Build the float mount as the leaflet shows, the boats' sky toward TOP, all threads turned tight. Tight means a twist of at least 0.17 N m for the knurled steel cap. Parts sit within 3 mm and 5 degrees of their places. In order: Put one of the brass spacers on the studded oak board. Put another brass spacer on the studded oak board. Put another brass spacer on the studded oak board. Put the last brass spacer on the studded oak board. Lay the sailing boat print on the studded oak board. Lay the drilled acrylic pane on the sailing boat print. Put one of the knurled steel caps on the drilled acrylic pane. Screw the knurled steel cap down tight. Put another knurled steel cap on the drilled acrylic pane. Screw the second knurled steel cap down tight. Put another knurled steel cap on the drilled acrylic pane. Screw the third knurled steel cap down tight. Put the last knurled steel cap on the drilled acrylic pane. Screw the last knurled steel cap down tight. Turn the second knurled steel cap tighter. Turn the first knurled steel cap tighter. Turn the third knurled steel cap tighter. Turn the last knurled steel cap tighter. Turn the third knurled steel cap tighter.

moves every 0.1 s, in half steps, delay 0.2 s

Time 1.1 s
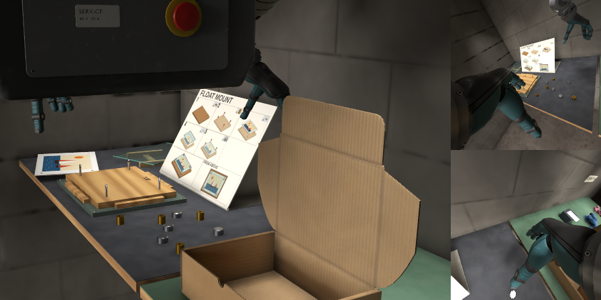C513 R523562586491597523589518459096t515488623i521606624m504606625r487607622e547445545 L418550530522597514483518403096t515512623i521394624m504394625r487393622e379563433

hold
B500500497
B500500489
B500500478
B500500467
B500500456
B500500447
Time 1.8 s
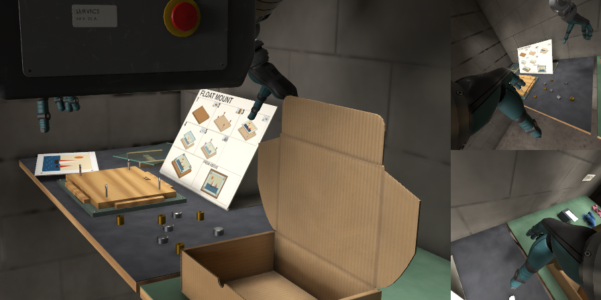C513 R529562584492597524587518455096t515488623i521606624m504606625r487607622e550445542 L421550532522597514479518404096t515512623i521394624m504394625r487393622e379563436

B500500438
B500500431
B500500425
B500500421
B500500419
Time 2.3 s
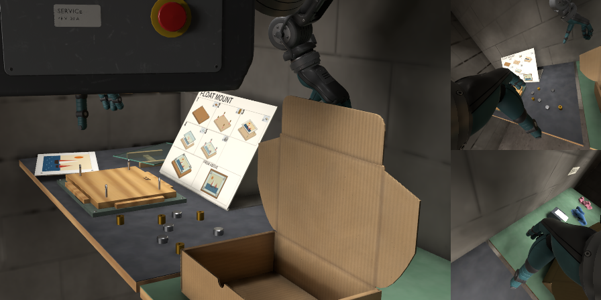C513 R557562567497597525576518437096t515488623i521606624m504606625r487607622e568445523 L441550539525597508459518411096t515512623i521394624m504394625r487393622e379563452

B500500417
B500500418
B500500419
B500500423
B500500428
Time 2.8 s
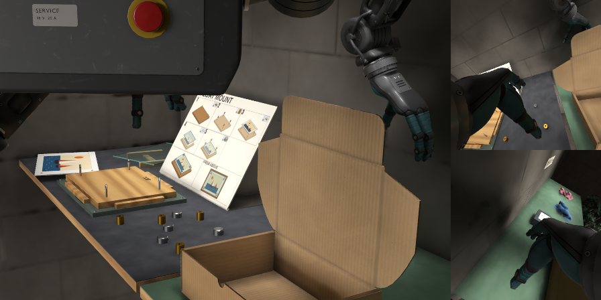C513 R588562534505597525554518418096t515488623i521606624m504606625r487607622e586445489 L469550541526597501434518427096t515512623i521394624m504394625r487393622e384563477

B500500435
B500500443
B500500452
B500500461
B500500472
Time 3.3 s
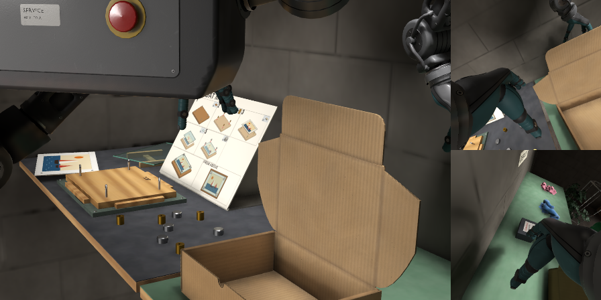C513 R606562501510597523533518407096t515488623i521606624m504606625r487607622e593445457 L492550537525597495419518444096t515512623i521394624m504394625r487393622e395563495

B500500483
B501501494
B504505499
B511512500
B518521500
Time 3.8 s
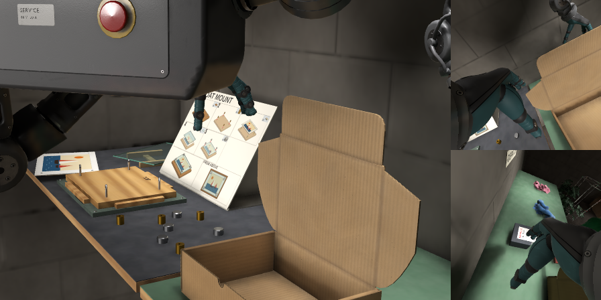C513 R610562491512597522526518405096t515488623i521606624m504606625r487607622e594445445 L499550535525597493415518450096t515512623i521394624m504394625r487393622e400563501

B525530500
B531537499
B536542498
B540546499
B543550499
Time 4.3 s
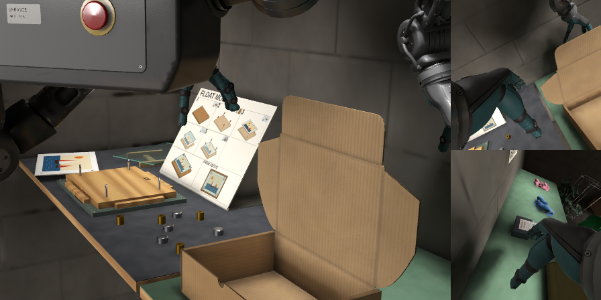C513 R601562506512597522526518405096t515488623i521606624m504606625r487607622e586445459 L490550550525597493415518451096t515512623i521394624m504394625r487393622e392563514

B545553499
B546555498
B546554499
B544552499
B542549499
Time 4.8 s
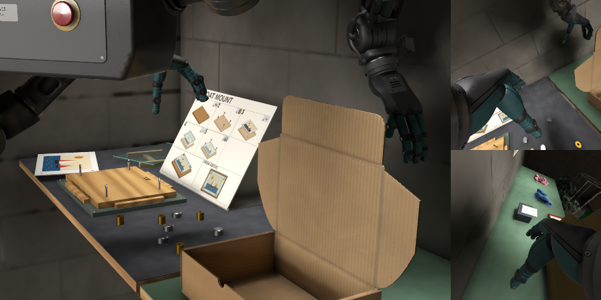C513 R583562536512597522526518405096t515488623i521606624m504606625r487607622e569445488 L472550581525597493415518451096t515512623i521394624m504394625r487393622e375563544

B538545499
B534541499
B528534499
B522527499
B516519500
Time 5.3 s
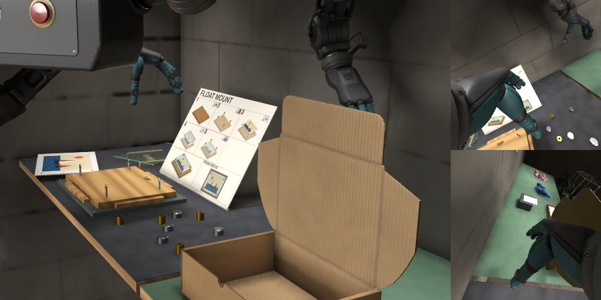C513 R567562563512597522526518405096t515488623i521606624m504606625r487607622e552445516 L457550608525597493415518451096t515512623i521394624m504394625r487393622e359563573

B509510500
hold
hold
hold
hold
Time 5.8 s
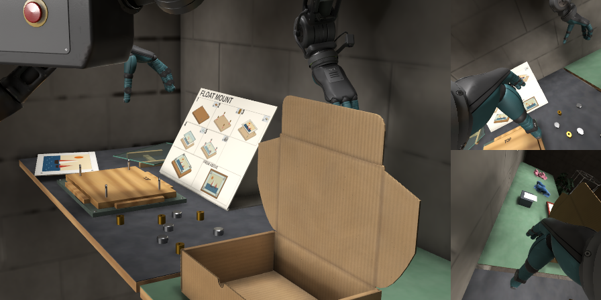C513 R563562571512597521525518405096t515488623i521606624m504606625r487607622e547445525 L453550615525597493415518451096t515512623i521394624m504394625r487393622e353563583

hold
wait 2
Lr500501500
Li501500500m501500500r500518501
Li502500500r501547490
Li502500500m502500500r502562461
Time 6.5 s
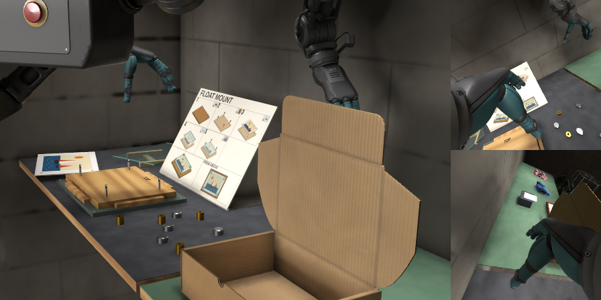C513 R563562570512597522525518405096t515488623i521606624m504606625r487607622e547445525 L453550615525597493415518451096t515512623i521394624m504394625r487395622e353563583

Lr502542450
Lr502516459
Lr501500484
Lr500501494
Lt500496501i500506501m500505500r500500497
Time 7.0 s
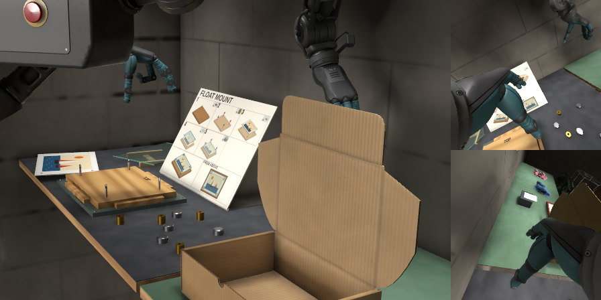C513 R563562570512597522525518405096t515488623i521606624m504606625r487607622e547445525 L453550615525597493415518451096t515512623i523394624m506394625r490460570e353563583

L497508496t500488501i500515501m500512500
L493522493500502502500t500488501i500514501m500512500
L486542488503506506500t500487500i501511500m500512500
L481562483503510508500t500488500i501511500m500512500
L476578477503512508500t500487500i500511500m500512500
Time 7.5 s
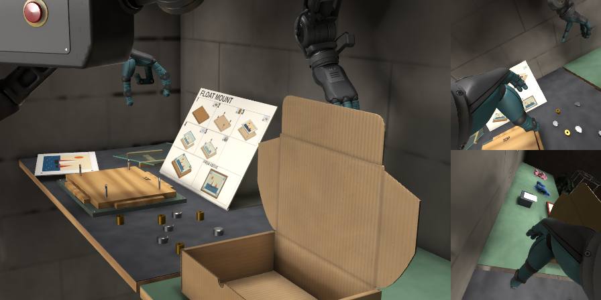C513 R563562570512597522525518405096t515488623i521606624m504606625r487607622e547445525 L452553614524597493414518452077t515500624i523409626m506406625r490460566e352563582

L474590474505512507500t500494500i499500500
L474594474506512509500t500489499i499504499m500505499r500500499
L472594474506512509500t500499500i500504500m500503500r500501500
L472594474506512509500t500498500m500503500r500500501
L471594472506512509500t501487498i500506499m500508499r500500499
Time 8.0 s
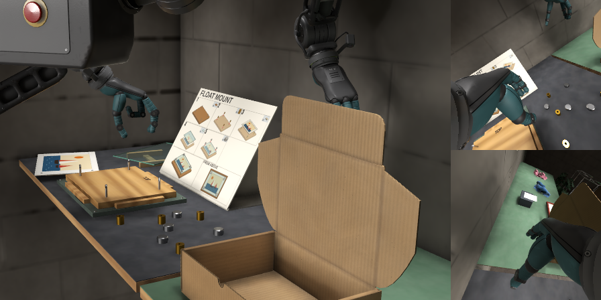C513 R563562570512597522525518405096t515488623i521606624m504606625r487607622e547445525 L445574608516599495408513462049t515484624i523420625m506420625r490460566e338563574

L474590474506512509500t500499500i500501500m500501500r500499500
L476584476505512507500i500499500e472492476
L478578477505512507500r500500501
L478574477505510507500
L483562484505506505500
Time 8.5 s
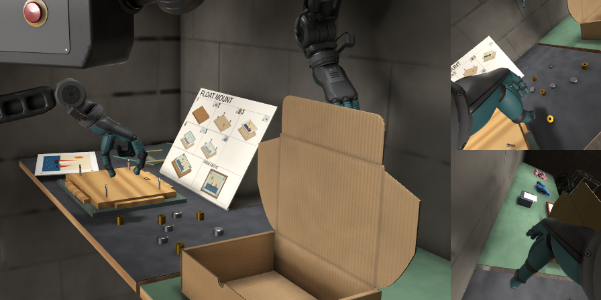C513 R563562571512597522525518405096t515488623i521606624m504606625r487607622e547445525 L438598602508600499404507473044t515482624i523423625m506423625r490459566e327560568

L488550490503504504500
L495534495
L498520500500502500500
L500508500
L500502500
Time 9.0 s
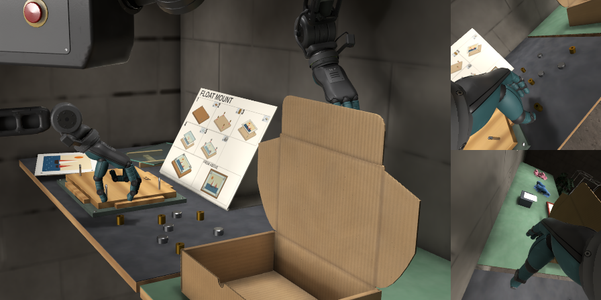C513 R563562570512597522525518405096t515488623i521606624m504606625r487607622e547445525 L435611599504600501403504478045t515484624i523423625m506423625r490460566e324559565

hold
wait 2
L502508498t500494500i500505500m500505500
L505520495
L507534493t500495500i500505500m500505500
L507542493t500496500i500505500m500505500
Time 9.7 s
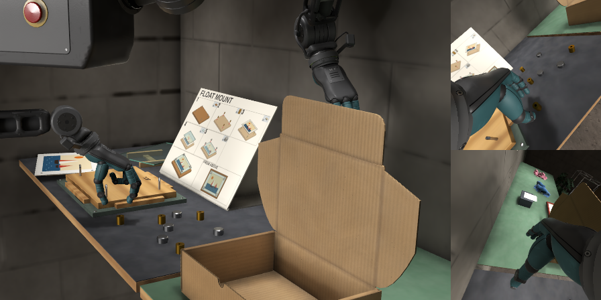C513 R563562570512597522525518405096t515488623i521606624m504606625r487607622e547445525 L435613599504600501402504478040t515481624i523426625m506425625r490460566e324559565

L503540495t500496500i500505500m500505500
L500534498i500505500m500505500
L500522500t500496500i500505500m500505500
Lt500496500i500505500m500505500
Lt500496500i500505500m500505500
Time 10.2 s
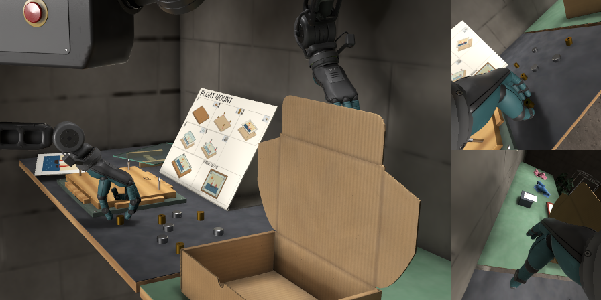C513 R563562570512597522525518405096t515488623i521606624m504606625r487607622e547445525 L436622598504600501402504478026t515475624i523433625m506433625r490460566e326560564

Lt500496500i500505500m500505500
Lt500496500i500505500m500505500
Lt500496500i500505500m500505500
Lt499500500i500505500m501500500
Li500506500m500499500
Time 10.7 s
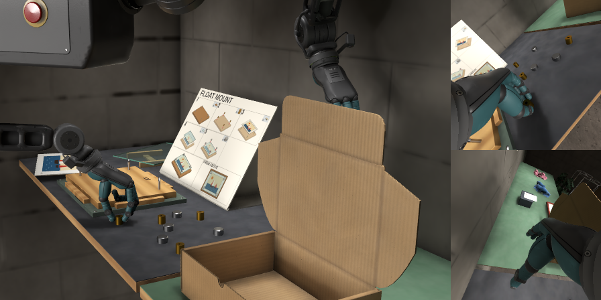C513 R563562570512597522525518405096t515488623i521606624m504606625r487607622e547445525 L436622598504600501402504478013t515469625i523441626m506440626r490460566e327560564

Lt500494498i500502499m500503498r500500499
Lt502486497i499503498m499507498r500500497
Lt502487497m500506498
Lt502488497i499504498m500506498r500500497
Lt501488496i499506498m500507497r500500497
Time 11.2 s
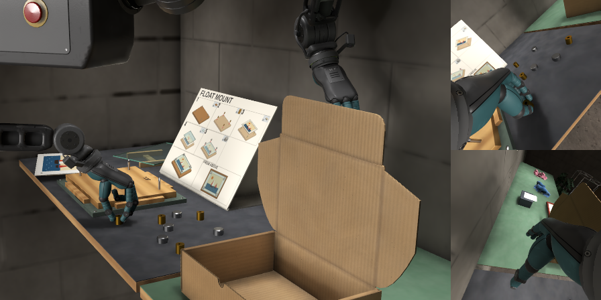C513 R563562570512597522525518405096t515488623i521606624m504606625r487607622e547445525 L436622598504600501402504478010t515468624i524444625m506441626r490460564e327560564

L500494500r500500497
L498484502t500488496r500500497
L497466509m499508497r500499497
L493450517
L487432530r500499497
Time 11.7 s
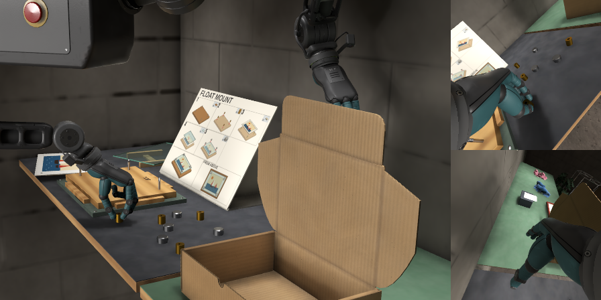C513 R563562570512597522525518405096t515488623i521606624m504606625r487607622e547445525 L436620598504600501402504478009t516467624i524444625m506441626r490459560e326560564

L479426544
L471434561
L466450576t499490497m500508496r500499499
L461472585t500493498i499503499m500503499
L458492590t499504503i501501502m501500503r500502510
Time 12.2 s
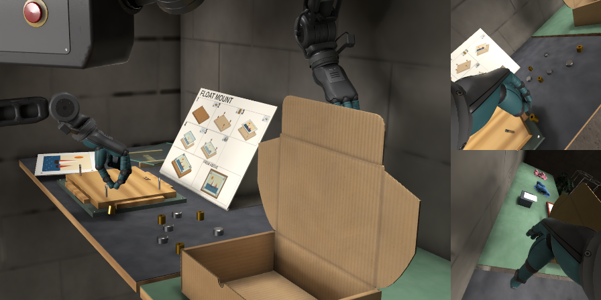C513 R563562570512597522525518405096t515488623i521606624m504606625r487607622e547445525 L431604609504600501402505478000t516458622i523448624m505448623r490458556e322556571

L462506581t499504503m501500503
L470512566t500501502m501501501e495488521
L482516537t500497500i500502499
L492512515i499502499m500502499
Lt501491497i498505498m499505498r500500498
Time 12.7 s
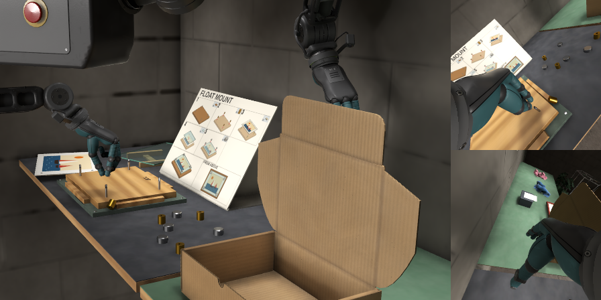C513 R563562571512597522525518405096t515488623i521606624m504606625r487607622e547445525 L422603629505600501402505478000t515461624i524449626m507449625r490460566e317550582

Lt501490496i498505498m499506497r500500497
L500500500t501496498i500502499m500502499
L500496500500504500500t501502499i501497500m500496500r500500499
L500490498500508502500t500513501i503483502m501485501r500500502
L503486493500524502500t500521501i501480501m501477501r500500503
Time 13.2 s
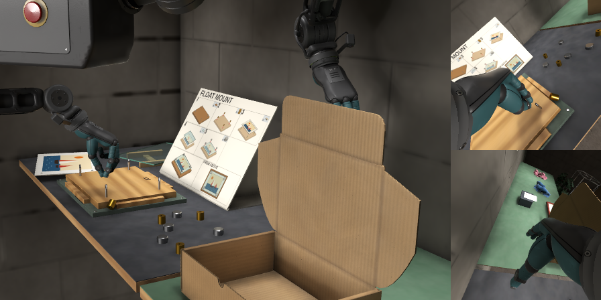C513 R563562570512597522525518405096t515488623i521606624m504606625r487607622e547445525 L421604630505600501402505479000t515459624i524450625m507450625r490460563e317550582

L504484489499542504500t500519501i500480500m500480501
L506488487499558508500t500511500i498489499m499489500
L509492482502572510500
L511496478501580508500
L511498478503582508500
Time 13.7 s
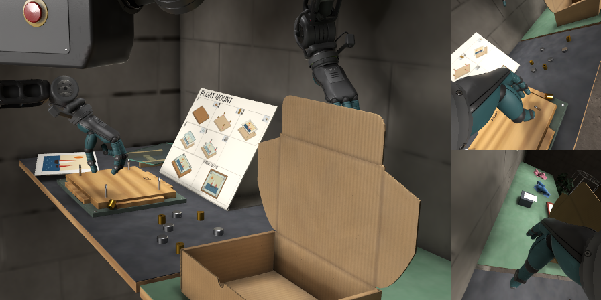C513 R563562571512597522525518405096t515488623i521606624m504606625r487607622e547445525 L422600627500600500401500513039t515480624i524426626m506425626r490460566e319547590

L509498478505580507500
L509500478505580507500
L509500478505582507500
L509502478507582507500
L508506476509582505500
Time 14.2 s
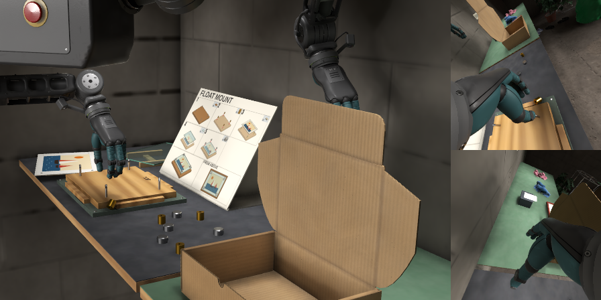C513 R563562570512597522525518405096t515488623i521606624m504606625r487607622e547445525 L425600621496600506435492575041t515481624i523425626m506425626r490460566e331546603

L506514477509582503500
L507522479509582503500
L507528479510580500500
L507530481508570501500
L503530483506556499500
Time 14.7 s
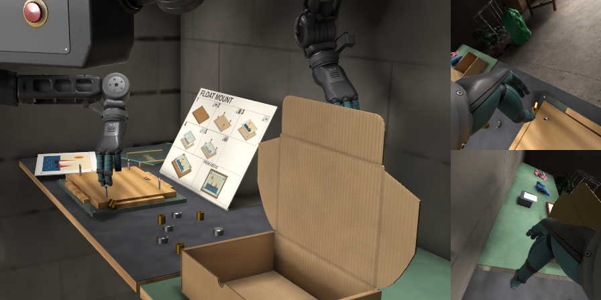C513 R563562570512597522525518405096t515488623i521606624m504606625r487607622e547445525 L427604616501599516503483599041t515481624i523425626m506425626r490460566e345545611

L503524491504534499500
L499518496502516500500
L500508498
L500504500500502500500
hold
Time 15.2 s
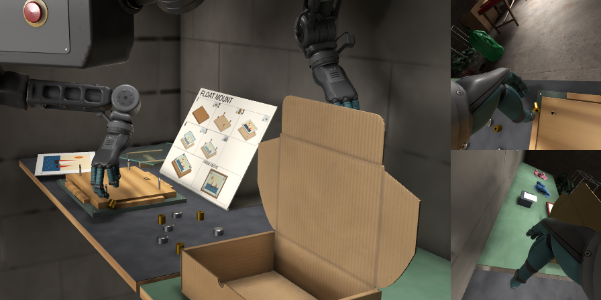C513 R563562570512597522525518405096t515488623i521606624m504606625r487607622e547445525 L428610613508598519537479591041t515481624i523425626m506425626r490460566e351545613

L500500500
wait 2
L500502500506502497500t500494500i500505500m500505500
L500506502509504494500i500506500
L498514502517508491500t500494500i500506500m500505500
L497518505523512490500t500498500i500502500m500502500
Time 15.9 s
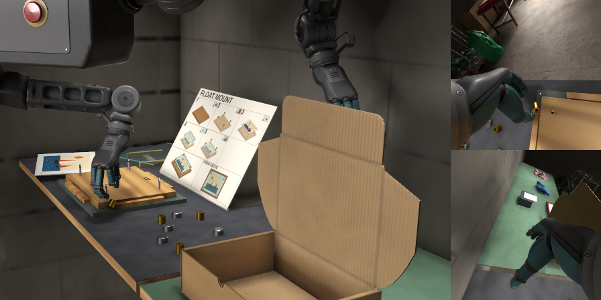C513 R563562570512597522525518405096t515488623i521606624m504606625r487607622e547445525 L428610613509597520538478590038t515480624i523427626m506426626r490460566e351545613

L496522503521512491500t500492499i500504499m500504499r500500498
L498524500517508491500t500497499i500503499m500502499r500500499
L498526500511504494500t500492498i500505499m500505499r500500498
L498522500506502497500t500503501i500498501m500500501r500500501
L500516500504500497500m500499501
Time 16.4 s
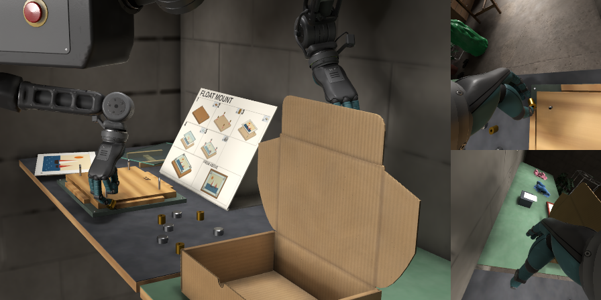C513 R563562570512597522525518405096t515488623i521606624m504606625r487607622e547445525 L428615614518592535542461582022t515471624i523434625m506433625r490460565e347545612

L500510500504500497500
hold
L500502500t500501500
hold
hold
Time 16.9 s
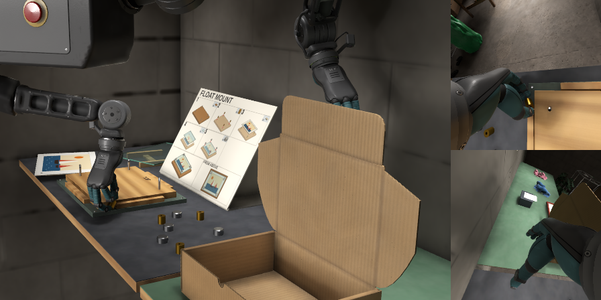C513 R563562570512597522525518405096t515488623i521606624m504606625r487607622e547445525 L428618614521590538542456580025t515473625i523433626m506433626r490460566e346545611

hold
Lt500498500i500502500m500501500
Lm500502500
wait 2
L500502500
hold
L498500498
L497498494
L497498494
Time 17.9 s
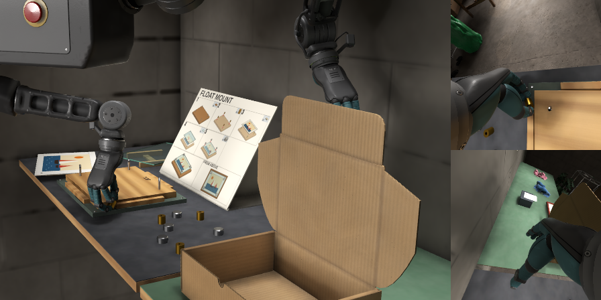C513 R563562570512597522525518405096t515488623i521606624m504606625r487607622e547445525 L428619614521590538542456580022t515472625i523434626m506435626r490460566e346546610

L497498492
L497498494
L497498494
L497498494
L497498496
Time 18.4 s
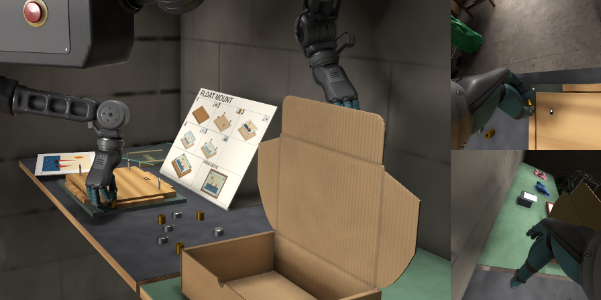C513 R563562570512597522525518405096t515488623i521606624m504606625r487607622e547445525 L427618613521590538542456580022t515472625i523434626m506435625r490460566e345546610

hold
hold
L500500502
hold
L503500504
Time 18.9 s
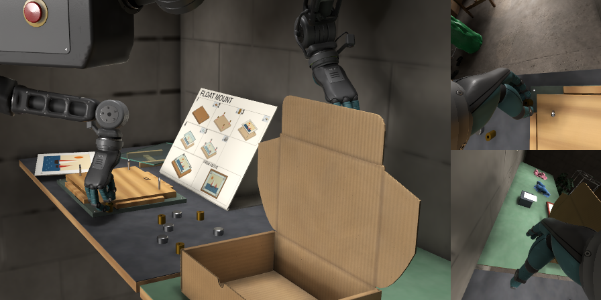C513 R563562570512597522525518405096t515488623i521606624m504606625r487607622e547445525 L427618612521590538542456580022t515472625i523434626m506435626r490460566e345546610

hold
hold
hold
L500500500498496500500t500499500i500502500m500501500
L502500500494492503500t500494499i500504499m500503499
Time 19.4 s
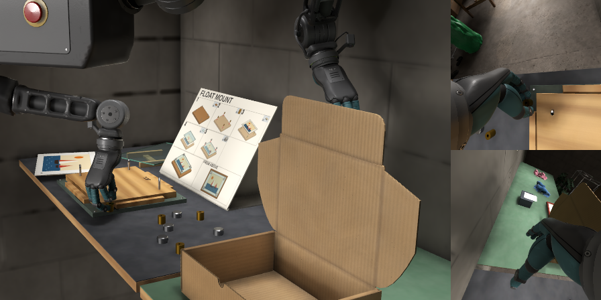C513 R563562570512597522525518405096t515488623i521606624m504606625r487607622e547445525 L427618613521590538542456580022t515472625i523434626m506435626r490460566e345546610

L502500502490488504500t500499500i500502500m500501500
L504500501486484504500t500494499i500504499m500503499r500500499
L504502501485482506500t500501500i500499500m500501500r500500501
L504500501485480506500i500499500r500500501
L503500504485480506500m500499500
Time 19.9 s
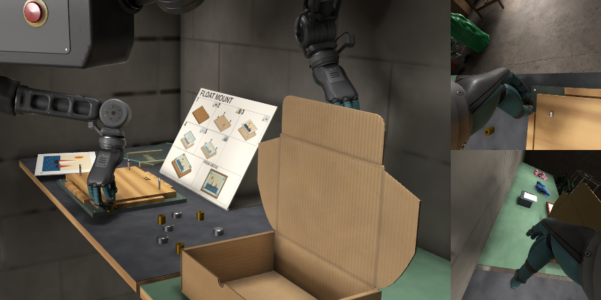C513 R563562570512597522525518405096t515488623i521606624m504606625r487607622e547445525 L427618613515593534536463585016t515468624i523438625m506437625r490460566e346546610

L503502504486482504500
L504502501488486504500
L502500502492490503500
L500500502496494503500
hold
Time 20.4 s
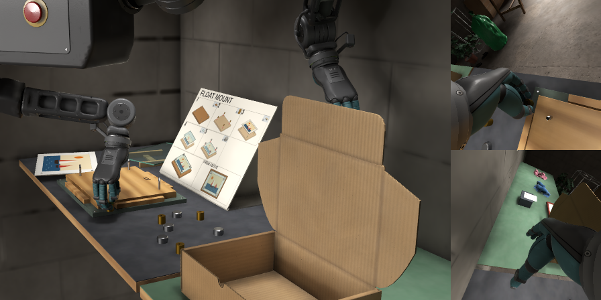C513 R563562570512597522525518405096t515488623i521606624m504606625r487607622e547445525 L428619613506597523523476594017t515469624i523437625m506437625r490460566e350547609

hold
L500500500496500501500
L500502502490500502500
L501504504482500503500
L503504506478500503500
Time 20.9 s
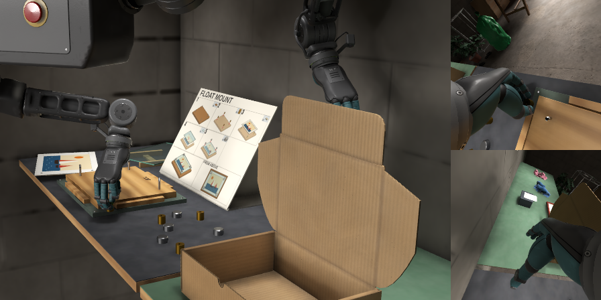C513 R563562570512597522525518405096t515488623i521606624m504606625r487607622e547445525 L428619613504598521521479595017t515469624i523437625m506437625r490460566e350547609

L501504506477500506500
L501504504477500506500
L501504504481500505500
L501504504486500502500
L500504502492500501500
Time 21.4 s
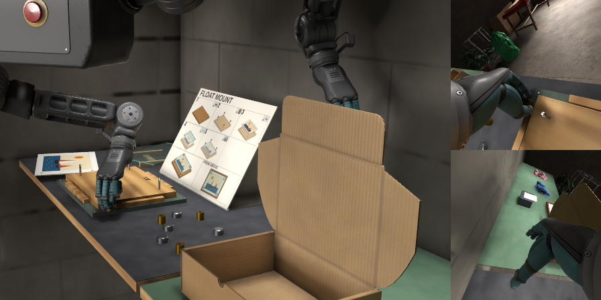C513 R563562570512597522525518405096t515488623i521606624m504606625r487607622e547445525 L428620613501600502521498598017t515469624i523437625m506437625r490460566e356548610

Lt499503501
hold
Lt499504501
Lt500498501i500505500m500504500
Lt500497500
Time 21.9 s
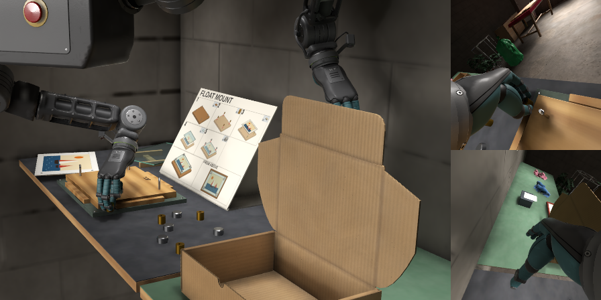C513 R563562570512597522525518405096t515488623i521606624m504606625r487607622e547445525 L428620613499600495521505598016t515468624i523437625m506436625r490460566e359548610

Lt500501500i500505500m500502500
Lt500496498i500502499
Lt501488496i499505498m500505498r500500497
Lt502481494i498507497m500508497
Lt503480494i498509497m500509496r500500497
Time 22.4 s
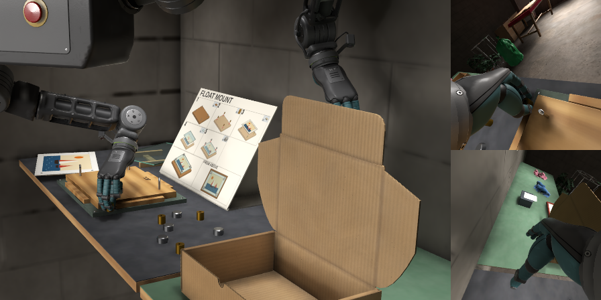C513 R563562570512597522525518405096t515488623i521606624m504606625r487607622e547445525 L428620613499600496521504598012t515467624i524441626m506439625r490460566e359548610

Lt502482494r500500497
Lm499509496r500500497
Li498510496r500500497
Lr500500497
L500498500
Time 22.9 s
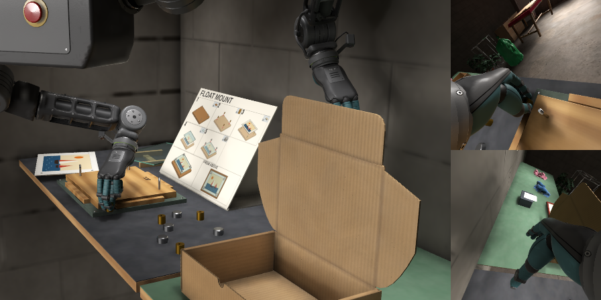C513 R563562570512597522525518405096t515488623i521606624m504606625r487607622e547445525 L428620613499600496521504598009t515464624i524440625m506439625r490460561e359548610

L500492500r500499497
L498486500
L498474502
L499460504500496502500r500499499
L500446510500486500500
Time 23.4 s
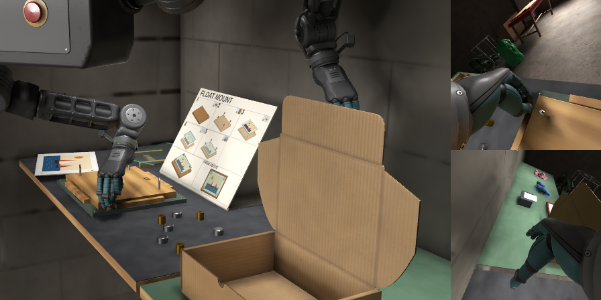C513 R563562570512597522525518405096t515488623i521606624m504606625r487607622e547445525 L428619613500600496521504598009t515464624i524441625m506439625r490459557e358548610

L499440516500474500500
L496444527500458500500
L496454535500444500500
L493472544500432500500
L493490544500430500500
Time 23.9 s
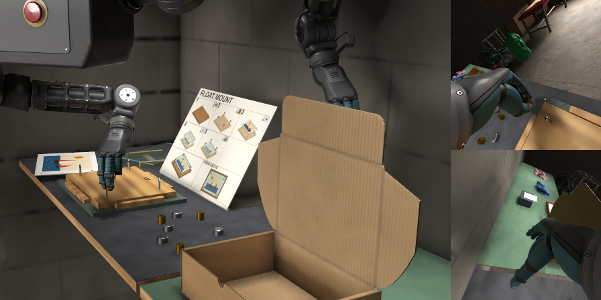C513 R563562570512597522525518405096t515488623i521606624m504606625r487607622e547445525 L427606617500600496504504600009t515464624i524441625m506439625r490458556e352545612

L494506537500440500500
L497512529500454500500
L497514519500472500500
L500512510500486500500
hold
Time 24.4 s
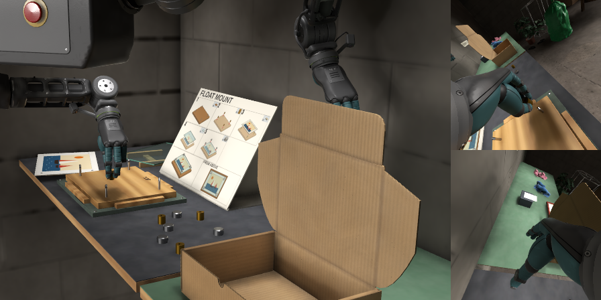C513 R563562570512597522525518405096t515488623i521606624m504606625r487607622e547445525 L426603627502600496451504587009t515464624i524441625m506439625r490458556e341546608

L500502500
hold
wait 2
L496502499
L489504498
L483508497
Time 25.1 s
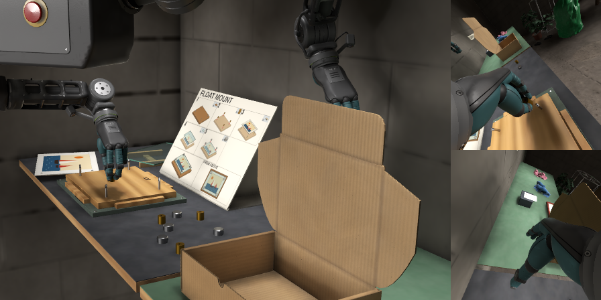C513 R563562570512597522525518405096t515488623i521606624m504606625r487607622e547445525 L426605628502600496446504584009t515464624i524441625m506439625r490458556e340546608

L483510497
L489514498
L496514499
L498512498
L500506500
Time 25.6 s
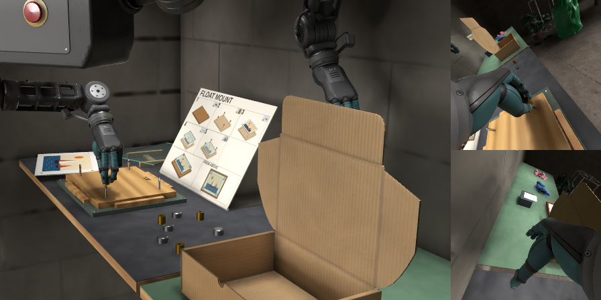C513 R563562570512597522525518405096t515488623i521606624m504606625r487607622e547445525 L422607628502600496446504584009t515464624i524441625m506439625r490458556e338546606

L500504500
hold
hold
hold
L500506500
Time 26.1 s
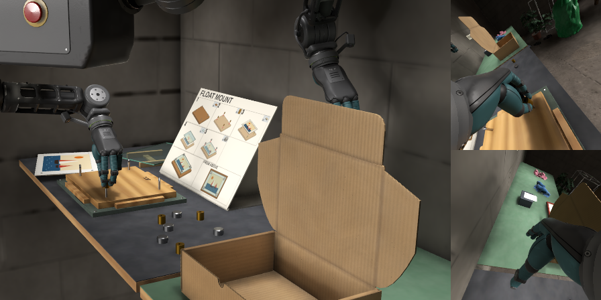C513 R563562570512597522525518405096t515488623i521606624m504606625r487607622e547445525 L422609627502600496446504584009t515464624i524441625m506439625r490458556e338547606

L500514500
L500524500
L500530500
L500526500
L500518500
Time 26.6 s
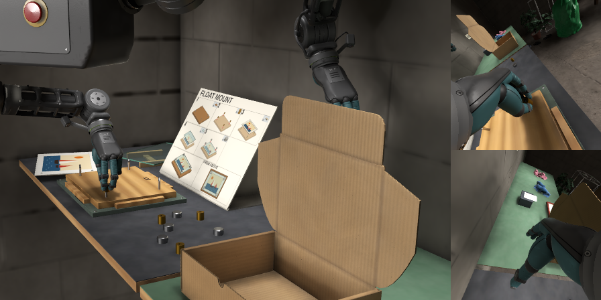C513 R563562570512597522525518405096t515488623i521606624m504606625r487607622e547445525 L422613627502600496446504584009t515464624i524441625m506439625r490458556e339547606

L500510500
hold
hold
Lt500491497i499505498m500505498
Lt500499500i500500501m500501500
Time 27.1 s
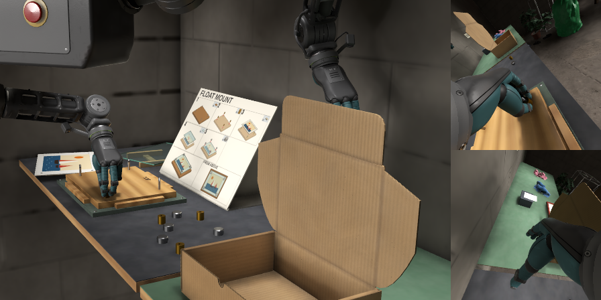C513 R563562570512597522525518405096t515488623i521606624m504606625r487607622e547445525 L422616627502600496446504584009t515464624i524441625m506440625r490458556e340548605

L500500500t500502500i500498500m500498500
Lt500504500i500496500m500496500
Lt500511500i500490499m500489500r500501502
Lt500518500i500482500m500482500r500501505
L500500500t500514500i500487500m501488500r500501507
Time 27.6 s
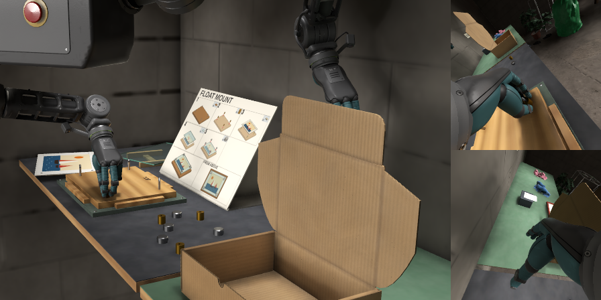C513 R563562570512597522525518405096t515488623i521606624m504606625r487607622e547445525 L422616627502600496446504584016t515468624i524437625m505436625r490458556e340548605

Lr500501506
Lr500501505
hold
hold
hold
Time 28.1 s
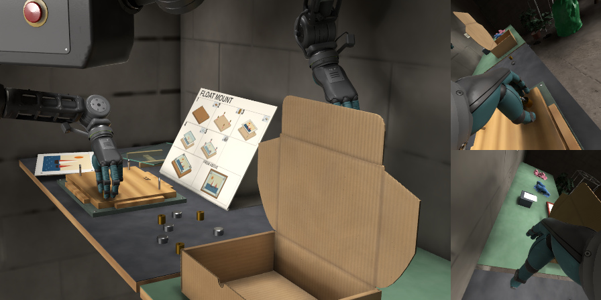C513 R563562570512597522525518405096t515488623i521606624m504606625r487607622e547445525 L422616627502600496446504584046t515484624i524422625m506422625r490460565e340548605

L500496500
L500492500
L502482500
L504468499
L518456497500498500500
L537448492500494498500
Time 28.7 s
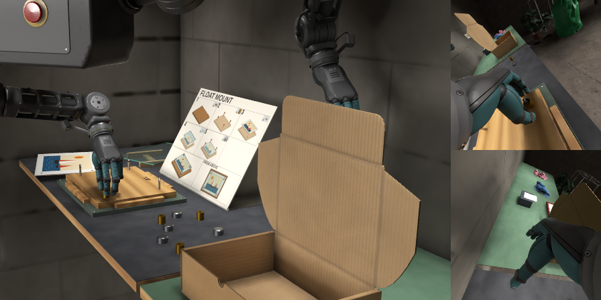C513 R563562570512597522525518405096t515488623i521606624m504606625r487607622e547445525 L422613627502600496446504584047t515484624i524422625m506422625r490460566e339548605

L562454484500492498500
L583468477500490500500
L601482474500488500500
L609492472500488500500
L611498470502488500500
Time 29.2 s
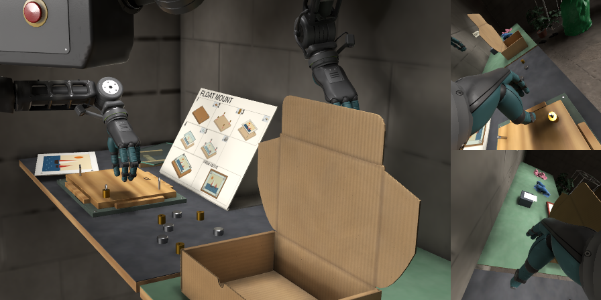C513 R563562570512597522525518405096t515488623i521606624m504606625r487607622e547445525 L437603624502600496441504581047t515484624i524422625m506422625r490460566e344548607

L611500470502488500500
L611500470502486500500
L611500472500486500500
L605506473500488498500
L593518475502490498500
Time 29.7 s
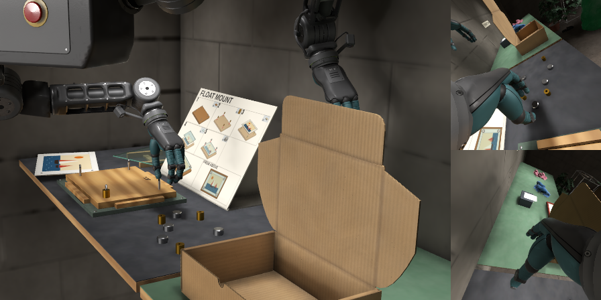C513 R563562570512597522525518405096t515488623i521606624m504606625r487607622e547445525 L465602616502600497432504573047t515484624i524422625m506422625r490460566e366551606

L574530480502490500500
L551538488
L529536493500496498500
L512528496
L502516498
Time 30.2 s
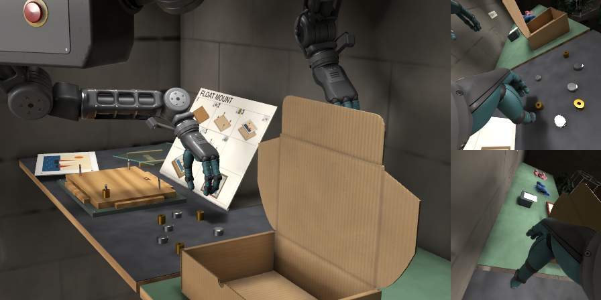C513 R563562570512597522525518405096t515488623i521606624m504606625r487607622e547445525 L485609611503600497427504568047t515484624i524422625m506422625r490460566e385549602

L500506500502500500500
hold
hold
hold
hold
L499508496t500495500i500505500m500504500
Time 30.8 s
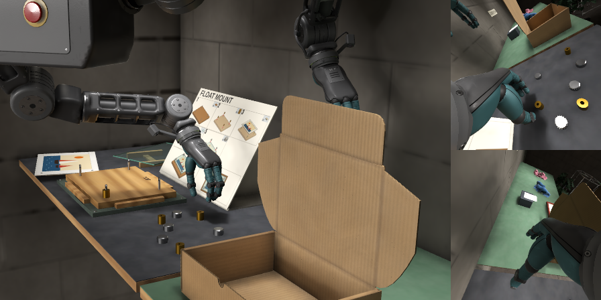C513 R563562570512597522525518405096t515488623i521606624m504606625r487607622e547445525 L486612611503600497426504567047t515484624i524422625m506422625r490460566e387550601

L498518490
L496534486t500495500i500505500m500504500e498500502
L496542486t500496500i500504500m500504500e499496508
L495542493t500496500i500504500m500504500e504492510
L497536496t500496500i500504500m500504500e507490507
L500522500t500496500i500504500m500504500e506490509
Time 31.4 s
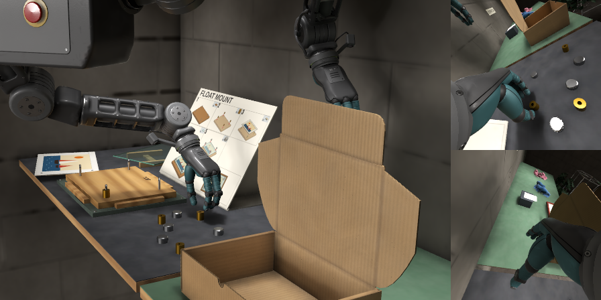C513 R563562570512597522525518405096t515488623i521606624m504606625r487607622e547445525 L485618608503600497426504567035t515478624i524429625m506427625r490460566e387550601

L500510502t500496500i500504500m500504500e503494508
Lt500496500i500504500m500504500e501498506
Lt500496500i500504500m500504500
Lt500496500i500504500m500504500
Lt500496500i500504500m500504500
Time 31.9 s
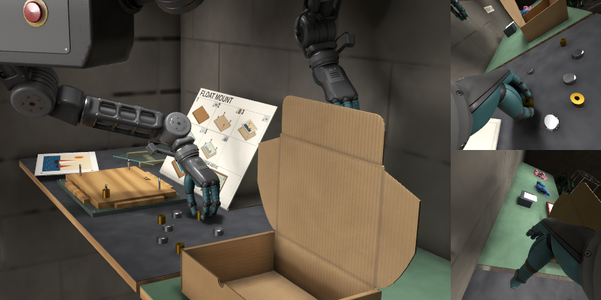C513 R563562570512597522525518405096t515488623i521606624m504606625r487607622e547445525 L485623608503600497426504567023t515473624i524435625m506434625r490460566e388548603

Lt500496500i500504500m500504500
Lt500495500i500505500m500504500
Lt500501500i499500500m500504501
Lt500501500i500499500m500502501
Lt501492498i499504499m500501499
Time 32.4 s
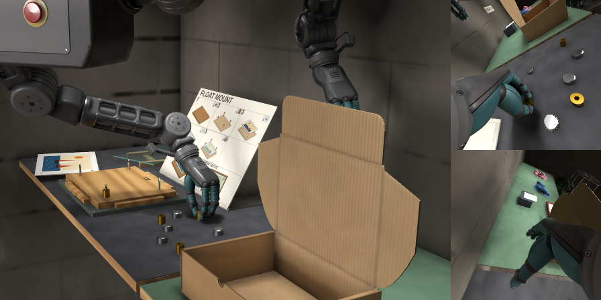C513 R563562570512597522525518405096t515488623i521606624m504606625r487607622e547445525 L485623608503600497426504567013t515468625i524440626m506440625r490460566e388548603

Lt501485496i499508498m500503497r500500497
Lt501489497i499506498m500502498
L500492498t501489497i499507498m500504498r500500497
L500484500t502488496m499505498r500500497
L495468507r500500497
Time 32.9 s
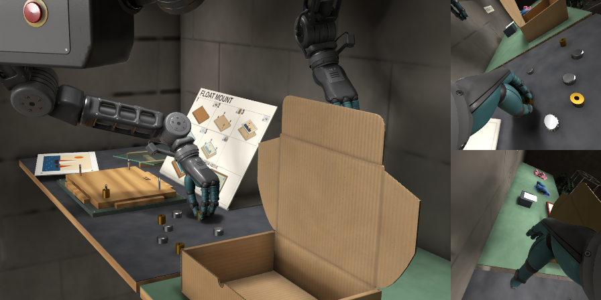C513 R563562570512597522525518405096t515488623i521606624m504606625r487607622e547445525 L485623608503600497426504567010t514466624i524440626m506441625r490460563e388548603

L489452518i498508497r500500497
L477436534t502489497r500499497
L467430548
L457434562
L451446571t502487496r500499498
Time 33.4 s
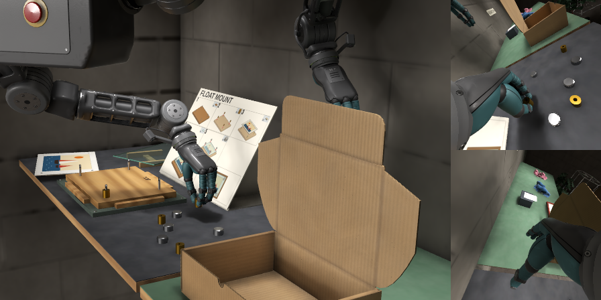C513 R563562570512597522525518405096t515488623i521606624m504606625r487607622e547445525 L483613611503600498426504567009t515465624i524440626m506442625r490460559e383547607

L446466578t502485495i498509497m500505498
L441484584t503483494i498510496m500506497r500499499
L439496589r500498499
L439502587498500502500
L449508573
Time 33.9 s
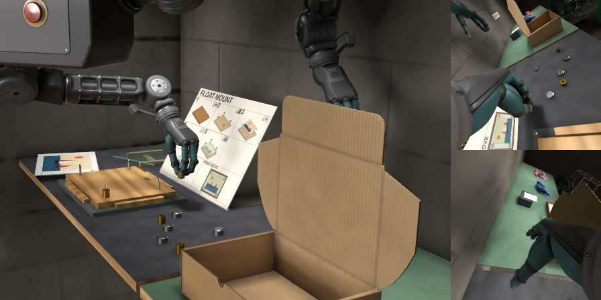C513 R563562570512597522525518405096t515488623i521606624m504606625r487607622e547445525 L470602630504600498426504567009t514465624i524440626m506442624r490458556e372542615

L461514557t502489497i499508498m500503499
L475516534
L487512518
Li498508497
hold
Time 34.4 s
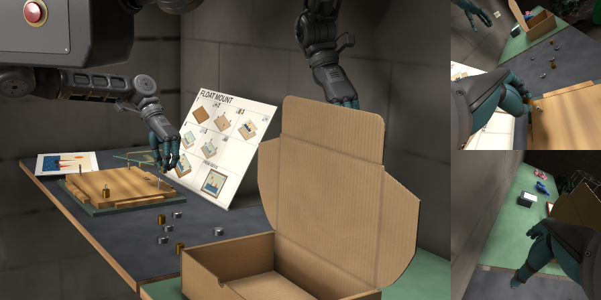C513 R563562570512597522525518405096t515488623i521606624m504606625r487607622e547445525 L458604647503600497426504567009t515465624i525440626m506442625r490456555e370539618

hold
hold
hold
L497506496
L495510493t502487496i498509497m500504498
L494516491e491502497
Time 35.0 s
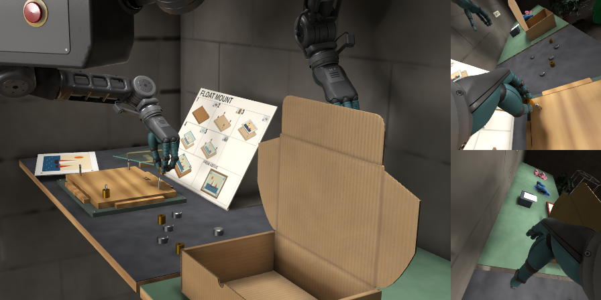C513 R563562570512597522525518405096t515488623i521606624m504606625r487607622e547445525 L457605647503600497426504567009t515466624i524441626m506442625r490456555e370539618

L495518493e494502499
L497516496
L497514496t502486495i498510497m500505498
L497512496500500500500t503485494i497511496m500506497
Lt503485495
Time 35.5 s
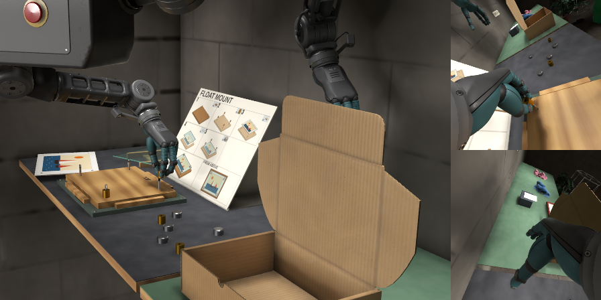C513 R563562571512597522525518405096t515488623i521606624m504606625r487607622e547445525 L457607646503600497426504567009t515465624i524441626m506442624r490456555e369540618

hold
hold
L496506501
L494504503
L492502501
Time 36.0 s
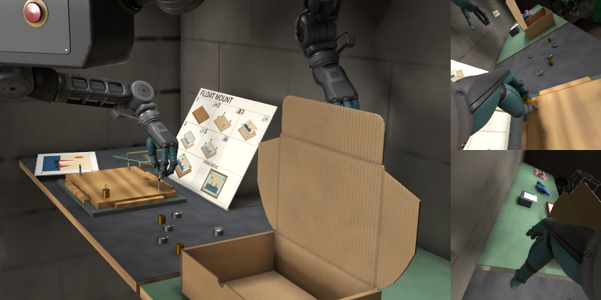C513 R563562571512597522525518405096t515488623i521606624m504606625r487607622e547445525 L457608646503600497426504567009t515465624i523441625m505442624r490456555e369540617

L491504497
L495504495
L499504492
L503504493
L505504495
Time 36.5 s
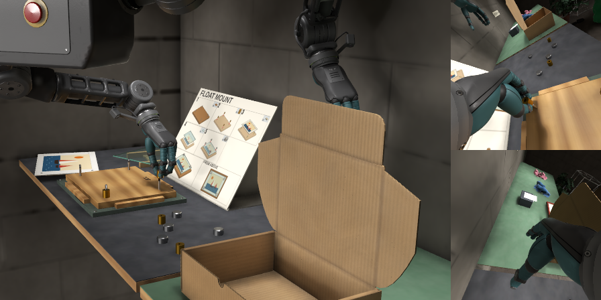C513 R563562571512597522525518405096t515488623i521606624m504606625r487607622e547445525 L456608646503600497426504567009t515465624i523441625m505442624r490456555e368540617

L506504499
L504504501
L503504504
L501504506
L497504505t501484495m501505498
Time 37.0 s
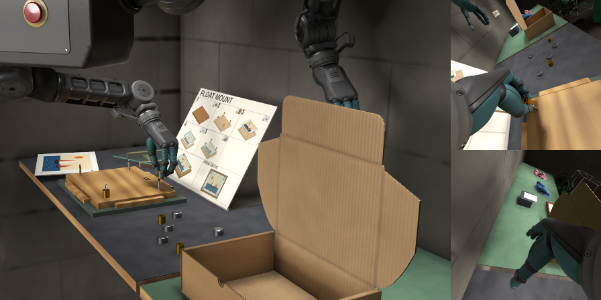C513 R563562570512597522525518405096t515488623i521606624m504606625r487607622e547445525 L457608646503600497426504567009t515465624i523441625m505442624r490456555e369540617

L492504503
L492504501
L492504499
L495508497
L499512496
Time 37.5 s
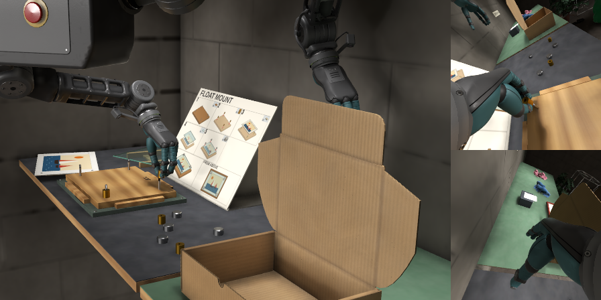C513 R563562570512597522525518405096t515488623i521606624m504606625r487607622e547445525 L457608646503600497426505567009t515465624i523441625m506441624r490456555e369540617

hold
hold
hold
L497504496
L499500496
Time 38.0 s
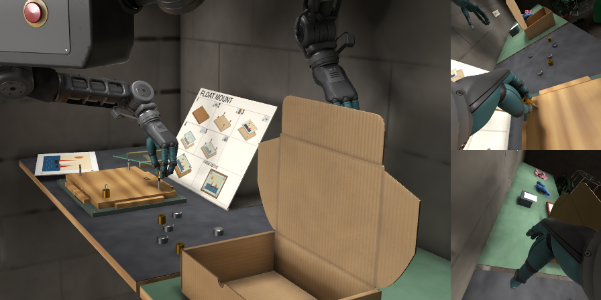C513 R563562571512597522525518405096t515488623i521606624m504606625r487607622e547445525 L457608646503600497426504567009t514465624i523441625m507441624r490456555e369540617

L502492500
L507486505
L509486509t502487496i498509497m500505499
L509492509t502489497i499508497m500503499
hold
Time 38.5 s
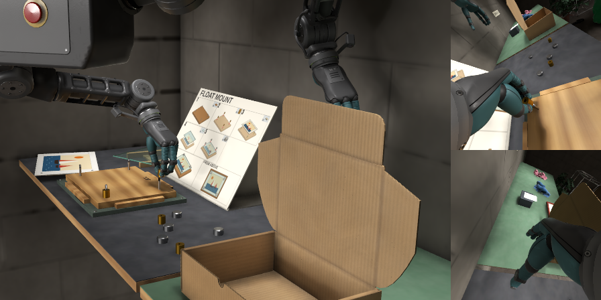C513 R563562570512597522525518405096t515488623i521606624m504606625r487607622e547445525 L457606646503600497426504567009t514466624i523441625m507441624r490456555e369540618

L502498502
hold
hold
hold
L493504495
L489506492
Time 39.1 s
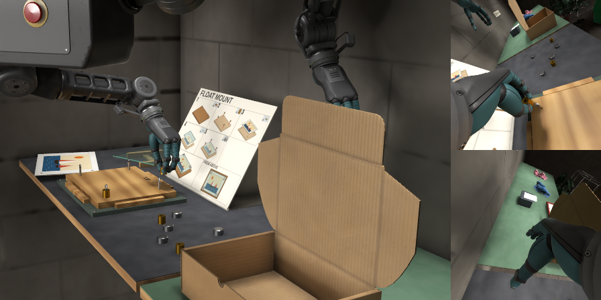C513 R563562570512597522525518405096t515488623i521606624m504606625r487607622e547445525 L458605648503600497426504567009t514466624i524442625m507441625r490456555e371539618

L487512492
L491516495
L495516497
L499512496
Lt504487495i498508497m500505498
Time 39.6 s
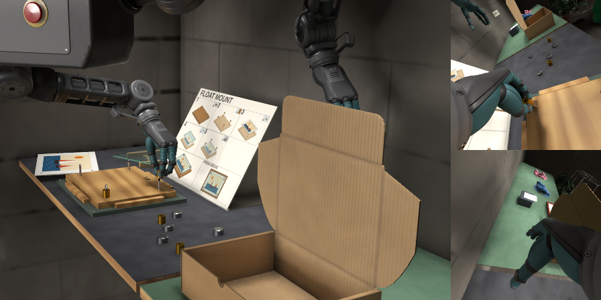C513 R563562570512597522525518405096t515488623i521606624m504606625r487607622e547445525 L456608646503600497426504567009t514466624i524442625m507441625r490456555e369540617

Lt504485495i498509497
Lt504483495i497510497m499506498
Lt504483495
hold
L498508498m500506497
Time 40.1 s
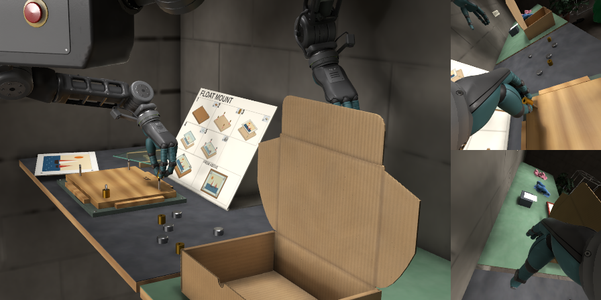C513 R563562571512597522525518405096t515488623i521606624m504606625r487607622e547445525 L456608646503600497426504567009t514466624i524442625m506441625r490456555e369540617

hold
L497508496
L495504495
L495502493
L499502492
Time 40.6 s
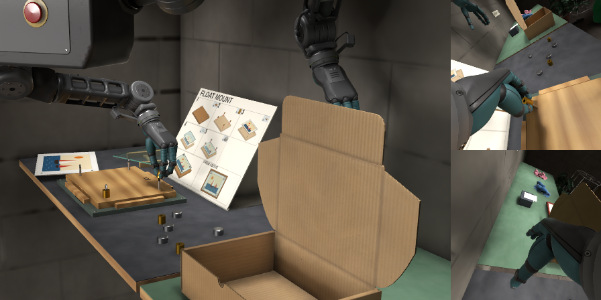C513 R563562571512597522525518405096t515488623i521606624m504606625r487607622e547445525 L456608646503600497426504567009t515466624i523441625m506442624r490456555e369540617

L503502495
L508500499t502485495i499510496m500504499
L508500501t502483494m500504498
L507500503i498510496
L505498505
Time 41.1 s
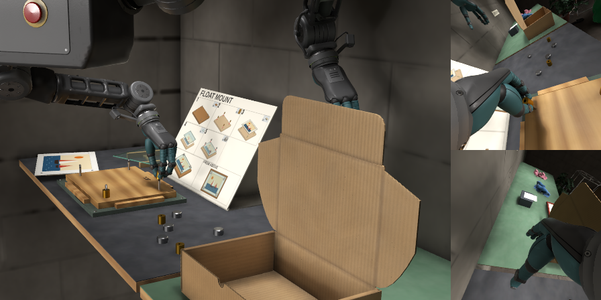C513 R563562571512597522525518405096t515488623i521606624m504606625r487607622e547445525 L456608646503600497426504567009t515466625i524442625m506442624r490456555e368541617

L501498506
L497498505
L496498503
L496500499
L495500497
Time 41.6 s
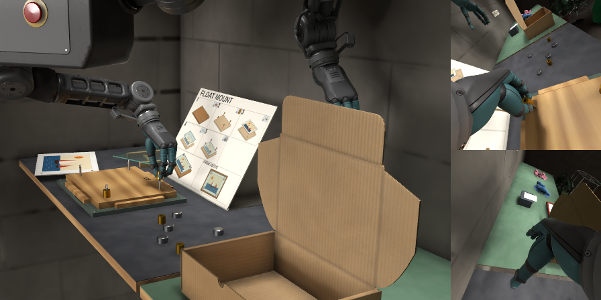C513 R563562570512597522525518405096t515488623i521606624m504606625r487607622e547445525 L456608646503600497426504567009t516465624i524441625m506442624r490456555e369540617

L497500494
L501500494t501487496m501504499
L503500495t501489497i498509497m501503499
L504504497
L502506502t502486496m500504499
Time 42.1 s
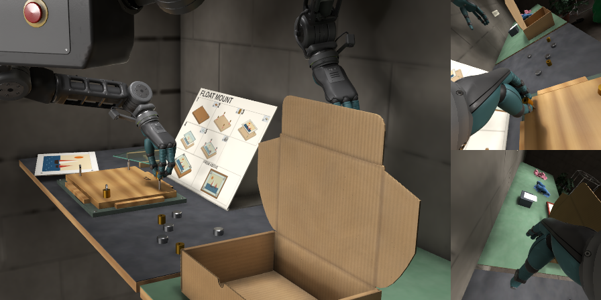C513 R563562571512597522525518405096t515488623i521606624m504606625r487607622e547445525 L455608646503600497426504567009t514466624i523441625m506441624r490456555e368541617

Lt502487496i499508497
L502500502t502488496m500503499
hold
hold
L500500500
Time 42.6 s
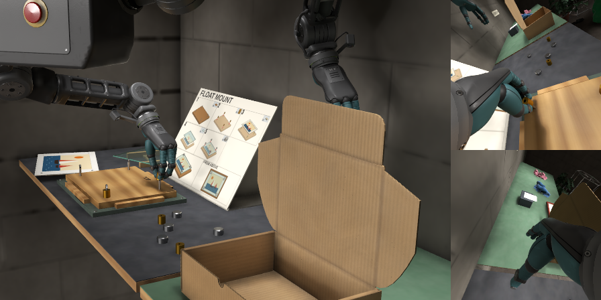C513 R563562570512597522525518405096t515488623i521606624m504606625r487607622e547445525 L456609646503600497426504567010t514466624i524442625m507441625r490456555e369541617

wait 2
L500506500
L500514500
L500524500
L502530500
L502526500
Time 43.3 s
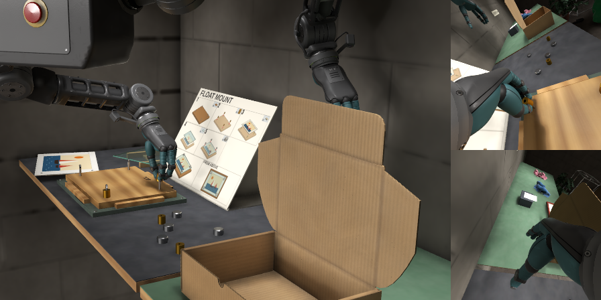C513 R563562570512597522525518405096t515488623i521606624m504606625r487607622e547445525 L456610646503600497426504567010t514466624i524442625m507441625r490456555e369541616

L502518500t503488497
Lt503486495i498508497m500504498
L502504500t503485495
hold
Li498509497
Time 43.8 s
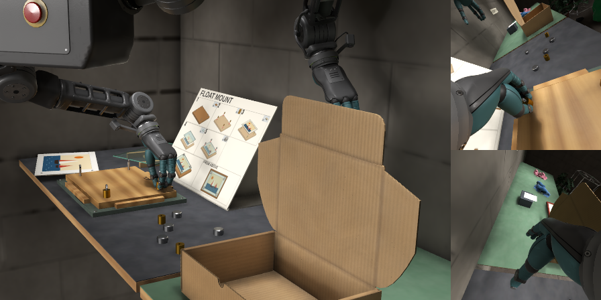C513 R563562570512597522525518405096t515488623i521606624m504606625r487607622e547445525 L456616646503600497426504567010t515467624i524442625m507442624r490456555e372542615

Lt502489497i498507498m500503499
Lt500496499i499502499m500501500
Lt500501500i500499500m500499500
Lt500503500i500497500m500497500
Lt500504500i500495500m500495500
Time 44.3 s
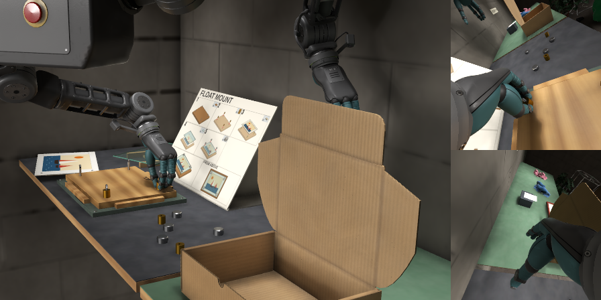C513 R563562570512597522525518405096t515488623i521606624m504606625r487607622e547445525 L456616646503600497426504567010t515467625i524441625m507442624r490456555e372542615

Lt500516499i501482499m500482500r500502504
Li500484500m500484501r500503506
Lt500510500r500502507
Lr500501506
hold
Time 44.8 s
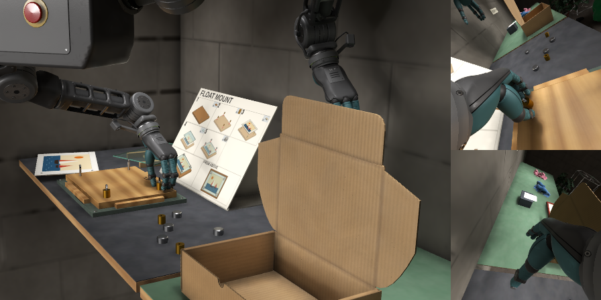C513 R563562570512597522525518405096t515488623i521606624m504606625r487607622e547445525 L456616646503600497426504567040t515481624i524425625m507426625r490459559e372542615

Lr500500502
Lr500500501
L500498500r500500501
L500494500
L500488500
L500474498500498500500
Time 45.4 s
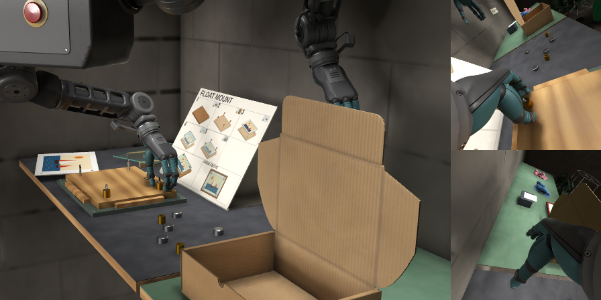C513 R563562570512597522525518405096t515488623i521606624m504606625r487607622e547445525 L456616646503600497426504567046t515484625i524423625m507423625r490460566e372542615

L500462490500494500500e469494509
L503454471500484500500
L506452450500474500500
L510464421500460500500
L513478403500450500500
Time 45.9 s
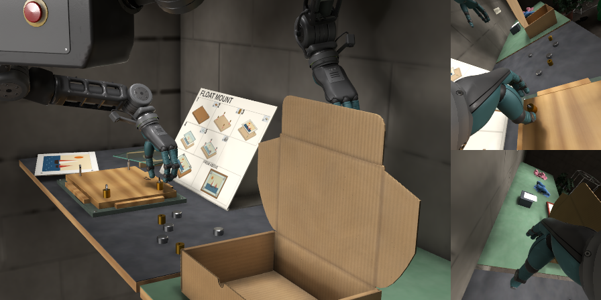C513 R563562571512597522525518405096t515488623i521606624m504606625r487607622e547445525 L456608644503600498423504563046t515484625i524422625m507423625r490460566e366541616

L513492389500444498500
L514498386500442498500
L515510392498446498500
L515520406500452498500
L511532431500464498500
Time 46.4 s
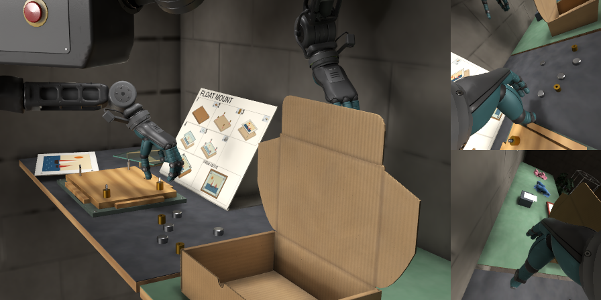C513 R563562570512597522525518405096t515488623i521606624m504606625r487607622e547445525 L459603619503600500403503525046t515484625i524422625m507423625r490460566e348549607

L505538457500474498500
L503532481500486500500
L501522494
L500512500
hold
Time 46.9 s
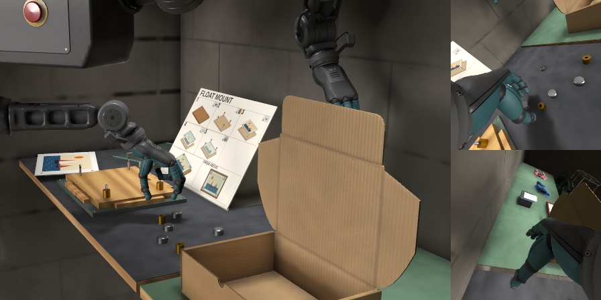C513 R563562570512597522525518405096t515488623i521606624m504606625r487607622e547445525 L461611604505600500400505495046t515484625i524422625m507423625r490460566e346557593

hold
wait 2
L501508494t500495500i500505500m500505500
L502518489
L503532483t500495500i500505500m500505500
L504542485t500495500i500505500m500505500
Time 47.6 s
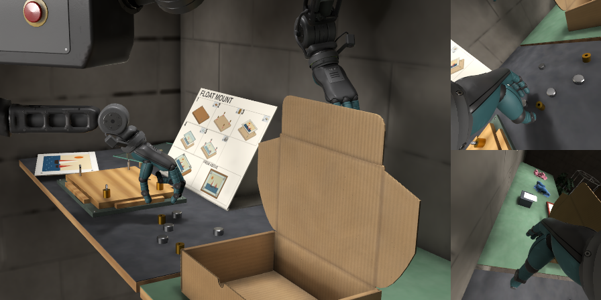C513 R563562571512597522525518405096t515488623i521606624m504606625r487607622e547445525 L461613603504600500400504495044t515483625i524424625m507424625r490460566e346558593

L502542489t500495500i500505500m500505500
L499536494t500495500i500505500m500505500
L500522498t500495500i500505500m500505500
L500510500t500495500i500505500m500505500
Lt500495500i500505500m500505500
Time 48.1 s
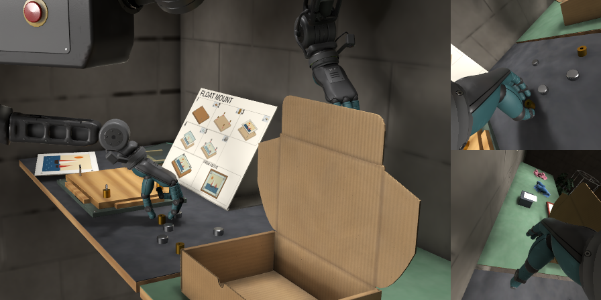C513 R563562570512597522525518405096t515488623i521606624m504606625r487607622e547445525 L462622600504600500400504495027t515475625i524432625m507433625r490460566e348560590

Lt499495500i500505500m500505500
Lt499495500i500505500m500505500
Lt500494500i500505500m500505500
Lt500499500i500506500m499500500
Lt500494498i499502499m499503499
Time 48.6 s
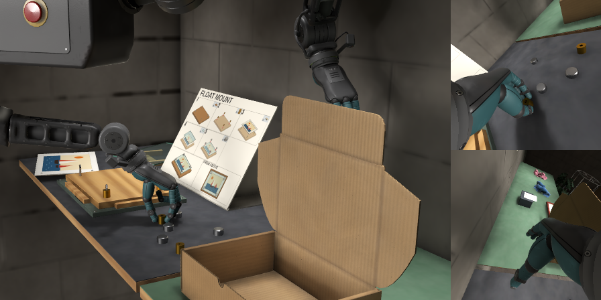C513 R563562570512597522525518405096t515488623i521606624m504606625r487607622e547445525 L462623600504600500400504495013t515468625i524440626m507440626r490460566e348560589

Lt501487496i499504498m499506497r500500498
Lt502485495i499504498m500507497r500500497
Li499506498r500500497
Lt501487496i498507498m500507497r500500497
Lr500500497
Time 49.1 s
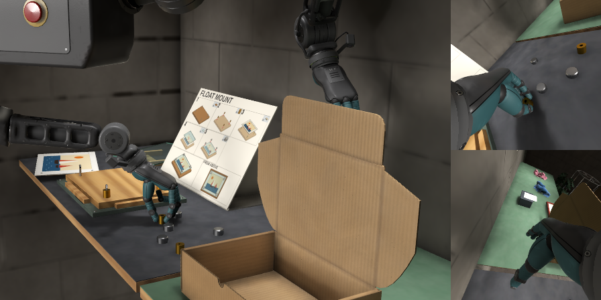C513 R563562570512597522525518405096t515488623i521606624m504606625r487607622e547445525 L462623600504600500400504495009t515466624i524441626m506441626r490460564e348560589

L500494500r500500497
L500484502
L497468509500498500500r500499497
L493456517
L487442534500494500500
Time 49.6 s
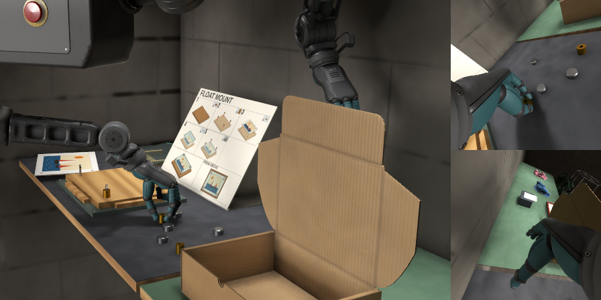C513 R563562570512597522525518405096t515488623i521606624m504606625r487607622e547445525 L462622600504600500400504495009t515466624i524441626m506441626r490459560e348560590

L482434552500492500500t500488496i499507497r500499498
L476436567500490500500
L472446579500488500500
L470462588500486500500
L467478594500486500500
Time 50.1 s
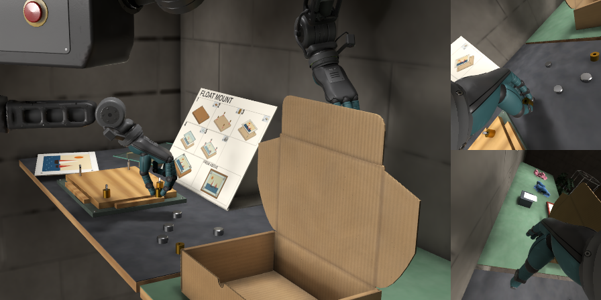C513 R563562570512597522525518405096t515488623i521606624m504606625r487607622e547445525 L458607611504600501401505490009t515466624i524442625m506441626r490458556e343556595

L464492601500486502500
L462498603500484500500
L462500605500484500500
L462500603500484500500
L462500605500484500500
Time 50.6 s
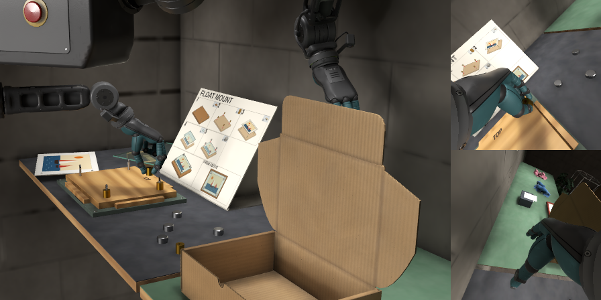C513 R563562570512597522525518405096t515488623i521606624m504606625r487607622e547445525 L449602635504600501403504477009t514466624i524442625m506441626r490458556e339550602

L464500603502484500500
L464500603502484502500
L464500603500484502500t501486496r500499500
L464500605500484500500
L462500605500484500500i498507498m500508497
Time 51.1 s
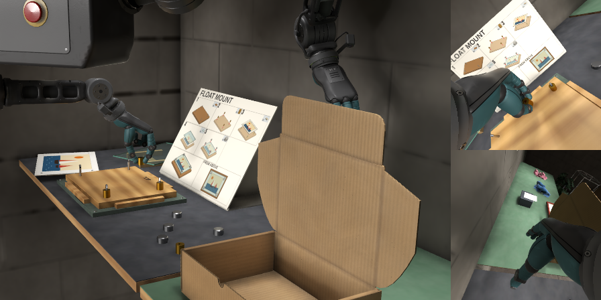C513 R563562570512597522525518405096t515488623i521606624m504606625r487607622e547445525 L439602662504600502407504463009t514466624i524442625m506441626r490458556e338546608

L462502603502484500500t502484495i498508497m500509496
L465502599502484500500t502482494i498509497
L471508582502486500500
L478512564500490500500
L486514537500494502500
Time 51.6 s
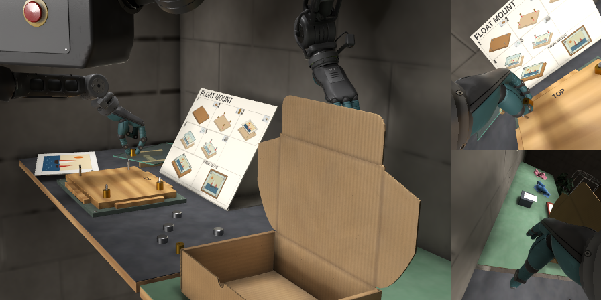C513 R563562570512597522525518405096t515488623i521606624m504606625r487607622e547445525 L430602689504600502413504451009t515466624i524442625m506442626r490457556e345541614

L493510519
L497508507
hold
hold
hold
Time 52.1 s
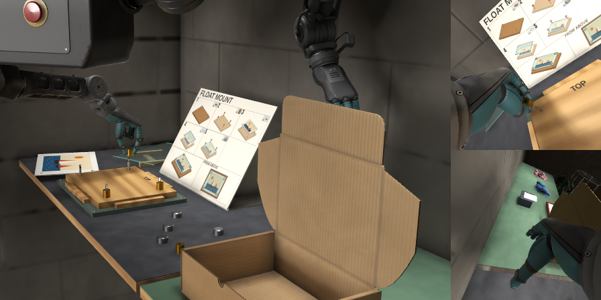C513 R563562570512597522525518405096t515488623i521606624m504606625r487607622e547445525 L426605698503600502416504446009t515466624i524442625m506442626r490457556e350540617

hold
L499504492
L498508486
L496516486
L498518488
L499516494
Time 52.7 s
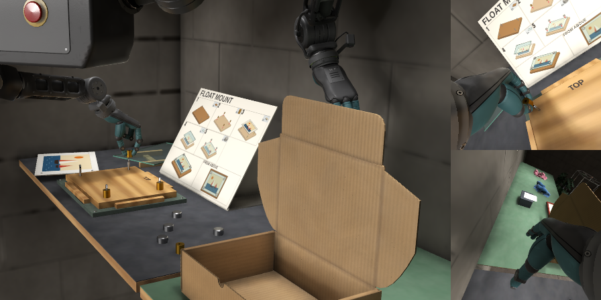C513 R563562570512597522525518405096t515488623i521606624m504606625r487607622e547445525 L426606697503600503416504446009t515466624i524442625m506442626r490457556e349540616

L499516494
hold
hold
hold
L497508496
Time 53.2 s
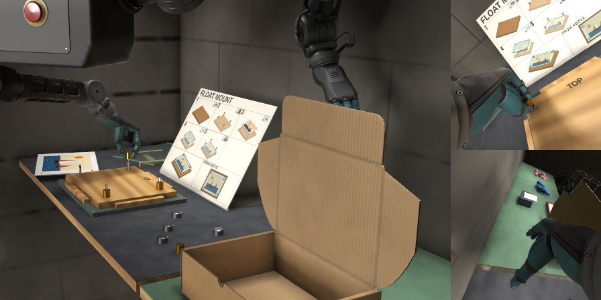C513 R563562571512597522525518405096t515488623i521606624m504606625r487607622e547445525 L426608697504600503416505446009t514466624i524442625m506442625r490457556e348541615

L496506499
L495506497
L495506493
L496506490
L498506490
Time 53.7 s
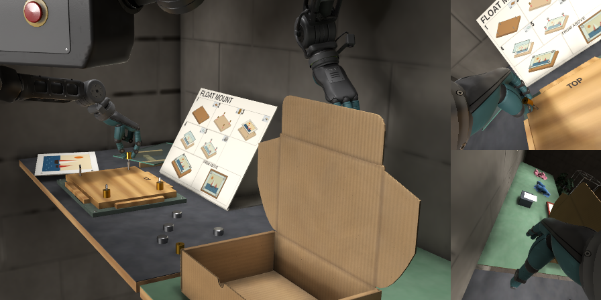C513 R563562571512597522525518405096t515488623i521606624m504606625r487607622e547445525 L426607697504600503416505446009t515466624i524442625m506442625r490457556e348541616

L503506491
L505504495
L506500501
L507500503
L505500503
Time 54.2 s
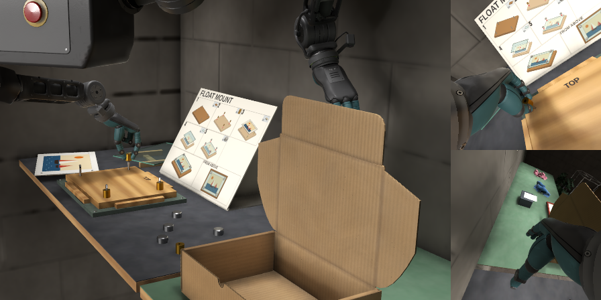C513 R563562571512597522525518405096t515488623i521606624m504606625r487607622e547445525 L426608695503600503416504446009t515466624i524442625m506442625r490457556e348542615

L503498506
L499498506
L497498507
L495498505
L494498503
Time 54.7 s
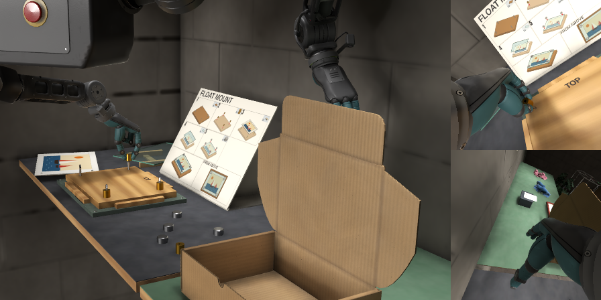C513 R563562570512597522525518405096t515488623i521606624m504606625r487607622e547445525 L426608696503600502416504446009t515466625i524442625m506442625r490457556e349541615

L498502500
L502506498
hold
Lt501488497i498507498m499507497
hold
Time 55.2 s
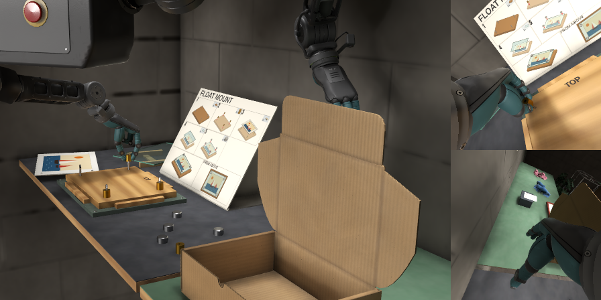C513 R563562570512597522525518405096t515488623i521606624m504606625r487607622e547445525 L426609696503600502416504446009t515466625i524442625m506442625r490457556e349541615

Lt501487496m500507497
hold
hold
L500506500
L500514500
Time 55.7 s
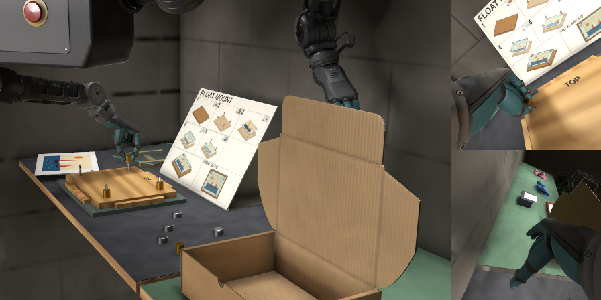C513 R563562570512597522525518405096t515488623i521606624m504606625r487607622e547445525 L426609696503600502416504446009t515467625i524442626m506442625r490457556e349542615

L500524500
L500530500
L500528500
L500520500
hold
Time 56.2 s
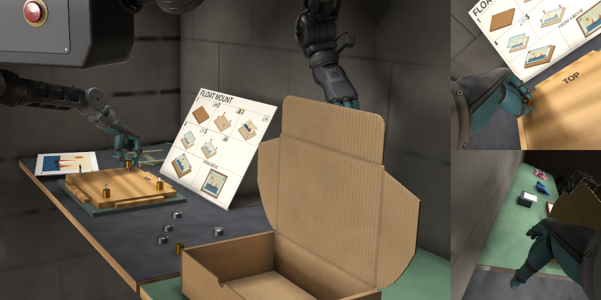C513 R563562570512597522525518405096t515488623i521606624m504606625r487607622e547445525 L426614696503600502416504446009t515467625i524442626m507442625r490457556e351542615

hold
Lt500485495
Lt501483495i498508497m499507497
L500504500t500486496i499506498m500506498
Lt500496499i500502499m500502499
Lt500501500i500499500m500499500
Lt500503500i500496500m500496500
Lt500505500i500495500m500495500
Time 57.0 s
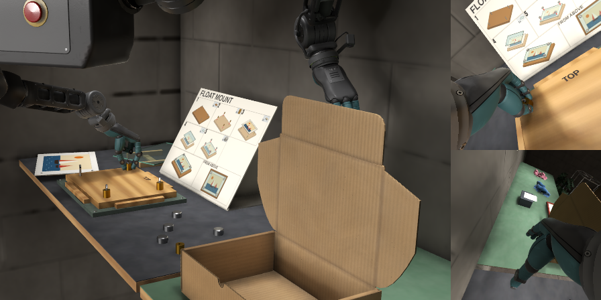C513 R563562570512597522525518405096t515488623i521606624m504606625r487607622e547445525 L426616696503600503416504446010t515468625i524442625m506442625r490457556e352543614

Lt500516499i500483499m500483500r500502504
Lt500521499i500483500m500483500r500501505
Lt500520499m500488500r500501505
Lt500513499i500496500r500501505
Lt500507499r500501505
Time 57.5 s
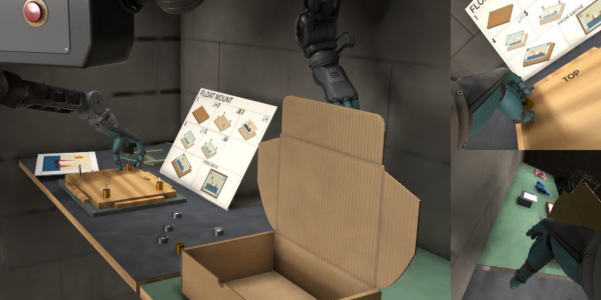C513 R563562570512597522525518405096t515488623i521606624m504606625r487607622e547445525 L426616696503600502416504446044t515484624i524424625m506424625r490458560e352543615

L500500500t500502499r500501504
Lt500499500
L500498500t500496501
L500494500t500493501
L500490500t500493501
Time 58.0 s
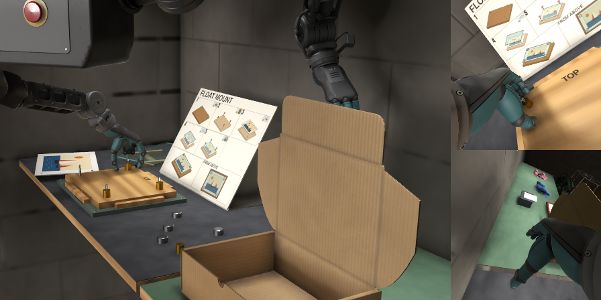C513 R563562570512597522525518405096t515488623i521606624m504606625r487607622e547445525 L426616696503600502416504446054t515492623i524423625m506422625r490460566e352543615

L500476498
L503464491
L506454477500502500500t500499500
L515450457500504498500
L524458435500508498500
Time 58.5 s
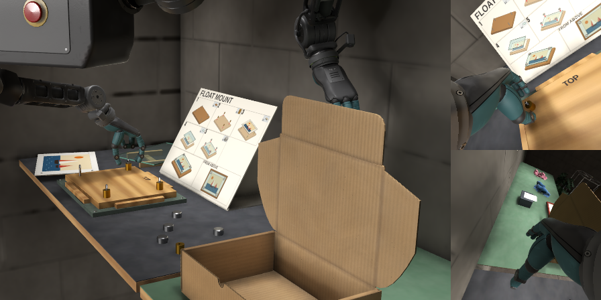C513 R563562571512597522525518405096t515488623i521606624m504606625r487607622e547445525 L426610695503600503416504446047t515484624i524423625m506422625r490460566e350542614

L531472416498510500500e461506482
L537488401498510500500e466510479
L538496395500512500500e474514474
L538500393500512500500
L539500392500512500500
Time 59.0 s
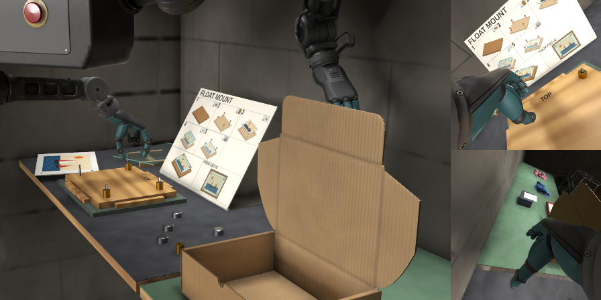C513 R563562571512597522525518405096t515488623i521606624m504606625r487607622e547445525 L433603675504600502412504453046t515484624i524423625m506422625r490460566e340544610

L538500393498512500500
L538500393498512498500
L538500395500512498500
L540500394500512500500
L540498394500512500500
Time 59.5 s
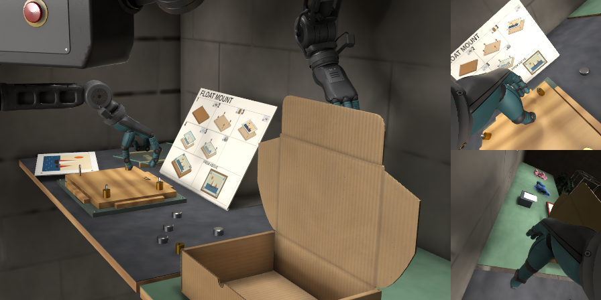C513 R563562570512597522525518405096t515488623i521606624m504606625r487607622e547445525 L443602647504600502408505462046t515484624i524423625m506422625r490460566e336549603

L538498395500512500500
L538500393498512500500
L539500392498512500500
L540500394500512500500
L538500395500512500500
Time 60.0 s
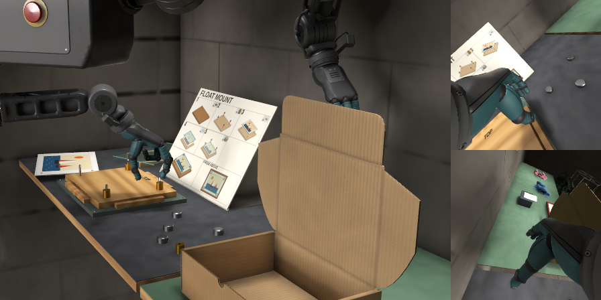C513 R563562570512597522525518405096t515488623i521606624m504606625r487607622e547445525 L453603619504600501404504472046t515484624i524423625m506422625r490460566e339555595

L538498395500512500500
L538498395500512500500
L538498395500512500500
L538500393500512500500
L538500395500512500500
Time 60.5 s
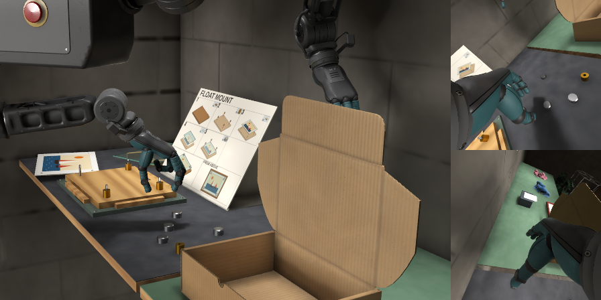C513 R563562570512597522525518405096t515488623i521606624m504606625r487607622e547445525 L463602592504600501402504483046t515484624i524423625m506422625r490460566e346561586

L536504397500510498500
L534514407500510498500
L527524419500510500500
L521534442
L514538461500504500500
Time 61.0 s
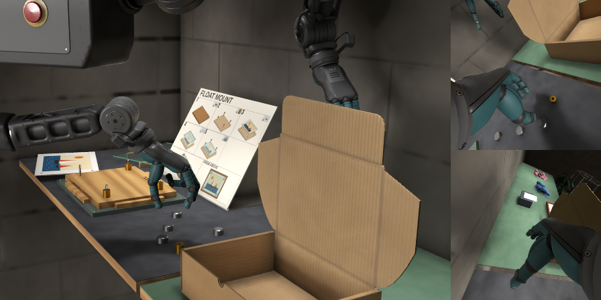C513 R563562570512597521525518405096t515488623i521606624m504606625r487607622e547445525 L472605566505600501400505492046t515484624i524423625m506422625r490460566e356566575

L507532481
L501520494
L500510500
hold
hold
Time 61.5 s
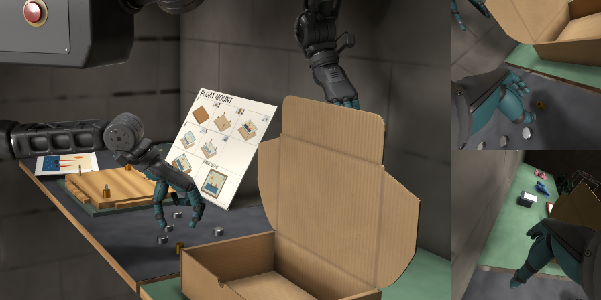C513 R563562570512597522525518405096t515488623i521606624m504606625r487607622e547445525 L475612558504600501400504495046t515484624i524423625m506422625r490460566e359567570

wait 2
L501508496t500495500i500505500m500505500
L504520489
L505534483i500505500m500505500
L508542485t500496500i500505500m500505500
L504542489i500505500m500505500e508500499
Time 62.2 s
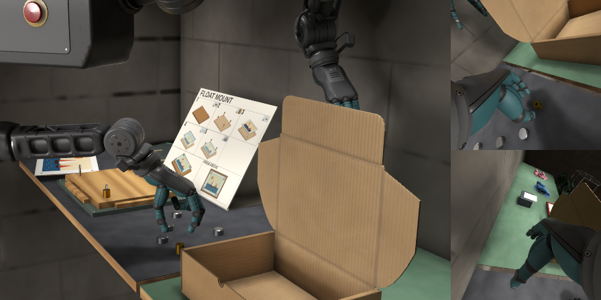C513 R563562570512597522525518405096t515488623i521606624m504606625r487607622e547445525 L475615557504600500400504495038t515480624i524427625m506427625r490460566e360567569

L501536496t500496500i500505500m500505500e505500503
L500522502t500496500i500505500m500505500e500500502
L500510500t500496500i500505500m500505500
Lt500496500i500505500m500505500
L500500500t500496500i500505500m500505500
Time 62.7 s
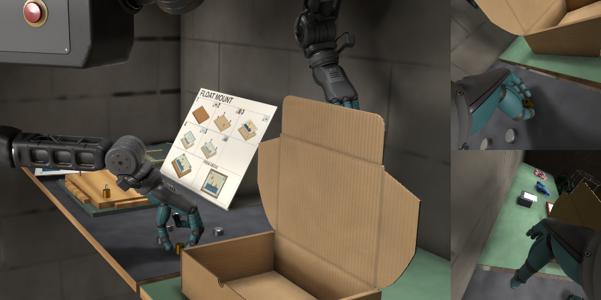C513 R563562570512597522525518405096t515488623i521606624m504606625r487607622e547445525 L476623555504600500400504495025t515475624i524435625m506435625r490460566e361567568

Lt499496500i500505500m500505500
Lt499496500i500505500m500505500
Lt500495500i500505500m500505500
Lt500498500i499501500m500501500
Lt501492498i499503499m500503498r500500499
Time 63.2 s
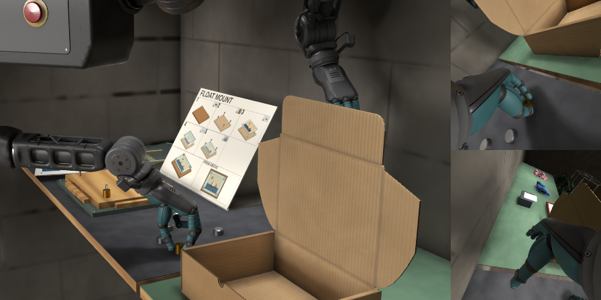C513 R563562570512597522525518405096t515488623i521606624m504606625r487607622e547445525 L476623555504600500400504495013t515470625i524442626m506442626r490460566e361567568

Lt501485495i498506497m500506496r500500497
Lt502482494i498509497m499508496
Li498508497r500500497
Lt501485495r500500497
L500494500r500500497
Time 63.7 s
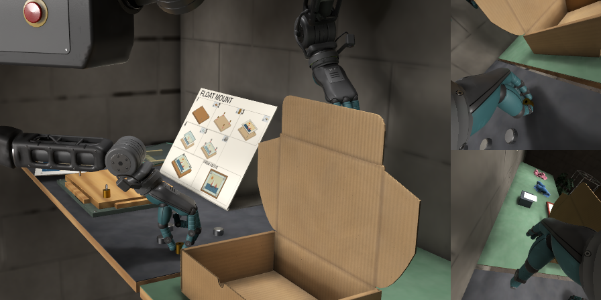C513 R563562570512597522525518405096t515488623i521606624m504606625r487607622e547445525 L476623555504600500400504495009t516467624i524442626m506443625r490460563e361567568

L500484502r500500497
L495468507
L488456516t500486495r500499497
L479442532
L471434545
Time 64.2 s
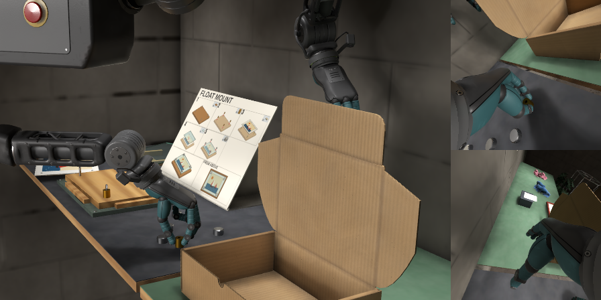C513 R563562570512597522525518405096t515488623i521606624m504606625r487607622e547445525 L476619556504600500400504495009t516467624i523442626m505443625r490460559e361567569

L463436559r500499499
L456446568
L450464577
L445480584498500500500t499486495m500507497r499499499
L441492588
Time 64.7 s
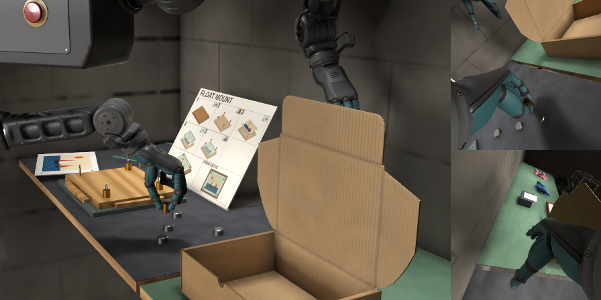C513 R563562570512597522525518405096t515488623i521606624m504606625r487607622e547445525 L467604570505600501400505495009t516467624i523443625m505443625r490458556e352565577

L440498591
L440500593
L440500593
L438502593500500502500
L438504593
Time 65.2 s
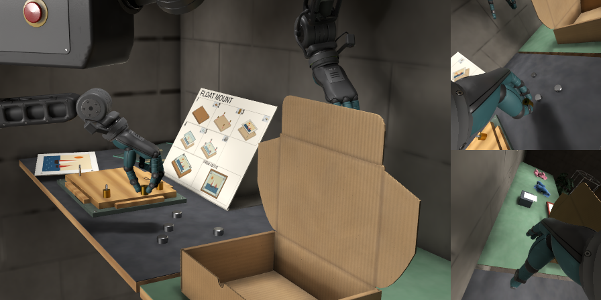C513 R563562570512597522525518405096t515488623i521606624m504606625r487607622e547445525 L451602593505600500400505495009t515467624i523443625m505443625r489457556e337557590

L440502593
L440500593
L440502591
L438502593
L438502593
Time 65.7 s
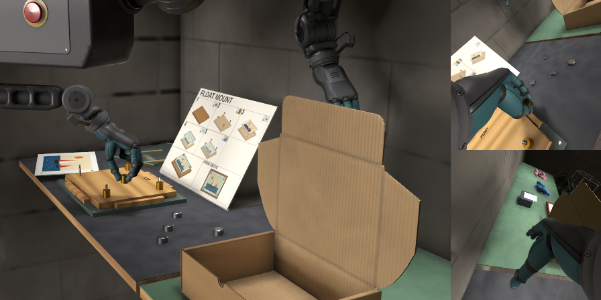C513 R563562570512597522525518405096t515488623i521606624m504606625r487607622e547445525 L436602617504600500400504495009t515467624i523443625m505443625r489457556e323545599

L438500593
L440500591
L440502591
L440500593
L440500593
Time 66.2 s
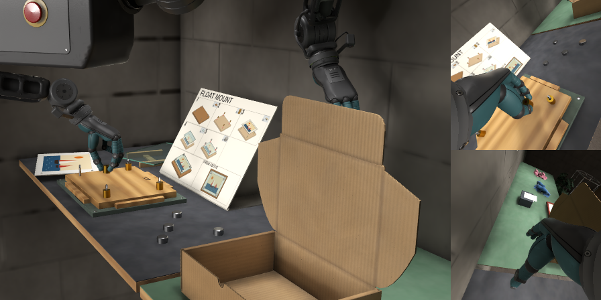C513 R563562570512597522525518405096t515488623i521606624m504606625r487607622e547445525 L420602641504600501400504496009t515467624i523443625m505443625r489457556e316535604

L440500591
L440502591
L442502590
L445504586
L453508572
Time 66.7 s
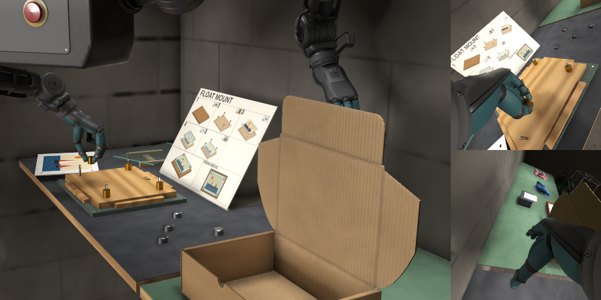C513 R563562570512597522525518405096t515488623i521606624m504606625r487607622e547445525 L404602665505600501400505495009t515467624i523443625m505443625r489457556e315531607

L462514557
L477514534
L490512516
L497508505
hold
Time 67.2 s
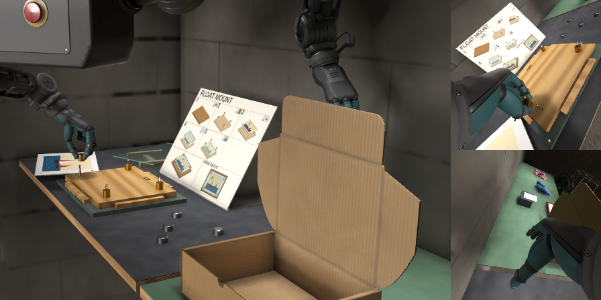C513 R563562571512597522525518405096t515488623i521606624m504606625r487607622e547445525 L394605680505600500400505495009t515467624i523443625m505443625r489457556e321532611

Lt499486496i499508497
hold
hold
L499502494
L500504490
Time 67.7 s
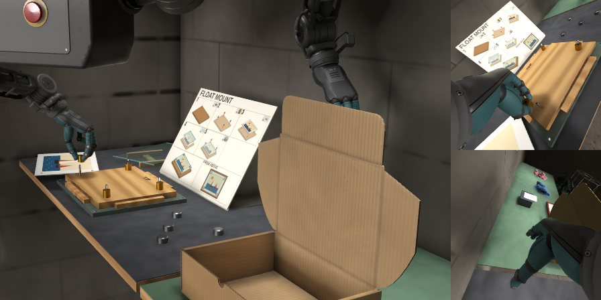C513 R563562570512597522525518405096t515488623i521606624m504606625r487607622e547445525 L394605680505600501400505495009t514467624i524444625m505443625r489457556e321532611

L499508484
L499510482498500500500
L500512488
L501514494
L499518494
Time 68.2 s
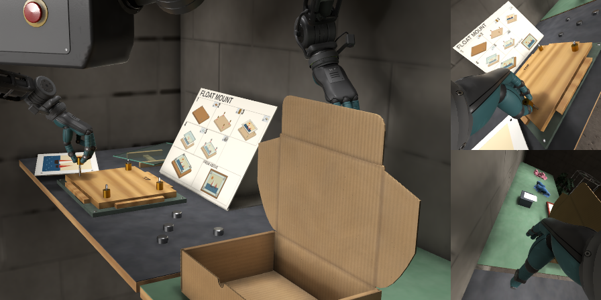C513 R563562570512597522525518405096t515488623i521606624m504606625r487607622e547445525 L394607677504600500400504495009t513467624i524444625m505443625r489457556e320532610

L499518492
Lt503486496i498505498m500508496
hold
hold
L497506494
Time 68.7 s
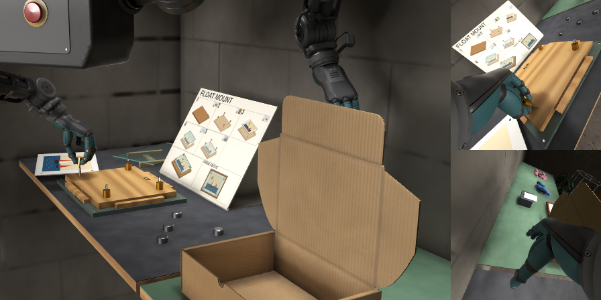C513 R563562571512597522525518405096t515488623i521606624m504606625r487607622e547445525 L394608678505600501400505495008t511467624i523445624m505442625r489457556e320533609

L495504497t505486496i499506498
L495504497e496494503
L495504493
L496504490
L500506490
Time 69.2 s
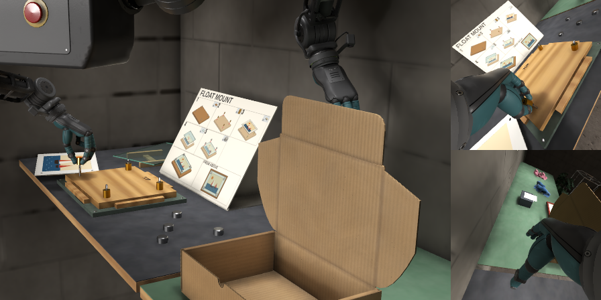C513 R563562571512597522525518405096t515488623i521606624m504606625r487607622e547445525 L394608677505600500400505495009t514467624i524444625m505442625r489457556e320532610

L503504493
L506500497
L506500499
L509500503
L505500505
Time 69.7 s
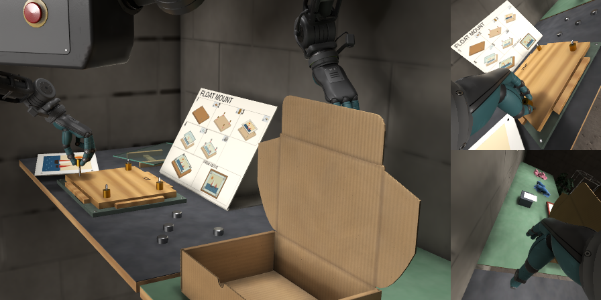C513 R563562571512597522525518405096t515488623i521606624m504606625r487607622e547445525 L394608676504600500400504495009t514467624i524444625m505443624r489457556e319532609

L503500506
L501500506
L499498506
L496498503
L496498501t500485495i498508497m500506498
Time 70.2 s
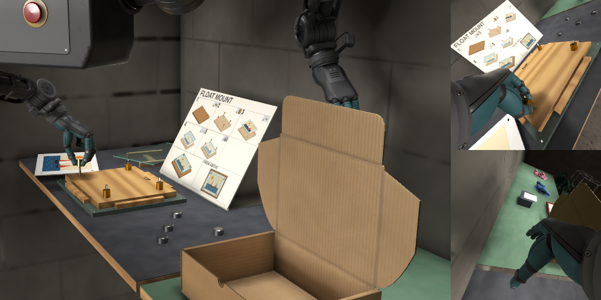C513 R563562570512597522525518405096t515488623i521606624m504606625r487607622e547445525 L394608677504600500400504495009t515467624i524444625m506444624r489457556e320533610

L498502500t500488496i498507497m500505498
L502506500t500491497i498505498m501504498
L504506499
hold
L500500500
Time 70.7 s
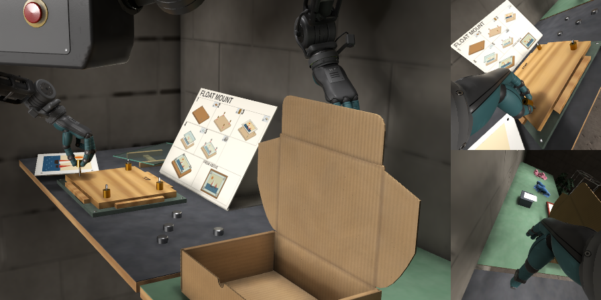C513 R563562570512597522525518405096t515488623i521606624m504606625r487607622e547445525 L394609677504600500400504495010t515468624i523443625m506443625r489457556e320533610

hold
hold
L500506500
L500514500
L500524500
L500530500
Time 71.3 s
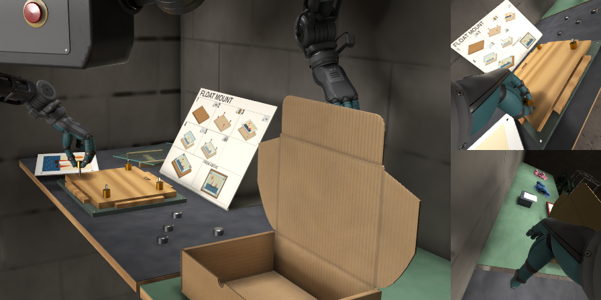C513 R563562570512597522525518405096t515488623i521606624m504606625r487607622e547445525 L394610677504600500400504495010t515468624i523443625m507443625r489457556e320533610

L500528500
L500520500
hold
hold
L500502500t500488497i499506498
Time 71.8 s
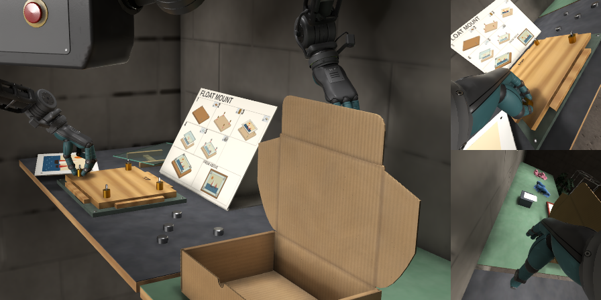C513 R563562570512597522525518405096t515488623i521606624m504606625r487607622e547445525 L394616677504600500400504495010t515468624i523443625m507443624r489457556e323536609

Lt501486496i499507497m499505498
Lt501489497i499506498m499504499
Lt500496499i499502499m500501499
Lt500502500i500499500m501499500
Lt500504500i500497500m501497500
Lt500505500i500495500m500495500
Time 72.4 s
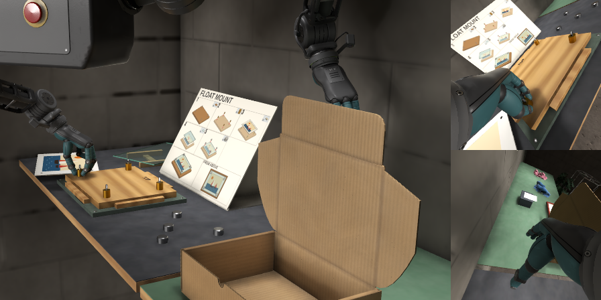C513 R563562570512597522525518405096t515488623i521606624m504606625r487607622e547445525 L394616677504600500400504495010t515468624i524443625m506443624r489457556e323536609

Lt500510500i500488500m500487500r500502504
Lt500511500r500501505
Lt500511501m500494501r501501505
Lt500508501r501501506
hold
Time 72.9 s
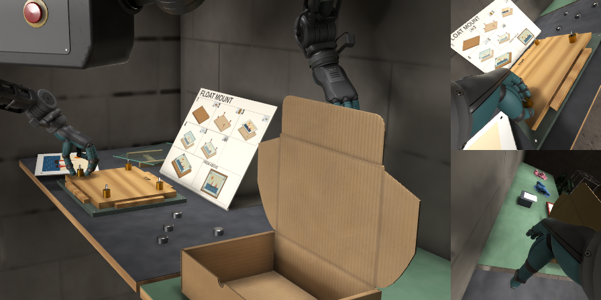C513 R563562570512597522525518405096t515488623i521606624m504606625r487607622e547445525 L394616677504600500400504495030t515476624i524431625m507431624r489458559e323536609

L498496498i500501500r500501504
L498480498
L500460500t500497500
L500440502t500494500
L500430502t500494500
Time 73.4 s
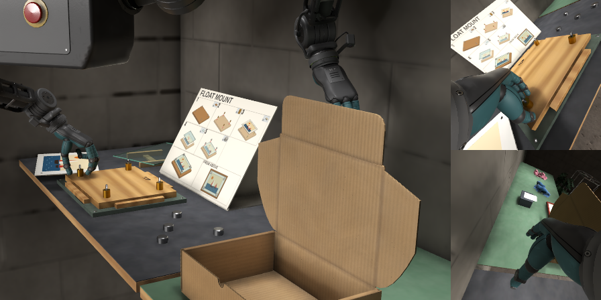C513 R563562570512597522525518405096t515488623i521606624m504606625r487607622e547445525 L394615676504600500400504495038t515484625i524430625m507430625r490460566e322535609

L498440500
L500456500e483476505
L502478500
hold
hold
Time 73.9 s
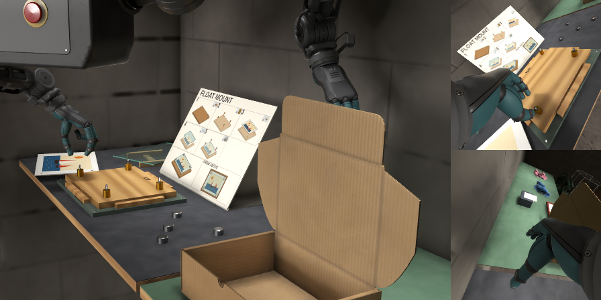C513 R563562570512597522525518405096t515488623i521606624m504606625r487607622e547445525 L394600677504600500400504495032t515477625i524430625m507430625r490460566e317529610

hold
B501501500
B506507500
B515518500
B526531500
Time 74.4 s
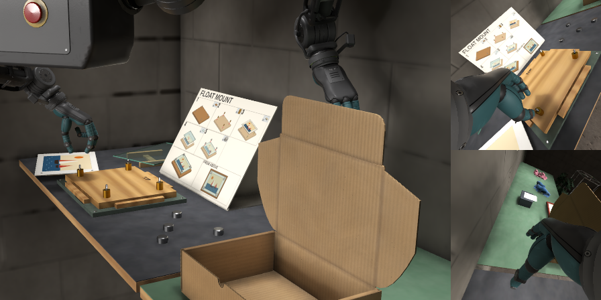C513 R563562570512597522525518405096t515488623i521606624m504606625r487607622e547445525 L394599677504600500400504495032t515477625i524430625m507430625r490460566e316528610

B533539500
B534541500
B529535499
B521525499
B510512500
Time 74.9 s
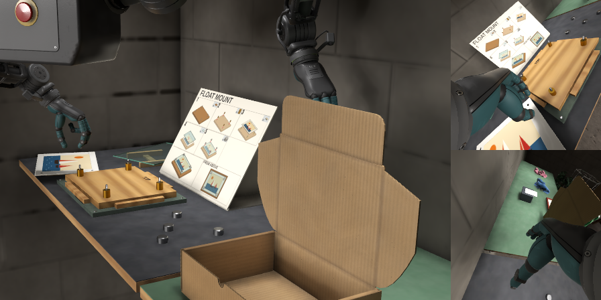C513 R553562588512597522526518405096t515488623i521606624m504606625r487607622e537445542 L384599694504600500400504495032t515477625i524430625m507430625r490460566e306528627

hold
hold
hold
L498498502
hold
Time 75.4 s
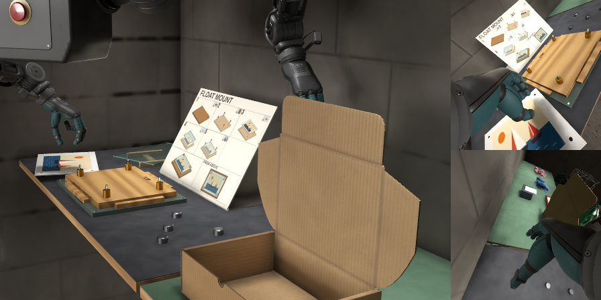C513 R549562595512597521525518405096t515488623i521606624m504606625r487607622e532445550 L380599701504600500400504496032t515477625i524430625m507430625r490460566e302528635

hold
hold
hold
R500504500 L500498500
R500512500e500512500 Le496506501
R500522500e500522498 Le492514501
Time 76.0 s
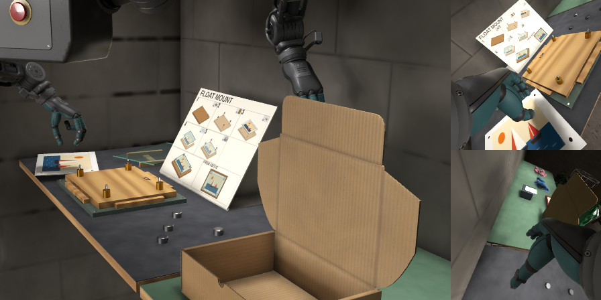C513 R549562595512597522525518405096t515488623i521606624m504606625r487607622e533445549 L380599701504600500400504495032t515477625i524430625m507430625r490460566e302528635

R500528500e500530498 Le490520502
R500532500e500534498 Le488520502
R500536500e500536500 Le488522502
R500538500e500538500 Le490524502
R500536500e500536500 Le490524502
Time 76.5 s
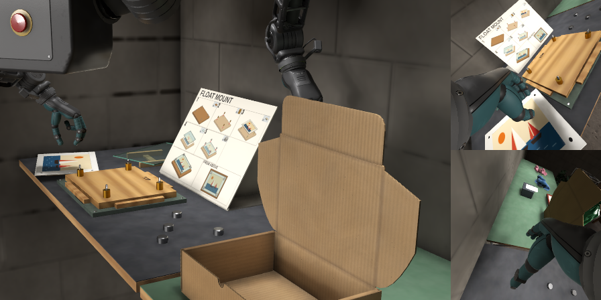C513 R549568595512597522525518405096t515488623i521606624m504606625r487607622e533451550 L380599701504600500400504495032t515477625i524430625m507430625r490460566e300532635

R500534500e500534500 L500500502e492522501
R500528500e500528500 Le494518503
R500518500e500518500 L500502500
R500508500e500510500
hold
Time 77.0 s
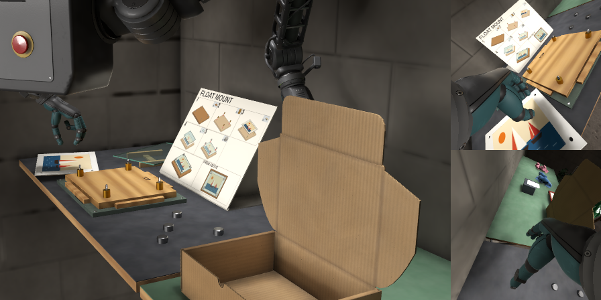C513 R549577595512597522525518405096t515488623i521606624m504606625r487607622e533460550 L380599701504600500400504496032t515477625i524430625m507430625r490460566e298537636

L500500500
hold
R500502500
Lt500497500i500501500m500503500
L498502500500494502500t500497499m500502499
L496502503501486504500t500498500m500501500
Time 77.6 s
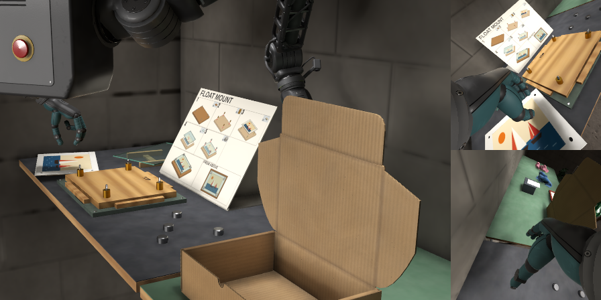C513 R549578595512597522525518405096t515488623i521606624m504606625r487607622e533461549 L380599701504600500400504496032t515477625i524430625m507430625r490460566e298538636

L491502506499470508500t500496499i500501500m500502500
L487502508496454511500t501491498i499504499m500504499r500500498
L482502511494440513500t500501500i500501500m499500500r500499500
L480500513492432515500t500496500i500502500m500502500r500500499
L478500514491428518500t499504501i500498501m500499501r500500501
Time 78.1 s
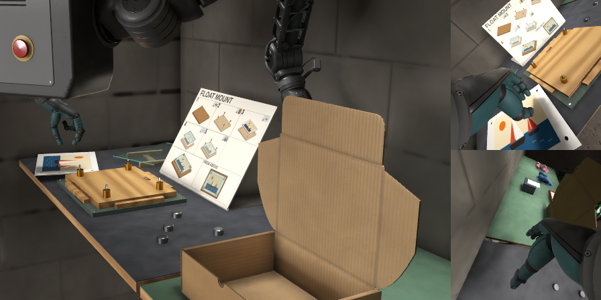C513 R549578595512597522525518405096t515488623i521606624m504606625r487607622e533461549 L378599702499600499403499476023t515471623i524432625m507434625r490460566e295536634

L478500516489424518500t500495499i500502500m500503499r500500499
L478500516488424516500t500502500i500501500m500499500r500500501
L478500516488424514500m500499500
L474500516486426512500t500503501m500499501
L475500518483426509500
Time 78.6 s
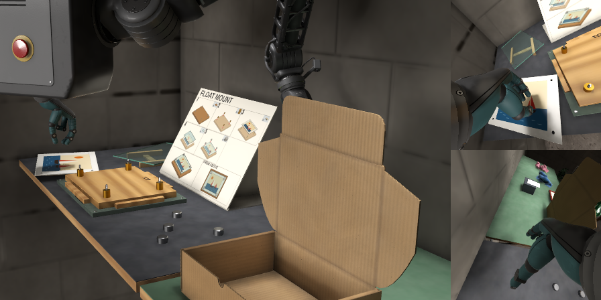C513 R549578595512597522525518405096t515488623i521606624m504606625r487607622e533461549 L372599705489598485438482424019t515469623i524434625m506435625r490460565e295535635

L473500519483424507500
L472500517482424503500e523504517
L472500515480426501500
L470500515480426501500
L472500515482426499500
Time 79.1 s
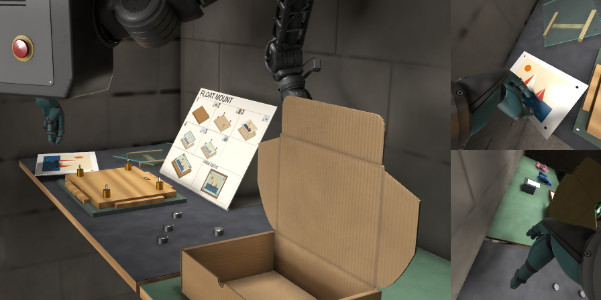C513 R549578595512597522525518405096t515488623i521606624m504606625r487607622e533461550 L365599709500594466500466406023t515472624i524434625m506434626r490460566e300538638

L472502513483426497500
L469502511485426492500
L469502509486426488500
L467502509486426486500
L469504509486426486500e491500493
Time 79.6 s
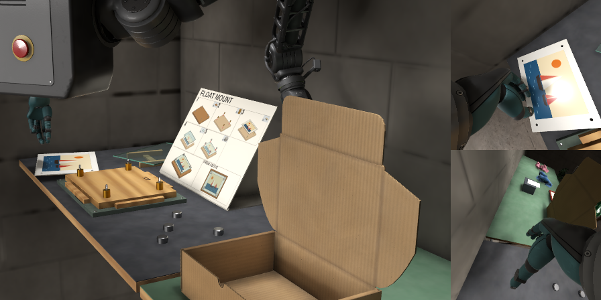C513 R549578595512597522525518405096t515488623i521606624m504606625r487607622e533461550 L359599712529586459554450433023t515472624i524434625m506434626r490460566e305539641

L471508507488426486500
L471510507492426485500
L470518505493426483500
L472526504497426482500
L476530504499436484500
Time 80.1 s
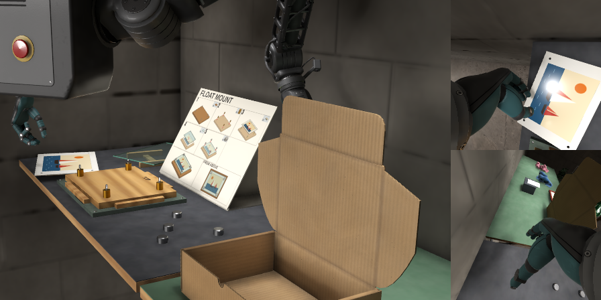C513 R549578595512597522525518405096t515488623i521606624m504606625r487607622e533461549 L352600715562576481575435484023t515472624i524434625m506434626r490460566e302541638

L482530503500452488500
L492524501499470492500
L498518500499486496500
L500510500
hold
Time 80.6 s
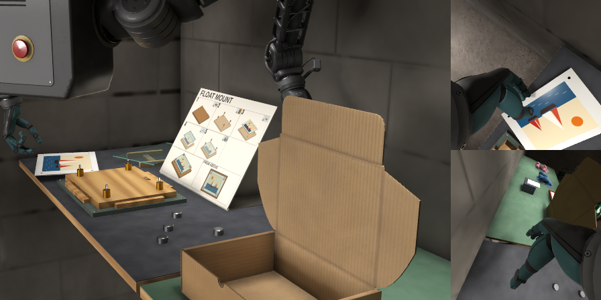C513 R549578595512597522525518405096t515488623i521606624m504606625r487607622e533461549 L347607717573567513564426521023t515472624i524434625m506434626r490460566e298544631

hold
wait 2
L500510500
L500522502
L502536502
L502542502502502500500
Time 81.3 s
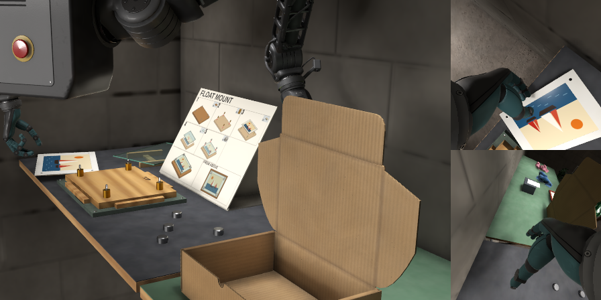C513 R549578595512597522525518405096t515488623i521606624m504606625r487607622e533461549 L347608718573567515563426522023t515472624i524434625m506434626r490460566e298545631

L502542500
L500536500
L500526500
L500516500
L500508500
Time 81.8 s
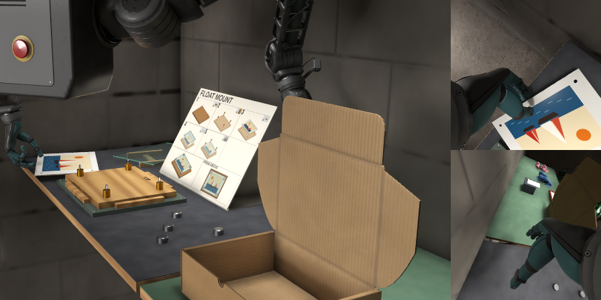C513 R549578595512597522525518405096t515488623i521606624m504606625r487607622e533461549 L347618718573566514563426521023t515472624i524434625m506434626r490460566e301548631

hold
hold
hold
L504500501
L511500502
L519500505
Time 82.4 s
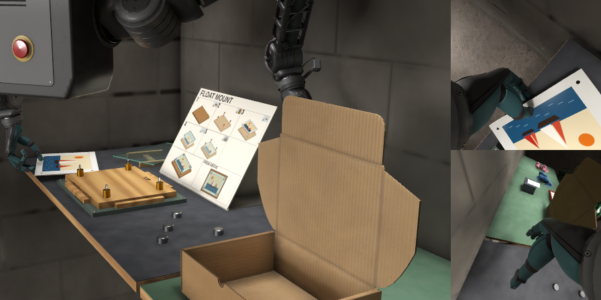C513 R549578595512597522525518405096t515488623i521606624m504606625r487607622e533461549 L348621718573567514563426521023t515472624i524434625m506434625r490460566e302549631

L528500508
L533500507
L535502506
L523506504
hold
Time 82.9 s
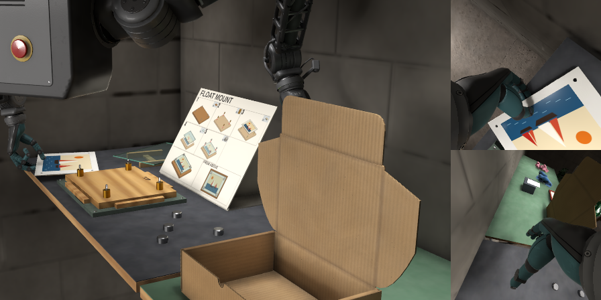C513 R548579595512597522525518405096t515488623i521606624m504606625r487607622e533461550 L351620719573567514564426522023t515472624i524434625m506433626r490460566e305550633

hold
Lm501498500
Lt500495500i500504500m501499500
Lm500499500
Lt500495500i500504500
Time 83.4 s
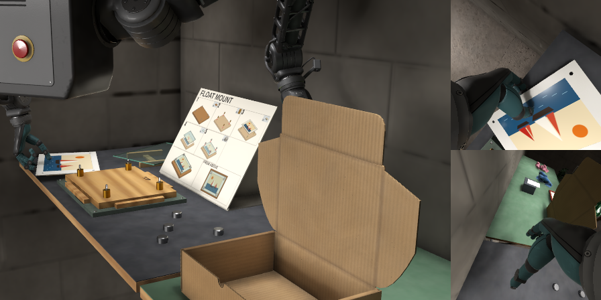C513 R549578595512597522525518405096t515488623i521606624m504606625r487607622e533461549 L354620720573567514563426522022t515472624i524434625m506436625r490460566e306550634

Lt500496500i500499500
Lt500496500
Lt500496500
Lt500496500
Lt500496500
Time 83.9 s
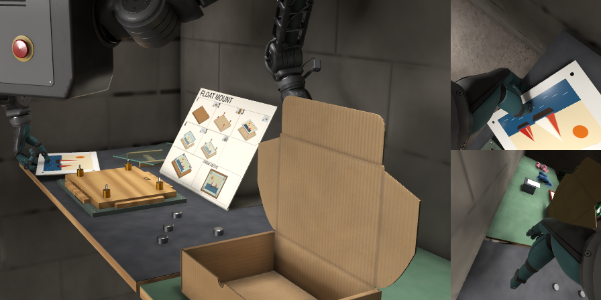C513 R549578595512597522525518405096t515488623i521606624m504606625r487607622e533461549 L354620720573567514563426521013t515465624i524436625m506437624r490460566e306550633

Lt499496500
Lt499496500
Lt500493497i500504499m500502499
Lt503477489i498512496m500510496r500500497
Lt506464477i497520492m499518491
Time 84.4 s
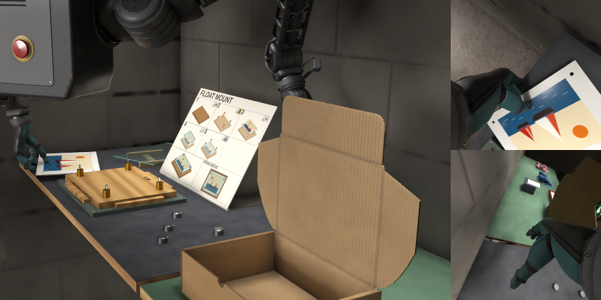C513 R549578595512597522525518405096t515488623i521606624m504606625r487607622e533461549 L354620720573567514563426521008t515460625i524436625m506437625r490460566e306550633

Lt506464476i497520492m499521490r500500497
Lt506466478i497520492m499520489r500500497
L500500498502500498500m498520489r500500497
L498500498505500493500t506468479r500500497
L497500496510500484500m495520489r500499497
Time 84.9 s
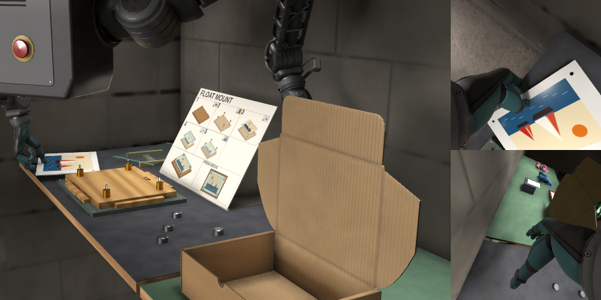C513 R549578595512597522525518405096t515488623i521606624m504606625r487607622e533461549 L354620720574566515563425521000t515453621i523439624m509439624r490460562e306550633

L497498496512500476500e472500474
L497496496514498471500m496520488r500499498
L496494499513498470500
L498496498511500468500m499519489r500499498
L496496499511500468500
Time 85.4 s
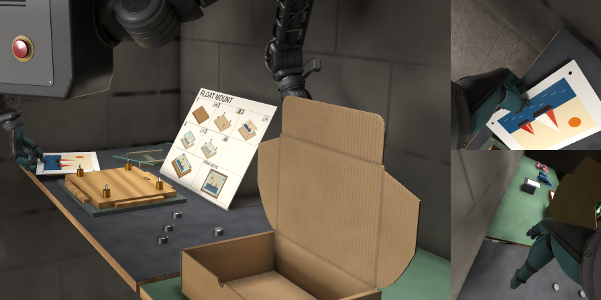C513 R549578595512597522525518405096t515488623i521606624m504606625r487607622e533461549 L353619719583551520549414514000t514452621i522440624m506440624r490459558e301551628

L496494499509500466500
L498492498509500466500
L500494500508500464500
L500494500508498464500
L500492500508500464500m503516491r500499500
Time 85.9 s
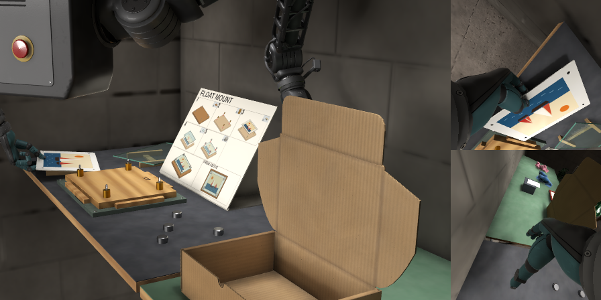C513 R549578595512597522525518405096t515488623i521606624m504606625r487607622e533461549 L353616719594523524522403506000t514453622i521441624m502442623r490458556e299555622

L500490498509500466500
L500480502508500472500
L500470500505500479500m505513493
L500454502502500488500
L500448500t503466478
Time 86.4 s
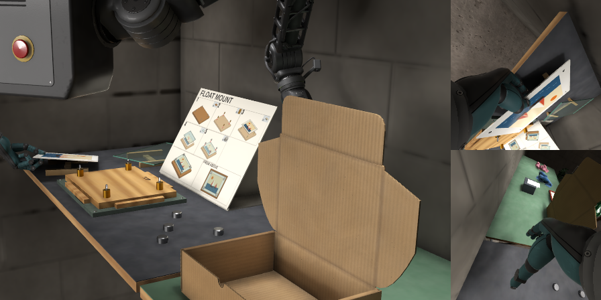C513 R549578595512597522525518405096t515488623i521606624m504606625r487607622e533461549 L352613719597493525493400498000t515454622i521441624m501444621r490457556e304560620

L498456502502500498500
L500470500
L502486500
hold
hold
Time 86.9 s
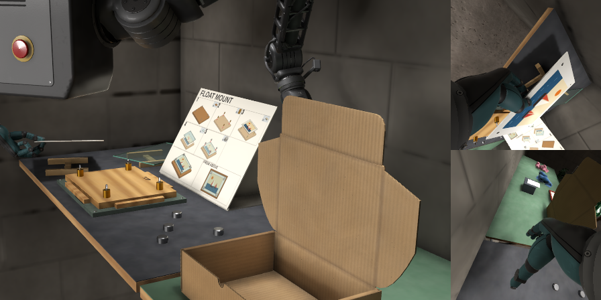C513 R549578595512597522525518405096t515488623i521606624m504606625r487607622e533461549 L352602719596488525488401497000t518454622i522441624m509443622r490457556e301559618

Lt500466478
hold
hold
L500498500502500500500
L500498500507500503500
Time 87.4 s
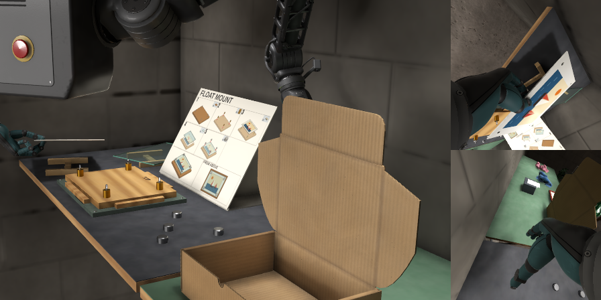C513 R549578595512597522525518405096t515488623i521606624m504606625r487607622e533461549 L352602719596488525488401497000t518454622i522441624m509443622r490457556e300559618

L500498500511500506500t499467479i499517493m496515492
L504498499515500508500
L517496495517498507500
L533494489517498507500t500467478i497515493m502514492
L549494480515498506500
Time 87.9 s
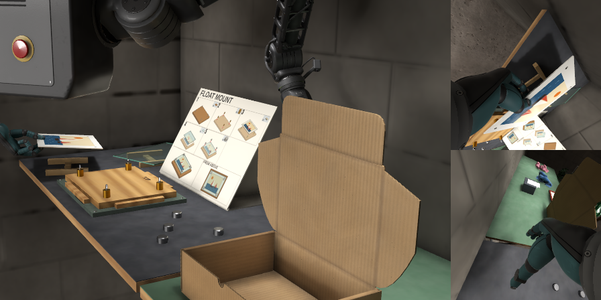C513 R549578595512597522525518405096t515488623i521606624m504606625r487607622e533461549 L353601719597490524492401490000t516454622i524441624m503443622r490457556e299559616

L565492473511496504500
L579492463e488502474
L588492456502496500500e490500477
L587492450500496500500t501467479i497514494m496517491e492504477
L586494444500496498500
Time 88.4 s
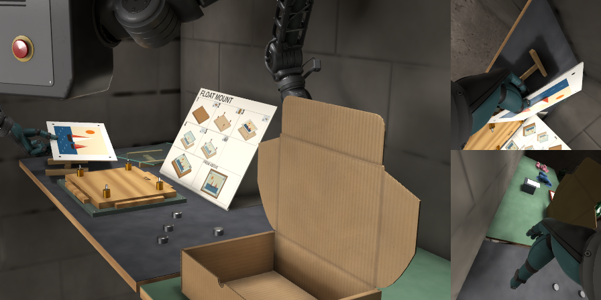C513 R549578595512597522525518405096t515488623i521606624m504606625r487607622e533461549 L367600713596493525498402479000t515454622i524442623m509441623r490457556e297561609

L583496436500496498500
L581500426500496498500
L590512405496498499500t509465476i498514494m495516493
L604518388
L518506487500500498500e500500500 B500500500
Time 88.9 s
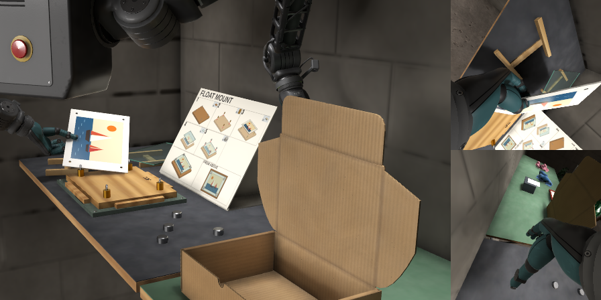C513 R547579597512597522525518405096t515488623i521606624m504606625r487607622e533461550 L383596703595493531500403476000t512455622i522446622m510442622r490456555e294561603

L516512501t510455472i499503498e505504505
Lt510457474i499503498e508510499
L501504492496494499500t509462477i498510495m497515492
Lm497516491r500501499
hold
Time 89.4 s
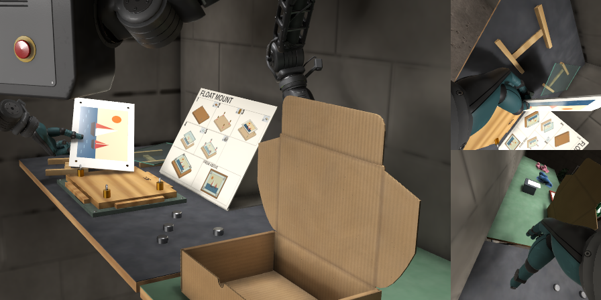C513 R549578595512597522525518405096t515488623i521606624m504606625r487607622e533461549 L388596698596493528501404473000t511458623i522450620m508443623r490456557e293560602

hold
L499502494
L499500496
L498496500t512463477m500518489
L496490503
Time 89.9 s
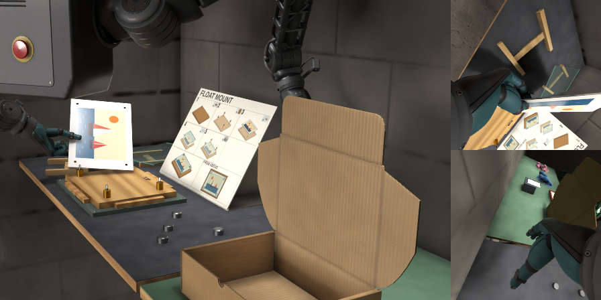C513 R549578596512597522526518405096t515488623i521606624m504606625r487607622e532461550 L387596698595493530502404473000t510458623i523451620m505441623r490456556e292560602

L495484507496500499500
L493482509493500497500t511464478i496511494
L494482511491500495500
L495482509485500494500i495515492m499515493
L495484507481500495500
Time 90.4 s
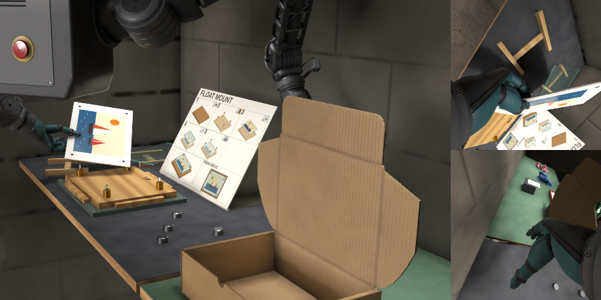C513 R549578595512597522526518405096t515488623i521606624m504606625r487607622e532461550 L386593699595493530501403476000t512457623i525449621m506443621r490457556e292559603

L497486505479500493500i495516491m497513493
L499486504478500491500t510464479m496512494
L499484504478500491500
L499486504479500493500m499514493
L497486505479500493500
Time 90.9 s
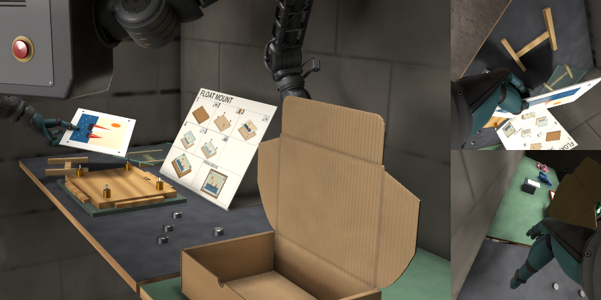C513 R549578596512597522526518405096t515488623i521606624m504606625r487607622e532461550 L385589700595494531496400492000t510457623i522448621m506444622r490457556e291557606

L499486504479500493500
L499486504481500493500
L498488502483500493500
L498492502489500494500t512464479i498517490
L500494502493500497500
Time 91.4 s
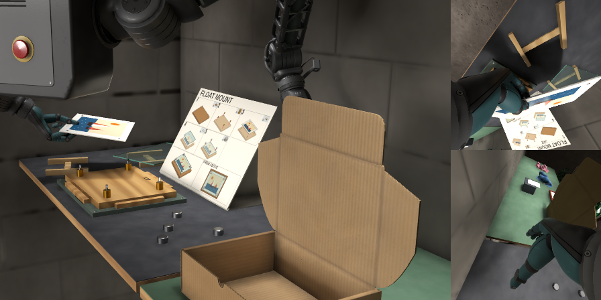C513 R549578596512597522526518405096t515488623i521606624m504606625r487607622e532461550 L385586701594494533490401512000t510458623i522448621m505443622r490457556e292556610

hold
L500500500
hold
hold
hold
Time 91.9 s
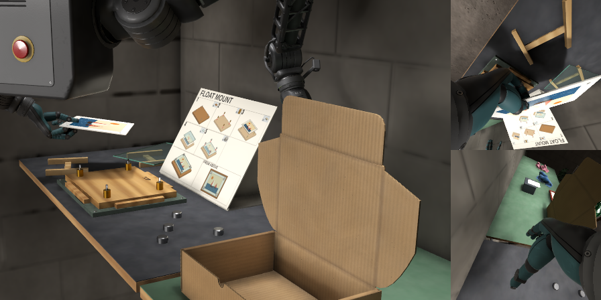C513 R549578596512597522526518405096t515488623i521606624m504606625r487607622e532461550 L385585701594494533488402518000t510458623i521448621m505444622r490457556e292556611

Lt512465480i499518490 B499499500
B495494500
B487485500
B478474500
B470464501
B464457501
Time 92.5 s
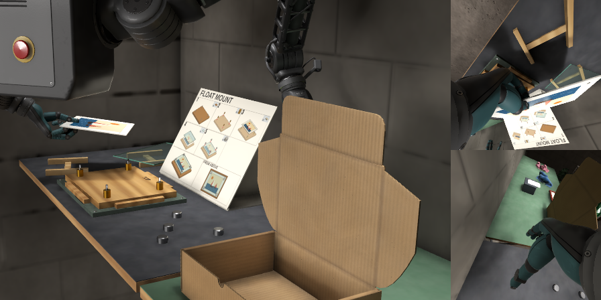C513 R550578593512597522526518405096t515488623i521606624m504606625r487607622e534461547 L386584699594494533488402518000t510458623i521448621m505444622r490457556e294556608

Li499518489 B460452501
B458450500
B458450500
B460453500
Lt511466481i498518489 B465458501
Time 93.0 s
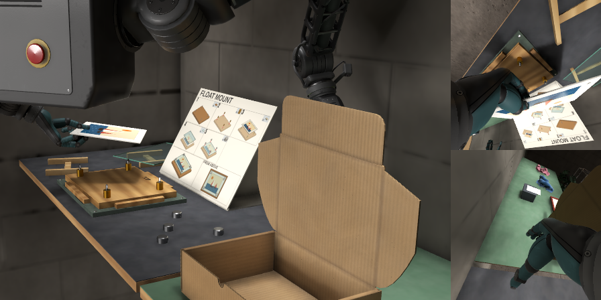C513 R565578568512597522526518405096t515488623i521606624m504606625r487607622e549461522 L400585674594494533488402518000t510458623i521449621m505444622r490457556e308556583

B471466501
B479475500
B488485500
hold
hold
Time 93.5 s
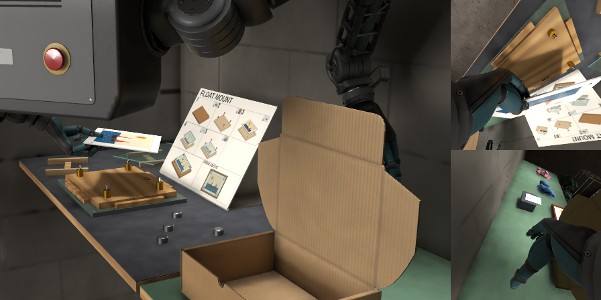C513 R578578545512597522526518405096t515488623i521606624m504606625r487607622e562461499 L414585650594494533488402518000t510458623i522449620m505444622r490457556e321556560

hold
hold
hold
hold
hold
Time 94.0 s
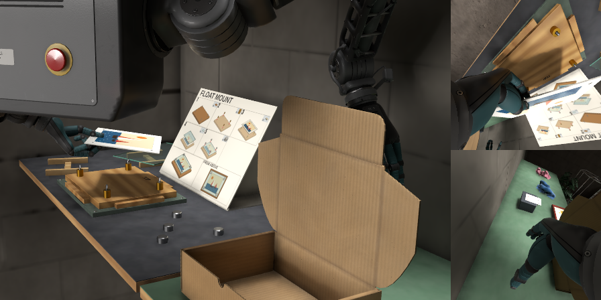C513 R579578544512597522526518405096t515488623i521606624m504606625r487607622e563461498 L414585649594494533488402518000t510458623i522449620m505444622r490457556e322556558

L500502500502496498500
L502504498502492498500
L501510496502484498500
L501514496504476497500
L503518495504472497500
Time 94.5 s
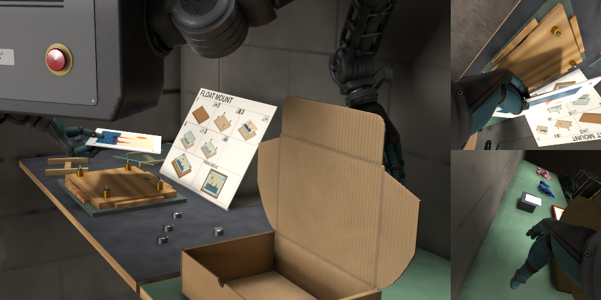C513 R579578544512597522526518405096t515488623i521606624m504606625r487607622e563461498 L414585649593494536487402517000t510458623i522449620m505444622r490457556e322556557

L503518493504468497500
L503518495506466497500
L505518493506468497500
L507520495505474495500e526538459
L506522497503480495500e541550453
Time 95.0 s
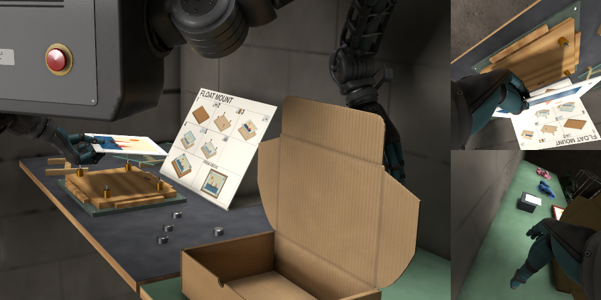C513 R579578544512597522526518405096t515488623i521606624m504606625r487607622e563461498 L414590649581491558482402510000t510458623i522449620m505444622r490457556e320558550

L504526497502486498500e542544459
L502526498502492500500e532530473
L500520500e522520484
L500514502e517514489
Le511508494
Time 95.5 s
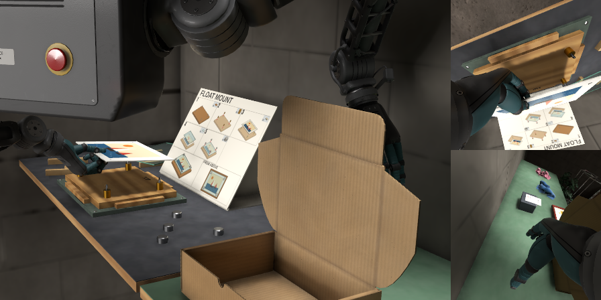C513 R579578544512597522526518405096t515488623i521606624m504606625r487607622e563461498 L415596648570488570479402504000t510458623i522449620m505444622r490457556e328567540

hold
hold
hold
hold
L500504500
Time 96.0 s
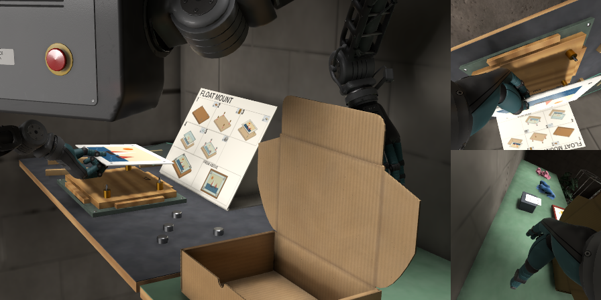C513 R579578544512597522526518405096t515488623i521606624m504606625r487607622e563461498 L415598648570488570479402504000t510458623i522449620m505444622r490457556e331569539

L498512500e513510492
L496522501e520516487
L496528501500502500500e517512491
L496530501500502502500e508504501
L496526503499502504500
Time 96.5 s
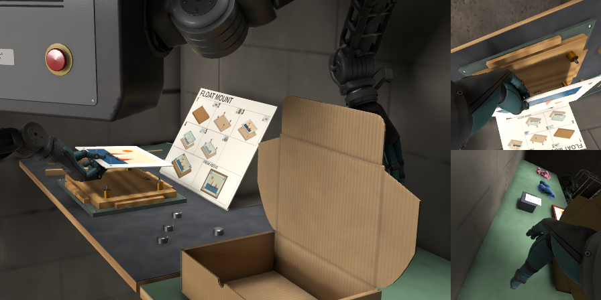C513 R579578544512597522526518405096t515488623i521606624m504606625r487607622e563461498 L414600648570488570479402504000t510458623i522449620m505444622r490457556e333571537

L498520500494504511500
L500510500490504516500
L498504502487504520500
L498502500484506525500e507502521
L496498501484506527500e519510519
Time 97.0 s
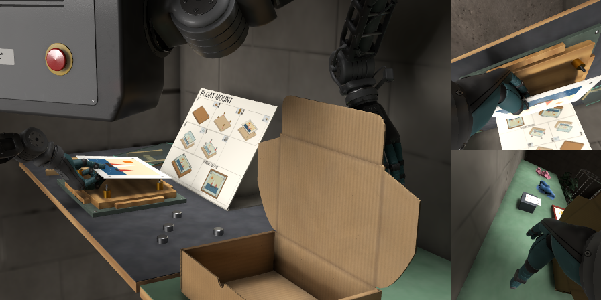C513 R579578544512597522526518405096t515488623i521606624m504606625r487607622e563461498 L414607649573496568486401509000t510458623i522449620m505444622r490457556e334571539

L498498500484504525500e529514518
L498498500484504525500e533514519
L498498502484502527500e536514525
L498496502484502527500e539514528
L500496500482502527500e541512530
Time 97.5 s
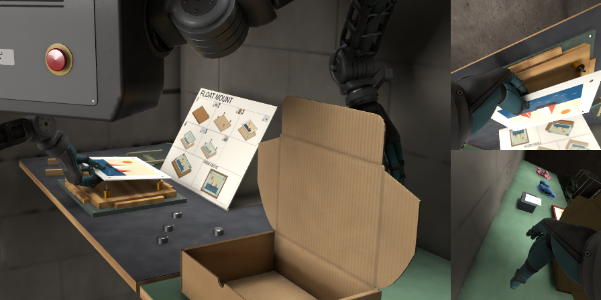C513 R579578544512597522526518405096t515488623i521606624m504606625r487607622e563461498 L413608648574521564508403522000t510459623i522448621m505446622r490456556e339573544

L500496500482502527500e544510533
L500498502482502527500e546508535
L500498502482502527500e548508535
L500496502484502525500e548506535
L500498502487500520500e541504526
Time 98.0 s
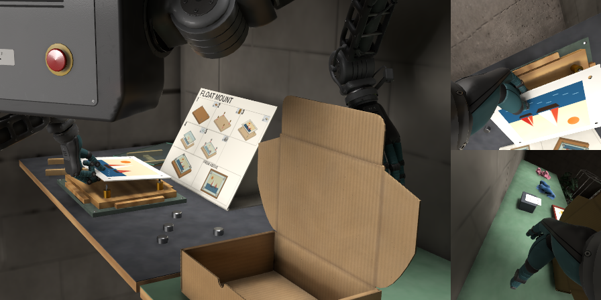C513 R579578544512597522526518405096t515488623i521606624m504606625r487607622e563461498 L413608648568546557530412536000t511458623i522446622m505445623r490457556e349576551

L500498500490500514500t509467482i497522487
hold
Le509500505
hold
hold
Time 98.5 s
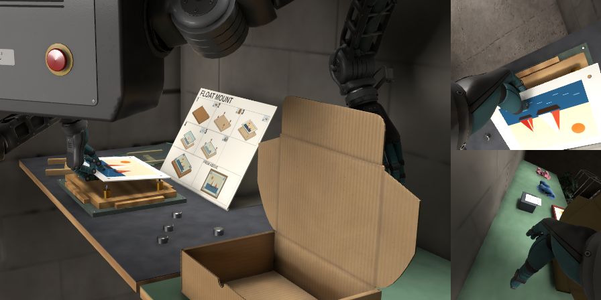C513 R579578544512597522526518405096t515488623i521606624m504606625r487607622e563461498 L413607648561560551542421544000t511457623i522445622m504443623r490457556e357577556

hold
L498502498498502502500
L497502496498504502500
L495500495500506502500
L493500495500506502500
L493502495498508502500
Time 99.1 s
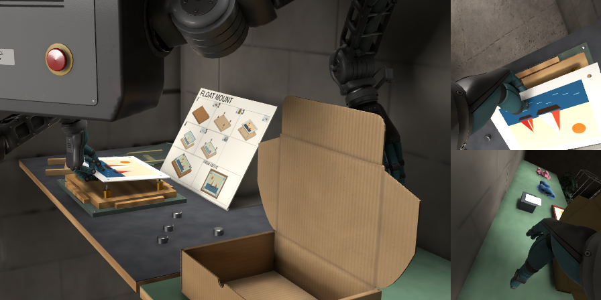C513 R579578544512597522526518405096t515488623i521606624m504606625r487607622e563461498 L413608648562561550542421544000t510457623i521445622m504443623r490457556e357577556

L495500497498508502500
L496500499500508502500
L496500499500508502500
L496500499498508502500
L498500500498506502500
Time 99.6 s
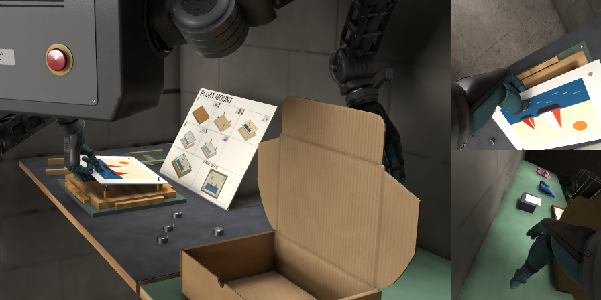C513 R579578544512597522526518405096t515488623i521606624m504606625r487607622e563461498 L412608647564561547545421540000t511457623i521445622m504443624r490457556e355577556

hold
L498498500500500500500t507467482m501514490
L500498498500496500500
L500498498500494500500m499512492
Lm496508495
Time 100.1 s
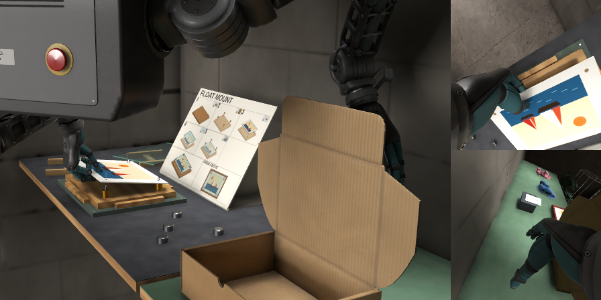C513 R579578544512597522526518405096t515488623i521606624m504606625r487607622e563461498 L412608647566561544547421539000t511457623i521445622m506444623r490457556e355576556

hold
Lt508468482m498511493
hold
hold
L498502500495502505500t504483493i499512495m499506497
L498502500493502507500t499500500i500501500m499500500
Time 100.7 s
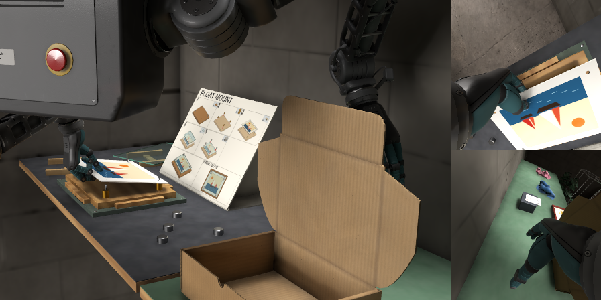C513 R579578544512597522526518405096t515488623i521606624m504606625r487607622e563461498 L412608647565561546545421541000t511457623i521445622m507443623r490457556e355577556

L498504500491502509500t500502500i500498500m500498500
L498508500493500507500t500503500i500497500m500497500
L498512500
L498514498
L497516496
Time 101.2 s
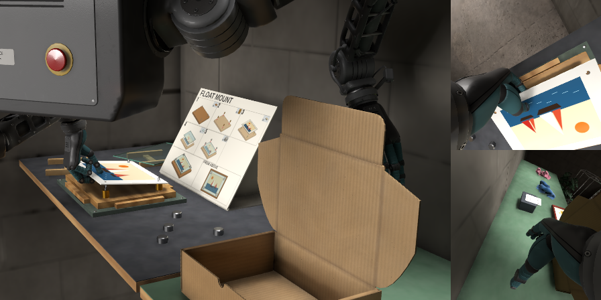C513 R579578544512597522526518405096t515488623i521606624m504606625r487607622e563461498 L411609647562566542549425545005t510460623i521441623m506439624r490457556e357576559

L498514498i500501499
L495512497
L491510495i500502499
L485506492
L480502489t501499499
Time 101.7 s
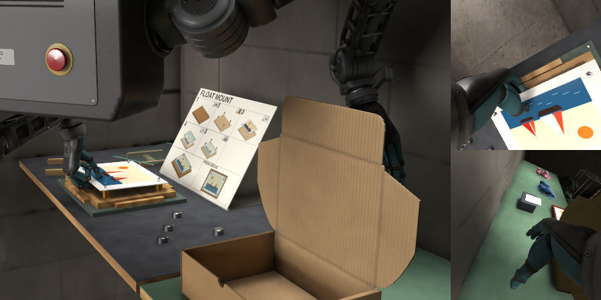C513 R579578544512597522526518405096t515488623i521606624m504606625r487607622e563461498 L410613646562566542549426545007t510462623i521440623m506439624r490457556e357576558

L478500489
L478498487t501498499
L478496487i499502500
L478492487t500499500
L482480491t502506501i501499501m500501500r500502504
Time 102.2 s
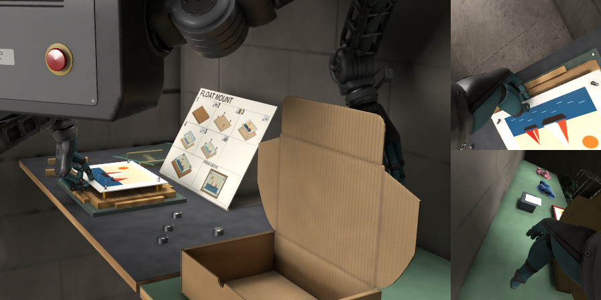C513 R579578544512597522526518405096t515488623i521606624m504606625r487607622e563461498 L405613644562566542549426545005t511461622i521441622m506439624r490457556e353577554

L489464494498500500500t503507502i502498502m500500501r500503506
L496452501t503507501i502497502m500499501r500503507e490492514
L503450508t502504501m500499501r500501506
L520466525i501498501m500499501
L539488540
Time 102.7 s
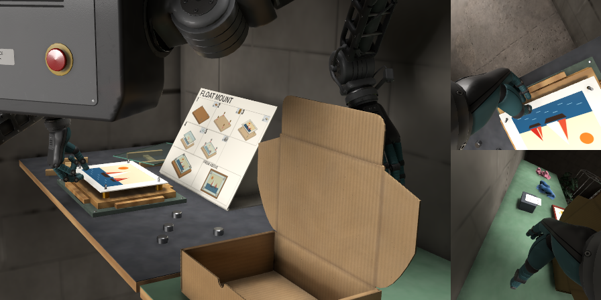C513 R579578544512597522526518405096t515488623i521606624m504606625r487607622e563461498 L402605642561567542550426545013t514467624i523440625m506439624r490460563e350576554

L551500553
L549506553r500500501
L542512546
L534518535
L519522519
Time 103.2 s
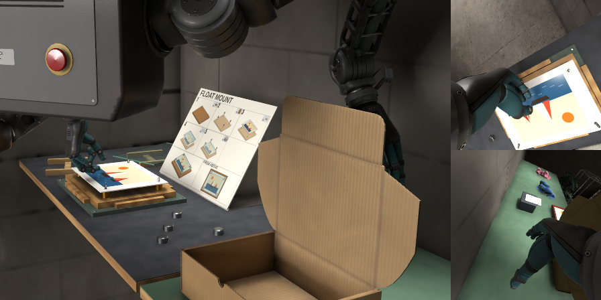C513 R579578544512597522526518405096t515488623i521606624m504606625r487607622e563461498 L412603653562567542550426546016t514469624i524438625m506438625r490460566e358574565

L505524507
L500520500
L500514498
L500508500
Lm500497501
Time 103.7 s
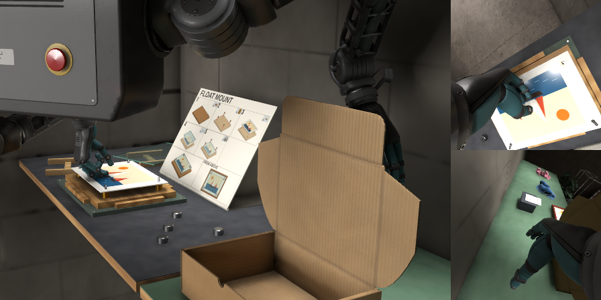C513 R579578544512597522526518405096t515488623i521606624m504606625r487607622e563461498 L416608657562567542549426546015t514469624i524438625m506440625r490460566e363573568

Lm500495502
Lm500494502
L502504500502500500500m501493502
L502496500
L500486498m501493502e492496503
L493474493m500493502e486496502
L485462484m500499501
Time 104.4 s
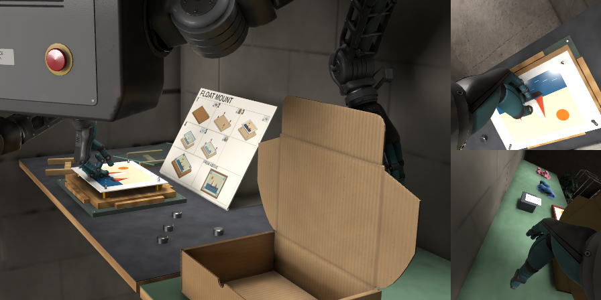C513 R579578544512597522526518405096t515488623i521606624m504606625r487607622e563461498 L416608657562567542550426545015t514469624i524438625m506440624r490460566e363573568

L471464468m500503499
L459470456
L451476447
L453476449
L463482459
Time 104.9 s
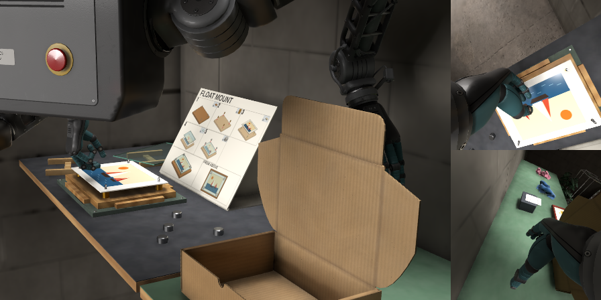C513 R579578544512597522526518405096t515488623i521606624m504606625r487607622e563461498 L410600651562567542550426545016t514469624i524438625m507437625r490460566e357574564

L475488472
L488494486
hold
hold
hold
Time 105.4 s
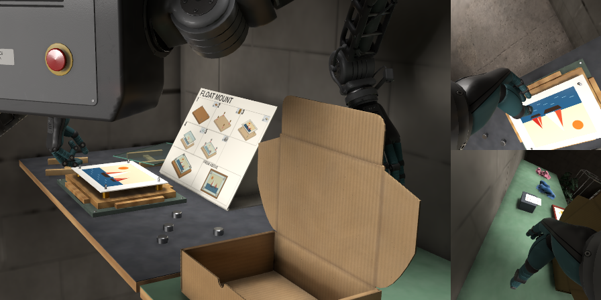C513 R579578544512597522526518405096t515488623i521606624m504606625r487607622e563461498 L402596642562567542550426545016t514469624i524438625m507437625r490460566e350575556

L500500500
B500501495
B500501483
B500500465
B500500448
B500500437
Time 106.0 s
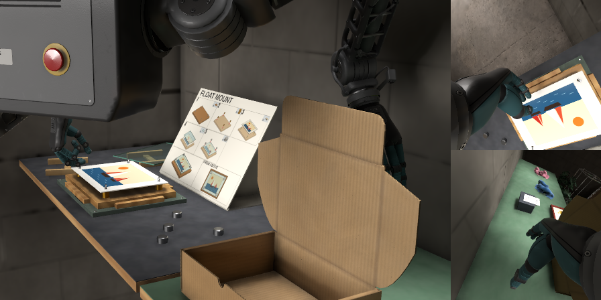C513 R580578540513597521523518404096t515488623i521606624m504606625r487607622e562461496 L406596643563567540551426543016t514469624i524438625m507437625r490460566e351575558

B500500433
B500500437
B500500447
B500500463
B500500481
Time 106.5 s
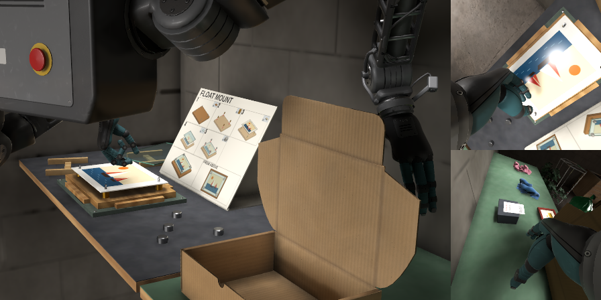C513 R586578506517597518502518402096t515488623i521606624m504606625r487607622e559461468 L439596645570567525559426531016t514469624i524438625m507437625r490460566e365575574

B502504495
B505511501
B509522502
B513532501
B518541500
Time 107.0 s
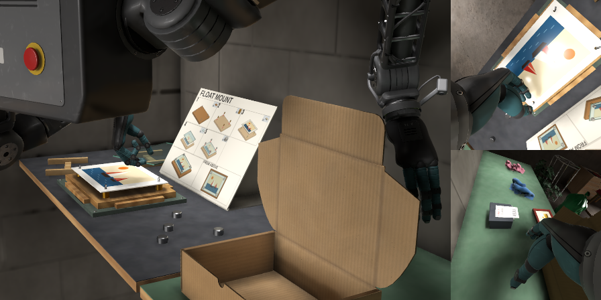C513 R584578501518597517497518402096t515488623i521606624m504606625r487607622e556461461 L444596647571567522561426528016t514469624i524438625m507437625r490460566e370575580

B521548500
B523555500
B525560500
B527563500
B528564500
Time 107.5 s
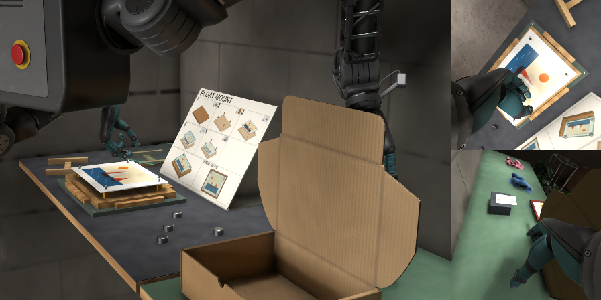C513 R571578523518597517497518402096t515488623i521606624m504606625r487607622e544461482 L431596669571567522561426528016t514469624i524438625m507437625r490460566e358575600

B528565500
B527563500
B525560500
B523555500
B521549500
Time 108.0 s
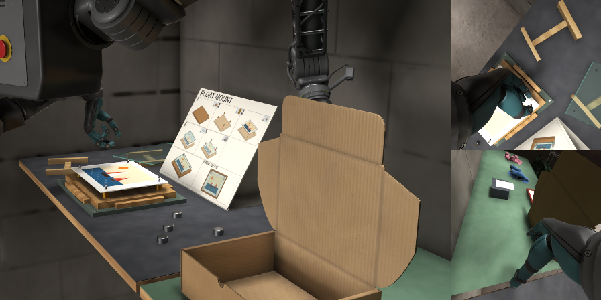C513 R553578555518597517497518402096t515488623i521606624m504606625r487607622e526461513 L413596701571567522561426528016t514469624i524438625m507437625r490460566e340575631

B518542501
B514533501
B510524500
B506514500
hold
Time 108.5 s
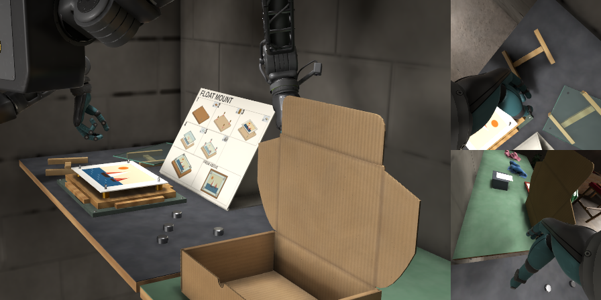C513 R540578577518597517497518402096t515488623i521606624m504606625r487607622e513461536 L400596722571567522561426528016t514469624i524438625m507437625r490460566e326575654

hold
hold
hold
hold
hold
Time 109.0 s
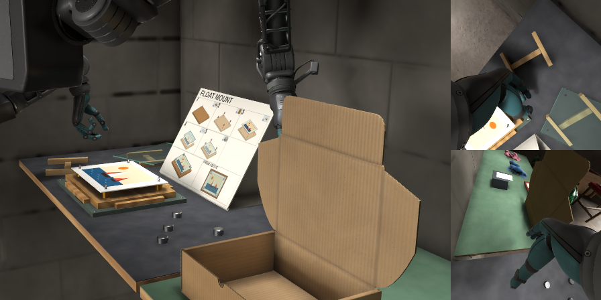C513 R540578578518597517497518402096t515488623i521606624m504606625r487607622e511461539 L399596724571567522561426528016t514469624i524438625m507437625r490460566e325575657

hold
L509502505500494500500t501504500i500496500m500497500
L520506513500486500500
L541510526500474500500t500503500
L556514536500464500500
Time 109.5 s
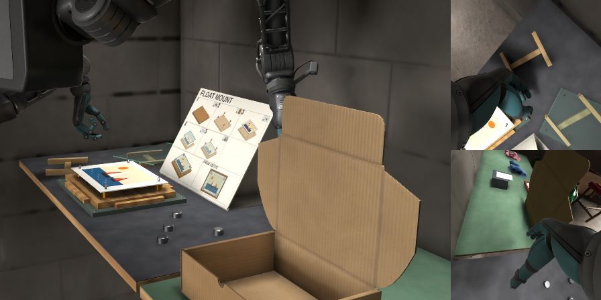C513 R539578578518597517497518402096t515488623i521606624m504606625r487607622e511461539 L400596725571567524560426530020t515471624i524436625m507435625r490460566e325575658

L565522542500458500500e591508502
L565530542502458500500e618512479
L551536530500468500500e608510468
L535536519500478500500e576504472
L514528510500488502500e540502482
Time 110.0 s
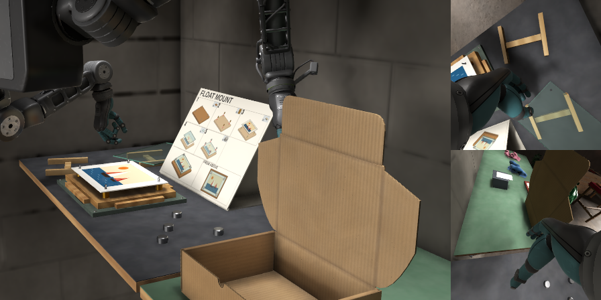C513 R540578579518597517497518402096t515488623i521606624m504606625r487607622e511461539 L414602735560566545547426548023t515472624i524434625m507434625r490460566e345577658

L505518505502494502500
L500510500
hold
L500500500
hold
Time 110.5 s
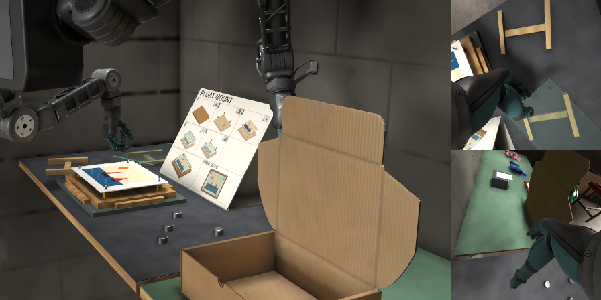C513 R540578578518597517497518402096t515488623i521606624m504606625r487607622e511461539 L417608737555567550544426551023t515472624i524434625m507434625r490460566e356577653

hold
hold
L500512500
L498526500
L498540500
L498546500
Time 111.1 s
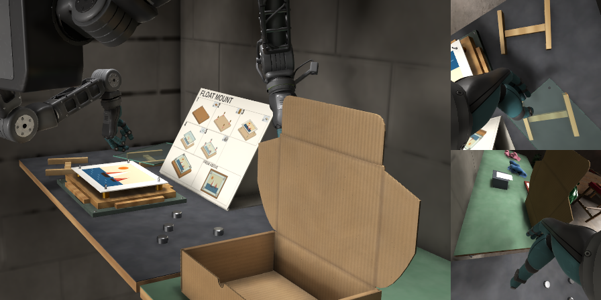C513 R540578578518597517497518402096t515488623i521606624m504606625r487607622e511461539 L417608737555567550544426551023t515472624i524434625m507434625r490460566e356577653

L500544500
L500538500
L500528500
L500520500
hold
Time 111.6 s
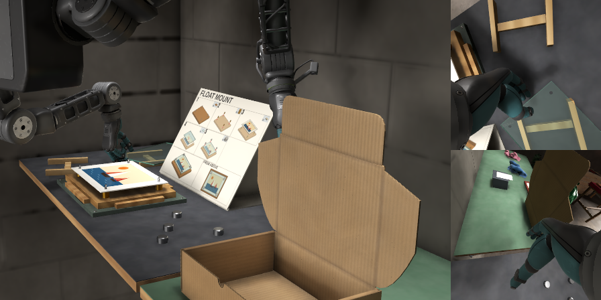C513 R540578578518597517497518402096t515488623i521606624m504606625r487607622e511461539 L417619737555567550544426551023t515472624i524434625m507434625r490460566e355578651

hold
Lm500498501
Lm500497501
hold
L505502503
L509500509m500496501
L517500516
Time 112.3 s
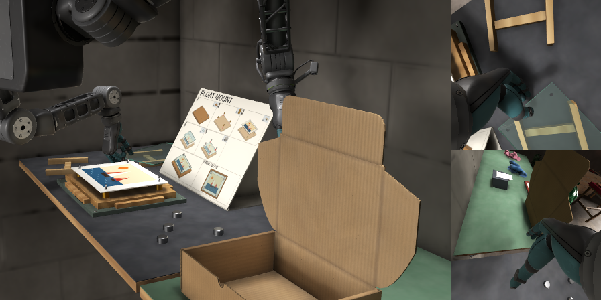C513 R540578578518597517497518402096t515488623i521606624m504606625r487607622e511461539 L417621737555567550544426551022t515472624i524434625m506436625r490460566e355578651

L521500519m500496502
L519500517
L516500514
L509502509
hold
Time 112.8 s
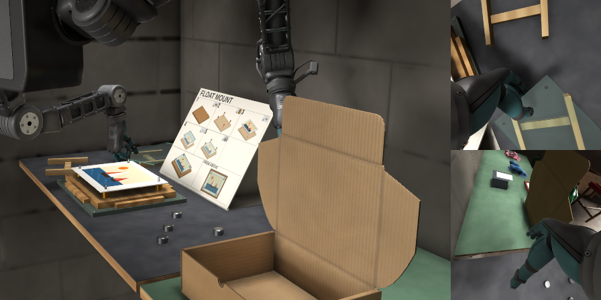C513 R540578578518597517497518402096t515488623i521606624m504606625r487607622e511461539 L421621741555567550544426551023t515472624i524434625m506434626r490460566e359576655

Li500501500
Lm500497500
Lt500495500m500505500
Li500500499m500505500
Li500499500m500505500
Lt500496500i500499500m500504499
Lt500496500i500499500m500501499
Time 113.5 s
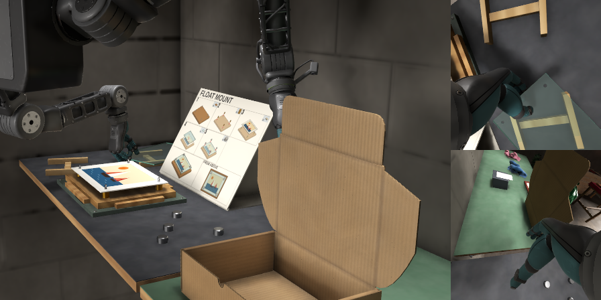C513 R540578578518597517497518402096t515488623i521606624m504606625r487607622e511461539 L421621742555567550544426551018t515469624i524434625m506437626r490460566e360576656

Lt500496500
Lt500496500
Lt500496500i500499500
Lt500496500
Lt500496500
Lt501494498i500503500m500504499r500500499
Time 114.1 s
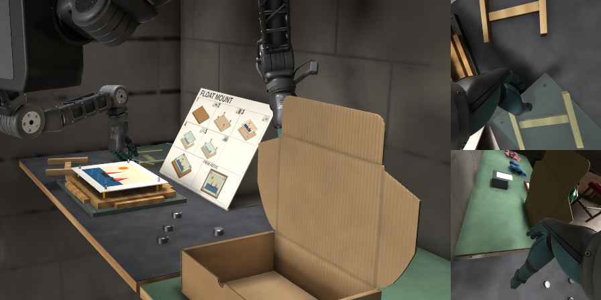C513 R540578578518597517497518402096t515488623i521606624m504606625r487607622e511461539 L422621742555567550543426551011t515462624i524432625m506439625r490460566e360576656

Lt502480491i499510498m499512495r500500497
Lt504468482i498517495m499519491
Lt505468481i498516494m499521489r500500497
Lt505469481i498515494m498522488r500500497
L500502498502500498500t505469482i498514495
L499500496507500495500r500500497
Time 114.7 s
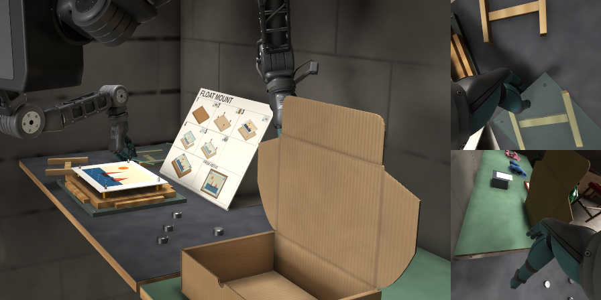C513 R540578578518597517497518402096t515488623i521606624m504606625r487607622e511461539 L422621742556566550543425551001t515455622i523438624m505440625r490460563e359576655

L497500494515498492500e476514477
L497500494520498489500r500499497
L497500494524500484500
L497496494525500482500
L497494494525500480500i498512496m496521488r500499498
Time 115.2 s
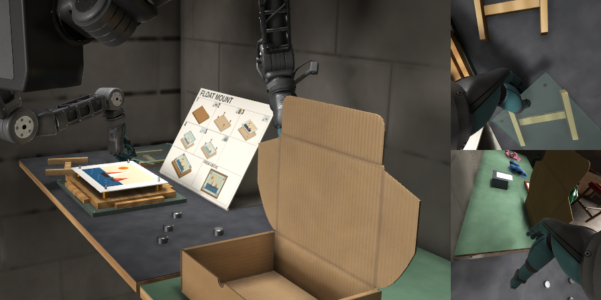C513 R540578579518597517497518402096t515488623i521606624m504606625r487607622e511461539 L421620742559557557538418543000t516455622i523440623m508441625r490460559e355578651

L497492494525500480500
L497492496525500478500
L495490497524500476500i498510496r500499499
L495492497524500476500e465508461
L495492495524500476500e466506465
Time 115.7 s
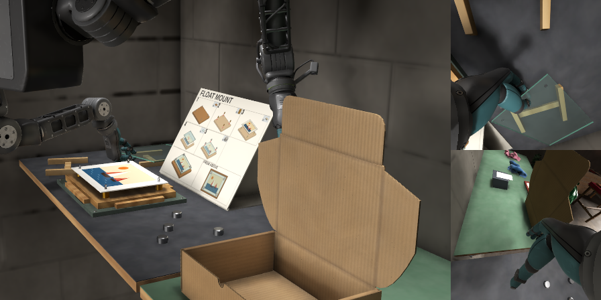C513 R540578578518597517497518402096t515488623i521606624m504606625r487607622e511461539 L421618741567532567523405523000t516454622i523441623m509442625r490458556e348583639

L495492495524500474500e469504469
L495492497524500474500e471502472
L495492497524500476500e470502478
L495488497524500476500t504468481i500508497e467500485
L493484497523500476500e465498494
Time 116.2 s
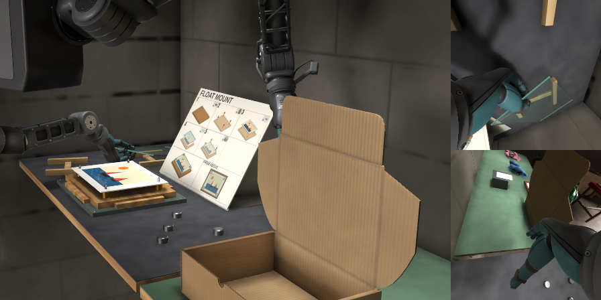C513 R540578578518597517497518402096t515488623i521606624m504606625r487607622e511461539 L420615740570501571501400501000t516456623i522442623m508442624r490457555e340584630

L494478499521500478500e464496500
L492470499516500483500t503467480i499506498e470496501
L490460500510500488500e475498498
L486450500507500493500e483498493
L484444503e487498492
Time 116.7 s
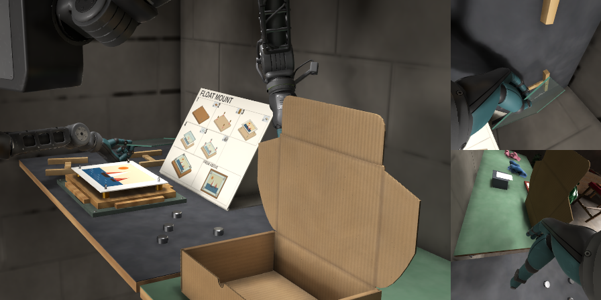C513 R540578578518597517497518402096t515488623i521606624m504606625r487607622e511461539 L418609740568476569483403483000t517457623i523442623m508442624r490457555e332584628

L486440502e491498493
L486442502e491500495
L486444502e491500497
L486448502e492498499
L488458504e494498501
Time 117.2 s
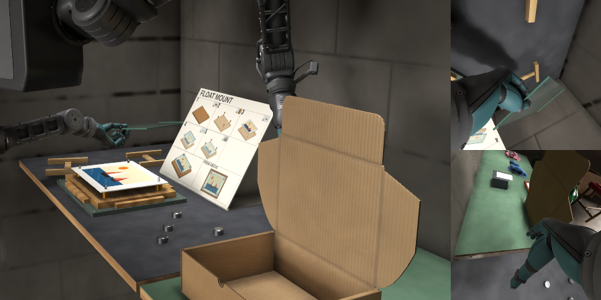C513 R540578578518597517497518402096t515488623i521606624m504606625r487607622e511461539 L414595740568473569481404481000t517457623i523442623m508442624r490457555e329583626

L494472501e496498501
L498486500e498500500
Le498500500
hold
hold
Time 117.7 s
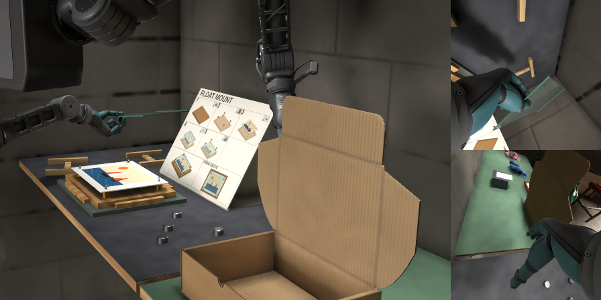C513 R540578578518597517497518402096t515488623i521606624m504606625r487607622e511461539 L412586740568473568481404481000t517457623i523442623m508442624r490457555e328583626

L492498499502502498500
L481498495502506500500
L464498492502512500500
L449498486502520500500e404470523
L434498482502526500500t502466479i499505498m496520488e370446537
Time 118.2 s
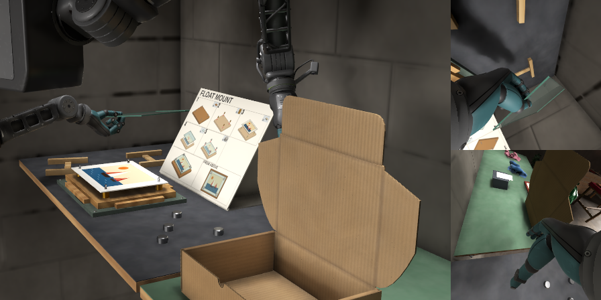C513 R540578578518597517497518402096t515488623i521606624m504606625r487607622e511461539 L411586739569473567481404481000t517457623i523442623m508442624r490457555e325582627

L426496477502532502500
L427498477500532502500
L432498479500530502500e387398551
L440500479500532502500e429428522
L444498479502534500500e465466494
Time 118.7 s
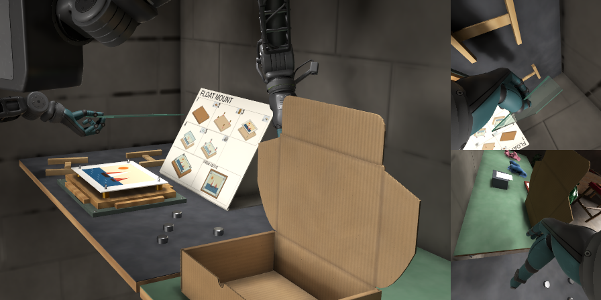C513 R539578578518597517497518402096t515488623i521606624m504606625r487607622e511461539 L395585733583474549479403486000t516456623i523442623m507443623r490457555e292566637

L450496476502536498500e487492480
L453496475502536500500e495500483
L460496476502538500500e499500494
L464496477502536500500e499498506
L472498476502536500500e499494516
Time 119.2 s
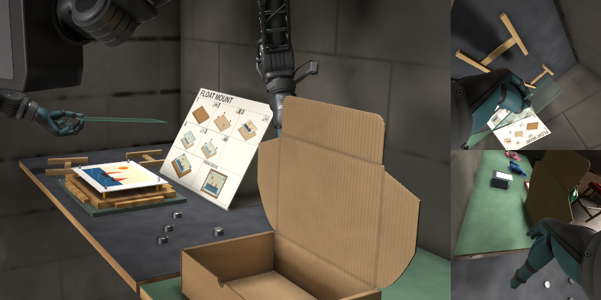C513 R540578578518597517497518402096t515488623i521606624m504606625r487607622e511461539 L382585726595477522478403492000t516456623i523442623m507442623r490457555e281555638

L478500475502536500500e500492522
L486498476502536500500e505492530
L494500477502536500500e505494534
L500500476502536500500e508494537
L506500475502536500500i500505499e511494541
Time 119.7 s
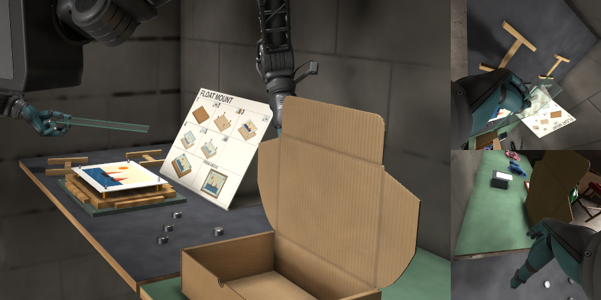C513 R540578578518597517497518402096t515488623i521606624m504606625r487607622e511461539 L374585719597478490478402498000t516456623i523442623m507442623r490457555e281553643

L512500474502536502500e515494542
L518502473502536502500
L526502474502536500500
L532502473502538500500
L540502471502536500500
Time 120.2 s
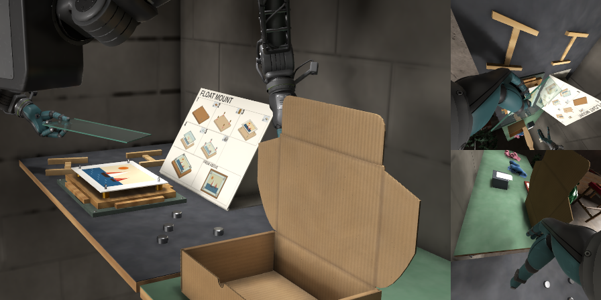C513 R540578578518597517497518402096t515488623i521606624m504606625r487607622e511461540 L376586711589481459480402502000t516456623i523441623m507442623r490457555e283551653

L544502469502536500500
L551502467502536500500
L559502466502536500500
L565502465502536500500
L571504464504536499500
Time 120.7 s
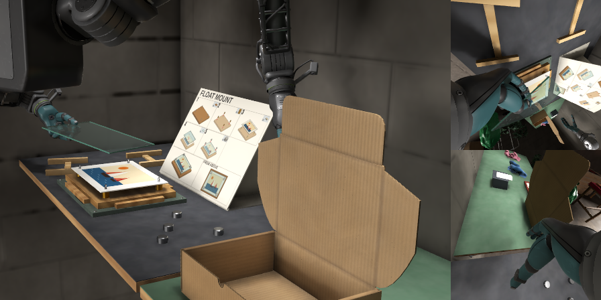C513 R540578578518597517497518402096t515488623i521606624m504606625r487607622e511461540 L386587702571483432483402506000t516456623i523441623m507442623r490457555e293553664

L575504464504536499500
L579504463502534498500
L574504466500530498500
L564506469500526500500
L547504478502520500500
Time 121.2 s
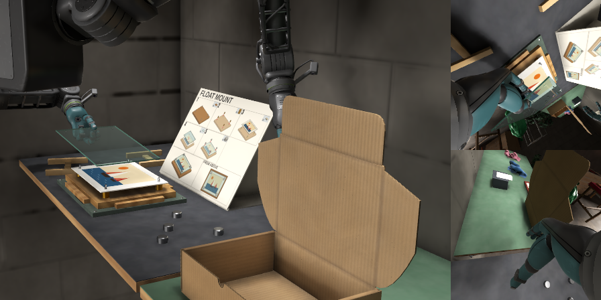C513 R540578578518597517497518402096t515488623i521606624m504606625r487607622e511461540 L403588692546486412485401508000t516456623i523441623m507442623r490457555e312560673

L532502485500512500500
L517502491500506500500
L506502497498502500500t501466479i500504499
hold
L500498500496500499500
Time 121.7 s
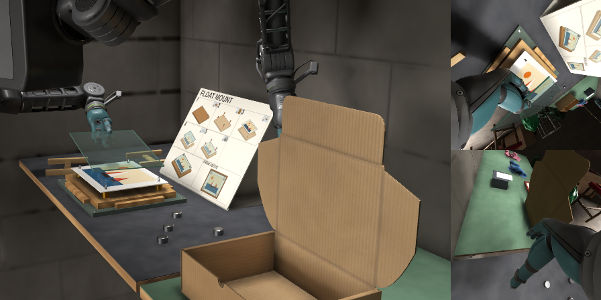C513 R540578578518597517497518402096t515488623i521606624m504606625r487607622e511461540 L414589686532487406487401509000t516456623i523441623m507442623r490457555e325562676

hold
hold
hold
L500506500498498500500
L502514500
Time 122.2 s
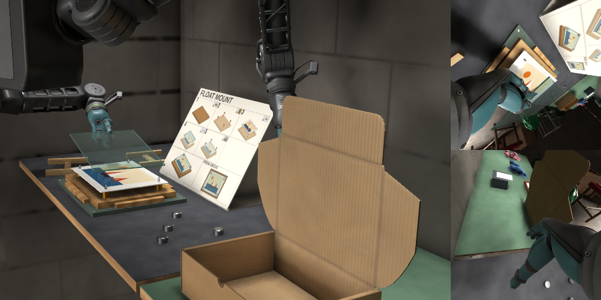C513 R540578578518597517497518402096t515488623i521606624m504606625r487607622e511461539 L414589686532486406487401510000t516456623i524441623m507442623r490457555e325562676

L502524500498498498500
L504532499498496498500
L504536497
L502534498500496500500
L500526500505498503500
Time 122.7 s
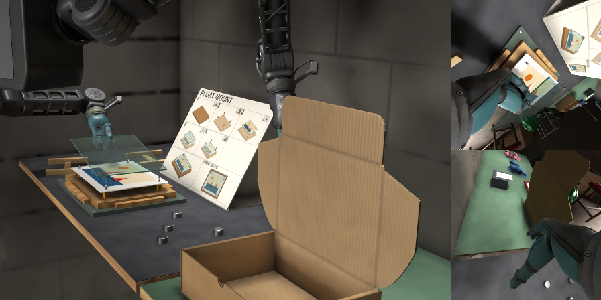C513 R540578578518597517497518402096t515488623i521606624m504606625r487607622e511461539 L415594686533486407486401510000t516456623i524441623m507442623r490457555e326563675

L500520502509498507500
L500512502516496512500
L498510502523496517500
L496508503525496518500
L498506502527498518500
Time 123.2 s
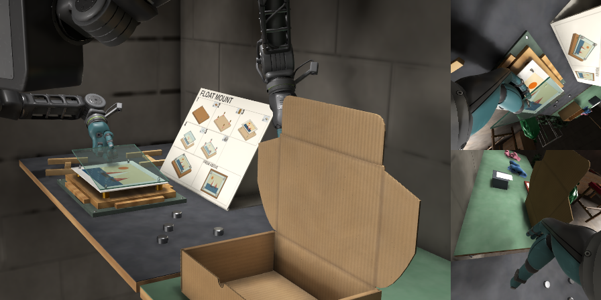C513 R540578578518597517497518402096t515488623i521606624m504606625r487607622e511461539 L415601686536494407491400503000t515456623i524441623m507442623r490457555e325564675

L498506502527498520500
L500506500527498520500t503469481i499506498
L500506500527500520500
L500506500527500520500
L500504502529500518500
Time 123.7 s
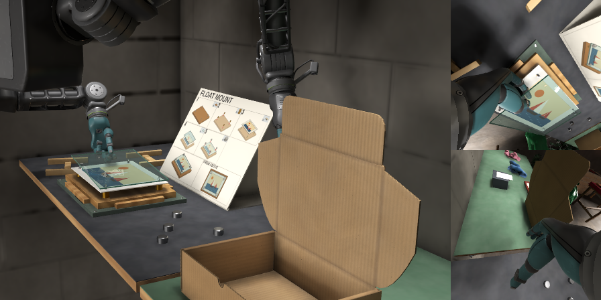C513 R540578578518597517497518402096t515488623i521606624m504606625r487607622e511461539 L415604687537524410509403478000t514454622i524440624m507441624r490457555e321560677

L500504500529500518500t504471482m497523487
L500502500527502518500
L502500500527502516500
L502500500520502513500t504473484i499508497m498525485
L500502498513500508500
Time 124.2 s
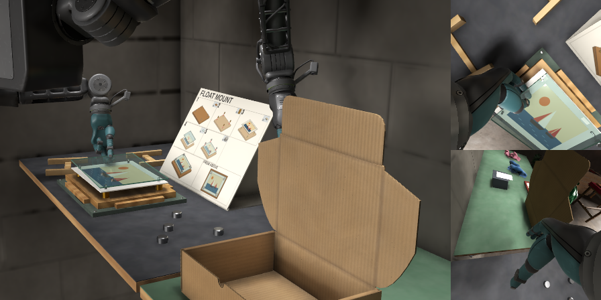C513 R540578578518597517497518402096t515488623i521606624m504606625r487607622e511461540 L415606687531551420524414455000t514452621i524439624m507440625r490457555e321558679

L500500500507500505500
L500500500
hold
Lt506474485i498510497
hold
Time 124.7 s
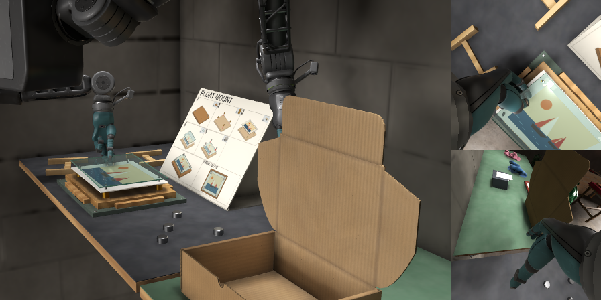C513 R540578578518597517497518402096t515488623i521606624m504606625r487607622e511461540 L415607687527561425529421446000t513452621i525438624m505439626r490457555e322557680

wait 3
L498500500502498502500
L498500502502496502500
L499500504502494500500t506475485i498511496m499525483
L497500505502494500500
L497500505502494502500
L497500505502494502500
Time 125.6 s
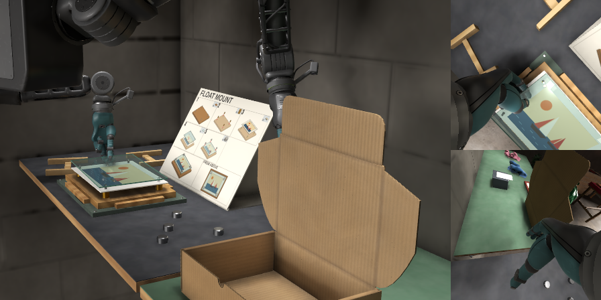C513 R540578578518597517497518402096t515488623i521606624m504606625r487607622e511461539 L415607687529561426530421446000t513452621i524438624m506439626r490457555e322558680

L498500502502492502500t507475486m498526483
L498500502502492502500
L498500500500494500500
L500498500500494500500
L500498500502494502500
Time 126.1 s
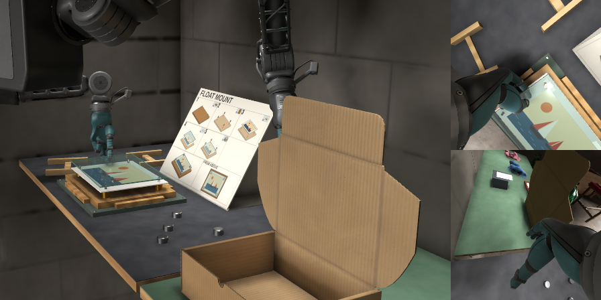C513 R540578578518597517497518402096t515488623i521606624m504606625r487607622e511461539 L414607688533561428533421448000t513452621i524439624m506440625r490457555e320558680

L500500500502498502500
L500500500502502502500
L502500500500504500500
L502500500500504500500t508475486
L500500500
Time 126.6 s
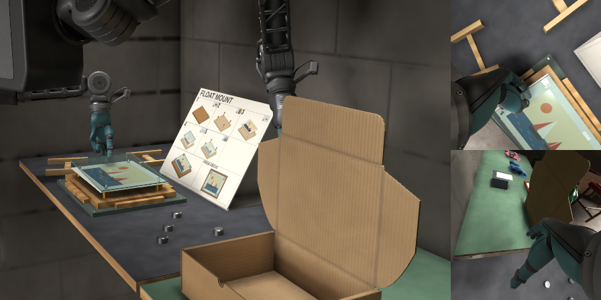C513 R540578578518597517497518402096t515488623i521606624m504606625r487607622e511461539 L414607688534562429534422448000t514453621i524439624m506440625r490457555e320558679

L500500500500502502500
hold
hold
hold
L500500500502500500500t506481491i498508498m499521488
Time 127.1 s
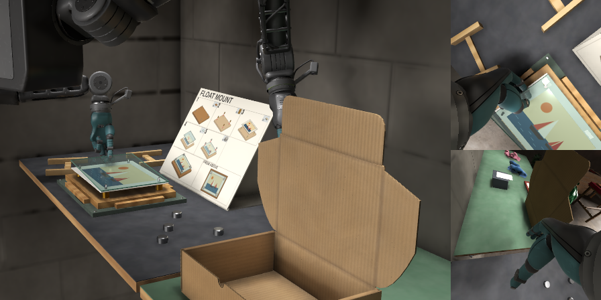C513 R540578578518597517497518402096t515488623i521606624m504606625r487607622e511461539 L414607688532561428533421448000t514453621i524439624m506440625r490457555e320558680

L500500500504500501500t502494497i499503499m499508496
L500502500507500505500t500501500i500499500m501499500
L500502500507500505500t501503500i501497500m501497500
L498502502507500505500m501498500
L497502505507500503500
L495502509
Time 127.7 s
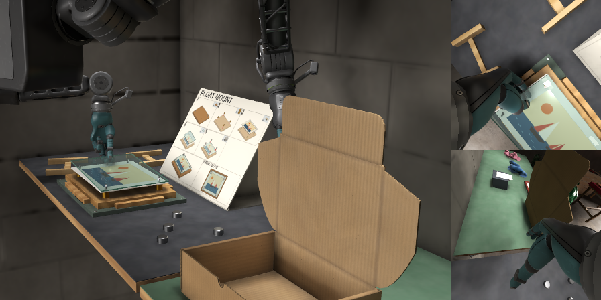C513 R540578578518597517497518402096t515488623i521606624m504606625r487607622e511461539 L414607688531564430534424445003t513455621i524437624m506438626r490457555e321557680

L494502511m500498500
L492500513m500499499
L492500513
L494502511
L495502509m500501500
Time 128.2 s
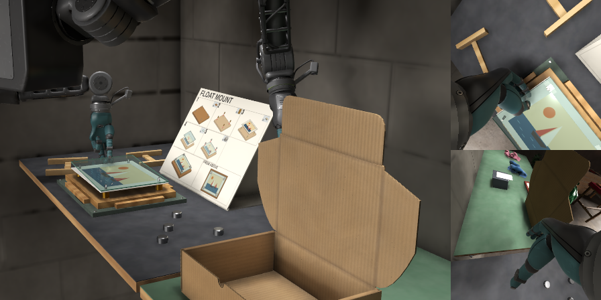C513 R540578578518597517497518402096t515488623i521606624m504606625r487607622e511461539 L413608690530567432535426443006t514457621i525436624m506435626r490457555e320557680

L495502509
L495504509m500502500
L495506509i499500499
L494506511t500507501i499501500m500502500r500501504
L492498513t500509502i499502501r500501505
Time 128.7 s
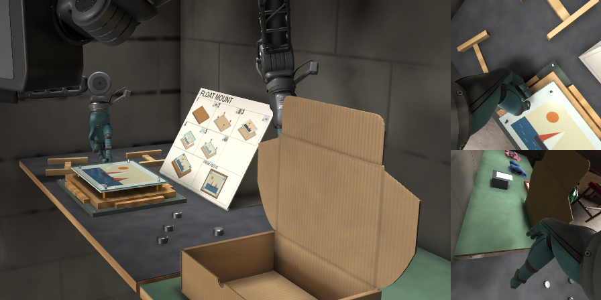C513 R540578578518597517497518402096t515488623i521606624m504606625r487607622e511461539 L411609693530567432535426443006t514457621i525436624m506436625r490457555e319556680

L490484516t500509502i500503501r500501506
L494466511t501506502i500502501r500501506
L498454500r500501505e496484515
L506462477e499490508
L513480453t500501500e502502500
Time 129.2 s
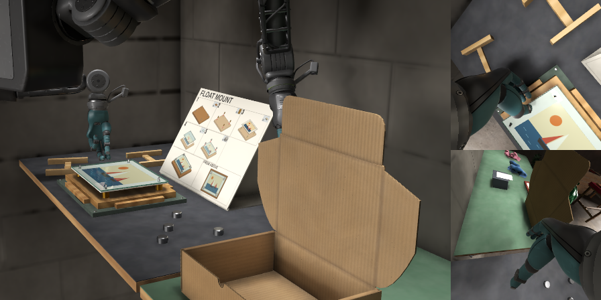C513 R540578578518597517497518402096t515488623i521606624m504606625r487607622e511461539 L410606696530567432535426443013t514466624i524438625m506437625r490459562e318555681

L518496434i500499500r500500501
L519506428
L518512434
L514518447
L507522470
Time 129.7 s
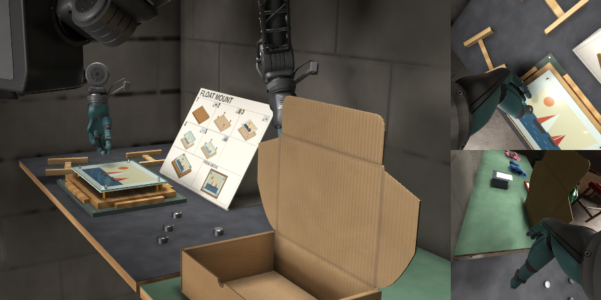C513 R540578578518597517497518402096t515488623i521606624m504606625r487607622e511461539 L413601684530567432535426443016t515468624i524438625m506438625r490459566e318556681

L502524489
L500522500
L500514500
L500506500
hold
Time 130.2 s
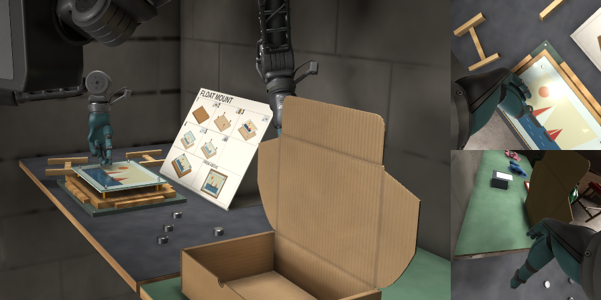C513 R540578578518597517497518402096t515488623i521606624m504606625r487607622e511461539 L415607677530567432535426443016t515469624i524437625m506438625r490459566e319559678

Lm500497501
Lm500496501
hold
L500504498m500495501
L500506498
hold
L500506498m501494502
Lm501493503
Lm501492503
Lm501491503
Lm501490503
Lm501490504
L502496498m501489504
L500488500
L497474509m501491502
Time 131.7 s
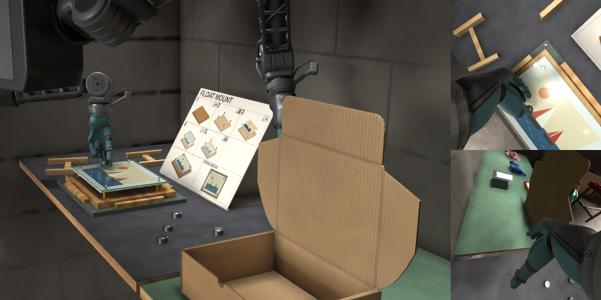C513 R540578579518597517497518402096t515488623i521606624m504606625r487607622e511461539 L415607677530567432535426442014t515468624i524437625m506441624r490459566e319559678

L494464523
L491464542m500503499
L487470557m499507498
L482476566
L480478568
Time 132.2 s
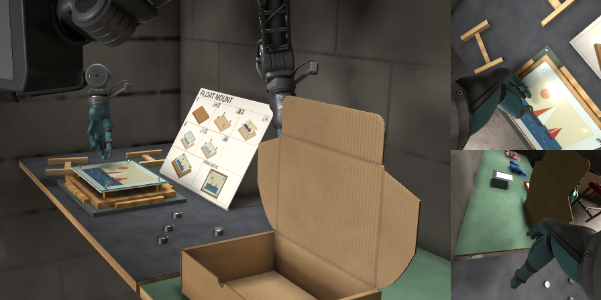C513 R540578578518597517497518402096t515488623i521606624m504606625r487607622e511461539 L414601681530567432535426443019t515468624i524437625m507431627r490459566e319556680

L486484553m500502499
L492488536
L495494517
hold
hold
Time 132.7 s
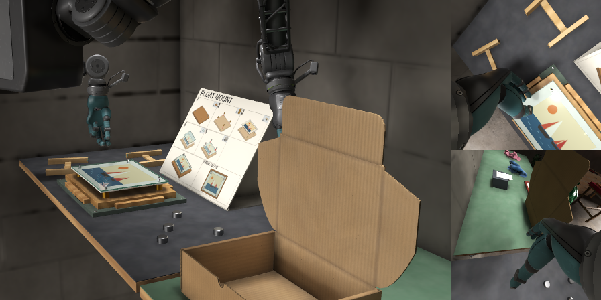C513 R540578578518597517497518402096t515488623i521606624m504606625r487607622e511461539 L410596695530567432535426443016t515469624i524437625m506438625r490459566e318552684

hold
hold
hold
L502502498
hold
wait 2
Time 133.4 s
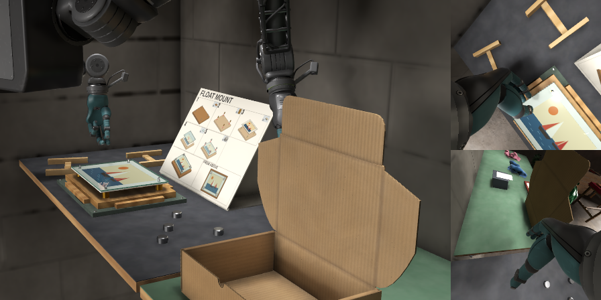C513 R540578578518597517497518402096t515488623i521606624m504606625r487607622e511461539 L410595696530567432535426443016t515469624i524437625m506438625r490459566e318552684

L507500493502508502500t500506500i500494500m500494500
L515502481506518501500t500515500i500485500m500485500
L531504465510534498500
L544506448516548497500
L556506432521560495500
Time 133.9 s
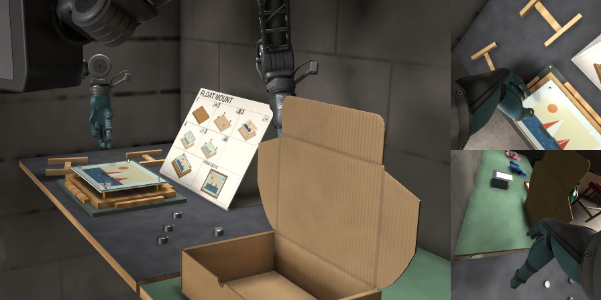C513 R540578578518597517497518402096t515488623i521606624m504606625r487607622e511461539 L411596693524569432530428438035t515478624i524427626m506428625r490459566e320552684

L563506423523568494500
L564508419525572492500
L566510419525572492500e567504503
L564510417525572492500
L562508417523572492500
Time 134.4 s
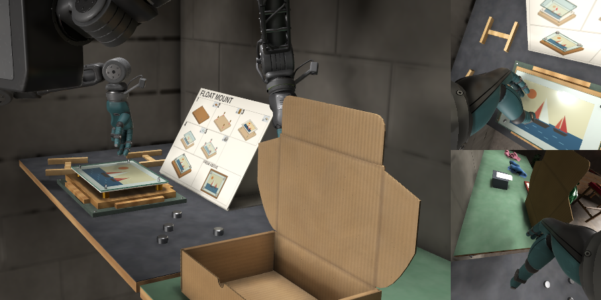C513 R540578578518597517497518402096t515488623i521606624m504606625r487607622e511461539 L425598675490582443484442420046t515483624i524422626m506423625r490459566e334556685

L559508416521572491500
L559506416518572487500
L558504418513572482500
L556502418508572476500e540498496
L554502418504570475500e532496497
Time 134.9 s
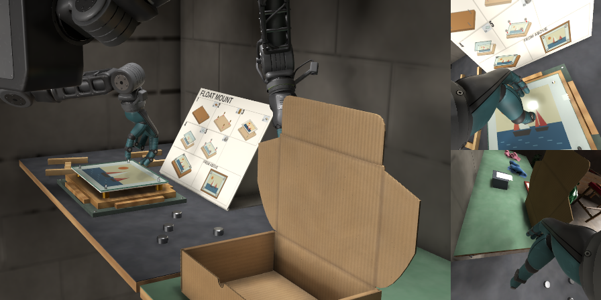C513 R540578578518597517497518402096t515488623i521606624m504606625r487607622e511461540 L440601655470592474432461438046t515483624i524422626m506423625r490459566e351556684

L556500420502570473500
L556500420502572473500
L554500420502572473500
L552502421500570476500
L551506425500568476500
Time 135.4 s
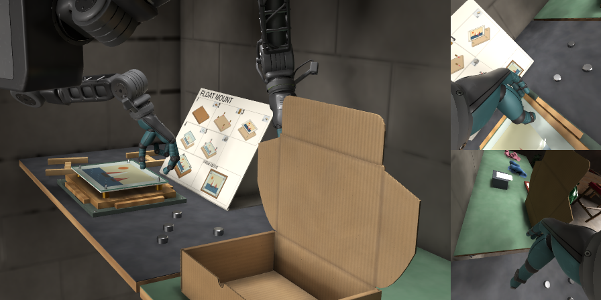C513 R540578578518597517497518402096t515488623i521606624m504606625r487607622e511461540 L455601634483598495402482493046t515483624i524422626m506423625r490459566e361556682

L546516434498562478500
L539528443497554480500
L530536459494540487500
L520538474494526491500e517500491
L508530489497514496500
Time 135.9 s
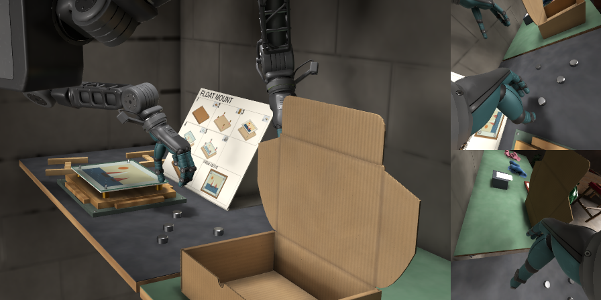C513 R540578578518597517497518402096t515488623i521606624m504606625r487607622e511461540 L468606617501600500412501547046t515483624i524422626m506423625r490459566e370555679

L501518496
L500508500
L500504500
hold
hold
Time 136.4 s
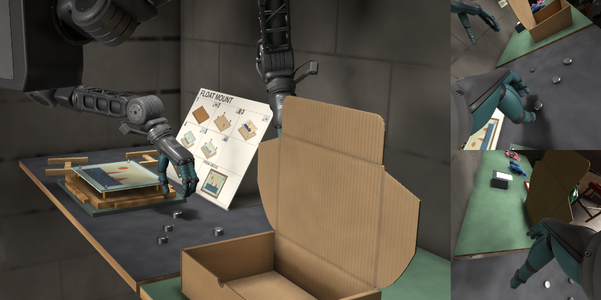C513 R540578578518597517497518402096t515488623i521606624m504606625r487607622e511461539 L470611614503600498416504554046t515483624i524422626m506423625r490459566e373555677

hold
L502510498t500494500i500505500m500505500
L501522494
L500538490t500495500i500506500m500505500
L502546488t500496500i500506500m500505500
L503548491t500496500i500506500m500505500
L501540494i500506500m500505500
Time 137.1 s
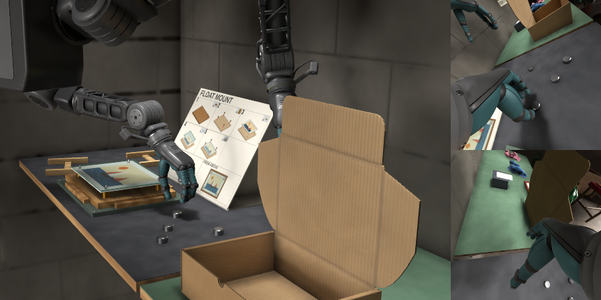C513 R540578578518597517497518402096t515488623i521606624m504606625r487607622e511461539 L470615613503600498416504554035t515478624i524428626m506428625r490459566e373557675

L500526498t500496500i500506500m500505500
L500514500t500496500i500506500m500505500
Lt500496500i500506500m500505500
Lt500495500i500506500m500505500
Lt499499500i499501500m500505500
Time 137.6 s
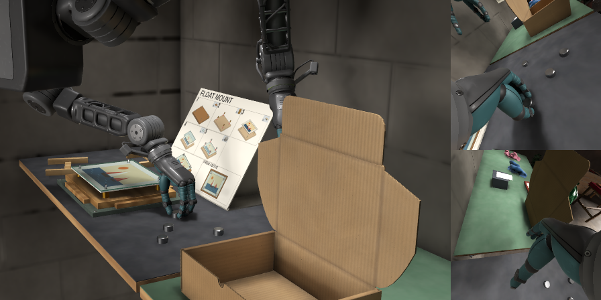C513 R540578578518597517497518402096t515488623i521606624m504606625r487607622e511461539 L471624612503600498416504554022t515474625i524437626m506436625r490459566e373560672

Lt500495499i499503499m500501500
Lt500489497i499506498m500502498r500500498
Lt501482495i499509497m500505497r500500497
Lt501481495m499506497
Li498510497m499507497r500500497
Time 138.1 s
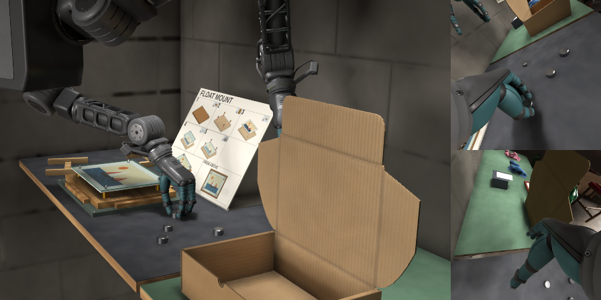C513 R540578578518597517497518402096t515488623i521606624m504606625r487607622e511461539 L471624612503600498416504554019t515474625i524440626m506439625r490459565e374560672

Lr500500497
L500498500
L498488502r500499497
L491470508
L482454517
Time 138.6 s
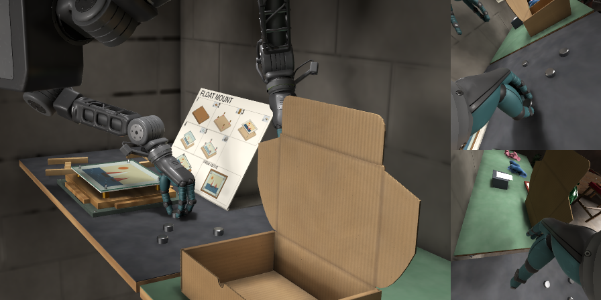C513 R540578578518597517497518402096t515488623i521606624m504606625r487607622e511461539 L471624612503600498416504554017t515472624i525440626m506440625r490459561e374560672

L468440529r500499497
L458432539
L449432547
L442440554e440462554
L435456559498500500500e429462550
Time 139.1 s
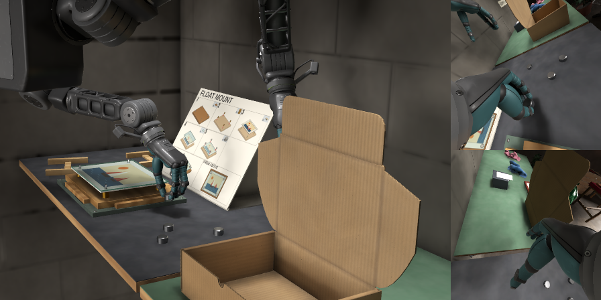C513 R540578578518597517497518402096t515488623i521606624m504606625r487607622e511461539 L465611617504600498416504554017t515472624i525440626m506440625r490458556e367556680

L429472564e420464543
L426488567
L422496569
L420500572
L421500573
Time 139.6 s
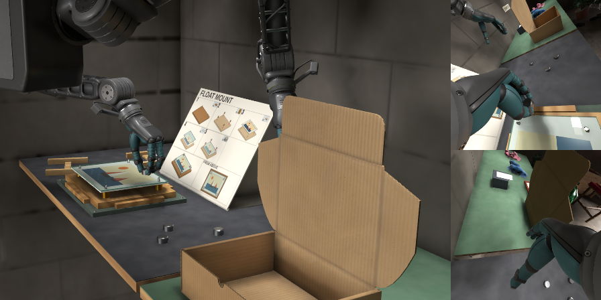C513 R540578578518597517497518402096t515488623i521606624m504606625r487607622e511461539 L447601633504600498416505554017t515472624i525440626m506440625r490458556e348547692

L421500573
L420500572
L420502572
L420502572
L420500572
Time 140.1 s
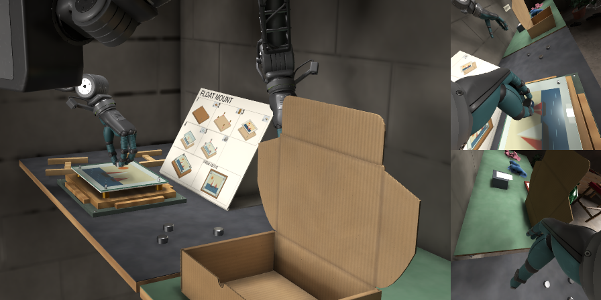C513 R540578578518597517497518402096t515488623i521606624m504606625r487607622e511461539 L427601652504600498416505554017t515472624i525440626m506440625r490458556e322536695

L420500572
L424504569498500502500
L428508566
L440512554
L456516540500500500500
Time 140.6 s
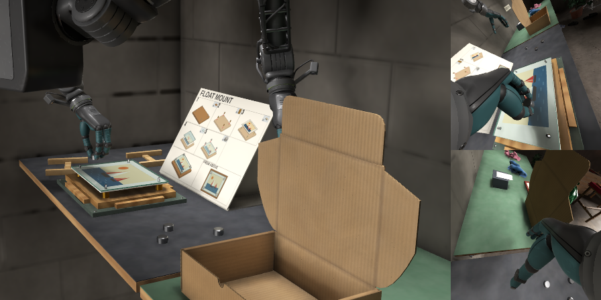C513 R540578578518597517497518402096t515488623i521606624m504606625r487607622e511461539 L406601670504600498416504554017t515472624i525440626m506440625r490458556e301525690

L475518522
L489516510
hold
Lt502483495i497511496m500506498r500499500
L500500500
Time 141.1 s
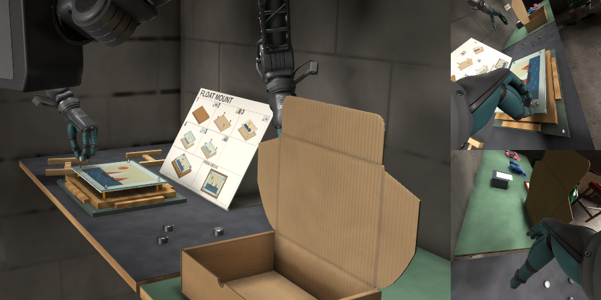C513 R540578578518597517497518402096t515488623i521606624m504606625r487607622e511461539 L396605679504600497416505554017t515472624i525440626m506440625r490458556e295521687

hold
hold
L499504494
L496506488
L495512485
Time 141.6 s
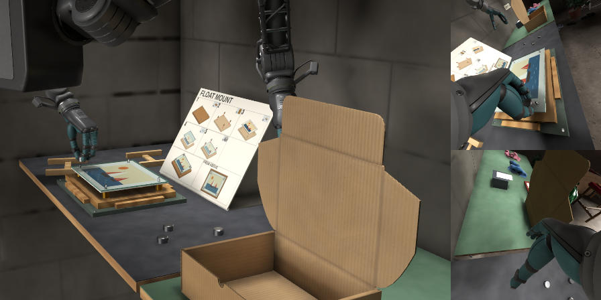C513 R540578578518597517497518402096t515488623i521606624m504606625r487607622e511461539 L396605679504600497416504554017t515472624i524440626m506439625r490457556e295522687

L495516485
L496514490
L499510496
hold
hold
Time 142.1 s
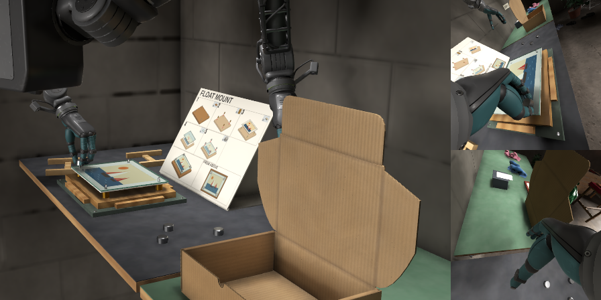C513 R540578578518597517497518402096t515488623i521606624m504606625r487607622e511461539 L395608676504600497416504554016t515471624i523441626m506439625r490457556e295522687

hold
Lt502486496i499508497m500505498
Lt501487497
hold
L500498500500504500500t502484496i498509497m500506498
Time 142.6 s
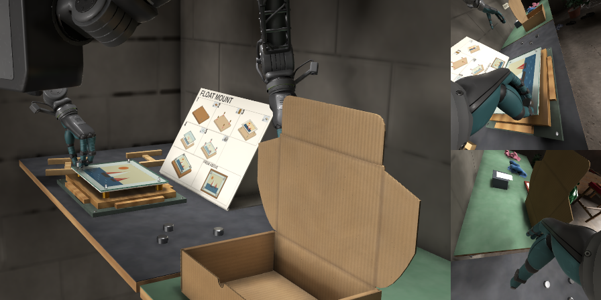C513 R540578578518597517497518402096t515488623i521606624m504606625r487607622e511461539 L395609676503600497416504554016t515472624i524441625m506440625r490457556e295523687

L500500500500524500500e516500512
L500502500500550500500t502483495m500506497
L500502500500582500500
L500502500500606500500
L500500502498618500500
L498500502498620500500e603528534
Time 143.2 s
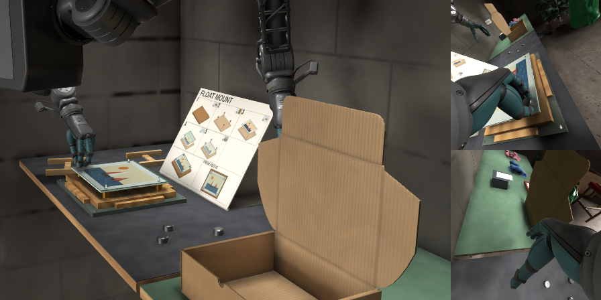C513 R539578578518597517497518402096t515488623i521606624m504606625r487607622e511461539 L395609676503600497438504579016t516471624i524441626m506440625r490457556e301525690

L498500502500620502500
L498500502500620502500
L499500504500620502500t500485495i498510496e596506517
L499500504500620502500
L499498506500620500500t500487497i498509497e577490510
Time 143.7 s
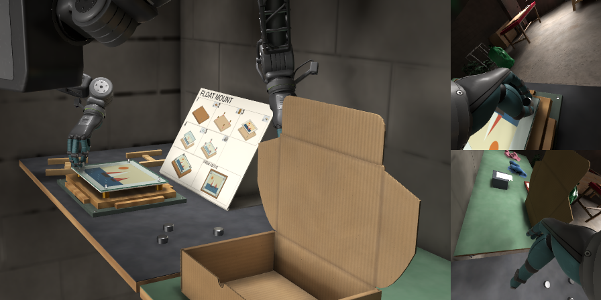C513 R540578578518597517497518402096t515488623i521606624m504606625r487607622e511461539 L395609676499600496539504592016t516471624i524441626m506439625r490457556e326532697

L501498504500620500500t501486496i498509497e573466515
L501498506502620500500t502485496i498510497m500508497e582434519
L501498506502616502500e574428517
L499498506500594502500
L499498504498568502500
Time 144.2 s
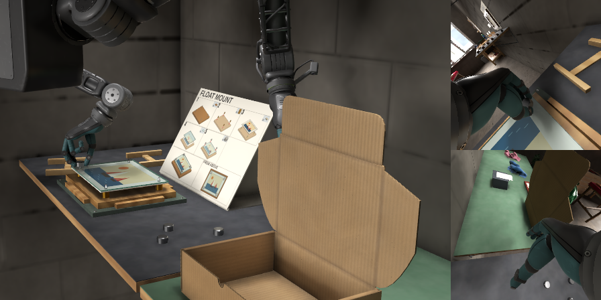C513 R540578578518597517497518402096t515488623i521606624m504606625r487607622e511461540 L394610676496600499600504509016t514471624i524441625m506439625r490457556e347526701

L499498504500538500500
L498498502500514500500
L498498502t501483495i499507497m500506497
hold
L498498502500494500500t501487497i499505498m500505498
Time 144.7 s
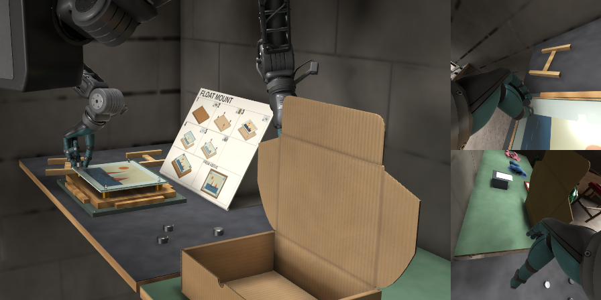C513 R540578578518597517497518402096t515488623i521606624m504606625r487607622e511461539 L395610677496600502590504456015t515472624i523443625m506440625r490457556e353519702

L498496502500474500500t500496499i499502499m500502499
L500496500500446500500t500501500i500499500m500499500e490508500
L500496500502414500500t501503500i500497500m500497500
L500498500502392498500t501504500i500495500m500496500
L500500498500380498500t501505500i500489500m500493499r500502504e447516500
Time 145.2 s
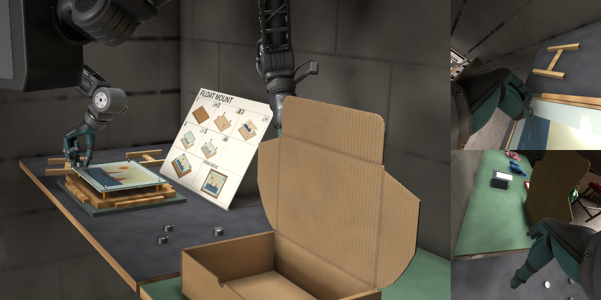C513 R540578578518597517497518402096t515488623i521606624m504606625r487607622e511461539 L394609677496600501596505472018t514474625i524442625m506439626r490457556e353520702

L500500498500378498500t500501500i500491500m500493499r500503506
L500500498500378500500t500499500m500496500r500503507
L498502498500380500500i500499500m501500500r500501505e414506494
L498502498500380498500r500500504
L500500498500380498500t500499500
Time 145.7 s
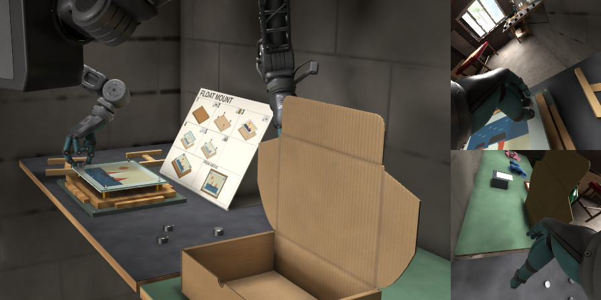C513 R540578579518597517497518402096t515488623i521606624m504606625r487607622e511461539 L395609677497600498573504568032t515477625i524431625m506430625r490460562e339524702

L500500498500380498500e391488475
L500500498502380498500
L500500498502378498500
L497500496500382498500e404474459
L499500496500402498500
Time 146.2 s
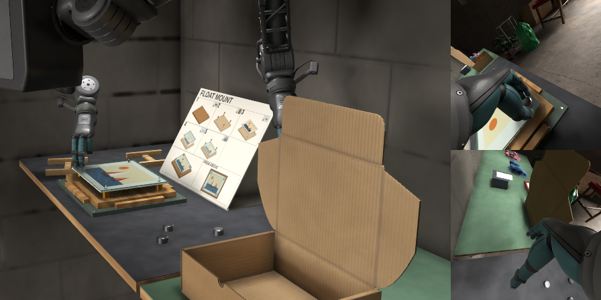C513 R540578578518597517497518402096t515488623i521606624m504606625r487607622e511461539 L395609677501600496475504597030t515476625i524431625m507431625r490460566e313522697

L502498498502424498500
L502500498502434500500
L500500498500438500500
L500498498500444498500
L501498496500448498500
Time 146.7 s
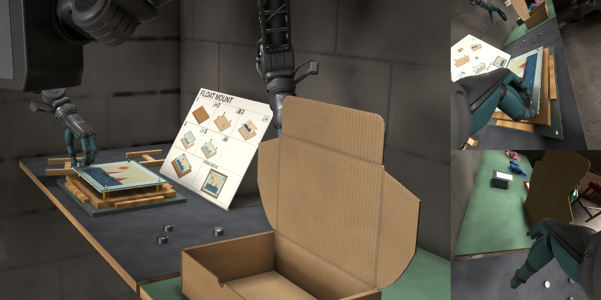C513 R540578578518597517497518402096t515488623i521606624m504606625r487607622e511461539 L395609677503600499411503546030t515476625i524431625m507431625r490460566e296517689

L502500498500448500500e478514479
L502500498500448500500
L500500500500444500500e482526477
L502498502502438500500
L500500500502432500500
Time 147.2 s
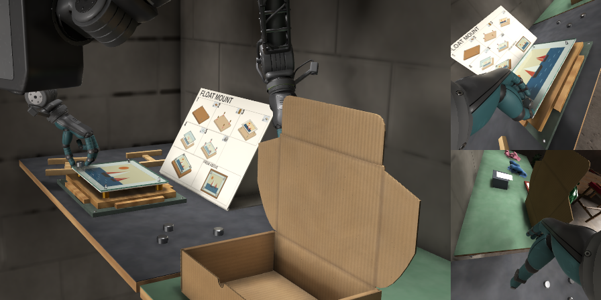C513 R540578578518597517497518402096t515488623i521606624m504606625r487607622e511461539 L395609676504600500400504500030t515476625i524431625m507431625r490460566e290519684

L502498502502426500500
L502498502502410500500
L504498499502392500500
L504498499502380500500
L504500499502378500500
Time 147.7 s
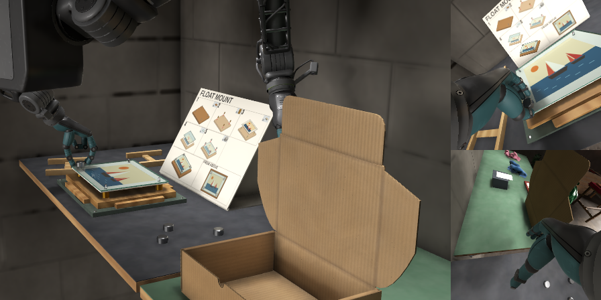C513 R539578579518597517497518402096t515488623i521606624m504606625r487607622e511461539 L394608677503600502420504440030t515476625i524431625m507431625r490460566e290528681

L502502500502378502500
L504500497500388502500
L509498494500422500500e564608417
L509498494500458500500e530604370
L499504494498476502500e517594339
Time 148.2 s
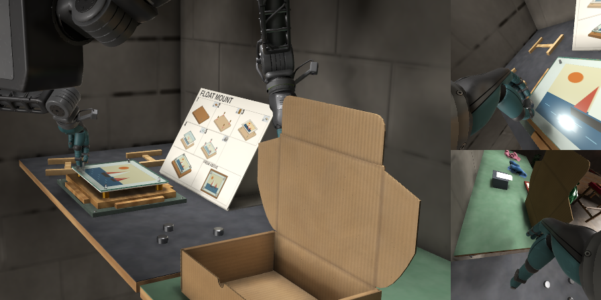C513 R540578578518597517497518402096t515488623i521606624m504606625r487607622e511461539 L395608677501600504513504401030t515476625i524431625m507431625r490460566e310558674

L496504499501480504500e520566361
L498502502500482502500e528542398
L502502502500484502500e532530420
L502502500500488500500e525520443
hold
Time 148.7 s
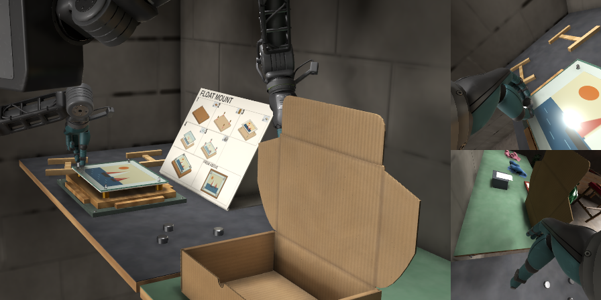C513 R540578578518597517497518402096t515488623i521606624m504606625r487607622e511461539 L395608677499600504541504409030t515476625i524431625m507431625r490460566e317578642

L500500500
hold
Lt500498500
Lt500494500i500504500m500504500
Le506504487
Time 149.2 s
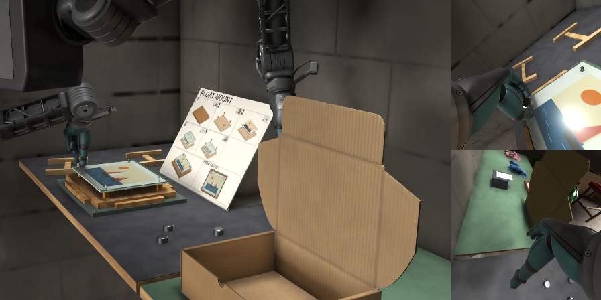C513 R540578579518597517497518402096t515488623i521606624m504606625r487607622e511461539 L395608677498600504545504411030t515476625i524431625m507431625r490460566e320580635

Lt500495500i500504500m499500500
Lt500495500i500504500m500498500
Lt500495500i500504500
Lt500499500i500501500m500501500
Lt501495498i499502499m500503499
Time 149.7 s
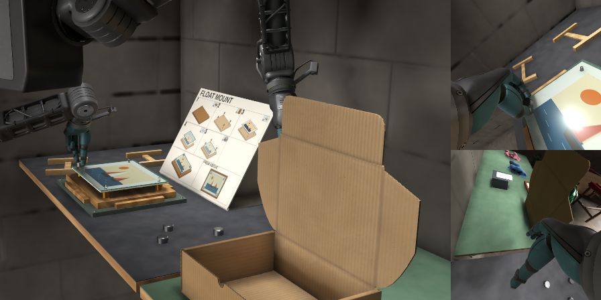C513 R540578578518597517497518402096t515488623i521606624m504606625r487607622e511461539 L395608677498600504545504411020t515469625i524435625m506431625r490460566e320581633

Lt501490496i499504498m500506498r500500497
Lt501486495i499507498m500507498
Lr500500497
Lt500490497i499505499m499505499r500500497e503500491
Lt500491498i499504499e505502483
L500502500r500499497e507502479
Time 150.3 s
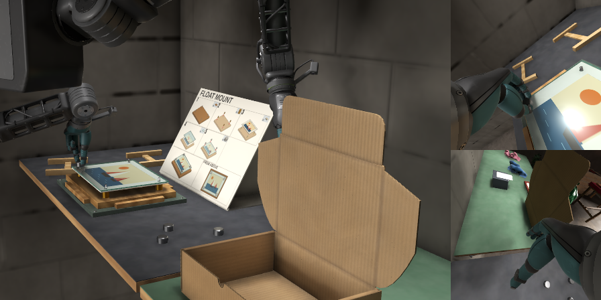C513 R540578578518597517497518402096t515488623i521606624m504606625r487607622e511461539 L395608677498600504545504411016t516466624i524437625m507432625r490460562e320581633

Lr500499497e507504481
L500502500500514500500t500489496e492500473
L498500498500538500500t501488496i499505498m500506498r500499498e468492467
L498502498500570500500t501486495i499506498m501507497r500499498
L496502501500598500500
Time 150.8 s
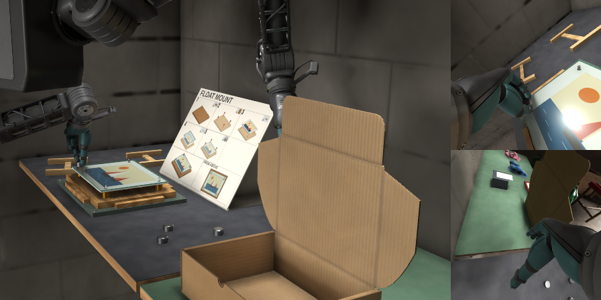C513 R540578578518597517497518402096t515488623i521606624m504606625r487607622e511461539 L395609677499600504539504408016t515466624i523438625m505432625r490459558e321582628

L496502503500616500500t500487496r500499499
L496502503500620498500i499504499e365392609
L497502505500620498500
L495502505500620498500
L497502505500610498500t496487496i500502500m499505499
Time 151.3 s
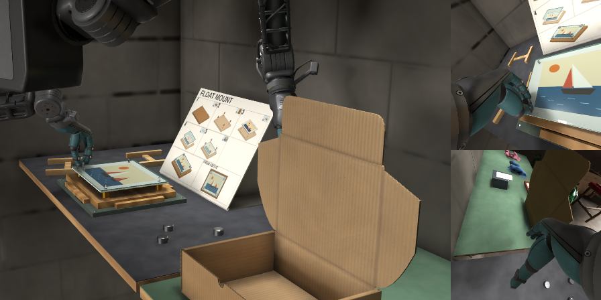C513 R540578578518597517497518402096t515488623i521606624m504606625r487607622e511461539 L395609676502600504450504413014t517466624i523440624m507434624r490457556e294566640

L497502509500594498500
L497502509498582498500
L498502512500576500500t494488496i500502499
L500500514500570500500t493490496
L502500514500566498500m501505498e525474541
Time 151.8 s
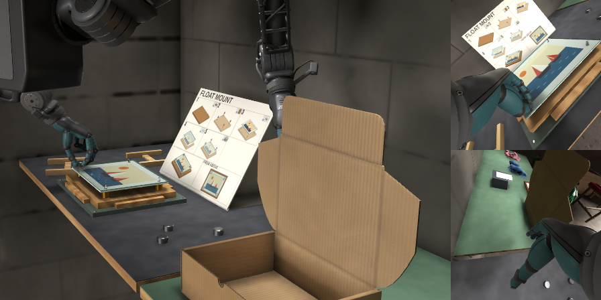C513 R539578578518597517497518402096t515488623i521606624m504606625r487607622e511461539 L394609675504600500401504484010t519463623i523442624m506434624r490457556e283536669

L502500514500566498500t490492497e526488534
L505500515502570498500e533510527
L508498513500578498500m500505498
L510498513500586498500
L510496511500598498500
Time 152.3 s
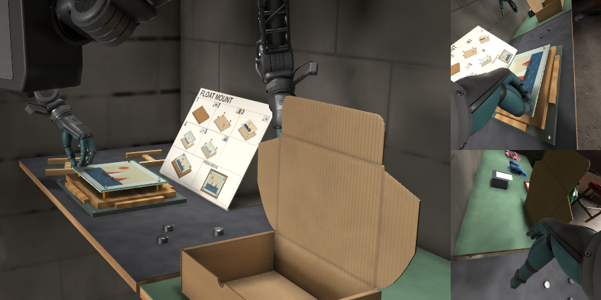C513 R539578578518597517497518402096t515488623i521606624m504606625r487607622e511461539 L393609675503600498410504543008t520462623i523443623m507435624r490457556e288530678

L512496510500612498500m500503499
L513496508500620498500
L515494506500624498500t490490496
L516494501500624500500
L516494499498624500500e610520529
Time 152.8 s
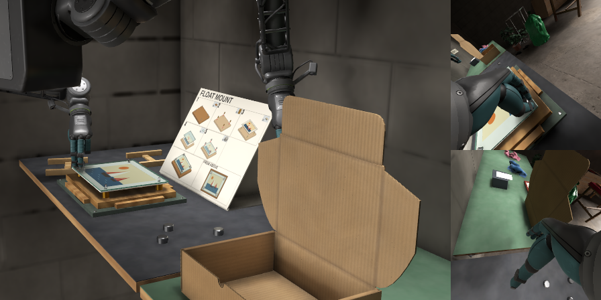C513 R539578579518597517497518402096t515488623i521606624m504606625r487607622e511461540 L392609677501600496482504598009t520463623i523443623m507435624r490457556e305543684

L516494497498622500500t490491496e601508524
L514494496500622500500e589498522
L513494492500622500500e582468533
L511494490500620502500e581430548
L507496491498620502500e584400553
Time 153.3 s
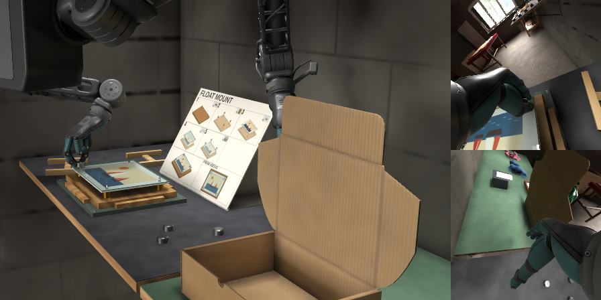C513 R539578579518597517497518402096t515488623i521606624m504606625r487607622e511461539 L394609678497600498578504563010t520464623i523443623m507434624r490457556e330547691

L503496491498620502500m499506498e587386547
L499496494498602502500e578392532
L495496495498578502500e557416517
L493496495498546502500
L491498495
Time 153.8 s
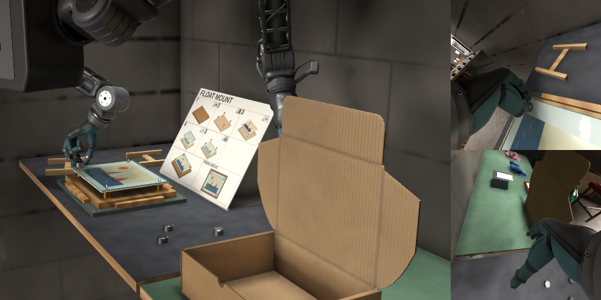C513 R540578579518597517497518402096t515488623i521606624m504606625r487607622e511461539 L396609677497600501595503470010t518464623i523443623m507434625r490457556e350524701

L491498495500504502500m500504499
hold
Lt493491497m500503499
L489496496500482502500t497496499m500501499
L487496494500458502500t500501500i500499500m500499500
L489498494500428502500t500502500i500497500m500497500
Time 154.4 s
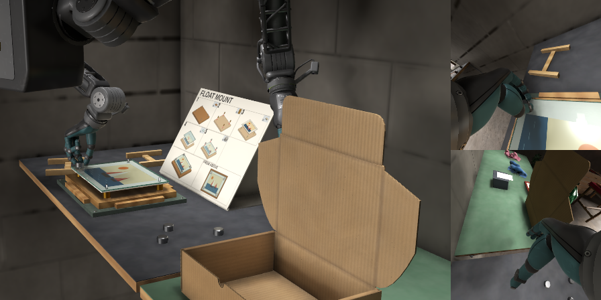C513 R540578579518597517497518402096t515488623i521606624m504606625r487607622e511461539 L396609677497600502590503457011t518465624i523443623m507435625r490457556e353519702

L493498495500404502500t498503499i500495500m500495500e469518499
L496498499500390502500t496505499i500492501r500501504
L498498500502388500500t495505499i501491501m500500501r500501505e447510500
L498500500502388500500t496505500i501494502m500501501r500501505
L500500500500388500500t499502500r500501505
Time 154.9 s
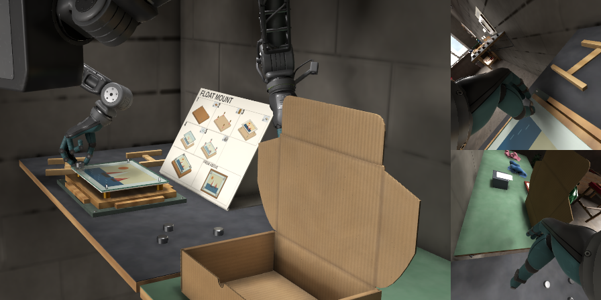C513 R540578578518597517497518402096t515488623i521606624m504606625r487607622e511461539 L394609676496600499597504522023t518472624i523437624m507430624r490457557e347523702

L498502500500388500500t500500501r500501504e416502491
L498500500500388500500r500501504
L498500500500388498500
L498502498500388498500e399486476
L500500498502388500500
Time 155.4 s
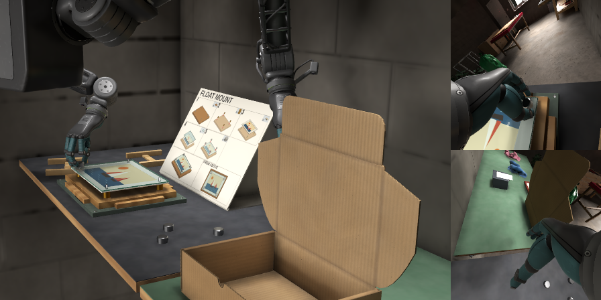C513 R540578578518597517497518402096t515488623i521606624m504606625r487607622e511461539 L394608676498600496533504594029t515476624i524431626m507431625r490459565e327524700

L502500498502388500500
L500500498502394498500
L498500498502402498500
L500500498502414498500
L502500498500430498500
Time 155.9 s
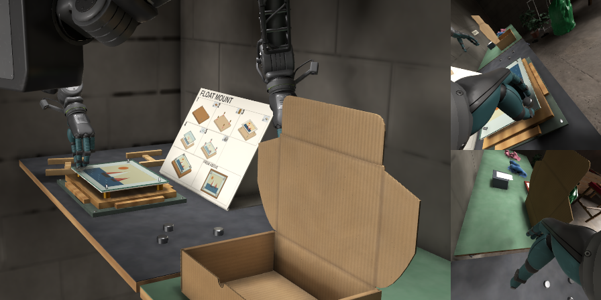C513 R540578578518597517497518402096t515488623i521606624m504606625r487607622e511461539 L394609676502600497438504579029t515475625i524431626m507431625r490460566e303520693

L502500498500444500500
L500500498500448500500
L501498496500448500500
L499498496500448500500
L502500500500450500500e481516481
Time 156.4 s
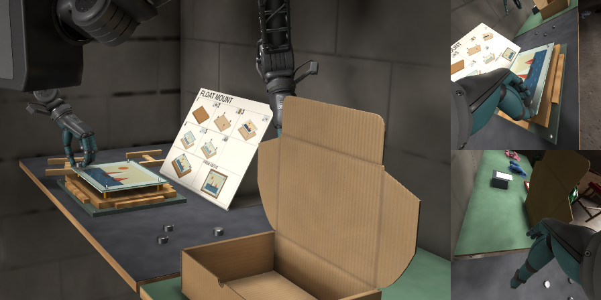C513 R540578578518597517497518402096t515488623i521606624m504606625r487607622e511461539 L394609677504600499404504528029t515475625i524431626m507431625r490460566e292517686

L502500500500450500500
L500500500502448500500e487526480
L502500502502440500500
L500502500500428500500
L502500502502420498500
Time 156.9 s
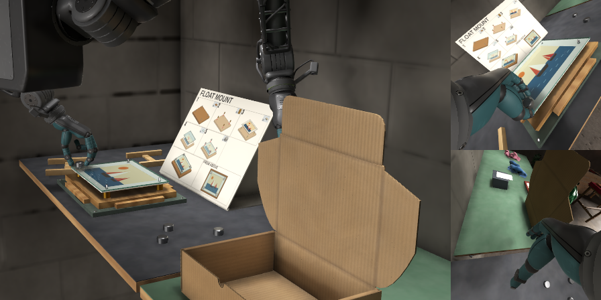C513 R540578578518597517497518402096t515488623i521606624m504606625r487607622e511461539 L394608676504600500401504483029t515475625i524431626m507431625r490460566e288520682

L502498502502424498500
L502500500502438500500
L502500500502462502500
hold
hold
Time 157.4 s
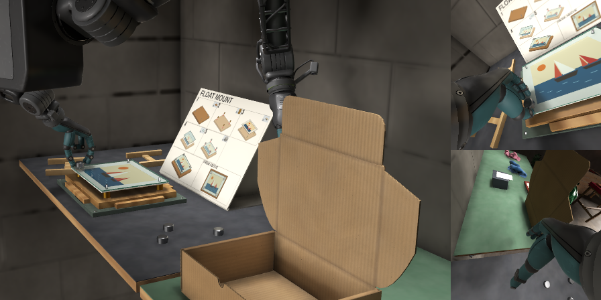C513 R540578578518597517497518402096t515488623i521606624m504606625r487607622e511461539 L394608677504600503430505429029t515475625i524431626m507431625r490460566e291532680

hold
Lt500494500i500506500m499505500
hold
L500502500t500497500i500506500m500505500
Lt500500499i500506500m500505500
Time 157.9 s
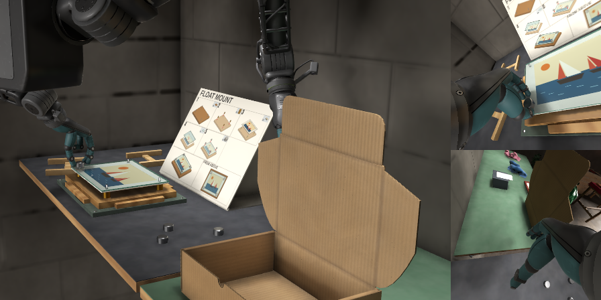C513 R540578578518597517497518402096t515488623i521606624m504606625r487607622e511461539 L394609677503600504435505424027t515474625i524433626m507432625r490460566e292534680

Li500507500m500505500
Li499501500m500506500
Lt501495499i499503499m500501499
Lt501488498i499506498m500502498r500500498
L498500498t502483496i499509497m500505497r500500497
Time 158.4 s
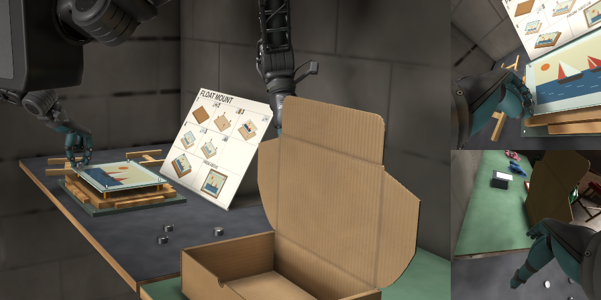C513 R540578578518597517497518402096t515488623i521606624m504606625r487607622e511461539 L394609677503600504435505424020t515474624i524439626m506440626r490460566e293534680

Lr500500497
Li498510497m500507497r500500497
L500500500r500500497
Lt501485496m499507497r500500497
Lr500499497
L500500500498510500500t502484495r500499497
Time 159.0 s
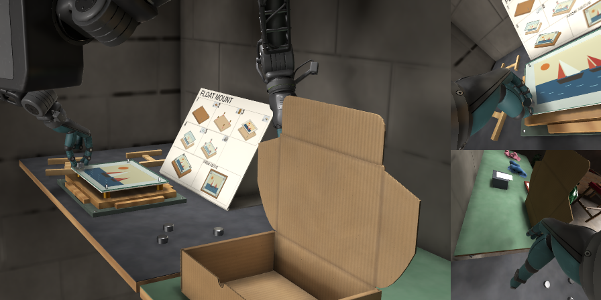C513 R540578578518597517497518402096t515488623i521606624m504606625r487607622e511461539 L394609677503600504435505424017t515472624i525440626m507439625r490459561e292534680

L498500500498532500500i498510496m500507497r500499497
L498500500500554500500
L498502500500570500500
L498502498498578500500i497511496r500499499
L498500500498574498500
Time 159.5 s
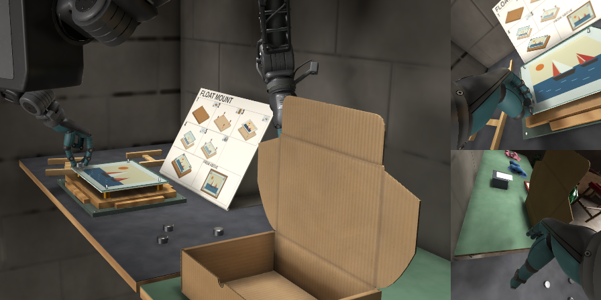C513 R540578578518597517497518402096t515488623i521606624m504606625r487607622e511461539 L394609676503600503421504439017t515471624i525440626m506439625r490458557e290529680

L498500500498564498500e502468512
L498502500500556500500
L498502500500552500500
L496502501500552500500
L496500501498552500500t500485496
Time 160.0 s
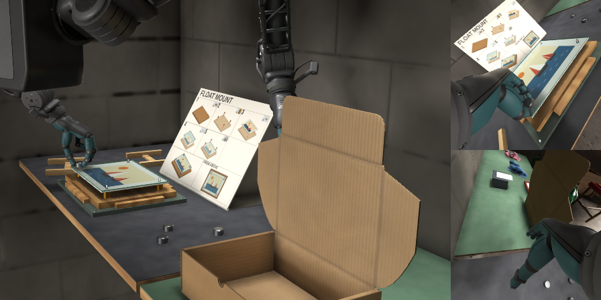C513 R540578578518597517497518402096t515488623i521606624m504606625r487607622e511461539 L395609676504600500400504495017t516471624i524439626m506439625r490457556e289520682

L496502501498554500500
L498502500498554500500
L498500500500556500500
L496500501500572502500
L496502503500594502500
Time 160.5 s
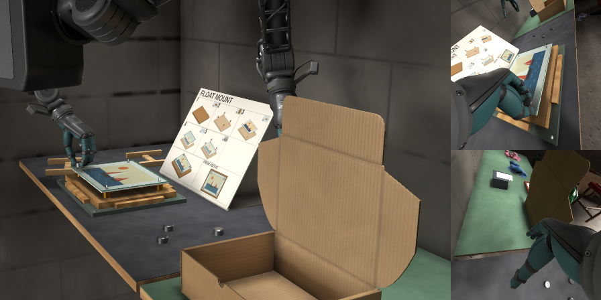C513 R540578578518597517497518402096t515488623i521606624m504606625r487607622e511461539 L395609676504600498408505540017t515471624i524439626m506439625r490457556e293520686

L498500502498610500500e579530540
L498500502498616500500
L498500502498618502500
L499500504500618502500
L497500505500618502500e603514526
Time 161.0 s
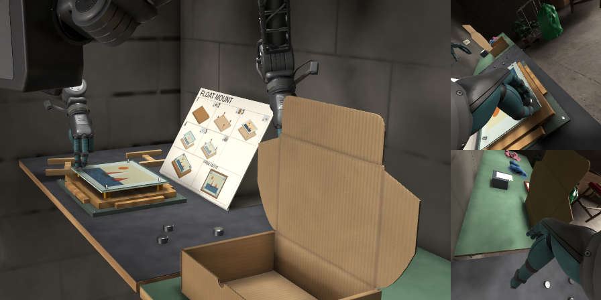C513 R540578578518597517497518402096t515488623i521606624m504606625r487607622e511461539 L395609676502600496467504594017t515471624i524439626m506439625r490457556e308526694

L497498505500616502500
L499498506500616502500e596492519
L499498504500616502500
L499498506502616502500
L498498502500616502500e568476507
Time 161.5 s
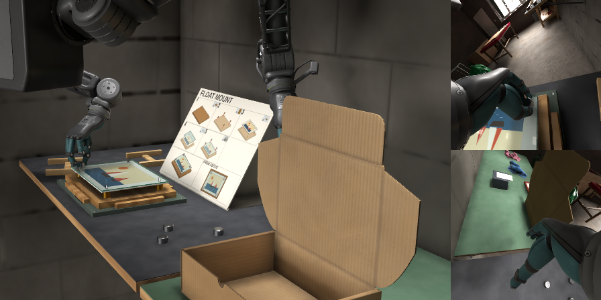C513 R540578578518597517497518402096t515488623i521606624m504606625r487607622e511461539 L394609676498600496565504576017t514471624i524440626m506439625r490457556e333529700

L499498504500616502500e569452511
L499498504500616502500e568440509
L499498504500600500500
L499496504500578500500e527468502
L499498504500548500500t504483495i498509497
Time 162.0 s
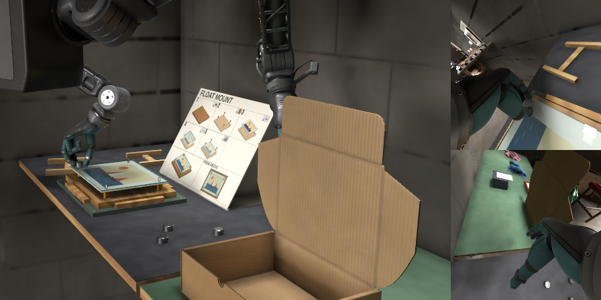C513 R540578578518597517497518402096t515488623i521606624m504606625r487607622e511461539 L394609676496600501598504482017t513472624i524441626m506439625r490457556e351521702

L500498502500522500500
L500498502500504500500
hold
Lt503483496m500505498
L499496504500484500500t501492498i499504499m500503499
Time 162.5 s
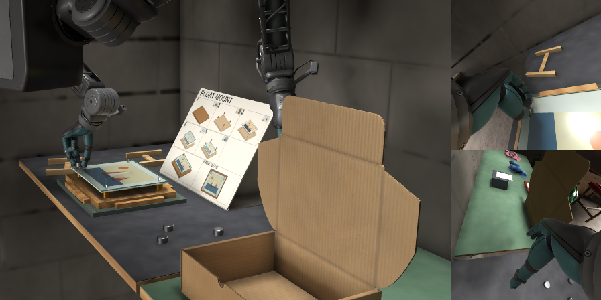C513 R540578578518597517497518402096t515488623i521606624m504606625r487607622e511461539 L394609676496600502583504445017t514473624i524441626m506440625r490457556e355517702

L498496502500462500500t500501500i500499500m500499500
L500496502502432498500t500502500i500497500m500498500
L500498502502404498500t501503500i500495500m500496500e472518500
L500500500500390500500t501505500i500491500m500492500r500501503
L500502498500386500500t501503500m500492500r500502506
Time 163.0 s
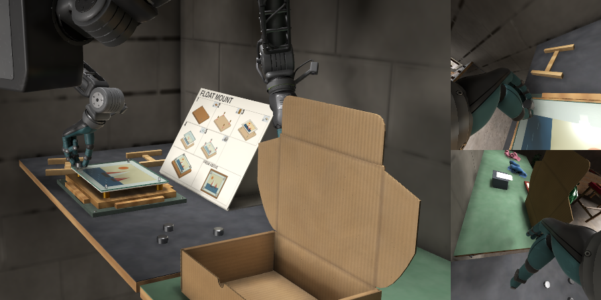C513 R540578578518597517497518402096t515488623i521606624m504606625r487607622e511461539 L394609676496600502594505466021t513475625i524440626m506438625r490457556e353518702

L499502496500386498500t501499500m500496500r500502506e441516499
L498502498500386498500t501497500r500501506
L500500500500388500500
L500500498500388500500r500500503e416502491
L500500498500388498500
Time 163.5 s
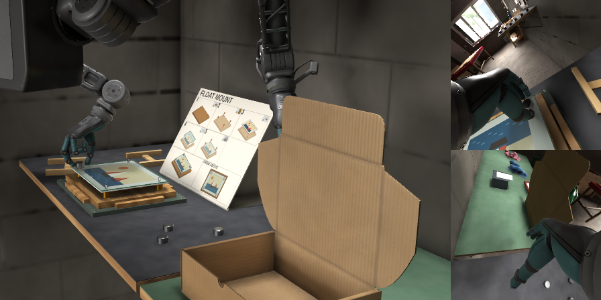C513 R540578578518597517497518402096t515488623i521606624m504606625r487607622e511461539 L394609676497600498579504562031t515477625i524431626m506431625r490460563e340523702

L498500498502388498500
L498502498502388500500e399486476
L499502496500388498500
L500500498500388498500
L497500496502388498500
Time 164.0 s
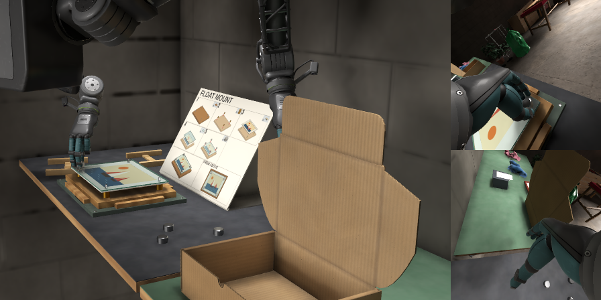C513 R540578578518597517497518402096t515488623i521606624m504606625r487607622e511461539 L394609676500600496490504599030t515476625i524431626m506431625r490460566e317522698

L499500496502402498500
L501500496502424498500e453478475
L502498498500440500500
L502498500500444500500
L500500498500446500500
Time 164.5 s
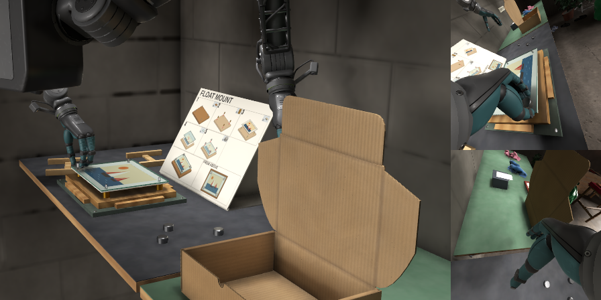C513 R539578578518597517497518402096t515488623i521606624m504606625r487607622e511461539 L394609676503600498416504554030t515476625i524431626m506431625r490460566e297517689

L501500496500448498500
L502500498500448498500e478516477
L502500498500448500500
L500500498500446502500e482528477
L502498502502438500500
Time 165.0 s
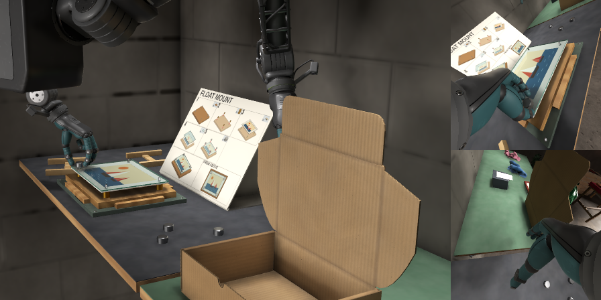C513 R540578578518597517497518402096t515488623i521606624m504606625r487607622e511461539 L394609676504600499401504509030t515476625i524431626m506431625r490460566e291517685

L500502502502430500500
L502500502502428498500
L502498502502434498500
L502498500502444500500
L502500500502466500500
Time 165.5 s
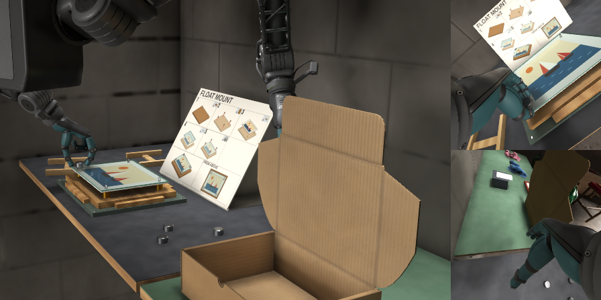C513 R540578578518597517497518402096t515488623i521606624m504606625r487607622e511461539 L394609676504600501411504455030t515476625i524431626m506431625r490460566e289524681

hold
hold
hold
Lt500494500i500506500m500505500
hold
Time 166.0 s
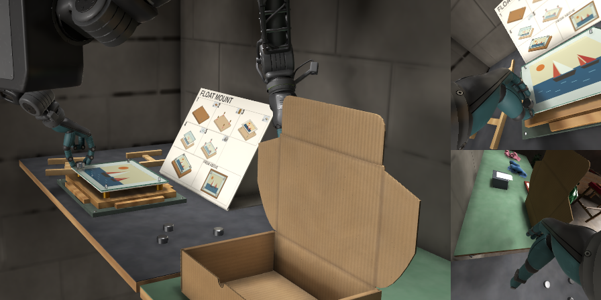C513 R540578578518597517497518402096t515488623i521606624m504606625r487607622e511461539 L394609676504600503426505433030t515476625i524431626m506431625r490460566e291530681

L500502500t500494500i500506500m500505500
Lt500500499i500506500m500505500
Li500504500m501500500
Lt501492498i499503499m500502499
Lt501485497i499504498m500504498r500500497
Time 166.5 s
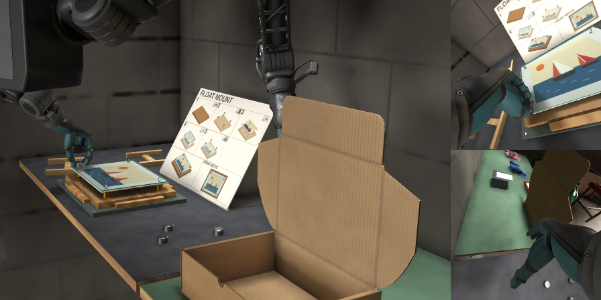C513 R540578578518597517497518402096t515488623i521606624m504606625r487607622e511461539 L394609676504600503426505433020t515472625i524438626m506436626r490460566e291530681

Lt501486497
Lt501489497i499505498m500505498r500500497
Lr500500497
hold
Lr500500497
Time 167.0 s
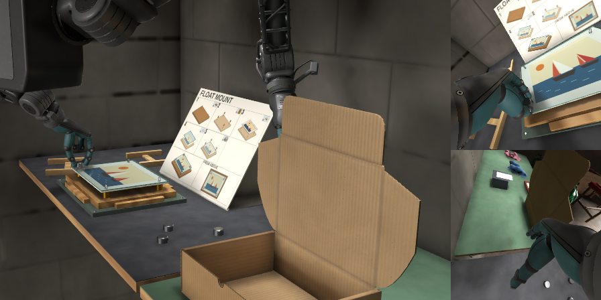C513 R540578578518597517497518402096t515488623i521606624m504606625r487607622e511461539 L394609676504600503426505433018t515470624i524438625m506436625r490460562e291530681

L500500500500506500500
L500500500500526500500r500499497
L498500500498546500500
L498502500498562500500
L498502500498568500500t499489498r500499498
L498502500500570500500t499487496i499506498m499507497e500464512
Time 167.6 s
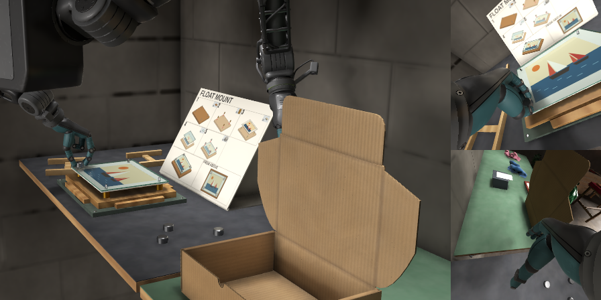C513 R540578578518597517497518402096t515488623i521606624m504606625r487607622e511461539 L394609676504600502415504447018t516470624i524438625m506436625r490459558e289527681

L500502500500564500500t500486496i499507498r500499499
L500500502500556500500t500485496m500508497r500499500e515476520
L500500500500550500500i499507498
L500500502500548500500t499487496i499506498m500507498
L500502502498550500500t499486496i499507498
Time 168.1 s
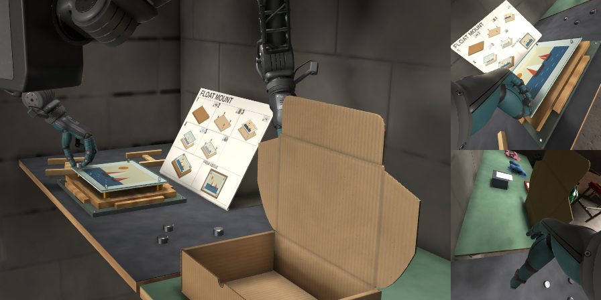C513 R540578578518597517497518402096t515488623i521606624m504606625r487607622e511461539 L394609676504600500400504501017t516470624i524438625m506436625r490457556e290518684

L500502502498556500500t499485495
L500500500500560500500m500507497
L500500500500562500500e534506523
L500500500500572500500
L502500500498592500500
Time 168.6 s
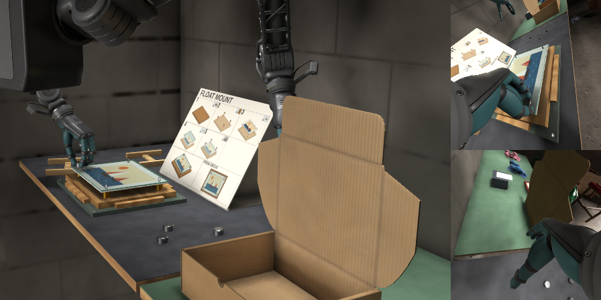C513 R540578578518597517497518402096t515488623i521606624m504606625r487607622e511461539 L394609676504600498411504546017t516469624i524438625m506437625r490457556e295517688

L502500500498610502500
L502500500498616502500e600524541
L502500500498618502500
L500498500498618500500
L500498498500618502500e603512522
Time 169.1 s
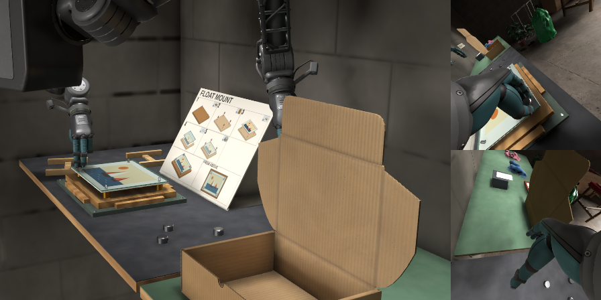C513 R540578578518597517497518402096t515488623i521606624m504606625r487607622e511461540 L394609677502600496473504596017t516469624i524438625m506436625r490457556e312522696

L500498498500618502500
L500498498500620502500e600490514
L500500498500618502500
L498498500500618502500e580484503
L498498498500618502500
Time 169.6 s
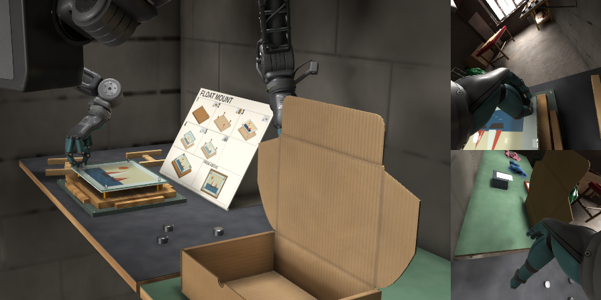C513 R540578578518597517497518402096t515488623i521606624m504606625r487607622e511461539 L394609676498600496569504572017t515470624i524439625m506437625r490457556e337524702

L498498500500618502500
L496498501502618502500e545474501
L496498501502608502500
L498498498500584502500e553442500
L496498501500558502500e586402490
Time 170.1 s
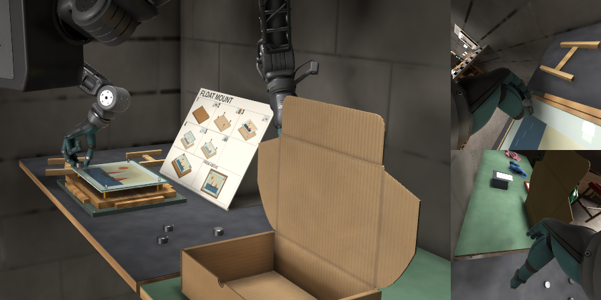C513 R540578578518597517497518402096t515488623i521606624m504606625r487607622e511461539 L395610676497600500597503476017t515471624i524440625m506437625r490457556e353519702

L495496505502530502500e571416489
hold
L494498503500502500500
L494498503t499483495i499503499m500505498
hold
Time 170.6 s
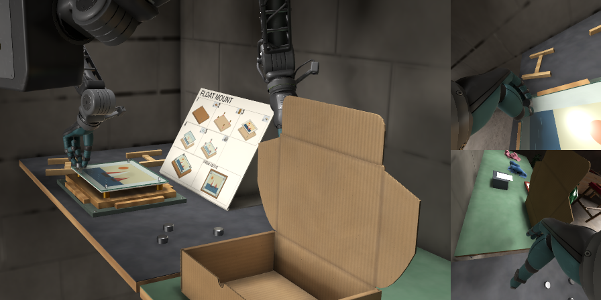C513 R540578578518597517497518402096t515488623i521606624m504606625r487607622e511461539 L395609676497600503576504435017t515472624i524441625m506438624r490457556e366503701

L494498501500494502500t499488497i500502499m500503499
L494498501500474502500t500496500i500501500m500501500
L494496501502450500500t500501500i500499500m500499500
L496498501502422498500t500502500i500496500m500496500
L498500500502402498500t501503499i500494500m500494500e465526508
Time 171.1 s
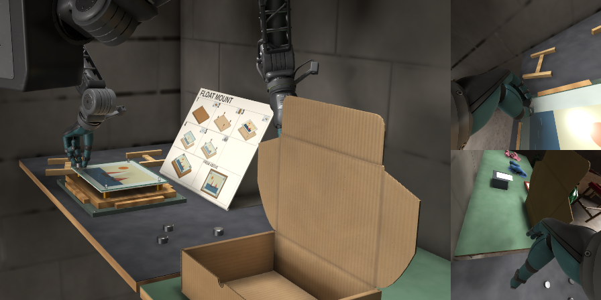C513 R540578578518597517497518402096t515488623i521606624m504606625r487607622e511461539 L395609676496600502580504440019t515473625i524441625m506438624r490457556e366504701

L500500500500392500500m500496500
L500500498500390500500i500498500
L500502498500392500500t500499500i500497500m500499500r500502504e438522508
L498502498500392500500i500496501m500498501r500503506
L500500498500392498500r500502507e424508504
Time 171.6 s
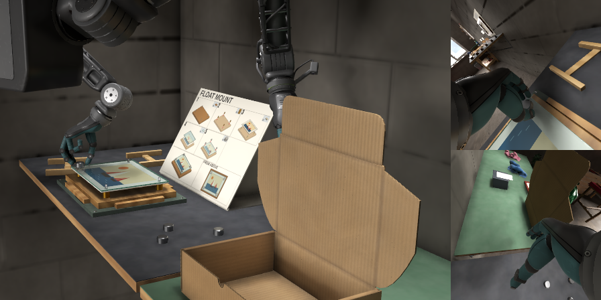C513 R540578578518597517497518402096t515488623i521606624m504606625r487607622e511461539 L394609676496600499598504519028t515478624i524435625m506433624r490457556e355510703

L498500498502392498500r500501505
L500500500502394500500i500499500r500500504e410502496
L498502498500394500500
L500502498500392498500e400500484
L497502496500392498500
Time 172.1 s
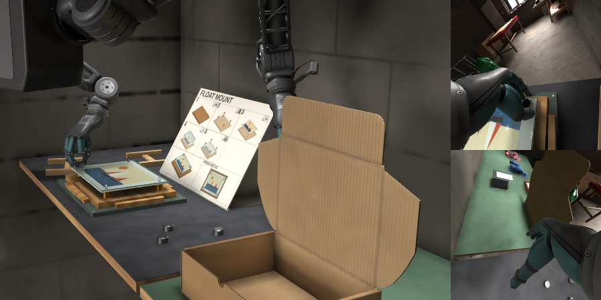C513 R540578578518597517497518402096t515488623i521606624m504606625r487607622e511461539 L394609676498600497539504592030t515476624i524431626m506431625r490460565e335513704

L500500498500392498500
L499502496500398500500e410490468
L500502498502416500500
L502500498502440498500
L502500498500470498500
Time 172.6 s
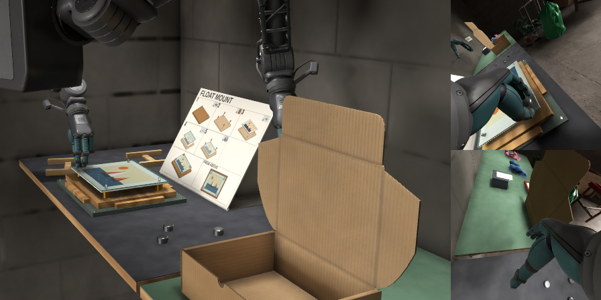C513 R539578578518597517497518402096t515488623i521606624m504606625r487607622e511461539 L394609676502600496447504584030t515476624i524431625m506431625r490460566e310512698

L500500498
L500500500500500500500
hold
L500500498
Lt500495500i500505500m500505500
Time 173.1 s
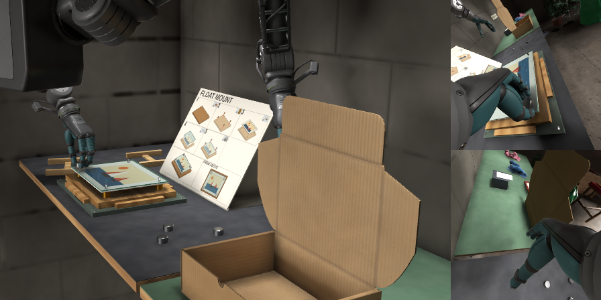C513 R540578578518597517497518402096t515488623i521606624m504606625r487607622e511461539 L394609676503600497426505567030t515476624i524431625m506431625r490460566e304511695

hold
Lt500495500i500506500m500505500
Lt499495500i500506500m500505500
Lt499500500i500506500m500501500
L498502500t500498499i500501499m500502499
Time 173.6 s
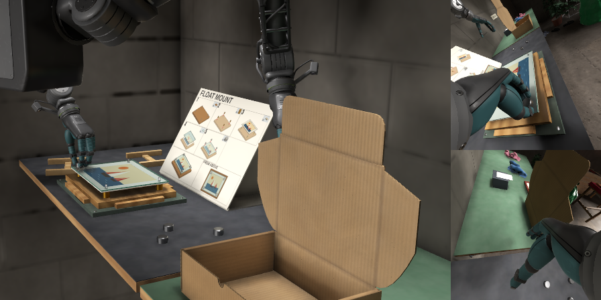C513 R540578578518597517497518402096t515488623i521606624m504606625r487607622e511461539 L394609676503600497426504567021t516472625i524436626m506435626r490460566e304511695

Lt501492498i499503499m500504498r500500499
Lt501486496i499505498m500507497r500500497
Lt501486496i499507498
L500500500m500508497r500500497
Li499507498r500500497
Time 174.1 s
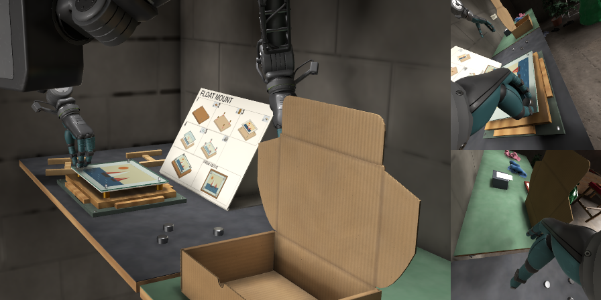C513 R540578578518597517497518402096t515488623i521606624m504606625r487607622e511461539 L394609676503600497426504567018t515470624i524438626m506436626r490460565e304511695

Lt501486496m500509497
L500500500500504500500r500499497
L500500500500524500500
L500500500500550500500
L500500502500582500500r500499497
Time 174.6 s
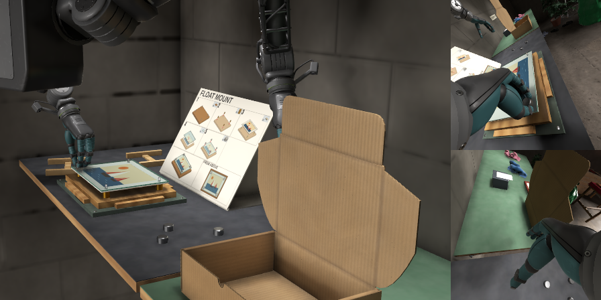C513 R540578578518597517497518402096t515488623i521606624m504606625r487607622e511461539 L394609676503600497427504569017t516470624i524439625m507436626r490459559e304511695

L500500502500604500500e586512533
L500498502498612500500t501485496i498507498r500499498
L500498502498614502500r500499499e610504527
L500498502500614502500m499509496
L500498502500616502500e607492513
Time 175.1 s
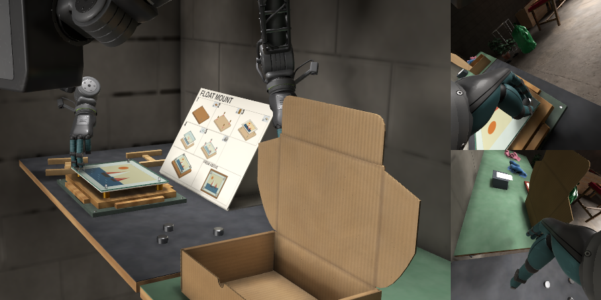C513 R540578578518597517497518402096t515488623i521606624m504606625r487607622e511461539 L394609676501600495500505600017t516470624i524439625m507437626r490458556e321514701

L498498500500614500500
L498498502500614502500e589490500
L498498502500614502500e583482497
L500498502500614502500
L498498500500614502500t499486496i500504499m500506498
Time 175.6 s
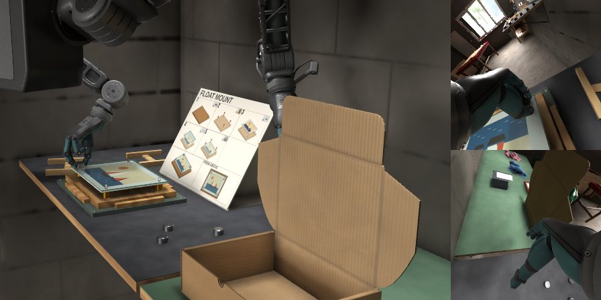C513 R540578578518597517497518402096t515488623i521606624m504606625r487607622e511461539 L394609676497600498586504551016t516471625i523440625m506437625r490457556e347513704

L498498500500608502500t499488497i500503499m500505498e551476492
L498498500498588502500t499487496m500506498
L496498501498564502500t499485495i499504498
L496500501500534500500t499483494i499505498m500507497
Li499504499
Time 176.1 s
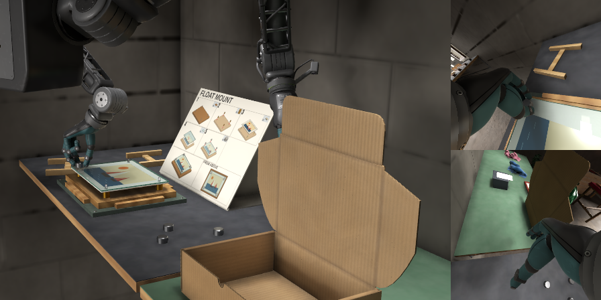C513 R540578578518597517497518402096t515488623i521606624m504606625r487607622e511461539 L395609676496600501593505463017t517471625i524441625m506438625r490457556e362508702

Lt498483495
hold
L496498499500492500500t498488497i500503499m500504498
L494498499500472500500t500496499i500501499m500501499
L496498499500448500500t500501500i500499500m500499500
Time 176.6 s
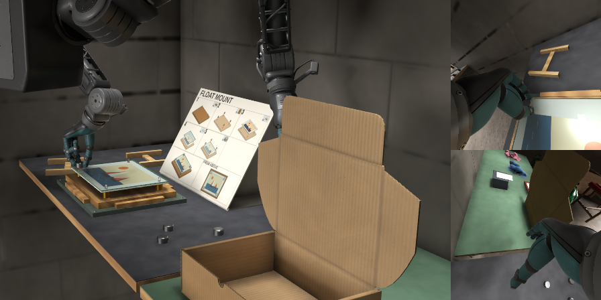C513 R540578578518597517497518402096t515488623i521606624m504606625r487607622e511461539 L395610676496600502589504454016t516471624i523441625m506438625r490457556e363507702

L496498501500416500500t500503500i500496500m500497500e465514508
L498500500500394498500t501504499i500493500m500494500
L498500500500384498500t500504499i500491500m500494500r500502505
L498502498500384498500t499501500r500503506e430518507
L498502498500384500500r500502508
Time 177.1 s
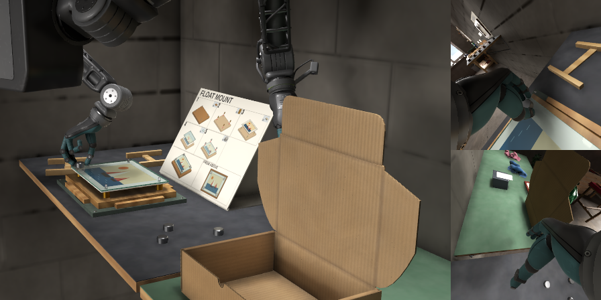C513 R540578579518597517497518402096t515488623i521606624m504606625r487607622e511461539 L394609676496600500599504516026t517476624i524436625m506433625r490457556e357510703

L500500498500386500500t499498500e415508501
L500500498500386498500r500500504
L500500500502386498500e397504490
L498502498502386500500
L500502498500386500500e393494477
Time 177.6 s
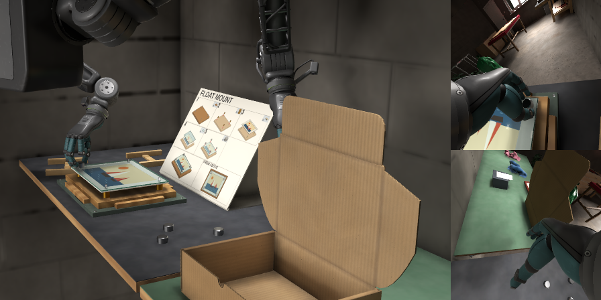C513 R540578578518597517497518402096t515488623i521606624m504606625r487607622e511461539 L394609676498600496536504593030t515476624i524431625m506431625r490460565e336514704

L500502498500386498500
L500500498502392498500e401488465
L499500496502412498500
L502500498502436498500
L502500498500466498500
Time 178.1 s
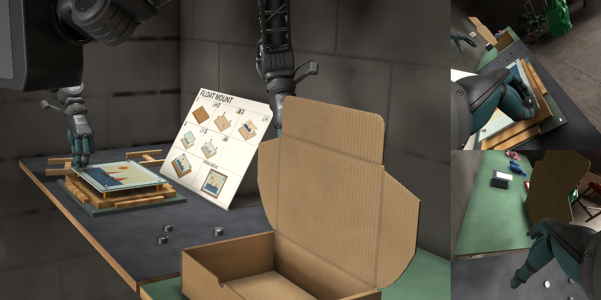C513 R539578578518597517497518402096t515488623i521606624m504606625r487607622e511461539 L394609676502600497442504581030t515476624i524431625m506431625r490460566e310513697

hold
hold
Lm501501500
L500500500500500500500t500496500i500503500m501505500
L500502500m500505500
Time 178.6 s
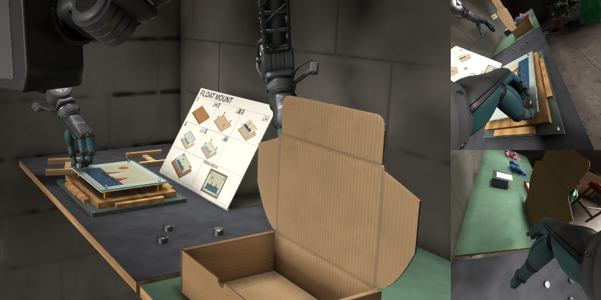C513 R540578578518597517497518402096t515488623i521606624m504606625r487607622e511461539 L394609676503600497426505567030t515476624i524431625m506431625r490460566e303512694

Lt500496500i500503500m500505500
Lt500497500i500504500m500505500
Lt500501500m500499500
Li500504500m500499499
Li500504500
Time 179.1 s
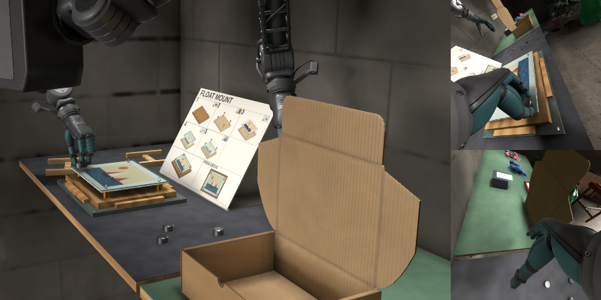C513 R540578578518597517497518402096t515488623i521606624m504606625r487607622e511461539 L394609676503600497426505567021t515472624i524435625m507436626r490460566e303512694

Li500504500
Lt500497500i500500499m500501500
Lt500492498i499502499m500504499r500500498
Lt500491498r500500497
Lt500493498
Lt501493499i500504499m499504499r500500497
Lt501492498r500500497
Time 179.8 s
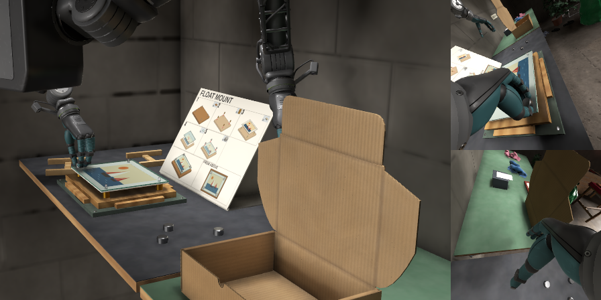C513 R540578578518597517497518402096t515488623i521606624m504606625r487607622e511461539 L394609676503600497426504567019t515471624i523438625m507435625r490460564e303512694

hold
Lt500491498i499505499m500506498r500499497
L500500500500514500500
L500500500500536500500e529498516
L500500502500566500500r500499498
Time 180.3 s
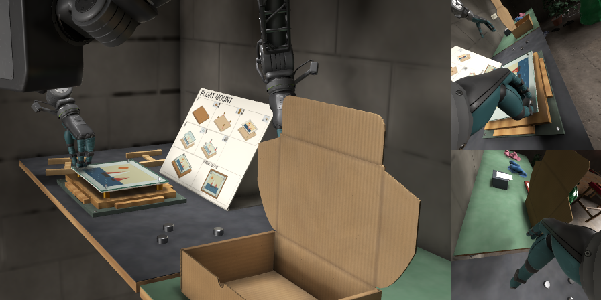C513 R540578578518597517497518402096t515488623i521606624m504606625r487607622e511461539 L394609676503600497426504567018t515470624i524439625m506436625r490460560e303512694

L500500502500594500500
L500500502498610500500e601510535
L500500502498614502500t500488497i499506498m500506498r500499499
L500500502500616502500t500487496i499506498r500499499
L500500500500616502500t500486496i499507498m500507498e606502515
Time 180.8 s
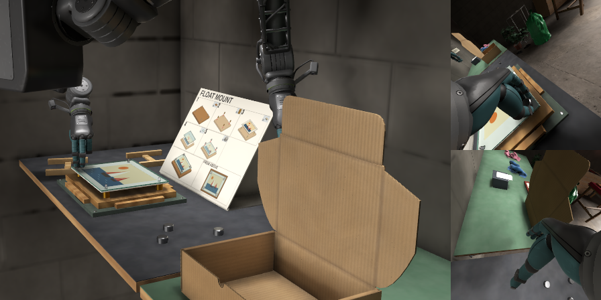C513 R540578578518597517497518402096t515488623i521606624m504606625r487607622e511461539 L394609676502600496480505598017t516471624i524439625m506437625r490458557e318514700

L500498500500614502500m500507497e605492510
L500498500500614502500i499506498
L500500500500616500500e587488498
L500500500500616502500
L498498500500614502500e568480493
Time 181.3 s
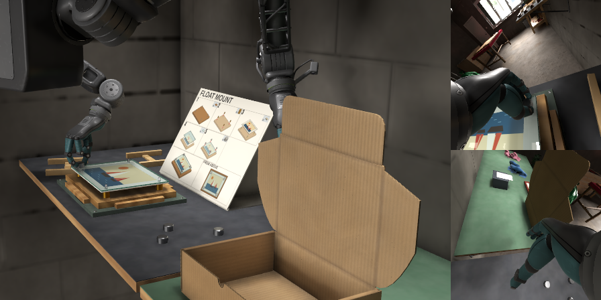C513 R540578578518597517497518402096t515488623i521606624m504606625r487607622e511461539 L394609676497600497573504568017t516471624i524440625m506437625r490457556e344514704

L498498500500614502500
L498498500500600502500
L496498499500578502500e532476495
L496500499500548500500t498485495
L496500499500522500500
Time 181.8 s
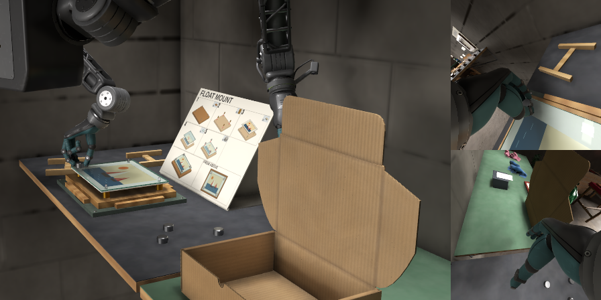C513 R540578578518597517497518402096t515488623i521606624m504606625r487607622e511461539 L395610676496600501597504475016t516471624i523441625m506437625r490457556e361510702

hold
hold
L494498499500476500500t498489497i499503499m500504499
L494498499500448500500t499497500i500501500m500501500
L494498499500418498500t500501500i500499500m500499500
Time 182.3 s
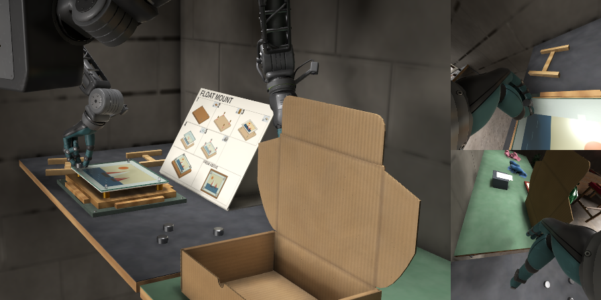C513 R540578578518597517497518402096t515488623i521606624m504606625r487607622e511461539 L395610676496600503589505454016t516471624i523441625m506438624r490457556e363507702

L496498499500396498500t501503500i500496500m500497500e453522508
L498500498500386498500t502503500i500495500m500495500
L498502500500384500500m500496500e434518506
L498502500500384500500t500501500i500495500r500501503
L500502500502386498500i500496500m500498500r500502506e415512501
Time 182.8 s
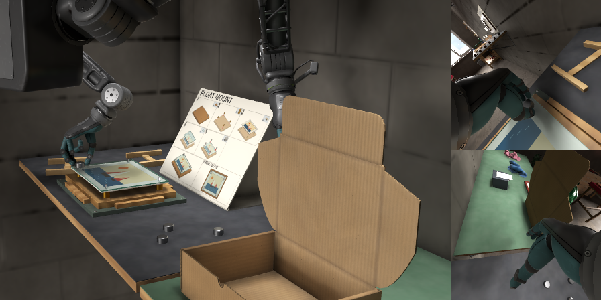C513 R540578578518597517497518402096t515488623i521606624m504606625r487607622e511461539 L394609676496600499597504524024t516475625i523437625m506434625r490457556e354512703

L500502498502386498500t499500499i500496500r500503507
L498500498500386498500t499500500r500501505e401502491
L498500498500386500500r500500504
L500500498502386500500
L499502496502386498500e390492469
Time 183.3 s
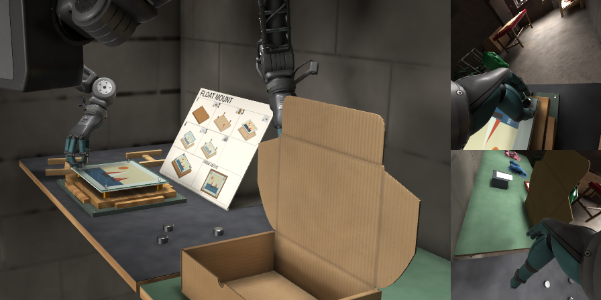C513 R540578578518597517497518402096t515488623i521606624m504606625r487607622e511461539 L394609676498600496529504596030t516476624i524431625m506431625r490460563e332515703

L500502498502390498500
L500500500500408498500i500500501
L500500498500432498500
L501500496500464498500e474490488
L502500498
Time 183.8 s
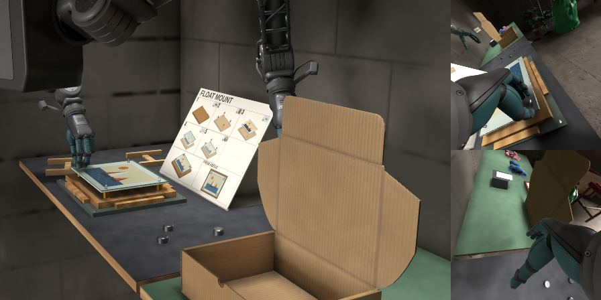C513 R539578578518597517497518402096t515488623i521606624m504606625r487607622e511461539 L394609676502600497437504578030t516476625i524431625m506431625r490459566e307513696

hold
hold
hold
hold
Lt499494500i500507500m500504501
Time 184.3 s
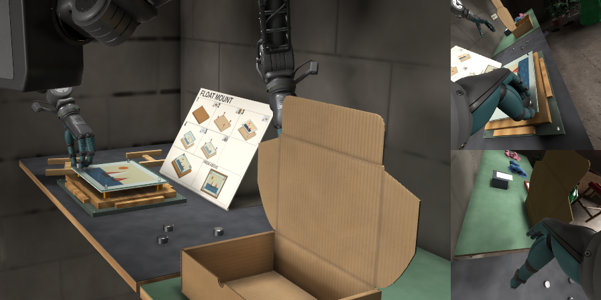C513 R540578578518597517497518402096t515488623i521606624m504606625r487607622e511461539 L394609676503600497426505567030t516476625i524431626m506431625r490459566e303512694

hold
Lt500494500i500507500m500505500
Lt500497500i500507500m500506500
L500502500t500498499i500502499m500502499
Lt501492498i499504498m500503498
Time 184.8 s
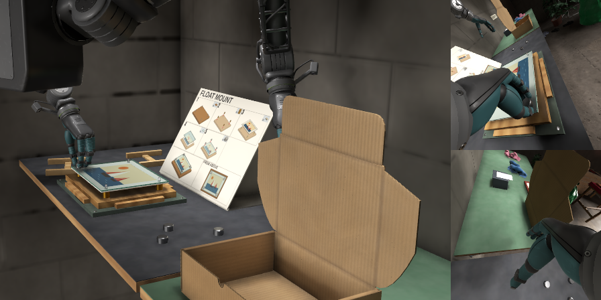C513 R540578578518597517497518402096t515488623i521606624m504606625r487607622e511461539 L394609676503600497426505567020t515472625i524438626m506435626r490459566e303512694

Lt501485496i499506497m500505497r500500497
Lt502482494i499508497m500508497
Lr500500497
Lr500500497
Li498508498
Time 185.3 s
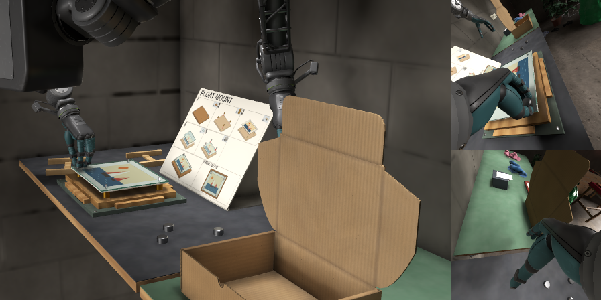C513 R540578578518597517497518402096t515488623i521606624m504606625r487607622e511461539 L394610676503600497426504567018t515471624i524439625m506436625r490459563e304512694

Lr500499497
L500500500500512500500
L500500500500532500500r500499497
L500500500500562500500
L500500502500590500500e574510531
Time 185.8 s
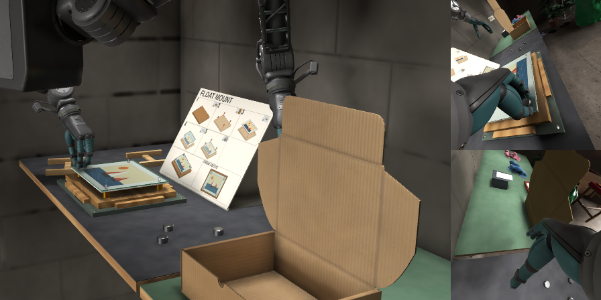C513 R540578578518597517497518402096t515488623i521606624m504606625r487607622e511461539 L394610676503600497430504571018t515471624i524440626m506436625r490458559e304512695

L500500502498608500500t501484496r500499498
L500500502498614500500e608506531
L500500500498616500500
L500500500500616502500e608498517
L502500500500614502500
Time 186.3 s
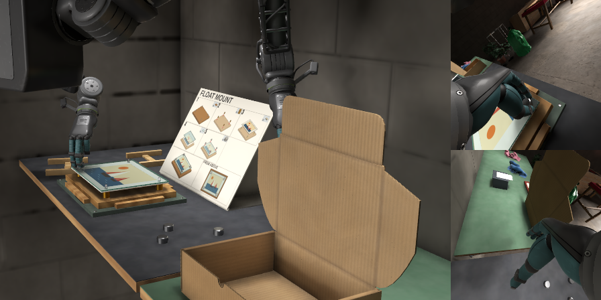C513 R540578579518597517497518402096t515488623i521606624m504606625r487607622e511461539 L394609676500600496508504600016t517469624i524440625m506436625r490457556e323515702

L502500500500614502500e598492505
L500500500498616502500t497485495
L500500498498616502500e580486495
L498500498500616500500
L498500498500616500500e562472492
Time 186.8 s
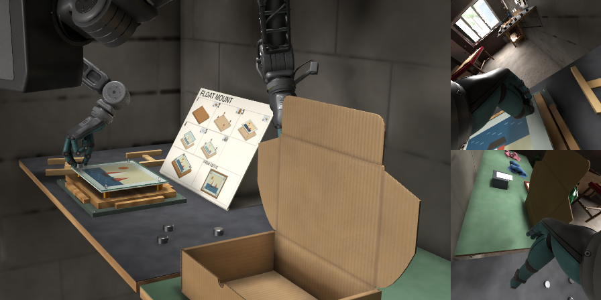C513 R540578579518597517497518402096t515488623i521606624m504606625r487607622e511462539 L394610676496600498590505544016t518470624i524441625m506437625r490457555e348514704

L498498498500602502500
L496498499500580502500
L496498499500552500500
L494498499500524500500t496484495i499505498
hold
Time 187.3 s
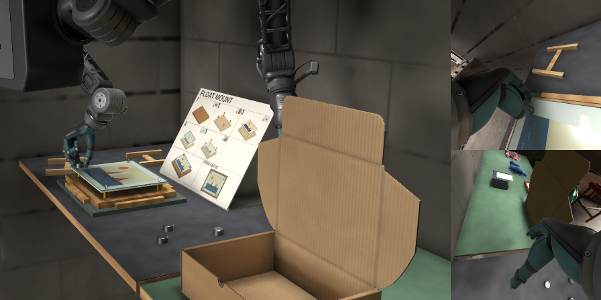C513 R540578578518597517497518402096t515488623i521606624m504606625r487607622e511461539 L395610676496600502592504460016t517471624i523442625m506437625r490457555e362509702

hold
L494498499500478500500t498492498i500502499m500503499
L494498499500450500500t501500500i500500501m500501500
L494498499500418500500t501502500i500498500m500498500
L496498499500398498500t501503500i500495500m500496500e453520508
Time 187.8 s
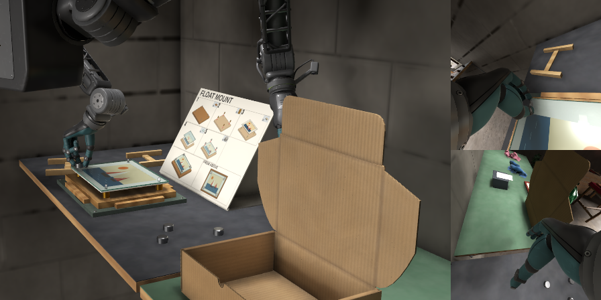C513 R540578578518597517497518402096t515488623i521606624m504606625r487607622e511461539 L395610676496600502593505464017t516472625i524442625m506437625r490457555e362508702

L498500500502386498500t500504500i500490500m500493500r500501503
L498502500502384498500t499504499m500495500r500502506e434516506
L498502498500386500500t499501500m500498500r500502507
L500500498500386498500t499499500r500501506e417510501
L500500498500386498500r500501504
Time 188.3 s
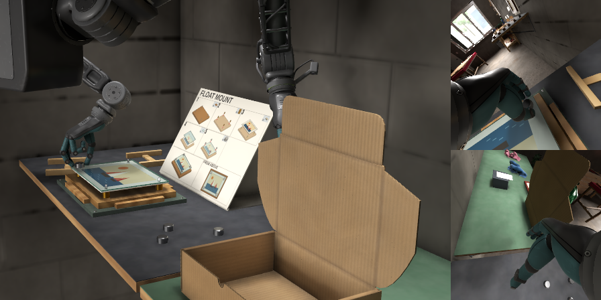C513 R540578578518597517497518402096t515488623i521606624m504606625r487607622e511461539 L394609676496600498584504554031t516477624i524432626m506431625r490459560e350513704

L498500500500386498500r500500503e401500491
L498502498500386500500
L500500498502386500500
L499502496502386498500e392494469
L500502498502390498500
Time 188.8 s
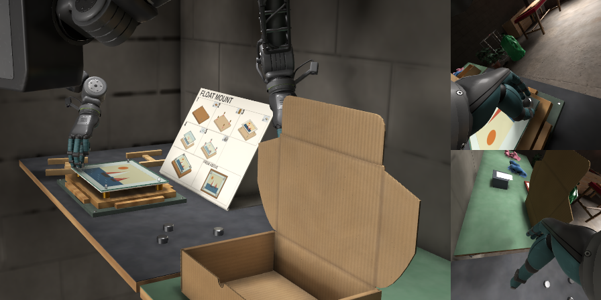C513 R540578579518597517497518402096t515488623i521606624m504606625r487607622e511461539 L394609676499600496497504600030t515476625i524431626m506431625r490460566e326514702

L500500498500410498500
L499500496500434498500
L502504498502464498500
L502508498
L500506500
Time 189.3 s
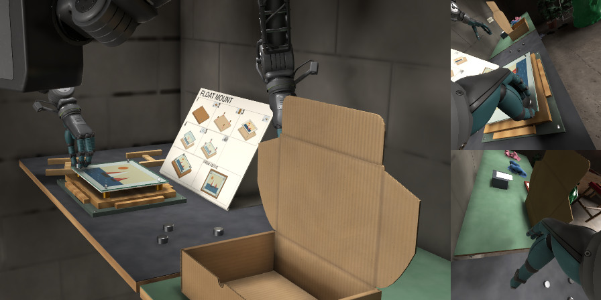C513 R540578578518597517497518402096t515488623i521606624m504606625r487607622e511461539 L394609676503600497427504568030t515476625i524431626m506431625r490460566e304513695

hold
Lm500499500
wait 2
L500502498t500494500i500505500m500504500
L500500500
Lt500494500i500506500m500505500
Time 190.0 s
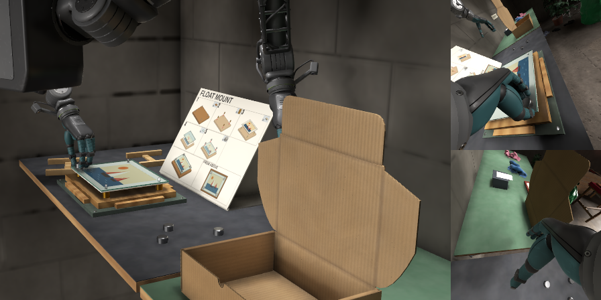C513 R540578578518597517497518402096t515488623i521606624m504606625r487607622e511461539 L394610676504600497425505566030t515476625i524431625m506431625r490460566e303513694

L500500498t500494500i500506500m500505500
L500500498t500494500i500506500m500500501
Lt500495498i499502499m500501499
Lt501490496i499503498m500504498r500500498
Lt502485495i499506498m500507497r500500497
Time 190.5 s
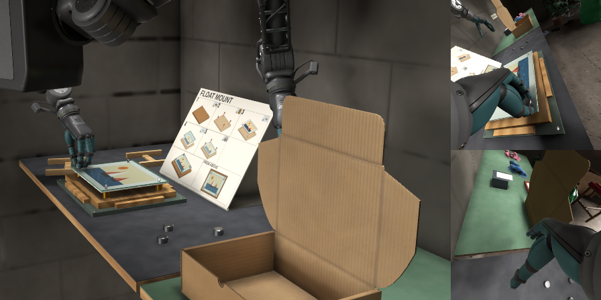C513 R540578578518597517497518402096t515488623i521606624m504606625r487607622e511461539 L394609676503600497426504567019t515471626i524438626m506435626r490460566e303513694

Lt502484495i499507498r500500497
Lr500500497
Lt501488497i499505499m499505498
Lt501496499i500501499m500502499r500500501
Lt500501500i500499500m500499500
Lt500503500i500496500m500496500
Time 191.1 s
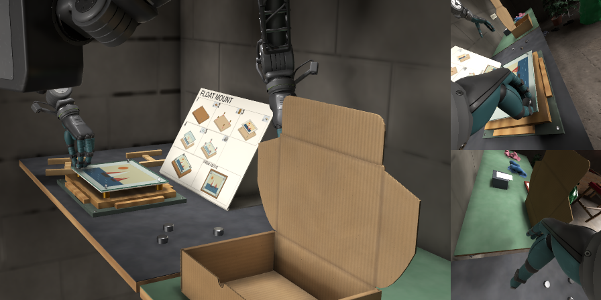C513 R540578578518597517497518402096t515488623i521606624m504606625r487607622e511461539 L394610676503600497426504567019t515471625i524438625m506436625r490459561e303513694

Lt500504500i500495500m500495500
Lm500497500
hold
Lm500501500
Li500499500r500500501
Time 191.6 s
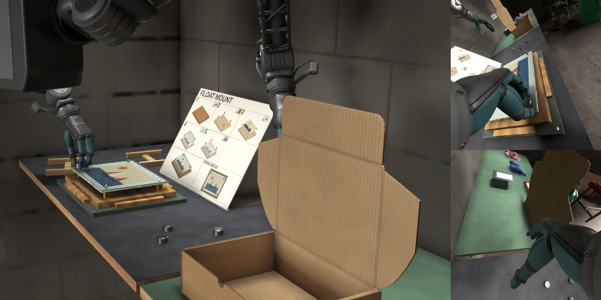C513 R540578578518597517497518402096t515488623i521606624m504606625r487607622e511461539 L394610676504600497426504567028t515475624i524433625m506431625r490459563e303513694

L502500500r500500502
L502498502r500500502
L502498502
Lr500500501
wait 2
Lt500494500i500505500m500505500
L500502500
Lt500495500i500505500m500505500
Lt500500499i500505500m500502500
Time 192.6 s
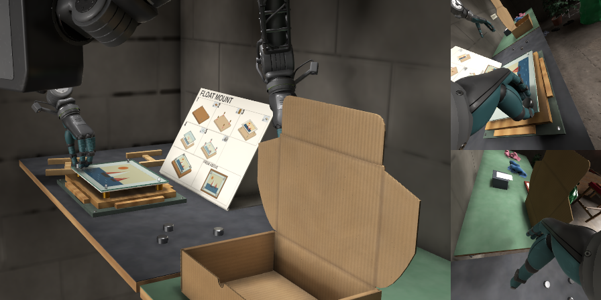C513 R540578578518597517497518402096t515488623i521606624m504606625r487607622e511461539 L394609676504600497426504567026t515474625i524433625m506433625r490459566e303513694

Li499505500m500499500
Lt501493498i499502499m500502499
L500500500t501487497i499502498m500505498r500500497
Lt501489498i499502499m500504499
Lt501489498i499504499m500504499r500500497
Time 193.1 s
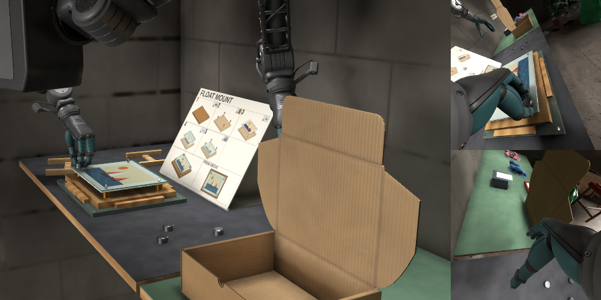C513 R540578578518597517497518402096t515488623i521606624m504606625r487607622e511461539 L394610676504600497426504567019t515472624i524438625m506436625r490459566e303513694

Lt501489498m499505498r500500497
hold
Lr500500497
Lt502488497r500499497
hold
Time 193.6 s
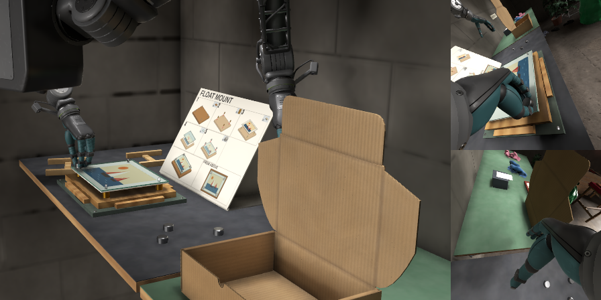C513 R540578578518597517497518402096t515488623i521606624m504606625r487607622e511461539 L394610676503600498426504567018t514471625i524437625m506437625r490459561e303513694

Lr500499498
hold
Lt501488497r500499498
Lt502480494i499508497m500508497r500499499
Lt503470488i498514495m500513494
L502500498498508500500t504465484i497516494m500516493e509494507
L502500498498524500500t504464484i497516494
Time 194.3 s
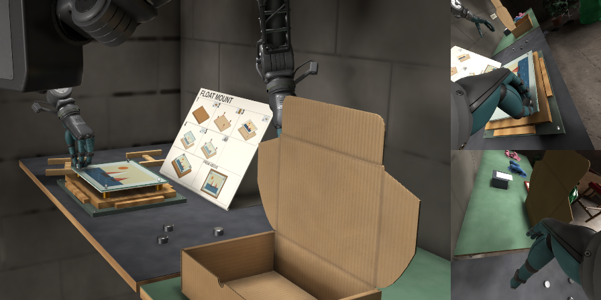C513 R539578578518597517497518402096t515488623i521606624m504606625r487607622e511461539 L394610676503600498426504567018t514471625i524438625m506437625r490457556e303513694

L502500498498546500500m499516493
L500500500498566500500
L500500500498580500500i498516494
L502500500500584500500e575506526
L502500500500584500500
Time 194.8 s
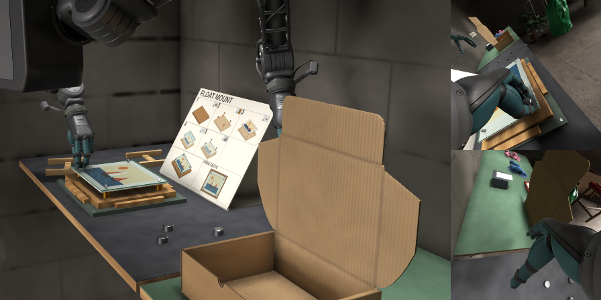C513 R540578578518597517497518402096t515488623i521606624m504606625r487607622e511461539 L394610676502600496455504589016t517470625i523438625m505438625r490457556e310514697

L502500500498584500500t496465484e584502521
L504498501498576500500
L506498501498560498500t491466484i498511495m501517491
L506498499498538498500t491467484i498507497m501518491
L506498499498518498500t496468485i498509496m501517492
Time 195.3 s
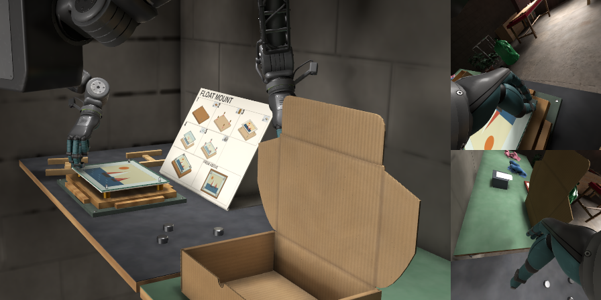C513 R539578579518597517497518402096t515488623i521606624m504606625r487607622e511461539 L394610676498600496523504597011t524467624i523445623m504437625r490457556e329515703

L510498496
hold
Lt496477488i498509497m498517492
L511492504t496483492i498509497m498513494
L511484504t493499499i500499500m500503498r500501504
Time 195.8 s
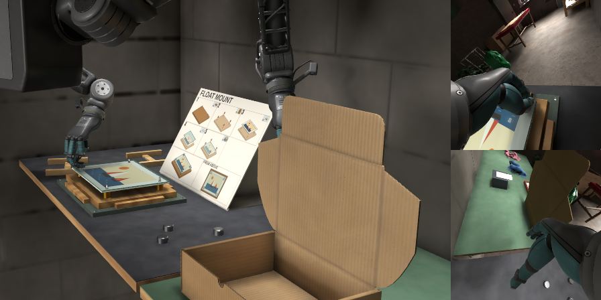C513 R539578578518597517497518402096t515488623i521606624m504606625r487607622e511461539 L393610675498600495535505593000t525454620i523445623m507441624r490457556e333516703

L511478506t491518504i501488502m501491501r500500506
L511476506t490525504i501485501m501486501r500502508
L511484504502494500500t489528504i501488501m501487501r500502506
L504494499502484500500t494516502m500494501e490492500
L498500500500470500500t499504500m500499500
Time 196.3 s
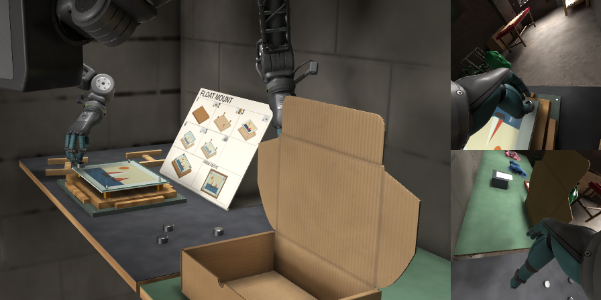C513 R540578579518597517497518402096t515488623i521606624m504606625r487607622e511461539 L394606676499600496535505594024t517471624i523431625m506431625r490459564e332514703

L496500501500456500500
L498502498500450500500t501498500
L500500498500448500500e452496490
L500502500500454500500
L500502500500464500500
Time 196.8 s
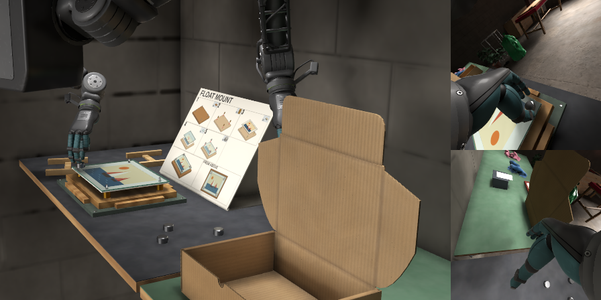C513 R540578578518597517497518402096t515488623i521606624m504606625r487607622e511461539 L394606676500600496502504600035t515479624i524428625m506428625r490460566e324514702

L500508500500476500500
L500514500
L500518500
L500514500
L500508500
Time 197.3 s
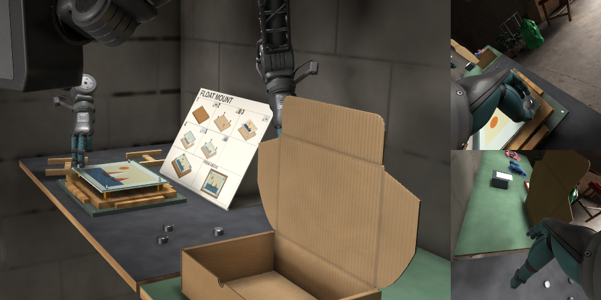C513 R540578578518597517497518402096t515488623i521606624m504606625r487607622e511461539 L394608676500600496479504598035t515479624i524428625m506428625r490460566e318514700

hold
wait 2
Lt500495500i500504500m500505500
hold
Lt500495500i500504500m500505500
Lt500496500i500504500m500505500
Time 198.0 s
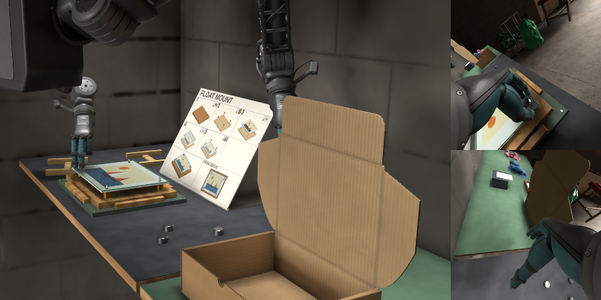C513 R540578578518597517497518402096t515488623i521606624m504606625r487607622e511461539 L394609676500600496479504598033t515478624i524429625m506429625r490460566e318515700

Lt500496500i500504500m500505500
Lt500496500i500504500m501500500
Lt500501500i500504500m500499500
Lt500501500i500504500
Li500505500
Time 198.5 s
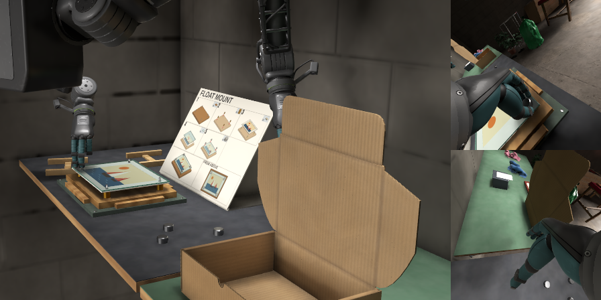C513 R540578578518597517497518402096t515488623i521606624m504606625r487607622e511461539 L394609676500600496479504598021t515472625i524436625m506435626r490460566e318515700

Li500505500
Lt500495499i499501499m500503499
Lt501492498i499502498m500504498r500500497
Li499502499
Lt501493498i499503499m500504499r500500497
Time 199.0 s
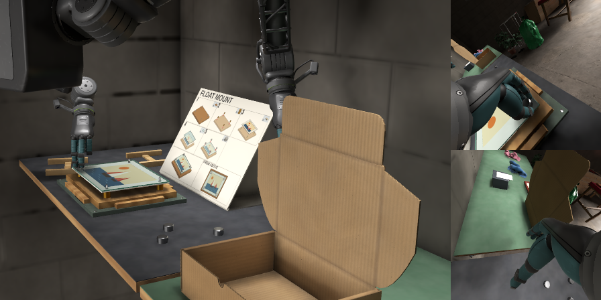C513 R540578578518597517497518402096t515488623i521606624m504606625r487607622e511461539 L394609676500600495479505598019t515472625i524440626m506435625r490460566e318515700

Lt500492498i499504499r500500497
Lt500491498i499505499m500505499
Lr500500497
Lr500499497
hold
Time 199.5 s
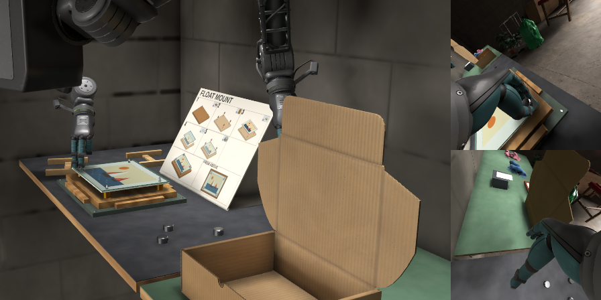C513 R540578578518597517497518402096t515488623i521606624m504606625r487607622e511461539 L394610676500600496479504598017t515470624i523440625m506435625r490460561e318515700

hold
Lr500499498
hold
L502500502
Lr500499499
hold
Lt500490497i499505498m499506497
Lt501489497
Lt500491497i499504498m500505498
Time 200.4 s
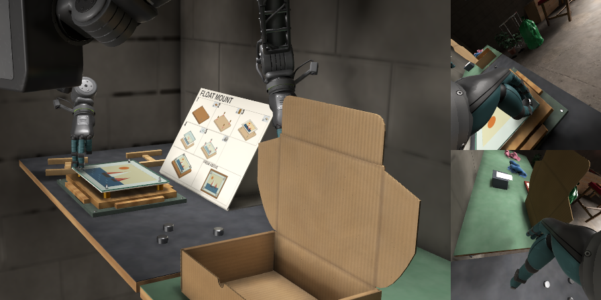C513 R539578578518597517497518402096t515488623i521606624m504606625r487607622e511461539 L394610676500600495479505598017t515470624i524440625m506436625r490457556e318515700

Lt500497500i500501500m501501500
Lt500501500i500499500m501499500
Lt500504500i500497500m500497500
Lt500505500i500496500m500496500
hold
Lt500501500m500499500
Li500496500r500502504
Lr500501505
L502500498r500500506
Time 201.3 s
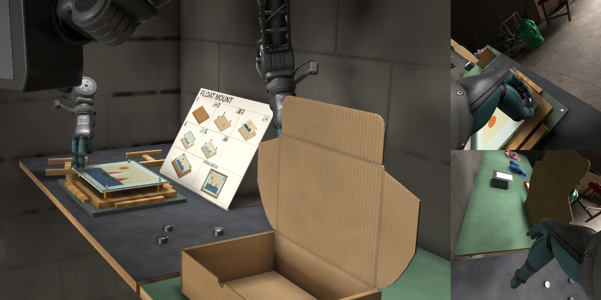C513 R540578578518597517497518402096t515488623i521606624m504606625r487607622e511461539 L395609676501600496479504598027t515475624i524435625m507431625r490457556e318515700

Lr500501506
hold
L502498500r500501503
hold
hold
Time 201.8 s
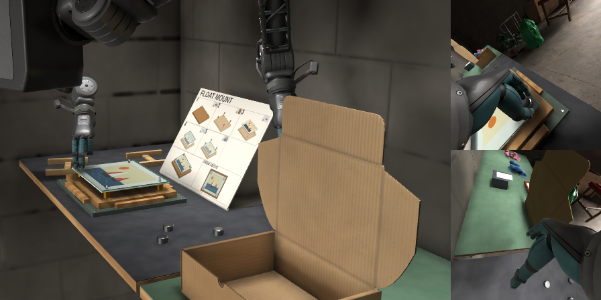C513 R540578578518597517497518402096t515488623i521606624m504606625r487607622e511461539 L395609676500600496479504598028t515475624i524431625m507431625r490460565e319515700

hold
Lt500496500i500505500m500505500
L500502500
Lt500496500i500506500m500505500
Lt500501500i500506500m500505500
Li500506500m500505500
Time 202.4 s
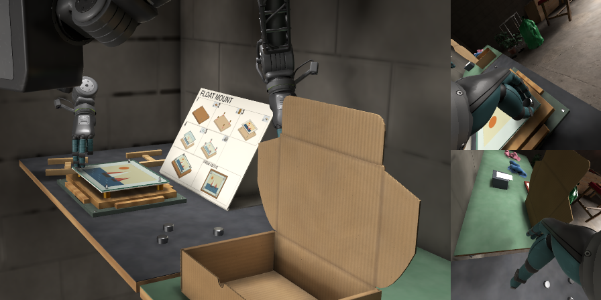C513 R540578578518597517497518402096t515488623i521606624m504606625r487607622e511461539 L395609676500600496479504598022t515472624i524436626m507435625r490460566e319515700

Lt500497499i500501499m500501499
Lt501489498i499502499m499502499r500500499
Lt501484496i499504498m499504497r500500497
Lt501485496i499506498m499506497
Lt501486496i499508497m500507497r500500497
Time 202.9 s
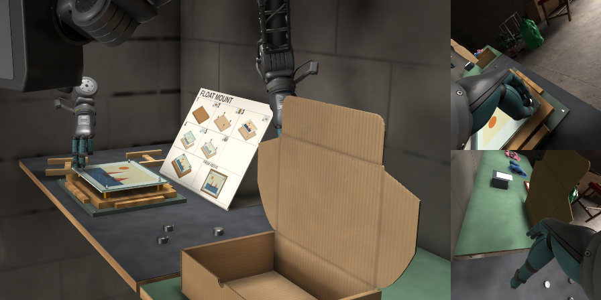C513 R540578578518597517497518402096t515488623i521606624m504606625r487607622e511461539 L395609676500600496479504598018t515471624i524438626m506437626r490460565e319515700

Lr500500497
Li498507498
L500500500r500499497
hold
hold
Lt502477492i498512496m499511496r500499498
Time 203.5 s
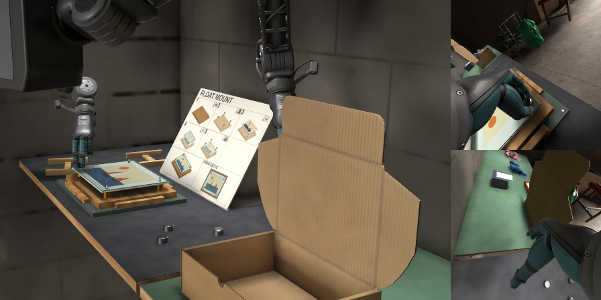C513 R540578578518597517497518402096t515488623i521606624m504606625r487607622e511461539 L395609676500600496479504598017t515471624i524439625m506438625r490459560e319515700

Lt503467486i497517493m499516493
L500500498500506500500t503466485r500499498
L502500500500516498500i498517493m500516492
L502500500500528500500r500499499e528498508
L502500500500534500500
L500500500500538500500
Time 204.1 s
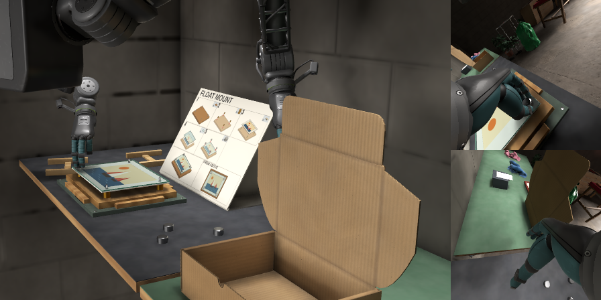C513 R540578579518597517497518402096t515488623i521606624m504606625r487607622e511461539 L395610676501600496487505599015t516469624i524440625m506438625r490457556e320515701

L500500498500538500500
L500500500500532500500
L500500500500524500500e527494506
hold
hold
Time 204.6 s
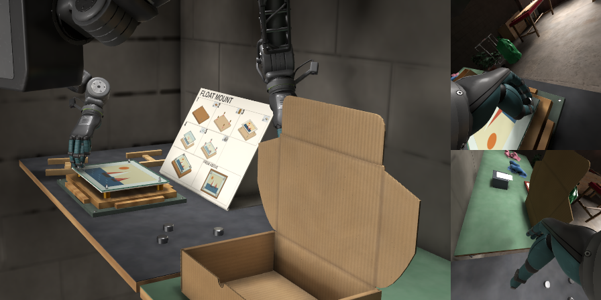C513 R540578578518597517497518402096t515488623i521606624m504606625r487607622e511461539 L395610676500600496517504598015t517469624i525440625m506438625r490457556e328516702

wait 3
L498500498t500467486m499516493
hold
hold
L498500498500508500500
L498500498500516500500
L498500498498524502500
L500500498498528502500
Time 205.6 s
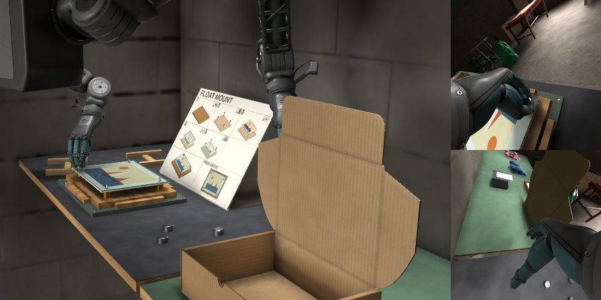C513 R540578579518597517497518402096t515488623i521606624m504606625r487607622e511461539 L395610676500600496522504598015t516470624i525441625m506438625r490457556e330515703

L500500498500524500500
L498500498500518500500
L498500498500512500500
Lt500466485i496515494
hold
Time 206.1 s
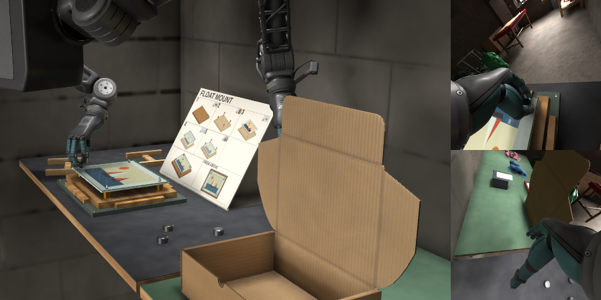C513 R540578579518597517497518402096t515488623i521606624m504606625r487607622e511461539 L395610676498600496540504592015t516470624i525441625m506438625r490457556e335515703

hold
L500500498500508500500
L500500498500516500500
L500500498500520500500
L500500498500520500500
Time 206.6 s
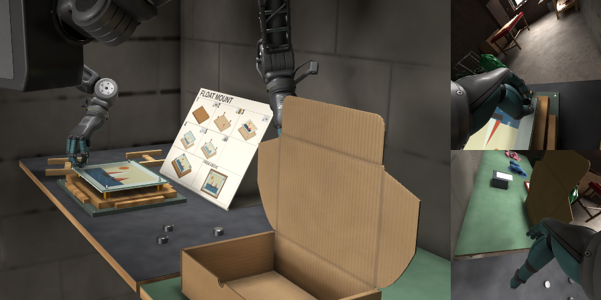C513 R540578579518597517497518402096t515488623i521606624m504606625r487607622e511461539 L395610676498600496543504590015t516470624i525441625m506438625r490457556e336515703

hold
hold
L498500498500508500500
L500500498500516500500
L500500498500524500500t499467485m500516492e527492502
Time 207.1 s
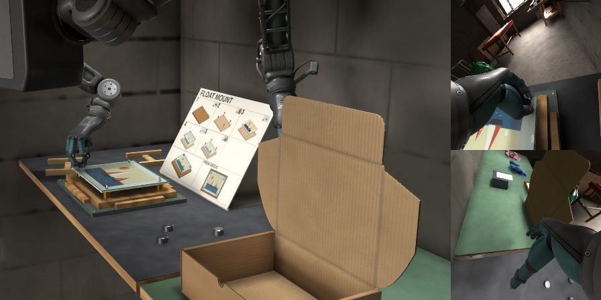C513 R540578579518597517497518402096t515488623i521606624m504606625r487607622e511461539 L395610676498600496553504584015t516470624i525441625m506438625r490457556e339515704

L500500500500528500500
L500500500500526500500
L498500500500520500500
hold
hold
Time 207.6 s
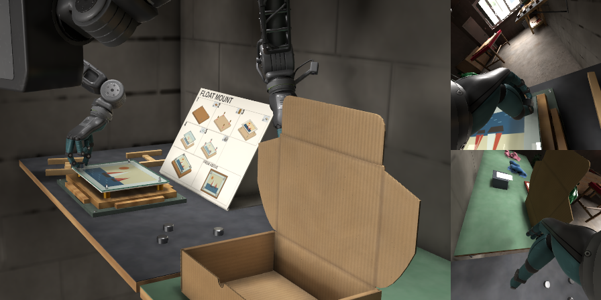C513 R540578578518597517497518402096t515488623i521606624m504606625r487607622e511461539 L395610676497600497568504573015t516470624i525441625m507438625r490457556e344514704

hold
L502500498500508500500
L502500498500514500500i496513495
L502498498500522500500
L502498498498528500500
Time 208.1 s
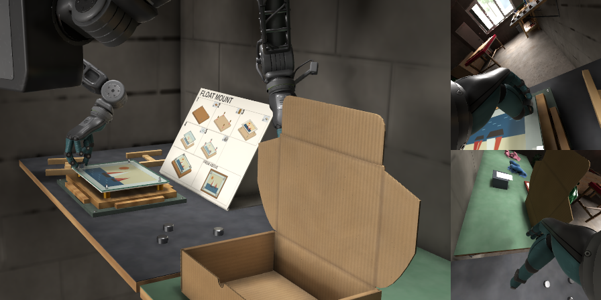C513 R540578579518597517497518402096t515488623i521606624m504606625r487607622e511461539 L395610676497600497574504568015t516470624i524442625m508437625r490457556e345514704

L502500498498526500500
L501500496500520500500
L503500495500512500500
hold
hold
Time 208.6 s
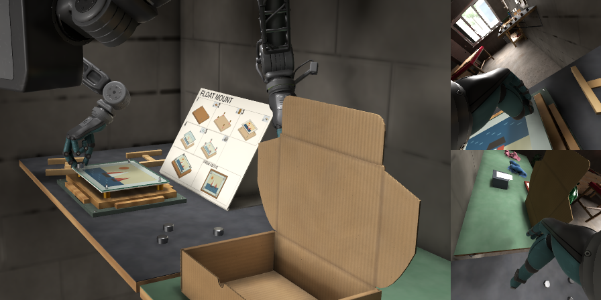C513 R540578579518597517497518402096t515488623i521606624m504606625r487607622e511461539 L394610676496600498585504552014t517469624i522442625m508437625r490457556e348514704

L503498493500506500500
L503498493500512500500
L503500495500522500500
L503498495498528500500e520492499
L503498493498530500500t496468485i499512495m497518491
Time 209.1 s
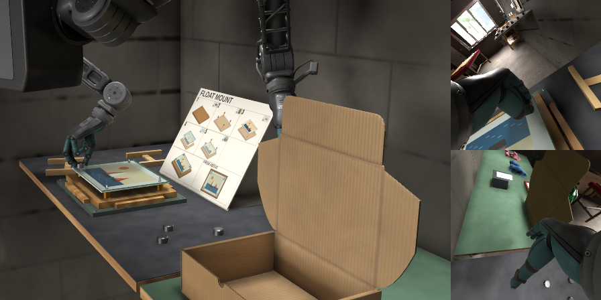C513 R539578579518597517497518402096t515488623i521606624m504606625r487607622e511461539 L395610676496600498588504547014t518469624i522442625m508437625r490457556e350514704

L503498491498528498500
L502498489498524498500t495470486i499508496m498519490
L504498489500518500500
L504498489500510500500t494472487i499505498m499521489
hold
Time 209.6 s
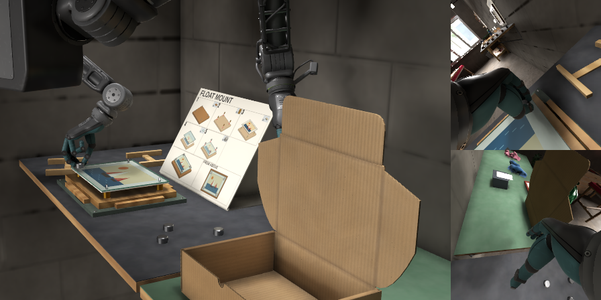C513 R539578579518597517497518402096t515488623i521606624m504606625r487607622e511461539 L394610677496600499597505526009t518466623i523446623m507437625r490457556e353513703

hold
Lt493475488i500502499m503523487
Lt500478490i499509497m504519492
Lt498487495i499504499m503514494r500501502
Lt495504501i501492502m501502498r500503506
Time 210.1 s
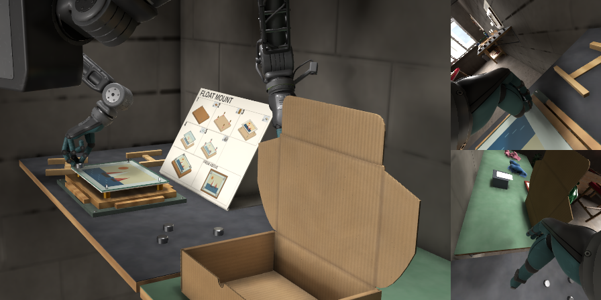C513 R539578579518597517497518402096t515488623i521606624m504606625r487607622e511461539 L394609677495600500597505523001t521458621i523447623m505437625r490457556e354513703

Lt493516503i502485502m502495499r500501507
Lt492519504i501485502m501494500r500501506
L505504491t490521504m500494500r500501505
Lt491515501m500497500
Lt498503500m500499500
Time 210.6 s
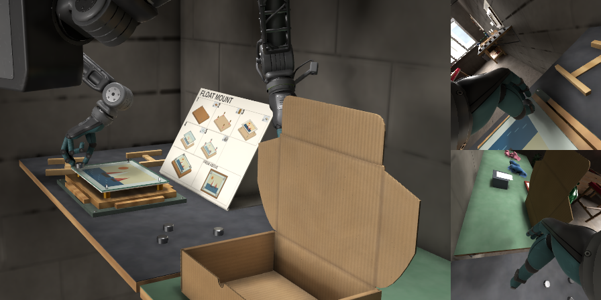C513 R540578579518597517497518402096t515488623i521606624m504606625r487607622e511461539 L395609676496600499597504523025t517472624i524432625m506432625r490459564e354513703

L500500502500498500500m500501500
L500498500500488500500t502496500
L500494500500476500500t502496500
L500496500500460500500e476498504
L500498500500446500500
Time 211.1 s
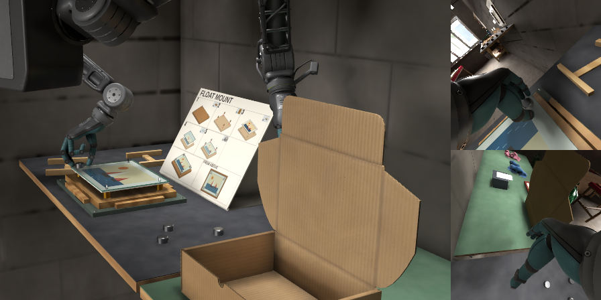C513 R540578578518597517497518402096t515488623i521606624m504606625r487607622e511461539 L395609675496600499596504528032t514478624i524431626m506431625r490460566e354513703

L498500500500440500500
L498500500500442500500
L500502500500452498500e466500501
L500502500500464498500
L500502500500480500500
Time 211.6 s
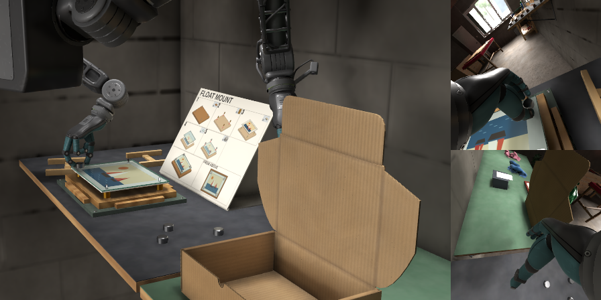C513 R540578578518597517497518402096t515488623i521606624m504606625r487607622e511461539 L395609675496600497572505569030t515476624i524431626m506431625r490460566e345515704

L500504500
hold
hold
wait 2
Lt500499500i500502500m500501500
Lt500495500i500506500m500505500
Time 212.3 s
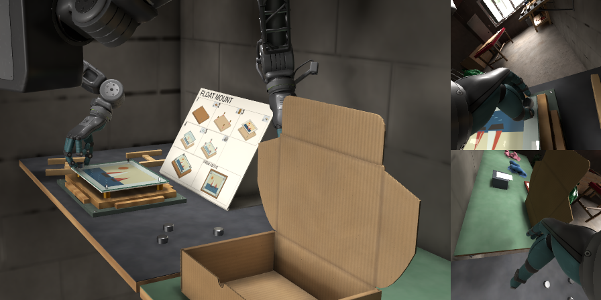C513 R540578578518597517497518402096t515488623i521606624m504606625r487607622e511462539 L395609676497600496563505577030t515476624i524431626m506431625r490460566e342515704

hold
Lt500495500i500506500m500505500
Lt500495500i500506500m500505500
Lt500498499i499502499m500501499
Lt501493497i499503498m500503498r500500499
Lt501487496i499505498m500505498r500500497
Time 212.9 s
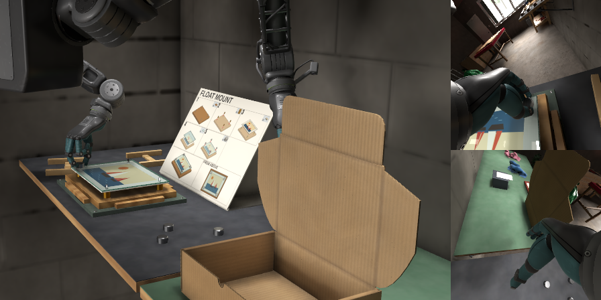C513 R540578578518597517497518402096t515488623i521606624m504606625r487607622e511462539 L395609675497600496563505577019t515471625i524437626m506436626r490460566e342515704

Lt501486496i499507498m500506498
L500500500r500500497
Li499508498m499507498r500500497
Lm499507497
Lr500500497
Lt500491498i499504499m500504498
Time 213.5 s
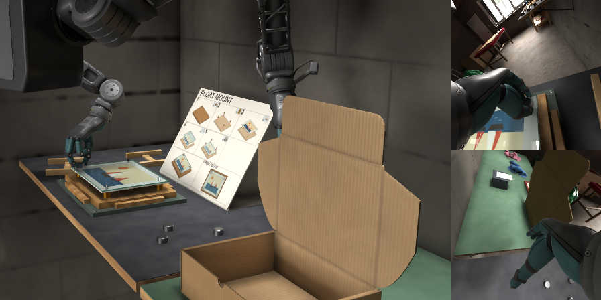C513 R540578578518597517497518402096t515488623i521606624m504606625r487607622e511462539 L395610676497600496563505577017t515470624i524438625m506436625r490460562e342515704

Lr500499497
hold
Lr500499498
hold
Lt501484495i498508497m500507497r500498499
L500500498t502477492i498512496m500511496
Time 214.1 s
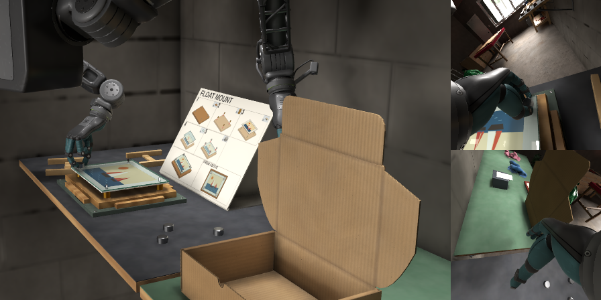C513 R540578578518597517497518402096t515488623i521606624m504606625r487607622e511462539 L395610676497600496563505577018t515470624i524438626m506436625r490459557e342515704

L500500498500504500500t502476492
L500500498500512500500i498512496m500511496
L500500500500524500500t502476491
L500500500500532500500t502473489i497513495m499513494
L500500500500538500500t502470487i497515494m499514493
L498500500500540500500t502467485i497517493m499515493
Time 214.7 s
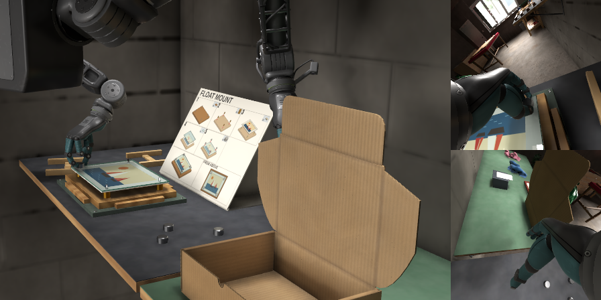C513 R540578578518597517497518402096t515488623i521606624m504606625r487607622e511462539 L395609675497600497572504570016t516469624i524439625m506437625r490457556e344515704

L498500500500534500500
L498500500500526502500t499468486e520494499
L498500500500516502500i496516494
L500500500500508500500
hold
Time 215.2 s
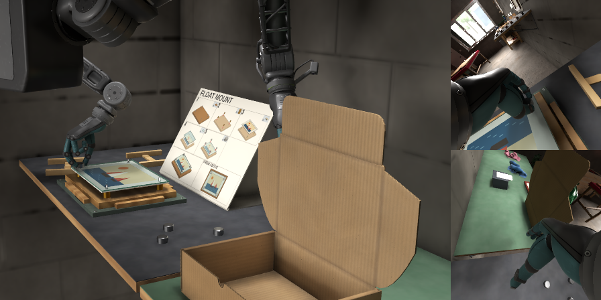C513 R540578578518597517497518402096t515488623i521606624m504606625r487607622e511461539 L395610675496600498589504546014t519468624i525440625m504438624r490457556e350514704

Lt497469486r500500499
hold
L498500498500504500500
L498500498500510500500
L500500498500520500500t496469486
L500500500500526500500
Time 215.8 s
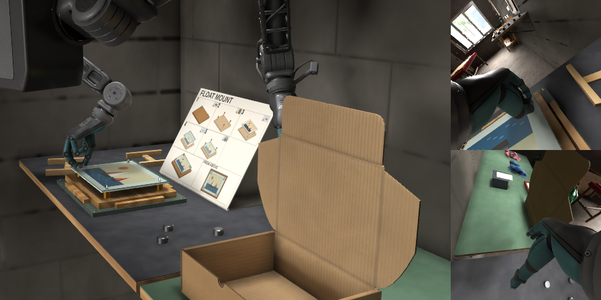C513 R540578578518597517497518402096t515488623i521606624m504606625r487607622e511461539 L395610676496600498590504544014t518468624i525440625m504438625r490457555e351514703

L500500498500528500500
L500498498500522502500t495469486
L500498498498514502500
Lt494469486i497513495m501516492
hold
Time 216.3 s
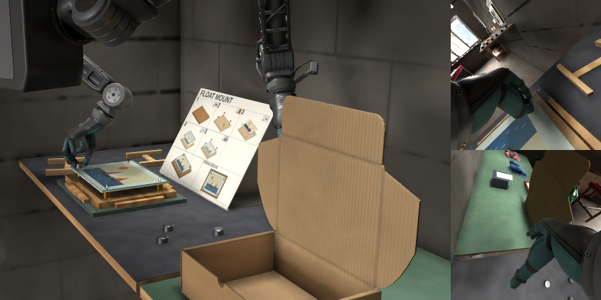C513 R540578579518597517497518402096t515488623i521606624m504606625r487607622e511461539 L395610676496600499597504525013t518468624i524442624m504437625r490457555e354513703

hold
L501500496500508500500e506490501
L501500494500514500500t493469486m501517492
L501500494500522500500
L501500494498528500500
L501500494498526500500
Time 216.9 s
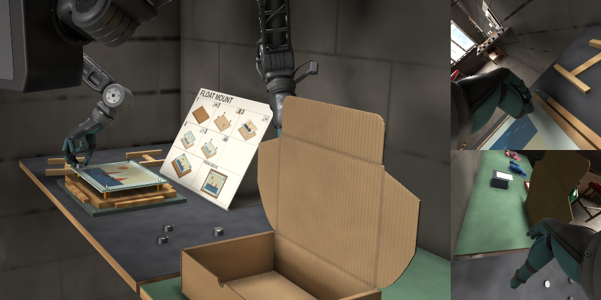C513 R540578579518597517497518402096t515488623i521606624m504606625r487607622e511462539 L395610676495600500598505520013t518467624i524442624m504437625r490457555e355512703

L500500490498520500500t492470486i498508497m501519491
hold
hold
L500500490498502498500t496478491i499506497m500515493
Lt497492497i500501499m500505498
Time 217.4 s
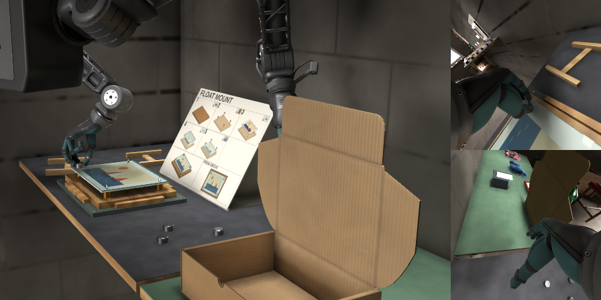C513 R540578579518597517497518402096t515488623i521606624m504606625r487607622e511462539 L395610677495600500600505502011t517466624i523445624m505436626r490457555e358512703

Lt500501500i500498500m499499500
L500500490t499503500i500497500m499497500
Lt499505500i500496500m500495500
L499500494500500500500t497507500i500490501m501494500r500502505
Lt496507500i500490501m501498500r500501505
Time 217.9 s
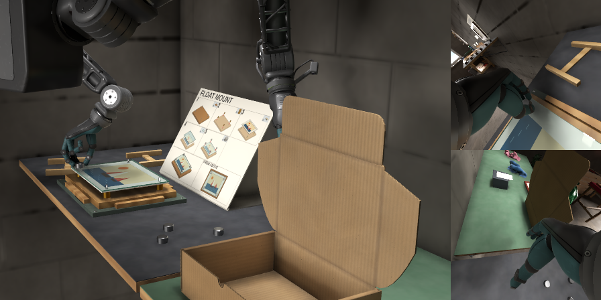C513 R540578579518597517497518402096t515488623i521606624m504606625r487607622e511462539 L395610676496600500600504501016t519469624i523441624m504434626r490457555e358512703

Lt497504501i500492501m501500500r500501505
L500500500500498500500t499501500i500498500r500501505
L500498500500488500500t500499500r500501505
L500494500500478500500i500501500r500501504
L500494500500462500500
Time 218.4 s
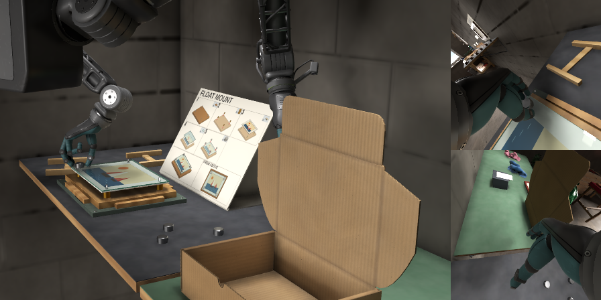C513 R540578578518597517497518402096t515488623i521606624m504606625r487607622e511462539 L395610675496600500600504501032t515477624i524430625m506430626r490459562e358512703

L500498500500452500500e474502504
L500502500500446500500
L500500500500446500500
L500500500500446500500
L500502500500448500500
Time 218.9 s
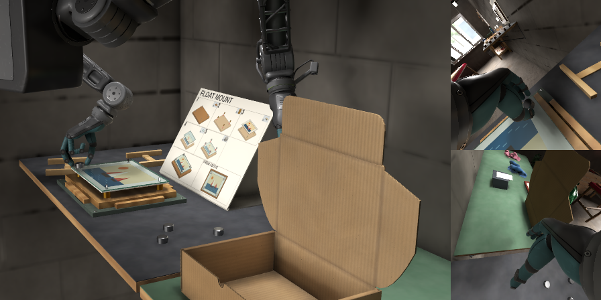C513 R540578578518597517497518402096t515488623i521606624m504606625r487607622e511462539 L395609675496600498594504535030t515476624i524431625m506430626r490460566e352513703

L500502500500456500500e468502501
L500502500500468500500
L500502500500484498500
L500504500
L500502498500500500500
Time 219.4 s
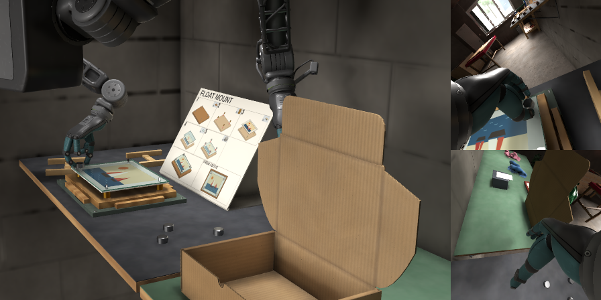C513 R540578578518597517497518402096t515488623i521606624m504606625r487607622e511461539 L395609675496600497571505570030t515476624i524431625m506430626r490460566e344514704

hold
L500500500
hold
Lt500496500i500504500m500506499
hold
Lt500496500i500505500m500505500
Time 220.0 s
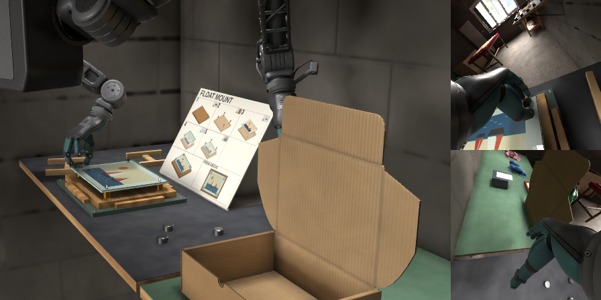C513 R540578578518597517497518402096t515488623i521606624m504606625r487607622e511461539 L395609675497600497570505571030t515476624i524431625m506431626r490460566e344515704

Lt500496500i500505500m500504500
Lt500501500i500505500m500505500
Li500505500m501500500
Lt500495499i500501499m500502499
Lt501488497i499502499m500504498r500500498
Lt501486496i499504498m500506497r500500497
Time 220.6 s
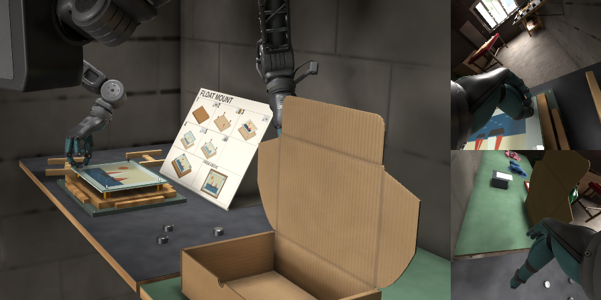C513 R540578578518597517497518402096t515488623i521606624m504606625r487607622e511461539 L395609675497600496570505571021t515473624i524438626m506437626r490460566e344515704

Lt501490498i499504499m500505498r500500497
Lt500491498i499505499r500500497
Lr500500497
Lr500500497
hold
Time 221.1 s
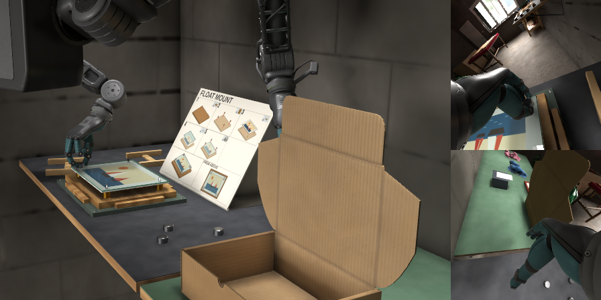C513 R540578578518597517497518402096t515488623i521606624m504606625r487607622e511461539 L395609675497600497570505571018t516471624i523438625m506437625r490460562e344515704

Lr500499497
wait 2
Lt500495499i500502499m500503499
Lt501500500i500501500m500501500r500501501
Lt500502500i500498500m500498500
Lt500504500i500496500m500496500
hold
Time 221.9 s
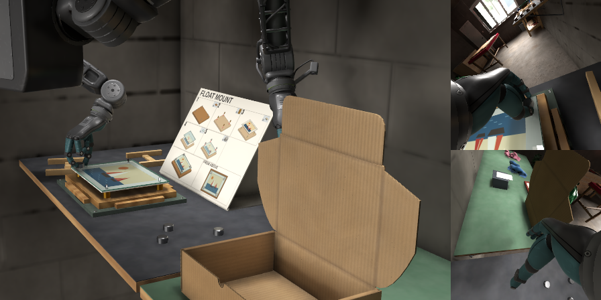C513 R540578578518597517497518402096t515488623i521606624m504606625r487607622e511461539 L395609675497600497570505571020t516472624i524437626m506437626r490460558e344515704

Lt500501500i500496500m500497500r500500501
Lr500500504
Lr500500505
Lr500500505
L502500498r500500504
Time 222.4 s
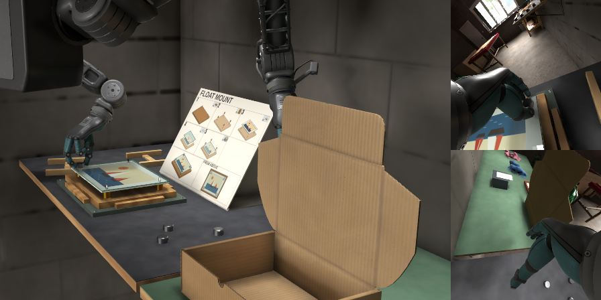C513 R540578578518597517497518402096t515488623i521606624m504606625r487607622e511461539 L395609675497600497570505571027t516475624i524432626m506432625r490460561e344515704

L501500496
hold
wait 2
Lt499495500i500506500m500505500
hold
Lt500498500i500506500m500505500
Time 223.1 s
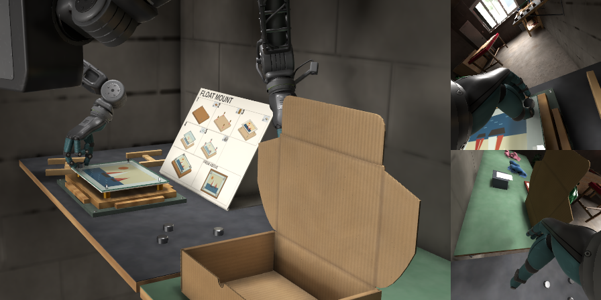C513 R540578578518597517497518402096t515488623i521606624m504606625r487607622e511461539 L395609675497600497570505571027t516475624i524432626m506432625r490460566e344515704

Lt500501500i500506500m500505500
Li500501500m500505500
Lt500498499i500502499m500501499
Lt501491498i499504498m500502498
Lt501487497i499507498m500504498r500500497
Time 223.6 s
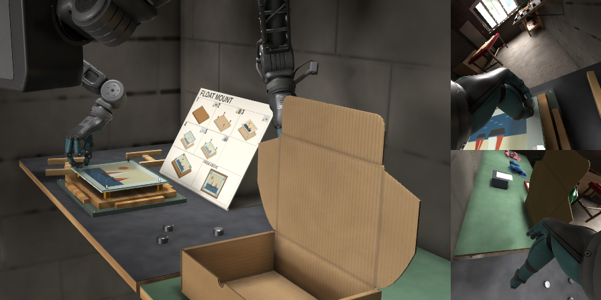C513 R540578578518597517497518402096t515488623i521606624m504606625r487607622e511461539 L395609675497600496570505571020t515474625i524438626m506439626r490460566e344515704

hold
Lr500500497
Lr500500497
hold
Lr500500497
hold
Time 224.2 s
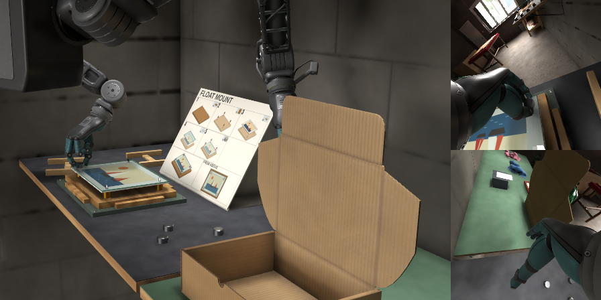C513 R540578578518597517497518402096t515488623i521606624m504606625r487607622e511461539 L395609675497600497570505571018t515472624i524438626m507439625r490460562e344515704

Lr500499497
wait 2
Lt502483495i498509497m499507497r500498499
L500502498t503476492i498513496m499511495
L500502498500508500500t503475491i498514495
L500500498500516500500m500511495
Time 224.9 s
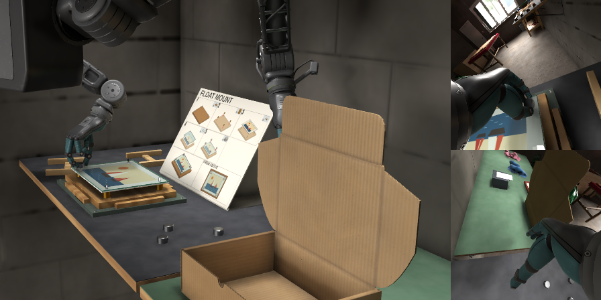C513 R540578578518597517497518402096t515488623i521606624m504606625r487607622e511461539 L395609675497600497570505571017t515471624i524438626m506439625r490458557e344515704

L500500500500526500500r500500499
L498500500500534500500e526492500
L500500500500538500500t501472489i496516494m499511494
L498500502500538500500t501469487i496517493m499513494
L498500502500532500500t500466485i496519492m499513493
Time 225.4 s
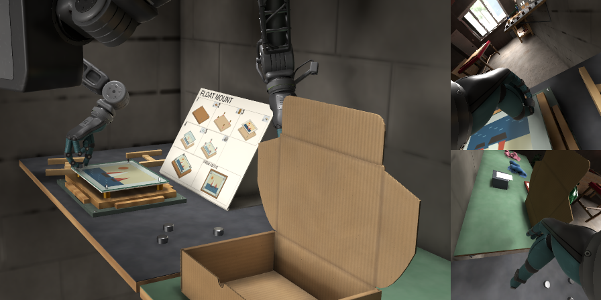C513 R540578578518597517497518402096t515488623i521606624m504606625r487607622e511461539 L395610675497600497581504558016t517471624i525439626m506441625r490457556e348515704

L498500502500524500500i497520492m500513494
Lt497466486m500512494
L498500502500506500500
hold
Lt496467485
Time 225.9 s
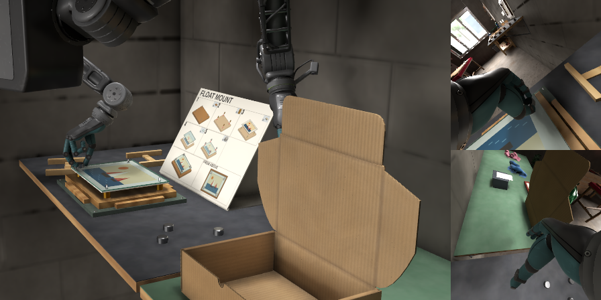C513 R540578578518597517497518402096t515488623i521606624m504606625r487607622e511461539 L395610674496600498593504538015t520470624i525438626m506442624r490457556e352514703

hold
L498500502500508500500t495467485
L498500502500514500500
L498500502500518502500
L498500502500518502500t494467485m500512494
L498500502500514500500
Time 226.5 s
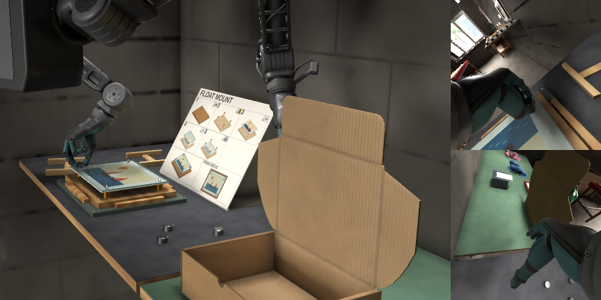C513 R540578578518597517497518402096t515488623i521606624m504606625r487607622e511461539 L395610674496600498595504532014t520470624i525439626m506442624r490457556e353514703

hold
hold
L498500502500508500500t493467485
L498500502500516500500t500468486e514494498
L503500506502520500500t513477491i495520493m499511495
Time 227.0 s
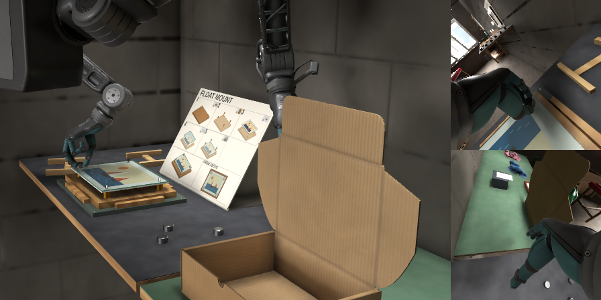C513 R540578578518597517497518402096t515488623i521606624m504606625r487607622e511461539 L395610674496600498597504524014t513469624i525438626m506442624r490457556e354513703

L511500502502518498500t513484494m498513494
L511500502500512498500m498515493
L509500505500504498500t512484493i497518492m499517492
Li497518492
Lt511484492i495518492
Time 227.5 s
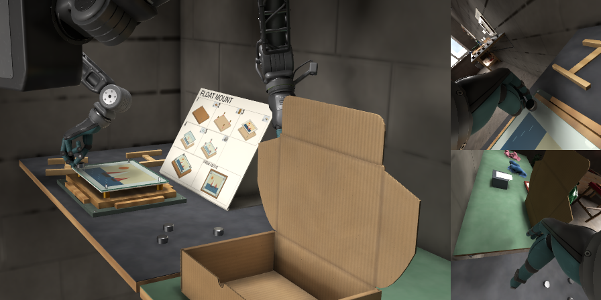C513 R539578578518597517497518402096t515488623i521606624m504606625r487607622e511461540 L393609674495600499599505510000t507450617i523444625m504443624r490457556e356512703

L511500506m498518491
L513492506t509494498i498510496m498510495r500501502
L513484506t507513504i504497499m499496498r500502506
L513480506t505527506i503486500m500486499r500501507
L509482505502498498500t505528506i502483500m500486500r500500507
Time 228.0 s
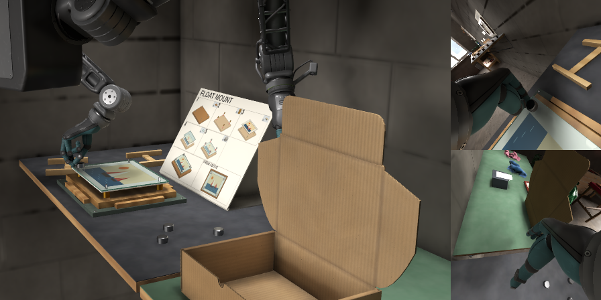C513 R539578578518597517497518402096t515488623i521606624m504606625r487607622e511461539 L393609674495600499599506510000t509450618i519445625m507443625r490458556e356512703

L500492498500488500500i502487501r500501505
L498496498500476500500
L500500500500462500500i500499500
L500500500500452500500e474502504
L500502500500446500500
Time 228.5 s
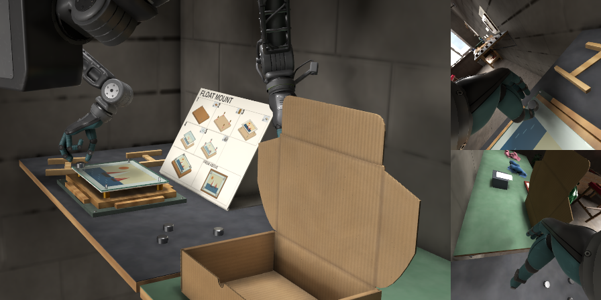C513 R540578578518597517497518402096t515488623i521606624m504606625r487607622e511461539 L395606675496600499598504518035t515478624i524428625m507428625r490460566e354511703

L500500500500446500500
L500500500500446500500
L500502500500448500500
L500504500500456500500e472500500
L500504500500468498500
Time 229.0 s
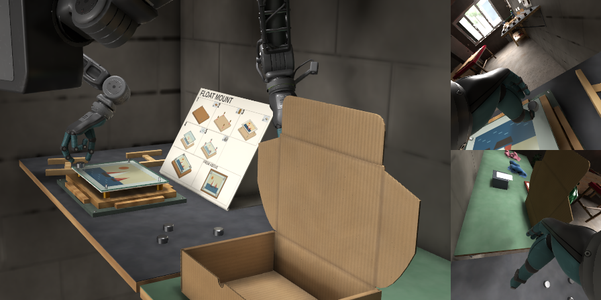C513 R540578578518597517497518402096t515488623i521606624m504606625r487607622e510462539 L395606675496600497580505560036t515479624i524428625m507428625r490460566e346513704

L500510500500484498500
L498516498
L500516498500500500500
L502512500
hold
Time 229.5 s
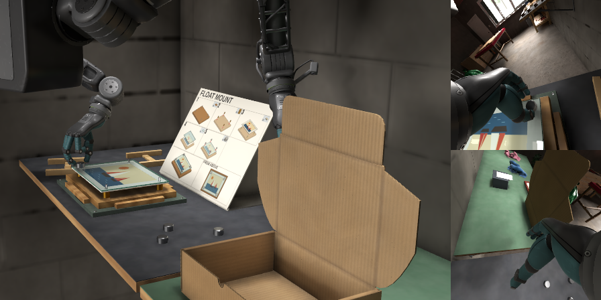C513 R540578578518597517497518402096t515488623i521606624m504606625r487607622e511462539 L395608675497600496563505577036t515479624i524428625m507428625r490460566e341514704

hold
hold
L500500502t500495500i500504500m500504500
L501500504
L501500504m500505500
Lt500501500i500504500m500504500
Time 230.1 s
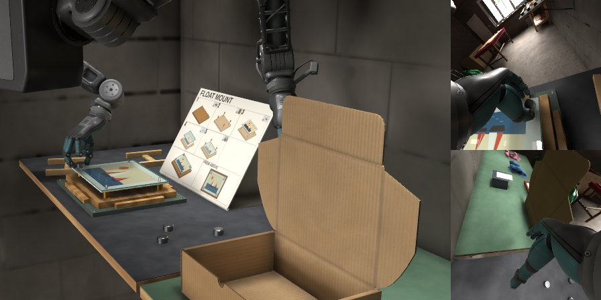C513 R540578578518597517497518402096t515488623i521606624m504606625r487607622e511462539 L395609675497600496563505577034t515478624i524429625m507429625r490460566e342515704

Lm500504500
Li500504500m500505500
Li500504500m500505500
Li500504500m500505500
Li500504500m500505500
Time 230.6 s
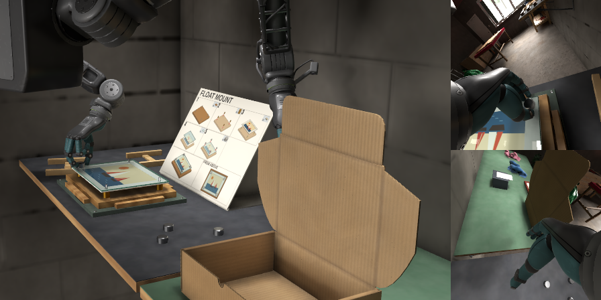C513 R540578578518597517497518402096t515488623i521606624m504606625r487607622e511462539 L395609675497600496563505577025t515476624i524435625m507436625r490460566e342515704

Li500504500m500505500
Li500504500m499500500
Lt501496500i500500499m499502499
Lt501490499i499502499m499504498r500499498
Lt501485497i499505498m500507497r500500497
L500498502t501487497i499506498r500500497
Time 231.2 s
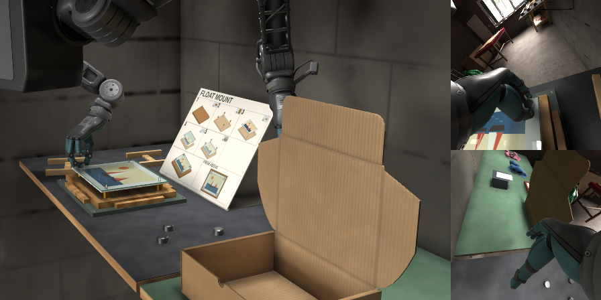C513 R540578578518597517497518402096t515488623i521606624m504606625r487607622e511462539 L395609675497600496563505577020t515475624i524440625m506441625r490460566e342515704

Lt501486497i499509498m500509497r500500497
Lr500500497
Lt501484496i498509497m499509496r500500497
Lt502482495i498510497m499510495r500499497
Lt502480494i498510496m499511495r500499497
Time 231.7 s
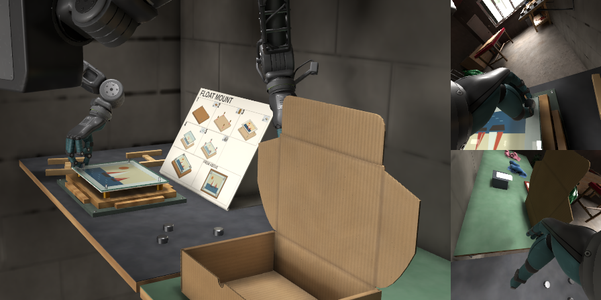C513 R540578578518597517497518402096t515488623i521606624m504606625r487607622e511462539 L395609675497600496563505577017t515474625i524440626m506442626r490460561e342515704

hold
Lt501485496i498508497m500508496
Lt500495499i499503499m500502499r500500501
Lt500501500i500499500m500499500
Lt500503500i500497500m500497500
Lt500505500i500495500m500495500
L500500500t500505500i500492500m500489499r500501504
Lt501500500i500495500m501491499r500501505
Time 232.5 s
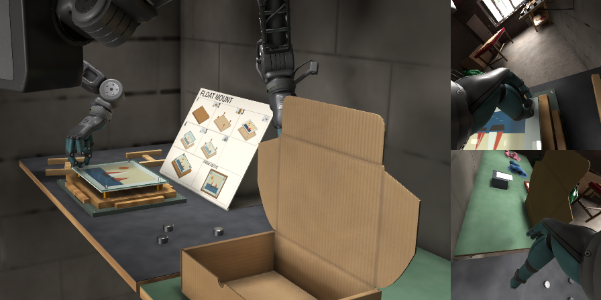C513 R540578578518597517497518402096t515488623i521606624m504606625r487607622e511462539 L395609675497600496563505577020t514475624i524438625m505441626r490459558e342515704

Lt501497500m501495500r500501505
Lm501500500r500500504
L500500502t500498500
L501500504
L501500504t500499500
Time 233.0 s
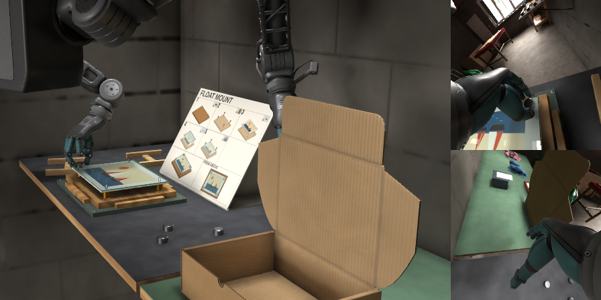C513 R540578578518597517497518402096t515488623i521606624m504606625r487607622e511462539 L395609675497600496563504577029t515476624i524432625m506431625r490460564e342515704

hold
hold
Lt500495500i500505500m500505500
L500502500
Lt500495500i500505500m500505500
Lt500501500i500505500m500505500
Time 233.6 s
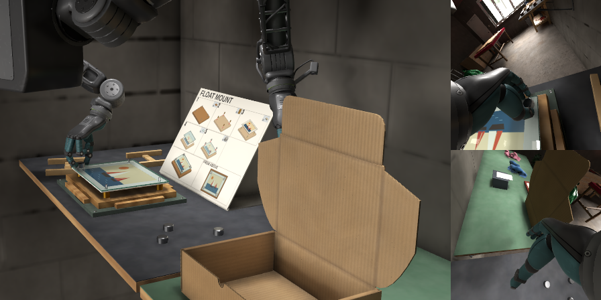C513 R540578578518597517497518402096t515488623i521606624m504606625r487607622e511462539 L395609676497600496563505577025t515474624i524433625m507433625r490460566e342515704

Lt500497499i500501499m500501499
Lt500491498i499503499m499502499r500500499
Lt501485496i499505498m499504498r500500497
Lt501484496i499506498m500506498
Li499507498r500500497
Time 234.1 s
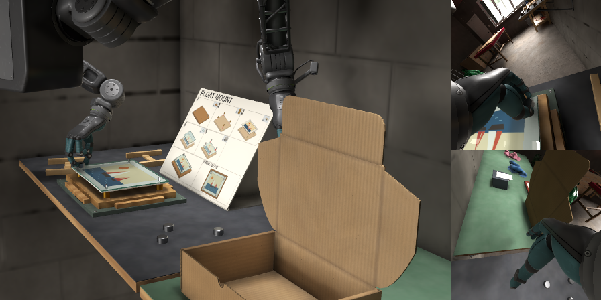C513 R540578578518597517497518402096t515488623i521606624m504606625r487607622e511462539 L395609676497600496563504577019t515472624i524437625m506437625r490460566e342515704

Lt502486496i499507498m500506498r500500497
hold
Lr500500497
hold
Lr500499497
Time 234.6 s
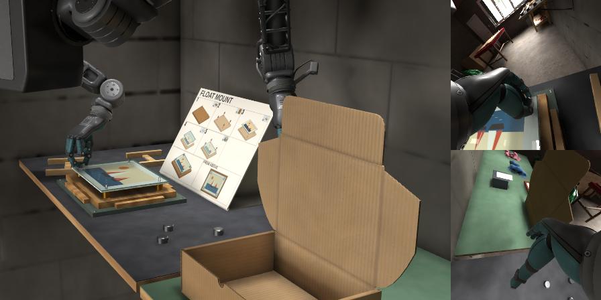C513 R540578578518597517497518402096t515488623i521606624m504606625r487607622e511462539 L395609676497600496563504577018t515470624i524437625m506437625r490460560e342515704

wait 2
Lt503477492i498511497m499510496r500498499
L498500500500502500500t504467486i497517494m499515493
L498500500500508500500t504466485
L500500500500516500500t505466485i497517494m500516493
L500500500500526500500i497517493
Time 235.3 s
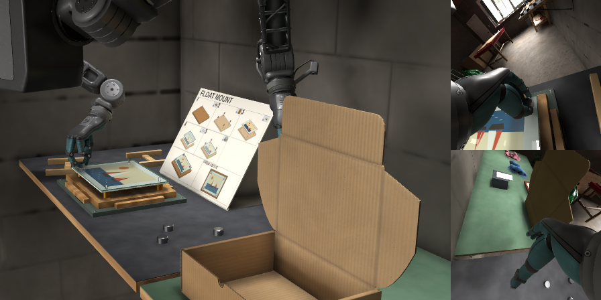C513 R540578578518597517497518402096t515488623i521606624m504606625r487607622e511462539 L395609676498600496564504577016t515470624i524438625m506438625r490457556e342515704

L500500500500534500500t504466485i497518493
L498500500500538500500
L498500502500538502500e530490499
L499500504500532502500
L499500504500524500500t497466484m499513494r500500499
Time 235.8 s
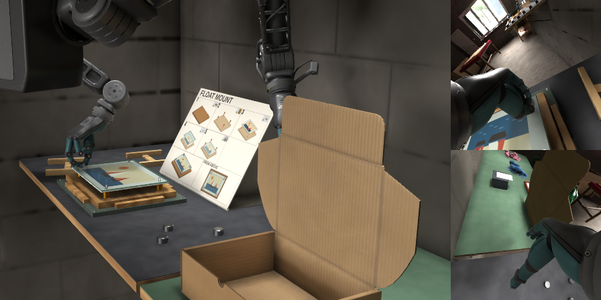C513 R540578578518597517497518402096t515488623i521606624m504606625r487607622e511462539 L395609676497600497580504560015t519469624i524438625m506440625r490457556e347515704

hold
hold
Lt495467485
L498500502
L498500502502502500500
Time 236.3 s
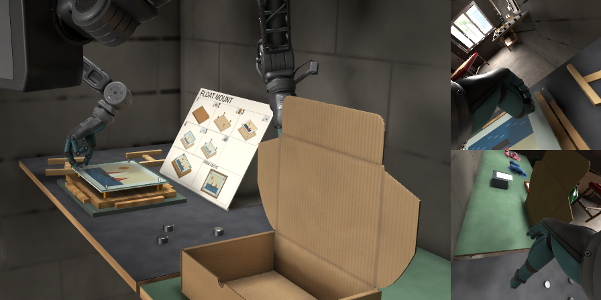C513 R540578578518597517497518402096t515488623i521606624m504606625r487607622e511461539 L395610676496600497589504545014t520468624i524438625m505440625r490457555e351514703

L498500502502510500500
L498500502500516502500t494467485m500514493
L498500502500520502500
L498500502500520500500
Lt493468485m501515492
hold
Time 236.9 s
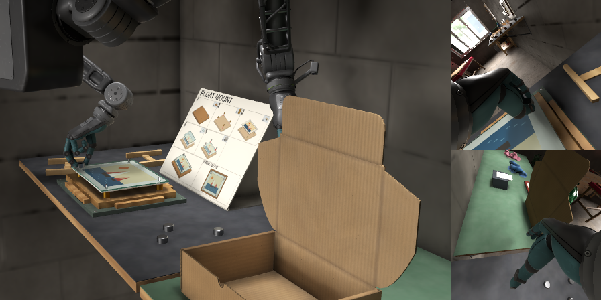C513 R540578578518597517497518402096t515488623i521606624m504606625r487607622e511461539 L395610676496600498593505537014t520468624i523438625m504439625r490457555e352513703

L500500500500502500500
Lt491468485
hold
L500500500500510500500
L500500500500516500500
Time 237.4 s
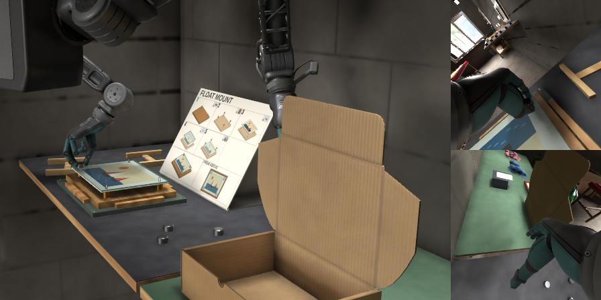C513 R540578578518597517497518402096t515488623i521606624m504606625r487607622e511461539 L395610676496600498594504532014t519468624i523439625m504439625r490457555e353513703

L500500500500520500500t490468485i498516494
L500500498500520500500
L501498496500514500500i498511495m501519490
Lt496470486i499503499m501523489
hold
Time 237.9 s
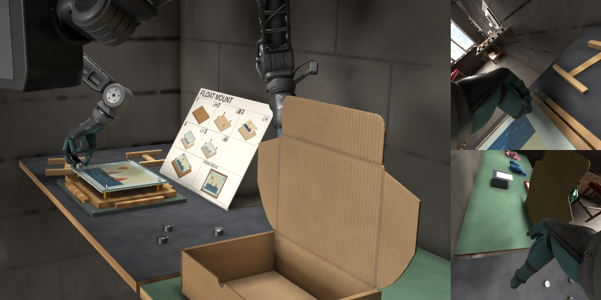C513 R540578579518597517497518402096t515488623i521606624m504606625r487607622e511461539 L395610677496600500598504520010t513466623i523448622m504435626r490457555e355513703

hold
L500490490t497485494i500501499m498512495
L500482490t501500500i500500499m498501500
L500478490t500502500i500497500m498498500
L501486492498498500500t500507501i501495501m499494501
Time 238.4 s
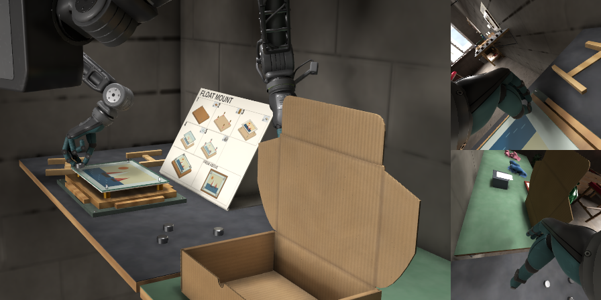C513 R540578579518597517497518402096t515488623i521606624m504606625r487607622e511461539 L395609677496600500598504519009t513466623i523449622m507434626r490457555e355513703

L499494496498480500500t501513501i501486502m499489500r500501503e492496501
L497500494500460500500t501511501i501485503m500494500r500501505
L495502495502434500500i500488502m500498499r500501505
L497504496500414498500t501503500i500493501r500501506e442512503
L500502502500404498500t501501500r500501505
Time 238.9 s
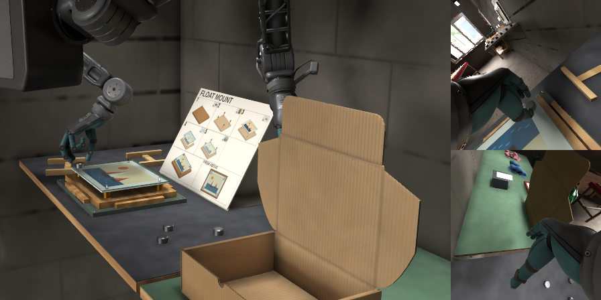C513 R540578578518597517497518402096t515488623i521606624m504606625r487607622e511461539 L395606675496600498593505537032t514477624i524433624m506427626r490458559e352511704

L500502502500402500500m501500500r500501504
L500502498500404500500e418506495
L500504498500408500500
L500502500500424500500
L498502500500444498500e446494490
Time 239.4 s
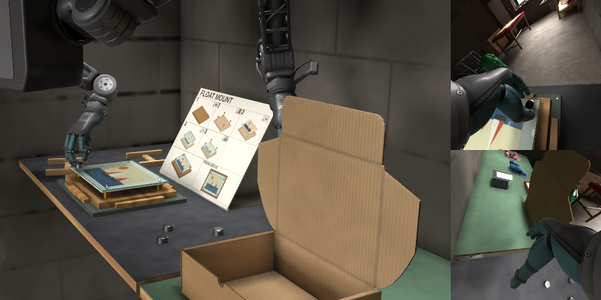C513 R540578578518597517497518402096t515488623i521606624m504606625r487607622e511461539 L395607675498600496533504594035t515479624i524428625m506428625r490459565e334514704

L500506500500470498500
L500510500
L502508500500498500500
hold
hold
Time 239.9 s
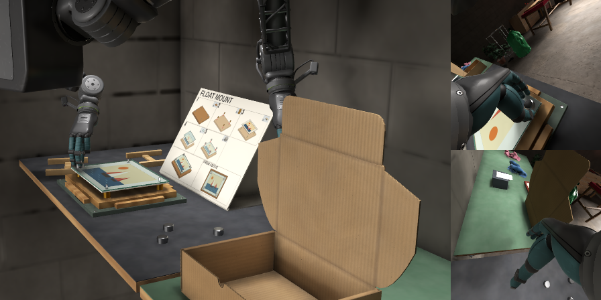C513 R540578578518597517497518402096t515488623i521606624m504606625r487607622e511461539 L395608675500600495499505600035t515479624i524428625m507428625r490459565e324514702

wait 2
L502504502t500497500m500501500
L502506502t501490499i499504500m500505499r500500499
L502506502t500496499i500501500m500502499r500500501
L500506500t501490498i500505500m500506499r500500498
L500504500t499505501i500499501m500499501r500500501
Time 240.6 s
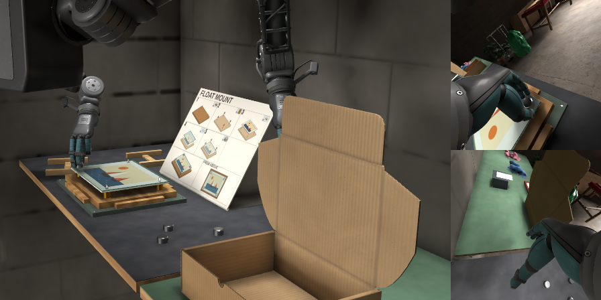C513 R540578578518597517497518402096t515488623i521606624m504606625r487607622e511461539 L395609676500600495499505600030t515475624i524429625m507429625r490459565e324514702

hold
Lt499507501i500498500
Lt500506501
Lt500506501
hold
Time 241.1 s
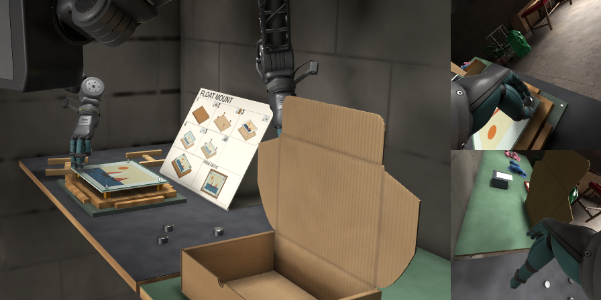C513 R540578578518597517497518402096t515488623i521606624m504606625r487607622e511461539 L395610676500600495499505600030t515475624i523430626m507430625r490459566e325515702

Lt500497501i500505500m500505500
Lt500495500
Lt500494500i500505500m500506500
Lt500493500i500505500m500506500
Li500500499m500506500
Lt500494500i500499500m500500499
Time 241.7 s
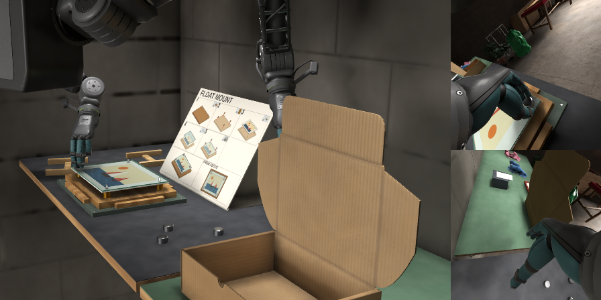C513 R540578579518597517497518402096t515488623i521606624m504606625r487607622e511461539 L395609676500600496499504600023t515473625i524435626m507436626r490459566e324515702

Lt500495498i500503499m500503498
Lt501490497i499507499m499506498r500500498
Lt501486495i499509498m499510497r500500497
Lt502484495r500500497
Li499508498r500500497
Lr500500497
Lr500500497
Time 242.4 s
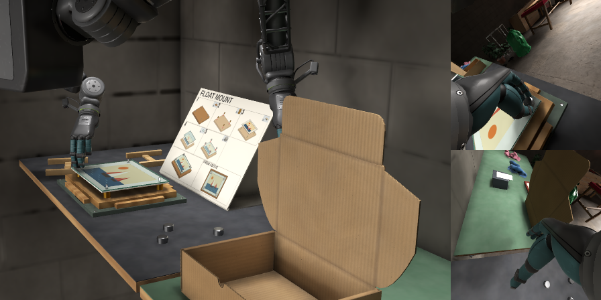C513 R540578578518597517497518402096t515488623i521606624m504606625r487607622e511461539 L395609676500600496499504600017t515469624i524436625m506438626r490459563e324515702

hold
Lr500499497
hold
hold
Lr500499498
hold
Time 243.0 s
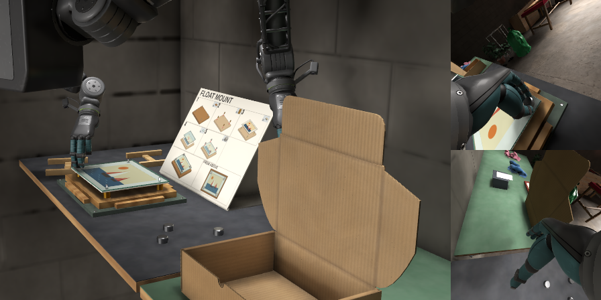C513 R540578578518597517497518402096t515488623i521606624m504606625r487607622e511461539 L395609676500600496499504600017t515469624i524436625m506438626r490458558e324515702

hold
Lt502477492i498513496m500512495
L500504498500502500500t504467486i497518494m499517492
L500504500500508500500t504466485i497518493
L498502500500516500500t504465485i496518493
L498502498500526500500t504466485r500499500
L500502498500534500500i496519493
L500502500498532500500
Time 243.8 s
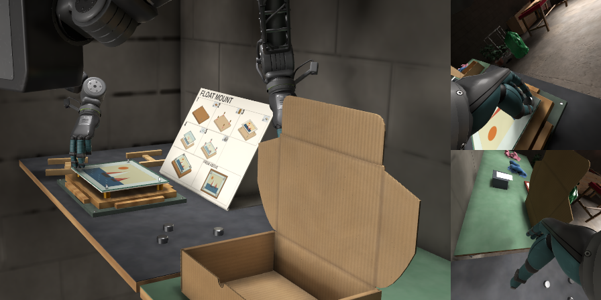C513 R540578578518597517497518402096t515488623i521606624m504606625r487607622e511461539 L395610676500600496504504600015t515468624i525437625m504440625r490458556e326515702

L498502500498524500500
Lt499466485i498521492
L496502499500506502500
hold
hold
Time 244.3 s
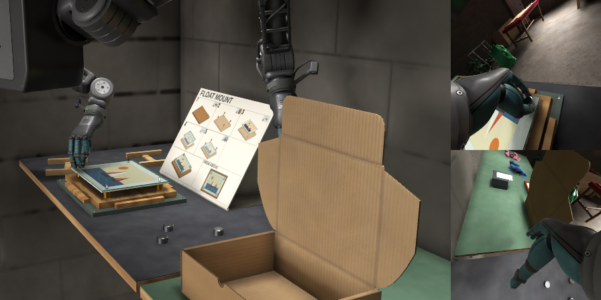C513 R540578578518597517497518402096t515488623i521606624m504606625r487607622e511461539 L396610676499600495526505597014t518468624i524436626m504442625r490457556e331516703

L496502499500506500500t499467485m501513493
L496502499500512500500
L496502499500516500500
L496502501500518500500
Le512494502
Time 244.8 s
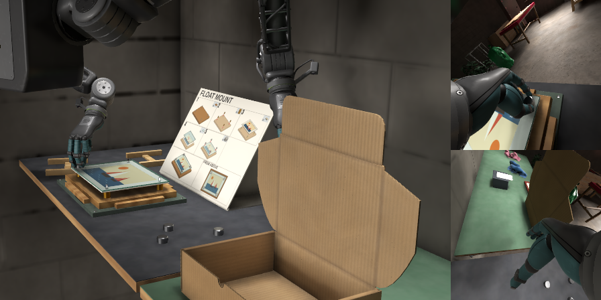C513 R540578578518597517497518402096t515488623i521606624m504606625r487607622e511461539 L396610676499600496530504595013t517468624i526437626m504442625r490457556e333516703

L494502501i494522491m501512494
hold
hold
L493498505500500502500t513474488i498519493m500510495
Lt514477490
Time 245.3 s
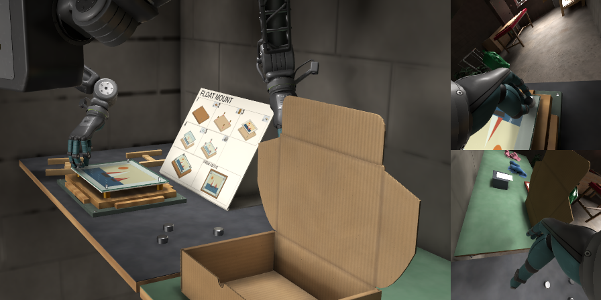C513 R540578578518597517497518402096t515488623i521606624m504606625r487607622e511461539 L396610675499600496538504592001t505459621i523438625m505447622r490457556e335515703

Lt513489496i499509497m500506497r500501502
Lt509509503i499496500m500495500r500501505
Lt506523505i501488501m500487501r500503507
Lt506526506i501488501m500488501r500502507
Lt508530507r500501505
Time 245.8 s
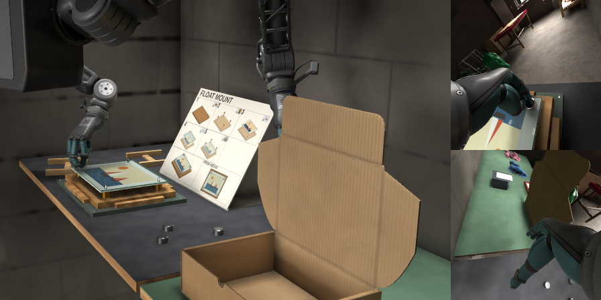C513 R540578578518597517497518402096t515488623i521606624m504606625r487607622e511461539 L396610674499600495538505592000t506452618i523441625m507442624r490458558e335515703

Lt513523504
L500502500t508509501
Lt506504500
Lt503501500
L498502500500498500500t502500500
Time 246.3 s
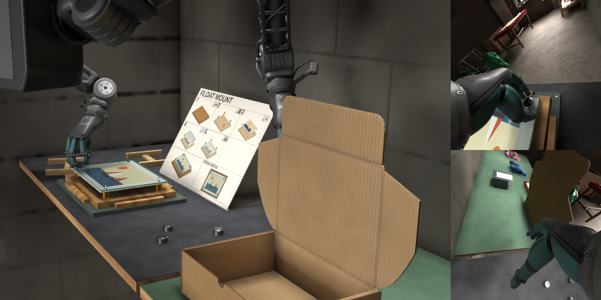C513 R540578578518597517497518402096t515488623i521606624m504606625r487607622e511461539 L395609675499600496538505592037t516482625i524429626m507430625r490459566e335515703

L496500501500486500500t501499501
L494496501500468500500t501498501
L496496501500448500500t500497500
L498498500500438500500t499496500
L500500498500444500500t498497499e450496490
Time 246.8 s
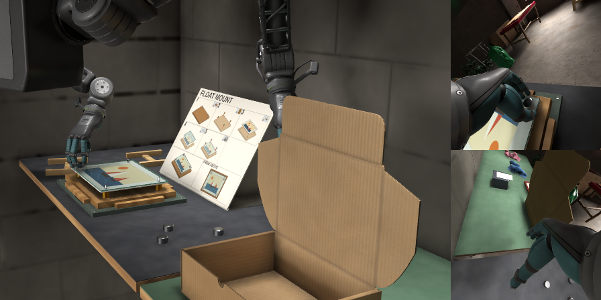C513 R540578578518597517497518402096t515488623i521606624m504606625r487607622e511461539 L395609676499600496524504597036t518481625i524429626m507430625r490459566e332515703

L500498498500458500500t498498500
L502498500500476500500
hold
L500500500
hold
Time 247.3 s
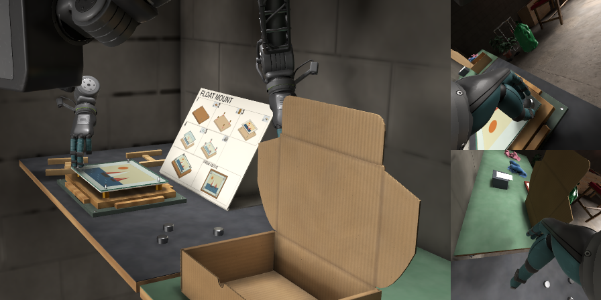C513 R540578578518597517497518402096t515488623i521606624m504606625r487607622e511461539 L395609676500600496486504599032t516477625i524429626m507430625r490459566e320514701

hold
L500502502
L499502504
L498502502
L500502500
hold
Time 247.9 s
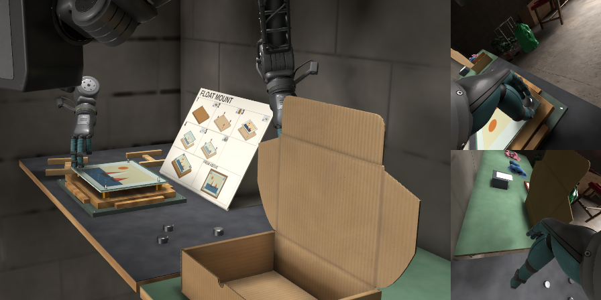C513 R540578578518597517497518402096t515488623i521606624m504606625r487607622e511461539 L394609676500600496487504599032t516477625i524429626m507430625r490459566e320515701

hold
hold
Lt499494500i500506500m500505500
L500502500
Lt500494499i500506499m500505500
Lt500494499i500506499m500505500
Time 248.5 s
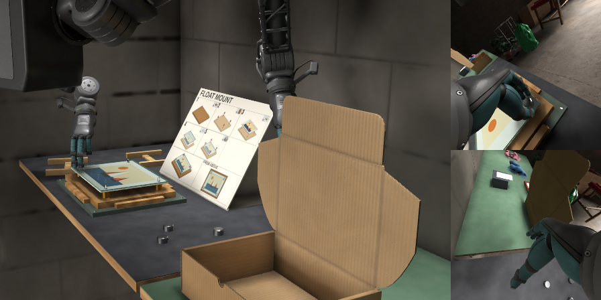C513 R540578578518597517497518402096t515488623i521606624m504606625r487607622e511461539 L395609676500600496487504599026t515474625i524432626m507433625r490459566e320515701

Lt500498500i500505500m500505500
Lt500498499i499500500m499501499
Lt501492498i499501499m499502498r500500499
Lt501486496i499504498m499504498r500500497
Lt501486496i499506498m500506498
Lm500507498r500500497
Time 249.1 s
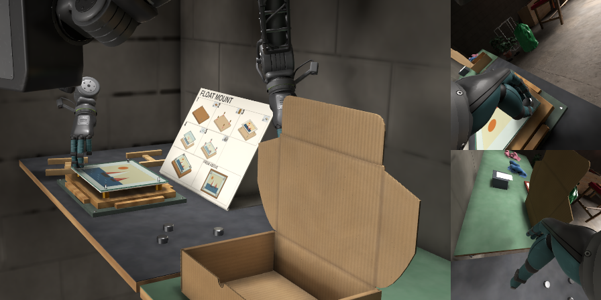C513 R540578578518597517497518402096t515488623i521606624m504606625r487607622e511461539 L394610676500600496487504599019t515471624i524437625m506436625r490459565e320515701

Lr500500497
hold
Li499506498r500500497
L500500500
Lr500499497
hold
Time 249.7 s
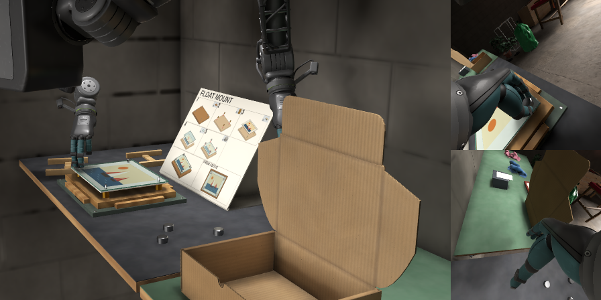C513 R540578578518597517497518402096t515488623i521606624m504606625r487607622e511461539 L394610676500600496487504599018t515470624i524437625m506437625r490459560e320515701

hold
Lt502478493i498510497m500510496r500499499
Lt504468486i498515495m499515493
Lt504467486i498516495m499516493
L500500500500502500500i497516494
L500500498500510500500t504468486r500499499
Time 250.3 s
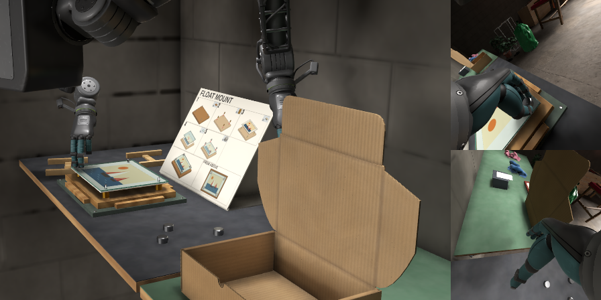C513 R540578578518597517497518402096t515488623i521606624m504606625r487607622e511461539 L394610676500600496487504599016t515468624i524438625m505437625r490458557e320515701

L500500500500518500500i497516494
L502500500500522500500
L500500500500522500500
L500500500500516500500
hold
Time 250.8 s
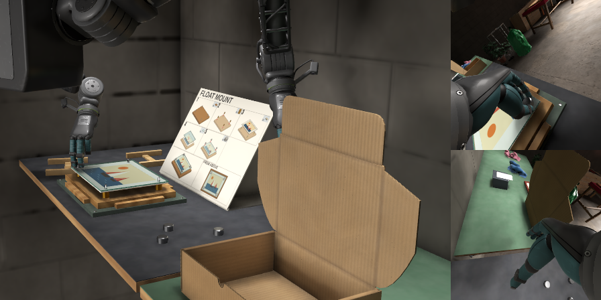C513 R540578578518597517497518402096t515488623i521606624m504606625r487607622e511461539 L395610676500600496499504600015t516468624i524438625m505438625r490457556e323515702

hold
L498500500500504500500t500468485
L498500500500510500500e513492504
L500500500500512500500e515496504
L500498500500512500500
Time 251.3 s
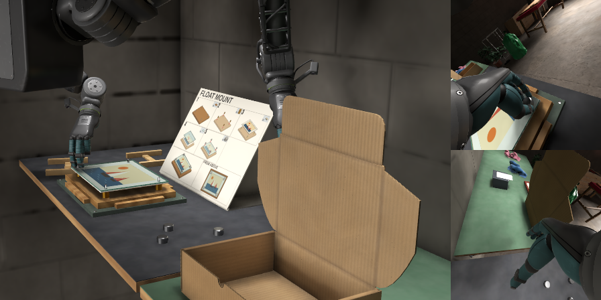C513 R540578578518597517497518402096t515488623i521606624m504606625r487607622e511461539 L395610676500600496506504600015t517468624i525438625m504438625r490457556e325515702

Lt499469486i496517493m501515493
L500500498500504500500
hold
Lt498469486
hold
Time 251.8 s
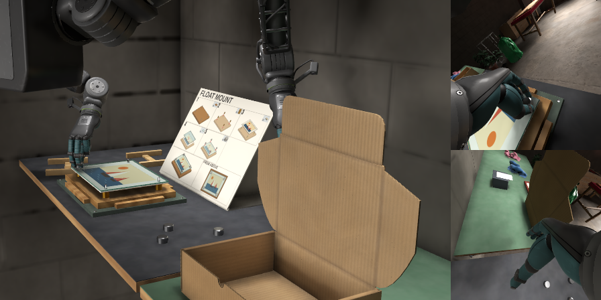C513 R540578578518597517497518402096t515488623i521606624m504606625r487607622e511461539 L394610676500600496513504599015t517468624i524438625m505438625r490457556e327515702

hold
L500498500498506500500
L502498500498512500500t497469486
L502500500500516500500
L502498500500514500500
L502498500500510500500t495469486
hold
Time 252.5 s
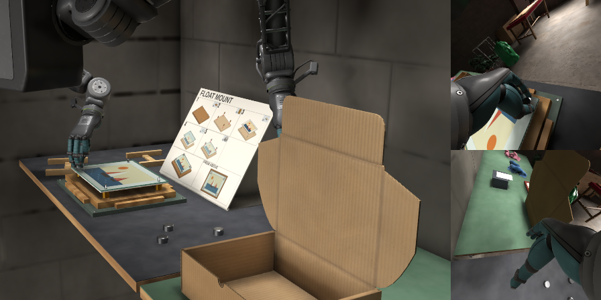C513 R540578578518597517497518402096t515488623i521606624m504606625r487607622e511461539 L394610676499600495521505598015t518468624i524438625m505438625r490457556e329515703

hold
L502500500500506500500
L502500500500512500500
L504498499500516500500t493469486m501516492
L504498499500516500500
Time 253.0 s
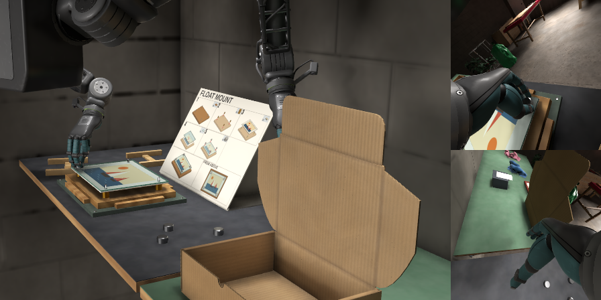C513 R539578578518597517497518402096t515488623i521606624m504606625r487607622e511461539 L394610676499600495525505597015t518468624i523438625m505438625r490457556e331515703

hold
hold
Lt493468486m500515493
hold
hold
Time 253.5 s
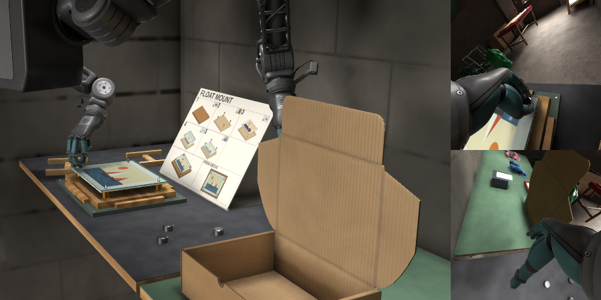C513 R539578578518597517497518402096t515488623i521606624m504606625r487607622e511461539 L395610676498600495532505594015t517468624i524438625m506438625r490457556e333516703

L504500499500508498500i498515495
L504500499500514500500e519492503
L504500499500516500500
L506500497500514500500i498511495
L506500497500510498500
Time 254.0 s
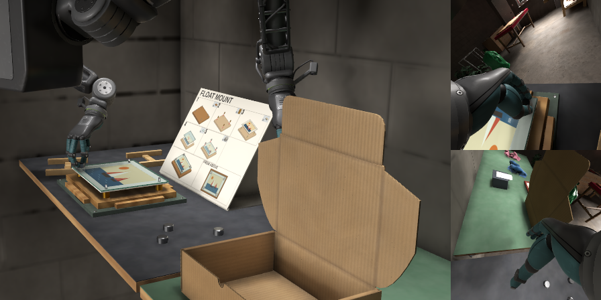C513 R539578579518597517497518402096t515488623i521606624m504606625r487607622e511461539 L394609676498600496538505592015t514469624i524441624m508436626r490457556e334515703

hold
hold
L506500497500508500500t497469486i497511496m497518492
L506500497500514500500
L508500497500516500500
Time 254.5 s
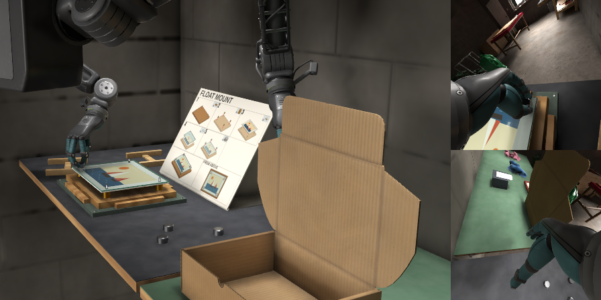C513 R539578579518597517497518402096t515488623i521606624m504606625r487607622e511461539 L394609676498600496542504590014t514468624i524441624m508436626r490457556e336515704

L508500497500516500500m500519490
hold
hold
hold
Lt496477491i498509497m499514495
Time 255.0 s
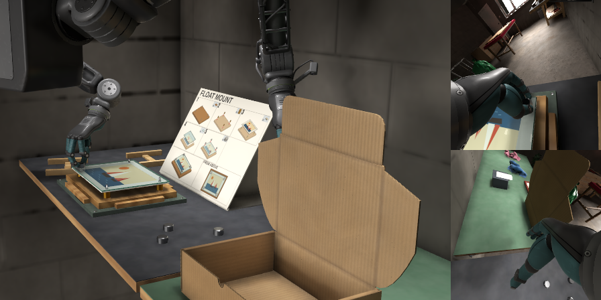C513 R539578579518597517497518402096t515488623i521606624m504606625r487607622e511461539 L395609676497600496551505586014t516468624i523441624m507436625r490457556e339515704

Lt498492498i499503499m500505499
Lt500501500i500499500m500499500
L506500497t499503500i500497500m500497500
Lt499505500i500496500m500495500
Lt498509500i500492500m500492500r500502504
Li500491500m499496500r500503506
Lt499504500i500494500r500502508
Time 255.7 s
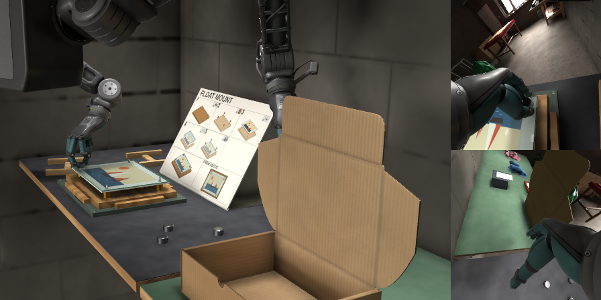C513 R540578578518597517497518402096t515488623i521606624m504606625r487607622e511461539 L395609676498600496552504585025t516473624i524435625m507431626r490457556e339515704

L498500500500498500500i500499500
L496498501500486500500r500500504
L492498501500472500500t500499500
L494498501500454500500
L498500500500442500500e446496494
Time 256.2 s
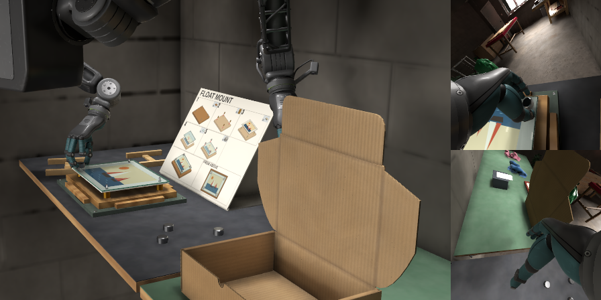C513 R540578578518597517497518402096t515488623i521606624m504606625r487607622e511461539 L395609676498600496546504588035t515478624i524429625m506428626r490460565e338515704

L500500500500434500500
L498500500500434500500
L498500500500446498500
L498500498500462498500
L502500500500480500500
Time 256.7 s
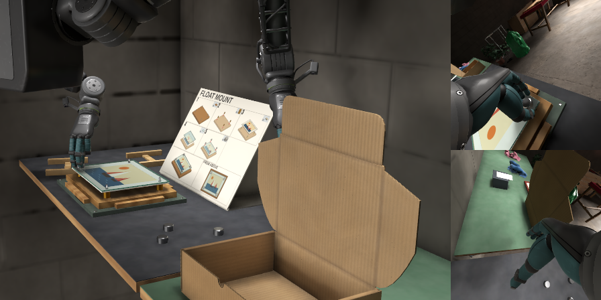C513 R540578578518597517497518402096t515488623i521606624m504606625r487607622e511461539 L394609676500600495495505600034t515478624i524429625m506428626r490460566e324515702

L502500500500492500500
hold
hold
hold
hold
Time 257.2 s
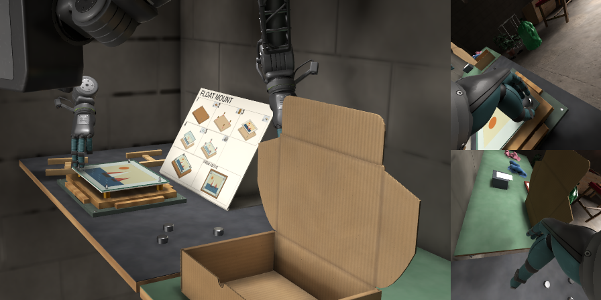C513 R540578578518597517497518402096t515488623i521606624m504606625r487607622e511461539 L395609676501600495482505598034t515478624i524429625m506428626r490460566e319515700

L502502500t500489500i500511500m500512500
L502504500
Lt500497500i500502500m500502499
Lt501489496i499502498m500505496r500500499
Lt503472488i498511495m499513493r500500497
Lt503469486i498514495m499516493
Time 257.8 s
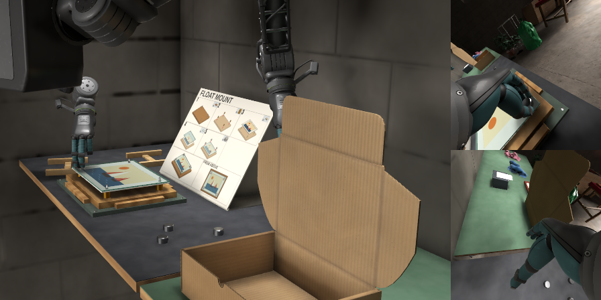C513 R540578578518597517497518402096t515488623i521606624m504606625r487607622e511461539 L395609676501600495482505598020t515471625i524436625m506435626r490460566e319515700

L502500498t502473489m500515494r500500497
Lt503471487i498515495m500517493r500500497
Lt503466484i497517494m500519492
Lt504462480i497518493m499521490r500500497
Lt504460478i497519492
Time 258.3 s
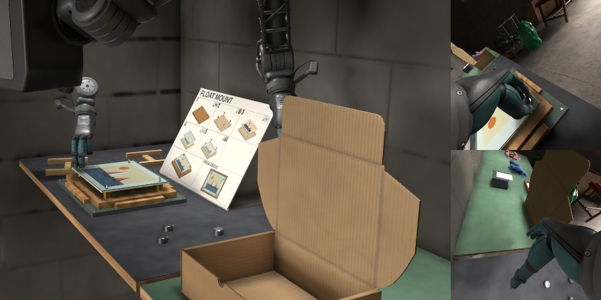C513 R540578579518597517497518402096t515488623i521606624m504606625r487607622e511461539 L395610676501600495482505598015t516468623i524438624m506436625r490459561e319515700

Lt504461479i497518493r500499497
Lt504463480i496516493
Lt504464482i496515494m500520491
L504500499500502500500t503466483i497514494m501518491r500499499
L504500499500508500500t503467484i497514495m501518492e515492506
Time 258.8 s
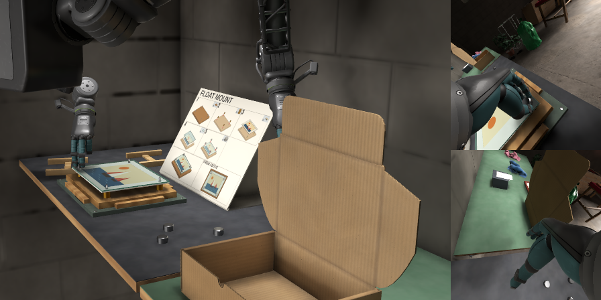C513 R539578579518597517497518402096t515488623i521606624m504606625r487607622e511461539 L395610676501600495482505598014t516467623i524439624m505436625r490459557e319515700

L504500499500516500500t503469485i497513495m501517492r499499499e521494507
L504500499500522500500t502469486
L504500499500522500500t501470487i497513495m499516493
L504500499500514500500t500471487
Lt499471487
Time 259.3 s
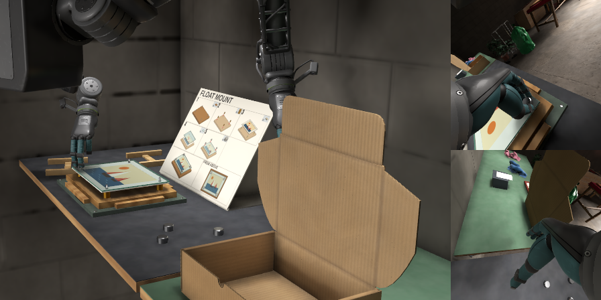C513 R540578578518597517497518402096t515488623i521606624m504606625r487607622e511461539 L395610676500600495494505600015t518467624i524438624m507436625r489457556e323515701

hold
Lt499469486i497515495m501516493
Lt499468485i497516494
L504500499500508500500
L504500499500518500500
L504500499500522500500t498469486i497516494
L504500499500522498500
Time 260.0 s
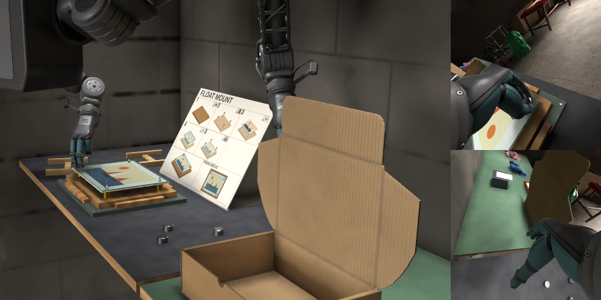C513 R539578578518597517497518402096t515488623i521606624m504606625r487607622e511461539 L395610676499600495501505600015t519467623i524438625m506436625r489457556e325515702

L504500501500514498500t496469486i498515494m499516493
hold
Lt494470486m500515493
hold
L506500499502502500500
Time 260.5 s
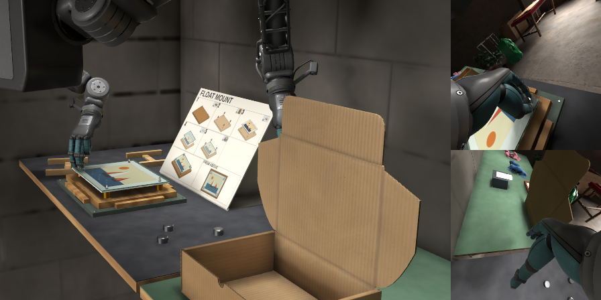C513 R539578578518597517497518402096t515488623i521606624m504606625r487607622e511461539 L395610676499600495513505599014t519466623i525439624m505436625r489457556e328516702

L506500499502510500500
L506498499500516500500
L506498499500520500500t493471486m499516493
L506500501500520500500
hold
L506498499500506498500t492470486m501517492
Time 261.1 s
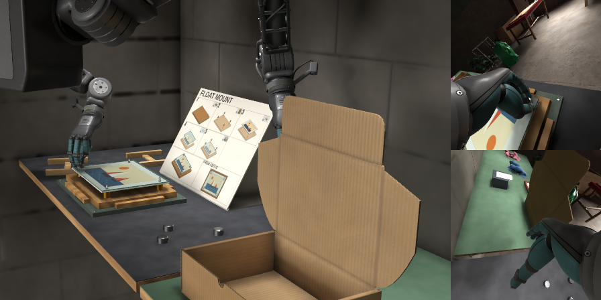C513 R539578579518597517497518402096t515488623i521606624m504606625r487607622e511461539 L395610676499600496522505598014t520467623i525439624m506436625r489457556e330516703

hold
hold
L506500499500508500500e517492503
L508500499500516500500e525492504
L510498498500520500500t492470486i497512496m498517493e523498502
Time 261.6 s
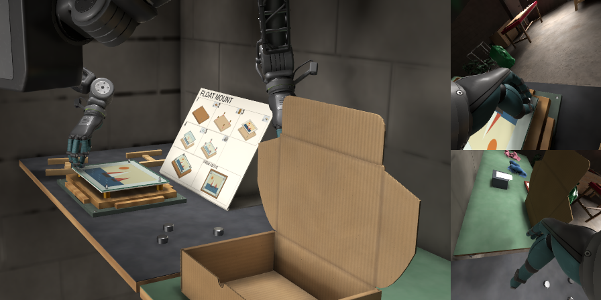C513 R539578579518597517497518402096t515488623i521606624m504606625r487607622e511461539 L395610676499600495527505596014t518467623i524439624m507436625r489457556e332516703

L510498498500522498500e518504501
L510500498500522498500e525500502
L512500498500520498500
L512498496t490472487i498512495m500518492
hold
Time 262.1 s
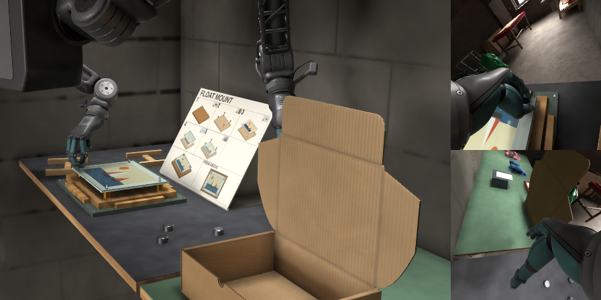C513 R539578579518597517497518402096t515488623i521606624m504606625r487607622e511461539 L395610677498600496542505591013t519466623i523439624m506435625r489457556e336515704

hold
L512498496500510498500t489473487i498511496
L512498496500518498500
L514498496500522498500
L514498496500522498500
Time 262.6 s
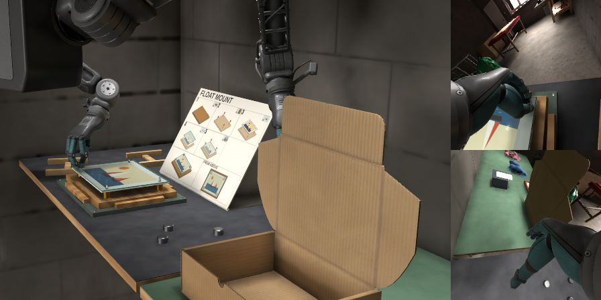C513 R539578579518597517497518402096t515488623i521606624m504606625r487607622e511461539 L395610677497600496547505588013t518466623i523440624m506435625r489457556e338515704

L513498494500522498500
L513498494500520498500
L513498494500514498500
hold
hold
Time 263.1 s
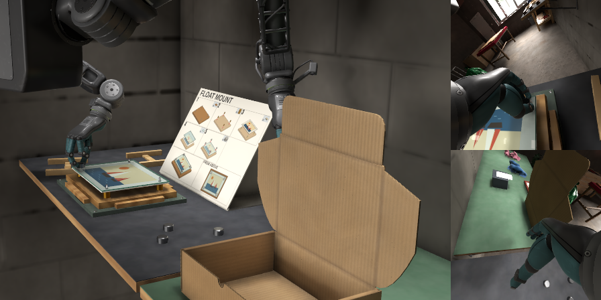C513 R539578579518597517497518402096t515488623i521606624m504606625r487607622e511461539 L395610677497600496562505578013t519466623i523439624m506435625r489457556e342515704

hold
L507498495t494486495i499505498m500509496
L503496495t501500500i500499500m500501500
L503496495t500502500i500497500m500498500
Lt499504500i500496500m500496500
L502498500t496511500i500490501m500490500r500501502
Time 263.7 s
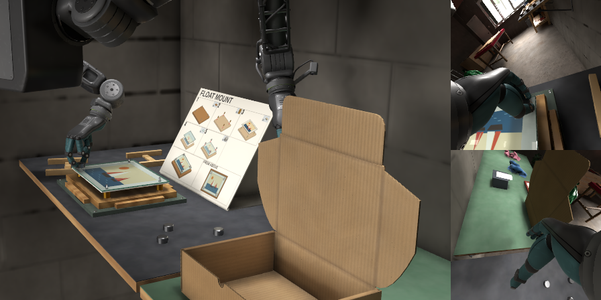C513 R539578578518597517497518402096t515488623i521606624m504606625r487607622e511461539 L395609676497600496564505577016t521467624i523439624m507435626r489457556e342515704

Lt495512500i500488501m500493500r500501505
Li500492501r501501505
Lt498503500i500498500r501501506
Lm500501500r500501505
Lr500501504
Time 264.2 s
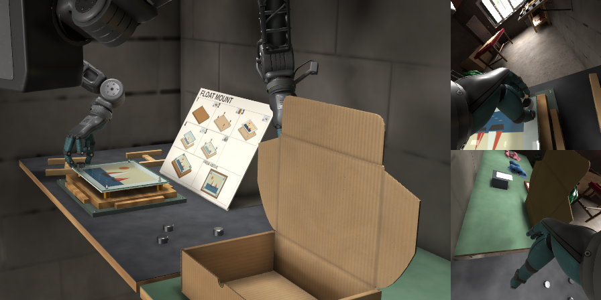C513 R540578578518597517497518402096t515488623i521606624m504606625r487607622e511461539 L395609676498600496564505577039t516480624i523426625m507426626r490459561e342515704

hold
hold
L502498498500476500500t499498500m500502499
L501498496502450500500t500492499i500503499m500505498r500500499e465496499
L498500498502420500500t500497500i500501500m500502499r500500501
L498498500500398500500t500493499i500504500m500503499r500500498
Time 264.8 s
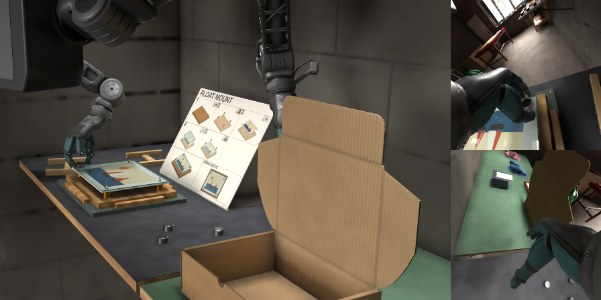C513 R540578578518597517497518402096t515488623i521606624m504606625r487607622e511461539 L395609676498600496560505580037t515480624i523427625m507427625r490460566e340515704

L496500501498386500500t500504501i500499501m500497501r500500501e394498481
L498500500500384500500
L500500500502384500500
L500500498502388498500e399486462
L498500498500406498500
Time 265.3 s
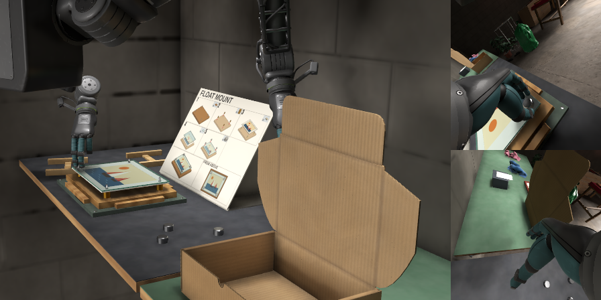C513 R540578578518597517497518402096t515488623i521606624m504606625r487607622e511461539 L395609676500600496476504597034t515477624i523428625m507428625r490460566e318514700

L500498500500424498500
L500500498500436500500
L500500498502440500500
L502500498500446500500e466504479
L502498498500450498500
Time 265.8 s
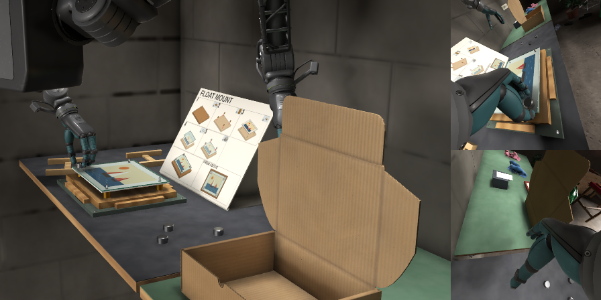C513 R540578578518597517497518402096t515488623i521606624m504606625r487607622e511461539 L395609676503600498414504551036t515479624i523428626m507428625r490460566e300511693

L500500498500452500500e470522474
L502500498500454500500
L502502500500450500500
L502500500502444500500e480530477
L500498500502440500500
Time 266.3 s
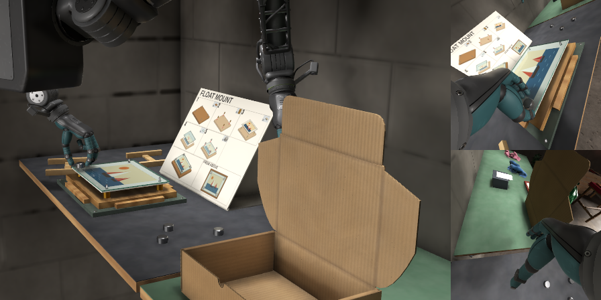C513 R540578578518597517497518402096t515488623i521606624m504606625r487607622e511462539 L395609676504600499400504508036t515479624i523428626m507428625r490460566e293515687

L500500500502436500500
L502500502502424500500
L504500501500404500500
L504498499502404498500
L502498500502422500500
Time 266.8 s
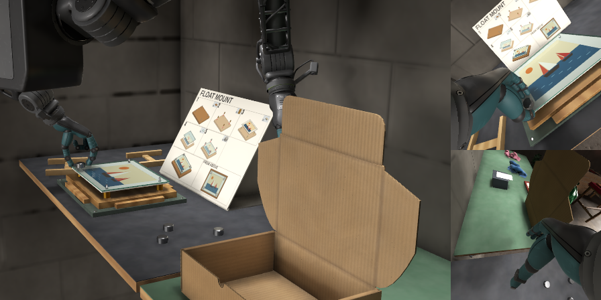C513 R540578578518597517497518402096t515488623i521606624m504606625r487607622e511461539 L395609676503600502411504455036t515479624i523428626m507428625r490460566e291523684

L500500500502450502500
L500502500500478502500
hold
L498502500500500500500
hold
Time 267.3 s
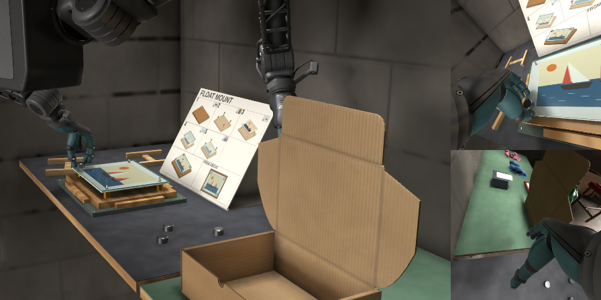C513 R540578578518597517497518402096t515488623i521606624m504606625r487607622e511461539 L395608676502600504450504413036t515479624i523428626m507428625r490460566e299536684

Lt500498500i500502500m500501500
L498504500t500495500i500506500m500505500
L494508501t500495500
L494510499t500495500i500506500m500505500
L496506499t499496500i500506500m500505500
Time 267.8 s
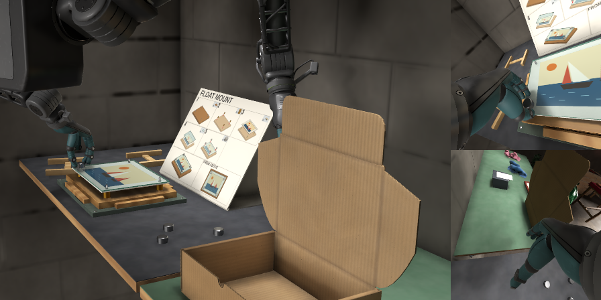C513 R540578578518597517497518402096t515488623i521606624m504606625r487607622e511461539 L395609676503600504450504413030t516476624i523432626m507431625r490460566e299536684

Lt499496500i500506500m500505500
Lt500501500i500501499m500505500
Lm500505500
Lt501494499i499506499m500502499r500500499
Lt501486497i499510499m499504498r500500497
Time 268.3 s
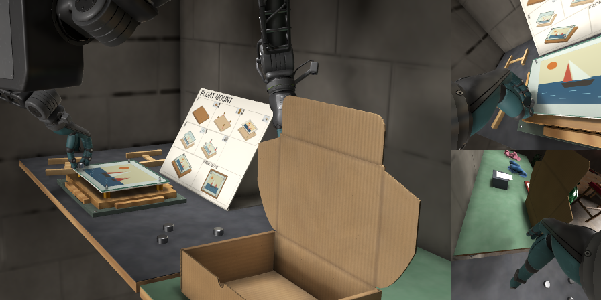C513 R540578579518597517497518402096t515488623i521606624m504606625r487607622e511461539 L394610676503600504450505413022t515473625i524435626m507437626r490460566e299535684

Lt502480494i499512497m499507496
Lt503480494i498512496m499508496r500500497
Lt504480494i498514496m500508497r500500497
Lr500500497
L500502498500508500500r500500497
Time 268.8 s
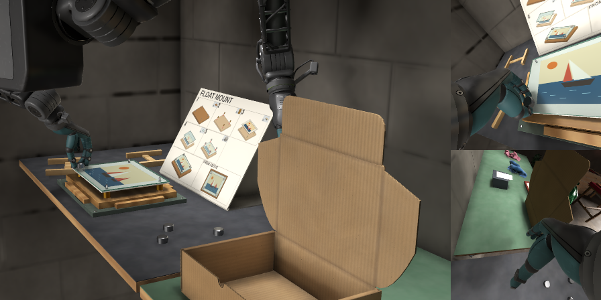C513 R540578579518597517497518402096t515488623i521606624m504606625r487607622e511461539 L394610676503600504450505413018t513471624i524436626m506439624r490460563e299535684

L501502496500524500500t505480494m500506498r500499497
L501502496498542500500
L501502496498560500500i497513495r500499498
L501502494498572500500
L501502492498576500500
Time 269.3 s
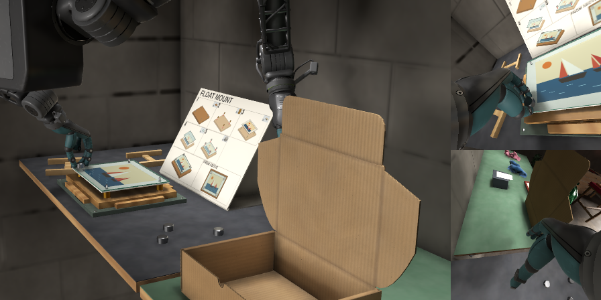C513 R539578579518597517497518402096t515488623i521606624m504606625r487607622e511461539 L394610677503600503434504425017t516471624i525437626m506441624r490459558e296532684

L501504492498574498500t499482494m500503499r500499499
L501504492498570498500
L503502491498566498500t494484495r500499499e504470512
L502502489498560500500
L500502490498554500500
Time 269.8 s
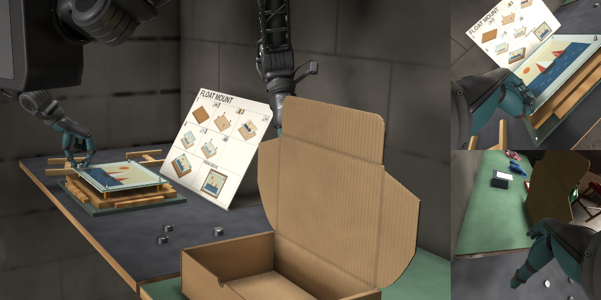C513 R540578579518597517497518402096t515488623i521606624m504606625r487607622e511461539 L394610678504600502402504478015t520468624i524435626m505442624r490458556e289520683

L500502488498552500500m501499500
L502502489498550498500
L500502488498550500500i498517495
L498502490498548500500t504486495i498518494
L498502490498544500500
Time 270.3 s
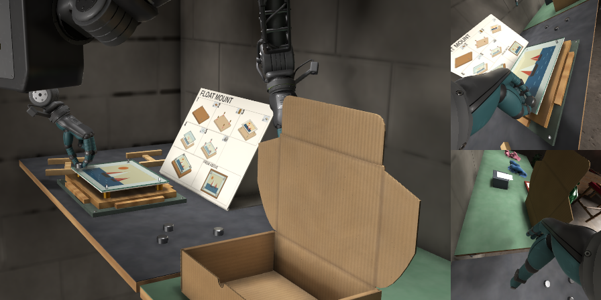C513 R540578579518597517497518402096t515488623i521606624m504606625r487607622e511461539 L395610678504600500403504523012t512467623i524435626m506443623r490457556e293515687

L496500490498536500500t506485496i497516495m500502500
Li497517494m500501500
hold
Lt505484495i497519493
hold
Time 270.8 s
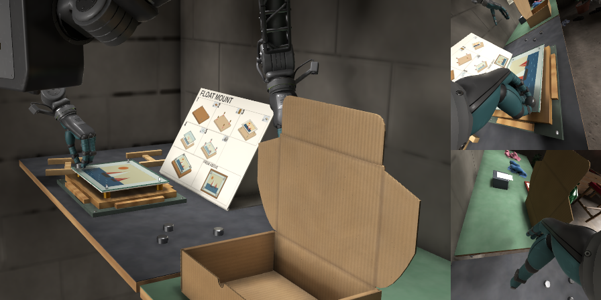C513 R540578579518597517497518402096t515488623i521606624m504606625r487607622e511461539 L395609677504600499413504549012t512467624i524436626m506443624r490457556e297516690

L496502490498508500500
L496500490498524500500
L497500492498542500500
L497502492498562502500t506484495i498518495m500500501e542510524
L495500493498576502500e557512529
L497500494498584502500e566510532
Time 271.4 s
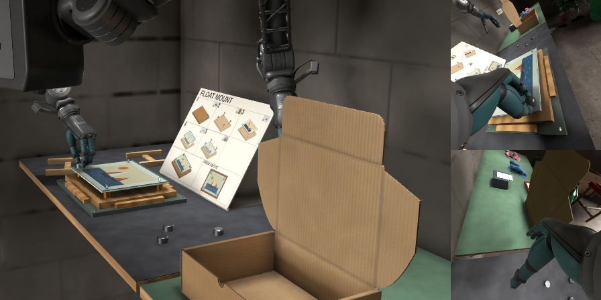C513 R540578579518597517497518402096t515488623i521606624m504606625r487607622e511461539 L395609677504600498424504565013t514468624i523436626m506443624r490457556e300517691

L495500493496578503500t501483494i498520493m500499500
L493500495498564502500i498518493
L493500497498544500500t499483494i498519493
L494500499498524500500
hold
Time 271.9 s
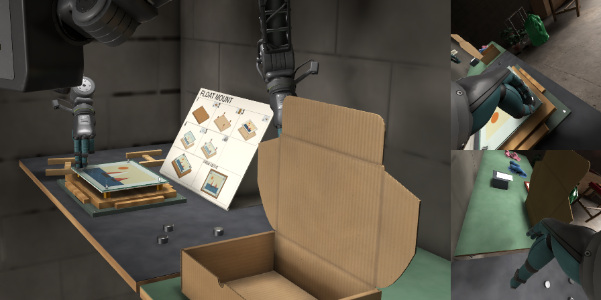C513 R540578578518597517497518402096t515488623i521606624m504606625r487607622e511461539 L396609676502600496476504597015t517469624i524435627m505442625r490457556e314520698

L494500499500502502500
hold
Li496520493
L494500499500508502500
L494500499500524502500
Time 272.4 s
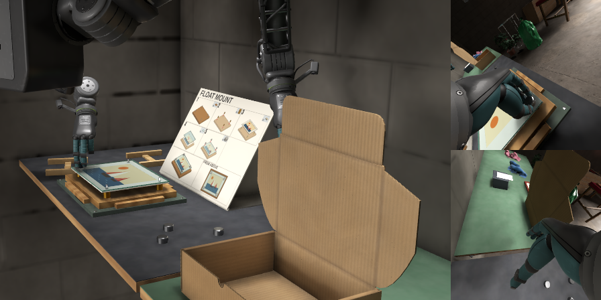C513 R540578578518597517497518402096t515488623i521606624m504606625r487607622e511461539 L396609676502600496482505598014t515468624i525436627m505442624r490457556e317520699

L494500499500542500500
L496500501500562500500e557500515
L498500500500576502500t500482494i497519493m501503499
L498500500500582502500
L502500500498576500500t498482495m501506498
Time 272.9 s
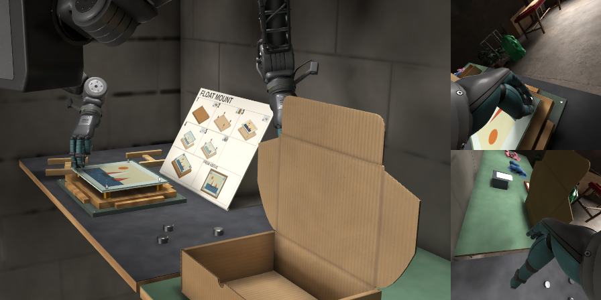C513 R540578578518597517497518402096t515488623i521606624m504606625r487607622e511461539 L395609676500600496515504599016t517469624i524437627m506439626r490457556e323521701

L502500502498562500500e556500505
L504502501500542500500t495482494i498516494m500508497
L506502501502522500500
L506502499t493483494
hold
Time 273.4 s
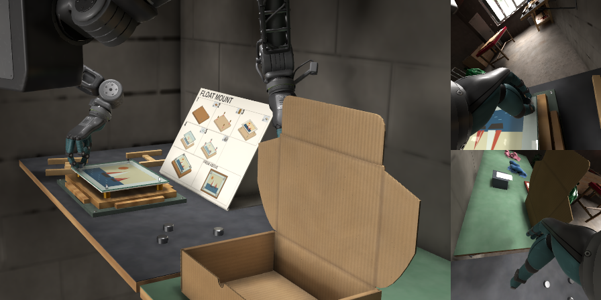C513 R539578579518597517497518402096t515488623i521606624m504606625r487607622e511461539 L395610676497600496563505578015t519468624i524439626m507437627r490457556e338521703

hold
L506500499t495490497i498509497m500506498
L506498499t499498500i500502500m500501500
Lt500502500i500498500m500498500
Lt500503500i500497500m500496500
Lt499507500i500492499m500492499r500501502
Lt498510500i500489499m500489499r500501505
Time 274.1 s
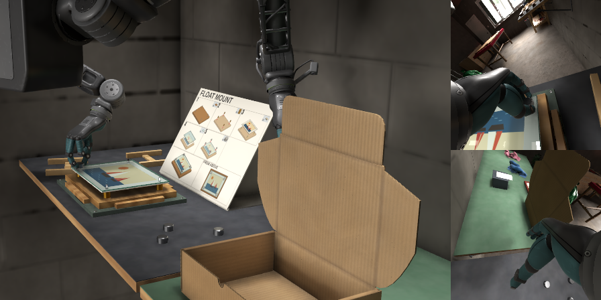C513 R540578578518597517497518402096t515488623i521606624m504606625r487607622e511461539 L395609676497600497564504577020t519471625i525436626m507435627r490457556e339521703

Lt497507500i499490499m500494499r500501505
Lt497503500i499496500r500501506
L500500500500498500500t498499500i500503500m500503499r500501505
L500498498500484500500i500504500
L500498498500466500500
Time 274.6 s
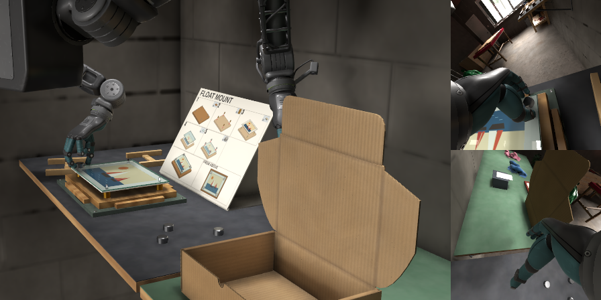C513 R540578578518597517497518402096t515488623i521606624m504606625r487607622e511461539 L395609676497600497564504577039t516480625i524425625m507426626r490459563e339521703

L498500498500446500500r500500501e457498497
L498500500500430500500
L498498502500424500500
L499500504500422500500
L498500502500422500500e428492483
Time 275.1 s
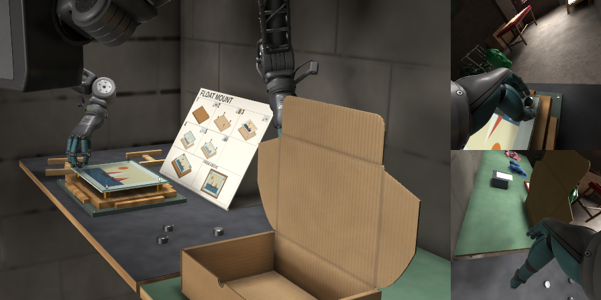C513 R540578578518597517497518402096t515488623i521606624m504606625r487607622e511461539 L395609676499600496526504596035t516478625i524428625m507428625r490459566e330521702

L498500502500424498500
L498500500500438498500
L498502500500454500500
L500500500500476500500
hold
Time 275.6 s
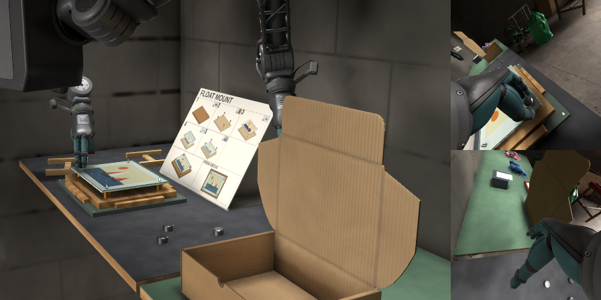C513 R539578578518597517497518402096t515488623i521606624m504606625r487607622e511461539 L395609676501600496464504593035t516478625i524428625m507428625r490459566e313519697

hold
hold
L498502502500500500500t499494500i500505500m500505500
L496504503
L496504503t500494500i500505500m500505500
Lt500495500i500505500m500505500
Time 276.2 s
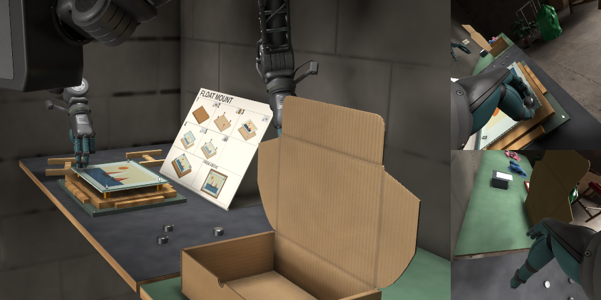C513 R540578578518597517497518402096t515488623i521606624m504606625r487607622e511461539 L395609677502600496458505591029t515475625i524431625m507431625r490459566e310519696

Lt500495500i500501500m500505500
L500500502t500495500i500499500m500499500
Lt500497499i500503499m500501499
Lt500493498i499506499m500505499r500500499
Lt501491497i499508498m499508498r500500497
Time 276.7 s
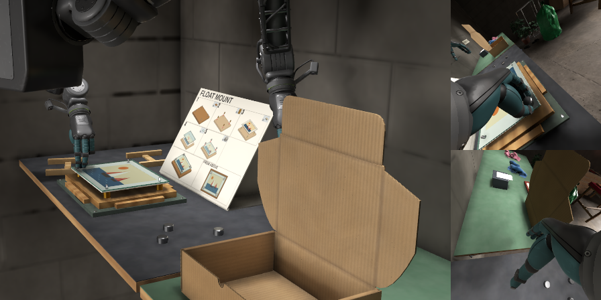C513 R540578578518597517497518402096t515488623i521606624m504606625r487607622e511461539 L395609677502600496458505591020t515469625i524433626m507434626r490459566e310519696

hold
Lt501490497r500500497
Lr500500497
Lt501486496i498509498m500507497
Lt502480492i498512496m500510495r500500497
Lt502478492i498513496m500511495
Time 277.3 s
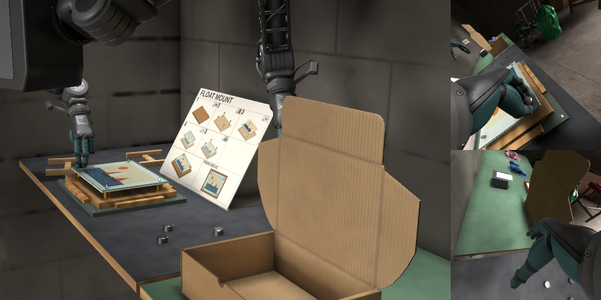C513 R540578578518597517497518402096t515488623i521606624m504606625r487607622e511461539 L395610677502600496458505591018t515468624i524435625m506436626r490459562e310519696

L500500502500510500500t502477491i498514496m500511495r500499497
L500500500500520500500e520498509
L500500500500526500500r500499498
L500498500500526500500r500499499
L500498500500526500500
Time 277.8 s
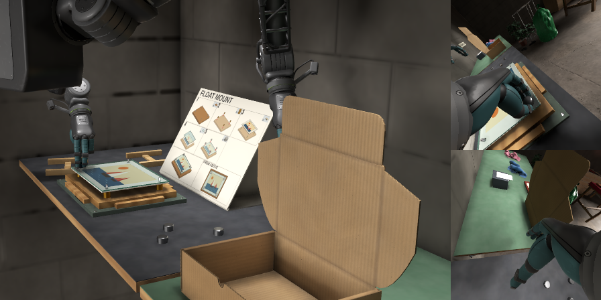C513 R540578578518597517497518402096t515488623i521606624m504606625r487607622e511461539 L395610677501600496464505593016t516467624i524435626m506436625r490458557e312519697

L500498500500524500500
L500498500500516500500
hold
L498498500500502500500t497478491i498515495r500499499
hold
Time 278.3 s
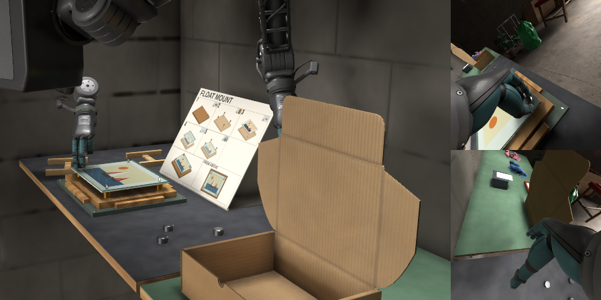C513 R540578578518597517497518402096t515488623i521606624m504606625r487607622e511461539 L395610677501600496483504598016t518467624i524435626m506437624r490458556e317520699

L498498500500502500500
L498498500500510500500
L500498500500518500500
L500498500500522500500t496478491m500509496
L500498500500522500500
hold
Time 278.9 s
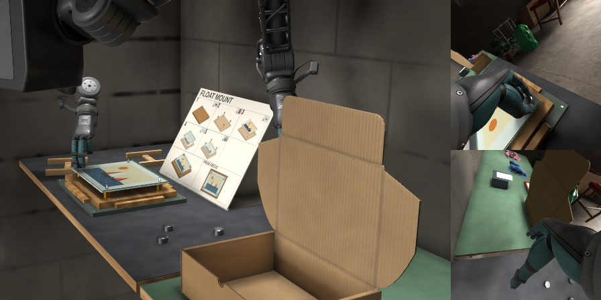C513 R540578578518597517497518402096t515488623i521606624m504606625r487607622e511461539 L395610677501600496490504599015t518467624i525435626m506438624r490457555e319520699

hold
L496500499500510500500
L498500498500520500500e521494507
L498500498498524502500t502479492i497516494m500507497
L498500498498522502500
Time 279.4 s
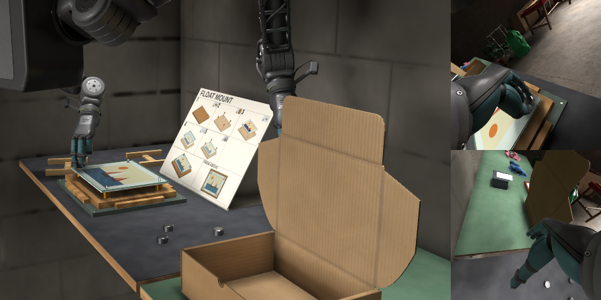C513 R540578578518597517497518402096t515488623i521606624m504606625r487607622e511461539 L396609677501600496501504600014t513466623i525434626m506439624r490457555e322521700

L496500501500514500500t506481493i497517494m500504498
L494500501500506500500
L494500501t508481493m500502499
Lt510481493i497518494m500503499
Lt508486496i498514496m500502500
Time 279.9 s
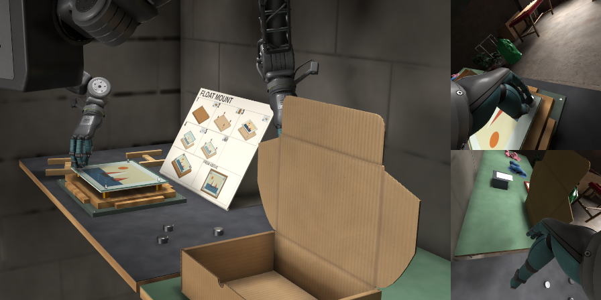C513 R540578578518597517497518402096t515488623i521606624m504606625r487607622e511461539 L396610676500600496515504599009t509463622i524435625m506443623r490457555e326521701

Lt503495499i499505499m500501500
Lt500501500i500499500m500499500
Lt500503500i500497500m500496500
Lt500505500i500495500m500495500
Lt504511501i500493500m500489501r500502504
Lt506511502i500497500m501489502r500503506
Lt505507501r500502507
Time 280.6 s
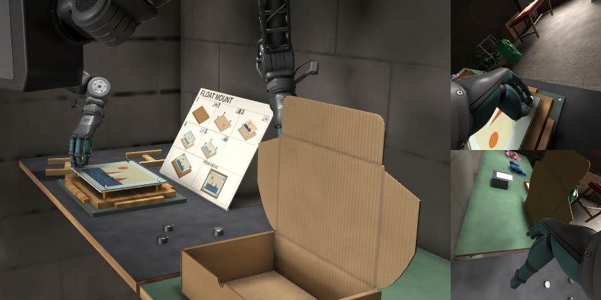C513 R540578578518597517497518402096t515488623i521606624m504606625r487607622e511461539 L396609676500600495516505599019t508468623i524430626m506437623r490457556e326521701

L500500500500498500500t503503501i499502500m501498501r500501506
L496498501500490500500t503501500
L494496499500480500500m500501500r500500503
L494498499500470500500t501500500
L498500500500462500500
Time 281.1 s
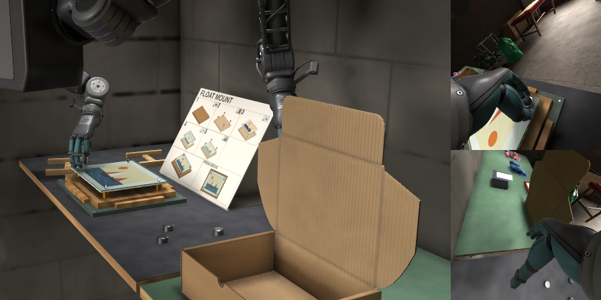C513 R540578578518597517497518402096t515488623i521606624m504606625r487607622e511461539 L395609676500600495511505599033t515477624i523429626m507429625r490460565e325520701

L500500500500464500500
L500498500500472500500
hold
L500500500500494500500
hold
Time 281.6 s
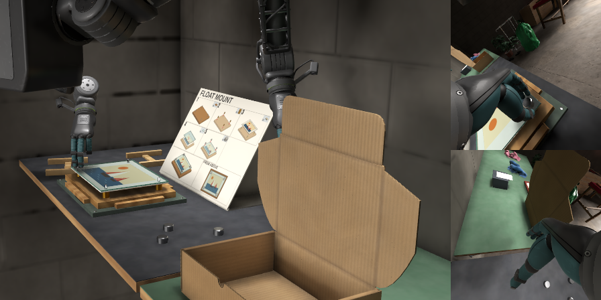C513 R540578578518597517497518402096t515488623i521606624m504606625r487607622e511461539 L394609676500600495483505598033t515477624i523429626m507429625r490460566e317520699

hold
L500502502t500496500i500506500m500505500
L500504502
L500504500t500496500i500506500m500505500
Lt500496500i500506500m500505500
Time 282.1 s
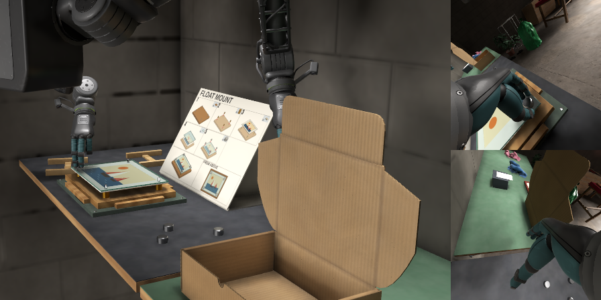C513 R540578578518597517497518402096t515488623i521606624m504606625r487607622e511461539 L394609677500600495482505598028t515475624i523433626m507432625r490460566e316520699

Lt500496500i500502499m500505500
Lt499500500i500502499m500501500
Lt500495499i500504499m500502499r500500499
Lt500491497i499507498m499504497r500500497
Lt501486496i499509498m499507497
Lr500500497
Li499509498r500500497
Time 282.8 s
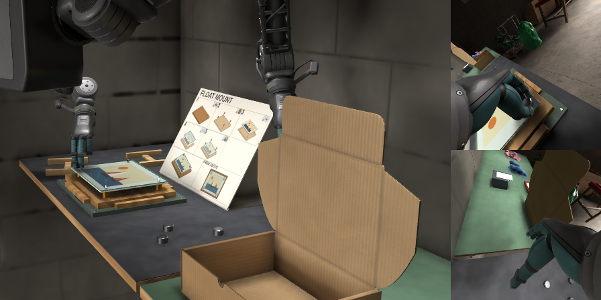C513 R540578578518597517497518402096t515488623i521606624m504606625r487607622e511461539 L394610676500600495482505598019t515471624i524437626m506436625r490460565e316520699

Lr500500497
Lt501485496i498510497m500508497r500500497
Lt503475490i497515494m500513494r500499497
L500498502500502500500t503469487i496517493m500516493
L500498502500508498500t503468487i496519493m499517493r500499498
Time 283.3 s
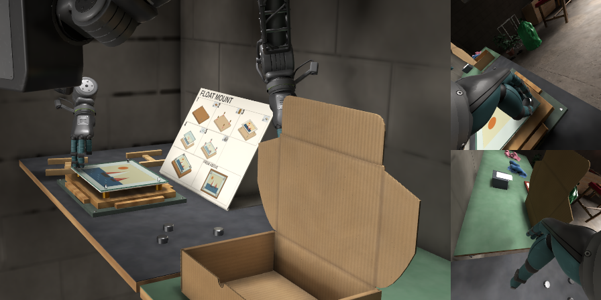C513 R540578578518597517497518402096t515488623i521606624m504606625r487607622e511461539 L394610676500600495482505598017t515470624i525439626m506437625r490459560e316520699

L502498502500516498500r500499498
L502498502500518500500t504469486
L504500501500520500500m501517492r500499499
L504500501500520500500e524496508
L502498502500518500500
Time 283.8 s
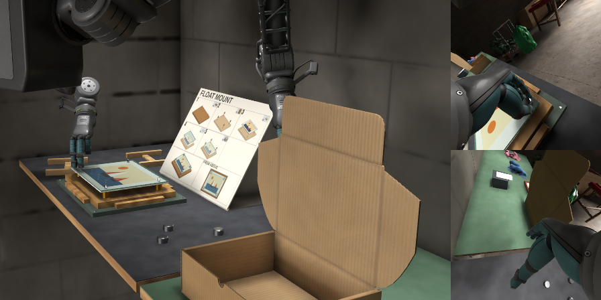C513 R539578578518597517497518402096t515488623i521606624m504606625r487607622e511461539 L394610676501600495491505599015t516468624i524439626m504437625r490458556e318521699

L502498502500512500500t500470486i496520491
hold
hold
Lt498469487i496520492m499516493
L500500502
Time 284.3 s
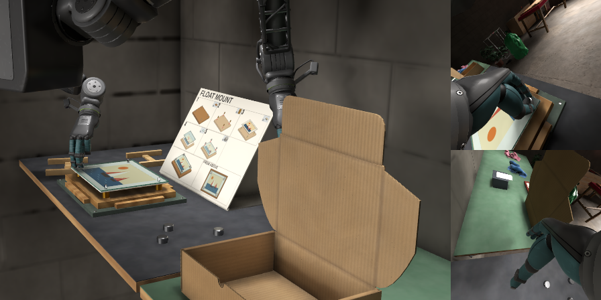C513 R540578578518597517497518402096t515488623i521606624m504606625r487607622e511462539 L395610676500600495503505600015t519468624i524439626m507438625r490457556e322520700

L500500502502504500500
L500500502502510500500
L502500502500514500500t497470487
L502500502500512500500
L502500502500508500500
Lt495470487m499515493
hold
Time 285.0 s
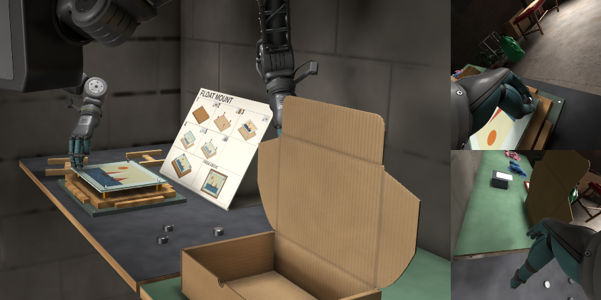C513 R540578578518597517497518402096t515488623i521606624m504606625r487607622e511462539 L395610676500600495511505599015t519468624i524438626m506438625r490457556e324521701

hold
L502500502500506500500
L504500501500510500500t494470487
L506500501500512500500
L506500501500512500500
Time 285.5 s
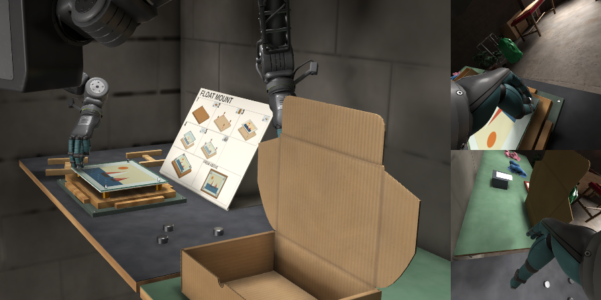C513 R539578578518597517497518402096t515488623i521606624m504606625r487607622e511462539 L395610676499600495514505599015t519468624i524438626m505438625r490457556e325521701

L506500499500510500500t492470486
hold
hold
L504500499500506498500
L506500499500510498500
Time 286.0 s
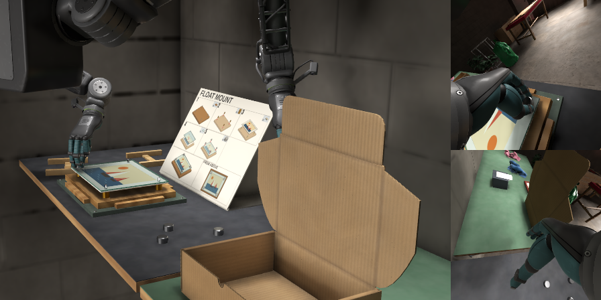C513 R539578578518597517497518402096t515488623i521606624m504606625r487607622e511462539 L395610676499600496520505598015t517468624i524438626m505439625r490457556e327521701

L508500499500512500500
L508500499500512500500
L506500499500510500500
hold
hold
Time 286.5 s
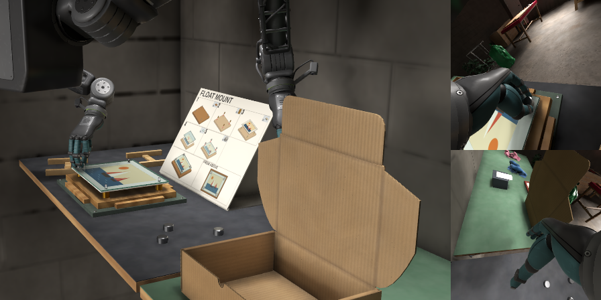C513 R539578578518597517497518402096t515488623i521606624m504606625r487607622e511462539 L396610676499600496528504596015t515468624i524437626m505439625r490457556e329521702

L504500497500506500500
L504500497500512500500
L504500497498514500500
L500500502500512500500t508477491i496523490m500509496
L502498510t514484494i497520493m500512495
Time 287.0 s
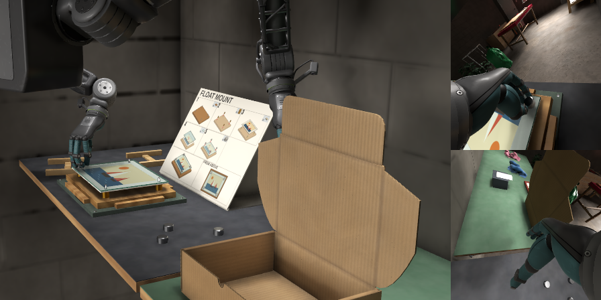C513 R540578578518597517497518402096t515488623i521606624m504606625r487607622e511462539 L396610675498600496533505594000t503456618i524439626m506445622r490457556e331522702

L504498512502504500500
Lt513484494m498514494
Lt512483493i493521492m497516493
Li493520492
L500492512t510494498i496512495m500508495r500501502
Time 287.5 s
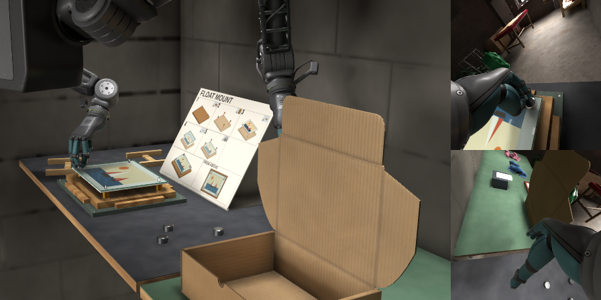C513 R540578578518597517497518402096t515488623i521606624m504606625r487607622e511462539 L396610674498600495538505592000t507450618i527442626m506443625r490457556e332522702

L500484512t507515504i498497498m499495498r500502506
L500480514t505530506i499486499m500485499r500502508e496484503
L500482512t505532506i500484499m500485501r500502507
Lt506527504i499487500m499489502r500501504
L499498496t503509501m499496501r500500502
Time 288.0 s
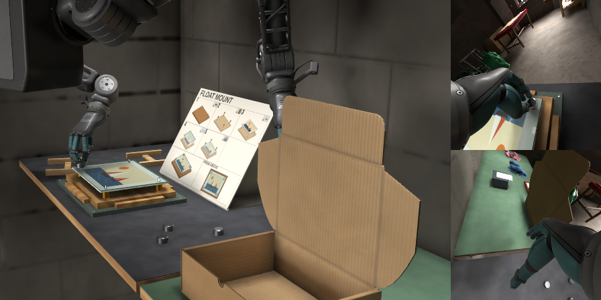C513 R540578579518597517497518402096t515488623i521606624m504606625r487607622e511461539 L396606676499600496538504593019t512468623i525434625m507433624r490460563e332520702

Lt501500500i499499500
hold
Lt500501500i500498500m500497500
L500494500t500502500
L500486498500498500500
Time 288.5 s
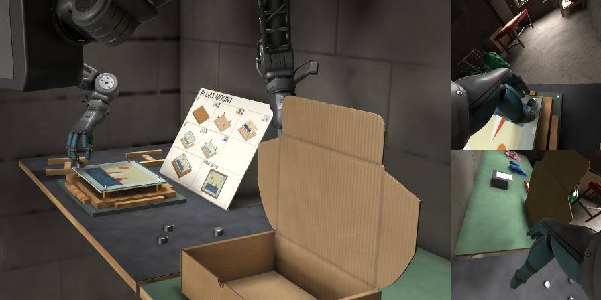C513 R540578578518597517497518402096t515488623i521606624m504606625r487607622e511461539 L396606676498600496538504593041t515482624i524425625m506426626r490460566e332519702

L505478493500494500500
L514474484500486500500
L531480467500472500500
L544488448500458500500
L556496432500446500500e504506499
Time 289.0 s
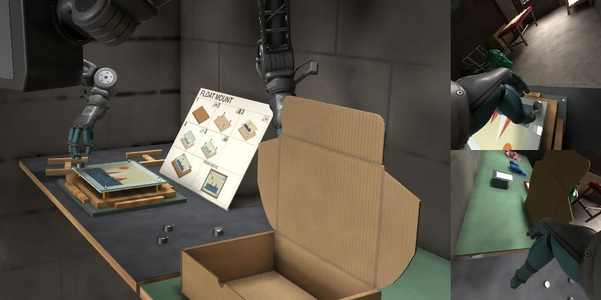C513 R540578578518597517497518402096t515488623i521606624m504606625r487607622e511461539 L398601674498600496531504595045t515484624i524423625m506423626r490460566e330518702

L563500423500438498500e506508499
L568504418500434498500e512508500
L568506416500434498500
L570506418502434498500
L568504420502434498500
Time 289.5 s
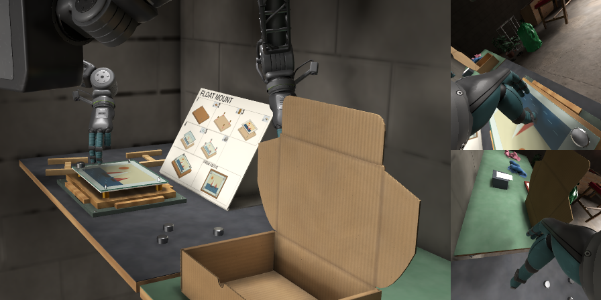C513 R540578578518597517497518402096t515488623i521606624m504606625r487607622e511461539 L414601655500600496480504598045t515484624i524423625m506423626r490460566e332520702

L563502423500438498500
L557502428500444498500e537536492
L557502428500446498500e525576478
L561502423500444498500e520614458
L565500423502440498500e532622444
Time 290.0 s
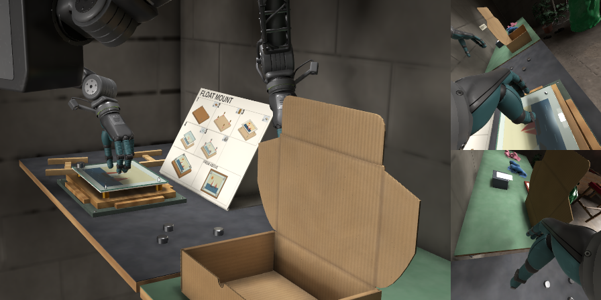C513 R540578579518597517497518402096t515488623i521606624m504606625r487607622e511461539 L430602636502600497432504573045t515484624i524423625m506423626r490460566e341524702

L569500422502436498500
L572498420502432498500
L572498418502432498500
L572498418504432497500
L570500420504434497500e591572382
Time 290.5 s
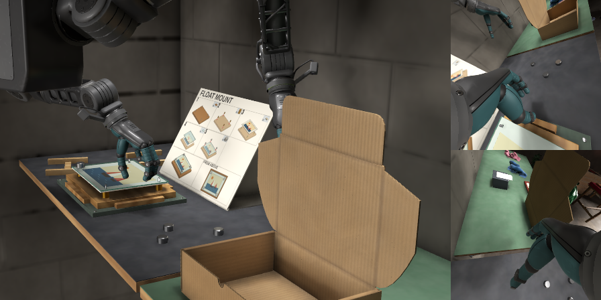C513 R540578579518597517497518402096t515488623i521606624m504606625r487607622e511462539 L447602616503600498404504527045t515484624i524423625m506423626r490460566e352552687

L567506422502436498500e586554379
L558518430502444498500e573538385
L547528442502454500500e552530394
L532536460502468500500e522528411
L519534477502482500500e500524435
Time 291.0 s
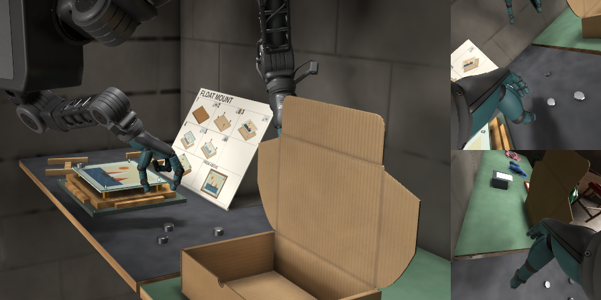C513 R540578578518597517497518402096t515488623i521606624m504606625r487607622e511461539 L463604596504600500404504473045t515484624i524423625m506423626r490460566e373570658

L507528491502492500500e492514465
L504516497
hold
hold
hold
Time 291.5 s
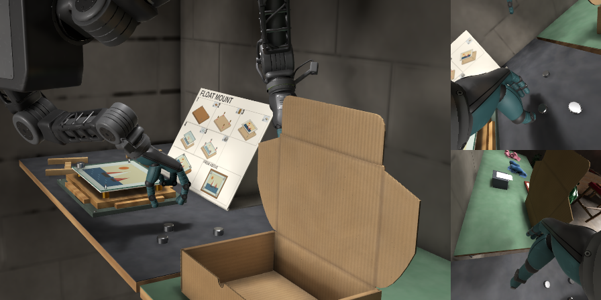C513 R540578578518597517497518402096t515488623i521606624m504606625r487607622e511461539 L467611592504600502408504461045t515484624i524423625m506423626r490460566e375574644

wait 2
L500510498t500494500i500504500m500506499
L501522492
L502538486t500495500i500504500m500505500e488512478
L501546484t500496500i500504500m500504500e480518465
L500546488t500496500i500504500m500504500
L501540494t500496500i500504500m500505500
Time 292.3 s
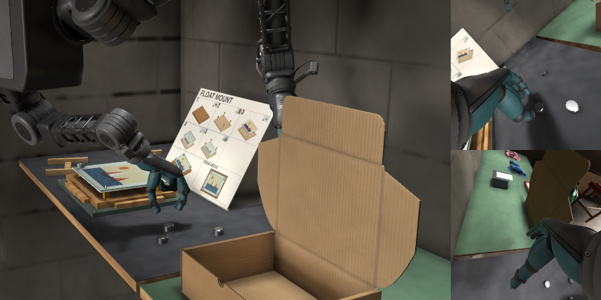C513 R540578579518597517497518402096t515488623i521606624m504606625r487607622e511461539 L467615591504600502408504461035t515478624i524427625m506429625r490460566e374575642

L502526500t500496500i500504500m500504500
L500514500t500496500i500504500m500504500
Lt500496500i500504500m500505500
Lt500496500i500504500
Lt499500500i500499500m499500500
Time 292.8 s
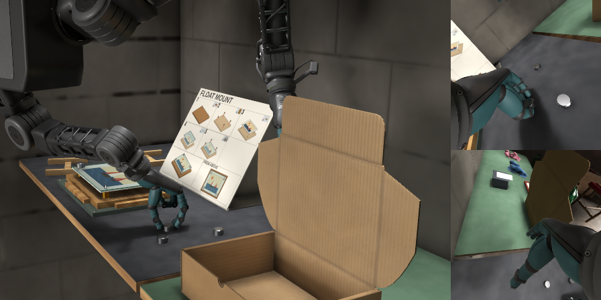C513 R540578578518597517497518402096t515488623i521606624m504606625r487607622e511461539 L467624589504600502408504461023t515473624i524434625m506435625r490460566e372577638

Lt500494498i499502499m500502499r500500499
Lt501488497i499505499m500505498r500500497
Lt502484495i499507498m500507497
Lt501486496i499507498r500500497
Lt501486496i499508498m500507497r500500497
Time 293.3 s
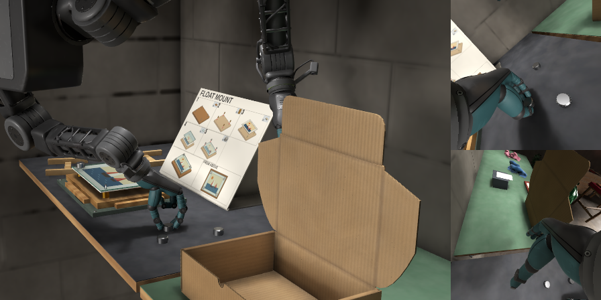C513 R540578578518597517497518402096t515488623i521606624m504606625r487607622e511461539 L467624589504600502408504461019t515470624i524435625m506437625r490460565e372577638

L500498500i499509498r500500497
L500492500r500500497
L498484502r500499497
L496468511500496500500
L492452524500492498500
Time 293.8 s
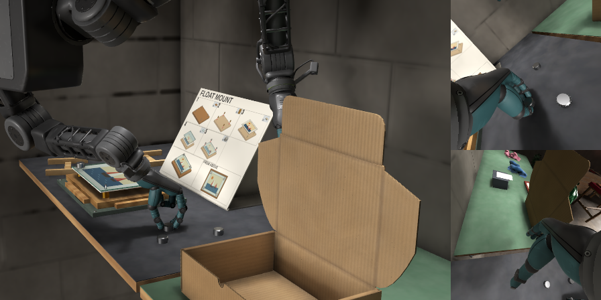C513 R540578578518597517497518402096t515488623i521606624m504606625r487607622e511461539 L467623589504600502408504461017t515469624i524436625m507438625r490460560e372577638

L484438541500488500500r500499498
L477432556500484500500e485498533
L473434569500482500500e482498537
L470442576500480500500r500499499e477498536
L465458583500476502500e469500535
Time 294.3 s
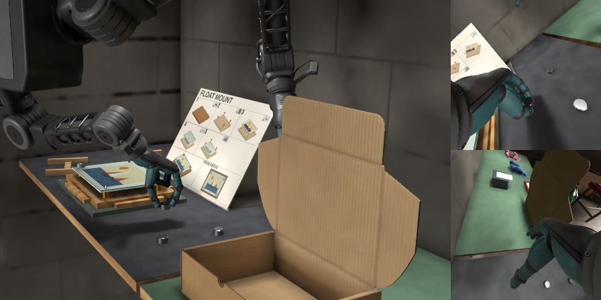C513 R540578578518597517497518402096t515488623i521606624m504606625r487607622e511461539 L464611597504600502411504454017t515469624i524436625m507438625r490458557e369577642

L462476591500474502500e461500535
L461490599500472500500e451500536
L460498602500472500500e447498537
L458502602502470502500e447494535
L458502602502470502500e449494533
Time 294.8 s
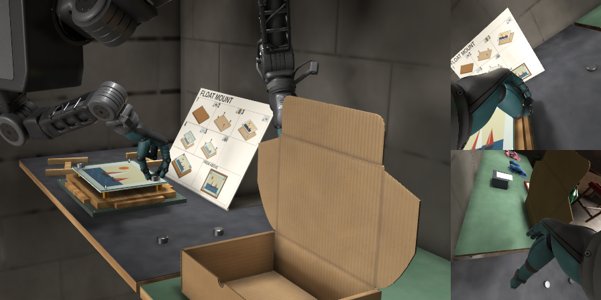C513 R540578578518597517497518402096t515488623i521606624m504606625r487607622e511461539 L454601619504600502423504436017t515469624i524436625m507438625r490457556e360577652

L460500602500472500500e448492531
L458500602500472500500e450490530
L458500602500470500500e452488528
L460500602500470500500
L460500602500472500500t502485496
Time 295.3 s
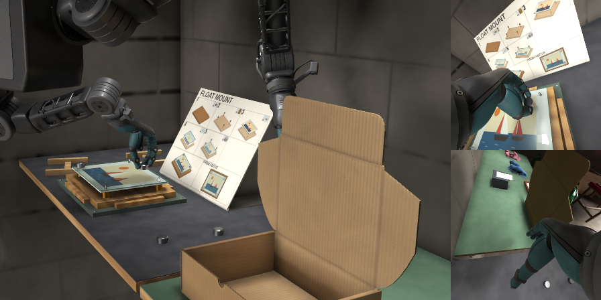C513 R540578578518597517497518402096t515488623i521606624m504606625r487607622e511461539 L443601646503600503442504419017t515469624i524436625m507438625r490457556e346575661

L458502602500472502500
L458502602500472502500
L460500602502470500500e467482523
L461502599502472500500e469480523
L463506597502474500500e475482518
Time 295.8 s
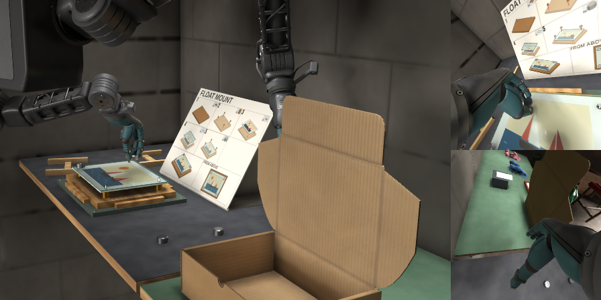C513 R540578578518597517497518402096t515488623i521606624m504606625r487607622e511461539 L432601673501600503465504406017t515469624i524436625m507438625r490457556e335572666

L468512580500478500500e480488511
L475518559500482500500
L485518533
L494514513500496500500
L499508504
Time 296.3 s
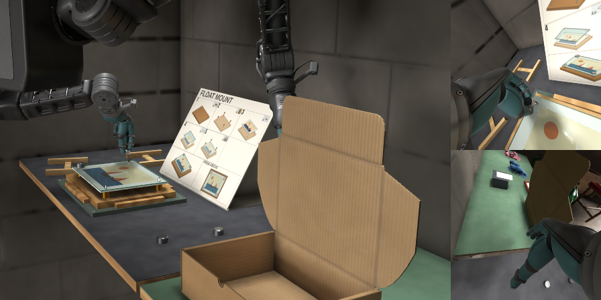C513 R540578578518597517497518402096t515488623i521606624m504606625r487607622e511461539 L423603695501600504486504401017t515469624i524436625m507438625r490457556e329568670

hold
hold
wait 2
L506504497
L511508494
L515512494
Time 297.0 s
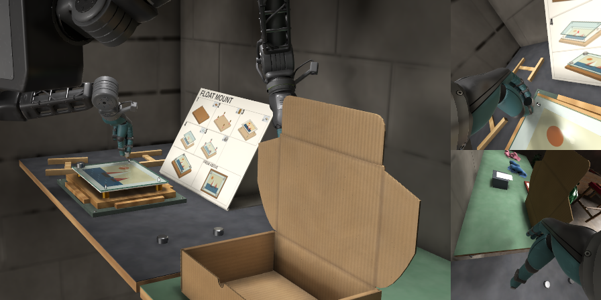C513 R540578578518597517497518402096t515488623i521606624m504606625r487607622e511461539 L423605697501600504488504401017t515469624i524436625m507438625r490457556e328568670

L515516494
L510516496t503486495i498509497m499506498
L504512497
hold
Lt500488496i499506498
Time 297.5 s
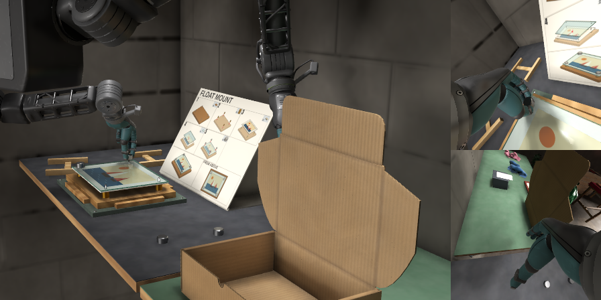C513 R540578579518597517497518402096t515488623i521606624m504606625r487607622e511461539 L426608696501600504488504401017t515469624i524436625m506438625r490457556e331569669

Lt500488497i499507498
hold
Lt501487497
Lt501486496
Li499508498m500505498
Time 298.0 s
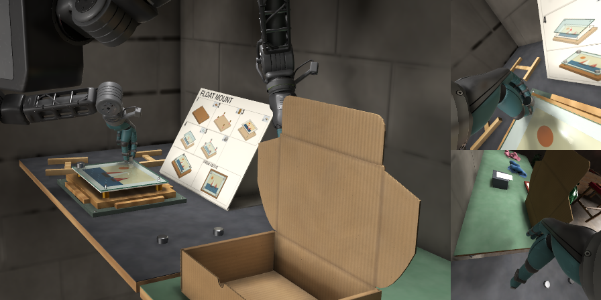C513 R540578578518597517497518402096t515488623i521606624m504606625r487607622e511461539 L426609695501600504488504401016t515469624i524436625m506440624r490457556e331570669

hold
Lt502486496
L502498502
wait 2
L500500502500524500500
L500502502500550500500
L499502504500582500500e428448542
L499504504500602500500
L499504504498610500500
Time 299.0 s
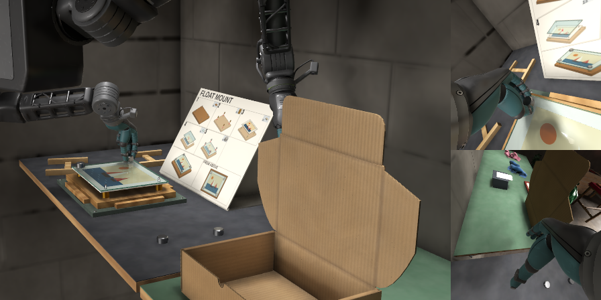C513 R540578578518597517497518402096t515488623i521606624m504606625r487607622e511461539 L426609696501600504472504404015t516469624i524436625m506440624r490457556e326567671

L498504502498608500500
L498504502498596498500
L498504502498584498500e493432548
L498504502498576500500
L498504502498572500500
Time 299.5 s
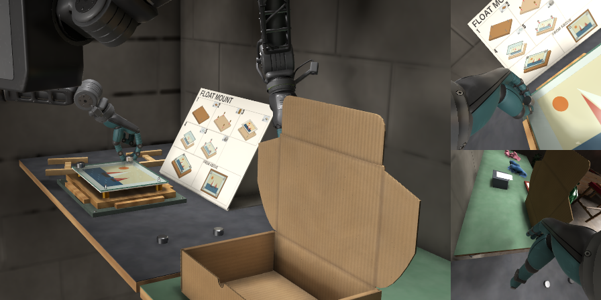C513 R540578579518597517497518402096t515488623i521606624m504606625r487607622e511462539 L426609696504600502407504464015t516468624i524436625m506440624r490457556e312549683

L498504502498572500500
L498504502498572500500
L498504502498576502500
L500504500498588502500t500488496i498510497
L500504500498600502500
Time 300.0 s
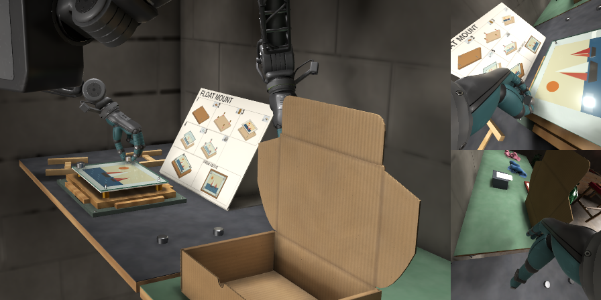C513 R540578578518597517497518402096t515488623i521606624m504606625r487607622e511462539 L427609697505600499404505528015t517467624i524435625m506440624r490457556e317540691

L500502500498608500500
L500502500500614500500e615498512
L498502500500618502500
L498500500500618502500e622478505
L496500501500618502500
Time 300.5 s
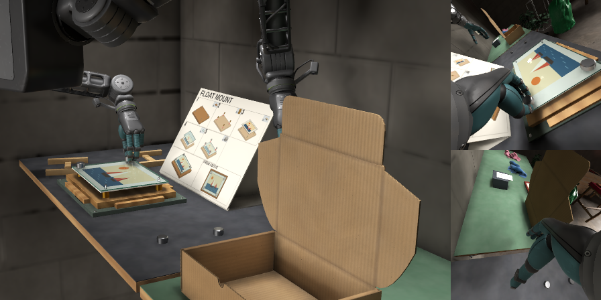C513 R540578578518597517497518402096t515488623i521606624m504606625r487607622e511461539 L428609696503600496460505592015t517467624i523434625m506440624r490457556e339542694

L496500501500618502500
L496498501503618504500e583476487
L494498503502614502500e568464495
L495498505500594502500e544462499
L495498507500568502500e533464503
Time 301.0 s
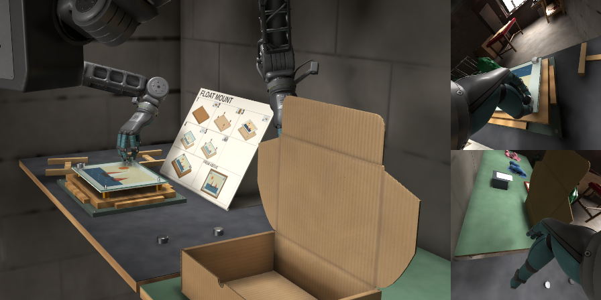C513 R540578578518597517497518402096t515488623i521606624m504606625r487607622e511461539 L428610695498600496560504580015t515468624i523435625m505439625r490457556e366537693

L495498507502538502500
hold
hold
hold
L493498509502476500500t501493498i500504499m500503499
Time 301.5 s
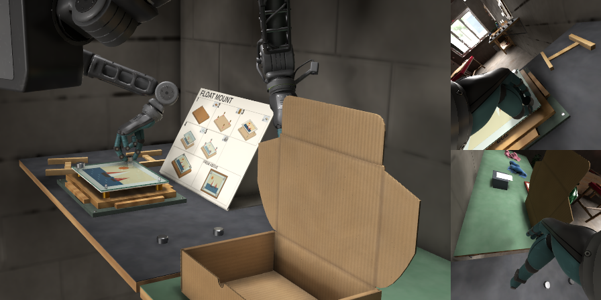C513 R540578578518597517497518402096t515488623i521606624m504606625r487607622e511461539 L428610694496600497592505538015t514468624i523436625m505439625r490457556e373531693

L491496509502450500500t501500500i500501500m500501500
L491496509502420500500t501502500i500498500m500498500
L493498507502400500500t502503500i500495500m500496500e445514513
L496500503500388500500t501503500i500494500m500497499e428514516
L500500498500386498500i500498500
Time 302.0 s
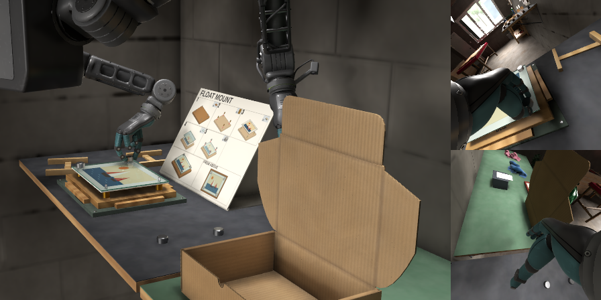C513 R540578578518597517497518402096t515488623i521606624m504606625r487607622e511461539 L427609695497600497576504565020t513471624i523436625m505437626r490457556e370532694

L502502498500384498500
L500502498500384500500e388508510
L500500498500384500500
L500498498500384498500m500501499
L500500498500386498500e390490493
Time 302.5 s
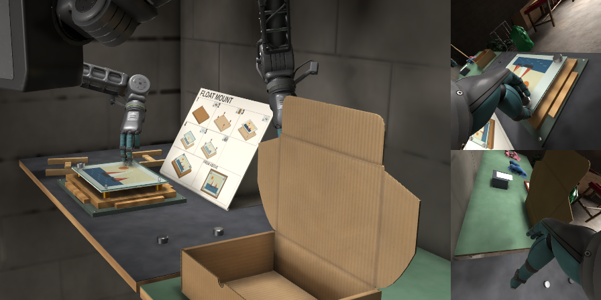C513 R540578578518597517497518402096t515488623i521606624m504606625r487607622e511461539 L427609696500600496488504599026t514474624i523432625m505433625r490457556e347536697

L502500498500390498500
L502498498502404498500
L502496498502420498500m500501500
L501496496499428496500m500500501e458496489
L503498495499432496500m500498501r500501502e462520478
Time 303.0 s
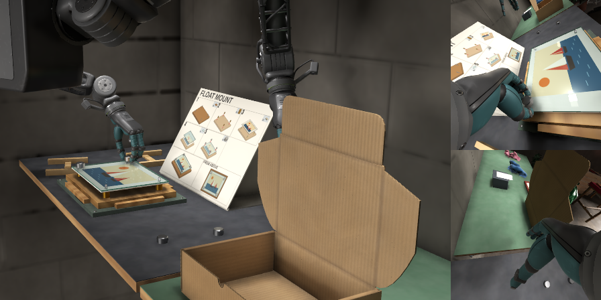C513 R540578578518597517497518402096t515488623i521606624m504606625r487607622e511461539 L426609696502600498412503548026t514474624i523432625m505434624r490457556e323533696

L501498494500432498500t501501500i500499500m501497500r500501505e466544467
L503498495500432500500m501498500r500501505e473562458
L504498499500428500500m501499500r500501506e483570454
L502500502502418500500r500501505
L502498502502408500500t500501500m500499500r500501504
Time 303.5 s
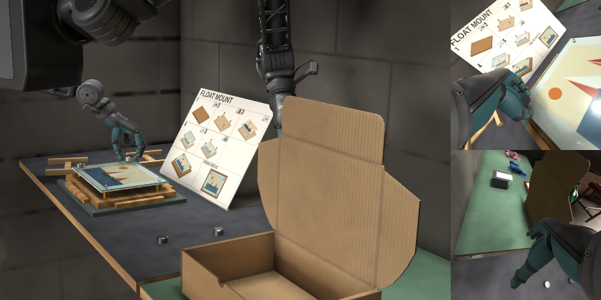C513 R540578578518597517497518402096t515488623i521606624m504606625r487607622e511461539 L427609695504600500401504488028t515475624i523431625m506432625r490458560e314540690

L502496502504398499500
L504496501504392499500
L504498499502388500500r500500501
L502500500502390500500e598568454
L502500500502408502500
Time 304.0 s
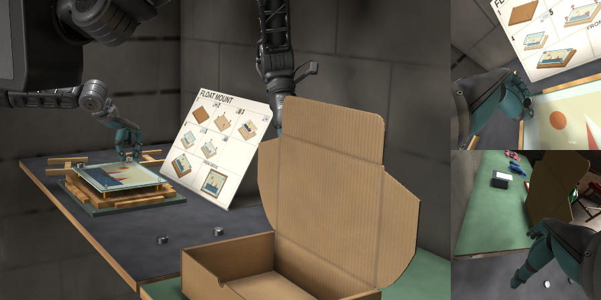C513 R540578578518597517497518402096t515488623i521606624m504606625r487607622e511461539 L427609696503600503442504418030t515476624i523431625m506431625r490460565e319558678

L502498500502432502500
L502500498500462502500
L500500498500484502500
hold
hold
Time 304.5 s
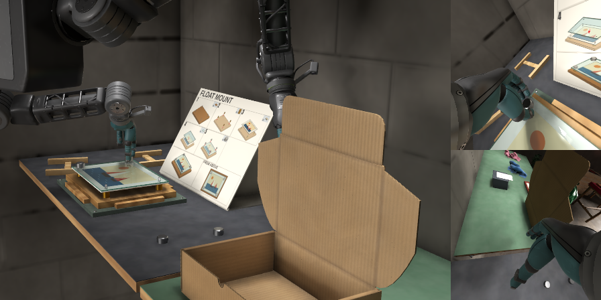C513 R540578578518597517497518402096t515488623i521606624m504606625r487607622e511462539 L427609696501600504510504401030t515476624i523431625m506430625r490460566e338570669

L502502500t500496500i501504500m500504500
hold
L500502500t500496500i500504500m500504500
L500502500t500496500i500504500m500504500
Lt500501500i500504500m500504500
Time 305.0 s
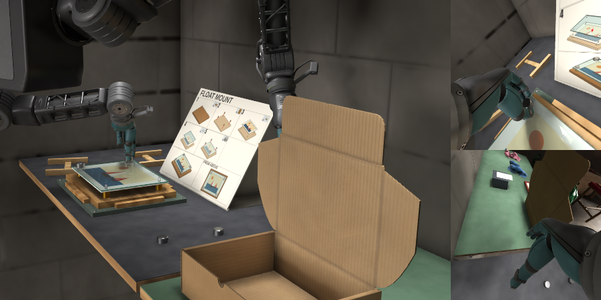C513 R540578578518597517497518402096t515488623i521606624m504606625r487607622e511462539 L427609696500600504512504401024t515473624i524434625m506433625r490460566e339571669

L500500500500504500500i500504500m500505500
L500500500500524500500i500505500m500499500
L500502498498548500500i500505500e452476526
L498504498498578500500t500498500i499500500m500502500
L498502500498602500500t501493499i499502499m500505499r500500499
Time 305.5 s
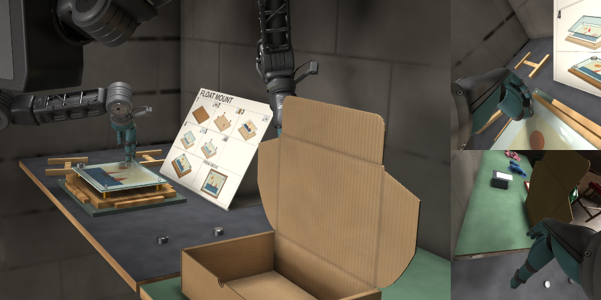C513 R540578578518597517497518402096t515488623i521606624m504606625r487607622e511462539 L427609696500600505505505400021t515474624i524439625m506437626r490460566e337570670

L496502501498614500500t501488497i499505498m500508498r500500497e405424550
L496502501498614498500t501484496i499509497m500508497
L498502500498606498500t500486496r500500497
L498502500498596498500t499485496i498509497m500508497r500500497
L498502500498588498500t499486496r500500497e489430544
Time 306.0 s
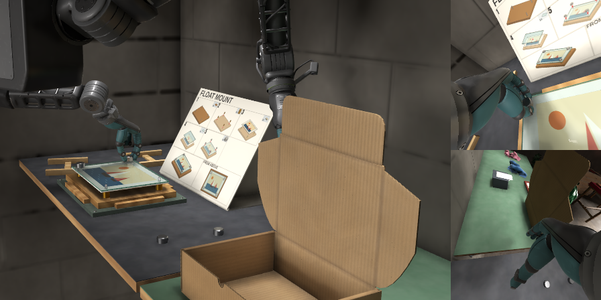C513 R540578578518597517497518402096t515488623i521606624m504606625r487607622e511461539 L427609696502600503427503431016t516471624i524440625m506439625r490460564e317555681

L496502501500578498500r500500497
L496502503500572500500
L496502503498570500500t499486496r500499497
L497502505498572500500
L499502504500572500500
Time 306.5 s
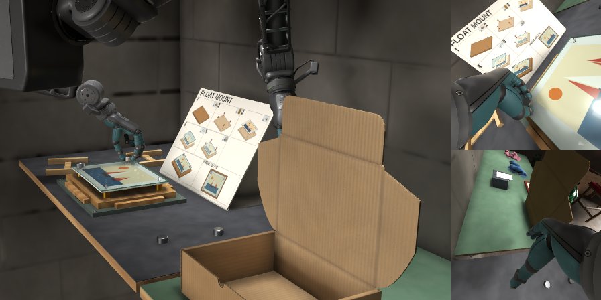C513 R540578578518597517497518402096t515488623i521606624m504606625r487607622e511461539 L427609695504600500400504500016t516470624i524440625m507438625r490460559e314539691

L498502502500574500500t498487496r500499499
L499502504498586500500
L499502504498602500500
L499500504500612500500t497487496r500499499e607506513
L499500504500616500500
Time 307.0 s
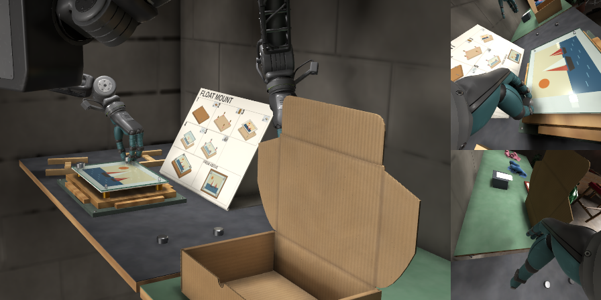C513 R540578578518597517497518402096t515488623i521606624m504606625r487607622e511461539 L427609695504600497422504562015t517470624i524440625m507438626r490458557e325539694

L499500504500616502500
L501498504500618502500e622478501
L501498504500618502500
L501498506500618502500
L501498504501616504500m499510495e581478485
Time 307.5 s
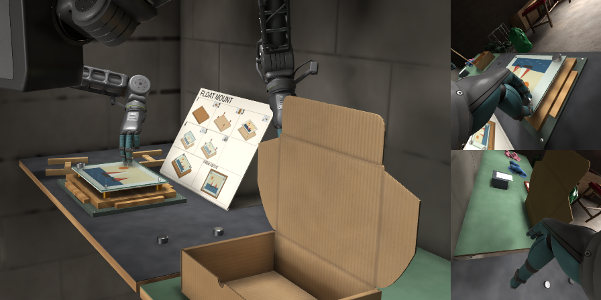C513 R540578578518597517497518402096t515488623i521606624m504606625r487607622e511461539 L427610695501600495511504599016t515470624i524440625m507438626r490457556e353538696

L501496504503614504500e565468492
L499496504500598502500e546462499
L499496504500576502500e529464501
L499496504500544502500
Lt501486496i499506498m500509496
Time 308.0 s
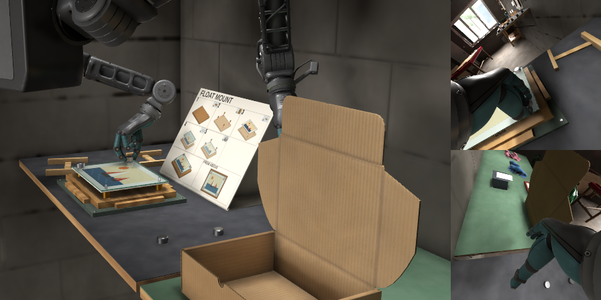C513 R540578578518597517497518402096t515488623i521606624m504606625r487607622e511461539 L427610695497600497589504545015t514470624i524441625m506438625r490457556e371531694

hold
hold
L500496502502478502500t501491498i499504499m500506498e498498500
L500494500502452502500t500499500i500501500m500501500
L500496500500420500500t500502500i500498500m500498500
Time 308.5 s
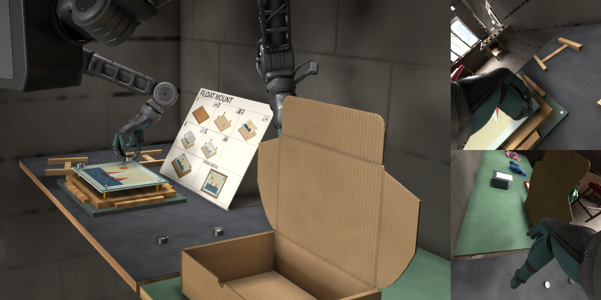C513 R540578578518597517497518402096t515488623i521606624m504606625r487607622e511461539 L427610695496600498596504527016t514471624i524442625m506438625r490457556e373529694

L500496500500400498500t501504500i500496500m500497500e457516511
L500498500500390498500t501506500i500491500m500494499r500501502
L500500498500388500500t502504500i500490499m500494499r500501505
L499504496500388500500t501501500r500503506e409514517
L500502498500388500500t501499500i499498500m501499500r500502506
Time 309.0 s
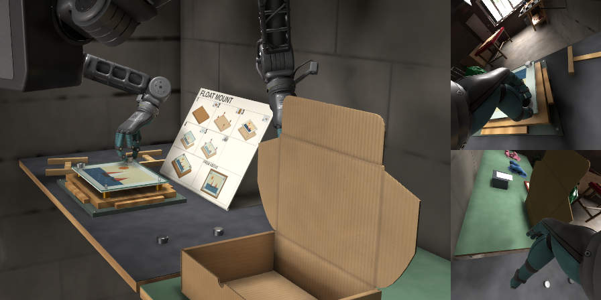C513 R540578579518597517497518402096t515488623i521606624m504606625r487607622e511461539 L427609695498600497556504583025t513475624i524436626m506433626r490457556e365532696

L500500498500388498500r500501505
L497502496500388498500m500501500e383500503
L497502496500388498500i500501500r500500502
L500502498502390498500
L500502498502406498500e418480493
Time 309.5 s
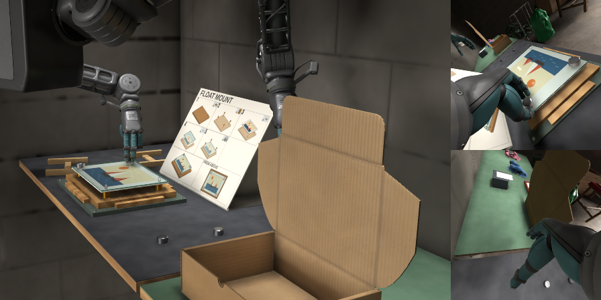C513 R540578578518597517497518402096t515488623i521606624m504606625r487607622e511461539 L427609695501600496460504592031t514476624i523430625m506430625r490460565e339534698

L499502496500422498500
L502500498500430500500
L501500496500434500500e464496492
L501500496500436498500e465518481
L501500496500436498500e467542471
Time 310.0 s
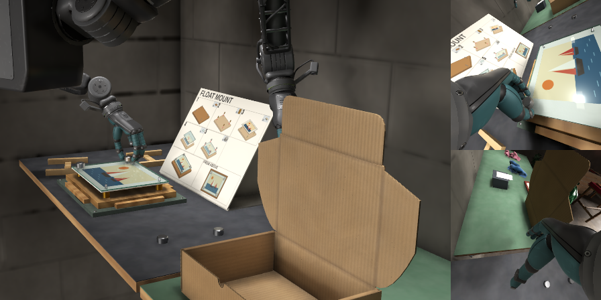C513 R540578578518597517497518402096t515488623i521606624m504606625r487607622e511461539 L427609696503600498406504534030t514476624i524431625m506430625r490460566e321530697

L501500496500434500500e471562460
L502500498502424500500e480576453
L502500500502414500500
L503498504502402500500
L505498503502394500500
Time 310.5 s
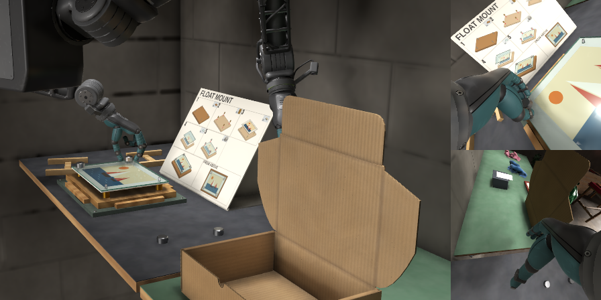C513 R540578578518597517497518402096t515488623i521606624m504606625r487607622e511461539 L427609695504600500403504476030t514476624i524431625m506430625r490460566e313541689

L504498501502388500500
L502500500502388502500e586576456
L502500500502402502500
L502500498502424502500
L500500498500456502500
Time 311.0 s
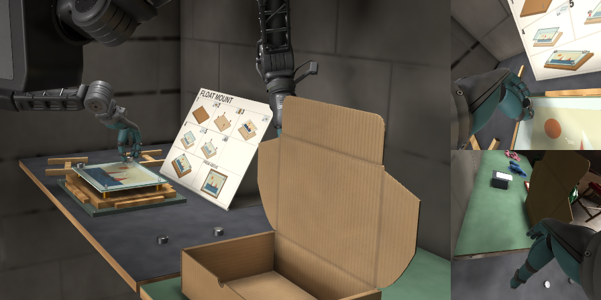C513 R540578578518597517497518402096t515488623i521606624m504606625r487607622e511461539 L427609696503600503462504408030t515476624i524431625m506430625r490460566e325561678

L500500498501482504500
hold
hold
hold
hold
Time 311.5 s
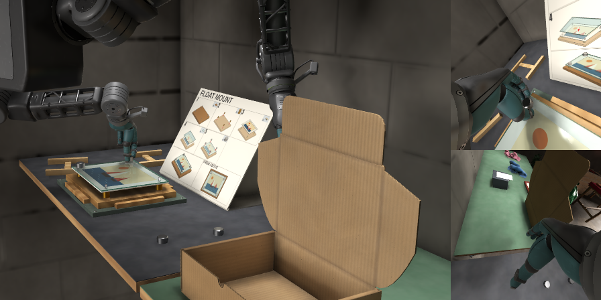C513 R540578578518597517497518402096t515488623i521606624m504606625r487607622e511461539 L427609695500600504498504400030t515476624i524431625m506430625r490460566e335567673

Lt500496500i500504500m500505500
hold
L500502500t500496500i500504500m500505500
Lt500496500i500504500m501500500
Li500504500m500499500
Lt500501500i500505500
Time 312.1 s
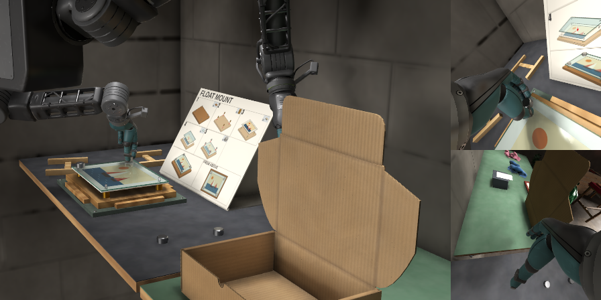C513 R540578578518597517497518402096t515488623i521606624m504606625r487607622e511461539 L427609695500600504498504400023t515472624i524435625m506434625r490460566e335567673

Lt500499500i500501500m500502500
Lt501494499i499502499m500504499r500500499
L500500500i499502499m500504499r500500497
Lt501493498i499503498m500504498
Lt501492498i500504499m500505498r500500497
Lt500491497i500505498r500500497
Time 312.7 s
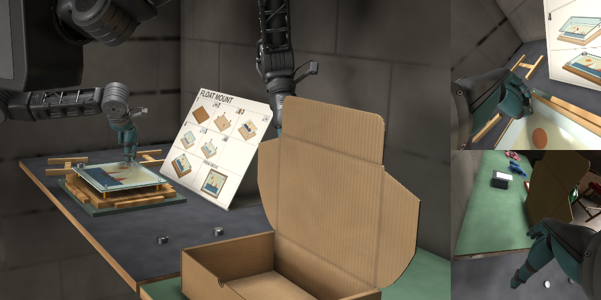C513 R540578578518597517497518402096t515488623i521606624m504606625r487607622e511461539 L427609695500600504498504400019t515470624i523437625m506435625r490460564e335567673

L500500500500506498500i499505499
L500500500500528498500t500490497i499505499m500506498r500500497e471482519
L498500500500556500500
L498500502500588500500r500499497
L498502500498610500500t501488497i499505499m499507498
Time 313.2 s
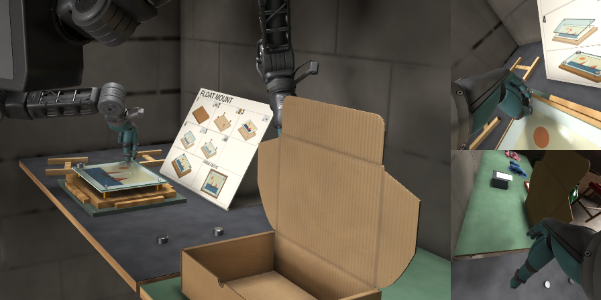C513 R540578578518597517497518402096t515488623i521606624m504606625r487607622e511461539 L427610695501600504485504401017t515469624i524438625m506435625r490460559e333566674

L498502500498618500500t501486496i499505498e422416547
L498502502498612500500t500486496i499506498r500499499
L498502502498598498500
L498502502498586498500r500499499
L498502502500580498500t498486496r499499499e509430543
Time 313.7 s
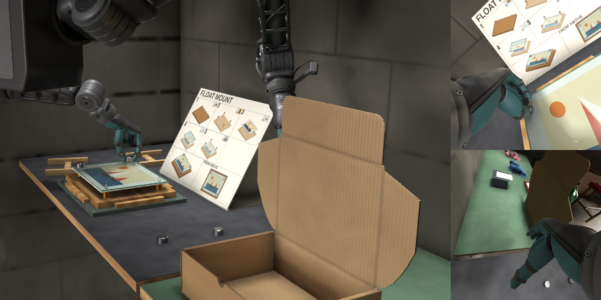C513 R539578578518597517497518402096t515488623i521606624m504606625r487607622e511461539 L427609695503600502411503454016t516469624i523439625m505437625r490458557e315548685

L499502504500574498500e524424549
L499502506500566498500e533440539
L501502506500564500500
L501502506500566500500
L503502506498576500500t496487496m501507497
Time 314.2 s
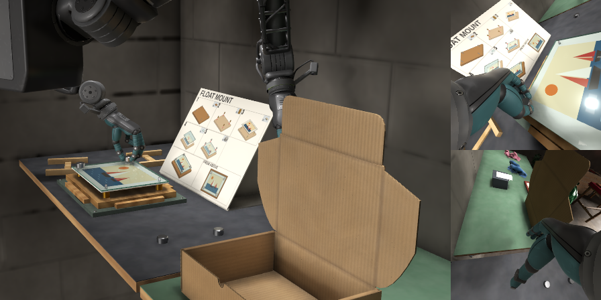C513 R539578578518597517497518402096t515488623i521606624m504606625r487607622e511462539 L427609695504600499402504518015t517468624i524440625m505436625r489457556e317532695

L503502504498584500500e560512511
L505502503498594498500
L505502503500606498500
L505502503500618500500t495488496e616508504
L504500501500622500500
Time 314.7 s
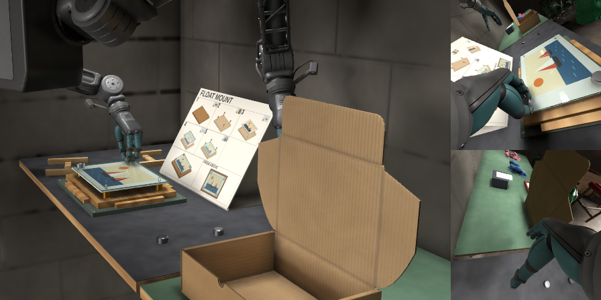C513 R539578578518597517497518402096t515488623i521606624m504606625r487607622e511462539 L426609695503600496439504579015t517468624i524439625m506436625r489457556e330533698

L504500501498624500500
L504498501498622502500e621490485
L506498499498622502500
L504498499498624502500t496488496i499504498e592478481
L504498497500612502500
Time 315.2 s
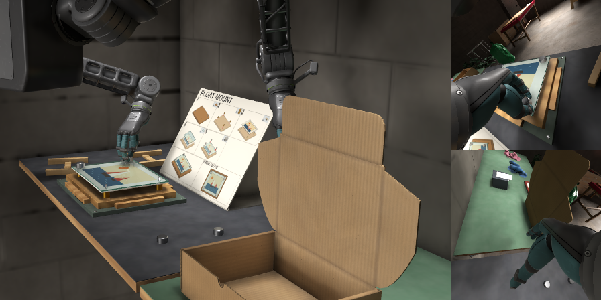C513 R540578578518597517497518402096t515488623i521606624m504606625r487607622e511461539 L426610696499600496540504592015t515468624i524440625m506435625r489457556e359533697

L502498498500590502500
L499498496498560502500
L499498496498530502500
Li500503500
L497498496500502502500
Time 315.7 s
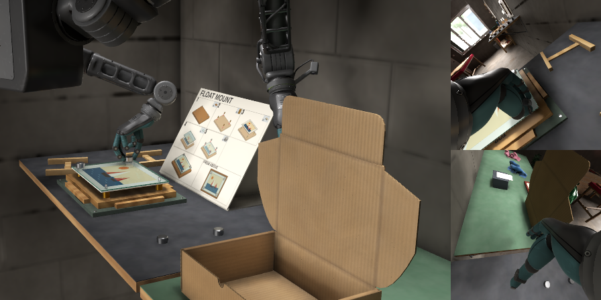C513 R540578578518597517497518402096t515488623i521606624m504606625r487607622e511461539 L427610696497600498592504538016t514469624i524440624m506435625r489457556e373529694

hold
L498498498500490502500t498493498i499501499m500505498
L500496498500470502500t500499500i500500499m500501500
L500496498500442500500t501502500i500498500m500498500
L500496498500412500500t501504500i500496500m500496500e463510510
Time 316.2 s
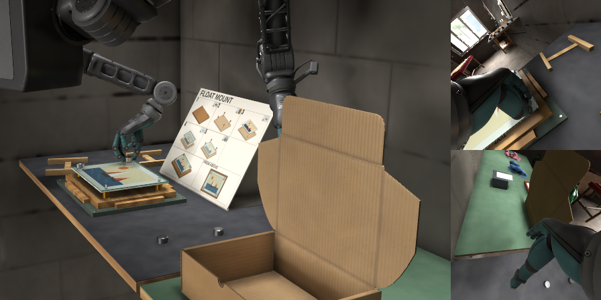C513 R540578578518597517497518402096t515488623i521606624m504606625r487607622e511461539 L427610696496600498591504541016t513469624i524440624m507435626r489457556e373529694

L500500498500394500500t501504500i500496500m500496499
L500500500500388500500m500497500
L498502498500386498500t500501500m500499500e406512519
L498502498500386498500
L500502498500386498500i500499500r500500501
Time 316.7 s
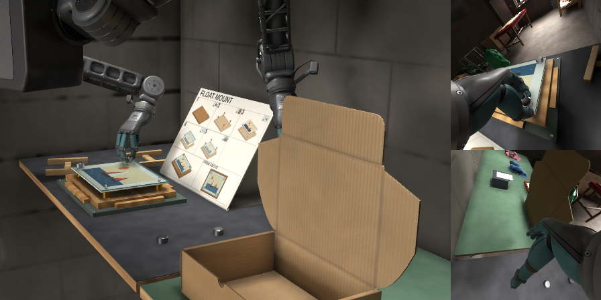C513 R540578578518597517497518402096t515488623i521606624m504606625r487607622e511461539 L427609695498600496530504595026t514474624i524435625m507430625r489457556e362533696

L499502496500386500500i500498500r500501503e385502502
L500502498500388500500t500501500r500501504
L500500498502394498500i499498501r501501505
L498500498502402498500r501501505e416478493
L497502496502416498500r500501505
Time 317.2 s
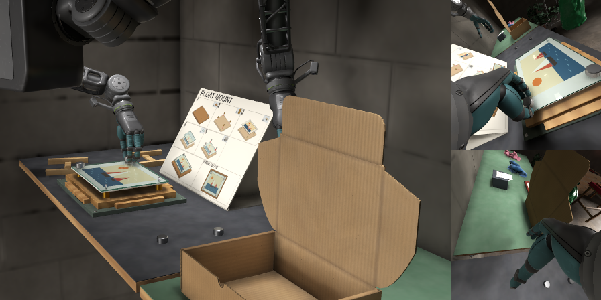C513 R540578578518597517497518402096t515488623i521606624m504606625r487607622e511461539 L427609696502600496435504576028t514474624i524433625m507430626r489458559e334534698

L500500500502430498500t501501501i500499500r500501504
L501500496500436500500e468496493
L501500496500438500500e469520483
L503500493500436500500e469546471
L503500491500434498500t504498499e474562462
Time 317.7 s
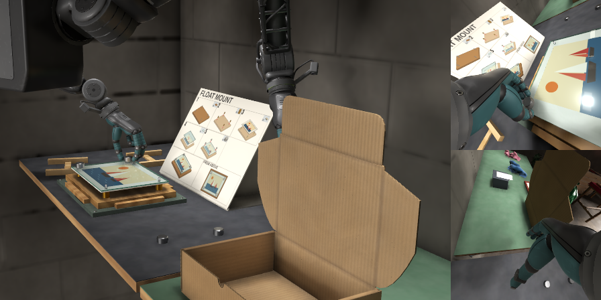C513 R540578579518597517497518402096t515488623i521606624m504606625r487607622e511461539 L427609696504600500401504517032t513477625i524431625m507430626r490460565e319529697

L505502491500432498500t507497499e481570456
L502502498500422500500t502499500e495572456
L500500502500410500500
L502500502502400500500
L502500502502392502500
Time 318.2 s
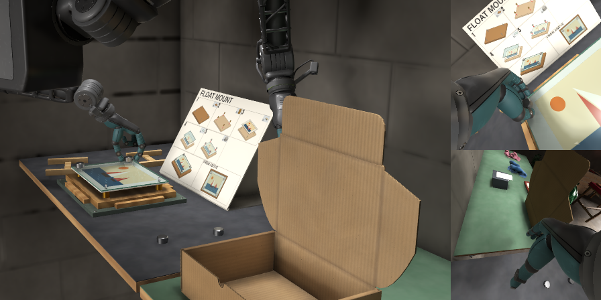C513 R540578578518597517497518402096t515488623i521606624m504606625r487607622e511461539 L427609695504600501410504456030t516476624i524431625m507430626r490460566e313544688

L502500500502386502500e582578456
L502500500502384502500
L502500500502398502500
L500500498500420502500e580540467
L498500498500450502500
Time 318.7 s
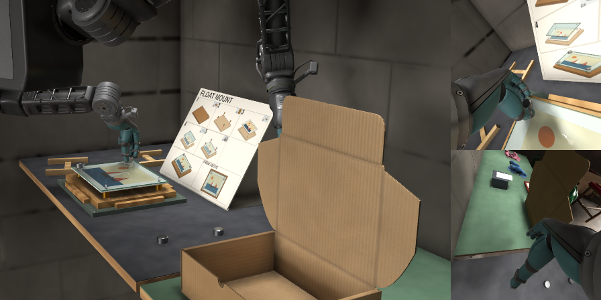C513 R540578578518597517497518402096t515488623i521606624m504606625r487607622e511461539 L427609696502600504486504401030t515476625i524431625m507430626r490460566e329563677

hold
hold
L500502498500500502500
hold
Lt500494500i500505500m500506500
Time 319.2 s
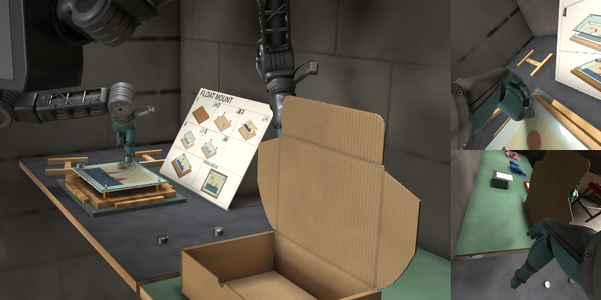C513 R540578578518597517497518402096t515488623i521606624m504606625r487607622e511462539 L427609695500600504516504401030t515476625i524431625m507430626r490460566e340569672

hold
Lt500494500i500505500m500506500
Lt500495500i500505500m500501500
L500502500t499500499i500505500
Li500505500
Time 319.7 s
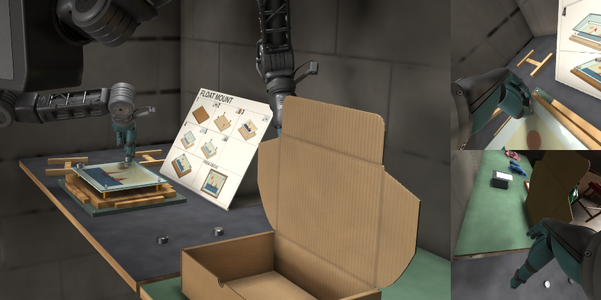C513 R540578578518597517497518402096t515488623i521606624m504606625r487607622e511462539 L427609695500600505516505401020t515471625i524436625m507435626r490460566e340569672

Lt500494498i500502499m499504498
Lt501487497i499503498m499507497r500500498
Lt501485497i499504499r500500497
Li499504499m500507498r500500497
Li499505499r500500497
Li499505498r500500497
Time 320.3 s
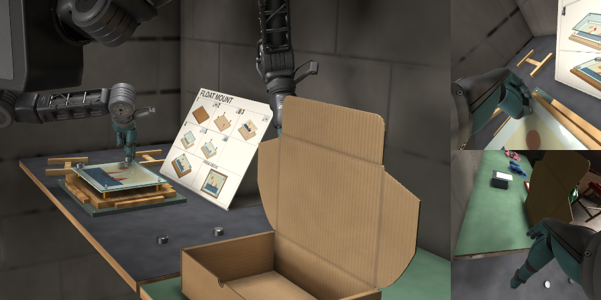C513 R540578578518597517497518402096t515488623i521606624m504606625r487607622e511462539 L427610695500600504516504401017t515469624i524439625m506435625r490460564e340569672

Lt501487496m500508497r500500497
Lt501486496r500499497
L500500500500504500500i499505498r500499497
L498500500500524500500
L498502502498552500500
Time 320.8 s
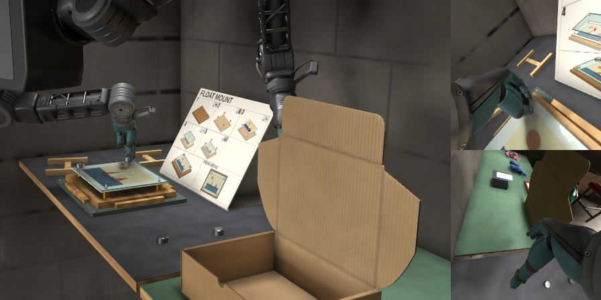C513 R540578578518597517497518402096t515488623i521606624m504606625r487607622e511462539 L427610695500600504516504401017t515469625i524439625m506435626r490459559e340569672

L498502502498582500500i499506498r500499499
L498502502500604500500t500484495e406436545
L496502503500614500500t499483495m500508497r500499499
L494504503500614500500t497484495r500499499
L497504505498608498500t495485495i499505499
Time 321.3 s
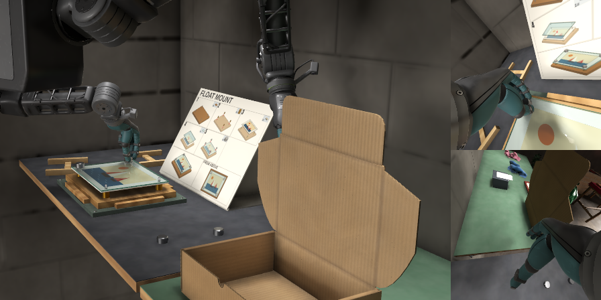C513 R540578578518597517497518402096t515488623i521606624m504606625r487607622e511461539 L427610695501600504463504407014t518468624i524441624m506436625r490458556e326561678

L495504507498600498500t493487495m499508497
L497504507500588498500e488432540
L497504509500576498500t492487496i499503499
L500502510500570500500
L500504510500568500500t490487496m501508497
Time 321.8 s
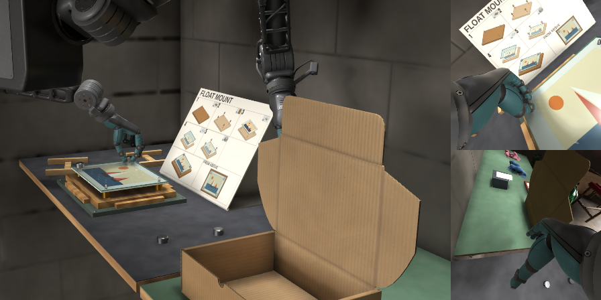C513 R539578578518597517497518402096t515488623i521606624m504606625r487607622e511461539 L427610694504600500404504473011t521466624i523443624m506436625r490457556e313542688

L502504510500568500500
L502504510500568498500
L504504510500570498500
L503504508500582498500
L505502507500598498500e581514511
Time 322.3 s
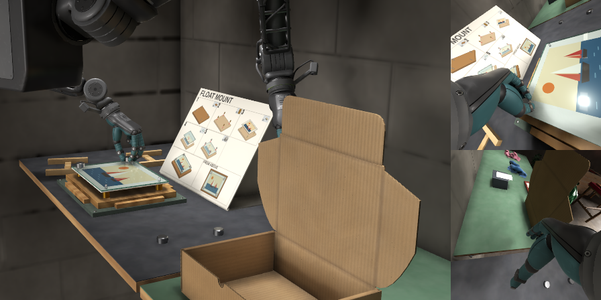C513 R539578578518597517497518402096t515488623i521606624m504606625r487607622e511461539 L426609694503600498406504533011t521466624i523442625m506436625r490457556e319535694

L507502507500610498500e603510512
L507502507500616498500e619504509
L509502505500618498500e624500502
L509500503498618500500e625490496
L508500501498618500500t489489496e620482491
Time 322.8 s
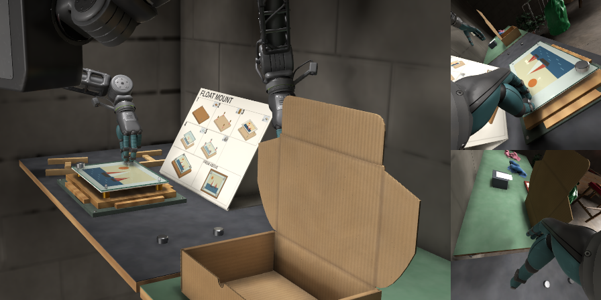C513 R539578578518597517497518402096t515488623i521606624m504606625r487607622e511461539 L426610695501600496464504593011t521465624i523441625m506435625r490457556e339538697

L508500499500618500500e610478489
L508500497500620500500e591480483
L508500497498620502500e574482482
L507498495498604502500e553480488
L505498493498582502500e536472496
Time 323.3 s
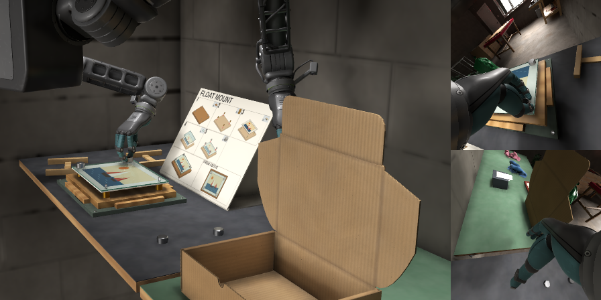C513 R539578579518597517497518402096t515488623i521606624m504606625r487607622e511461539 L426610696498600497562503579012t518466624i523442625m507435626r490457556e366534695

L501500494498552502500t493487495i500502499m500511496
Le512484500
hold
Li501500500
hold
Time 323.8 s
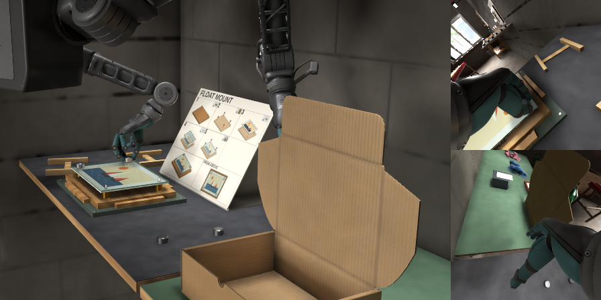C513 R540578579518597517497518402096t515488623i521606624m504606625r487607622e511461539 L427610696496600499596504529012t515467624i523443624m507435626r490457556e374529694

L501498494500488500500t497494498i499500500m499505498
L501498494500466500500t500501500i499500500m500499500
L501498494500434500500t500502500i500498500m500498500
L501498494500406498500t501504500i500495500m500496500e463516510
L501500494500390498500t500507500i500491500m500495499r500501503
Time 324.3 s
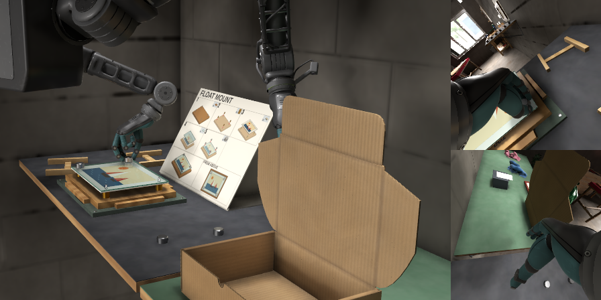C513 R540578579518597517497518402096t515488623i521606624m504606625r487607622e511461539 L427610696496600499592504539015t514468624i523443624m507433626r490457556e373529694

L502502498500386498500t500507500i500491501m499496499r500501505
L502502498498386500500t500504500i500492501m499501499r500501505e413514516
L498500498500386500500r500501506
L498500498500386500500i499500500r500501505
L498502498500384498500i500502500r500501504e381500505
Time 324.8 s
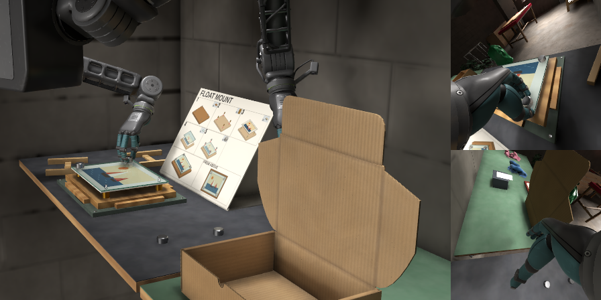C513 R540578578518597517497518402096t515488623i521606624m504606625r487607622e511461539 L427610695499600496523504597031t515476624i524431625m507428626r490458560e358533697

L500502498500384498500
L498500498502386498500
L498502498502398498500e414480494
L500502498502418498500
L502500500500432498500
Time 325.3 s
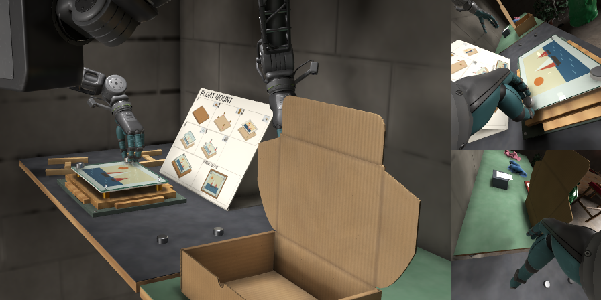C513 R540578579518597517497518402096t515488623i521606624m504606625r487607622e511461539 L427609696502600497429504570030t515476624i524431625m506430625r490460566e329533698

L500500498500436500500e468494493
L499500496500438500500e469514485
L501500494500438500500e470538474
L503500493500438498500t503498500e472556466
L505502491500434500500e479572457
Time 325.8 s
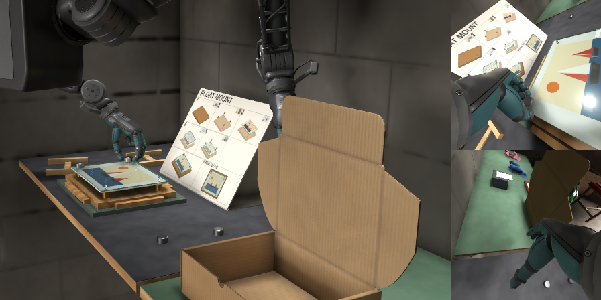C513 R539578579518597517497518402096t515488623i521606624m504606625r487607622e511461539 L427609696504600500401504513031t513477624i524431625m506430625r490460566e318530696

L505502491500422500500t509497500e493576455
L504500489500410500500t512496500
L506500487500398498500t516497501
L504500497502388500500t506499500
L502500502502384500500t500501500e580580457
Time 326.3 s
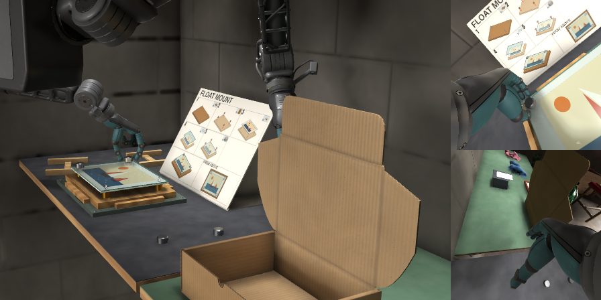C513 R539578579518597517497518402096t515488623i521606624m504606625r487607622e511461539 L427609696504600502413504451030t513476624i524431625m506430625r490460566e314546686

L500500502502384502500t496501500
L500500500500402502500t496501500
L500500498500426502500
L498502498501456504500
hold
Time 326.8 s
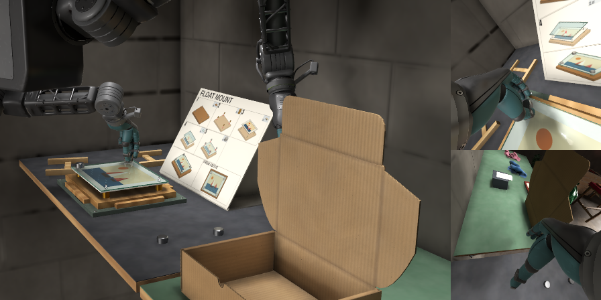C513 R540578578518597517497518402096t515488623i521606624m504606625r487607622e511461539 L427609696502600504490504401029t516475624i524431625m506430625r490460566e333565675

L500500500500496502500
L498500500
Lt500497500i500503500m500503500
Lt500496500i500505500m500505500
L500502500t500496500i500505500m500505500
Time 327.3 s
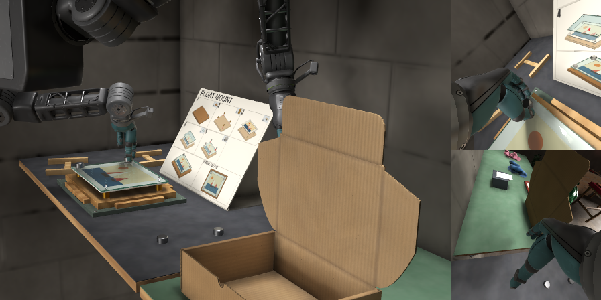C513 R540578578518597517497518402096t515488623i521606624m504606625r487607622e511461539 L427609695500600504510504401030t515475624i524431625m506430625r490460566e339568672

Lt500496500i500505500m500505500
Lt500501500i500505500m500505500
Li500505500m500500499
Li500505500m500499499
Li500506500
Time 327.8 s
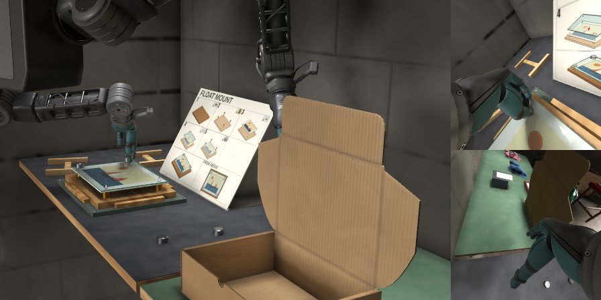C513 R540578578518597517497518402096t515488623i521606624m504606625r487607622e511461539 L427610695500600504510504401020t515472624i524438625m506436626r490460566e339568672

Lt500497500i499502500m500502500
Lt500491498i499503498m500505499r500500498
Lt501490498i499504498r500500497
Lt500493498i499504498r500500497
Lt500493498m499505498r500500497
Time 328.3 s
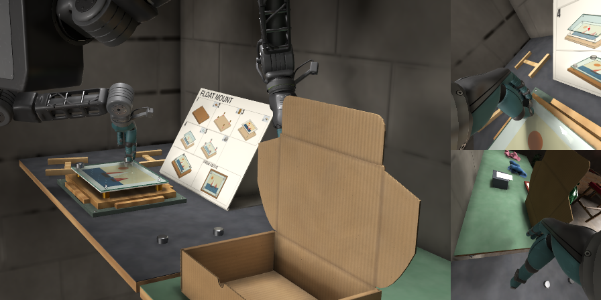C513 R540578578518597517497518402096t515488623i521606624m504606625r487607622e511461539 L427610695500600504510504401018t515472624i524442626m507436625r490460565e339568672

Lt500491498i499505498r500500497
L498500500500502500500i499505498r500500497
L498500500500518500500t500490498m500505498r500499497
L498502500500542500500m500506498r500499497e457476525
L496502501500574500500t500489497i499505498
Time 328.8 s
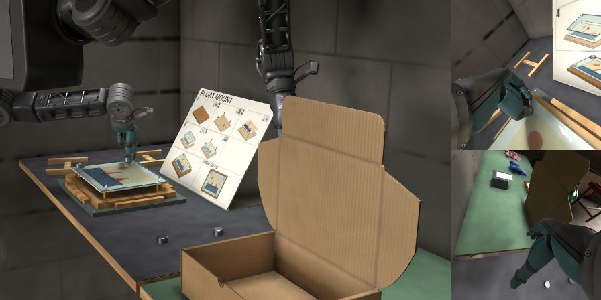C513 R540578578518597517497518402096t515488623i521606624m504606625r487607622e511461539 L427610695500600504508504400016t515471624i524442625m506437625r490459560e338568672

L496504501498600500500t499487496i499506498m500507497r500499498
L494504501498612500500
L494504503500616500500t496487496r500499499e420418545
L495504505500608500500
L495504507500596500500
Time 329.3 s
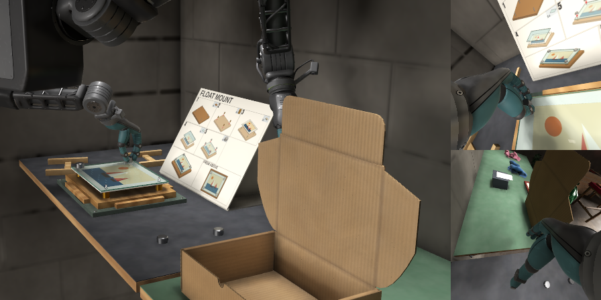C513 R540578578518597517497518402096t515488623i521606624m504606625r487607622e511461539 L428610695502600503437504423014t519470624i524444625m506438624r490458556e322557681

L495504507498588498500t494488497i499504499
L495504509500578498500e502436538
L498504511500570498500e516448534
L498506511500568500500t492488496
L500506510500568500500
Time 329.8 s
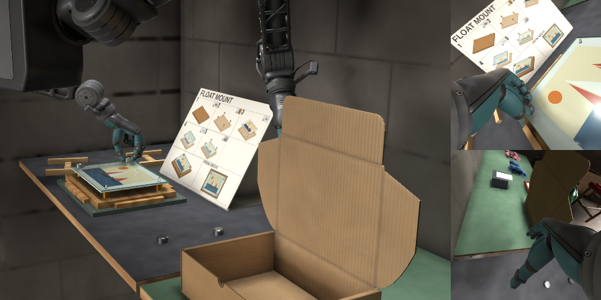C513 R539578578518597517497518402096t515488623i521606624m504606625r487607622e511461539 L427609694504600500400504491014t519469624i524443625m506438624r490457556e314539691

L500506512502570498500
L502504510502572498500
L502504510500578498500t490489497i498506498
L504504510500594498500
L506504509500610498500
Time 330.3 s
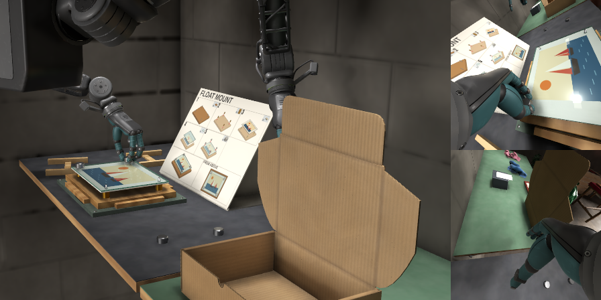C513 R539578578518597517497518402096t515488623i521606624m504606625r487607622e511461539 L427609694503600498414504551014t519469624i524442625m506437624r490457556e321535695

L505504507500618498500m500509497e617506508
L507504505500618498500e626496504
L507502505500618500500
L507502503498618500500e620482491
L508502501498618500500
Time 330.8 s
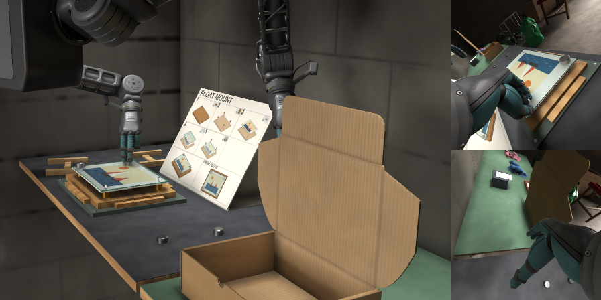C513 R539578579518597517497518402096t515488623i521606624m504606625r487607622e511461539 L426610695500600496493504600014t516468624i524442625m506436625r490457556e345537697

L508502501500620500500
L506502497500620500500e577480486
L506500497498610502500
L505500495498588502500e536474494
L503500495498560502500i499504498m500510495e526470500
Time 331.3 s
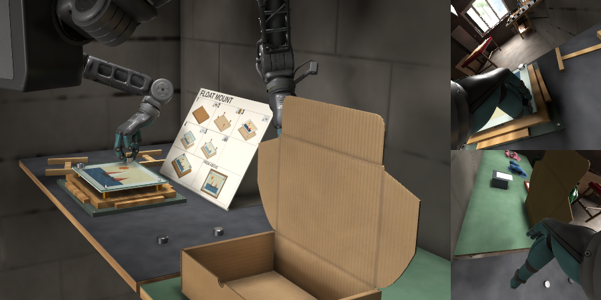C513 R540578579518597517497518402096t515488623i521606624m504606625r487607622e511461539 L427610696497600498583503556014t514469624i524443625m506435626r490457556e369533694

L501500496498532502500
Lt497488496i500502499m500510496
hold
hold
L499500494500478500500t498492498i500501500m500506498
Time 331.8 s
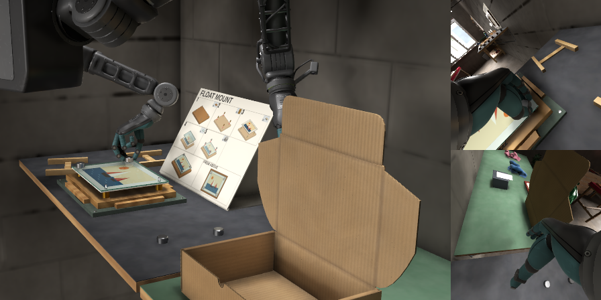C513 R540578579518597517497518402096t515488623i521606624m504606625r487607622e511462539 L427610696496600499597504523015t513470624i524444624m507436625r490457556e375527694

L499500494500450500500t500499500i499500500m500501500
L499500494500420500500t500502500i500498500m500498500
L501500494500398498500t500504500i500496500m500496500e461516510
L501500496500386498500t501505500i500490500m500494499r500501502
L500500498500382498500t502504500i500490500m500496500r500501505
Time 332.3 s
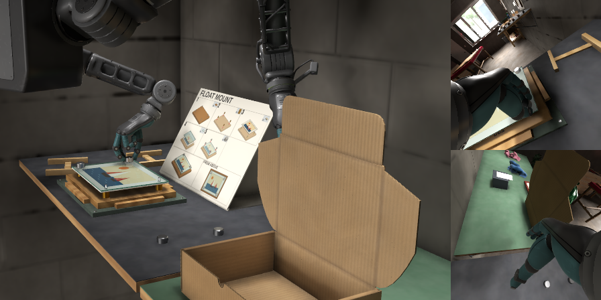C513 R540578578518597517497518402096t515488623i521606624m504606625r487607622e511462539 L427610695496600498580504560019t513472624i524442625m507434626r490457556e372530694

L500502498500384500500t502501500i499490500m499499500r500501505e406512517
L498502498500384500500i500496500r500501506
L500502498500384500500t502498500i500500501r500501505
L498502498500384498500i500502500r500501504e379498503
L500502498502384498500
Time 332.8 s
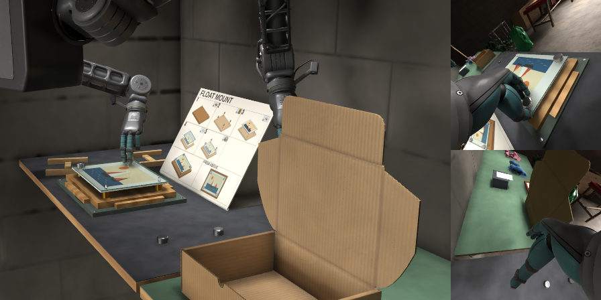C513 R540578579518597517497518402096t515488623i521606624m504606625r487607622e511461539 L427610695500600496488504599031t514476624i524429625m506430625r490459563e352533698

L498502500502386498500
L500502498500404498500e422478494
L498502498500424498500
L500502498502436500500
L499502496502438500500m501500500e468496493
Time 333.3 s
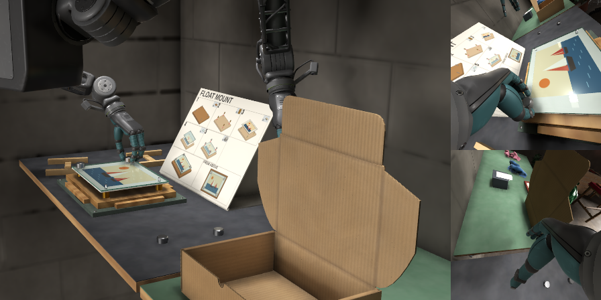C513 R539578578518597517497518402096t515488623i521606624m504606625r487607622e511461539 L427610695503600497412504548030t515476624i524431625m506430625r490460566e325531698

L501502494500438500500e469522483
L503502493498440498500e469546473
L503502491500440500500e472560464
L503502491500432500500t507497500m499500500e479572457
L504500489500420500500t509497500e493574457
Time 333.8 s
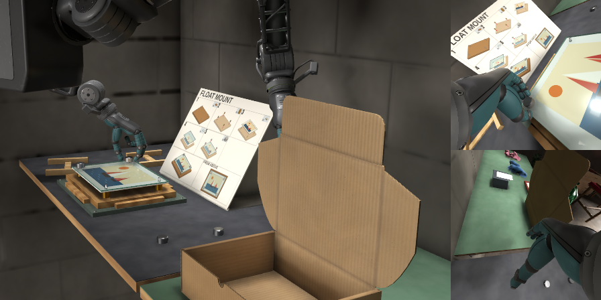C513 R540578579518597517497518402096t515488623i521606624m504606625r487607622e511461539 L427609696504600500400504495032t509478624i524431625m507430625r490460566e316532695

L506500489500410498500t512496500
L508498487500398498500t516496500
L510498484500388498500t520497501
L510500484500382500500t519498500e586582456
L502500500502382502500t507499500e600572456
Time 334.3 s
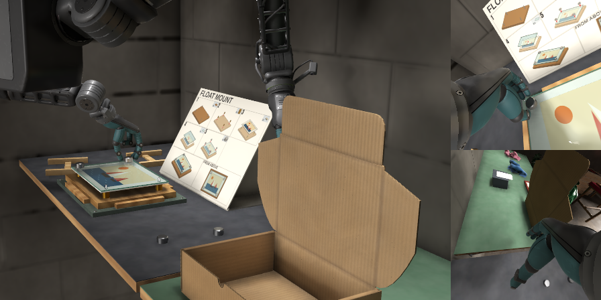C513 R539578579518597517497518402096t515488623i521606624m504606625r487607622e511462539 L427609696503600503431504428029t514475624i524431625m506430625r490460566e316550685

L500500502502402502500t500500501
L500502498500426502500t492502501
L498502498501458504500t492502500
Lt493502500
L498502498500498502500t495501500
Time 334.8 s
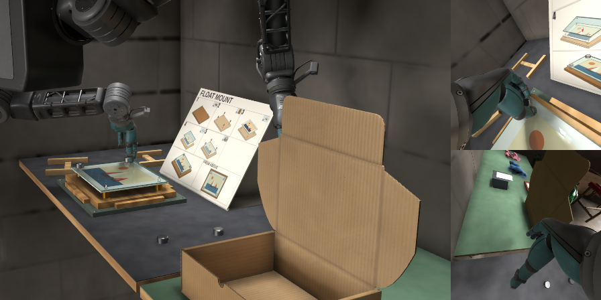C513 R540578578518597517497518402096t515488623i521606624m504606625r487607622e511461539 L427610695501600504508504400028t519474625i524431625m506430625r490460566e336566674

hold
Lt498496500i500503500m500504500
L500502500t500495500i500504500m500505500
Lt501495500m500505500
Lt501495500i500504500m500505500
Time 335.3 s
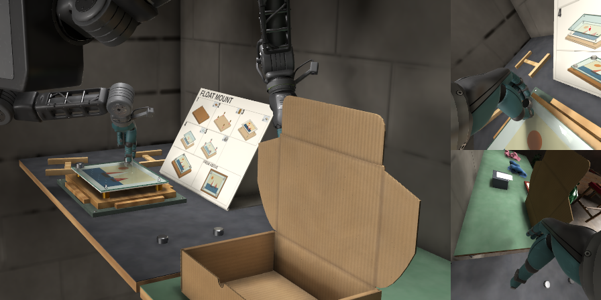C513 R540578578518597517497518402096t515488623i521606624m504606625r487607622e511461539 L427610695500600504511504401026t514474624i524433625m506433625r490460566e339567673

Lt501500500i500504500m501500500
hold
Li500504500
Li500504501
Li500504500
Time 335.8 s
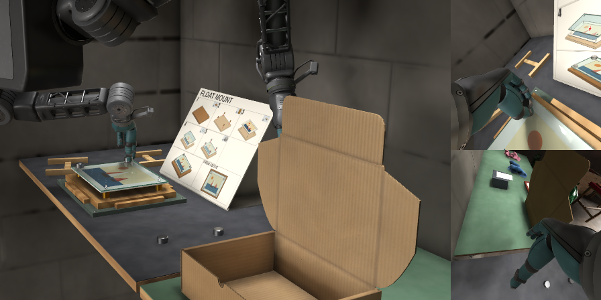C513 R540578578518597517497518402096t515488623i521606624m504606625r487607622e511461539 L427610695500600504511504401021t515472625i524438625m507435625r490460566e339567673

Lt501495499i500501499m499502499
Lt501489497i499503498m499505498r500500498
Lt502483495i499505497m499507497r500500497
Li499507498m500507498r500500497
Lr500500497
Lr500500497
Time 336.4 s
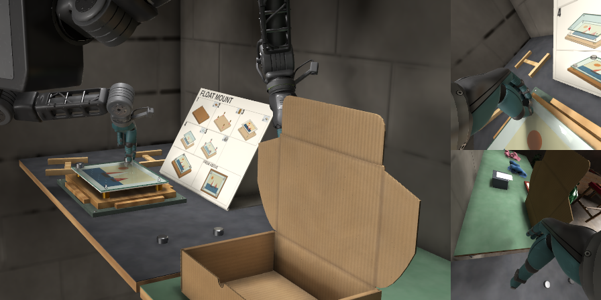C513 R540578578518597517497518402096t515488623i521606624m504606625r487607622e511461539 L427610695500600504511504401017t515470624i524441625m506436625r490460564e339567673

Lm500507497r500500497
L498502500500502500500i498505498r500500497
L498502500500520500500
L498502500500546500500r500499498
L498504500500576500500e427458538
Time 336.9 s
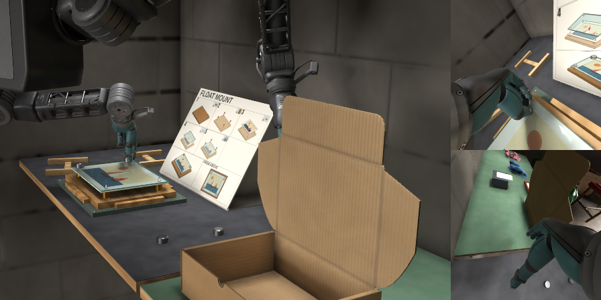C513 R540578578518597517497518402096t515488623i521606624m504606625r487607622e511461539 L427610695500600504510504401016t515470624i524442625m506436625r490460559e339567673

L496504503500600500500t498486496r500499498
L494504503500614500500
L492504503500616500500t493488497r500499499
L493504505500608500500e444420539
L493504509500596500500t490492497i500503499m500507498r500499500e468426540
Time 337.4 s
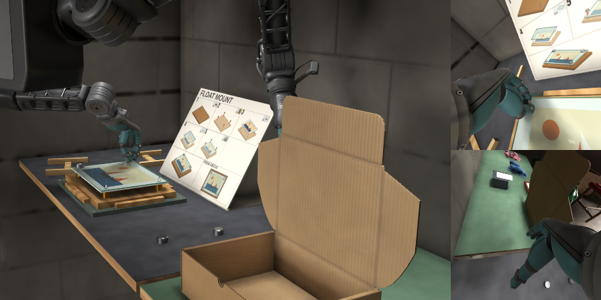C513 R540578578518597517497518402096t515488623i521606624m504606625r487607622e511462539 L428610695502600503444504417012t521467623i523443624m506437624r490458556e322556682

L492504513500586500500
L494504513500576500500t495492497i500502499e501442534
L494502515500568500500i500501500e513448532
L494502515500564500500
L496502515500566500500i500501500
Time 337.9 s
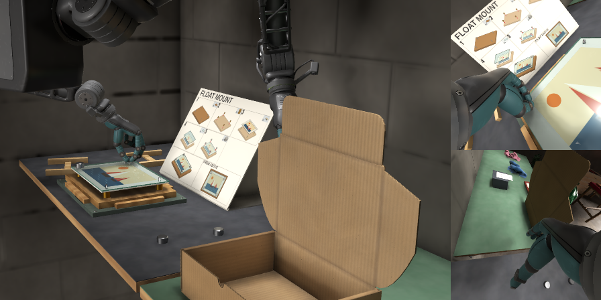C513 R540578578518597517497518402096t515488623i521606624m504606625r487607622e511461539 L428610693504600500401504486003t522461622i523447623m506439624r490457556e315539691

L498502514500568500500i500502500m499505499
L498502514500568500500
L500502514500574498500
L502502514500590498500t491494499i499503499m500506498
L504502514502604498500
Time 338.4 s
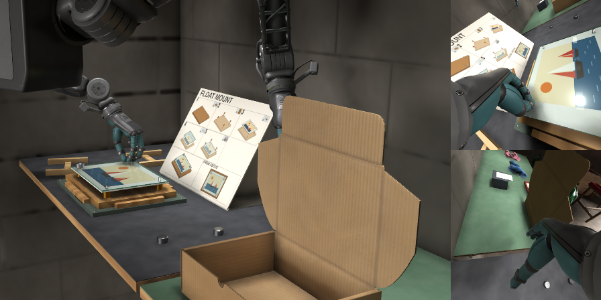C513 R539578578518597517497518402096t515488623i521606624m504606625r487607622e511461539 L427610694503600497410504543001t525459621i523446624m506440624r490457556e321534696

L506502513502614500500e615508508
L506502513500616500500e624496504
L506500513500618500500e627492498
L508500513502618500500t489499500i500505499m500505499e622482493
L510500511502618500500e614476488
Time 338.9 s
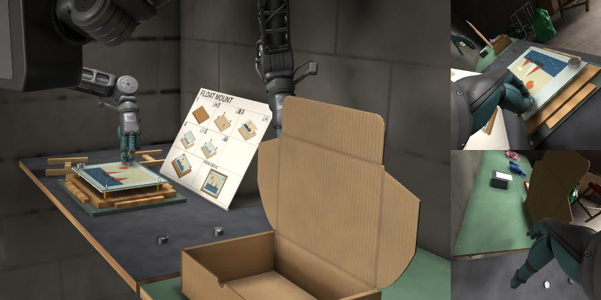C513 R539578578518597517497518402096t515488623i521606624m504606625r487607622e511461539 L426610694501600495478505597000t528453620i523446624m506441624r490457556e344537697

L512500510502618500500e596478483
L511500506502618500500t489498500i499507498m500507497e580480483
L511500504500614500500e563478486
L512500502500594500500
L512500500500568500500e528480496
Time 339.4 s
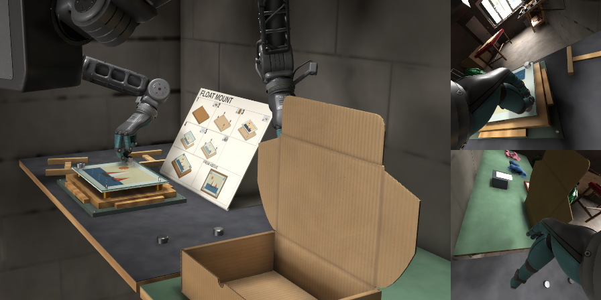C513 R539578578518597517497518402096t515488623i521606624m504606625r487607622e511461539 L426610695497600496573505568000t528453620i523445625m506440625r490457556e368532694

L510500496500536500500t490497499i499508497m499509497e516486497
Le510492498
hold
L509500494500502498500
hold
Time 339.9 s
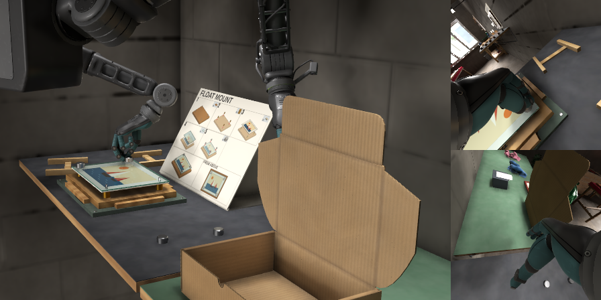C513 R539578579518597517497518402096t515488623i521606624m504606625r487607622e511461539 L426610696495600499597505525000t527454621i524445625m506441625r490457556e374528694

hold
L511492494t493497499
L511484494t492505501i499500499m501502498r500501502
L510478496t490517503i500489500m501492499r500501505
L510480496t489525504i501484500m500487499r500500507e501484504
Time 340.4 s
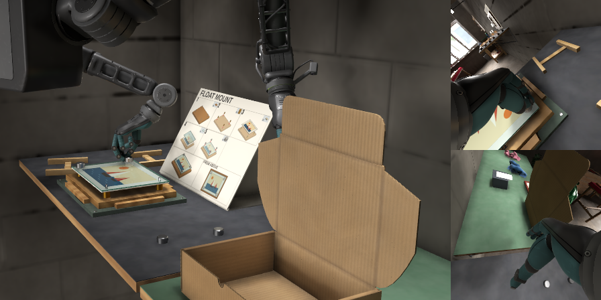C513 R539578579518597517497518402096t515488623i521606624m504606625r487607622e511461539 L426610696495600499597505524000t527454621i524445625m506441626r490457556e374528694

Lt489523503i500484501m500487501r500501506e507482503
Lm500493501r500501505
Lt498504500
Lr500501502
Lt500499500
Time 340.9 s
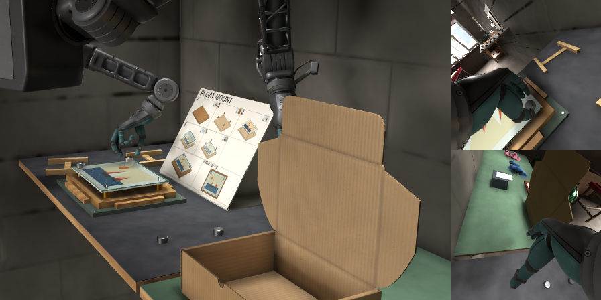C513 R540578578518597517497518402096t515488623i521606624m504606625r487607622e511462539 L427607695496600498597505524037t515480624i524428626m506427625r490459564e374525695

hold
L500498500500496500500t500499500i500502500m500501500
L502498498502484500500t501494499i500504499m500503499r500500499
L503498495502468500500t500499500i500501500m500501500
L501500496500446500500t500495499i500503499m500503499
L502502498500430498500t500501500i500499500m500500501
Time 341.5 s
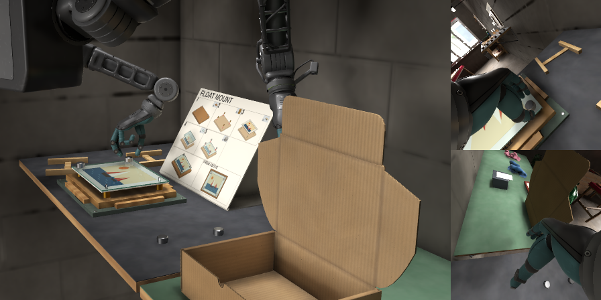C513 R540578578518597517497518402096t515488623i521606624m504606625r487607622e511461539 L427606695496600499596504528035t515478624i523429625m506428625r490460566e374525695

L498502500500422498500m500499500r500500501
L500502500500422500500m500499500e463512510
L500502500500422500500
L500502500500422500500
L498504498500422498500
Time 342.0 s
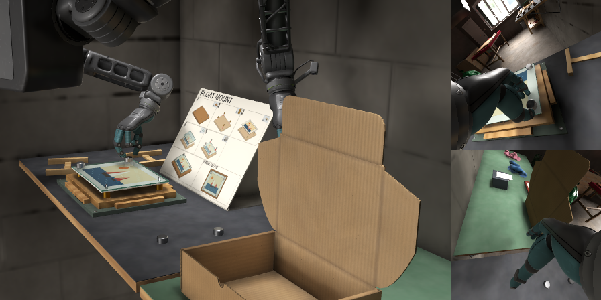C513 R540578578518597517497518402096t515488623i521606624m504606625r487607622e511461539 L427606695497600497563504577033t515477624i523429625m506428625r490460566e367529696

L498504498500424498500e433504513
L500502500500438500500
L500502502500454500500
L500508500500476500500
L498512498
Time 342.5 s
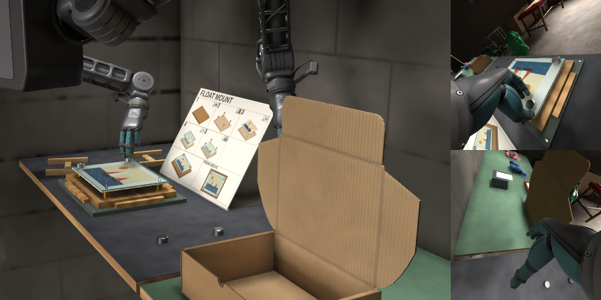C513 R539578578518597517497518402096t515488623i521606624m504606625r487607622e511461539 L428607695500600496502504600034t515477624i523429625m506429625r490460566e352531699

L502508500
L502504500500500498500
hold
hold
hold
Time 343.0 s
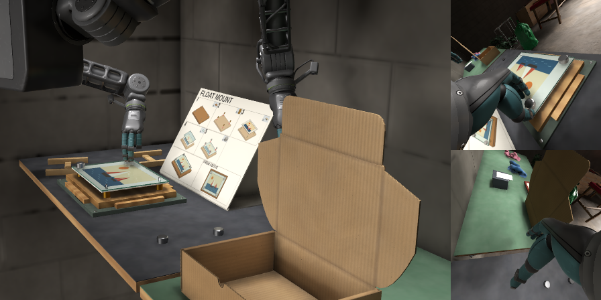C513 R540578578518597517497518402096t515488623i521606624m504606625r487607622e511461539 L428608695500600495491505600034t515477624i523429625m506429625r490460566e350532699

L498502502
L497506505
hold
L500504502
hold
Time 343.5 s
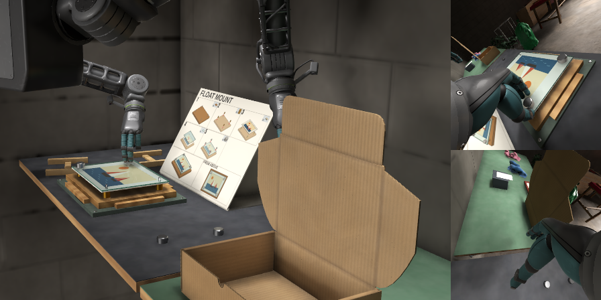C513 R540578578518597517497518402096t515488623i521606624m504606625r487607622e511461539 L427609695501600495491505599034t515477624i523429625m506429625r490460566e349533699

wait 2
Lt500496500i500504500m500505500
hold
Li500504500m500505500
Lt500502500i500504500m500505500
Li500504500m500505500
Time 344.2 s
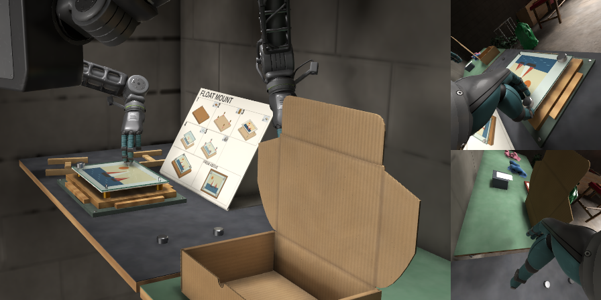C513 R540578578518597517497518402096t515488623i521606624m504606625r487607622e511461539 L427610695501600495491505600028t515475624i523431625m506432625r490460566e350533699

Li500504500m500505500
L500502500i500505500m500499500
Lt500499500i500501500m500501499
Lt500495500i500502499m500503499r500500499
Lt501490498i499504498m500506498r500500497
Lt501486497i499506498m500507497
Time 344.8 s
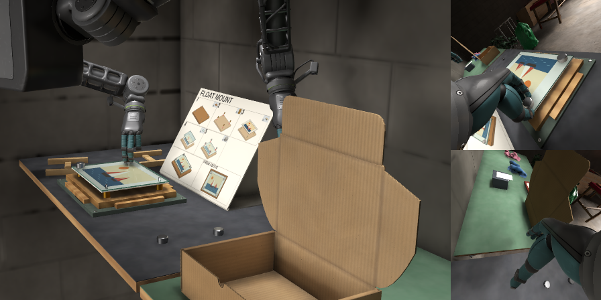C513 R540578578518597517497518402096t515488623i521606624m504606625r487607622e511461539 L427610695501600495491505600024t515476624i524437626m506437625r490460566e350533698

Lr500500497
Lt500491498i499505499m499506498r500500497
Lt500489498r500500497
Lt500488497i499506498m499507498r500500497
Lt500486497i499507498r500500497
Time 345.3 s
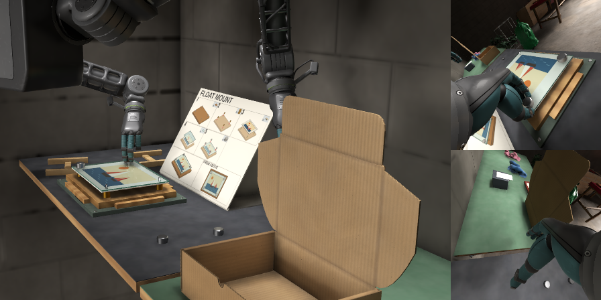C513 R540578578518597517497518402096t515488623i521606624m504606625r487607622e511461539 L427610695501600496491505600022t516475624i524437625m506438625r490460562e350533698

hold
Lr500499498
Lm500507497r500499498
hold
Lr500499499
Lt500480494i499510497m500510496r499498499
Lt500477492i499511496m500512495
L500500500500508500500t501475492i498512496m500513495
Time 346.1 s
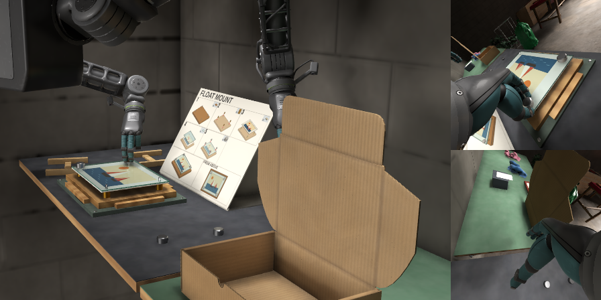C513 R540578578518597517497518402096t515488623i521606624m504606625r487607622e511461539 L427610695501600496491504600021t516474624i524437625m506438625r490458556e349533699

L500500500500524500500
L502498500498536500500t500475492
L502498502498540502500
L502500502498532500500
Lt494475492
hold
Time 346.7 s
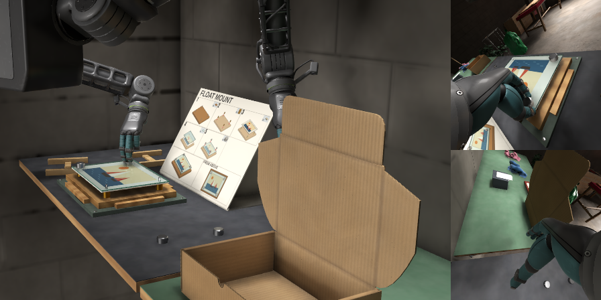C513 R540578578518597517497518402096t515488623i521606624m504606625r487607622e511461539 L427610695499600496512504599021t520475625i524438625m506439625r489457556e355533698

L502500500t491475492
hold
L502500500500510500500
L504500499500524500500t490475491i499511497
L506498499498536500500e536492494
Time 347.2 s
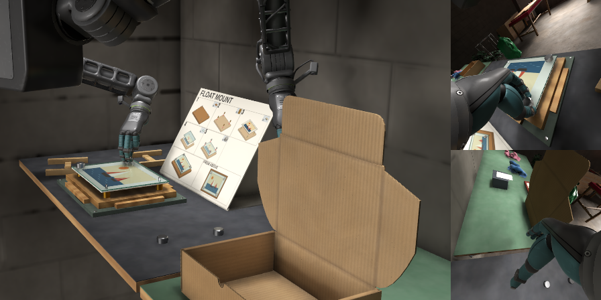C513 R539578578518597517497518402096t515488623i521606624m504606625r487607622e511461539 L427610695499600496518504598021t521475625i524438625m506438625r489457556e357533697

L508498501498540500500
L510498498498532498500t487475491i498507498
L510498498500518498500
hold
L512498496
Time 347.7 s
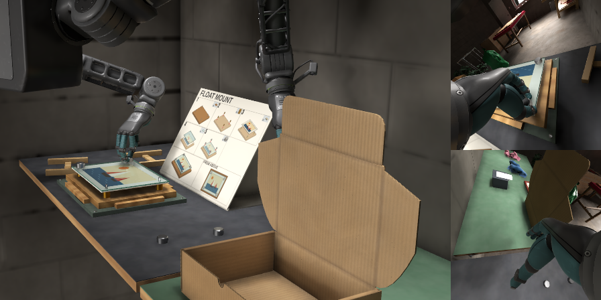C513 R539578579518597517497518402096t515488623i521606624m504606625r487607622e511461539 L426610695497600496542505590019t523474624i524441625m506437626r489457556e363532696

hold
Lt493488497i500503499m500508497
Lt500499500i501500500m500501500
Lt500502500i500498500m500498500
Lt499504500i499496500m500496500
Lt495507500i500491500m500493500r500501502
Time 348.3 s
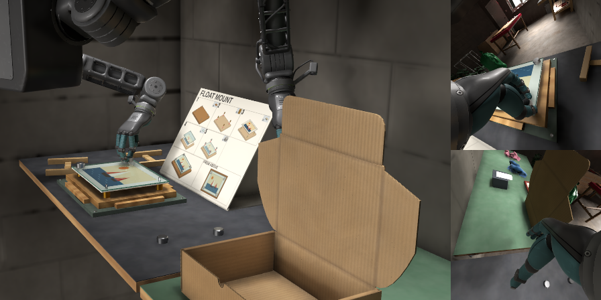C513 R539578578518597517497518402096t515488623i521606624m504606625r487607622e511461539 L427610695497600496545505589021t525474624i525440625m507436626r489457556e364532696

Lt492505500i499491500r501502506
Lt492501500i499493500m500497500r501503507
Lt495498500i500498500r500501506
L500500500500494500500t498497500i500501500m500501499r500500504
L498498500500484500500
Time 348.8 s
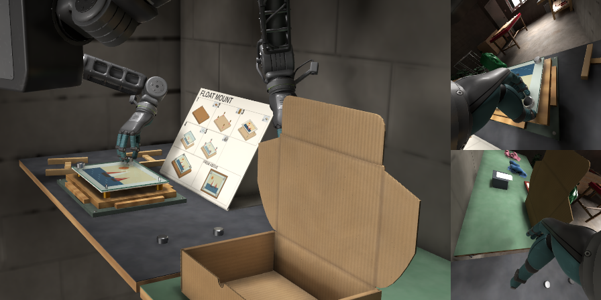C513 R540578578518597517497518402096t515488623i521606624m504606625r487607622e511461539 L428610695498600496545504589036t517480624i523428625m507429626r490460562e365532696

L496496501500472500500r500500502
L496498501500460500500
L498500500500452500500e457500509
L498502500500448498500
L498500502500452498500
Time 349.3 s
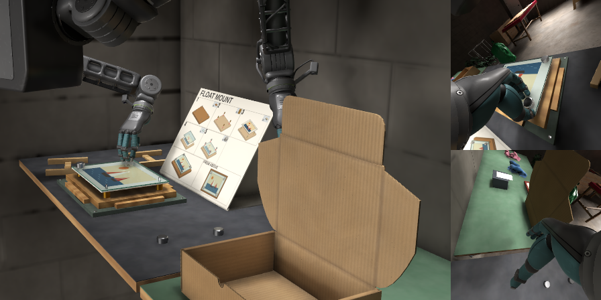C513 R540578578518597517497518402096t515488623i521606624m504606625r487607622e511461539 L427609695499600496524504597032t516477624i523430625m507430625r490460566e360532697

L498500500500464500500
L500500500500478500500
L502500500
hold
L500500500500500500500
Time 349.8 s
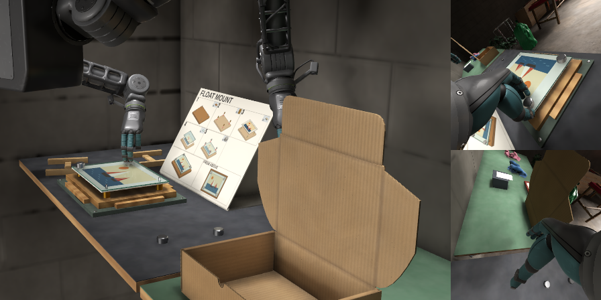C513 R540578578518597517497518402096t515488623i521606624m504606625r487607622e511461539 L427609695500600496492504600032t516477624i523430625m507430625r490460566e350533699

hold
L500500500
Lt499495500i500505500m500504500
L502502500
L502504500t500495500i500505500m500504500
Lt500495500i500505500m500504500
Lt500496500i500505500m500504500
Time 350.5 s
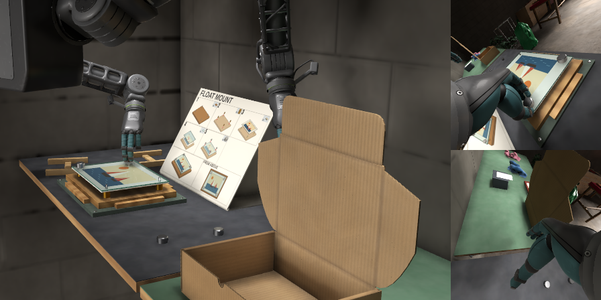C513 R540578578518597517497518402096t515488623i521606624m504606625r487607622e511461539 L427609695500600496491504600024t515473624i523434625m507433625r490460566e350533699

Lt500498500i500500499m500504500
Li500502499m499500500
L500502500t500492498i499505499m500502499r500500499
Lt501487496i499508498m500504498r500500497
Lt501484495i499509497m500506497
Lt501486496r500500497
Lr500500497
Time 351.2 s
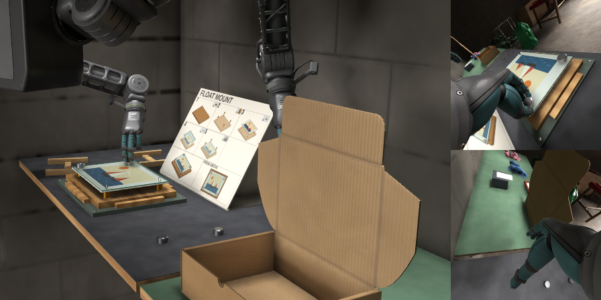C513 R540578578518597517497518402096t515488623i521606624m504606625r487607622e511461539 L428609695500600496491504600018t515470624i524436626m506437625r490459565e350533698

Li498509498
Lt502479493i498512497m500508497r500500497
Lt502477491i498513496m499510496
L500500500500508500500t503476491r500499497
L502500500500522500500i497513495
L502500498498534500500r500499498
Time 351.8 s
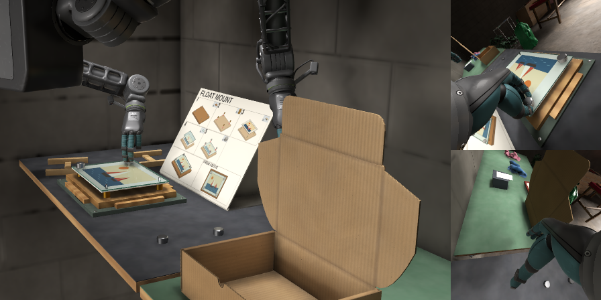C513 R540578578518597517497518402096t515488623i521606624m504606625r487607622e511461539 L428609695500600496491504600016t515469624i525437626m506438624r490459559e350533698

L502500498498538500500t502477492r500499498e542492497
L502500498500532500500
hold
hold
hold
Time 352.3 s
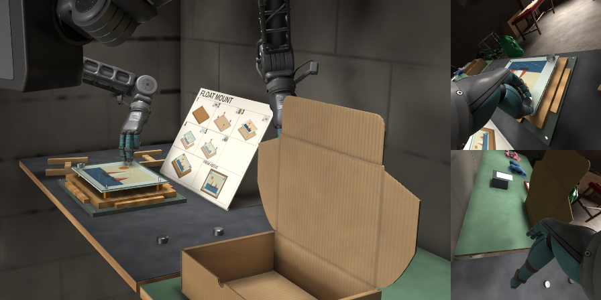C513 R540578579518597517497518402096t515488623i521606624m504606625r487607622e511462539 L428610695499600496517505598016t516469624i524437625m505439624r490458556e357532698

L502500500500516500500
L502498500498532500500
L502498500498538500500t500477492i498514496r500499500
L502498498500536500500
L502498498500524500500
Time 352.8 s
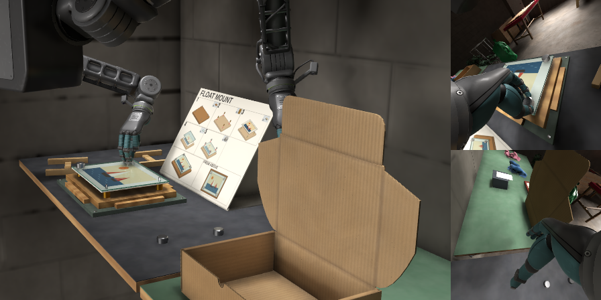C513 R540578578518597517497518402096t515488623i521606624m504606625r487607622e511461539 L428610695499600496529505595016t516469624i524437625m505439624r490458556e361532697

hold
hold
L502500500
hold
hold
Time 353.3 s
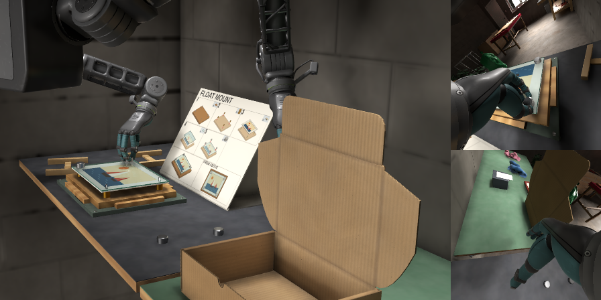C513 R540578578518597517497518402096t515488623i521606624m504606625r487607622e511461539 L428610695498600496545505589016t516469624i524437626m505439624r490457556e365532696

L502498500500510500500
L502498498500526500500t500477491m501508497
L504498497500536500500
L504498499500538500500
L504498499500528500500
L502498500500514500500
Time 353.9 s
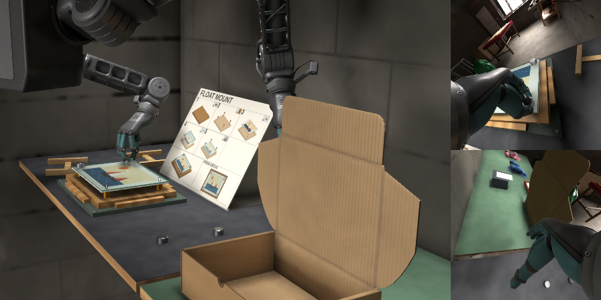C513 R540578579518597517497518402096t515488623i521606624m504606625r487607622e511461539 L428610695497600496558505581016t515469624i525437626m506438624r490457556e368531695

Lt501478492i497516494
hold
hold
L502498500500510500500e508490501
L502498500500524500500t504478492
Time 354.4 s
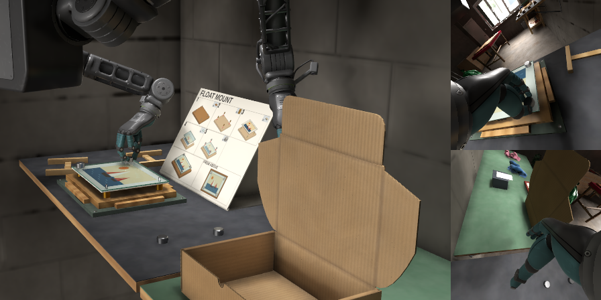C513 R539578578518597517497518402096t515488623i521606624m504606625r487607622e511461539 L428610695497600496568505573015t513468624i525437626m507438625r490457556e370531694

L502498500500536500500
L500498500500540500500
L500498502500530500500
L500498502500514500500
hold
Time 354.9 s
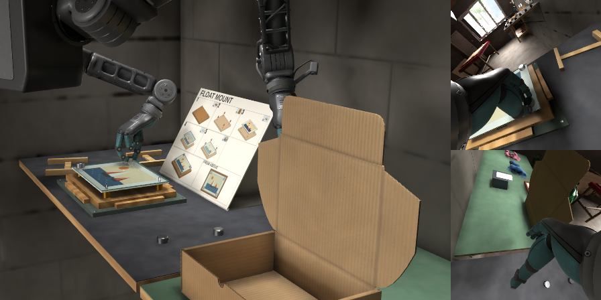C513 R540578578518597517497518402096t515488623i521606624m504606625r487607622e511462539 L428610694496600497582505557015t514468624i525437626m507438625r490457556e373529694

hold
L500498502500516500500
L500498502500530500500
L500498502500538500500t505478492i496516494
L500498502500536500500
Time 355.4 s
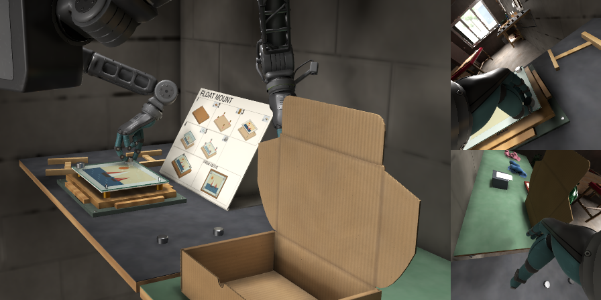C513 R540578578518597517497518402096t515488623i521606624m504606625r487607622e511462539 L428610694496600497587505548015t514468624i525437626m507438625r490457556e374529694

L501498504500524500500
L501498504
hold
hold
Lt502488497i498509498m500504499
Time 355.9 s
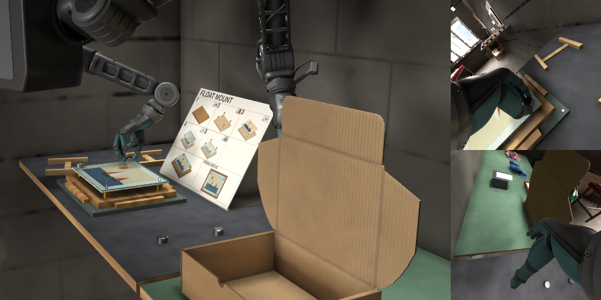C513 R540578578518597517497518402096t515488623i521606624m504606625r487607622e511462539 L428610694496600498596504526016t515468624i524436626m506438625r490457556e375528693

Lt500501500i500501500m500501500
Lt500502500i500498500m500498500
Lt500504500i500496500m500496500
Lt500507500i500493499m500493500r500501502
Li500495499m500493500r500502506
Li500498499r500503507
Lt500501500m500499500r500502506
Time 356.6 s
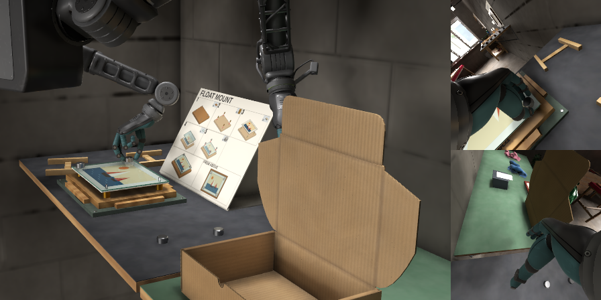C513 R540578578518597517497518402096t515488623i521606624m504606625r487607622e511462539 L428609695496600498596504526029t515475624i524430626m506432625r490457557e375528693

L500500500500494500500r500501504
L498498500500482500500r500500503e498496502
L498498500502464500500i500501500
L498498502502448500500
L500500500500438500500
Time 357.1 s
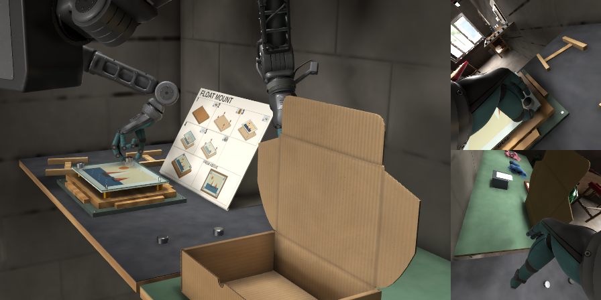C513 R540578578518597517497518402096t515488623i521606624m504606625r487607622e511462539 L428609695496600498594504534032t515477624i524429625m506429625r490460565e375528694

L498500500500436500500
L498502500500436500500
L498502500500436500500e463506510
L500502500500436498500
L500500502500436498500
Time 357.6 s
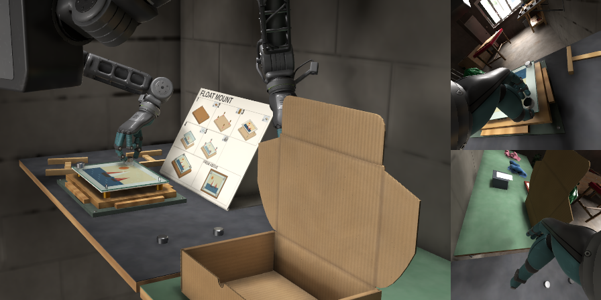C513 R540578578518597517497518402096t515488623i521606624m504606625r487607622e511461539 L428609695497600497562504579032t515477624i524430625m506429625r490460566e369531695

L498502500500436500500
L498500500500436500500e443504511
L500500500500436498500
L500500500500436498500
L498502498500436500500
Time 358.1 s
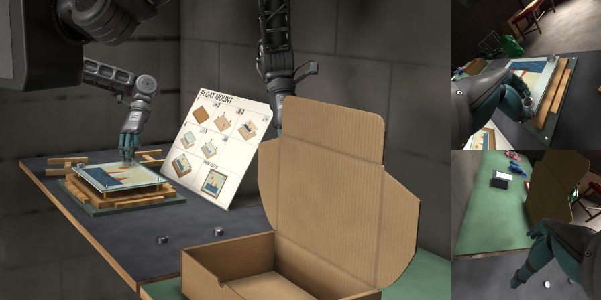C513 R540578578518597517497518402096t515488623i521606624m504606625r487607622e511461539 L428609695499600496508504600032t515477624i524430625m506429625r490460566e356532698

L498502500500436500500e434496505
L498500500500436500500
L498500500500436498500
L500502498500442498500
L500500500500454500500
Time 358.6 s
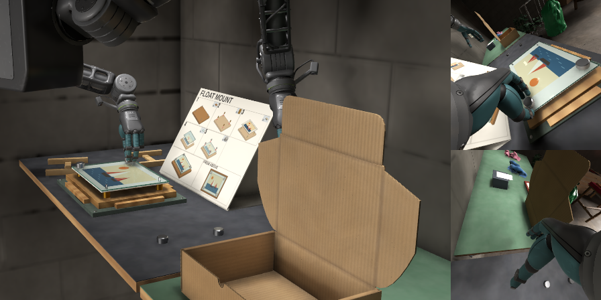C513 R540578579518597517497518402096t515488623i521606624m504606625r487607622e511461539 L428609696502600496452504588032t515477624i524430625m506429625r490460566e340532699

L500498500500472500500
L500500500
L500502498500498498500
hold
L500500502500500500500
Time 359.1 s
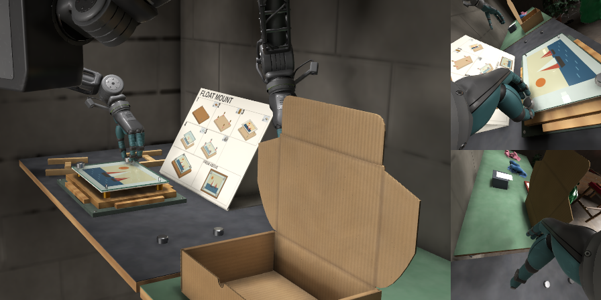C513 R540578578518597517497518402096t515488623i521606624m504606625r487607622e511461539 L427609696503600497429504571032t515477624i524430625m506429625r490460566e330532698

Lt500495500i500504500m500505500
L498500500
L498502498i500504500m500505500
L498502500t500496500i500504500m500505500
Lt500496500i500504500m500505500
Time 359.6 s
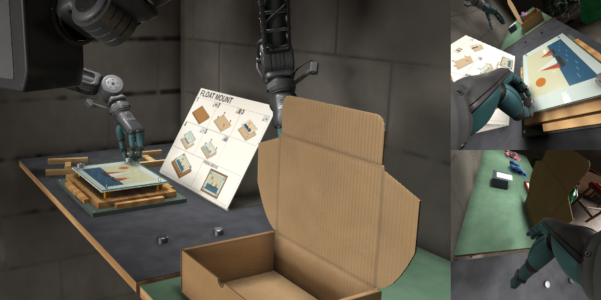C513 R540578578518597517497518402096t515488623i521606624m504606625r487607622e511461539 L427609696503600497429505571024t515473624i524433625m506434625r490460566e330532698

Lt500496500i499504500m500502500
Lt500497499i499501500
Lt501492498i499503499m500504498r500500498
Lt501487496i499505498m500507497r500500497
Lt501486496i499506498r500500497
Lt501486496i499507498m499508497r500500497
Lr500500497
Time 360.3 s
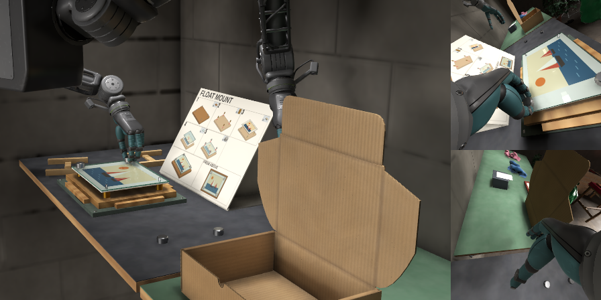C513 R540578578518597517497518402096t515488623i521606624m504606625r487607622e511461539 L427609696503600497429505571018t515470624i524436625m507437625r490460564e330532698

Lr500500497
Lt502479493i499510497m500510496r500499497
Lt502477492i498511497m500511496r500499497
L500500500500508500500t502476491i498512496m500511495
L500500500500522500500r500499498e521498505
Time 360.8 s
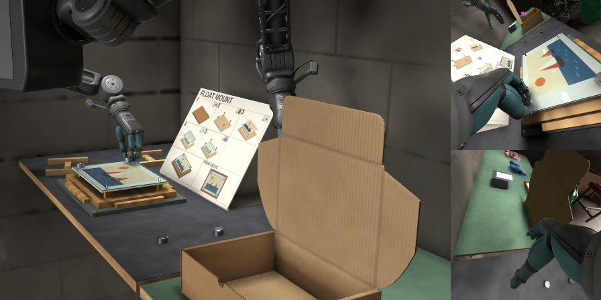C513 R540578578518597517497518402096t515488623i521606624m504606625r487607622e511461539 L427609696503600497429505571017t515470624i524437625m506438625r490459559e330532698

L500498500500534500500m500512495
L500498500500540500500r500499499
L500498500500540500500
L500498500500538500500
L500498500498530500500
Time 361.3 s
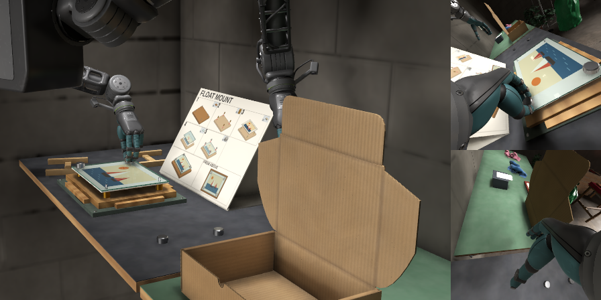C513 R540578578518597517497518402096t515488623i521606624m504606625r487607622e511462539 L427610696502600496449504586016t517469624i524437625m506439625r490458556e335532699

L500498500498516500500t498477492m499511495r500499499
hold
hold
Lt496478492
L500500500500510500500
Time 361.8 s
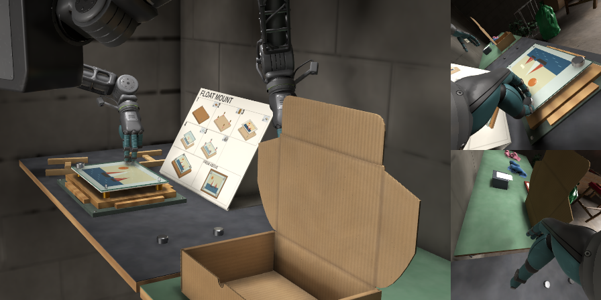C513 R540578578518597517497518402096t515488623i521606624m504606625r487607622e511462539 L427609696502600495464505593016t518469624i524436625m505439625r490457555e341533699

L500500500500524500500
L502498500500534500500e536494500
L502498500500538500500
L500498500500540500500
L500498500500540500500
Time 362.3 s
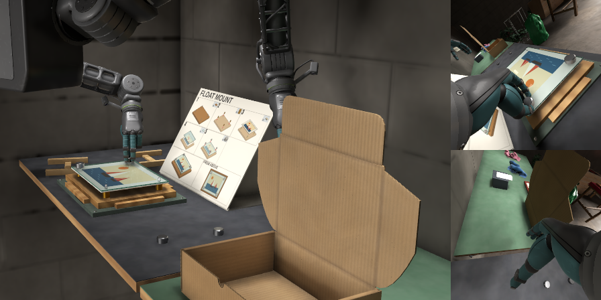C513 R540578578518597517497518402096t515488623i521606624m504606625r487607622e511461539 L427609696501600496480505598015t515469624i524436625m505440625r490457555e345533699

L498498500500532502500
hold
Li498514495m501507496
L496498501500500500500
hold
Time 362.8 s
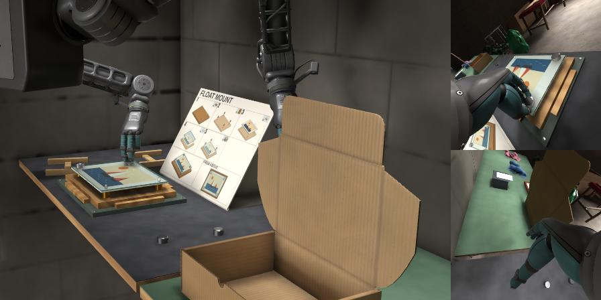C513 R540578578518597517497518402096t515488623i521606624m504606625r487607622e511461539 L428609695500600496505504600014t511468623i524436625m505441625r490457555e354533698

L494498503t504491498i499507498m500503499
Lt502502500i500499500m499500500
Lt502504500i500497500m499497500
Lt502505500i499496500m499496500
Lt503508501i499493500m500491500r500501503
Lt504507501i499495500m501490500r500501505
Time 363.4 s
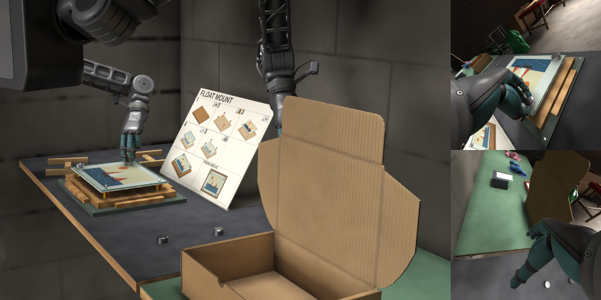C513 R540578578518597517497518402096t515488623i521606624m504606625r487607622e511461539 L428609695500600496505504600016t509469623i525434625m505440625r490457555e354533698

Li500499500r500501505
Lt503502500m501498500r500501505
L502500500500494500500r500501505
L504498499500482500500r500501504
L504498499500472500500t500500501m500501501r500501503
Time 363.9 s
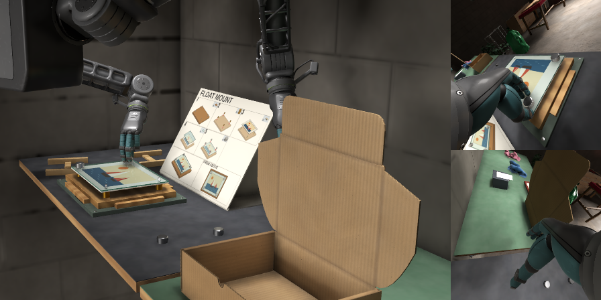C513 R540578578518597517497518402096t515488623i521606624m504606625r487607622e511461539 L427609695500600496505504600032t514477624i524430625m506428625r490458561e353533698

L502500502500468500500t500500501
L500502500500474500500
L500500500e486494504
hold
hold
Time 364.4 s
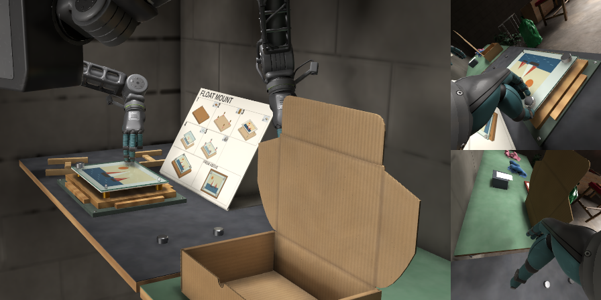C513 R540578578518597517497518402096t515488623i521606624m504606625r487607622e511461539 L428609696500600496484504599032t515477625i524430625m506430626r490460566e348533698

hold
hold
hold
L500502500
hold
hold
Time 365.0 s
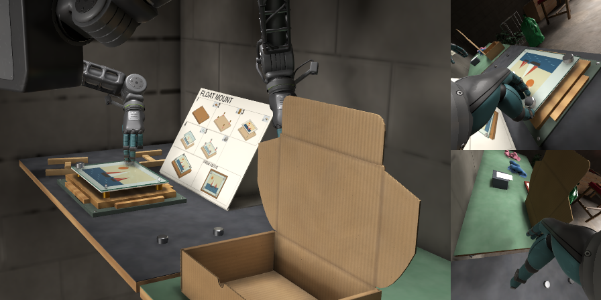C513 R540578578518597517497518402096t515488623i521606624m504606625r487607622e511462539 L428609696501600496483504598032t515477625i524430625m506430626r490460566e348533699

hold
L498502500
hold
hold
L500502500
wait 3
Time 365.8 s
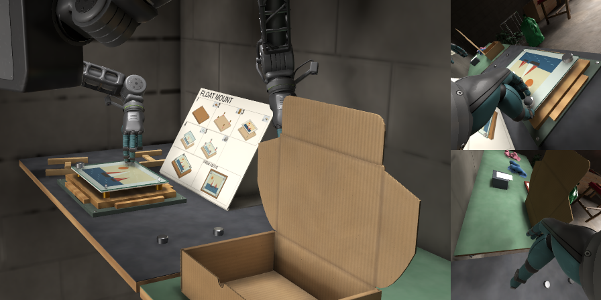C513 R540578578518597517497518402096t515488623i521606624m504606625r487607622e511462539 L428610696501600496483504598032t515477625i524430625m506430626r490460566e348533699

Lt501488501i498505501
Lt503479496i498511497
Lt504475493i498511497
Lt503474492i499511497
L501500494i499511497
Lt502477493
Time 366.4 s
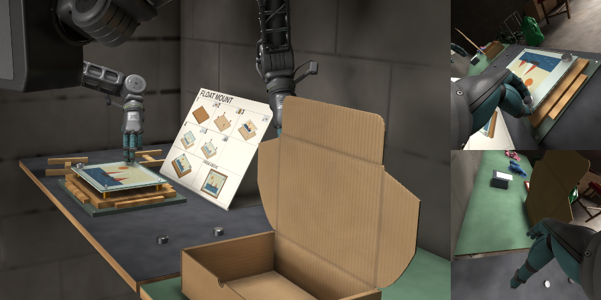C513 R540578579518597517497518402096t515488623i521606624m504606625r487607622e511462539 L428610696501600496482504598024t516470625i523432625m506430626r490460566e348533699

Li499512496
hold
hold
L503500493
L503498493
Li499512497
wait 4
L503498493498508498500
L503500493498516498500
L503500493498520500500t501478493
L503500493498520500500
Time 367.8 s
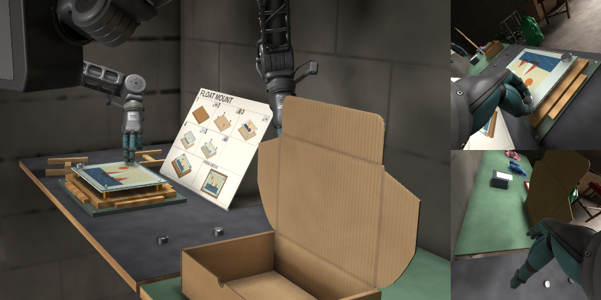C513 R539578579518597517497518402096t515488623i521606624m504606625r487607622e511462539 L428610696501600496484504599023t517470626i523432625m506430626r490460566e348533699

L503500491498514500500t499478493
hold
hold
L503500493498510498500t499479493
L505498493498518498500t499479493
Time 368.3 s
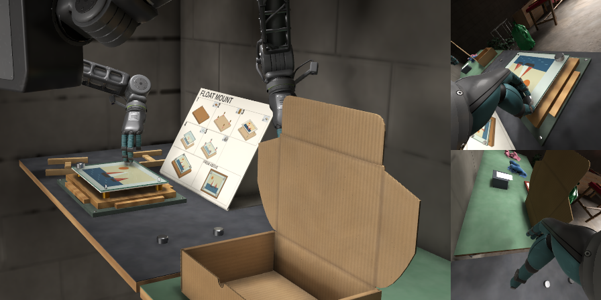C513 R540578579518597517497518402096t515488623i521606624m504606625r487607622e511462539 L428610696500600496495504600023t518469626i523432625m506430626r490460566e351533698

L505498493498522500500
L505498493498520500500
Lt498479493
L507498493500506498500t498480493i499510497
Lt497480493
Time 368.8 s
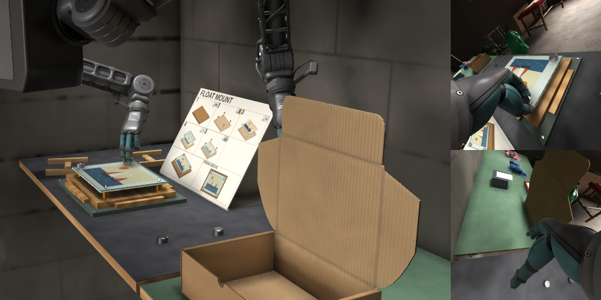C513 R539578579518597517497518402096t515488623i521606624m504606625r487607622e511462539 L427610696499600496508504600022t518469626i523434625m506430626r490460566e355533698

hold
Lt501494497i500501498
Lt499510498i500496499
L505498493t499511499i500494499
Lt497515499i499491501
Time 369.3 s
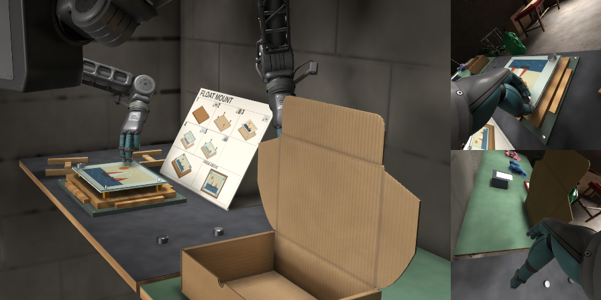C513 R539578579518597517497518402096t515488623i521606624m504606625r487607622e511462539 L427610696500600496510504599023t520470625i524433624m506430626r490460566e355533698

L500500500t498511500i499496501
Lt498502500i498500501
Lt499496501
Lt499494500
hold
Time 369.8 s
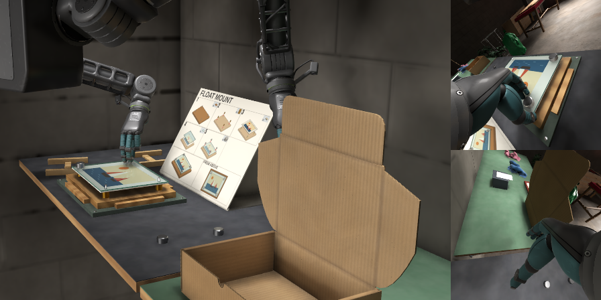C513 R540578578518597517497518402096t515488623i521606624m504606625r487607622e511462539 L428609695500600496510504599041t516484624i522426625m506430626r490460566e355533698

Lt500498500
hold
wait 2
L498498500500490500500
L498498500500478500500
L498500500500474500500
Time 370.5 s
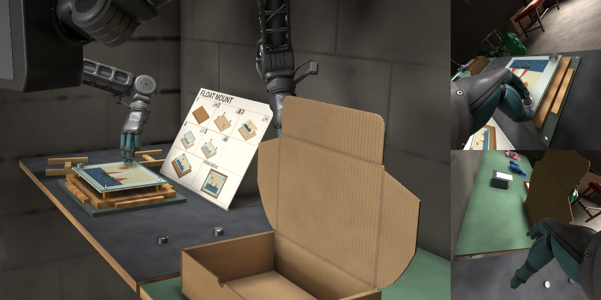C513 R540578578518597517497518402096t515488623i521606624m504606625r487607622e511462539 L428609695500600496510504599035t516479624i521427625m506430626r490460566e355533698

L498500500500476500500e476496504
L500500500500484500500
hold
hold
hold
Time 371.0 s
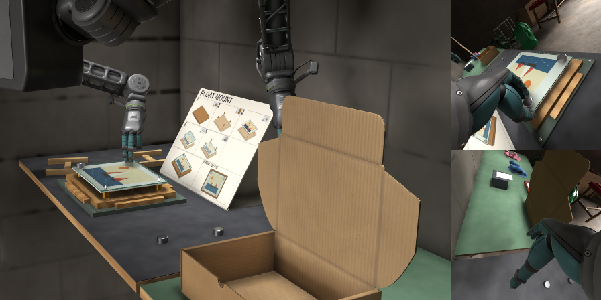C513 R540578578518597517497518402096t515488623i521606624m504606625r487607622e511461539 L428609695500600496491504600035t516479624i521427625m506430626r490460566e350533699

L502500500
L506500499
hold
hold
hold
Lt501492500i500506500
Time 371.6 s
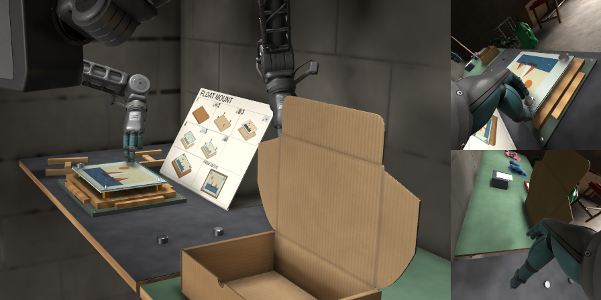C513 R540578578518597517497518402096t515488623i521606624m504606625r487607622e511461539 L428609695500600496492504600035t516479624i521427625m506430626r490460566e351533698

Lt501485500i501505501
Lt502479496i501512497
Lt503478494i500512497
Lt503475491i499511497
Lt502475491i499511497
Li499512496
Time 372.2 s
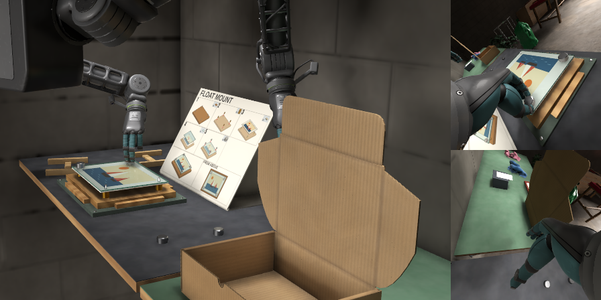C513 R540578579518597517497518402096t515488623i521606624m504606625r487607622e511461539 L428609696501600496491504600020t517467624i523433625m506430626r490460566e351533698

Li499513496
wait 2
L501500494498508500500
L501500494498518500500
L501500494498522500500
L501498494500522500500
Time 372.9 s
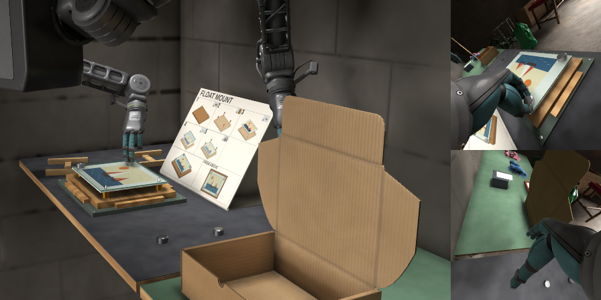C513 R540578579518597517497518402096t515488623i521606624m504606625r487607622e511461539 L428609696500600496494504600019t516465624i523432625m506430626r490460566e351533698

L501498494500514500500
hold
hold
L503500493498510500500
L503498493498520500500
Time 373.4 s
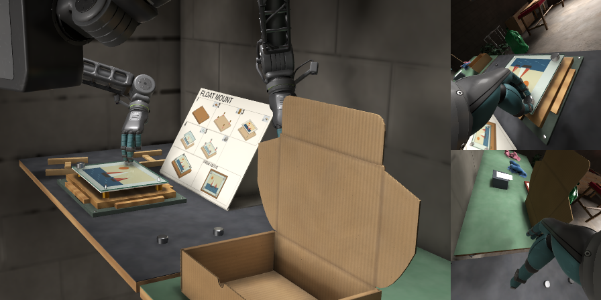C513 R540578579518597517497518402096t515488623i521606624m504606625r487607622e511461539 L428609696500600496506504600019t517465624i523432625m506430626r490460566e355533698

L503498491500524500500
L501498492500522500500
L501498494500514500500
Lt500477491
hold
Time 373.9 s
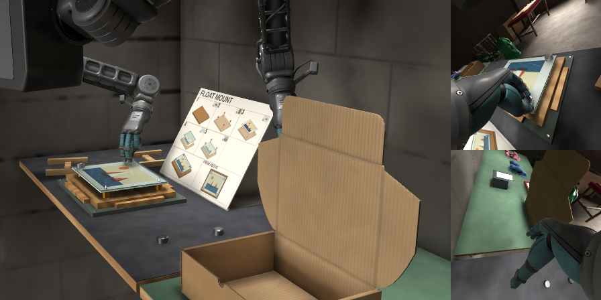C513 R540578579518597517497518402096t515488623i521606624m504606625r487607622e511461539 L428609696499600496521504598019t518465624i523432625m506430626r490460566e358533697

L503500493498502500500
hold
L503498491
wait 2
L503500491498510500500
L503498491498518500500
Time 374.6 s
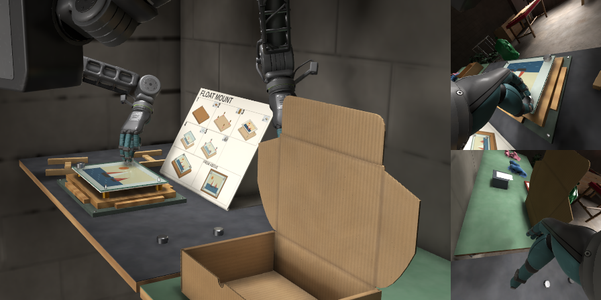C513 R540578579518597517497518402096t515488623i521606624m504606625r487607622e511461539 L428609696499600496522504597018t517465624i523432625m506430626r490460566e359533697

L505498491500522500500e522492498
L503498491500522500500e518490499
hold
hold
hold
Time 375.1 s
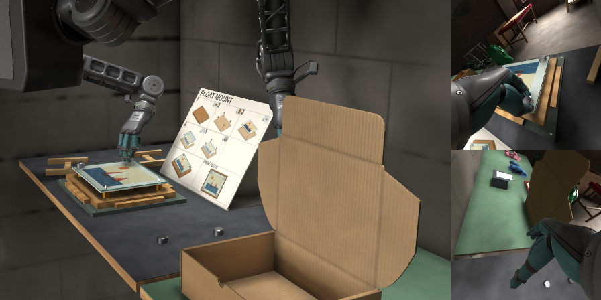C513 R540578579518597517497518402096t515488623i521606624m504606625r487607622e511462539 L428609696498600496535504594018t518465624i523433625m506430626r490460566e362532697

Lt495516500i501491500
L505498491498502498500t495517499i500491500
Lt496518499
Lt498511499i499497500
Lt499501500i498502500
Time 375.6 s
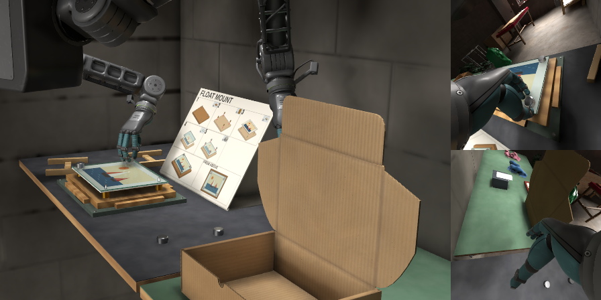C513 R540578578518597517497518402096t515488623i521606624m504606625r487607622e511462539 L429609694499600496537505593035t514478624i524426625m506430626r490460566e363532697

Lt499496501
Lt499495501
hold
hold
hold
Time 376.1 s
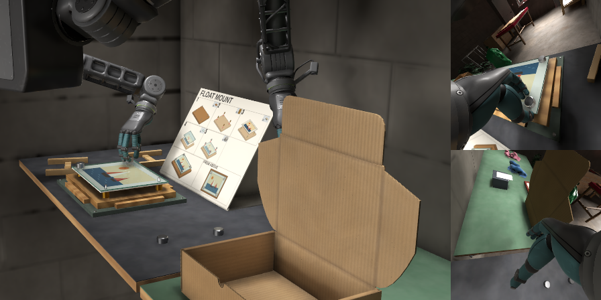C513 R540578578518597517497518402096t515488623i521606624m504606625r487607622e511462539 L429609695499600496537505593036t512479624i522427625m506430626r490460566e363532697

L502500500500490500500
L502500500500480500500
L502500500500466500500
L500500502500458500500
L498502502500452500500
L498502502500452500500
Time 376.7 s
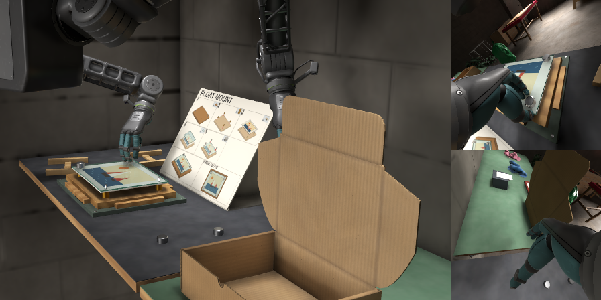C513 R540578578518597517497518402096t515488623i521606624m504606625r487607622e511462539 L429609695499600495525505597035t512479624i522427625m506430626r490460566e360532697

L500502502500452500500e452498506
L500500502500454500500
L498500502500462500500
L498500500500472498500
L500500500500484498500
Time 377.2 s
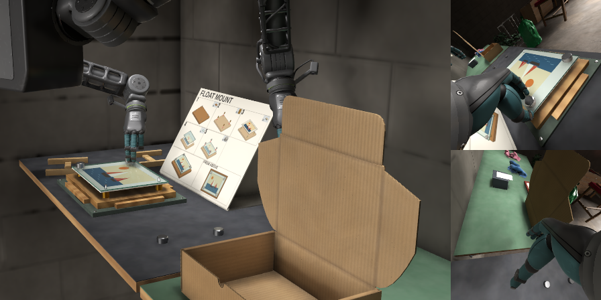C513 R540578578518597517497518402096t515488623i521606624m504606625r487607622e511461539 L429609696500600496482504598035t512479624i522427625m506430626r490460566e349533699

hold
hold
hold
hold
hold
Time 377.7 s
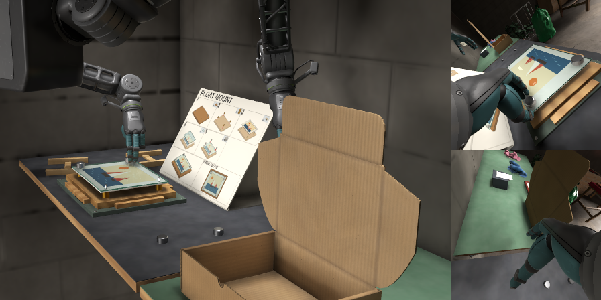C513 R540578578518597517497518402096t515488623i521606624m504606625r487607622e511461539 L429609696502600495469505595035t512479624i522427625m506430626r490460566e344533699

L502500500
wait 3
Lt501485500i500509501
Lt505469494i500518495
Lt505468492i500518495
Lt507465486i499518493
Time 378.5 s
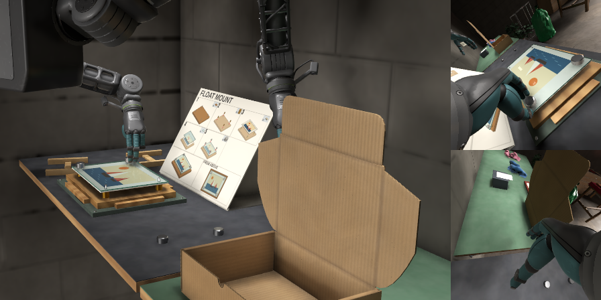C513 R540578578518597517497518402096t515488623i521606624m504606625r487607622e511461539 L429609696502600495469505595025t513471624i522432626m506430626r490460566e344533699

Lt510462481i499518494
Lt512465481
Lt508482487i499513494
hold
hold
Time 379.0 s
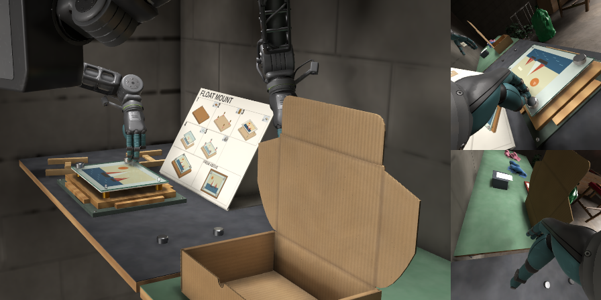C513 R540578578518597517497518402096t515488623i521606624m504606625r487607622e511461539 L430609695502600495469505595000t516439614i524439623m506430626r490460566e345533699

Lt506489491
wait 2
L496496503t500529511i499488503m500496500
L496490503t499547513i500482503m500491500
L499480504
L495474507502498502500t499542506i500492500
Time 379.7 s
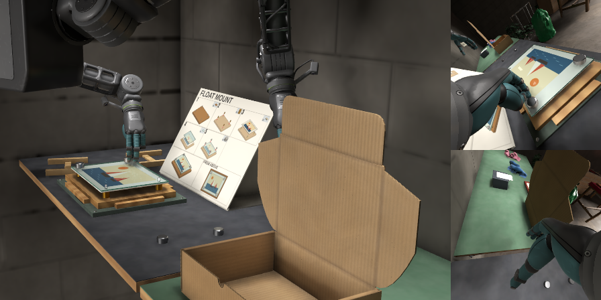C513 R540578578518597517497518402096t515488623i521606624m504606625r487607622e511461539 L429609695502600495469505595000t516439613i524438623m506429626r490460566e344533699

L488464504500494500500t499528502
L484452503498488498500t500508500e463476508
L472450504496480499500t500498500e446472507
L462452506494472499500t500495500e432472503
L455454507493468497500
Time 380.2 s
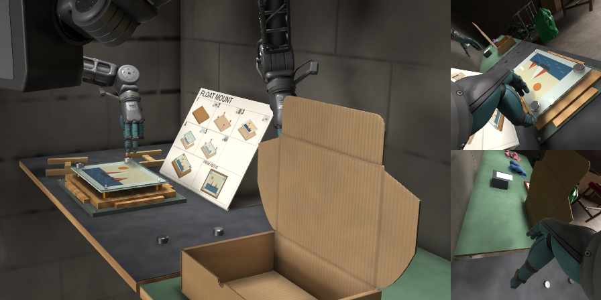C513 R540578578518597517497518402096t515488623i521606624m504606625r487607622e511461539 L427600696502600495465505594055t515491624i524421625m506421626r490460566e339530700

L451458508493464495500t500498500
L451466508493464493500
L449474508495464493500
L448476506495464493500
L448478506495462493500
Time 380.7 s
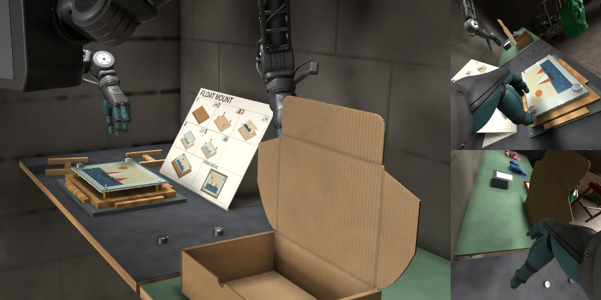C513 R540578578518597517497518402096t515488623i521606624m504606625r487607622e511461539 L416589698508599491440511579050t515486624i524421625m506421626r490460566e319523699

L449480508497462492500
L449480508497462492500
L448480506495464493500
L450480506494464491500
L451480508496464490500
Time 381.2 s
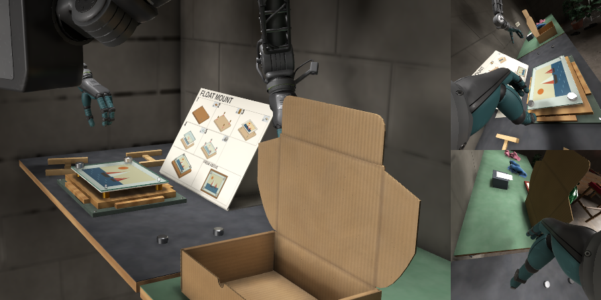C513 R540578578518597517497518402096t515488623i521606624m504606625r487607622e511461539 L403583700517598492418518555050t515486624i524421625m506421626r490460566e297516690

L449480508497462492500
L448480506497462492500
L448480506495464493500
L450480506495464493500
L451480508497464492500
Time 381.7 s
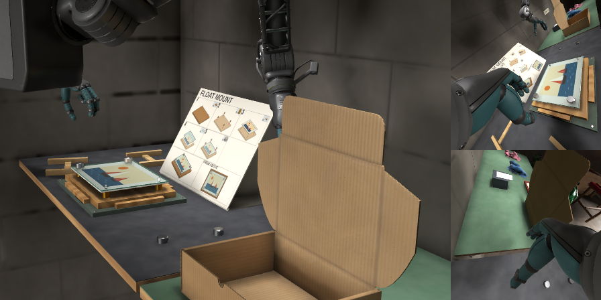C513 R540578578518597517497518402096t515488623i521606624m504606625r487607622e511461539 L390578702526596496407526524050t515486624i524421625m506421626r490460566e281506677

L454488505497466492500
L458496505497470494500
L470504503499478496500
L482506503501486496500
L492504499500494498500
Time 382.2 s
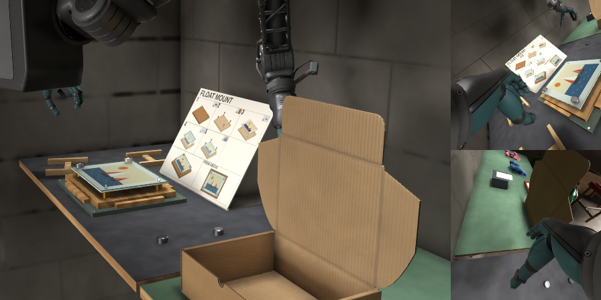C513 R540578578518597517497518402096t515488623i521606624m504606625r487607622e511461539 L378574704533594502406533494050t515486624i524421625m506421626r490460566e272496664

L498502500
hold
hold
L500498500
R500490500e500490502 L500490500e497496496
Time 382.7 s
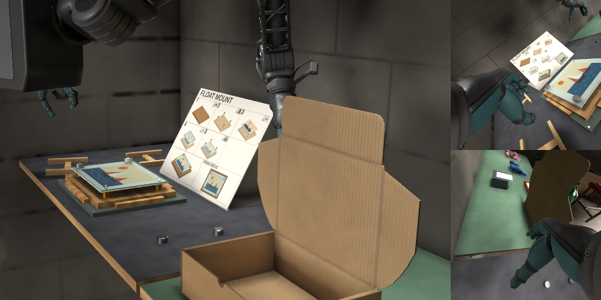C513 R540578578518597517497518402096t515488623i521606624m504606625r487607622e511461539 L376575704534594504407534488050t515486624i524421625m506421626r490460566e270495661

R500474500e500474502 L500476500e497480496
R500458500e500458500 L500458500e500462498
R500448500e498450498 L500448500e500450498
R500446500e495450497 L500444500e499448496
R500454500e498456498 L500454500e500456498
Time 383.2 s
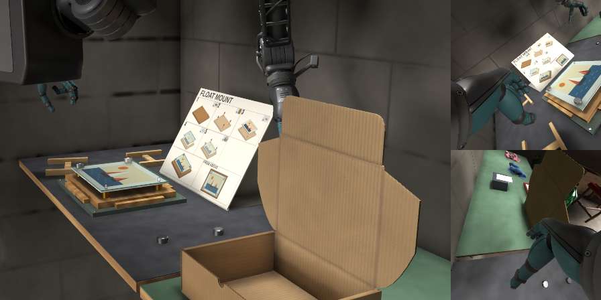C513 R540573578518597517497518402096t515488623i521606624m504606625r487607622e511457539 L376570704534594504407534488050t515486624i524421625m506421626r490460566e270491660

R500458500e500460500 L500458500e500460500
R500458500e500458500 L500458500e500460500
R500464500e502462502 L500464500e500460502
R500478500e505472505 L500480500e503470506
L500494500
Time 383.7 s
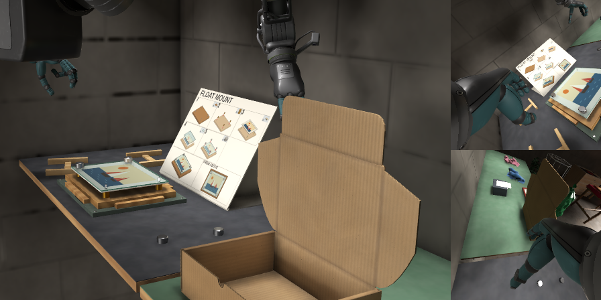C513 R540561578518597517497518402096t515488623i521606624m504606625r487607622e510445539 L376557704534594504407534488050t515486624i524421625m506421626r490460566e270479660

hold
hold
hold
R500500500
B502505500
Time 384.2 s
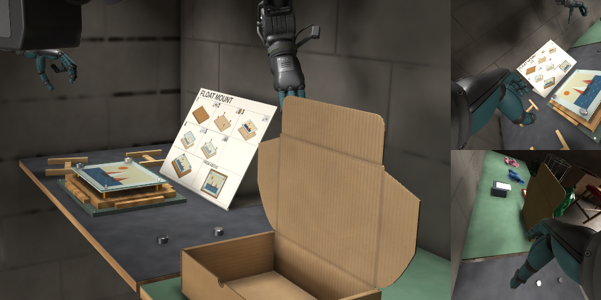C513 R540558578518597517497518402096t515488623i521606624m504606625r487607622e511441539 L376555704534594504407534488050t515486624i524421625m506421626r490460566e270475661

B507517500
B514531500
B518541500
B517541500
B513532500
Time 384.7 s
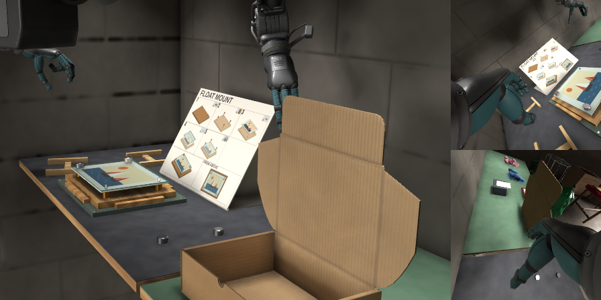C513 R535558586518597517497518402096t515488623i521606624m504606625r487607622e507441545 L371555712534594504407534488050t515486624i524421625m506421626r490460566e267475667

B507516500
hold
hold
hold
hold
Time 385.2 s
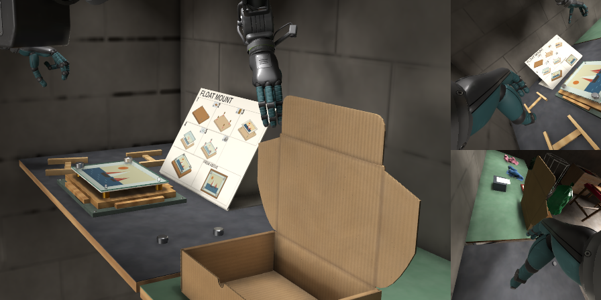C513 R529558597518597517497518402096t515488623i521606624m504606625r487607622e500441558 L365555722534594504407534488050t515486624i524421625m506421626r490460566e259475679

hold
hold
hold
Ri501500500r500494501
Ri502500500m501500500r500467498
Rm502500500r502439474
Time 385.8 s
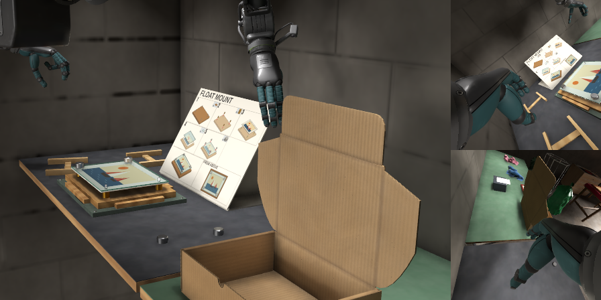C513 R529558596518597517497518402096t515488623i521606624m504606625r487606622e500441557 L365555722534594504407534488050t515486624i524421625m506421626r490460566e260475679

Ri502500500r502447453
Rr504473451
Rr501494475
hold
Rr500500496
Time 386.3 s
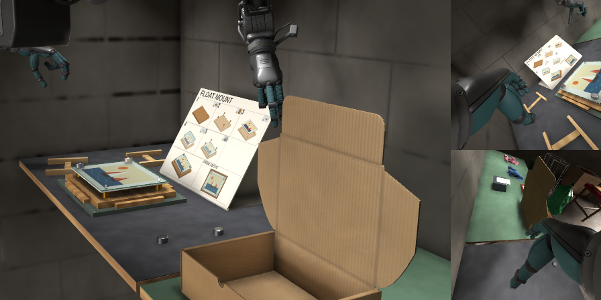C513 R529558596518597517497518402096t515488623i524605624m506606625r490541573e500441557 L365555722534594504407534488050t515486624i524421625m506421626r490460566e259475679

R498502498500504500500t500510501i500486501m500489500r500500496
R491508497500512500500t500512501i500485501m500488500
R481516493498526502500t500514501i500488500m500488500
R468526487499542504500t500512500i500489500m500488500
R455536483499558506500t500512500i500488500m500488500
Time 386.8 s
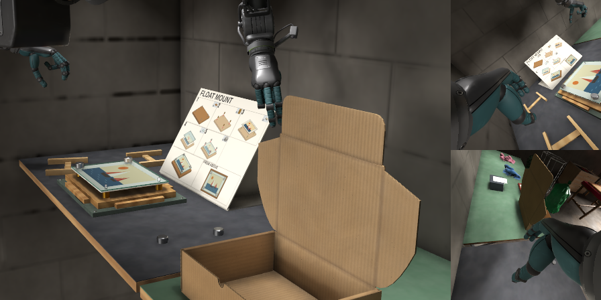C513 R528559596519597516491518402080t515498624i524591626m506596625r490540567e501442558 L365555722534594504407534488050t515486624i524421625m506421626r490460566e259475679

R448542478499570506500t500512500i500490500m500488500
R444544479499576508500t500504500m500495500
R444546477499576508500t500503500m500495500
R444548477499576508500t500503500
R444548477501576508500t500502500i500498500m500498500
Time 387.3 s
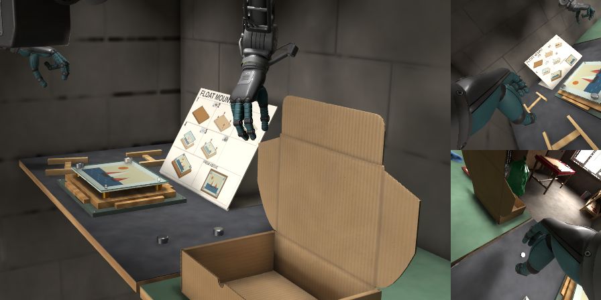C513 R516569591518598504438514423051t515513625i524578626m506580625r490540566e504449557 L365555722534594504407534488050t515486624i524421625m506421626r490460566e260475679

R444546477501578508500t501511499i499494499m500495499r500501498
R445546474501576508500t500501500i499500500m501499500r500500499
R445544474503576508500i500502500e493528444
R443544475505576505500m500502500r500500501
R443544473507576503500
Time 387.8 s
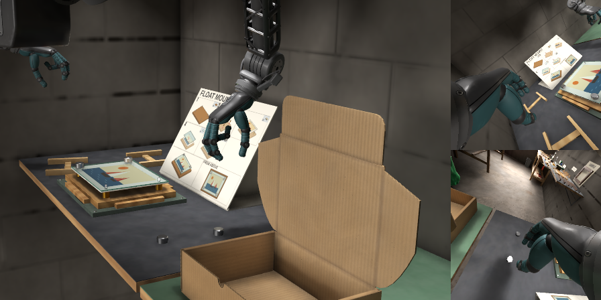C513 R501581584510599493402508480041t515519624i523575625m506576625r490540565e506460546 L365555722534594504407534488050t515486624i524421625m506421626r490460566e259475679

R443544473509576503500
R445542472509576503500
R445542472509576505500
R447542472507574503500
R450538476507566503500
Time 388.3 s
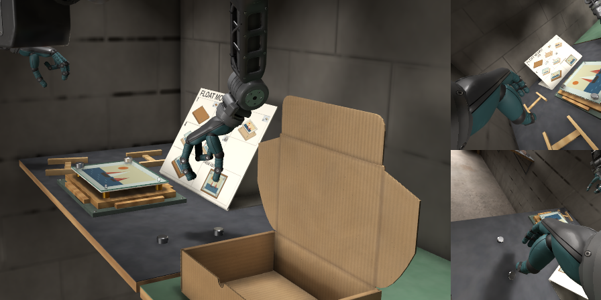C513 R486592578502600495412504548046t515516625i524577625m506577625r490540566e502464533 L365555722534594504407534488050t515486624i524421625m506421626r490460566e259475679

R456534479506558501500e479526457
R462530480506550501500e480528461
R469528481504540501500e480530465
R473526486504534501500e480530467
R476524488502532500500e479528467
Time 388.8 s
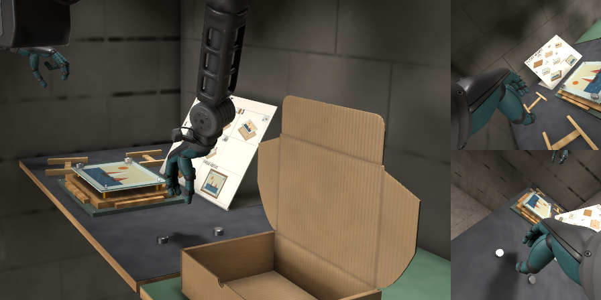C513 R474601572498600501449498586046t515516625i524577625m506577625r490540566e497470521 L365555722534594504407534488050t515486624i524421625m506421626r490460566e259475679

R474526488502532500500e479534471
R474534490504532499500e487542480
R480536489504528499500
R491528491500516498500
R497516494
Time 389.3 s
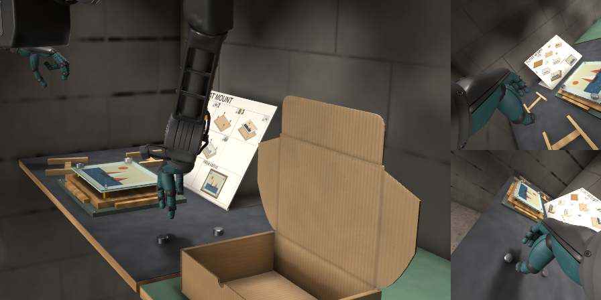C513 R468609570498600504476495597046t515516625i524577625m506577625r490540566e492478513 L365555722534594504407534488050t515486624i524421625m506421626r490460566e260475679

hold
hold
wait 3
R498510500t500506500i500495500m500496500
R494522501
R490538504t500506500i500495500m500496500
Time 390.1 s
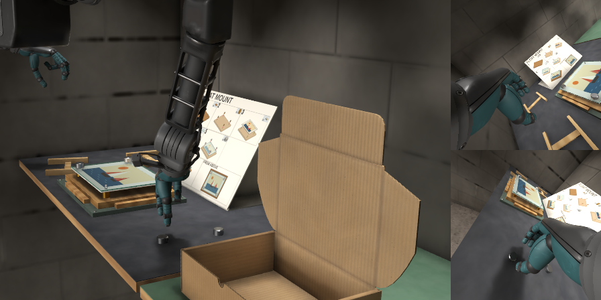C513 R467612569499600504480496598046t515516625i524577625m506577625r490540566e493482514 L365555722534594504407534488050t515486624i524421625m506421626r490460566e259475679

R490548502t500505500i500495500m500496500
R492546501t500504500i500495500m500496500
R496538501t500504500i500495500m500496500
R500524500t500505500i500495500m500496500
R502512500t500505500i500495500m500496500
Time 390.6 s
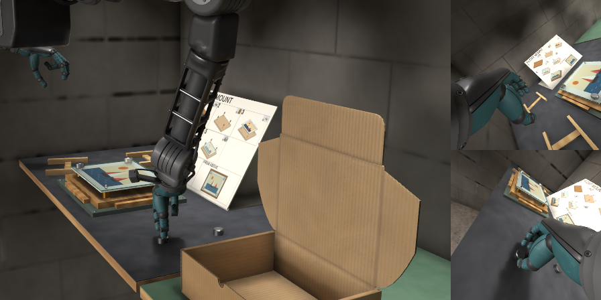C513 R465621570499600504480496598030t515525625i524569625m506571625r490540566e496491519 L365555722534594504407534488050t515486624i524421625m506421626r490460566e259475679

Rt500505500i500495500m500496500
Rt499500500i500499500m500496500
Rm500496500
R500502500i500500499m500495500
Rt500506498i500497499m500500499
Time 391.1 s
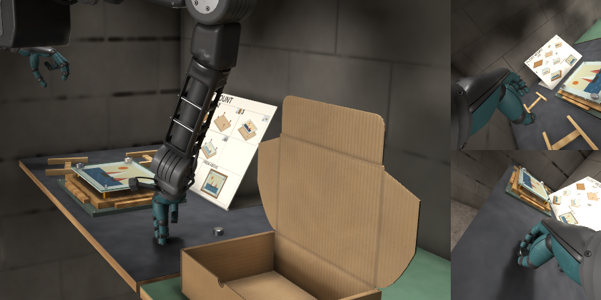C513 R465624570499600504480496598020t515529625i524564626m506565625r490540566e497494521 L365555722534594504407534488050t515486624i524421625m506421626r490460566e260475679

Rt501512497i499494499m500498499r500500498
Rt501517495i499491498m500495497r500500497
Rt501517495m500493497r500500497
R500498500r500500497
R500492500r500500497
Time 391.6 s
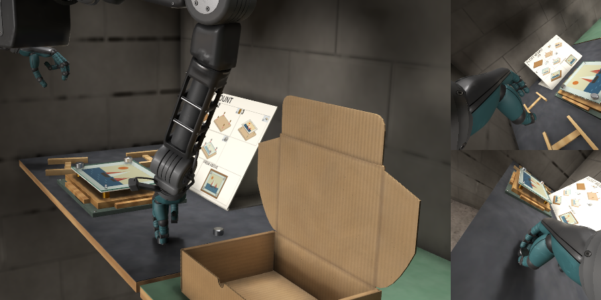C513 R465624569499600504480496598018t515530624i524563626m506564625r490541564e497494521 L365555722534594504407534488050t515486624i524421625m506421626r490460566e260475679

R498482502502498500500t502515496r500500497
R492466513502492500500r500501497
R482448525500486500500
R470434541498476500500r500501497
R464430552500470500500
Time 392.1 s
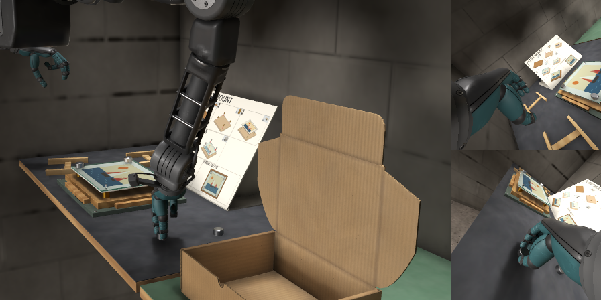C513 R464621571499600505478495597017t515531624i525563625m506563625r490541559e496491519 L365555722534594504407534488050t515486624i524421625m506421626r490460566e259475679

R467446548500472502500
R475468536500478502500i498491497r500501499
R478480530500482502500
R478482530502484502500
R478484528500484500500
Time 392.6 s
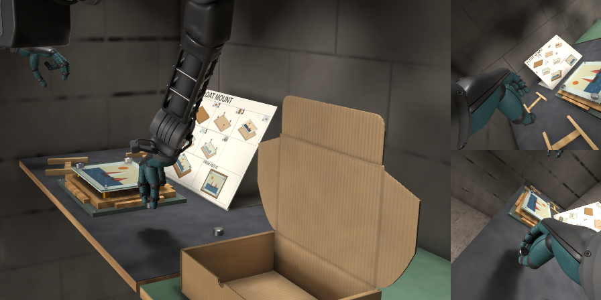C513 R457606581498600504457496590017t515531624i525563625m506563625r490542556e494484515 L365555722534594504407534488050t515486624i524421625m506421626r490460566e259475679

R474484539500478500500
R459488561500464498500t503516495
R443492584500452498500e543558566
R434496596500444500500e550570597
R433498600500440500500
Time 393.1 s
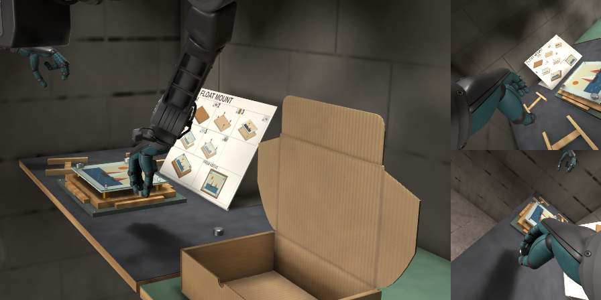C513 R450602590497600504439495579017t515531624i524563625m506563625r490543556e496488519 L365555722534594504407534488050t515486624i524421625m506421626r490460566e260475679

R431500600500440502500
R434500596500444500500
R436502593500444500500
R441506586500448500500
R451512571500458500500
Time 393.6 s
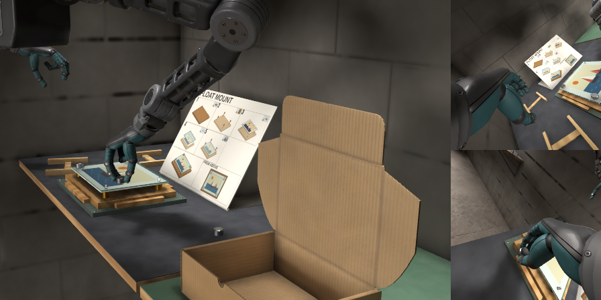C513 R433602615496600502408496539017t516531624i524563625m506563625r490543556e507505550 L365555722534594504407534488050t515486624i524421625m506421626r490460566e259475679

R465516548500470500500e484524592
R482518525500484502500e488514553
R494514511500494502500t502514496i498492498m500494498
Rt502511497i498494498m500496498
Rm500496499
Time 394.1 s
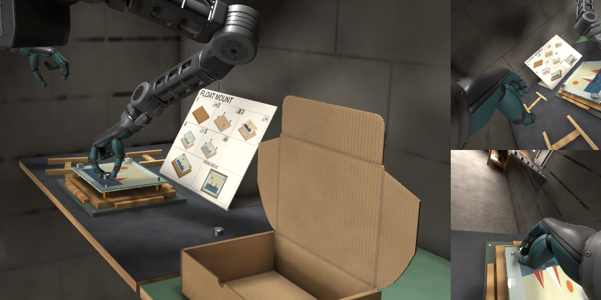C513 R422605631496600501400496507017t516531624i524563625m506563625r490543556e506514579 L365555722534594504407534488050t515486624i524421625m506421626r490460566e259475679

R500500500
hold
hold
R501500494
R500502488
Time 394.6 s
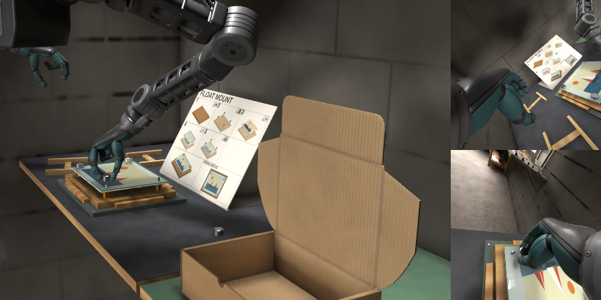C513 R422606631495600501400495506018t516530624i524563625m506564625r490543556e505514579 L365555722534594504407534488050t515486624i524421625m506421626r490460566e259475679

R501502480
R500502478
R503506481
R502510488
R501508494
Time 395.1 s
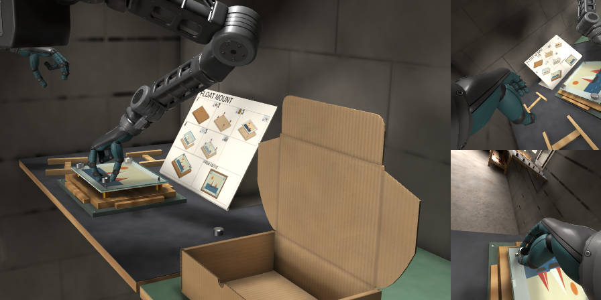C513 R422606628495600501400495506018t516531624i524563625m506564625r490543556e506514577 L365555722534594504407534488050t515486624i524421625m506421626r490460566e259475679

R500506498
R500504500500500498500
Rt500511497m500495498
Rt500512497i499492498
Rt500514496m500494498
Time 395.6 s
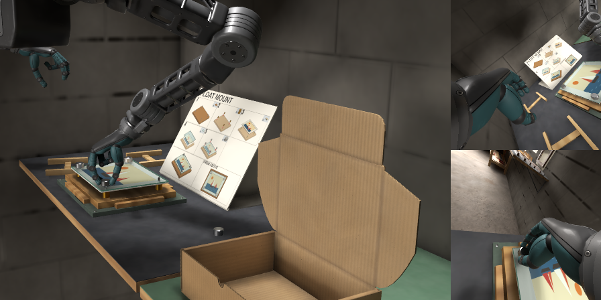C513 R422608626496600500400496506018t516531624i524564625m506564625r490543556e506515576 L365555722534594504407534488050t515486624i524421625m506421626r490460566e259475679

Rt501515495i499491497m499493497
hold
R500502502500502500500
R500502500500522500500i498492498m500494498
R500502500500544500500
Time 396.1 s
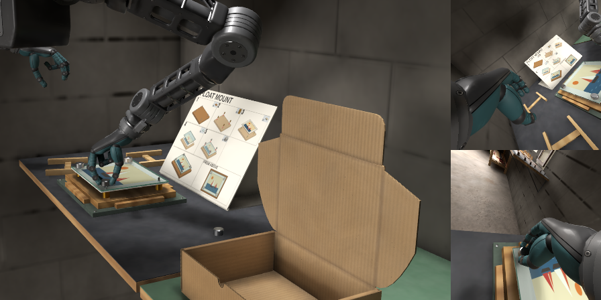C513 R422608626496600500400496506017t516531624i524563625m506563624r490543556e506515576 L365555722534594504407534488050t515486624i524421625m506421626r490460566e259475679

R499502496500562500500e493522420
R497500496500572500500
R497500494500576500500
R497500494500576500500
R497502494502576500500
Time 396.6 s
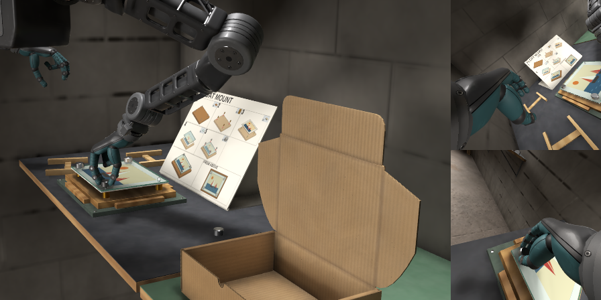C513 R422608626496600502411496545017t515531624i524563625m505564625r490543556e504519562 L365555722534594504407534488050t515486624i524421625m506421626r490460566e259475679

R497502494502576500500
R497502494500582498500t502514496m500492496
R495500497500588498500
R495500497502596498500
R495500497502606498500
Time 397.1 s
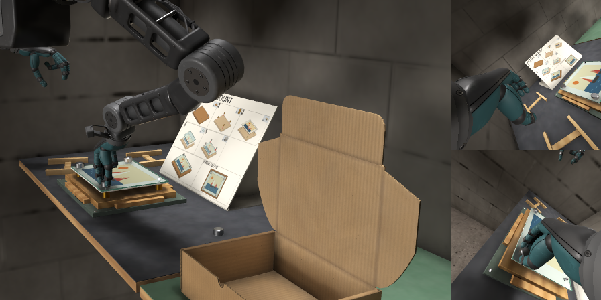C513 R422608626498600504460496592017t514532624i524563626m506565625r490543556e491530539 L365554722534594504407534488050t515486624i524421625m506421626r490460566e259475679

R495500497500614498500e376574471
R495498497500616498500
R496498499500616498500t504512497i499490497m500489496
R496498499500616498500e347562520
R496498499500614498500
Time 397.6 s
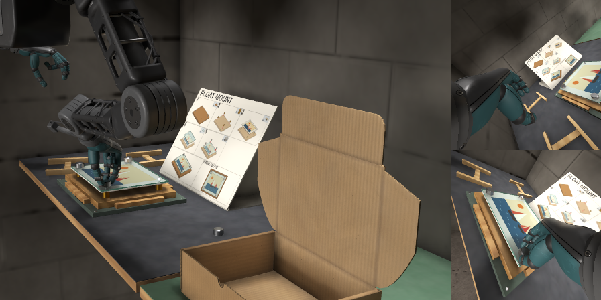C513 R422608626502600504550496586017t514532624i524564626m505565625r490543556e463548529 L365554722534594504407534488050t515486624i524421625m506421626r490460566e259475679

R494498499500614498500
R494498499500604498500t501513496m500492497e369524555
R494498499498582500500
R496498499498552500500
R495498497498524500500
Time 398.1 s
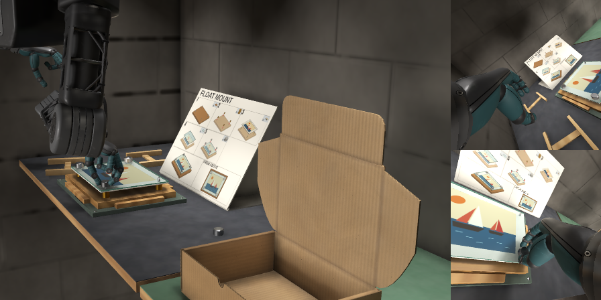C513 R422609626505600501600495504017t516532624i525564626m505564625r490543556e426559538 L365555722534594504407534488050t515486624i524421625m506421626r490460566e260475679

hold
hold
R497498496498476500500t500510497i498492497m500494497
R497496496498448500500t500503499i499497499m500498499
R499496496498416502500t500499500i500501500m500501500e573484440
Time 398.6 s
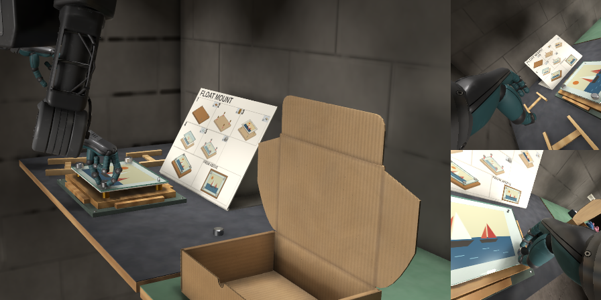C513 R422609626505600500598495481017t516532624i525564626m505564625r490543556e418560543 L365555722534594504407534488050t515486624i524421625m506421626r490460566e259475679

R500498498498394502500t499497500i500503500m500504500
R497498496498380500500t499496500i500505500m500505500
R500500498500378500500t499494500i499505499m500506500r500498504
R500500498500378502500t499496500i499503499m501503500r500497506e667438479
R502500498498378502500t499498500i499500500m501500500r500498507
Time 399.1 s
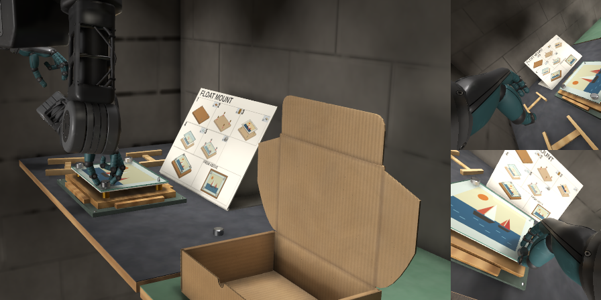C513 R422608626504600502585495553024t517529624i525568626m505567625r490543556e440555529 L365555722534594504407534488050t515486624i524421625m506421626r490460566e260475679

R504500499498378502500r500500506
R502500500498382502500
R504498499500394502500r500500502e614432553
R504498501500408502500
R504500501498416502500
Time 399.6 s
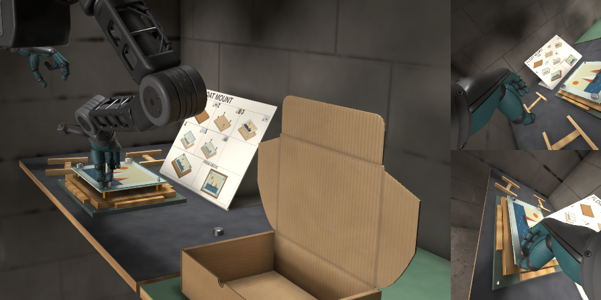C513 R422608626501600504494496600030t516525624i524570625m506570625r490540565e478538530 L365555722534594504407534488050t515486624i524421625m506421626r490460566e259475679

R503498504498420502500
R503498504498422502500
R503498504498422502500
R503500504498420502500
R501498504498418502500
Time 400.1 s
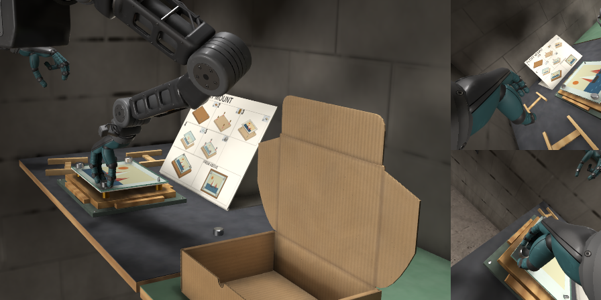C513 R422608626498600503427496568030t516525624i524569625m506569625r490540566e498525548 L365555722534594504407534488050t515486624i524421625m506421626r490460566e259475679

R501500504498412500500
R498500502498398500500
R498498502498386500500
R498496502498380502500e471506624
R498496502498378502500
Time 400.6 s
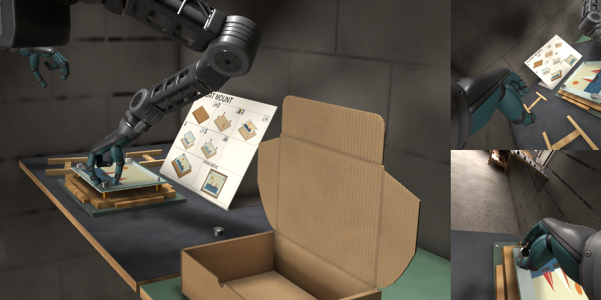C513 R422608626497600500400497497030t516525624i524569625m506569625r490540566e504519573 L365555722534594504407534488050t515486624i524421625m506421626r490460566e260475679

R498498502498376500500
R498498502498376498500e440496621
R498498502498378498500
R501498504498378498500e432486604
R500500500498378498500e433502578
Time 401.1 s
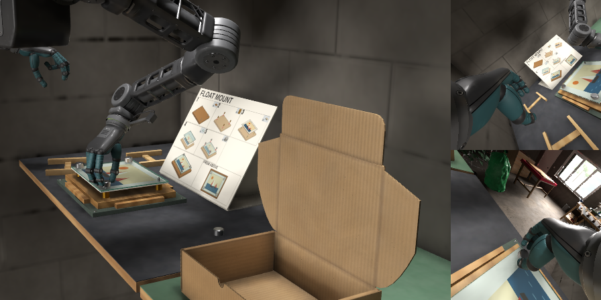C513 R422608626498600497455496411030t516525624i524569625m506569625r490540566e493520603 L365555722534594504407534488050t515486624i524421625m506421626r490460566e260475679

R500498500500384498500
R498498500500404498500
R500500502500432498500
R500500500498464500500
hold
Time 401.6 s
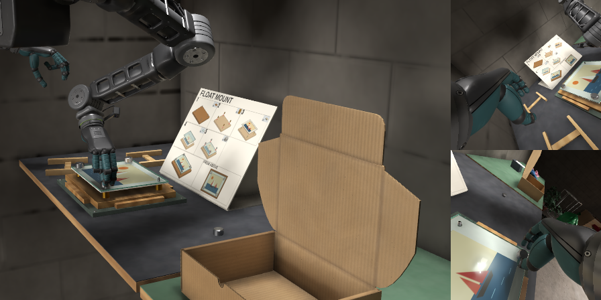C513 R422608626502600497552496415030t516524624i524569625m506569625r490540566e478519623 L365555722534594504407534488050t515486624i524421625m506421626r490460566e260475679

hold
hold
Rt499505500i500495500m500496500
hold
Rt499500500i500494500m500496501
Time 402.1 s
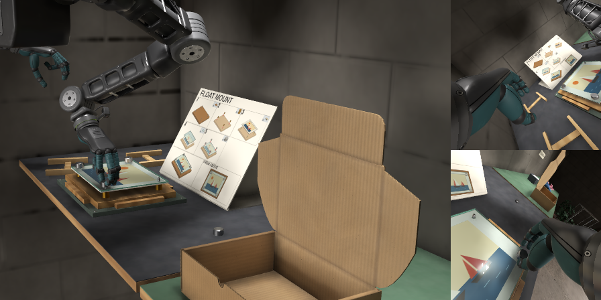C513 R422608626503600496565495424030t515525624i524569626m506569625r490540566e476518625 L365555722534594504407534488050t515486624i524421625m506421626r490460566e260475679

R500502500t500499500i500494500m500496501
Ri500494500m500495500
Ri500494500m500494500
Ri500498500m500494500
Rt500505499i499497499m500498499
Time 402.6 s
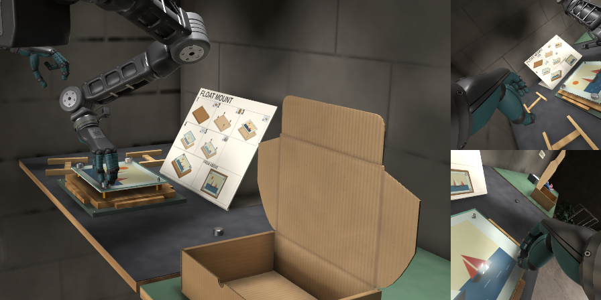C513 R422608626503600496565495424021t515525625i524560626m506562626r490540566e476518625 L365555722534594504407534488050t515486624i524421625m506421626r490460566e260475679

Rt501512497i499495498m500497497r500500498
Rt501517496i498493497m499495496r500500497
Rt501515496m499494497r500500497
Rt501515496i498492497m500493497r500500497
Ri499491497r500500497
Rr500500497
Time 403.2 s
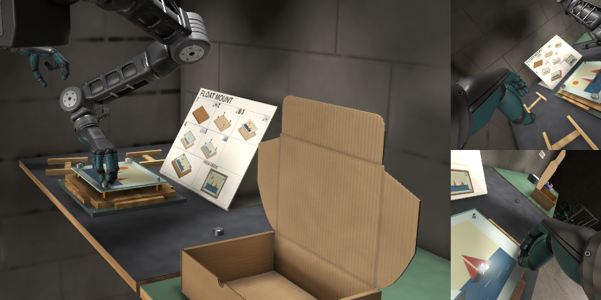C513 R422608626503600496565495424017t515527624i523559625m506560625r490540563e476518625 L365555722534594504407534488050t515486624i524421625m506421626r490460566e260475679

R500500500502506500500t501515496r500501497
R500500500502526500500t501516496r500501497
R500500500500552500500m499492497
R500500500500584500500r500501498
R500500498500608500500
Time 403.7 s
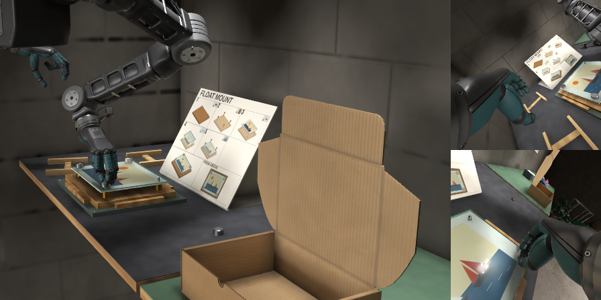C513 R422608626502600497555496416017t514527624i524558625m507561625r490541558e477518624 L365555722534594504407534488050t515486624i524421625m506421626r490460566e260475679

R500500498500620500500
R500502500500620500500
R500502500502620500500e559506399
R500502500502620500500
R502502500502620500500t504516495r500501499
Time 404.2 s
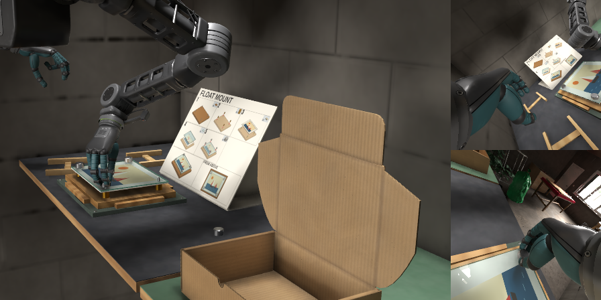C513 R422608626499600495461495408017t514528624i524558625m506561625r490542556e490524605 L365555722534594504407534488050t515486624i524421625m506421626r490460566e259475679

R502502500502620500500e541492378
R502502500502620500500
R504502499502616500500
R504502497502604500500
R504502497502590500500
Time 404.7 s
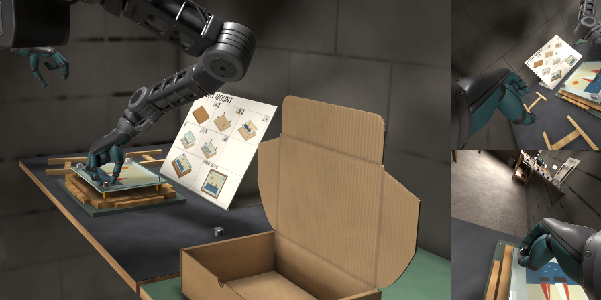C513 R421608626496600499400496492017t514529624i525559626m506561625r490543555e502523576 L365555722534594504407534488050t515486624i524421625m506421626r490460566e259475679

R501502496502582498500t503514497i497489497m500490496
R501502496502580498500
R501502496502580498500
R501504494500580498500
R499504494500580498500
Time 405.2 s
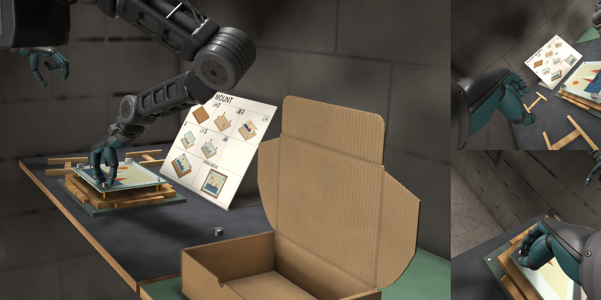C513 R421608627496600503424495565017t515529624i524560626m507562626r490543555e499524552 L365554722534594504407534488050t515486624i524421625m506421626r490460566e259475679

R499504494500582498500
R499504494500588498500
R497504494499602496500
R495504495499616496500e361574453
R495502495499622496500
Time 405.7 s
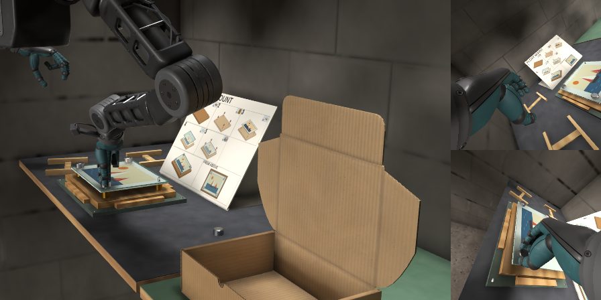C513 R422608627498600504490496599017t515529624i524560626m507562626r490543555e482535532 L365554722534594504407534488050t515486624i524421625m506421626r490460566e259475679

R495502495499622496500
R493502495500622498500e328560515
R493502495500622498500
R493500495498622498500
R491500497498614498500e353522568
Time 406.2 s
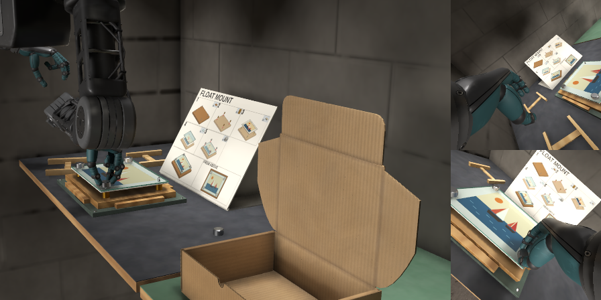C513 R423608627503600504583496556017t515529624i524560626m507562626r490543555e444552527 L365555722534594504407534488050t515486624i524421625m506421626r490460566e260475679

R491500497498592498500e391512564
R491500497498562500500e429504548
R489500498498530500500
hold
hold
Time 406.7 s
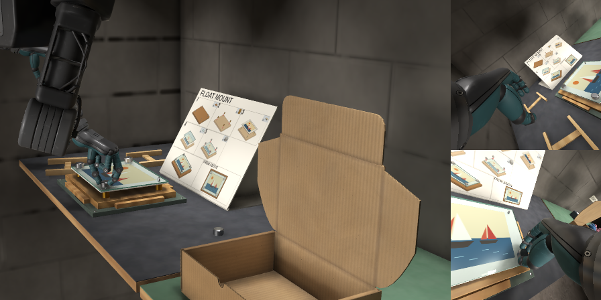C513 R423608626505600500598496480017t516529624i524560626m507561625r490543555e413558540 L365555722534594504407534488050t515486624i524421625m506421626r490460566e260475679

hold
R489500498498478502500t501509498i499493498m499494498
R489498496498450502500t500501500i500499500m500499500
R489498496498418502500t500498500i500501500m500502500
R491500497496396501500t499496500i499503500m501504500e624484440
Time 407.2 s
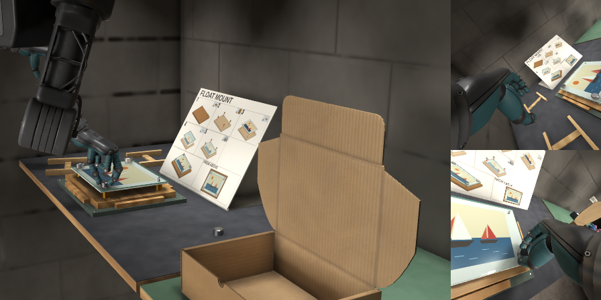C513 R423608626505600500599495489018t517529625i525561627m506562626r490543555e413558540 L365555722534594504407534488050t515486624i524421625m506421626r490460566e259475679

R493500497498384500500t499492500i500508499m500507500r500499502e649474446
R496500499498382502500t499497500i499507498m500506499r500499505
R498500498498384502500i499505498m499505499r500497506e660450474
R500498500500384502500i499500499m500502499r500498506
R502500500500384502500m500499500r500499505
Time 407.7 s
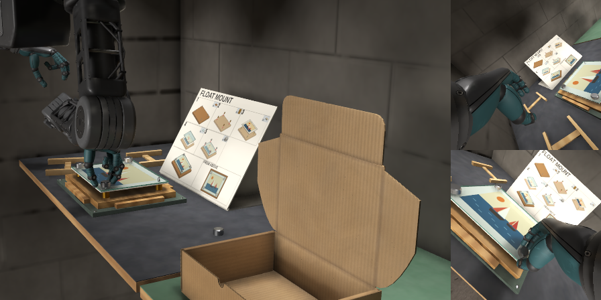C513 R422608626503600503568496574033t516523625i524571626m507570625r490542559e444552526 L365555722534594504407534488050t515486624i524421625m506421626r490460566e259475679

R504500499500386502500i500498500r500500504e643430532
R504498501500396502500
R504498501500404502500
R500498502500410502500m500499500
R503500504500416502500
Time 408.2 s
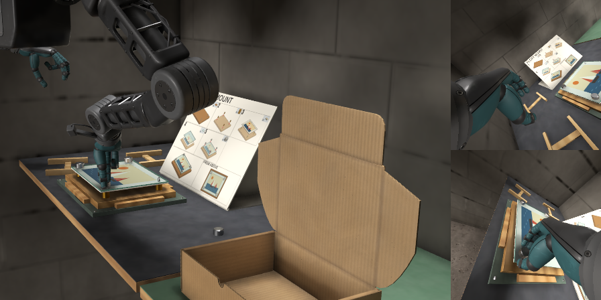C513 R422608626499600504476496597031t516524625i524570625m507570625r490540566e481536530 L365555722534594504407534488050t515486624i524421625m506421626r490460566e259475679

R503500504498420502500
R503500504498420500500t499501500
R501498506500418500500
R501500504500416500500
R498500502498408500500
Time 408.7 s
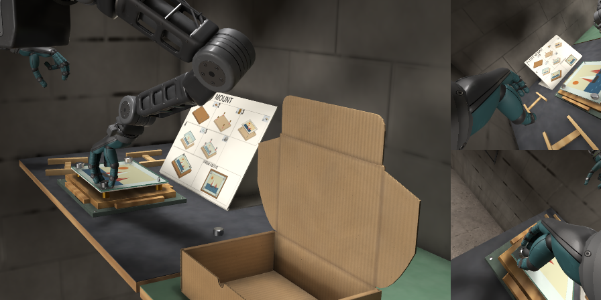C513 R422608626497600503417496555030t515524625i524570625m507569625r490540566e499525550 L365555722534594504407534488050t515486624i524421625m506421626r490460566e259475679

R496500503498398500500
R496498503498390502500
R496498503498386500500e479506621
R498498502498382500500
R498500502498380500500
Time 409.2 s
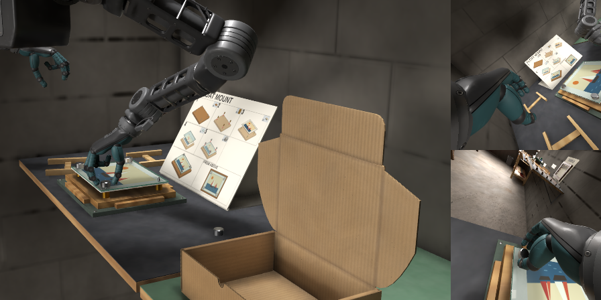C513 R422608626496600499404496473030t515525625i524570625m507569625r490540566e502521575 L365555722534594504407534488050t515486624i524421625m506421626r490460566e259475679

R498500500498380500500e448500620
R498498500498382498500
R500498502500382498500
R498500502500380498500e434488596
R500500502500380498500
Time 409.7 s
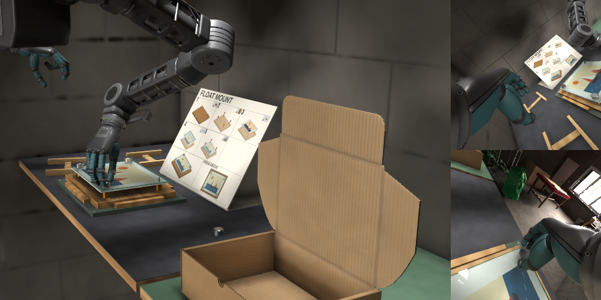C513 R422608626498600496474495404030t515524625i524570625m507569625r490540566e492522604 L365555722534594504407534488050t515486624i524421625m506421626r490460566e259475679

R500500502500382498500
R500500500500396498500e443478562
R500498502500418498500
R500498502500448498500
R500500500500476498500
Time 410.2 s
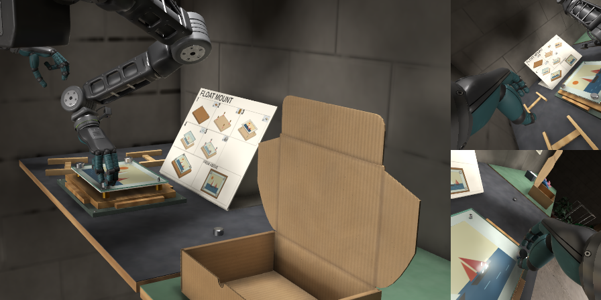C513 R422608625502600497567496426030t515524625i524570625m507569625r490540566e477518625 L365555722534594504407534488050t515486624i524421625m506421626r490460566e260475679

hold
hold
Rt500506500i500496500m500495500
hold
Rt500501500i500495500m500495500
Ri500495500m500495500
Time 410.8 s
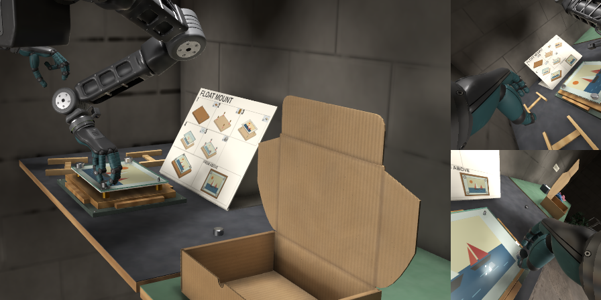C513 R422608626504600497578495438028t515525625i524569625m507568625r490540566e473516628 L365555722534594504407534488050t515486624i524421625m506421626r490460566e260475679

Ri500495500m500495500
Ri500495500m500495500
R500502500i500495500m500499500
Ri500495500
Rt501509498i499498499m500496498
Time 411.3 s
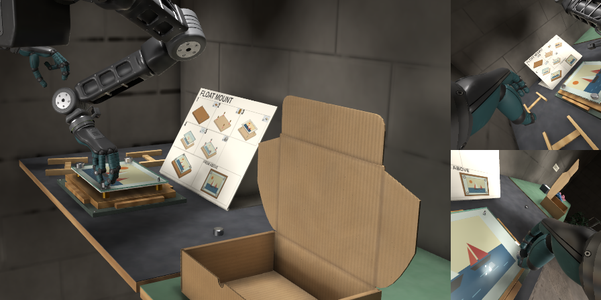C513 R422608626504600497578495438020t515525625i524561625m507561626r490540566e473516628 L365555722534594504407534488050t515486624i524421625m506421626r490460566e260475679

Rt501515496i499496498m499493497r500500497
Rt502519495i498493497m499491497
Rt501513497i499495498m500494498r500500497
Rt501513497i499494498m500493497r500500497
Rt501514497
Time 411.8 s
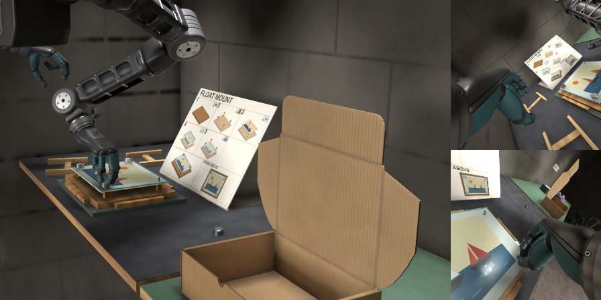C513 R422608626504600497578495438017t515527624i524560625m506560626r490540563e473516628 L365555722534594504407534488050t515486624i524421625m506421626r490460566e260475679

R500502500500504500500t501516496i499493498m499492497r500500497
R500502500500524500500t502517495r500501497
R500502500500550502500
R500502498500580502500i498493497m500491496r500501498
R500502498502604500500
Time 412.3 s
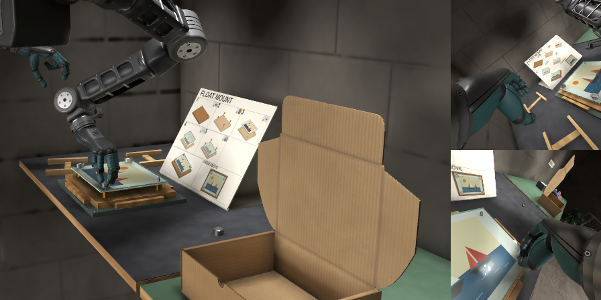C513 R422608626504600497571495430017t515528624i524559625m506560626r490541558e474516628 L365555722534594504407534488050t515486624i524421625m506421626r490460566e260475679

R500502498500616500500e560520430
R500504498500618500500t501516496r500501499
R500504498500620500500
R500504498502620500500e563508399
R500504498502620500500
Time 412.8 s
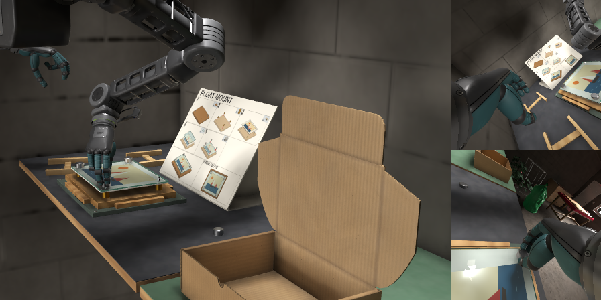C513 R422608626500600495486496401016t514528624i523559625m506560625r490542557e486521612 L365555722534594504407534488050t515486624i524421625m506421626r490460566e259475679

R502504498502618500500
R502504498500620502500e543496378
R502504498500618500500
R502504498502614500500
R504506497502608500500
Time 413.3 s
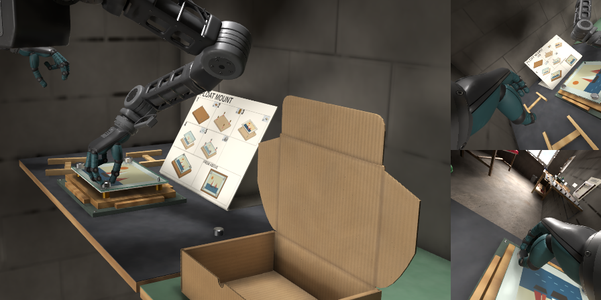C513 R421608626496600498407496464016t513528624i523559624m506560625r490542556e500522585 L365555722534594504407534488050t515486624i524421625m506421626r490460566e259475679

R504506497502598500500
R503506495500588500500
R501504496500584500500t504516496r500501499
R501506494500582500500
R501506494500580500500
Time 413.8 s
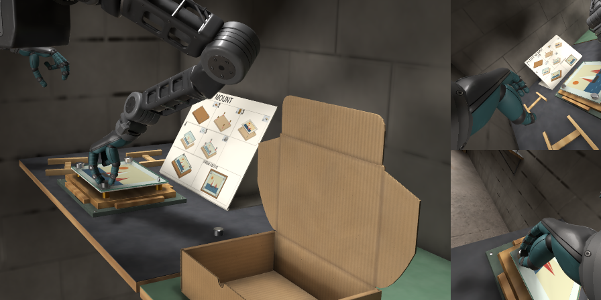C513 R421608626496600502412496548016t513528624i523559625m506561626r490542556e502522559 L365555722534594504407534488050t515486624i524421625m506421626r490460566e259475679

R499506492500580500500t504514496i499494499
R499506492500584498500
R497508492500590498500t503507498i500497499m500493497r500499502
R497508492500598498500t503505499r500499503
R495508493500608498500
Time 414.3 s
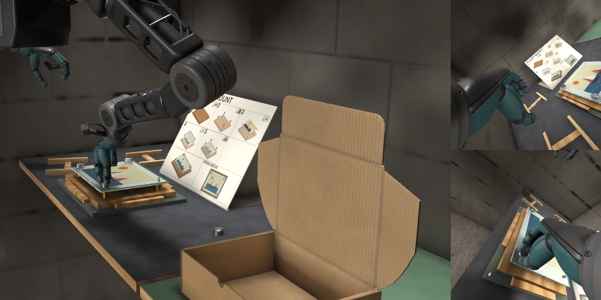C513 R422607627498600504467496594015t514530624i523559625m506561626r490543555e489532537 L365554722534594504407534488050t515486624i524421625m506421626r490460566e259475679

R495506493500616498500m499492497r500499503e361570466
R495506493500618500500e350568486
R493506495500618500500e339562504
R493506495500620498500
R493506495498620498500r500500501e335542543
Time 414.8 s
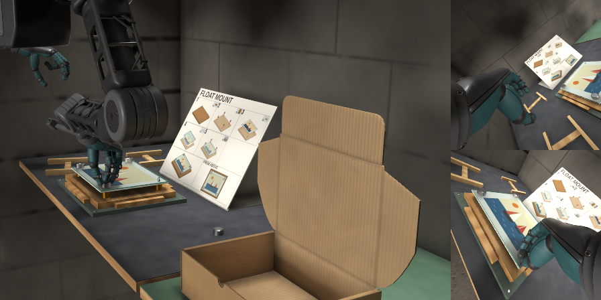C513 R422608627502600504560495580016t515529624i524560625m506562626r490542560e458548526 L366555722534594504407534488050t515486624i524421625m506421626r490460566e260475679

R491504495498618500500
R491504495500610500500
R491504495500590500500e396508561
R491504497498562500500
R493506497498530500500t499504499
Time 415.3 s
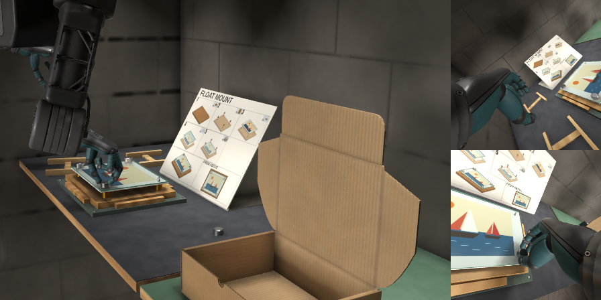C513 R423608626505600501600495492016t516530624i524561625m506561626r490542561e418558537 L366555722534594504407534488050t515486624i524421625m506421626r490460566e260475679

hold
hold
R491504497498476502500t499503499m500494498
R493504497498450502500t500501500i500498500m500498500
R493504497498418502500t500499500i500501500m500501500
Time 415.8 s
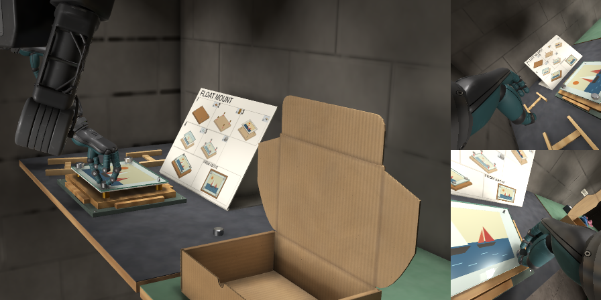C513 R423608626505600499596495473015t516531624i524561625m506561626r490542561e410558543 L366555722534594504407534488050t515486624i524421625m506421626r490460566e259475679

R494504499498396502500t500497500i500502500m500503500e623486436
R495506497498384502500t500495500i500503499m500505500
R498506498500382502500i499505499m500508500r500499502e660462452
R498504498500382502500t499497500i499505499m501508499r500499503
R502500498500384502500m501505499r500499504
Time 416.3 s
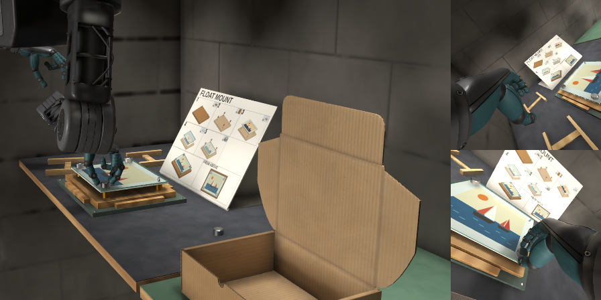C513 R422608626504600502585496552024t516527624i525566626m506566626r490541561e434555530 L365555722534594504407534488050t515486624i524421625m506421626r490460566e259475679

R502498498500384502500i500501501m500501500e657430507
R504498497500384502500t500499501i500499501m500498501r500500502
R506500499498392502500i500499500
R504500499498402502500m500498500
R502500502498408502500
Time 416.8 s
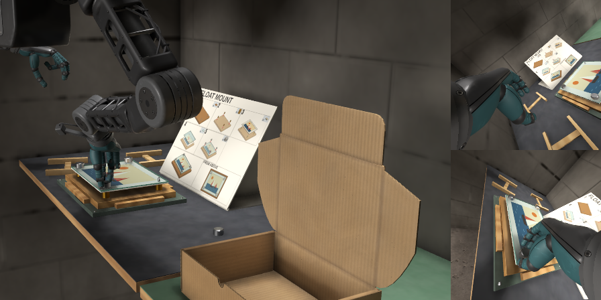C513 R422608626501600504498496600030t515525624i524570626m506571626r490540566e474540528 L365555722534594504407534488050t515486624i524421625m506421626r490460566e259475679

R502498502500414502500
R505498503500418502500
R503500504498420502500
R505498505498420502500
R503498504498420502500
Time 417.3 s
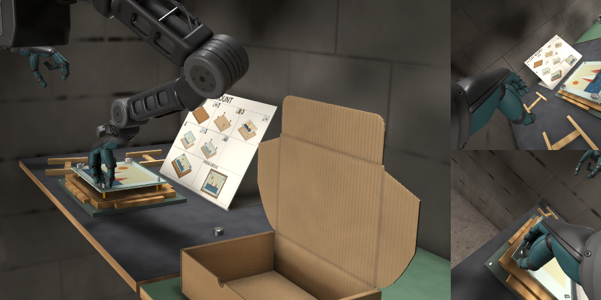C513 R421608626498600503428496569030t515524625i524569625m506569625r490540566e495527544 L365555722534594504407534488050t515486624i524421625m506421626r490460566e260475679

R502500502498414500500
R498500502498404500500
R498498502498396502500
R498498500498390502500e482504616
R498498500498384500500
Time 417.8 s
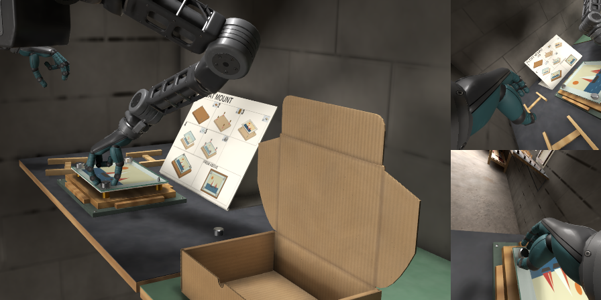C513 R422608626496600500400496498030t515524625i524569625m506569625r490540566e503520569 L365555722534594504407534488050t515486624i524421625m506421626r490460566e260475679

R498498502498382500500
R498498502498382500500e448502620
R500500500498382498500
R500498502500380498500
R498500502500382498500e433492598
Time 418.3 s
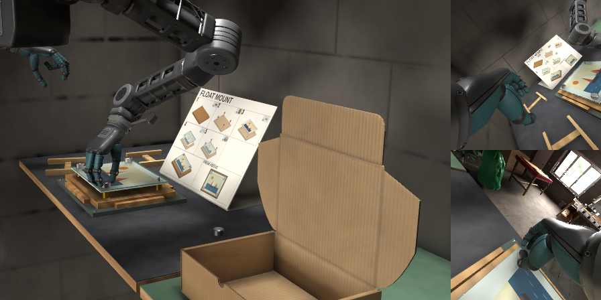C513 R422608626497600497449496414030t515524625i524569625m506569625r490540566e496521598 L365555722534594504407534488050t515486624i524421625m506421626r490460566e260475679

R500500502500382498500e435502575
R500500502500382498500
R498500498498394498500
R498500502500416498500
R500500502500444498500
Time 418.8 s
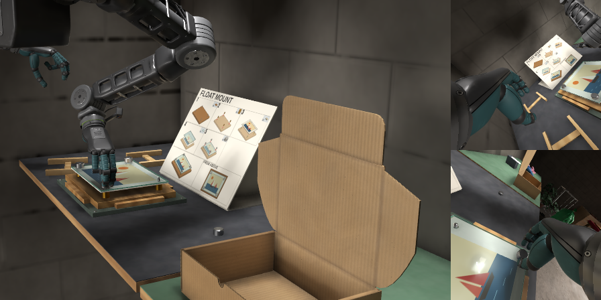C513 R422608626501600496550496413030t515524625i524569625m506569625r490540566e480520620 L365555722534594504407534488050t515486624i524421625m506421626r490460566e260475679

R502500500500474498500
R500500500500492500500
hold
hold
Rt500506500i500496500m500495500
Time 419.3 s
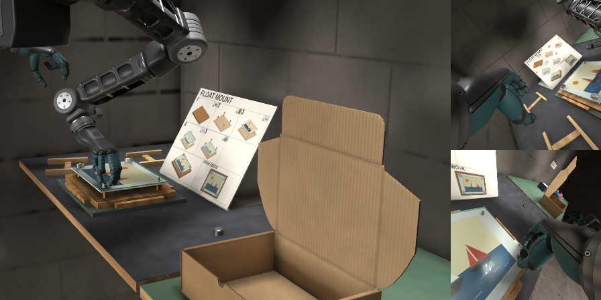C513 R422608626503600497576496435030t515524625i524569625m506569625r490540566e474518626 L365555722534594504407534488050t515486624i524421625m506421626r490460566e259475679

hold
Rt499506500i500496500m500495500
Rt500500499i500495500m500495500
Rt500500499m500495500
Ri500495500m500499500
Ri500495500
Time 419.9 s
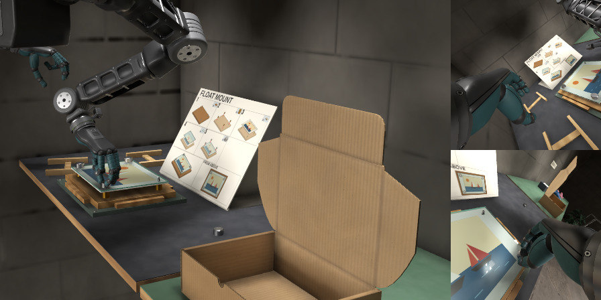C513 R422608626503600497576496435021t515527625i524564625m506563626r490540566e474518626 L365555722534594504407534488050t515486624i524421625m506421626r490460566e259475679

Ri500497500
Rt500507498i499498499m500495498
Rt501513497i499496498m500493498r500500497
Rt501511497m500495498
Rt501512497i499495498m499495498r500500497
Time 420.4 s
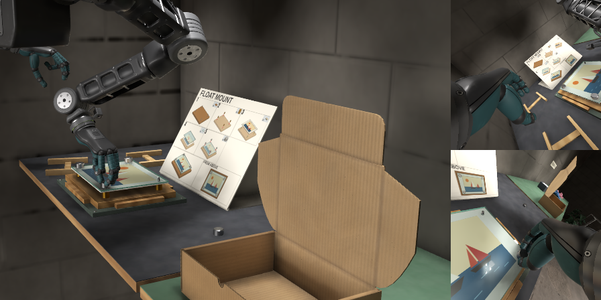C513 R422608626503600497576496435019t515527624i524561626m506561625r490540566e474518626 L365555722534594504407534488050t515486624i524421625m506421626r490460566e259475679

Rr500500497
hold
R500502498500512500500r500500497
R500502498500532500500
R500502498500560500500t501513497i499495499m500494498r500501497
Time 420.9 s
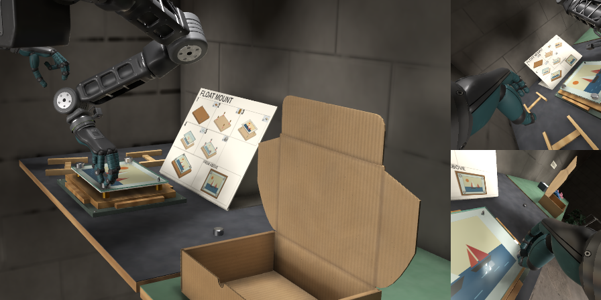C513 R422608626503600497575496435017t515528624i524560625m506561625r490540561e474518626 L365555722534594504407534488050t515486624i524421625m506421626r490460566e259475679

R500502498500588500500t501514496i499494498m500493497
R500502498500608500500t501515496i498493498r500501498
R500504498500614500500r500501498
R499504496502616500500t501514497m500494498r500501499
R499504496502616500500t501510498i499495499m500496499e560508407
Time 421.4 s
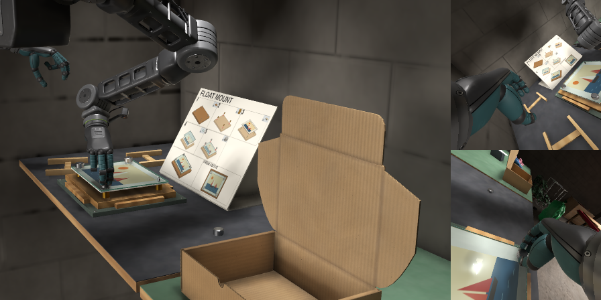C513 R422608626501600496516495401016t515529624i524560625m506560625r490542557e482522617 L365555722534594504407534488050t515486624i524421625m506421626r490460566e259475679

R500504498500616502500
R500504498500616502500
R500504498502616500500t502512497i499495498m500495498r500500501
R501504496502616500500t502514497i499494498m500494498e536490383
R501504496502616500500t502515496
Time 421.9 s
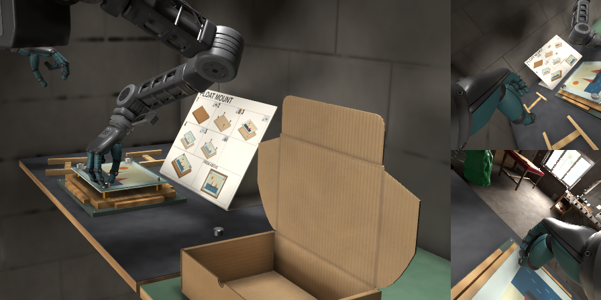C513 R421608626497600497424496435017t514528624i523560625m506560625r490542556e496525592 L365555722534594504407534488050t515486624i524421625m506421626r490460566e259475679

R502504498500614500500
R501506496500606500500t503515496i499493498m500493497r500501499
R501506496502596500500
R499506494502586500500
R499506494500582500500
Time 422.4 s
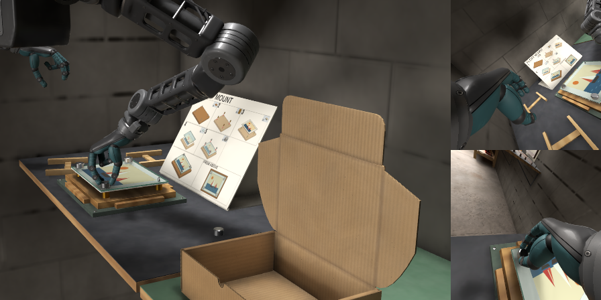C513 R421608626496600501404496527016t514529624i524560625m506561625r490543557e502523564 L365555722534594504407534488050t515486624i524421625m506421626r490460566e260475679

R497506494500580500500
R497506492500580500500t503508498i499496498m500495498
R497506492500582500500t503506499i499497499m500496499r500499502
R497508494500586498500
R497508494500590498500t503505499r500498503
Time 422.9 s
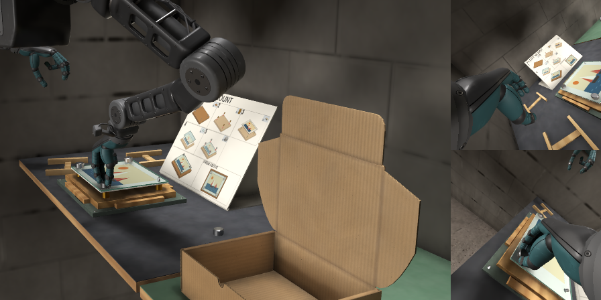C513 R422608627497600504446495584016t514529624i524560625m506562625r490543556e493529542 L365555722534594504407534488050t515486624i524421625m506421626r490460566e260475679

R495506495500600498500m500494498
R495506495500610498500t503507498m500493497e365566453
R495506495500616498500t502508498i499496499
R495506495500616498500m500492497r500501500e339562491
R493504495500616498500
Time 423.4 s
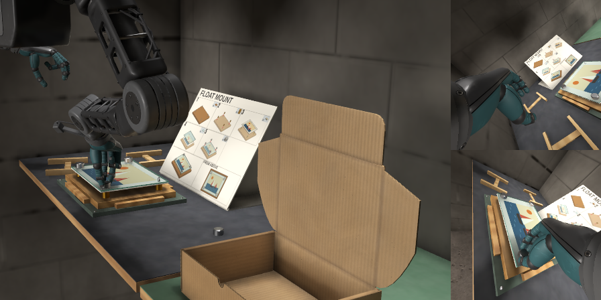C513 R422608627501600504530496595017t515530624i524560625m506563626r490541559e468543526 L365555722534594504407534488050t515486624i524421625m506421626r490460566e260475679

R493504495500616498500t501504499m500493498e335546534
R493504495498616498500
R493504497498612500500
R491504495498594500500e385510563
R491504495498570500500r500499501
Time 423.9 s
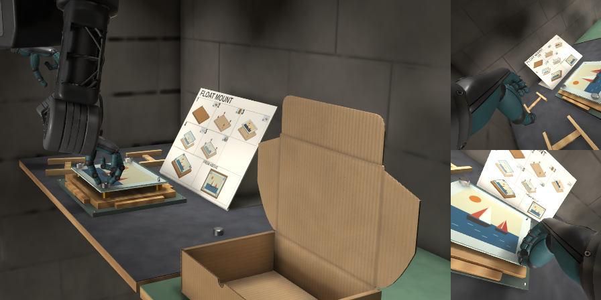C513 R423608627504600502597495523016t516530624i524561625m507562626r490542559e427556530 L366555722534594504407534488050t515486624i524421625m506421626r490460566e259475679

R491504495498538500500
hold
Rt499503499
hold
R491506497498496502500t499502500i500497499m499495499
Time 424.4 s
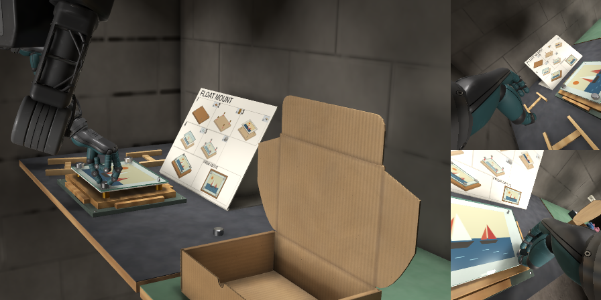C513 R423608626505600500598495481016t517531624i524561626m507562626r490541560e410557540 L366555722534594504407534488050t515486624i524421625m506421626r490460566e260475679

R491504497498478502500t500501500i500499499m500498499
R491504495498452502500t500499500i500501500m500501500
R493504495498420502500t500496500i499503500m500503500
R495504497498396502500t500494500i499504500m500505500e631486434
R498504498500384502500i499506499m500507499r500499503
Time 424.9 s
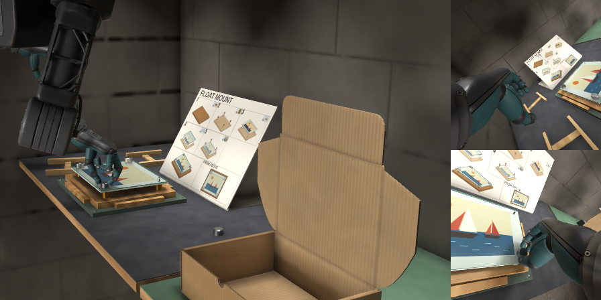C513 R422608626505600500600495504018t516531624i524564626m506563626r490541560e414557537 L365555722534594504407534488050t515486624i524421625m506421626r490460566e259475679

R500504498500380502500t499497500i500504499m500506499r500499504
R500500498500380502500i500502500m500503500r500500504e668448475
R502498498500382502500i501500500m500499500
R504498499500382502500i500499500r500500502
R502500500500384502500e648430539
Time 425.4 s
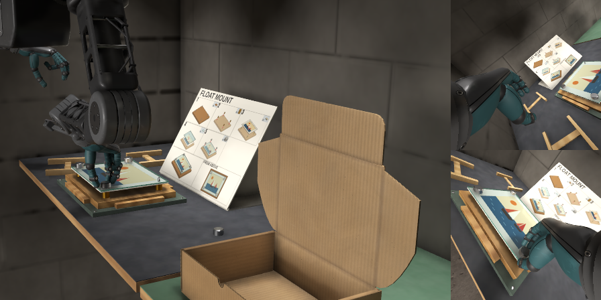C513 R422609626502600504548496588031t516525624i523571625m506571625r490540565e451549524 L365555722534594504407534488050t515486624i524421625m506421626r490460566e259475679

R504498501500394502500i500499500
R504498501500406502500
R502498500498412502500
R502500502498416502500
R505498503500418502500
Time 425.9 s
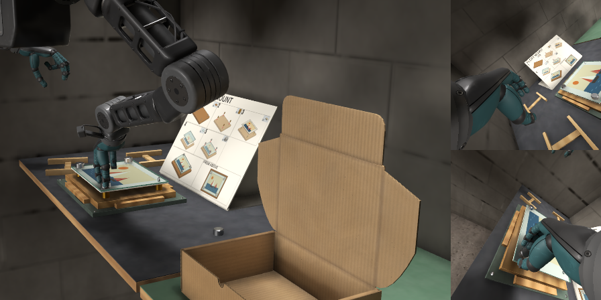C513 R421608626499600504457496590030t515525624i524569625m506570625r490540566e485533534 L365555722534594504407534488050t515486624i524421625m506421626r490460566e259475679

R503498504500418502500
R503500504500418500500
R501500504498416500500
R500500502498406500500
R498498502498394502500
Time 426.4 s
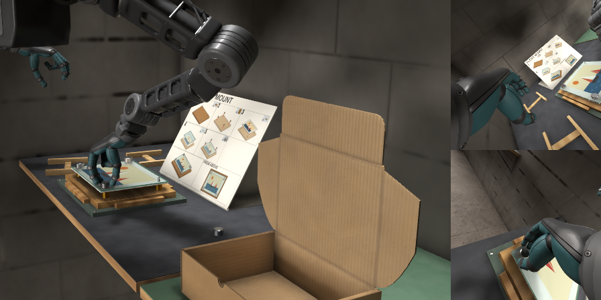C513 R422608626497600502408496539030t515525624i524569625m506570625r490540566e501523556 L365555722534594504407534488050t515486624i524421625m506421626r490460566e259475679

R498498502498384502500
R496498501498380500500
R498498500498380500500e463506625
R498498502498380500500
R500498502498380498500
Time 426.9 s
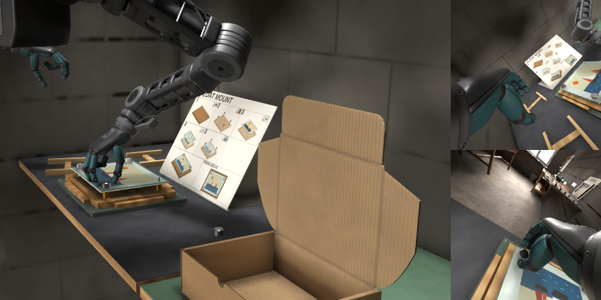C513 R421608626496600499416496446030t515525624i524569625m506570625r490540566e500523583 L365555722534594504407534488050t515486624i524421625m506421626r490460566e259475679

R498500500498380498500e441494611
R500500500498380498500
R500500502500380498500
R500498502500382498500e438480579
R500500500500382498500
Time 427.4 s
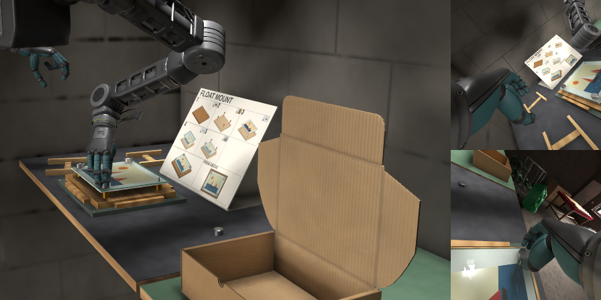C513 R422608626500600496506496400030t515525624i524569625m506570625r490540566e487522611 L365555722534594504407534488050t515486624i524421625m506421626r490460566e259475679

R500500502500398498500
R500500500498420500500
R500500500498450500500
hold
hold
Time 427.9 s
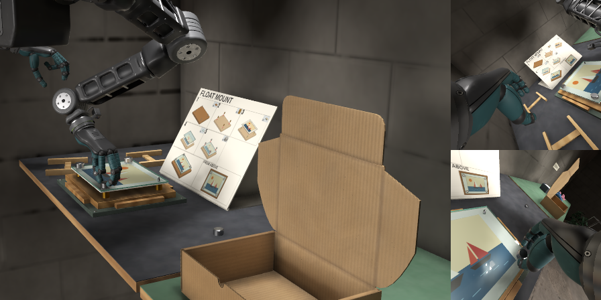C513 R422608626503600497581496442030t515525624i524569625m506570625r490540566e474518627 L365555722534594504407534488050t515486624i524421625m506421626r490460566e260475679

hold
Rt500503500i500496500m500496500
R500500500
Ri500495500m500496500
Rt500498500i500495500m500496500
Ri500495500m500496500
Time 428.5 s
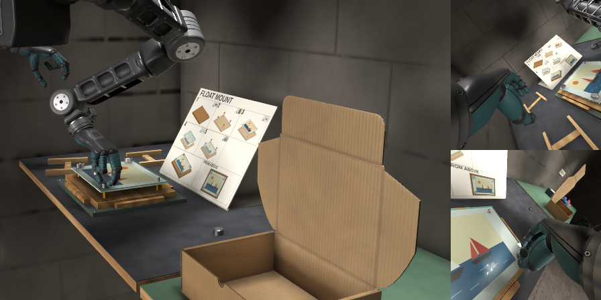C513 R422608626503600497583496445025t515526624i524566625m506567625r490540566e472517628 L365555722534594504407534488050t515486624i524421625m506421626r490460566e260475679

Ri500495500m500495500
Ri500495500m500495500
Ri499500500m500495500
Rt500503500i499498499m500499499
Rt500509499i499495498m500497498r500500498
Rt501515497i499492498m500495497r500500497
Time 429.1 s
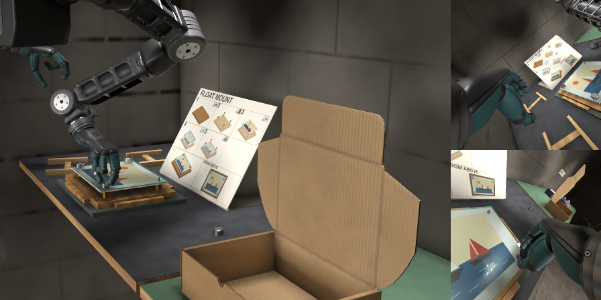C513 R422608626504600497583495445021t515524624i524560626m506560626r490540566e472517628 L365555722534594504407534488050t515486624i524421625m506421626r490460566e260475679

Rt501511498i499493498r500500497
Rt501511497m499494497r500500497
Rt501512497i498492497r500500497
Rt501506498i499495498m500497499r500500497
Rt501503499i499496498m500499500r500501498
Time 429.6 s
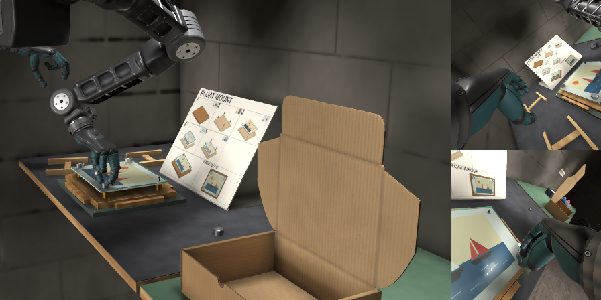C513 R422608626503600497583496445016t515528624i524560626m506559624r490540562e472517628 L365555722534594504407534488050t515486624i524421625m506421626r490460566e260475679

R500502500500504500500
R500502500502524500500
R498502500502552500500
R498504500500584500500
R498504500500606500500i500497499m500499500r500500501e548522446
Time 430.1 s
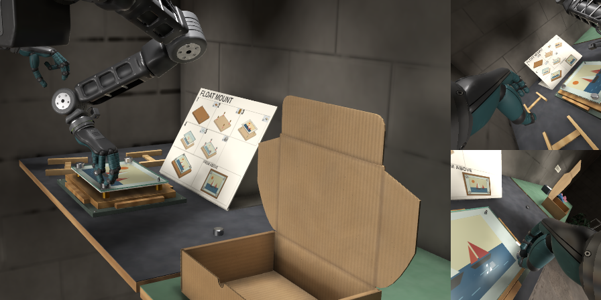C513 R422608626503600498577496436017t515527624i523559625m506559624r490541559e473517627 L365555722534594504407534488050t515486624i524421625m506421626r490460566e260475679

R500504500502616500500
R500504500502618500500
R500504500500620502500e563514411
R500504500500620500500
R500504498502620500500i499497500
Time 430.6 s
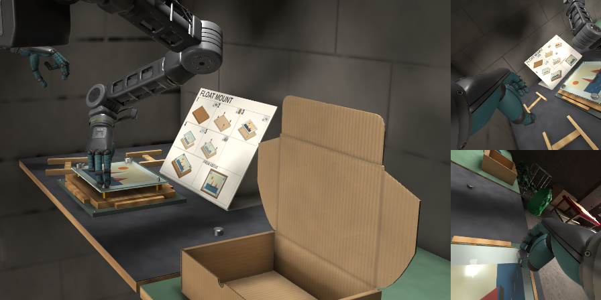C513 R421608626500600496493496400017t515527624i524559625m506560625r490541560e485523613 L365555722534594504407534488050t515486624i524421625m506421626r490460566e260475679

R500504498502620500500e552502384
R502504498502618500500
R502504500500618500500
R504504497500620500500
R504504497502616500500t502506499i499497499
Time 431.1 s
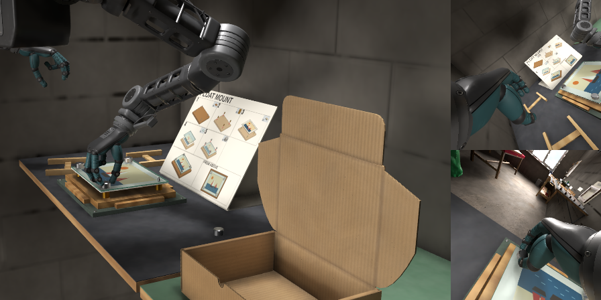C513 R421608626497600498410496457018t514527624i524559625m506560625r490541560e499524586 L365555722534594504407534488050t515486624i524421625m506421626r490460566e259475679

R504504497502604500500t502507499m500497499
R502504498502590500500i499496499m500495499r500500499
R502506498502584500500t502507499m500494498r500501499
R502506498502582500500r500501498
R501506496500582500500
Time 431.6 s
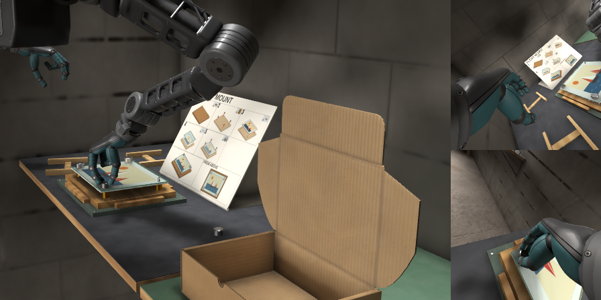C513 R421608626496600502411496546017t515528624i523558625m506561625r490541560e501523559 L365555722534594504407534488050t515486624i524421625m506421626r490460566e259475679

R501506496500582500500t501507498
R501506494500582498500t501503499i500498499m500496499r500500501
R499506494500584498500
R499508494500592498500
R501506496500606498500i499500500m500494498r500499501e382562446
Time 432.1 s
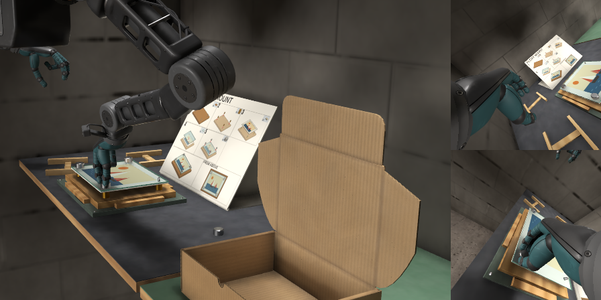C513 R421608627498600504464495593016t515529623i523557625m506562626r490542559e488532537 L365554722534594504407534488050t515486624i524421625m506421626r490460566e259475679

R499506494500616498500r500499501
R499506494500620498500t500503500i500499500m500492497e345568478
R499506494498620498500i500498499
R499506492498620498500r500500499e333552521
R497506492498620498500t500501500i500499500m499493498e334540541
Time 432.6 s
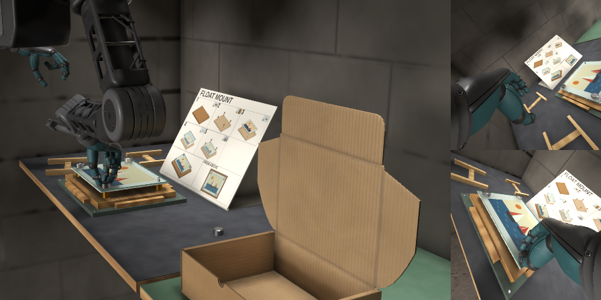C513 R422608627501600505556495583016t516530623i523558625m507563626r490541560e457548525 L365554722534594504407534488050t515486624i524421625m506421626r490460566e259475679

R495506493498620498500r500500501e341528558
R493504493498606498500r500500501e364518564
R493504493498584500500i499498499e400508557
R493506493498554500500t499501499i499497499m500494498
R493506493498526500500m500495498
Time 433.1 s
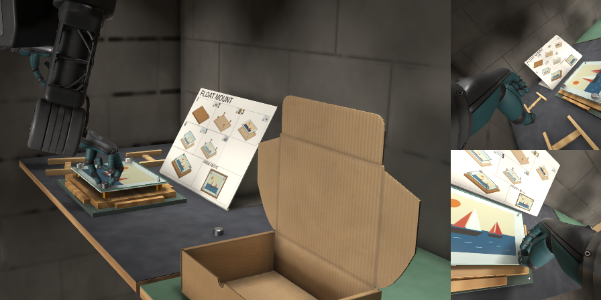C513 R423608627505600501600495498016t516530624i524559626m506563626r490541560e418557536 L366555722534594504407534488050t515486624i524421625m506421626r490460566e260475679

hold
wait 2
Ri499498499m500498499
Ri500499500m500500501
Rt500498500i500502500m500502500
Rt500495500i500504500m500504500
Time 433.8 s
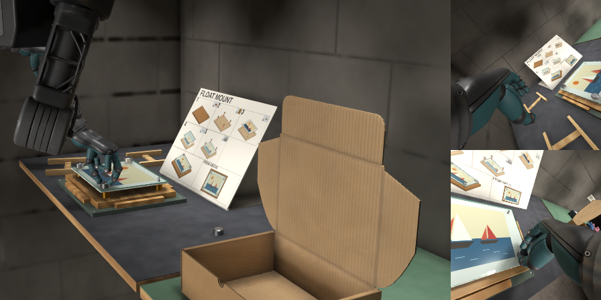C513 R423608626505600500598495481016t516531623i524561626m507563626r490541560e411557541 L366555722534594504407534488050t515486624i524421625m506421626r490460566e259475679

R493504497498500502500t500493501i500510500m500507499r500500501
R495504497t500496501i499509499m500507499r500499503
Ri499506499m500504499r500499504
Rt500499501i499501500m499500500r500499504
R504500501500494500500i500499500m500498500
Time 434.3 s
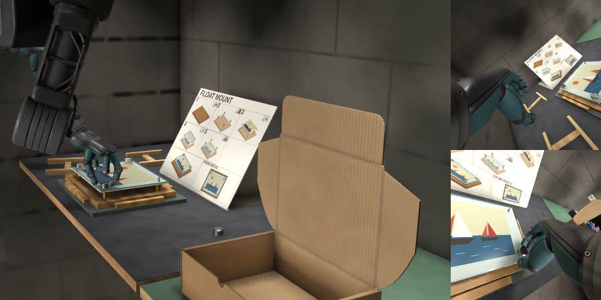C513 R421609626504600499598496481032t515524624i524571625m507572625r490541562e410557541 L365555722534594504407534488050t515486624i524421625m506421626r490460566e259475679

R509500503500482500500i500498500
R510500500500464500500
R506500499500448500500
R500500498500440500500
R500500500500436500500e581490461
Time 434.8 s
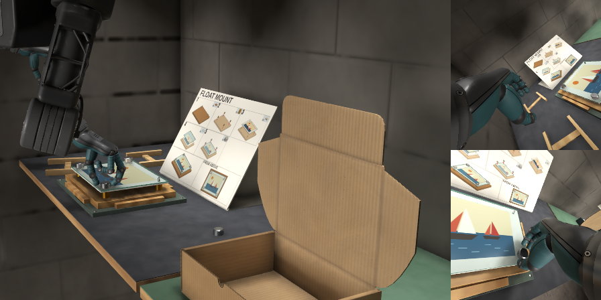C513 R423609626504600500600496499032t515524625i524571625m507570625r490540566e415557538 L365555722534594504407534488050t515486624i524421625m506421626r490460566e259475679

R500500500500436500500
R502500498500436500500
R500500498500436502500
R500500498500436502500e592476479
R502500498500438500500
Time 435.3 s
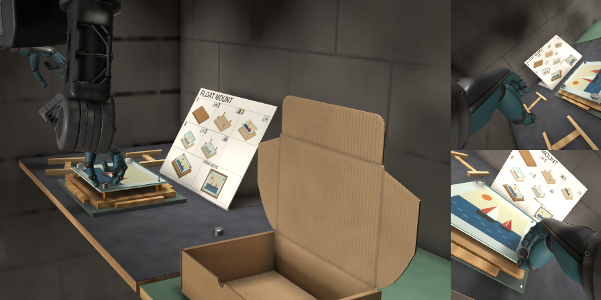C513 R423609626504600502584495554032t515524625i524571625m507570625r490540566e434554528 L365555722534594504407534488050t515486624i524421625m506421626r490460566e259475679

R502500500500438500500
R500500500500436502500
R500500500498436502500e592464506
R502500498498438500500
R502500500500438500500
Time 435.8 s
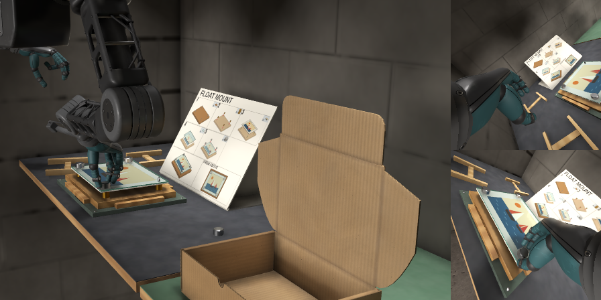C513 R422609626502600504541495591032t515524625i524571625m507570625r490540566e457547524 L365555722534594504407534488050t515486624i524421625m506421626r490460566e259475679

R502500500500436502500
R502500500500436502500
R504500501500444502500
R502500500498456502500
R500500500498472502500
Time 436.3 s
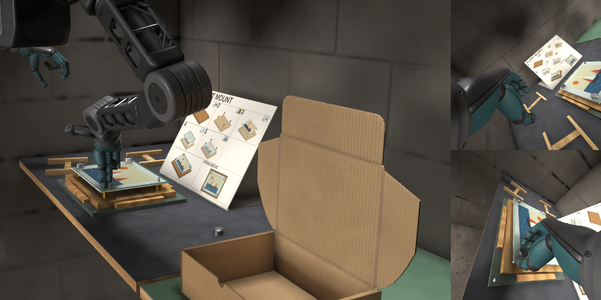C513 R422608626500600505485495599032t515524625i524571625m507570625r490540566e478538529 L365555722534594504407534488050t515486624i524421625m506421626r490460566e259475679

R500500500500488500500
hold
R500500500
hold
R500500500
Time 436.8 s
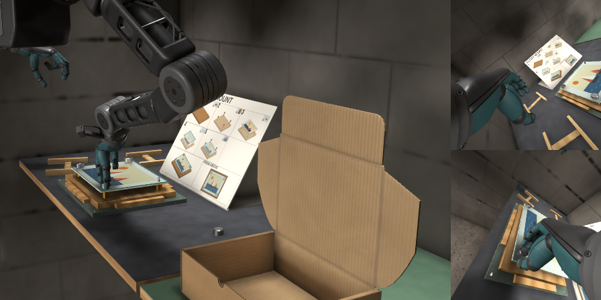C513 R422608626499600504469496595032t515524625i524571625m507570625r490540566e485534533 L365555722534594504407534488050t515486624i524421625m506421626r490460566e259475679

R496498499
R495498497
hold
hold
hold
Rt500505500i500496500m500495500
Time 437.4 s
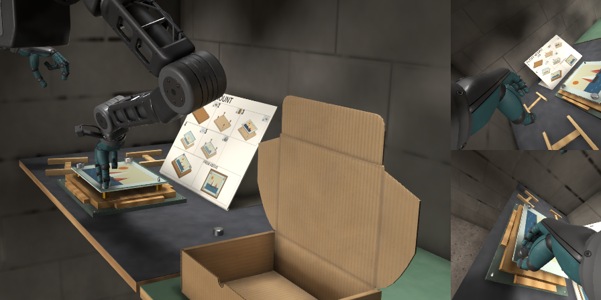C513 R422608626499600504469495595032t515524625i524571625m507570625r490540566e484534532 L365555722534594504407534488050t515486624i524421625m506421626r490460566e259475679

hold
Rt500505500i500496500m500495500
Rt500505500i500496500m500501500
Rt499504500i500496500
Rt499504500i500496500
Rt500505500i500501500
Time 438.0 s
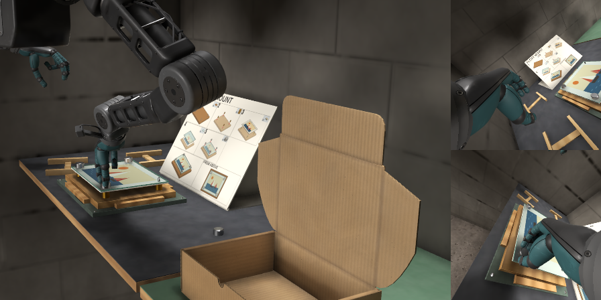C513 R422608626499600504469495595021t516530625i524565625m507568626r490540566e484534532 L365555722534594504407534488050t515486624i524421625m506421626r490460566e259475679

Rt501505498i499498499m499497499
Rt501511496i499494498m499494498r500501498
Rt501515494i499491497m500491497r500500497
Rm500493498r500500497
Rt501508498i499495499m500496499r500500497
R500504502t499501500i500501501m500498499r500500497
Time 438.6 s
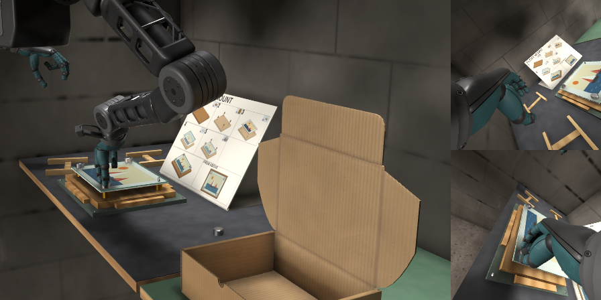C513 R422608626499600504469495595013t516535623i524561624m506566624r490540563e484534532 L365555722534594504407534488050t515486624i524421625m506421626r490460566e259475679

Rr500501498
Rr500501500
R502504500500508500500
R500504500500522500500m500499500r500500501
R500506502500534500500e469520483
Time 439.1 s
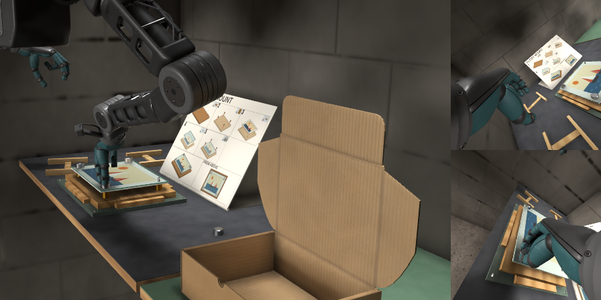C513 R422608626499600504469495595013t516535623i523561625m506565624r490541560e484534532 L365555722534594504407534488050t515486624i524421625m506421626r490460566e259475679

R502506502500540500500
R502504502500540498500
R502506502500540498500
R502506500500532498500
hold
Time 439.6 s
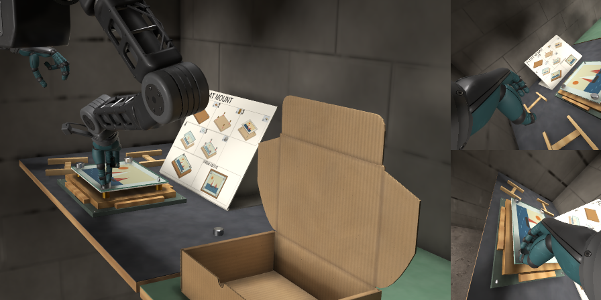C513 R422608626500600504499496600013t515535623i524562625m506566625r490541561e477538528 L365555722534594504407534488050t515486624i524421625m506421626r490460566e259475679

hold
hold
R502506500500516500500
R502506502500532500500
R502506500500540498500
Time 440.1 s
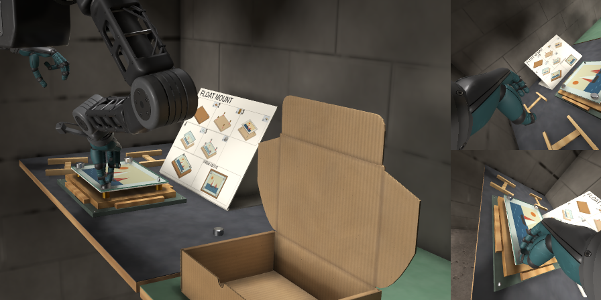C513 R422608626500600504511496599013t514535623i524562625m506566625r490541561e472541526 L365555722534594504407534488050t515486624i524421625m506421626r490460566e259475679

R502506500500540498500
R502506500500538498500
R504506499500536498500t501503500i499498500r500500501e456520501
R504506499500524498500
hold
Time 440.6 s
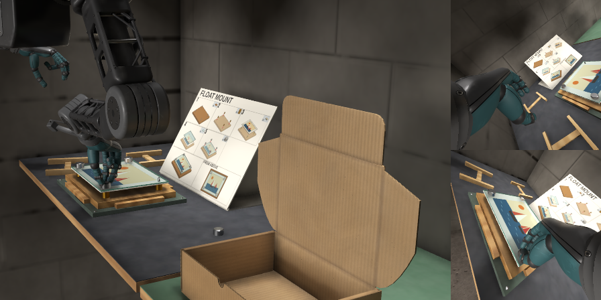C513 R422608626502600504543496590013t515535623i524562625m506566625r490541561e460546524 L365555722534594504407534488050t515486624i524421625m506421626r490460566e259475679

hold
hold
R504508499500516500500
R504508499500532500500
R504508499498540498500
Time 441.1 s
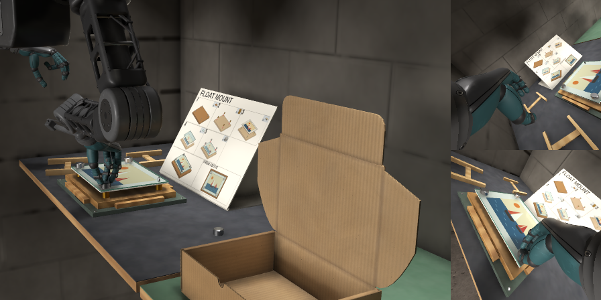C513 R422608626502600504550495587013t515535624i523562625m506565625r490541562e456548524 L365555722534594504407534488050t515486624i524421625m506421626r490460566e259475679

R504508499498540498500
R504508499500540498500
R504508499500538498500
R504508499500524498500
hold
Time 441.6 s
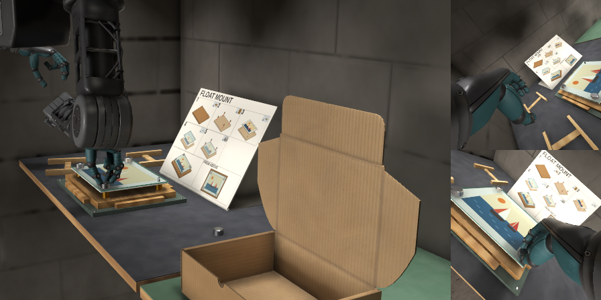C513 R422608626503600503576496565013t515535624i523562625m506565624r490541562e443552525 L365555722534594504407534488050t515486624i524421625m506421626r490460566e259475679

R506508497
hold
R506508497498504500500
R506508497498516500500
R504508499500530498500e466510516
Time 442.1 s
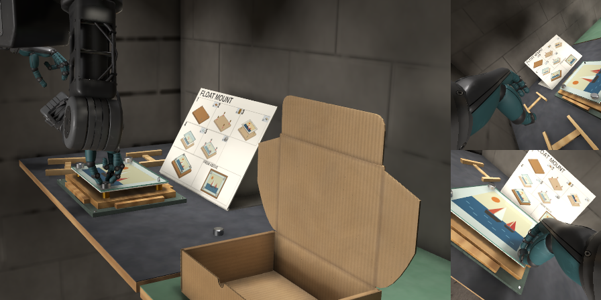C513 R422608626503600503580495559013t515535624i523561625m506565624r490541562e438553526 L365555722534594504407534488050t515486624i524421625m506421626r490460566e259475679

R504508499500538498500
R506508499500540498500
R506508497498540498500
R504508497498536498500
R504508497500524498500
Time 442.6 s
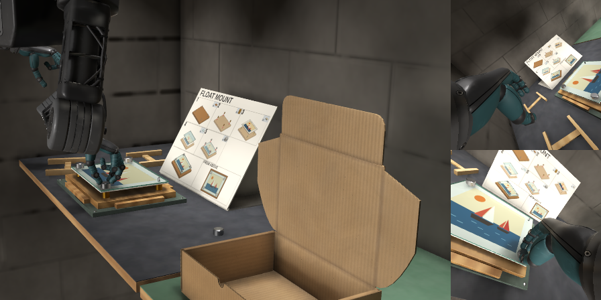C513 R422608627504600502594496535013t515534624i523561625m506565624r490541562e430555529 L365555722534594504407534488050t515486624i524421625m506421626r490460566e260475679

hold
hold
hold
R506508497498516500500
R506508497498532500500
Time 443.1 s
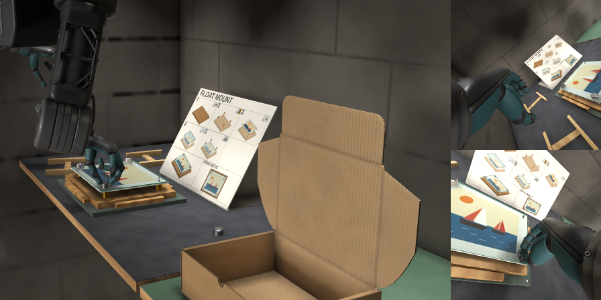C513 R422608627504600502598496522013t514534624i523561625m506565624r490541562e423556532 L365555722534594504407534488050t515486624i524421625m506421626r490460566e260475679

R504510499498540498500
R504510499500540498500e460506531
R506510497500540498500t503504499i500499499e464506530
R506508497500536498500
R504508497498524498500
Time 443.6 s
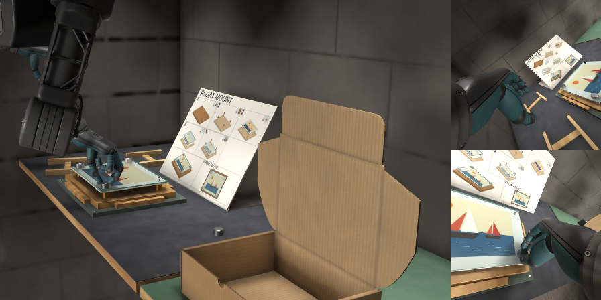C513 R422608627504600501600496494014t513534624i523561625m506565624r490541562e414557537 L365555722534594504407534488050t515486624i524421625m506421626r490460566e260475679

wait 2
Rt503503499
Rt501501500i500499500
Rt500499500i500501500m500501500
R504508497t500497500i500504500m500504500
R504508497500500500500t500495500i500506500m500506500
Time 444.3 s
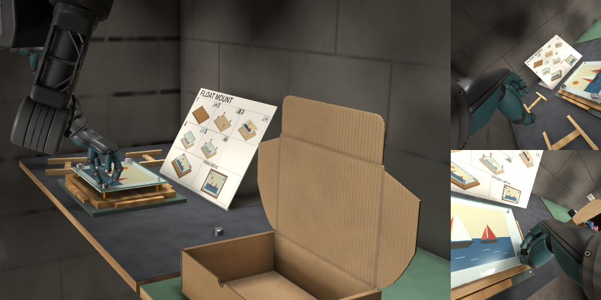C513 R423608626504600499598496480015t513533624i524561624m506565624r490541562e409557541 L365555722534594504407534488050t515486624i524421625m506421626r490460566e259475679

Rt501491500i500509500r500500502
Rt502492500i500507501m500502501r500499503
Ri500503501r500499503
R500500500500498500500t501499501
R500500500500486500500t500501500r500500501
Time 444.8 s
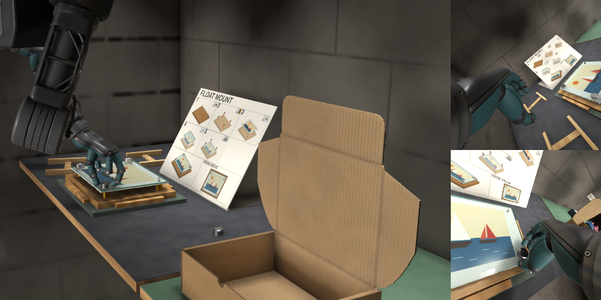C513 R423609626504600499598496480033t514522624i524571625m506570625r490540564e410557541 L365555722534594504407534488050t515486624i524421625m506421626r490460566e259475679

R498500500500472500500
R498500500500454500500t500501500
R500500498500440500500
R500500498500434500500e584492456
R500500498500432500500m500501500
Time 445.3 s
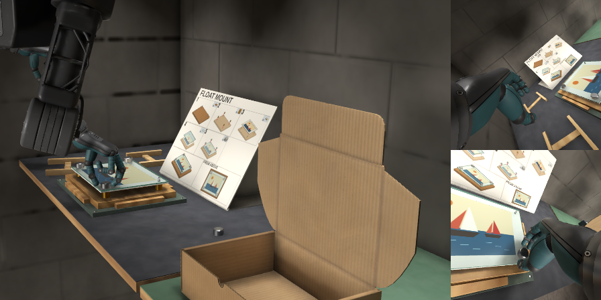C513 R423609626504600500600496504033t515523624i524571625m506570625r490540566e415557537 L365555722534594504407534488050t515486624i524421625m506421626r490460566e259475679

R500500500500432500500
R500502498500434502500
R500502498500434502500
R500500498500432502500e598472482
R500500498500432500500
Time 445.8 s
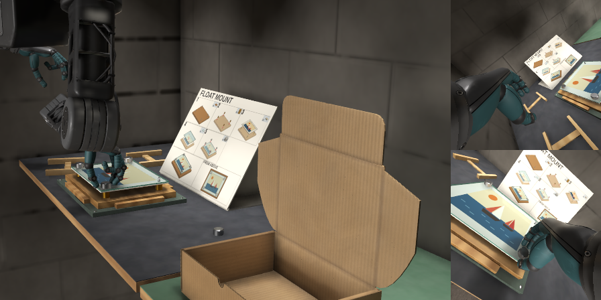C513 R423609626504600503579495561033t515523624i524571625m506571625r490540566e437554527 L365555722534594504407534488050t515486624i524421625m506421626r490460566e259475679

R502500498500436500500
R500500498500448502500
R500500500500462502500
R500500500500478500500
hold
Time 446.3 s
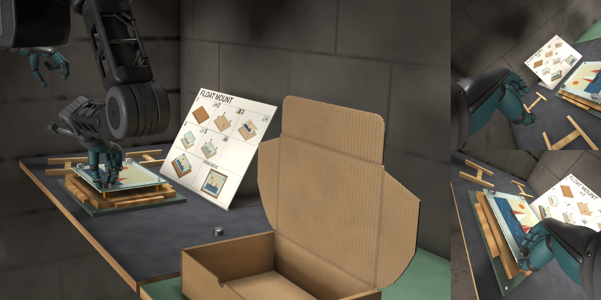C513 R422609626502600504536495593033t515523625i524571625m506571625r490540566e459546524 L365555722534594504407534488050t515486624i524421625m506421626r490460566e259475679

R500500500
hold
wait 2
R500502500
R500504502
R500506502
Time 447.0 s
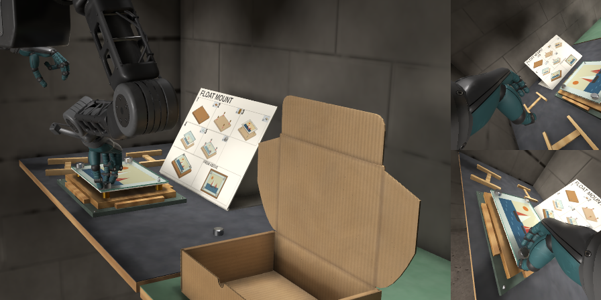C513 R422609626502600505530495595033t515523625i524571625m506571625r490540566e463544524 L365555722534594504407534488050t515486624i524421625m506421626r490460566e259475679

R500506502
hold
hold
Rt501501500
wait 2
R500500502
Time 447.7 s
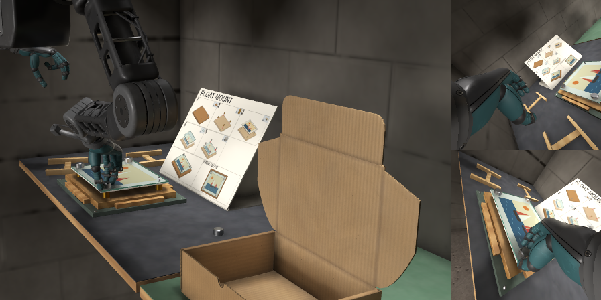C513 R422610626502600504530495595034t515522625i524571625m506571625r490540566e463545525 L365555722534594504407534488050t515486624i524421625m506421626r490460566e259475679

R501500504
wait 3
Ri500495500m500495500
hold
Ri500495500m500495500
Ri500495500m500495500
Ri500495500m500495500
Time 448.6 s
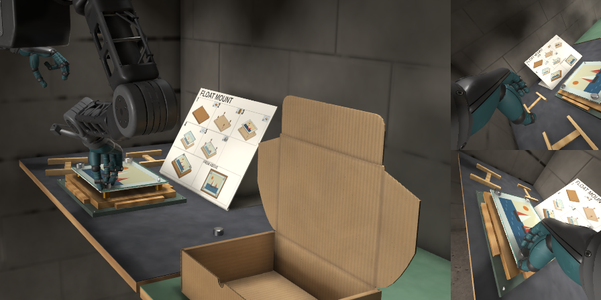C513 R422610627502600504530495595031t515521625i524567625m506568625r490540566e463545525 L365555722534594504407534488050t515486624i524421625m506421626r490460566e259475679

Ri500495500m500495500
R500500500t501505499i500499499m500499499
Rt501514497i499496498m500496497r500500499
Rt502524494i498492497m499492496r500500497
Rt503529492i498488496m499488495
Rr500500497
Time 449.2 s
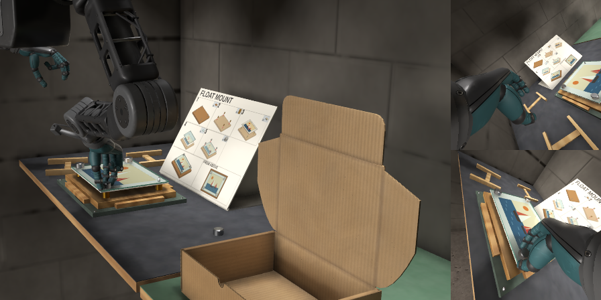C513 R422610627502600504530495595027t515521625i524562625m506564625r490540566e463545525 L365555722534594504407534488050t515486624i524421625m506421626r490460566e259475679

R502500502500500500500t503529491i498487496m500487495r500500497
Ri498488496
Rr500501497
Rr500501497
hold
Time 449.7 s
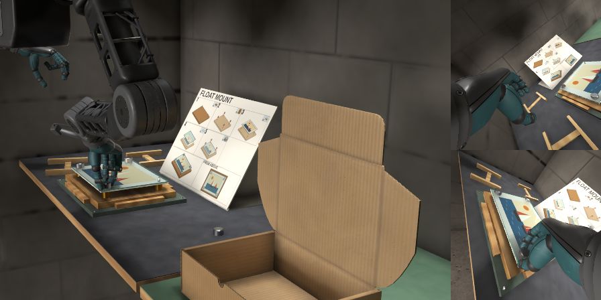C513 R422610627501600504530496595025t514522625i524561625m506563625r490540561e463545525 L365555722534594504407534488050t515486624i524421625m506421626r490460566e259475679

Rr500501498
Rr500501498
hold
Rr500501499
hold
hold
hold
hold
Rt503529491
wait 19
Rt504529491
hold
hold
hold
hold
hold
hold
hold
hold
hold
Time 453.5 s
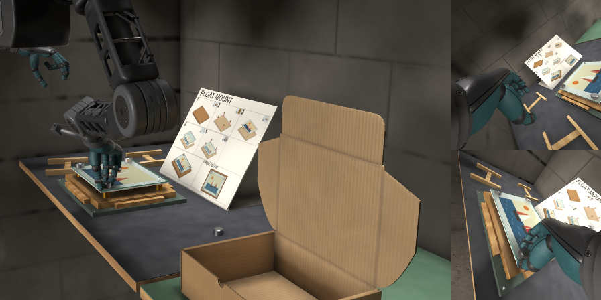C513 R422610627501600503530496595025t515522625i524561625m506563625r490543556e463545525 L365555722534594504407534488050t515486624i524421625m506421626r490460566e259475679

hold
R500500502502514500500
R500500502502526500500e471512499
R500500500502532500500i497488496
R502498500502532500500
R500498500502534500500t509529491
R500498500500530500500
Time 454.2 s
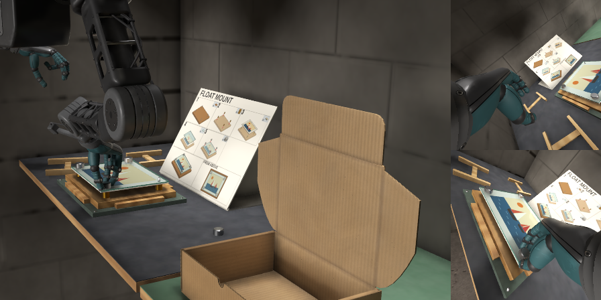C513 R423610627502600504546496589024t510523624i524561625m506563625r490543556e458547525 L365555722534594504407534488050t515486624i524421625m506421626r490460566e259475679

R500498500500520500500t512528492
Rt505524492i498486495m499486494
hold
hold
R500500500500512500500
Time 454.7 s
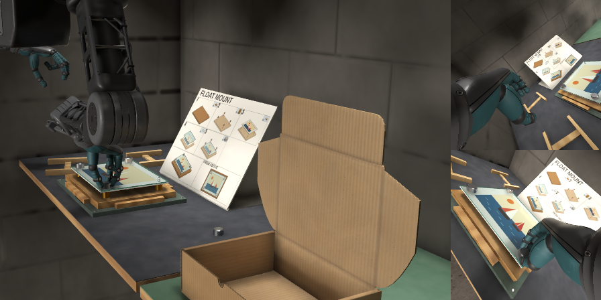C513 R423610627502600503561496579016t513530623i525560625m506562625r490543556e450550525 L365555722534594504407534488050t515486624i524421625m506421626r490460566e260475679

R500500500500526500500
R500500498500532498500
R500500498500532498500
R502500498500532500500
R500500498500532500500e463512512
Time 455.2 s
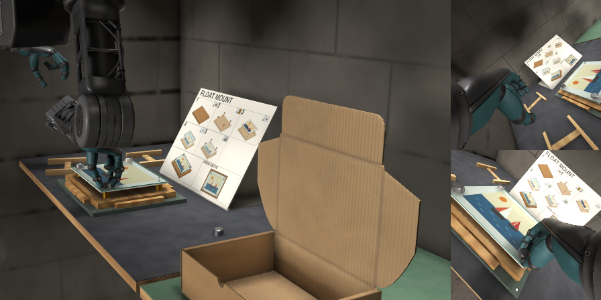C513 R423610627503600503574496568015t510530623i525559625m506562625r490543556e444552525 L365555722534594504407534488050t515486624i524421625m506421626r490460566e260475679

R500500498500520498500
R502500498500508498500
hold
Rt509523493m500486494
hold
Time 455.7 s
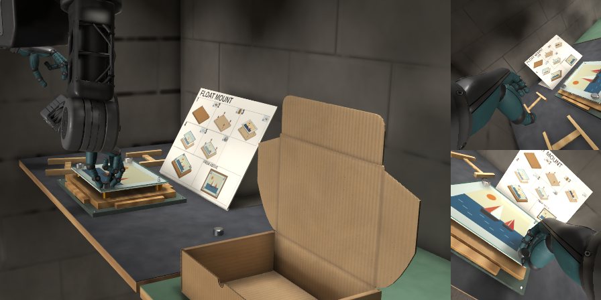C513 R423610627504600502584495554015t509530623i525559625m506562625r490543556e436554528 L365555722534594504407534488050t515486624i524421625m506421626r490460566e260475679

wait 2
Rt510523492
hold
Rt515523492i496487495
Ri497490497
hold
Ri497488496
Rt507522492
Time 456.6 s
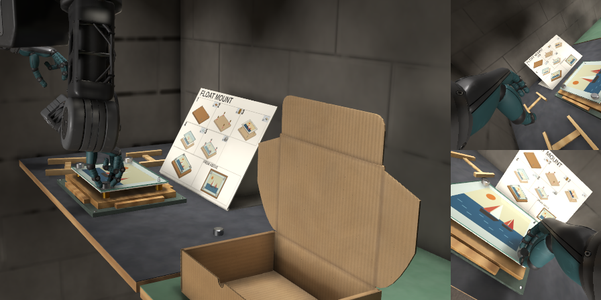C513 R423610626504600502584496554016t515529624i525560625m507561625r490543556e437554527 L365555722534594504407534488050t515486624i524421625m506421626r490460566e260475679

Rt503519493m499488495
Rt500517494i497490496m499489495
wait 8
Rt495493500i500505500m501505499
Rt492489500
Rt490488499i500505500m501505499
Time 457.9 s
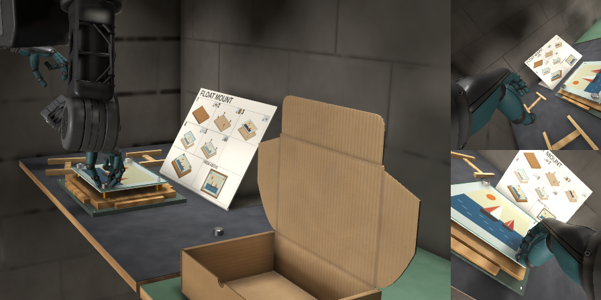C513 R423610627504600502584495554014t524532623i525559625m507561625r490543556e437554528 L365555722534594504407534488050t515486624i524421625m506421626r490460566e260475679

Rt495492499i500505499m501507500
Rt502501500i501506500m500504501
Rt504504501i499504500m498502501
Rt503504502i498502501m497500501
Ri497500500m497500500
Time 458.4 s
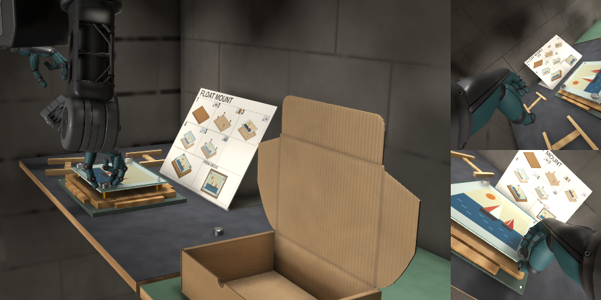C513 R423610626504600502584495553034t516520623i525568625m508570625r490543556e437554527 L365555722534594504407534488050t515486624i524421625m506421626r490460566e260475679

Rt500500501
Ri498500500
hold
hold
R500498500500492500500
R500498498500484500500
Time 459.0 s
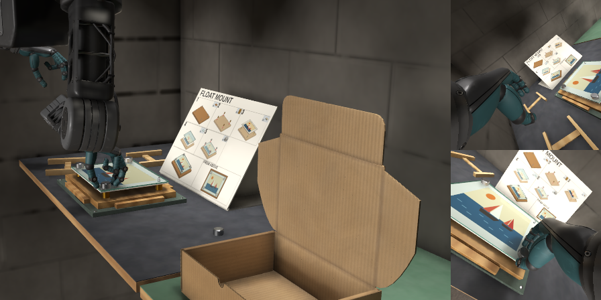C513 R423610626504600502584495553032t519523625i521570625m504570625r490543556e436554527 L365555722534594504407534488050t515486624i524421625m506421626r490460566e260475679

R500498498500474500500
R500500498500466500500t499500500
R500500500500462502500
R502500500500462502500
R500502500500468500500
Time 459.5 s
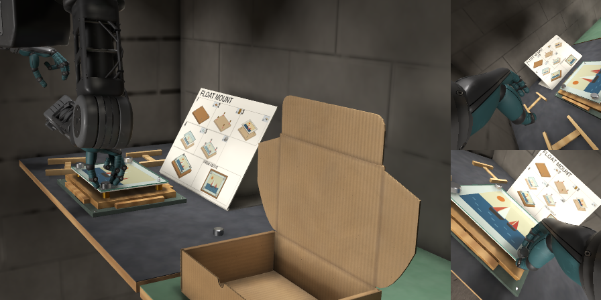C513 R423609626504600503572495570031t519523625i521570625m504570625r490543556e443552525 L365555722534594504407534488050t515486624i524421625m506421626r490460566e260475679

R500500500500478500500
R500500502500488500500
R500500500
hold
hold
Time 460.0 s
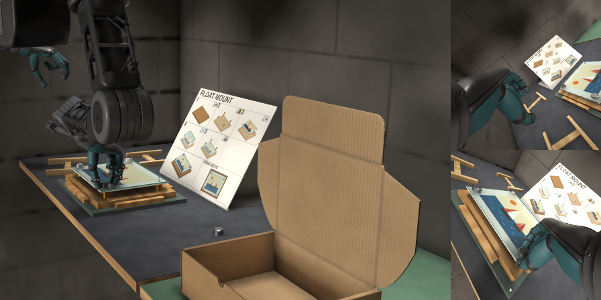C513 R423609626503600504555495583031t518523625i521570625m504570625r490543556e452549524 L365555722534594504407534488050t515486624i524421625m506421626r490460566e260475679

hold
R500500502
R498500502
hold
hold
hold
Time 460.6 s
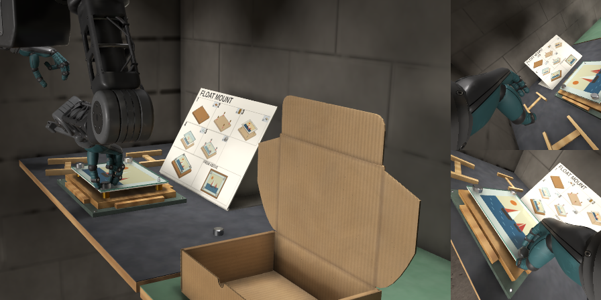C513 R423610627503600504555495583031t518523625i521570625m504570625r490543556e452549524 L365555722534594504407534488050t515486624i524421625m506421626r490460566e260475679

Rt500515500i501493501m499492502
Rt502527494i500484496m500485494
Rt503530492i500484496m500485494
Rt502534486i499485495m501485493
Ri499485495m501486493
Rt500534486
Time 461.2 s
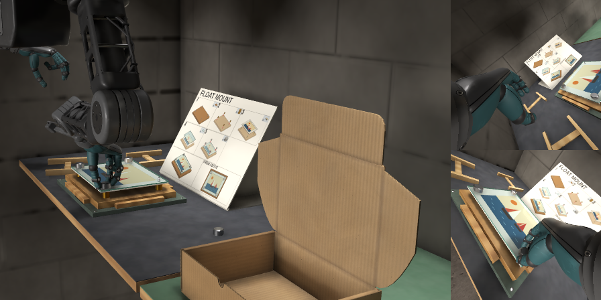C513 R422610626502600503555496583019t520529626i522564625m503562624r490543556e452549524 L365555722534594504407534488050t515486624i524421625m506421626r490460566e260475679

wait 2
Rt499534486
hold
Rt498534486
R502498502
Rt498534486
R502498502502508500500i498487495
R502498502502516500500
R502498502502518498500t498534486
R504498501500518498500t500534486m502486493
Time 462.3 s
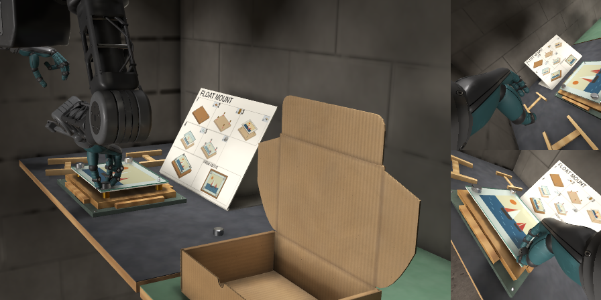C513 R422610626502600503559496581018t519530626i523563625m503562624r490543556e451549524 L365555722534594504407534488050t515486624i524421625m506421626r490460566e259475679

R504498499500518498500t501534486
R504498499502518498500t503534486i498488496
R502498500502512498500t505534486m501485492
Rt507534486
Rt508534486m500484492
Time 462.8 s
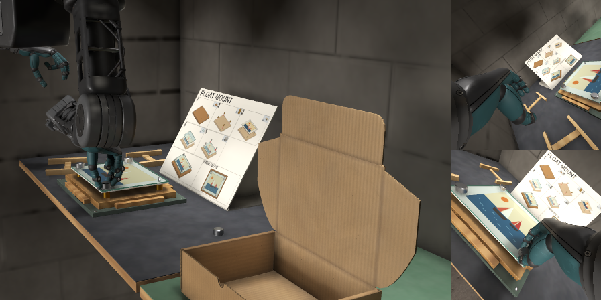C513 R423610626503600503571496570018t516530626i523563625m505563624r490543556e444551525 L365555722534594504407534488050t515486624i524421625m506421626r490460566e260475679

Rt509534486i498489496
R502498500500502500500e505502503
R502498500502512500500t506532486
R502498500502522498500
R500498500502526498500
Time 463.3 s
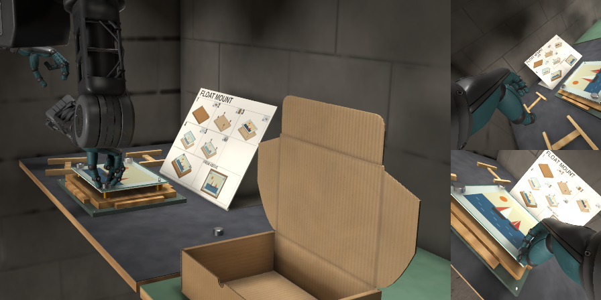C513 R423610626502600502572497569017t520531626i523563625m504563624r490543556e444552525 L365555722534594504407534488050t515486624i524421625m506421626r490460566e260475679

R500498502500526498500t507532486
R500498502500518500500m501486493
Rt509532486
hold
hold
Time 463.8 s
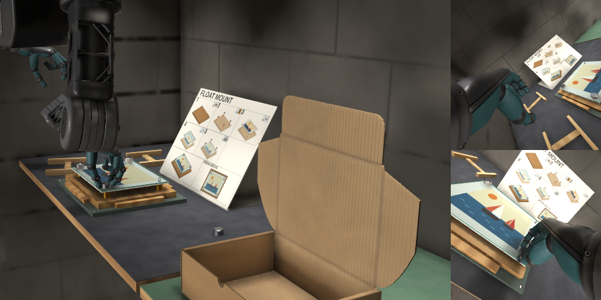C513 R423610626503600502583496555016t519532626i523563625m504562623r490543556e436554527 L365555722534594504407534488050t515486624i524421625m506421626r490460566e260475679

R502500502502510498500t506532486
R502500502502522498500
R502500502502528500500t505532486
R502500500502526500500i498489496
R502498500500518498500
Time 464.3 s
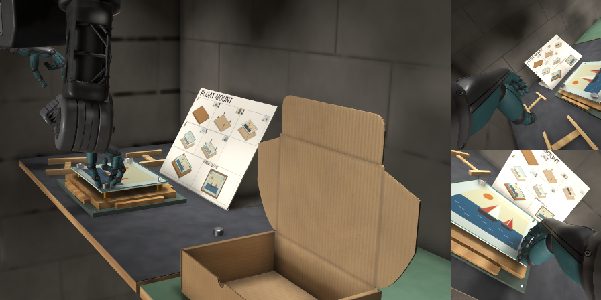C513 R423610626504600502588496547016t519532625i523563625m504562623r490543556e434554528 L365555722534594504407534488050t515486624i524421625m506421626r490460566e259475679

R502498500500508498500t509532486
Rm501487494
Rt509531486
R500498502502502500500
R503498504502512500500m501489495
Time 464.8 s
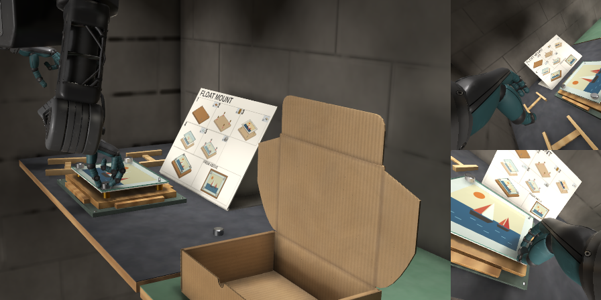C513 R423610626504600501592496538016t519532625i524564625m504561623r490543556e429555529 L365555722534594504407534488050t515486624i524421625m506421626r490460566e260475679

R503498504502522500500e478506516
R503498504502526498500t507531486m501490495
R503498504502526498500i497487496
R503498504500518498500t510532486
Rt510531487m501492497
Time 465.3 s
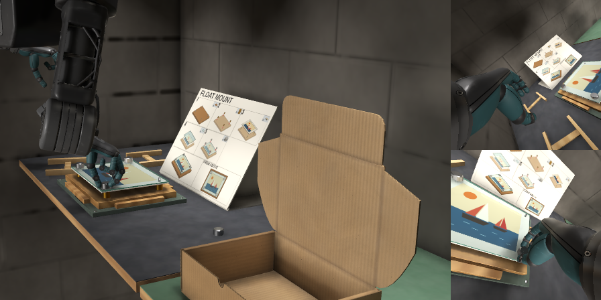C513 R423610625504600501597496526016t518532625i524565625m504560623r490543556e425556531 L365555722534594504407534488050t515486624i524421625m506421626r490460566e259475679

R503498506502504500500t511531487
Rm501493497
Rt512531487
Ri498485496m501494497
Rt513530487
Ri498485495
Rm500494498
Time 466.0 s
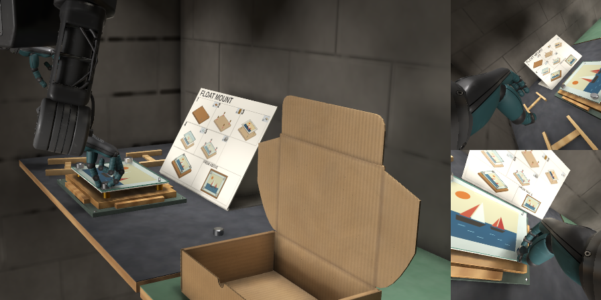C513 R423610625504600500598496520016t519532626i523566626m505560623r490543556e422556532 L365555722534594504407534488050t515486624i524421625m506421626r490460566e259475679

Ri498484495
Rm500494497
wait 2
Rt512529487m501494497
Rt512529488
Ri498483495m500495498
Ri498483494m500495498
Rt509529488m500496498
Rt508529488i498482494
Rt507529488
Rm501497499
Rt506528489i498482494
Rt505528488m501498499
Rt504528489i498481494
Rt502528489m500499500
Ri499481493
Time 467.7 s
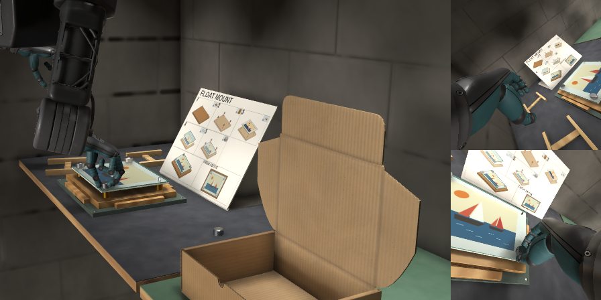C513 R423610625504600500598496519016t521531626i522566626m507559622r490543556e422556532 L365555722534594504407534488050t515486624i524421625m506421626r490460566e260475679

Rt501528489m501500500
Rt500528489m501500500
Ri498480493m500501501
Rt499528489m500501501
Rt499528489m501502501
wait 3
Rt501527489
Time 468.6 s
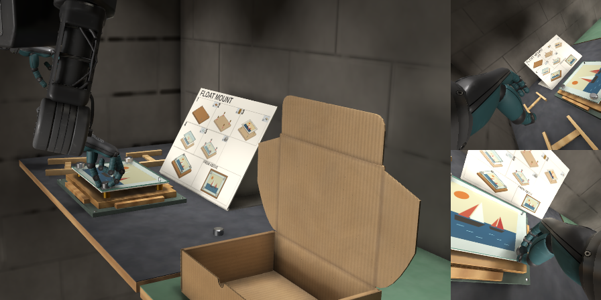C513 R423610625504600500598496519017t519531626i523566626m507561623r490543556e422556532 L365555722534594504407534488050t515486624i524421625m506421626r490460566e259475679

hold
Rt495497498i500497498m502508498
Rt496486498i500503499
Rt499485498i500507499m502507498
Rt504485498i500511500m501509500
Rt503493500i499506501m498505503
Rt501501501i499501501m496501503
R500502500t500506502i499498501m496498503
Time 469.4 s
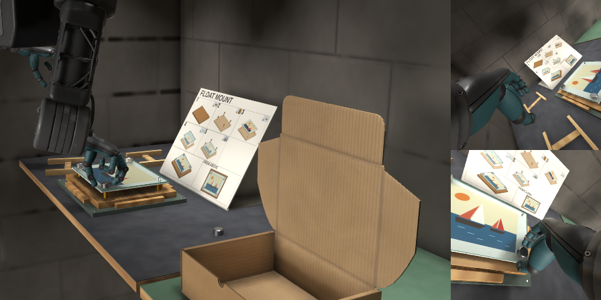C513 R423610626504600501598496519040t517516623i523572624m510572621r490543556e422556533 L365555722534594504407534488050t515486624i524421625m506421626r490460566e259475679

Rt500506501i499498500
Rm498499501
hold
Rt500501500
hold
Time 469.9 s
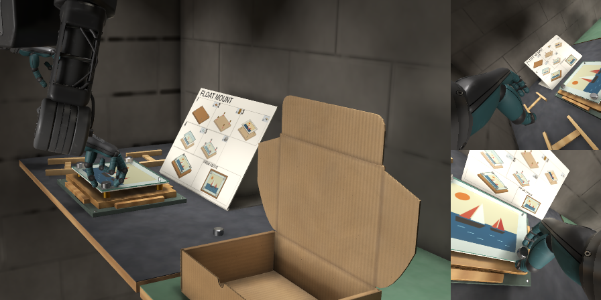C513 R423610626504600501598496519038t519520625i521572625m504573625r490543556e422556533 L365555722534594504407534488050t515486624i524421625m506421626r490460566e259475679

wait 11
R501500504500492500500
R501500506500482500500
R503500504500472500500
R500500500500464500500
R500500500500460500500
R500500500500460500500
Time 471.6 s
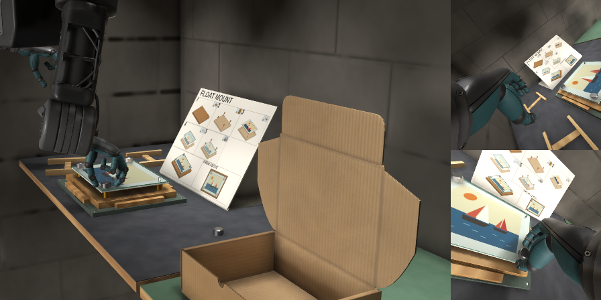C513 R423610627504600501595496530037t519520625i521572625m504572625r490543556e426556531 L365555722534594504407534488050t515486624i524421625m506421626r490460566e259475679

R500500500500468500500e549492488
R500500500500476500500
hold
hold
hold
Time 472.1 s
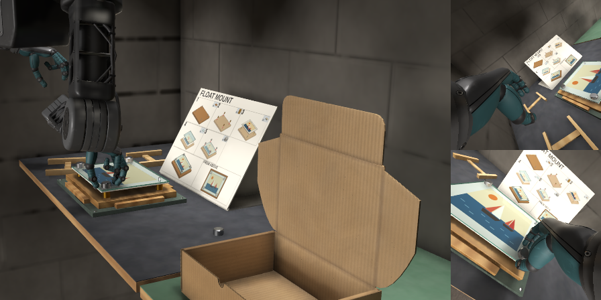C513 R423610627504600502581495558037t519520625i521572625m504572625r490543556e438554527 L365555722534594504407534488050t515486624i524421625m506421626r490460566e259475679

R500500500500500500500
hold
R498500500
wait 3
Rt500515500i500492501m500491501
Rt501528495i500484496m500484494
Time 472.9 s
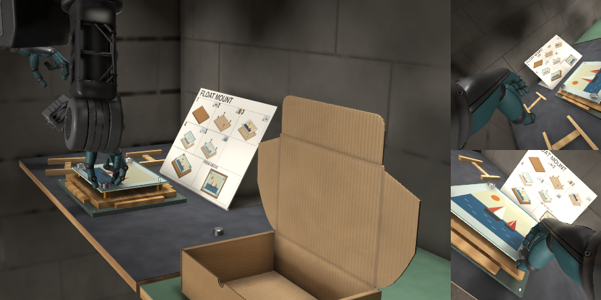C513 R423610627504600503581495559037t519520625i521572625m504572625r490543556e438554527 L365555722534594504407534488050t515486624i524421625m506421626r490460566e259475679

Rt502529493i500483495m500484493
Rt503533487i499484494m501485492
Rt503536485i499484494m502485492
hold
hold
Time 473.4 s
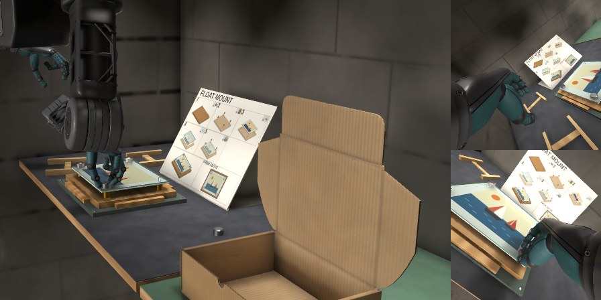C513 R423610627503600502581496559017t519530625i522563624m504562623r490543556e438554527 L365555722534594504407534488050t515486624i524421625m506421626r490460566e259475679

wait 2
R503500504502508498500
R503500504502516498500
R501500504502522498500t502536484
R503500504502522498500
R503500504502522498500t505536484
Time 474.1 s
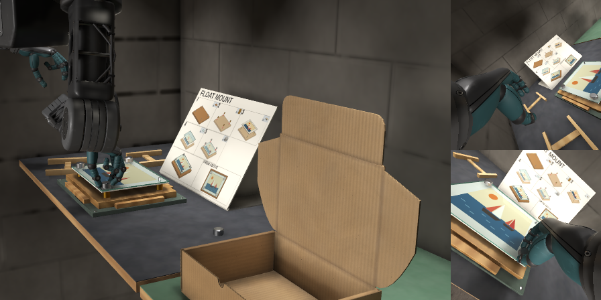C513 R423610627503600502584497554017t518531626i523563624m505562623r490543556e436554528 L365555722534594504407534488050t515486624i524421625m506421626r490460566e259475679

R502498502502522498500t507536484m500485492
R502498502502524498500t509536484m500484492
R504498501502522498500t511535484i498487495
Rt513536484m499484491
Rt515536483
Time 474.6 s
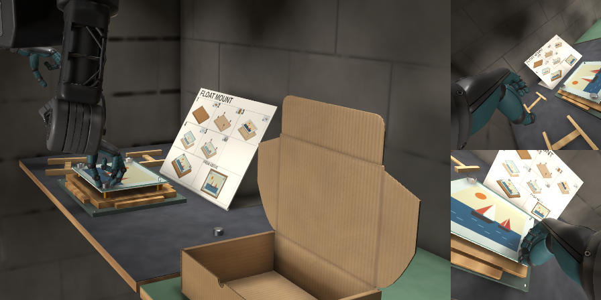C513 R423610627503600501593496537016t516531625i523562624m506563623r490543556e428556530 L365555722534594504407534488050t515486624i524421625m506421626r490460566e259475679

Rt516536483
Rt515536483m501487493
R501500506502504500500t514536483m501489495
R501500506502512500500m501490496
R501500506502518500500
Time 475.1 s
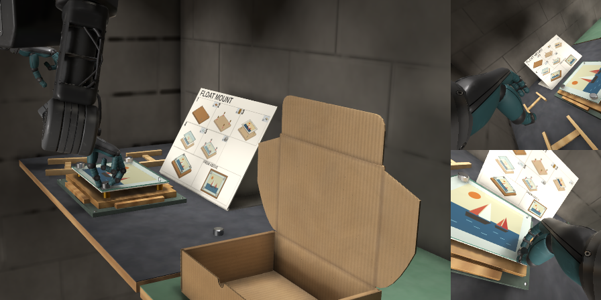C513 R423610626504600501594496533015t519530626i524563624m504559621r490543556e427556531 L365555722534594504407534488050t515486624i524421625m506421626r490460566e260475679

R501500506502522498500t513536483m500491496
R501500508502522498500
R501500508
Ri497484494m501493497
R503500508504504499500m501494497
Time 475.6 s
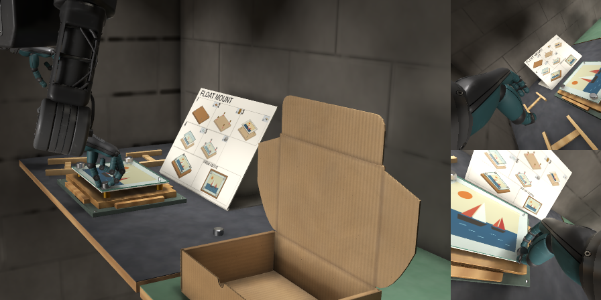C513 R423610626504600500598496521016t519530626i524564624m504558621r490543556e422556533 L365555722534594504407534488050t515486624i524421625m506421626r490460566e259475679

Rt514536483m501494498
Ri498484494m501495498
Rt513514495i500499498m501500497
Rt515487497i500508499m500508499
Rt516484496m500508498
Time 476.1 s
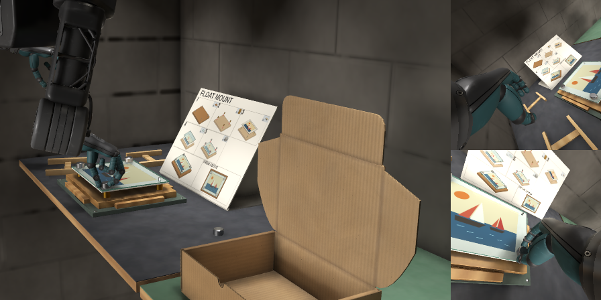C513 R423610626504600500598496519016t519530626i523564624m505559621r490543556e421556533 L365555722534594504407534488050t515486624i524421625m506421626r490460566e259475679

Rt510485496i499509499m500508498
Rt493490499i499505501m500512501
R498500498t487500502i499501502m499507504
Rt487505503i499498502m499501504
Rt493507502m500497503
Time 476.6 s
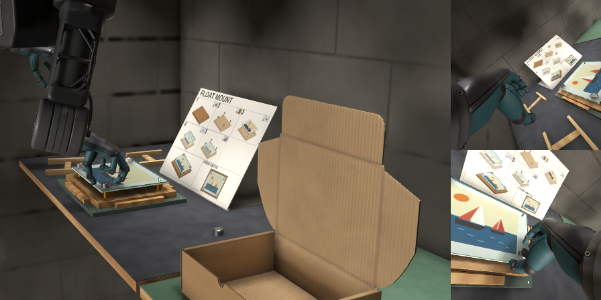C513 R424610627504600501598495518047t529512622i522575624m505573619r490543556e421557534 L365555722534594504407534488050t515486624i524421625m506421626r490460566e259475679

Rm500499503
Rt499503500
Rt499502500
Rm500500501
hold
R500498500t496496499i502505500m502505500r500498507e507502503
R500492500
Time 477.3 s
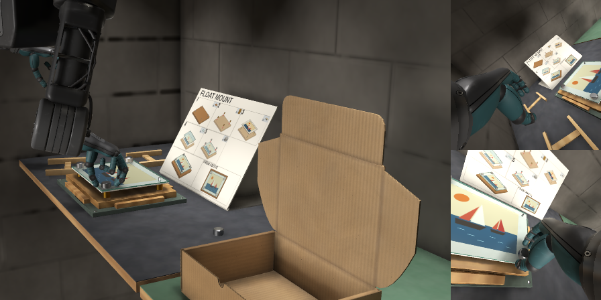C513 R423610627504600501598495518037t519520625i521573625m504573625r490543556e421557533 L365555722534594504407534488050t515486624i524421625m506421626r490460566e259475679

R502484500t497497500
R509474494500502500500i501501500m501501500r500499505
R522468486500508500500
R548472470500516500500
R568480457500522500500
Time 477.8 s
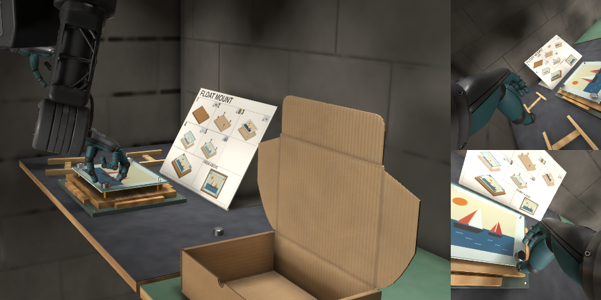C513 R425606626504600501599496517046t515516624i524577625m506578625r490540565e422557533 L365555722534594504407534488050t515486624i524421625m506421626r490460566e259475679

R584490444500526500500e526480461
R592496441500528500500e530478459
R595500438498530500500e526476459
R595500438498530500500e520476462
R597500438500532498500e519476467
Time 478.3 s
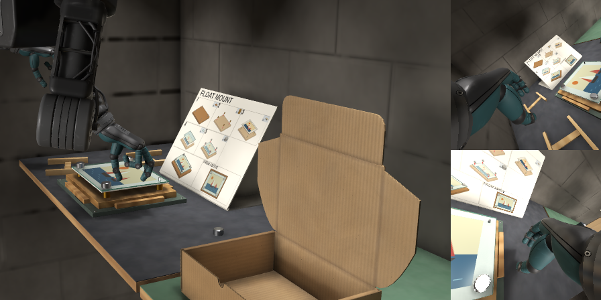C513 R444602613504600500600496495046t515517625i524577625m506578625r490540566e426552524 L365555722534594504407534488050t515486624i524421625m506421626r490460566e259475679

R597500438500532498500e515478469
R595500436500530498500e514480473
R595500438500530500500e511484478
R595500438498530500500e510486484
R593502438498530498500e509490491
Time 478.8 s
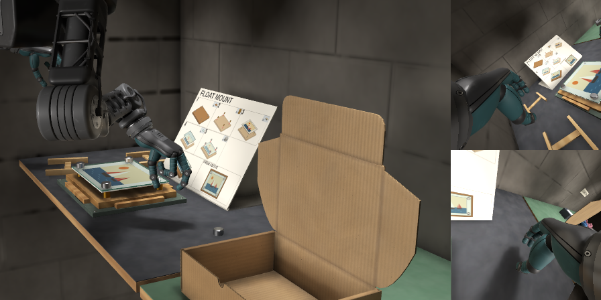C513 R469602597504600499595496468046t515517625i524577625m506578625r490540566e431546516 L365555722534594504407534488050t515486624i524421625m506421626r490460566e259475679

R586512444500528498500e507496495
R575524451500524500500e506502501
R555534465500518500500e505506507
R535540478500512498500
R518532489500506498500
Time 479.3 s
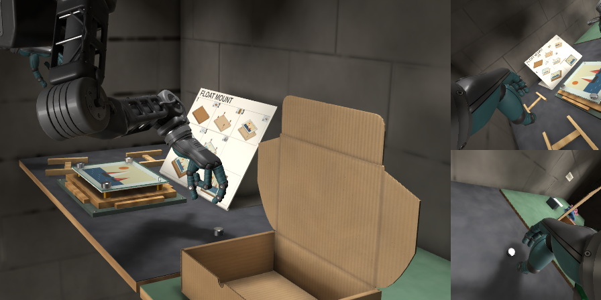C513 R491605582503600498584496446046t515517625i524577625m506578625r490540566e433544513 L365555722534594504407534488050t515486624i524421625m506421626r490460566e259475679

R507520495
R502510500
hold
hold
hold
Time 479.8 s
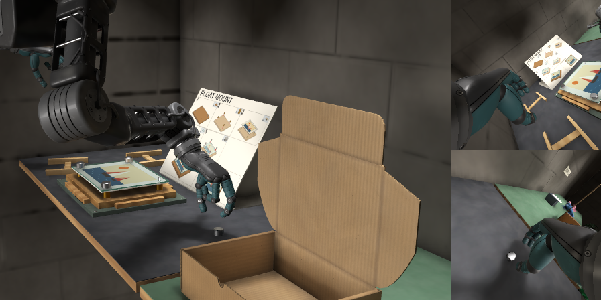C513 R494612580504600498582496443046t515517625i524577625m506578625r490540566e433545515 L365555722534594504407534488050t515486624i524421625m506421626r490460566e259475679

hold
R502510502t500506500i500495500m500495500
R507522503
R511538506t500505500i500495500m500495500
R513548508t500505500i500496500m500495500
R509548507t500505500i500496500m500495500e509512519
R505542503t500505500i500496500m500495500e508508513
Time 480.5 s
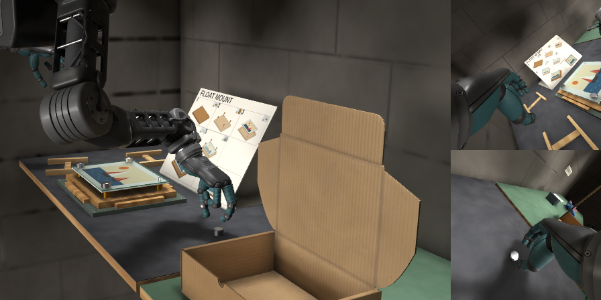C513 R496616581504600498582496443036t515522625i524572625m506573625r490540566e434547517 L365555722534594504407534488050t515486624i524421625m506421626r490460566e259475679

R502528500t500505500i500496500m500495500
R500516500t500505499i500496500m500495500
Rt501505500i500496500m500495500
Rt502505500i500496500m500495500
Rt502500500i500496500m500501500
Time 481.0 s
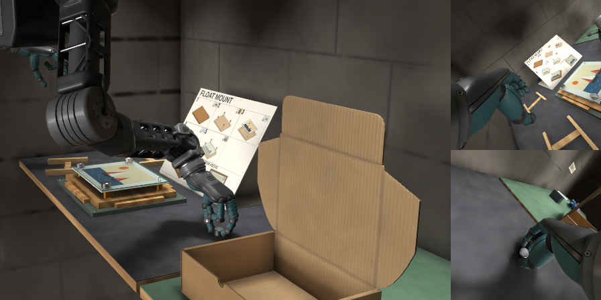C513 R497624582504600498582496443023t513527625i524566625m506565625r490540566e435549520 L365555722534594504407534488050t515486624i524421625m506421626r490460566e260475679

Ri500495500
Rt502503499i499500500m500498499
Rt503509498i499498499m500495498r500500499
Rt503515497i499496498m500492498r500500497
Rt503519495i499493497m499492497
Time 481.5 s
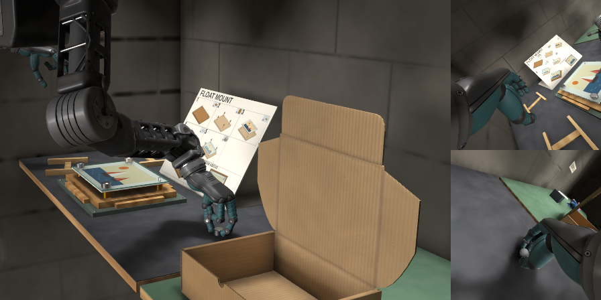C513 R497624582503600499582496443021t513527624i524562626m506564625r490540566e435549519 L365555722534594504407534488050t515486624i524421625m506421626r490460566e260475679

Ri499494498r500500497
R499502496r500500497
R497492496498498498500
R493474507498490498500r500500497
R487454520498480500500
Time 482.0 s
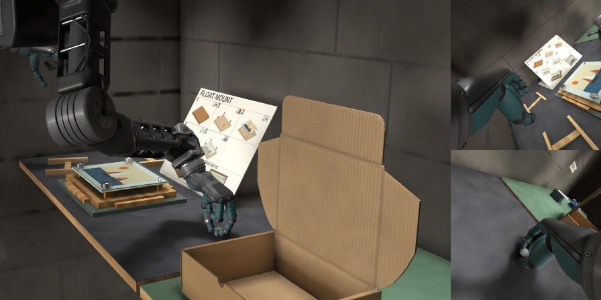C513 R497624582503600498582497443017t513529624i524562625m506561625r490540562e435549519 L365555722534594504407534488050t515486624i524421625m506421626r490460566e260475679

R478438538500464500500t502516496i499493498m500492497r500501497
R470430551500450500500e533468466
R463432561500442500500e546466468
R462438567500436500500t501516495r500501499e550468474
R457454572500432500500e554472483
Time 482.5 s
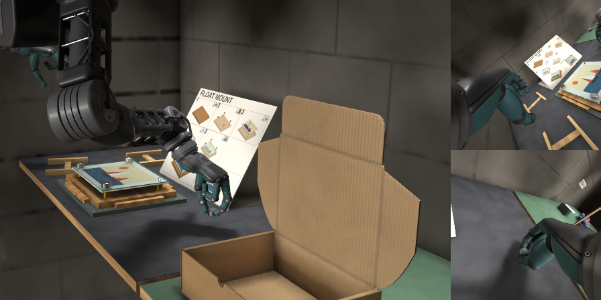C513 R493612589504600498593496465017t514530624i524562625m506562625r490541558e438544514 L365555722534594504407534488050t515486624i524421625m506421626r490460566e260475679

R455472574500428502500e562474492
R454488578500424502500r500501499e567478501
R454496580500422502500e569482511
R452500583502422502500e570486521
R454500582502420502500
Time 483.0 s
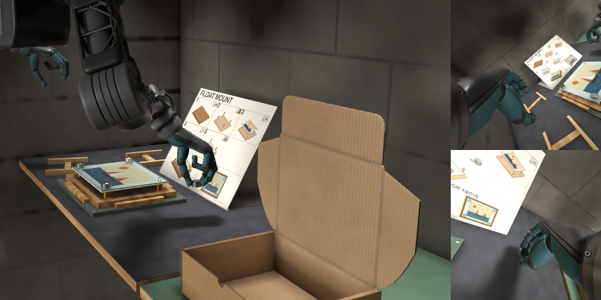C513 R482602608504600501596496526017t514530624i524562625m506562625r490542556e453538511 L365555722534594504407534488050t515486624i524421625m506421626r490460566e259475679

R454502582500420500500
R454502582500422500500
R454502582500422502500
R460504577500426502500
R468512566502438502500
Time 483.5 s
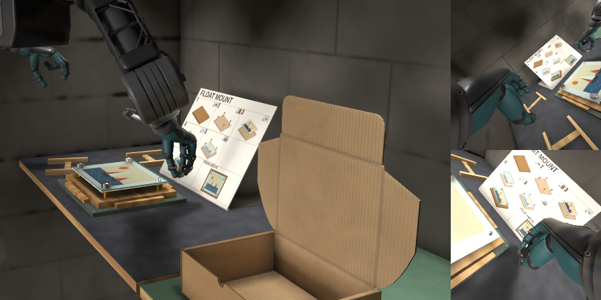C513 R469602629503600503556496583017t513530624i524562625m506562625r490543556e470536519 L365555722534594504407534488050t515486624i524421625m506421626r490460566e259475679

R474518553503454504500t500515496
R485518531500472502500
R494514515500486502500
R499510504
hold
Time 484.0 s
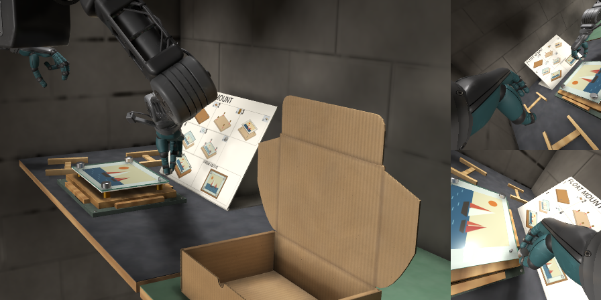C513 R461605644501600504510496599017t513530624i524562625m506562625r490543556e481537532 L365555722534594504407534488050t515486624i524421625m506421626r490460566e259475679

hold
hold
R500500500
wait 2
R494502501
R488502504
R481506505
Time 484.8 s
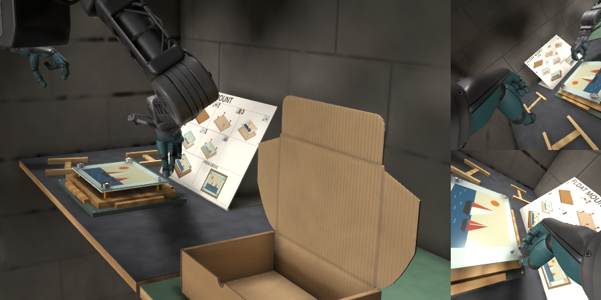C513 R460606645500600504508496600017t512530624i524562625m506562625r490543556e481537533 L365555722534594504407534488050t515486624i524421625m506421626r490460566e259475679

R477508508
R479512505
R486512504
R494510501
R496510501t503516495m500491496
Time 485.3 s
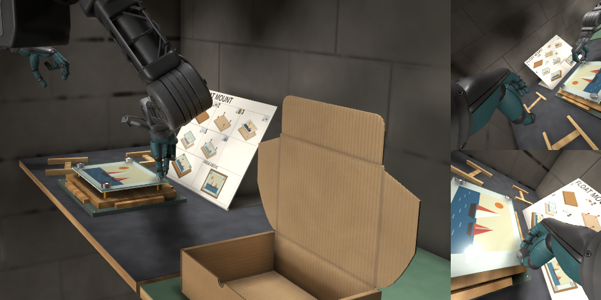C513 R456608646500600504508496600017t512530624i524562625m506562625r490543556e478541534 L365555722534594504407534488050t515486624i524421625m506421626r490460566e259475679

hold
hold
hold
R494504501
R492500503t505516496i499497499
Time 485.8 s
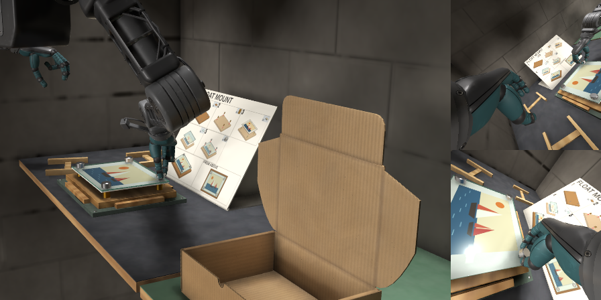C513 R456609647500600504508496600016t511530624i523560624m506563625r490543556e477542535 L365555722534594504407534488050t515486624i524421625m506421626r490460566e260475679

R492500501
R493502497
R497502492
R501502492
R503502491t503515496i499494498m500490496
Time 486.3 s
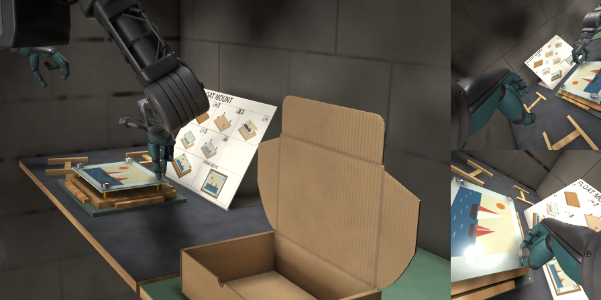C513 R455608647500600504508495600016t512530624i523561625m506563625r490543556e477542535 L365555722534594504407534488050t515486624i524421625m506421626r490460566e259475679

R507504495
R508504499
R509502503
R503500508
R501500508t500516495
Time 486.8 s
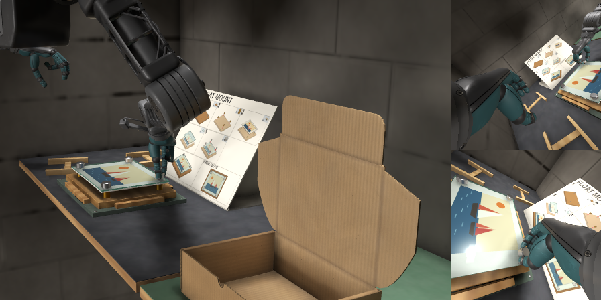C513 R456609646500600504508496600017t514530624i523561625m507562625r490543556e477541534 L365555722534594504407534488050t515486624i524421625m506421626r490460566e259475679

R499500508
R497500509i500496499
R495498507
R494500503i500498500
R498500502t504518495m499495497
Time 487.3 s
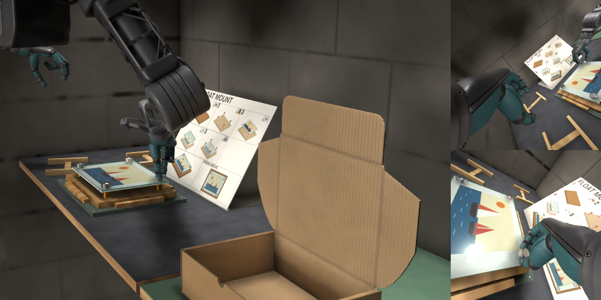C513 R455609647500600504508496600017t512528624i523559624m507561625r490543556e477542535 L365555722534594504407534488050t515486624i524421625m506421626r490460566e260475679

R502502500
hold
hold
R501500504i498495498
hold
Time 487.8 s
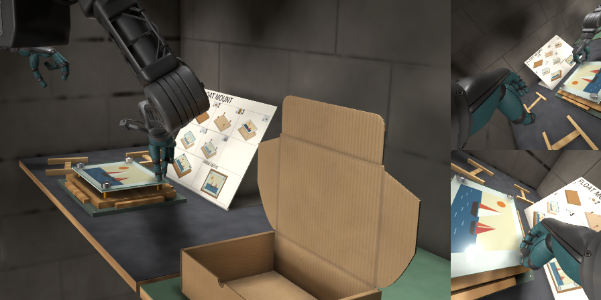C513 R455609646500600504508496600016t512529624i524560625m506560624r490543556e477542534 L365555722534594504407534488050t515486624i524421625m506421626r490460566e259475679

hold
R501500504500522500500e475516498
R499502504500546500500
R497502507502576498500
R497500507502596498500
R499500506502610498500t507517496m500494498e341570532
R499500506502612498500
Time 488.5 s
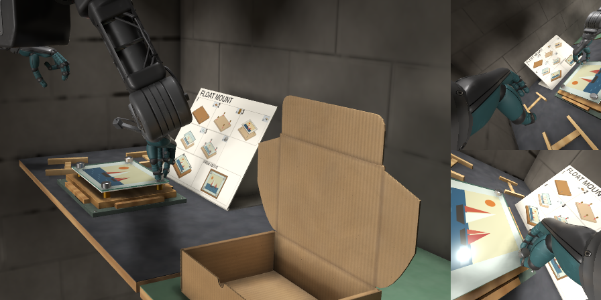C513 R455610646501600503537496593016t510529624i523560625m506560624r490543556e465549533 L366555722534594504407534488050t515486624i524421625m506421626r490460566e260475679

R499500506502612498500e367544578
R499500506502608498500e425532591
R499500506502590498500t509516496m500492497e471522584
R499498506500566498500
R499498506500536498500
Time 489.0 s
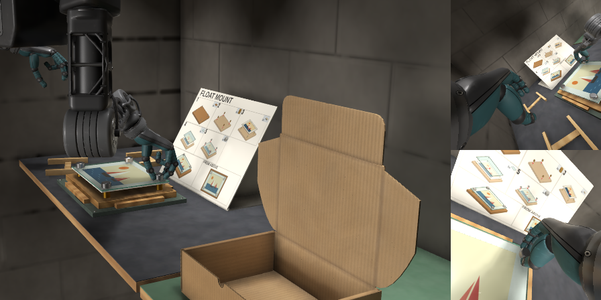C513 R456610646504600501597496523016t509530624i523561625m506562625r490543556e433562548 L365555722534594504407534488050t515486624i524421625m506421626r490460566e260475679

hold
R499500506502504500500
hold
hold
R499498506500476500500t506511497i499495498m499493497
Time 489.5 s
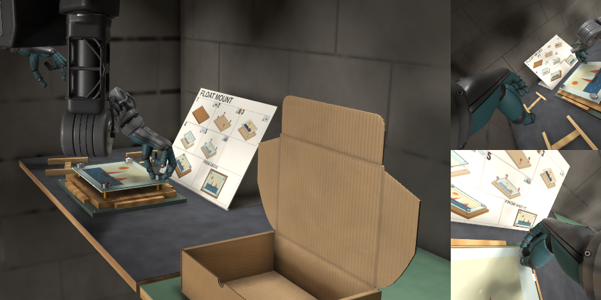C513 R456610646504600499600495492016t511531624i523561625m506562625r490543556e429564556 L365555722534594504407534488050t515486624i524421625m506421626r490460566e259475679

R499498506500448500500t502504499i500498499m500498499e553492453
R501498506502416502500t499499500i500501500m500501500
R501498506502392502500t499497500i500503500m501503500e620462416
R500498502500380502500t500496500i500506501m501505500
R504500497500378500500t502496500m500506500r500498504e656426439
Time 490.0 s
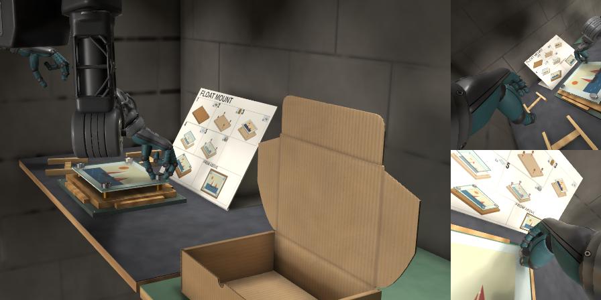C513 R456610646504600500597496524019t511529624i524562625m506563625r490543556e438562548 L365555722534594504407534488050t515486624i524421625m506421626r490460566e259475679

R504500497500378502500t503497500i500504500m500504500r500497506
R504498497500380502500t503498500i500502500r500498507
R504498497500392502500t502498500r500500506
R504498497500406502500t501499500
R504498499501414504500t500501500r500500502
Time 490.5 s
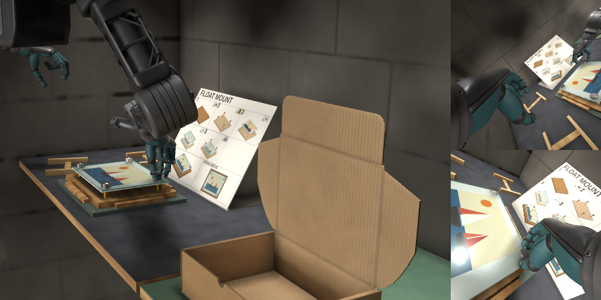C513 R455609647502600503525496597030t515524624i524569625m507569625r490540562e475544536 L365555722534594504407534488050t515486624i524421625m506421626r490460566e259475679

R506498499501422504500
R508498501500428502500
R504498501500432500500
R504498501500430500500e532470558
R502498502498426502500
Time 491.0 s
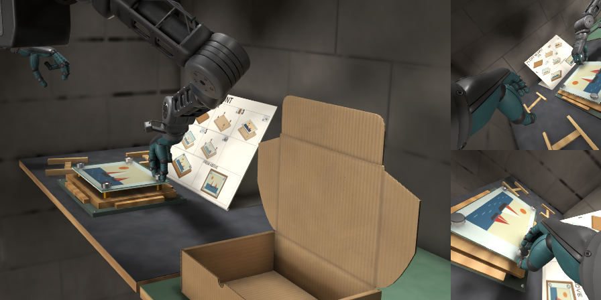C513 R455609646498600504452496587030t515524624i524569625m507569625r490540566e497526547 L365555722534594504407534488050t515486624i524421625m506421626r490460566e260475679

R500496502498424502500
R498498502498414502500
R498498500500398502500
R501496504500384502500
R500498502500380500500e484512614
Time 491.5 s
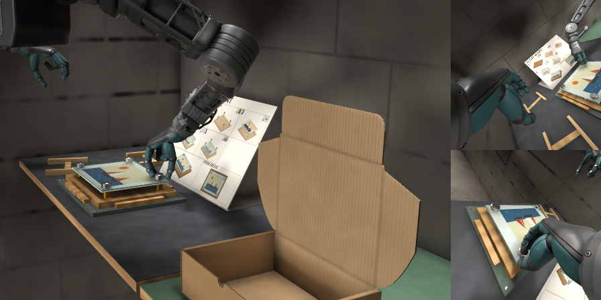C513 R455609646496600501407496538030t515524624i524569625m507569625r490540566e501524561 L365555722534594504407534488050t515486624i524421625m506421626r490460566e260475679

R500498502498378500500
R500498500498378498500
R500498500500378498500e474486605
R500500500500378498500
R502500502500378498500e473478583
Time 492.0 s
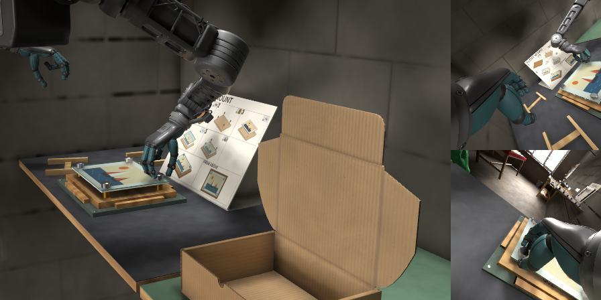C513 R455608646496600498422495438030t515524624i524569625m507569625r490540566e496527588 L365555722534594504407534488050t515486624i524421625m506421626r490460566e260475679

R500500500498378498500
R500500502500378498500e479472560
R500500502500380498500e487454559
R502500500500394498500
R502500500498416500500e494462535
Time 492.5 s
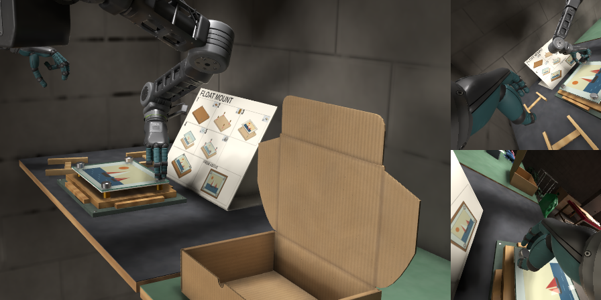C513 R455608646500600496519496402030t515524624i524569625m507569625r490540566e490521607 L365555722534594504407534488050t515486624i524421625m506421626r490460566e260475679

R500500498498446500500e495466529
R500500502500476500500
hold
hold
Rt500505500i500495500m500495500
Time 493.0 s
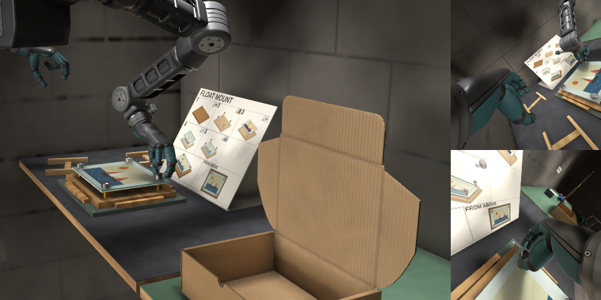C513 R456608646503600497574495433030t515524624i524569625m507569625r490540566e489511616 L365555722534594504407534488050t515486624i524421625m506421626r490460566e259475679

R500502500
Rt500505500i500495500m500495500
Rt500499500i500495500m500495500
Ri500495500m500495500
R500502498500504500500i500494500m499500500
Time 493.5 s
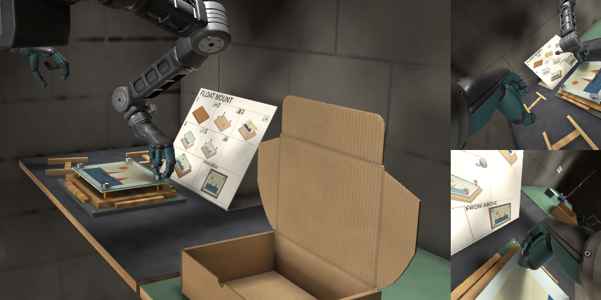C513 R455609647503600497574496433021t515528625i524564626m507564625r490540566e489512616 L365555722534594504407534488050t515486624i524421625m506421626r490460566e259475679

R498502500500522500500i500494500
R498502500500544500500i500494500
R500500500502574500500t500502500i500497500m500499500
R500500500502596500500t500507498i499497498m500495498e510522472
R498500500500608500500t501513497i498495497m500492497r500500497
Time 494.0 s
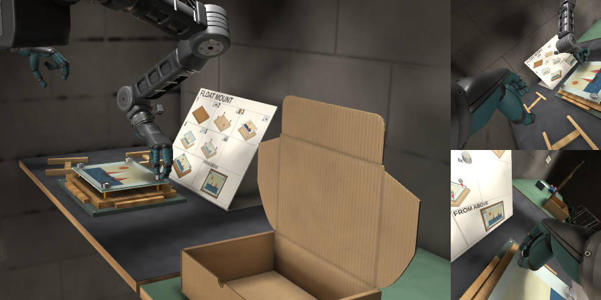C513 R455609646503600496558495418019t515526624i524556626m506565626r490540566e489513615 L365555722534594504407534488050t515486624i524421625m506421626r490460566e259475679

R496500501500608500500t501515496i498494497m500490496
R496500501502608502500t501512497r500500497e526516447
R494500503502608502500t500511497i499492498m500488496r500500497
R495500505502610502500
R495502507502610500500i498492497m499487495r500500497e532508420
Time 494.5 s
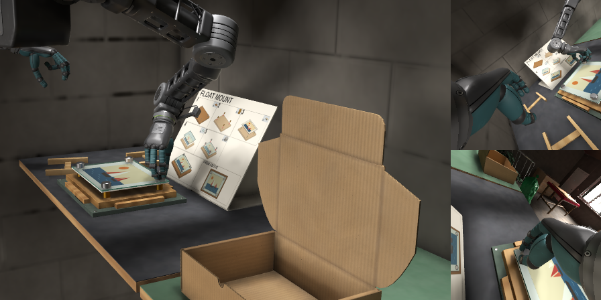C513 R456609645499600495466495406013t516533623i523555625m506565626r490540562e493519605 L366555722534594504407534488050t515486624i524421625m506421626r490460566e260475679

R495502509504610499500r500501497
R496500511504610499500
R498500512504610499500e525494403
R500500514504610499500t498511497i498491497r500501498e521486405
R502500514506610497500e518480408
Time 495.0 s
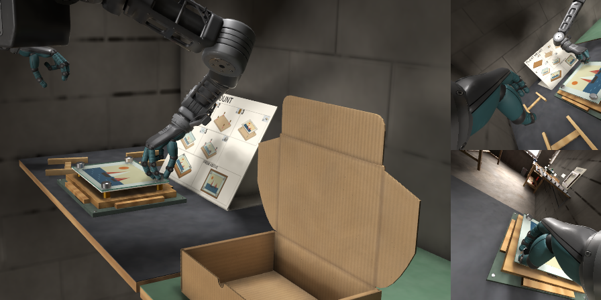C513 R455609644496600497403495476012t517533623i524555625m506565626r490541558e501521583 L365555721534594504407534488050t515486624i524421625m506421626r490460566e260475679

R506500513506606497500
R508500513506588497500r500501499
R510498515506566497500
R510498515506536497500
R512498512
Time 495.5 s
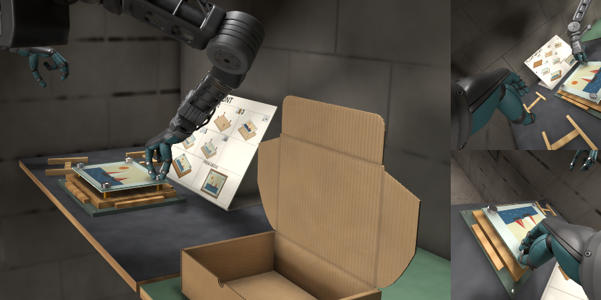C513 R454609645496600501419496559012t518532624i525555626m506564626r490543556e505517562 L365555722534594504407534488050t515486624i524421625m506421626r490460566e259475679

R512498512504502497500t495512496m500490496
hold
hold
R514498514504476497500t496509497i498494497m499492497
R516496514504448497500t499503499i499498499m500497499
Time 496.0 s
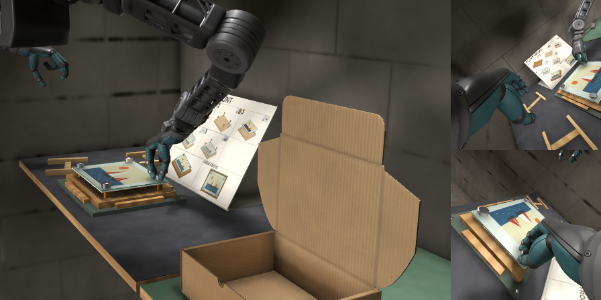C513 R453609645496600501427496568012t518532624i525554626m507563626r490543556e505516559 L365555722534594504407534488050t515486624i524421625m506421626r490460566e259475679

R517496516504420497500t500499500i500501500m500501500
R512496514504402497500t499497500i500502500m500503500
R508496513502390500500t499495500i499502499m500505500e489512595
R504496510502384500500t497491500i499510498m500507499r500498504e483508610
R503496506500380500500t497495500m500503499r500497506e476504613
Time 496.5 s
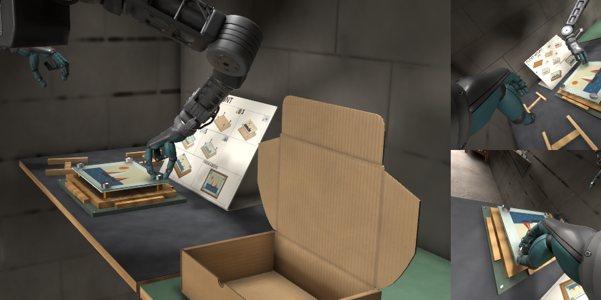C513 R455609646496600500401496516020t519529624i527563627m506566626r490543556e504519568 L365555722534594504407534488050t515486624i524421625m506421626r490460566e259475679

R502496502500378500500t497499501i498506498r500498508
R500498500500378500500t498501500i497502499
R498500500500378498500t499501500i498499500m500499500r500500504e463492595
R500500500498378498500i499498501
R502498502498378498500i500498501e466480576
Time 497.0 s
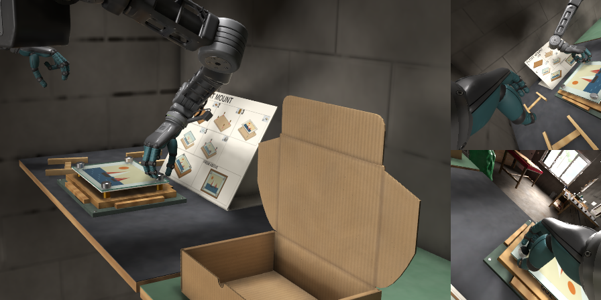C513 R455609647496600497437496423032t515524624i524572624m506570625r490540564e498520594 L365555722534594504407534488050t515486624i524421625m506421626r490460566e260475679

R502498500498380498500
R502500502500382498500
R500500500500402500500e484478539
R500500500498426500500
R502500500500458498500
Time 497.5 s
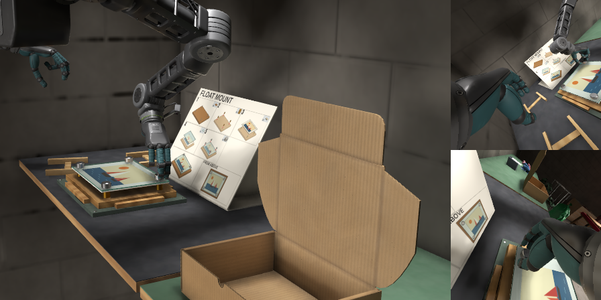C513 R456609647501600496536496407030t515524624i523570625m506570625r490540566e490516612 L365555722534594504407534488050t515486624i524421625m506421626r490460566e260475679

R500500500500482498500
hold
R500500500
Rt500503500i500496500m500497500
Rt500504500i500495500m500495500
R500502500t500504500i500495500m500495500
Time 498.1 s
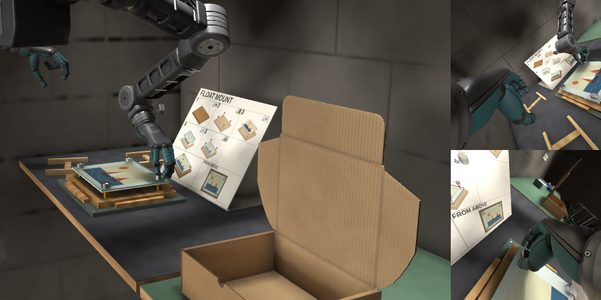C513 R456609647503600497560495420030t515524624i523570625m506569625r490540566e489513615 L365555722534594504407534488050t515486624i524421625m506421626r490460566e259475679

Rt500504500i500495500m500495500
Rt500504500i500495500m499500500
Rt499499500i500495500m500501500
Ri500494500
Ri500494500
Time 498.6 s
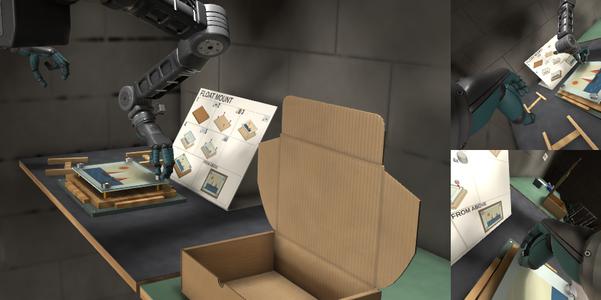C513 R456609647503600496559495420019t516529624i523562626m506565626r490540566e489513615 L365555722534594504407534488050t515486624i524421625m506421626r490460566e259475679

Rt500499500i500494500
Ri500494500
Rt500504499i500498499m500497499
Rt501509498i499497497m500495498r500501498
Rt501513497i498495497m500493498r500500497
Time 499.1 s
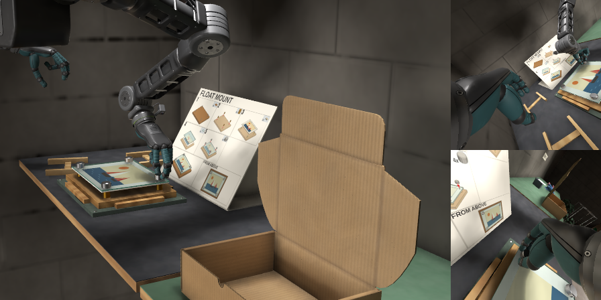C513 R456609647503600497559495420018t515527624i524554626m507566626r490540566e489513615 L365555722534594504407534488050t515486624i524421625m506421626r490460566e260475679

Rr500500497
Rt500509498r500500497
Rt500510497i499495498m499493497r500500497
Rt500512497m499492497r500500497
Rt500514496i499494498m499491497r500501497
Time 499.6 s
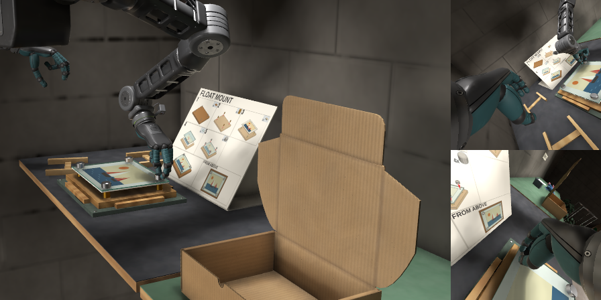C513 R456609647503600497559495420012t516531624i523552625m507564625r490540562e489513615 L365555722534594504407534488050t515486624i524421625m506421626r490460566e259475679

R498500498500502502500i499495498r500501497
R498500498500520502500t500514496
R498500498500544500500i499496499m500490496r500501498
R496500499500576500500
R496502499500602500500
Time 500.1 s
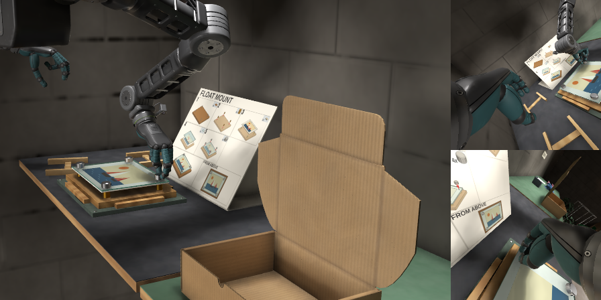C513 R456609647502600497555496417010t516533624i523550624m506565626r490541557e489513615 L365555722534594504407534488050t515486624i524421625m506421626r490460566e260475679

R496502499502616502500t499512496i499495498m499487495r500501499e523520454
R494502501502620502500
R493502505502622502500
R493502507502622502500i499496498m499488495e534512420
R493500509502622500500e534504411
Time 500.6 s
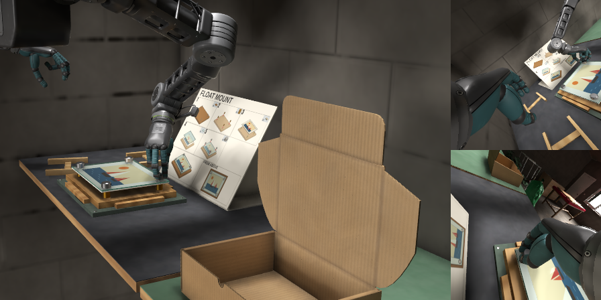C513 R456609646499600496473496404009t516534624i524551625m507566626r490543556e494519604 L366555722534594504407534488050t515486624i524421625m506421626r490460566e260475679

R494500513504622499500m499486495e533502402
R494500513504622499500e530498394
R497500517504622499500t498510497m499484494e523492393
R501500518506618499500e516488400
R505498519506612499500e512482411
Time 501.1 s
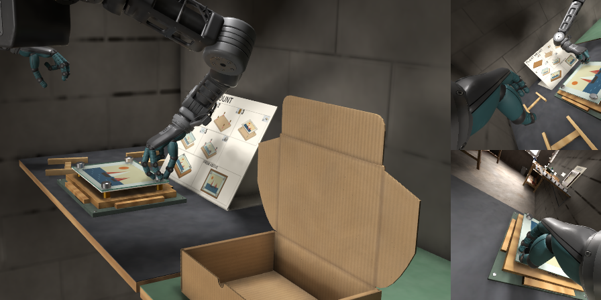C513 R456609644497600497403496477009t516535623i524552625m506567626r490543555e502520580 L366555721534594504407534488050t515486624i524421625m506421626r490460566e260475679

R509498519506600499500e509480430
R511498520506582497500e505486453
R513498518504570497500t495511496m500488495e495504456
R513498518504566497500t498513496i497493498m500491497e479528447
R515498516504564497500e470538440
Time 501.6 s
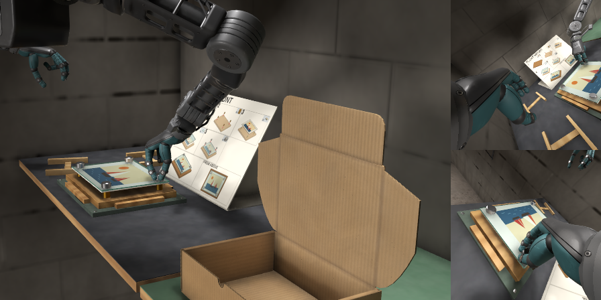C513 R454610644496600501422497562009t518534624i524552625m506564625r490543555e505516560 L365555721534594504407534488050t515486624i524421625m506421626r490460566e259475679

R516498514504564497500
R516498514504564497500
R516498512503566495500
R516498512501580496500
R518498509501594496500
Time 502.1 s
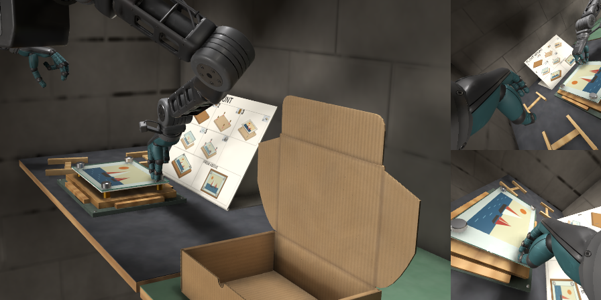C513 R453610645497600503467496594008t519534624i523551625m506563625r490543555e498525546 L365555722534594504407534488050t515486624i524421625m506421626r490460566e259475679

R517498507501608494500
R517498505501616494500t497514495i499496498e389594500
R515498504501622494500e380592523
R514498502501622494500e373586545
R512498500499622496500e370576563
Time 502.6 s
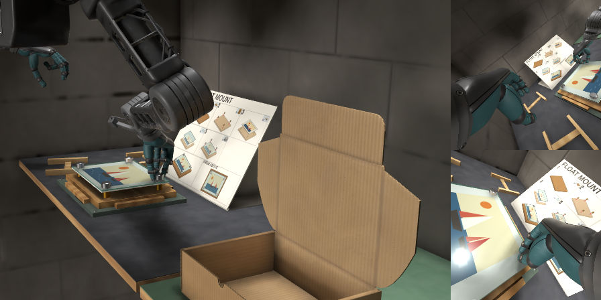C513 R453610647500600503549497587008t518533624i523550625m506563625r490543555e476545540 L365555722534594504407534488050t515486624i524421625m506421626r490460566e259475679

R510496498499622496500e373562579
R508496497499608496500e391540580
R504496497499584496500e428522568
R501496496498552498500m499490496
Re491504522
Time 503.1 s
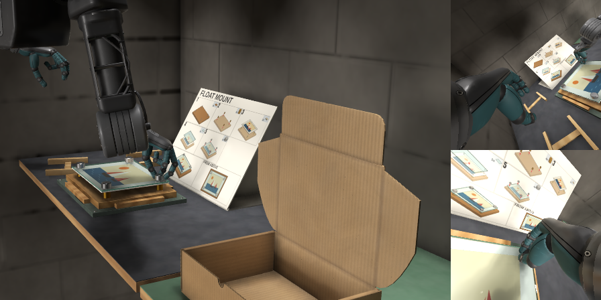C513 R455610647504600501600496502006t518535623i523549624m507564626r490543555e445562556 L365554722534594504407534488050t515486624i524421625m506421626r490460566e260475679

hold
R501496496500500500500
hold
R499492496t499506499i500499500m500495498
R499484496t500499500i500501500m500501500
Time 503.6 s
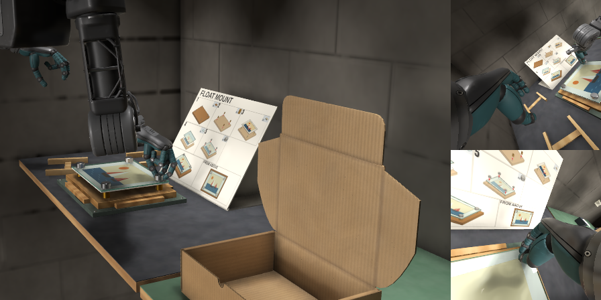C513 R456610647504600499598496479006t518535623i523549624m506565626r490543555e441564562 L365554722534594504407534488050t515486624i524421625m506421626r490460566e259475679

R501478496t500498500i500502500m500502500
R501478496t499496500i500504500m500503500
R500488498t499488500i501519500m500510499r500499503
Rt498487501i501522501r500499505
R500498502m500504499r500499506
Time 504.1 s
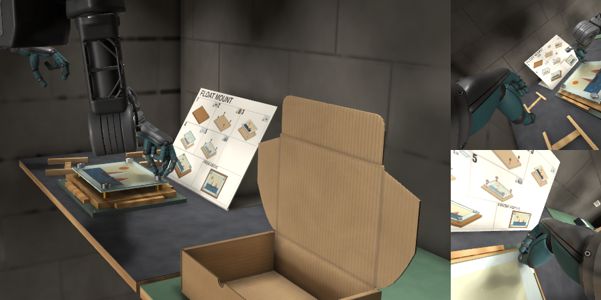C513 R456606646504600499598496479011t518533624i523551624m506567626r490543555e441564562 L365555722534594504407534488050t515486624i524421625m506421626r490460566e260475679

Rr500499506
Rt499498500i500503500r500499505
Rr500499504
hold
hold
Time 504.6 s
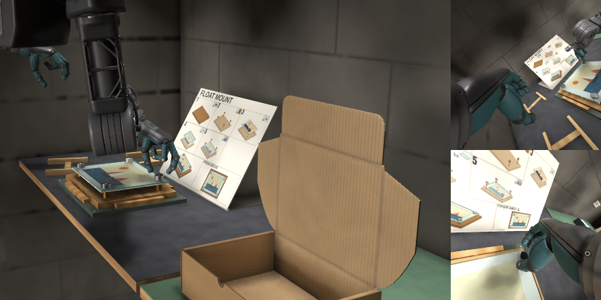C513 R456606647504600499598496479039t516520625i524574625m506575625r490541564e441564562 L365555722534594504407534488050t515486624i524421625m506421626r490460566e260475679

R500500498
R499502492
R500504486
R500508488
R499514494
R500518500
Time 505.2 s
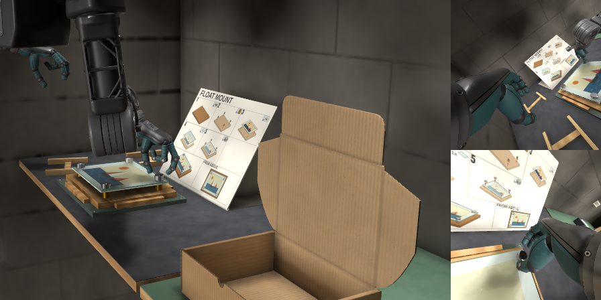C513 R456606645504600499598496479040t516520624i524574625m506574625r490540566e441563560 L365555722534594504407534488050t515486624i524421625m506421626r490460566e259475679

R500516500
R500510500
hold
hold
hold
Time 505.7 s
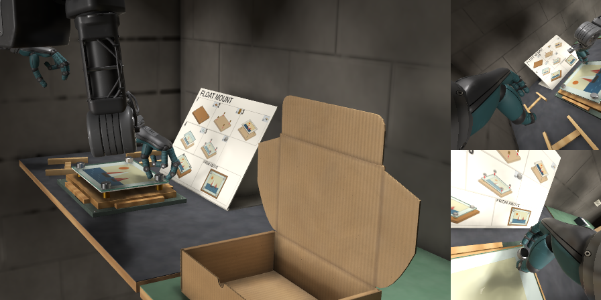C513 R456609644504600499598496479040t516520624i524574625m506574625r490540566e441563559 L365555722534594504407534488050t515486624i524421625m506421626r490460566e259475679

Rt500505500i500495500m500495500
hold
Rt500505500i500495500m500495500
Rt499504500i500495500m500495500
Rt499504500i500495500m500495500
Rt500504500i500495500m500495500
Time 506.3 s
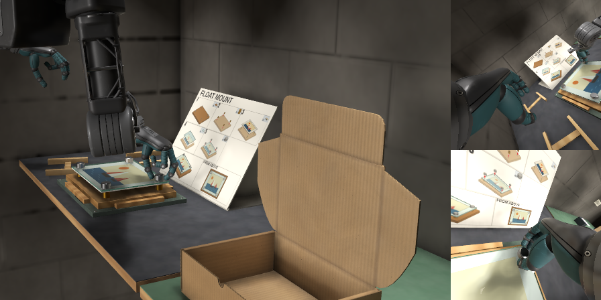C513 R456609644504600499598496479029t516525624i524569625m506569625r490540566e441563559 L365555722534594504407534488050t515486624i524421625m506421626r490460566e259475679

Rt500505500i500495500m500495500
Rt500499500i500495500m500495500
Ri499500500m500495500
Rt500505499i499498499m500499499
Rt501513497i499496499m500498498r500500498
Rt501515497i499495499m500497498r500500497
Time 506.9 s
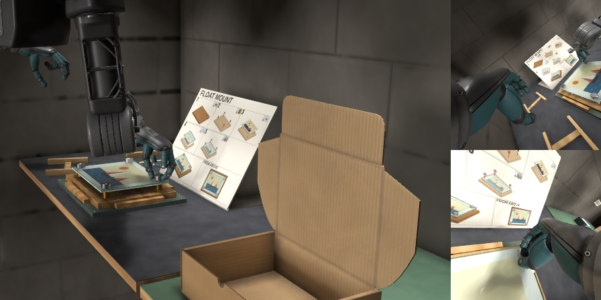C513 R456609644504600499598496479021t515526625i524563626m506561626r490540566e441563559 L365555722534594504407534488050t515486624i524421625m506421626r490460566e259475679

Ri499494498m500495498r500500497
Rt501512497r500500497
Rr500500497
Rr500500497
hold
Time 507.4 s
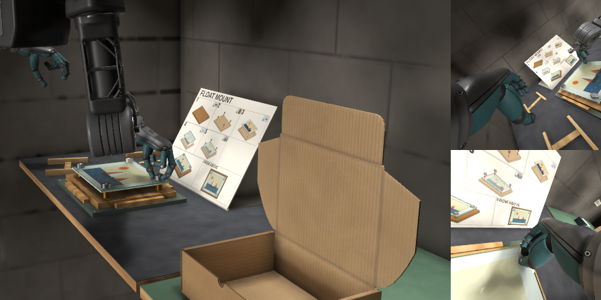C513 R455610644504600499598496479017t515529625i524562625m506561625r490541562e441563559 L365555722534594504407534488050t515486624i524421625m506421626r490460566e259475679

Rr500501497
hold
R502498502
Rr500501498
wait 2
R502496500500478500500t501506498i500497499m500498499
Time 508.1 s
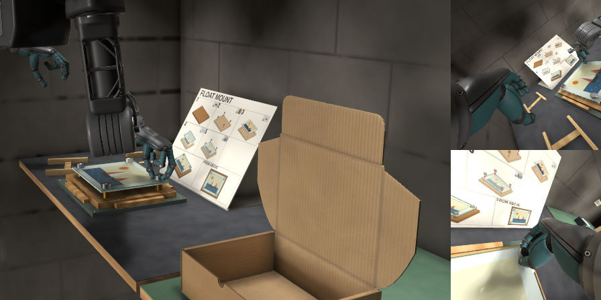C513 R455610645504600499598496479017t515529625i524562625m506561625r490542557e441563560 L365555722534594504407534488050t515486624i524421625m506421626r490460566e259475679

R502496500500452500500t500501500i500501500m500500501r500500501e551486462
R504496499500422500500t500498500i500502500m500502500
R504498499500400500500t499496500i500504500m500504500
R501500496500388500500t500496499i500505500m500507499r500499502e620440424
R501502496498386502500i500504500m500506500r500499505
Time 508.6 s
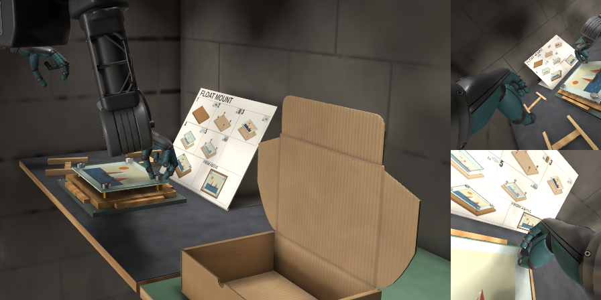C513 R456609645504600501598495519022t515526625i524564625m506563625r490542557e449561553 L365554722534594504407534488050t515486624i524421625m506421626r490460566e260475679

R502500498498386502500t500499500r500498506
R500500498500386502500t500501500i500501500r500499506e617404471
R499500496501386504500
R504500497499388504500r500500502
R504500499500404502500r500500501
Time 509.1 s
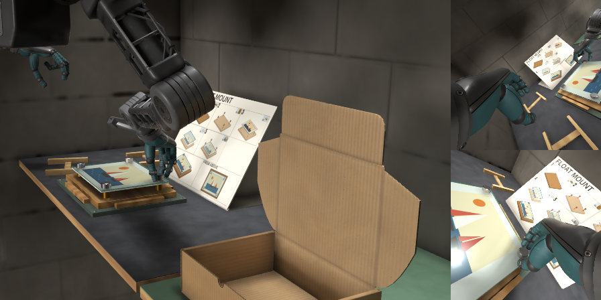C513 R455609645503600504535496593030t515524624i524569625m507569625r490540564e479542539 L365555722534594504407534488050t515486624i524421625m506421626r490460566e259475679

R504500501500422502500r500500501
R502500500501430504500
R504498501500434502500
R506500501500438502500
R502500502498440500500
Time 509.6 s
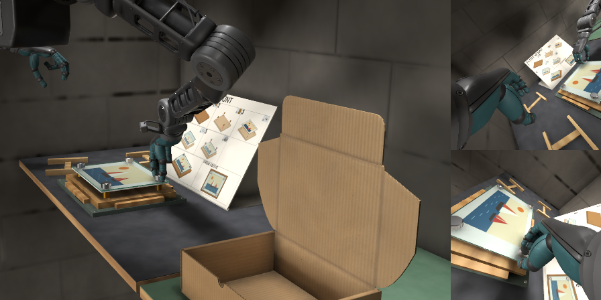C513 R455609645499600504459495591030t515524624i524569625m507569625r490540566e498523546 L365555722534594504407534488050t515486624i524421625m506421626r490460566e259475679

R502500502498440500500
R500500500498432500500
R498500498498424502500
R498498500500416502500
R500498502500404502500e494516576
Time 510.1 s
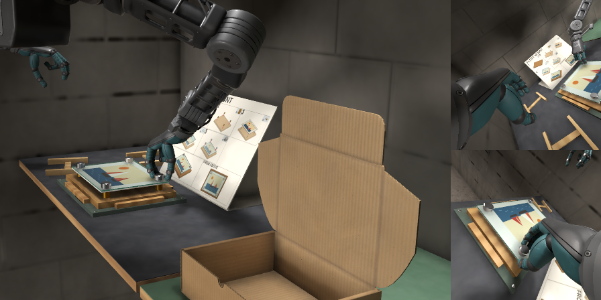C513 R456609645497600502416497555031t515524624i524570625m506570625r490540566e505516559 L365555722534594504407534488050t515486624i524421625m506421626r490460566e260475679

R500498502500392500500
R500498502498388500500
R498500500498386500500m500499500e475508607
R500500500498386500500
R500500502500386498500e469494598
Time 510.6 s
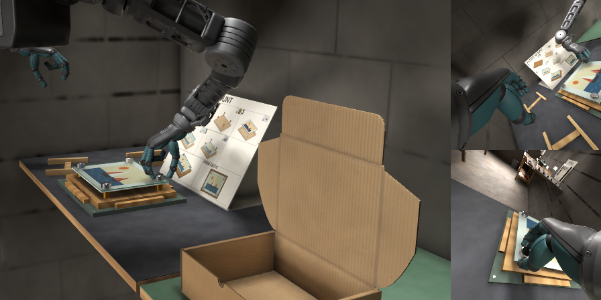C513 R456609645496600499405495468030t515524624i524569625m506570625r490540566e503520579 L365555722534594504407534488050t515486624i524421625m506421626r490460566e259475679

R500502500500386498500
R500502500500386498500
R500502500498386498500e469486570
R500500500500390498500
R500500500500410498500
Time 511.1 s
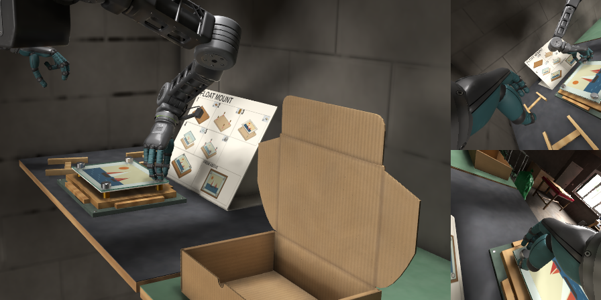C513 R456609645498600496478496403030t515524624i524569625m506569625r490540566e495519602 L365555722534594504407534488050t515486624i524421625m506421626r490460566e259475679

R500502498500436500500
R500502500498468500500
R500500500500490500500
R500500500
hold
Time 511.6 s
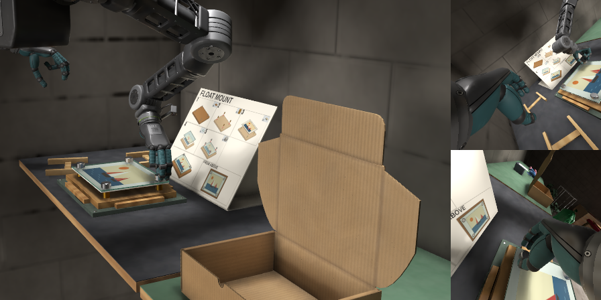C513 R456609645501600496536495407030t515524624i524569625m506569625r490540566e491516611 L365555722534594504407534488050t515486624i524421625m506421626r490460566e259475679

hold
hold
hold
R498502500
hold
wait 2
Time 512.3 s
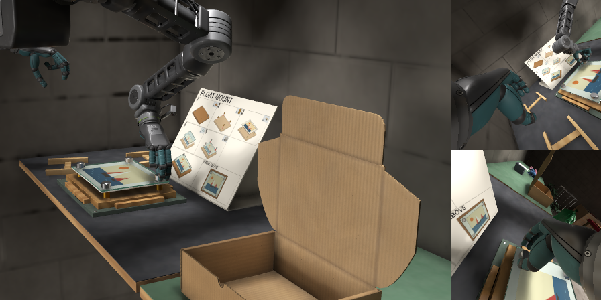C513 R456609645501600496536496407030t515524624i524569625m506569625r490540566e491516611 L365555722534594504407534488050t515486624i524421625m506421626r490460566e259475679

Rt500505500i500496500m500495500
hold
Rt500499500i500496500m500495500
Rt500499500i500495500m500495500
Rt500499500m500495500
Ri500495500m500494500
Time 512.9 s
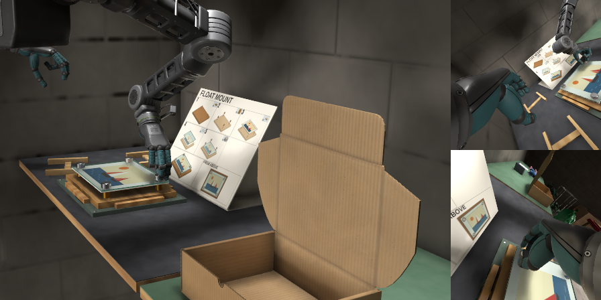C513 R455609645501600496536496407024t515525624i524565625m506564626r490540566e491516611 L365555722534594504407534488050t515486624i524421625m506421626r490460566e259475679

Ri500495500m500499499
R500500500i500495500m500500499
Ri500495500
Ri500495500
Rt500503500i500499500
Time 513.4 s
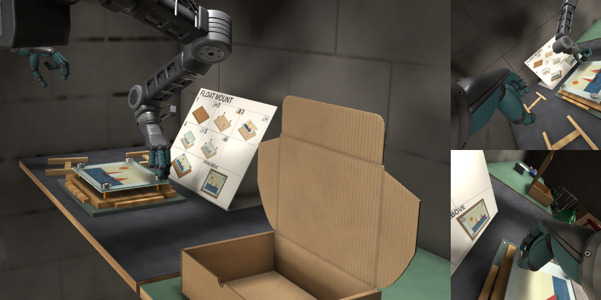C513 R456609645501600496536496407020t515524625i524557625m507562626r490540566e491516611 L365555722534594504407534488050t515486624i524421625m506421626r490460566e259475679

Rt500508499i499498499m500497499r500500499
Rt501512497i499497498m499495498r500500497
Rt501513497i499495498m499494498
Rt501513497i499494498m500493497r500500497
R500500498m500492497r500500497
Rt500512497
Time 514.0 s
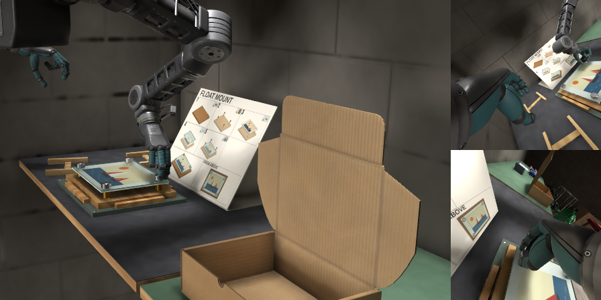C513 R456609645501600496536496407016t515527624i524555625m506561625r490540563e491516611 L365555722534594504407534488050t515486624i524421625m506421626r490460566e259475679

Rr500500497
R500500498500506500500
R500500498500526500500r500501497
R500500498500552500500e506506487
R500500500500582500500
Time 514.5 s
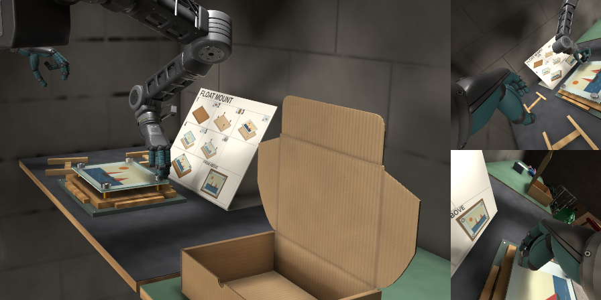C513 R456609645502600496533496406015t515527624i524554625m506561625r490540559e491516611 L365555722534594504407534488050t515486624i524421625m506421626r490460566e259475679

R498500500500604500500r500501499
R500502500502616500500
R500500502502618500500r500501499e534510424
R500500502502618500500t502512497i498495498m499491496r500501499
R501500504502618500500t503513497i498494498m499489496
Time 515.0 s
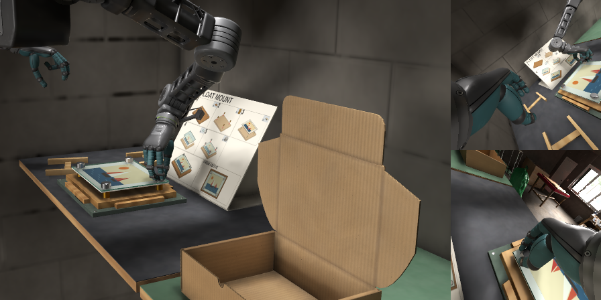C513 R455610644498600496452496412014t514528624i524554625m506562626r490542557e495520601 L365555722534594504407534488050t515486624i524421625m506421626r490460566e260475679

R502500502502618500500t503515496i498493497m500488495e530496396
R503500504502618500500t502514496m500488495
R505500503502618500500i498492497
R507500503504614497500e515482402
R509500505504596497500
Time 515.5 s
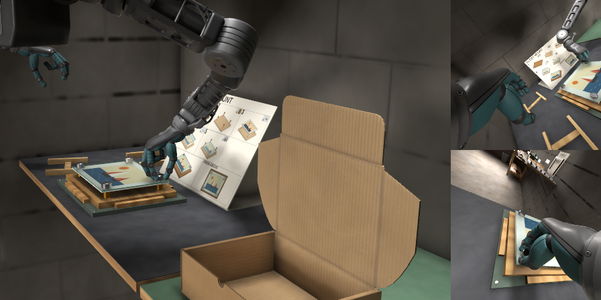C513 R454610644495600499400495499013t515530624i524554625m507562626r490543556e503520576 L365555722534594504407534488050t515486624i524421625m506421626r490460566e259475679

R511500502504580497500m499488496
R512500502502572498500
R512502502502568498500e492504449
R512502500501562496500t500511497i498491497m499487495e476528441
R512502498501562496500e468538438
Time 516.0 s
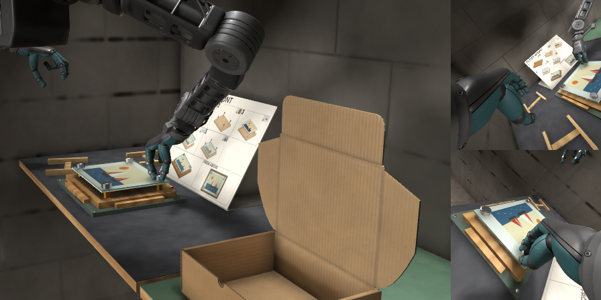C513 R454610644495600502429495570013t516531624i524555625m506564626r490543556e505516558 L365555722534594504407534488050t515486624i524421625m506421626r490460566e259475679

R512502498499562496500e463540443
R512502498499568496500
R510502498499574496500
R512502496499580494500t498511497
R512502496499594494500
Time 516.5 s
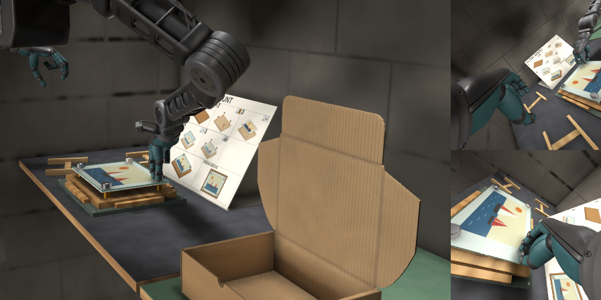C513 R454609645497600504479495598012t516531624i524554626m506563626r490543556e496526544 L365554722534594504407534488050t515486624i524421625m506421626r490460566e259475679

R510502496499608494500m500487494e396588482
R509502494499618494500e381594503
R509502492497620494500e373592526
R507502493497620496500m499486494e366586548
R507502491497620496500e367572566
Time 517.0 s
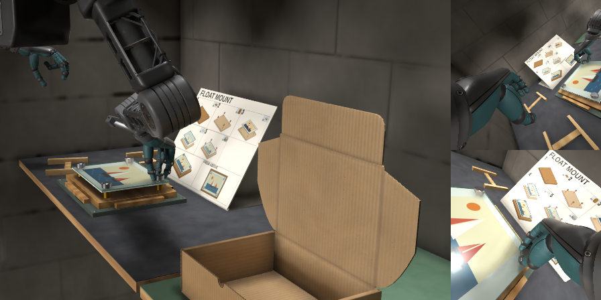C513 R455610646501600505564496577013t516531624i525554626m507563626r490543556e473546538 L365554722534594504407534488050t515486624i524421625m506421626r490460566e260475679

R504500489497620496500e371556581
R502500489495616497500e381538592
R498500488495598497500e406522584
R496500488496574499500
R494500489496542499500
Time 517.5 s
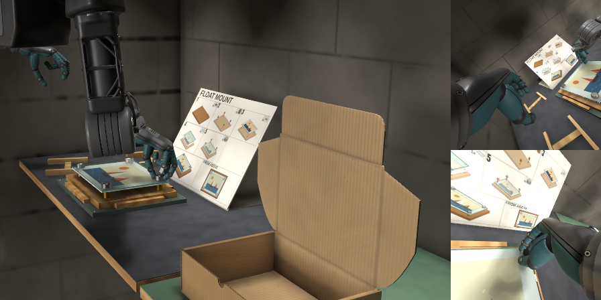C513 R456610646503600501599497484013t516530624i525554626m506562626r490543556e441563555 L365554722534594504407534488050t515486624i524421625m506421626r490460566e260475679

hold
hold
R494500491498500498500
hold
R494500491496498499500t498511497i498495498m500490495
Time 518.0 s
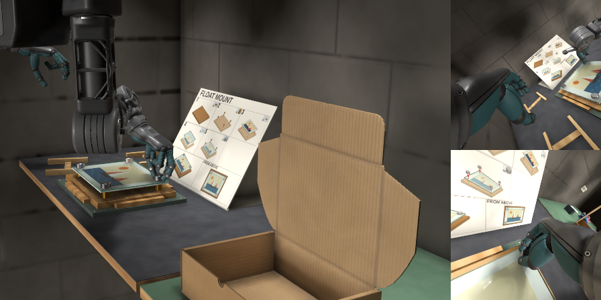C513 R456610646504600500591497459013t516529624i524553625m506561626r490543556e432564564 L365554722534594504407534488050t515486624i524421625m506421626r490460566e260475679

R494500491496478499500t499504499i499498499m500496498
R494498491496454499500t500499500i500501500m500501500
R496498490498422500500t499497500i500503500m499503500
R497500492498398500500t498495500i500504500m500505500e600474413
R499500492498384498500t497492499i501515499m500508499r500498504e621458410
R499500494498380498500t497492499i500515498m500505499r500497506e631442418
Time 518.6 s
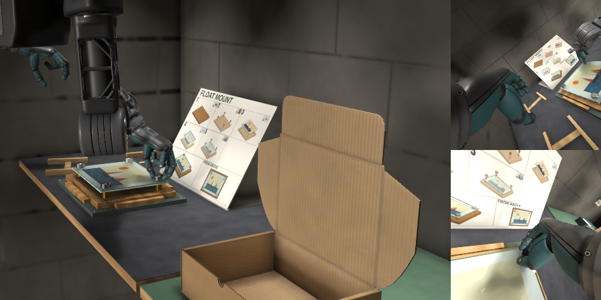C513 R456610645504600500599496488018t518527625i525556626m506563626r490543556e438563557 L365554722534594504407534488050t515486624i524421625m506421626r490460566e260475679

R497500496498380500500t497494500i499510499r500498507
R498500498498380502500t497496500i498502500r500499506
R500500498500380502500t498498501i499498501r500500504e629404473
R500500498500380502500
R504500497500394500500
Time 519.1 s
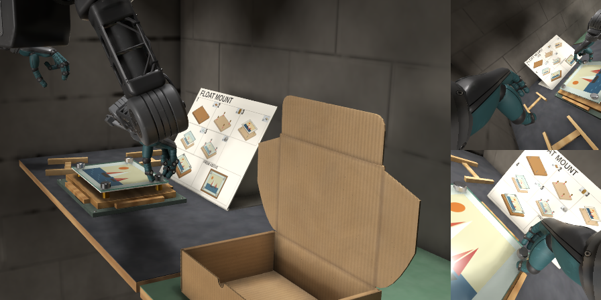C513 R456610645503600503561496579037t515519624i524572625m506570625r490540564e470548538 L365555722534594504407534488050t515486624i524421625m506421626r490460566e259475679

R504498499502408500500t500504500i500499500
R500498500500416502500t501506500
R502498502500424502500t501506500
R505498503500432500500
R502500502500436500500
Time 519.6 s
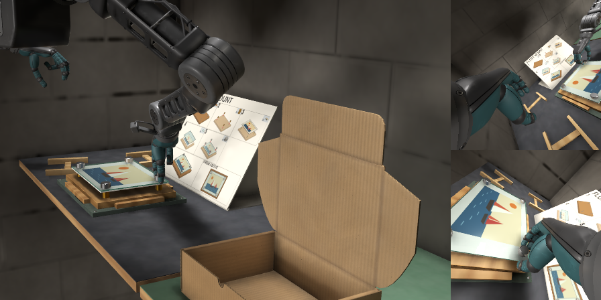C513 R455610644499600504476496597034t514521625i524569625m506570625r490540566e495527542 L365555722534594504407534488050t515486624i524421625m506421626r490460566e259475679

R502500500500438500500e532462560
R500500500500436502500
R500498500500434502500
R498498500498432502500
R498498500498418500500
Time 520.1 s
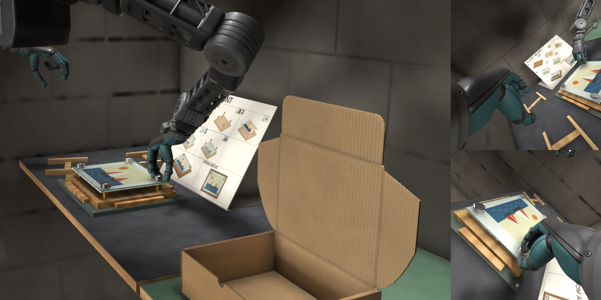C513 R456610645498600503427496568031t515524625i524571626m506570625r490540566e504517556 L365555722534594504407534488050t515486624i524421625m506421626r490460566e259475679

R498500502500398500500i500498499e493516584
R498498502500386502500m500499500
R500498502498384500500
R500500500498382500500i500500501e475506609
R500500500498382500500i500501501
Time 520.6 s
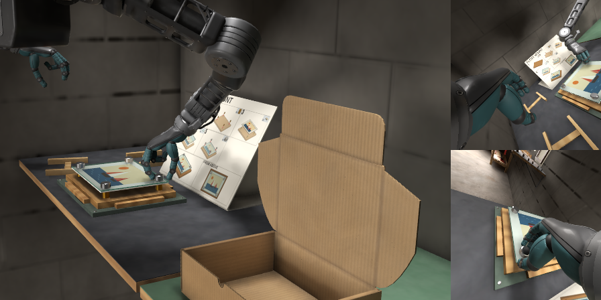C513 R455609645496600500400496495030t515524625i524569625m506570625r490540566e503520574 L365555722534594504407534488050t515486624i524421625m506421626r490460566e259475679

R500500502500382498500
R498500500500382498500e466486593
R500502500500382498500e469476586
R502502502500384498500
R500502500500400498500
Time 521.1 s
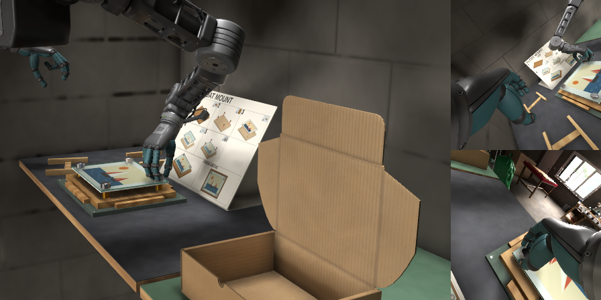C513 R455609644497600496455496411030t515524625i524569626m506569625r490540566e496520599 L365555722534594504407534488050t515486624i524421625m506421626r490460566e260475679

R498500498500422498500e484484537
R500500500500454500500
R500500500500480500500
hold
R500500500
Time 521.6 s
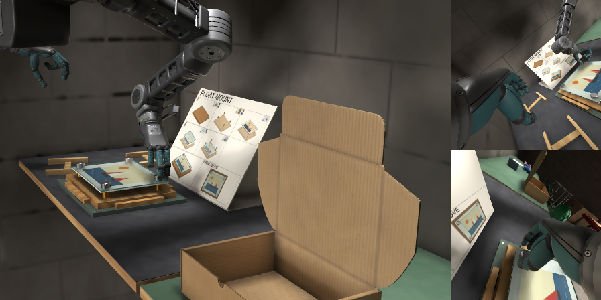C513 R455609645501600496531496405030t515524625i524569626m506569625r490540566e491516611 L365555722534594504407534488050t515486624i524421625m506421626r490460566e260475679

hold
hold
Rt500506500i500494500m500495500
R500502500
Rt500501500i500494500m500495500
Ri500494499m500495500
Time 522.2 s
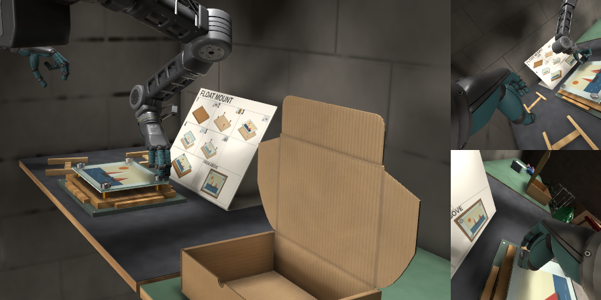C513 R455609645501600496532496405025t515526625i524566626m506566625r490540566e491516612 L365555722534594504407534488050t515486624i524421625m506421626r490460566e259475679

Ri500494499m500495500
Ri500494500m500498500
Rm500501500
Ri500495500
Ri500494500
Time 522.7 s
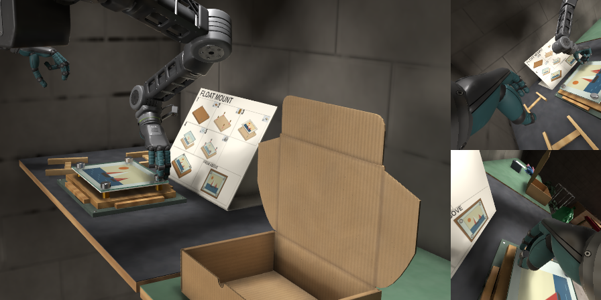C513 R456610645501600496532496405019t515525625i524557625m506562626r490540566e491516611 L365555722534594504407534488050t515486624i524421625m506421626r490460566e259475679

Rt500505499i499499499m500498499
Rt501510498i499498498m500496498r500500499
Rt501511497m500496498r500500497
Rt501511498i499496499m500495499
Rt500512497m500494498r500500497
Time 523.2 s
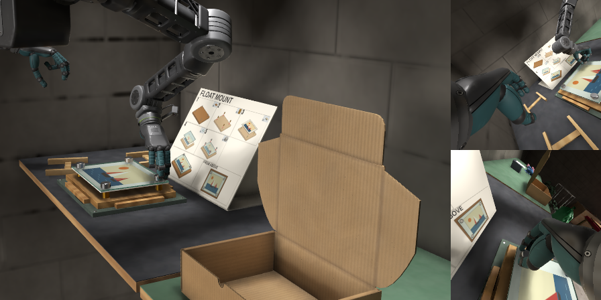C513 R456610645501600496532496405016t515527624i524555625m506562625r490540565e491516611 L365555722534594504407534488050t515486624i524421625m506421626r490460566e259475679

Ri499495498r500500497
hold
R500500498500508500500t501513497r500500497
R500500498500528500500t501515496i498495498m499493497
R500500498500554500500t501516495m499492497r500501497
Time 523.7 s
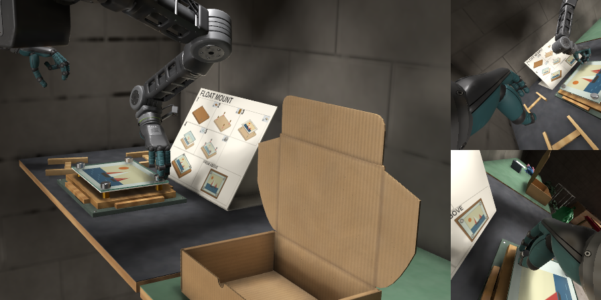C513 R456610645502600496532496405015t515528624i524553625m507562625r490540560e491516612 L365555722534594504407534488050t515486624i524421625m506421626r490460566e259475679

R498500498500586500500t500513497i499496499m499493498
R498500498500608500500t500510498i499497499m500494498e526514447
R498500500502616500500i499496499m500493497r500501499
R498500502502616500500
R500500502502618502500t501510497i499494498m500491496r500501499e534506409
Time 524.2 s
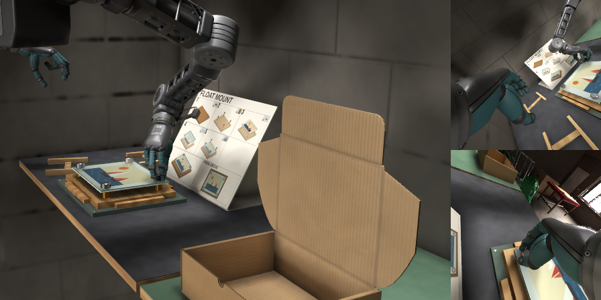C513 R456610644499600495466495406014t515530624i524554625m506563626r490541557e494519604 L365555722534594504407534488050t515486624i524421625m506421626r490460566e260475679

R501502504502618502500t501511496i498493497m500490495r500501499
R503502504502618500500t501513496i498492497m499489495
R501502504502618500500i498493497m499488495e525490393
R503502504504618497500t502512497
R505502503504612497500
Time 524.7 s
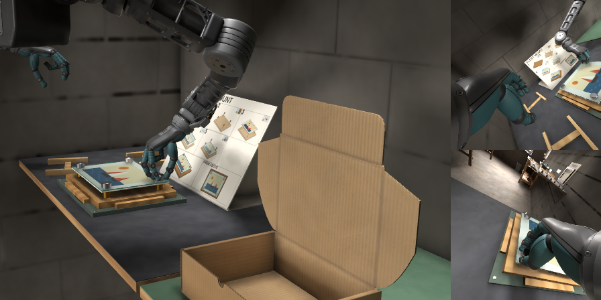C513 R455610644496600498401496483013t514531624i524554625m506564626r490543555e502521580 L365555722534594504407534488050t515486624i524421625m506421626r490460566e259475679

R507500505504594499500m500489496
R511502504502576500500
R511502504502568498500
R511502502502564498500e486512450
R511502502502560498500e469536436
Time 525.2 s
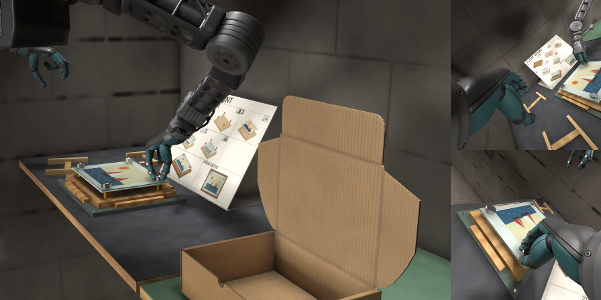C513 R454610644496600501423496563013t515532624i524555625m507565626r490543555e505517560 L365555722534594504407534488050t515486624i524421625m506421626r490460566e259475679

R510502500501560496500e459548434
R512502500501560496500t502510497e458546440
R512504500501568496500
R510504498499576496500
R510504498499584494500
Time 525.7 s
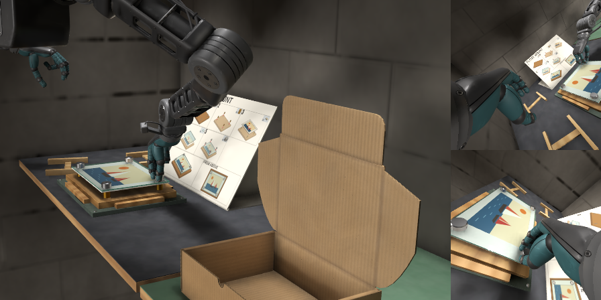C513 R453610645496600504467495594013t515532624i524555625m507565626r490543555e498525545 L365555722534594504407534488050t515486624i524421625m506421626r490460566e259475679

R512504498499598494500m498488495
R512504496499612494500t500510497e384590484
R511502494499618494500i498491497m499486495e371592506
R510502496499620494500m500485494e361590530
R509502494497620496500e359580553
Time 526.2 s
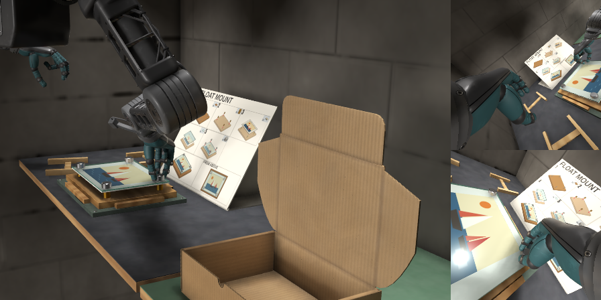C513 R454610646500600504549496587013t516532624i524555625m506565626r490543555e476543536 L365554722534594504407534488050t515486624i524421625m506421626r490460566e259475679

R507502493497620496500e362566573
R505502491497620494500e371550590
R500500490495618497500t499513497m499488495e382534598
R498500490495598497500e409516588
R496500490495574497500e438506569
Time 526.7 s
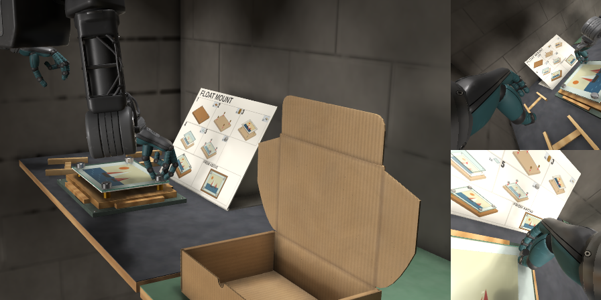C513 R456610646503600502600497500013t517530624i525554625m507563626r490543555e442562551 L365554722534594504407534488050t515486624i524421625m506421626r490460566e259475679

R494502491496542499500
hold
R494502489498504498500
hold
R492502491
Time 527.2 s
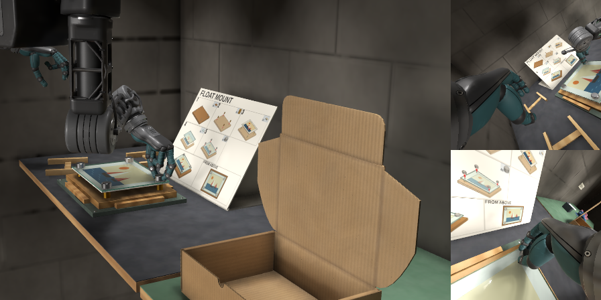C513 R456610646503600499590497456013t516530624i525554625m506563626r490543555e428564566 L366554722534594504407534488050t515486624i524421625m506421626r490460566e260475679

R492502491496496499500t499511497i498494498m500490496
R492500491496478499500t499504499i499498499m500496498
R492500491496452501500t500499500i500501500m500501500
R494500491496420501500t499496500i500503500m500503500
R496500490496396501500t497494500i500504500m500505500e597480408
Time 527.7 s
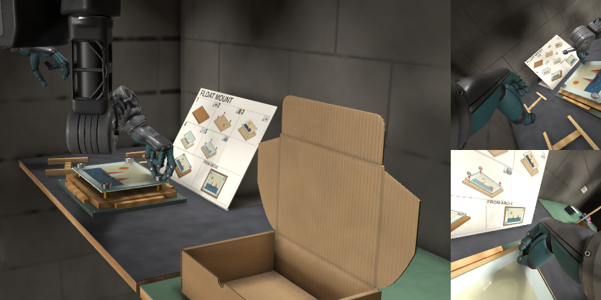C513 R456610646504600500593496464015t519530624i525556626m507563626r490543555e429564564 L365554722534594504407534488050t515486624i524421625m506421626r490460566e259475679

R497502492498382498500t496491500i500514499m500507499r500498504e620464404
R499502494498378500500t496492500i500513498m500504499r500497506e632446412
R497502496498378500500t495493500i498509499r500498508
R497502496500378500500i498501500m500499500
R499502496500378500500t496496500r500500504e641404471
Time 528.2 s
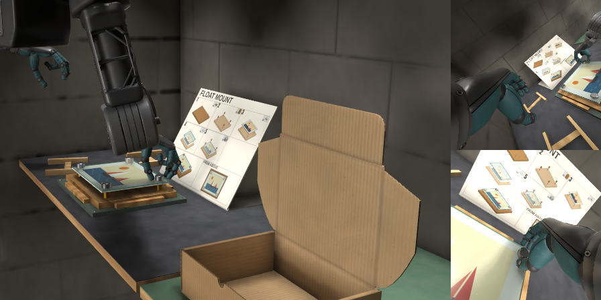C513 R456610645503600502584496554033t517522624i526571625m506570625r490540560e453557543 L365555722534594504407534488050t515486624i524421625m506421626r490460566e260475679

R501502496500380500500i500498500
R506502497500392500500t497498500i500499500
R502502498500406502500t499502500r500500501
R502498500500416502500t502506500
R504498499500424500500
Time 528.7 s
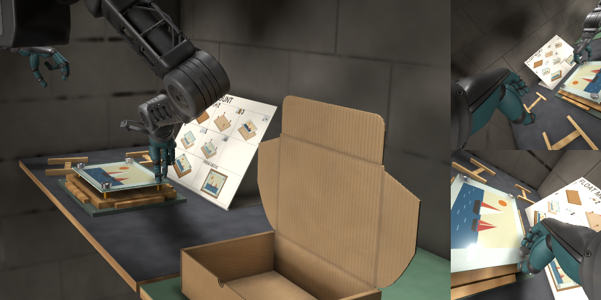C513 R455610645500600504498496600036t513518624i524570625m506569625r490540565e486535538 L365555722534594504407534488050t515486624i524421625m506421626r490460566e259475679

R504500501500430500500
R502500502500432500500
R502500502500434500500e532466558
R500500500500432500500
R498500500500430502500
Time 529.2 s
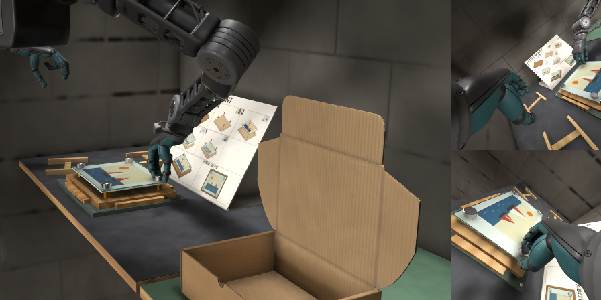C513 R456610645498600503438496579030t515524624i524570625m506569625r490540566e501521550 L365555722534594504407534488050t515486624i524421625m506421626r490460566e259475679

R498498500500426502500
R498498502498412502500
R498500500498394500500
R498498502500382500500e487514607
R498498502500380500500
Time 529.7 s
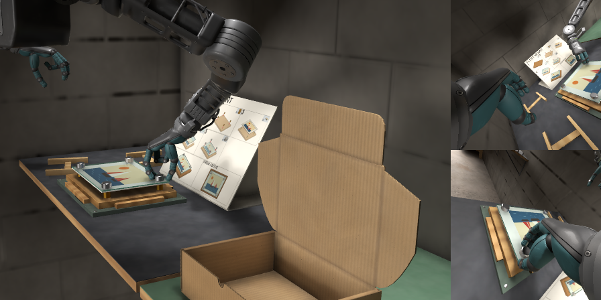C513 R455610645496600501402496520031t515524624i524570625m506569625r490540566e503521564 L365555722534594504407534488050t515486624i524421625m506421626r490460566e260475679

R500498502498380500500
R500500500498380498500e470498606
R500500500498380498500
R502500502500380498500e470480592
R500502500500380498500
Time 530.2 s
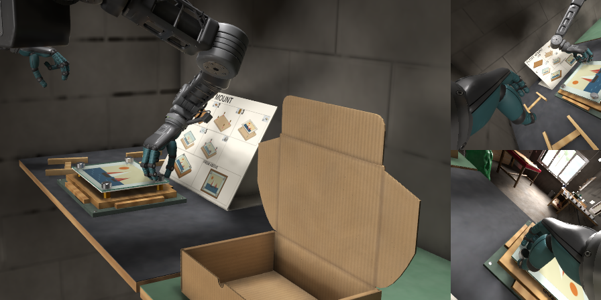C513 R455609645496600497435496424030t515524624i524570625m506569625r490540566e498523591 L365555722534594504407534488050t515486624i524421625m506421626r490460566e260475679

R502502500500382498500e473476569
R500502500498402498500
R500500502500428498500
R500502500500460500500
R500500498500484500500
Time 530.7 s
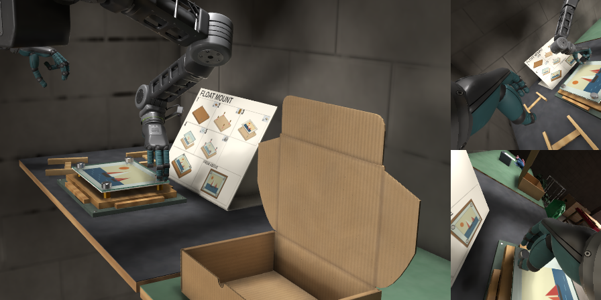C513 R456610645501600496526495404030t515524624i524570625m506569625r490540566e491518609 L365555722534594504407534488050t515486624i524421625m506421626r490460566e259475679

R500500500
hold
Rt500504500i500496500m500495500
hold
Rt500499500i500496500m500495500
R500502498i500496500m500495500
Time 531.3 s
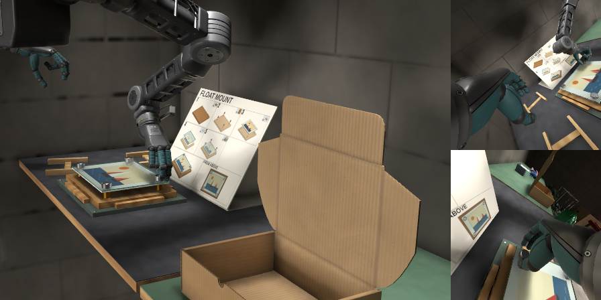C513 R456610645502600496537496407029t515524624i524569625m506568625r490540566e490517611 L365555722534594504407534488050t515486624i524421625m506421626r490460566e259475679

Ri500496500m500495500
Ri500496500m500495500
Ri500496500m500499500
Ri500495500
Ri500495500
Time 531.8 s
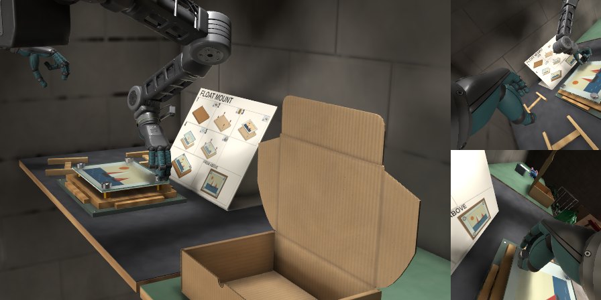C513 R455610645502600496537496407023t515523624i524562625m507561626r490540566e490517611 L365555722534594504407534488050t515486624i524421625m506421626r490460566e259475679

Ri500495500
Ri500495500
Rt500504500i499499499m500497499
Rt501510498i498497498m499495498r500500498
Rt502516497i498494497m499492497r500500497
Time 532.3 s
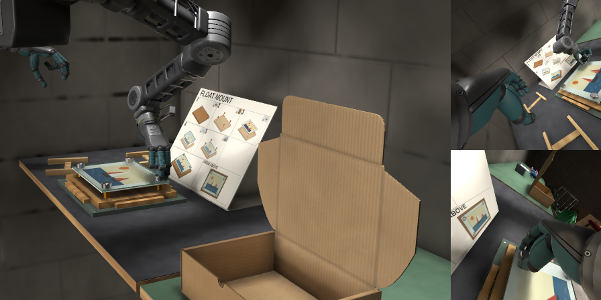C513 R456610644502600496537496407020t515523624i524556626m507561626r490540566e490517611 L365555722534594504407534488050t515486624i524421625m506421626r490460566e259475679

Rt501516496i498492497m499492496r500500497
Ri499491497m500491496r500500497
Rr500500497
Rt501515496i498492497r500500497
R500500500500502500500r500500497
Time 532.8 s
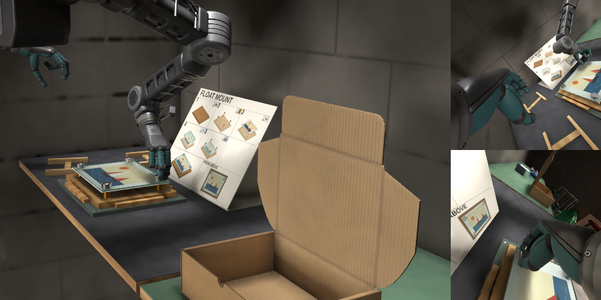C513 R456610645502600496537496407016t515526624i524555625m506560625r490540562e490517611 L365555722534594504407534488050t515486624i524421625m506421626r490460566e259475679

R500500500500522500500
R498500500500546500500r500501498
R498500500500578500500
R498502500500602500500e519516454
R500502500502616500500m499490496r500501498
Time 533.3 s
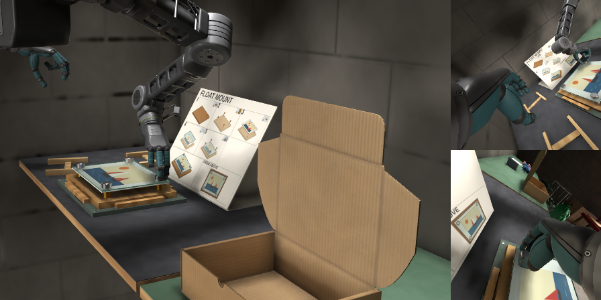C513 R456610645501600496522496403016t514526624i523555625m506560625r490540558e491518609 L365555722534594504407534488050t515486624i524421625m506421626r490460566e259475679

R500502502502618500500
R500502502502618500500e533508418
R500502502500618500500i499492497m500489495r500501499
R503502504502618500500
R505502503502618500500e527492390
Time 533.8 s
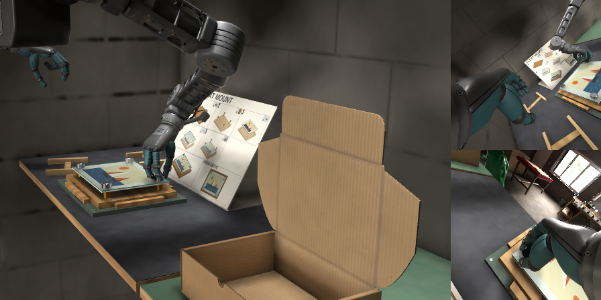C513 R455610644498600497431496428016t513527624i523556625m506561626r490542556e497522593 L365555722534594504407534488050t515486624i524421625m506421626r490460566e259475679

R507502503502618500500
R507504503502618500500
R508504501504602497500t504512497e511480415
R510504500502584498500
R510504500502574498500
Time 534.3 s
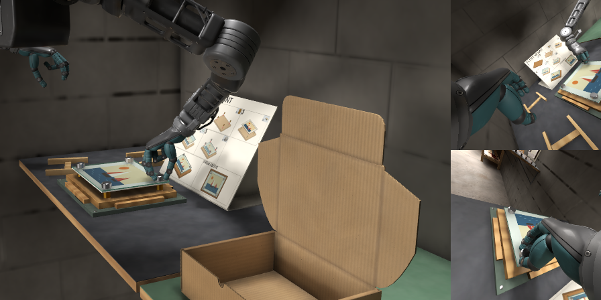C513 R454610645495600500403495524016t513528623i525556625m507562626r490543555e503521567 L365555722534594504407534488050t515486624i524421625m506421626r490460566e259475679

R510504498502570498500e491504445
R508504497502566498500e476526437
R508504497500562498500e461544431
R508504497500562498500e455546436
R507504495500568498500e448550441
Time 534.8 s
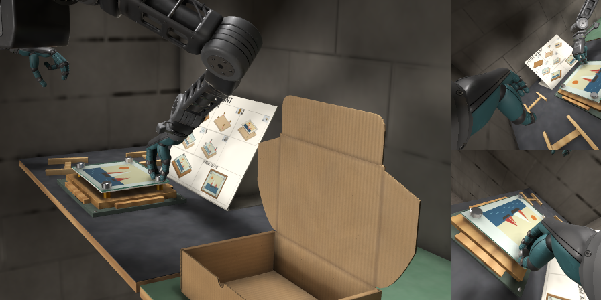C513 R454610645497600503439495579016t514529623i525557626m507562626r490543555e502520552 L365555722534594504407534488050t515486624i524421625m506421626r490460566e259475679

R505504495499574496500
R505504495499578496500
R503506495499592496500
R503504495499606496500
R503504493499616496500
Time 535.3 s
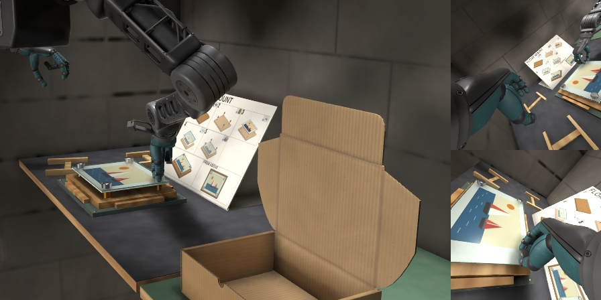C513 R454610646498600504497496600016t515528624i525557626m507562626r490543555e488534538 L365554722534594504407534488050t515486624i524421625m506421626r490460566e259475679

R503504493499620496500e352590522
R501504494497622496500
R499504494497620496500
R499504494497620496500t504512497i497490496m499487494e373548589
R499502494497618496500m499488495e399532601
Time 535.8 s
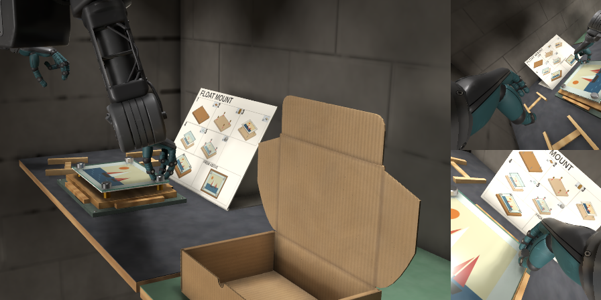C513 R456610646502600503583496556016t514528624i525557626m507562626r490543555e453556540 L365554722534594504407534488050t515486624i524421625m506421626r490460566e259475679

R497502494497600496500
R495502495498576498500
R493502495498544498500
R493502495498518498500
hold
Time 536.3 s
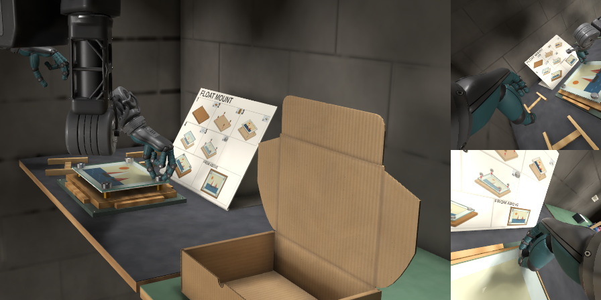C513 R456610645504600500595497468016t515528624i525557625m506561626r490543555e429564561 L365555722534594504407534488050t515486624i524421625m506421626r490460566e260475679

hold
Rt502511498i497492497m499489495
Rt501504499i499497499m500495498
Rt500499500i500501500m500501500
Rt500497500i500502500m500503500
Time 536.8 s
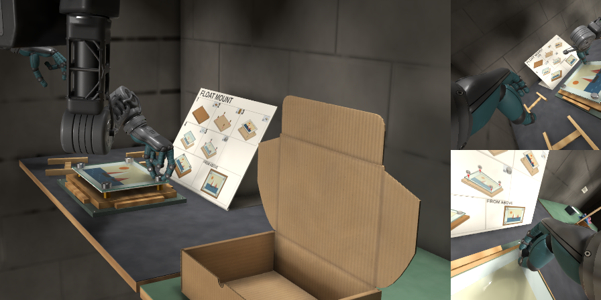C513 R456610645504600500592496461016t515528624i525557625m506561626r490543555e427564564 L366554722534594504407534488050t515486624i524421625m506421626r490460566e259475679

R493502497t500495500i500504500m500505500
R496502499498500500500t499492500i501512499m500509499r500499504
Rt498491501i500512499m500507499r500499505
Rt498490501i498508499m500503499r500499506
Rt498491501i498501500r500499506
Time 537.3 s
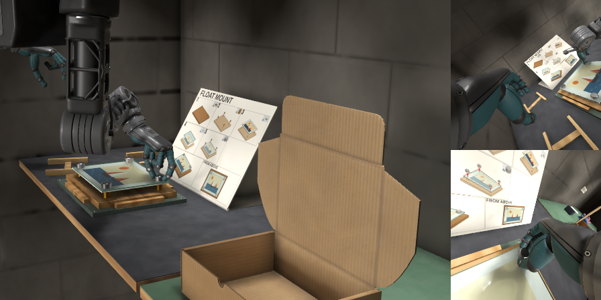C513 R456610645504600499592496460025t517526623i525564626m506567626r490542556e426564564 L365555722534594504407534488050t515486624i524421625m506421626r490460566e260475679

R496500501498488500500t498491501m500499500r500499505
R498498500498476500500
R498500498498458498500t499494501i500499500e538498461
R498500498500444498500t499497501r500500501
R498500498500438500500t499499501
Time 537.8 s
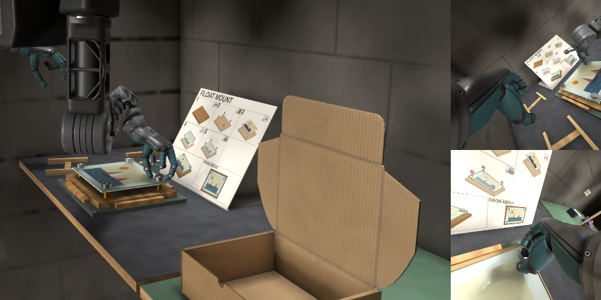C513 R456610645503600499594496467039t515516624i524571625m506570625r490541565e428564562 L365555722534594504407534488050t515486624i524421625m506421626r490460566e259475679

R497502496498436500500t499501500
R498502498498434500500t499502500e566482445
R500502498500434500500t498503500
R499502496500436500500t498503500
R497502496500436498500t498503499e574466458
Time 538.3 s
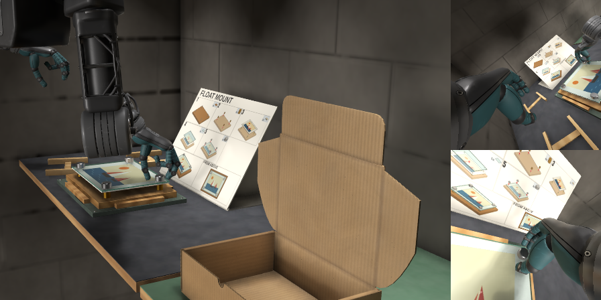C513 R456609645504600501598496519039t516515625i524570625m506570625r490541566e442561548 L365555722534594504407534488050t515486624i524421625m506421626r490460566e259475679

R498502498500434498500t498503499
R502502498500434500500
R502502498500436500500
R502502498500436500500
R500502498500436500500
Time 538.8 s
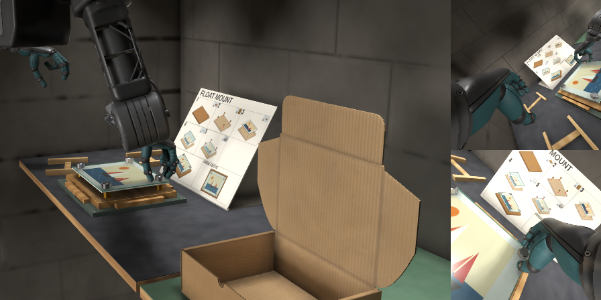C513 R456609645503600503572496569035t515520624i524570625m506570625r490541566e461553538 L365555722534594504407534488050t515486624i524421625m506421626r490460566e259475679

R502500498500436500500
R502500500500434500500e578444506
R502500500500434500500t500498501
R502500502500436500500t501501500
R500500500500436500500t501504500
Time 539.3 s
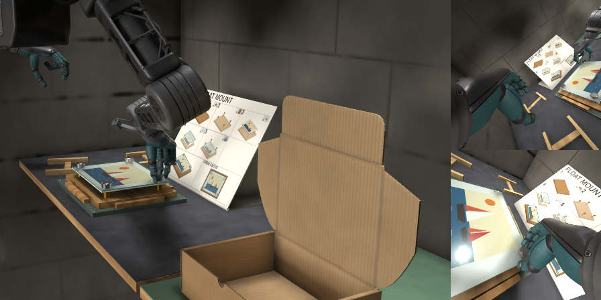C513 R455610644501600504524496597034t514520624i524570625m506570625r490541566e479540535 L365555722534594504407534488050t515486624i524421625m506421626r490460566e260475679

R502498500500436502500t501504500
R504498501500436502500
R504498501500446500500
R500500502500460500500
R498500500500476502500
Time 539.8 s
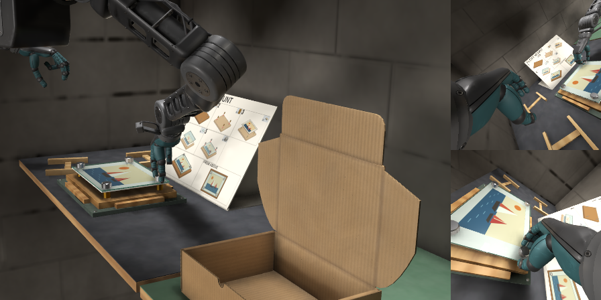C513 R455610644499600504468496595031t515523624i524570625m506570625r490541566e495527543 L365555722534594504407534488050t515486624i524421625m506421626r490460566e259475679

hold
hold
hold
R497500505
R495502509
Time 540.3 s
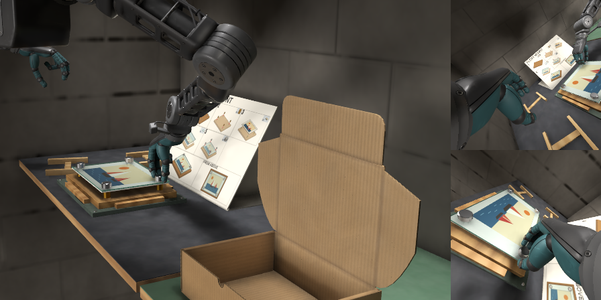C513 R455609645497600504450495586031t515524624i524570625m506570625r490541566e499523547 L365555722534594504407534488050t515486624i524421625m506421626r490460566e259475679

hold
R499500504
hold
hold
hold
Rt500505500i500496500m500496500
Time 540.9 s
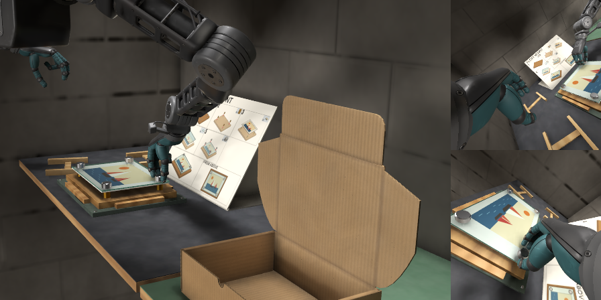C513 R455610646498600504450496586031t515524624i524570625m506570625r490541566e499524548 L365555722534594504407534488050t515486624i524421625m506421626r490460566e259475679

hold
Rt500505500i500496500m500496500
Rt500500499i500496500m500496500
Rt500499499i500496500m500496500
Rt500499500i500496500m500495500
Ri500496500m500495500
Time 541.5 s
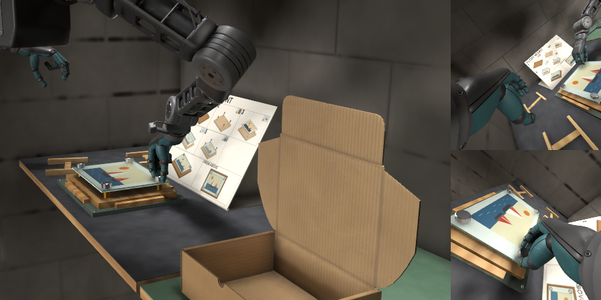C513 R455610646498600504450496586023t515527625i524565625m506565625r490541566e499524548 L365555722534594504407534488050t515486624i524421625m506421626r490460566e259475679

Ri500495500m500495500
Rt501504499i500499499m500499499
Rt501513497i499496498m500496497r500500498
Rt502521494i498493497m499492496r500500497
Rt502521494i498490497m499490496r500500497
Rt502520494i498489497m499489496r500500497
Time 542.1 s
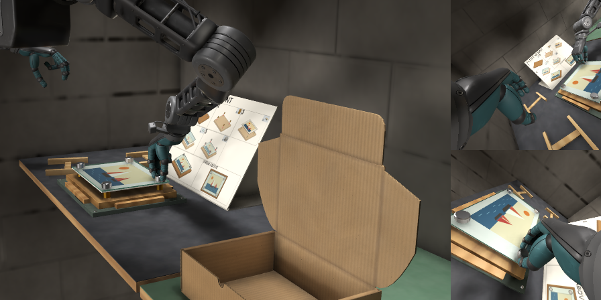C513 R455610646498600504450496586018t515527624i524561625m507561625r490541565e499524548 L365555722534594504407534488050t515486624i524421625m506421626r490460566e259475679

Rt501517495i498491497m500491496r500500497
Rt501514496i499493498m500493497r500500497
Rr500500497
Rr500501497
R500502500500508500500
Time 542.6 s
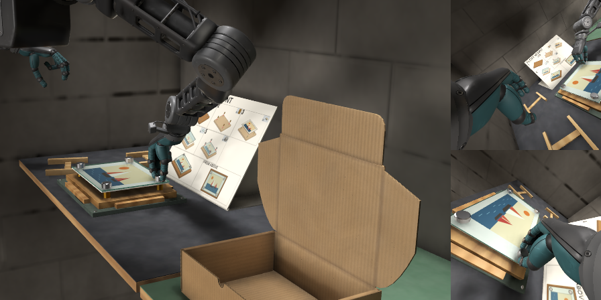C513 R455610646498600504450496586017t515528624i524560625m506560625r490541560e499524548 L365555722534594504407534488050t515486624i524421625m506421626r490460566e259475679

R500502498500522500500
R498502498500534498500t501515496i498492497r500501498
R498502498500538498500t502517495i498491497m500491496
R500502498500538500500t504518495r500501499
R500502498502538500500t506520494i498491497m499489495
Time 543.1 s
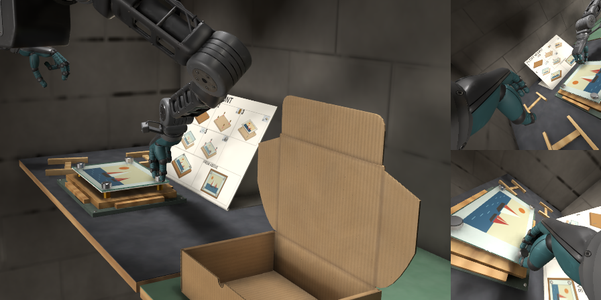C513 R455610646499600504465496594017t512528624i524560625m506561625r490542556e496526545 L365555722534594504407534488050t515486624i524421625m506421626r490460566e259475679

R500502498502538500500t507520494
R498502498500538500500t508520494e469526483
R498502498500538500500i498490496
R498502498500538500500
R498502498500538500500
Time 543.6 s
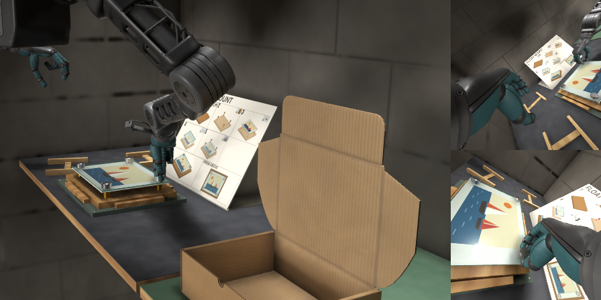C513 R455610646500600504498496600016t511529623i524560625m506560625r490543556e489533539 L365555722534594504407534488050t515486624i524421625m506421626r490460566e259475679

R498502498500538500500t510519494m500489495
R496502499500538498500
R496502499500538498500t512519494
R496502499500538500500
R496502499500538500500
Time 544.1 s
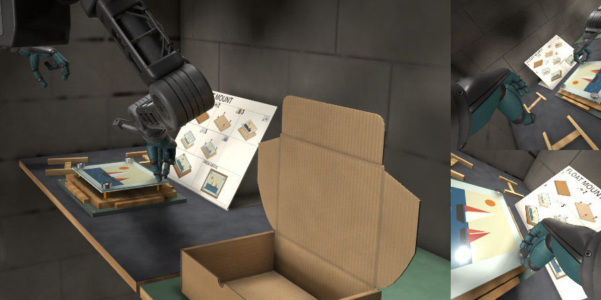C513 R455610646502600504532496595016t510529623i524560625m507560625r490543556e479541536 L365555722534594504407534488050t515486624i524421625m506421626r490460566e260475679

R496502499500538500500
R494502499500538500500t513519494i497488496m499489495
R492502499500530500500
R490500502500516500500
Rt513518494i497485494m499494497e497506507
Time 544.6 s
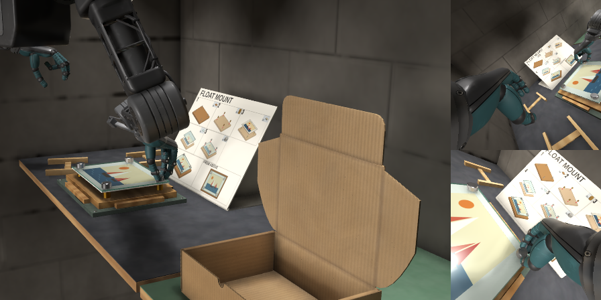C513 R457610645503600503561495579014t511530623i524562625m506557624r490543556e467549536 L366555722534594504407534488050t515486624i524421625m506421626r490460566e260475679

hold
hold
hold
R490502504500514502500
R490502504500530502500
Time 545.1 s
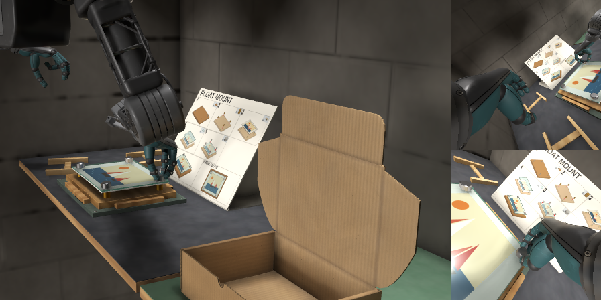C513 R456610645504600503564495576014t513530623i524562625m505556623r490543556e466550537 L366555722534594504407534488050t515486624i524421625m506421626r490460566e259475679

R490502504500538502500t512518494i497484494m501496498
R491500506502538500500
R491500506502538500500
R491500506500536500500
R491502508500524502500
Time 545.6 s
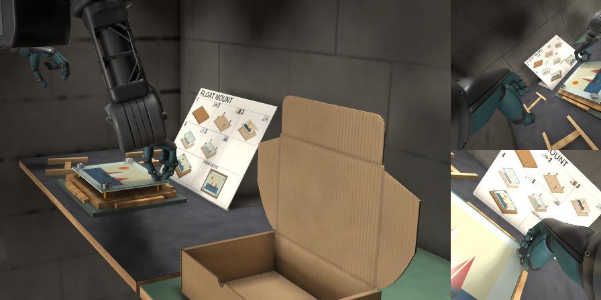C513 R456610644504600502583495556014t512530623i525562625m506557624r490543556e457555540 L366555722534594504407534488050t515486624i524421625m506421626r490460566e260475679

hold
R493500507t513518494i496483494m500498500
hold
R493500507500502500500
R493500507502512500500e488508516
R493500509502526500500e476512524
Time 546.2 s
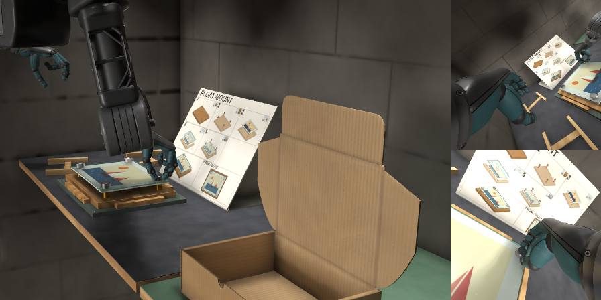C513 R456610644504600501590496543012t513531623i524562626m506554623r490543556e451558542 L366555722534594504407534488050t515486624i524421625m506421626r490460566e260475679

R493500509502532502500
R492500511502534502500t512516495i498484494m499497498
R494500511502536500500
R494500513500534500500t514516495i497483493
R496500513500520500500
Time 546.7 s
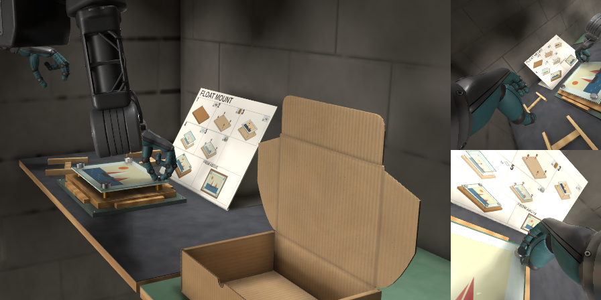C513 R456610643504600501597496523010t512532623i524562626m506552622r490543556e444560547 L365555722534594504407534488050t515486624i524421625m506421626r490460566e260475679

Rm501500500
R496500511
hold
R496500513502500502500t511513496i498488495
Rt504504499i499496499
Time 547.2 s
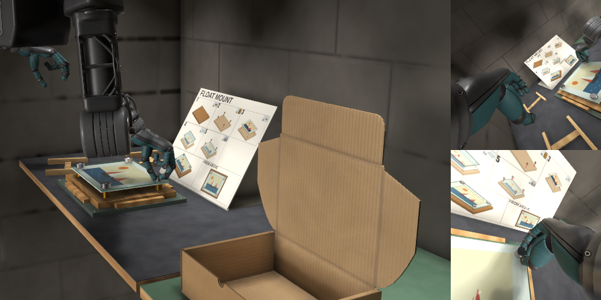C513 R456610643505600499600495507009t512532623i523561625m506551621r490543556e439562551 L365555721534594504407534488050t515486624i524421625m506421626r490460566e260475679

Rt500499500i500501500m500501500
Rt501496500i500503500m500503500
Rt502495500i500505500m500505500
Rt504491501i500507500m500516502r500498504
Rt505491502i501505500m500518503r500497506
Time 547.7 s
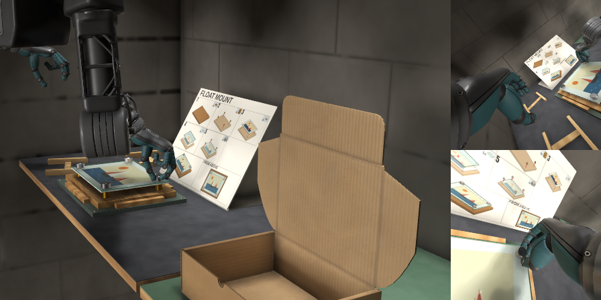C513 R456610644504600500600496506014t510529623i523564625m506554621r490543556e439562551 L365555722534594504407534488050t515486624i524421625m506421626r490460566e260475679

Rt505492502m500515503r500498507
Rt504494501m500504502r500500506
Rt504496501m500499501r500500504
R496502503500496500500m500497500
R497502505500488500500t502498501
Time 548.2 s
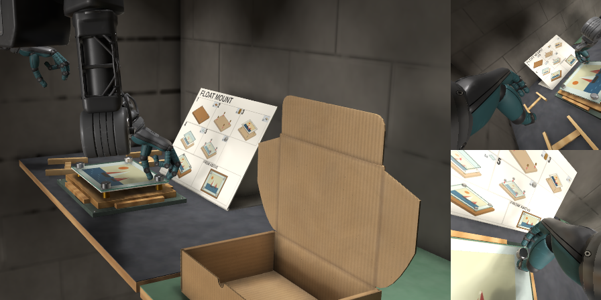C513 R456610645504600501600496506035t516521624i524570625m506572625r490540564e439562551 L365555722534594504407534488050t515486624i524421625m506421626r490460566e259475679

R495502509500478500500
R497502507498466500500t500499500
R496502503498454500500e552486469
R498504498500448500500t499500500
R500502498500448500500
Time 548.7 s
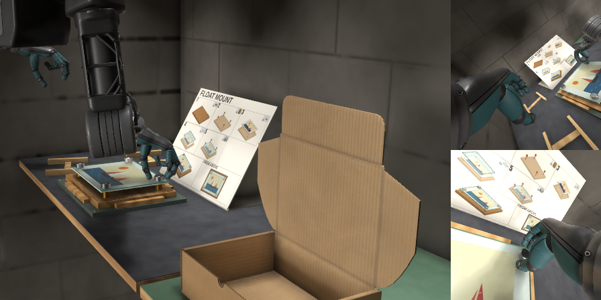C513 R455609646504600501597496524035t518520625i524570625m506570625r490540566e442561549 L365555722534594504407534488050t515486624i524421625m506421626r490460566e260475679

R497504496500450500500t498501500
R498504498500450500500t497501500
R499504496500450500500
R501504496500450500500t496500500e566464479
R502504498500458500500
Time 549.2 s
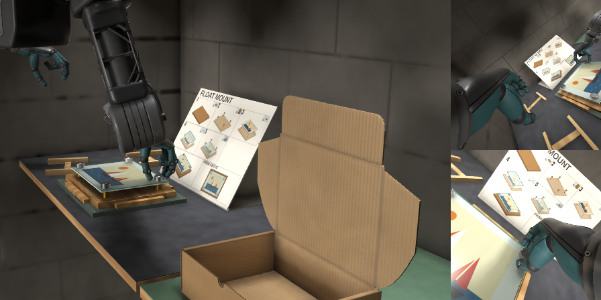C513 R455609646503600503576495564033t517522624i524570625m506570625r490540566e457556541 L365555722534594504407534488050t515486624i524421625m506421626r490460566e259475679

R502504498500470500500t496499500
R500504498500484500500
Rt497498500
hold
hold
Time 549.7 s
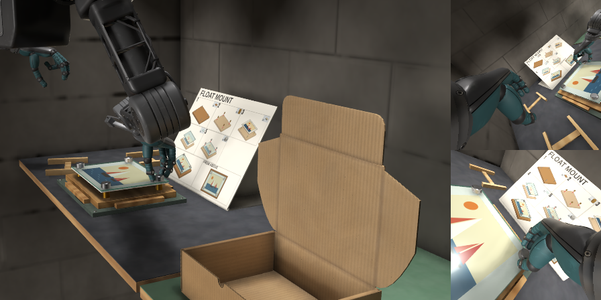C513 R455609646503600504556495583031t515523624i524570625m506570625r490540566e468549537 L365555722534594504407534488050t515486624i524421625m506421626r490460566e259475679

Rt498498500
R502504498
hold
Rt499498501
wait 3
Rt505499500i497493500m498492500
Rt509499500i498486497m498485495
Rt510515500i498484495m499484493
Rt509517500i499484494m500485492
Rt506518499i498484493m501486491
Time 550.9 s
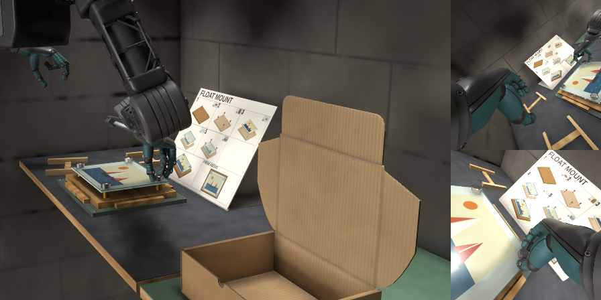C513 R455609646503600504556495583025t517522625i522563625m504562624r490540566e469549537 L365555722534594504407534488050t515486624i524421625m506421626r490460566e259475679

Rt501513498i498485493m501486491
R493508495t497514497i499485493
Rt492515497i499485493
Rt488516496i499487494m498489493
Rt485517496
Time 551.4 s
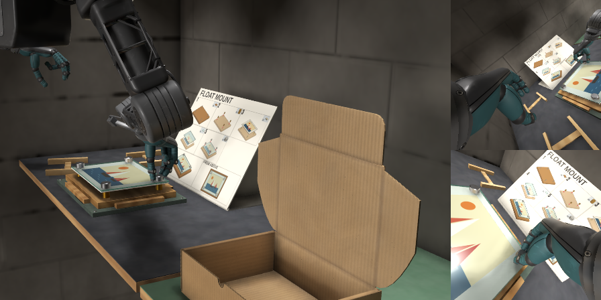C513 R456609646503600504556495583015t524526627i522557622m507555621r490540566e469549537 L366555722534594504407534488050t515486624i524421625m506421626r490460566e260475679

Rt485518495
R495508493498498500500i500489496
hold
hold
Rt504497499i500506500m500505499
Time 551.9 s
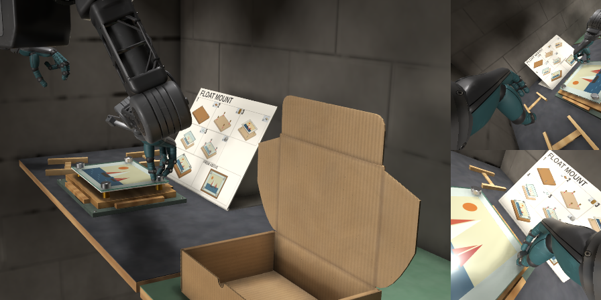C513 R455609647502600505556495583014t515525627i522554621m502555621r490540566e469549537 L365554722534594504407534488050t515486624i524421625m506421626r490460566e259475679

Rt511484498i499508500m500508499
Rt517485496i497508499m501508498
Rt517487496i497508499m501509499
Rt508493497i497508498m499510501
Rt494493500i500510500m498506502
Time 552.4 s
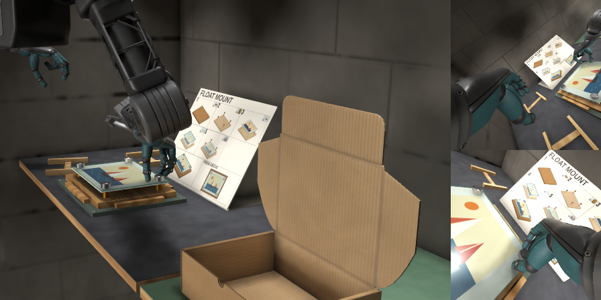C513 R455609646502600504555495583035t527513624i520562620m503564619r490540566e469549537 L365555722534594504407534488050t515486624i524421625m506421626r490460566e259475679

Rt480490501i503509502
Rt477491501i503503503
Rt482494499m500499500
Rt495497499
Rt502498500i500498501m501499502
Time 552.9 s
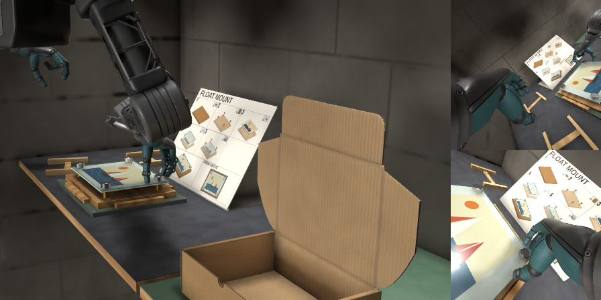C513 R455610646502600503556496583056t513501624i521573622m501571621r490540566e469549537 L365555722534594504407534488050t515486624i524421625m506421626r490460566e259475679

Ri500498502m502500503
Rt502500500i500497502m502500503
R500498502493500505500i500498502
R500498502487500508500i500499501m501499501
R503498504489500508500
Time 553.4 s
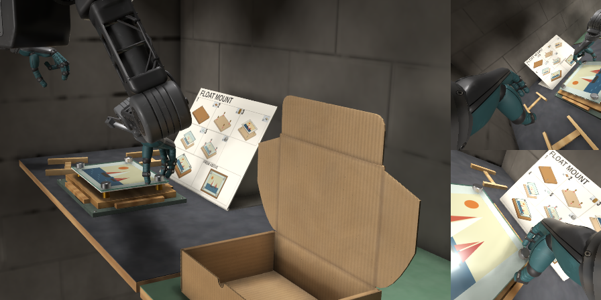C513 R455610646502600503556496583056t512499623i521570624m503571624r490540566e469549537 L365555722534594504407534488050t515486624i524421625m506421626r490460566e259475679

R500502500i500501501m500500501
Ri499501501
Ri499502501
Rt499500500i499503501
Ri499504501
R502504498i500505501
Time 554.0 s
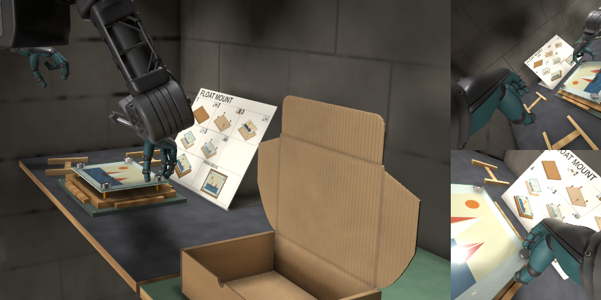C513 R455609646498600497555503583056t512499623i520569626m504570625r490540566e470549539 L365555722534594504407534488050t515486624i524421625m506421626r490460566e259475679

Ri501505500
Ri502505500
Ri502505500
R502504500
R502504500i501503500
Ri499502501
Ri498501501
Ri497500502
Ri497500501
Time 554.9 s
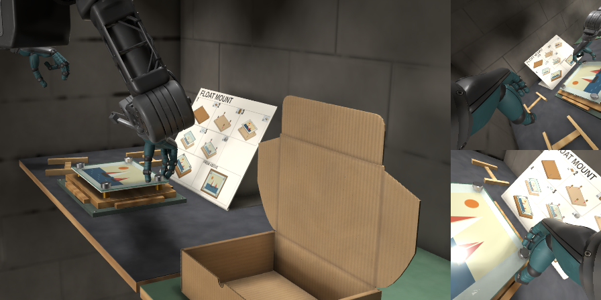C513 R455610646498600497555503583056t511499623i522571625m504570625r490540566e470549539 L365555722534594504407534488050t515486624i524421625m506421626r490460566e259475679

Ri498500501
Rt501500500i500501500
Rt505518502i501501500
R501506496t506525502i503501499
Rt505522501i504503499
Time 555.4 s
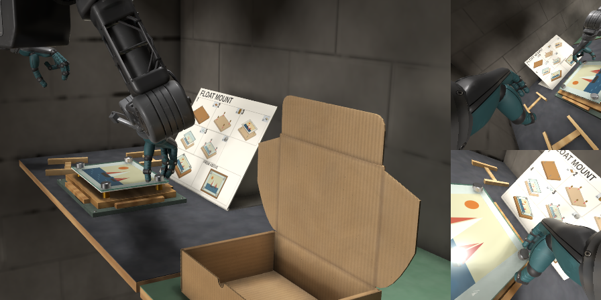C513 R455609646498600498555503583055t512500623i519569626m504570625r490540566e470549539 L365555722534594504407534488050t515486624i524421625m506421626r490460566e259475679

Rt503512500i504504499
Ri502503499
Ri499501500
Ri497500501
Ri495496501
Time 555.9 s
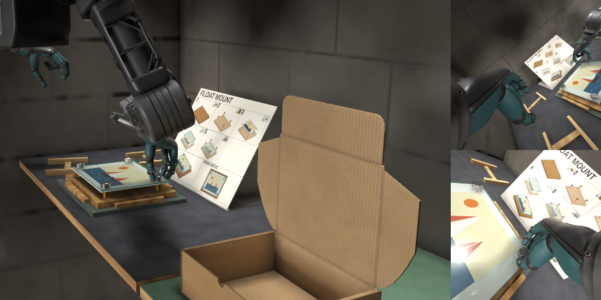C513 R455610646498600497556503583031t518525625i524572624m504570625r490540566e470549539 L365555722534594504407534488050t515486624i524421625m506421626r490460566e259475679

Ri495493501
Ri496492501
Ri499496501
Ri503501501
R499504496500502498500i505508500
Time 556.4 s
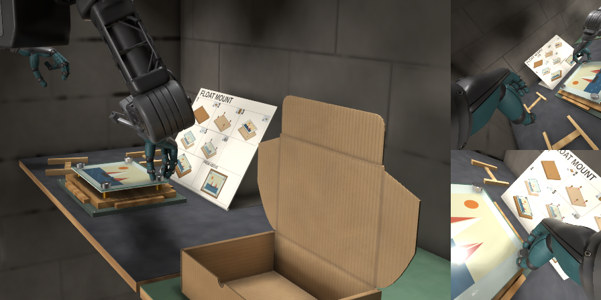C513 R455609646498600498555503583027t518525625i517565626m504570625r490540566e470549539 L365555722534594504407534488050t515486624i524421625m506421626r490460566e259475679

R496502499504500497500i505508500
R492498503506500497500i506507499
R497498505505500495500i505507499
R500500502502500498500i500502499
R500502500i496498500
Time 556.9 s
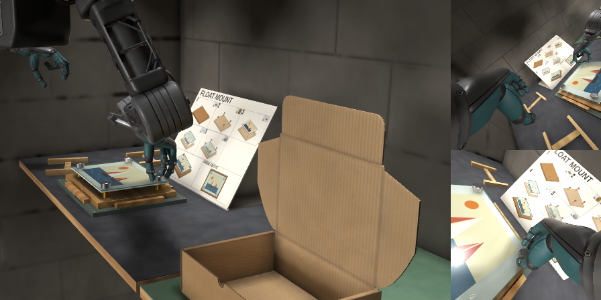C513 R455609646500600500556500583031t518526625i525572625m504570625r490540566e469549538 L365555722534594504407534488050t515486624i524421625m506421626r490460566e259475679

Ri496496501
hold
Ri499498500
hold
hold
R498498498
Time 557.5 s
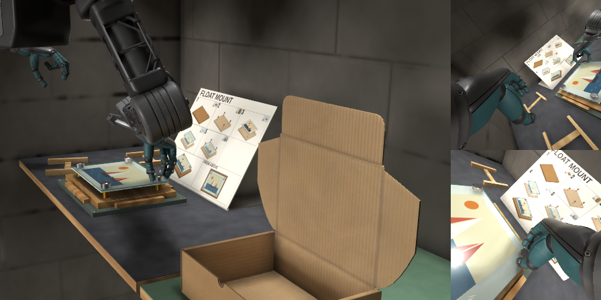C513 R455609646500600500556499583030t518526625i521570625m504570625r490540566e469549538 L365555722534594504407534488050t515486624i524421625m506421626r490460566e259475679

R497498496
hold
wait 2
Rt500517499i501492501m500492502
Rt502529492i500484495m501484493
Rt503531490i500483495m501484493
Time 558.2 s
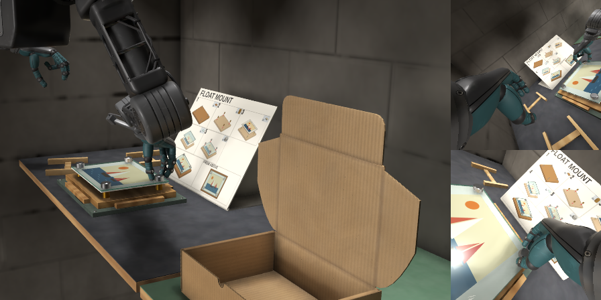C513 R454609646500600501556499583029t518526625i521570625m504570625r490540566e469549538 L365555722534594504407534488050t515486624i524421625m506421626r490460566e259475679

Rt504536483i499484494m501484492
Rt501537482i499484494m501485493
Rt494536477m501485492
Rt494522486i499487494m500488493
Rt497509496m500490495
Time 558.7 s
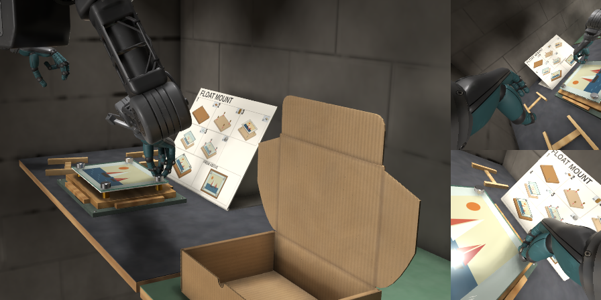C513 R454609647500600501556499583000t526551619i522559624m504561624r490540566e469549538 L365554722534594504407534488050t515486624i524421625m506421626r490460566e259475679

Rt499503499
Rt499502499m501489494
hold
hold
R498494490
R500488488
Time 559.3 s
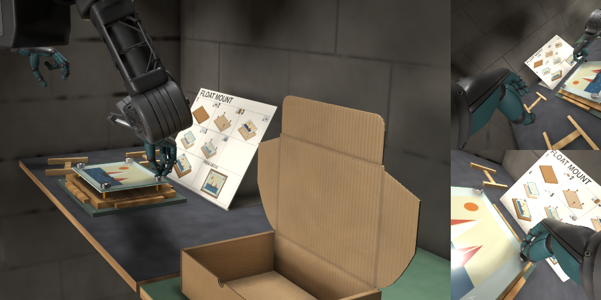C513 R455609647501600501556499583000t523554618i523561624m504556621r490540566e469549538 L365554722534594504407534488050t515486624i524421625m506421626r490460566e259475679

R502482489
R505480493m501490494
R505480495
hold
hold
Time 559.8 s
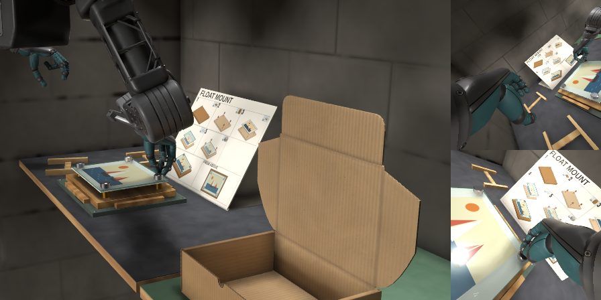C513 R454607646500600501555500583000t523553618i523561624m504559624r490540566e470548538 L365554722534594504407534488050t515486624i524421625m506421626r490460566e259475679

hold
Rt494476506i498505500m500511502
Rt495472506i498509501m500513505
Rt496474505i499510501m500514505
Ri500507501m500511503
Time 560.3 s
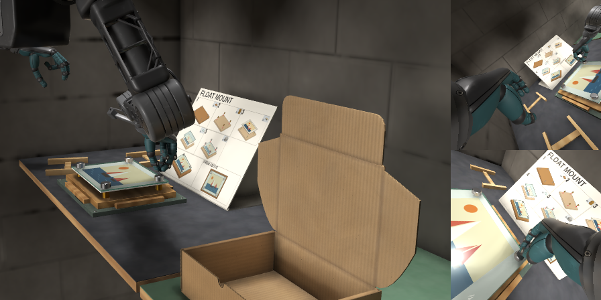C513 R455605645500600501556499583002t520542622i522561623m504557621r490540566e470548537 L365555722534594504407534488050t515486624i524421625m506421626r490460566e260475679

Ri500503501
Rm500505501
hold
hold
hold
R500510500
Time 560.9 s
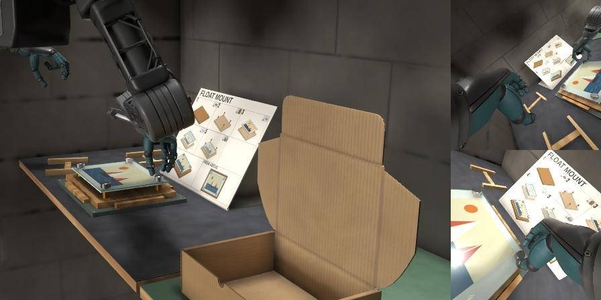C513 R455605645500600501556499583033t518523624i521571626m504571625r490540566e470548537 L365555722534594504407534488050t515486624i524421625m506421626r490460566e259475679

R500518500
R500518498
R500512500
R500508500
hold
hold
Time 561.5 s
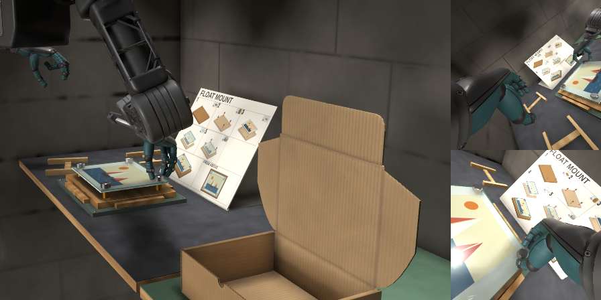C513 R455608645500600501556499583033t518523624i521571626m504571625r490540566e469549537 L365555722534594504407534488050t515486624i524421625m506421626r490460566e259475679

hold
hold
R502502500
R502504498
hold
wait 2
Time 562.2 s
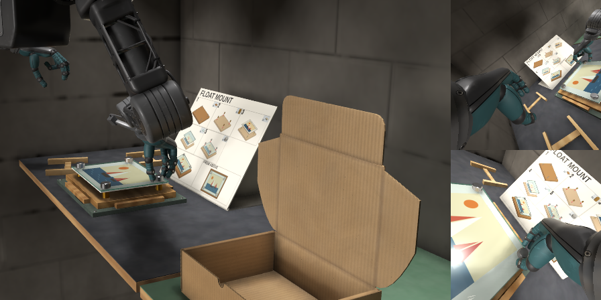C513 R455609645500600500556499583033t518523624i521571626m504571625r490540566e469549537 L365555722534594504407534488050t515486624i524421625m506421626r490460566e259475679

Rt499515500i501493500m499492501
Rt501524496i500484496m500486495
Rt502525495i500484496m500485494
Rt503532489i499485495m501486493
Rt503533487i499485495m501486493
Rt502534486m501487492
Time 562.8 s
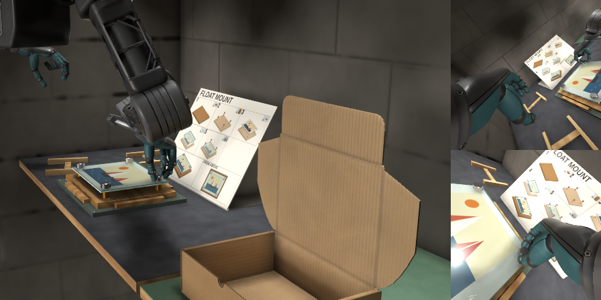C513 R455609645500600500556500583017t518531625i522564625m504562622r490540566e469549537 L365555722534594504407534488050t515486624i524421625m506421626r490460566e259475679

hold
Rm502488493
Ri498484494m502490494
Rm502490495
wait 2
R499500506502510500500
R499500506502520500500
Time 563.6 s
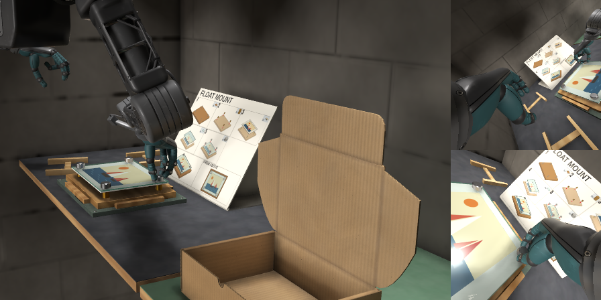C513 R455609644500600500556500583015t520532626i524565625m504559621r490540566e469548537 L365555722534594504407534488050t515486624i524421625m506421626r490460566e260475679

R497500507502526500500
R499500506502526500500e474518512
R499500506502526500500
R499500506502526500500
hold
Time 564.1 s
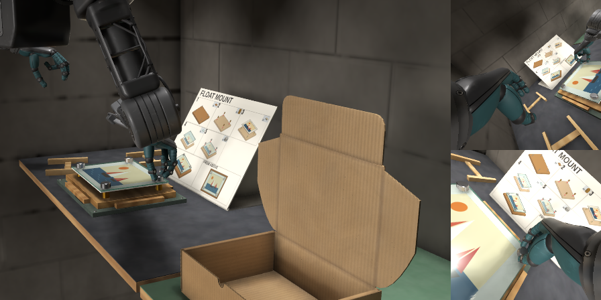C513 R455609644500600500570500572015t516532626i524564625m505560621r490540566e464552538 L365555722534594504407534488050t515486624i524421625m506421626r490460566e260475679

R501500504500506500500
R501500504500502500500
hold
R501500504502502500500
R501500504502510500500
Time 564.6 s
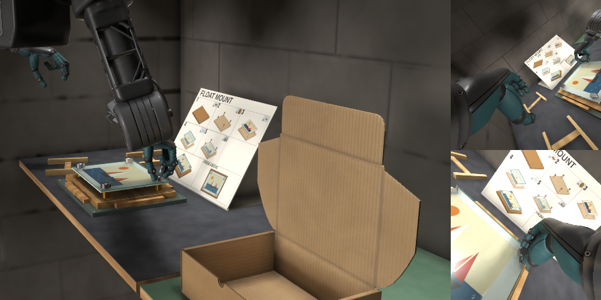C513 R455609644500600500576500565015t514532625i524564625m505561621r490540566e460554540 L365555722534594504407534488050t515486624i524421625m506421626r490460566e259475679

R501500504502518500500
R501500506500522500500
R501500504500520500500
R503500504500514500500
hold
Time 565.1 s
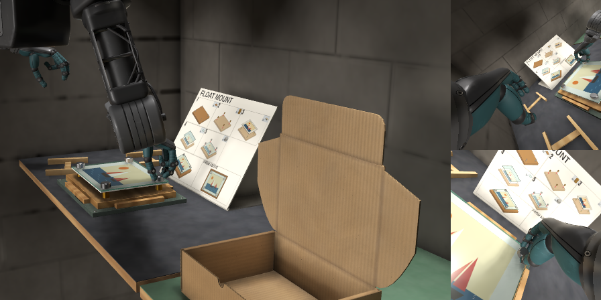C513 R455609645501600500583500555015t511532625i524563624m505561621r490540566e457556541 L365555722534594504407534488050t515486624i524421625m506421626r490460566e259475679

hold
R503500504t512514497
Rt518529488
hold
Ri498488495m500490495
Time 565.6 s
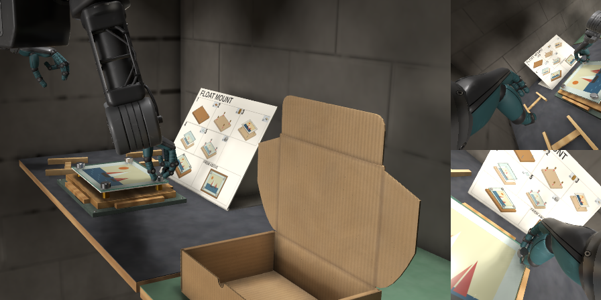C513 R455609645501600500586500552016t513530626i524562624m505560621r490540566e455557542 L365555722534594504407534488050t515486624i524421625m506421626r490460566e259475679

Rt510529488m500491495
Rt498519493i498489496m500493496
Rt500512494i498489495m500494497
R493502497500500500500t497510495i498489496m500492496
R493502497t496509495
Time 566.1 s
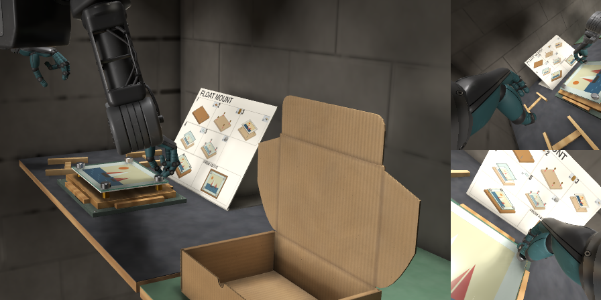C513 R456609646501600500586499552000t531553618i523558623m505556619r490540566e455557543 L366554722534594504407534488050t515486624i524421625m506421626r490460566e259475679

Rt495508496
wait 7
R491494495
R491486495500498502500
R491480497500492502500m500492495
R493478497500484500500
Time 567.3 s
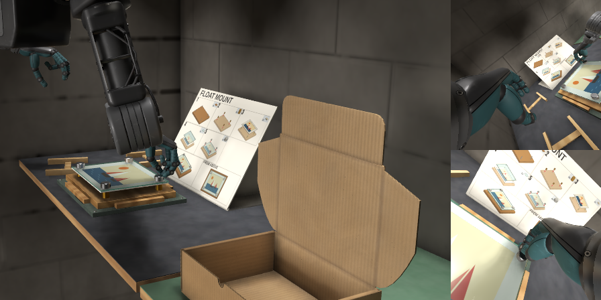C513 R456609646501600500586499551000t530555617i522558623m505556620r490540566e455557542 L366555722534594504407534488050t515486624i524421625m506421626r490460566e259475679

R496484499500474500500
R496492499500468500500e542476485
R496494499500464500500
R496494499500464500500
R496494499500468502500
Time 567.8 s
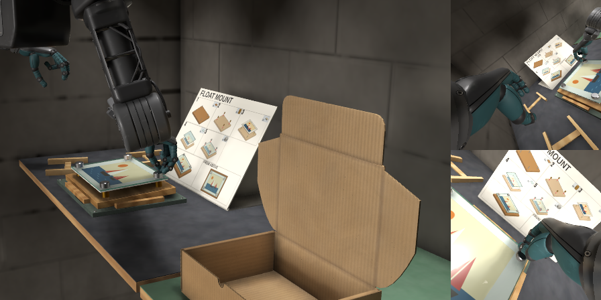C513 R456607645501600501576499565000t530555617i522558623m505555620r490540566e461554540 L365555722534594504407534488050t515486624i524421625m506421626r490460566e259475679

R496494499500476502500
hold
R494494499500494500500
hold
hold
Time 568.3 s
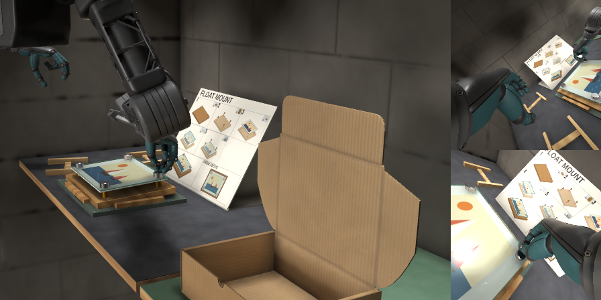C513 R456606645501600501560499580000t530556617i522559623m505553620r490540566e468549537 L365555722534594504407534488050t515486624i524421625m506421626r490460566e259475679

Rt489490505i500505499m500508501
Rt489475507i499507499m500508499
R496494499t490475507i499507499m501508499
Rt495477504i500511501m500511502
Ri500507502m500512505
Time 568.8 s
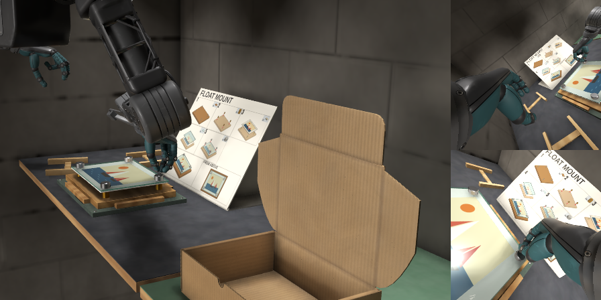C513 R455606645501600501559499581000t524547621i521563622m505558620r490540566e468549537 L365555722534594504407534488050t515486624i524421625m506421626r490460566e260475679

Ri500503502m499507504
Ri500500502m499503503
Ri500499501
Rm500500501
hold
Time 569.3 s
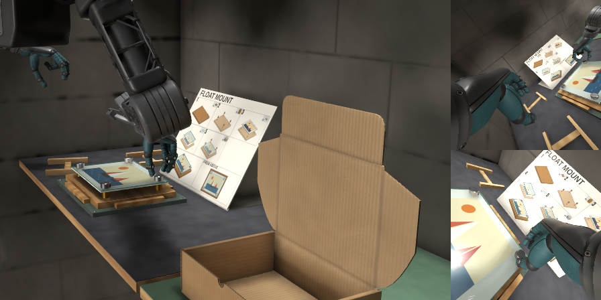C513 R455606645501600501558499581033t519524625i521572625m504572625r490540566e469549537 L365555722534594504407534488050t515486624i524421625m506421626r490460566e260475679

hold
R500508500
R500518500
R500520500
R500514500
R500508500
hold
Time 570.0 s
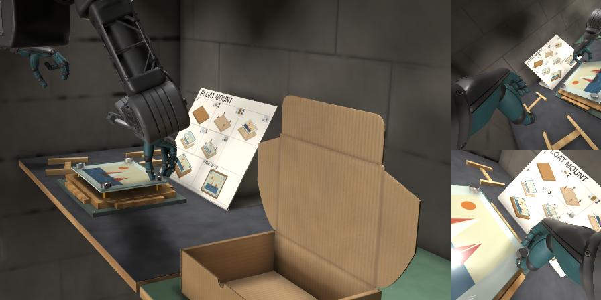C513 R455609645501600501559499581033t519523625i521571625m504571625r490540566e468549537 L365555722534594504407534488050t515486624i524421625m506421626r490460566e260475679

hold
hold
Rt499499499
hold
hold
hold
R498498502t500500501
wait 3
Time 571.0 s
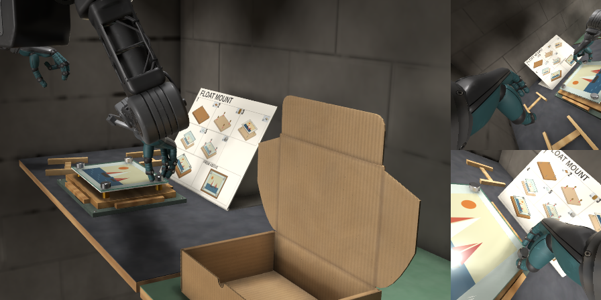C513 R455609645501600501559499581034t518522624i521571625m504571625r490540566e468549537 L365555722534594504407534488050t515486624i524421625m506421626r490460566e260475679

hold
Rt500508500i500492500m500492500
Rt502524496i501489499m500487496
Rt502526495i500485496m500485494
Rt503528492i499485495m500486493
Rt502533487m501486493
Rt501534486i499485495m501486493
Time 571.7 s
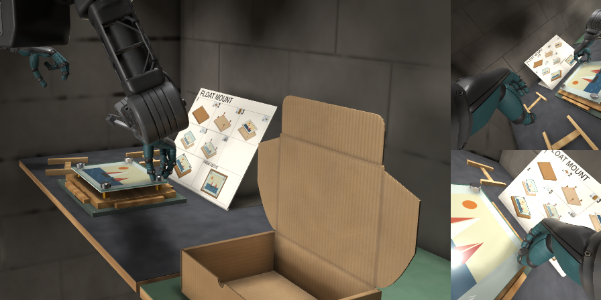C513 R455609645500600501558499581017t519532625i522564625m504563623r490540566e467549537 L365555722534594504407534488050t515486624i524421625m506421626r490460566e260475679

Ri499485494
Rt500533486
Rm502487493
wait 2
R504498501500512498500
R504498501500522498500
R502498502502526500500
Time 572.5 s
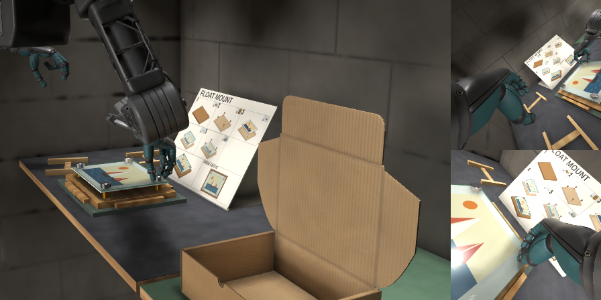C513 R455609645500600501558499581015t519532626i522563624m504562623r490540566e467549538 L365555722534594504407534488050t515486624i524421625m506421626r490460566e260475679

R504498501502526500500
R504498501500528498500
R504498501500526498500
R504498501500518498500
hold
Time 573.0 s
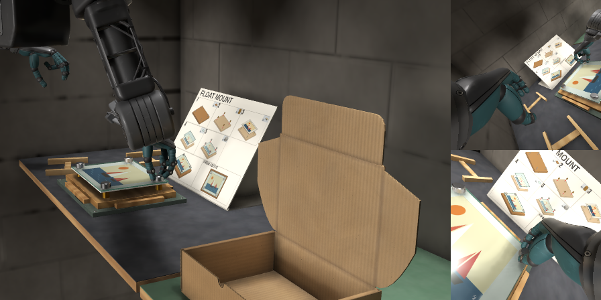C513 R454609645500600500574500567015t516532625i523563624m504563623r490540566e460554539 L365555722534594504407534488050t515486624i524421625m506421626r490460566e259475679

hold
R506498501502508498500e499502504
R506498501502516498500
R506498501500520498500
R506498501500520500500
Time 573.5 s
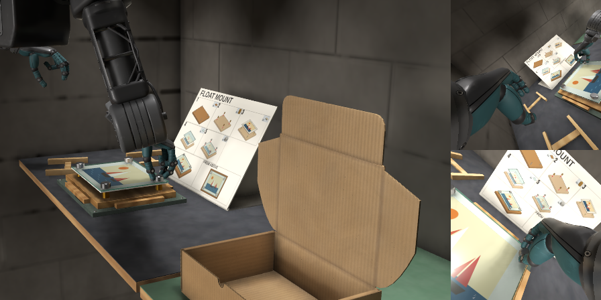C513 R454609645500600500580500561016t515532625i523562624m504564623r490540566e457555541 L365555722534594504407534488050t515486624i524421625m506421626r490460566e259475679

hold
R506498499502506498500
hold
hold
R506498501500510498500
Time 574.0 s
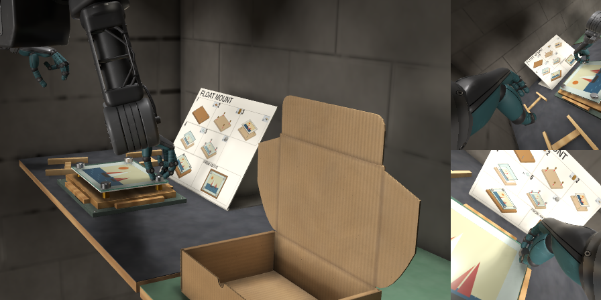C513 R454609645500600501586500551015t513532625i523562624m504564623r490540566e454557543 L365555722534594504407534488050t515486624i524421625m506421626r490460566e259475679

R506498501500518498500
R506498501500520498500
R506498499500518500500
R506498499500514500500
hold
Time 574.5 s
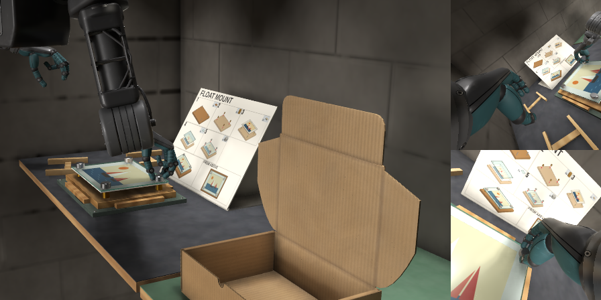C513 R454609645501600500590499543015t513532625i523562624m504564623r490540566e451558544 L365555722534594504407534488050t515486624i524421625m506421626r490460566e260475679

hold
R506498499500508498500
R506498499500516498500
R506498499500522498500
R506498499500520498500
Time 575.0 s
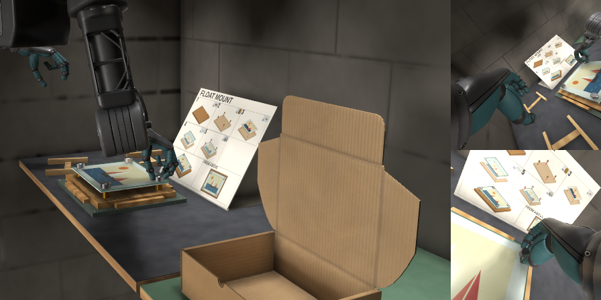C513 R454609645500600500593500537015t512533625i523562624m504564623r490540566e448559546 L365555722534594504407534488050t515486624i524421625m506421626r490460566e259475679

R506498497500514498500
hold
hold
hold
R506498497500510500500
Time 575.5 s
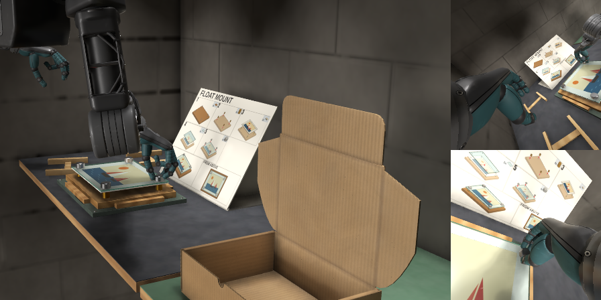C513 R455609646501600500597499525015t510533625i523561624m504564623r490540566e444561548 L365555722534594504407534488050t515486624i524421625m506421626r490460566e260475679

R506498497500518500500e492504511
R506498499500520498500
R506498497500520498500
R506498497500514498500
hold
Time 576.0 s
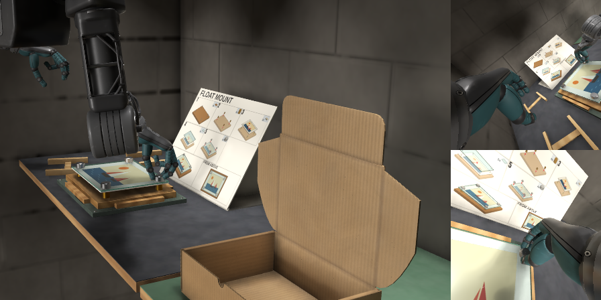C513 R455609646500600500599500517015t511532625i523561624m504565623r490540566e443562550 L365554722534594504407534488050t515486624i524421625m506421626r490460566e259475679

R505498495
hold
R505498495500504500500
R505498495500512500500
R505498495500520498500
R505498495500526498500
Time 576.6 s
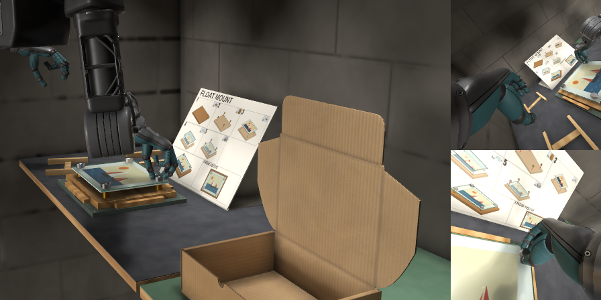C513 R455609646500600500599500510015t510532625i523560623m504565623r490540566e441562551 L365554722534594504407534488050t515486624i524421625m506421626r490460566e260475679

R505498495500526498500
hold
R505498495498508498500
hold
Rt514532487
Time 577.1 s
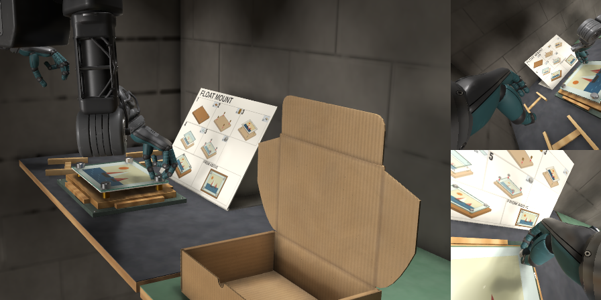C513 R455609646501600500600499495015t509533625i523560623m504565623r490540566e437563555 L365554722534594504407534488050t515486624i524421625m506421626r490460566e260475679

Rt515511497i500504499m500501499
Rt514481499i500507499m500508498
Rt512481498i499507499
Rt504479499i499507499m500509500
Rt495491499i499509501m500504502
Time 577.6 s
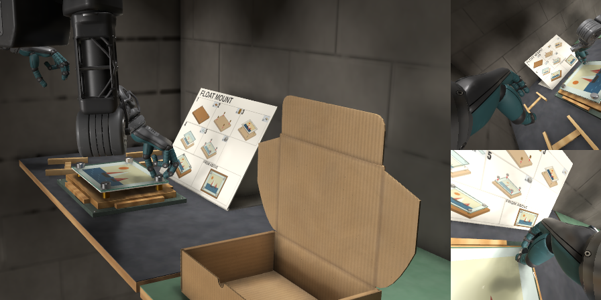C513 R456609645501600500600499493026t524526625i523565622m504569622r490540566e436563556 L365555722534594504407534488050t515486624i524421625m506421626r490460566e260475679

Rt491502501i500505502m500500503
Rt493507501i500500502
Ri499499502
Rt499504500m500499501
hold
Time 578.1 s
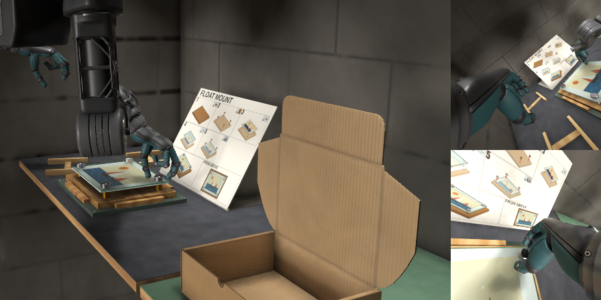C513 R456609645501600500600499493040t519517625i522573624m504573624r490540566e436563556 L365555722534594504407534488050t515486624i524421625m506421626r490460566e260475679

hold
Rt500501500
hold
R500500500500498500500
R500500500500490500500
R500500498500478500500
R500500498500462500500
R498500498500452502500
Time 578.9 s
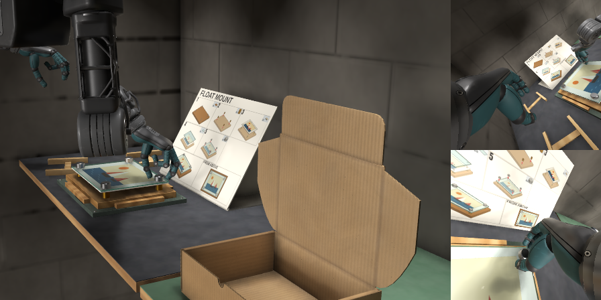C513 R455609645501600500600499498037t519520625i521573625m504573625r490540566e437563555 L365555722534594504407534488050t515486624i524421625m506421626r490460566e260475679

R498500498500446502500e558482458
R500500498500446500500
R502500500500446500500
R500500500500446502500
R500500500500446502500
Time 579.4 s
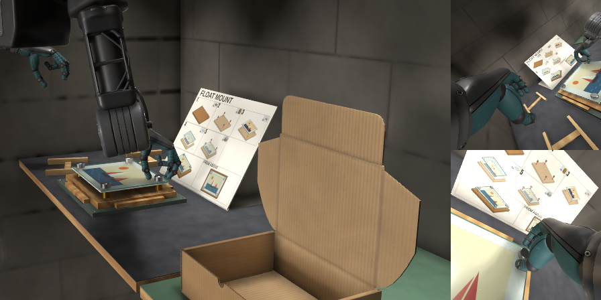C513 R455609645501600500591499541037t519520625i521573625m504573625r490540566e449559546 L365555722534594504407534488050t515486624i524421625m506421626r490460566e259475679

R500500498500448500500e565466475
R500500500500458500500
R502500500500470502500
R498500500500484502500
hold
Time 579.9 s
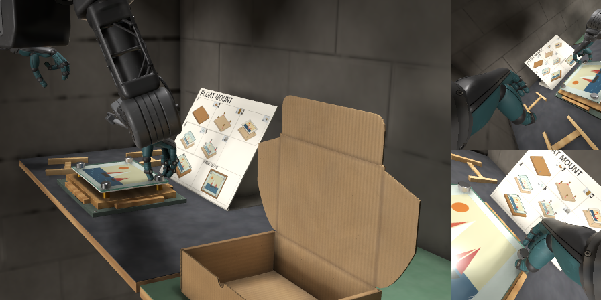C513 R455609645501600500565499576037t519520625i521573625m504573625r490540566e464552539 L365555722534594504407534488050t515486624i524421625m506421626r490460566e259475679

hold
hold
R502500500
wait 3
R502502500
hold
hold
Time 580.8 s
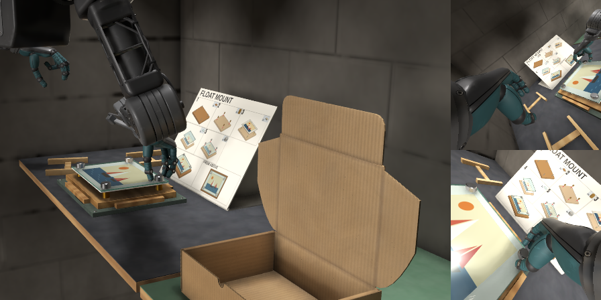C513 R455609645501600501562499579037t519520625i521573625m504573625r490540566e466550538 L365555722534594504407534488050t515486624i524421625m506421626r490460566e259475679

hold
Rt500515500i501493501m500492501
Rt501525496i501485496m500485494
Rt502526495i500484496m500485494
Rt503530490i499485495m501486493
Rt502532487i499485494m501486492
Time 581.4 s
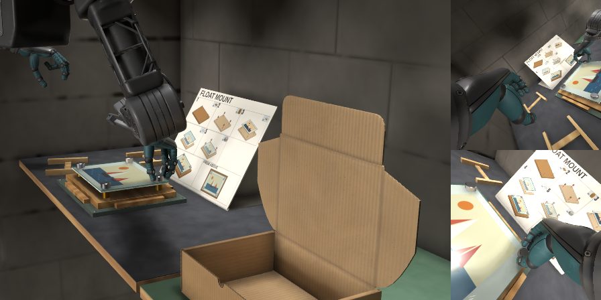C513 R455609645500600500562499579020t519530625i522565625m504564624r490540566e466550538 L365555722534594504407534488050t515486624i524421625m506421626r490460566e259475679

Rt500533487
Rt499534486m501488493
hold
Ri498486495
Rt498533486
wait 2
R505498503502510500500
R505498503502520500500
R505498503502526498500
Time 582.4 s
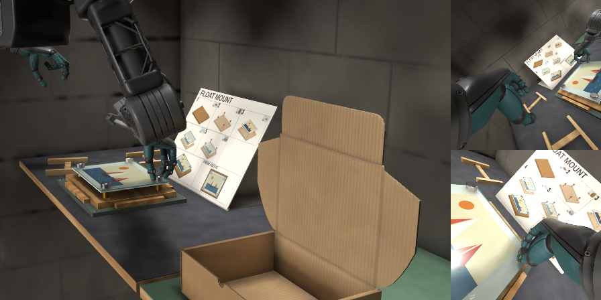C513 R455609645500600500562500578015t520533625i522564624m503561621r490540566e466550538 L365555722534594504407534488050t515486624i524421625m506421626r490460566e259475679

R505498503500528498500
R507498503500528498500
R508498501502528498500
R508498501502530498500
R508498501500530498500
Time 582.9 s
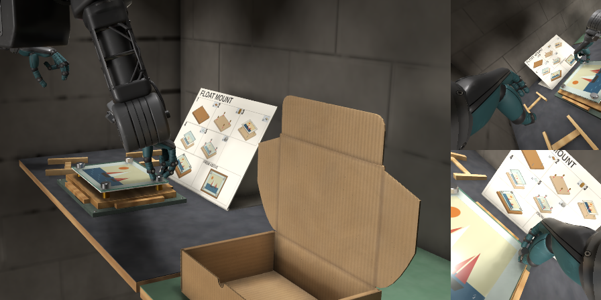C513 R455609645500600500578500563015t515532625i522563624m503562622r490540566e459554540 L365555722534594504407534488050t515486624i524421625m506421626r490460566e259475679

R508498499500528498500e475512518
R510498498500526498500e480510515
R510500498500518498500
hold
hold
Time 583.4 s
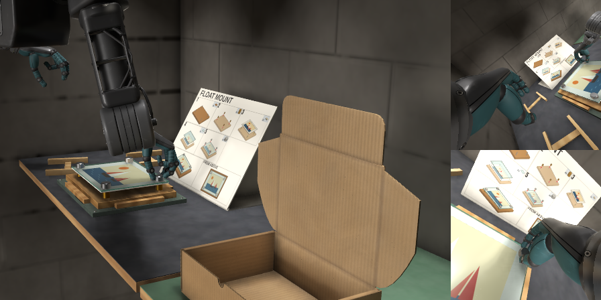C513 R455609645500600501590500543016t513532625i523563624m504563622r490540566e452558544 L365555722534594504407534488050t515486624i524421625m506421626r490460566e259475679

R510500496500512498500
R510500496500522498500
R510500496500526498500
R509498494500524500500
R509500494500516498500
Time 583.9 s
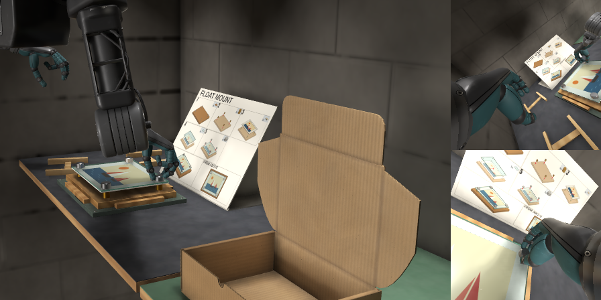C513 R455609645501600501594499533016t511532625i522562624m504563622r490540566e449559545 L365554722534594504407534488050t515486624i524421625m506421626r490460566e259475679

hold
R509500492498504498500
hold
Rt514533487
Rt517532487m501487494
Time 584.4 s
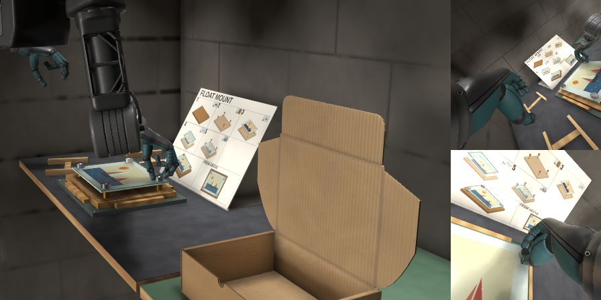C513 R455609645500600501597499525015t510532625i523562624m504562621r490540566e445561547 L365554722534594504407534488050t515486624i524421625m506421626r490460566e259475679

Rt516532487i498486495m501490495
R506500501m501493496
Ri498484494m500494497
Rt510533486m500495498
hold
R507500503502510500500
R507500503502520500500
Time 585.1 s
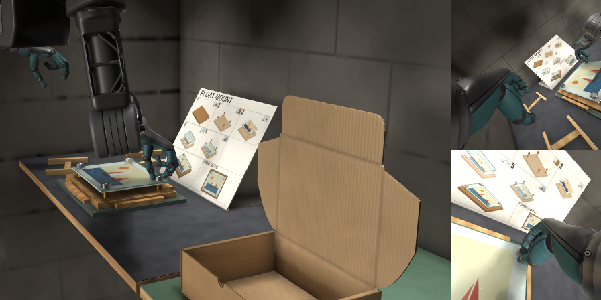C513 R455609644501600500597499525015t517531626i523564624m504558620r490540566e445561547 L365555722534594504407534488050t515486624i524421625m506421626r490460566e260475679

R506500501500526498500
R507498503500524498500
R507498503500518500500
Rm500496498
Rt511532486m500495497
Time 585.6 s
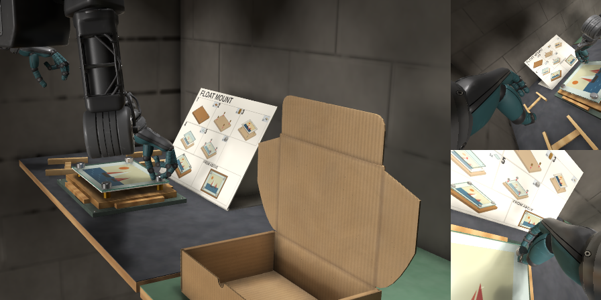C513 R456610644501600500599499511014t517532626i523565624m504556619r490540566e441562550 L365555722534594504407534488050t515486624i524421625m506421626r490460566e260475679

R507498503502502498500t512532486m501493496
Rt513532486
Rt514531486m501494496
hold
Rt508531486
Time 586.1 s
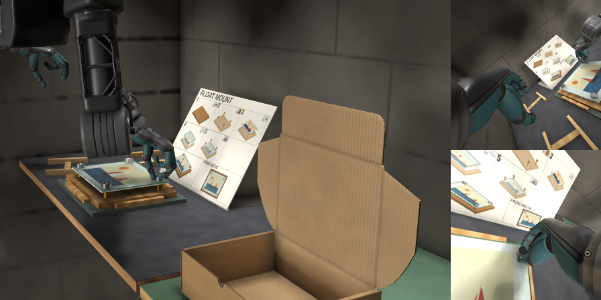C513 R455610643500600500600500508011t519532626i524565624m505552617r490540566e440562550 L365555722534594504407534488050t515486624i524421625m506421626r490460566e259475679

Rt502531487
Rt485513495i499489496
Rt495512494i499490496
Rt497512494
R494498501
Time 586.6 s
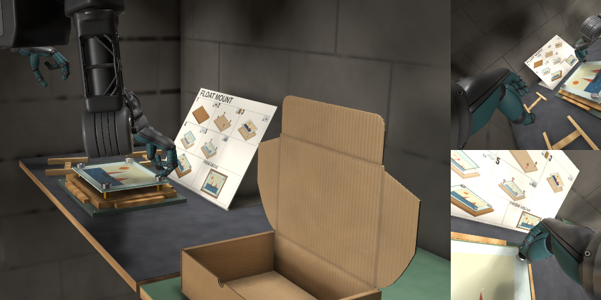C513 R457609644501600501600499507000t529554617i522558622m505548614r490540566e440562551 L365555722534594504407534488050t515486624i524421625m506421626r490460566e259475679

R493490505t497510494
R493484505500490500500
R496484503500480500500e527494490
R500488500500466500500
R500494500500456500500t497510494
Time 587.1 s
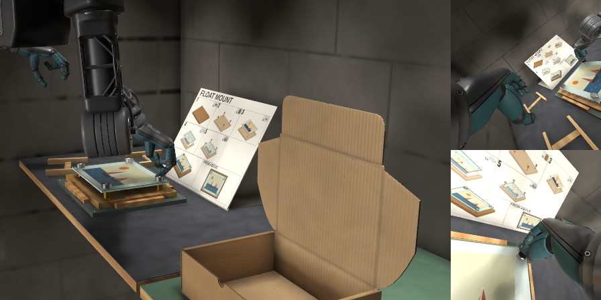C513 R456607645501600501600499509000t529555617i522559622m505548614r490540566e440562551 L365555722534594504407534488050t515486624i524421625m506421626r490460566e259475679

R498500498498450500500
R500502498498448502500
R502500500500448502500
R500500500500448500500
R500500498500448500500e565464473
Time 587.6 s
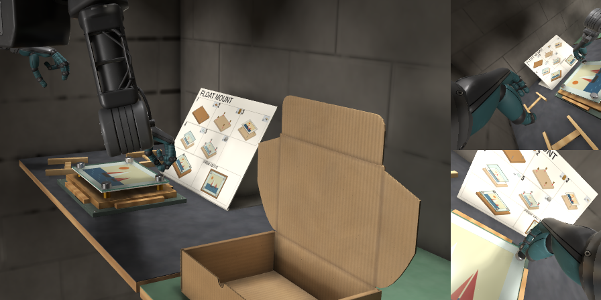C513 R455606645501600500589499546000t529555617i522559622m505548614r490540566e452558544 L365555722534594504407534488050t515486624i524421625m506421626r490460566e259475679

R500500498500450502500
R502498500500458502500
R500500500500468502500
R498500500500480500500
hold
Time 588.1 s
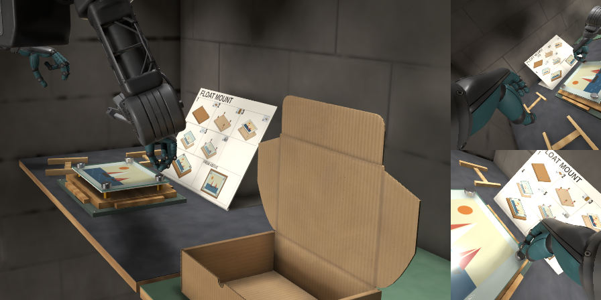C513 R455605645501600500560499580000t529555617i522559622m505548614r490540566e467550537 L365555722534594504407534488050t515486624i524421625m506421626r490460566e260475679

R500500500
hold
Rt493499501i499497501m500499503
Rt489473508i499513503m499513508
Rt490474507i500512502
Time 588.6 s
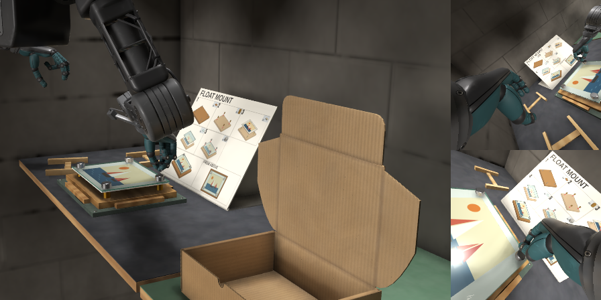C513 R455605645501600500553499585000t529555617i521559623m505548614r490540566e470548537 L365555722534594504407534488050t515486624i524421625m506421626r490460566e260475679

Rt493475505m499514506
Rt498487501m500513504
Rm500510503
hold
hold
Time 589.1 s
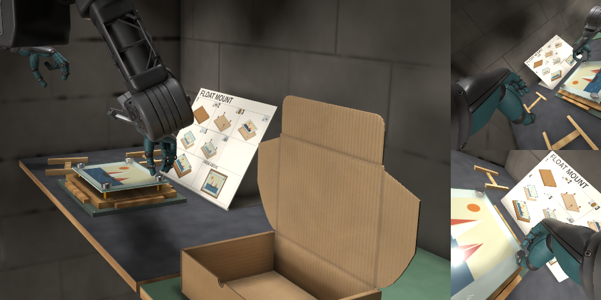C513 R455605645501600500553499585029t519525624i521571625m504568624r490540566e470548537 L365555722534594504407534488050t515486624i524421625m506421626r490460566e260475679

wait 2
R500510500
R500518500
R500518498
R500514500
R500508500
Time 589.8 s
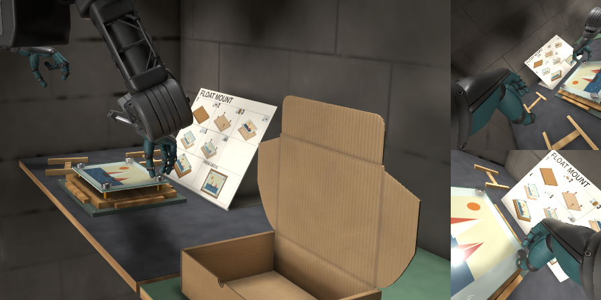C513 R455607645501600500553499585033t518523624i521571625m504571625r490540566e469548537 L365555722534594504407534488050t515486624i524421625m506421626r490460566e260475679

R500504500
hold
hold
hold
Rt499515500i501493500m499492501
Rt501524496i500485496m500485494
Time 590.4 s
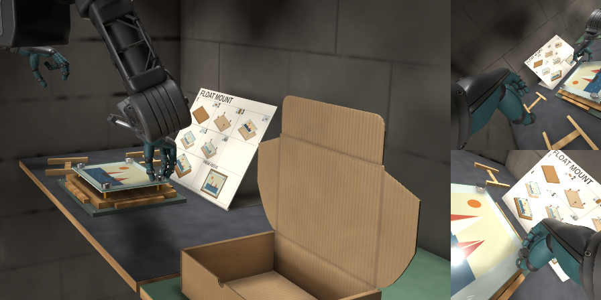C513 R455609645501600500553499585033t518523624i521571625m504571625r490540566e469548537 L365555722534594504407534488050t515486624i524421625m506421626r490460566e260475679

Rt502525495i500485496m500485494
Rt503530489i499485495m501486493
Rt502533486i499485494m501486492
Rt501533486m502486493
R500498502502500500500
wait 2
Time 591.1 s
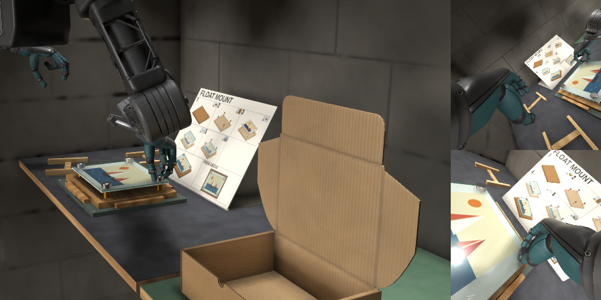C513 R455609645501600500553500585015t519533625i523564624m503562623r490540566e469548537 L365555722534594504407534488050t515486624i524421625m506421626r490460566e260475679

R501500504500510500500
R501500506500520500500
R501500506500526500500
R501500504502526500500
R501500504502526500500e475518510
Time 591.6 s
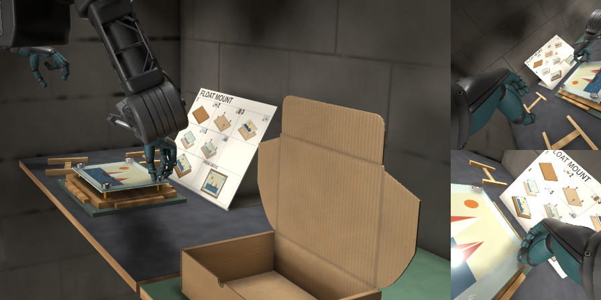C513 R455609645500600500558500581015t519533625i523563624m505563623r490540566e466550537 L365555722534594504407534488050t515486624i524421625m506421626r490460566e260475679

R501500504502526498500
R503498506500526498500
R503498506500526500500
R503500504502526500500
R502498502502526498500
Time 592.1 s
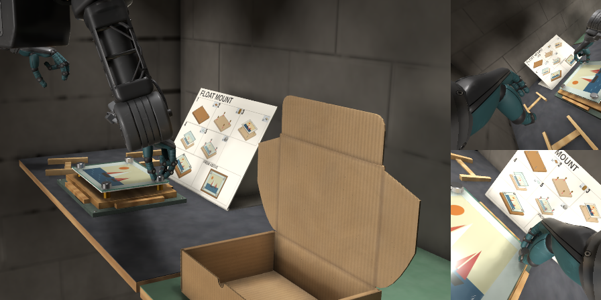C513 R455609645500600500575500566015t515533625i523563623m505564624r490540566e459554540 L365555722534594504407534488050t515486624i524421625m506421626r490460566e259475679

hold
R502498502500508498500
hold
R504500499
R504500499500502500500
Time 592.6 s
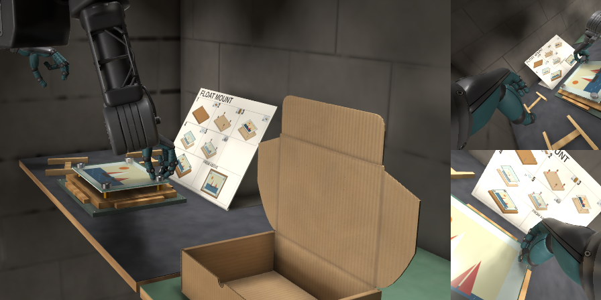C513 R455609646501600500584499554014t516533625i523561623m505565624r490540566e454557542 L365555722534594504407534488050t515486624i524421625m506421626r490460566e259475679

R506498499500510500500
R506498497500518500500
R507500495500522498500
R509500492500520498500
R508500489500514498500t498524489
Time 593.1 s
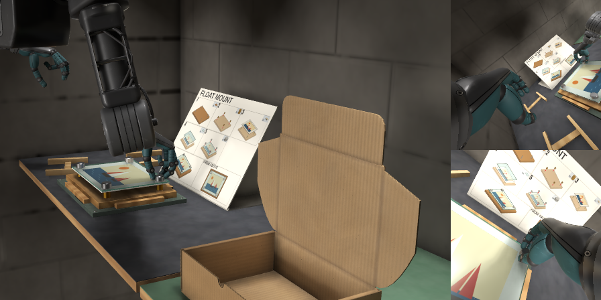C513 R455609646500600500588500548014t517534625i523560623m505565624r490540566e452558543 L365555722534594504407534488050t515486624i524421625m506421626r490460566e259475679

Rt496518490i499491496
hold
Rt496518491
Rt496517491
R500498486
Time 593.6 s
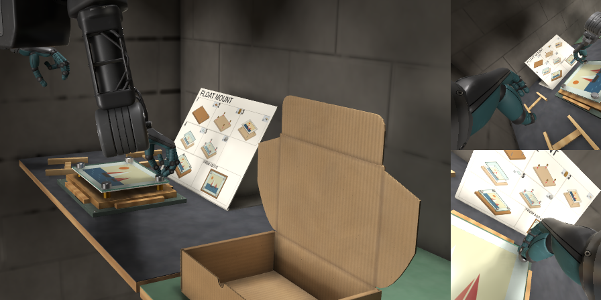C513 R456609647501600502592498540000t527548621i522557621m506560622r490540566e449559545 L365554722534594504407534488050t515486624i524421625m506421626r490460566e259475679

R500490488
R500482488
R502478488m500492495
R504482489i499490496
Rm499492495
hold
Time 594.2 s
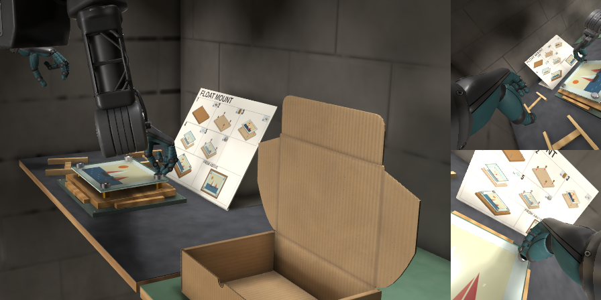C513 R455607646500600501592499540000t527550620i522558622m506560624r490540566e449559544 L365554722534594504407534488050t515486624i524421625m506421626r490460566e259475679

hold
R499496496t493478505i499510504m501511503
Rt494477504i499513503m500513504
Rt495476504m499513505
Rt498485501i499506501m499510503
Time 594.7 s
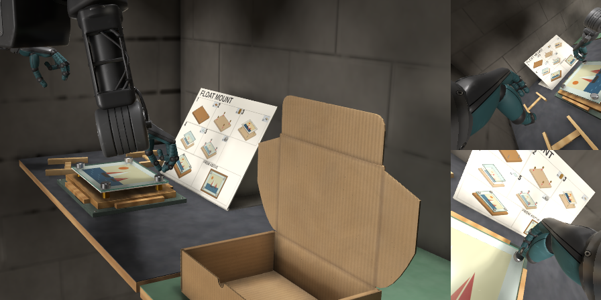C513 R456605645501600501592499539005t521542622i522563624m506560622r490540566e449559544 L365555722534594504407534488050t515486624i524421625m506421626r490460566e260475679

hold
hold
Rm499501500
hold
hold
hold
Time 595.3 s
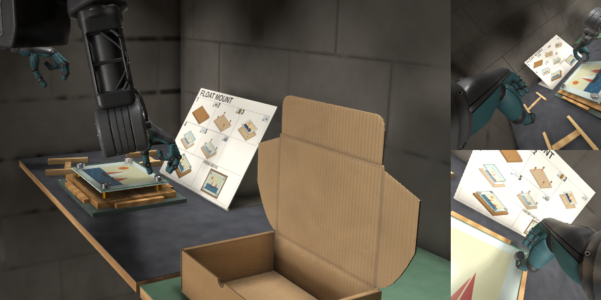C513 R456605645501600501592499539036t518521624i521573626m504573625r490540566e449559544 L365555722534594504407534488050t515486624i524421625m506421626r490460566e259475679

R500494502e509498503
R498488502500496500500
R495480509500490500500
R490478516500482500500
R486482525500472500500
R484490529498464500500
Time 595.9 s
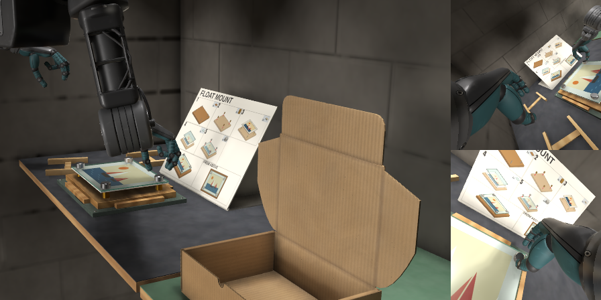C513 R455602646501600501590499544036t518521624i521573626m504573625r490540566e451559545 L365555722534594504407534488050t515486624i524421625m506421626r490460566e259475679

R483496531500462502500
R481498531500460502500
R481500531500460500500
R483500533500460500500
R483500533500460500500e535490519
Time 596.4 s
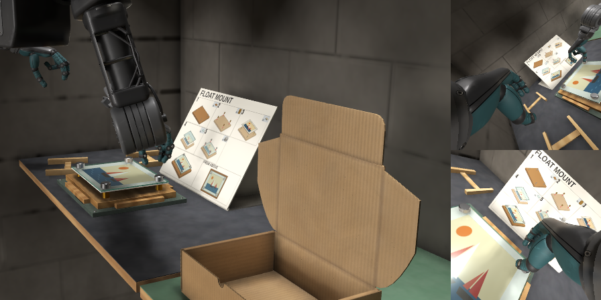C513 R450600654501600501571499570036t518521624i521573626m504573625r490540566e457558547 L365555722534594504407534488050t515486624i524421625m506421626r490460566e259475679

R483500533500460502500e536490523
R481500531500460502500e534490523
R481500531500460500500
R481500533500460500500
R481500533500462502500
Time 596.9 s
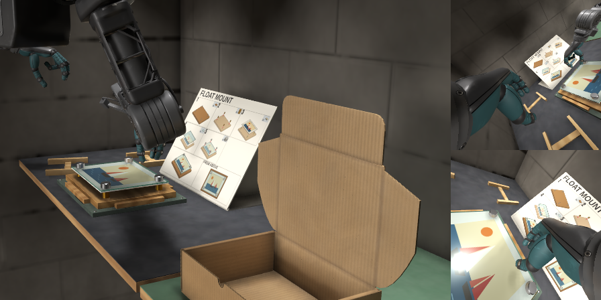C513 R446600662501600501541499591036t518521624i521573626m504573625r490540566e465556552 L365555722534594504407534488050t515486624i524421625m506421626r490460566e259475679

R483500533500462502500
R483500531500460502500
R483500533500460500500
R483500533500460500500
R481500533500460500500
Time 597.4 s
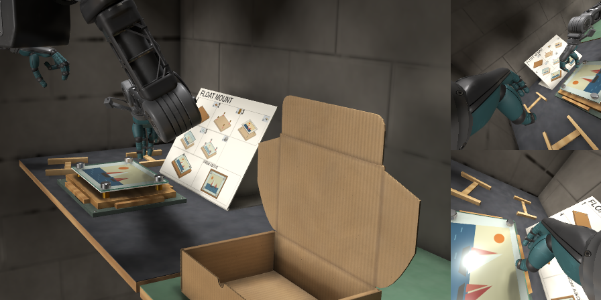C513 R441600671500600501507499600036t518521624i521573626m504573625r490540566e472553560 L365555722534594504407534488050t515486624i524421625m506421626r490460566e259475679

R483500533500462502500
R481498531500462502500
R481498533500460502500
R481500533500460500500
R483500533500460500500
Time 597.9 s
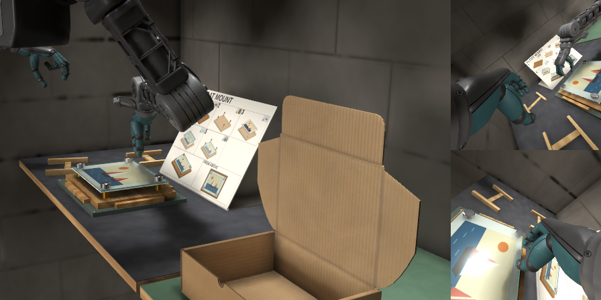C513 R436600680500600501471499596036t518521624i521573626m504573625r490540566e478549571 L365555722534594504407534488050t515486624i524421625m506421626r490460566e259475679

R481500533500460500500
R483500533500460500500
R481502533500462500500
R483506531500462500500
R484514527500466502500
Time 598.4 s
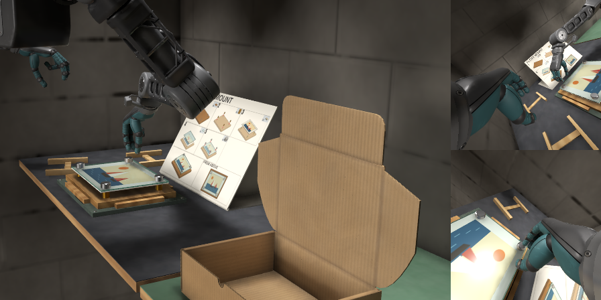C513 R431601688500600501439499579036t518521624i521573626m504573625r490540566e481545585 L365555722534594504407534488050t515486624i524421625m506421626r490460566e259475679

R487520522500472502500
R492520513500482500500
R495516509500490500500
hold
hold
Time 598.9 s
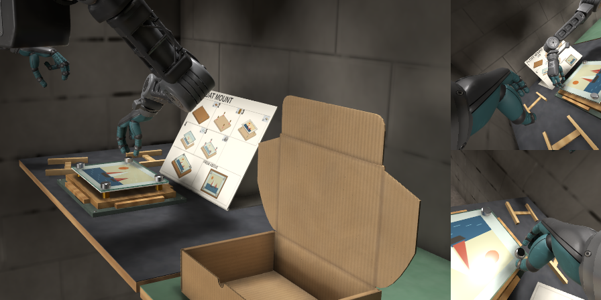C513 R427604694499600501422499562036t518521624i521573626m504573625r490540566e478543597 L365555722534594504407534488050t515486624i524421625m506421626r490460566e259475679

hold
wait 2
R492506499
R486512500
R486516500
R494514501
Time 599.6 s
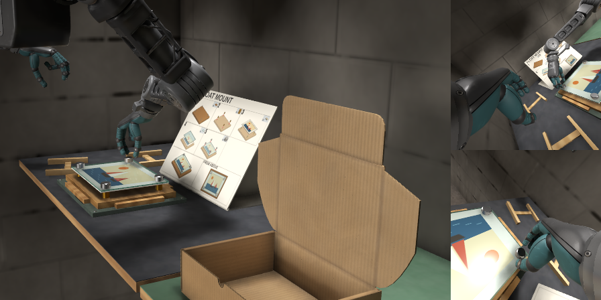C513 R426606694499600501421499562036t518521624i521573626m504573625r490540566e477543598 L365555722534594504407534488050t515486624i524421625m506421626r490460566e259475679

R500512500
R502512500
R500510500
hold
hold
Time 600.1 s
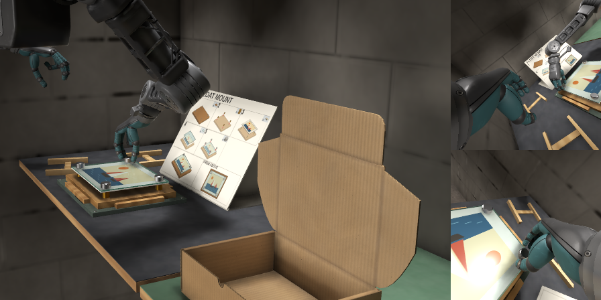C513 R425609695499600501421499562036t518521624i521573626m504573625r490540566e475544598 L365555722534594504407534488050t515486624i524421625m506421626r490460566e259475679

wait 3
R500498500
Rt501500500
hold
Rt500499500
Rt499500500
hold
hold
Rt500515500i501493501m500492501
Rt501525496i501484496m500485494
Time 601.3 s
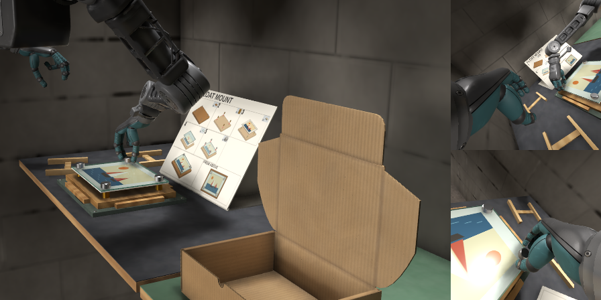C513 R425609695499600501421499562037t518521624i521573626m504573625r490540566e475544598 L365555722534594504407534488050t515486624i524421625m506421626r490460566e259475679

Rt502526495i500484496m501485494
R498500500t503529491i499485495m501486493
Rt502532488i499485495m501486493
R498500500500500500500t501533487
Rt500533486i499485494
R496500503
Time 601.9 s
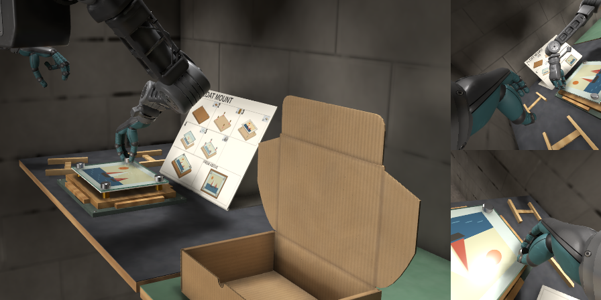C513 R426609694499600501421499562015t519533625i523563625m504563623r490540566e475544598 L365555722534594504407534488050t515486624i524421625m506421626r490460566e260475679

Rt501533486
Ri497487495
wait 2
R496500503500510500500
R496500503502520500500
R496500503502526500500
R499500504502526502500
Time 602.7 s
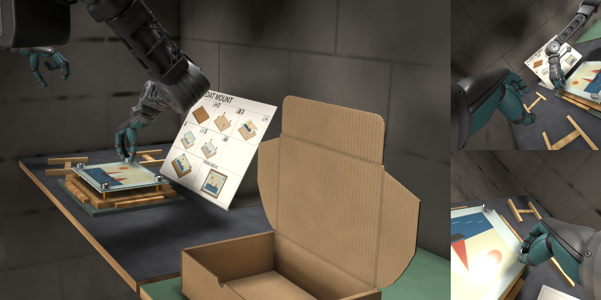C513 R425609694500600500423500563015t518533625i522563624m503563623r490540566e475544598 L365555722534594504407534488050t515486624i524421625m506421626r490460566e259475679

R499500504502528502500e500506486
R499500504502526500500
R499500504502516500500
hold
hold
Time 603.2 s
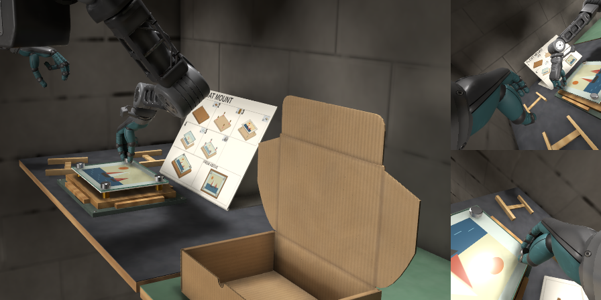C513 R425609694500600500439500579015t517533625i522562624m503564623r490540566e475546594 L365555722534594504407534488050t515486624i524421625m506421626r490460566e259475679

R499500506502510502500
R499500504502518502500
R499500504502522500500
R501500506502522500500
R501500506502522500500
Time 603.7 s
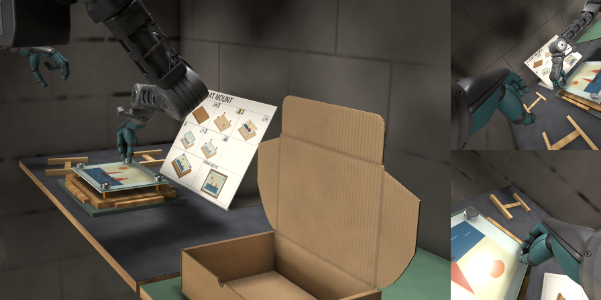C513 R425609694499600500445499584014t518534625i522561624m503564623r490540566e474547593 L365555722534594504407534488050t515486624i524421625m506421626r490460566e260475679

R501500506502522500500
R503500506502516500500
hold
hold
Rt503512496i500505499m500503499
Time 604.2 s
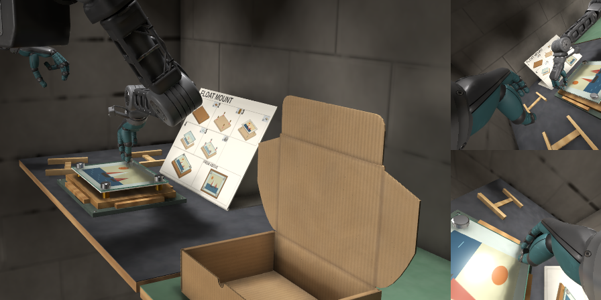C513 R425609694500600500460500592014t517533625i522560624m503564623r490540566e471550590 L365555722534594504407534488050t515486624i524421625m506421626r490460566e260475679

Rt501483499i499507499m500508499
Rt503484498i498507499m500508498
Rt502482498i498507498m500509499
Rt499492500i500508501m500503502
Rt497502501i501504502m501498503
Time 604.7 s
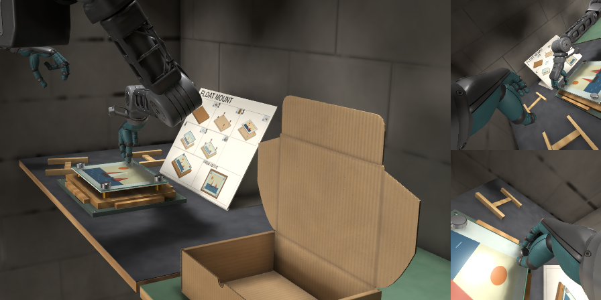C513 R425609695500600501461499592031t519523624i521567623m503571622r490540566e471550590 L365555722534594504407534488050t515486624i524421625m506421626r490460566e260475679

Rt497507501i501498502
Ri501498501m500497501
Rt499504500i500499501m500499501
Ri500500501
hold
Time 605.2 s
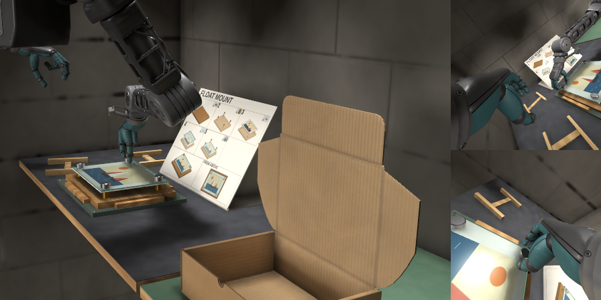C513 R425609695500600501461499592035t517521624i521571624m504572624r490540566e471550590 L365555722534594504407534488050t515486624i524421625m506421626r490460566e259475679

hold
R502500500500490500500
R502500500500480500500
R504498501500468500500
R500500500500458500500
R502500500500454500500
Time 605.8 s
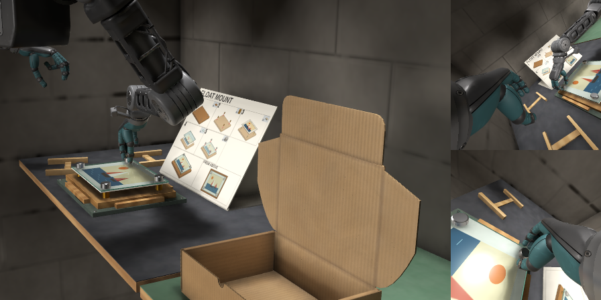C513 R425609695500600501455499589033t516523624i521571625m504571625r490540566e472549591 L365555722534594504407534488050t515486624i524421625m506421626r490460566e259475679

R500500500498456502500
R500498500498462502500
R500498500500472500500
R500500500500484500500
hold
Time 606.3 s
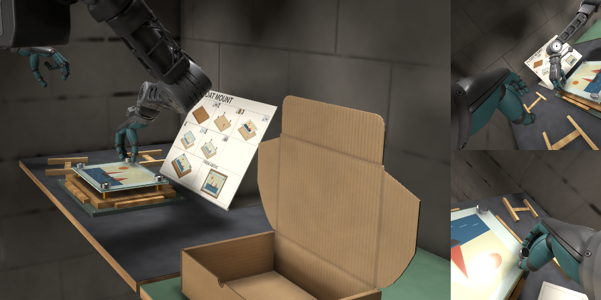C513 R425609695499600501425499567033t516523624i521571625m504571625r490540566e476543598 L365555722534594504407534488050t515486624i524421625m506421626r490460566e259475679

hold
hold
Rt500507500i500492500m500492500
Rt502526496i501486498m500485496
Rt503530493i500482494m501483492
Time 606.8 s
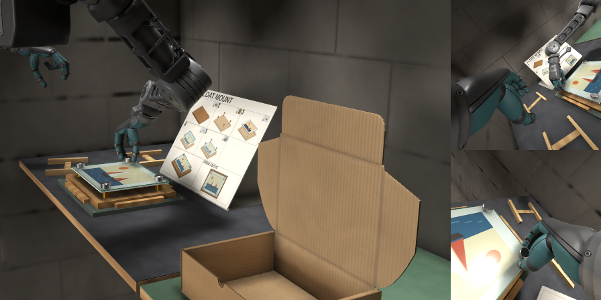C513 R425609695499600501421499561032t516523624i521571625m504571625r490540566e476543599 L365555722534594504407534488050t515486624i524421625m506421626r490460566e260475679

R498500500t503533489i499482493m501483491
Rt503539482m501483491
Ri498482493m501484491
hold
Rt501539481
hold
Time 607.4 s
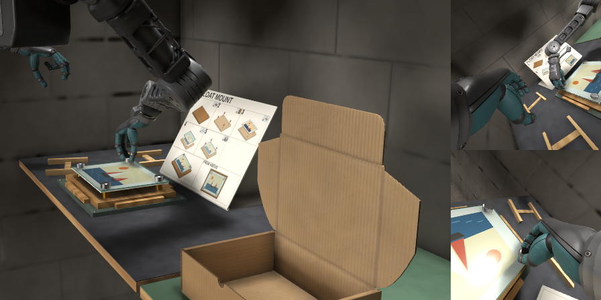C513 R426609695499600500421499561016t518532625i522563624m505562623r490540566e476543599 L365555722534594504407534488050t515486624i524421625m506421626r490460566e260475679

Rt500539481
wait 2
R496500501500508500500
R498500500500518500500
R498500500502522500500
R498500502502522500500
R499500504500522500500
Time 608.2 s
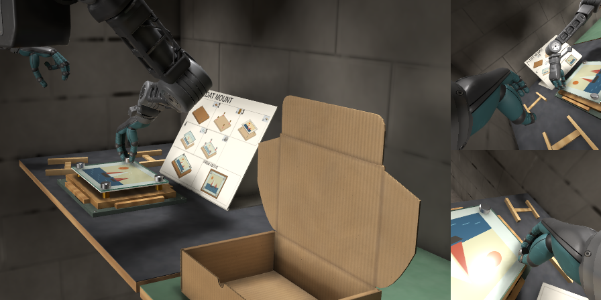C513 R426609694500600500426500567016t516532625i522563624m505563623r490540566e476543598 L365555722534594504407534488050t515486624i524421625m506421626r490460566e260475679

R501500504500522502500
R501500504502522502500
R501500504502522500500
hold
R503500506500506500500
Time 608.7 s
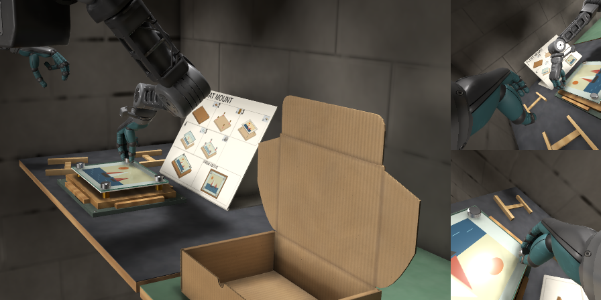C513 R425609694499600501440499580016t512532625i522562624m506564623r490540566e475546594 L365555722534594504407534488050t515486624i524421625m506421626r490460566e259475679

R503500506
hold
R503500506502502500500
R503500506502508500500
R501500506502516500500
R501500504500520500500
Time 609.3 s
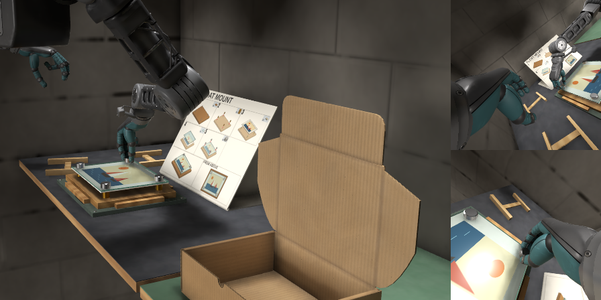C513 R425609694499600500444499583016t511532625i522562624m506564623r490540566e474546593 L365555722534594504407534488050t515486624i524421625m506421626r490460566e260475679

R501500504500520500500
R503500506502520500500
R503500506502518500500
R503500506502512500500
hold
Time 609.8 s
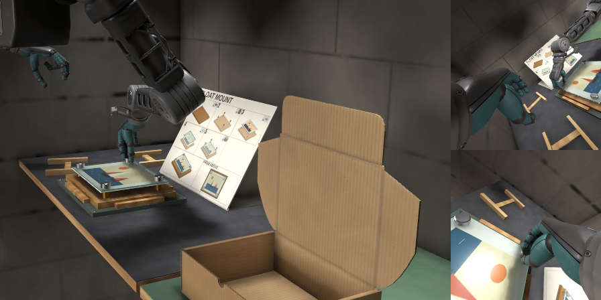C513 R425609694499600500457500590015t508532625i522561624m506565623r490540566e472549591 L365555722534594504407534488050t515486624i524421625m506421626r490460566e260475679

hold
Rt514516497
Rt521529490
R505500503t522530489
Ri498486494m500487493
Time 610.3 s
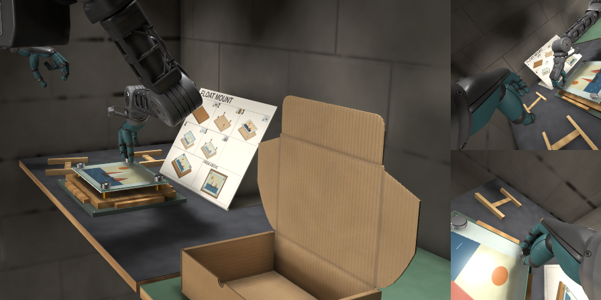C513 R425609694499600501462499592016t508531625i522560624m506564623r490540566e471550590 L365555722534594504407534488050t515486624i524421625m506421626r490460566e259475679

Rt511530489m500489495
Rt492504499m500492496
Rt496507497i500486494m499492496
Rt495508496i500485493m499491495
Ri500486493m499486491
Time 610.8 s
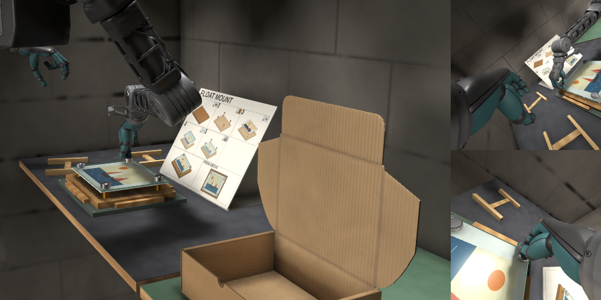C513 R425609696499600502462498592000t530554618i520557622m506557621r490540566e471550590 L365554722534594504407534488050t515486624i524421625m506421626r490460566e259475679

Rt494507496
hold
hold
R509496492
R509488492
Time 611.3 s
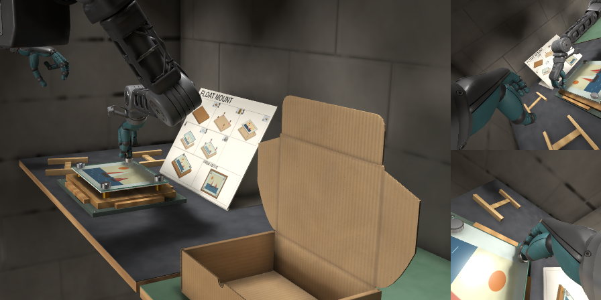C513 R424609696499600502462498592000t530554618i521555622m502556620r490540566e471550590 L365554722534594504407534488050t515486624i524421625m506421626r490460566e259475679

R509482492498492498500m503487491
R509480494500482498500m503488492
R507486495500478498500
R505492495500478498500
R503496495500484500500
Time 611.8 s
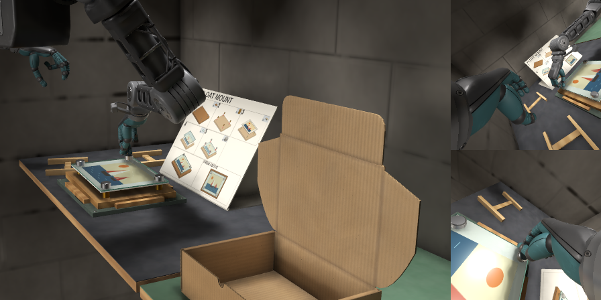C513 R425606695499600501454499589000t530554618i521555621m505556621r490540566e473548591 L365554722534594504407534488050t515486624i524421625m506421626r490460566e260475679

R503496493m500489492
R503496493
hold
Rt489493505i500504503m500506500
Rt488472507i500516504m501509499
Rt488472506m501509498
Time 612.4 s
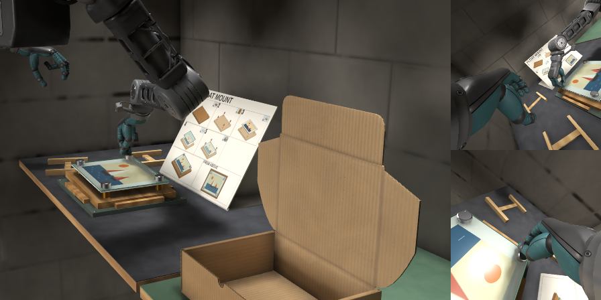C513 R425606695499600501447498585000t530554618i521555621m505556621r490540566e475547593 L365554722534594504407534488050t515486624i524421625m506421626r490460566e259475679

Rt493477503m500513502
Rm499509504
Rt499496500m498505504
Rm499500502
Rm499499501
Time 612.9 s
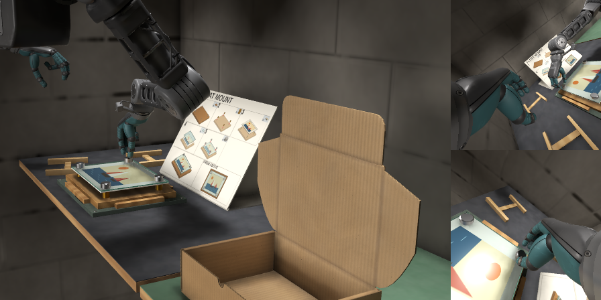C513 R426605695500600501447499585031t518524625i521571625m506571622r490540566e475546592 L365555722534594504407534488050t515486624i524421625m506421626r490460566e260475679

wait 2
R500508500
R500516500
R500520500
R500514500
R500508500
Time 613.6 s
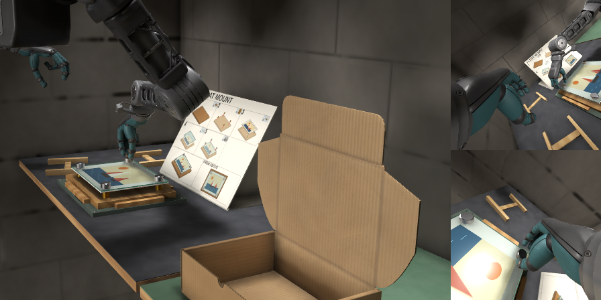C513 R426607695500600501447499585033t518523624i521571625m504572625r490540566e474547592 L365555722534594504407534488050t515486624i524421625m506421626r490460566e260475679

R500504500
hold
hold
hold
hold
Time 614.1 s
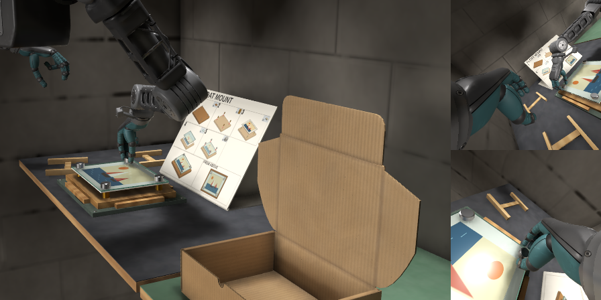C513 R425609695500600501447499585033t518523624i521571625m504572625r490540566e474547592 L365555722534594504407534488050t515486624i524421625m506421626r490460566e260475679

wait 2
Rt500515500i500492501m500492502
Rt502526496i500483496m500484494
Rt502528493i500483495m500484493
Rt502535486i499484494m501485492
Rt501536485i499484494m502485492
R498500502500500500500
hold
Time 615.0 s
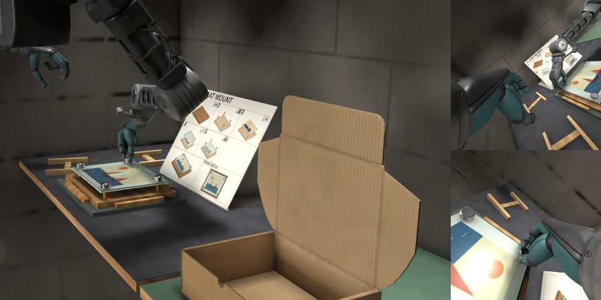C513 R426609694500600501447499585015t518532625i522563625m504562623r490540566e474547592 L365555722534594504407534488050t515486624i524421625m506421626r490460566e260475679

Rt500535485
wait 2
R496500501500510500500
R496500501502520500500
R496500501502524502500
R498500500502524502500
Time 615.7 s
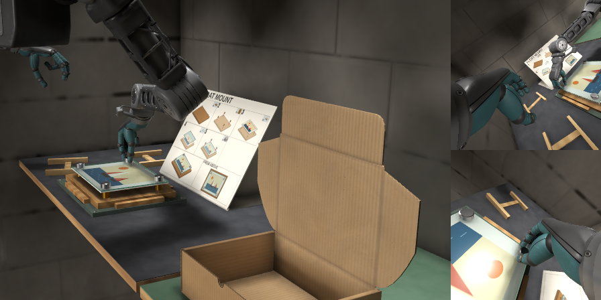C513 R426609695500600500449500586015t518532626i524563625m505562623r490540566e474547592 L365555722534594504407534488050t515486624i524421625m506421626r490460566e259475679

R498500502500524500500
R498500502500524500500
R498500502502526500500
R498500502502524500500
R498500502502516500500
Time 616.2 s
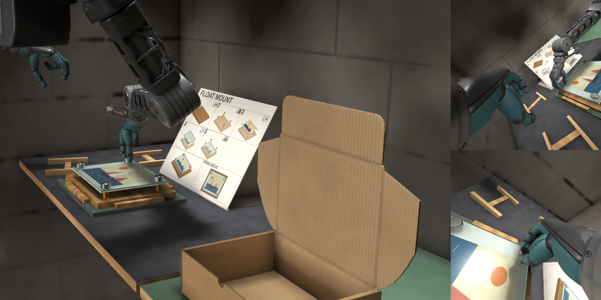C513 R426609694500600500468500595016t514532626i524563625m506563623r490540566e469551589 L365555722534594504407534488050t515486624i524421625m506421626r490460566e259475679

hold
hold
R503500504502508500500
R503500504502518500500e489506496
R503500504502522500500
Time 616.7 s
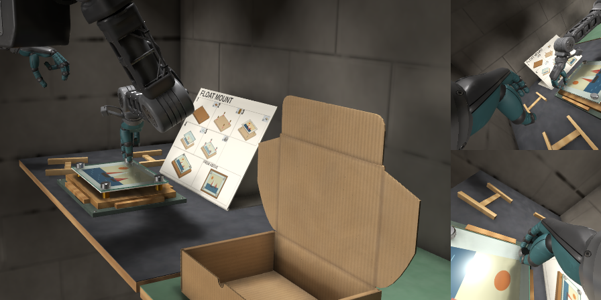C513 R426609694500600500479500598016t512532625i524562625m506564623r490540566e466553587 L365555722534594504407534488050t515486624i524421625m506421626r490460566e260475679

R505500505502522500500
R505500505502516500500
hold
R507500503500502500500
hold
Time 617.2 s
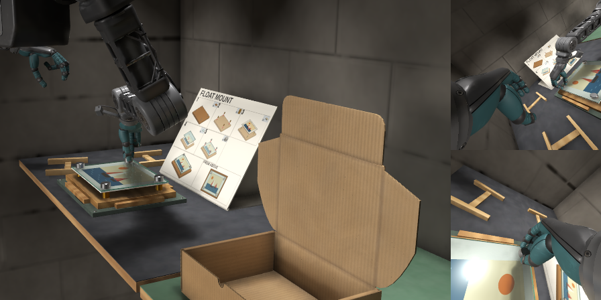C513 R426609694500600501494499600015t510532625i524561624m506564623r490540566e463555586 L365555722534594504407534488050t515486624i524421625m506421626r490460566e260475679

hold
R507500505502510500500
R509500505502522500500
R507500503502526500500
R507500503502526498500
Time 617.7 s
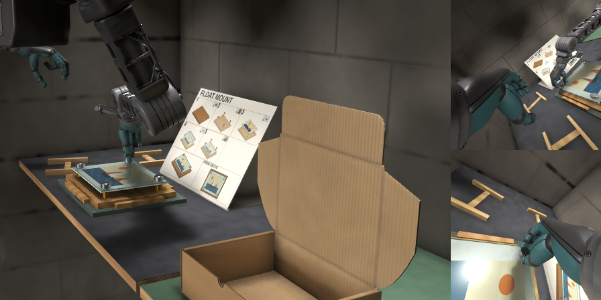C513 R426609695500600500497500600015t509533625i524561624m506564623r490540566e462555586 L365555722534594504407534488050t515486624i524421625m506421626r490460566e260475679

hold
R504500501500508500500
R506500501500502500500
hold
Rt510514496i500503500m500501499
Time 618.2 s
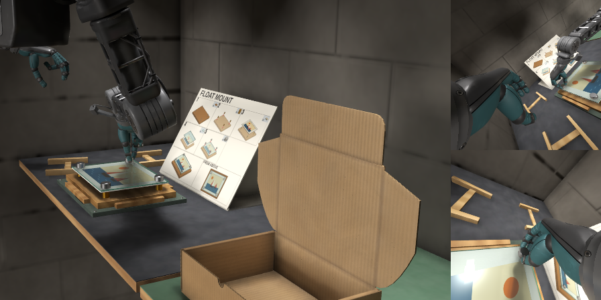C513 R426609695500600501513499599015t508533625i524562624m506563623r490540566e457558585 L365555722534594504407534488050t515486624i524421625m506421626r490460566e260475679

Rt514481499i500508499m501508498
Rt516482499i500508499
R499500504t514481498i500508499m501509499
Rt499492499i499505501m499505502
Rt492503500i498501501m498501503
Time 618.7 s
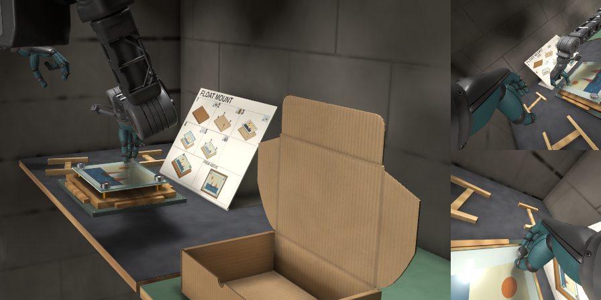C513 R427609695500600501514499599037t523518624i524570624m507570621r490540566e458558585 L365555722534594504407534488050t515486624i524421625m506421626r490460566e260475679

Rt491508501i498498501m498498503
Rt495508501i498498501m498498502
Rt498505501
Ri499499500
Rt500502500
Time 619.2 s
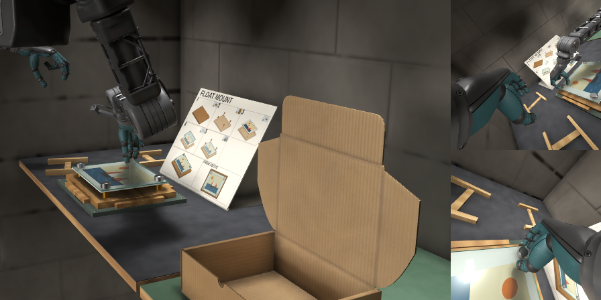C513 R427609695500600501514499599036t516521624i522572625m504572625r490540566e457558585 L365555722534594504407534488050t515486624i524421625m506421626r490460566e260475679

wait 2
R492500499500492500500
R486500498500480500500
R489500498500468500500
R496500499500460500500
R502500500500456500500
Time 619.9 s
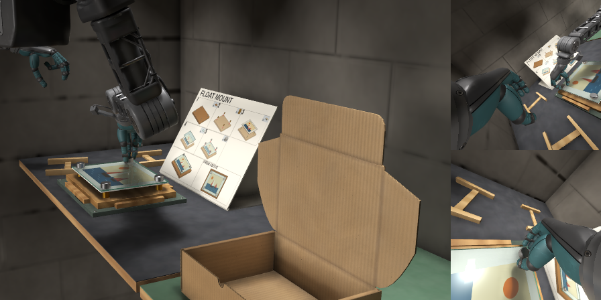C513 R425609695500600501507499600033t516523625i521571625m504572625r490540566e459557586 L365555722534594504407534488050t515486624i524421625m506421626r490460566e260475679

R502500500500458502500
R502500498498464502500
R500500498498474500500
R500500500500486500500
hold
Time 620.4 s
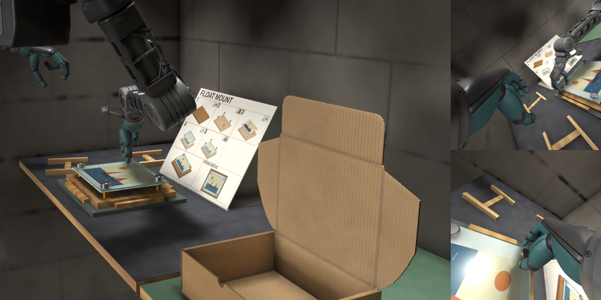C513 R425609695500600501472499596033t516524625i521571625m504572625r490540566e468552588 L365555722534594504407534488050t515486624i524421625m506421626r490460566e260475679

hold
hold
R500498502
hold
hold
hold
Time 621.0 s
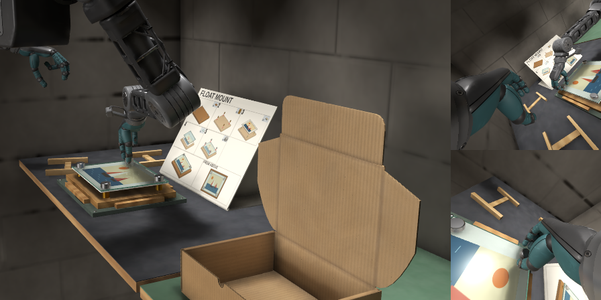C513 R425609695500600501466499594033t516524625i521571625m504572625r490540566e470551589 L365555722534594504407534488050t515486624i524421625m506421626r490460566e260475679

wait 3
Rt500513500i500494500m500494501
Rt502524494m500488495
Rt503528490i500495500m500488495
Rt503529487m501488495
Rt501529486m501488495
Rt499529485i500498501
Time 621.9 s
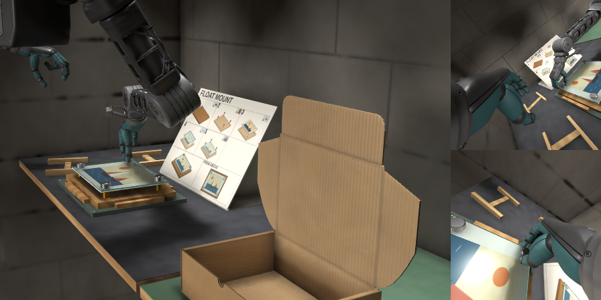C513 R425609694500600501466499594017t517534624i521566625m504566623r490540566e470551589 L365555722534594504407534488050t515486624i524421625m506421626r490460566e260475679

Rt497529484i500496500
Rt496529484i500495500
Ri500495499
Rt496529484i500494498
hold
R499498508
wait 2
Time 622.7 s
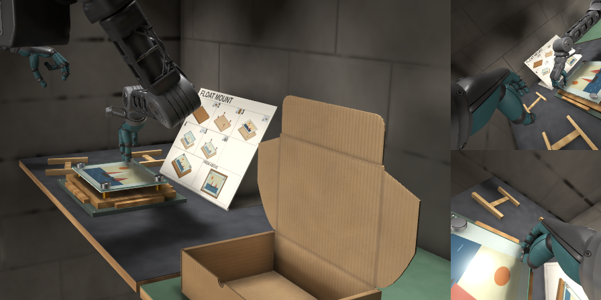C513 R425609694500600501466499594014t517536622i521564625m503567624r490540566e470551589 L365555722534594504407534488050t515486624i524421625m506421626r490460566e260475679

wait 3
R499498508500506500500t502528485i500502500
R499498508500514500500i499503500
R500496510500520500500
R502496510502520500500t498524488i498503501
Rt492510495i500500501m501490496
R504502497500504498500t499506495i501498500m500493497
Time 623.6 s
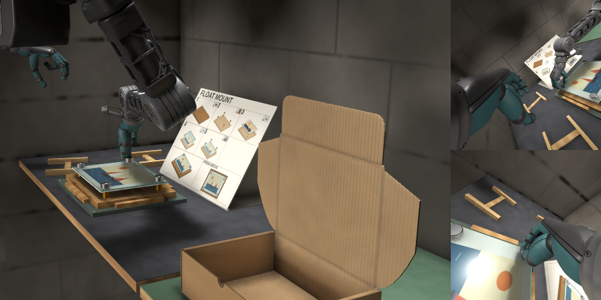C513 R424609695499600501475499597000t521555613i520566625m504564623r490540566e468552588 L365555722534594504407534488050t515486624i524421625m506421626r490460566e259475679

Rt502505496m500493497
Rt503505496
R503502495
R503496493
R503488493
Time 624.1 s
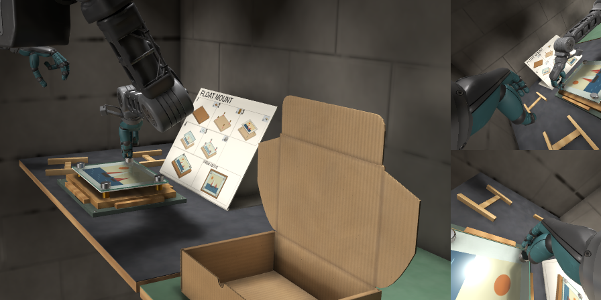C513 R425609696500600502479498598000t519563608i521567626m504560621r490540566e466553588 L365554722534594504407534488050t515486624i524421625m506421626r490460566e259475679

R503478495e512494502
R502474498
R502476500
R498480500
R500490500
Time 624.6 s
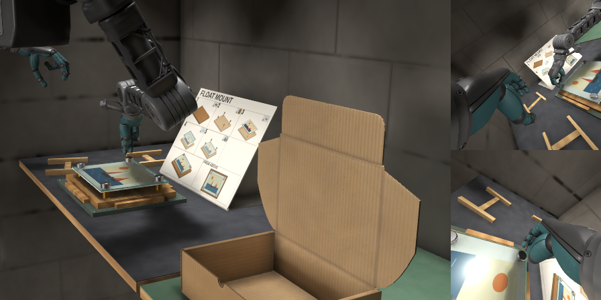C513 R425604695500600501479499598000t519563608i521567626m504553618r490540566e468552588 L366555722534594504407534488050t515486624i524421625m506421626r490460566e260475679

hold
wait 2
Rt501501499i499500500m500500499
Rt499487509i499510502m500496496
Rt496460518i499524502m501489478
Rt496437515i495533498m502490466
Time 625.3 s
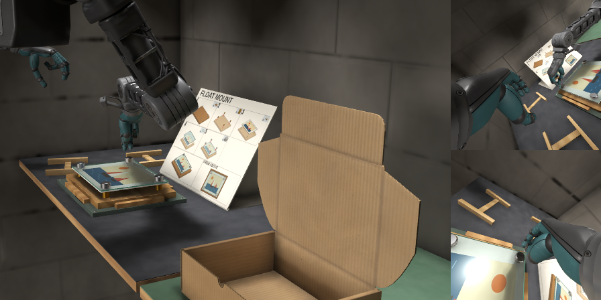C513 R425602695500600501479499598000t519563609i521568626m504553617r490540566e469552588 L365555722534594504407534488050t515486624i524421625m506421626r490460566e259475679

Rt498440505i495526495m501497467
Rt500462497i496514496m501500482
hold
Rm500501496
hold
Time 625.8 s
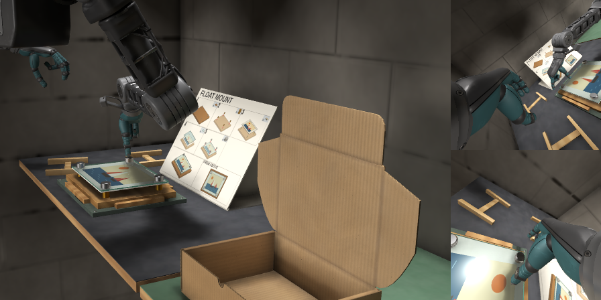C513 R425602695500600501479499598068t515491624i515605624m506543577r490540566e469552588 L365555722534594504407534488050t515486624i524421625m506421626r490460566e259475679

Rt500516502i500489502
R500500500501498496500
R500500500505496491500t500514501i500487501
R498500498508492485500t500509500i500489500
R498500498509490480500t500509499i500490499
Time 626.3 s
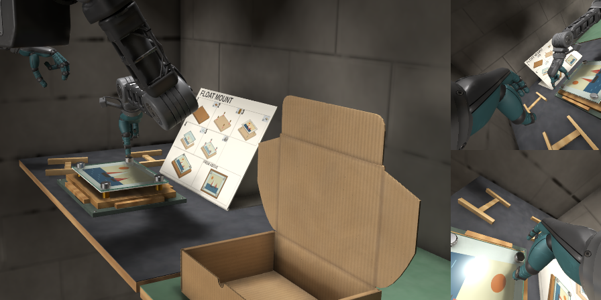C513 R425603695502600502478498598052t515502625i515595626m506544574r490540566e469552588 L365555722534594504407534488050t515486624i524421625m506421626r490460566e259475679

R496500499510488476500t500510499i500490499
R498502498510486474500t500510500i500489500
R498502498512486474500t500504500i500494500
R498502498512486476500t501518497i502481497m500500498r500501498
R498502498512486476500t500502500i500498500m500499500r500500501
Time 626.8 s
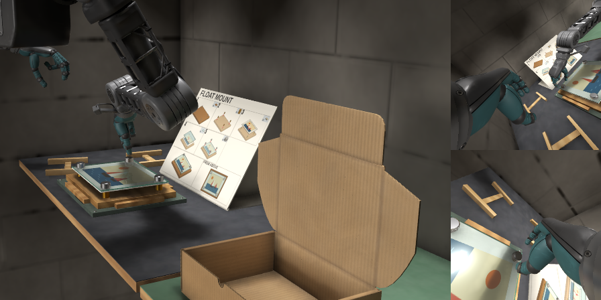C513 R425603695521597512468496595029t515517624i515577625m506544574r490540566e468552588 L365555722534594504407534488050t515486624i524421625m506421626r490460566e259475679

R498504498512488476500t501511498i501488498m500499499r500500499
R498504498512488476500t499494501i499507501m500500501r500500501
R497504496510486476500i499506501m500500501
R500502498510484476500
R502504498513482478500
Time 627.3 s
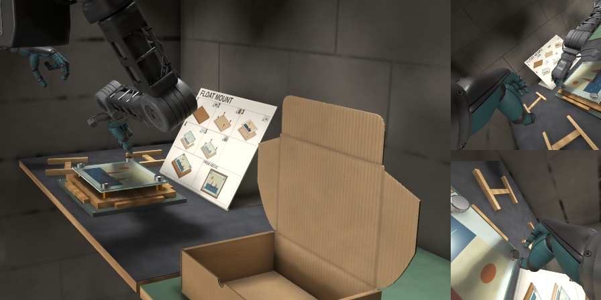C513 R425603695539588526456494589017t516524624i516570625m506543573r490540565e468553586 L365555722534594504407534488050t515486624i524421625m506421626r490460566e259475679

R501504496513482482500
R499506494512478484500
R500504498512476486500
R502506498512476486500
R501506496512476488500e525486494
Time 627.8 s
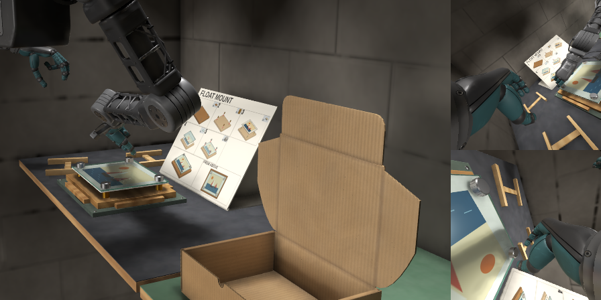C513 R425603695548577542440494580024t515520624i515574625m506543574r490541566e470552584 L365555722534594504407534488050t515486624i524421625m506421626r490460566e259475679

R499506496510476488500
R504504499510478488500
R502504498509482491500
R500504498505486493500
R500502500
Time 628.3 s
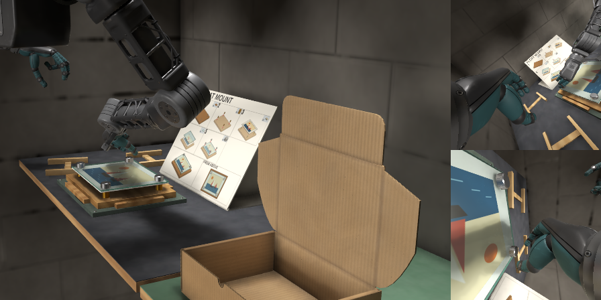C513 R426604695546566559424494565024t515520624i515574625m506543574r490541566e476549582 L365555722534594504407534488050t515486624i524421625m506421626r490460566e259475679

hold
R500500500500500500500
hold
R500500500
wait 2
R498508498
R497518496
R497520496
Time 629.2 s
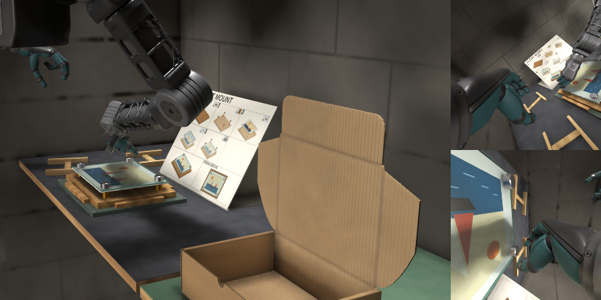C513 R426605695545564562421495562024t515520624i515574625m506543574r490541566e477548582 L365555722534594504407534488050t515486624i524421625m506421626r490460566e259475679

R498516498
R500512500
R500510500
hold
R500502500
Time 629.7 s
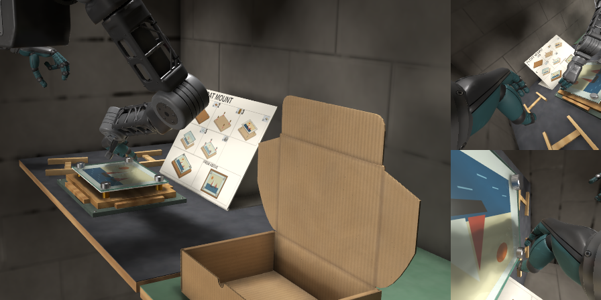C513 R425609694545564562421495562024t515520624i515574625m506543574r490541566e475550581 L365555722534594504407534488050t515486624i524421625m506421626r490460566e259475679

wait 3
R500502500t500505500i500495500
R500504502
Rt500505500i500495500
Rt500504500i499495500
Rt501504500i500495500
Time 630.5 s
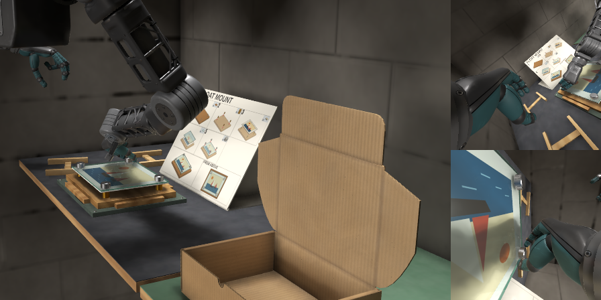C513 R425610694545564562421495562019t515523624i515571625m506543574r490541566e474550581 L365555722534594504407534488050t515486624i524421625m506421626r490460566e259475679

Rt501504500i500495500
Rt501504500i501494500
Rt500499500i500495500
Rt501508498i501492498
Rt503525491i504477490m500500497r500500498
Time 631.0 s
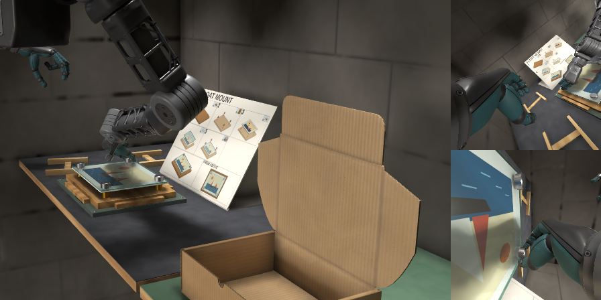C513 R425610695545564562421495562012t514527625i515564626m506543574r490541566e474550581 L365555722534594504407534488050t515486624i524421625m506421626r490460566e259475679

Rt504529489i505474488r500500497
Rt503522493i503480492m500500497r500500497
Rt503523492i504478491m500500497r500500497
Rt504527490i505474489m500500497r500500497
Rt503521493i503480492m500500497r500500497
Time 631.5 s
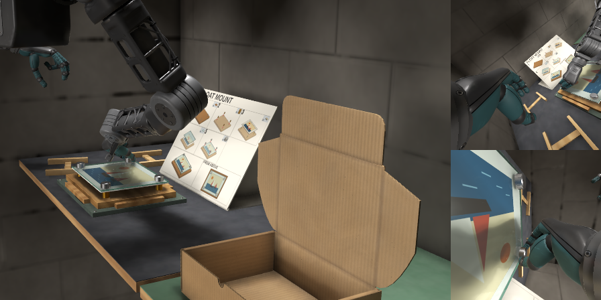C513 R425610695545564562421495562009t514529624i515562625m506543571r490541563e474551581 L365555722534594504407534488050t515486624i524421625m506421626r490460566e259475679

Rm500500497r500500497
Rm500500497r500501497
Rt504525491i505476490m500500497
R500498500m500500497r500501498
Rt502524492i500478491r500501498
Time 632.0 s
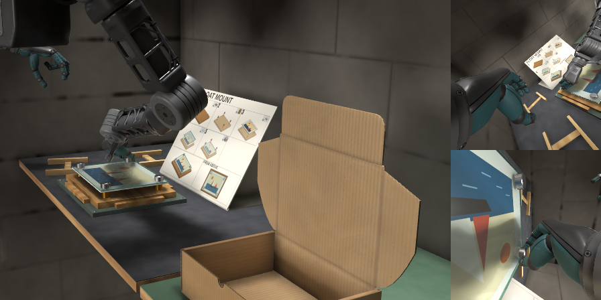C513 R425610695545564562421495562009t514529624i516562625m506544566r490541558e474551581 L365555722534594504407534488050t515486624i524421625m506421626r490460566e259475679

Rt504518492i492480490m500501498
R505512483t505512495i495480489r500501499
R508508489498500498500t506511495i502474485
Rt506513493i504470482
R513502490t508516489i507468478
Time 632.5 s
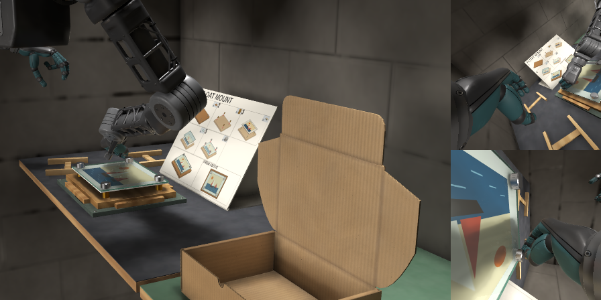C513 R424609696544564563421494561000t512552616i518555623m506545563r490543555e474551581 L365554722534594504407534488050t515486624i524421625m506421626r490460566e259475679

R513494490t508521487i508464476
R515490492i507465477
R515492494t509517490i506470481
R515492494t510517490i507469479r500500501
R515496494t506487509i498511503m500499512r500497511
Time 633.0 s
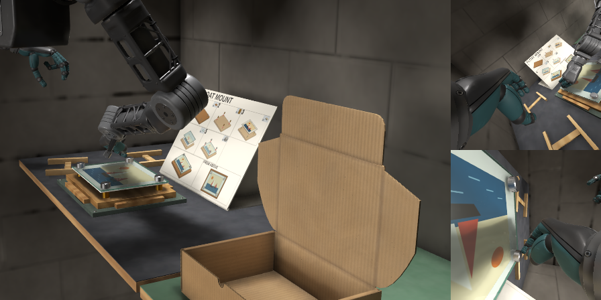C513 R423607695544564563421494561000t509554615i518550622m506545562r490543555e475550581 L365554722534594504407534488050t515486624i524421625m506421626r490460566e259475679

hold
Rt506489507i496522509
Rt507490504i498511505m500500503r500500501
Rt506490504i499510505m500500499r500501498
Rt513483506i503514505
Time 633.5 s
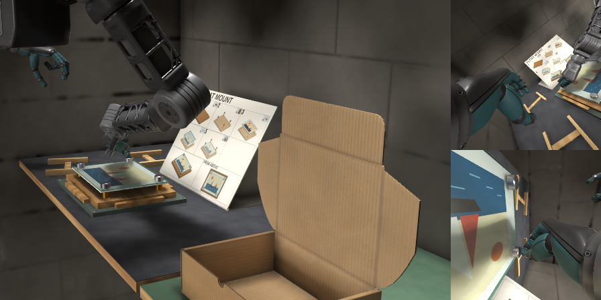C513 R425606695545564562421495561000t508554619i518545620m506544573r490540566e476549581 L365555722534594504407534488050t515486624i524421625m506421626r490460566e260475679

Rt514471506i502510502m500500499r500500498
Rt513472505i501510502
Rt511472504i500512503
Rt511475505
Ri501515504
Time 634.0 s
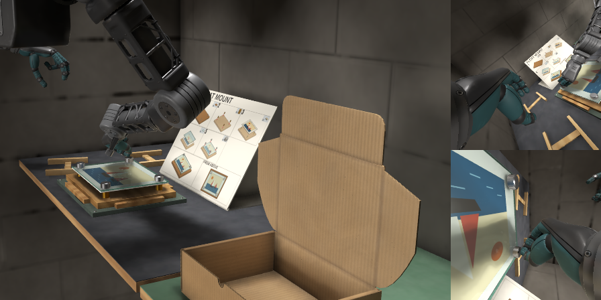C513 R425606695545564562421495561000t511544619i520543618m506544571r490540563e476549581 L365555722534594504407534488050t515486624i524421625m506421626r490460566e259475679

Ri501515504
Ri502517504
Ri501516502
Ri500508500
Ri499501499
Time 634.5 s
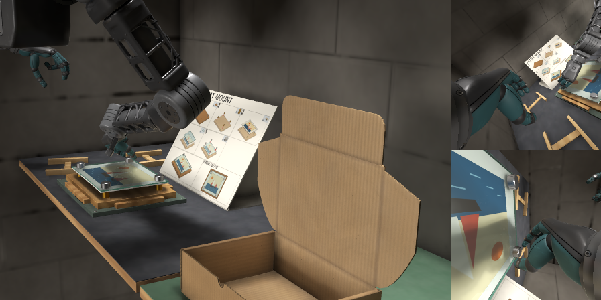C513 R425606695545564562421495561022t522520625i522570626m506544571r490540563e476549581 L365555722534594504407534488050t515486624i524421625m506421626r490460566e259475679

Ri499497499
hold
R500502502i500499500
R503506506498500498500
R503508508
R503510506
R500508500
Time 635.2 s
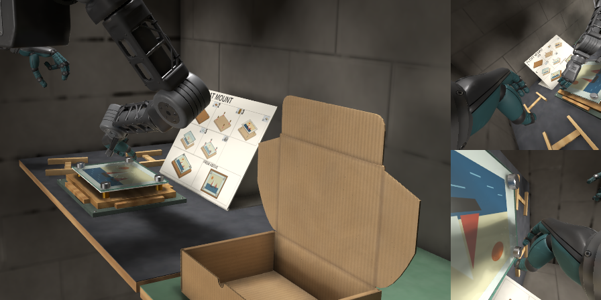C513 R426607695545564562421496561023t522520625i521573625m506544571r490540563e476549582 L365555722534594504407534488050t515486624i524421625m506421626r490460566e259475679

R500506498
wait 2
R500502500t501500500
Rt502500500
Rt503500500
Rt502500500
hold
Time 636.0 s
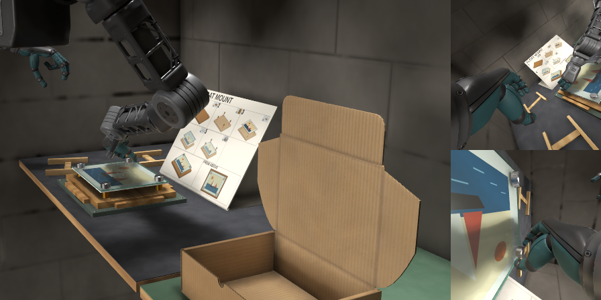C513 R426609696545564562421496561023t521520625i521573625m506544571r490540563e475550582 L365555722534594504407534488050t515486624i524421625m506421626r490460566e259475679

Rt505500500i501496501
Rt507502500i501490498
Rt507509501
R500504500500500500500i500491498
R500504500t505508500i500491497
Rt505506499i500491497
Rt504504499
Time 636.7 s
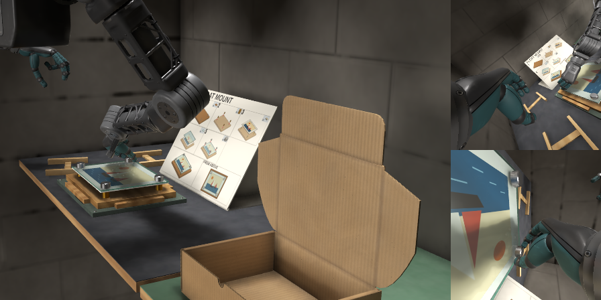C513 R426608696546564562421497561014t522524626i522562624m506544571r490540563e475550582 L365555722534594504407534488050t515486624i524421625m506421626r490460566e260475679

Rt503504499
hold
Rt502504500
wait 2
Rt502503499
R502504498498504498500
R500504500497516496500
R498504500495526495500t503502500
R498504500495530495500
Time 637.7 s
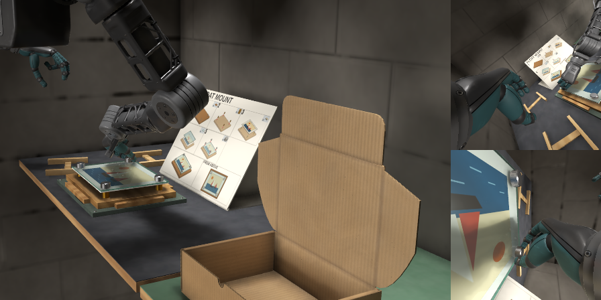C513 R426608696547564560422498563013t522525626i522561623m506544571r490540563e475550583 L365555722534594504407534488050t515486624i524421625m506421626r490460566e259475679

R498504500495530495500i499494498
R500504500497530496500
R500502500498524498500
Rt504504499
R504502497500504500500i500496499
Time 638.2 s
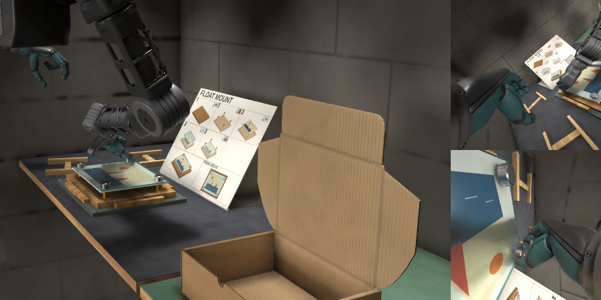C513 R425609696563564544441502581013t522523627i522559622m506544571r490540563e464555584 L365555722534594504407534488050t515486624i524421625m506421626r490460566e259475679

Rt503504499
Rt502504500
R504504499500506500500t502503500
R502504500500518500500t501503500
R502504502500526498500
R502502502500530498500e462508516
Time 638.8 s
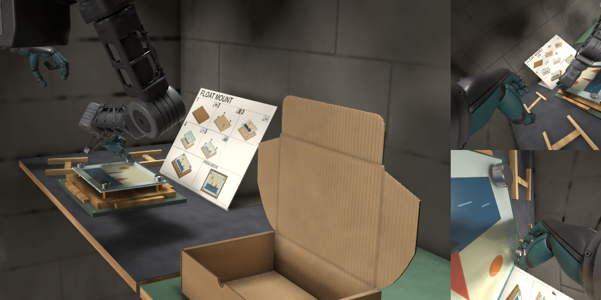C513 R425609696564564541444502583013t522524627i522559623m506544571r490540563e461556585 L365555722534594504407534488050t515486624i524421625m506421626r490460566e259475679

R502502502500530500500
R502500502500530500500t503503499
R500502502500524500500i499495498
Rt504503499
Rt504504500i499496499
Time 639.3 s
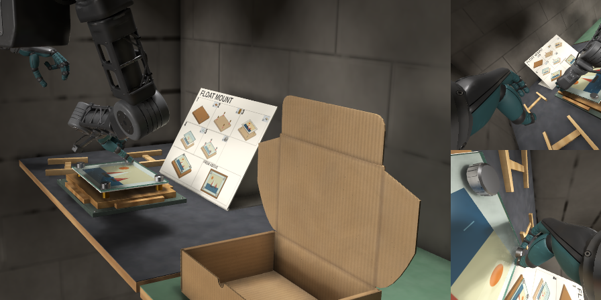C513 R426609696573565524467503594013t521524627i522560623m506544571r490540563e451559589 L365555722534594504407534488050t515486624i524421625m506421626r490460566e260475679

R502500498t505504500
Rt505503500
Rt502522495i499486493
Rt503534489
hold
Rt504531490i498485494
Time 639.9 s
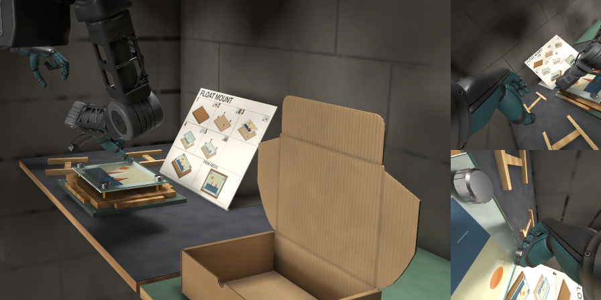C513 R426609696574564520472503596012t522525627i522559622m506544571r490540563e449559590 L365555722534594504407534488050t515486624i524421625m506421626r490460566e260475679

Rt505529491
Rt506528491
Rt508528491i498483493
R501500504t509528491
Rt509528490
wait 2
R499502504502512500500
R499502506502524500500
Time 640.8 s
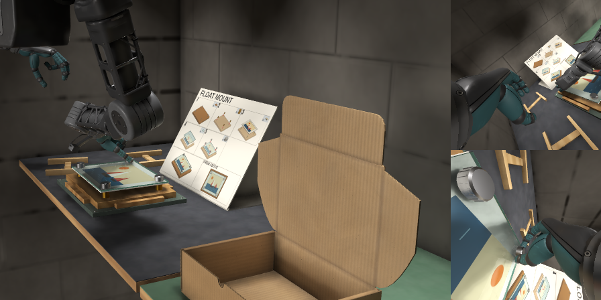C513 R426609695574564520472503596009t522528626i524561623m506544571r490540563e449559590 L365555722534594504407534488050t515486624i524421625m506421626r490460566e260475679

R499502506502530500500
R501502506502530502500
R501502506502530502500e469492535
R503500506502528500500t507528490e480486542
R505500505500520500500t508528490
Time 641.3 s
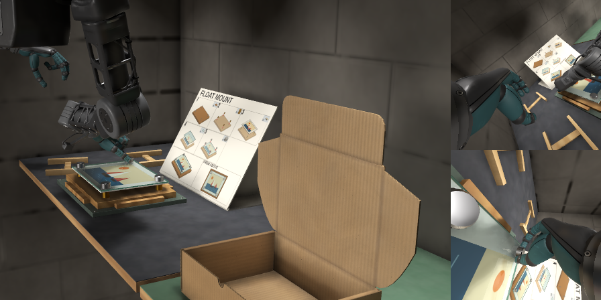C513 R426609695577564504492503600009t522528626i524561622m506544571r490540563e441559594 L365555722534594504407534488050t515486624i524421625m506421626r490460566e260475679

hold
Rt509528490
hold
Rt507506498i500499499
Rt508483498i499507499
Rt510485497i497508499
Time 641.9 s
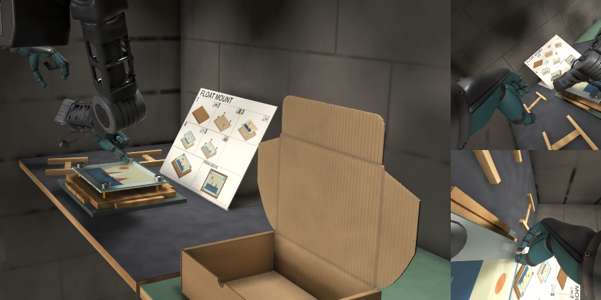C513 R425609695576564496503504600008t522529626i524560622m506544571r490540563e438557599 L365555722534594504407534488050t515486624i524421625m506421626r490460566e260475679

Rt509484497i497508499
Rt507489497i500510500
Rt503489499i502507501
Rt499487500i503504501
Rt495487500
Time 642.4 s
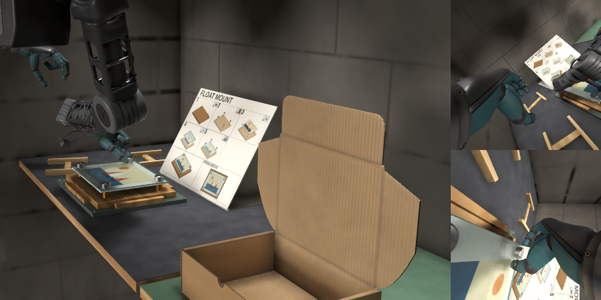C513 R426608696577564496503503600029t527513623i522571621m506544571r490540563e438557599 L365555722534594504407534488050t515486624i524421625m506421626r490460566e260475679

R500502500502500500500t496490500
R500500502t496494500
Rt495498500i498499502
Ri497496502
Rt497500500
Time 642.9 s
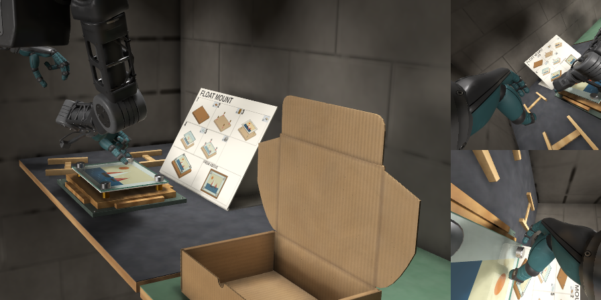C513 R426609696577564496503503600047t522497623i525575622m506544571r490540563e438557599 L365555722534594504407534488050t515486624i524421625m506421626r490460566e260475679

R500500500500498500500i499499502
R502498500500492500500
R504498497500484500500i499501501
R503498495500474500500
R501500496500468500500
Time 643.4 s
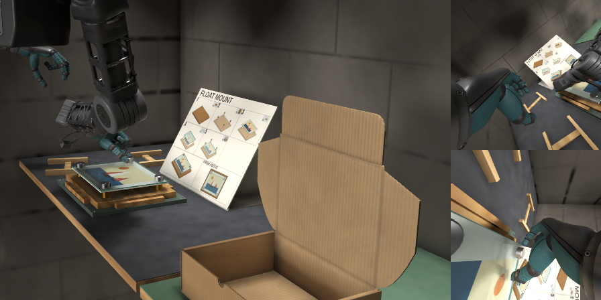C513 R426609696577564498501503600047t518497623i522573625m506544571r490540563e439557599 L365555722534594504407534488050t515486624i524421625m506421626r490460566e260475679

R499500496500464500500
R499500496498462500500
R501500496498462500500e559492478
R501500496500464502500
R502500498500464502500
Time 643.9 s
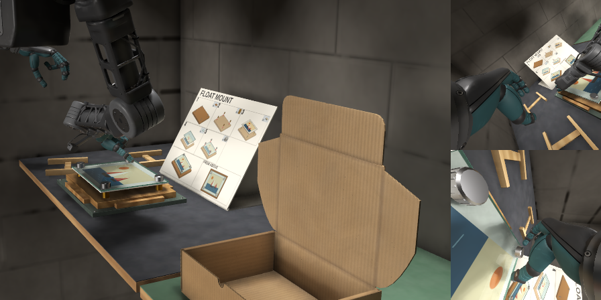C513 R426608696574564519473503596047t518497623i521573625m506544571r490540563e450558592 L365555722534594504407534488050t515486624i524421625m506421626r490460566e260475679

R501500496500462500500
R503500495500462500500
R503502495500464500500
R502502498498464502500
R502502498498464502500
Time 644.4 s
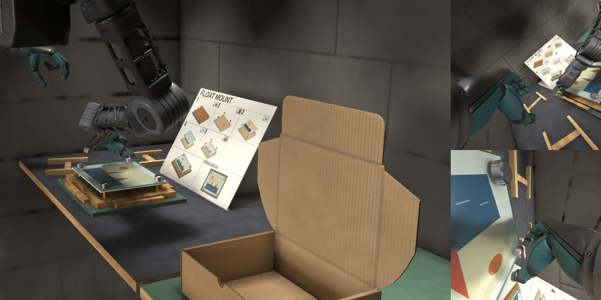C513 R426608696564564543442503582047t518497623i521573625m506544571r490540563e465554587 L365555722534594504407534488050t515486624i524421625m506421626r490460566e259475679

R504500499500470500500
R504502497500478500500
hold
R500500500500496500500
hold
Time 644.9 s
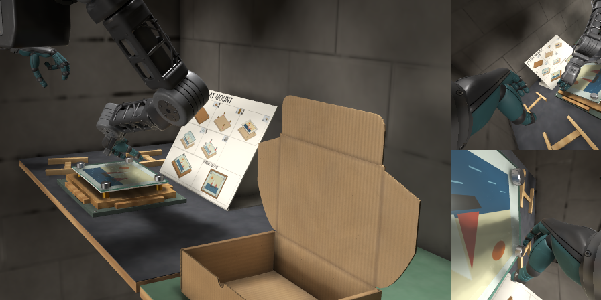C513 R426609696549564559422503563047t518497623i521573625m506544571r490540563e475548586 L365555722534594504407534488050t515486624i524421625m506421626r490460566e259475679

hold
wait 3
R500502500
hold
hold
hold
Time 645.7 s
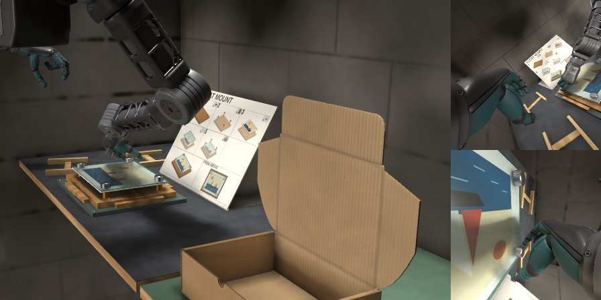C513 R426609696548564560421503561047t518497623i521573625m506544571r490540563e476548586 L365555722534594504407534488050t515486624i524421625m506421626r490460566e259475679

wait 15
Rt502504500
Rt503520501
Rt503521501
Rt502516501
hold
Rt501503500
hold
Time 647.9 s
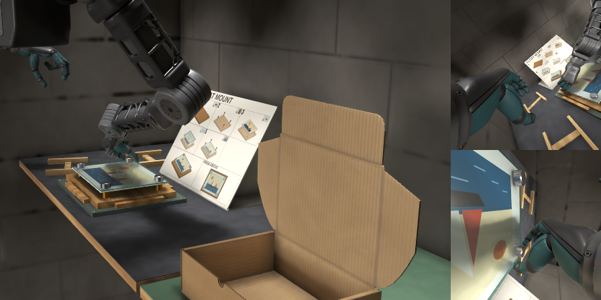C513 R426609696548564560421503561026t521517625i521573625m506544571r490540563e476548586 L365555722534594504407534488050t515486624i524421625m506421626r490460566e259475679

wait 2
Rt500514500i501493501
Rt501525496i501484496
Rt501526495i501484496
Rt501531490i499485495
Rt500532488i499485495
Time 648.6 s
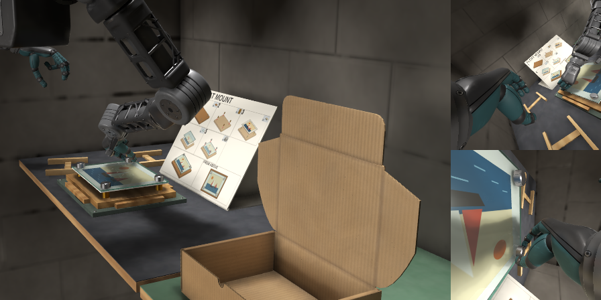C513 R426609696549564559421503561011t521528625i522565625m506544571r490540563e476548586 L365555722534594504407534488050t515486624i524421625m506421626r490460566e260475679

Rt499532488
Rt501532487
Rt503528488i499481494
Rt506528488
hold
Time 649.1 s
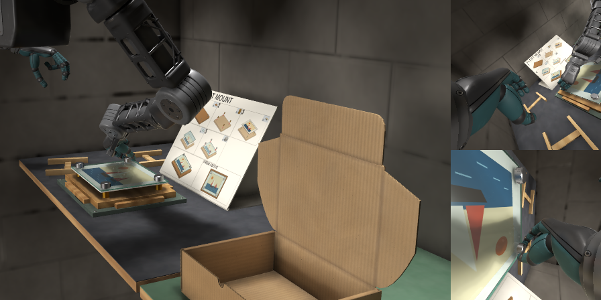C513 R427609696549564560421503561006t520535625i522568626m506544571r490540563e476548585 L366555722534594504407534488050t515486624i524421625m506421626r490460566e260475679

Rt506528488
hold
Rt510513494i500493498
Rt511488497i500497498
Rt512487497i500501499
Rt512484497i500506499
Rt509483498i500507501
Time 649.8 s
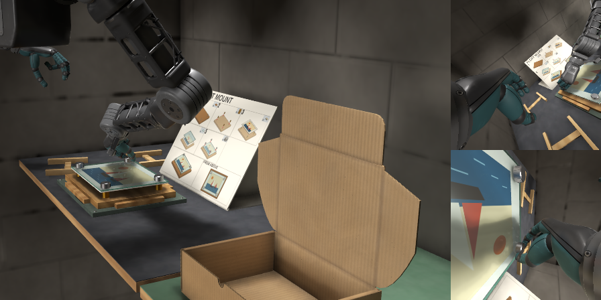C513 R427608696549564560421503561010t526530623i523566624m506544571r490540563e476548586 L366555722534594504407534488050t515486624i524421625m506421626r490460566e259475679

Rt505481500i500503501
Rt500484501
Rt498490501
Rt501494500
Rt505495499
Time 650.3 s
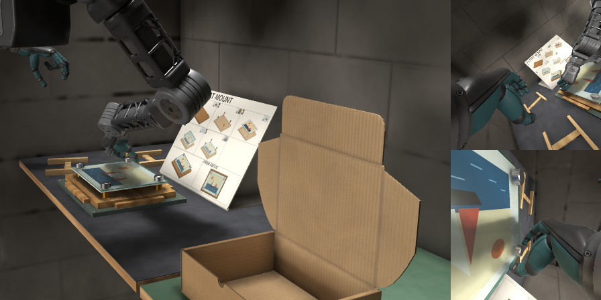C513 R425608696548564560421503561035t527508623i523573625m506544571r490540563e476548586 L365555722534594504407534488050t515486624i524421625m506421626r490460566e259475679

Rt508494499
Rt508493499
Rt507493498
Rt501494499
R502504498501500504500t500495499
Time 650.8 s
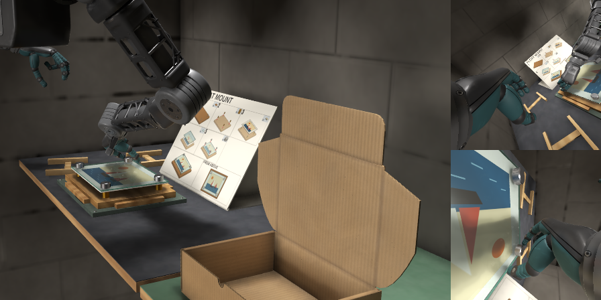C513 R426608696549564560421503561042t528501623i523572625m506544571r490540563e476548586 L365555722534594504407534488050t515486624i524421625m506421626r490460566e259475679

R500504498503500506500t499495499e501500496
Rt499495499
Rt500495499
Rt500495499
Rt500496499
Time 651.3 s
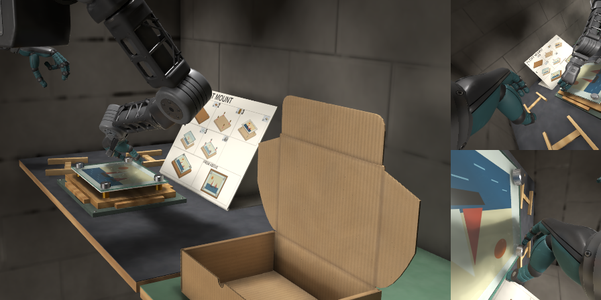C513 R426609696547564560421501561051t527492621i523572625m506544571r490540563e476548586 L365555722534594504407534488050t515486624i524421625m506421626r490460566e260475679

hold
Rt501499500i499500500
Rt503507502
Rt504515504i499500500
Rt504518505
Rt504518503
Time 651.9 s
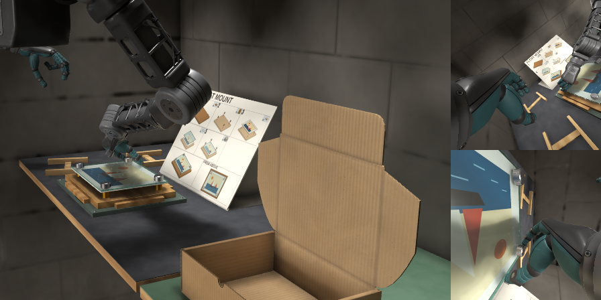C513 R426609696547564561421501561052t528491621i522573625m506544571r490540563e476548585 L365555722534594504407534488050t515486624i524421625m506421626r490460566e260475679

Rt502519502
Rt499520501
Rt498520500
Rt497518499
Rt497511498
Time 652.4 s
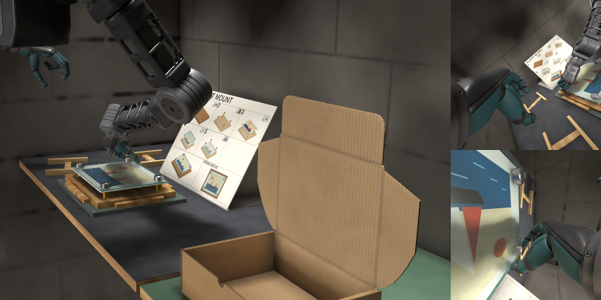C513 R426609696547564560421501561029t524514626i521573625m506544571r490540563e476548586 L365555722534594504407534488050t515486624i524421625m506421626r490460566e260475679

Rt498503498
Rt501494498
Rt502493498
Rt502495500
hold
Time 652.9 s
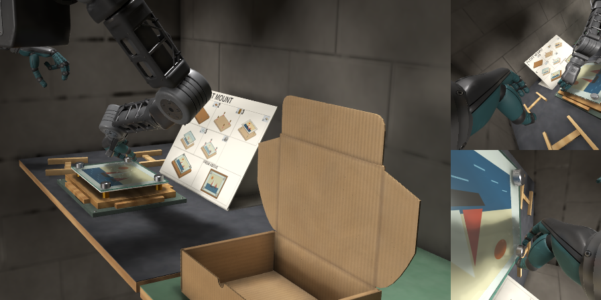C513 R425609696547564561421501561020t521523624i521573625m506544571r490540563e476548585 L365555722534594504407534488050t515486624i524421625m506421626r490460566e259475679

R496500501t500500501
R494498501t500501501
R494498501
hold
hold
hold
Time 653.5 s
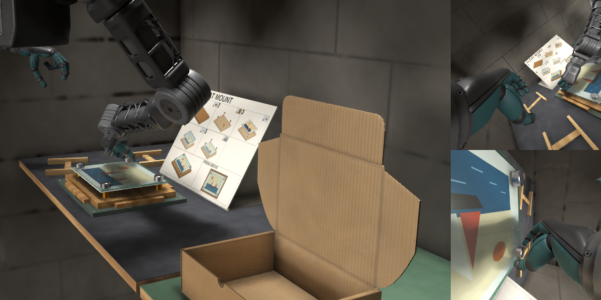C513 R425609696547564560421500561023t522520625i521573625m506544571r490540563e476548586 L365555722534594504407534488050t515486624i524421625m506421626r490460566e260475679

Rt499510501i501496501
Rt500517498i501490498
Rt500518497
Rt500520495i500491497
Rt499519495i499491497
R494498501500500502500t500519495
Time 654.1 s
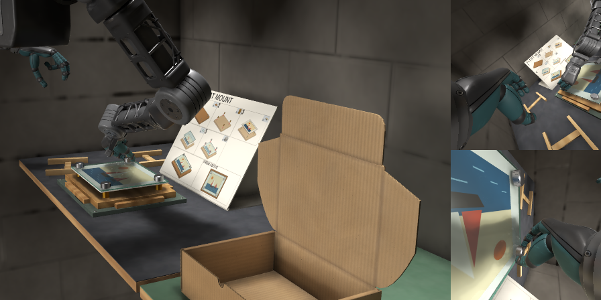C513 R425609696547564560421501561011t521528625i523566624m506544571r490540563e476548586 L366555722534594504407534488050t515486624i524421625m506421626r490460566e260475679

Rt501519495
R492498503t503519495
R492498503
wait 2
R492498503502506500500t505518494
R490500504502512502500t506518494
R490500504500514502500t506517495
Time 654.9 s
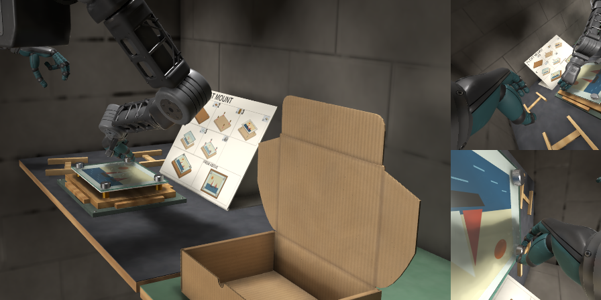C513 R426609696548564560421501562009t521530626i522565624m506544571r490540563e476548585 L366555722534594504407534488050t515486624i524421625m506421626r490460566e260475679

R490500504500512502500t507518495
R490500504500508500500t507518494
R490500502
hold
Ri499493498
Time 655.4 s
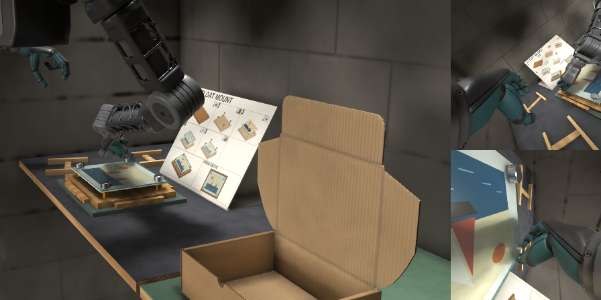C513 R426609696554564555428501569009t522530626i522564624m506544571r490540563e472551585 L366555722534594504407534488050t515486624i524421625m506421626r490460566e260475679

Rt507518494i499493500
Ri499485494
Ri499485494
Ri499486494
Rt506520494i499488495
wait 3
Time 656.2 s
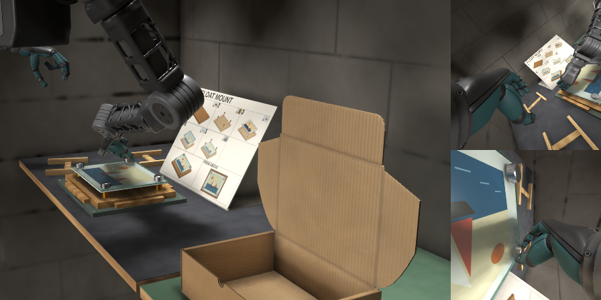C513 R426608696554564555428501569009t523529626i522563623m506544571r490540563e472551585 L366555722534594504407534488050t515486624i524421625m506421626r490460566e260475679

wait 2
R489502498500512502500
R488502498500524502500
R486502498500532500500
R486502500498532500500
R486502500500534502500
R488502500500530502500
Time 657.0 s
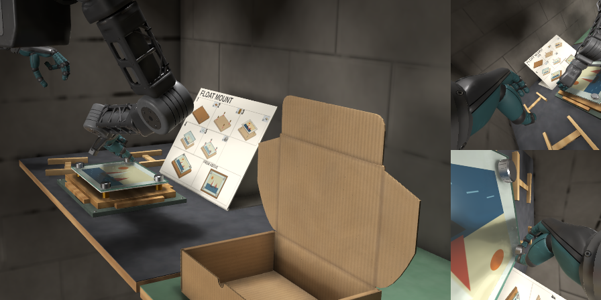C513 R426609696563564545441502581009t522529626i523562623m506544571r490540563e466554586 L366555722534594504407534488050t515486624i524421625m506421626r490460566e260475679

R490502500500520502500t505520494
R490500500
Rt507521494e499500506
R492500499t509521494
hold
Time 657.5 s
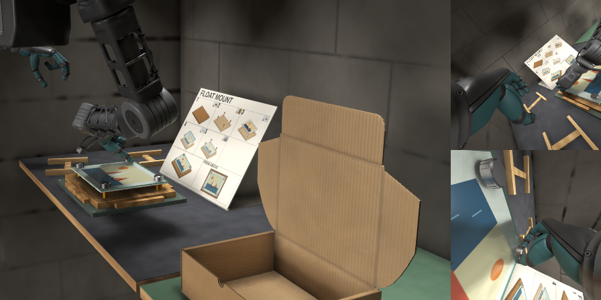C513 R426609696569564533456502590010t521528626i523562623m506544571r490540563e457557587 L366555722534594504407534488050t515486624i524421625m506421626r490460566e260475679

R492500499500502502500t510521493
R492502501500514500500
R492502503500528500500
R493502505500536502500
R495502505502536502500
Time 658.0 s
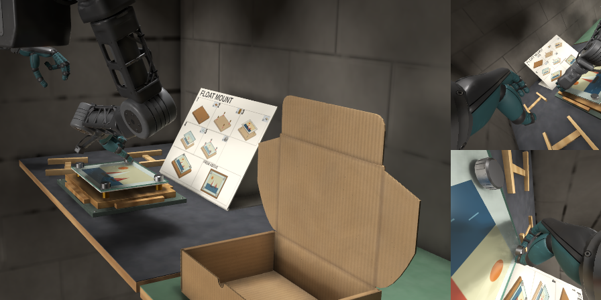C513 R426609696572564528461503592010t522528626i523562623m506544571r490540563e456557589 L366555722534594504407534488050t515486624i524421625m506421626r490460566e259475679

R495502505502536502500
R495502505502536502500t506521493
R492502503500524502500
hold
Rt508521493
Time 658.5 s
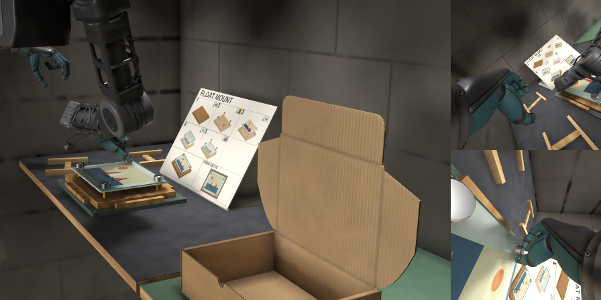C513 R427609696577564506491502600009t521529626i522561622m506544571r490540563e443559594 L366555722534594504407534488050t515486624i524421625m506421626r490460566e260475679

Rt509521493
hold
Rt510521493
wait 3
Rt503504498i500502499
Rt502483498i499507499
Rt505483498i498507499
Rt507483497i499507498
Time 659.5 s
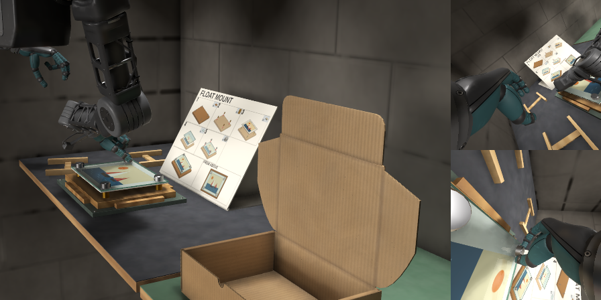C513 R426609696577564504493503600012t522527626i522563622m506544571r490540563e441559595 L366555722534594504407534488050t515486624i524421625m506421626r490460566e259475679

Rt507489498i501509500
Rt505490499i502507501
Rt502490500i501503501
Rt504493500
R502502498t507495499
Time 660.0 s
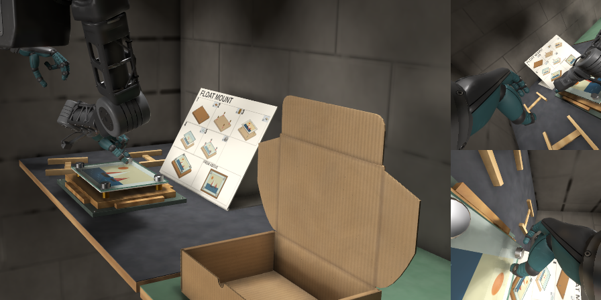C513 R425609696576564504493502600038t525506623i522575622m506544571r490540563e440559596 L365555722534594504407534488050t515486624i524421625m506421626r490460566e259475679

Rt509496499
Rt509496499
hold
R499504496
R499500496t505498499
R497492494502496500500t503498499
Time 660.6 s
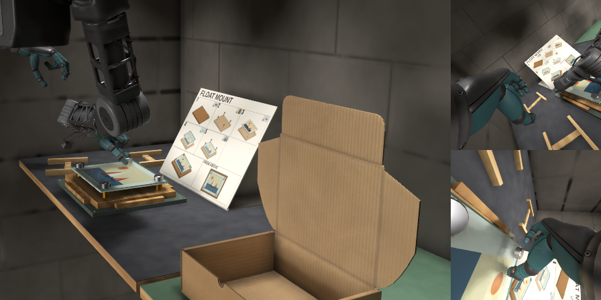C513 R425608696576564504493502600044t528500623i522575622m506544571r490540563e441559596 L365555722534594504407534488050t515486624i524421625m506421626r490460566e259475679

R493484493502492500500t500499500
R486476490502486500500t495498501i500500501
R480478487500478500500t490499501i499498502
R473486480500470500500t491500500i499496502e539500476
R468494475500464500500i499497502
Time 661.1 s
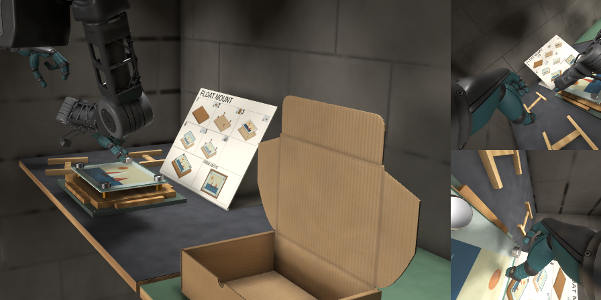C513 R424605695576564509487502599047t529498623i522575622m506544571r490540563e443559593 L365555722534594504407534488050t515486624i524421625m506421626r490460566e259475679

R466496475500462502500t497500500i499499502
R463498473500462502500
R463500473500462500500
R464500475500462500500
R464498475500462502500
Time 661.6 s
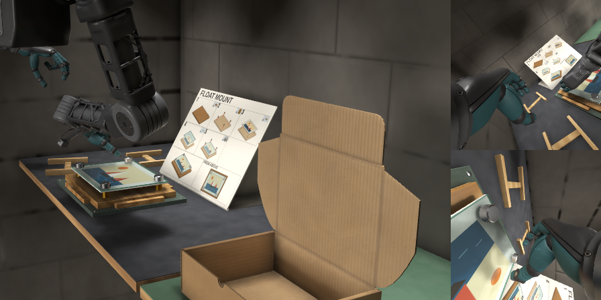C513 R415603690569565532457501590045t519498623i521572625m506544571r490540563e453559586 L365555722534594504407534488050t515486624i524421625m506421626r490460566e259475679

R464498475500460502500
R466500475500460500500
R468500477500462500500e542482499
R466500477500462502500e543480503
R466500477500462502500
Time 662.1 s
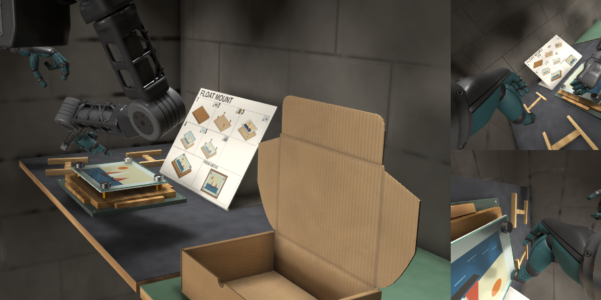C513 R405603685554564554429501570045t519498623i521572625m506544571r490540563e463556581 L365555722534594504407534488050t515486624i524421625m506421626r490460566e259475679

R468502477498462500500
R468502479498466500500
R473504482500472502500
R480508487500482502500
R487508492500490500500
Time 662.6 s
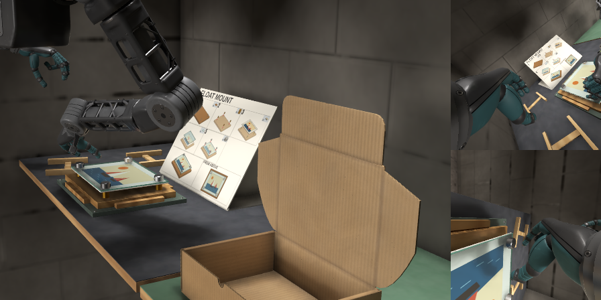C513 R395603679533564569410501543045t519498623i521572625m506544571r490540563e472551583 L365555722534594504407534488050t515486624i524421625m506421626r490460566e259475679

R493504497
R498500498500498500500
hold
hold
hold
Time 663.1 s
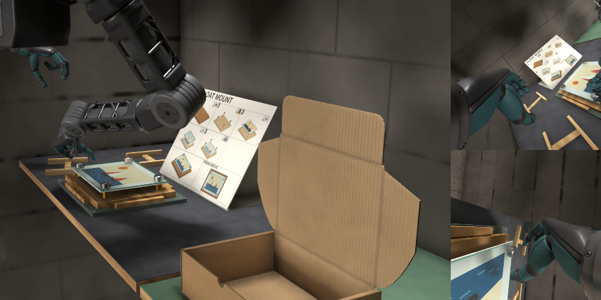C513 R392604677526564572406500534045t519498623i521572625m506544571r490540563e474550584 L365555722534594504407534488050t515486624i524421625m506421626r490460566e259475679

R500508498
R499514494
R499518494
R500516498
R500514502
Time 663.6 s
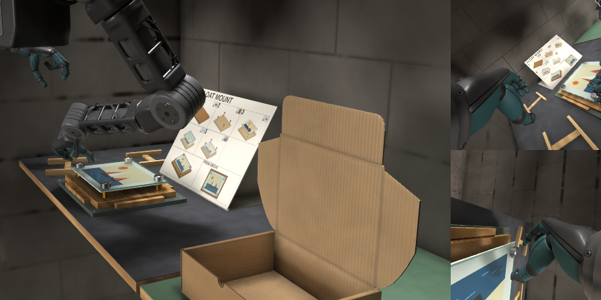C513 R391606677526564572406500534045t519498623i521572625m506544571r490540563e473551583 L365555722534594504407534488050t515486624i524421625m506421626r490460566e259475679

R500510500
hold
hold
hold
R500502500
R500504500
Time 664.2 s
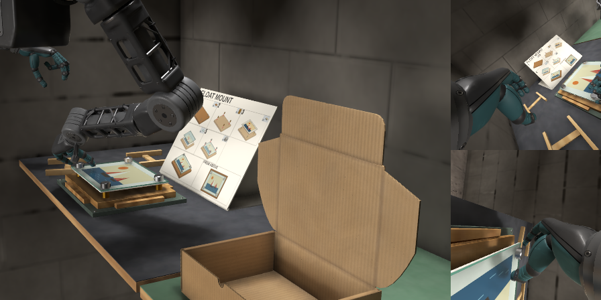C513 R392608677526564572406500534045t519498623i521572625m506544571r490540563e472552582 L365555722534594504407534488050t515486624i524421625m506421626r490460566e259475679

hold
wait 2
Rt502511501i501493501
Rt502530501i501484496
Rt501530501i500484496
Rt502529498i500485495
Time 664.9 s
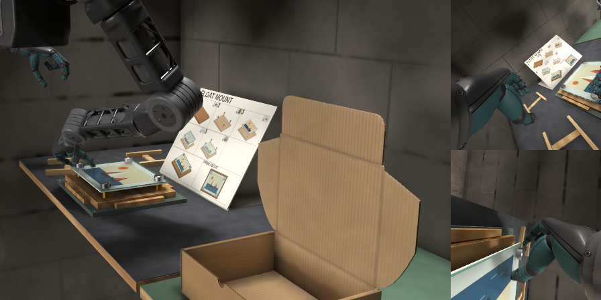C513 R392609677526564572406500534042t519500624i521571626m506544571r490540563e472552582 L365555722534594504407534488050t515486624i524421625m506421626r490460566e259475679

Rt502528494i499485494
Rt502531492i499485494
Rt502531491i499485494
Rt502532490
hold
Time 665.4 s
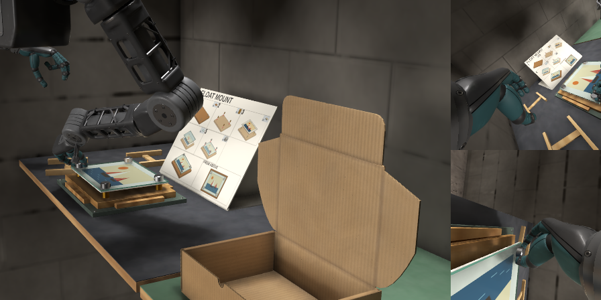C513 R392609676526564572406500534010t520527626i522560624m506544571r490540563e472552582 L365555722534594504407534488050t515486624i524421625m506421626r490460566e260475679

Rt504531489
Rt506531489i497484493
hold
R494504501500502500500
R490502504500514500500t506530490i499483493
R488502504500528502500
R488502504500538502500e440532479
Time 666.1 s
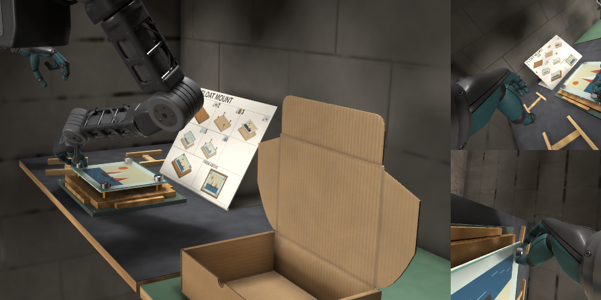C513 R392609676527564572406501534010t520528626i522562624m506544571r490540563e472552582 L366555722534594504407534488050t515486624i524421625m506421626r490460566e259475679

R490504504500540502500t505531489
R490504504500540500500
R490502504500536500500
R492502503500524500500
hold
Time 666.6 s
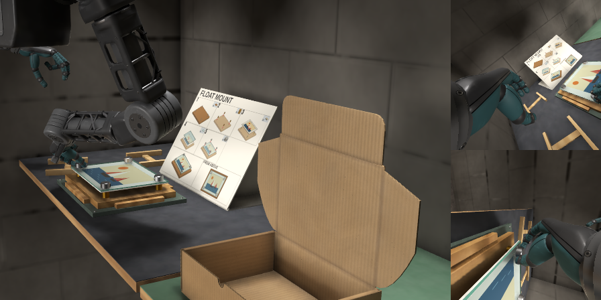C513 R392609677547564561421500561010t521527626i523560623m506544571r490540563e458559577 L366555722534594504407534488050t515486624i524421625m506421626r490460566e260475679

hold
hold
R495502505500516500500
R495502507500530500500
R495502509500536500500
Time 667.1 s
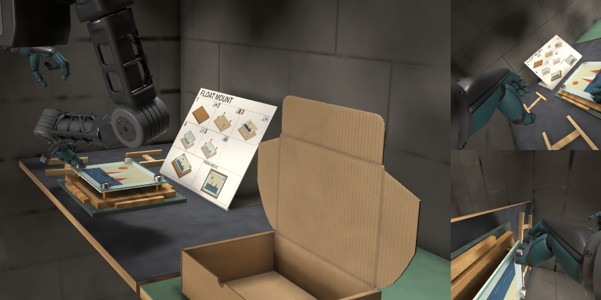C513 R392609677553564556427500569010t521527626i523560623m506544571r490540563e453561576 L365555722534594504407534488050t515486624i524421625m506421626r490460566e260475679

R497502509500536500500
R499502508502536500500
R499502508502536500500
R501502508500524500500
hold
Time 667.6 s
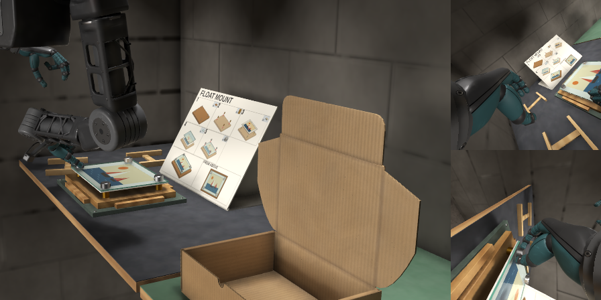C513 R392609676566564538450500586009t520528626i523559623m506544571r490540563e439563577 L365555722534594504407534488050t515486624i524421625m506421626r490460566e260475679

hold
R505502507
hold
hold
hold
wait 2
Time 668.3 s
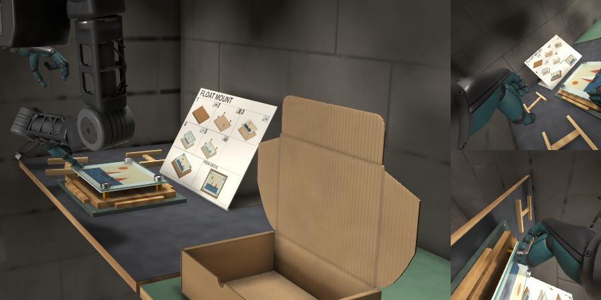C513 R392609676570565531459501591007t521529626i523558623m506544571r490540563e434563578 L365555722534594504407534488050t515486624i524421625m506421626r490460566e259475679

Rt504512496i499498498
Rt506483498i499507499
Rt509484497i497508499
Rt511483497i497507499
Rt510488498i500509500
Rt507488499i502510500
Rt504486500i503507501
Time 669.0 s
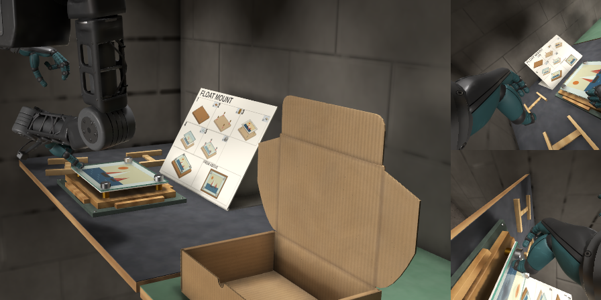C513 R392608678570564531459500591026t525514623i520567621m506544571r490540563e434563578 L365554722534594504407534488050t515486624i524421625m506421626r490460566e259475679

Rt503488500
Rt505491499
Rt507494499
Rt508493499
Rt508493499
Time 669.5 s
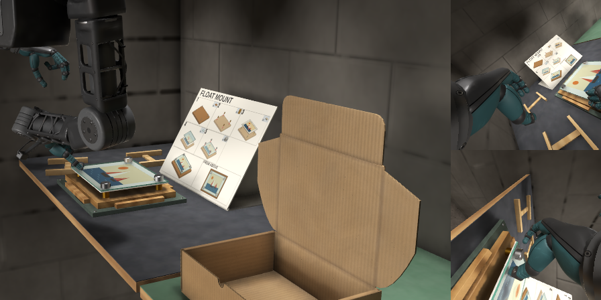C513 R392608678570564531459500591044t525501623i524575622m506544571r490540563e434563578 L365555722534594504407534488050t515486624i524421625m506421626r490460566e260475679

Rt509492498
R501504496500494500500t508493498
R503504495500484500500t506493498e532498497
R503504493502474500500t504494498
R505502493502468502500t502494498
R503502493500464502500t499495499
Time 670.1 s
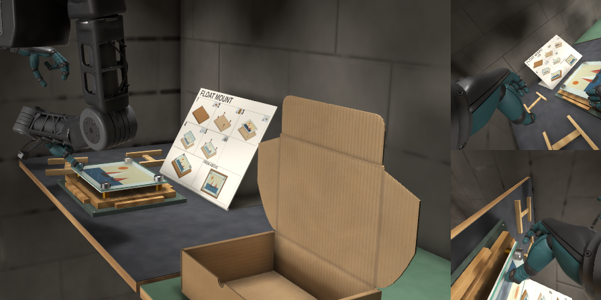C513 R392608678568564535454501589054t529490622i524575622m506544571r490540563e437563578 L365555722534594504407534488050t515486624i524421625m506421626r490460566e260475679

R505502495500462500500t498495499
R504500497500462500500t496496499
R504500497500462502500t493497499i499499501
R504500497500462502500t492499499i498497502e564478510
R504502497500464500500i498496502
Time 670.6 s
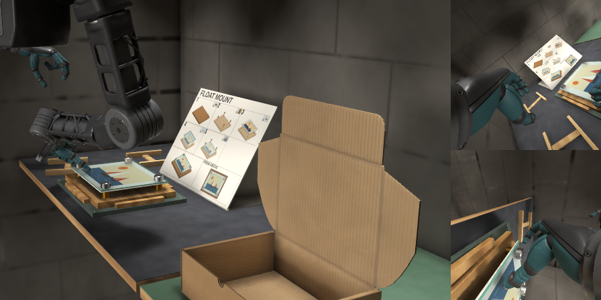C513 R392608677554564554429501570063t527481620i524575622m506544571r490540563e451561576 L365555722534594504407534488050t515486624i524421625m506421626r490460566e260475679

R504502499500464500500t497500500i499498502
R502502498498464502500i499500501
R504502497498470500500
R504502499500478500500
hold
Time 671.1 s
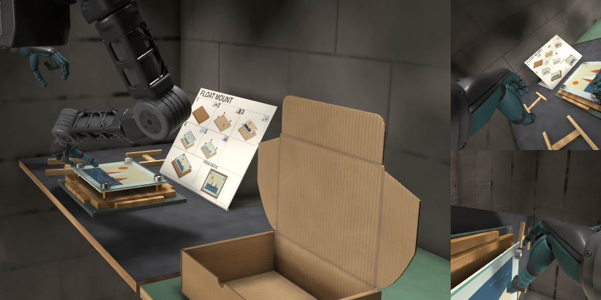C513 R392609677533564569410500543063t519480619i521573625m506544571r490540563e467555579 L365555722534594504407534488050t515486624i524421625m506421626r490460566e259475679

hold
hold
R498500500
R498498500
hold
hold
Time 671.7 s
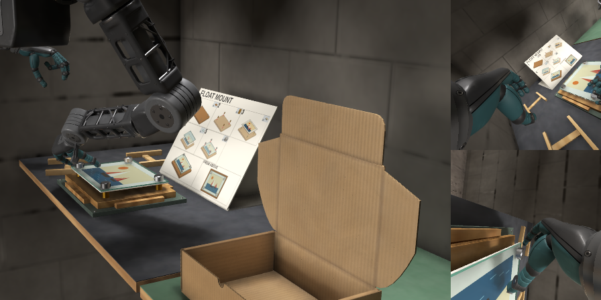C513 R392609677526564572406500534063t519480619i521573625m506544571r490540563e471552581 L365555722534594504407534488050t515486624i524421625m506421626r490460566e260475679

hold
Rt502497500i501493501
Rt503511505i501484496
Rt501519505i500484496
Rt500533506i499485495
Rt498537503i499492499
Rt500537499i499490497
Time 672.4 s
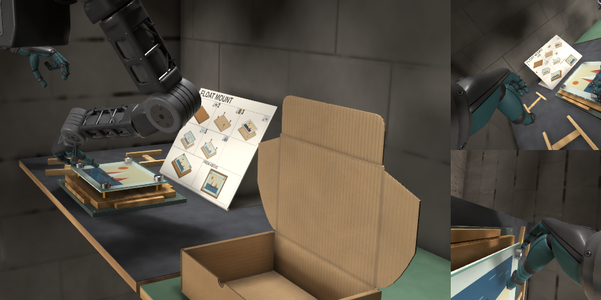C513 R391609677526564572406500534047t521489623i522559622m506544571r490540563e471552581 L365555722534594504407534488050t515486624i524421625m506421626r490460566e260475679

Rt502535495i499486493
Rt504534491
Rt504535490
Rt504534489
Rt505532490i498483492
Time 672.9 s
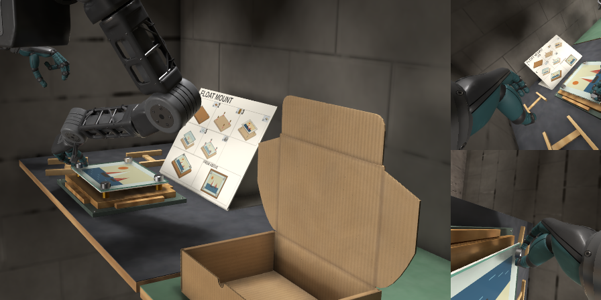C513 R391608677527564572406500534012t520524627i522557623m506544571r490540563e471552581 L365555722534594504407534488050t515486624i524421625m506421626r490460566e260475679

Rt507531490i498482491
Rt508531490
R496502503500510500500
R494504501500520502500
R492504501500526502500
R492504501500528500500e455524487
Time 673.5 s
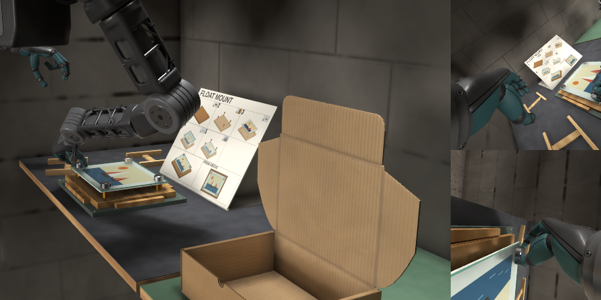C513 R392608677530564571408501538010t521526627i522559623m506544571r490540563e470553581 L366555722534594504407534488050t515486624i524421625m506421626r490460566e260475679

R492504503500528500500
R494502503500528500500
R494502501
R496502501500508502500
hold
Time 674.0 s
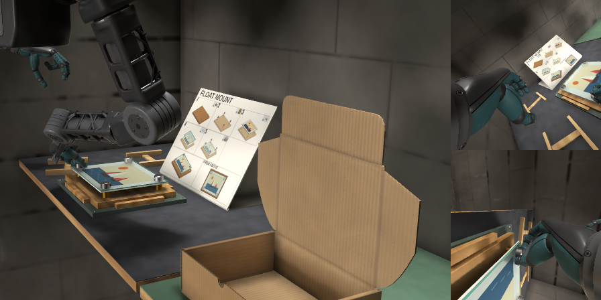C513 R392609677545564562419501559011t521525627i522558622m506544571r490540563e460558577 L365555722534594504407534488050t515486624i524421625m506421626r490460566e260475679

R496502501
R496502501500502500500
R496502503500516500500
R495502505500530500500
R495502507500538500500
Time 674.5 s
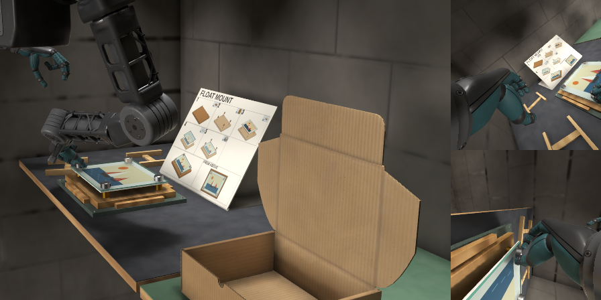C513 R392609677547564561420501561011t521525627i522558622m506544571r490540563e458559577 L366555722534594504407534488050t515486624i524421625m506421626r490460566e259475679

R497502507502538502500
R497500505502526502500
hold
Rt509532489
Rt510531489
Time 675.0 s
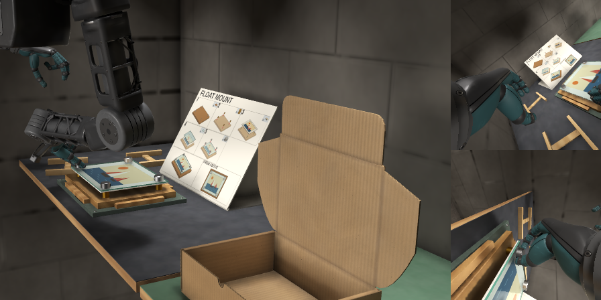C513 R392609677561564547439500579010t520525627i522558622m506544571r490540563e445563576 L365555722534594504407534488050t515486624i524421625m506421626r490460566e260475679

R499500504500504500500t511531489
R499502506500516500500t512531489
R499502506500530502500t513531489
R499502506502538502500
R497502505502538502500
R496504503500526502500
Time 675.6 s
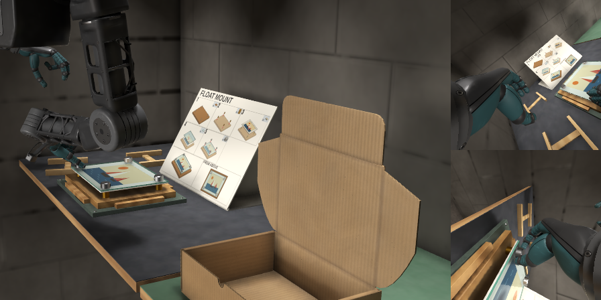C513 R393609678566564540448501585011t521525627i522558622m506544571r490540563e440563576 L365555722534594504407534488050t515486624i524421625m506421626r490460566e259475679

hold
hold
hold
Rt504509498i500498498
Rt504484497i499507499
Rt506486497i497507499
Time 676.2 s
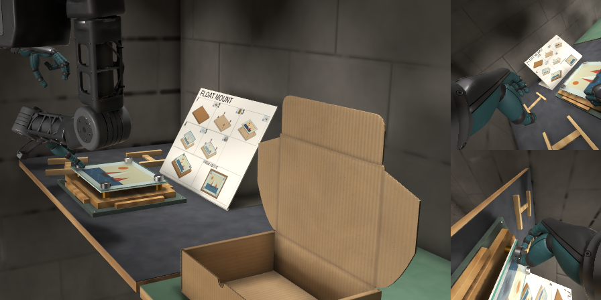C513 R394609678572564528464501593010t522526627i522558622m506544571r490540563e432564578 L366555722534594504407534488050t515486624i524421625m506421626r490460566e260475679

R493502497t509487496i497507498
Rt509492497i500509500
Rt507491499i502510501
R500504498500500500500t504488500
Rt505489501
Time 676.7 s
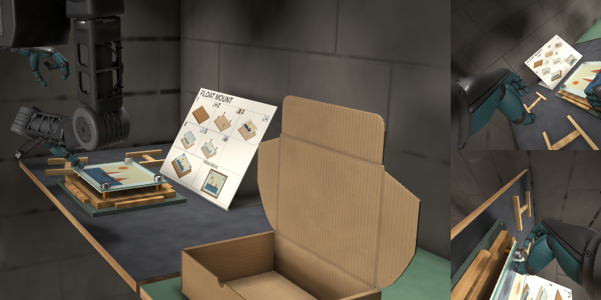C513 R393608678571564528464500593028t525513623i520568620m506544571r490540563e431564578 L365555722534594504407534488050t515486624i524421625m506421626r490460566e259475679

Rt507493500
Rt508496499
Rt509497499
Rt507498499
Rt505498499
R501502494t503498499
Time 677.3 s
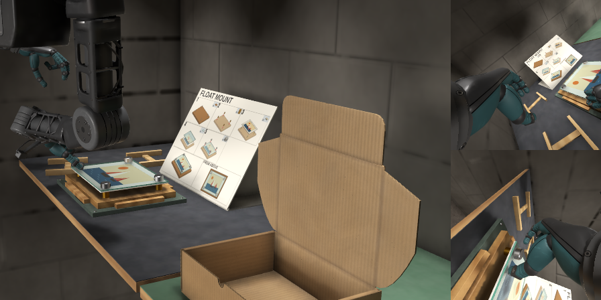C513 R393608678572564528463501593042t527502624i522575621m506544571r490540563e431563578 L365555722534594504407534488050t515486624i524421625m506421626r490460566e259475679

R503496491t501498500
R506486485500496500500t500497500e522502488
R512478476500492500500t497497500e537502480
R524478458502486500500t493498500i500498502
R533484440500480500500t493499500i500495502
R542490422500474500500t495500500
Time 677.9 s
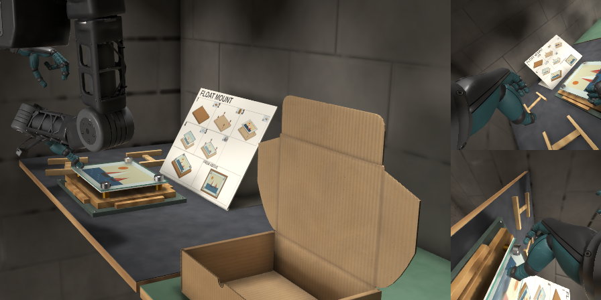C513 R394606675571564530461501592045t527499623i522575621m506544571r490540563e435564576 L365555722534594504407534488050t515486624i524421625m506421626r490460566e259475679

R547494415500472500500i499499502
R549498411500470500500
R549500411500470500500t499500500i500501501e604450429
R551498413500472500500e601440433
R551498413500472500500
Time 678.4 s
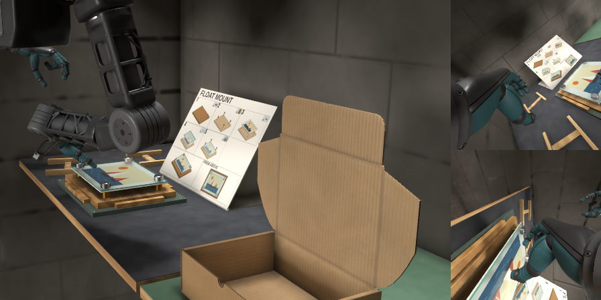C513 R404603657562564545441500581044t519499623i521572625m506544571r490540563e458559557 L365555722534594504407534488050t515486624i524421625m506421626r490460566e259475679

R547500415498472500500
R544502420498474500500
R538504435500480500500
R530506449500486500500
R519506467500492500500
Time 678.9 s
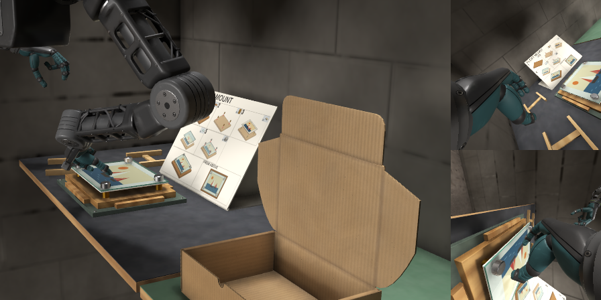C513 R416603635548564559422500563044t519499623i521572625m506544571r490540563e481542540 L365555722534594504407534488050t515486624i524421625m506421626r490460566e259475679

R511506482500496500500
R503504493
hold
hold
hold
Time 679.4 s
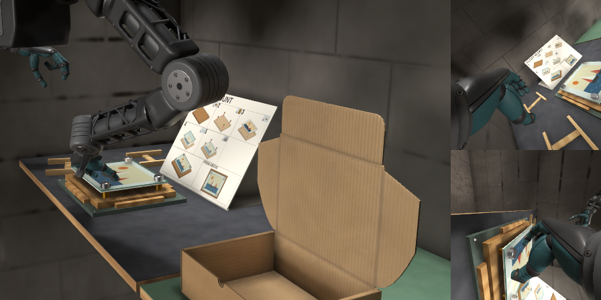C513 R420604627544564563418500557044t519499623i521572625m506544571r490540563e486534534 L365555722534594504407534488050t515486624i524421625m506421626r490460566e259475679

R504508501
R508518501
R508520501
R502518500
R500514500
R500510500
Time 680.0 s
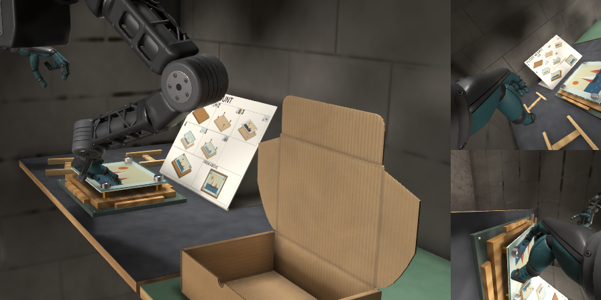C513 R421607627544564563418500557044t519499623i521572625m506544571r490540563e485534534 L365555722534594504407534488050t515486624i524421625m506421626r490460566e259475679

hold
R500502500
hold
hold
hold
R502502498i499501501
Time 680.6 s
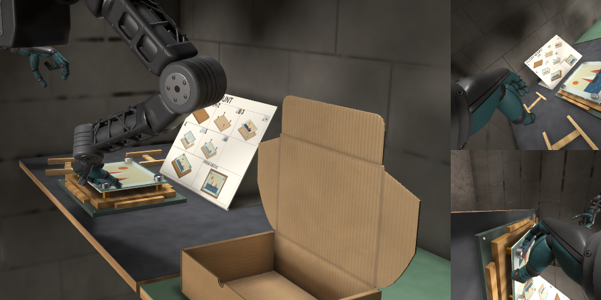C513 R421609627544564563418500557044t519499623i521572625m506544571r490540563e485535534 L365555722534594504407534488050t515486624i524421625m506421626r490460566e259475679

R506502497
hold
Ri501500501
Ri502499500
Ri502498499
Ri502499499
Ri502499498
Rt502502500i501500499
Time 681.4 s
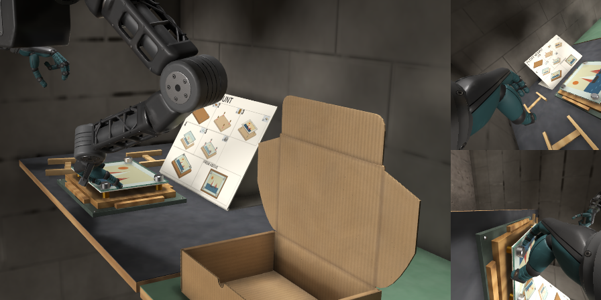C513 R422609627544564563418500557044t519499623i521573626m506544571r490540563e485534534 L365555722534594504407534488050t515486624i524421625m506421626r490460566e259475679

Rt502520501i499501500
Rt501528502i499501501
Rt501530499i500497501
Rt502528497i501493501
Rt503527494i501484496
Rt502528492
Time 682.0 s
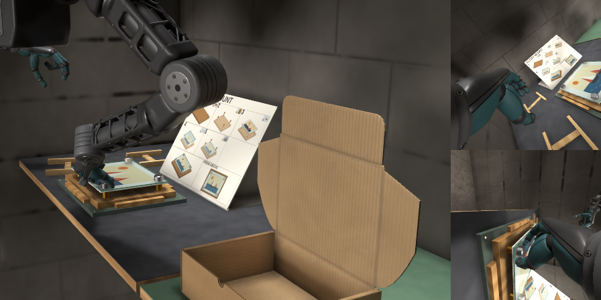C513 R422609627544564563418500557014t521528624i521572625m506544571r490540563e485534534 L365555722534594504407534488050t515486624i524421625m506421626r490460566e260475679

Rt502530489i501489496
Rt500531488
Rt500531487
Rt501530487i500487496
Rt503529488
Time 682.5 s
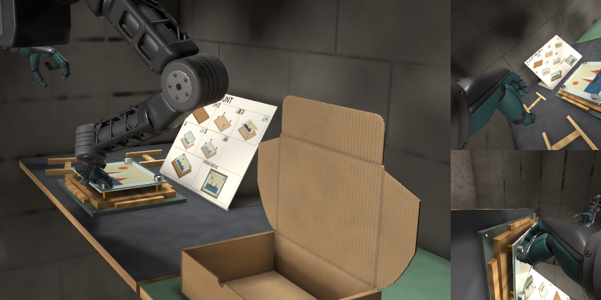C513 R423609626544564563418500557006t521535625i523569625m506544571r490540563e485534534 L366555722534594504407534488050t515486624i524421625m506421626r490460566e260475679

Rt504529488
R491504506500500500500t504529488
R487504508500512500500e489518510
R485504510500526502500
R484502513500532502500
R486502512500532500500t504531487
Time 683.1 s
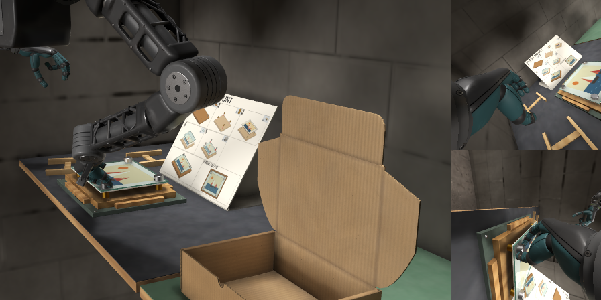C513 R423609626548564560422501562007t522534625i523568624m506544571r490540563e484535534 L366555722534594504407534488050t515486624i524421625m506421626r490460566e260475679

R487502510500520500500i499490498
Rt505532486
R491502509500502502500
hold
hold
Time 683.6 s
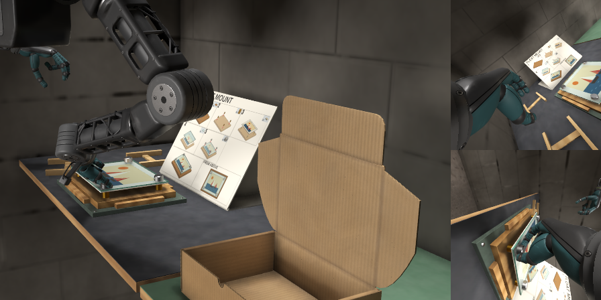C513 R423609626558564550434501575007t521533626i523566624m506544571r490540563e478541535 L366555722534594504407534488050t515486624i524421625m506421626r490460566e260475679

Ri499493501
Ri498488498
hold
hold
R491502509
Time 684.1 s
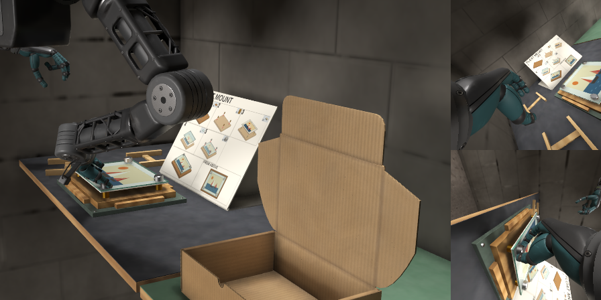C513 R422609626558564550434501575007t521533626i522566625m506544571r490540563e478541535 L366555721534594504407534488050t515486624i524421625m506421626r490460566e260475679

hold
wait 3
R492502511502516502500
R492502511502530502500
R492502513502538500500
R494502513500538500500
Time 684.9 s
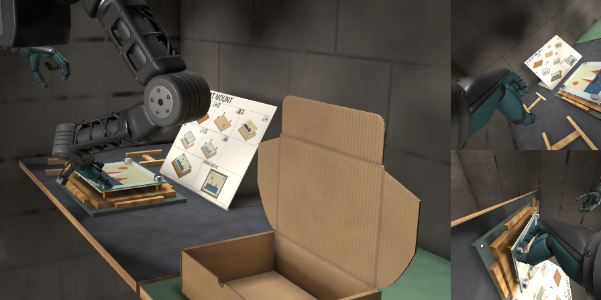C513 R422609626561564546439500580007t521532626i522566625m506544571r490540563e477542535 L366555721534594504407534488050t515486624i524421625m506421626r490460566e259475679

R494502513500526500500
R496502511t508532486
Rt510533486
Rt512532486
R495502509502502502500t512532486
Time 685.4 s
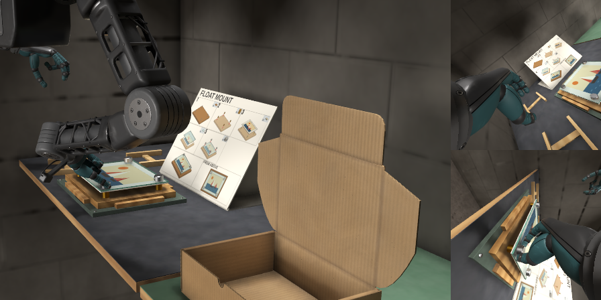C513 R422609626570564532457501590007t521532626i522566625m506544571r490540563e467548535 L366555722534594504407534488050t515486624i524421625m506421626r490460566e260475679

R495502509502512502500
R496502511500522502500
R496502511500528500500i499489498e464526514
R496502511502528500500t511532486
R496504511502528500500i499489498
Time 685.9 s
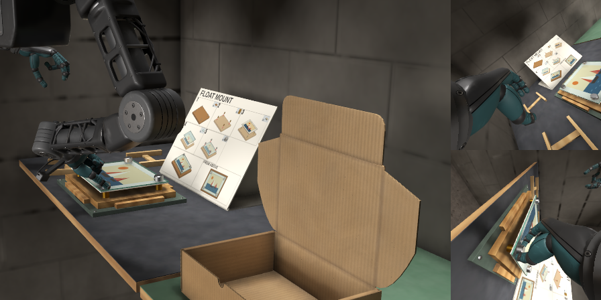C513 R423609626572564526466501594007t523532626i522566625m506544571r490540563e465550536 L366555722534594504407534488050t515486624i524421625m506421626r490460566e260475679

R492504511502528502500
hold
R491502509500508502500
R491502508
hold
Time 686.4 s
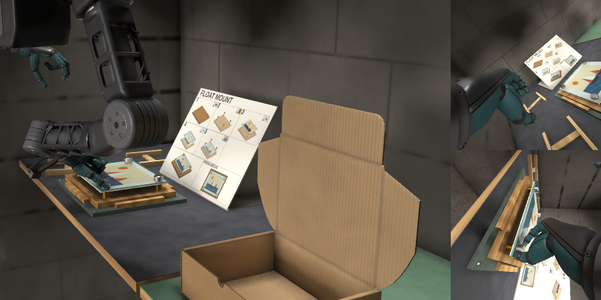C513 R424609626576563511485501599006t525533626i522566626m506544571r490540563e456555538 L366555722534594504407534488050t515486624i524421625m506421626r490460566e260475679

Rt502511496i500506500
Rt500484499i500510500
Rt502485498
Rt504484497i501511500
Rt505485497i502507500
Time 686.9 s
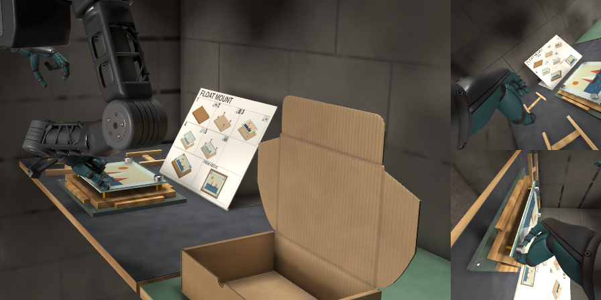C513 R423609627576564511485501599016t524526625i522571626m506544571r490540563e456555538 L365555722534594504407534488050t515486624i524421625m506421626r490460566e259475679

Rt504485499i502502501
Rt500490500i502495501
Rt497504502i502493501
Rt496510502i501492501
Rt497510502i500490500
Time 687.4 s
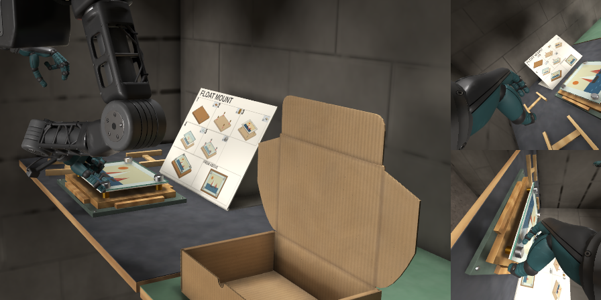C513 R422609628576564511486500599038t529506623i523576626m506544571r490540563e455555539 L365555722534594504407534488050t515486624i524421625m506421626r490460566e259475679

Rt499506501i500488498
Rt500503500i500492498
Ri500501499
Ri499507499
R498500498500492500500t500501500i498507499
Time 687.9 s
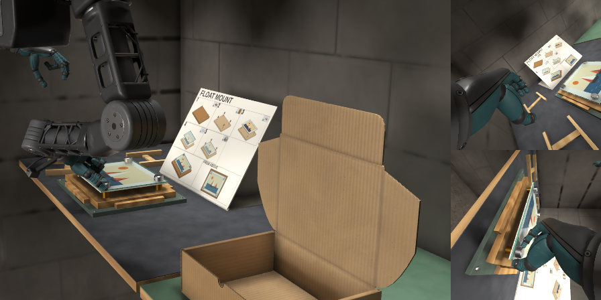C513 R422609628576564511486500599021t525518625i522563625m506544571r490540563e455555539 L365555722534594504407534488050t515486624i524421625m506421626r490460566e259475679

R498498500500484502500i498510500
R500496498500474502500i500506501
R499496496500466500500i501501501
R501498496500462500500t499501500i501498501
R501500496500462500500t498502500
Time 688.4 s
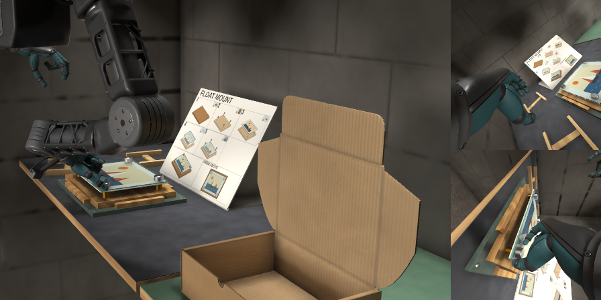C513 R422608628573564521472500596026t525519625i521575625m506544571r490540563e460553537 L365555722534594504407534488050t515486624i524421625m506421626r490460566e259475679

R503500495500462500500i500499500
R501500496500462500500t498502500e553464500
R501502496500462500500
R501502496500462500500
R501502496498464502500
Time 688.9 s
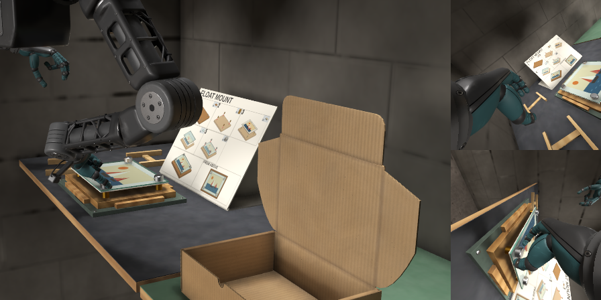C513 R421608627562564545441500581022t523521625i521572626m506544571r490540563e473545535 L365555722534594504407534488050t515486624i524421625m506421626r490460566e259475679

R503502495498464502500
R504502497500470500500t499500500
R502502498500478500500
hold
R500502500500496500500
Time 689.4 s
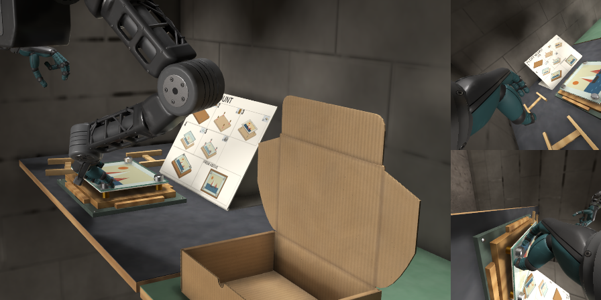C513 R421609627546564561420500560022t522521625i521572626m506544571r490540563e483536535 L365555722534594504407534488050t515486624i524421625m506421626r490460566e260475679

R500502500
hold
Ri499501500
Ri499502499
hold
Ri500501500
R500498500i501499501
hold
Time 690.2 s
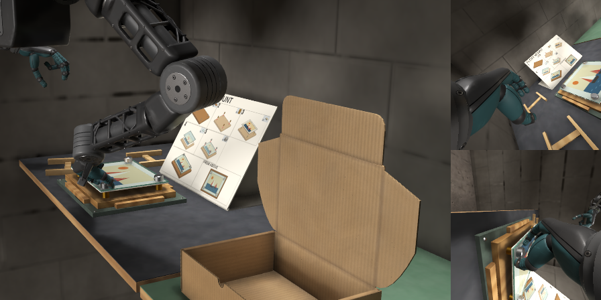C513 R421609627544564563418500557022t522521625i520574625m506544571r490540563e485535535 L365555722534594504407534488050t515486624i524421625m506421626r490460566e260475679

hold
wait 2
Rt500503500i500497500
Rt500519499i501493501
Rt501526496i500484496
Rt501529493i500484496
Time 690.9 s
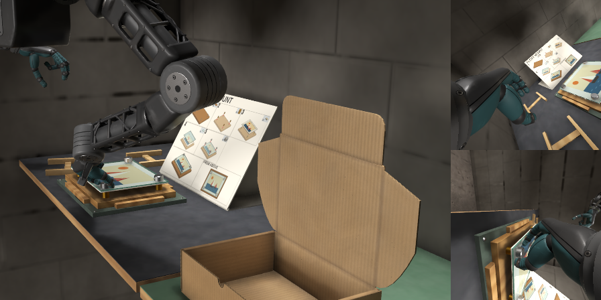C513 R421609627544564563418500557019t522523625i521571626m506544571r490540563e485535535 L365555722534594504407534488050t515486624i524421625m506421626r490460566e260475679

Rt501534487i500488496
Rt500534487
Rt501533487
Rt502532487i500486496
Rt503531488
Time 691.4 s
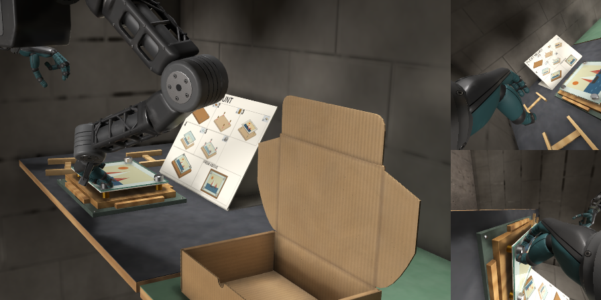C513 R422609626545564563418501557008t521532626i522566626m506544571r490540563e485534534 L366555722534594504407534488050t515486624i524421625m506421626r490460566e260475679

Rt504531488
Rt504531488
Rt505530488
R490502504500500502500t505530487i498485496
R488504504500510502500
R487504506500520502500
R487504506500526502500t506530487
R487502506500528500500i499486496
R489502508500528500500e469534509
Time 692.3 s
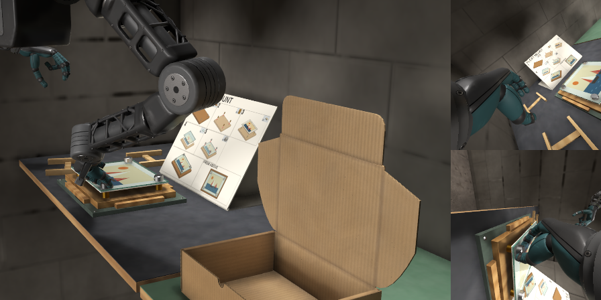C513 R422608627548564560422500563008t523532626i523566626m506544571r490540563e483536534 L366555722534594504407534488050t515486624i524421625m506421626r490460566e260475679

R489504510500526502500
R491504509500518502500
hold
hold
hold
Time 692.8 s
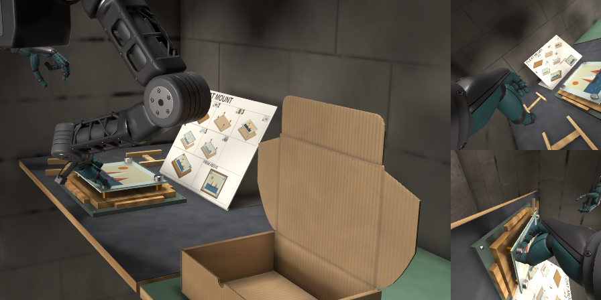C513 R422608626560564548438501578008t523532626i523565626m506544571r490540563e476543535 L366555722534594504407534488050t515486624i524421625m506421626r490460566e260475679

R495504509500510500500
R496504511502522500500
R496504513502528502500
R498504514502528502500
R498504514500528500500
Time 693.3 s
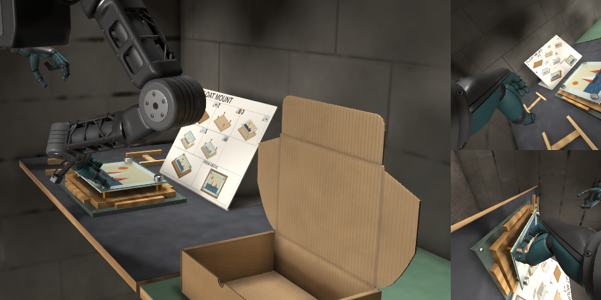C513 R422608626564564543444501583007t523532626i523565626m506544571r490540563e474545535 L366555722534594504407534488050t515486624i524421625m506421626r490460566e259475679

R498504514500528500500
R500504512502518500500
R502504512502508500500
hold
hold
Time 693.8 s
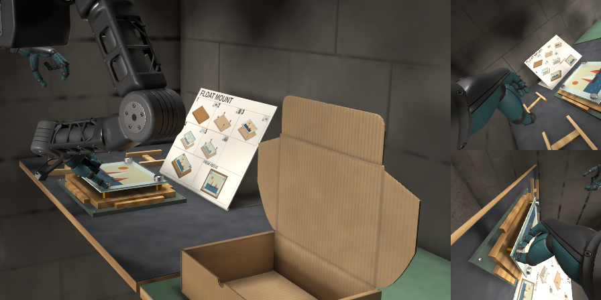C513 R421609626571565528463501593007t523532626i523564625m506544571r490540563e465550536 L365555722534594504407534488050t515486624i524421625m506421626r490460566e260475679

R504504514502512500500
R506504515502522500500
R506504515502528500500
R511504517502530500500
R511504517502530498500e465520520
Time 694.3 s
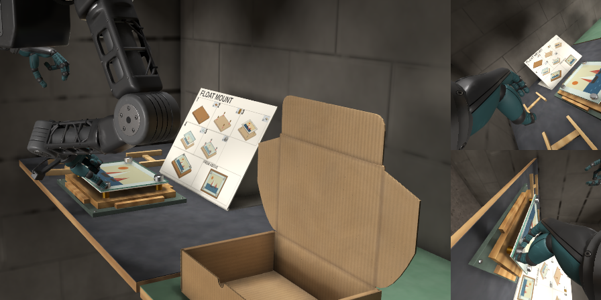C513 R421609626573565522470501595007t523532626i523563625m506544571r490540563e461552536 L365555721534594504407534488050t515486624i524421625m506421626r490460566e259475679

R513504516502528498500
R514504514502518498500
hold
hold
Rt503508497i501506500
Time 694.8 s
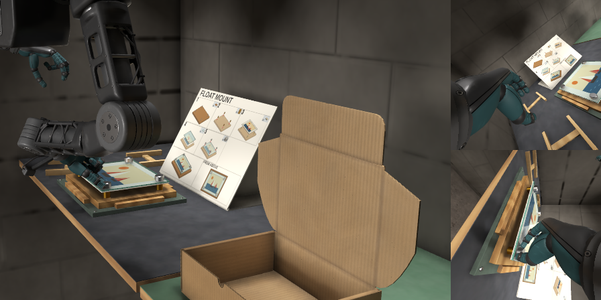C513 R421609627576565506491501600005t523533625i523563625m506544571r490540563e453556539 L365555722534594504407534488050t515486624i524421625m506421626r490460566e260475679

Rt505479499i500507499
Rt510469499i499507499
Rt515467497i500509499
Rt513478497i501505501
Rt500485498i501503502
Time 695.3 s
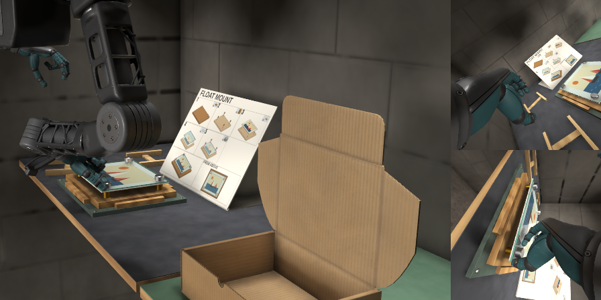C513 R423609628576564506492501600030t529512625i523570624m506544571r490540563e453557540 L365554722534594504407534488050t515486624i524421625m506421626r490460566e259475679

Rt491494500i502498501
Rt489499501i502498502
Rt493503501i503500501
Rt496503501i502502501
Ri502504501
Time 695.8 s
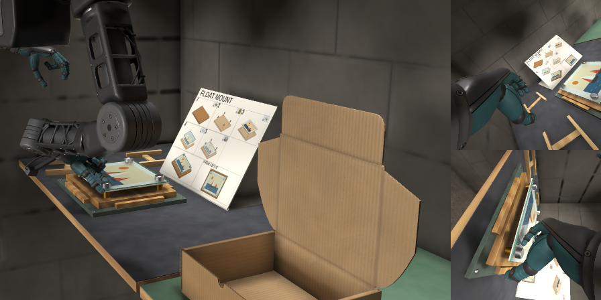C513 R423609628576564506492500600047t528495623i524570626m506544571r490540563e453556540 L365555722534594504407534488050t515486624i524421625m506421626r490460566e259475679

Ri502506500
Rt500501500i501508499
R500504498
R498502500i500509499
R496500501500494500500i500507500
R498500500500486500500i500503502
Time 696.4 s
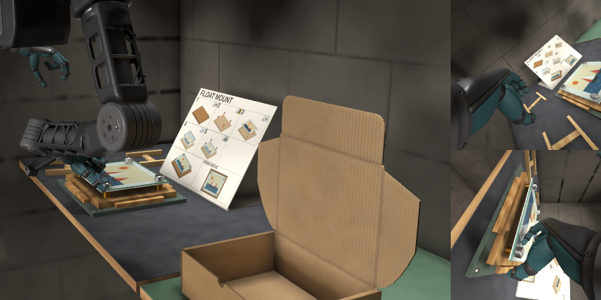C513 R423609628577564506492500600046t525497624i524573624m506544571r490540563e453556540 L365555722534594504407534488050t515486624i524421625m506421626r490460566e260475679

R499498496498476500500i500493501
R499498496498468500500i500493501
R499500494500464500500i500491500
R501500496500464500500i500493500
R499500496500466502500t499501501i499499500
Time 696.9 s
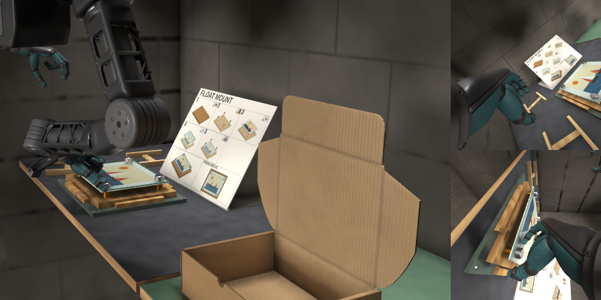C513 R422608628575564517477501597046t526497624i524573625m506544571r490540563e459554538 L365555722534594504407534488050t515486624i524421625m506421626r490460566e259475679

R499500496500466502500i498504499
R501500496500464500500t498501500i498504500
R503500495500464500500t498501500
R503502495500466500500i499501500
R501502496498466500500e545466503
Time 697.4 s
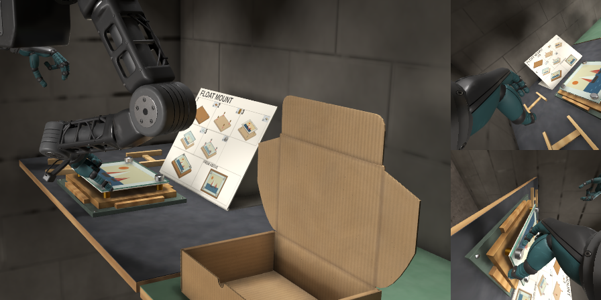C513 R421608628565564540448500585044t524498625i522571625m506544571r490540563e471546535 L365555722534594504407534488050t515486624i524421625m506421626r490460566e259475679

R501502496498464500500
R504502497500466502500
R501502496500472502500
R500502498500480500500
R500500500500488500500
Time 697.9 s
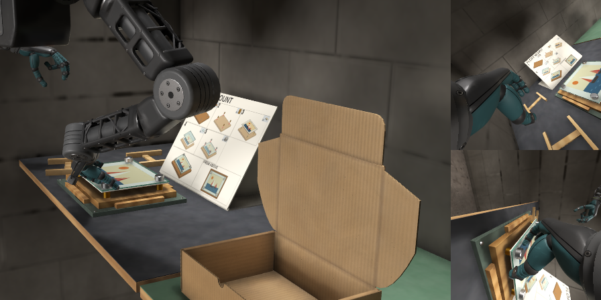C513 R421609627550564558424500565044t523499624i521572625m506544571r490540563e482537535 L365555722534594504407534488050t515486624i524421625m506421626r490460566e260475679

hold
hold
hold
hold
hold
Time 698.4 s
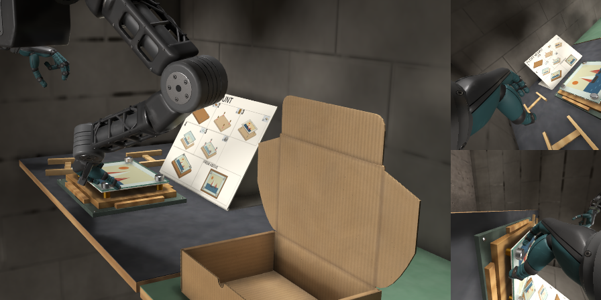C513 R421609627543564563418500557044t523499624i521572625m506544571r490540563e485535535 L365555722534594504407534488050t515486624i524421625m506421626r490460566e260475679

Rt499516500i500493501
Rt499532500i501484496
Rt498532499i500484496
Rt500529497i499485495
Rt501530493i499486494
Rt500532491
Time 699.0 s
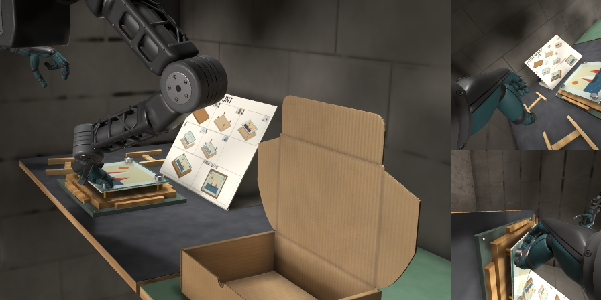C513 R421609627544564563418500557012t521525625i522559623m506544571r490540563e485535535 L365555722534594504407534488050t515486624i524421625m506421626r490460566e260475679

Rt499533489
Rt499533488i498485493
Rt502532489
Rt504531489i498484493
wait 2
Rt505490499i500507499
Rt512475498i499507499
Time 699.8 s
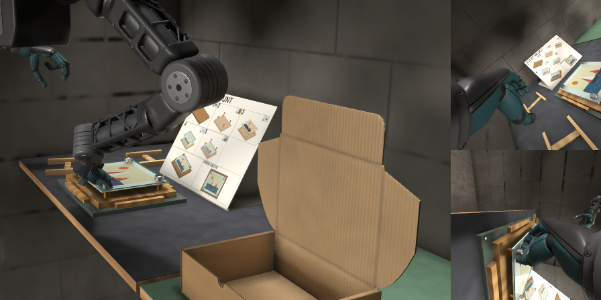C513 R421609626544564563418501557008t521529626i522561623m506544571r490540563e485534535 L366555722534594504407534488050t515486624i524421625m506421626r490460566e260475679

Rt515470497i498507499
Rt512473496i499508499
Rt497489498i500508501
Rt489500500i501504502
Rt488507502i500498502
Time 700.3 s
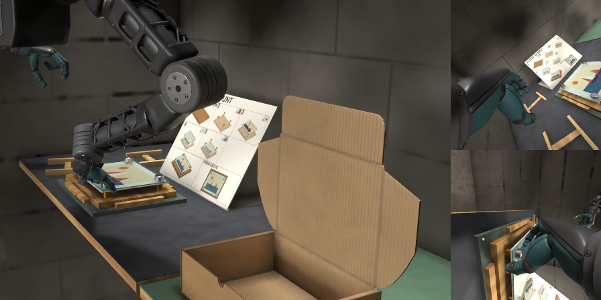C513 R421609627544564563418500557041t535500623i520569622m506544571r490540563e485535535 L365555722534594504407534488050t515486624i524421625m506421626r490460566e259475679

Rt493507501i500498502
Rt497505501i500500502
Rt499503500
hold
Rt500501500
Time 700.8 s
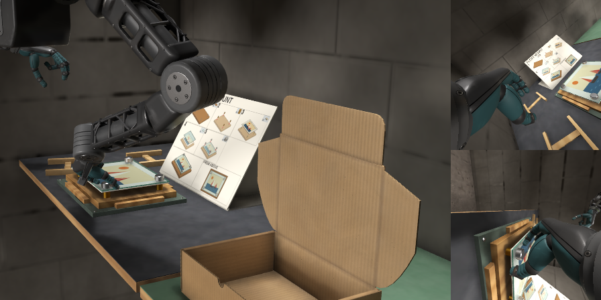C513 R421609627544564563418500557039t523504624i521572625m506544571r490540563e485535535 L365555722534594504407534488050t515486624i524421625m506421626r490460566e260475679

hold
R503500504
R503502506
R503502506
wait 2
Rt499509500i500501500
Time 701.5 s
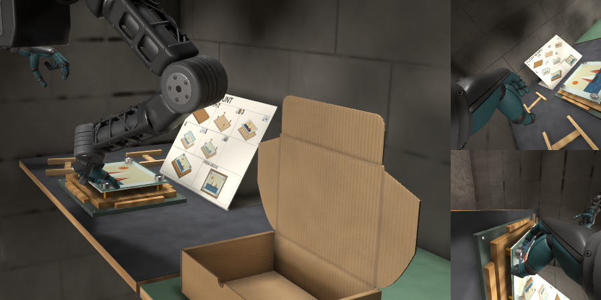C513 R421609628544564563418500557038t522506624i521573625m506544571r490540563e485535535 L365555722534594504407534488050t515486624i524421625m506421626r490460566e260475679

Rt499525500
Rt499527499
Rt500527497i500492501
Rt501529493i501492501
Rt501531491
Rt500530490
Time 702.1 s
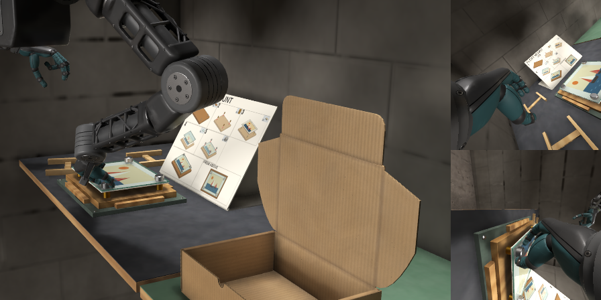C513 R422609628544564563418500557017t521526625i521573626m506544571r490540563e485535535 L366555722534594504407534488050t515486624i524421625m506421626r490460566e260475679

Rt499530489
Rt499530488
Rt500530488
Rt502529488
Rt505528489
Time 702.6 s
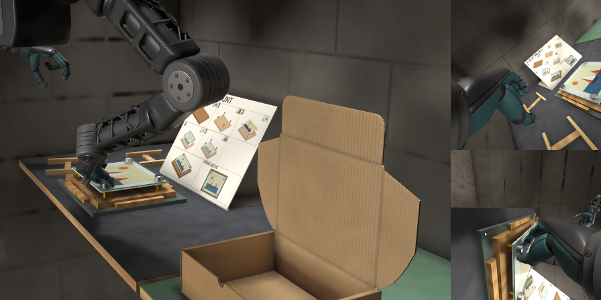C513 R423609627544564563418501557007t520534625i521569627m506544571r490540563e485534535 L366555722534594504407534488050t515486624i524421625m506421626r490460566e260475679

R485500506500502502500i501498500
R483502507500516502500t505527489
R481502509500530502500t505527489
R477502510500536502500t504527488i501497499
R479502509500536502500t504527488
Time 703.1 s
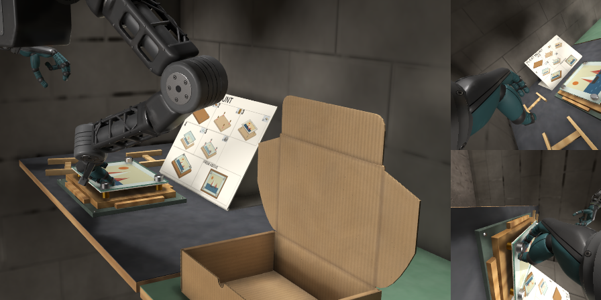C513 R424609627549564560422501563004t519537625i521568627m506544571r490540563e484535535 L366555722534594504407534488050t515486624i524421625m506421626r490460566e260475679

R481502507500524502500
Rt505526488
Rt506523489
Rt504513493
hold
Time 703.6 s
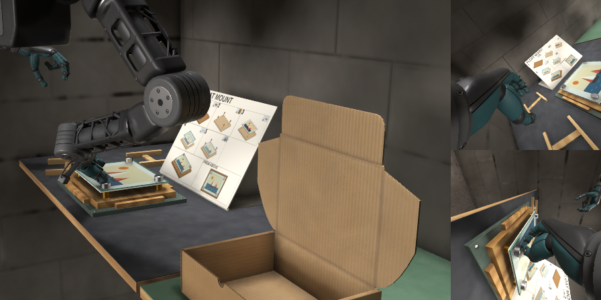C513 R422608629559564549436500577000t517558616i522566626m506544571r490540563e477542535 L365555722534594504407534488050t515486624i524421625m506421626r490460566e259475679

R498496498t499507496e505500505
R498488498t498507495i500498500
R500482500t498506496
R500482500t498506496
R500488500
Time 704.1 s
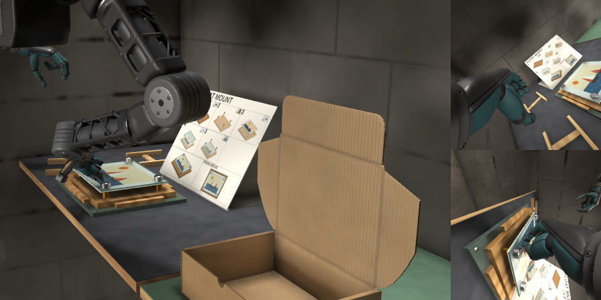C513 R422607628559564549436500577000t517562614i522568626m506544571r490540563e477542536 L365555722534594504407534488050t515486624i524421625m506421626r490460566e259475679

hold
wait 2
Rt502487508i498504499
Rt506474509
Rt507471509i499504499
Rt505470506
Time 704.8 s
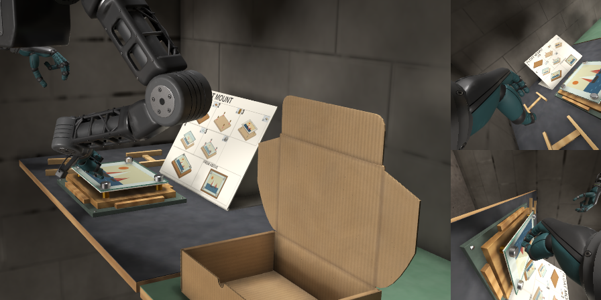C513 R422605628559564549437500577000t517560616i522568626m506545571r490540563e478541535 L365555722534594504407534488050t515486624i524421625m506421626r490460566e259475679

Rt501469503
Rt499471500
Rt499480498
hold
hold
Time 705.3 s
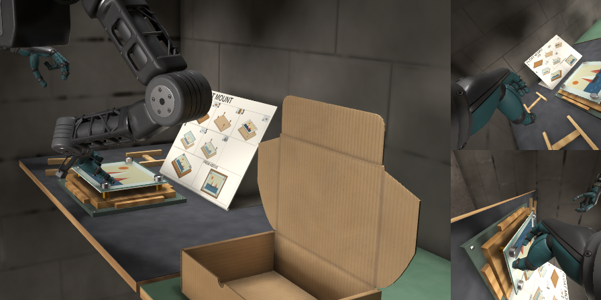C513 R422605628559564549437500577031t523512626i521572625m506544571r490540563e478541535 L365555722534594504407534488050t515486624i524421625m506421626r490460566e259475679

R500500500500492500500t500499500
R502498498500484502500
R506498497503474504500
R506498497503468506500
R506498497503470504500
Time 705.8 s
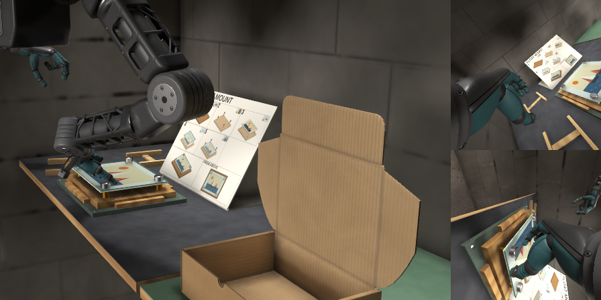C513 R421605628556564552432499574041t522502625i521572625m506544571r490540563e480540535 L365555722534594504407534488050t515486624i524421625m506421626r490460566e259475679

R504498497502478502500
R502500498500488502500
R500500498
hold
hold
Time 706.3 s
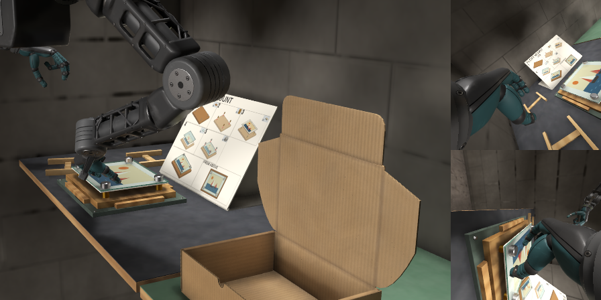C513 R422604628542564564418496557041t522502625i521572625m506544571r490540563e486533534 L365555722534594504407534488050t515486624i524421625m506421626r490460566e259475679

hold
R496506503
R492514503
R494516501
R498516498
R500512500
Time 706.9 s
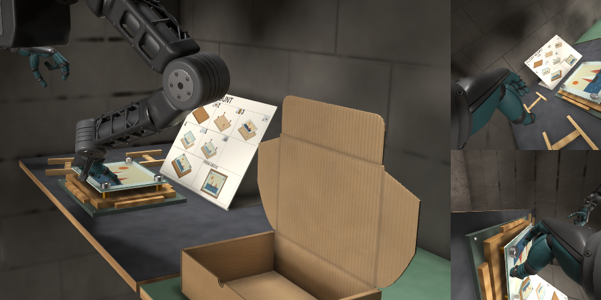C513 R421606628542565564418496557041t522502625i521572625m506544571r490540563e486534534 L365555722534594504407534488050t515486624i524421625m506421626r490460566e259475679

R500510500
hold
R500502500
hold
hold
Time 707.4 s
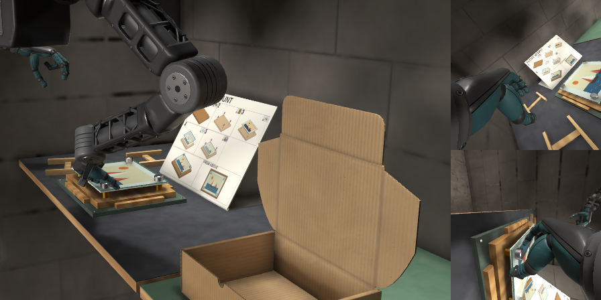C513 R421609628542565564418496557041t522502625i521572625m506544571r490540563e485535535 L365555722534594504407534488050t515486624i524421625m506421626r490460566e259475679

hold
Rt500508500i500492500
Rt499523500i501490500
Rt498526501i501484496
Rt500529497i500485495
R500500500502498500500t500531494i499485494
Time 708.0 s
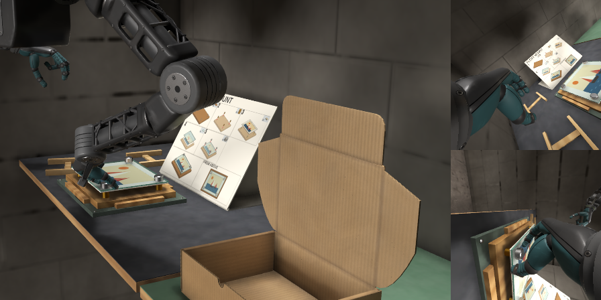C513 R421609628542565564418496557029t522511625i521566625m506544571r490540563e485535535 L365555722534594504407534488050t515486624i524421625m506421626r490460566e259475679

Rt499533492i498485494
Rt497534491
R497500505500500502500t499534488
Rt501534488
Rt504533488i500484493
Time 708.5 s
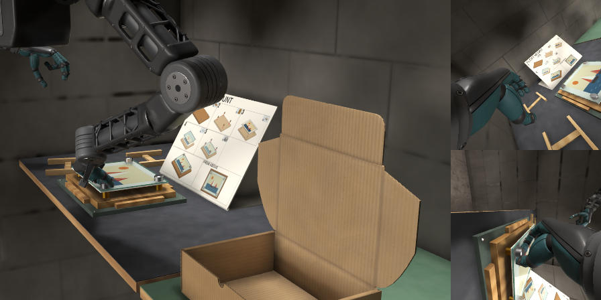C513 R421609628542564564418496557010t519526626i521560624m506544571r490540563e485534534 L365555722534594504407534488050t515486624i524421625m506421626r490460566e260475679

Rt506532489
Rt507532489
R495500505500502500500
R493502505500514498500
R491502508497528496500
R489502510497538496500e461542510
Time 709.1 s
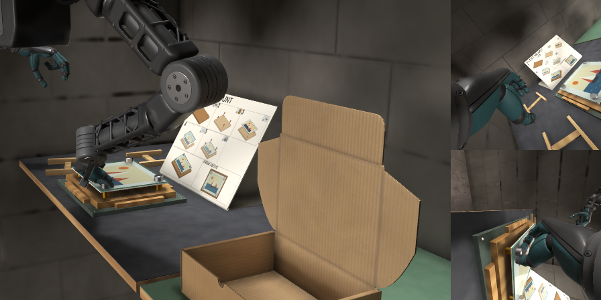C513 R422609628542564564418496558010t520528626i522561624m506544571r490540563e485535534 L366555722534594504407534488050t515486624i524421625m506421626r490460566e259475679

R489502508498538498500
R489500506500524500500
hold
R488500500
hold
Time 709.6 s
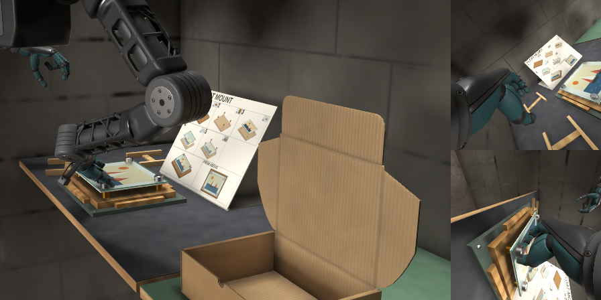C513 R423609629559564549436500577007t518530626i522559623m506544571r490540563e477542536 L366555722534594504407534488050t515486624i524421625m506421626r490460566e260475679

R486500498500502502500
R482500499500516502500
R480500499500530502500
R478500502500538502500
R478500502500536502500
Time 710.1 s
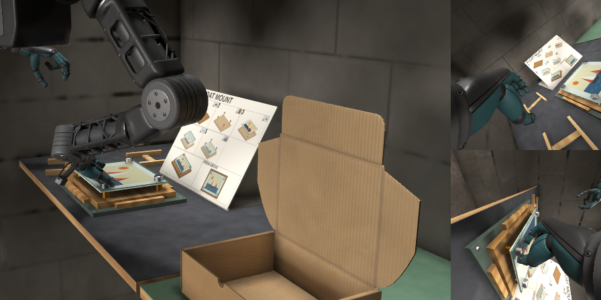C513 R423609629563563545442500582007t517530626i522559623m506544571r490540563e475544536 L366555722534594504407534488050t515486624i524421625m506421626r490460566e259475679

R480500501500524502500
hold
R479500497499502504500
R479500497
hold
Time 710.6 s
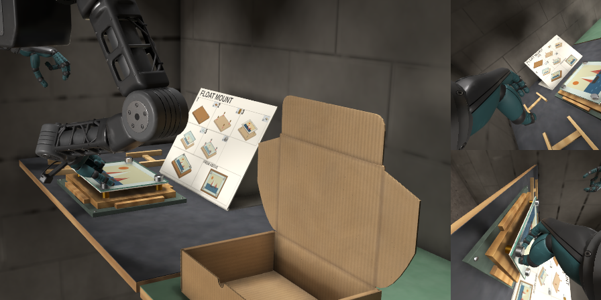C513 R423609629571563531460500592006t514530626i522558623m506544571r490540563e466550537 L366555722534594504407534488050t515486624i524421625m506421626r490460566e260475679

Rt510508498i500502499
Rt514479498i499507499
Rt515474499i498507499
Rt514471497i498507499
Rt512480496i500508499
Rt499492498i501508501
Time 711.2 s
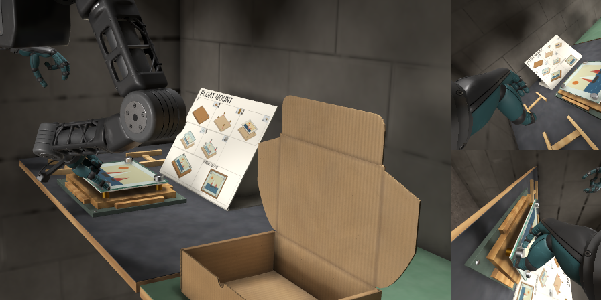C513 R420609628570564531460499592025t524514625i520564622m506544571r490540563e465550537 L365555722534594504407534488050t515486624i524421625m506421626r490460566e259475679

Rt491502500i501504502
Rt490507502i501499502
Rt494507501i501498502
Rt497506501i500500502
hold
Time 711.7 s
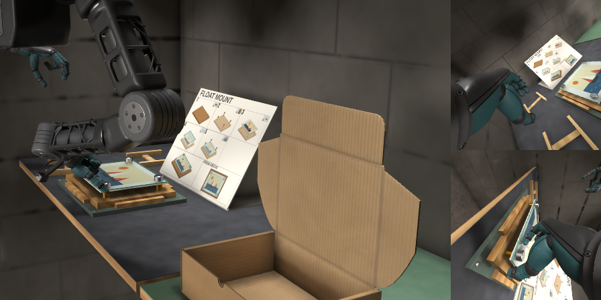C513 R420609628570564531460499592044t525499624i521572623m506544571r490540563e465550537 L365555722534594504407534488050t515486624i524421625m506421626r490460566e260475679

Ri500501501
Ri500502502
Ri500503502
R502496502i501504501
R505490503i502504500
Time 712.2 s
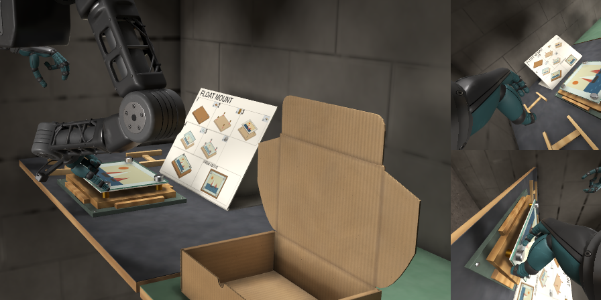C513 R420609628570564531460499592037t522506625i520572626m506544571r490540563e465550537 L365555722534594504407534488050t515486624i524421625m506421626r490460566e260475679

R511482508i501503499
R522476513i500499499
R540476524500498500500i499497499
R560482533e544480511
R575490541500496500500
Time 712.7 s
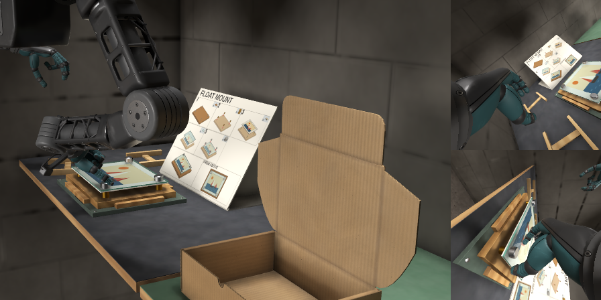C513 R424605630570565531460499592039t522506625i522575626m506544571r490540563e467549536 L365555722534594504407534488050t515486624i524421625m506421626r490460566e260475679

R584494545
R585496547500496498500
R580498546
R571502539500496500500
R557504529
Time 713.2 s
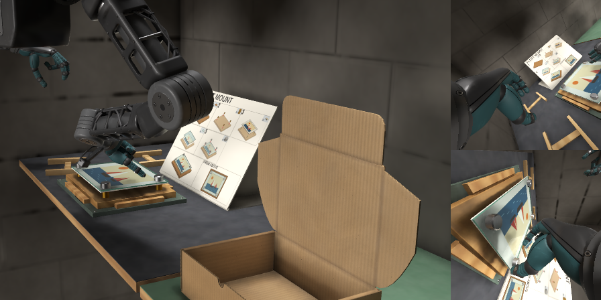C513 R443603641569564533457500590038t522506625i521573625m506544571r490540563e478543539 L365555722534594504407534488050t515486624i524421625m506421626r490460566e259475679

R536504521
R518506511
R507504505
hold
hold
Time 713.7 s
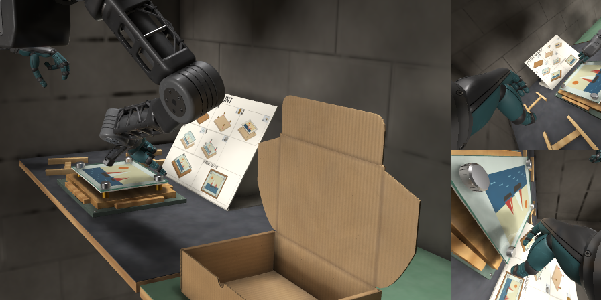C513 R454604647569564534456500590038t522506625i521573625m506544571r490540563e484539541 L365555722534594504407534488050t515486624i524421625m506421626r490460566e259475679

hold
R500508498502500502500
R499518496
R501522496502500502500e500502502
R500518500
R502512502
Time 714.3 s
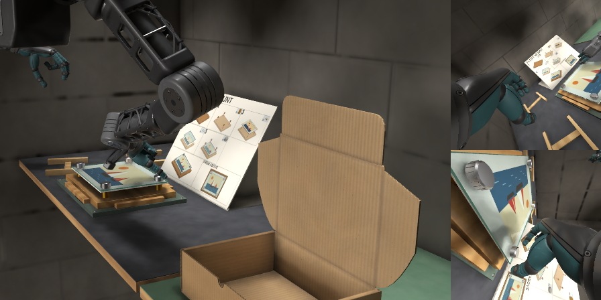C513 R454606647568564535456498590038t522506625i521573625m506544571r490540563e483540541 L365555722534594504407534488050t515486624i524421625m506421626r490460566e259475679

R500510500
hold
R500502500
hold
hold
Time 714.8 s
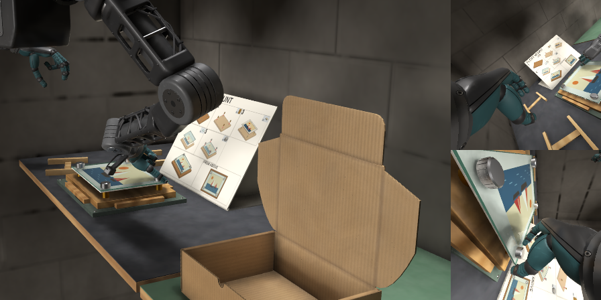C513 R454609647568564535456498590038t522506625i521573625m506544571r490540563e483540542 L365555722534594504407534488050t515486624i524421625m506421626r490460566e259475679

hold
R498500498
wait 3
Rt500508500i500493500
Rt499524500i501491500
Rt499527500i501484496
Rt500528497i500485495
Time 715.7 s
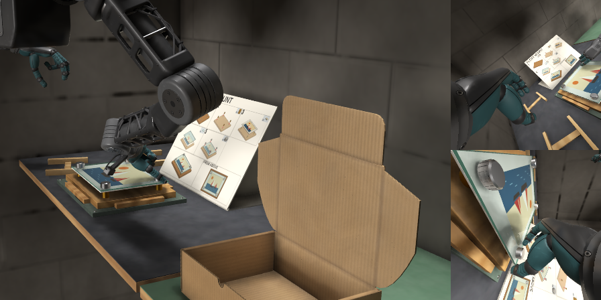C513 R454609647568564535456498590035t522507625i521571625m506544571r490540563e483540542 L365555722534594504407534488050t515486624i524421625m506421626r490460566e259475679

Rt501530492i499485494
Rt501533490i499485494
R499500504t500533490
Rt500533488
Rt501533488
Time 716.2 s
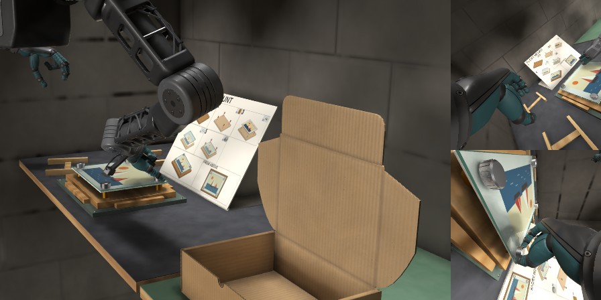C513 R454609646568564535456498590010t521528626i523561624m506544571r490540563e483540541 L365555722534594504407534488050t515486624i524421625m506421626r490460566e260475679

Rt503532488i497484493
Rt505532488
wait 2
R497498509502510500500
R497500509502522500500
R495500509502528500500
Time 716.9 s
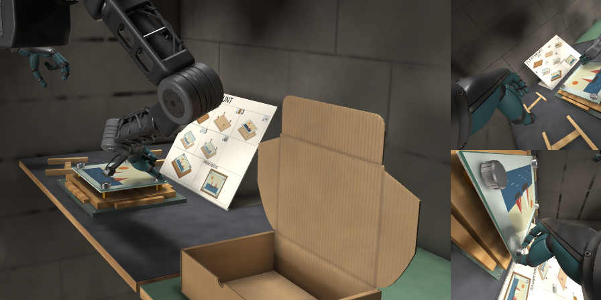C513 R454609646569564534456499590009t520529626i521563624m506544571r490540563e483540541 L365555722534594504407534488050t515486624i524421625m506421626r490460566e259475679

R495500509502528502500
R497498509502528502500
R497498509502526500500
R495498507500516500500
hold
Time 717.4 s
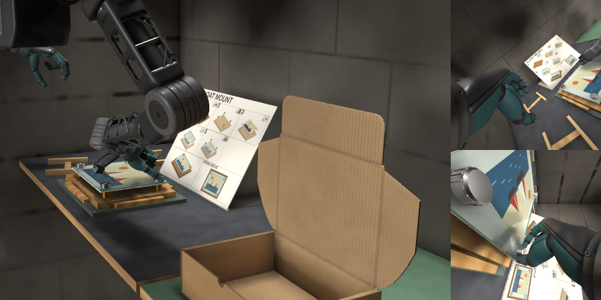C513 R455609646575564518479498598009t520529626i521562623m506544571r490540563e476547544 L365555722534594504407534488050t515486624i524421625m506421626r490460566e259475679

R497498505
hold
R497498507502504500500
R495498509502518500500
R496498511500532500500
R494498511500538500500e455534534
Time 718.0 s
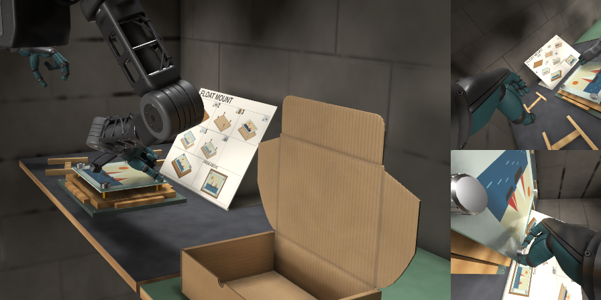C513 R455609646575564514484498599009t520529626i521562623m506544571r490540563e473549545 L365555722534594504407534488050t515486624i524421625m506421626r490460566e259475679

R492498511502536500500
R493496509502524500500
R493496507
hold
R495496507500502502500
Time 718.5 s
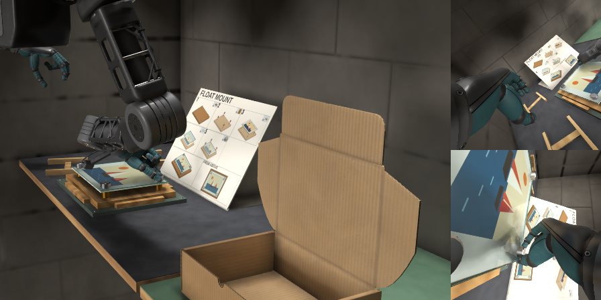C513 R455610646577564494510498599009t519529626i521561623m506544571r490540563e464556551 L365555722534594504407534488050t515486624i524421625m506421626r490460566e260475679

hold
hold
R495496509502516500500
R496496511502532500500
R494496513500540500500
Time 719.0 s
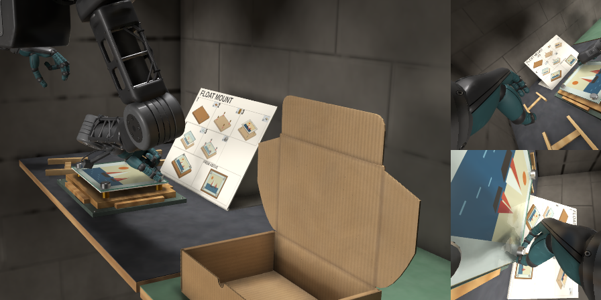C513 R455610646576564493511498599009t519529626i521561623m506544571r490540563e464556551 L365555722534594504407534488050t515486624i524421625m506421626r490460566e259475679

R492496513500538502500
R492496513502524502500
R492496511502510502500
hold
hold
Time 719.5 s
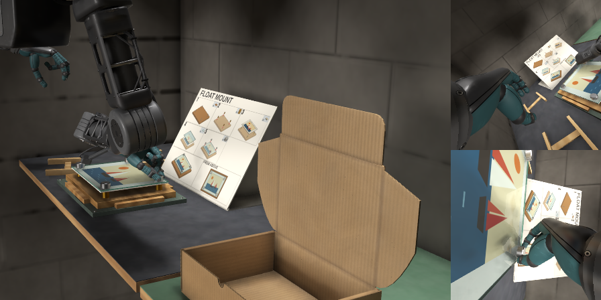C513 R455610646572564472537498593008t517529626i521561623m506544571r490540563e454561558 L366555722534594504407534488050t515486624i524421625m506421626r490460566e260475679

Rt508509497i500500499
Rt514478498i499507499
Rt514473498i498507499
R493498505500502500500t515469496i498507498
Rt515480496i500509499
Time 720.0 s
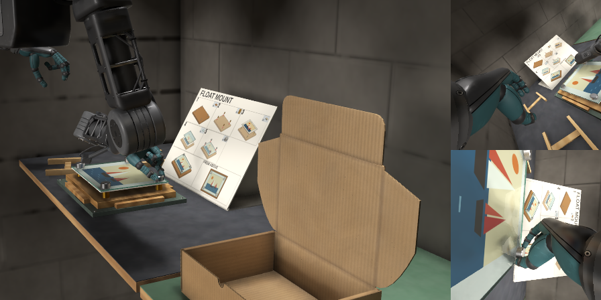C513 R455609647572564473538497592020t521519625i521565622m506544571r490540563e454561558 L365555722534594504407534488050t515486624i524421625m506421626r490460566e259475679

Rt512486496
Rt503492498i501504501
Rt503494498i501501501
R497506496
Rt504496498
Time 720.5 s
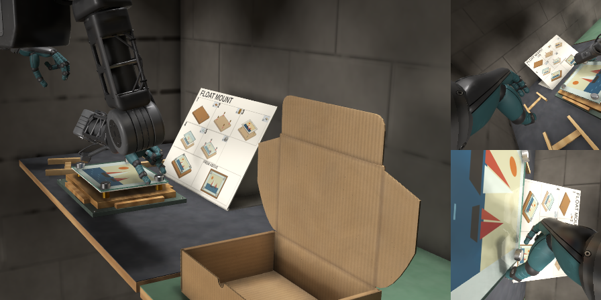C513 R455609647571564472539498592049t528495623i520575622m506544571r490540563e453561559 L365555722534594504407534488050t515486624i524421625m506421626r490460566e259475679

hold
Rt503496499
Rt502496499
R497498496500498500500
R495492497500496500500t503496498
R493482495500492500500
R491476493500486500500t497498499i500499501
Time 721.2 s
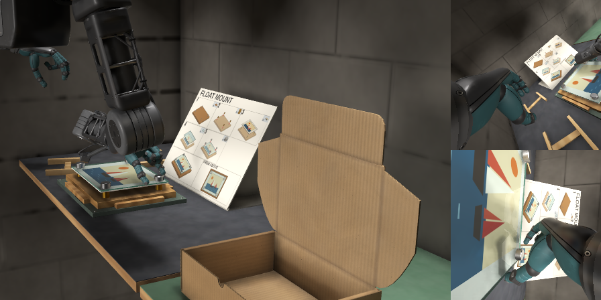C513 R454608647572564472538498593054t529490621i521575622m506544571r490540563e453561559 L365555722534594504407534488050t515486624i524421625m506421626r490460566e259475679

R484478488500480500500t491500500i500498502
R477486483500474500500t491500501i500497502
R473492480500468500500i500498502e535480468
R472496478500464500500t497500500
R472500478500462500500
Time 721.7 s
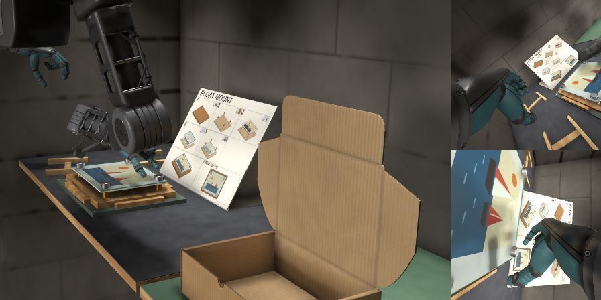C513 R450604645575564485522498598055t521489621i521573624m506544571r490540563e457559553 L365555722534594504407534488050t515486624i524421625m506421626r490460566e259475679

R468502477498462500500
R468500477498464500500
R472500478498464500500
R472500478500464500500
R472500478500464500500
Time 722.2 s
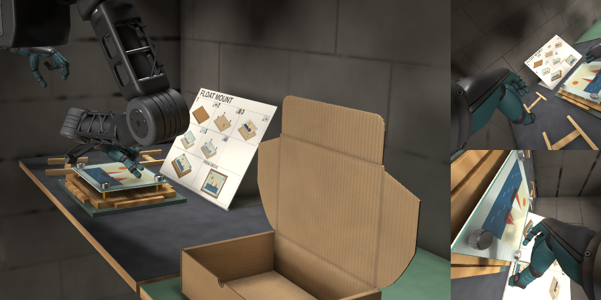C513 R442603640576564510488499599054t520489620i521573625m506544571r490540563e467553545 L365555722534594504407534488050t515486624i524421625m506421626r490460566e259475679

R472500478498464500500
R472498478498462500500
R472500478498462500500e539466488
R472500478500464500500
R473500480500464502500
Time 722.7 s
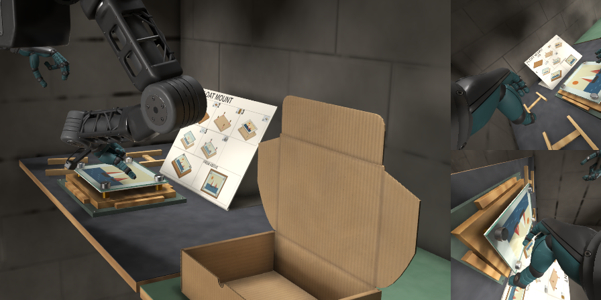C513 R434603635569564534456500590054t520489620i521573625m506544571r490540563e475545538 L365555722534594504407534488050t515486624i524421625m506421626r490460566e259475679

R472500478498464502500
R474500480498464500500
R474500480500464500500
R475504482500468500500
R477506483500474500500
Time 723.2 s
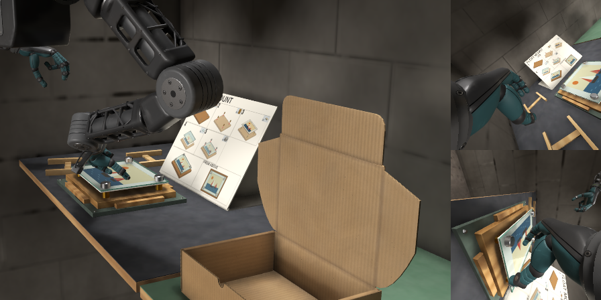C513 R427603631555564554430500571054t520489620i521573625m506544571r490540563e483537535 L365555722534594504407534488050t515486624i524421625m506421626r490460566e260475679

R482506489498482500500
R489506492498488500500
hold
hold
hold
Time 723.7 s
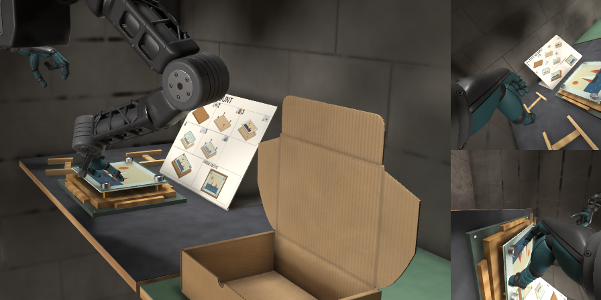C513 R421604628544564563418501557054t520489620i521573625m506544571r490540563e486533534 L365555722534594504407534488050t515486624i524421625m506421626r490460566e260475679

R495506497503500504500
R491512493505500505500
R493516493t499500500
R497518496
R500514500
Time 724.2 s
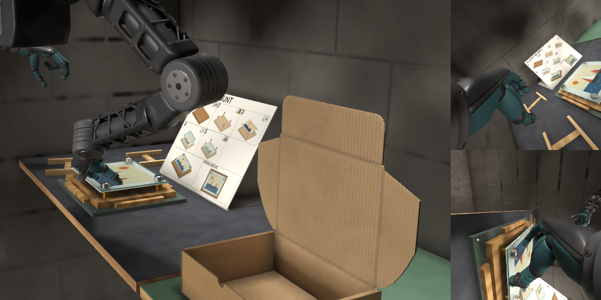C513 R420606627542564564418497557054t519489620i521573625m506544571r490540563e485534534 L365555722534594504407534488050t515486624i524421625m506421626r490460566e260475679

R500510500
hold
hold
hold
Rt505511503i501493501
Rt505526506i501484496
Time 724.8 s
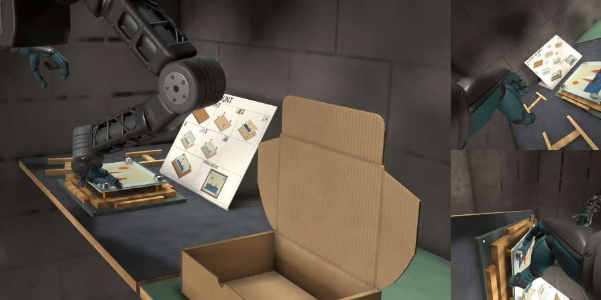C513 R420609627542564564418497557054t519489620i521573625m506544571r490540563e484535534 L365555722534594504407534488050t515486624i524421625m506421626r490460566e260475679

Rt502531505i500484496
Rt498533501i499485495
Rt500534495i499486493
Rt502534491i499486493
Rt501534490
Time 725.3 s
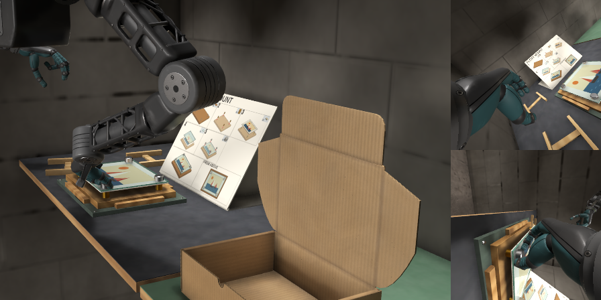C513 R420609627542564564418497557013t521522627i521557622m506544571r490540563e484535534 L365555722534594504407534488050t515486624i524421625m506421626r490460566e260475679

Rt501534488
Rt501534488
Rt503533488
Rt505532488i499484493
R497500509t506531488
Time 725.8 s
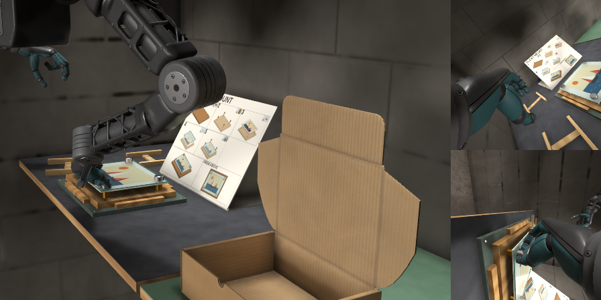C513 R421609626543564564418498557007t520529626i522558622m506544571r490540563e484534533 L365555722534594504407534488050t515486624i524421625m506421626r490460566e260475679

Rt511515494i499500498
Rt512489497i498508499
Rt511485497
Rt510480498i497507499
Rt508481499i499510501
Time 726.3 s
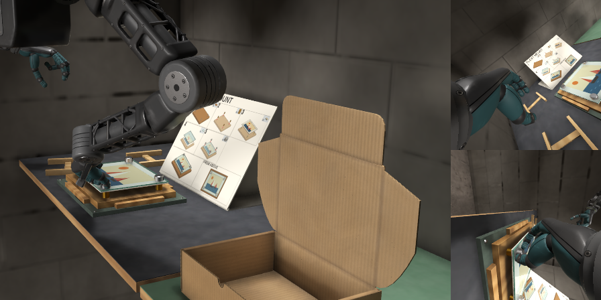C513 R420608626543564564418498557010t525527624i522561621m506544571r490540563e484534533 L365555722534594504407534488050t515486624i524421625m506421626r490460566e260475679

Rt501484500i500506502
Rt492495501i501501502
Rt490508502i500496502
Rt493513502i500496502
Rt497511501
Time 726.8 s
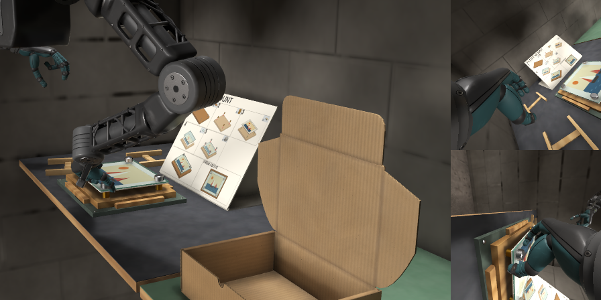C513 R420609627542564564418497557035t527506623i521569622m506544571r490540563e484535534 L365555722534594504407534488050t515486624i524421625m506421626r490460566e260475679

Rt499507500i500500502
hold
hold
R502500502
R505500505
hold
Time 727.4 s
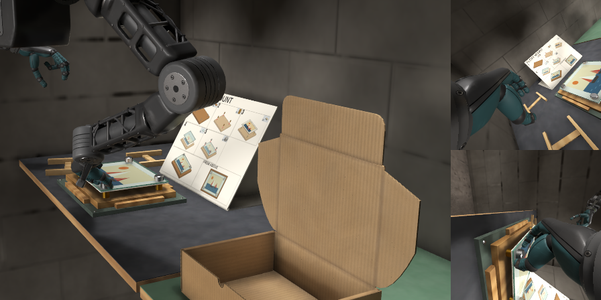C513 R420609627542564564418497557021t522520625i521567626m506544571r490540563e484535534 L365555722534594504407534488050t515486624i524421625m506421626r490460566e260475679

R502500502
hold
hold
Rt499515500i501493500
Rt500525497i500484495
Rt500527495i500485495
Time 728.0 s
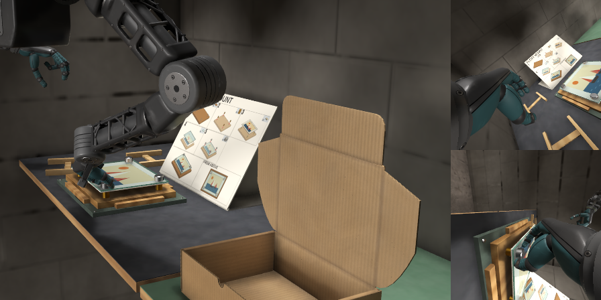C513 R421609627542564564418497557020t522520625i521567626m506544571r490540563e484535534 L365555722534594504407534488050t515486624i524421625m506421626r490460566e260475679

Rt500534489i499485494
Rt500535488
Rt501534488i499485494
Rt503530489i499484494
Rt505529490
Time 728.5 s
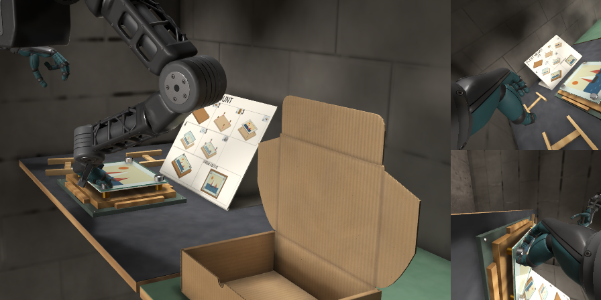C513 R421609626543564563418498557009t520529626i522562625m506544571r490540563e484534534 L365555722534594504407534488050t515486624i524421625m506421626r490460566e260475679

Rt507529490
Rt508529489
Rt509528489i499483493
hold
R497502507500502502500
R495502507500514502500
R495504509500530500500e475530506
R495504509500538500500
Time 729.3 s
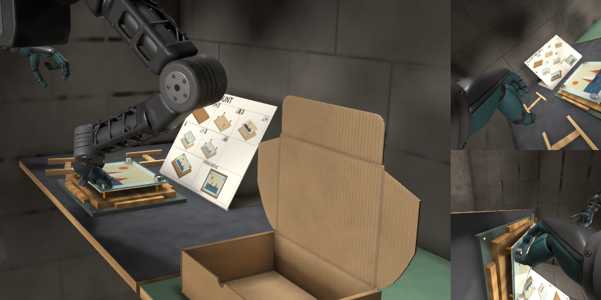C513 R422608627544564563419498558009t523530626i524563625m506544571r490540563e484534534 L366555722534594504407534488050t515486624i524421625m506421626r490460566e260475679

R497504509500536500500t506528489
R499504506500524500500i497484494
Rt507529489
R503504506500504500500t508529489
R503504508t508528489
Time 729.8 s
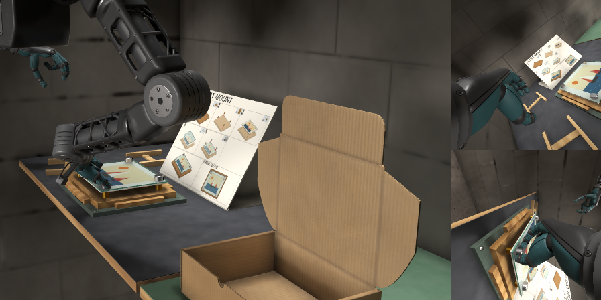C513 R421609626558564550436499577008t522530626i524562624m506544571r490540563e477541534 L365555722534594504407534488050t515486624i524421625m506421626r490460566e260475679

hold
R503504508502504500500
R504502512502516500500
R506502513500530500500
R506502515500538500500
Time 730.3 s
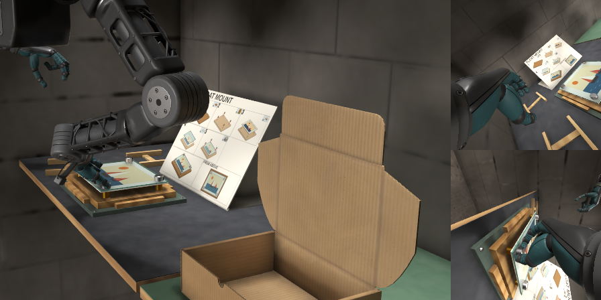C513 R421609626560564548438499578008t523530625i524562624m506544571r490540563e476542534 L365555722534594504407534488050t515486624i524421625m506421626r490460566e260475679

R508502515502538498500
R508502511502526498500
R508502509502512500500
hold
hold
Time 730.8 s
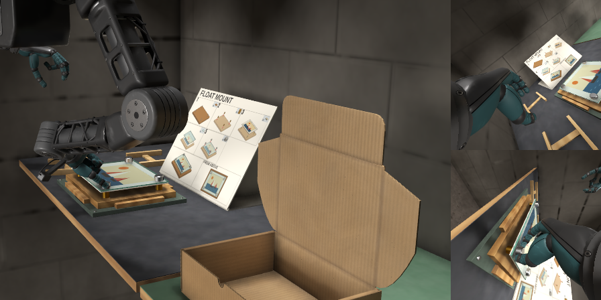C513 R422609627570565531460500591008t524530626i524562624m506544571r490540563e466549535 L365555722534594504407534488050t515486624i524421625m506421626r490460566e260475679

R508502509502516500500
R508502511502532498500
R506502511502540498500e448532518
R503502508502538500500
R505502507502526500500
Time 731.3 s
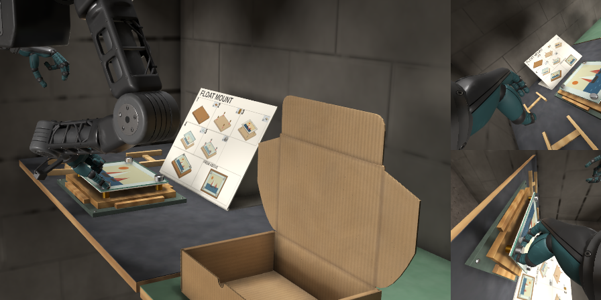C513 R423609627574564521473500596009t525530625i524563625m506544571r490540563e462551536 L365555722534594504407534488050t515486624i524421625m506421626r490460566e259475679

hold
hold
hold
R501502506500516500500
R501502506500530500500
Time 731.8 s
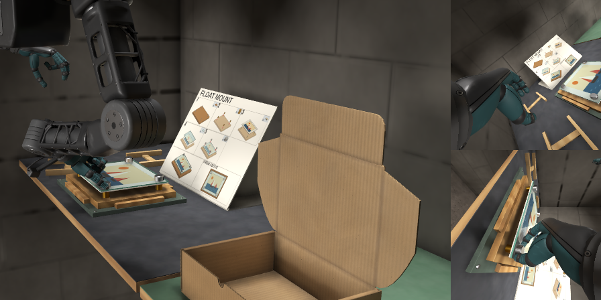C513 R423609627576564510487500599009t525530625i524563625m506544571r490540563e455555538 L365555722534594504407534488050t515486624i524421625m506421626r490460566e259475679

R501502506502536500500
R501502506502534500500
R499502504500524500500t503528489
Rt502528489
hold
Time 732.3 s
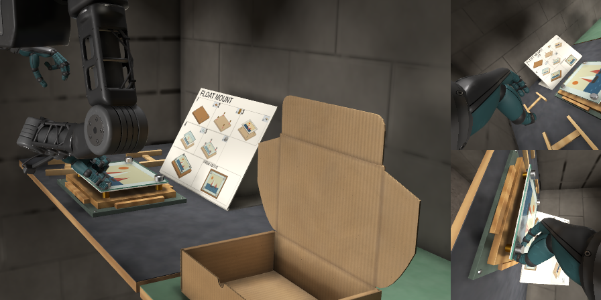C513 R424609627576564492511500599008t525530625i524563625m506544571r490540563e446558541 L365555722534594504407534488050t515486624i524421625m506421626r490460566e259475679

hold
Rt499487500i500508500
Rt503476499i500507499
R498500502t506472498i500507499
Rt505480498i501509500
Rt499492499i500504501
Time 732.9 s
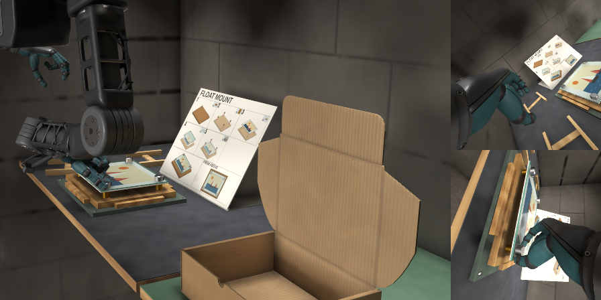C513 R423609627576564490513500599020t524521625i523567624m506544571r490540563e444559541 L365555722534594504407534488050t515486624i524421625m506421626r490460566e259475679

Rt495502500i499501501
Rt495506501i497498502
hold
Rt498504500
Ri500500499
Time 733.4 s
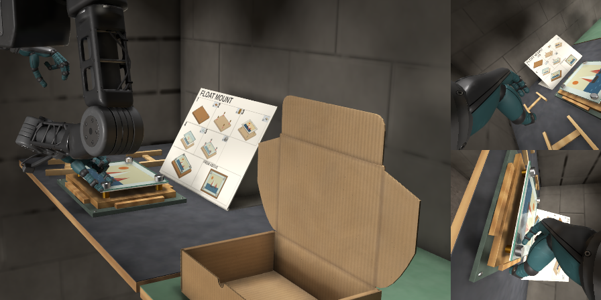C513 R423609627576564490514500599038t524505624i522573625m506544571r490540563e444559541 L365555722534594504407534488050t515486624i524421625m506421626r490460566e259475679

Rt499502500
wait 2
R500500502502506500500
R500498502502512500500
R500498502500514500500
R500498500498514500500
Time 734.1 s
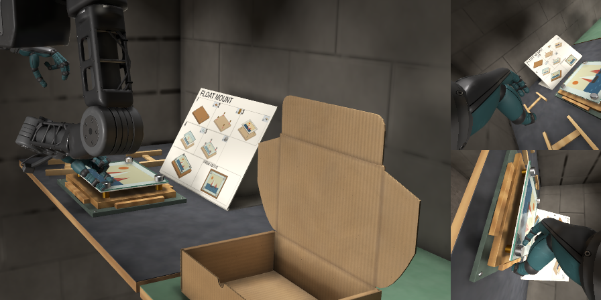C513 R424609627576564489515499599033t522510624i521572625m506544571r490540563e444559542 L365555722534594504407534488050t515486624i524421625m506421626r490460566e259475679

hold
R500500500
hold
hold
hold
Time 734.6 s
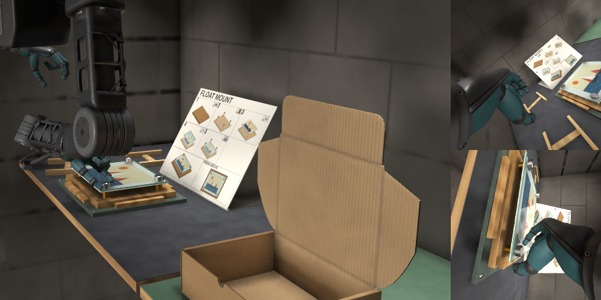C513 R423609627574564482524500597033t522510624i521572625m506544571r490540563e440560543 L365555722534594504407534488050t515486624i524421625m506421626r490460566e259475679

hold
R500500500502506500500
R500500502502512500500
R500500502500514500500
R500500502500514500500
hold
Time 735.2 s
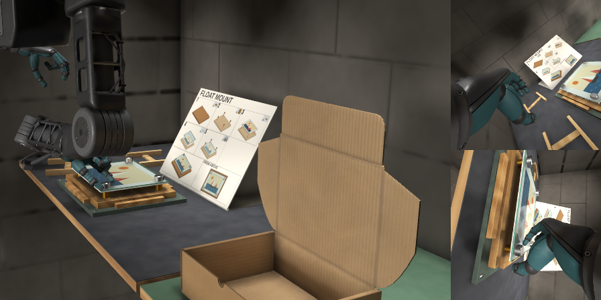C513 R424609627574564480527499596033t522510624i521572625m506544571r490540563e439561544 L365555722534594504407534488050t515486624i524421625m506421626r490460566e260475679

R498500500500504500500
hold
hold
R502500500500506500500
R502500500500510500500
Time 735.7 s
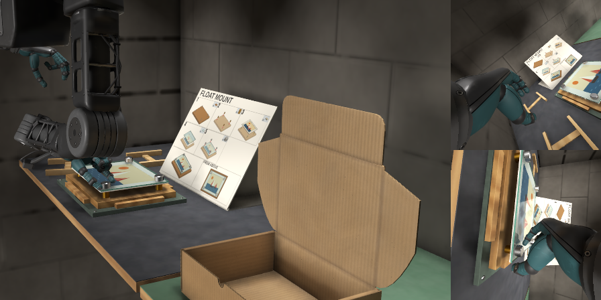C513 R424609627572564475534499594033t522510624i521572625m506544571r490540563e436561545 L365555722534594504407534488050t515486624i524421625m506421626r490460566e260475679

R500500502500514500500
R498500502500514500500
hold
hold
hold
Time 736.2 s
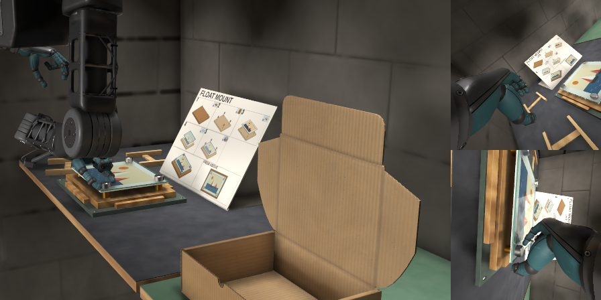C513 R424609627570564468542499591033t522510624i521572625m506544571r490540563e433562547 L365555722534594504407534488050t515486624i524421625m506421626r490460566e259475679

hold
R500482500e481496485
R500464500e467492473
R493448493500496500500e461486462
R490440485500492500500e477484457
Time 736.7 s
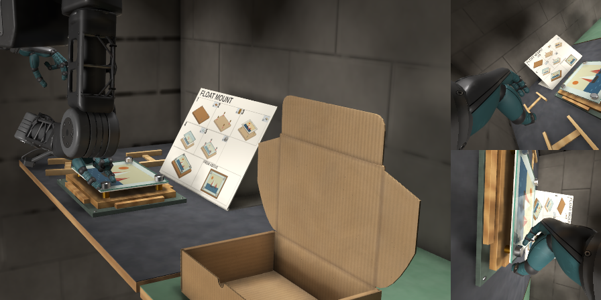C513 R424607627569564467543499590033t522510624i521572625m506544571r490540563e431562546 L365555722534594504407534488050t515486624i524421625m506421626r490460566e259475679

R483438468500484502500
R475440455501476504500
R469444446501470504500
R466450443501468504500
R468460442499470504500
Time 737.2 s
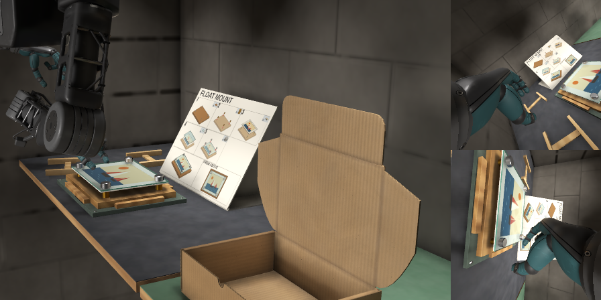C513 R420593621571566475533500594033t522510624i521572625m506544571r490540563e428557534 L365555722534594504407534488050t515486624i524421625m506421626r490460566e260475679

R471470446499472504500
R475480455501476504500
R480486467501482504500
R489494482500490502500
hold
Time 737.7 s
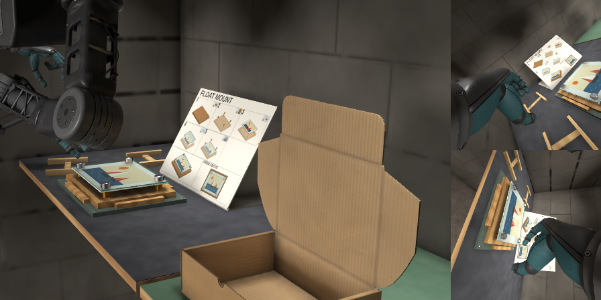C513 R412583608572569494507500600033t522510624i521572625m506544571r490540563e438549520 L365555722534594504407534488050t515486624i524421625m506421626r490460566e260475679

hold
R500500500
hold
hold
hold
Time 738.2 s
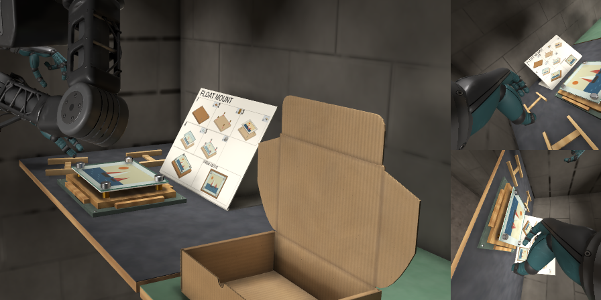C513 R411582606572569498503500600033t522510624i521572625m506544571r490540563e440547518 L365555722534594504407534488050t515486624i524421625m506421626r490460566e260475679

hold
hold
hold
hold
hold
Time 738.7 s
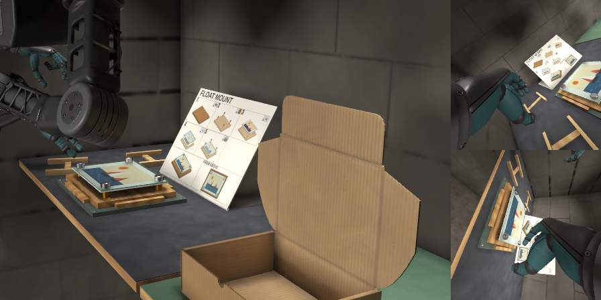C513 R411582606572569498503500600033t522510624i521572625m506544571r490540563e440547518 L365555722534594504407534488050t515486624i524421625m506421626r490460566e260475679

done
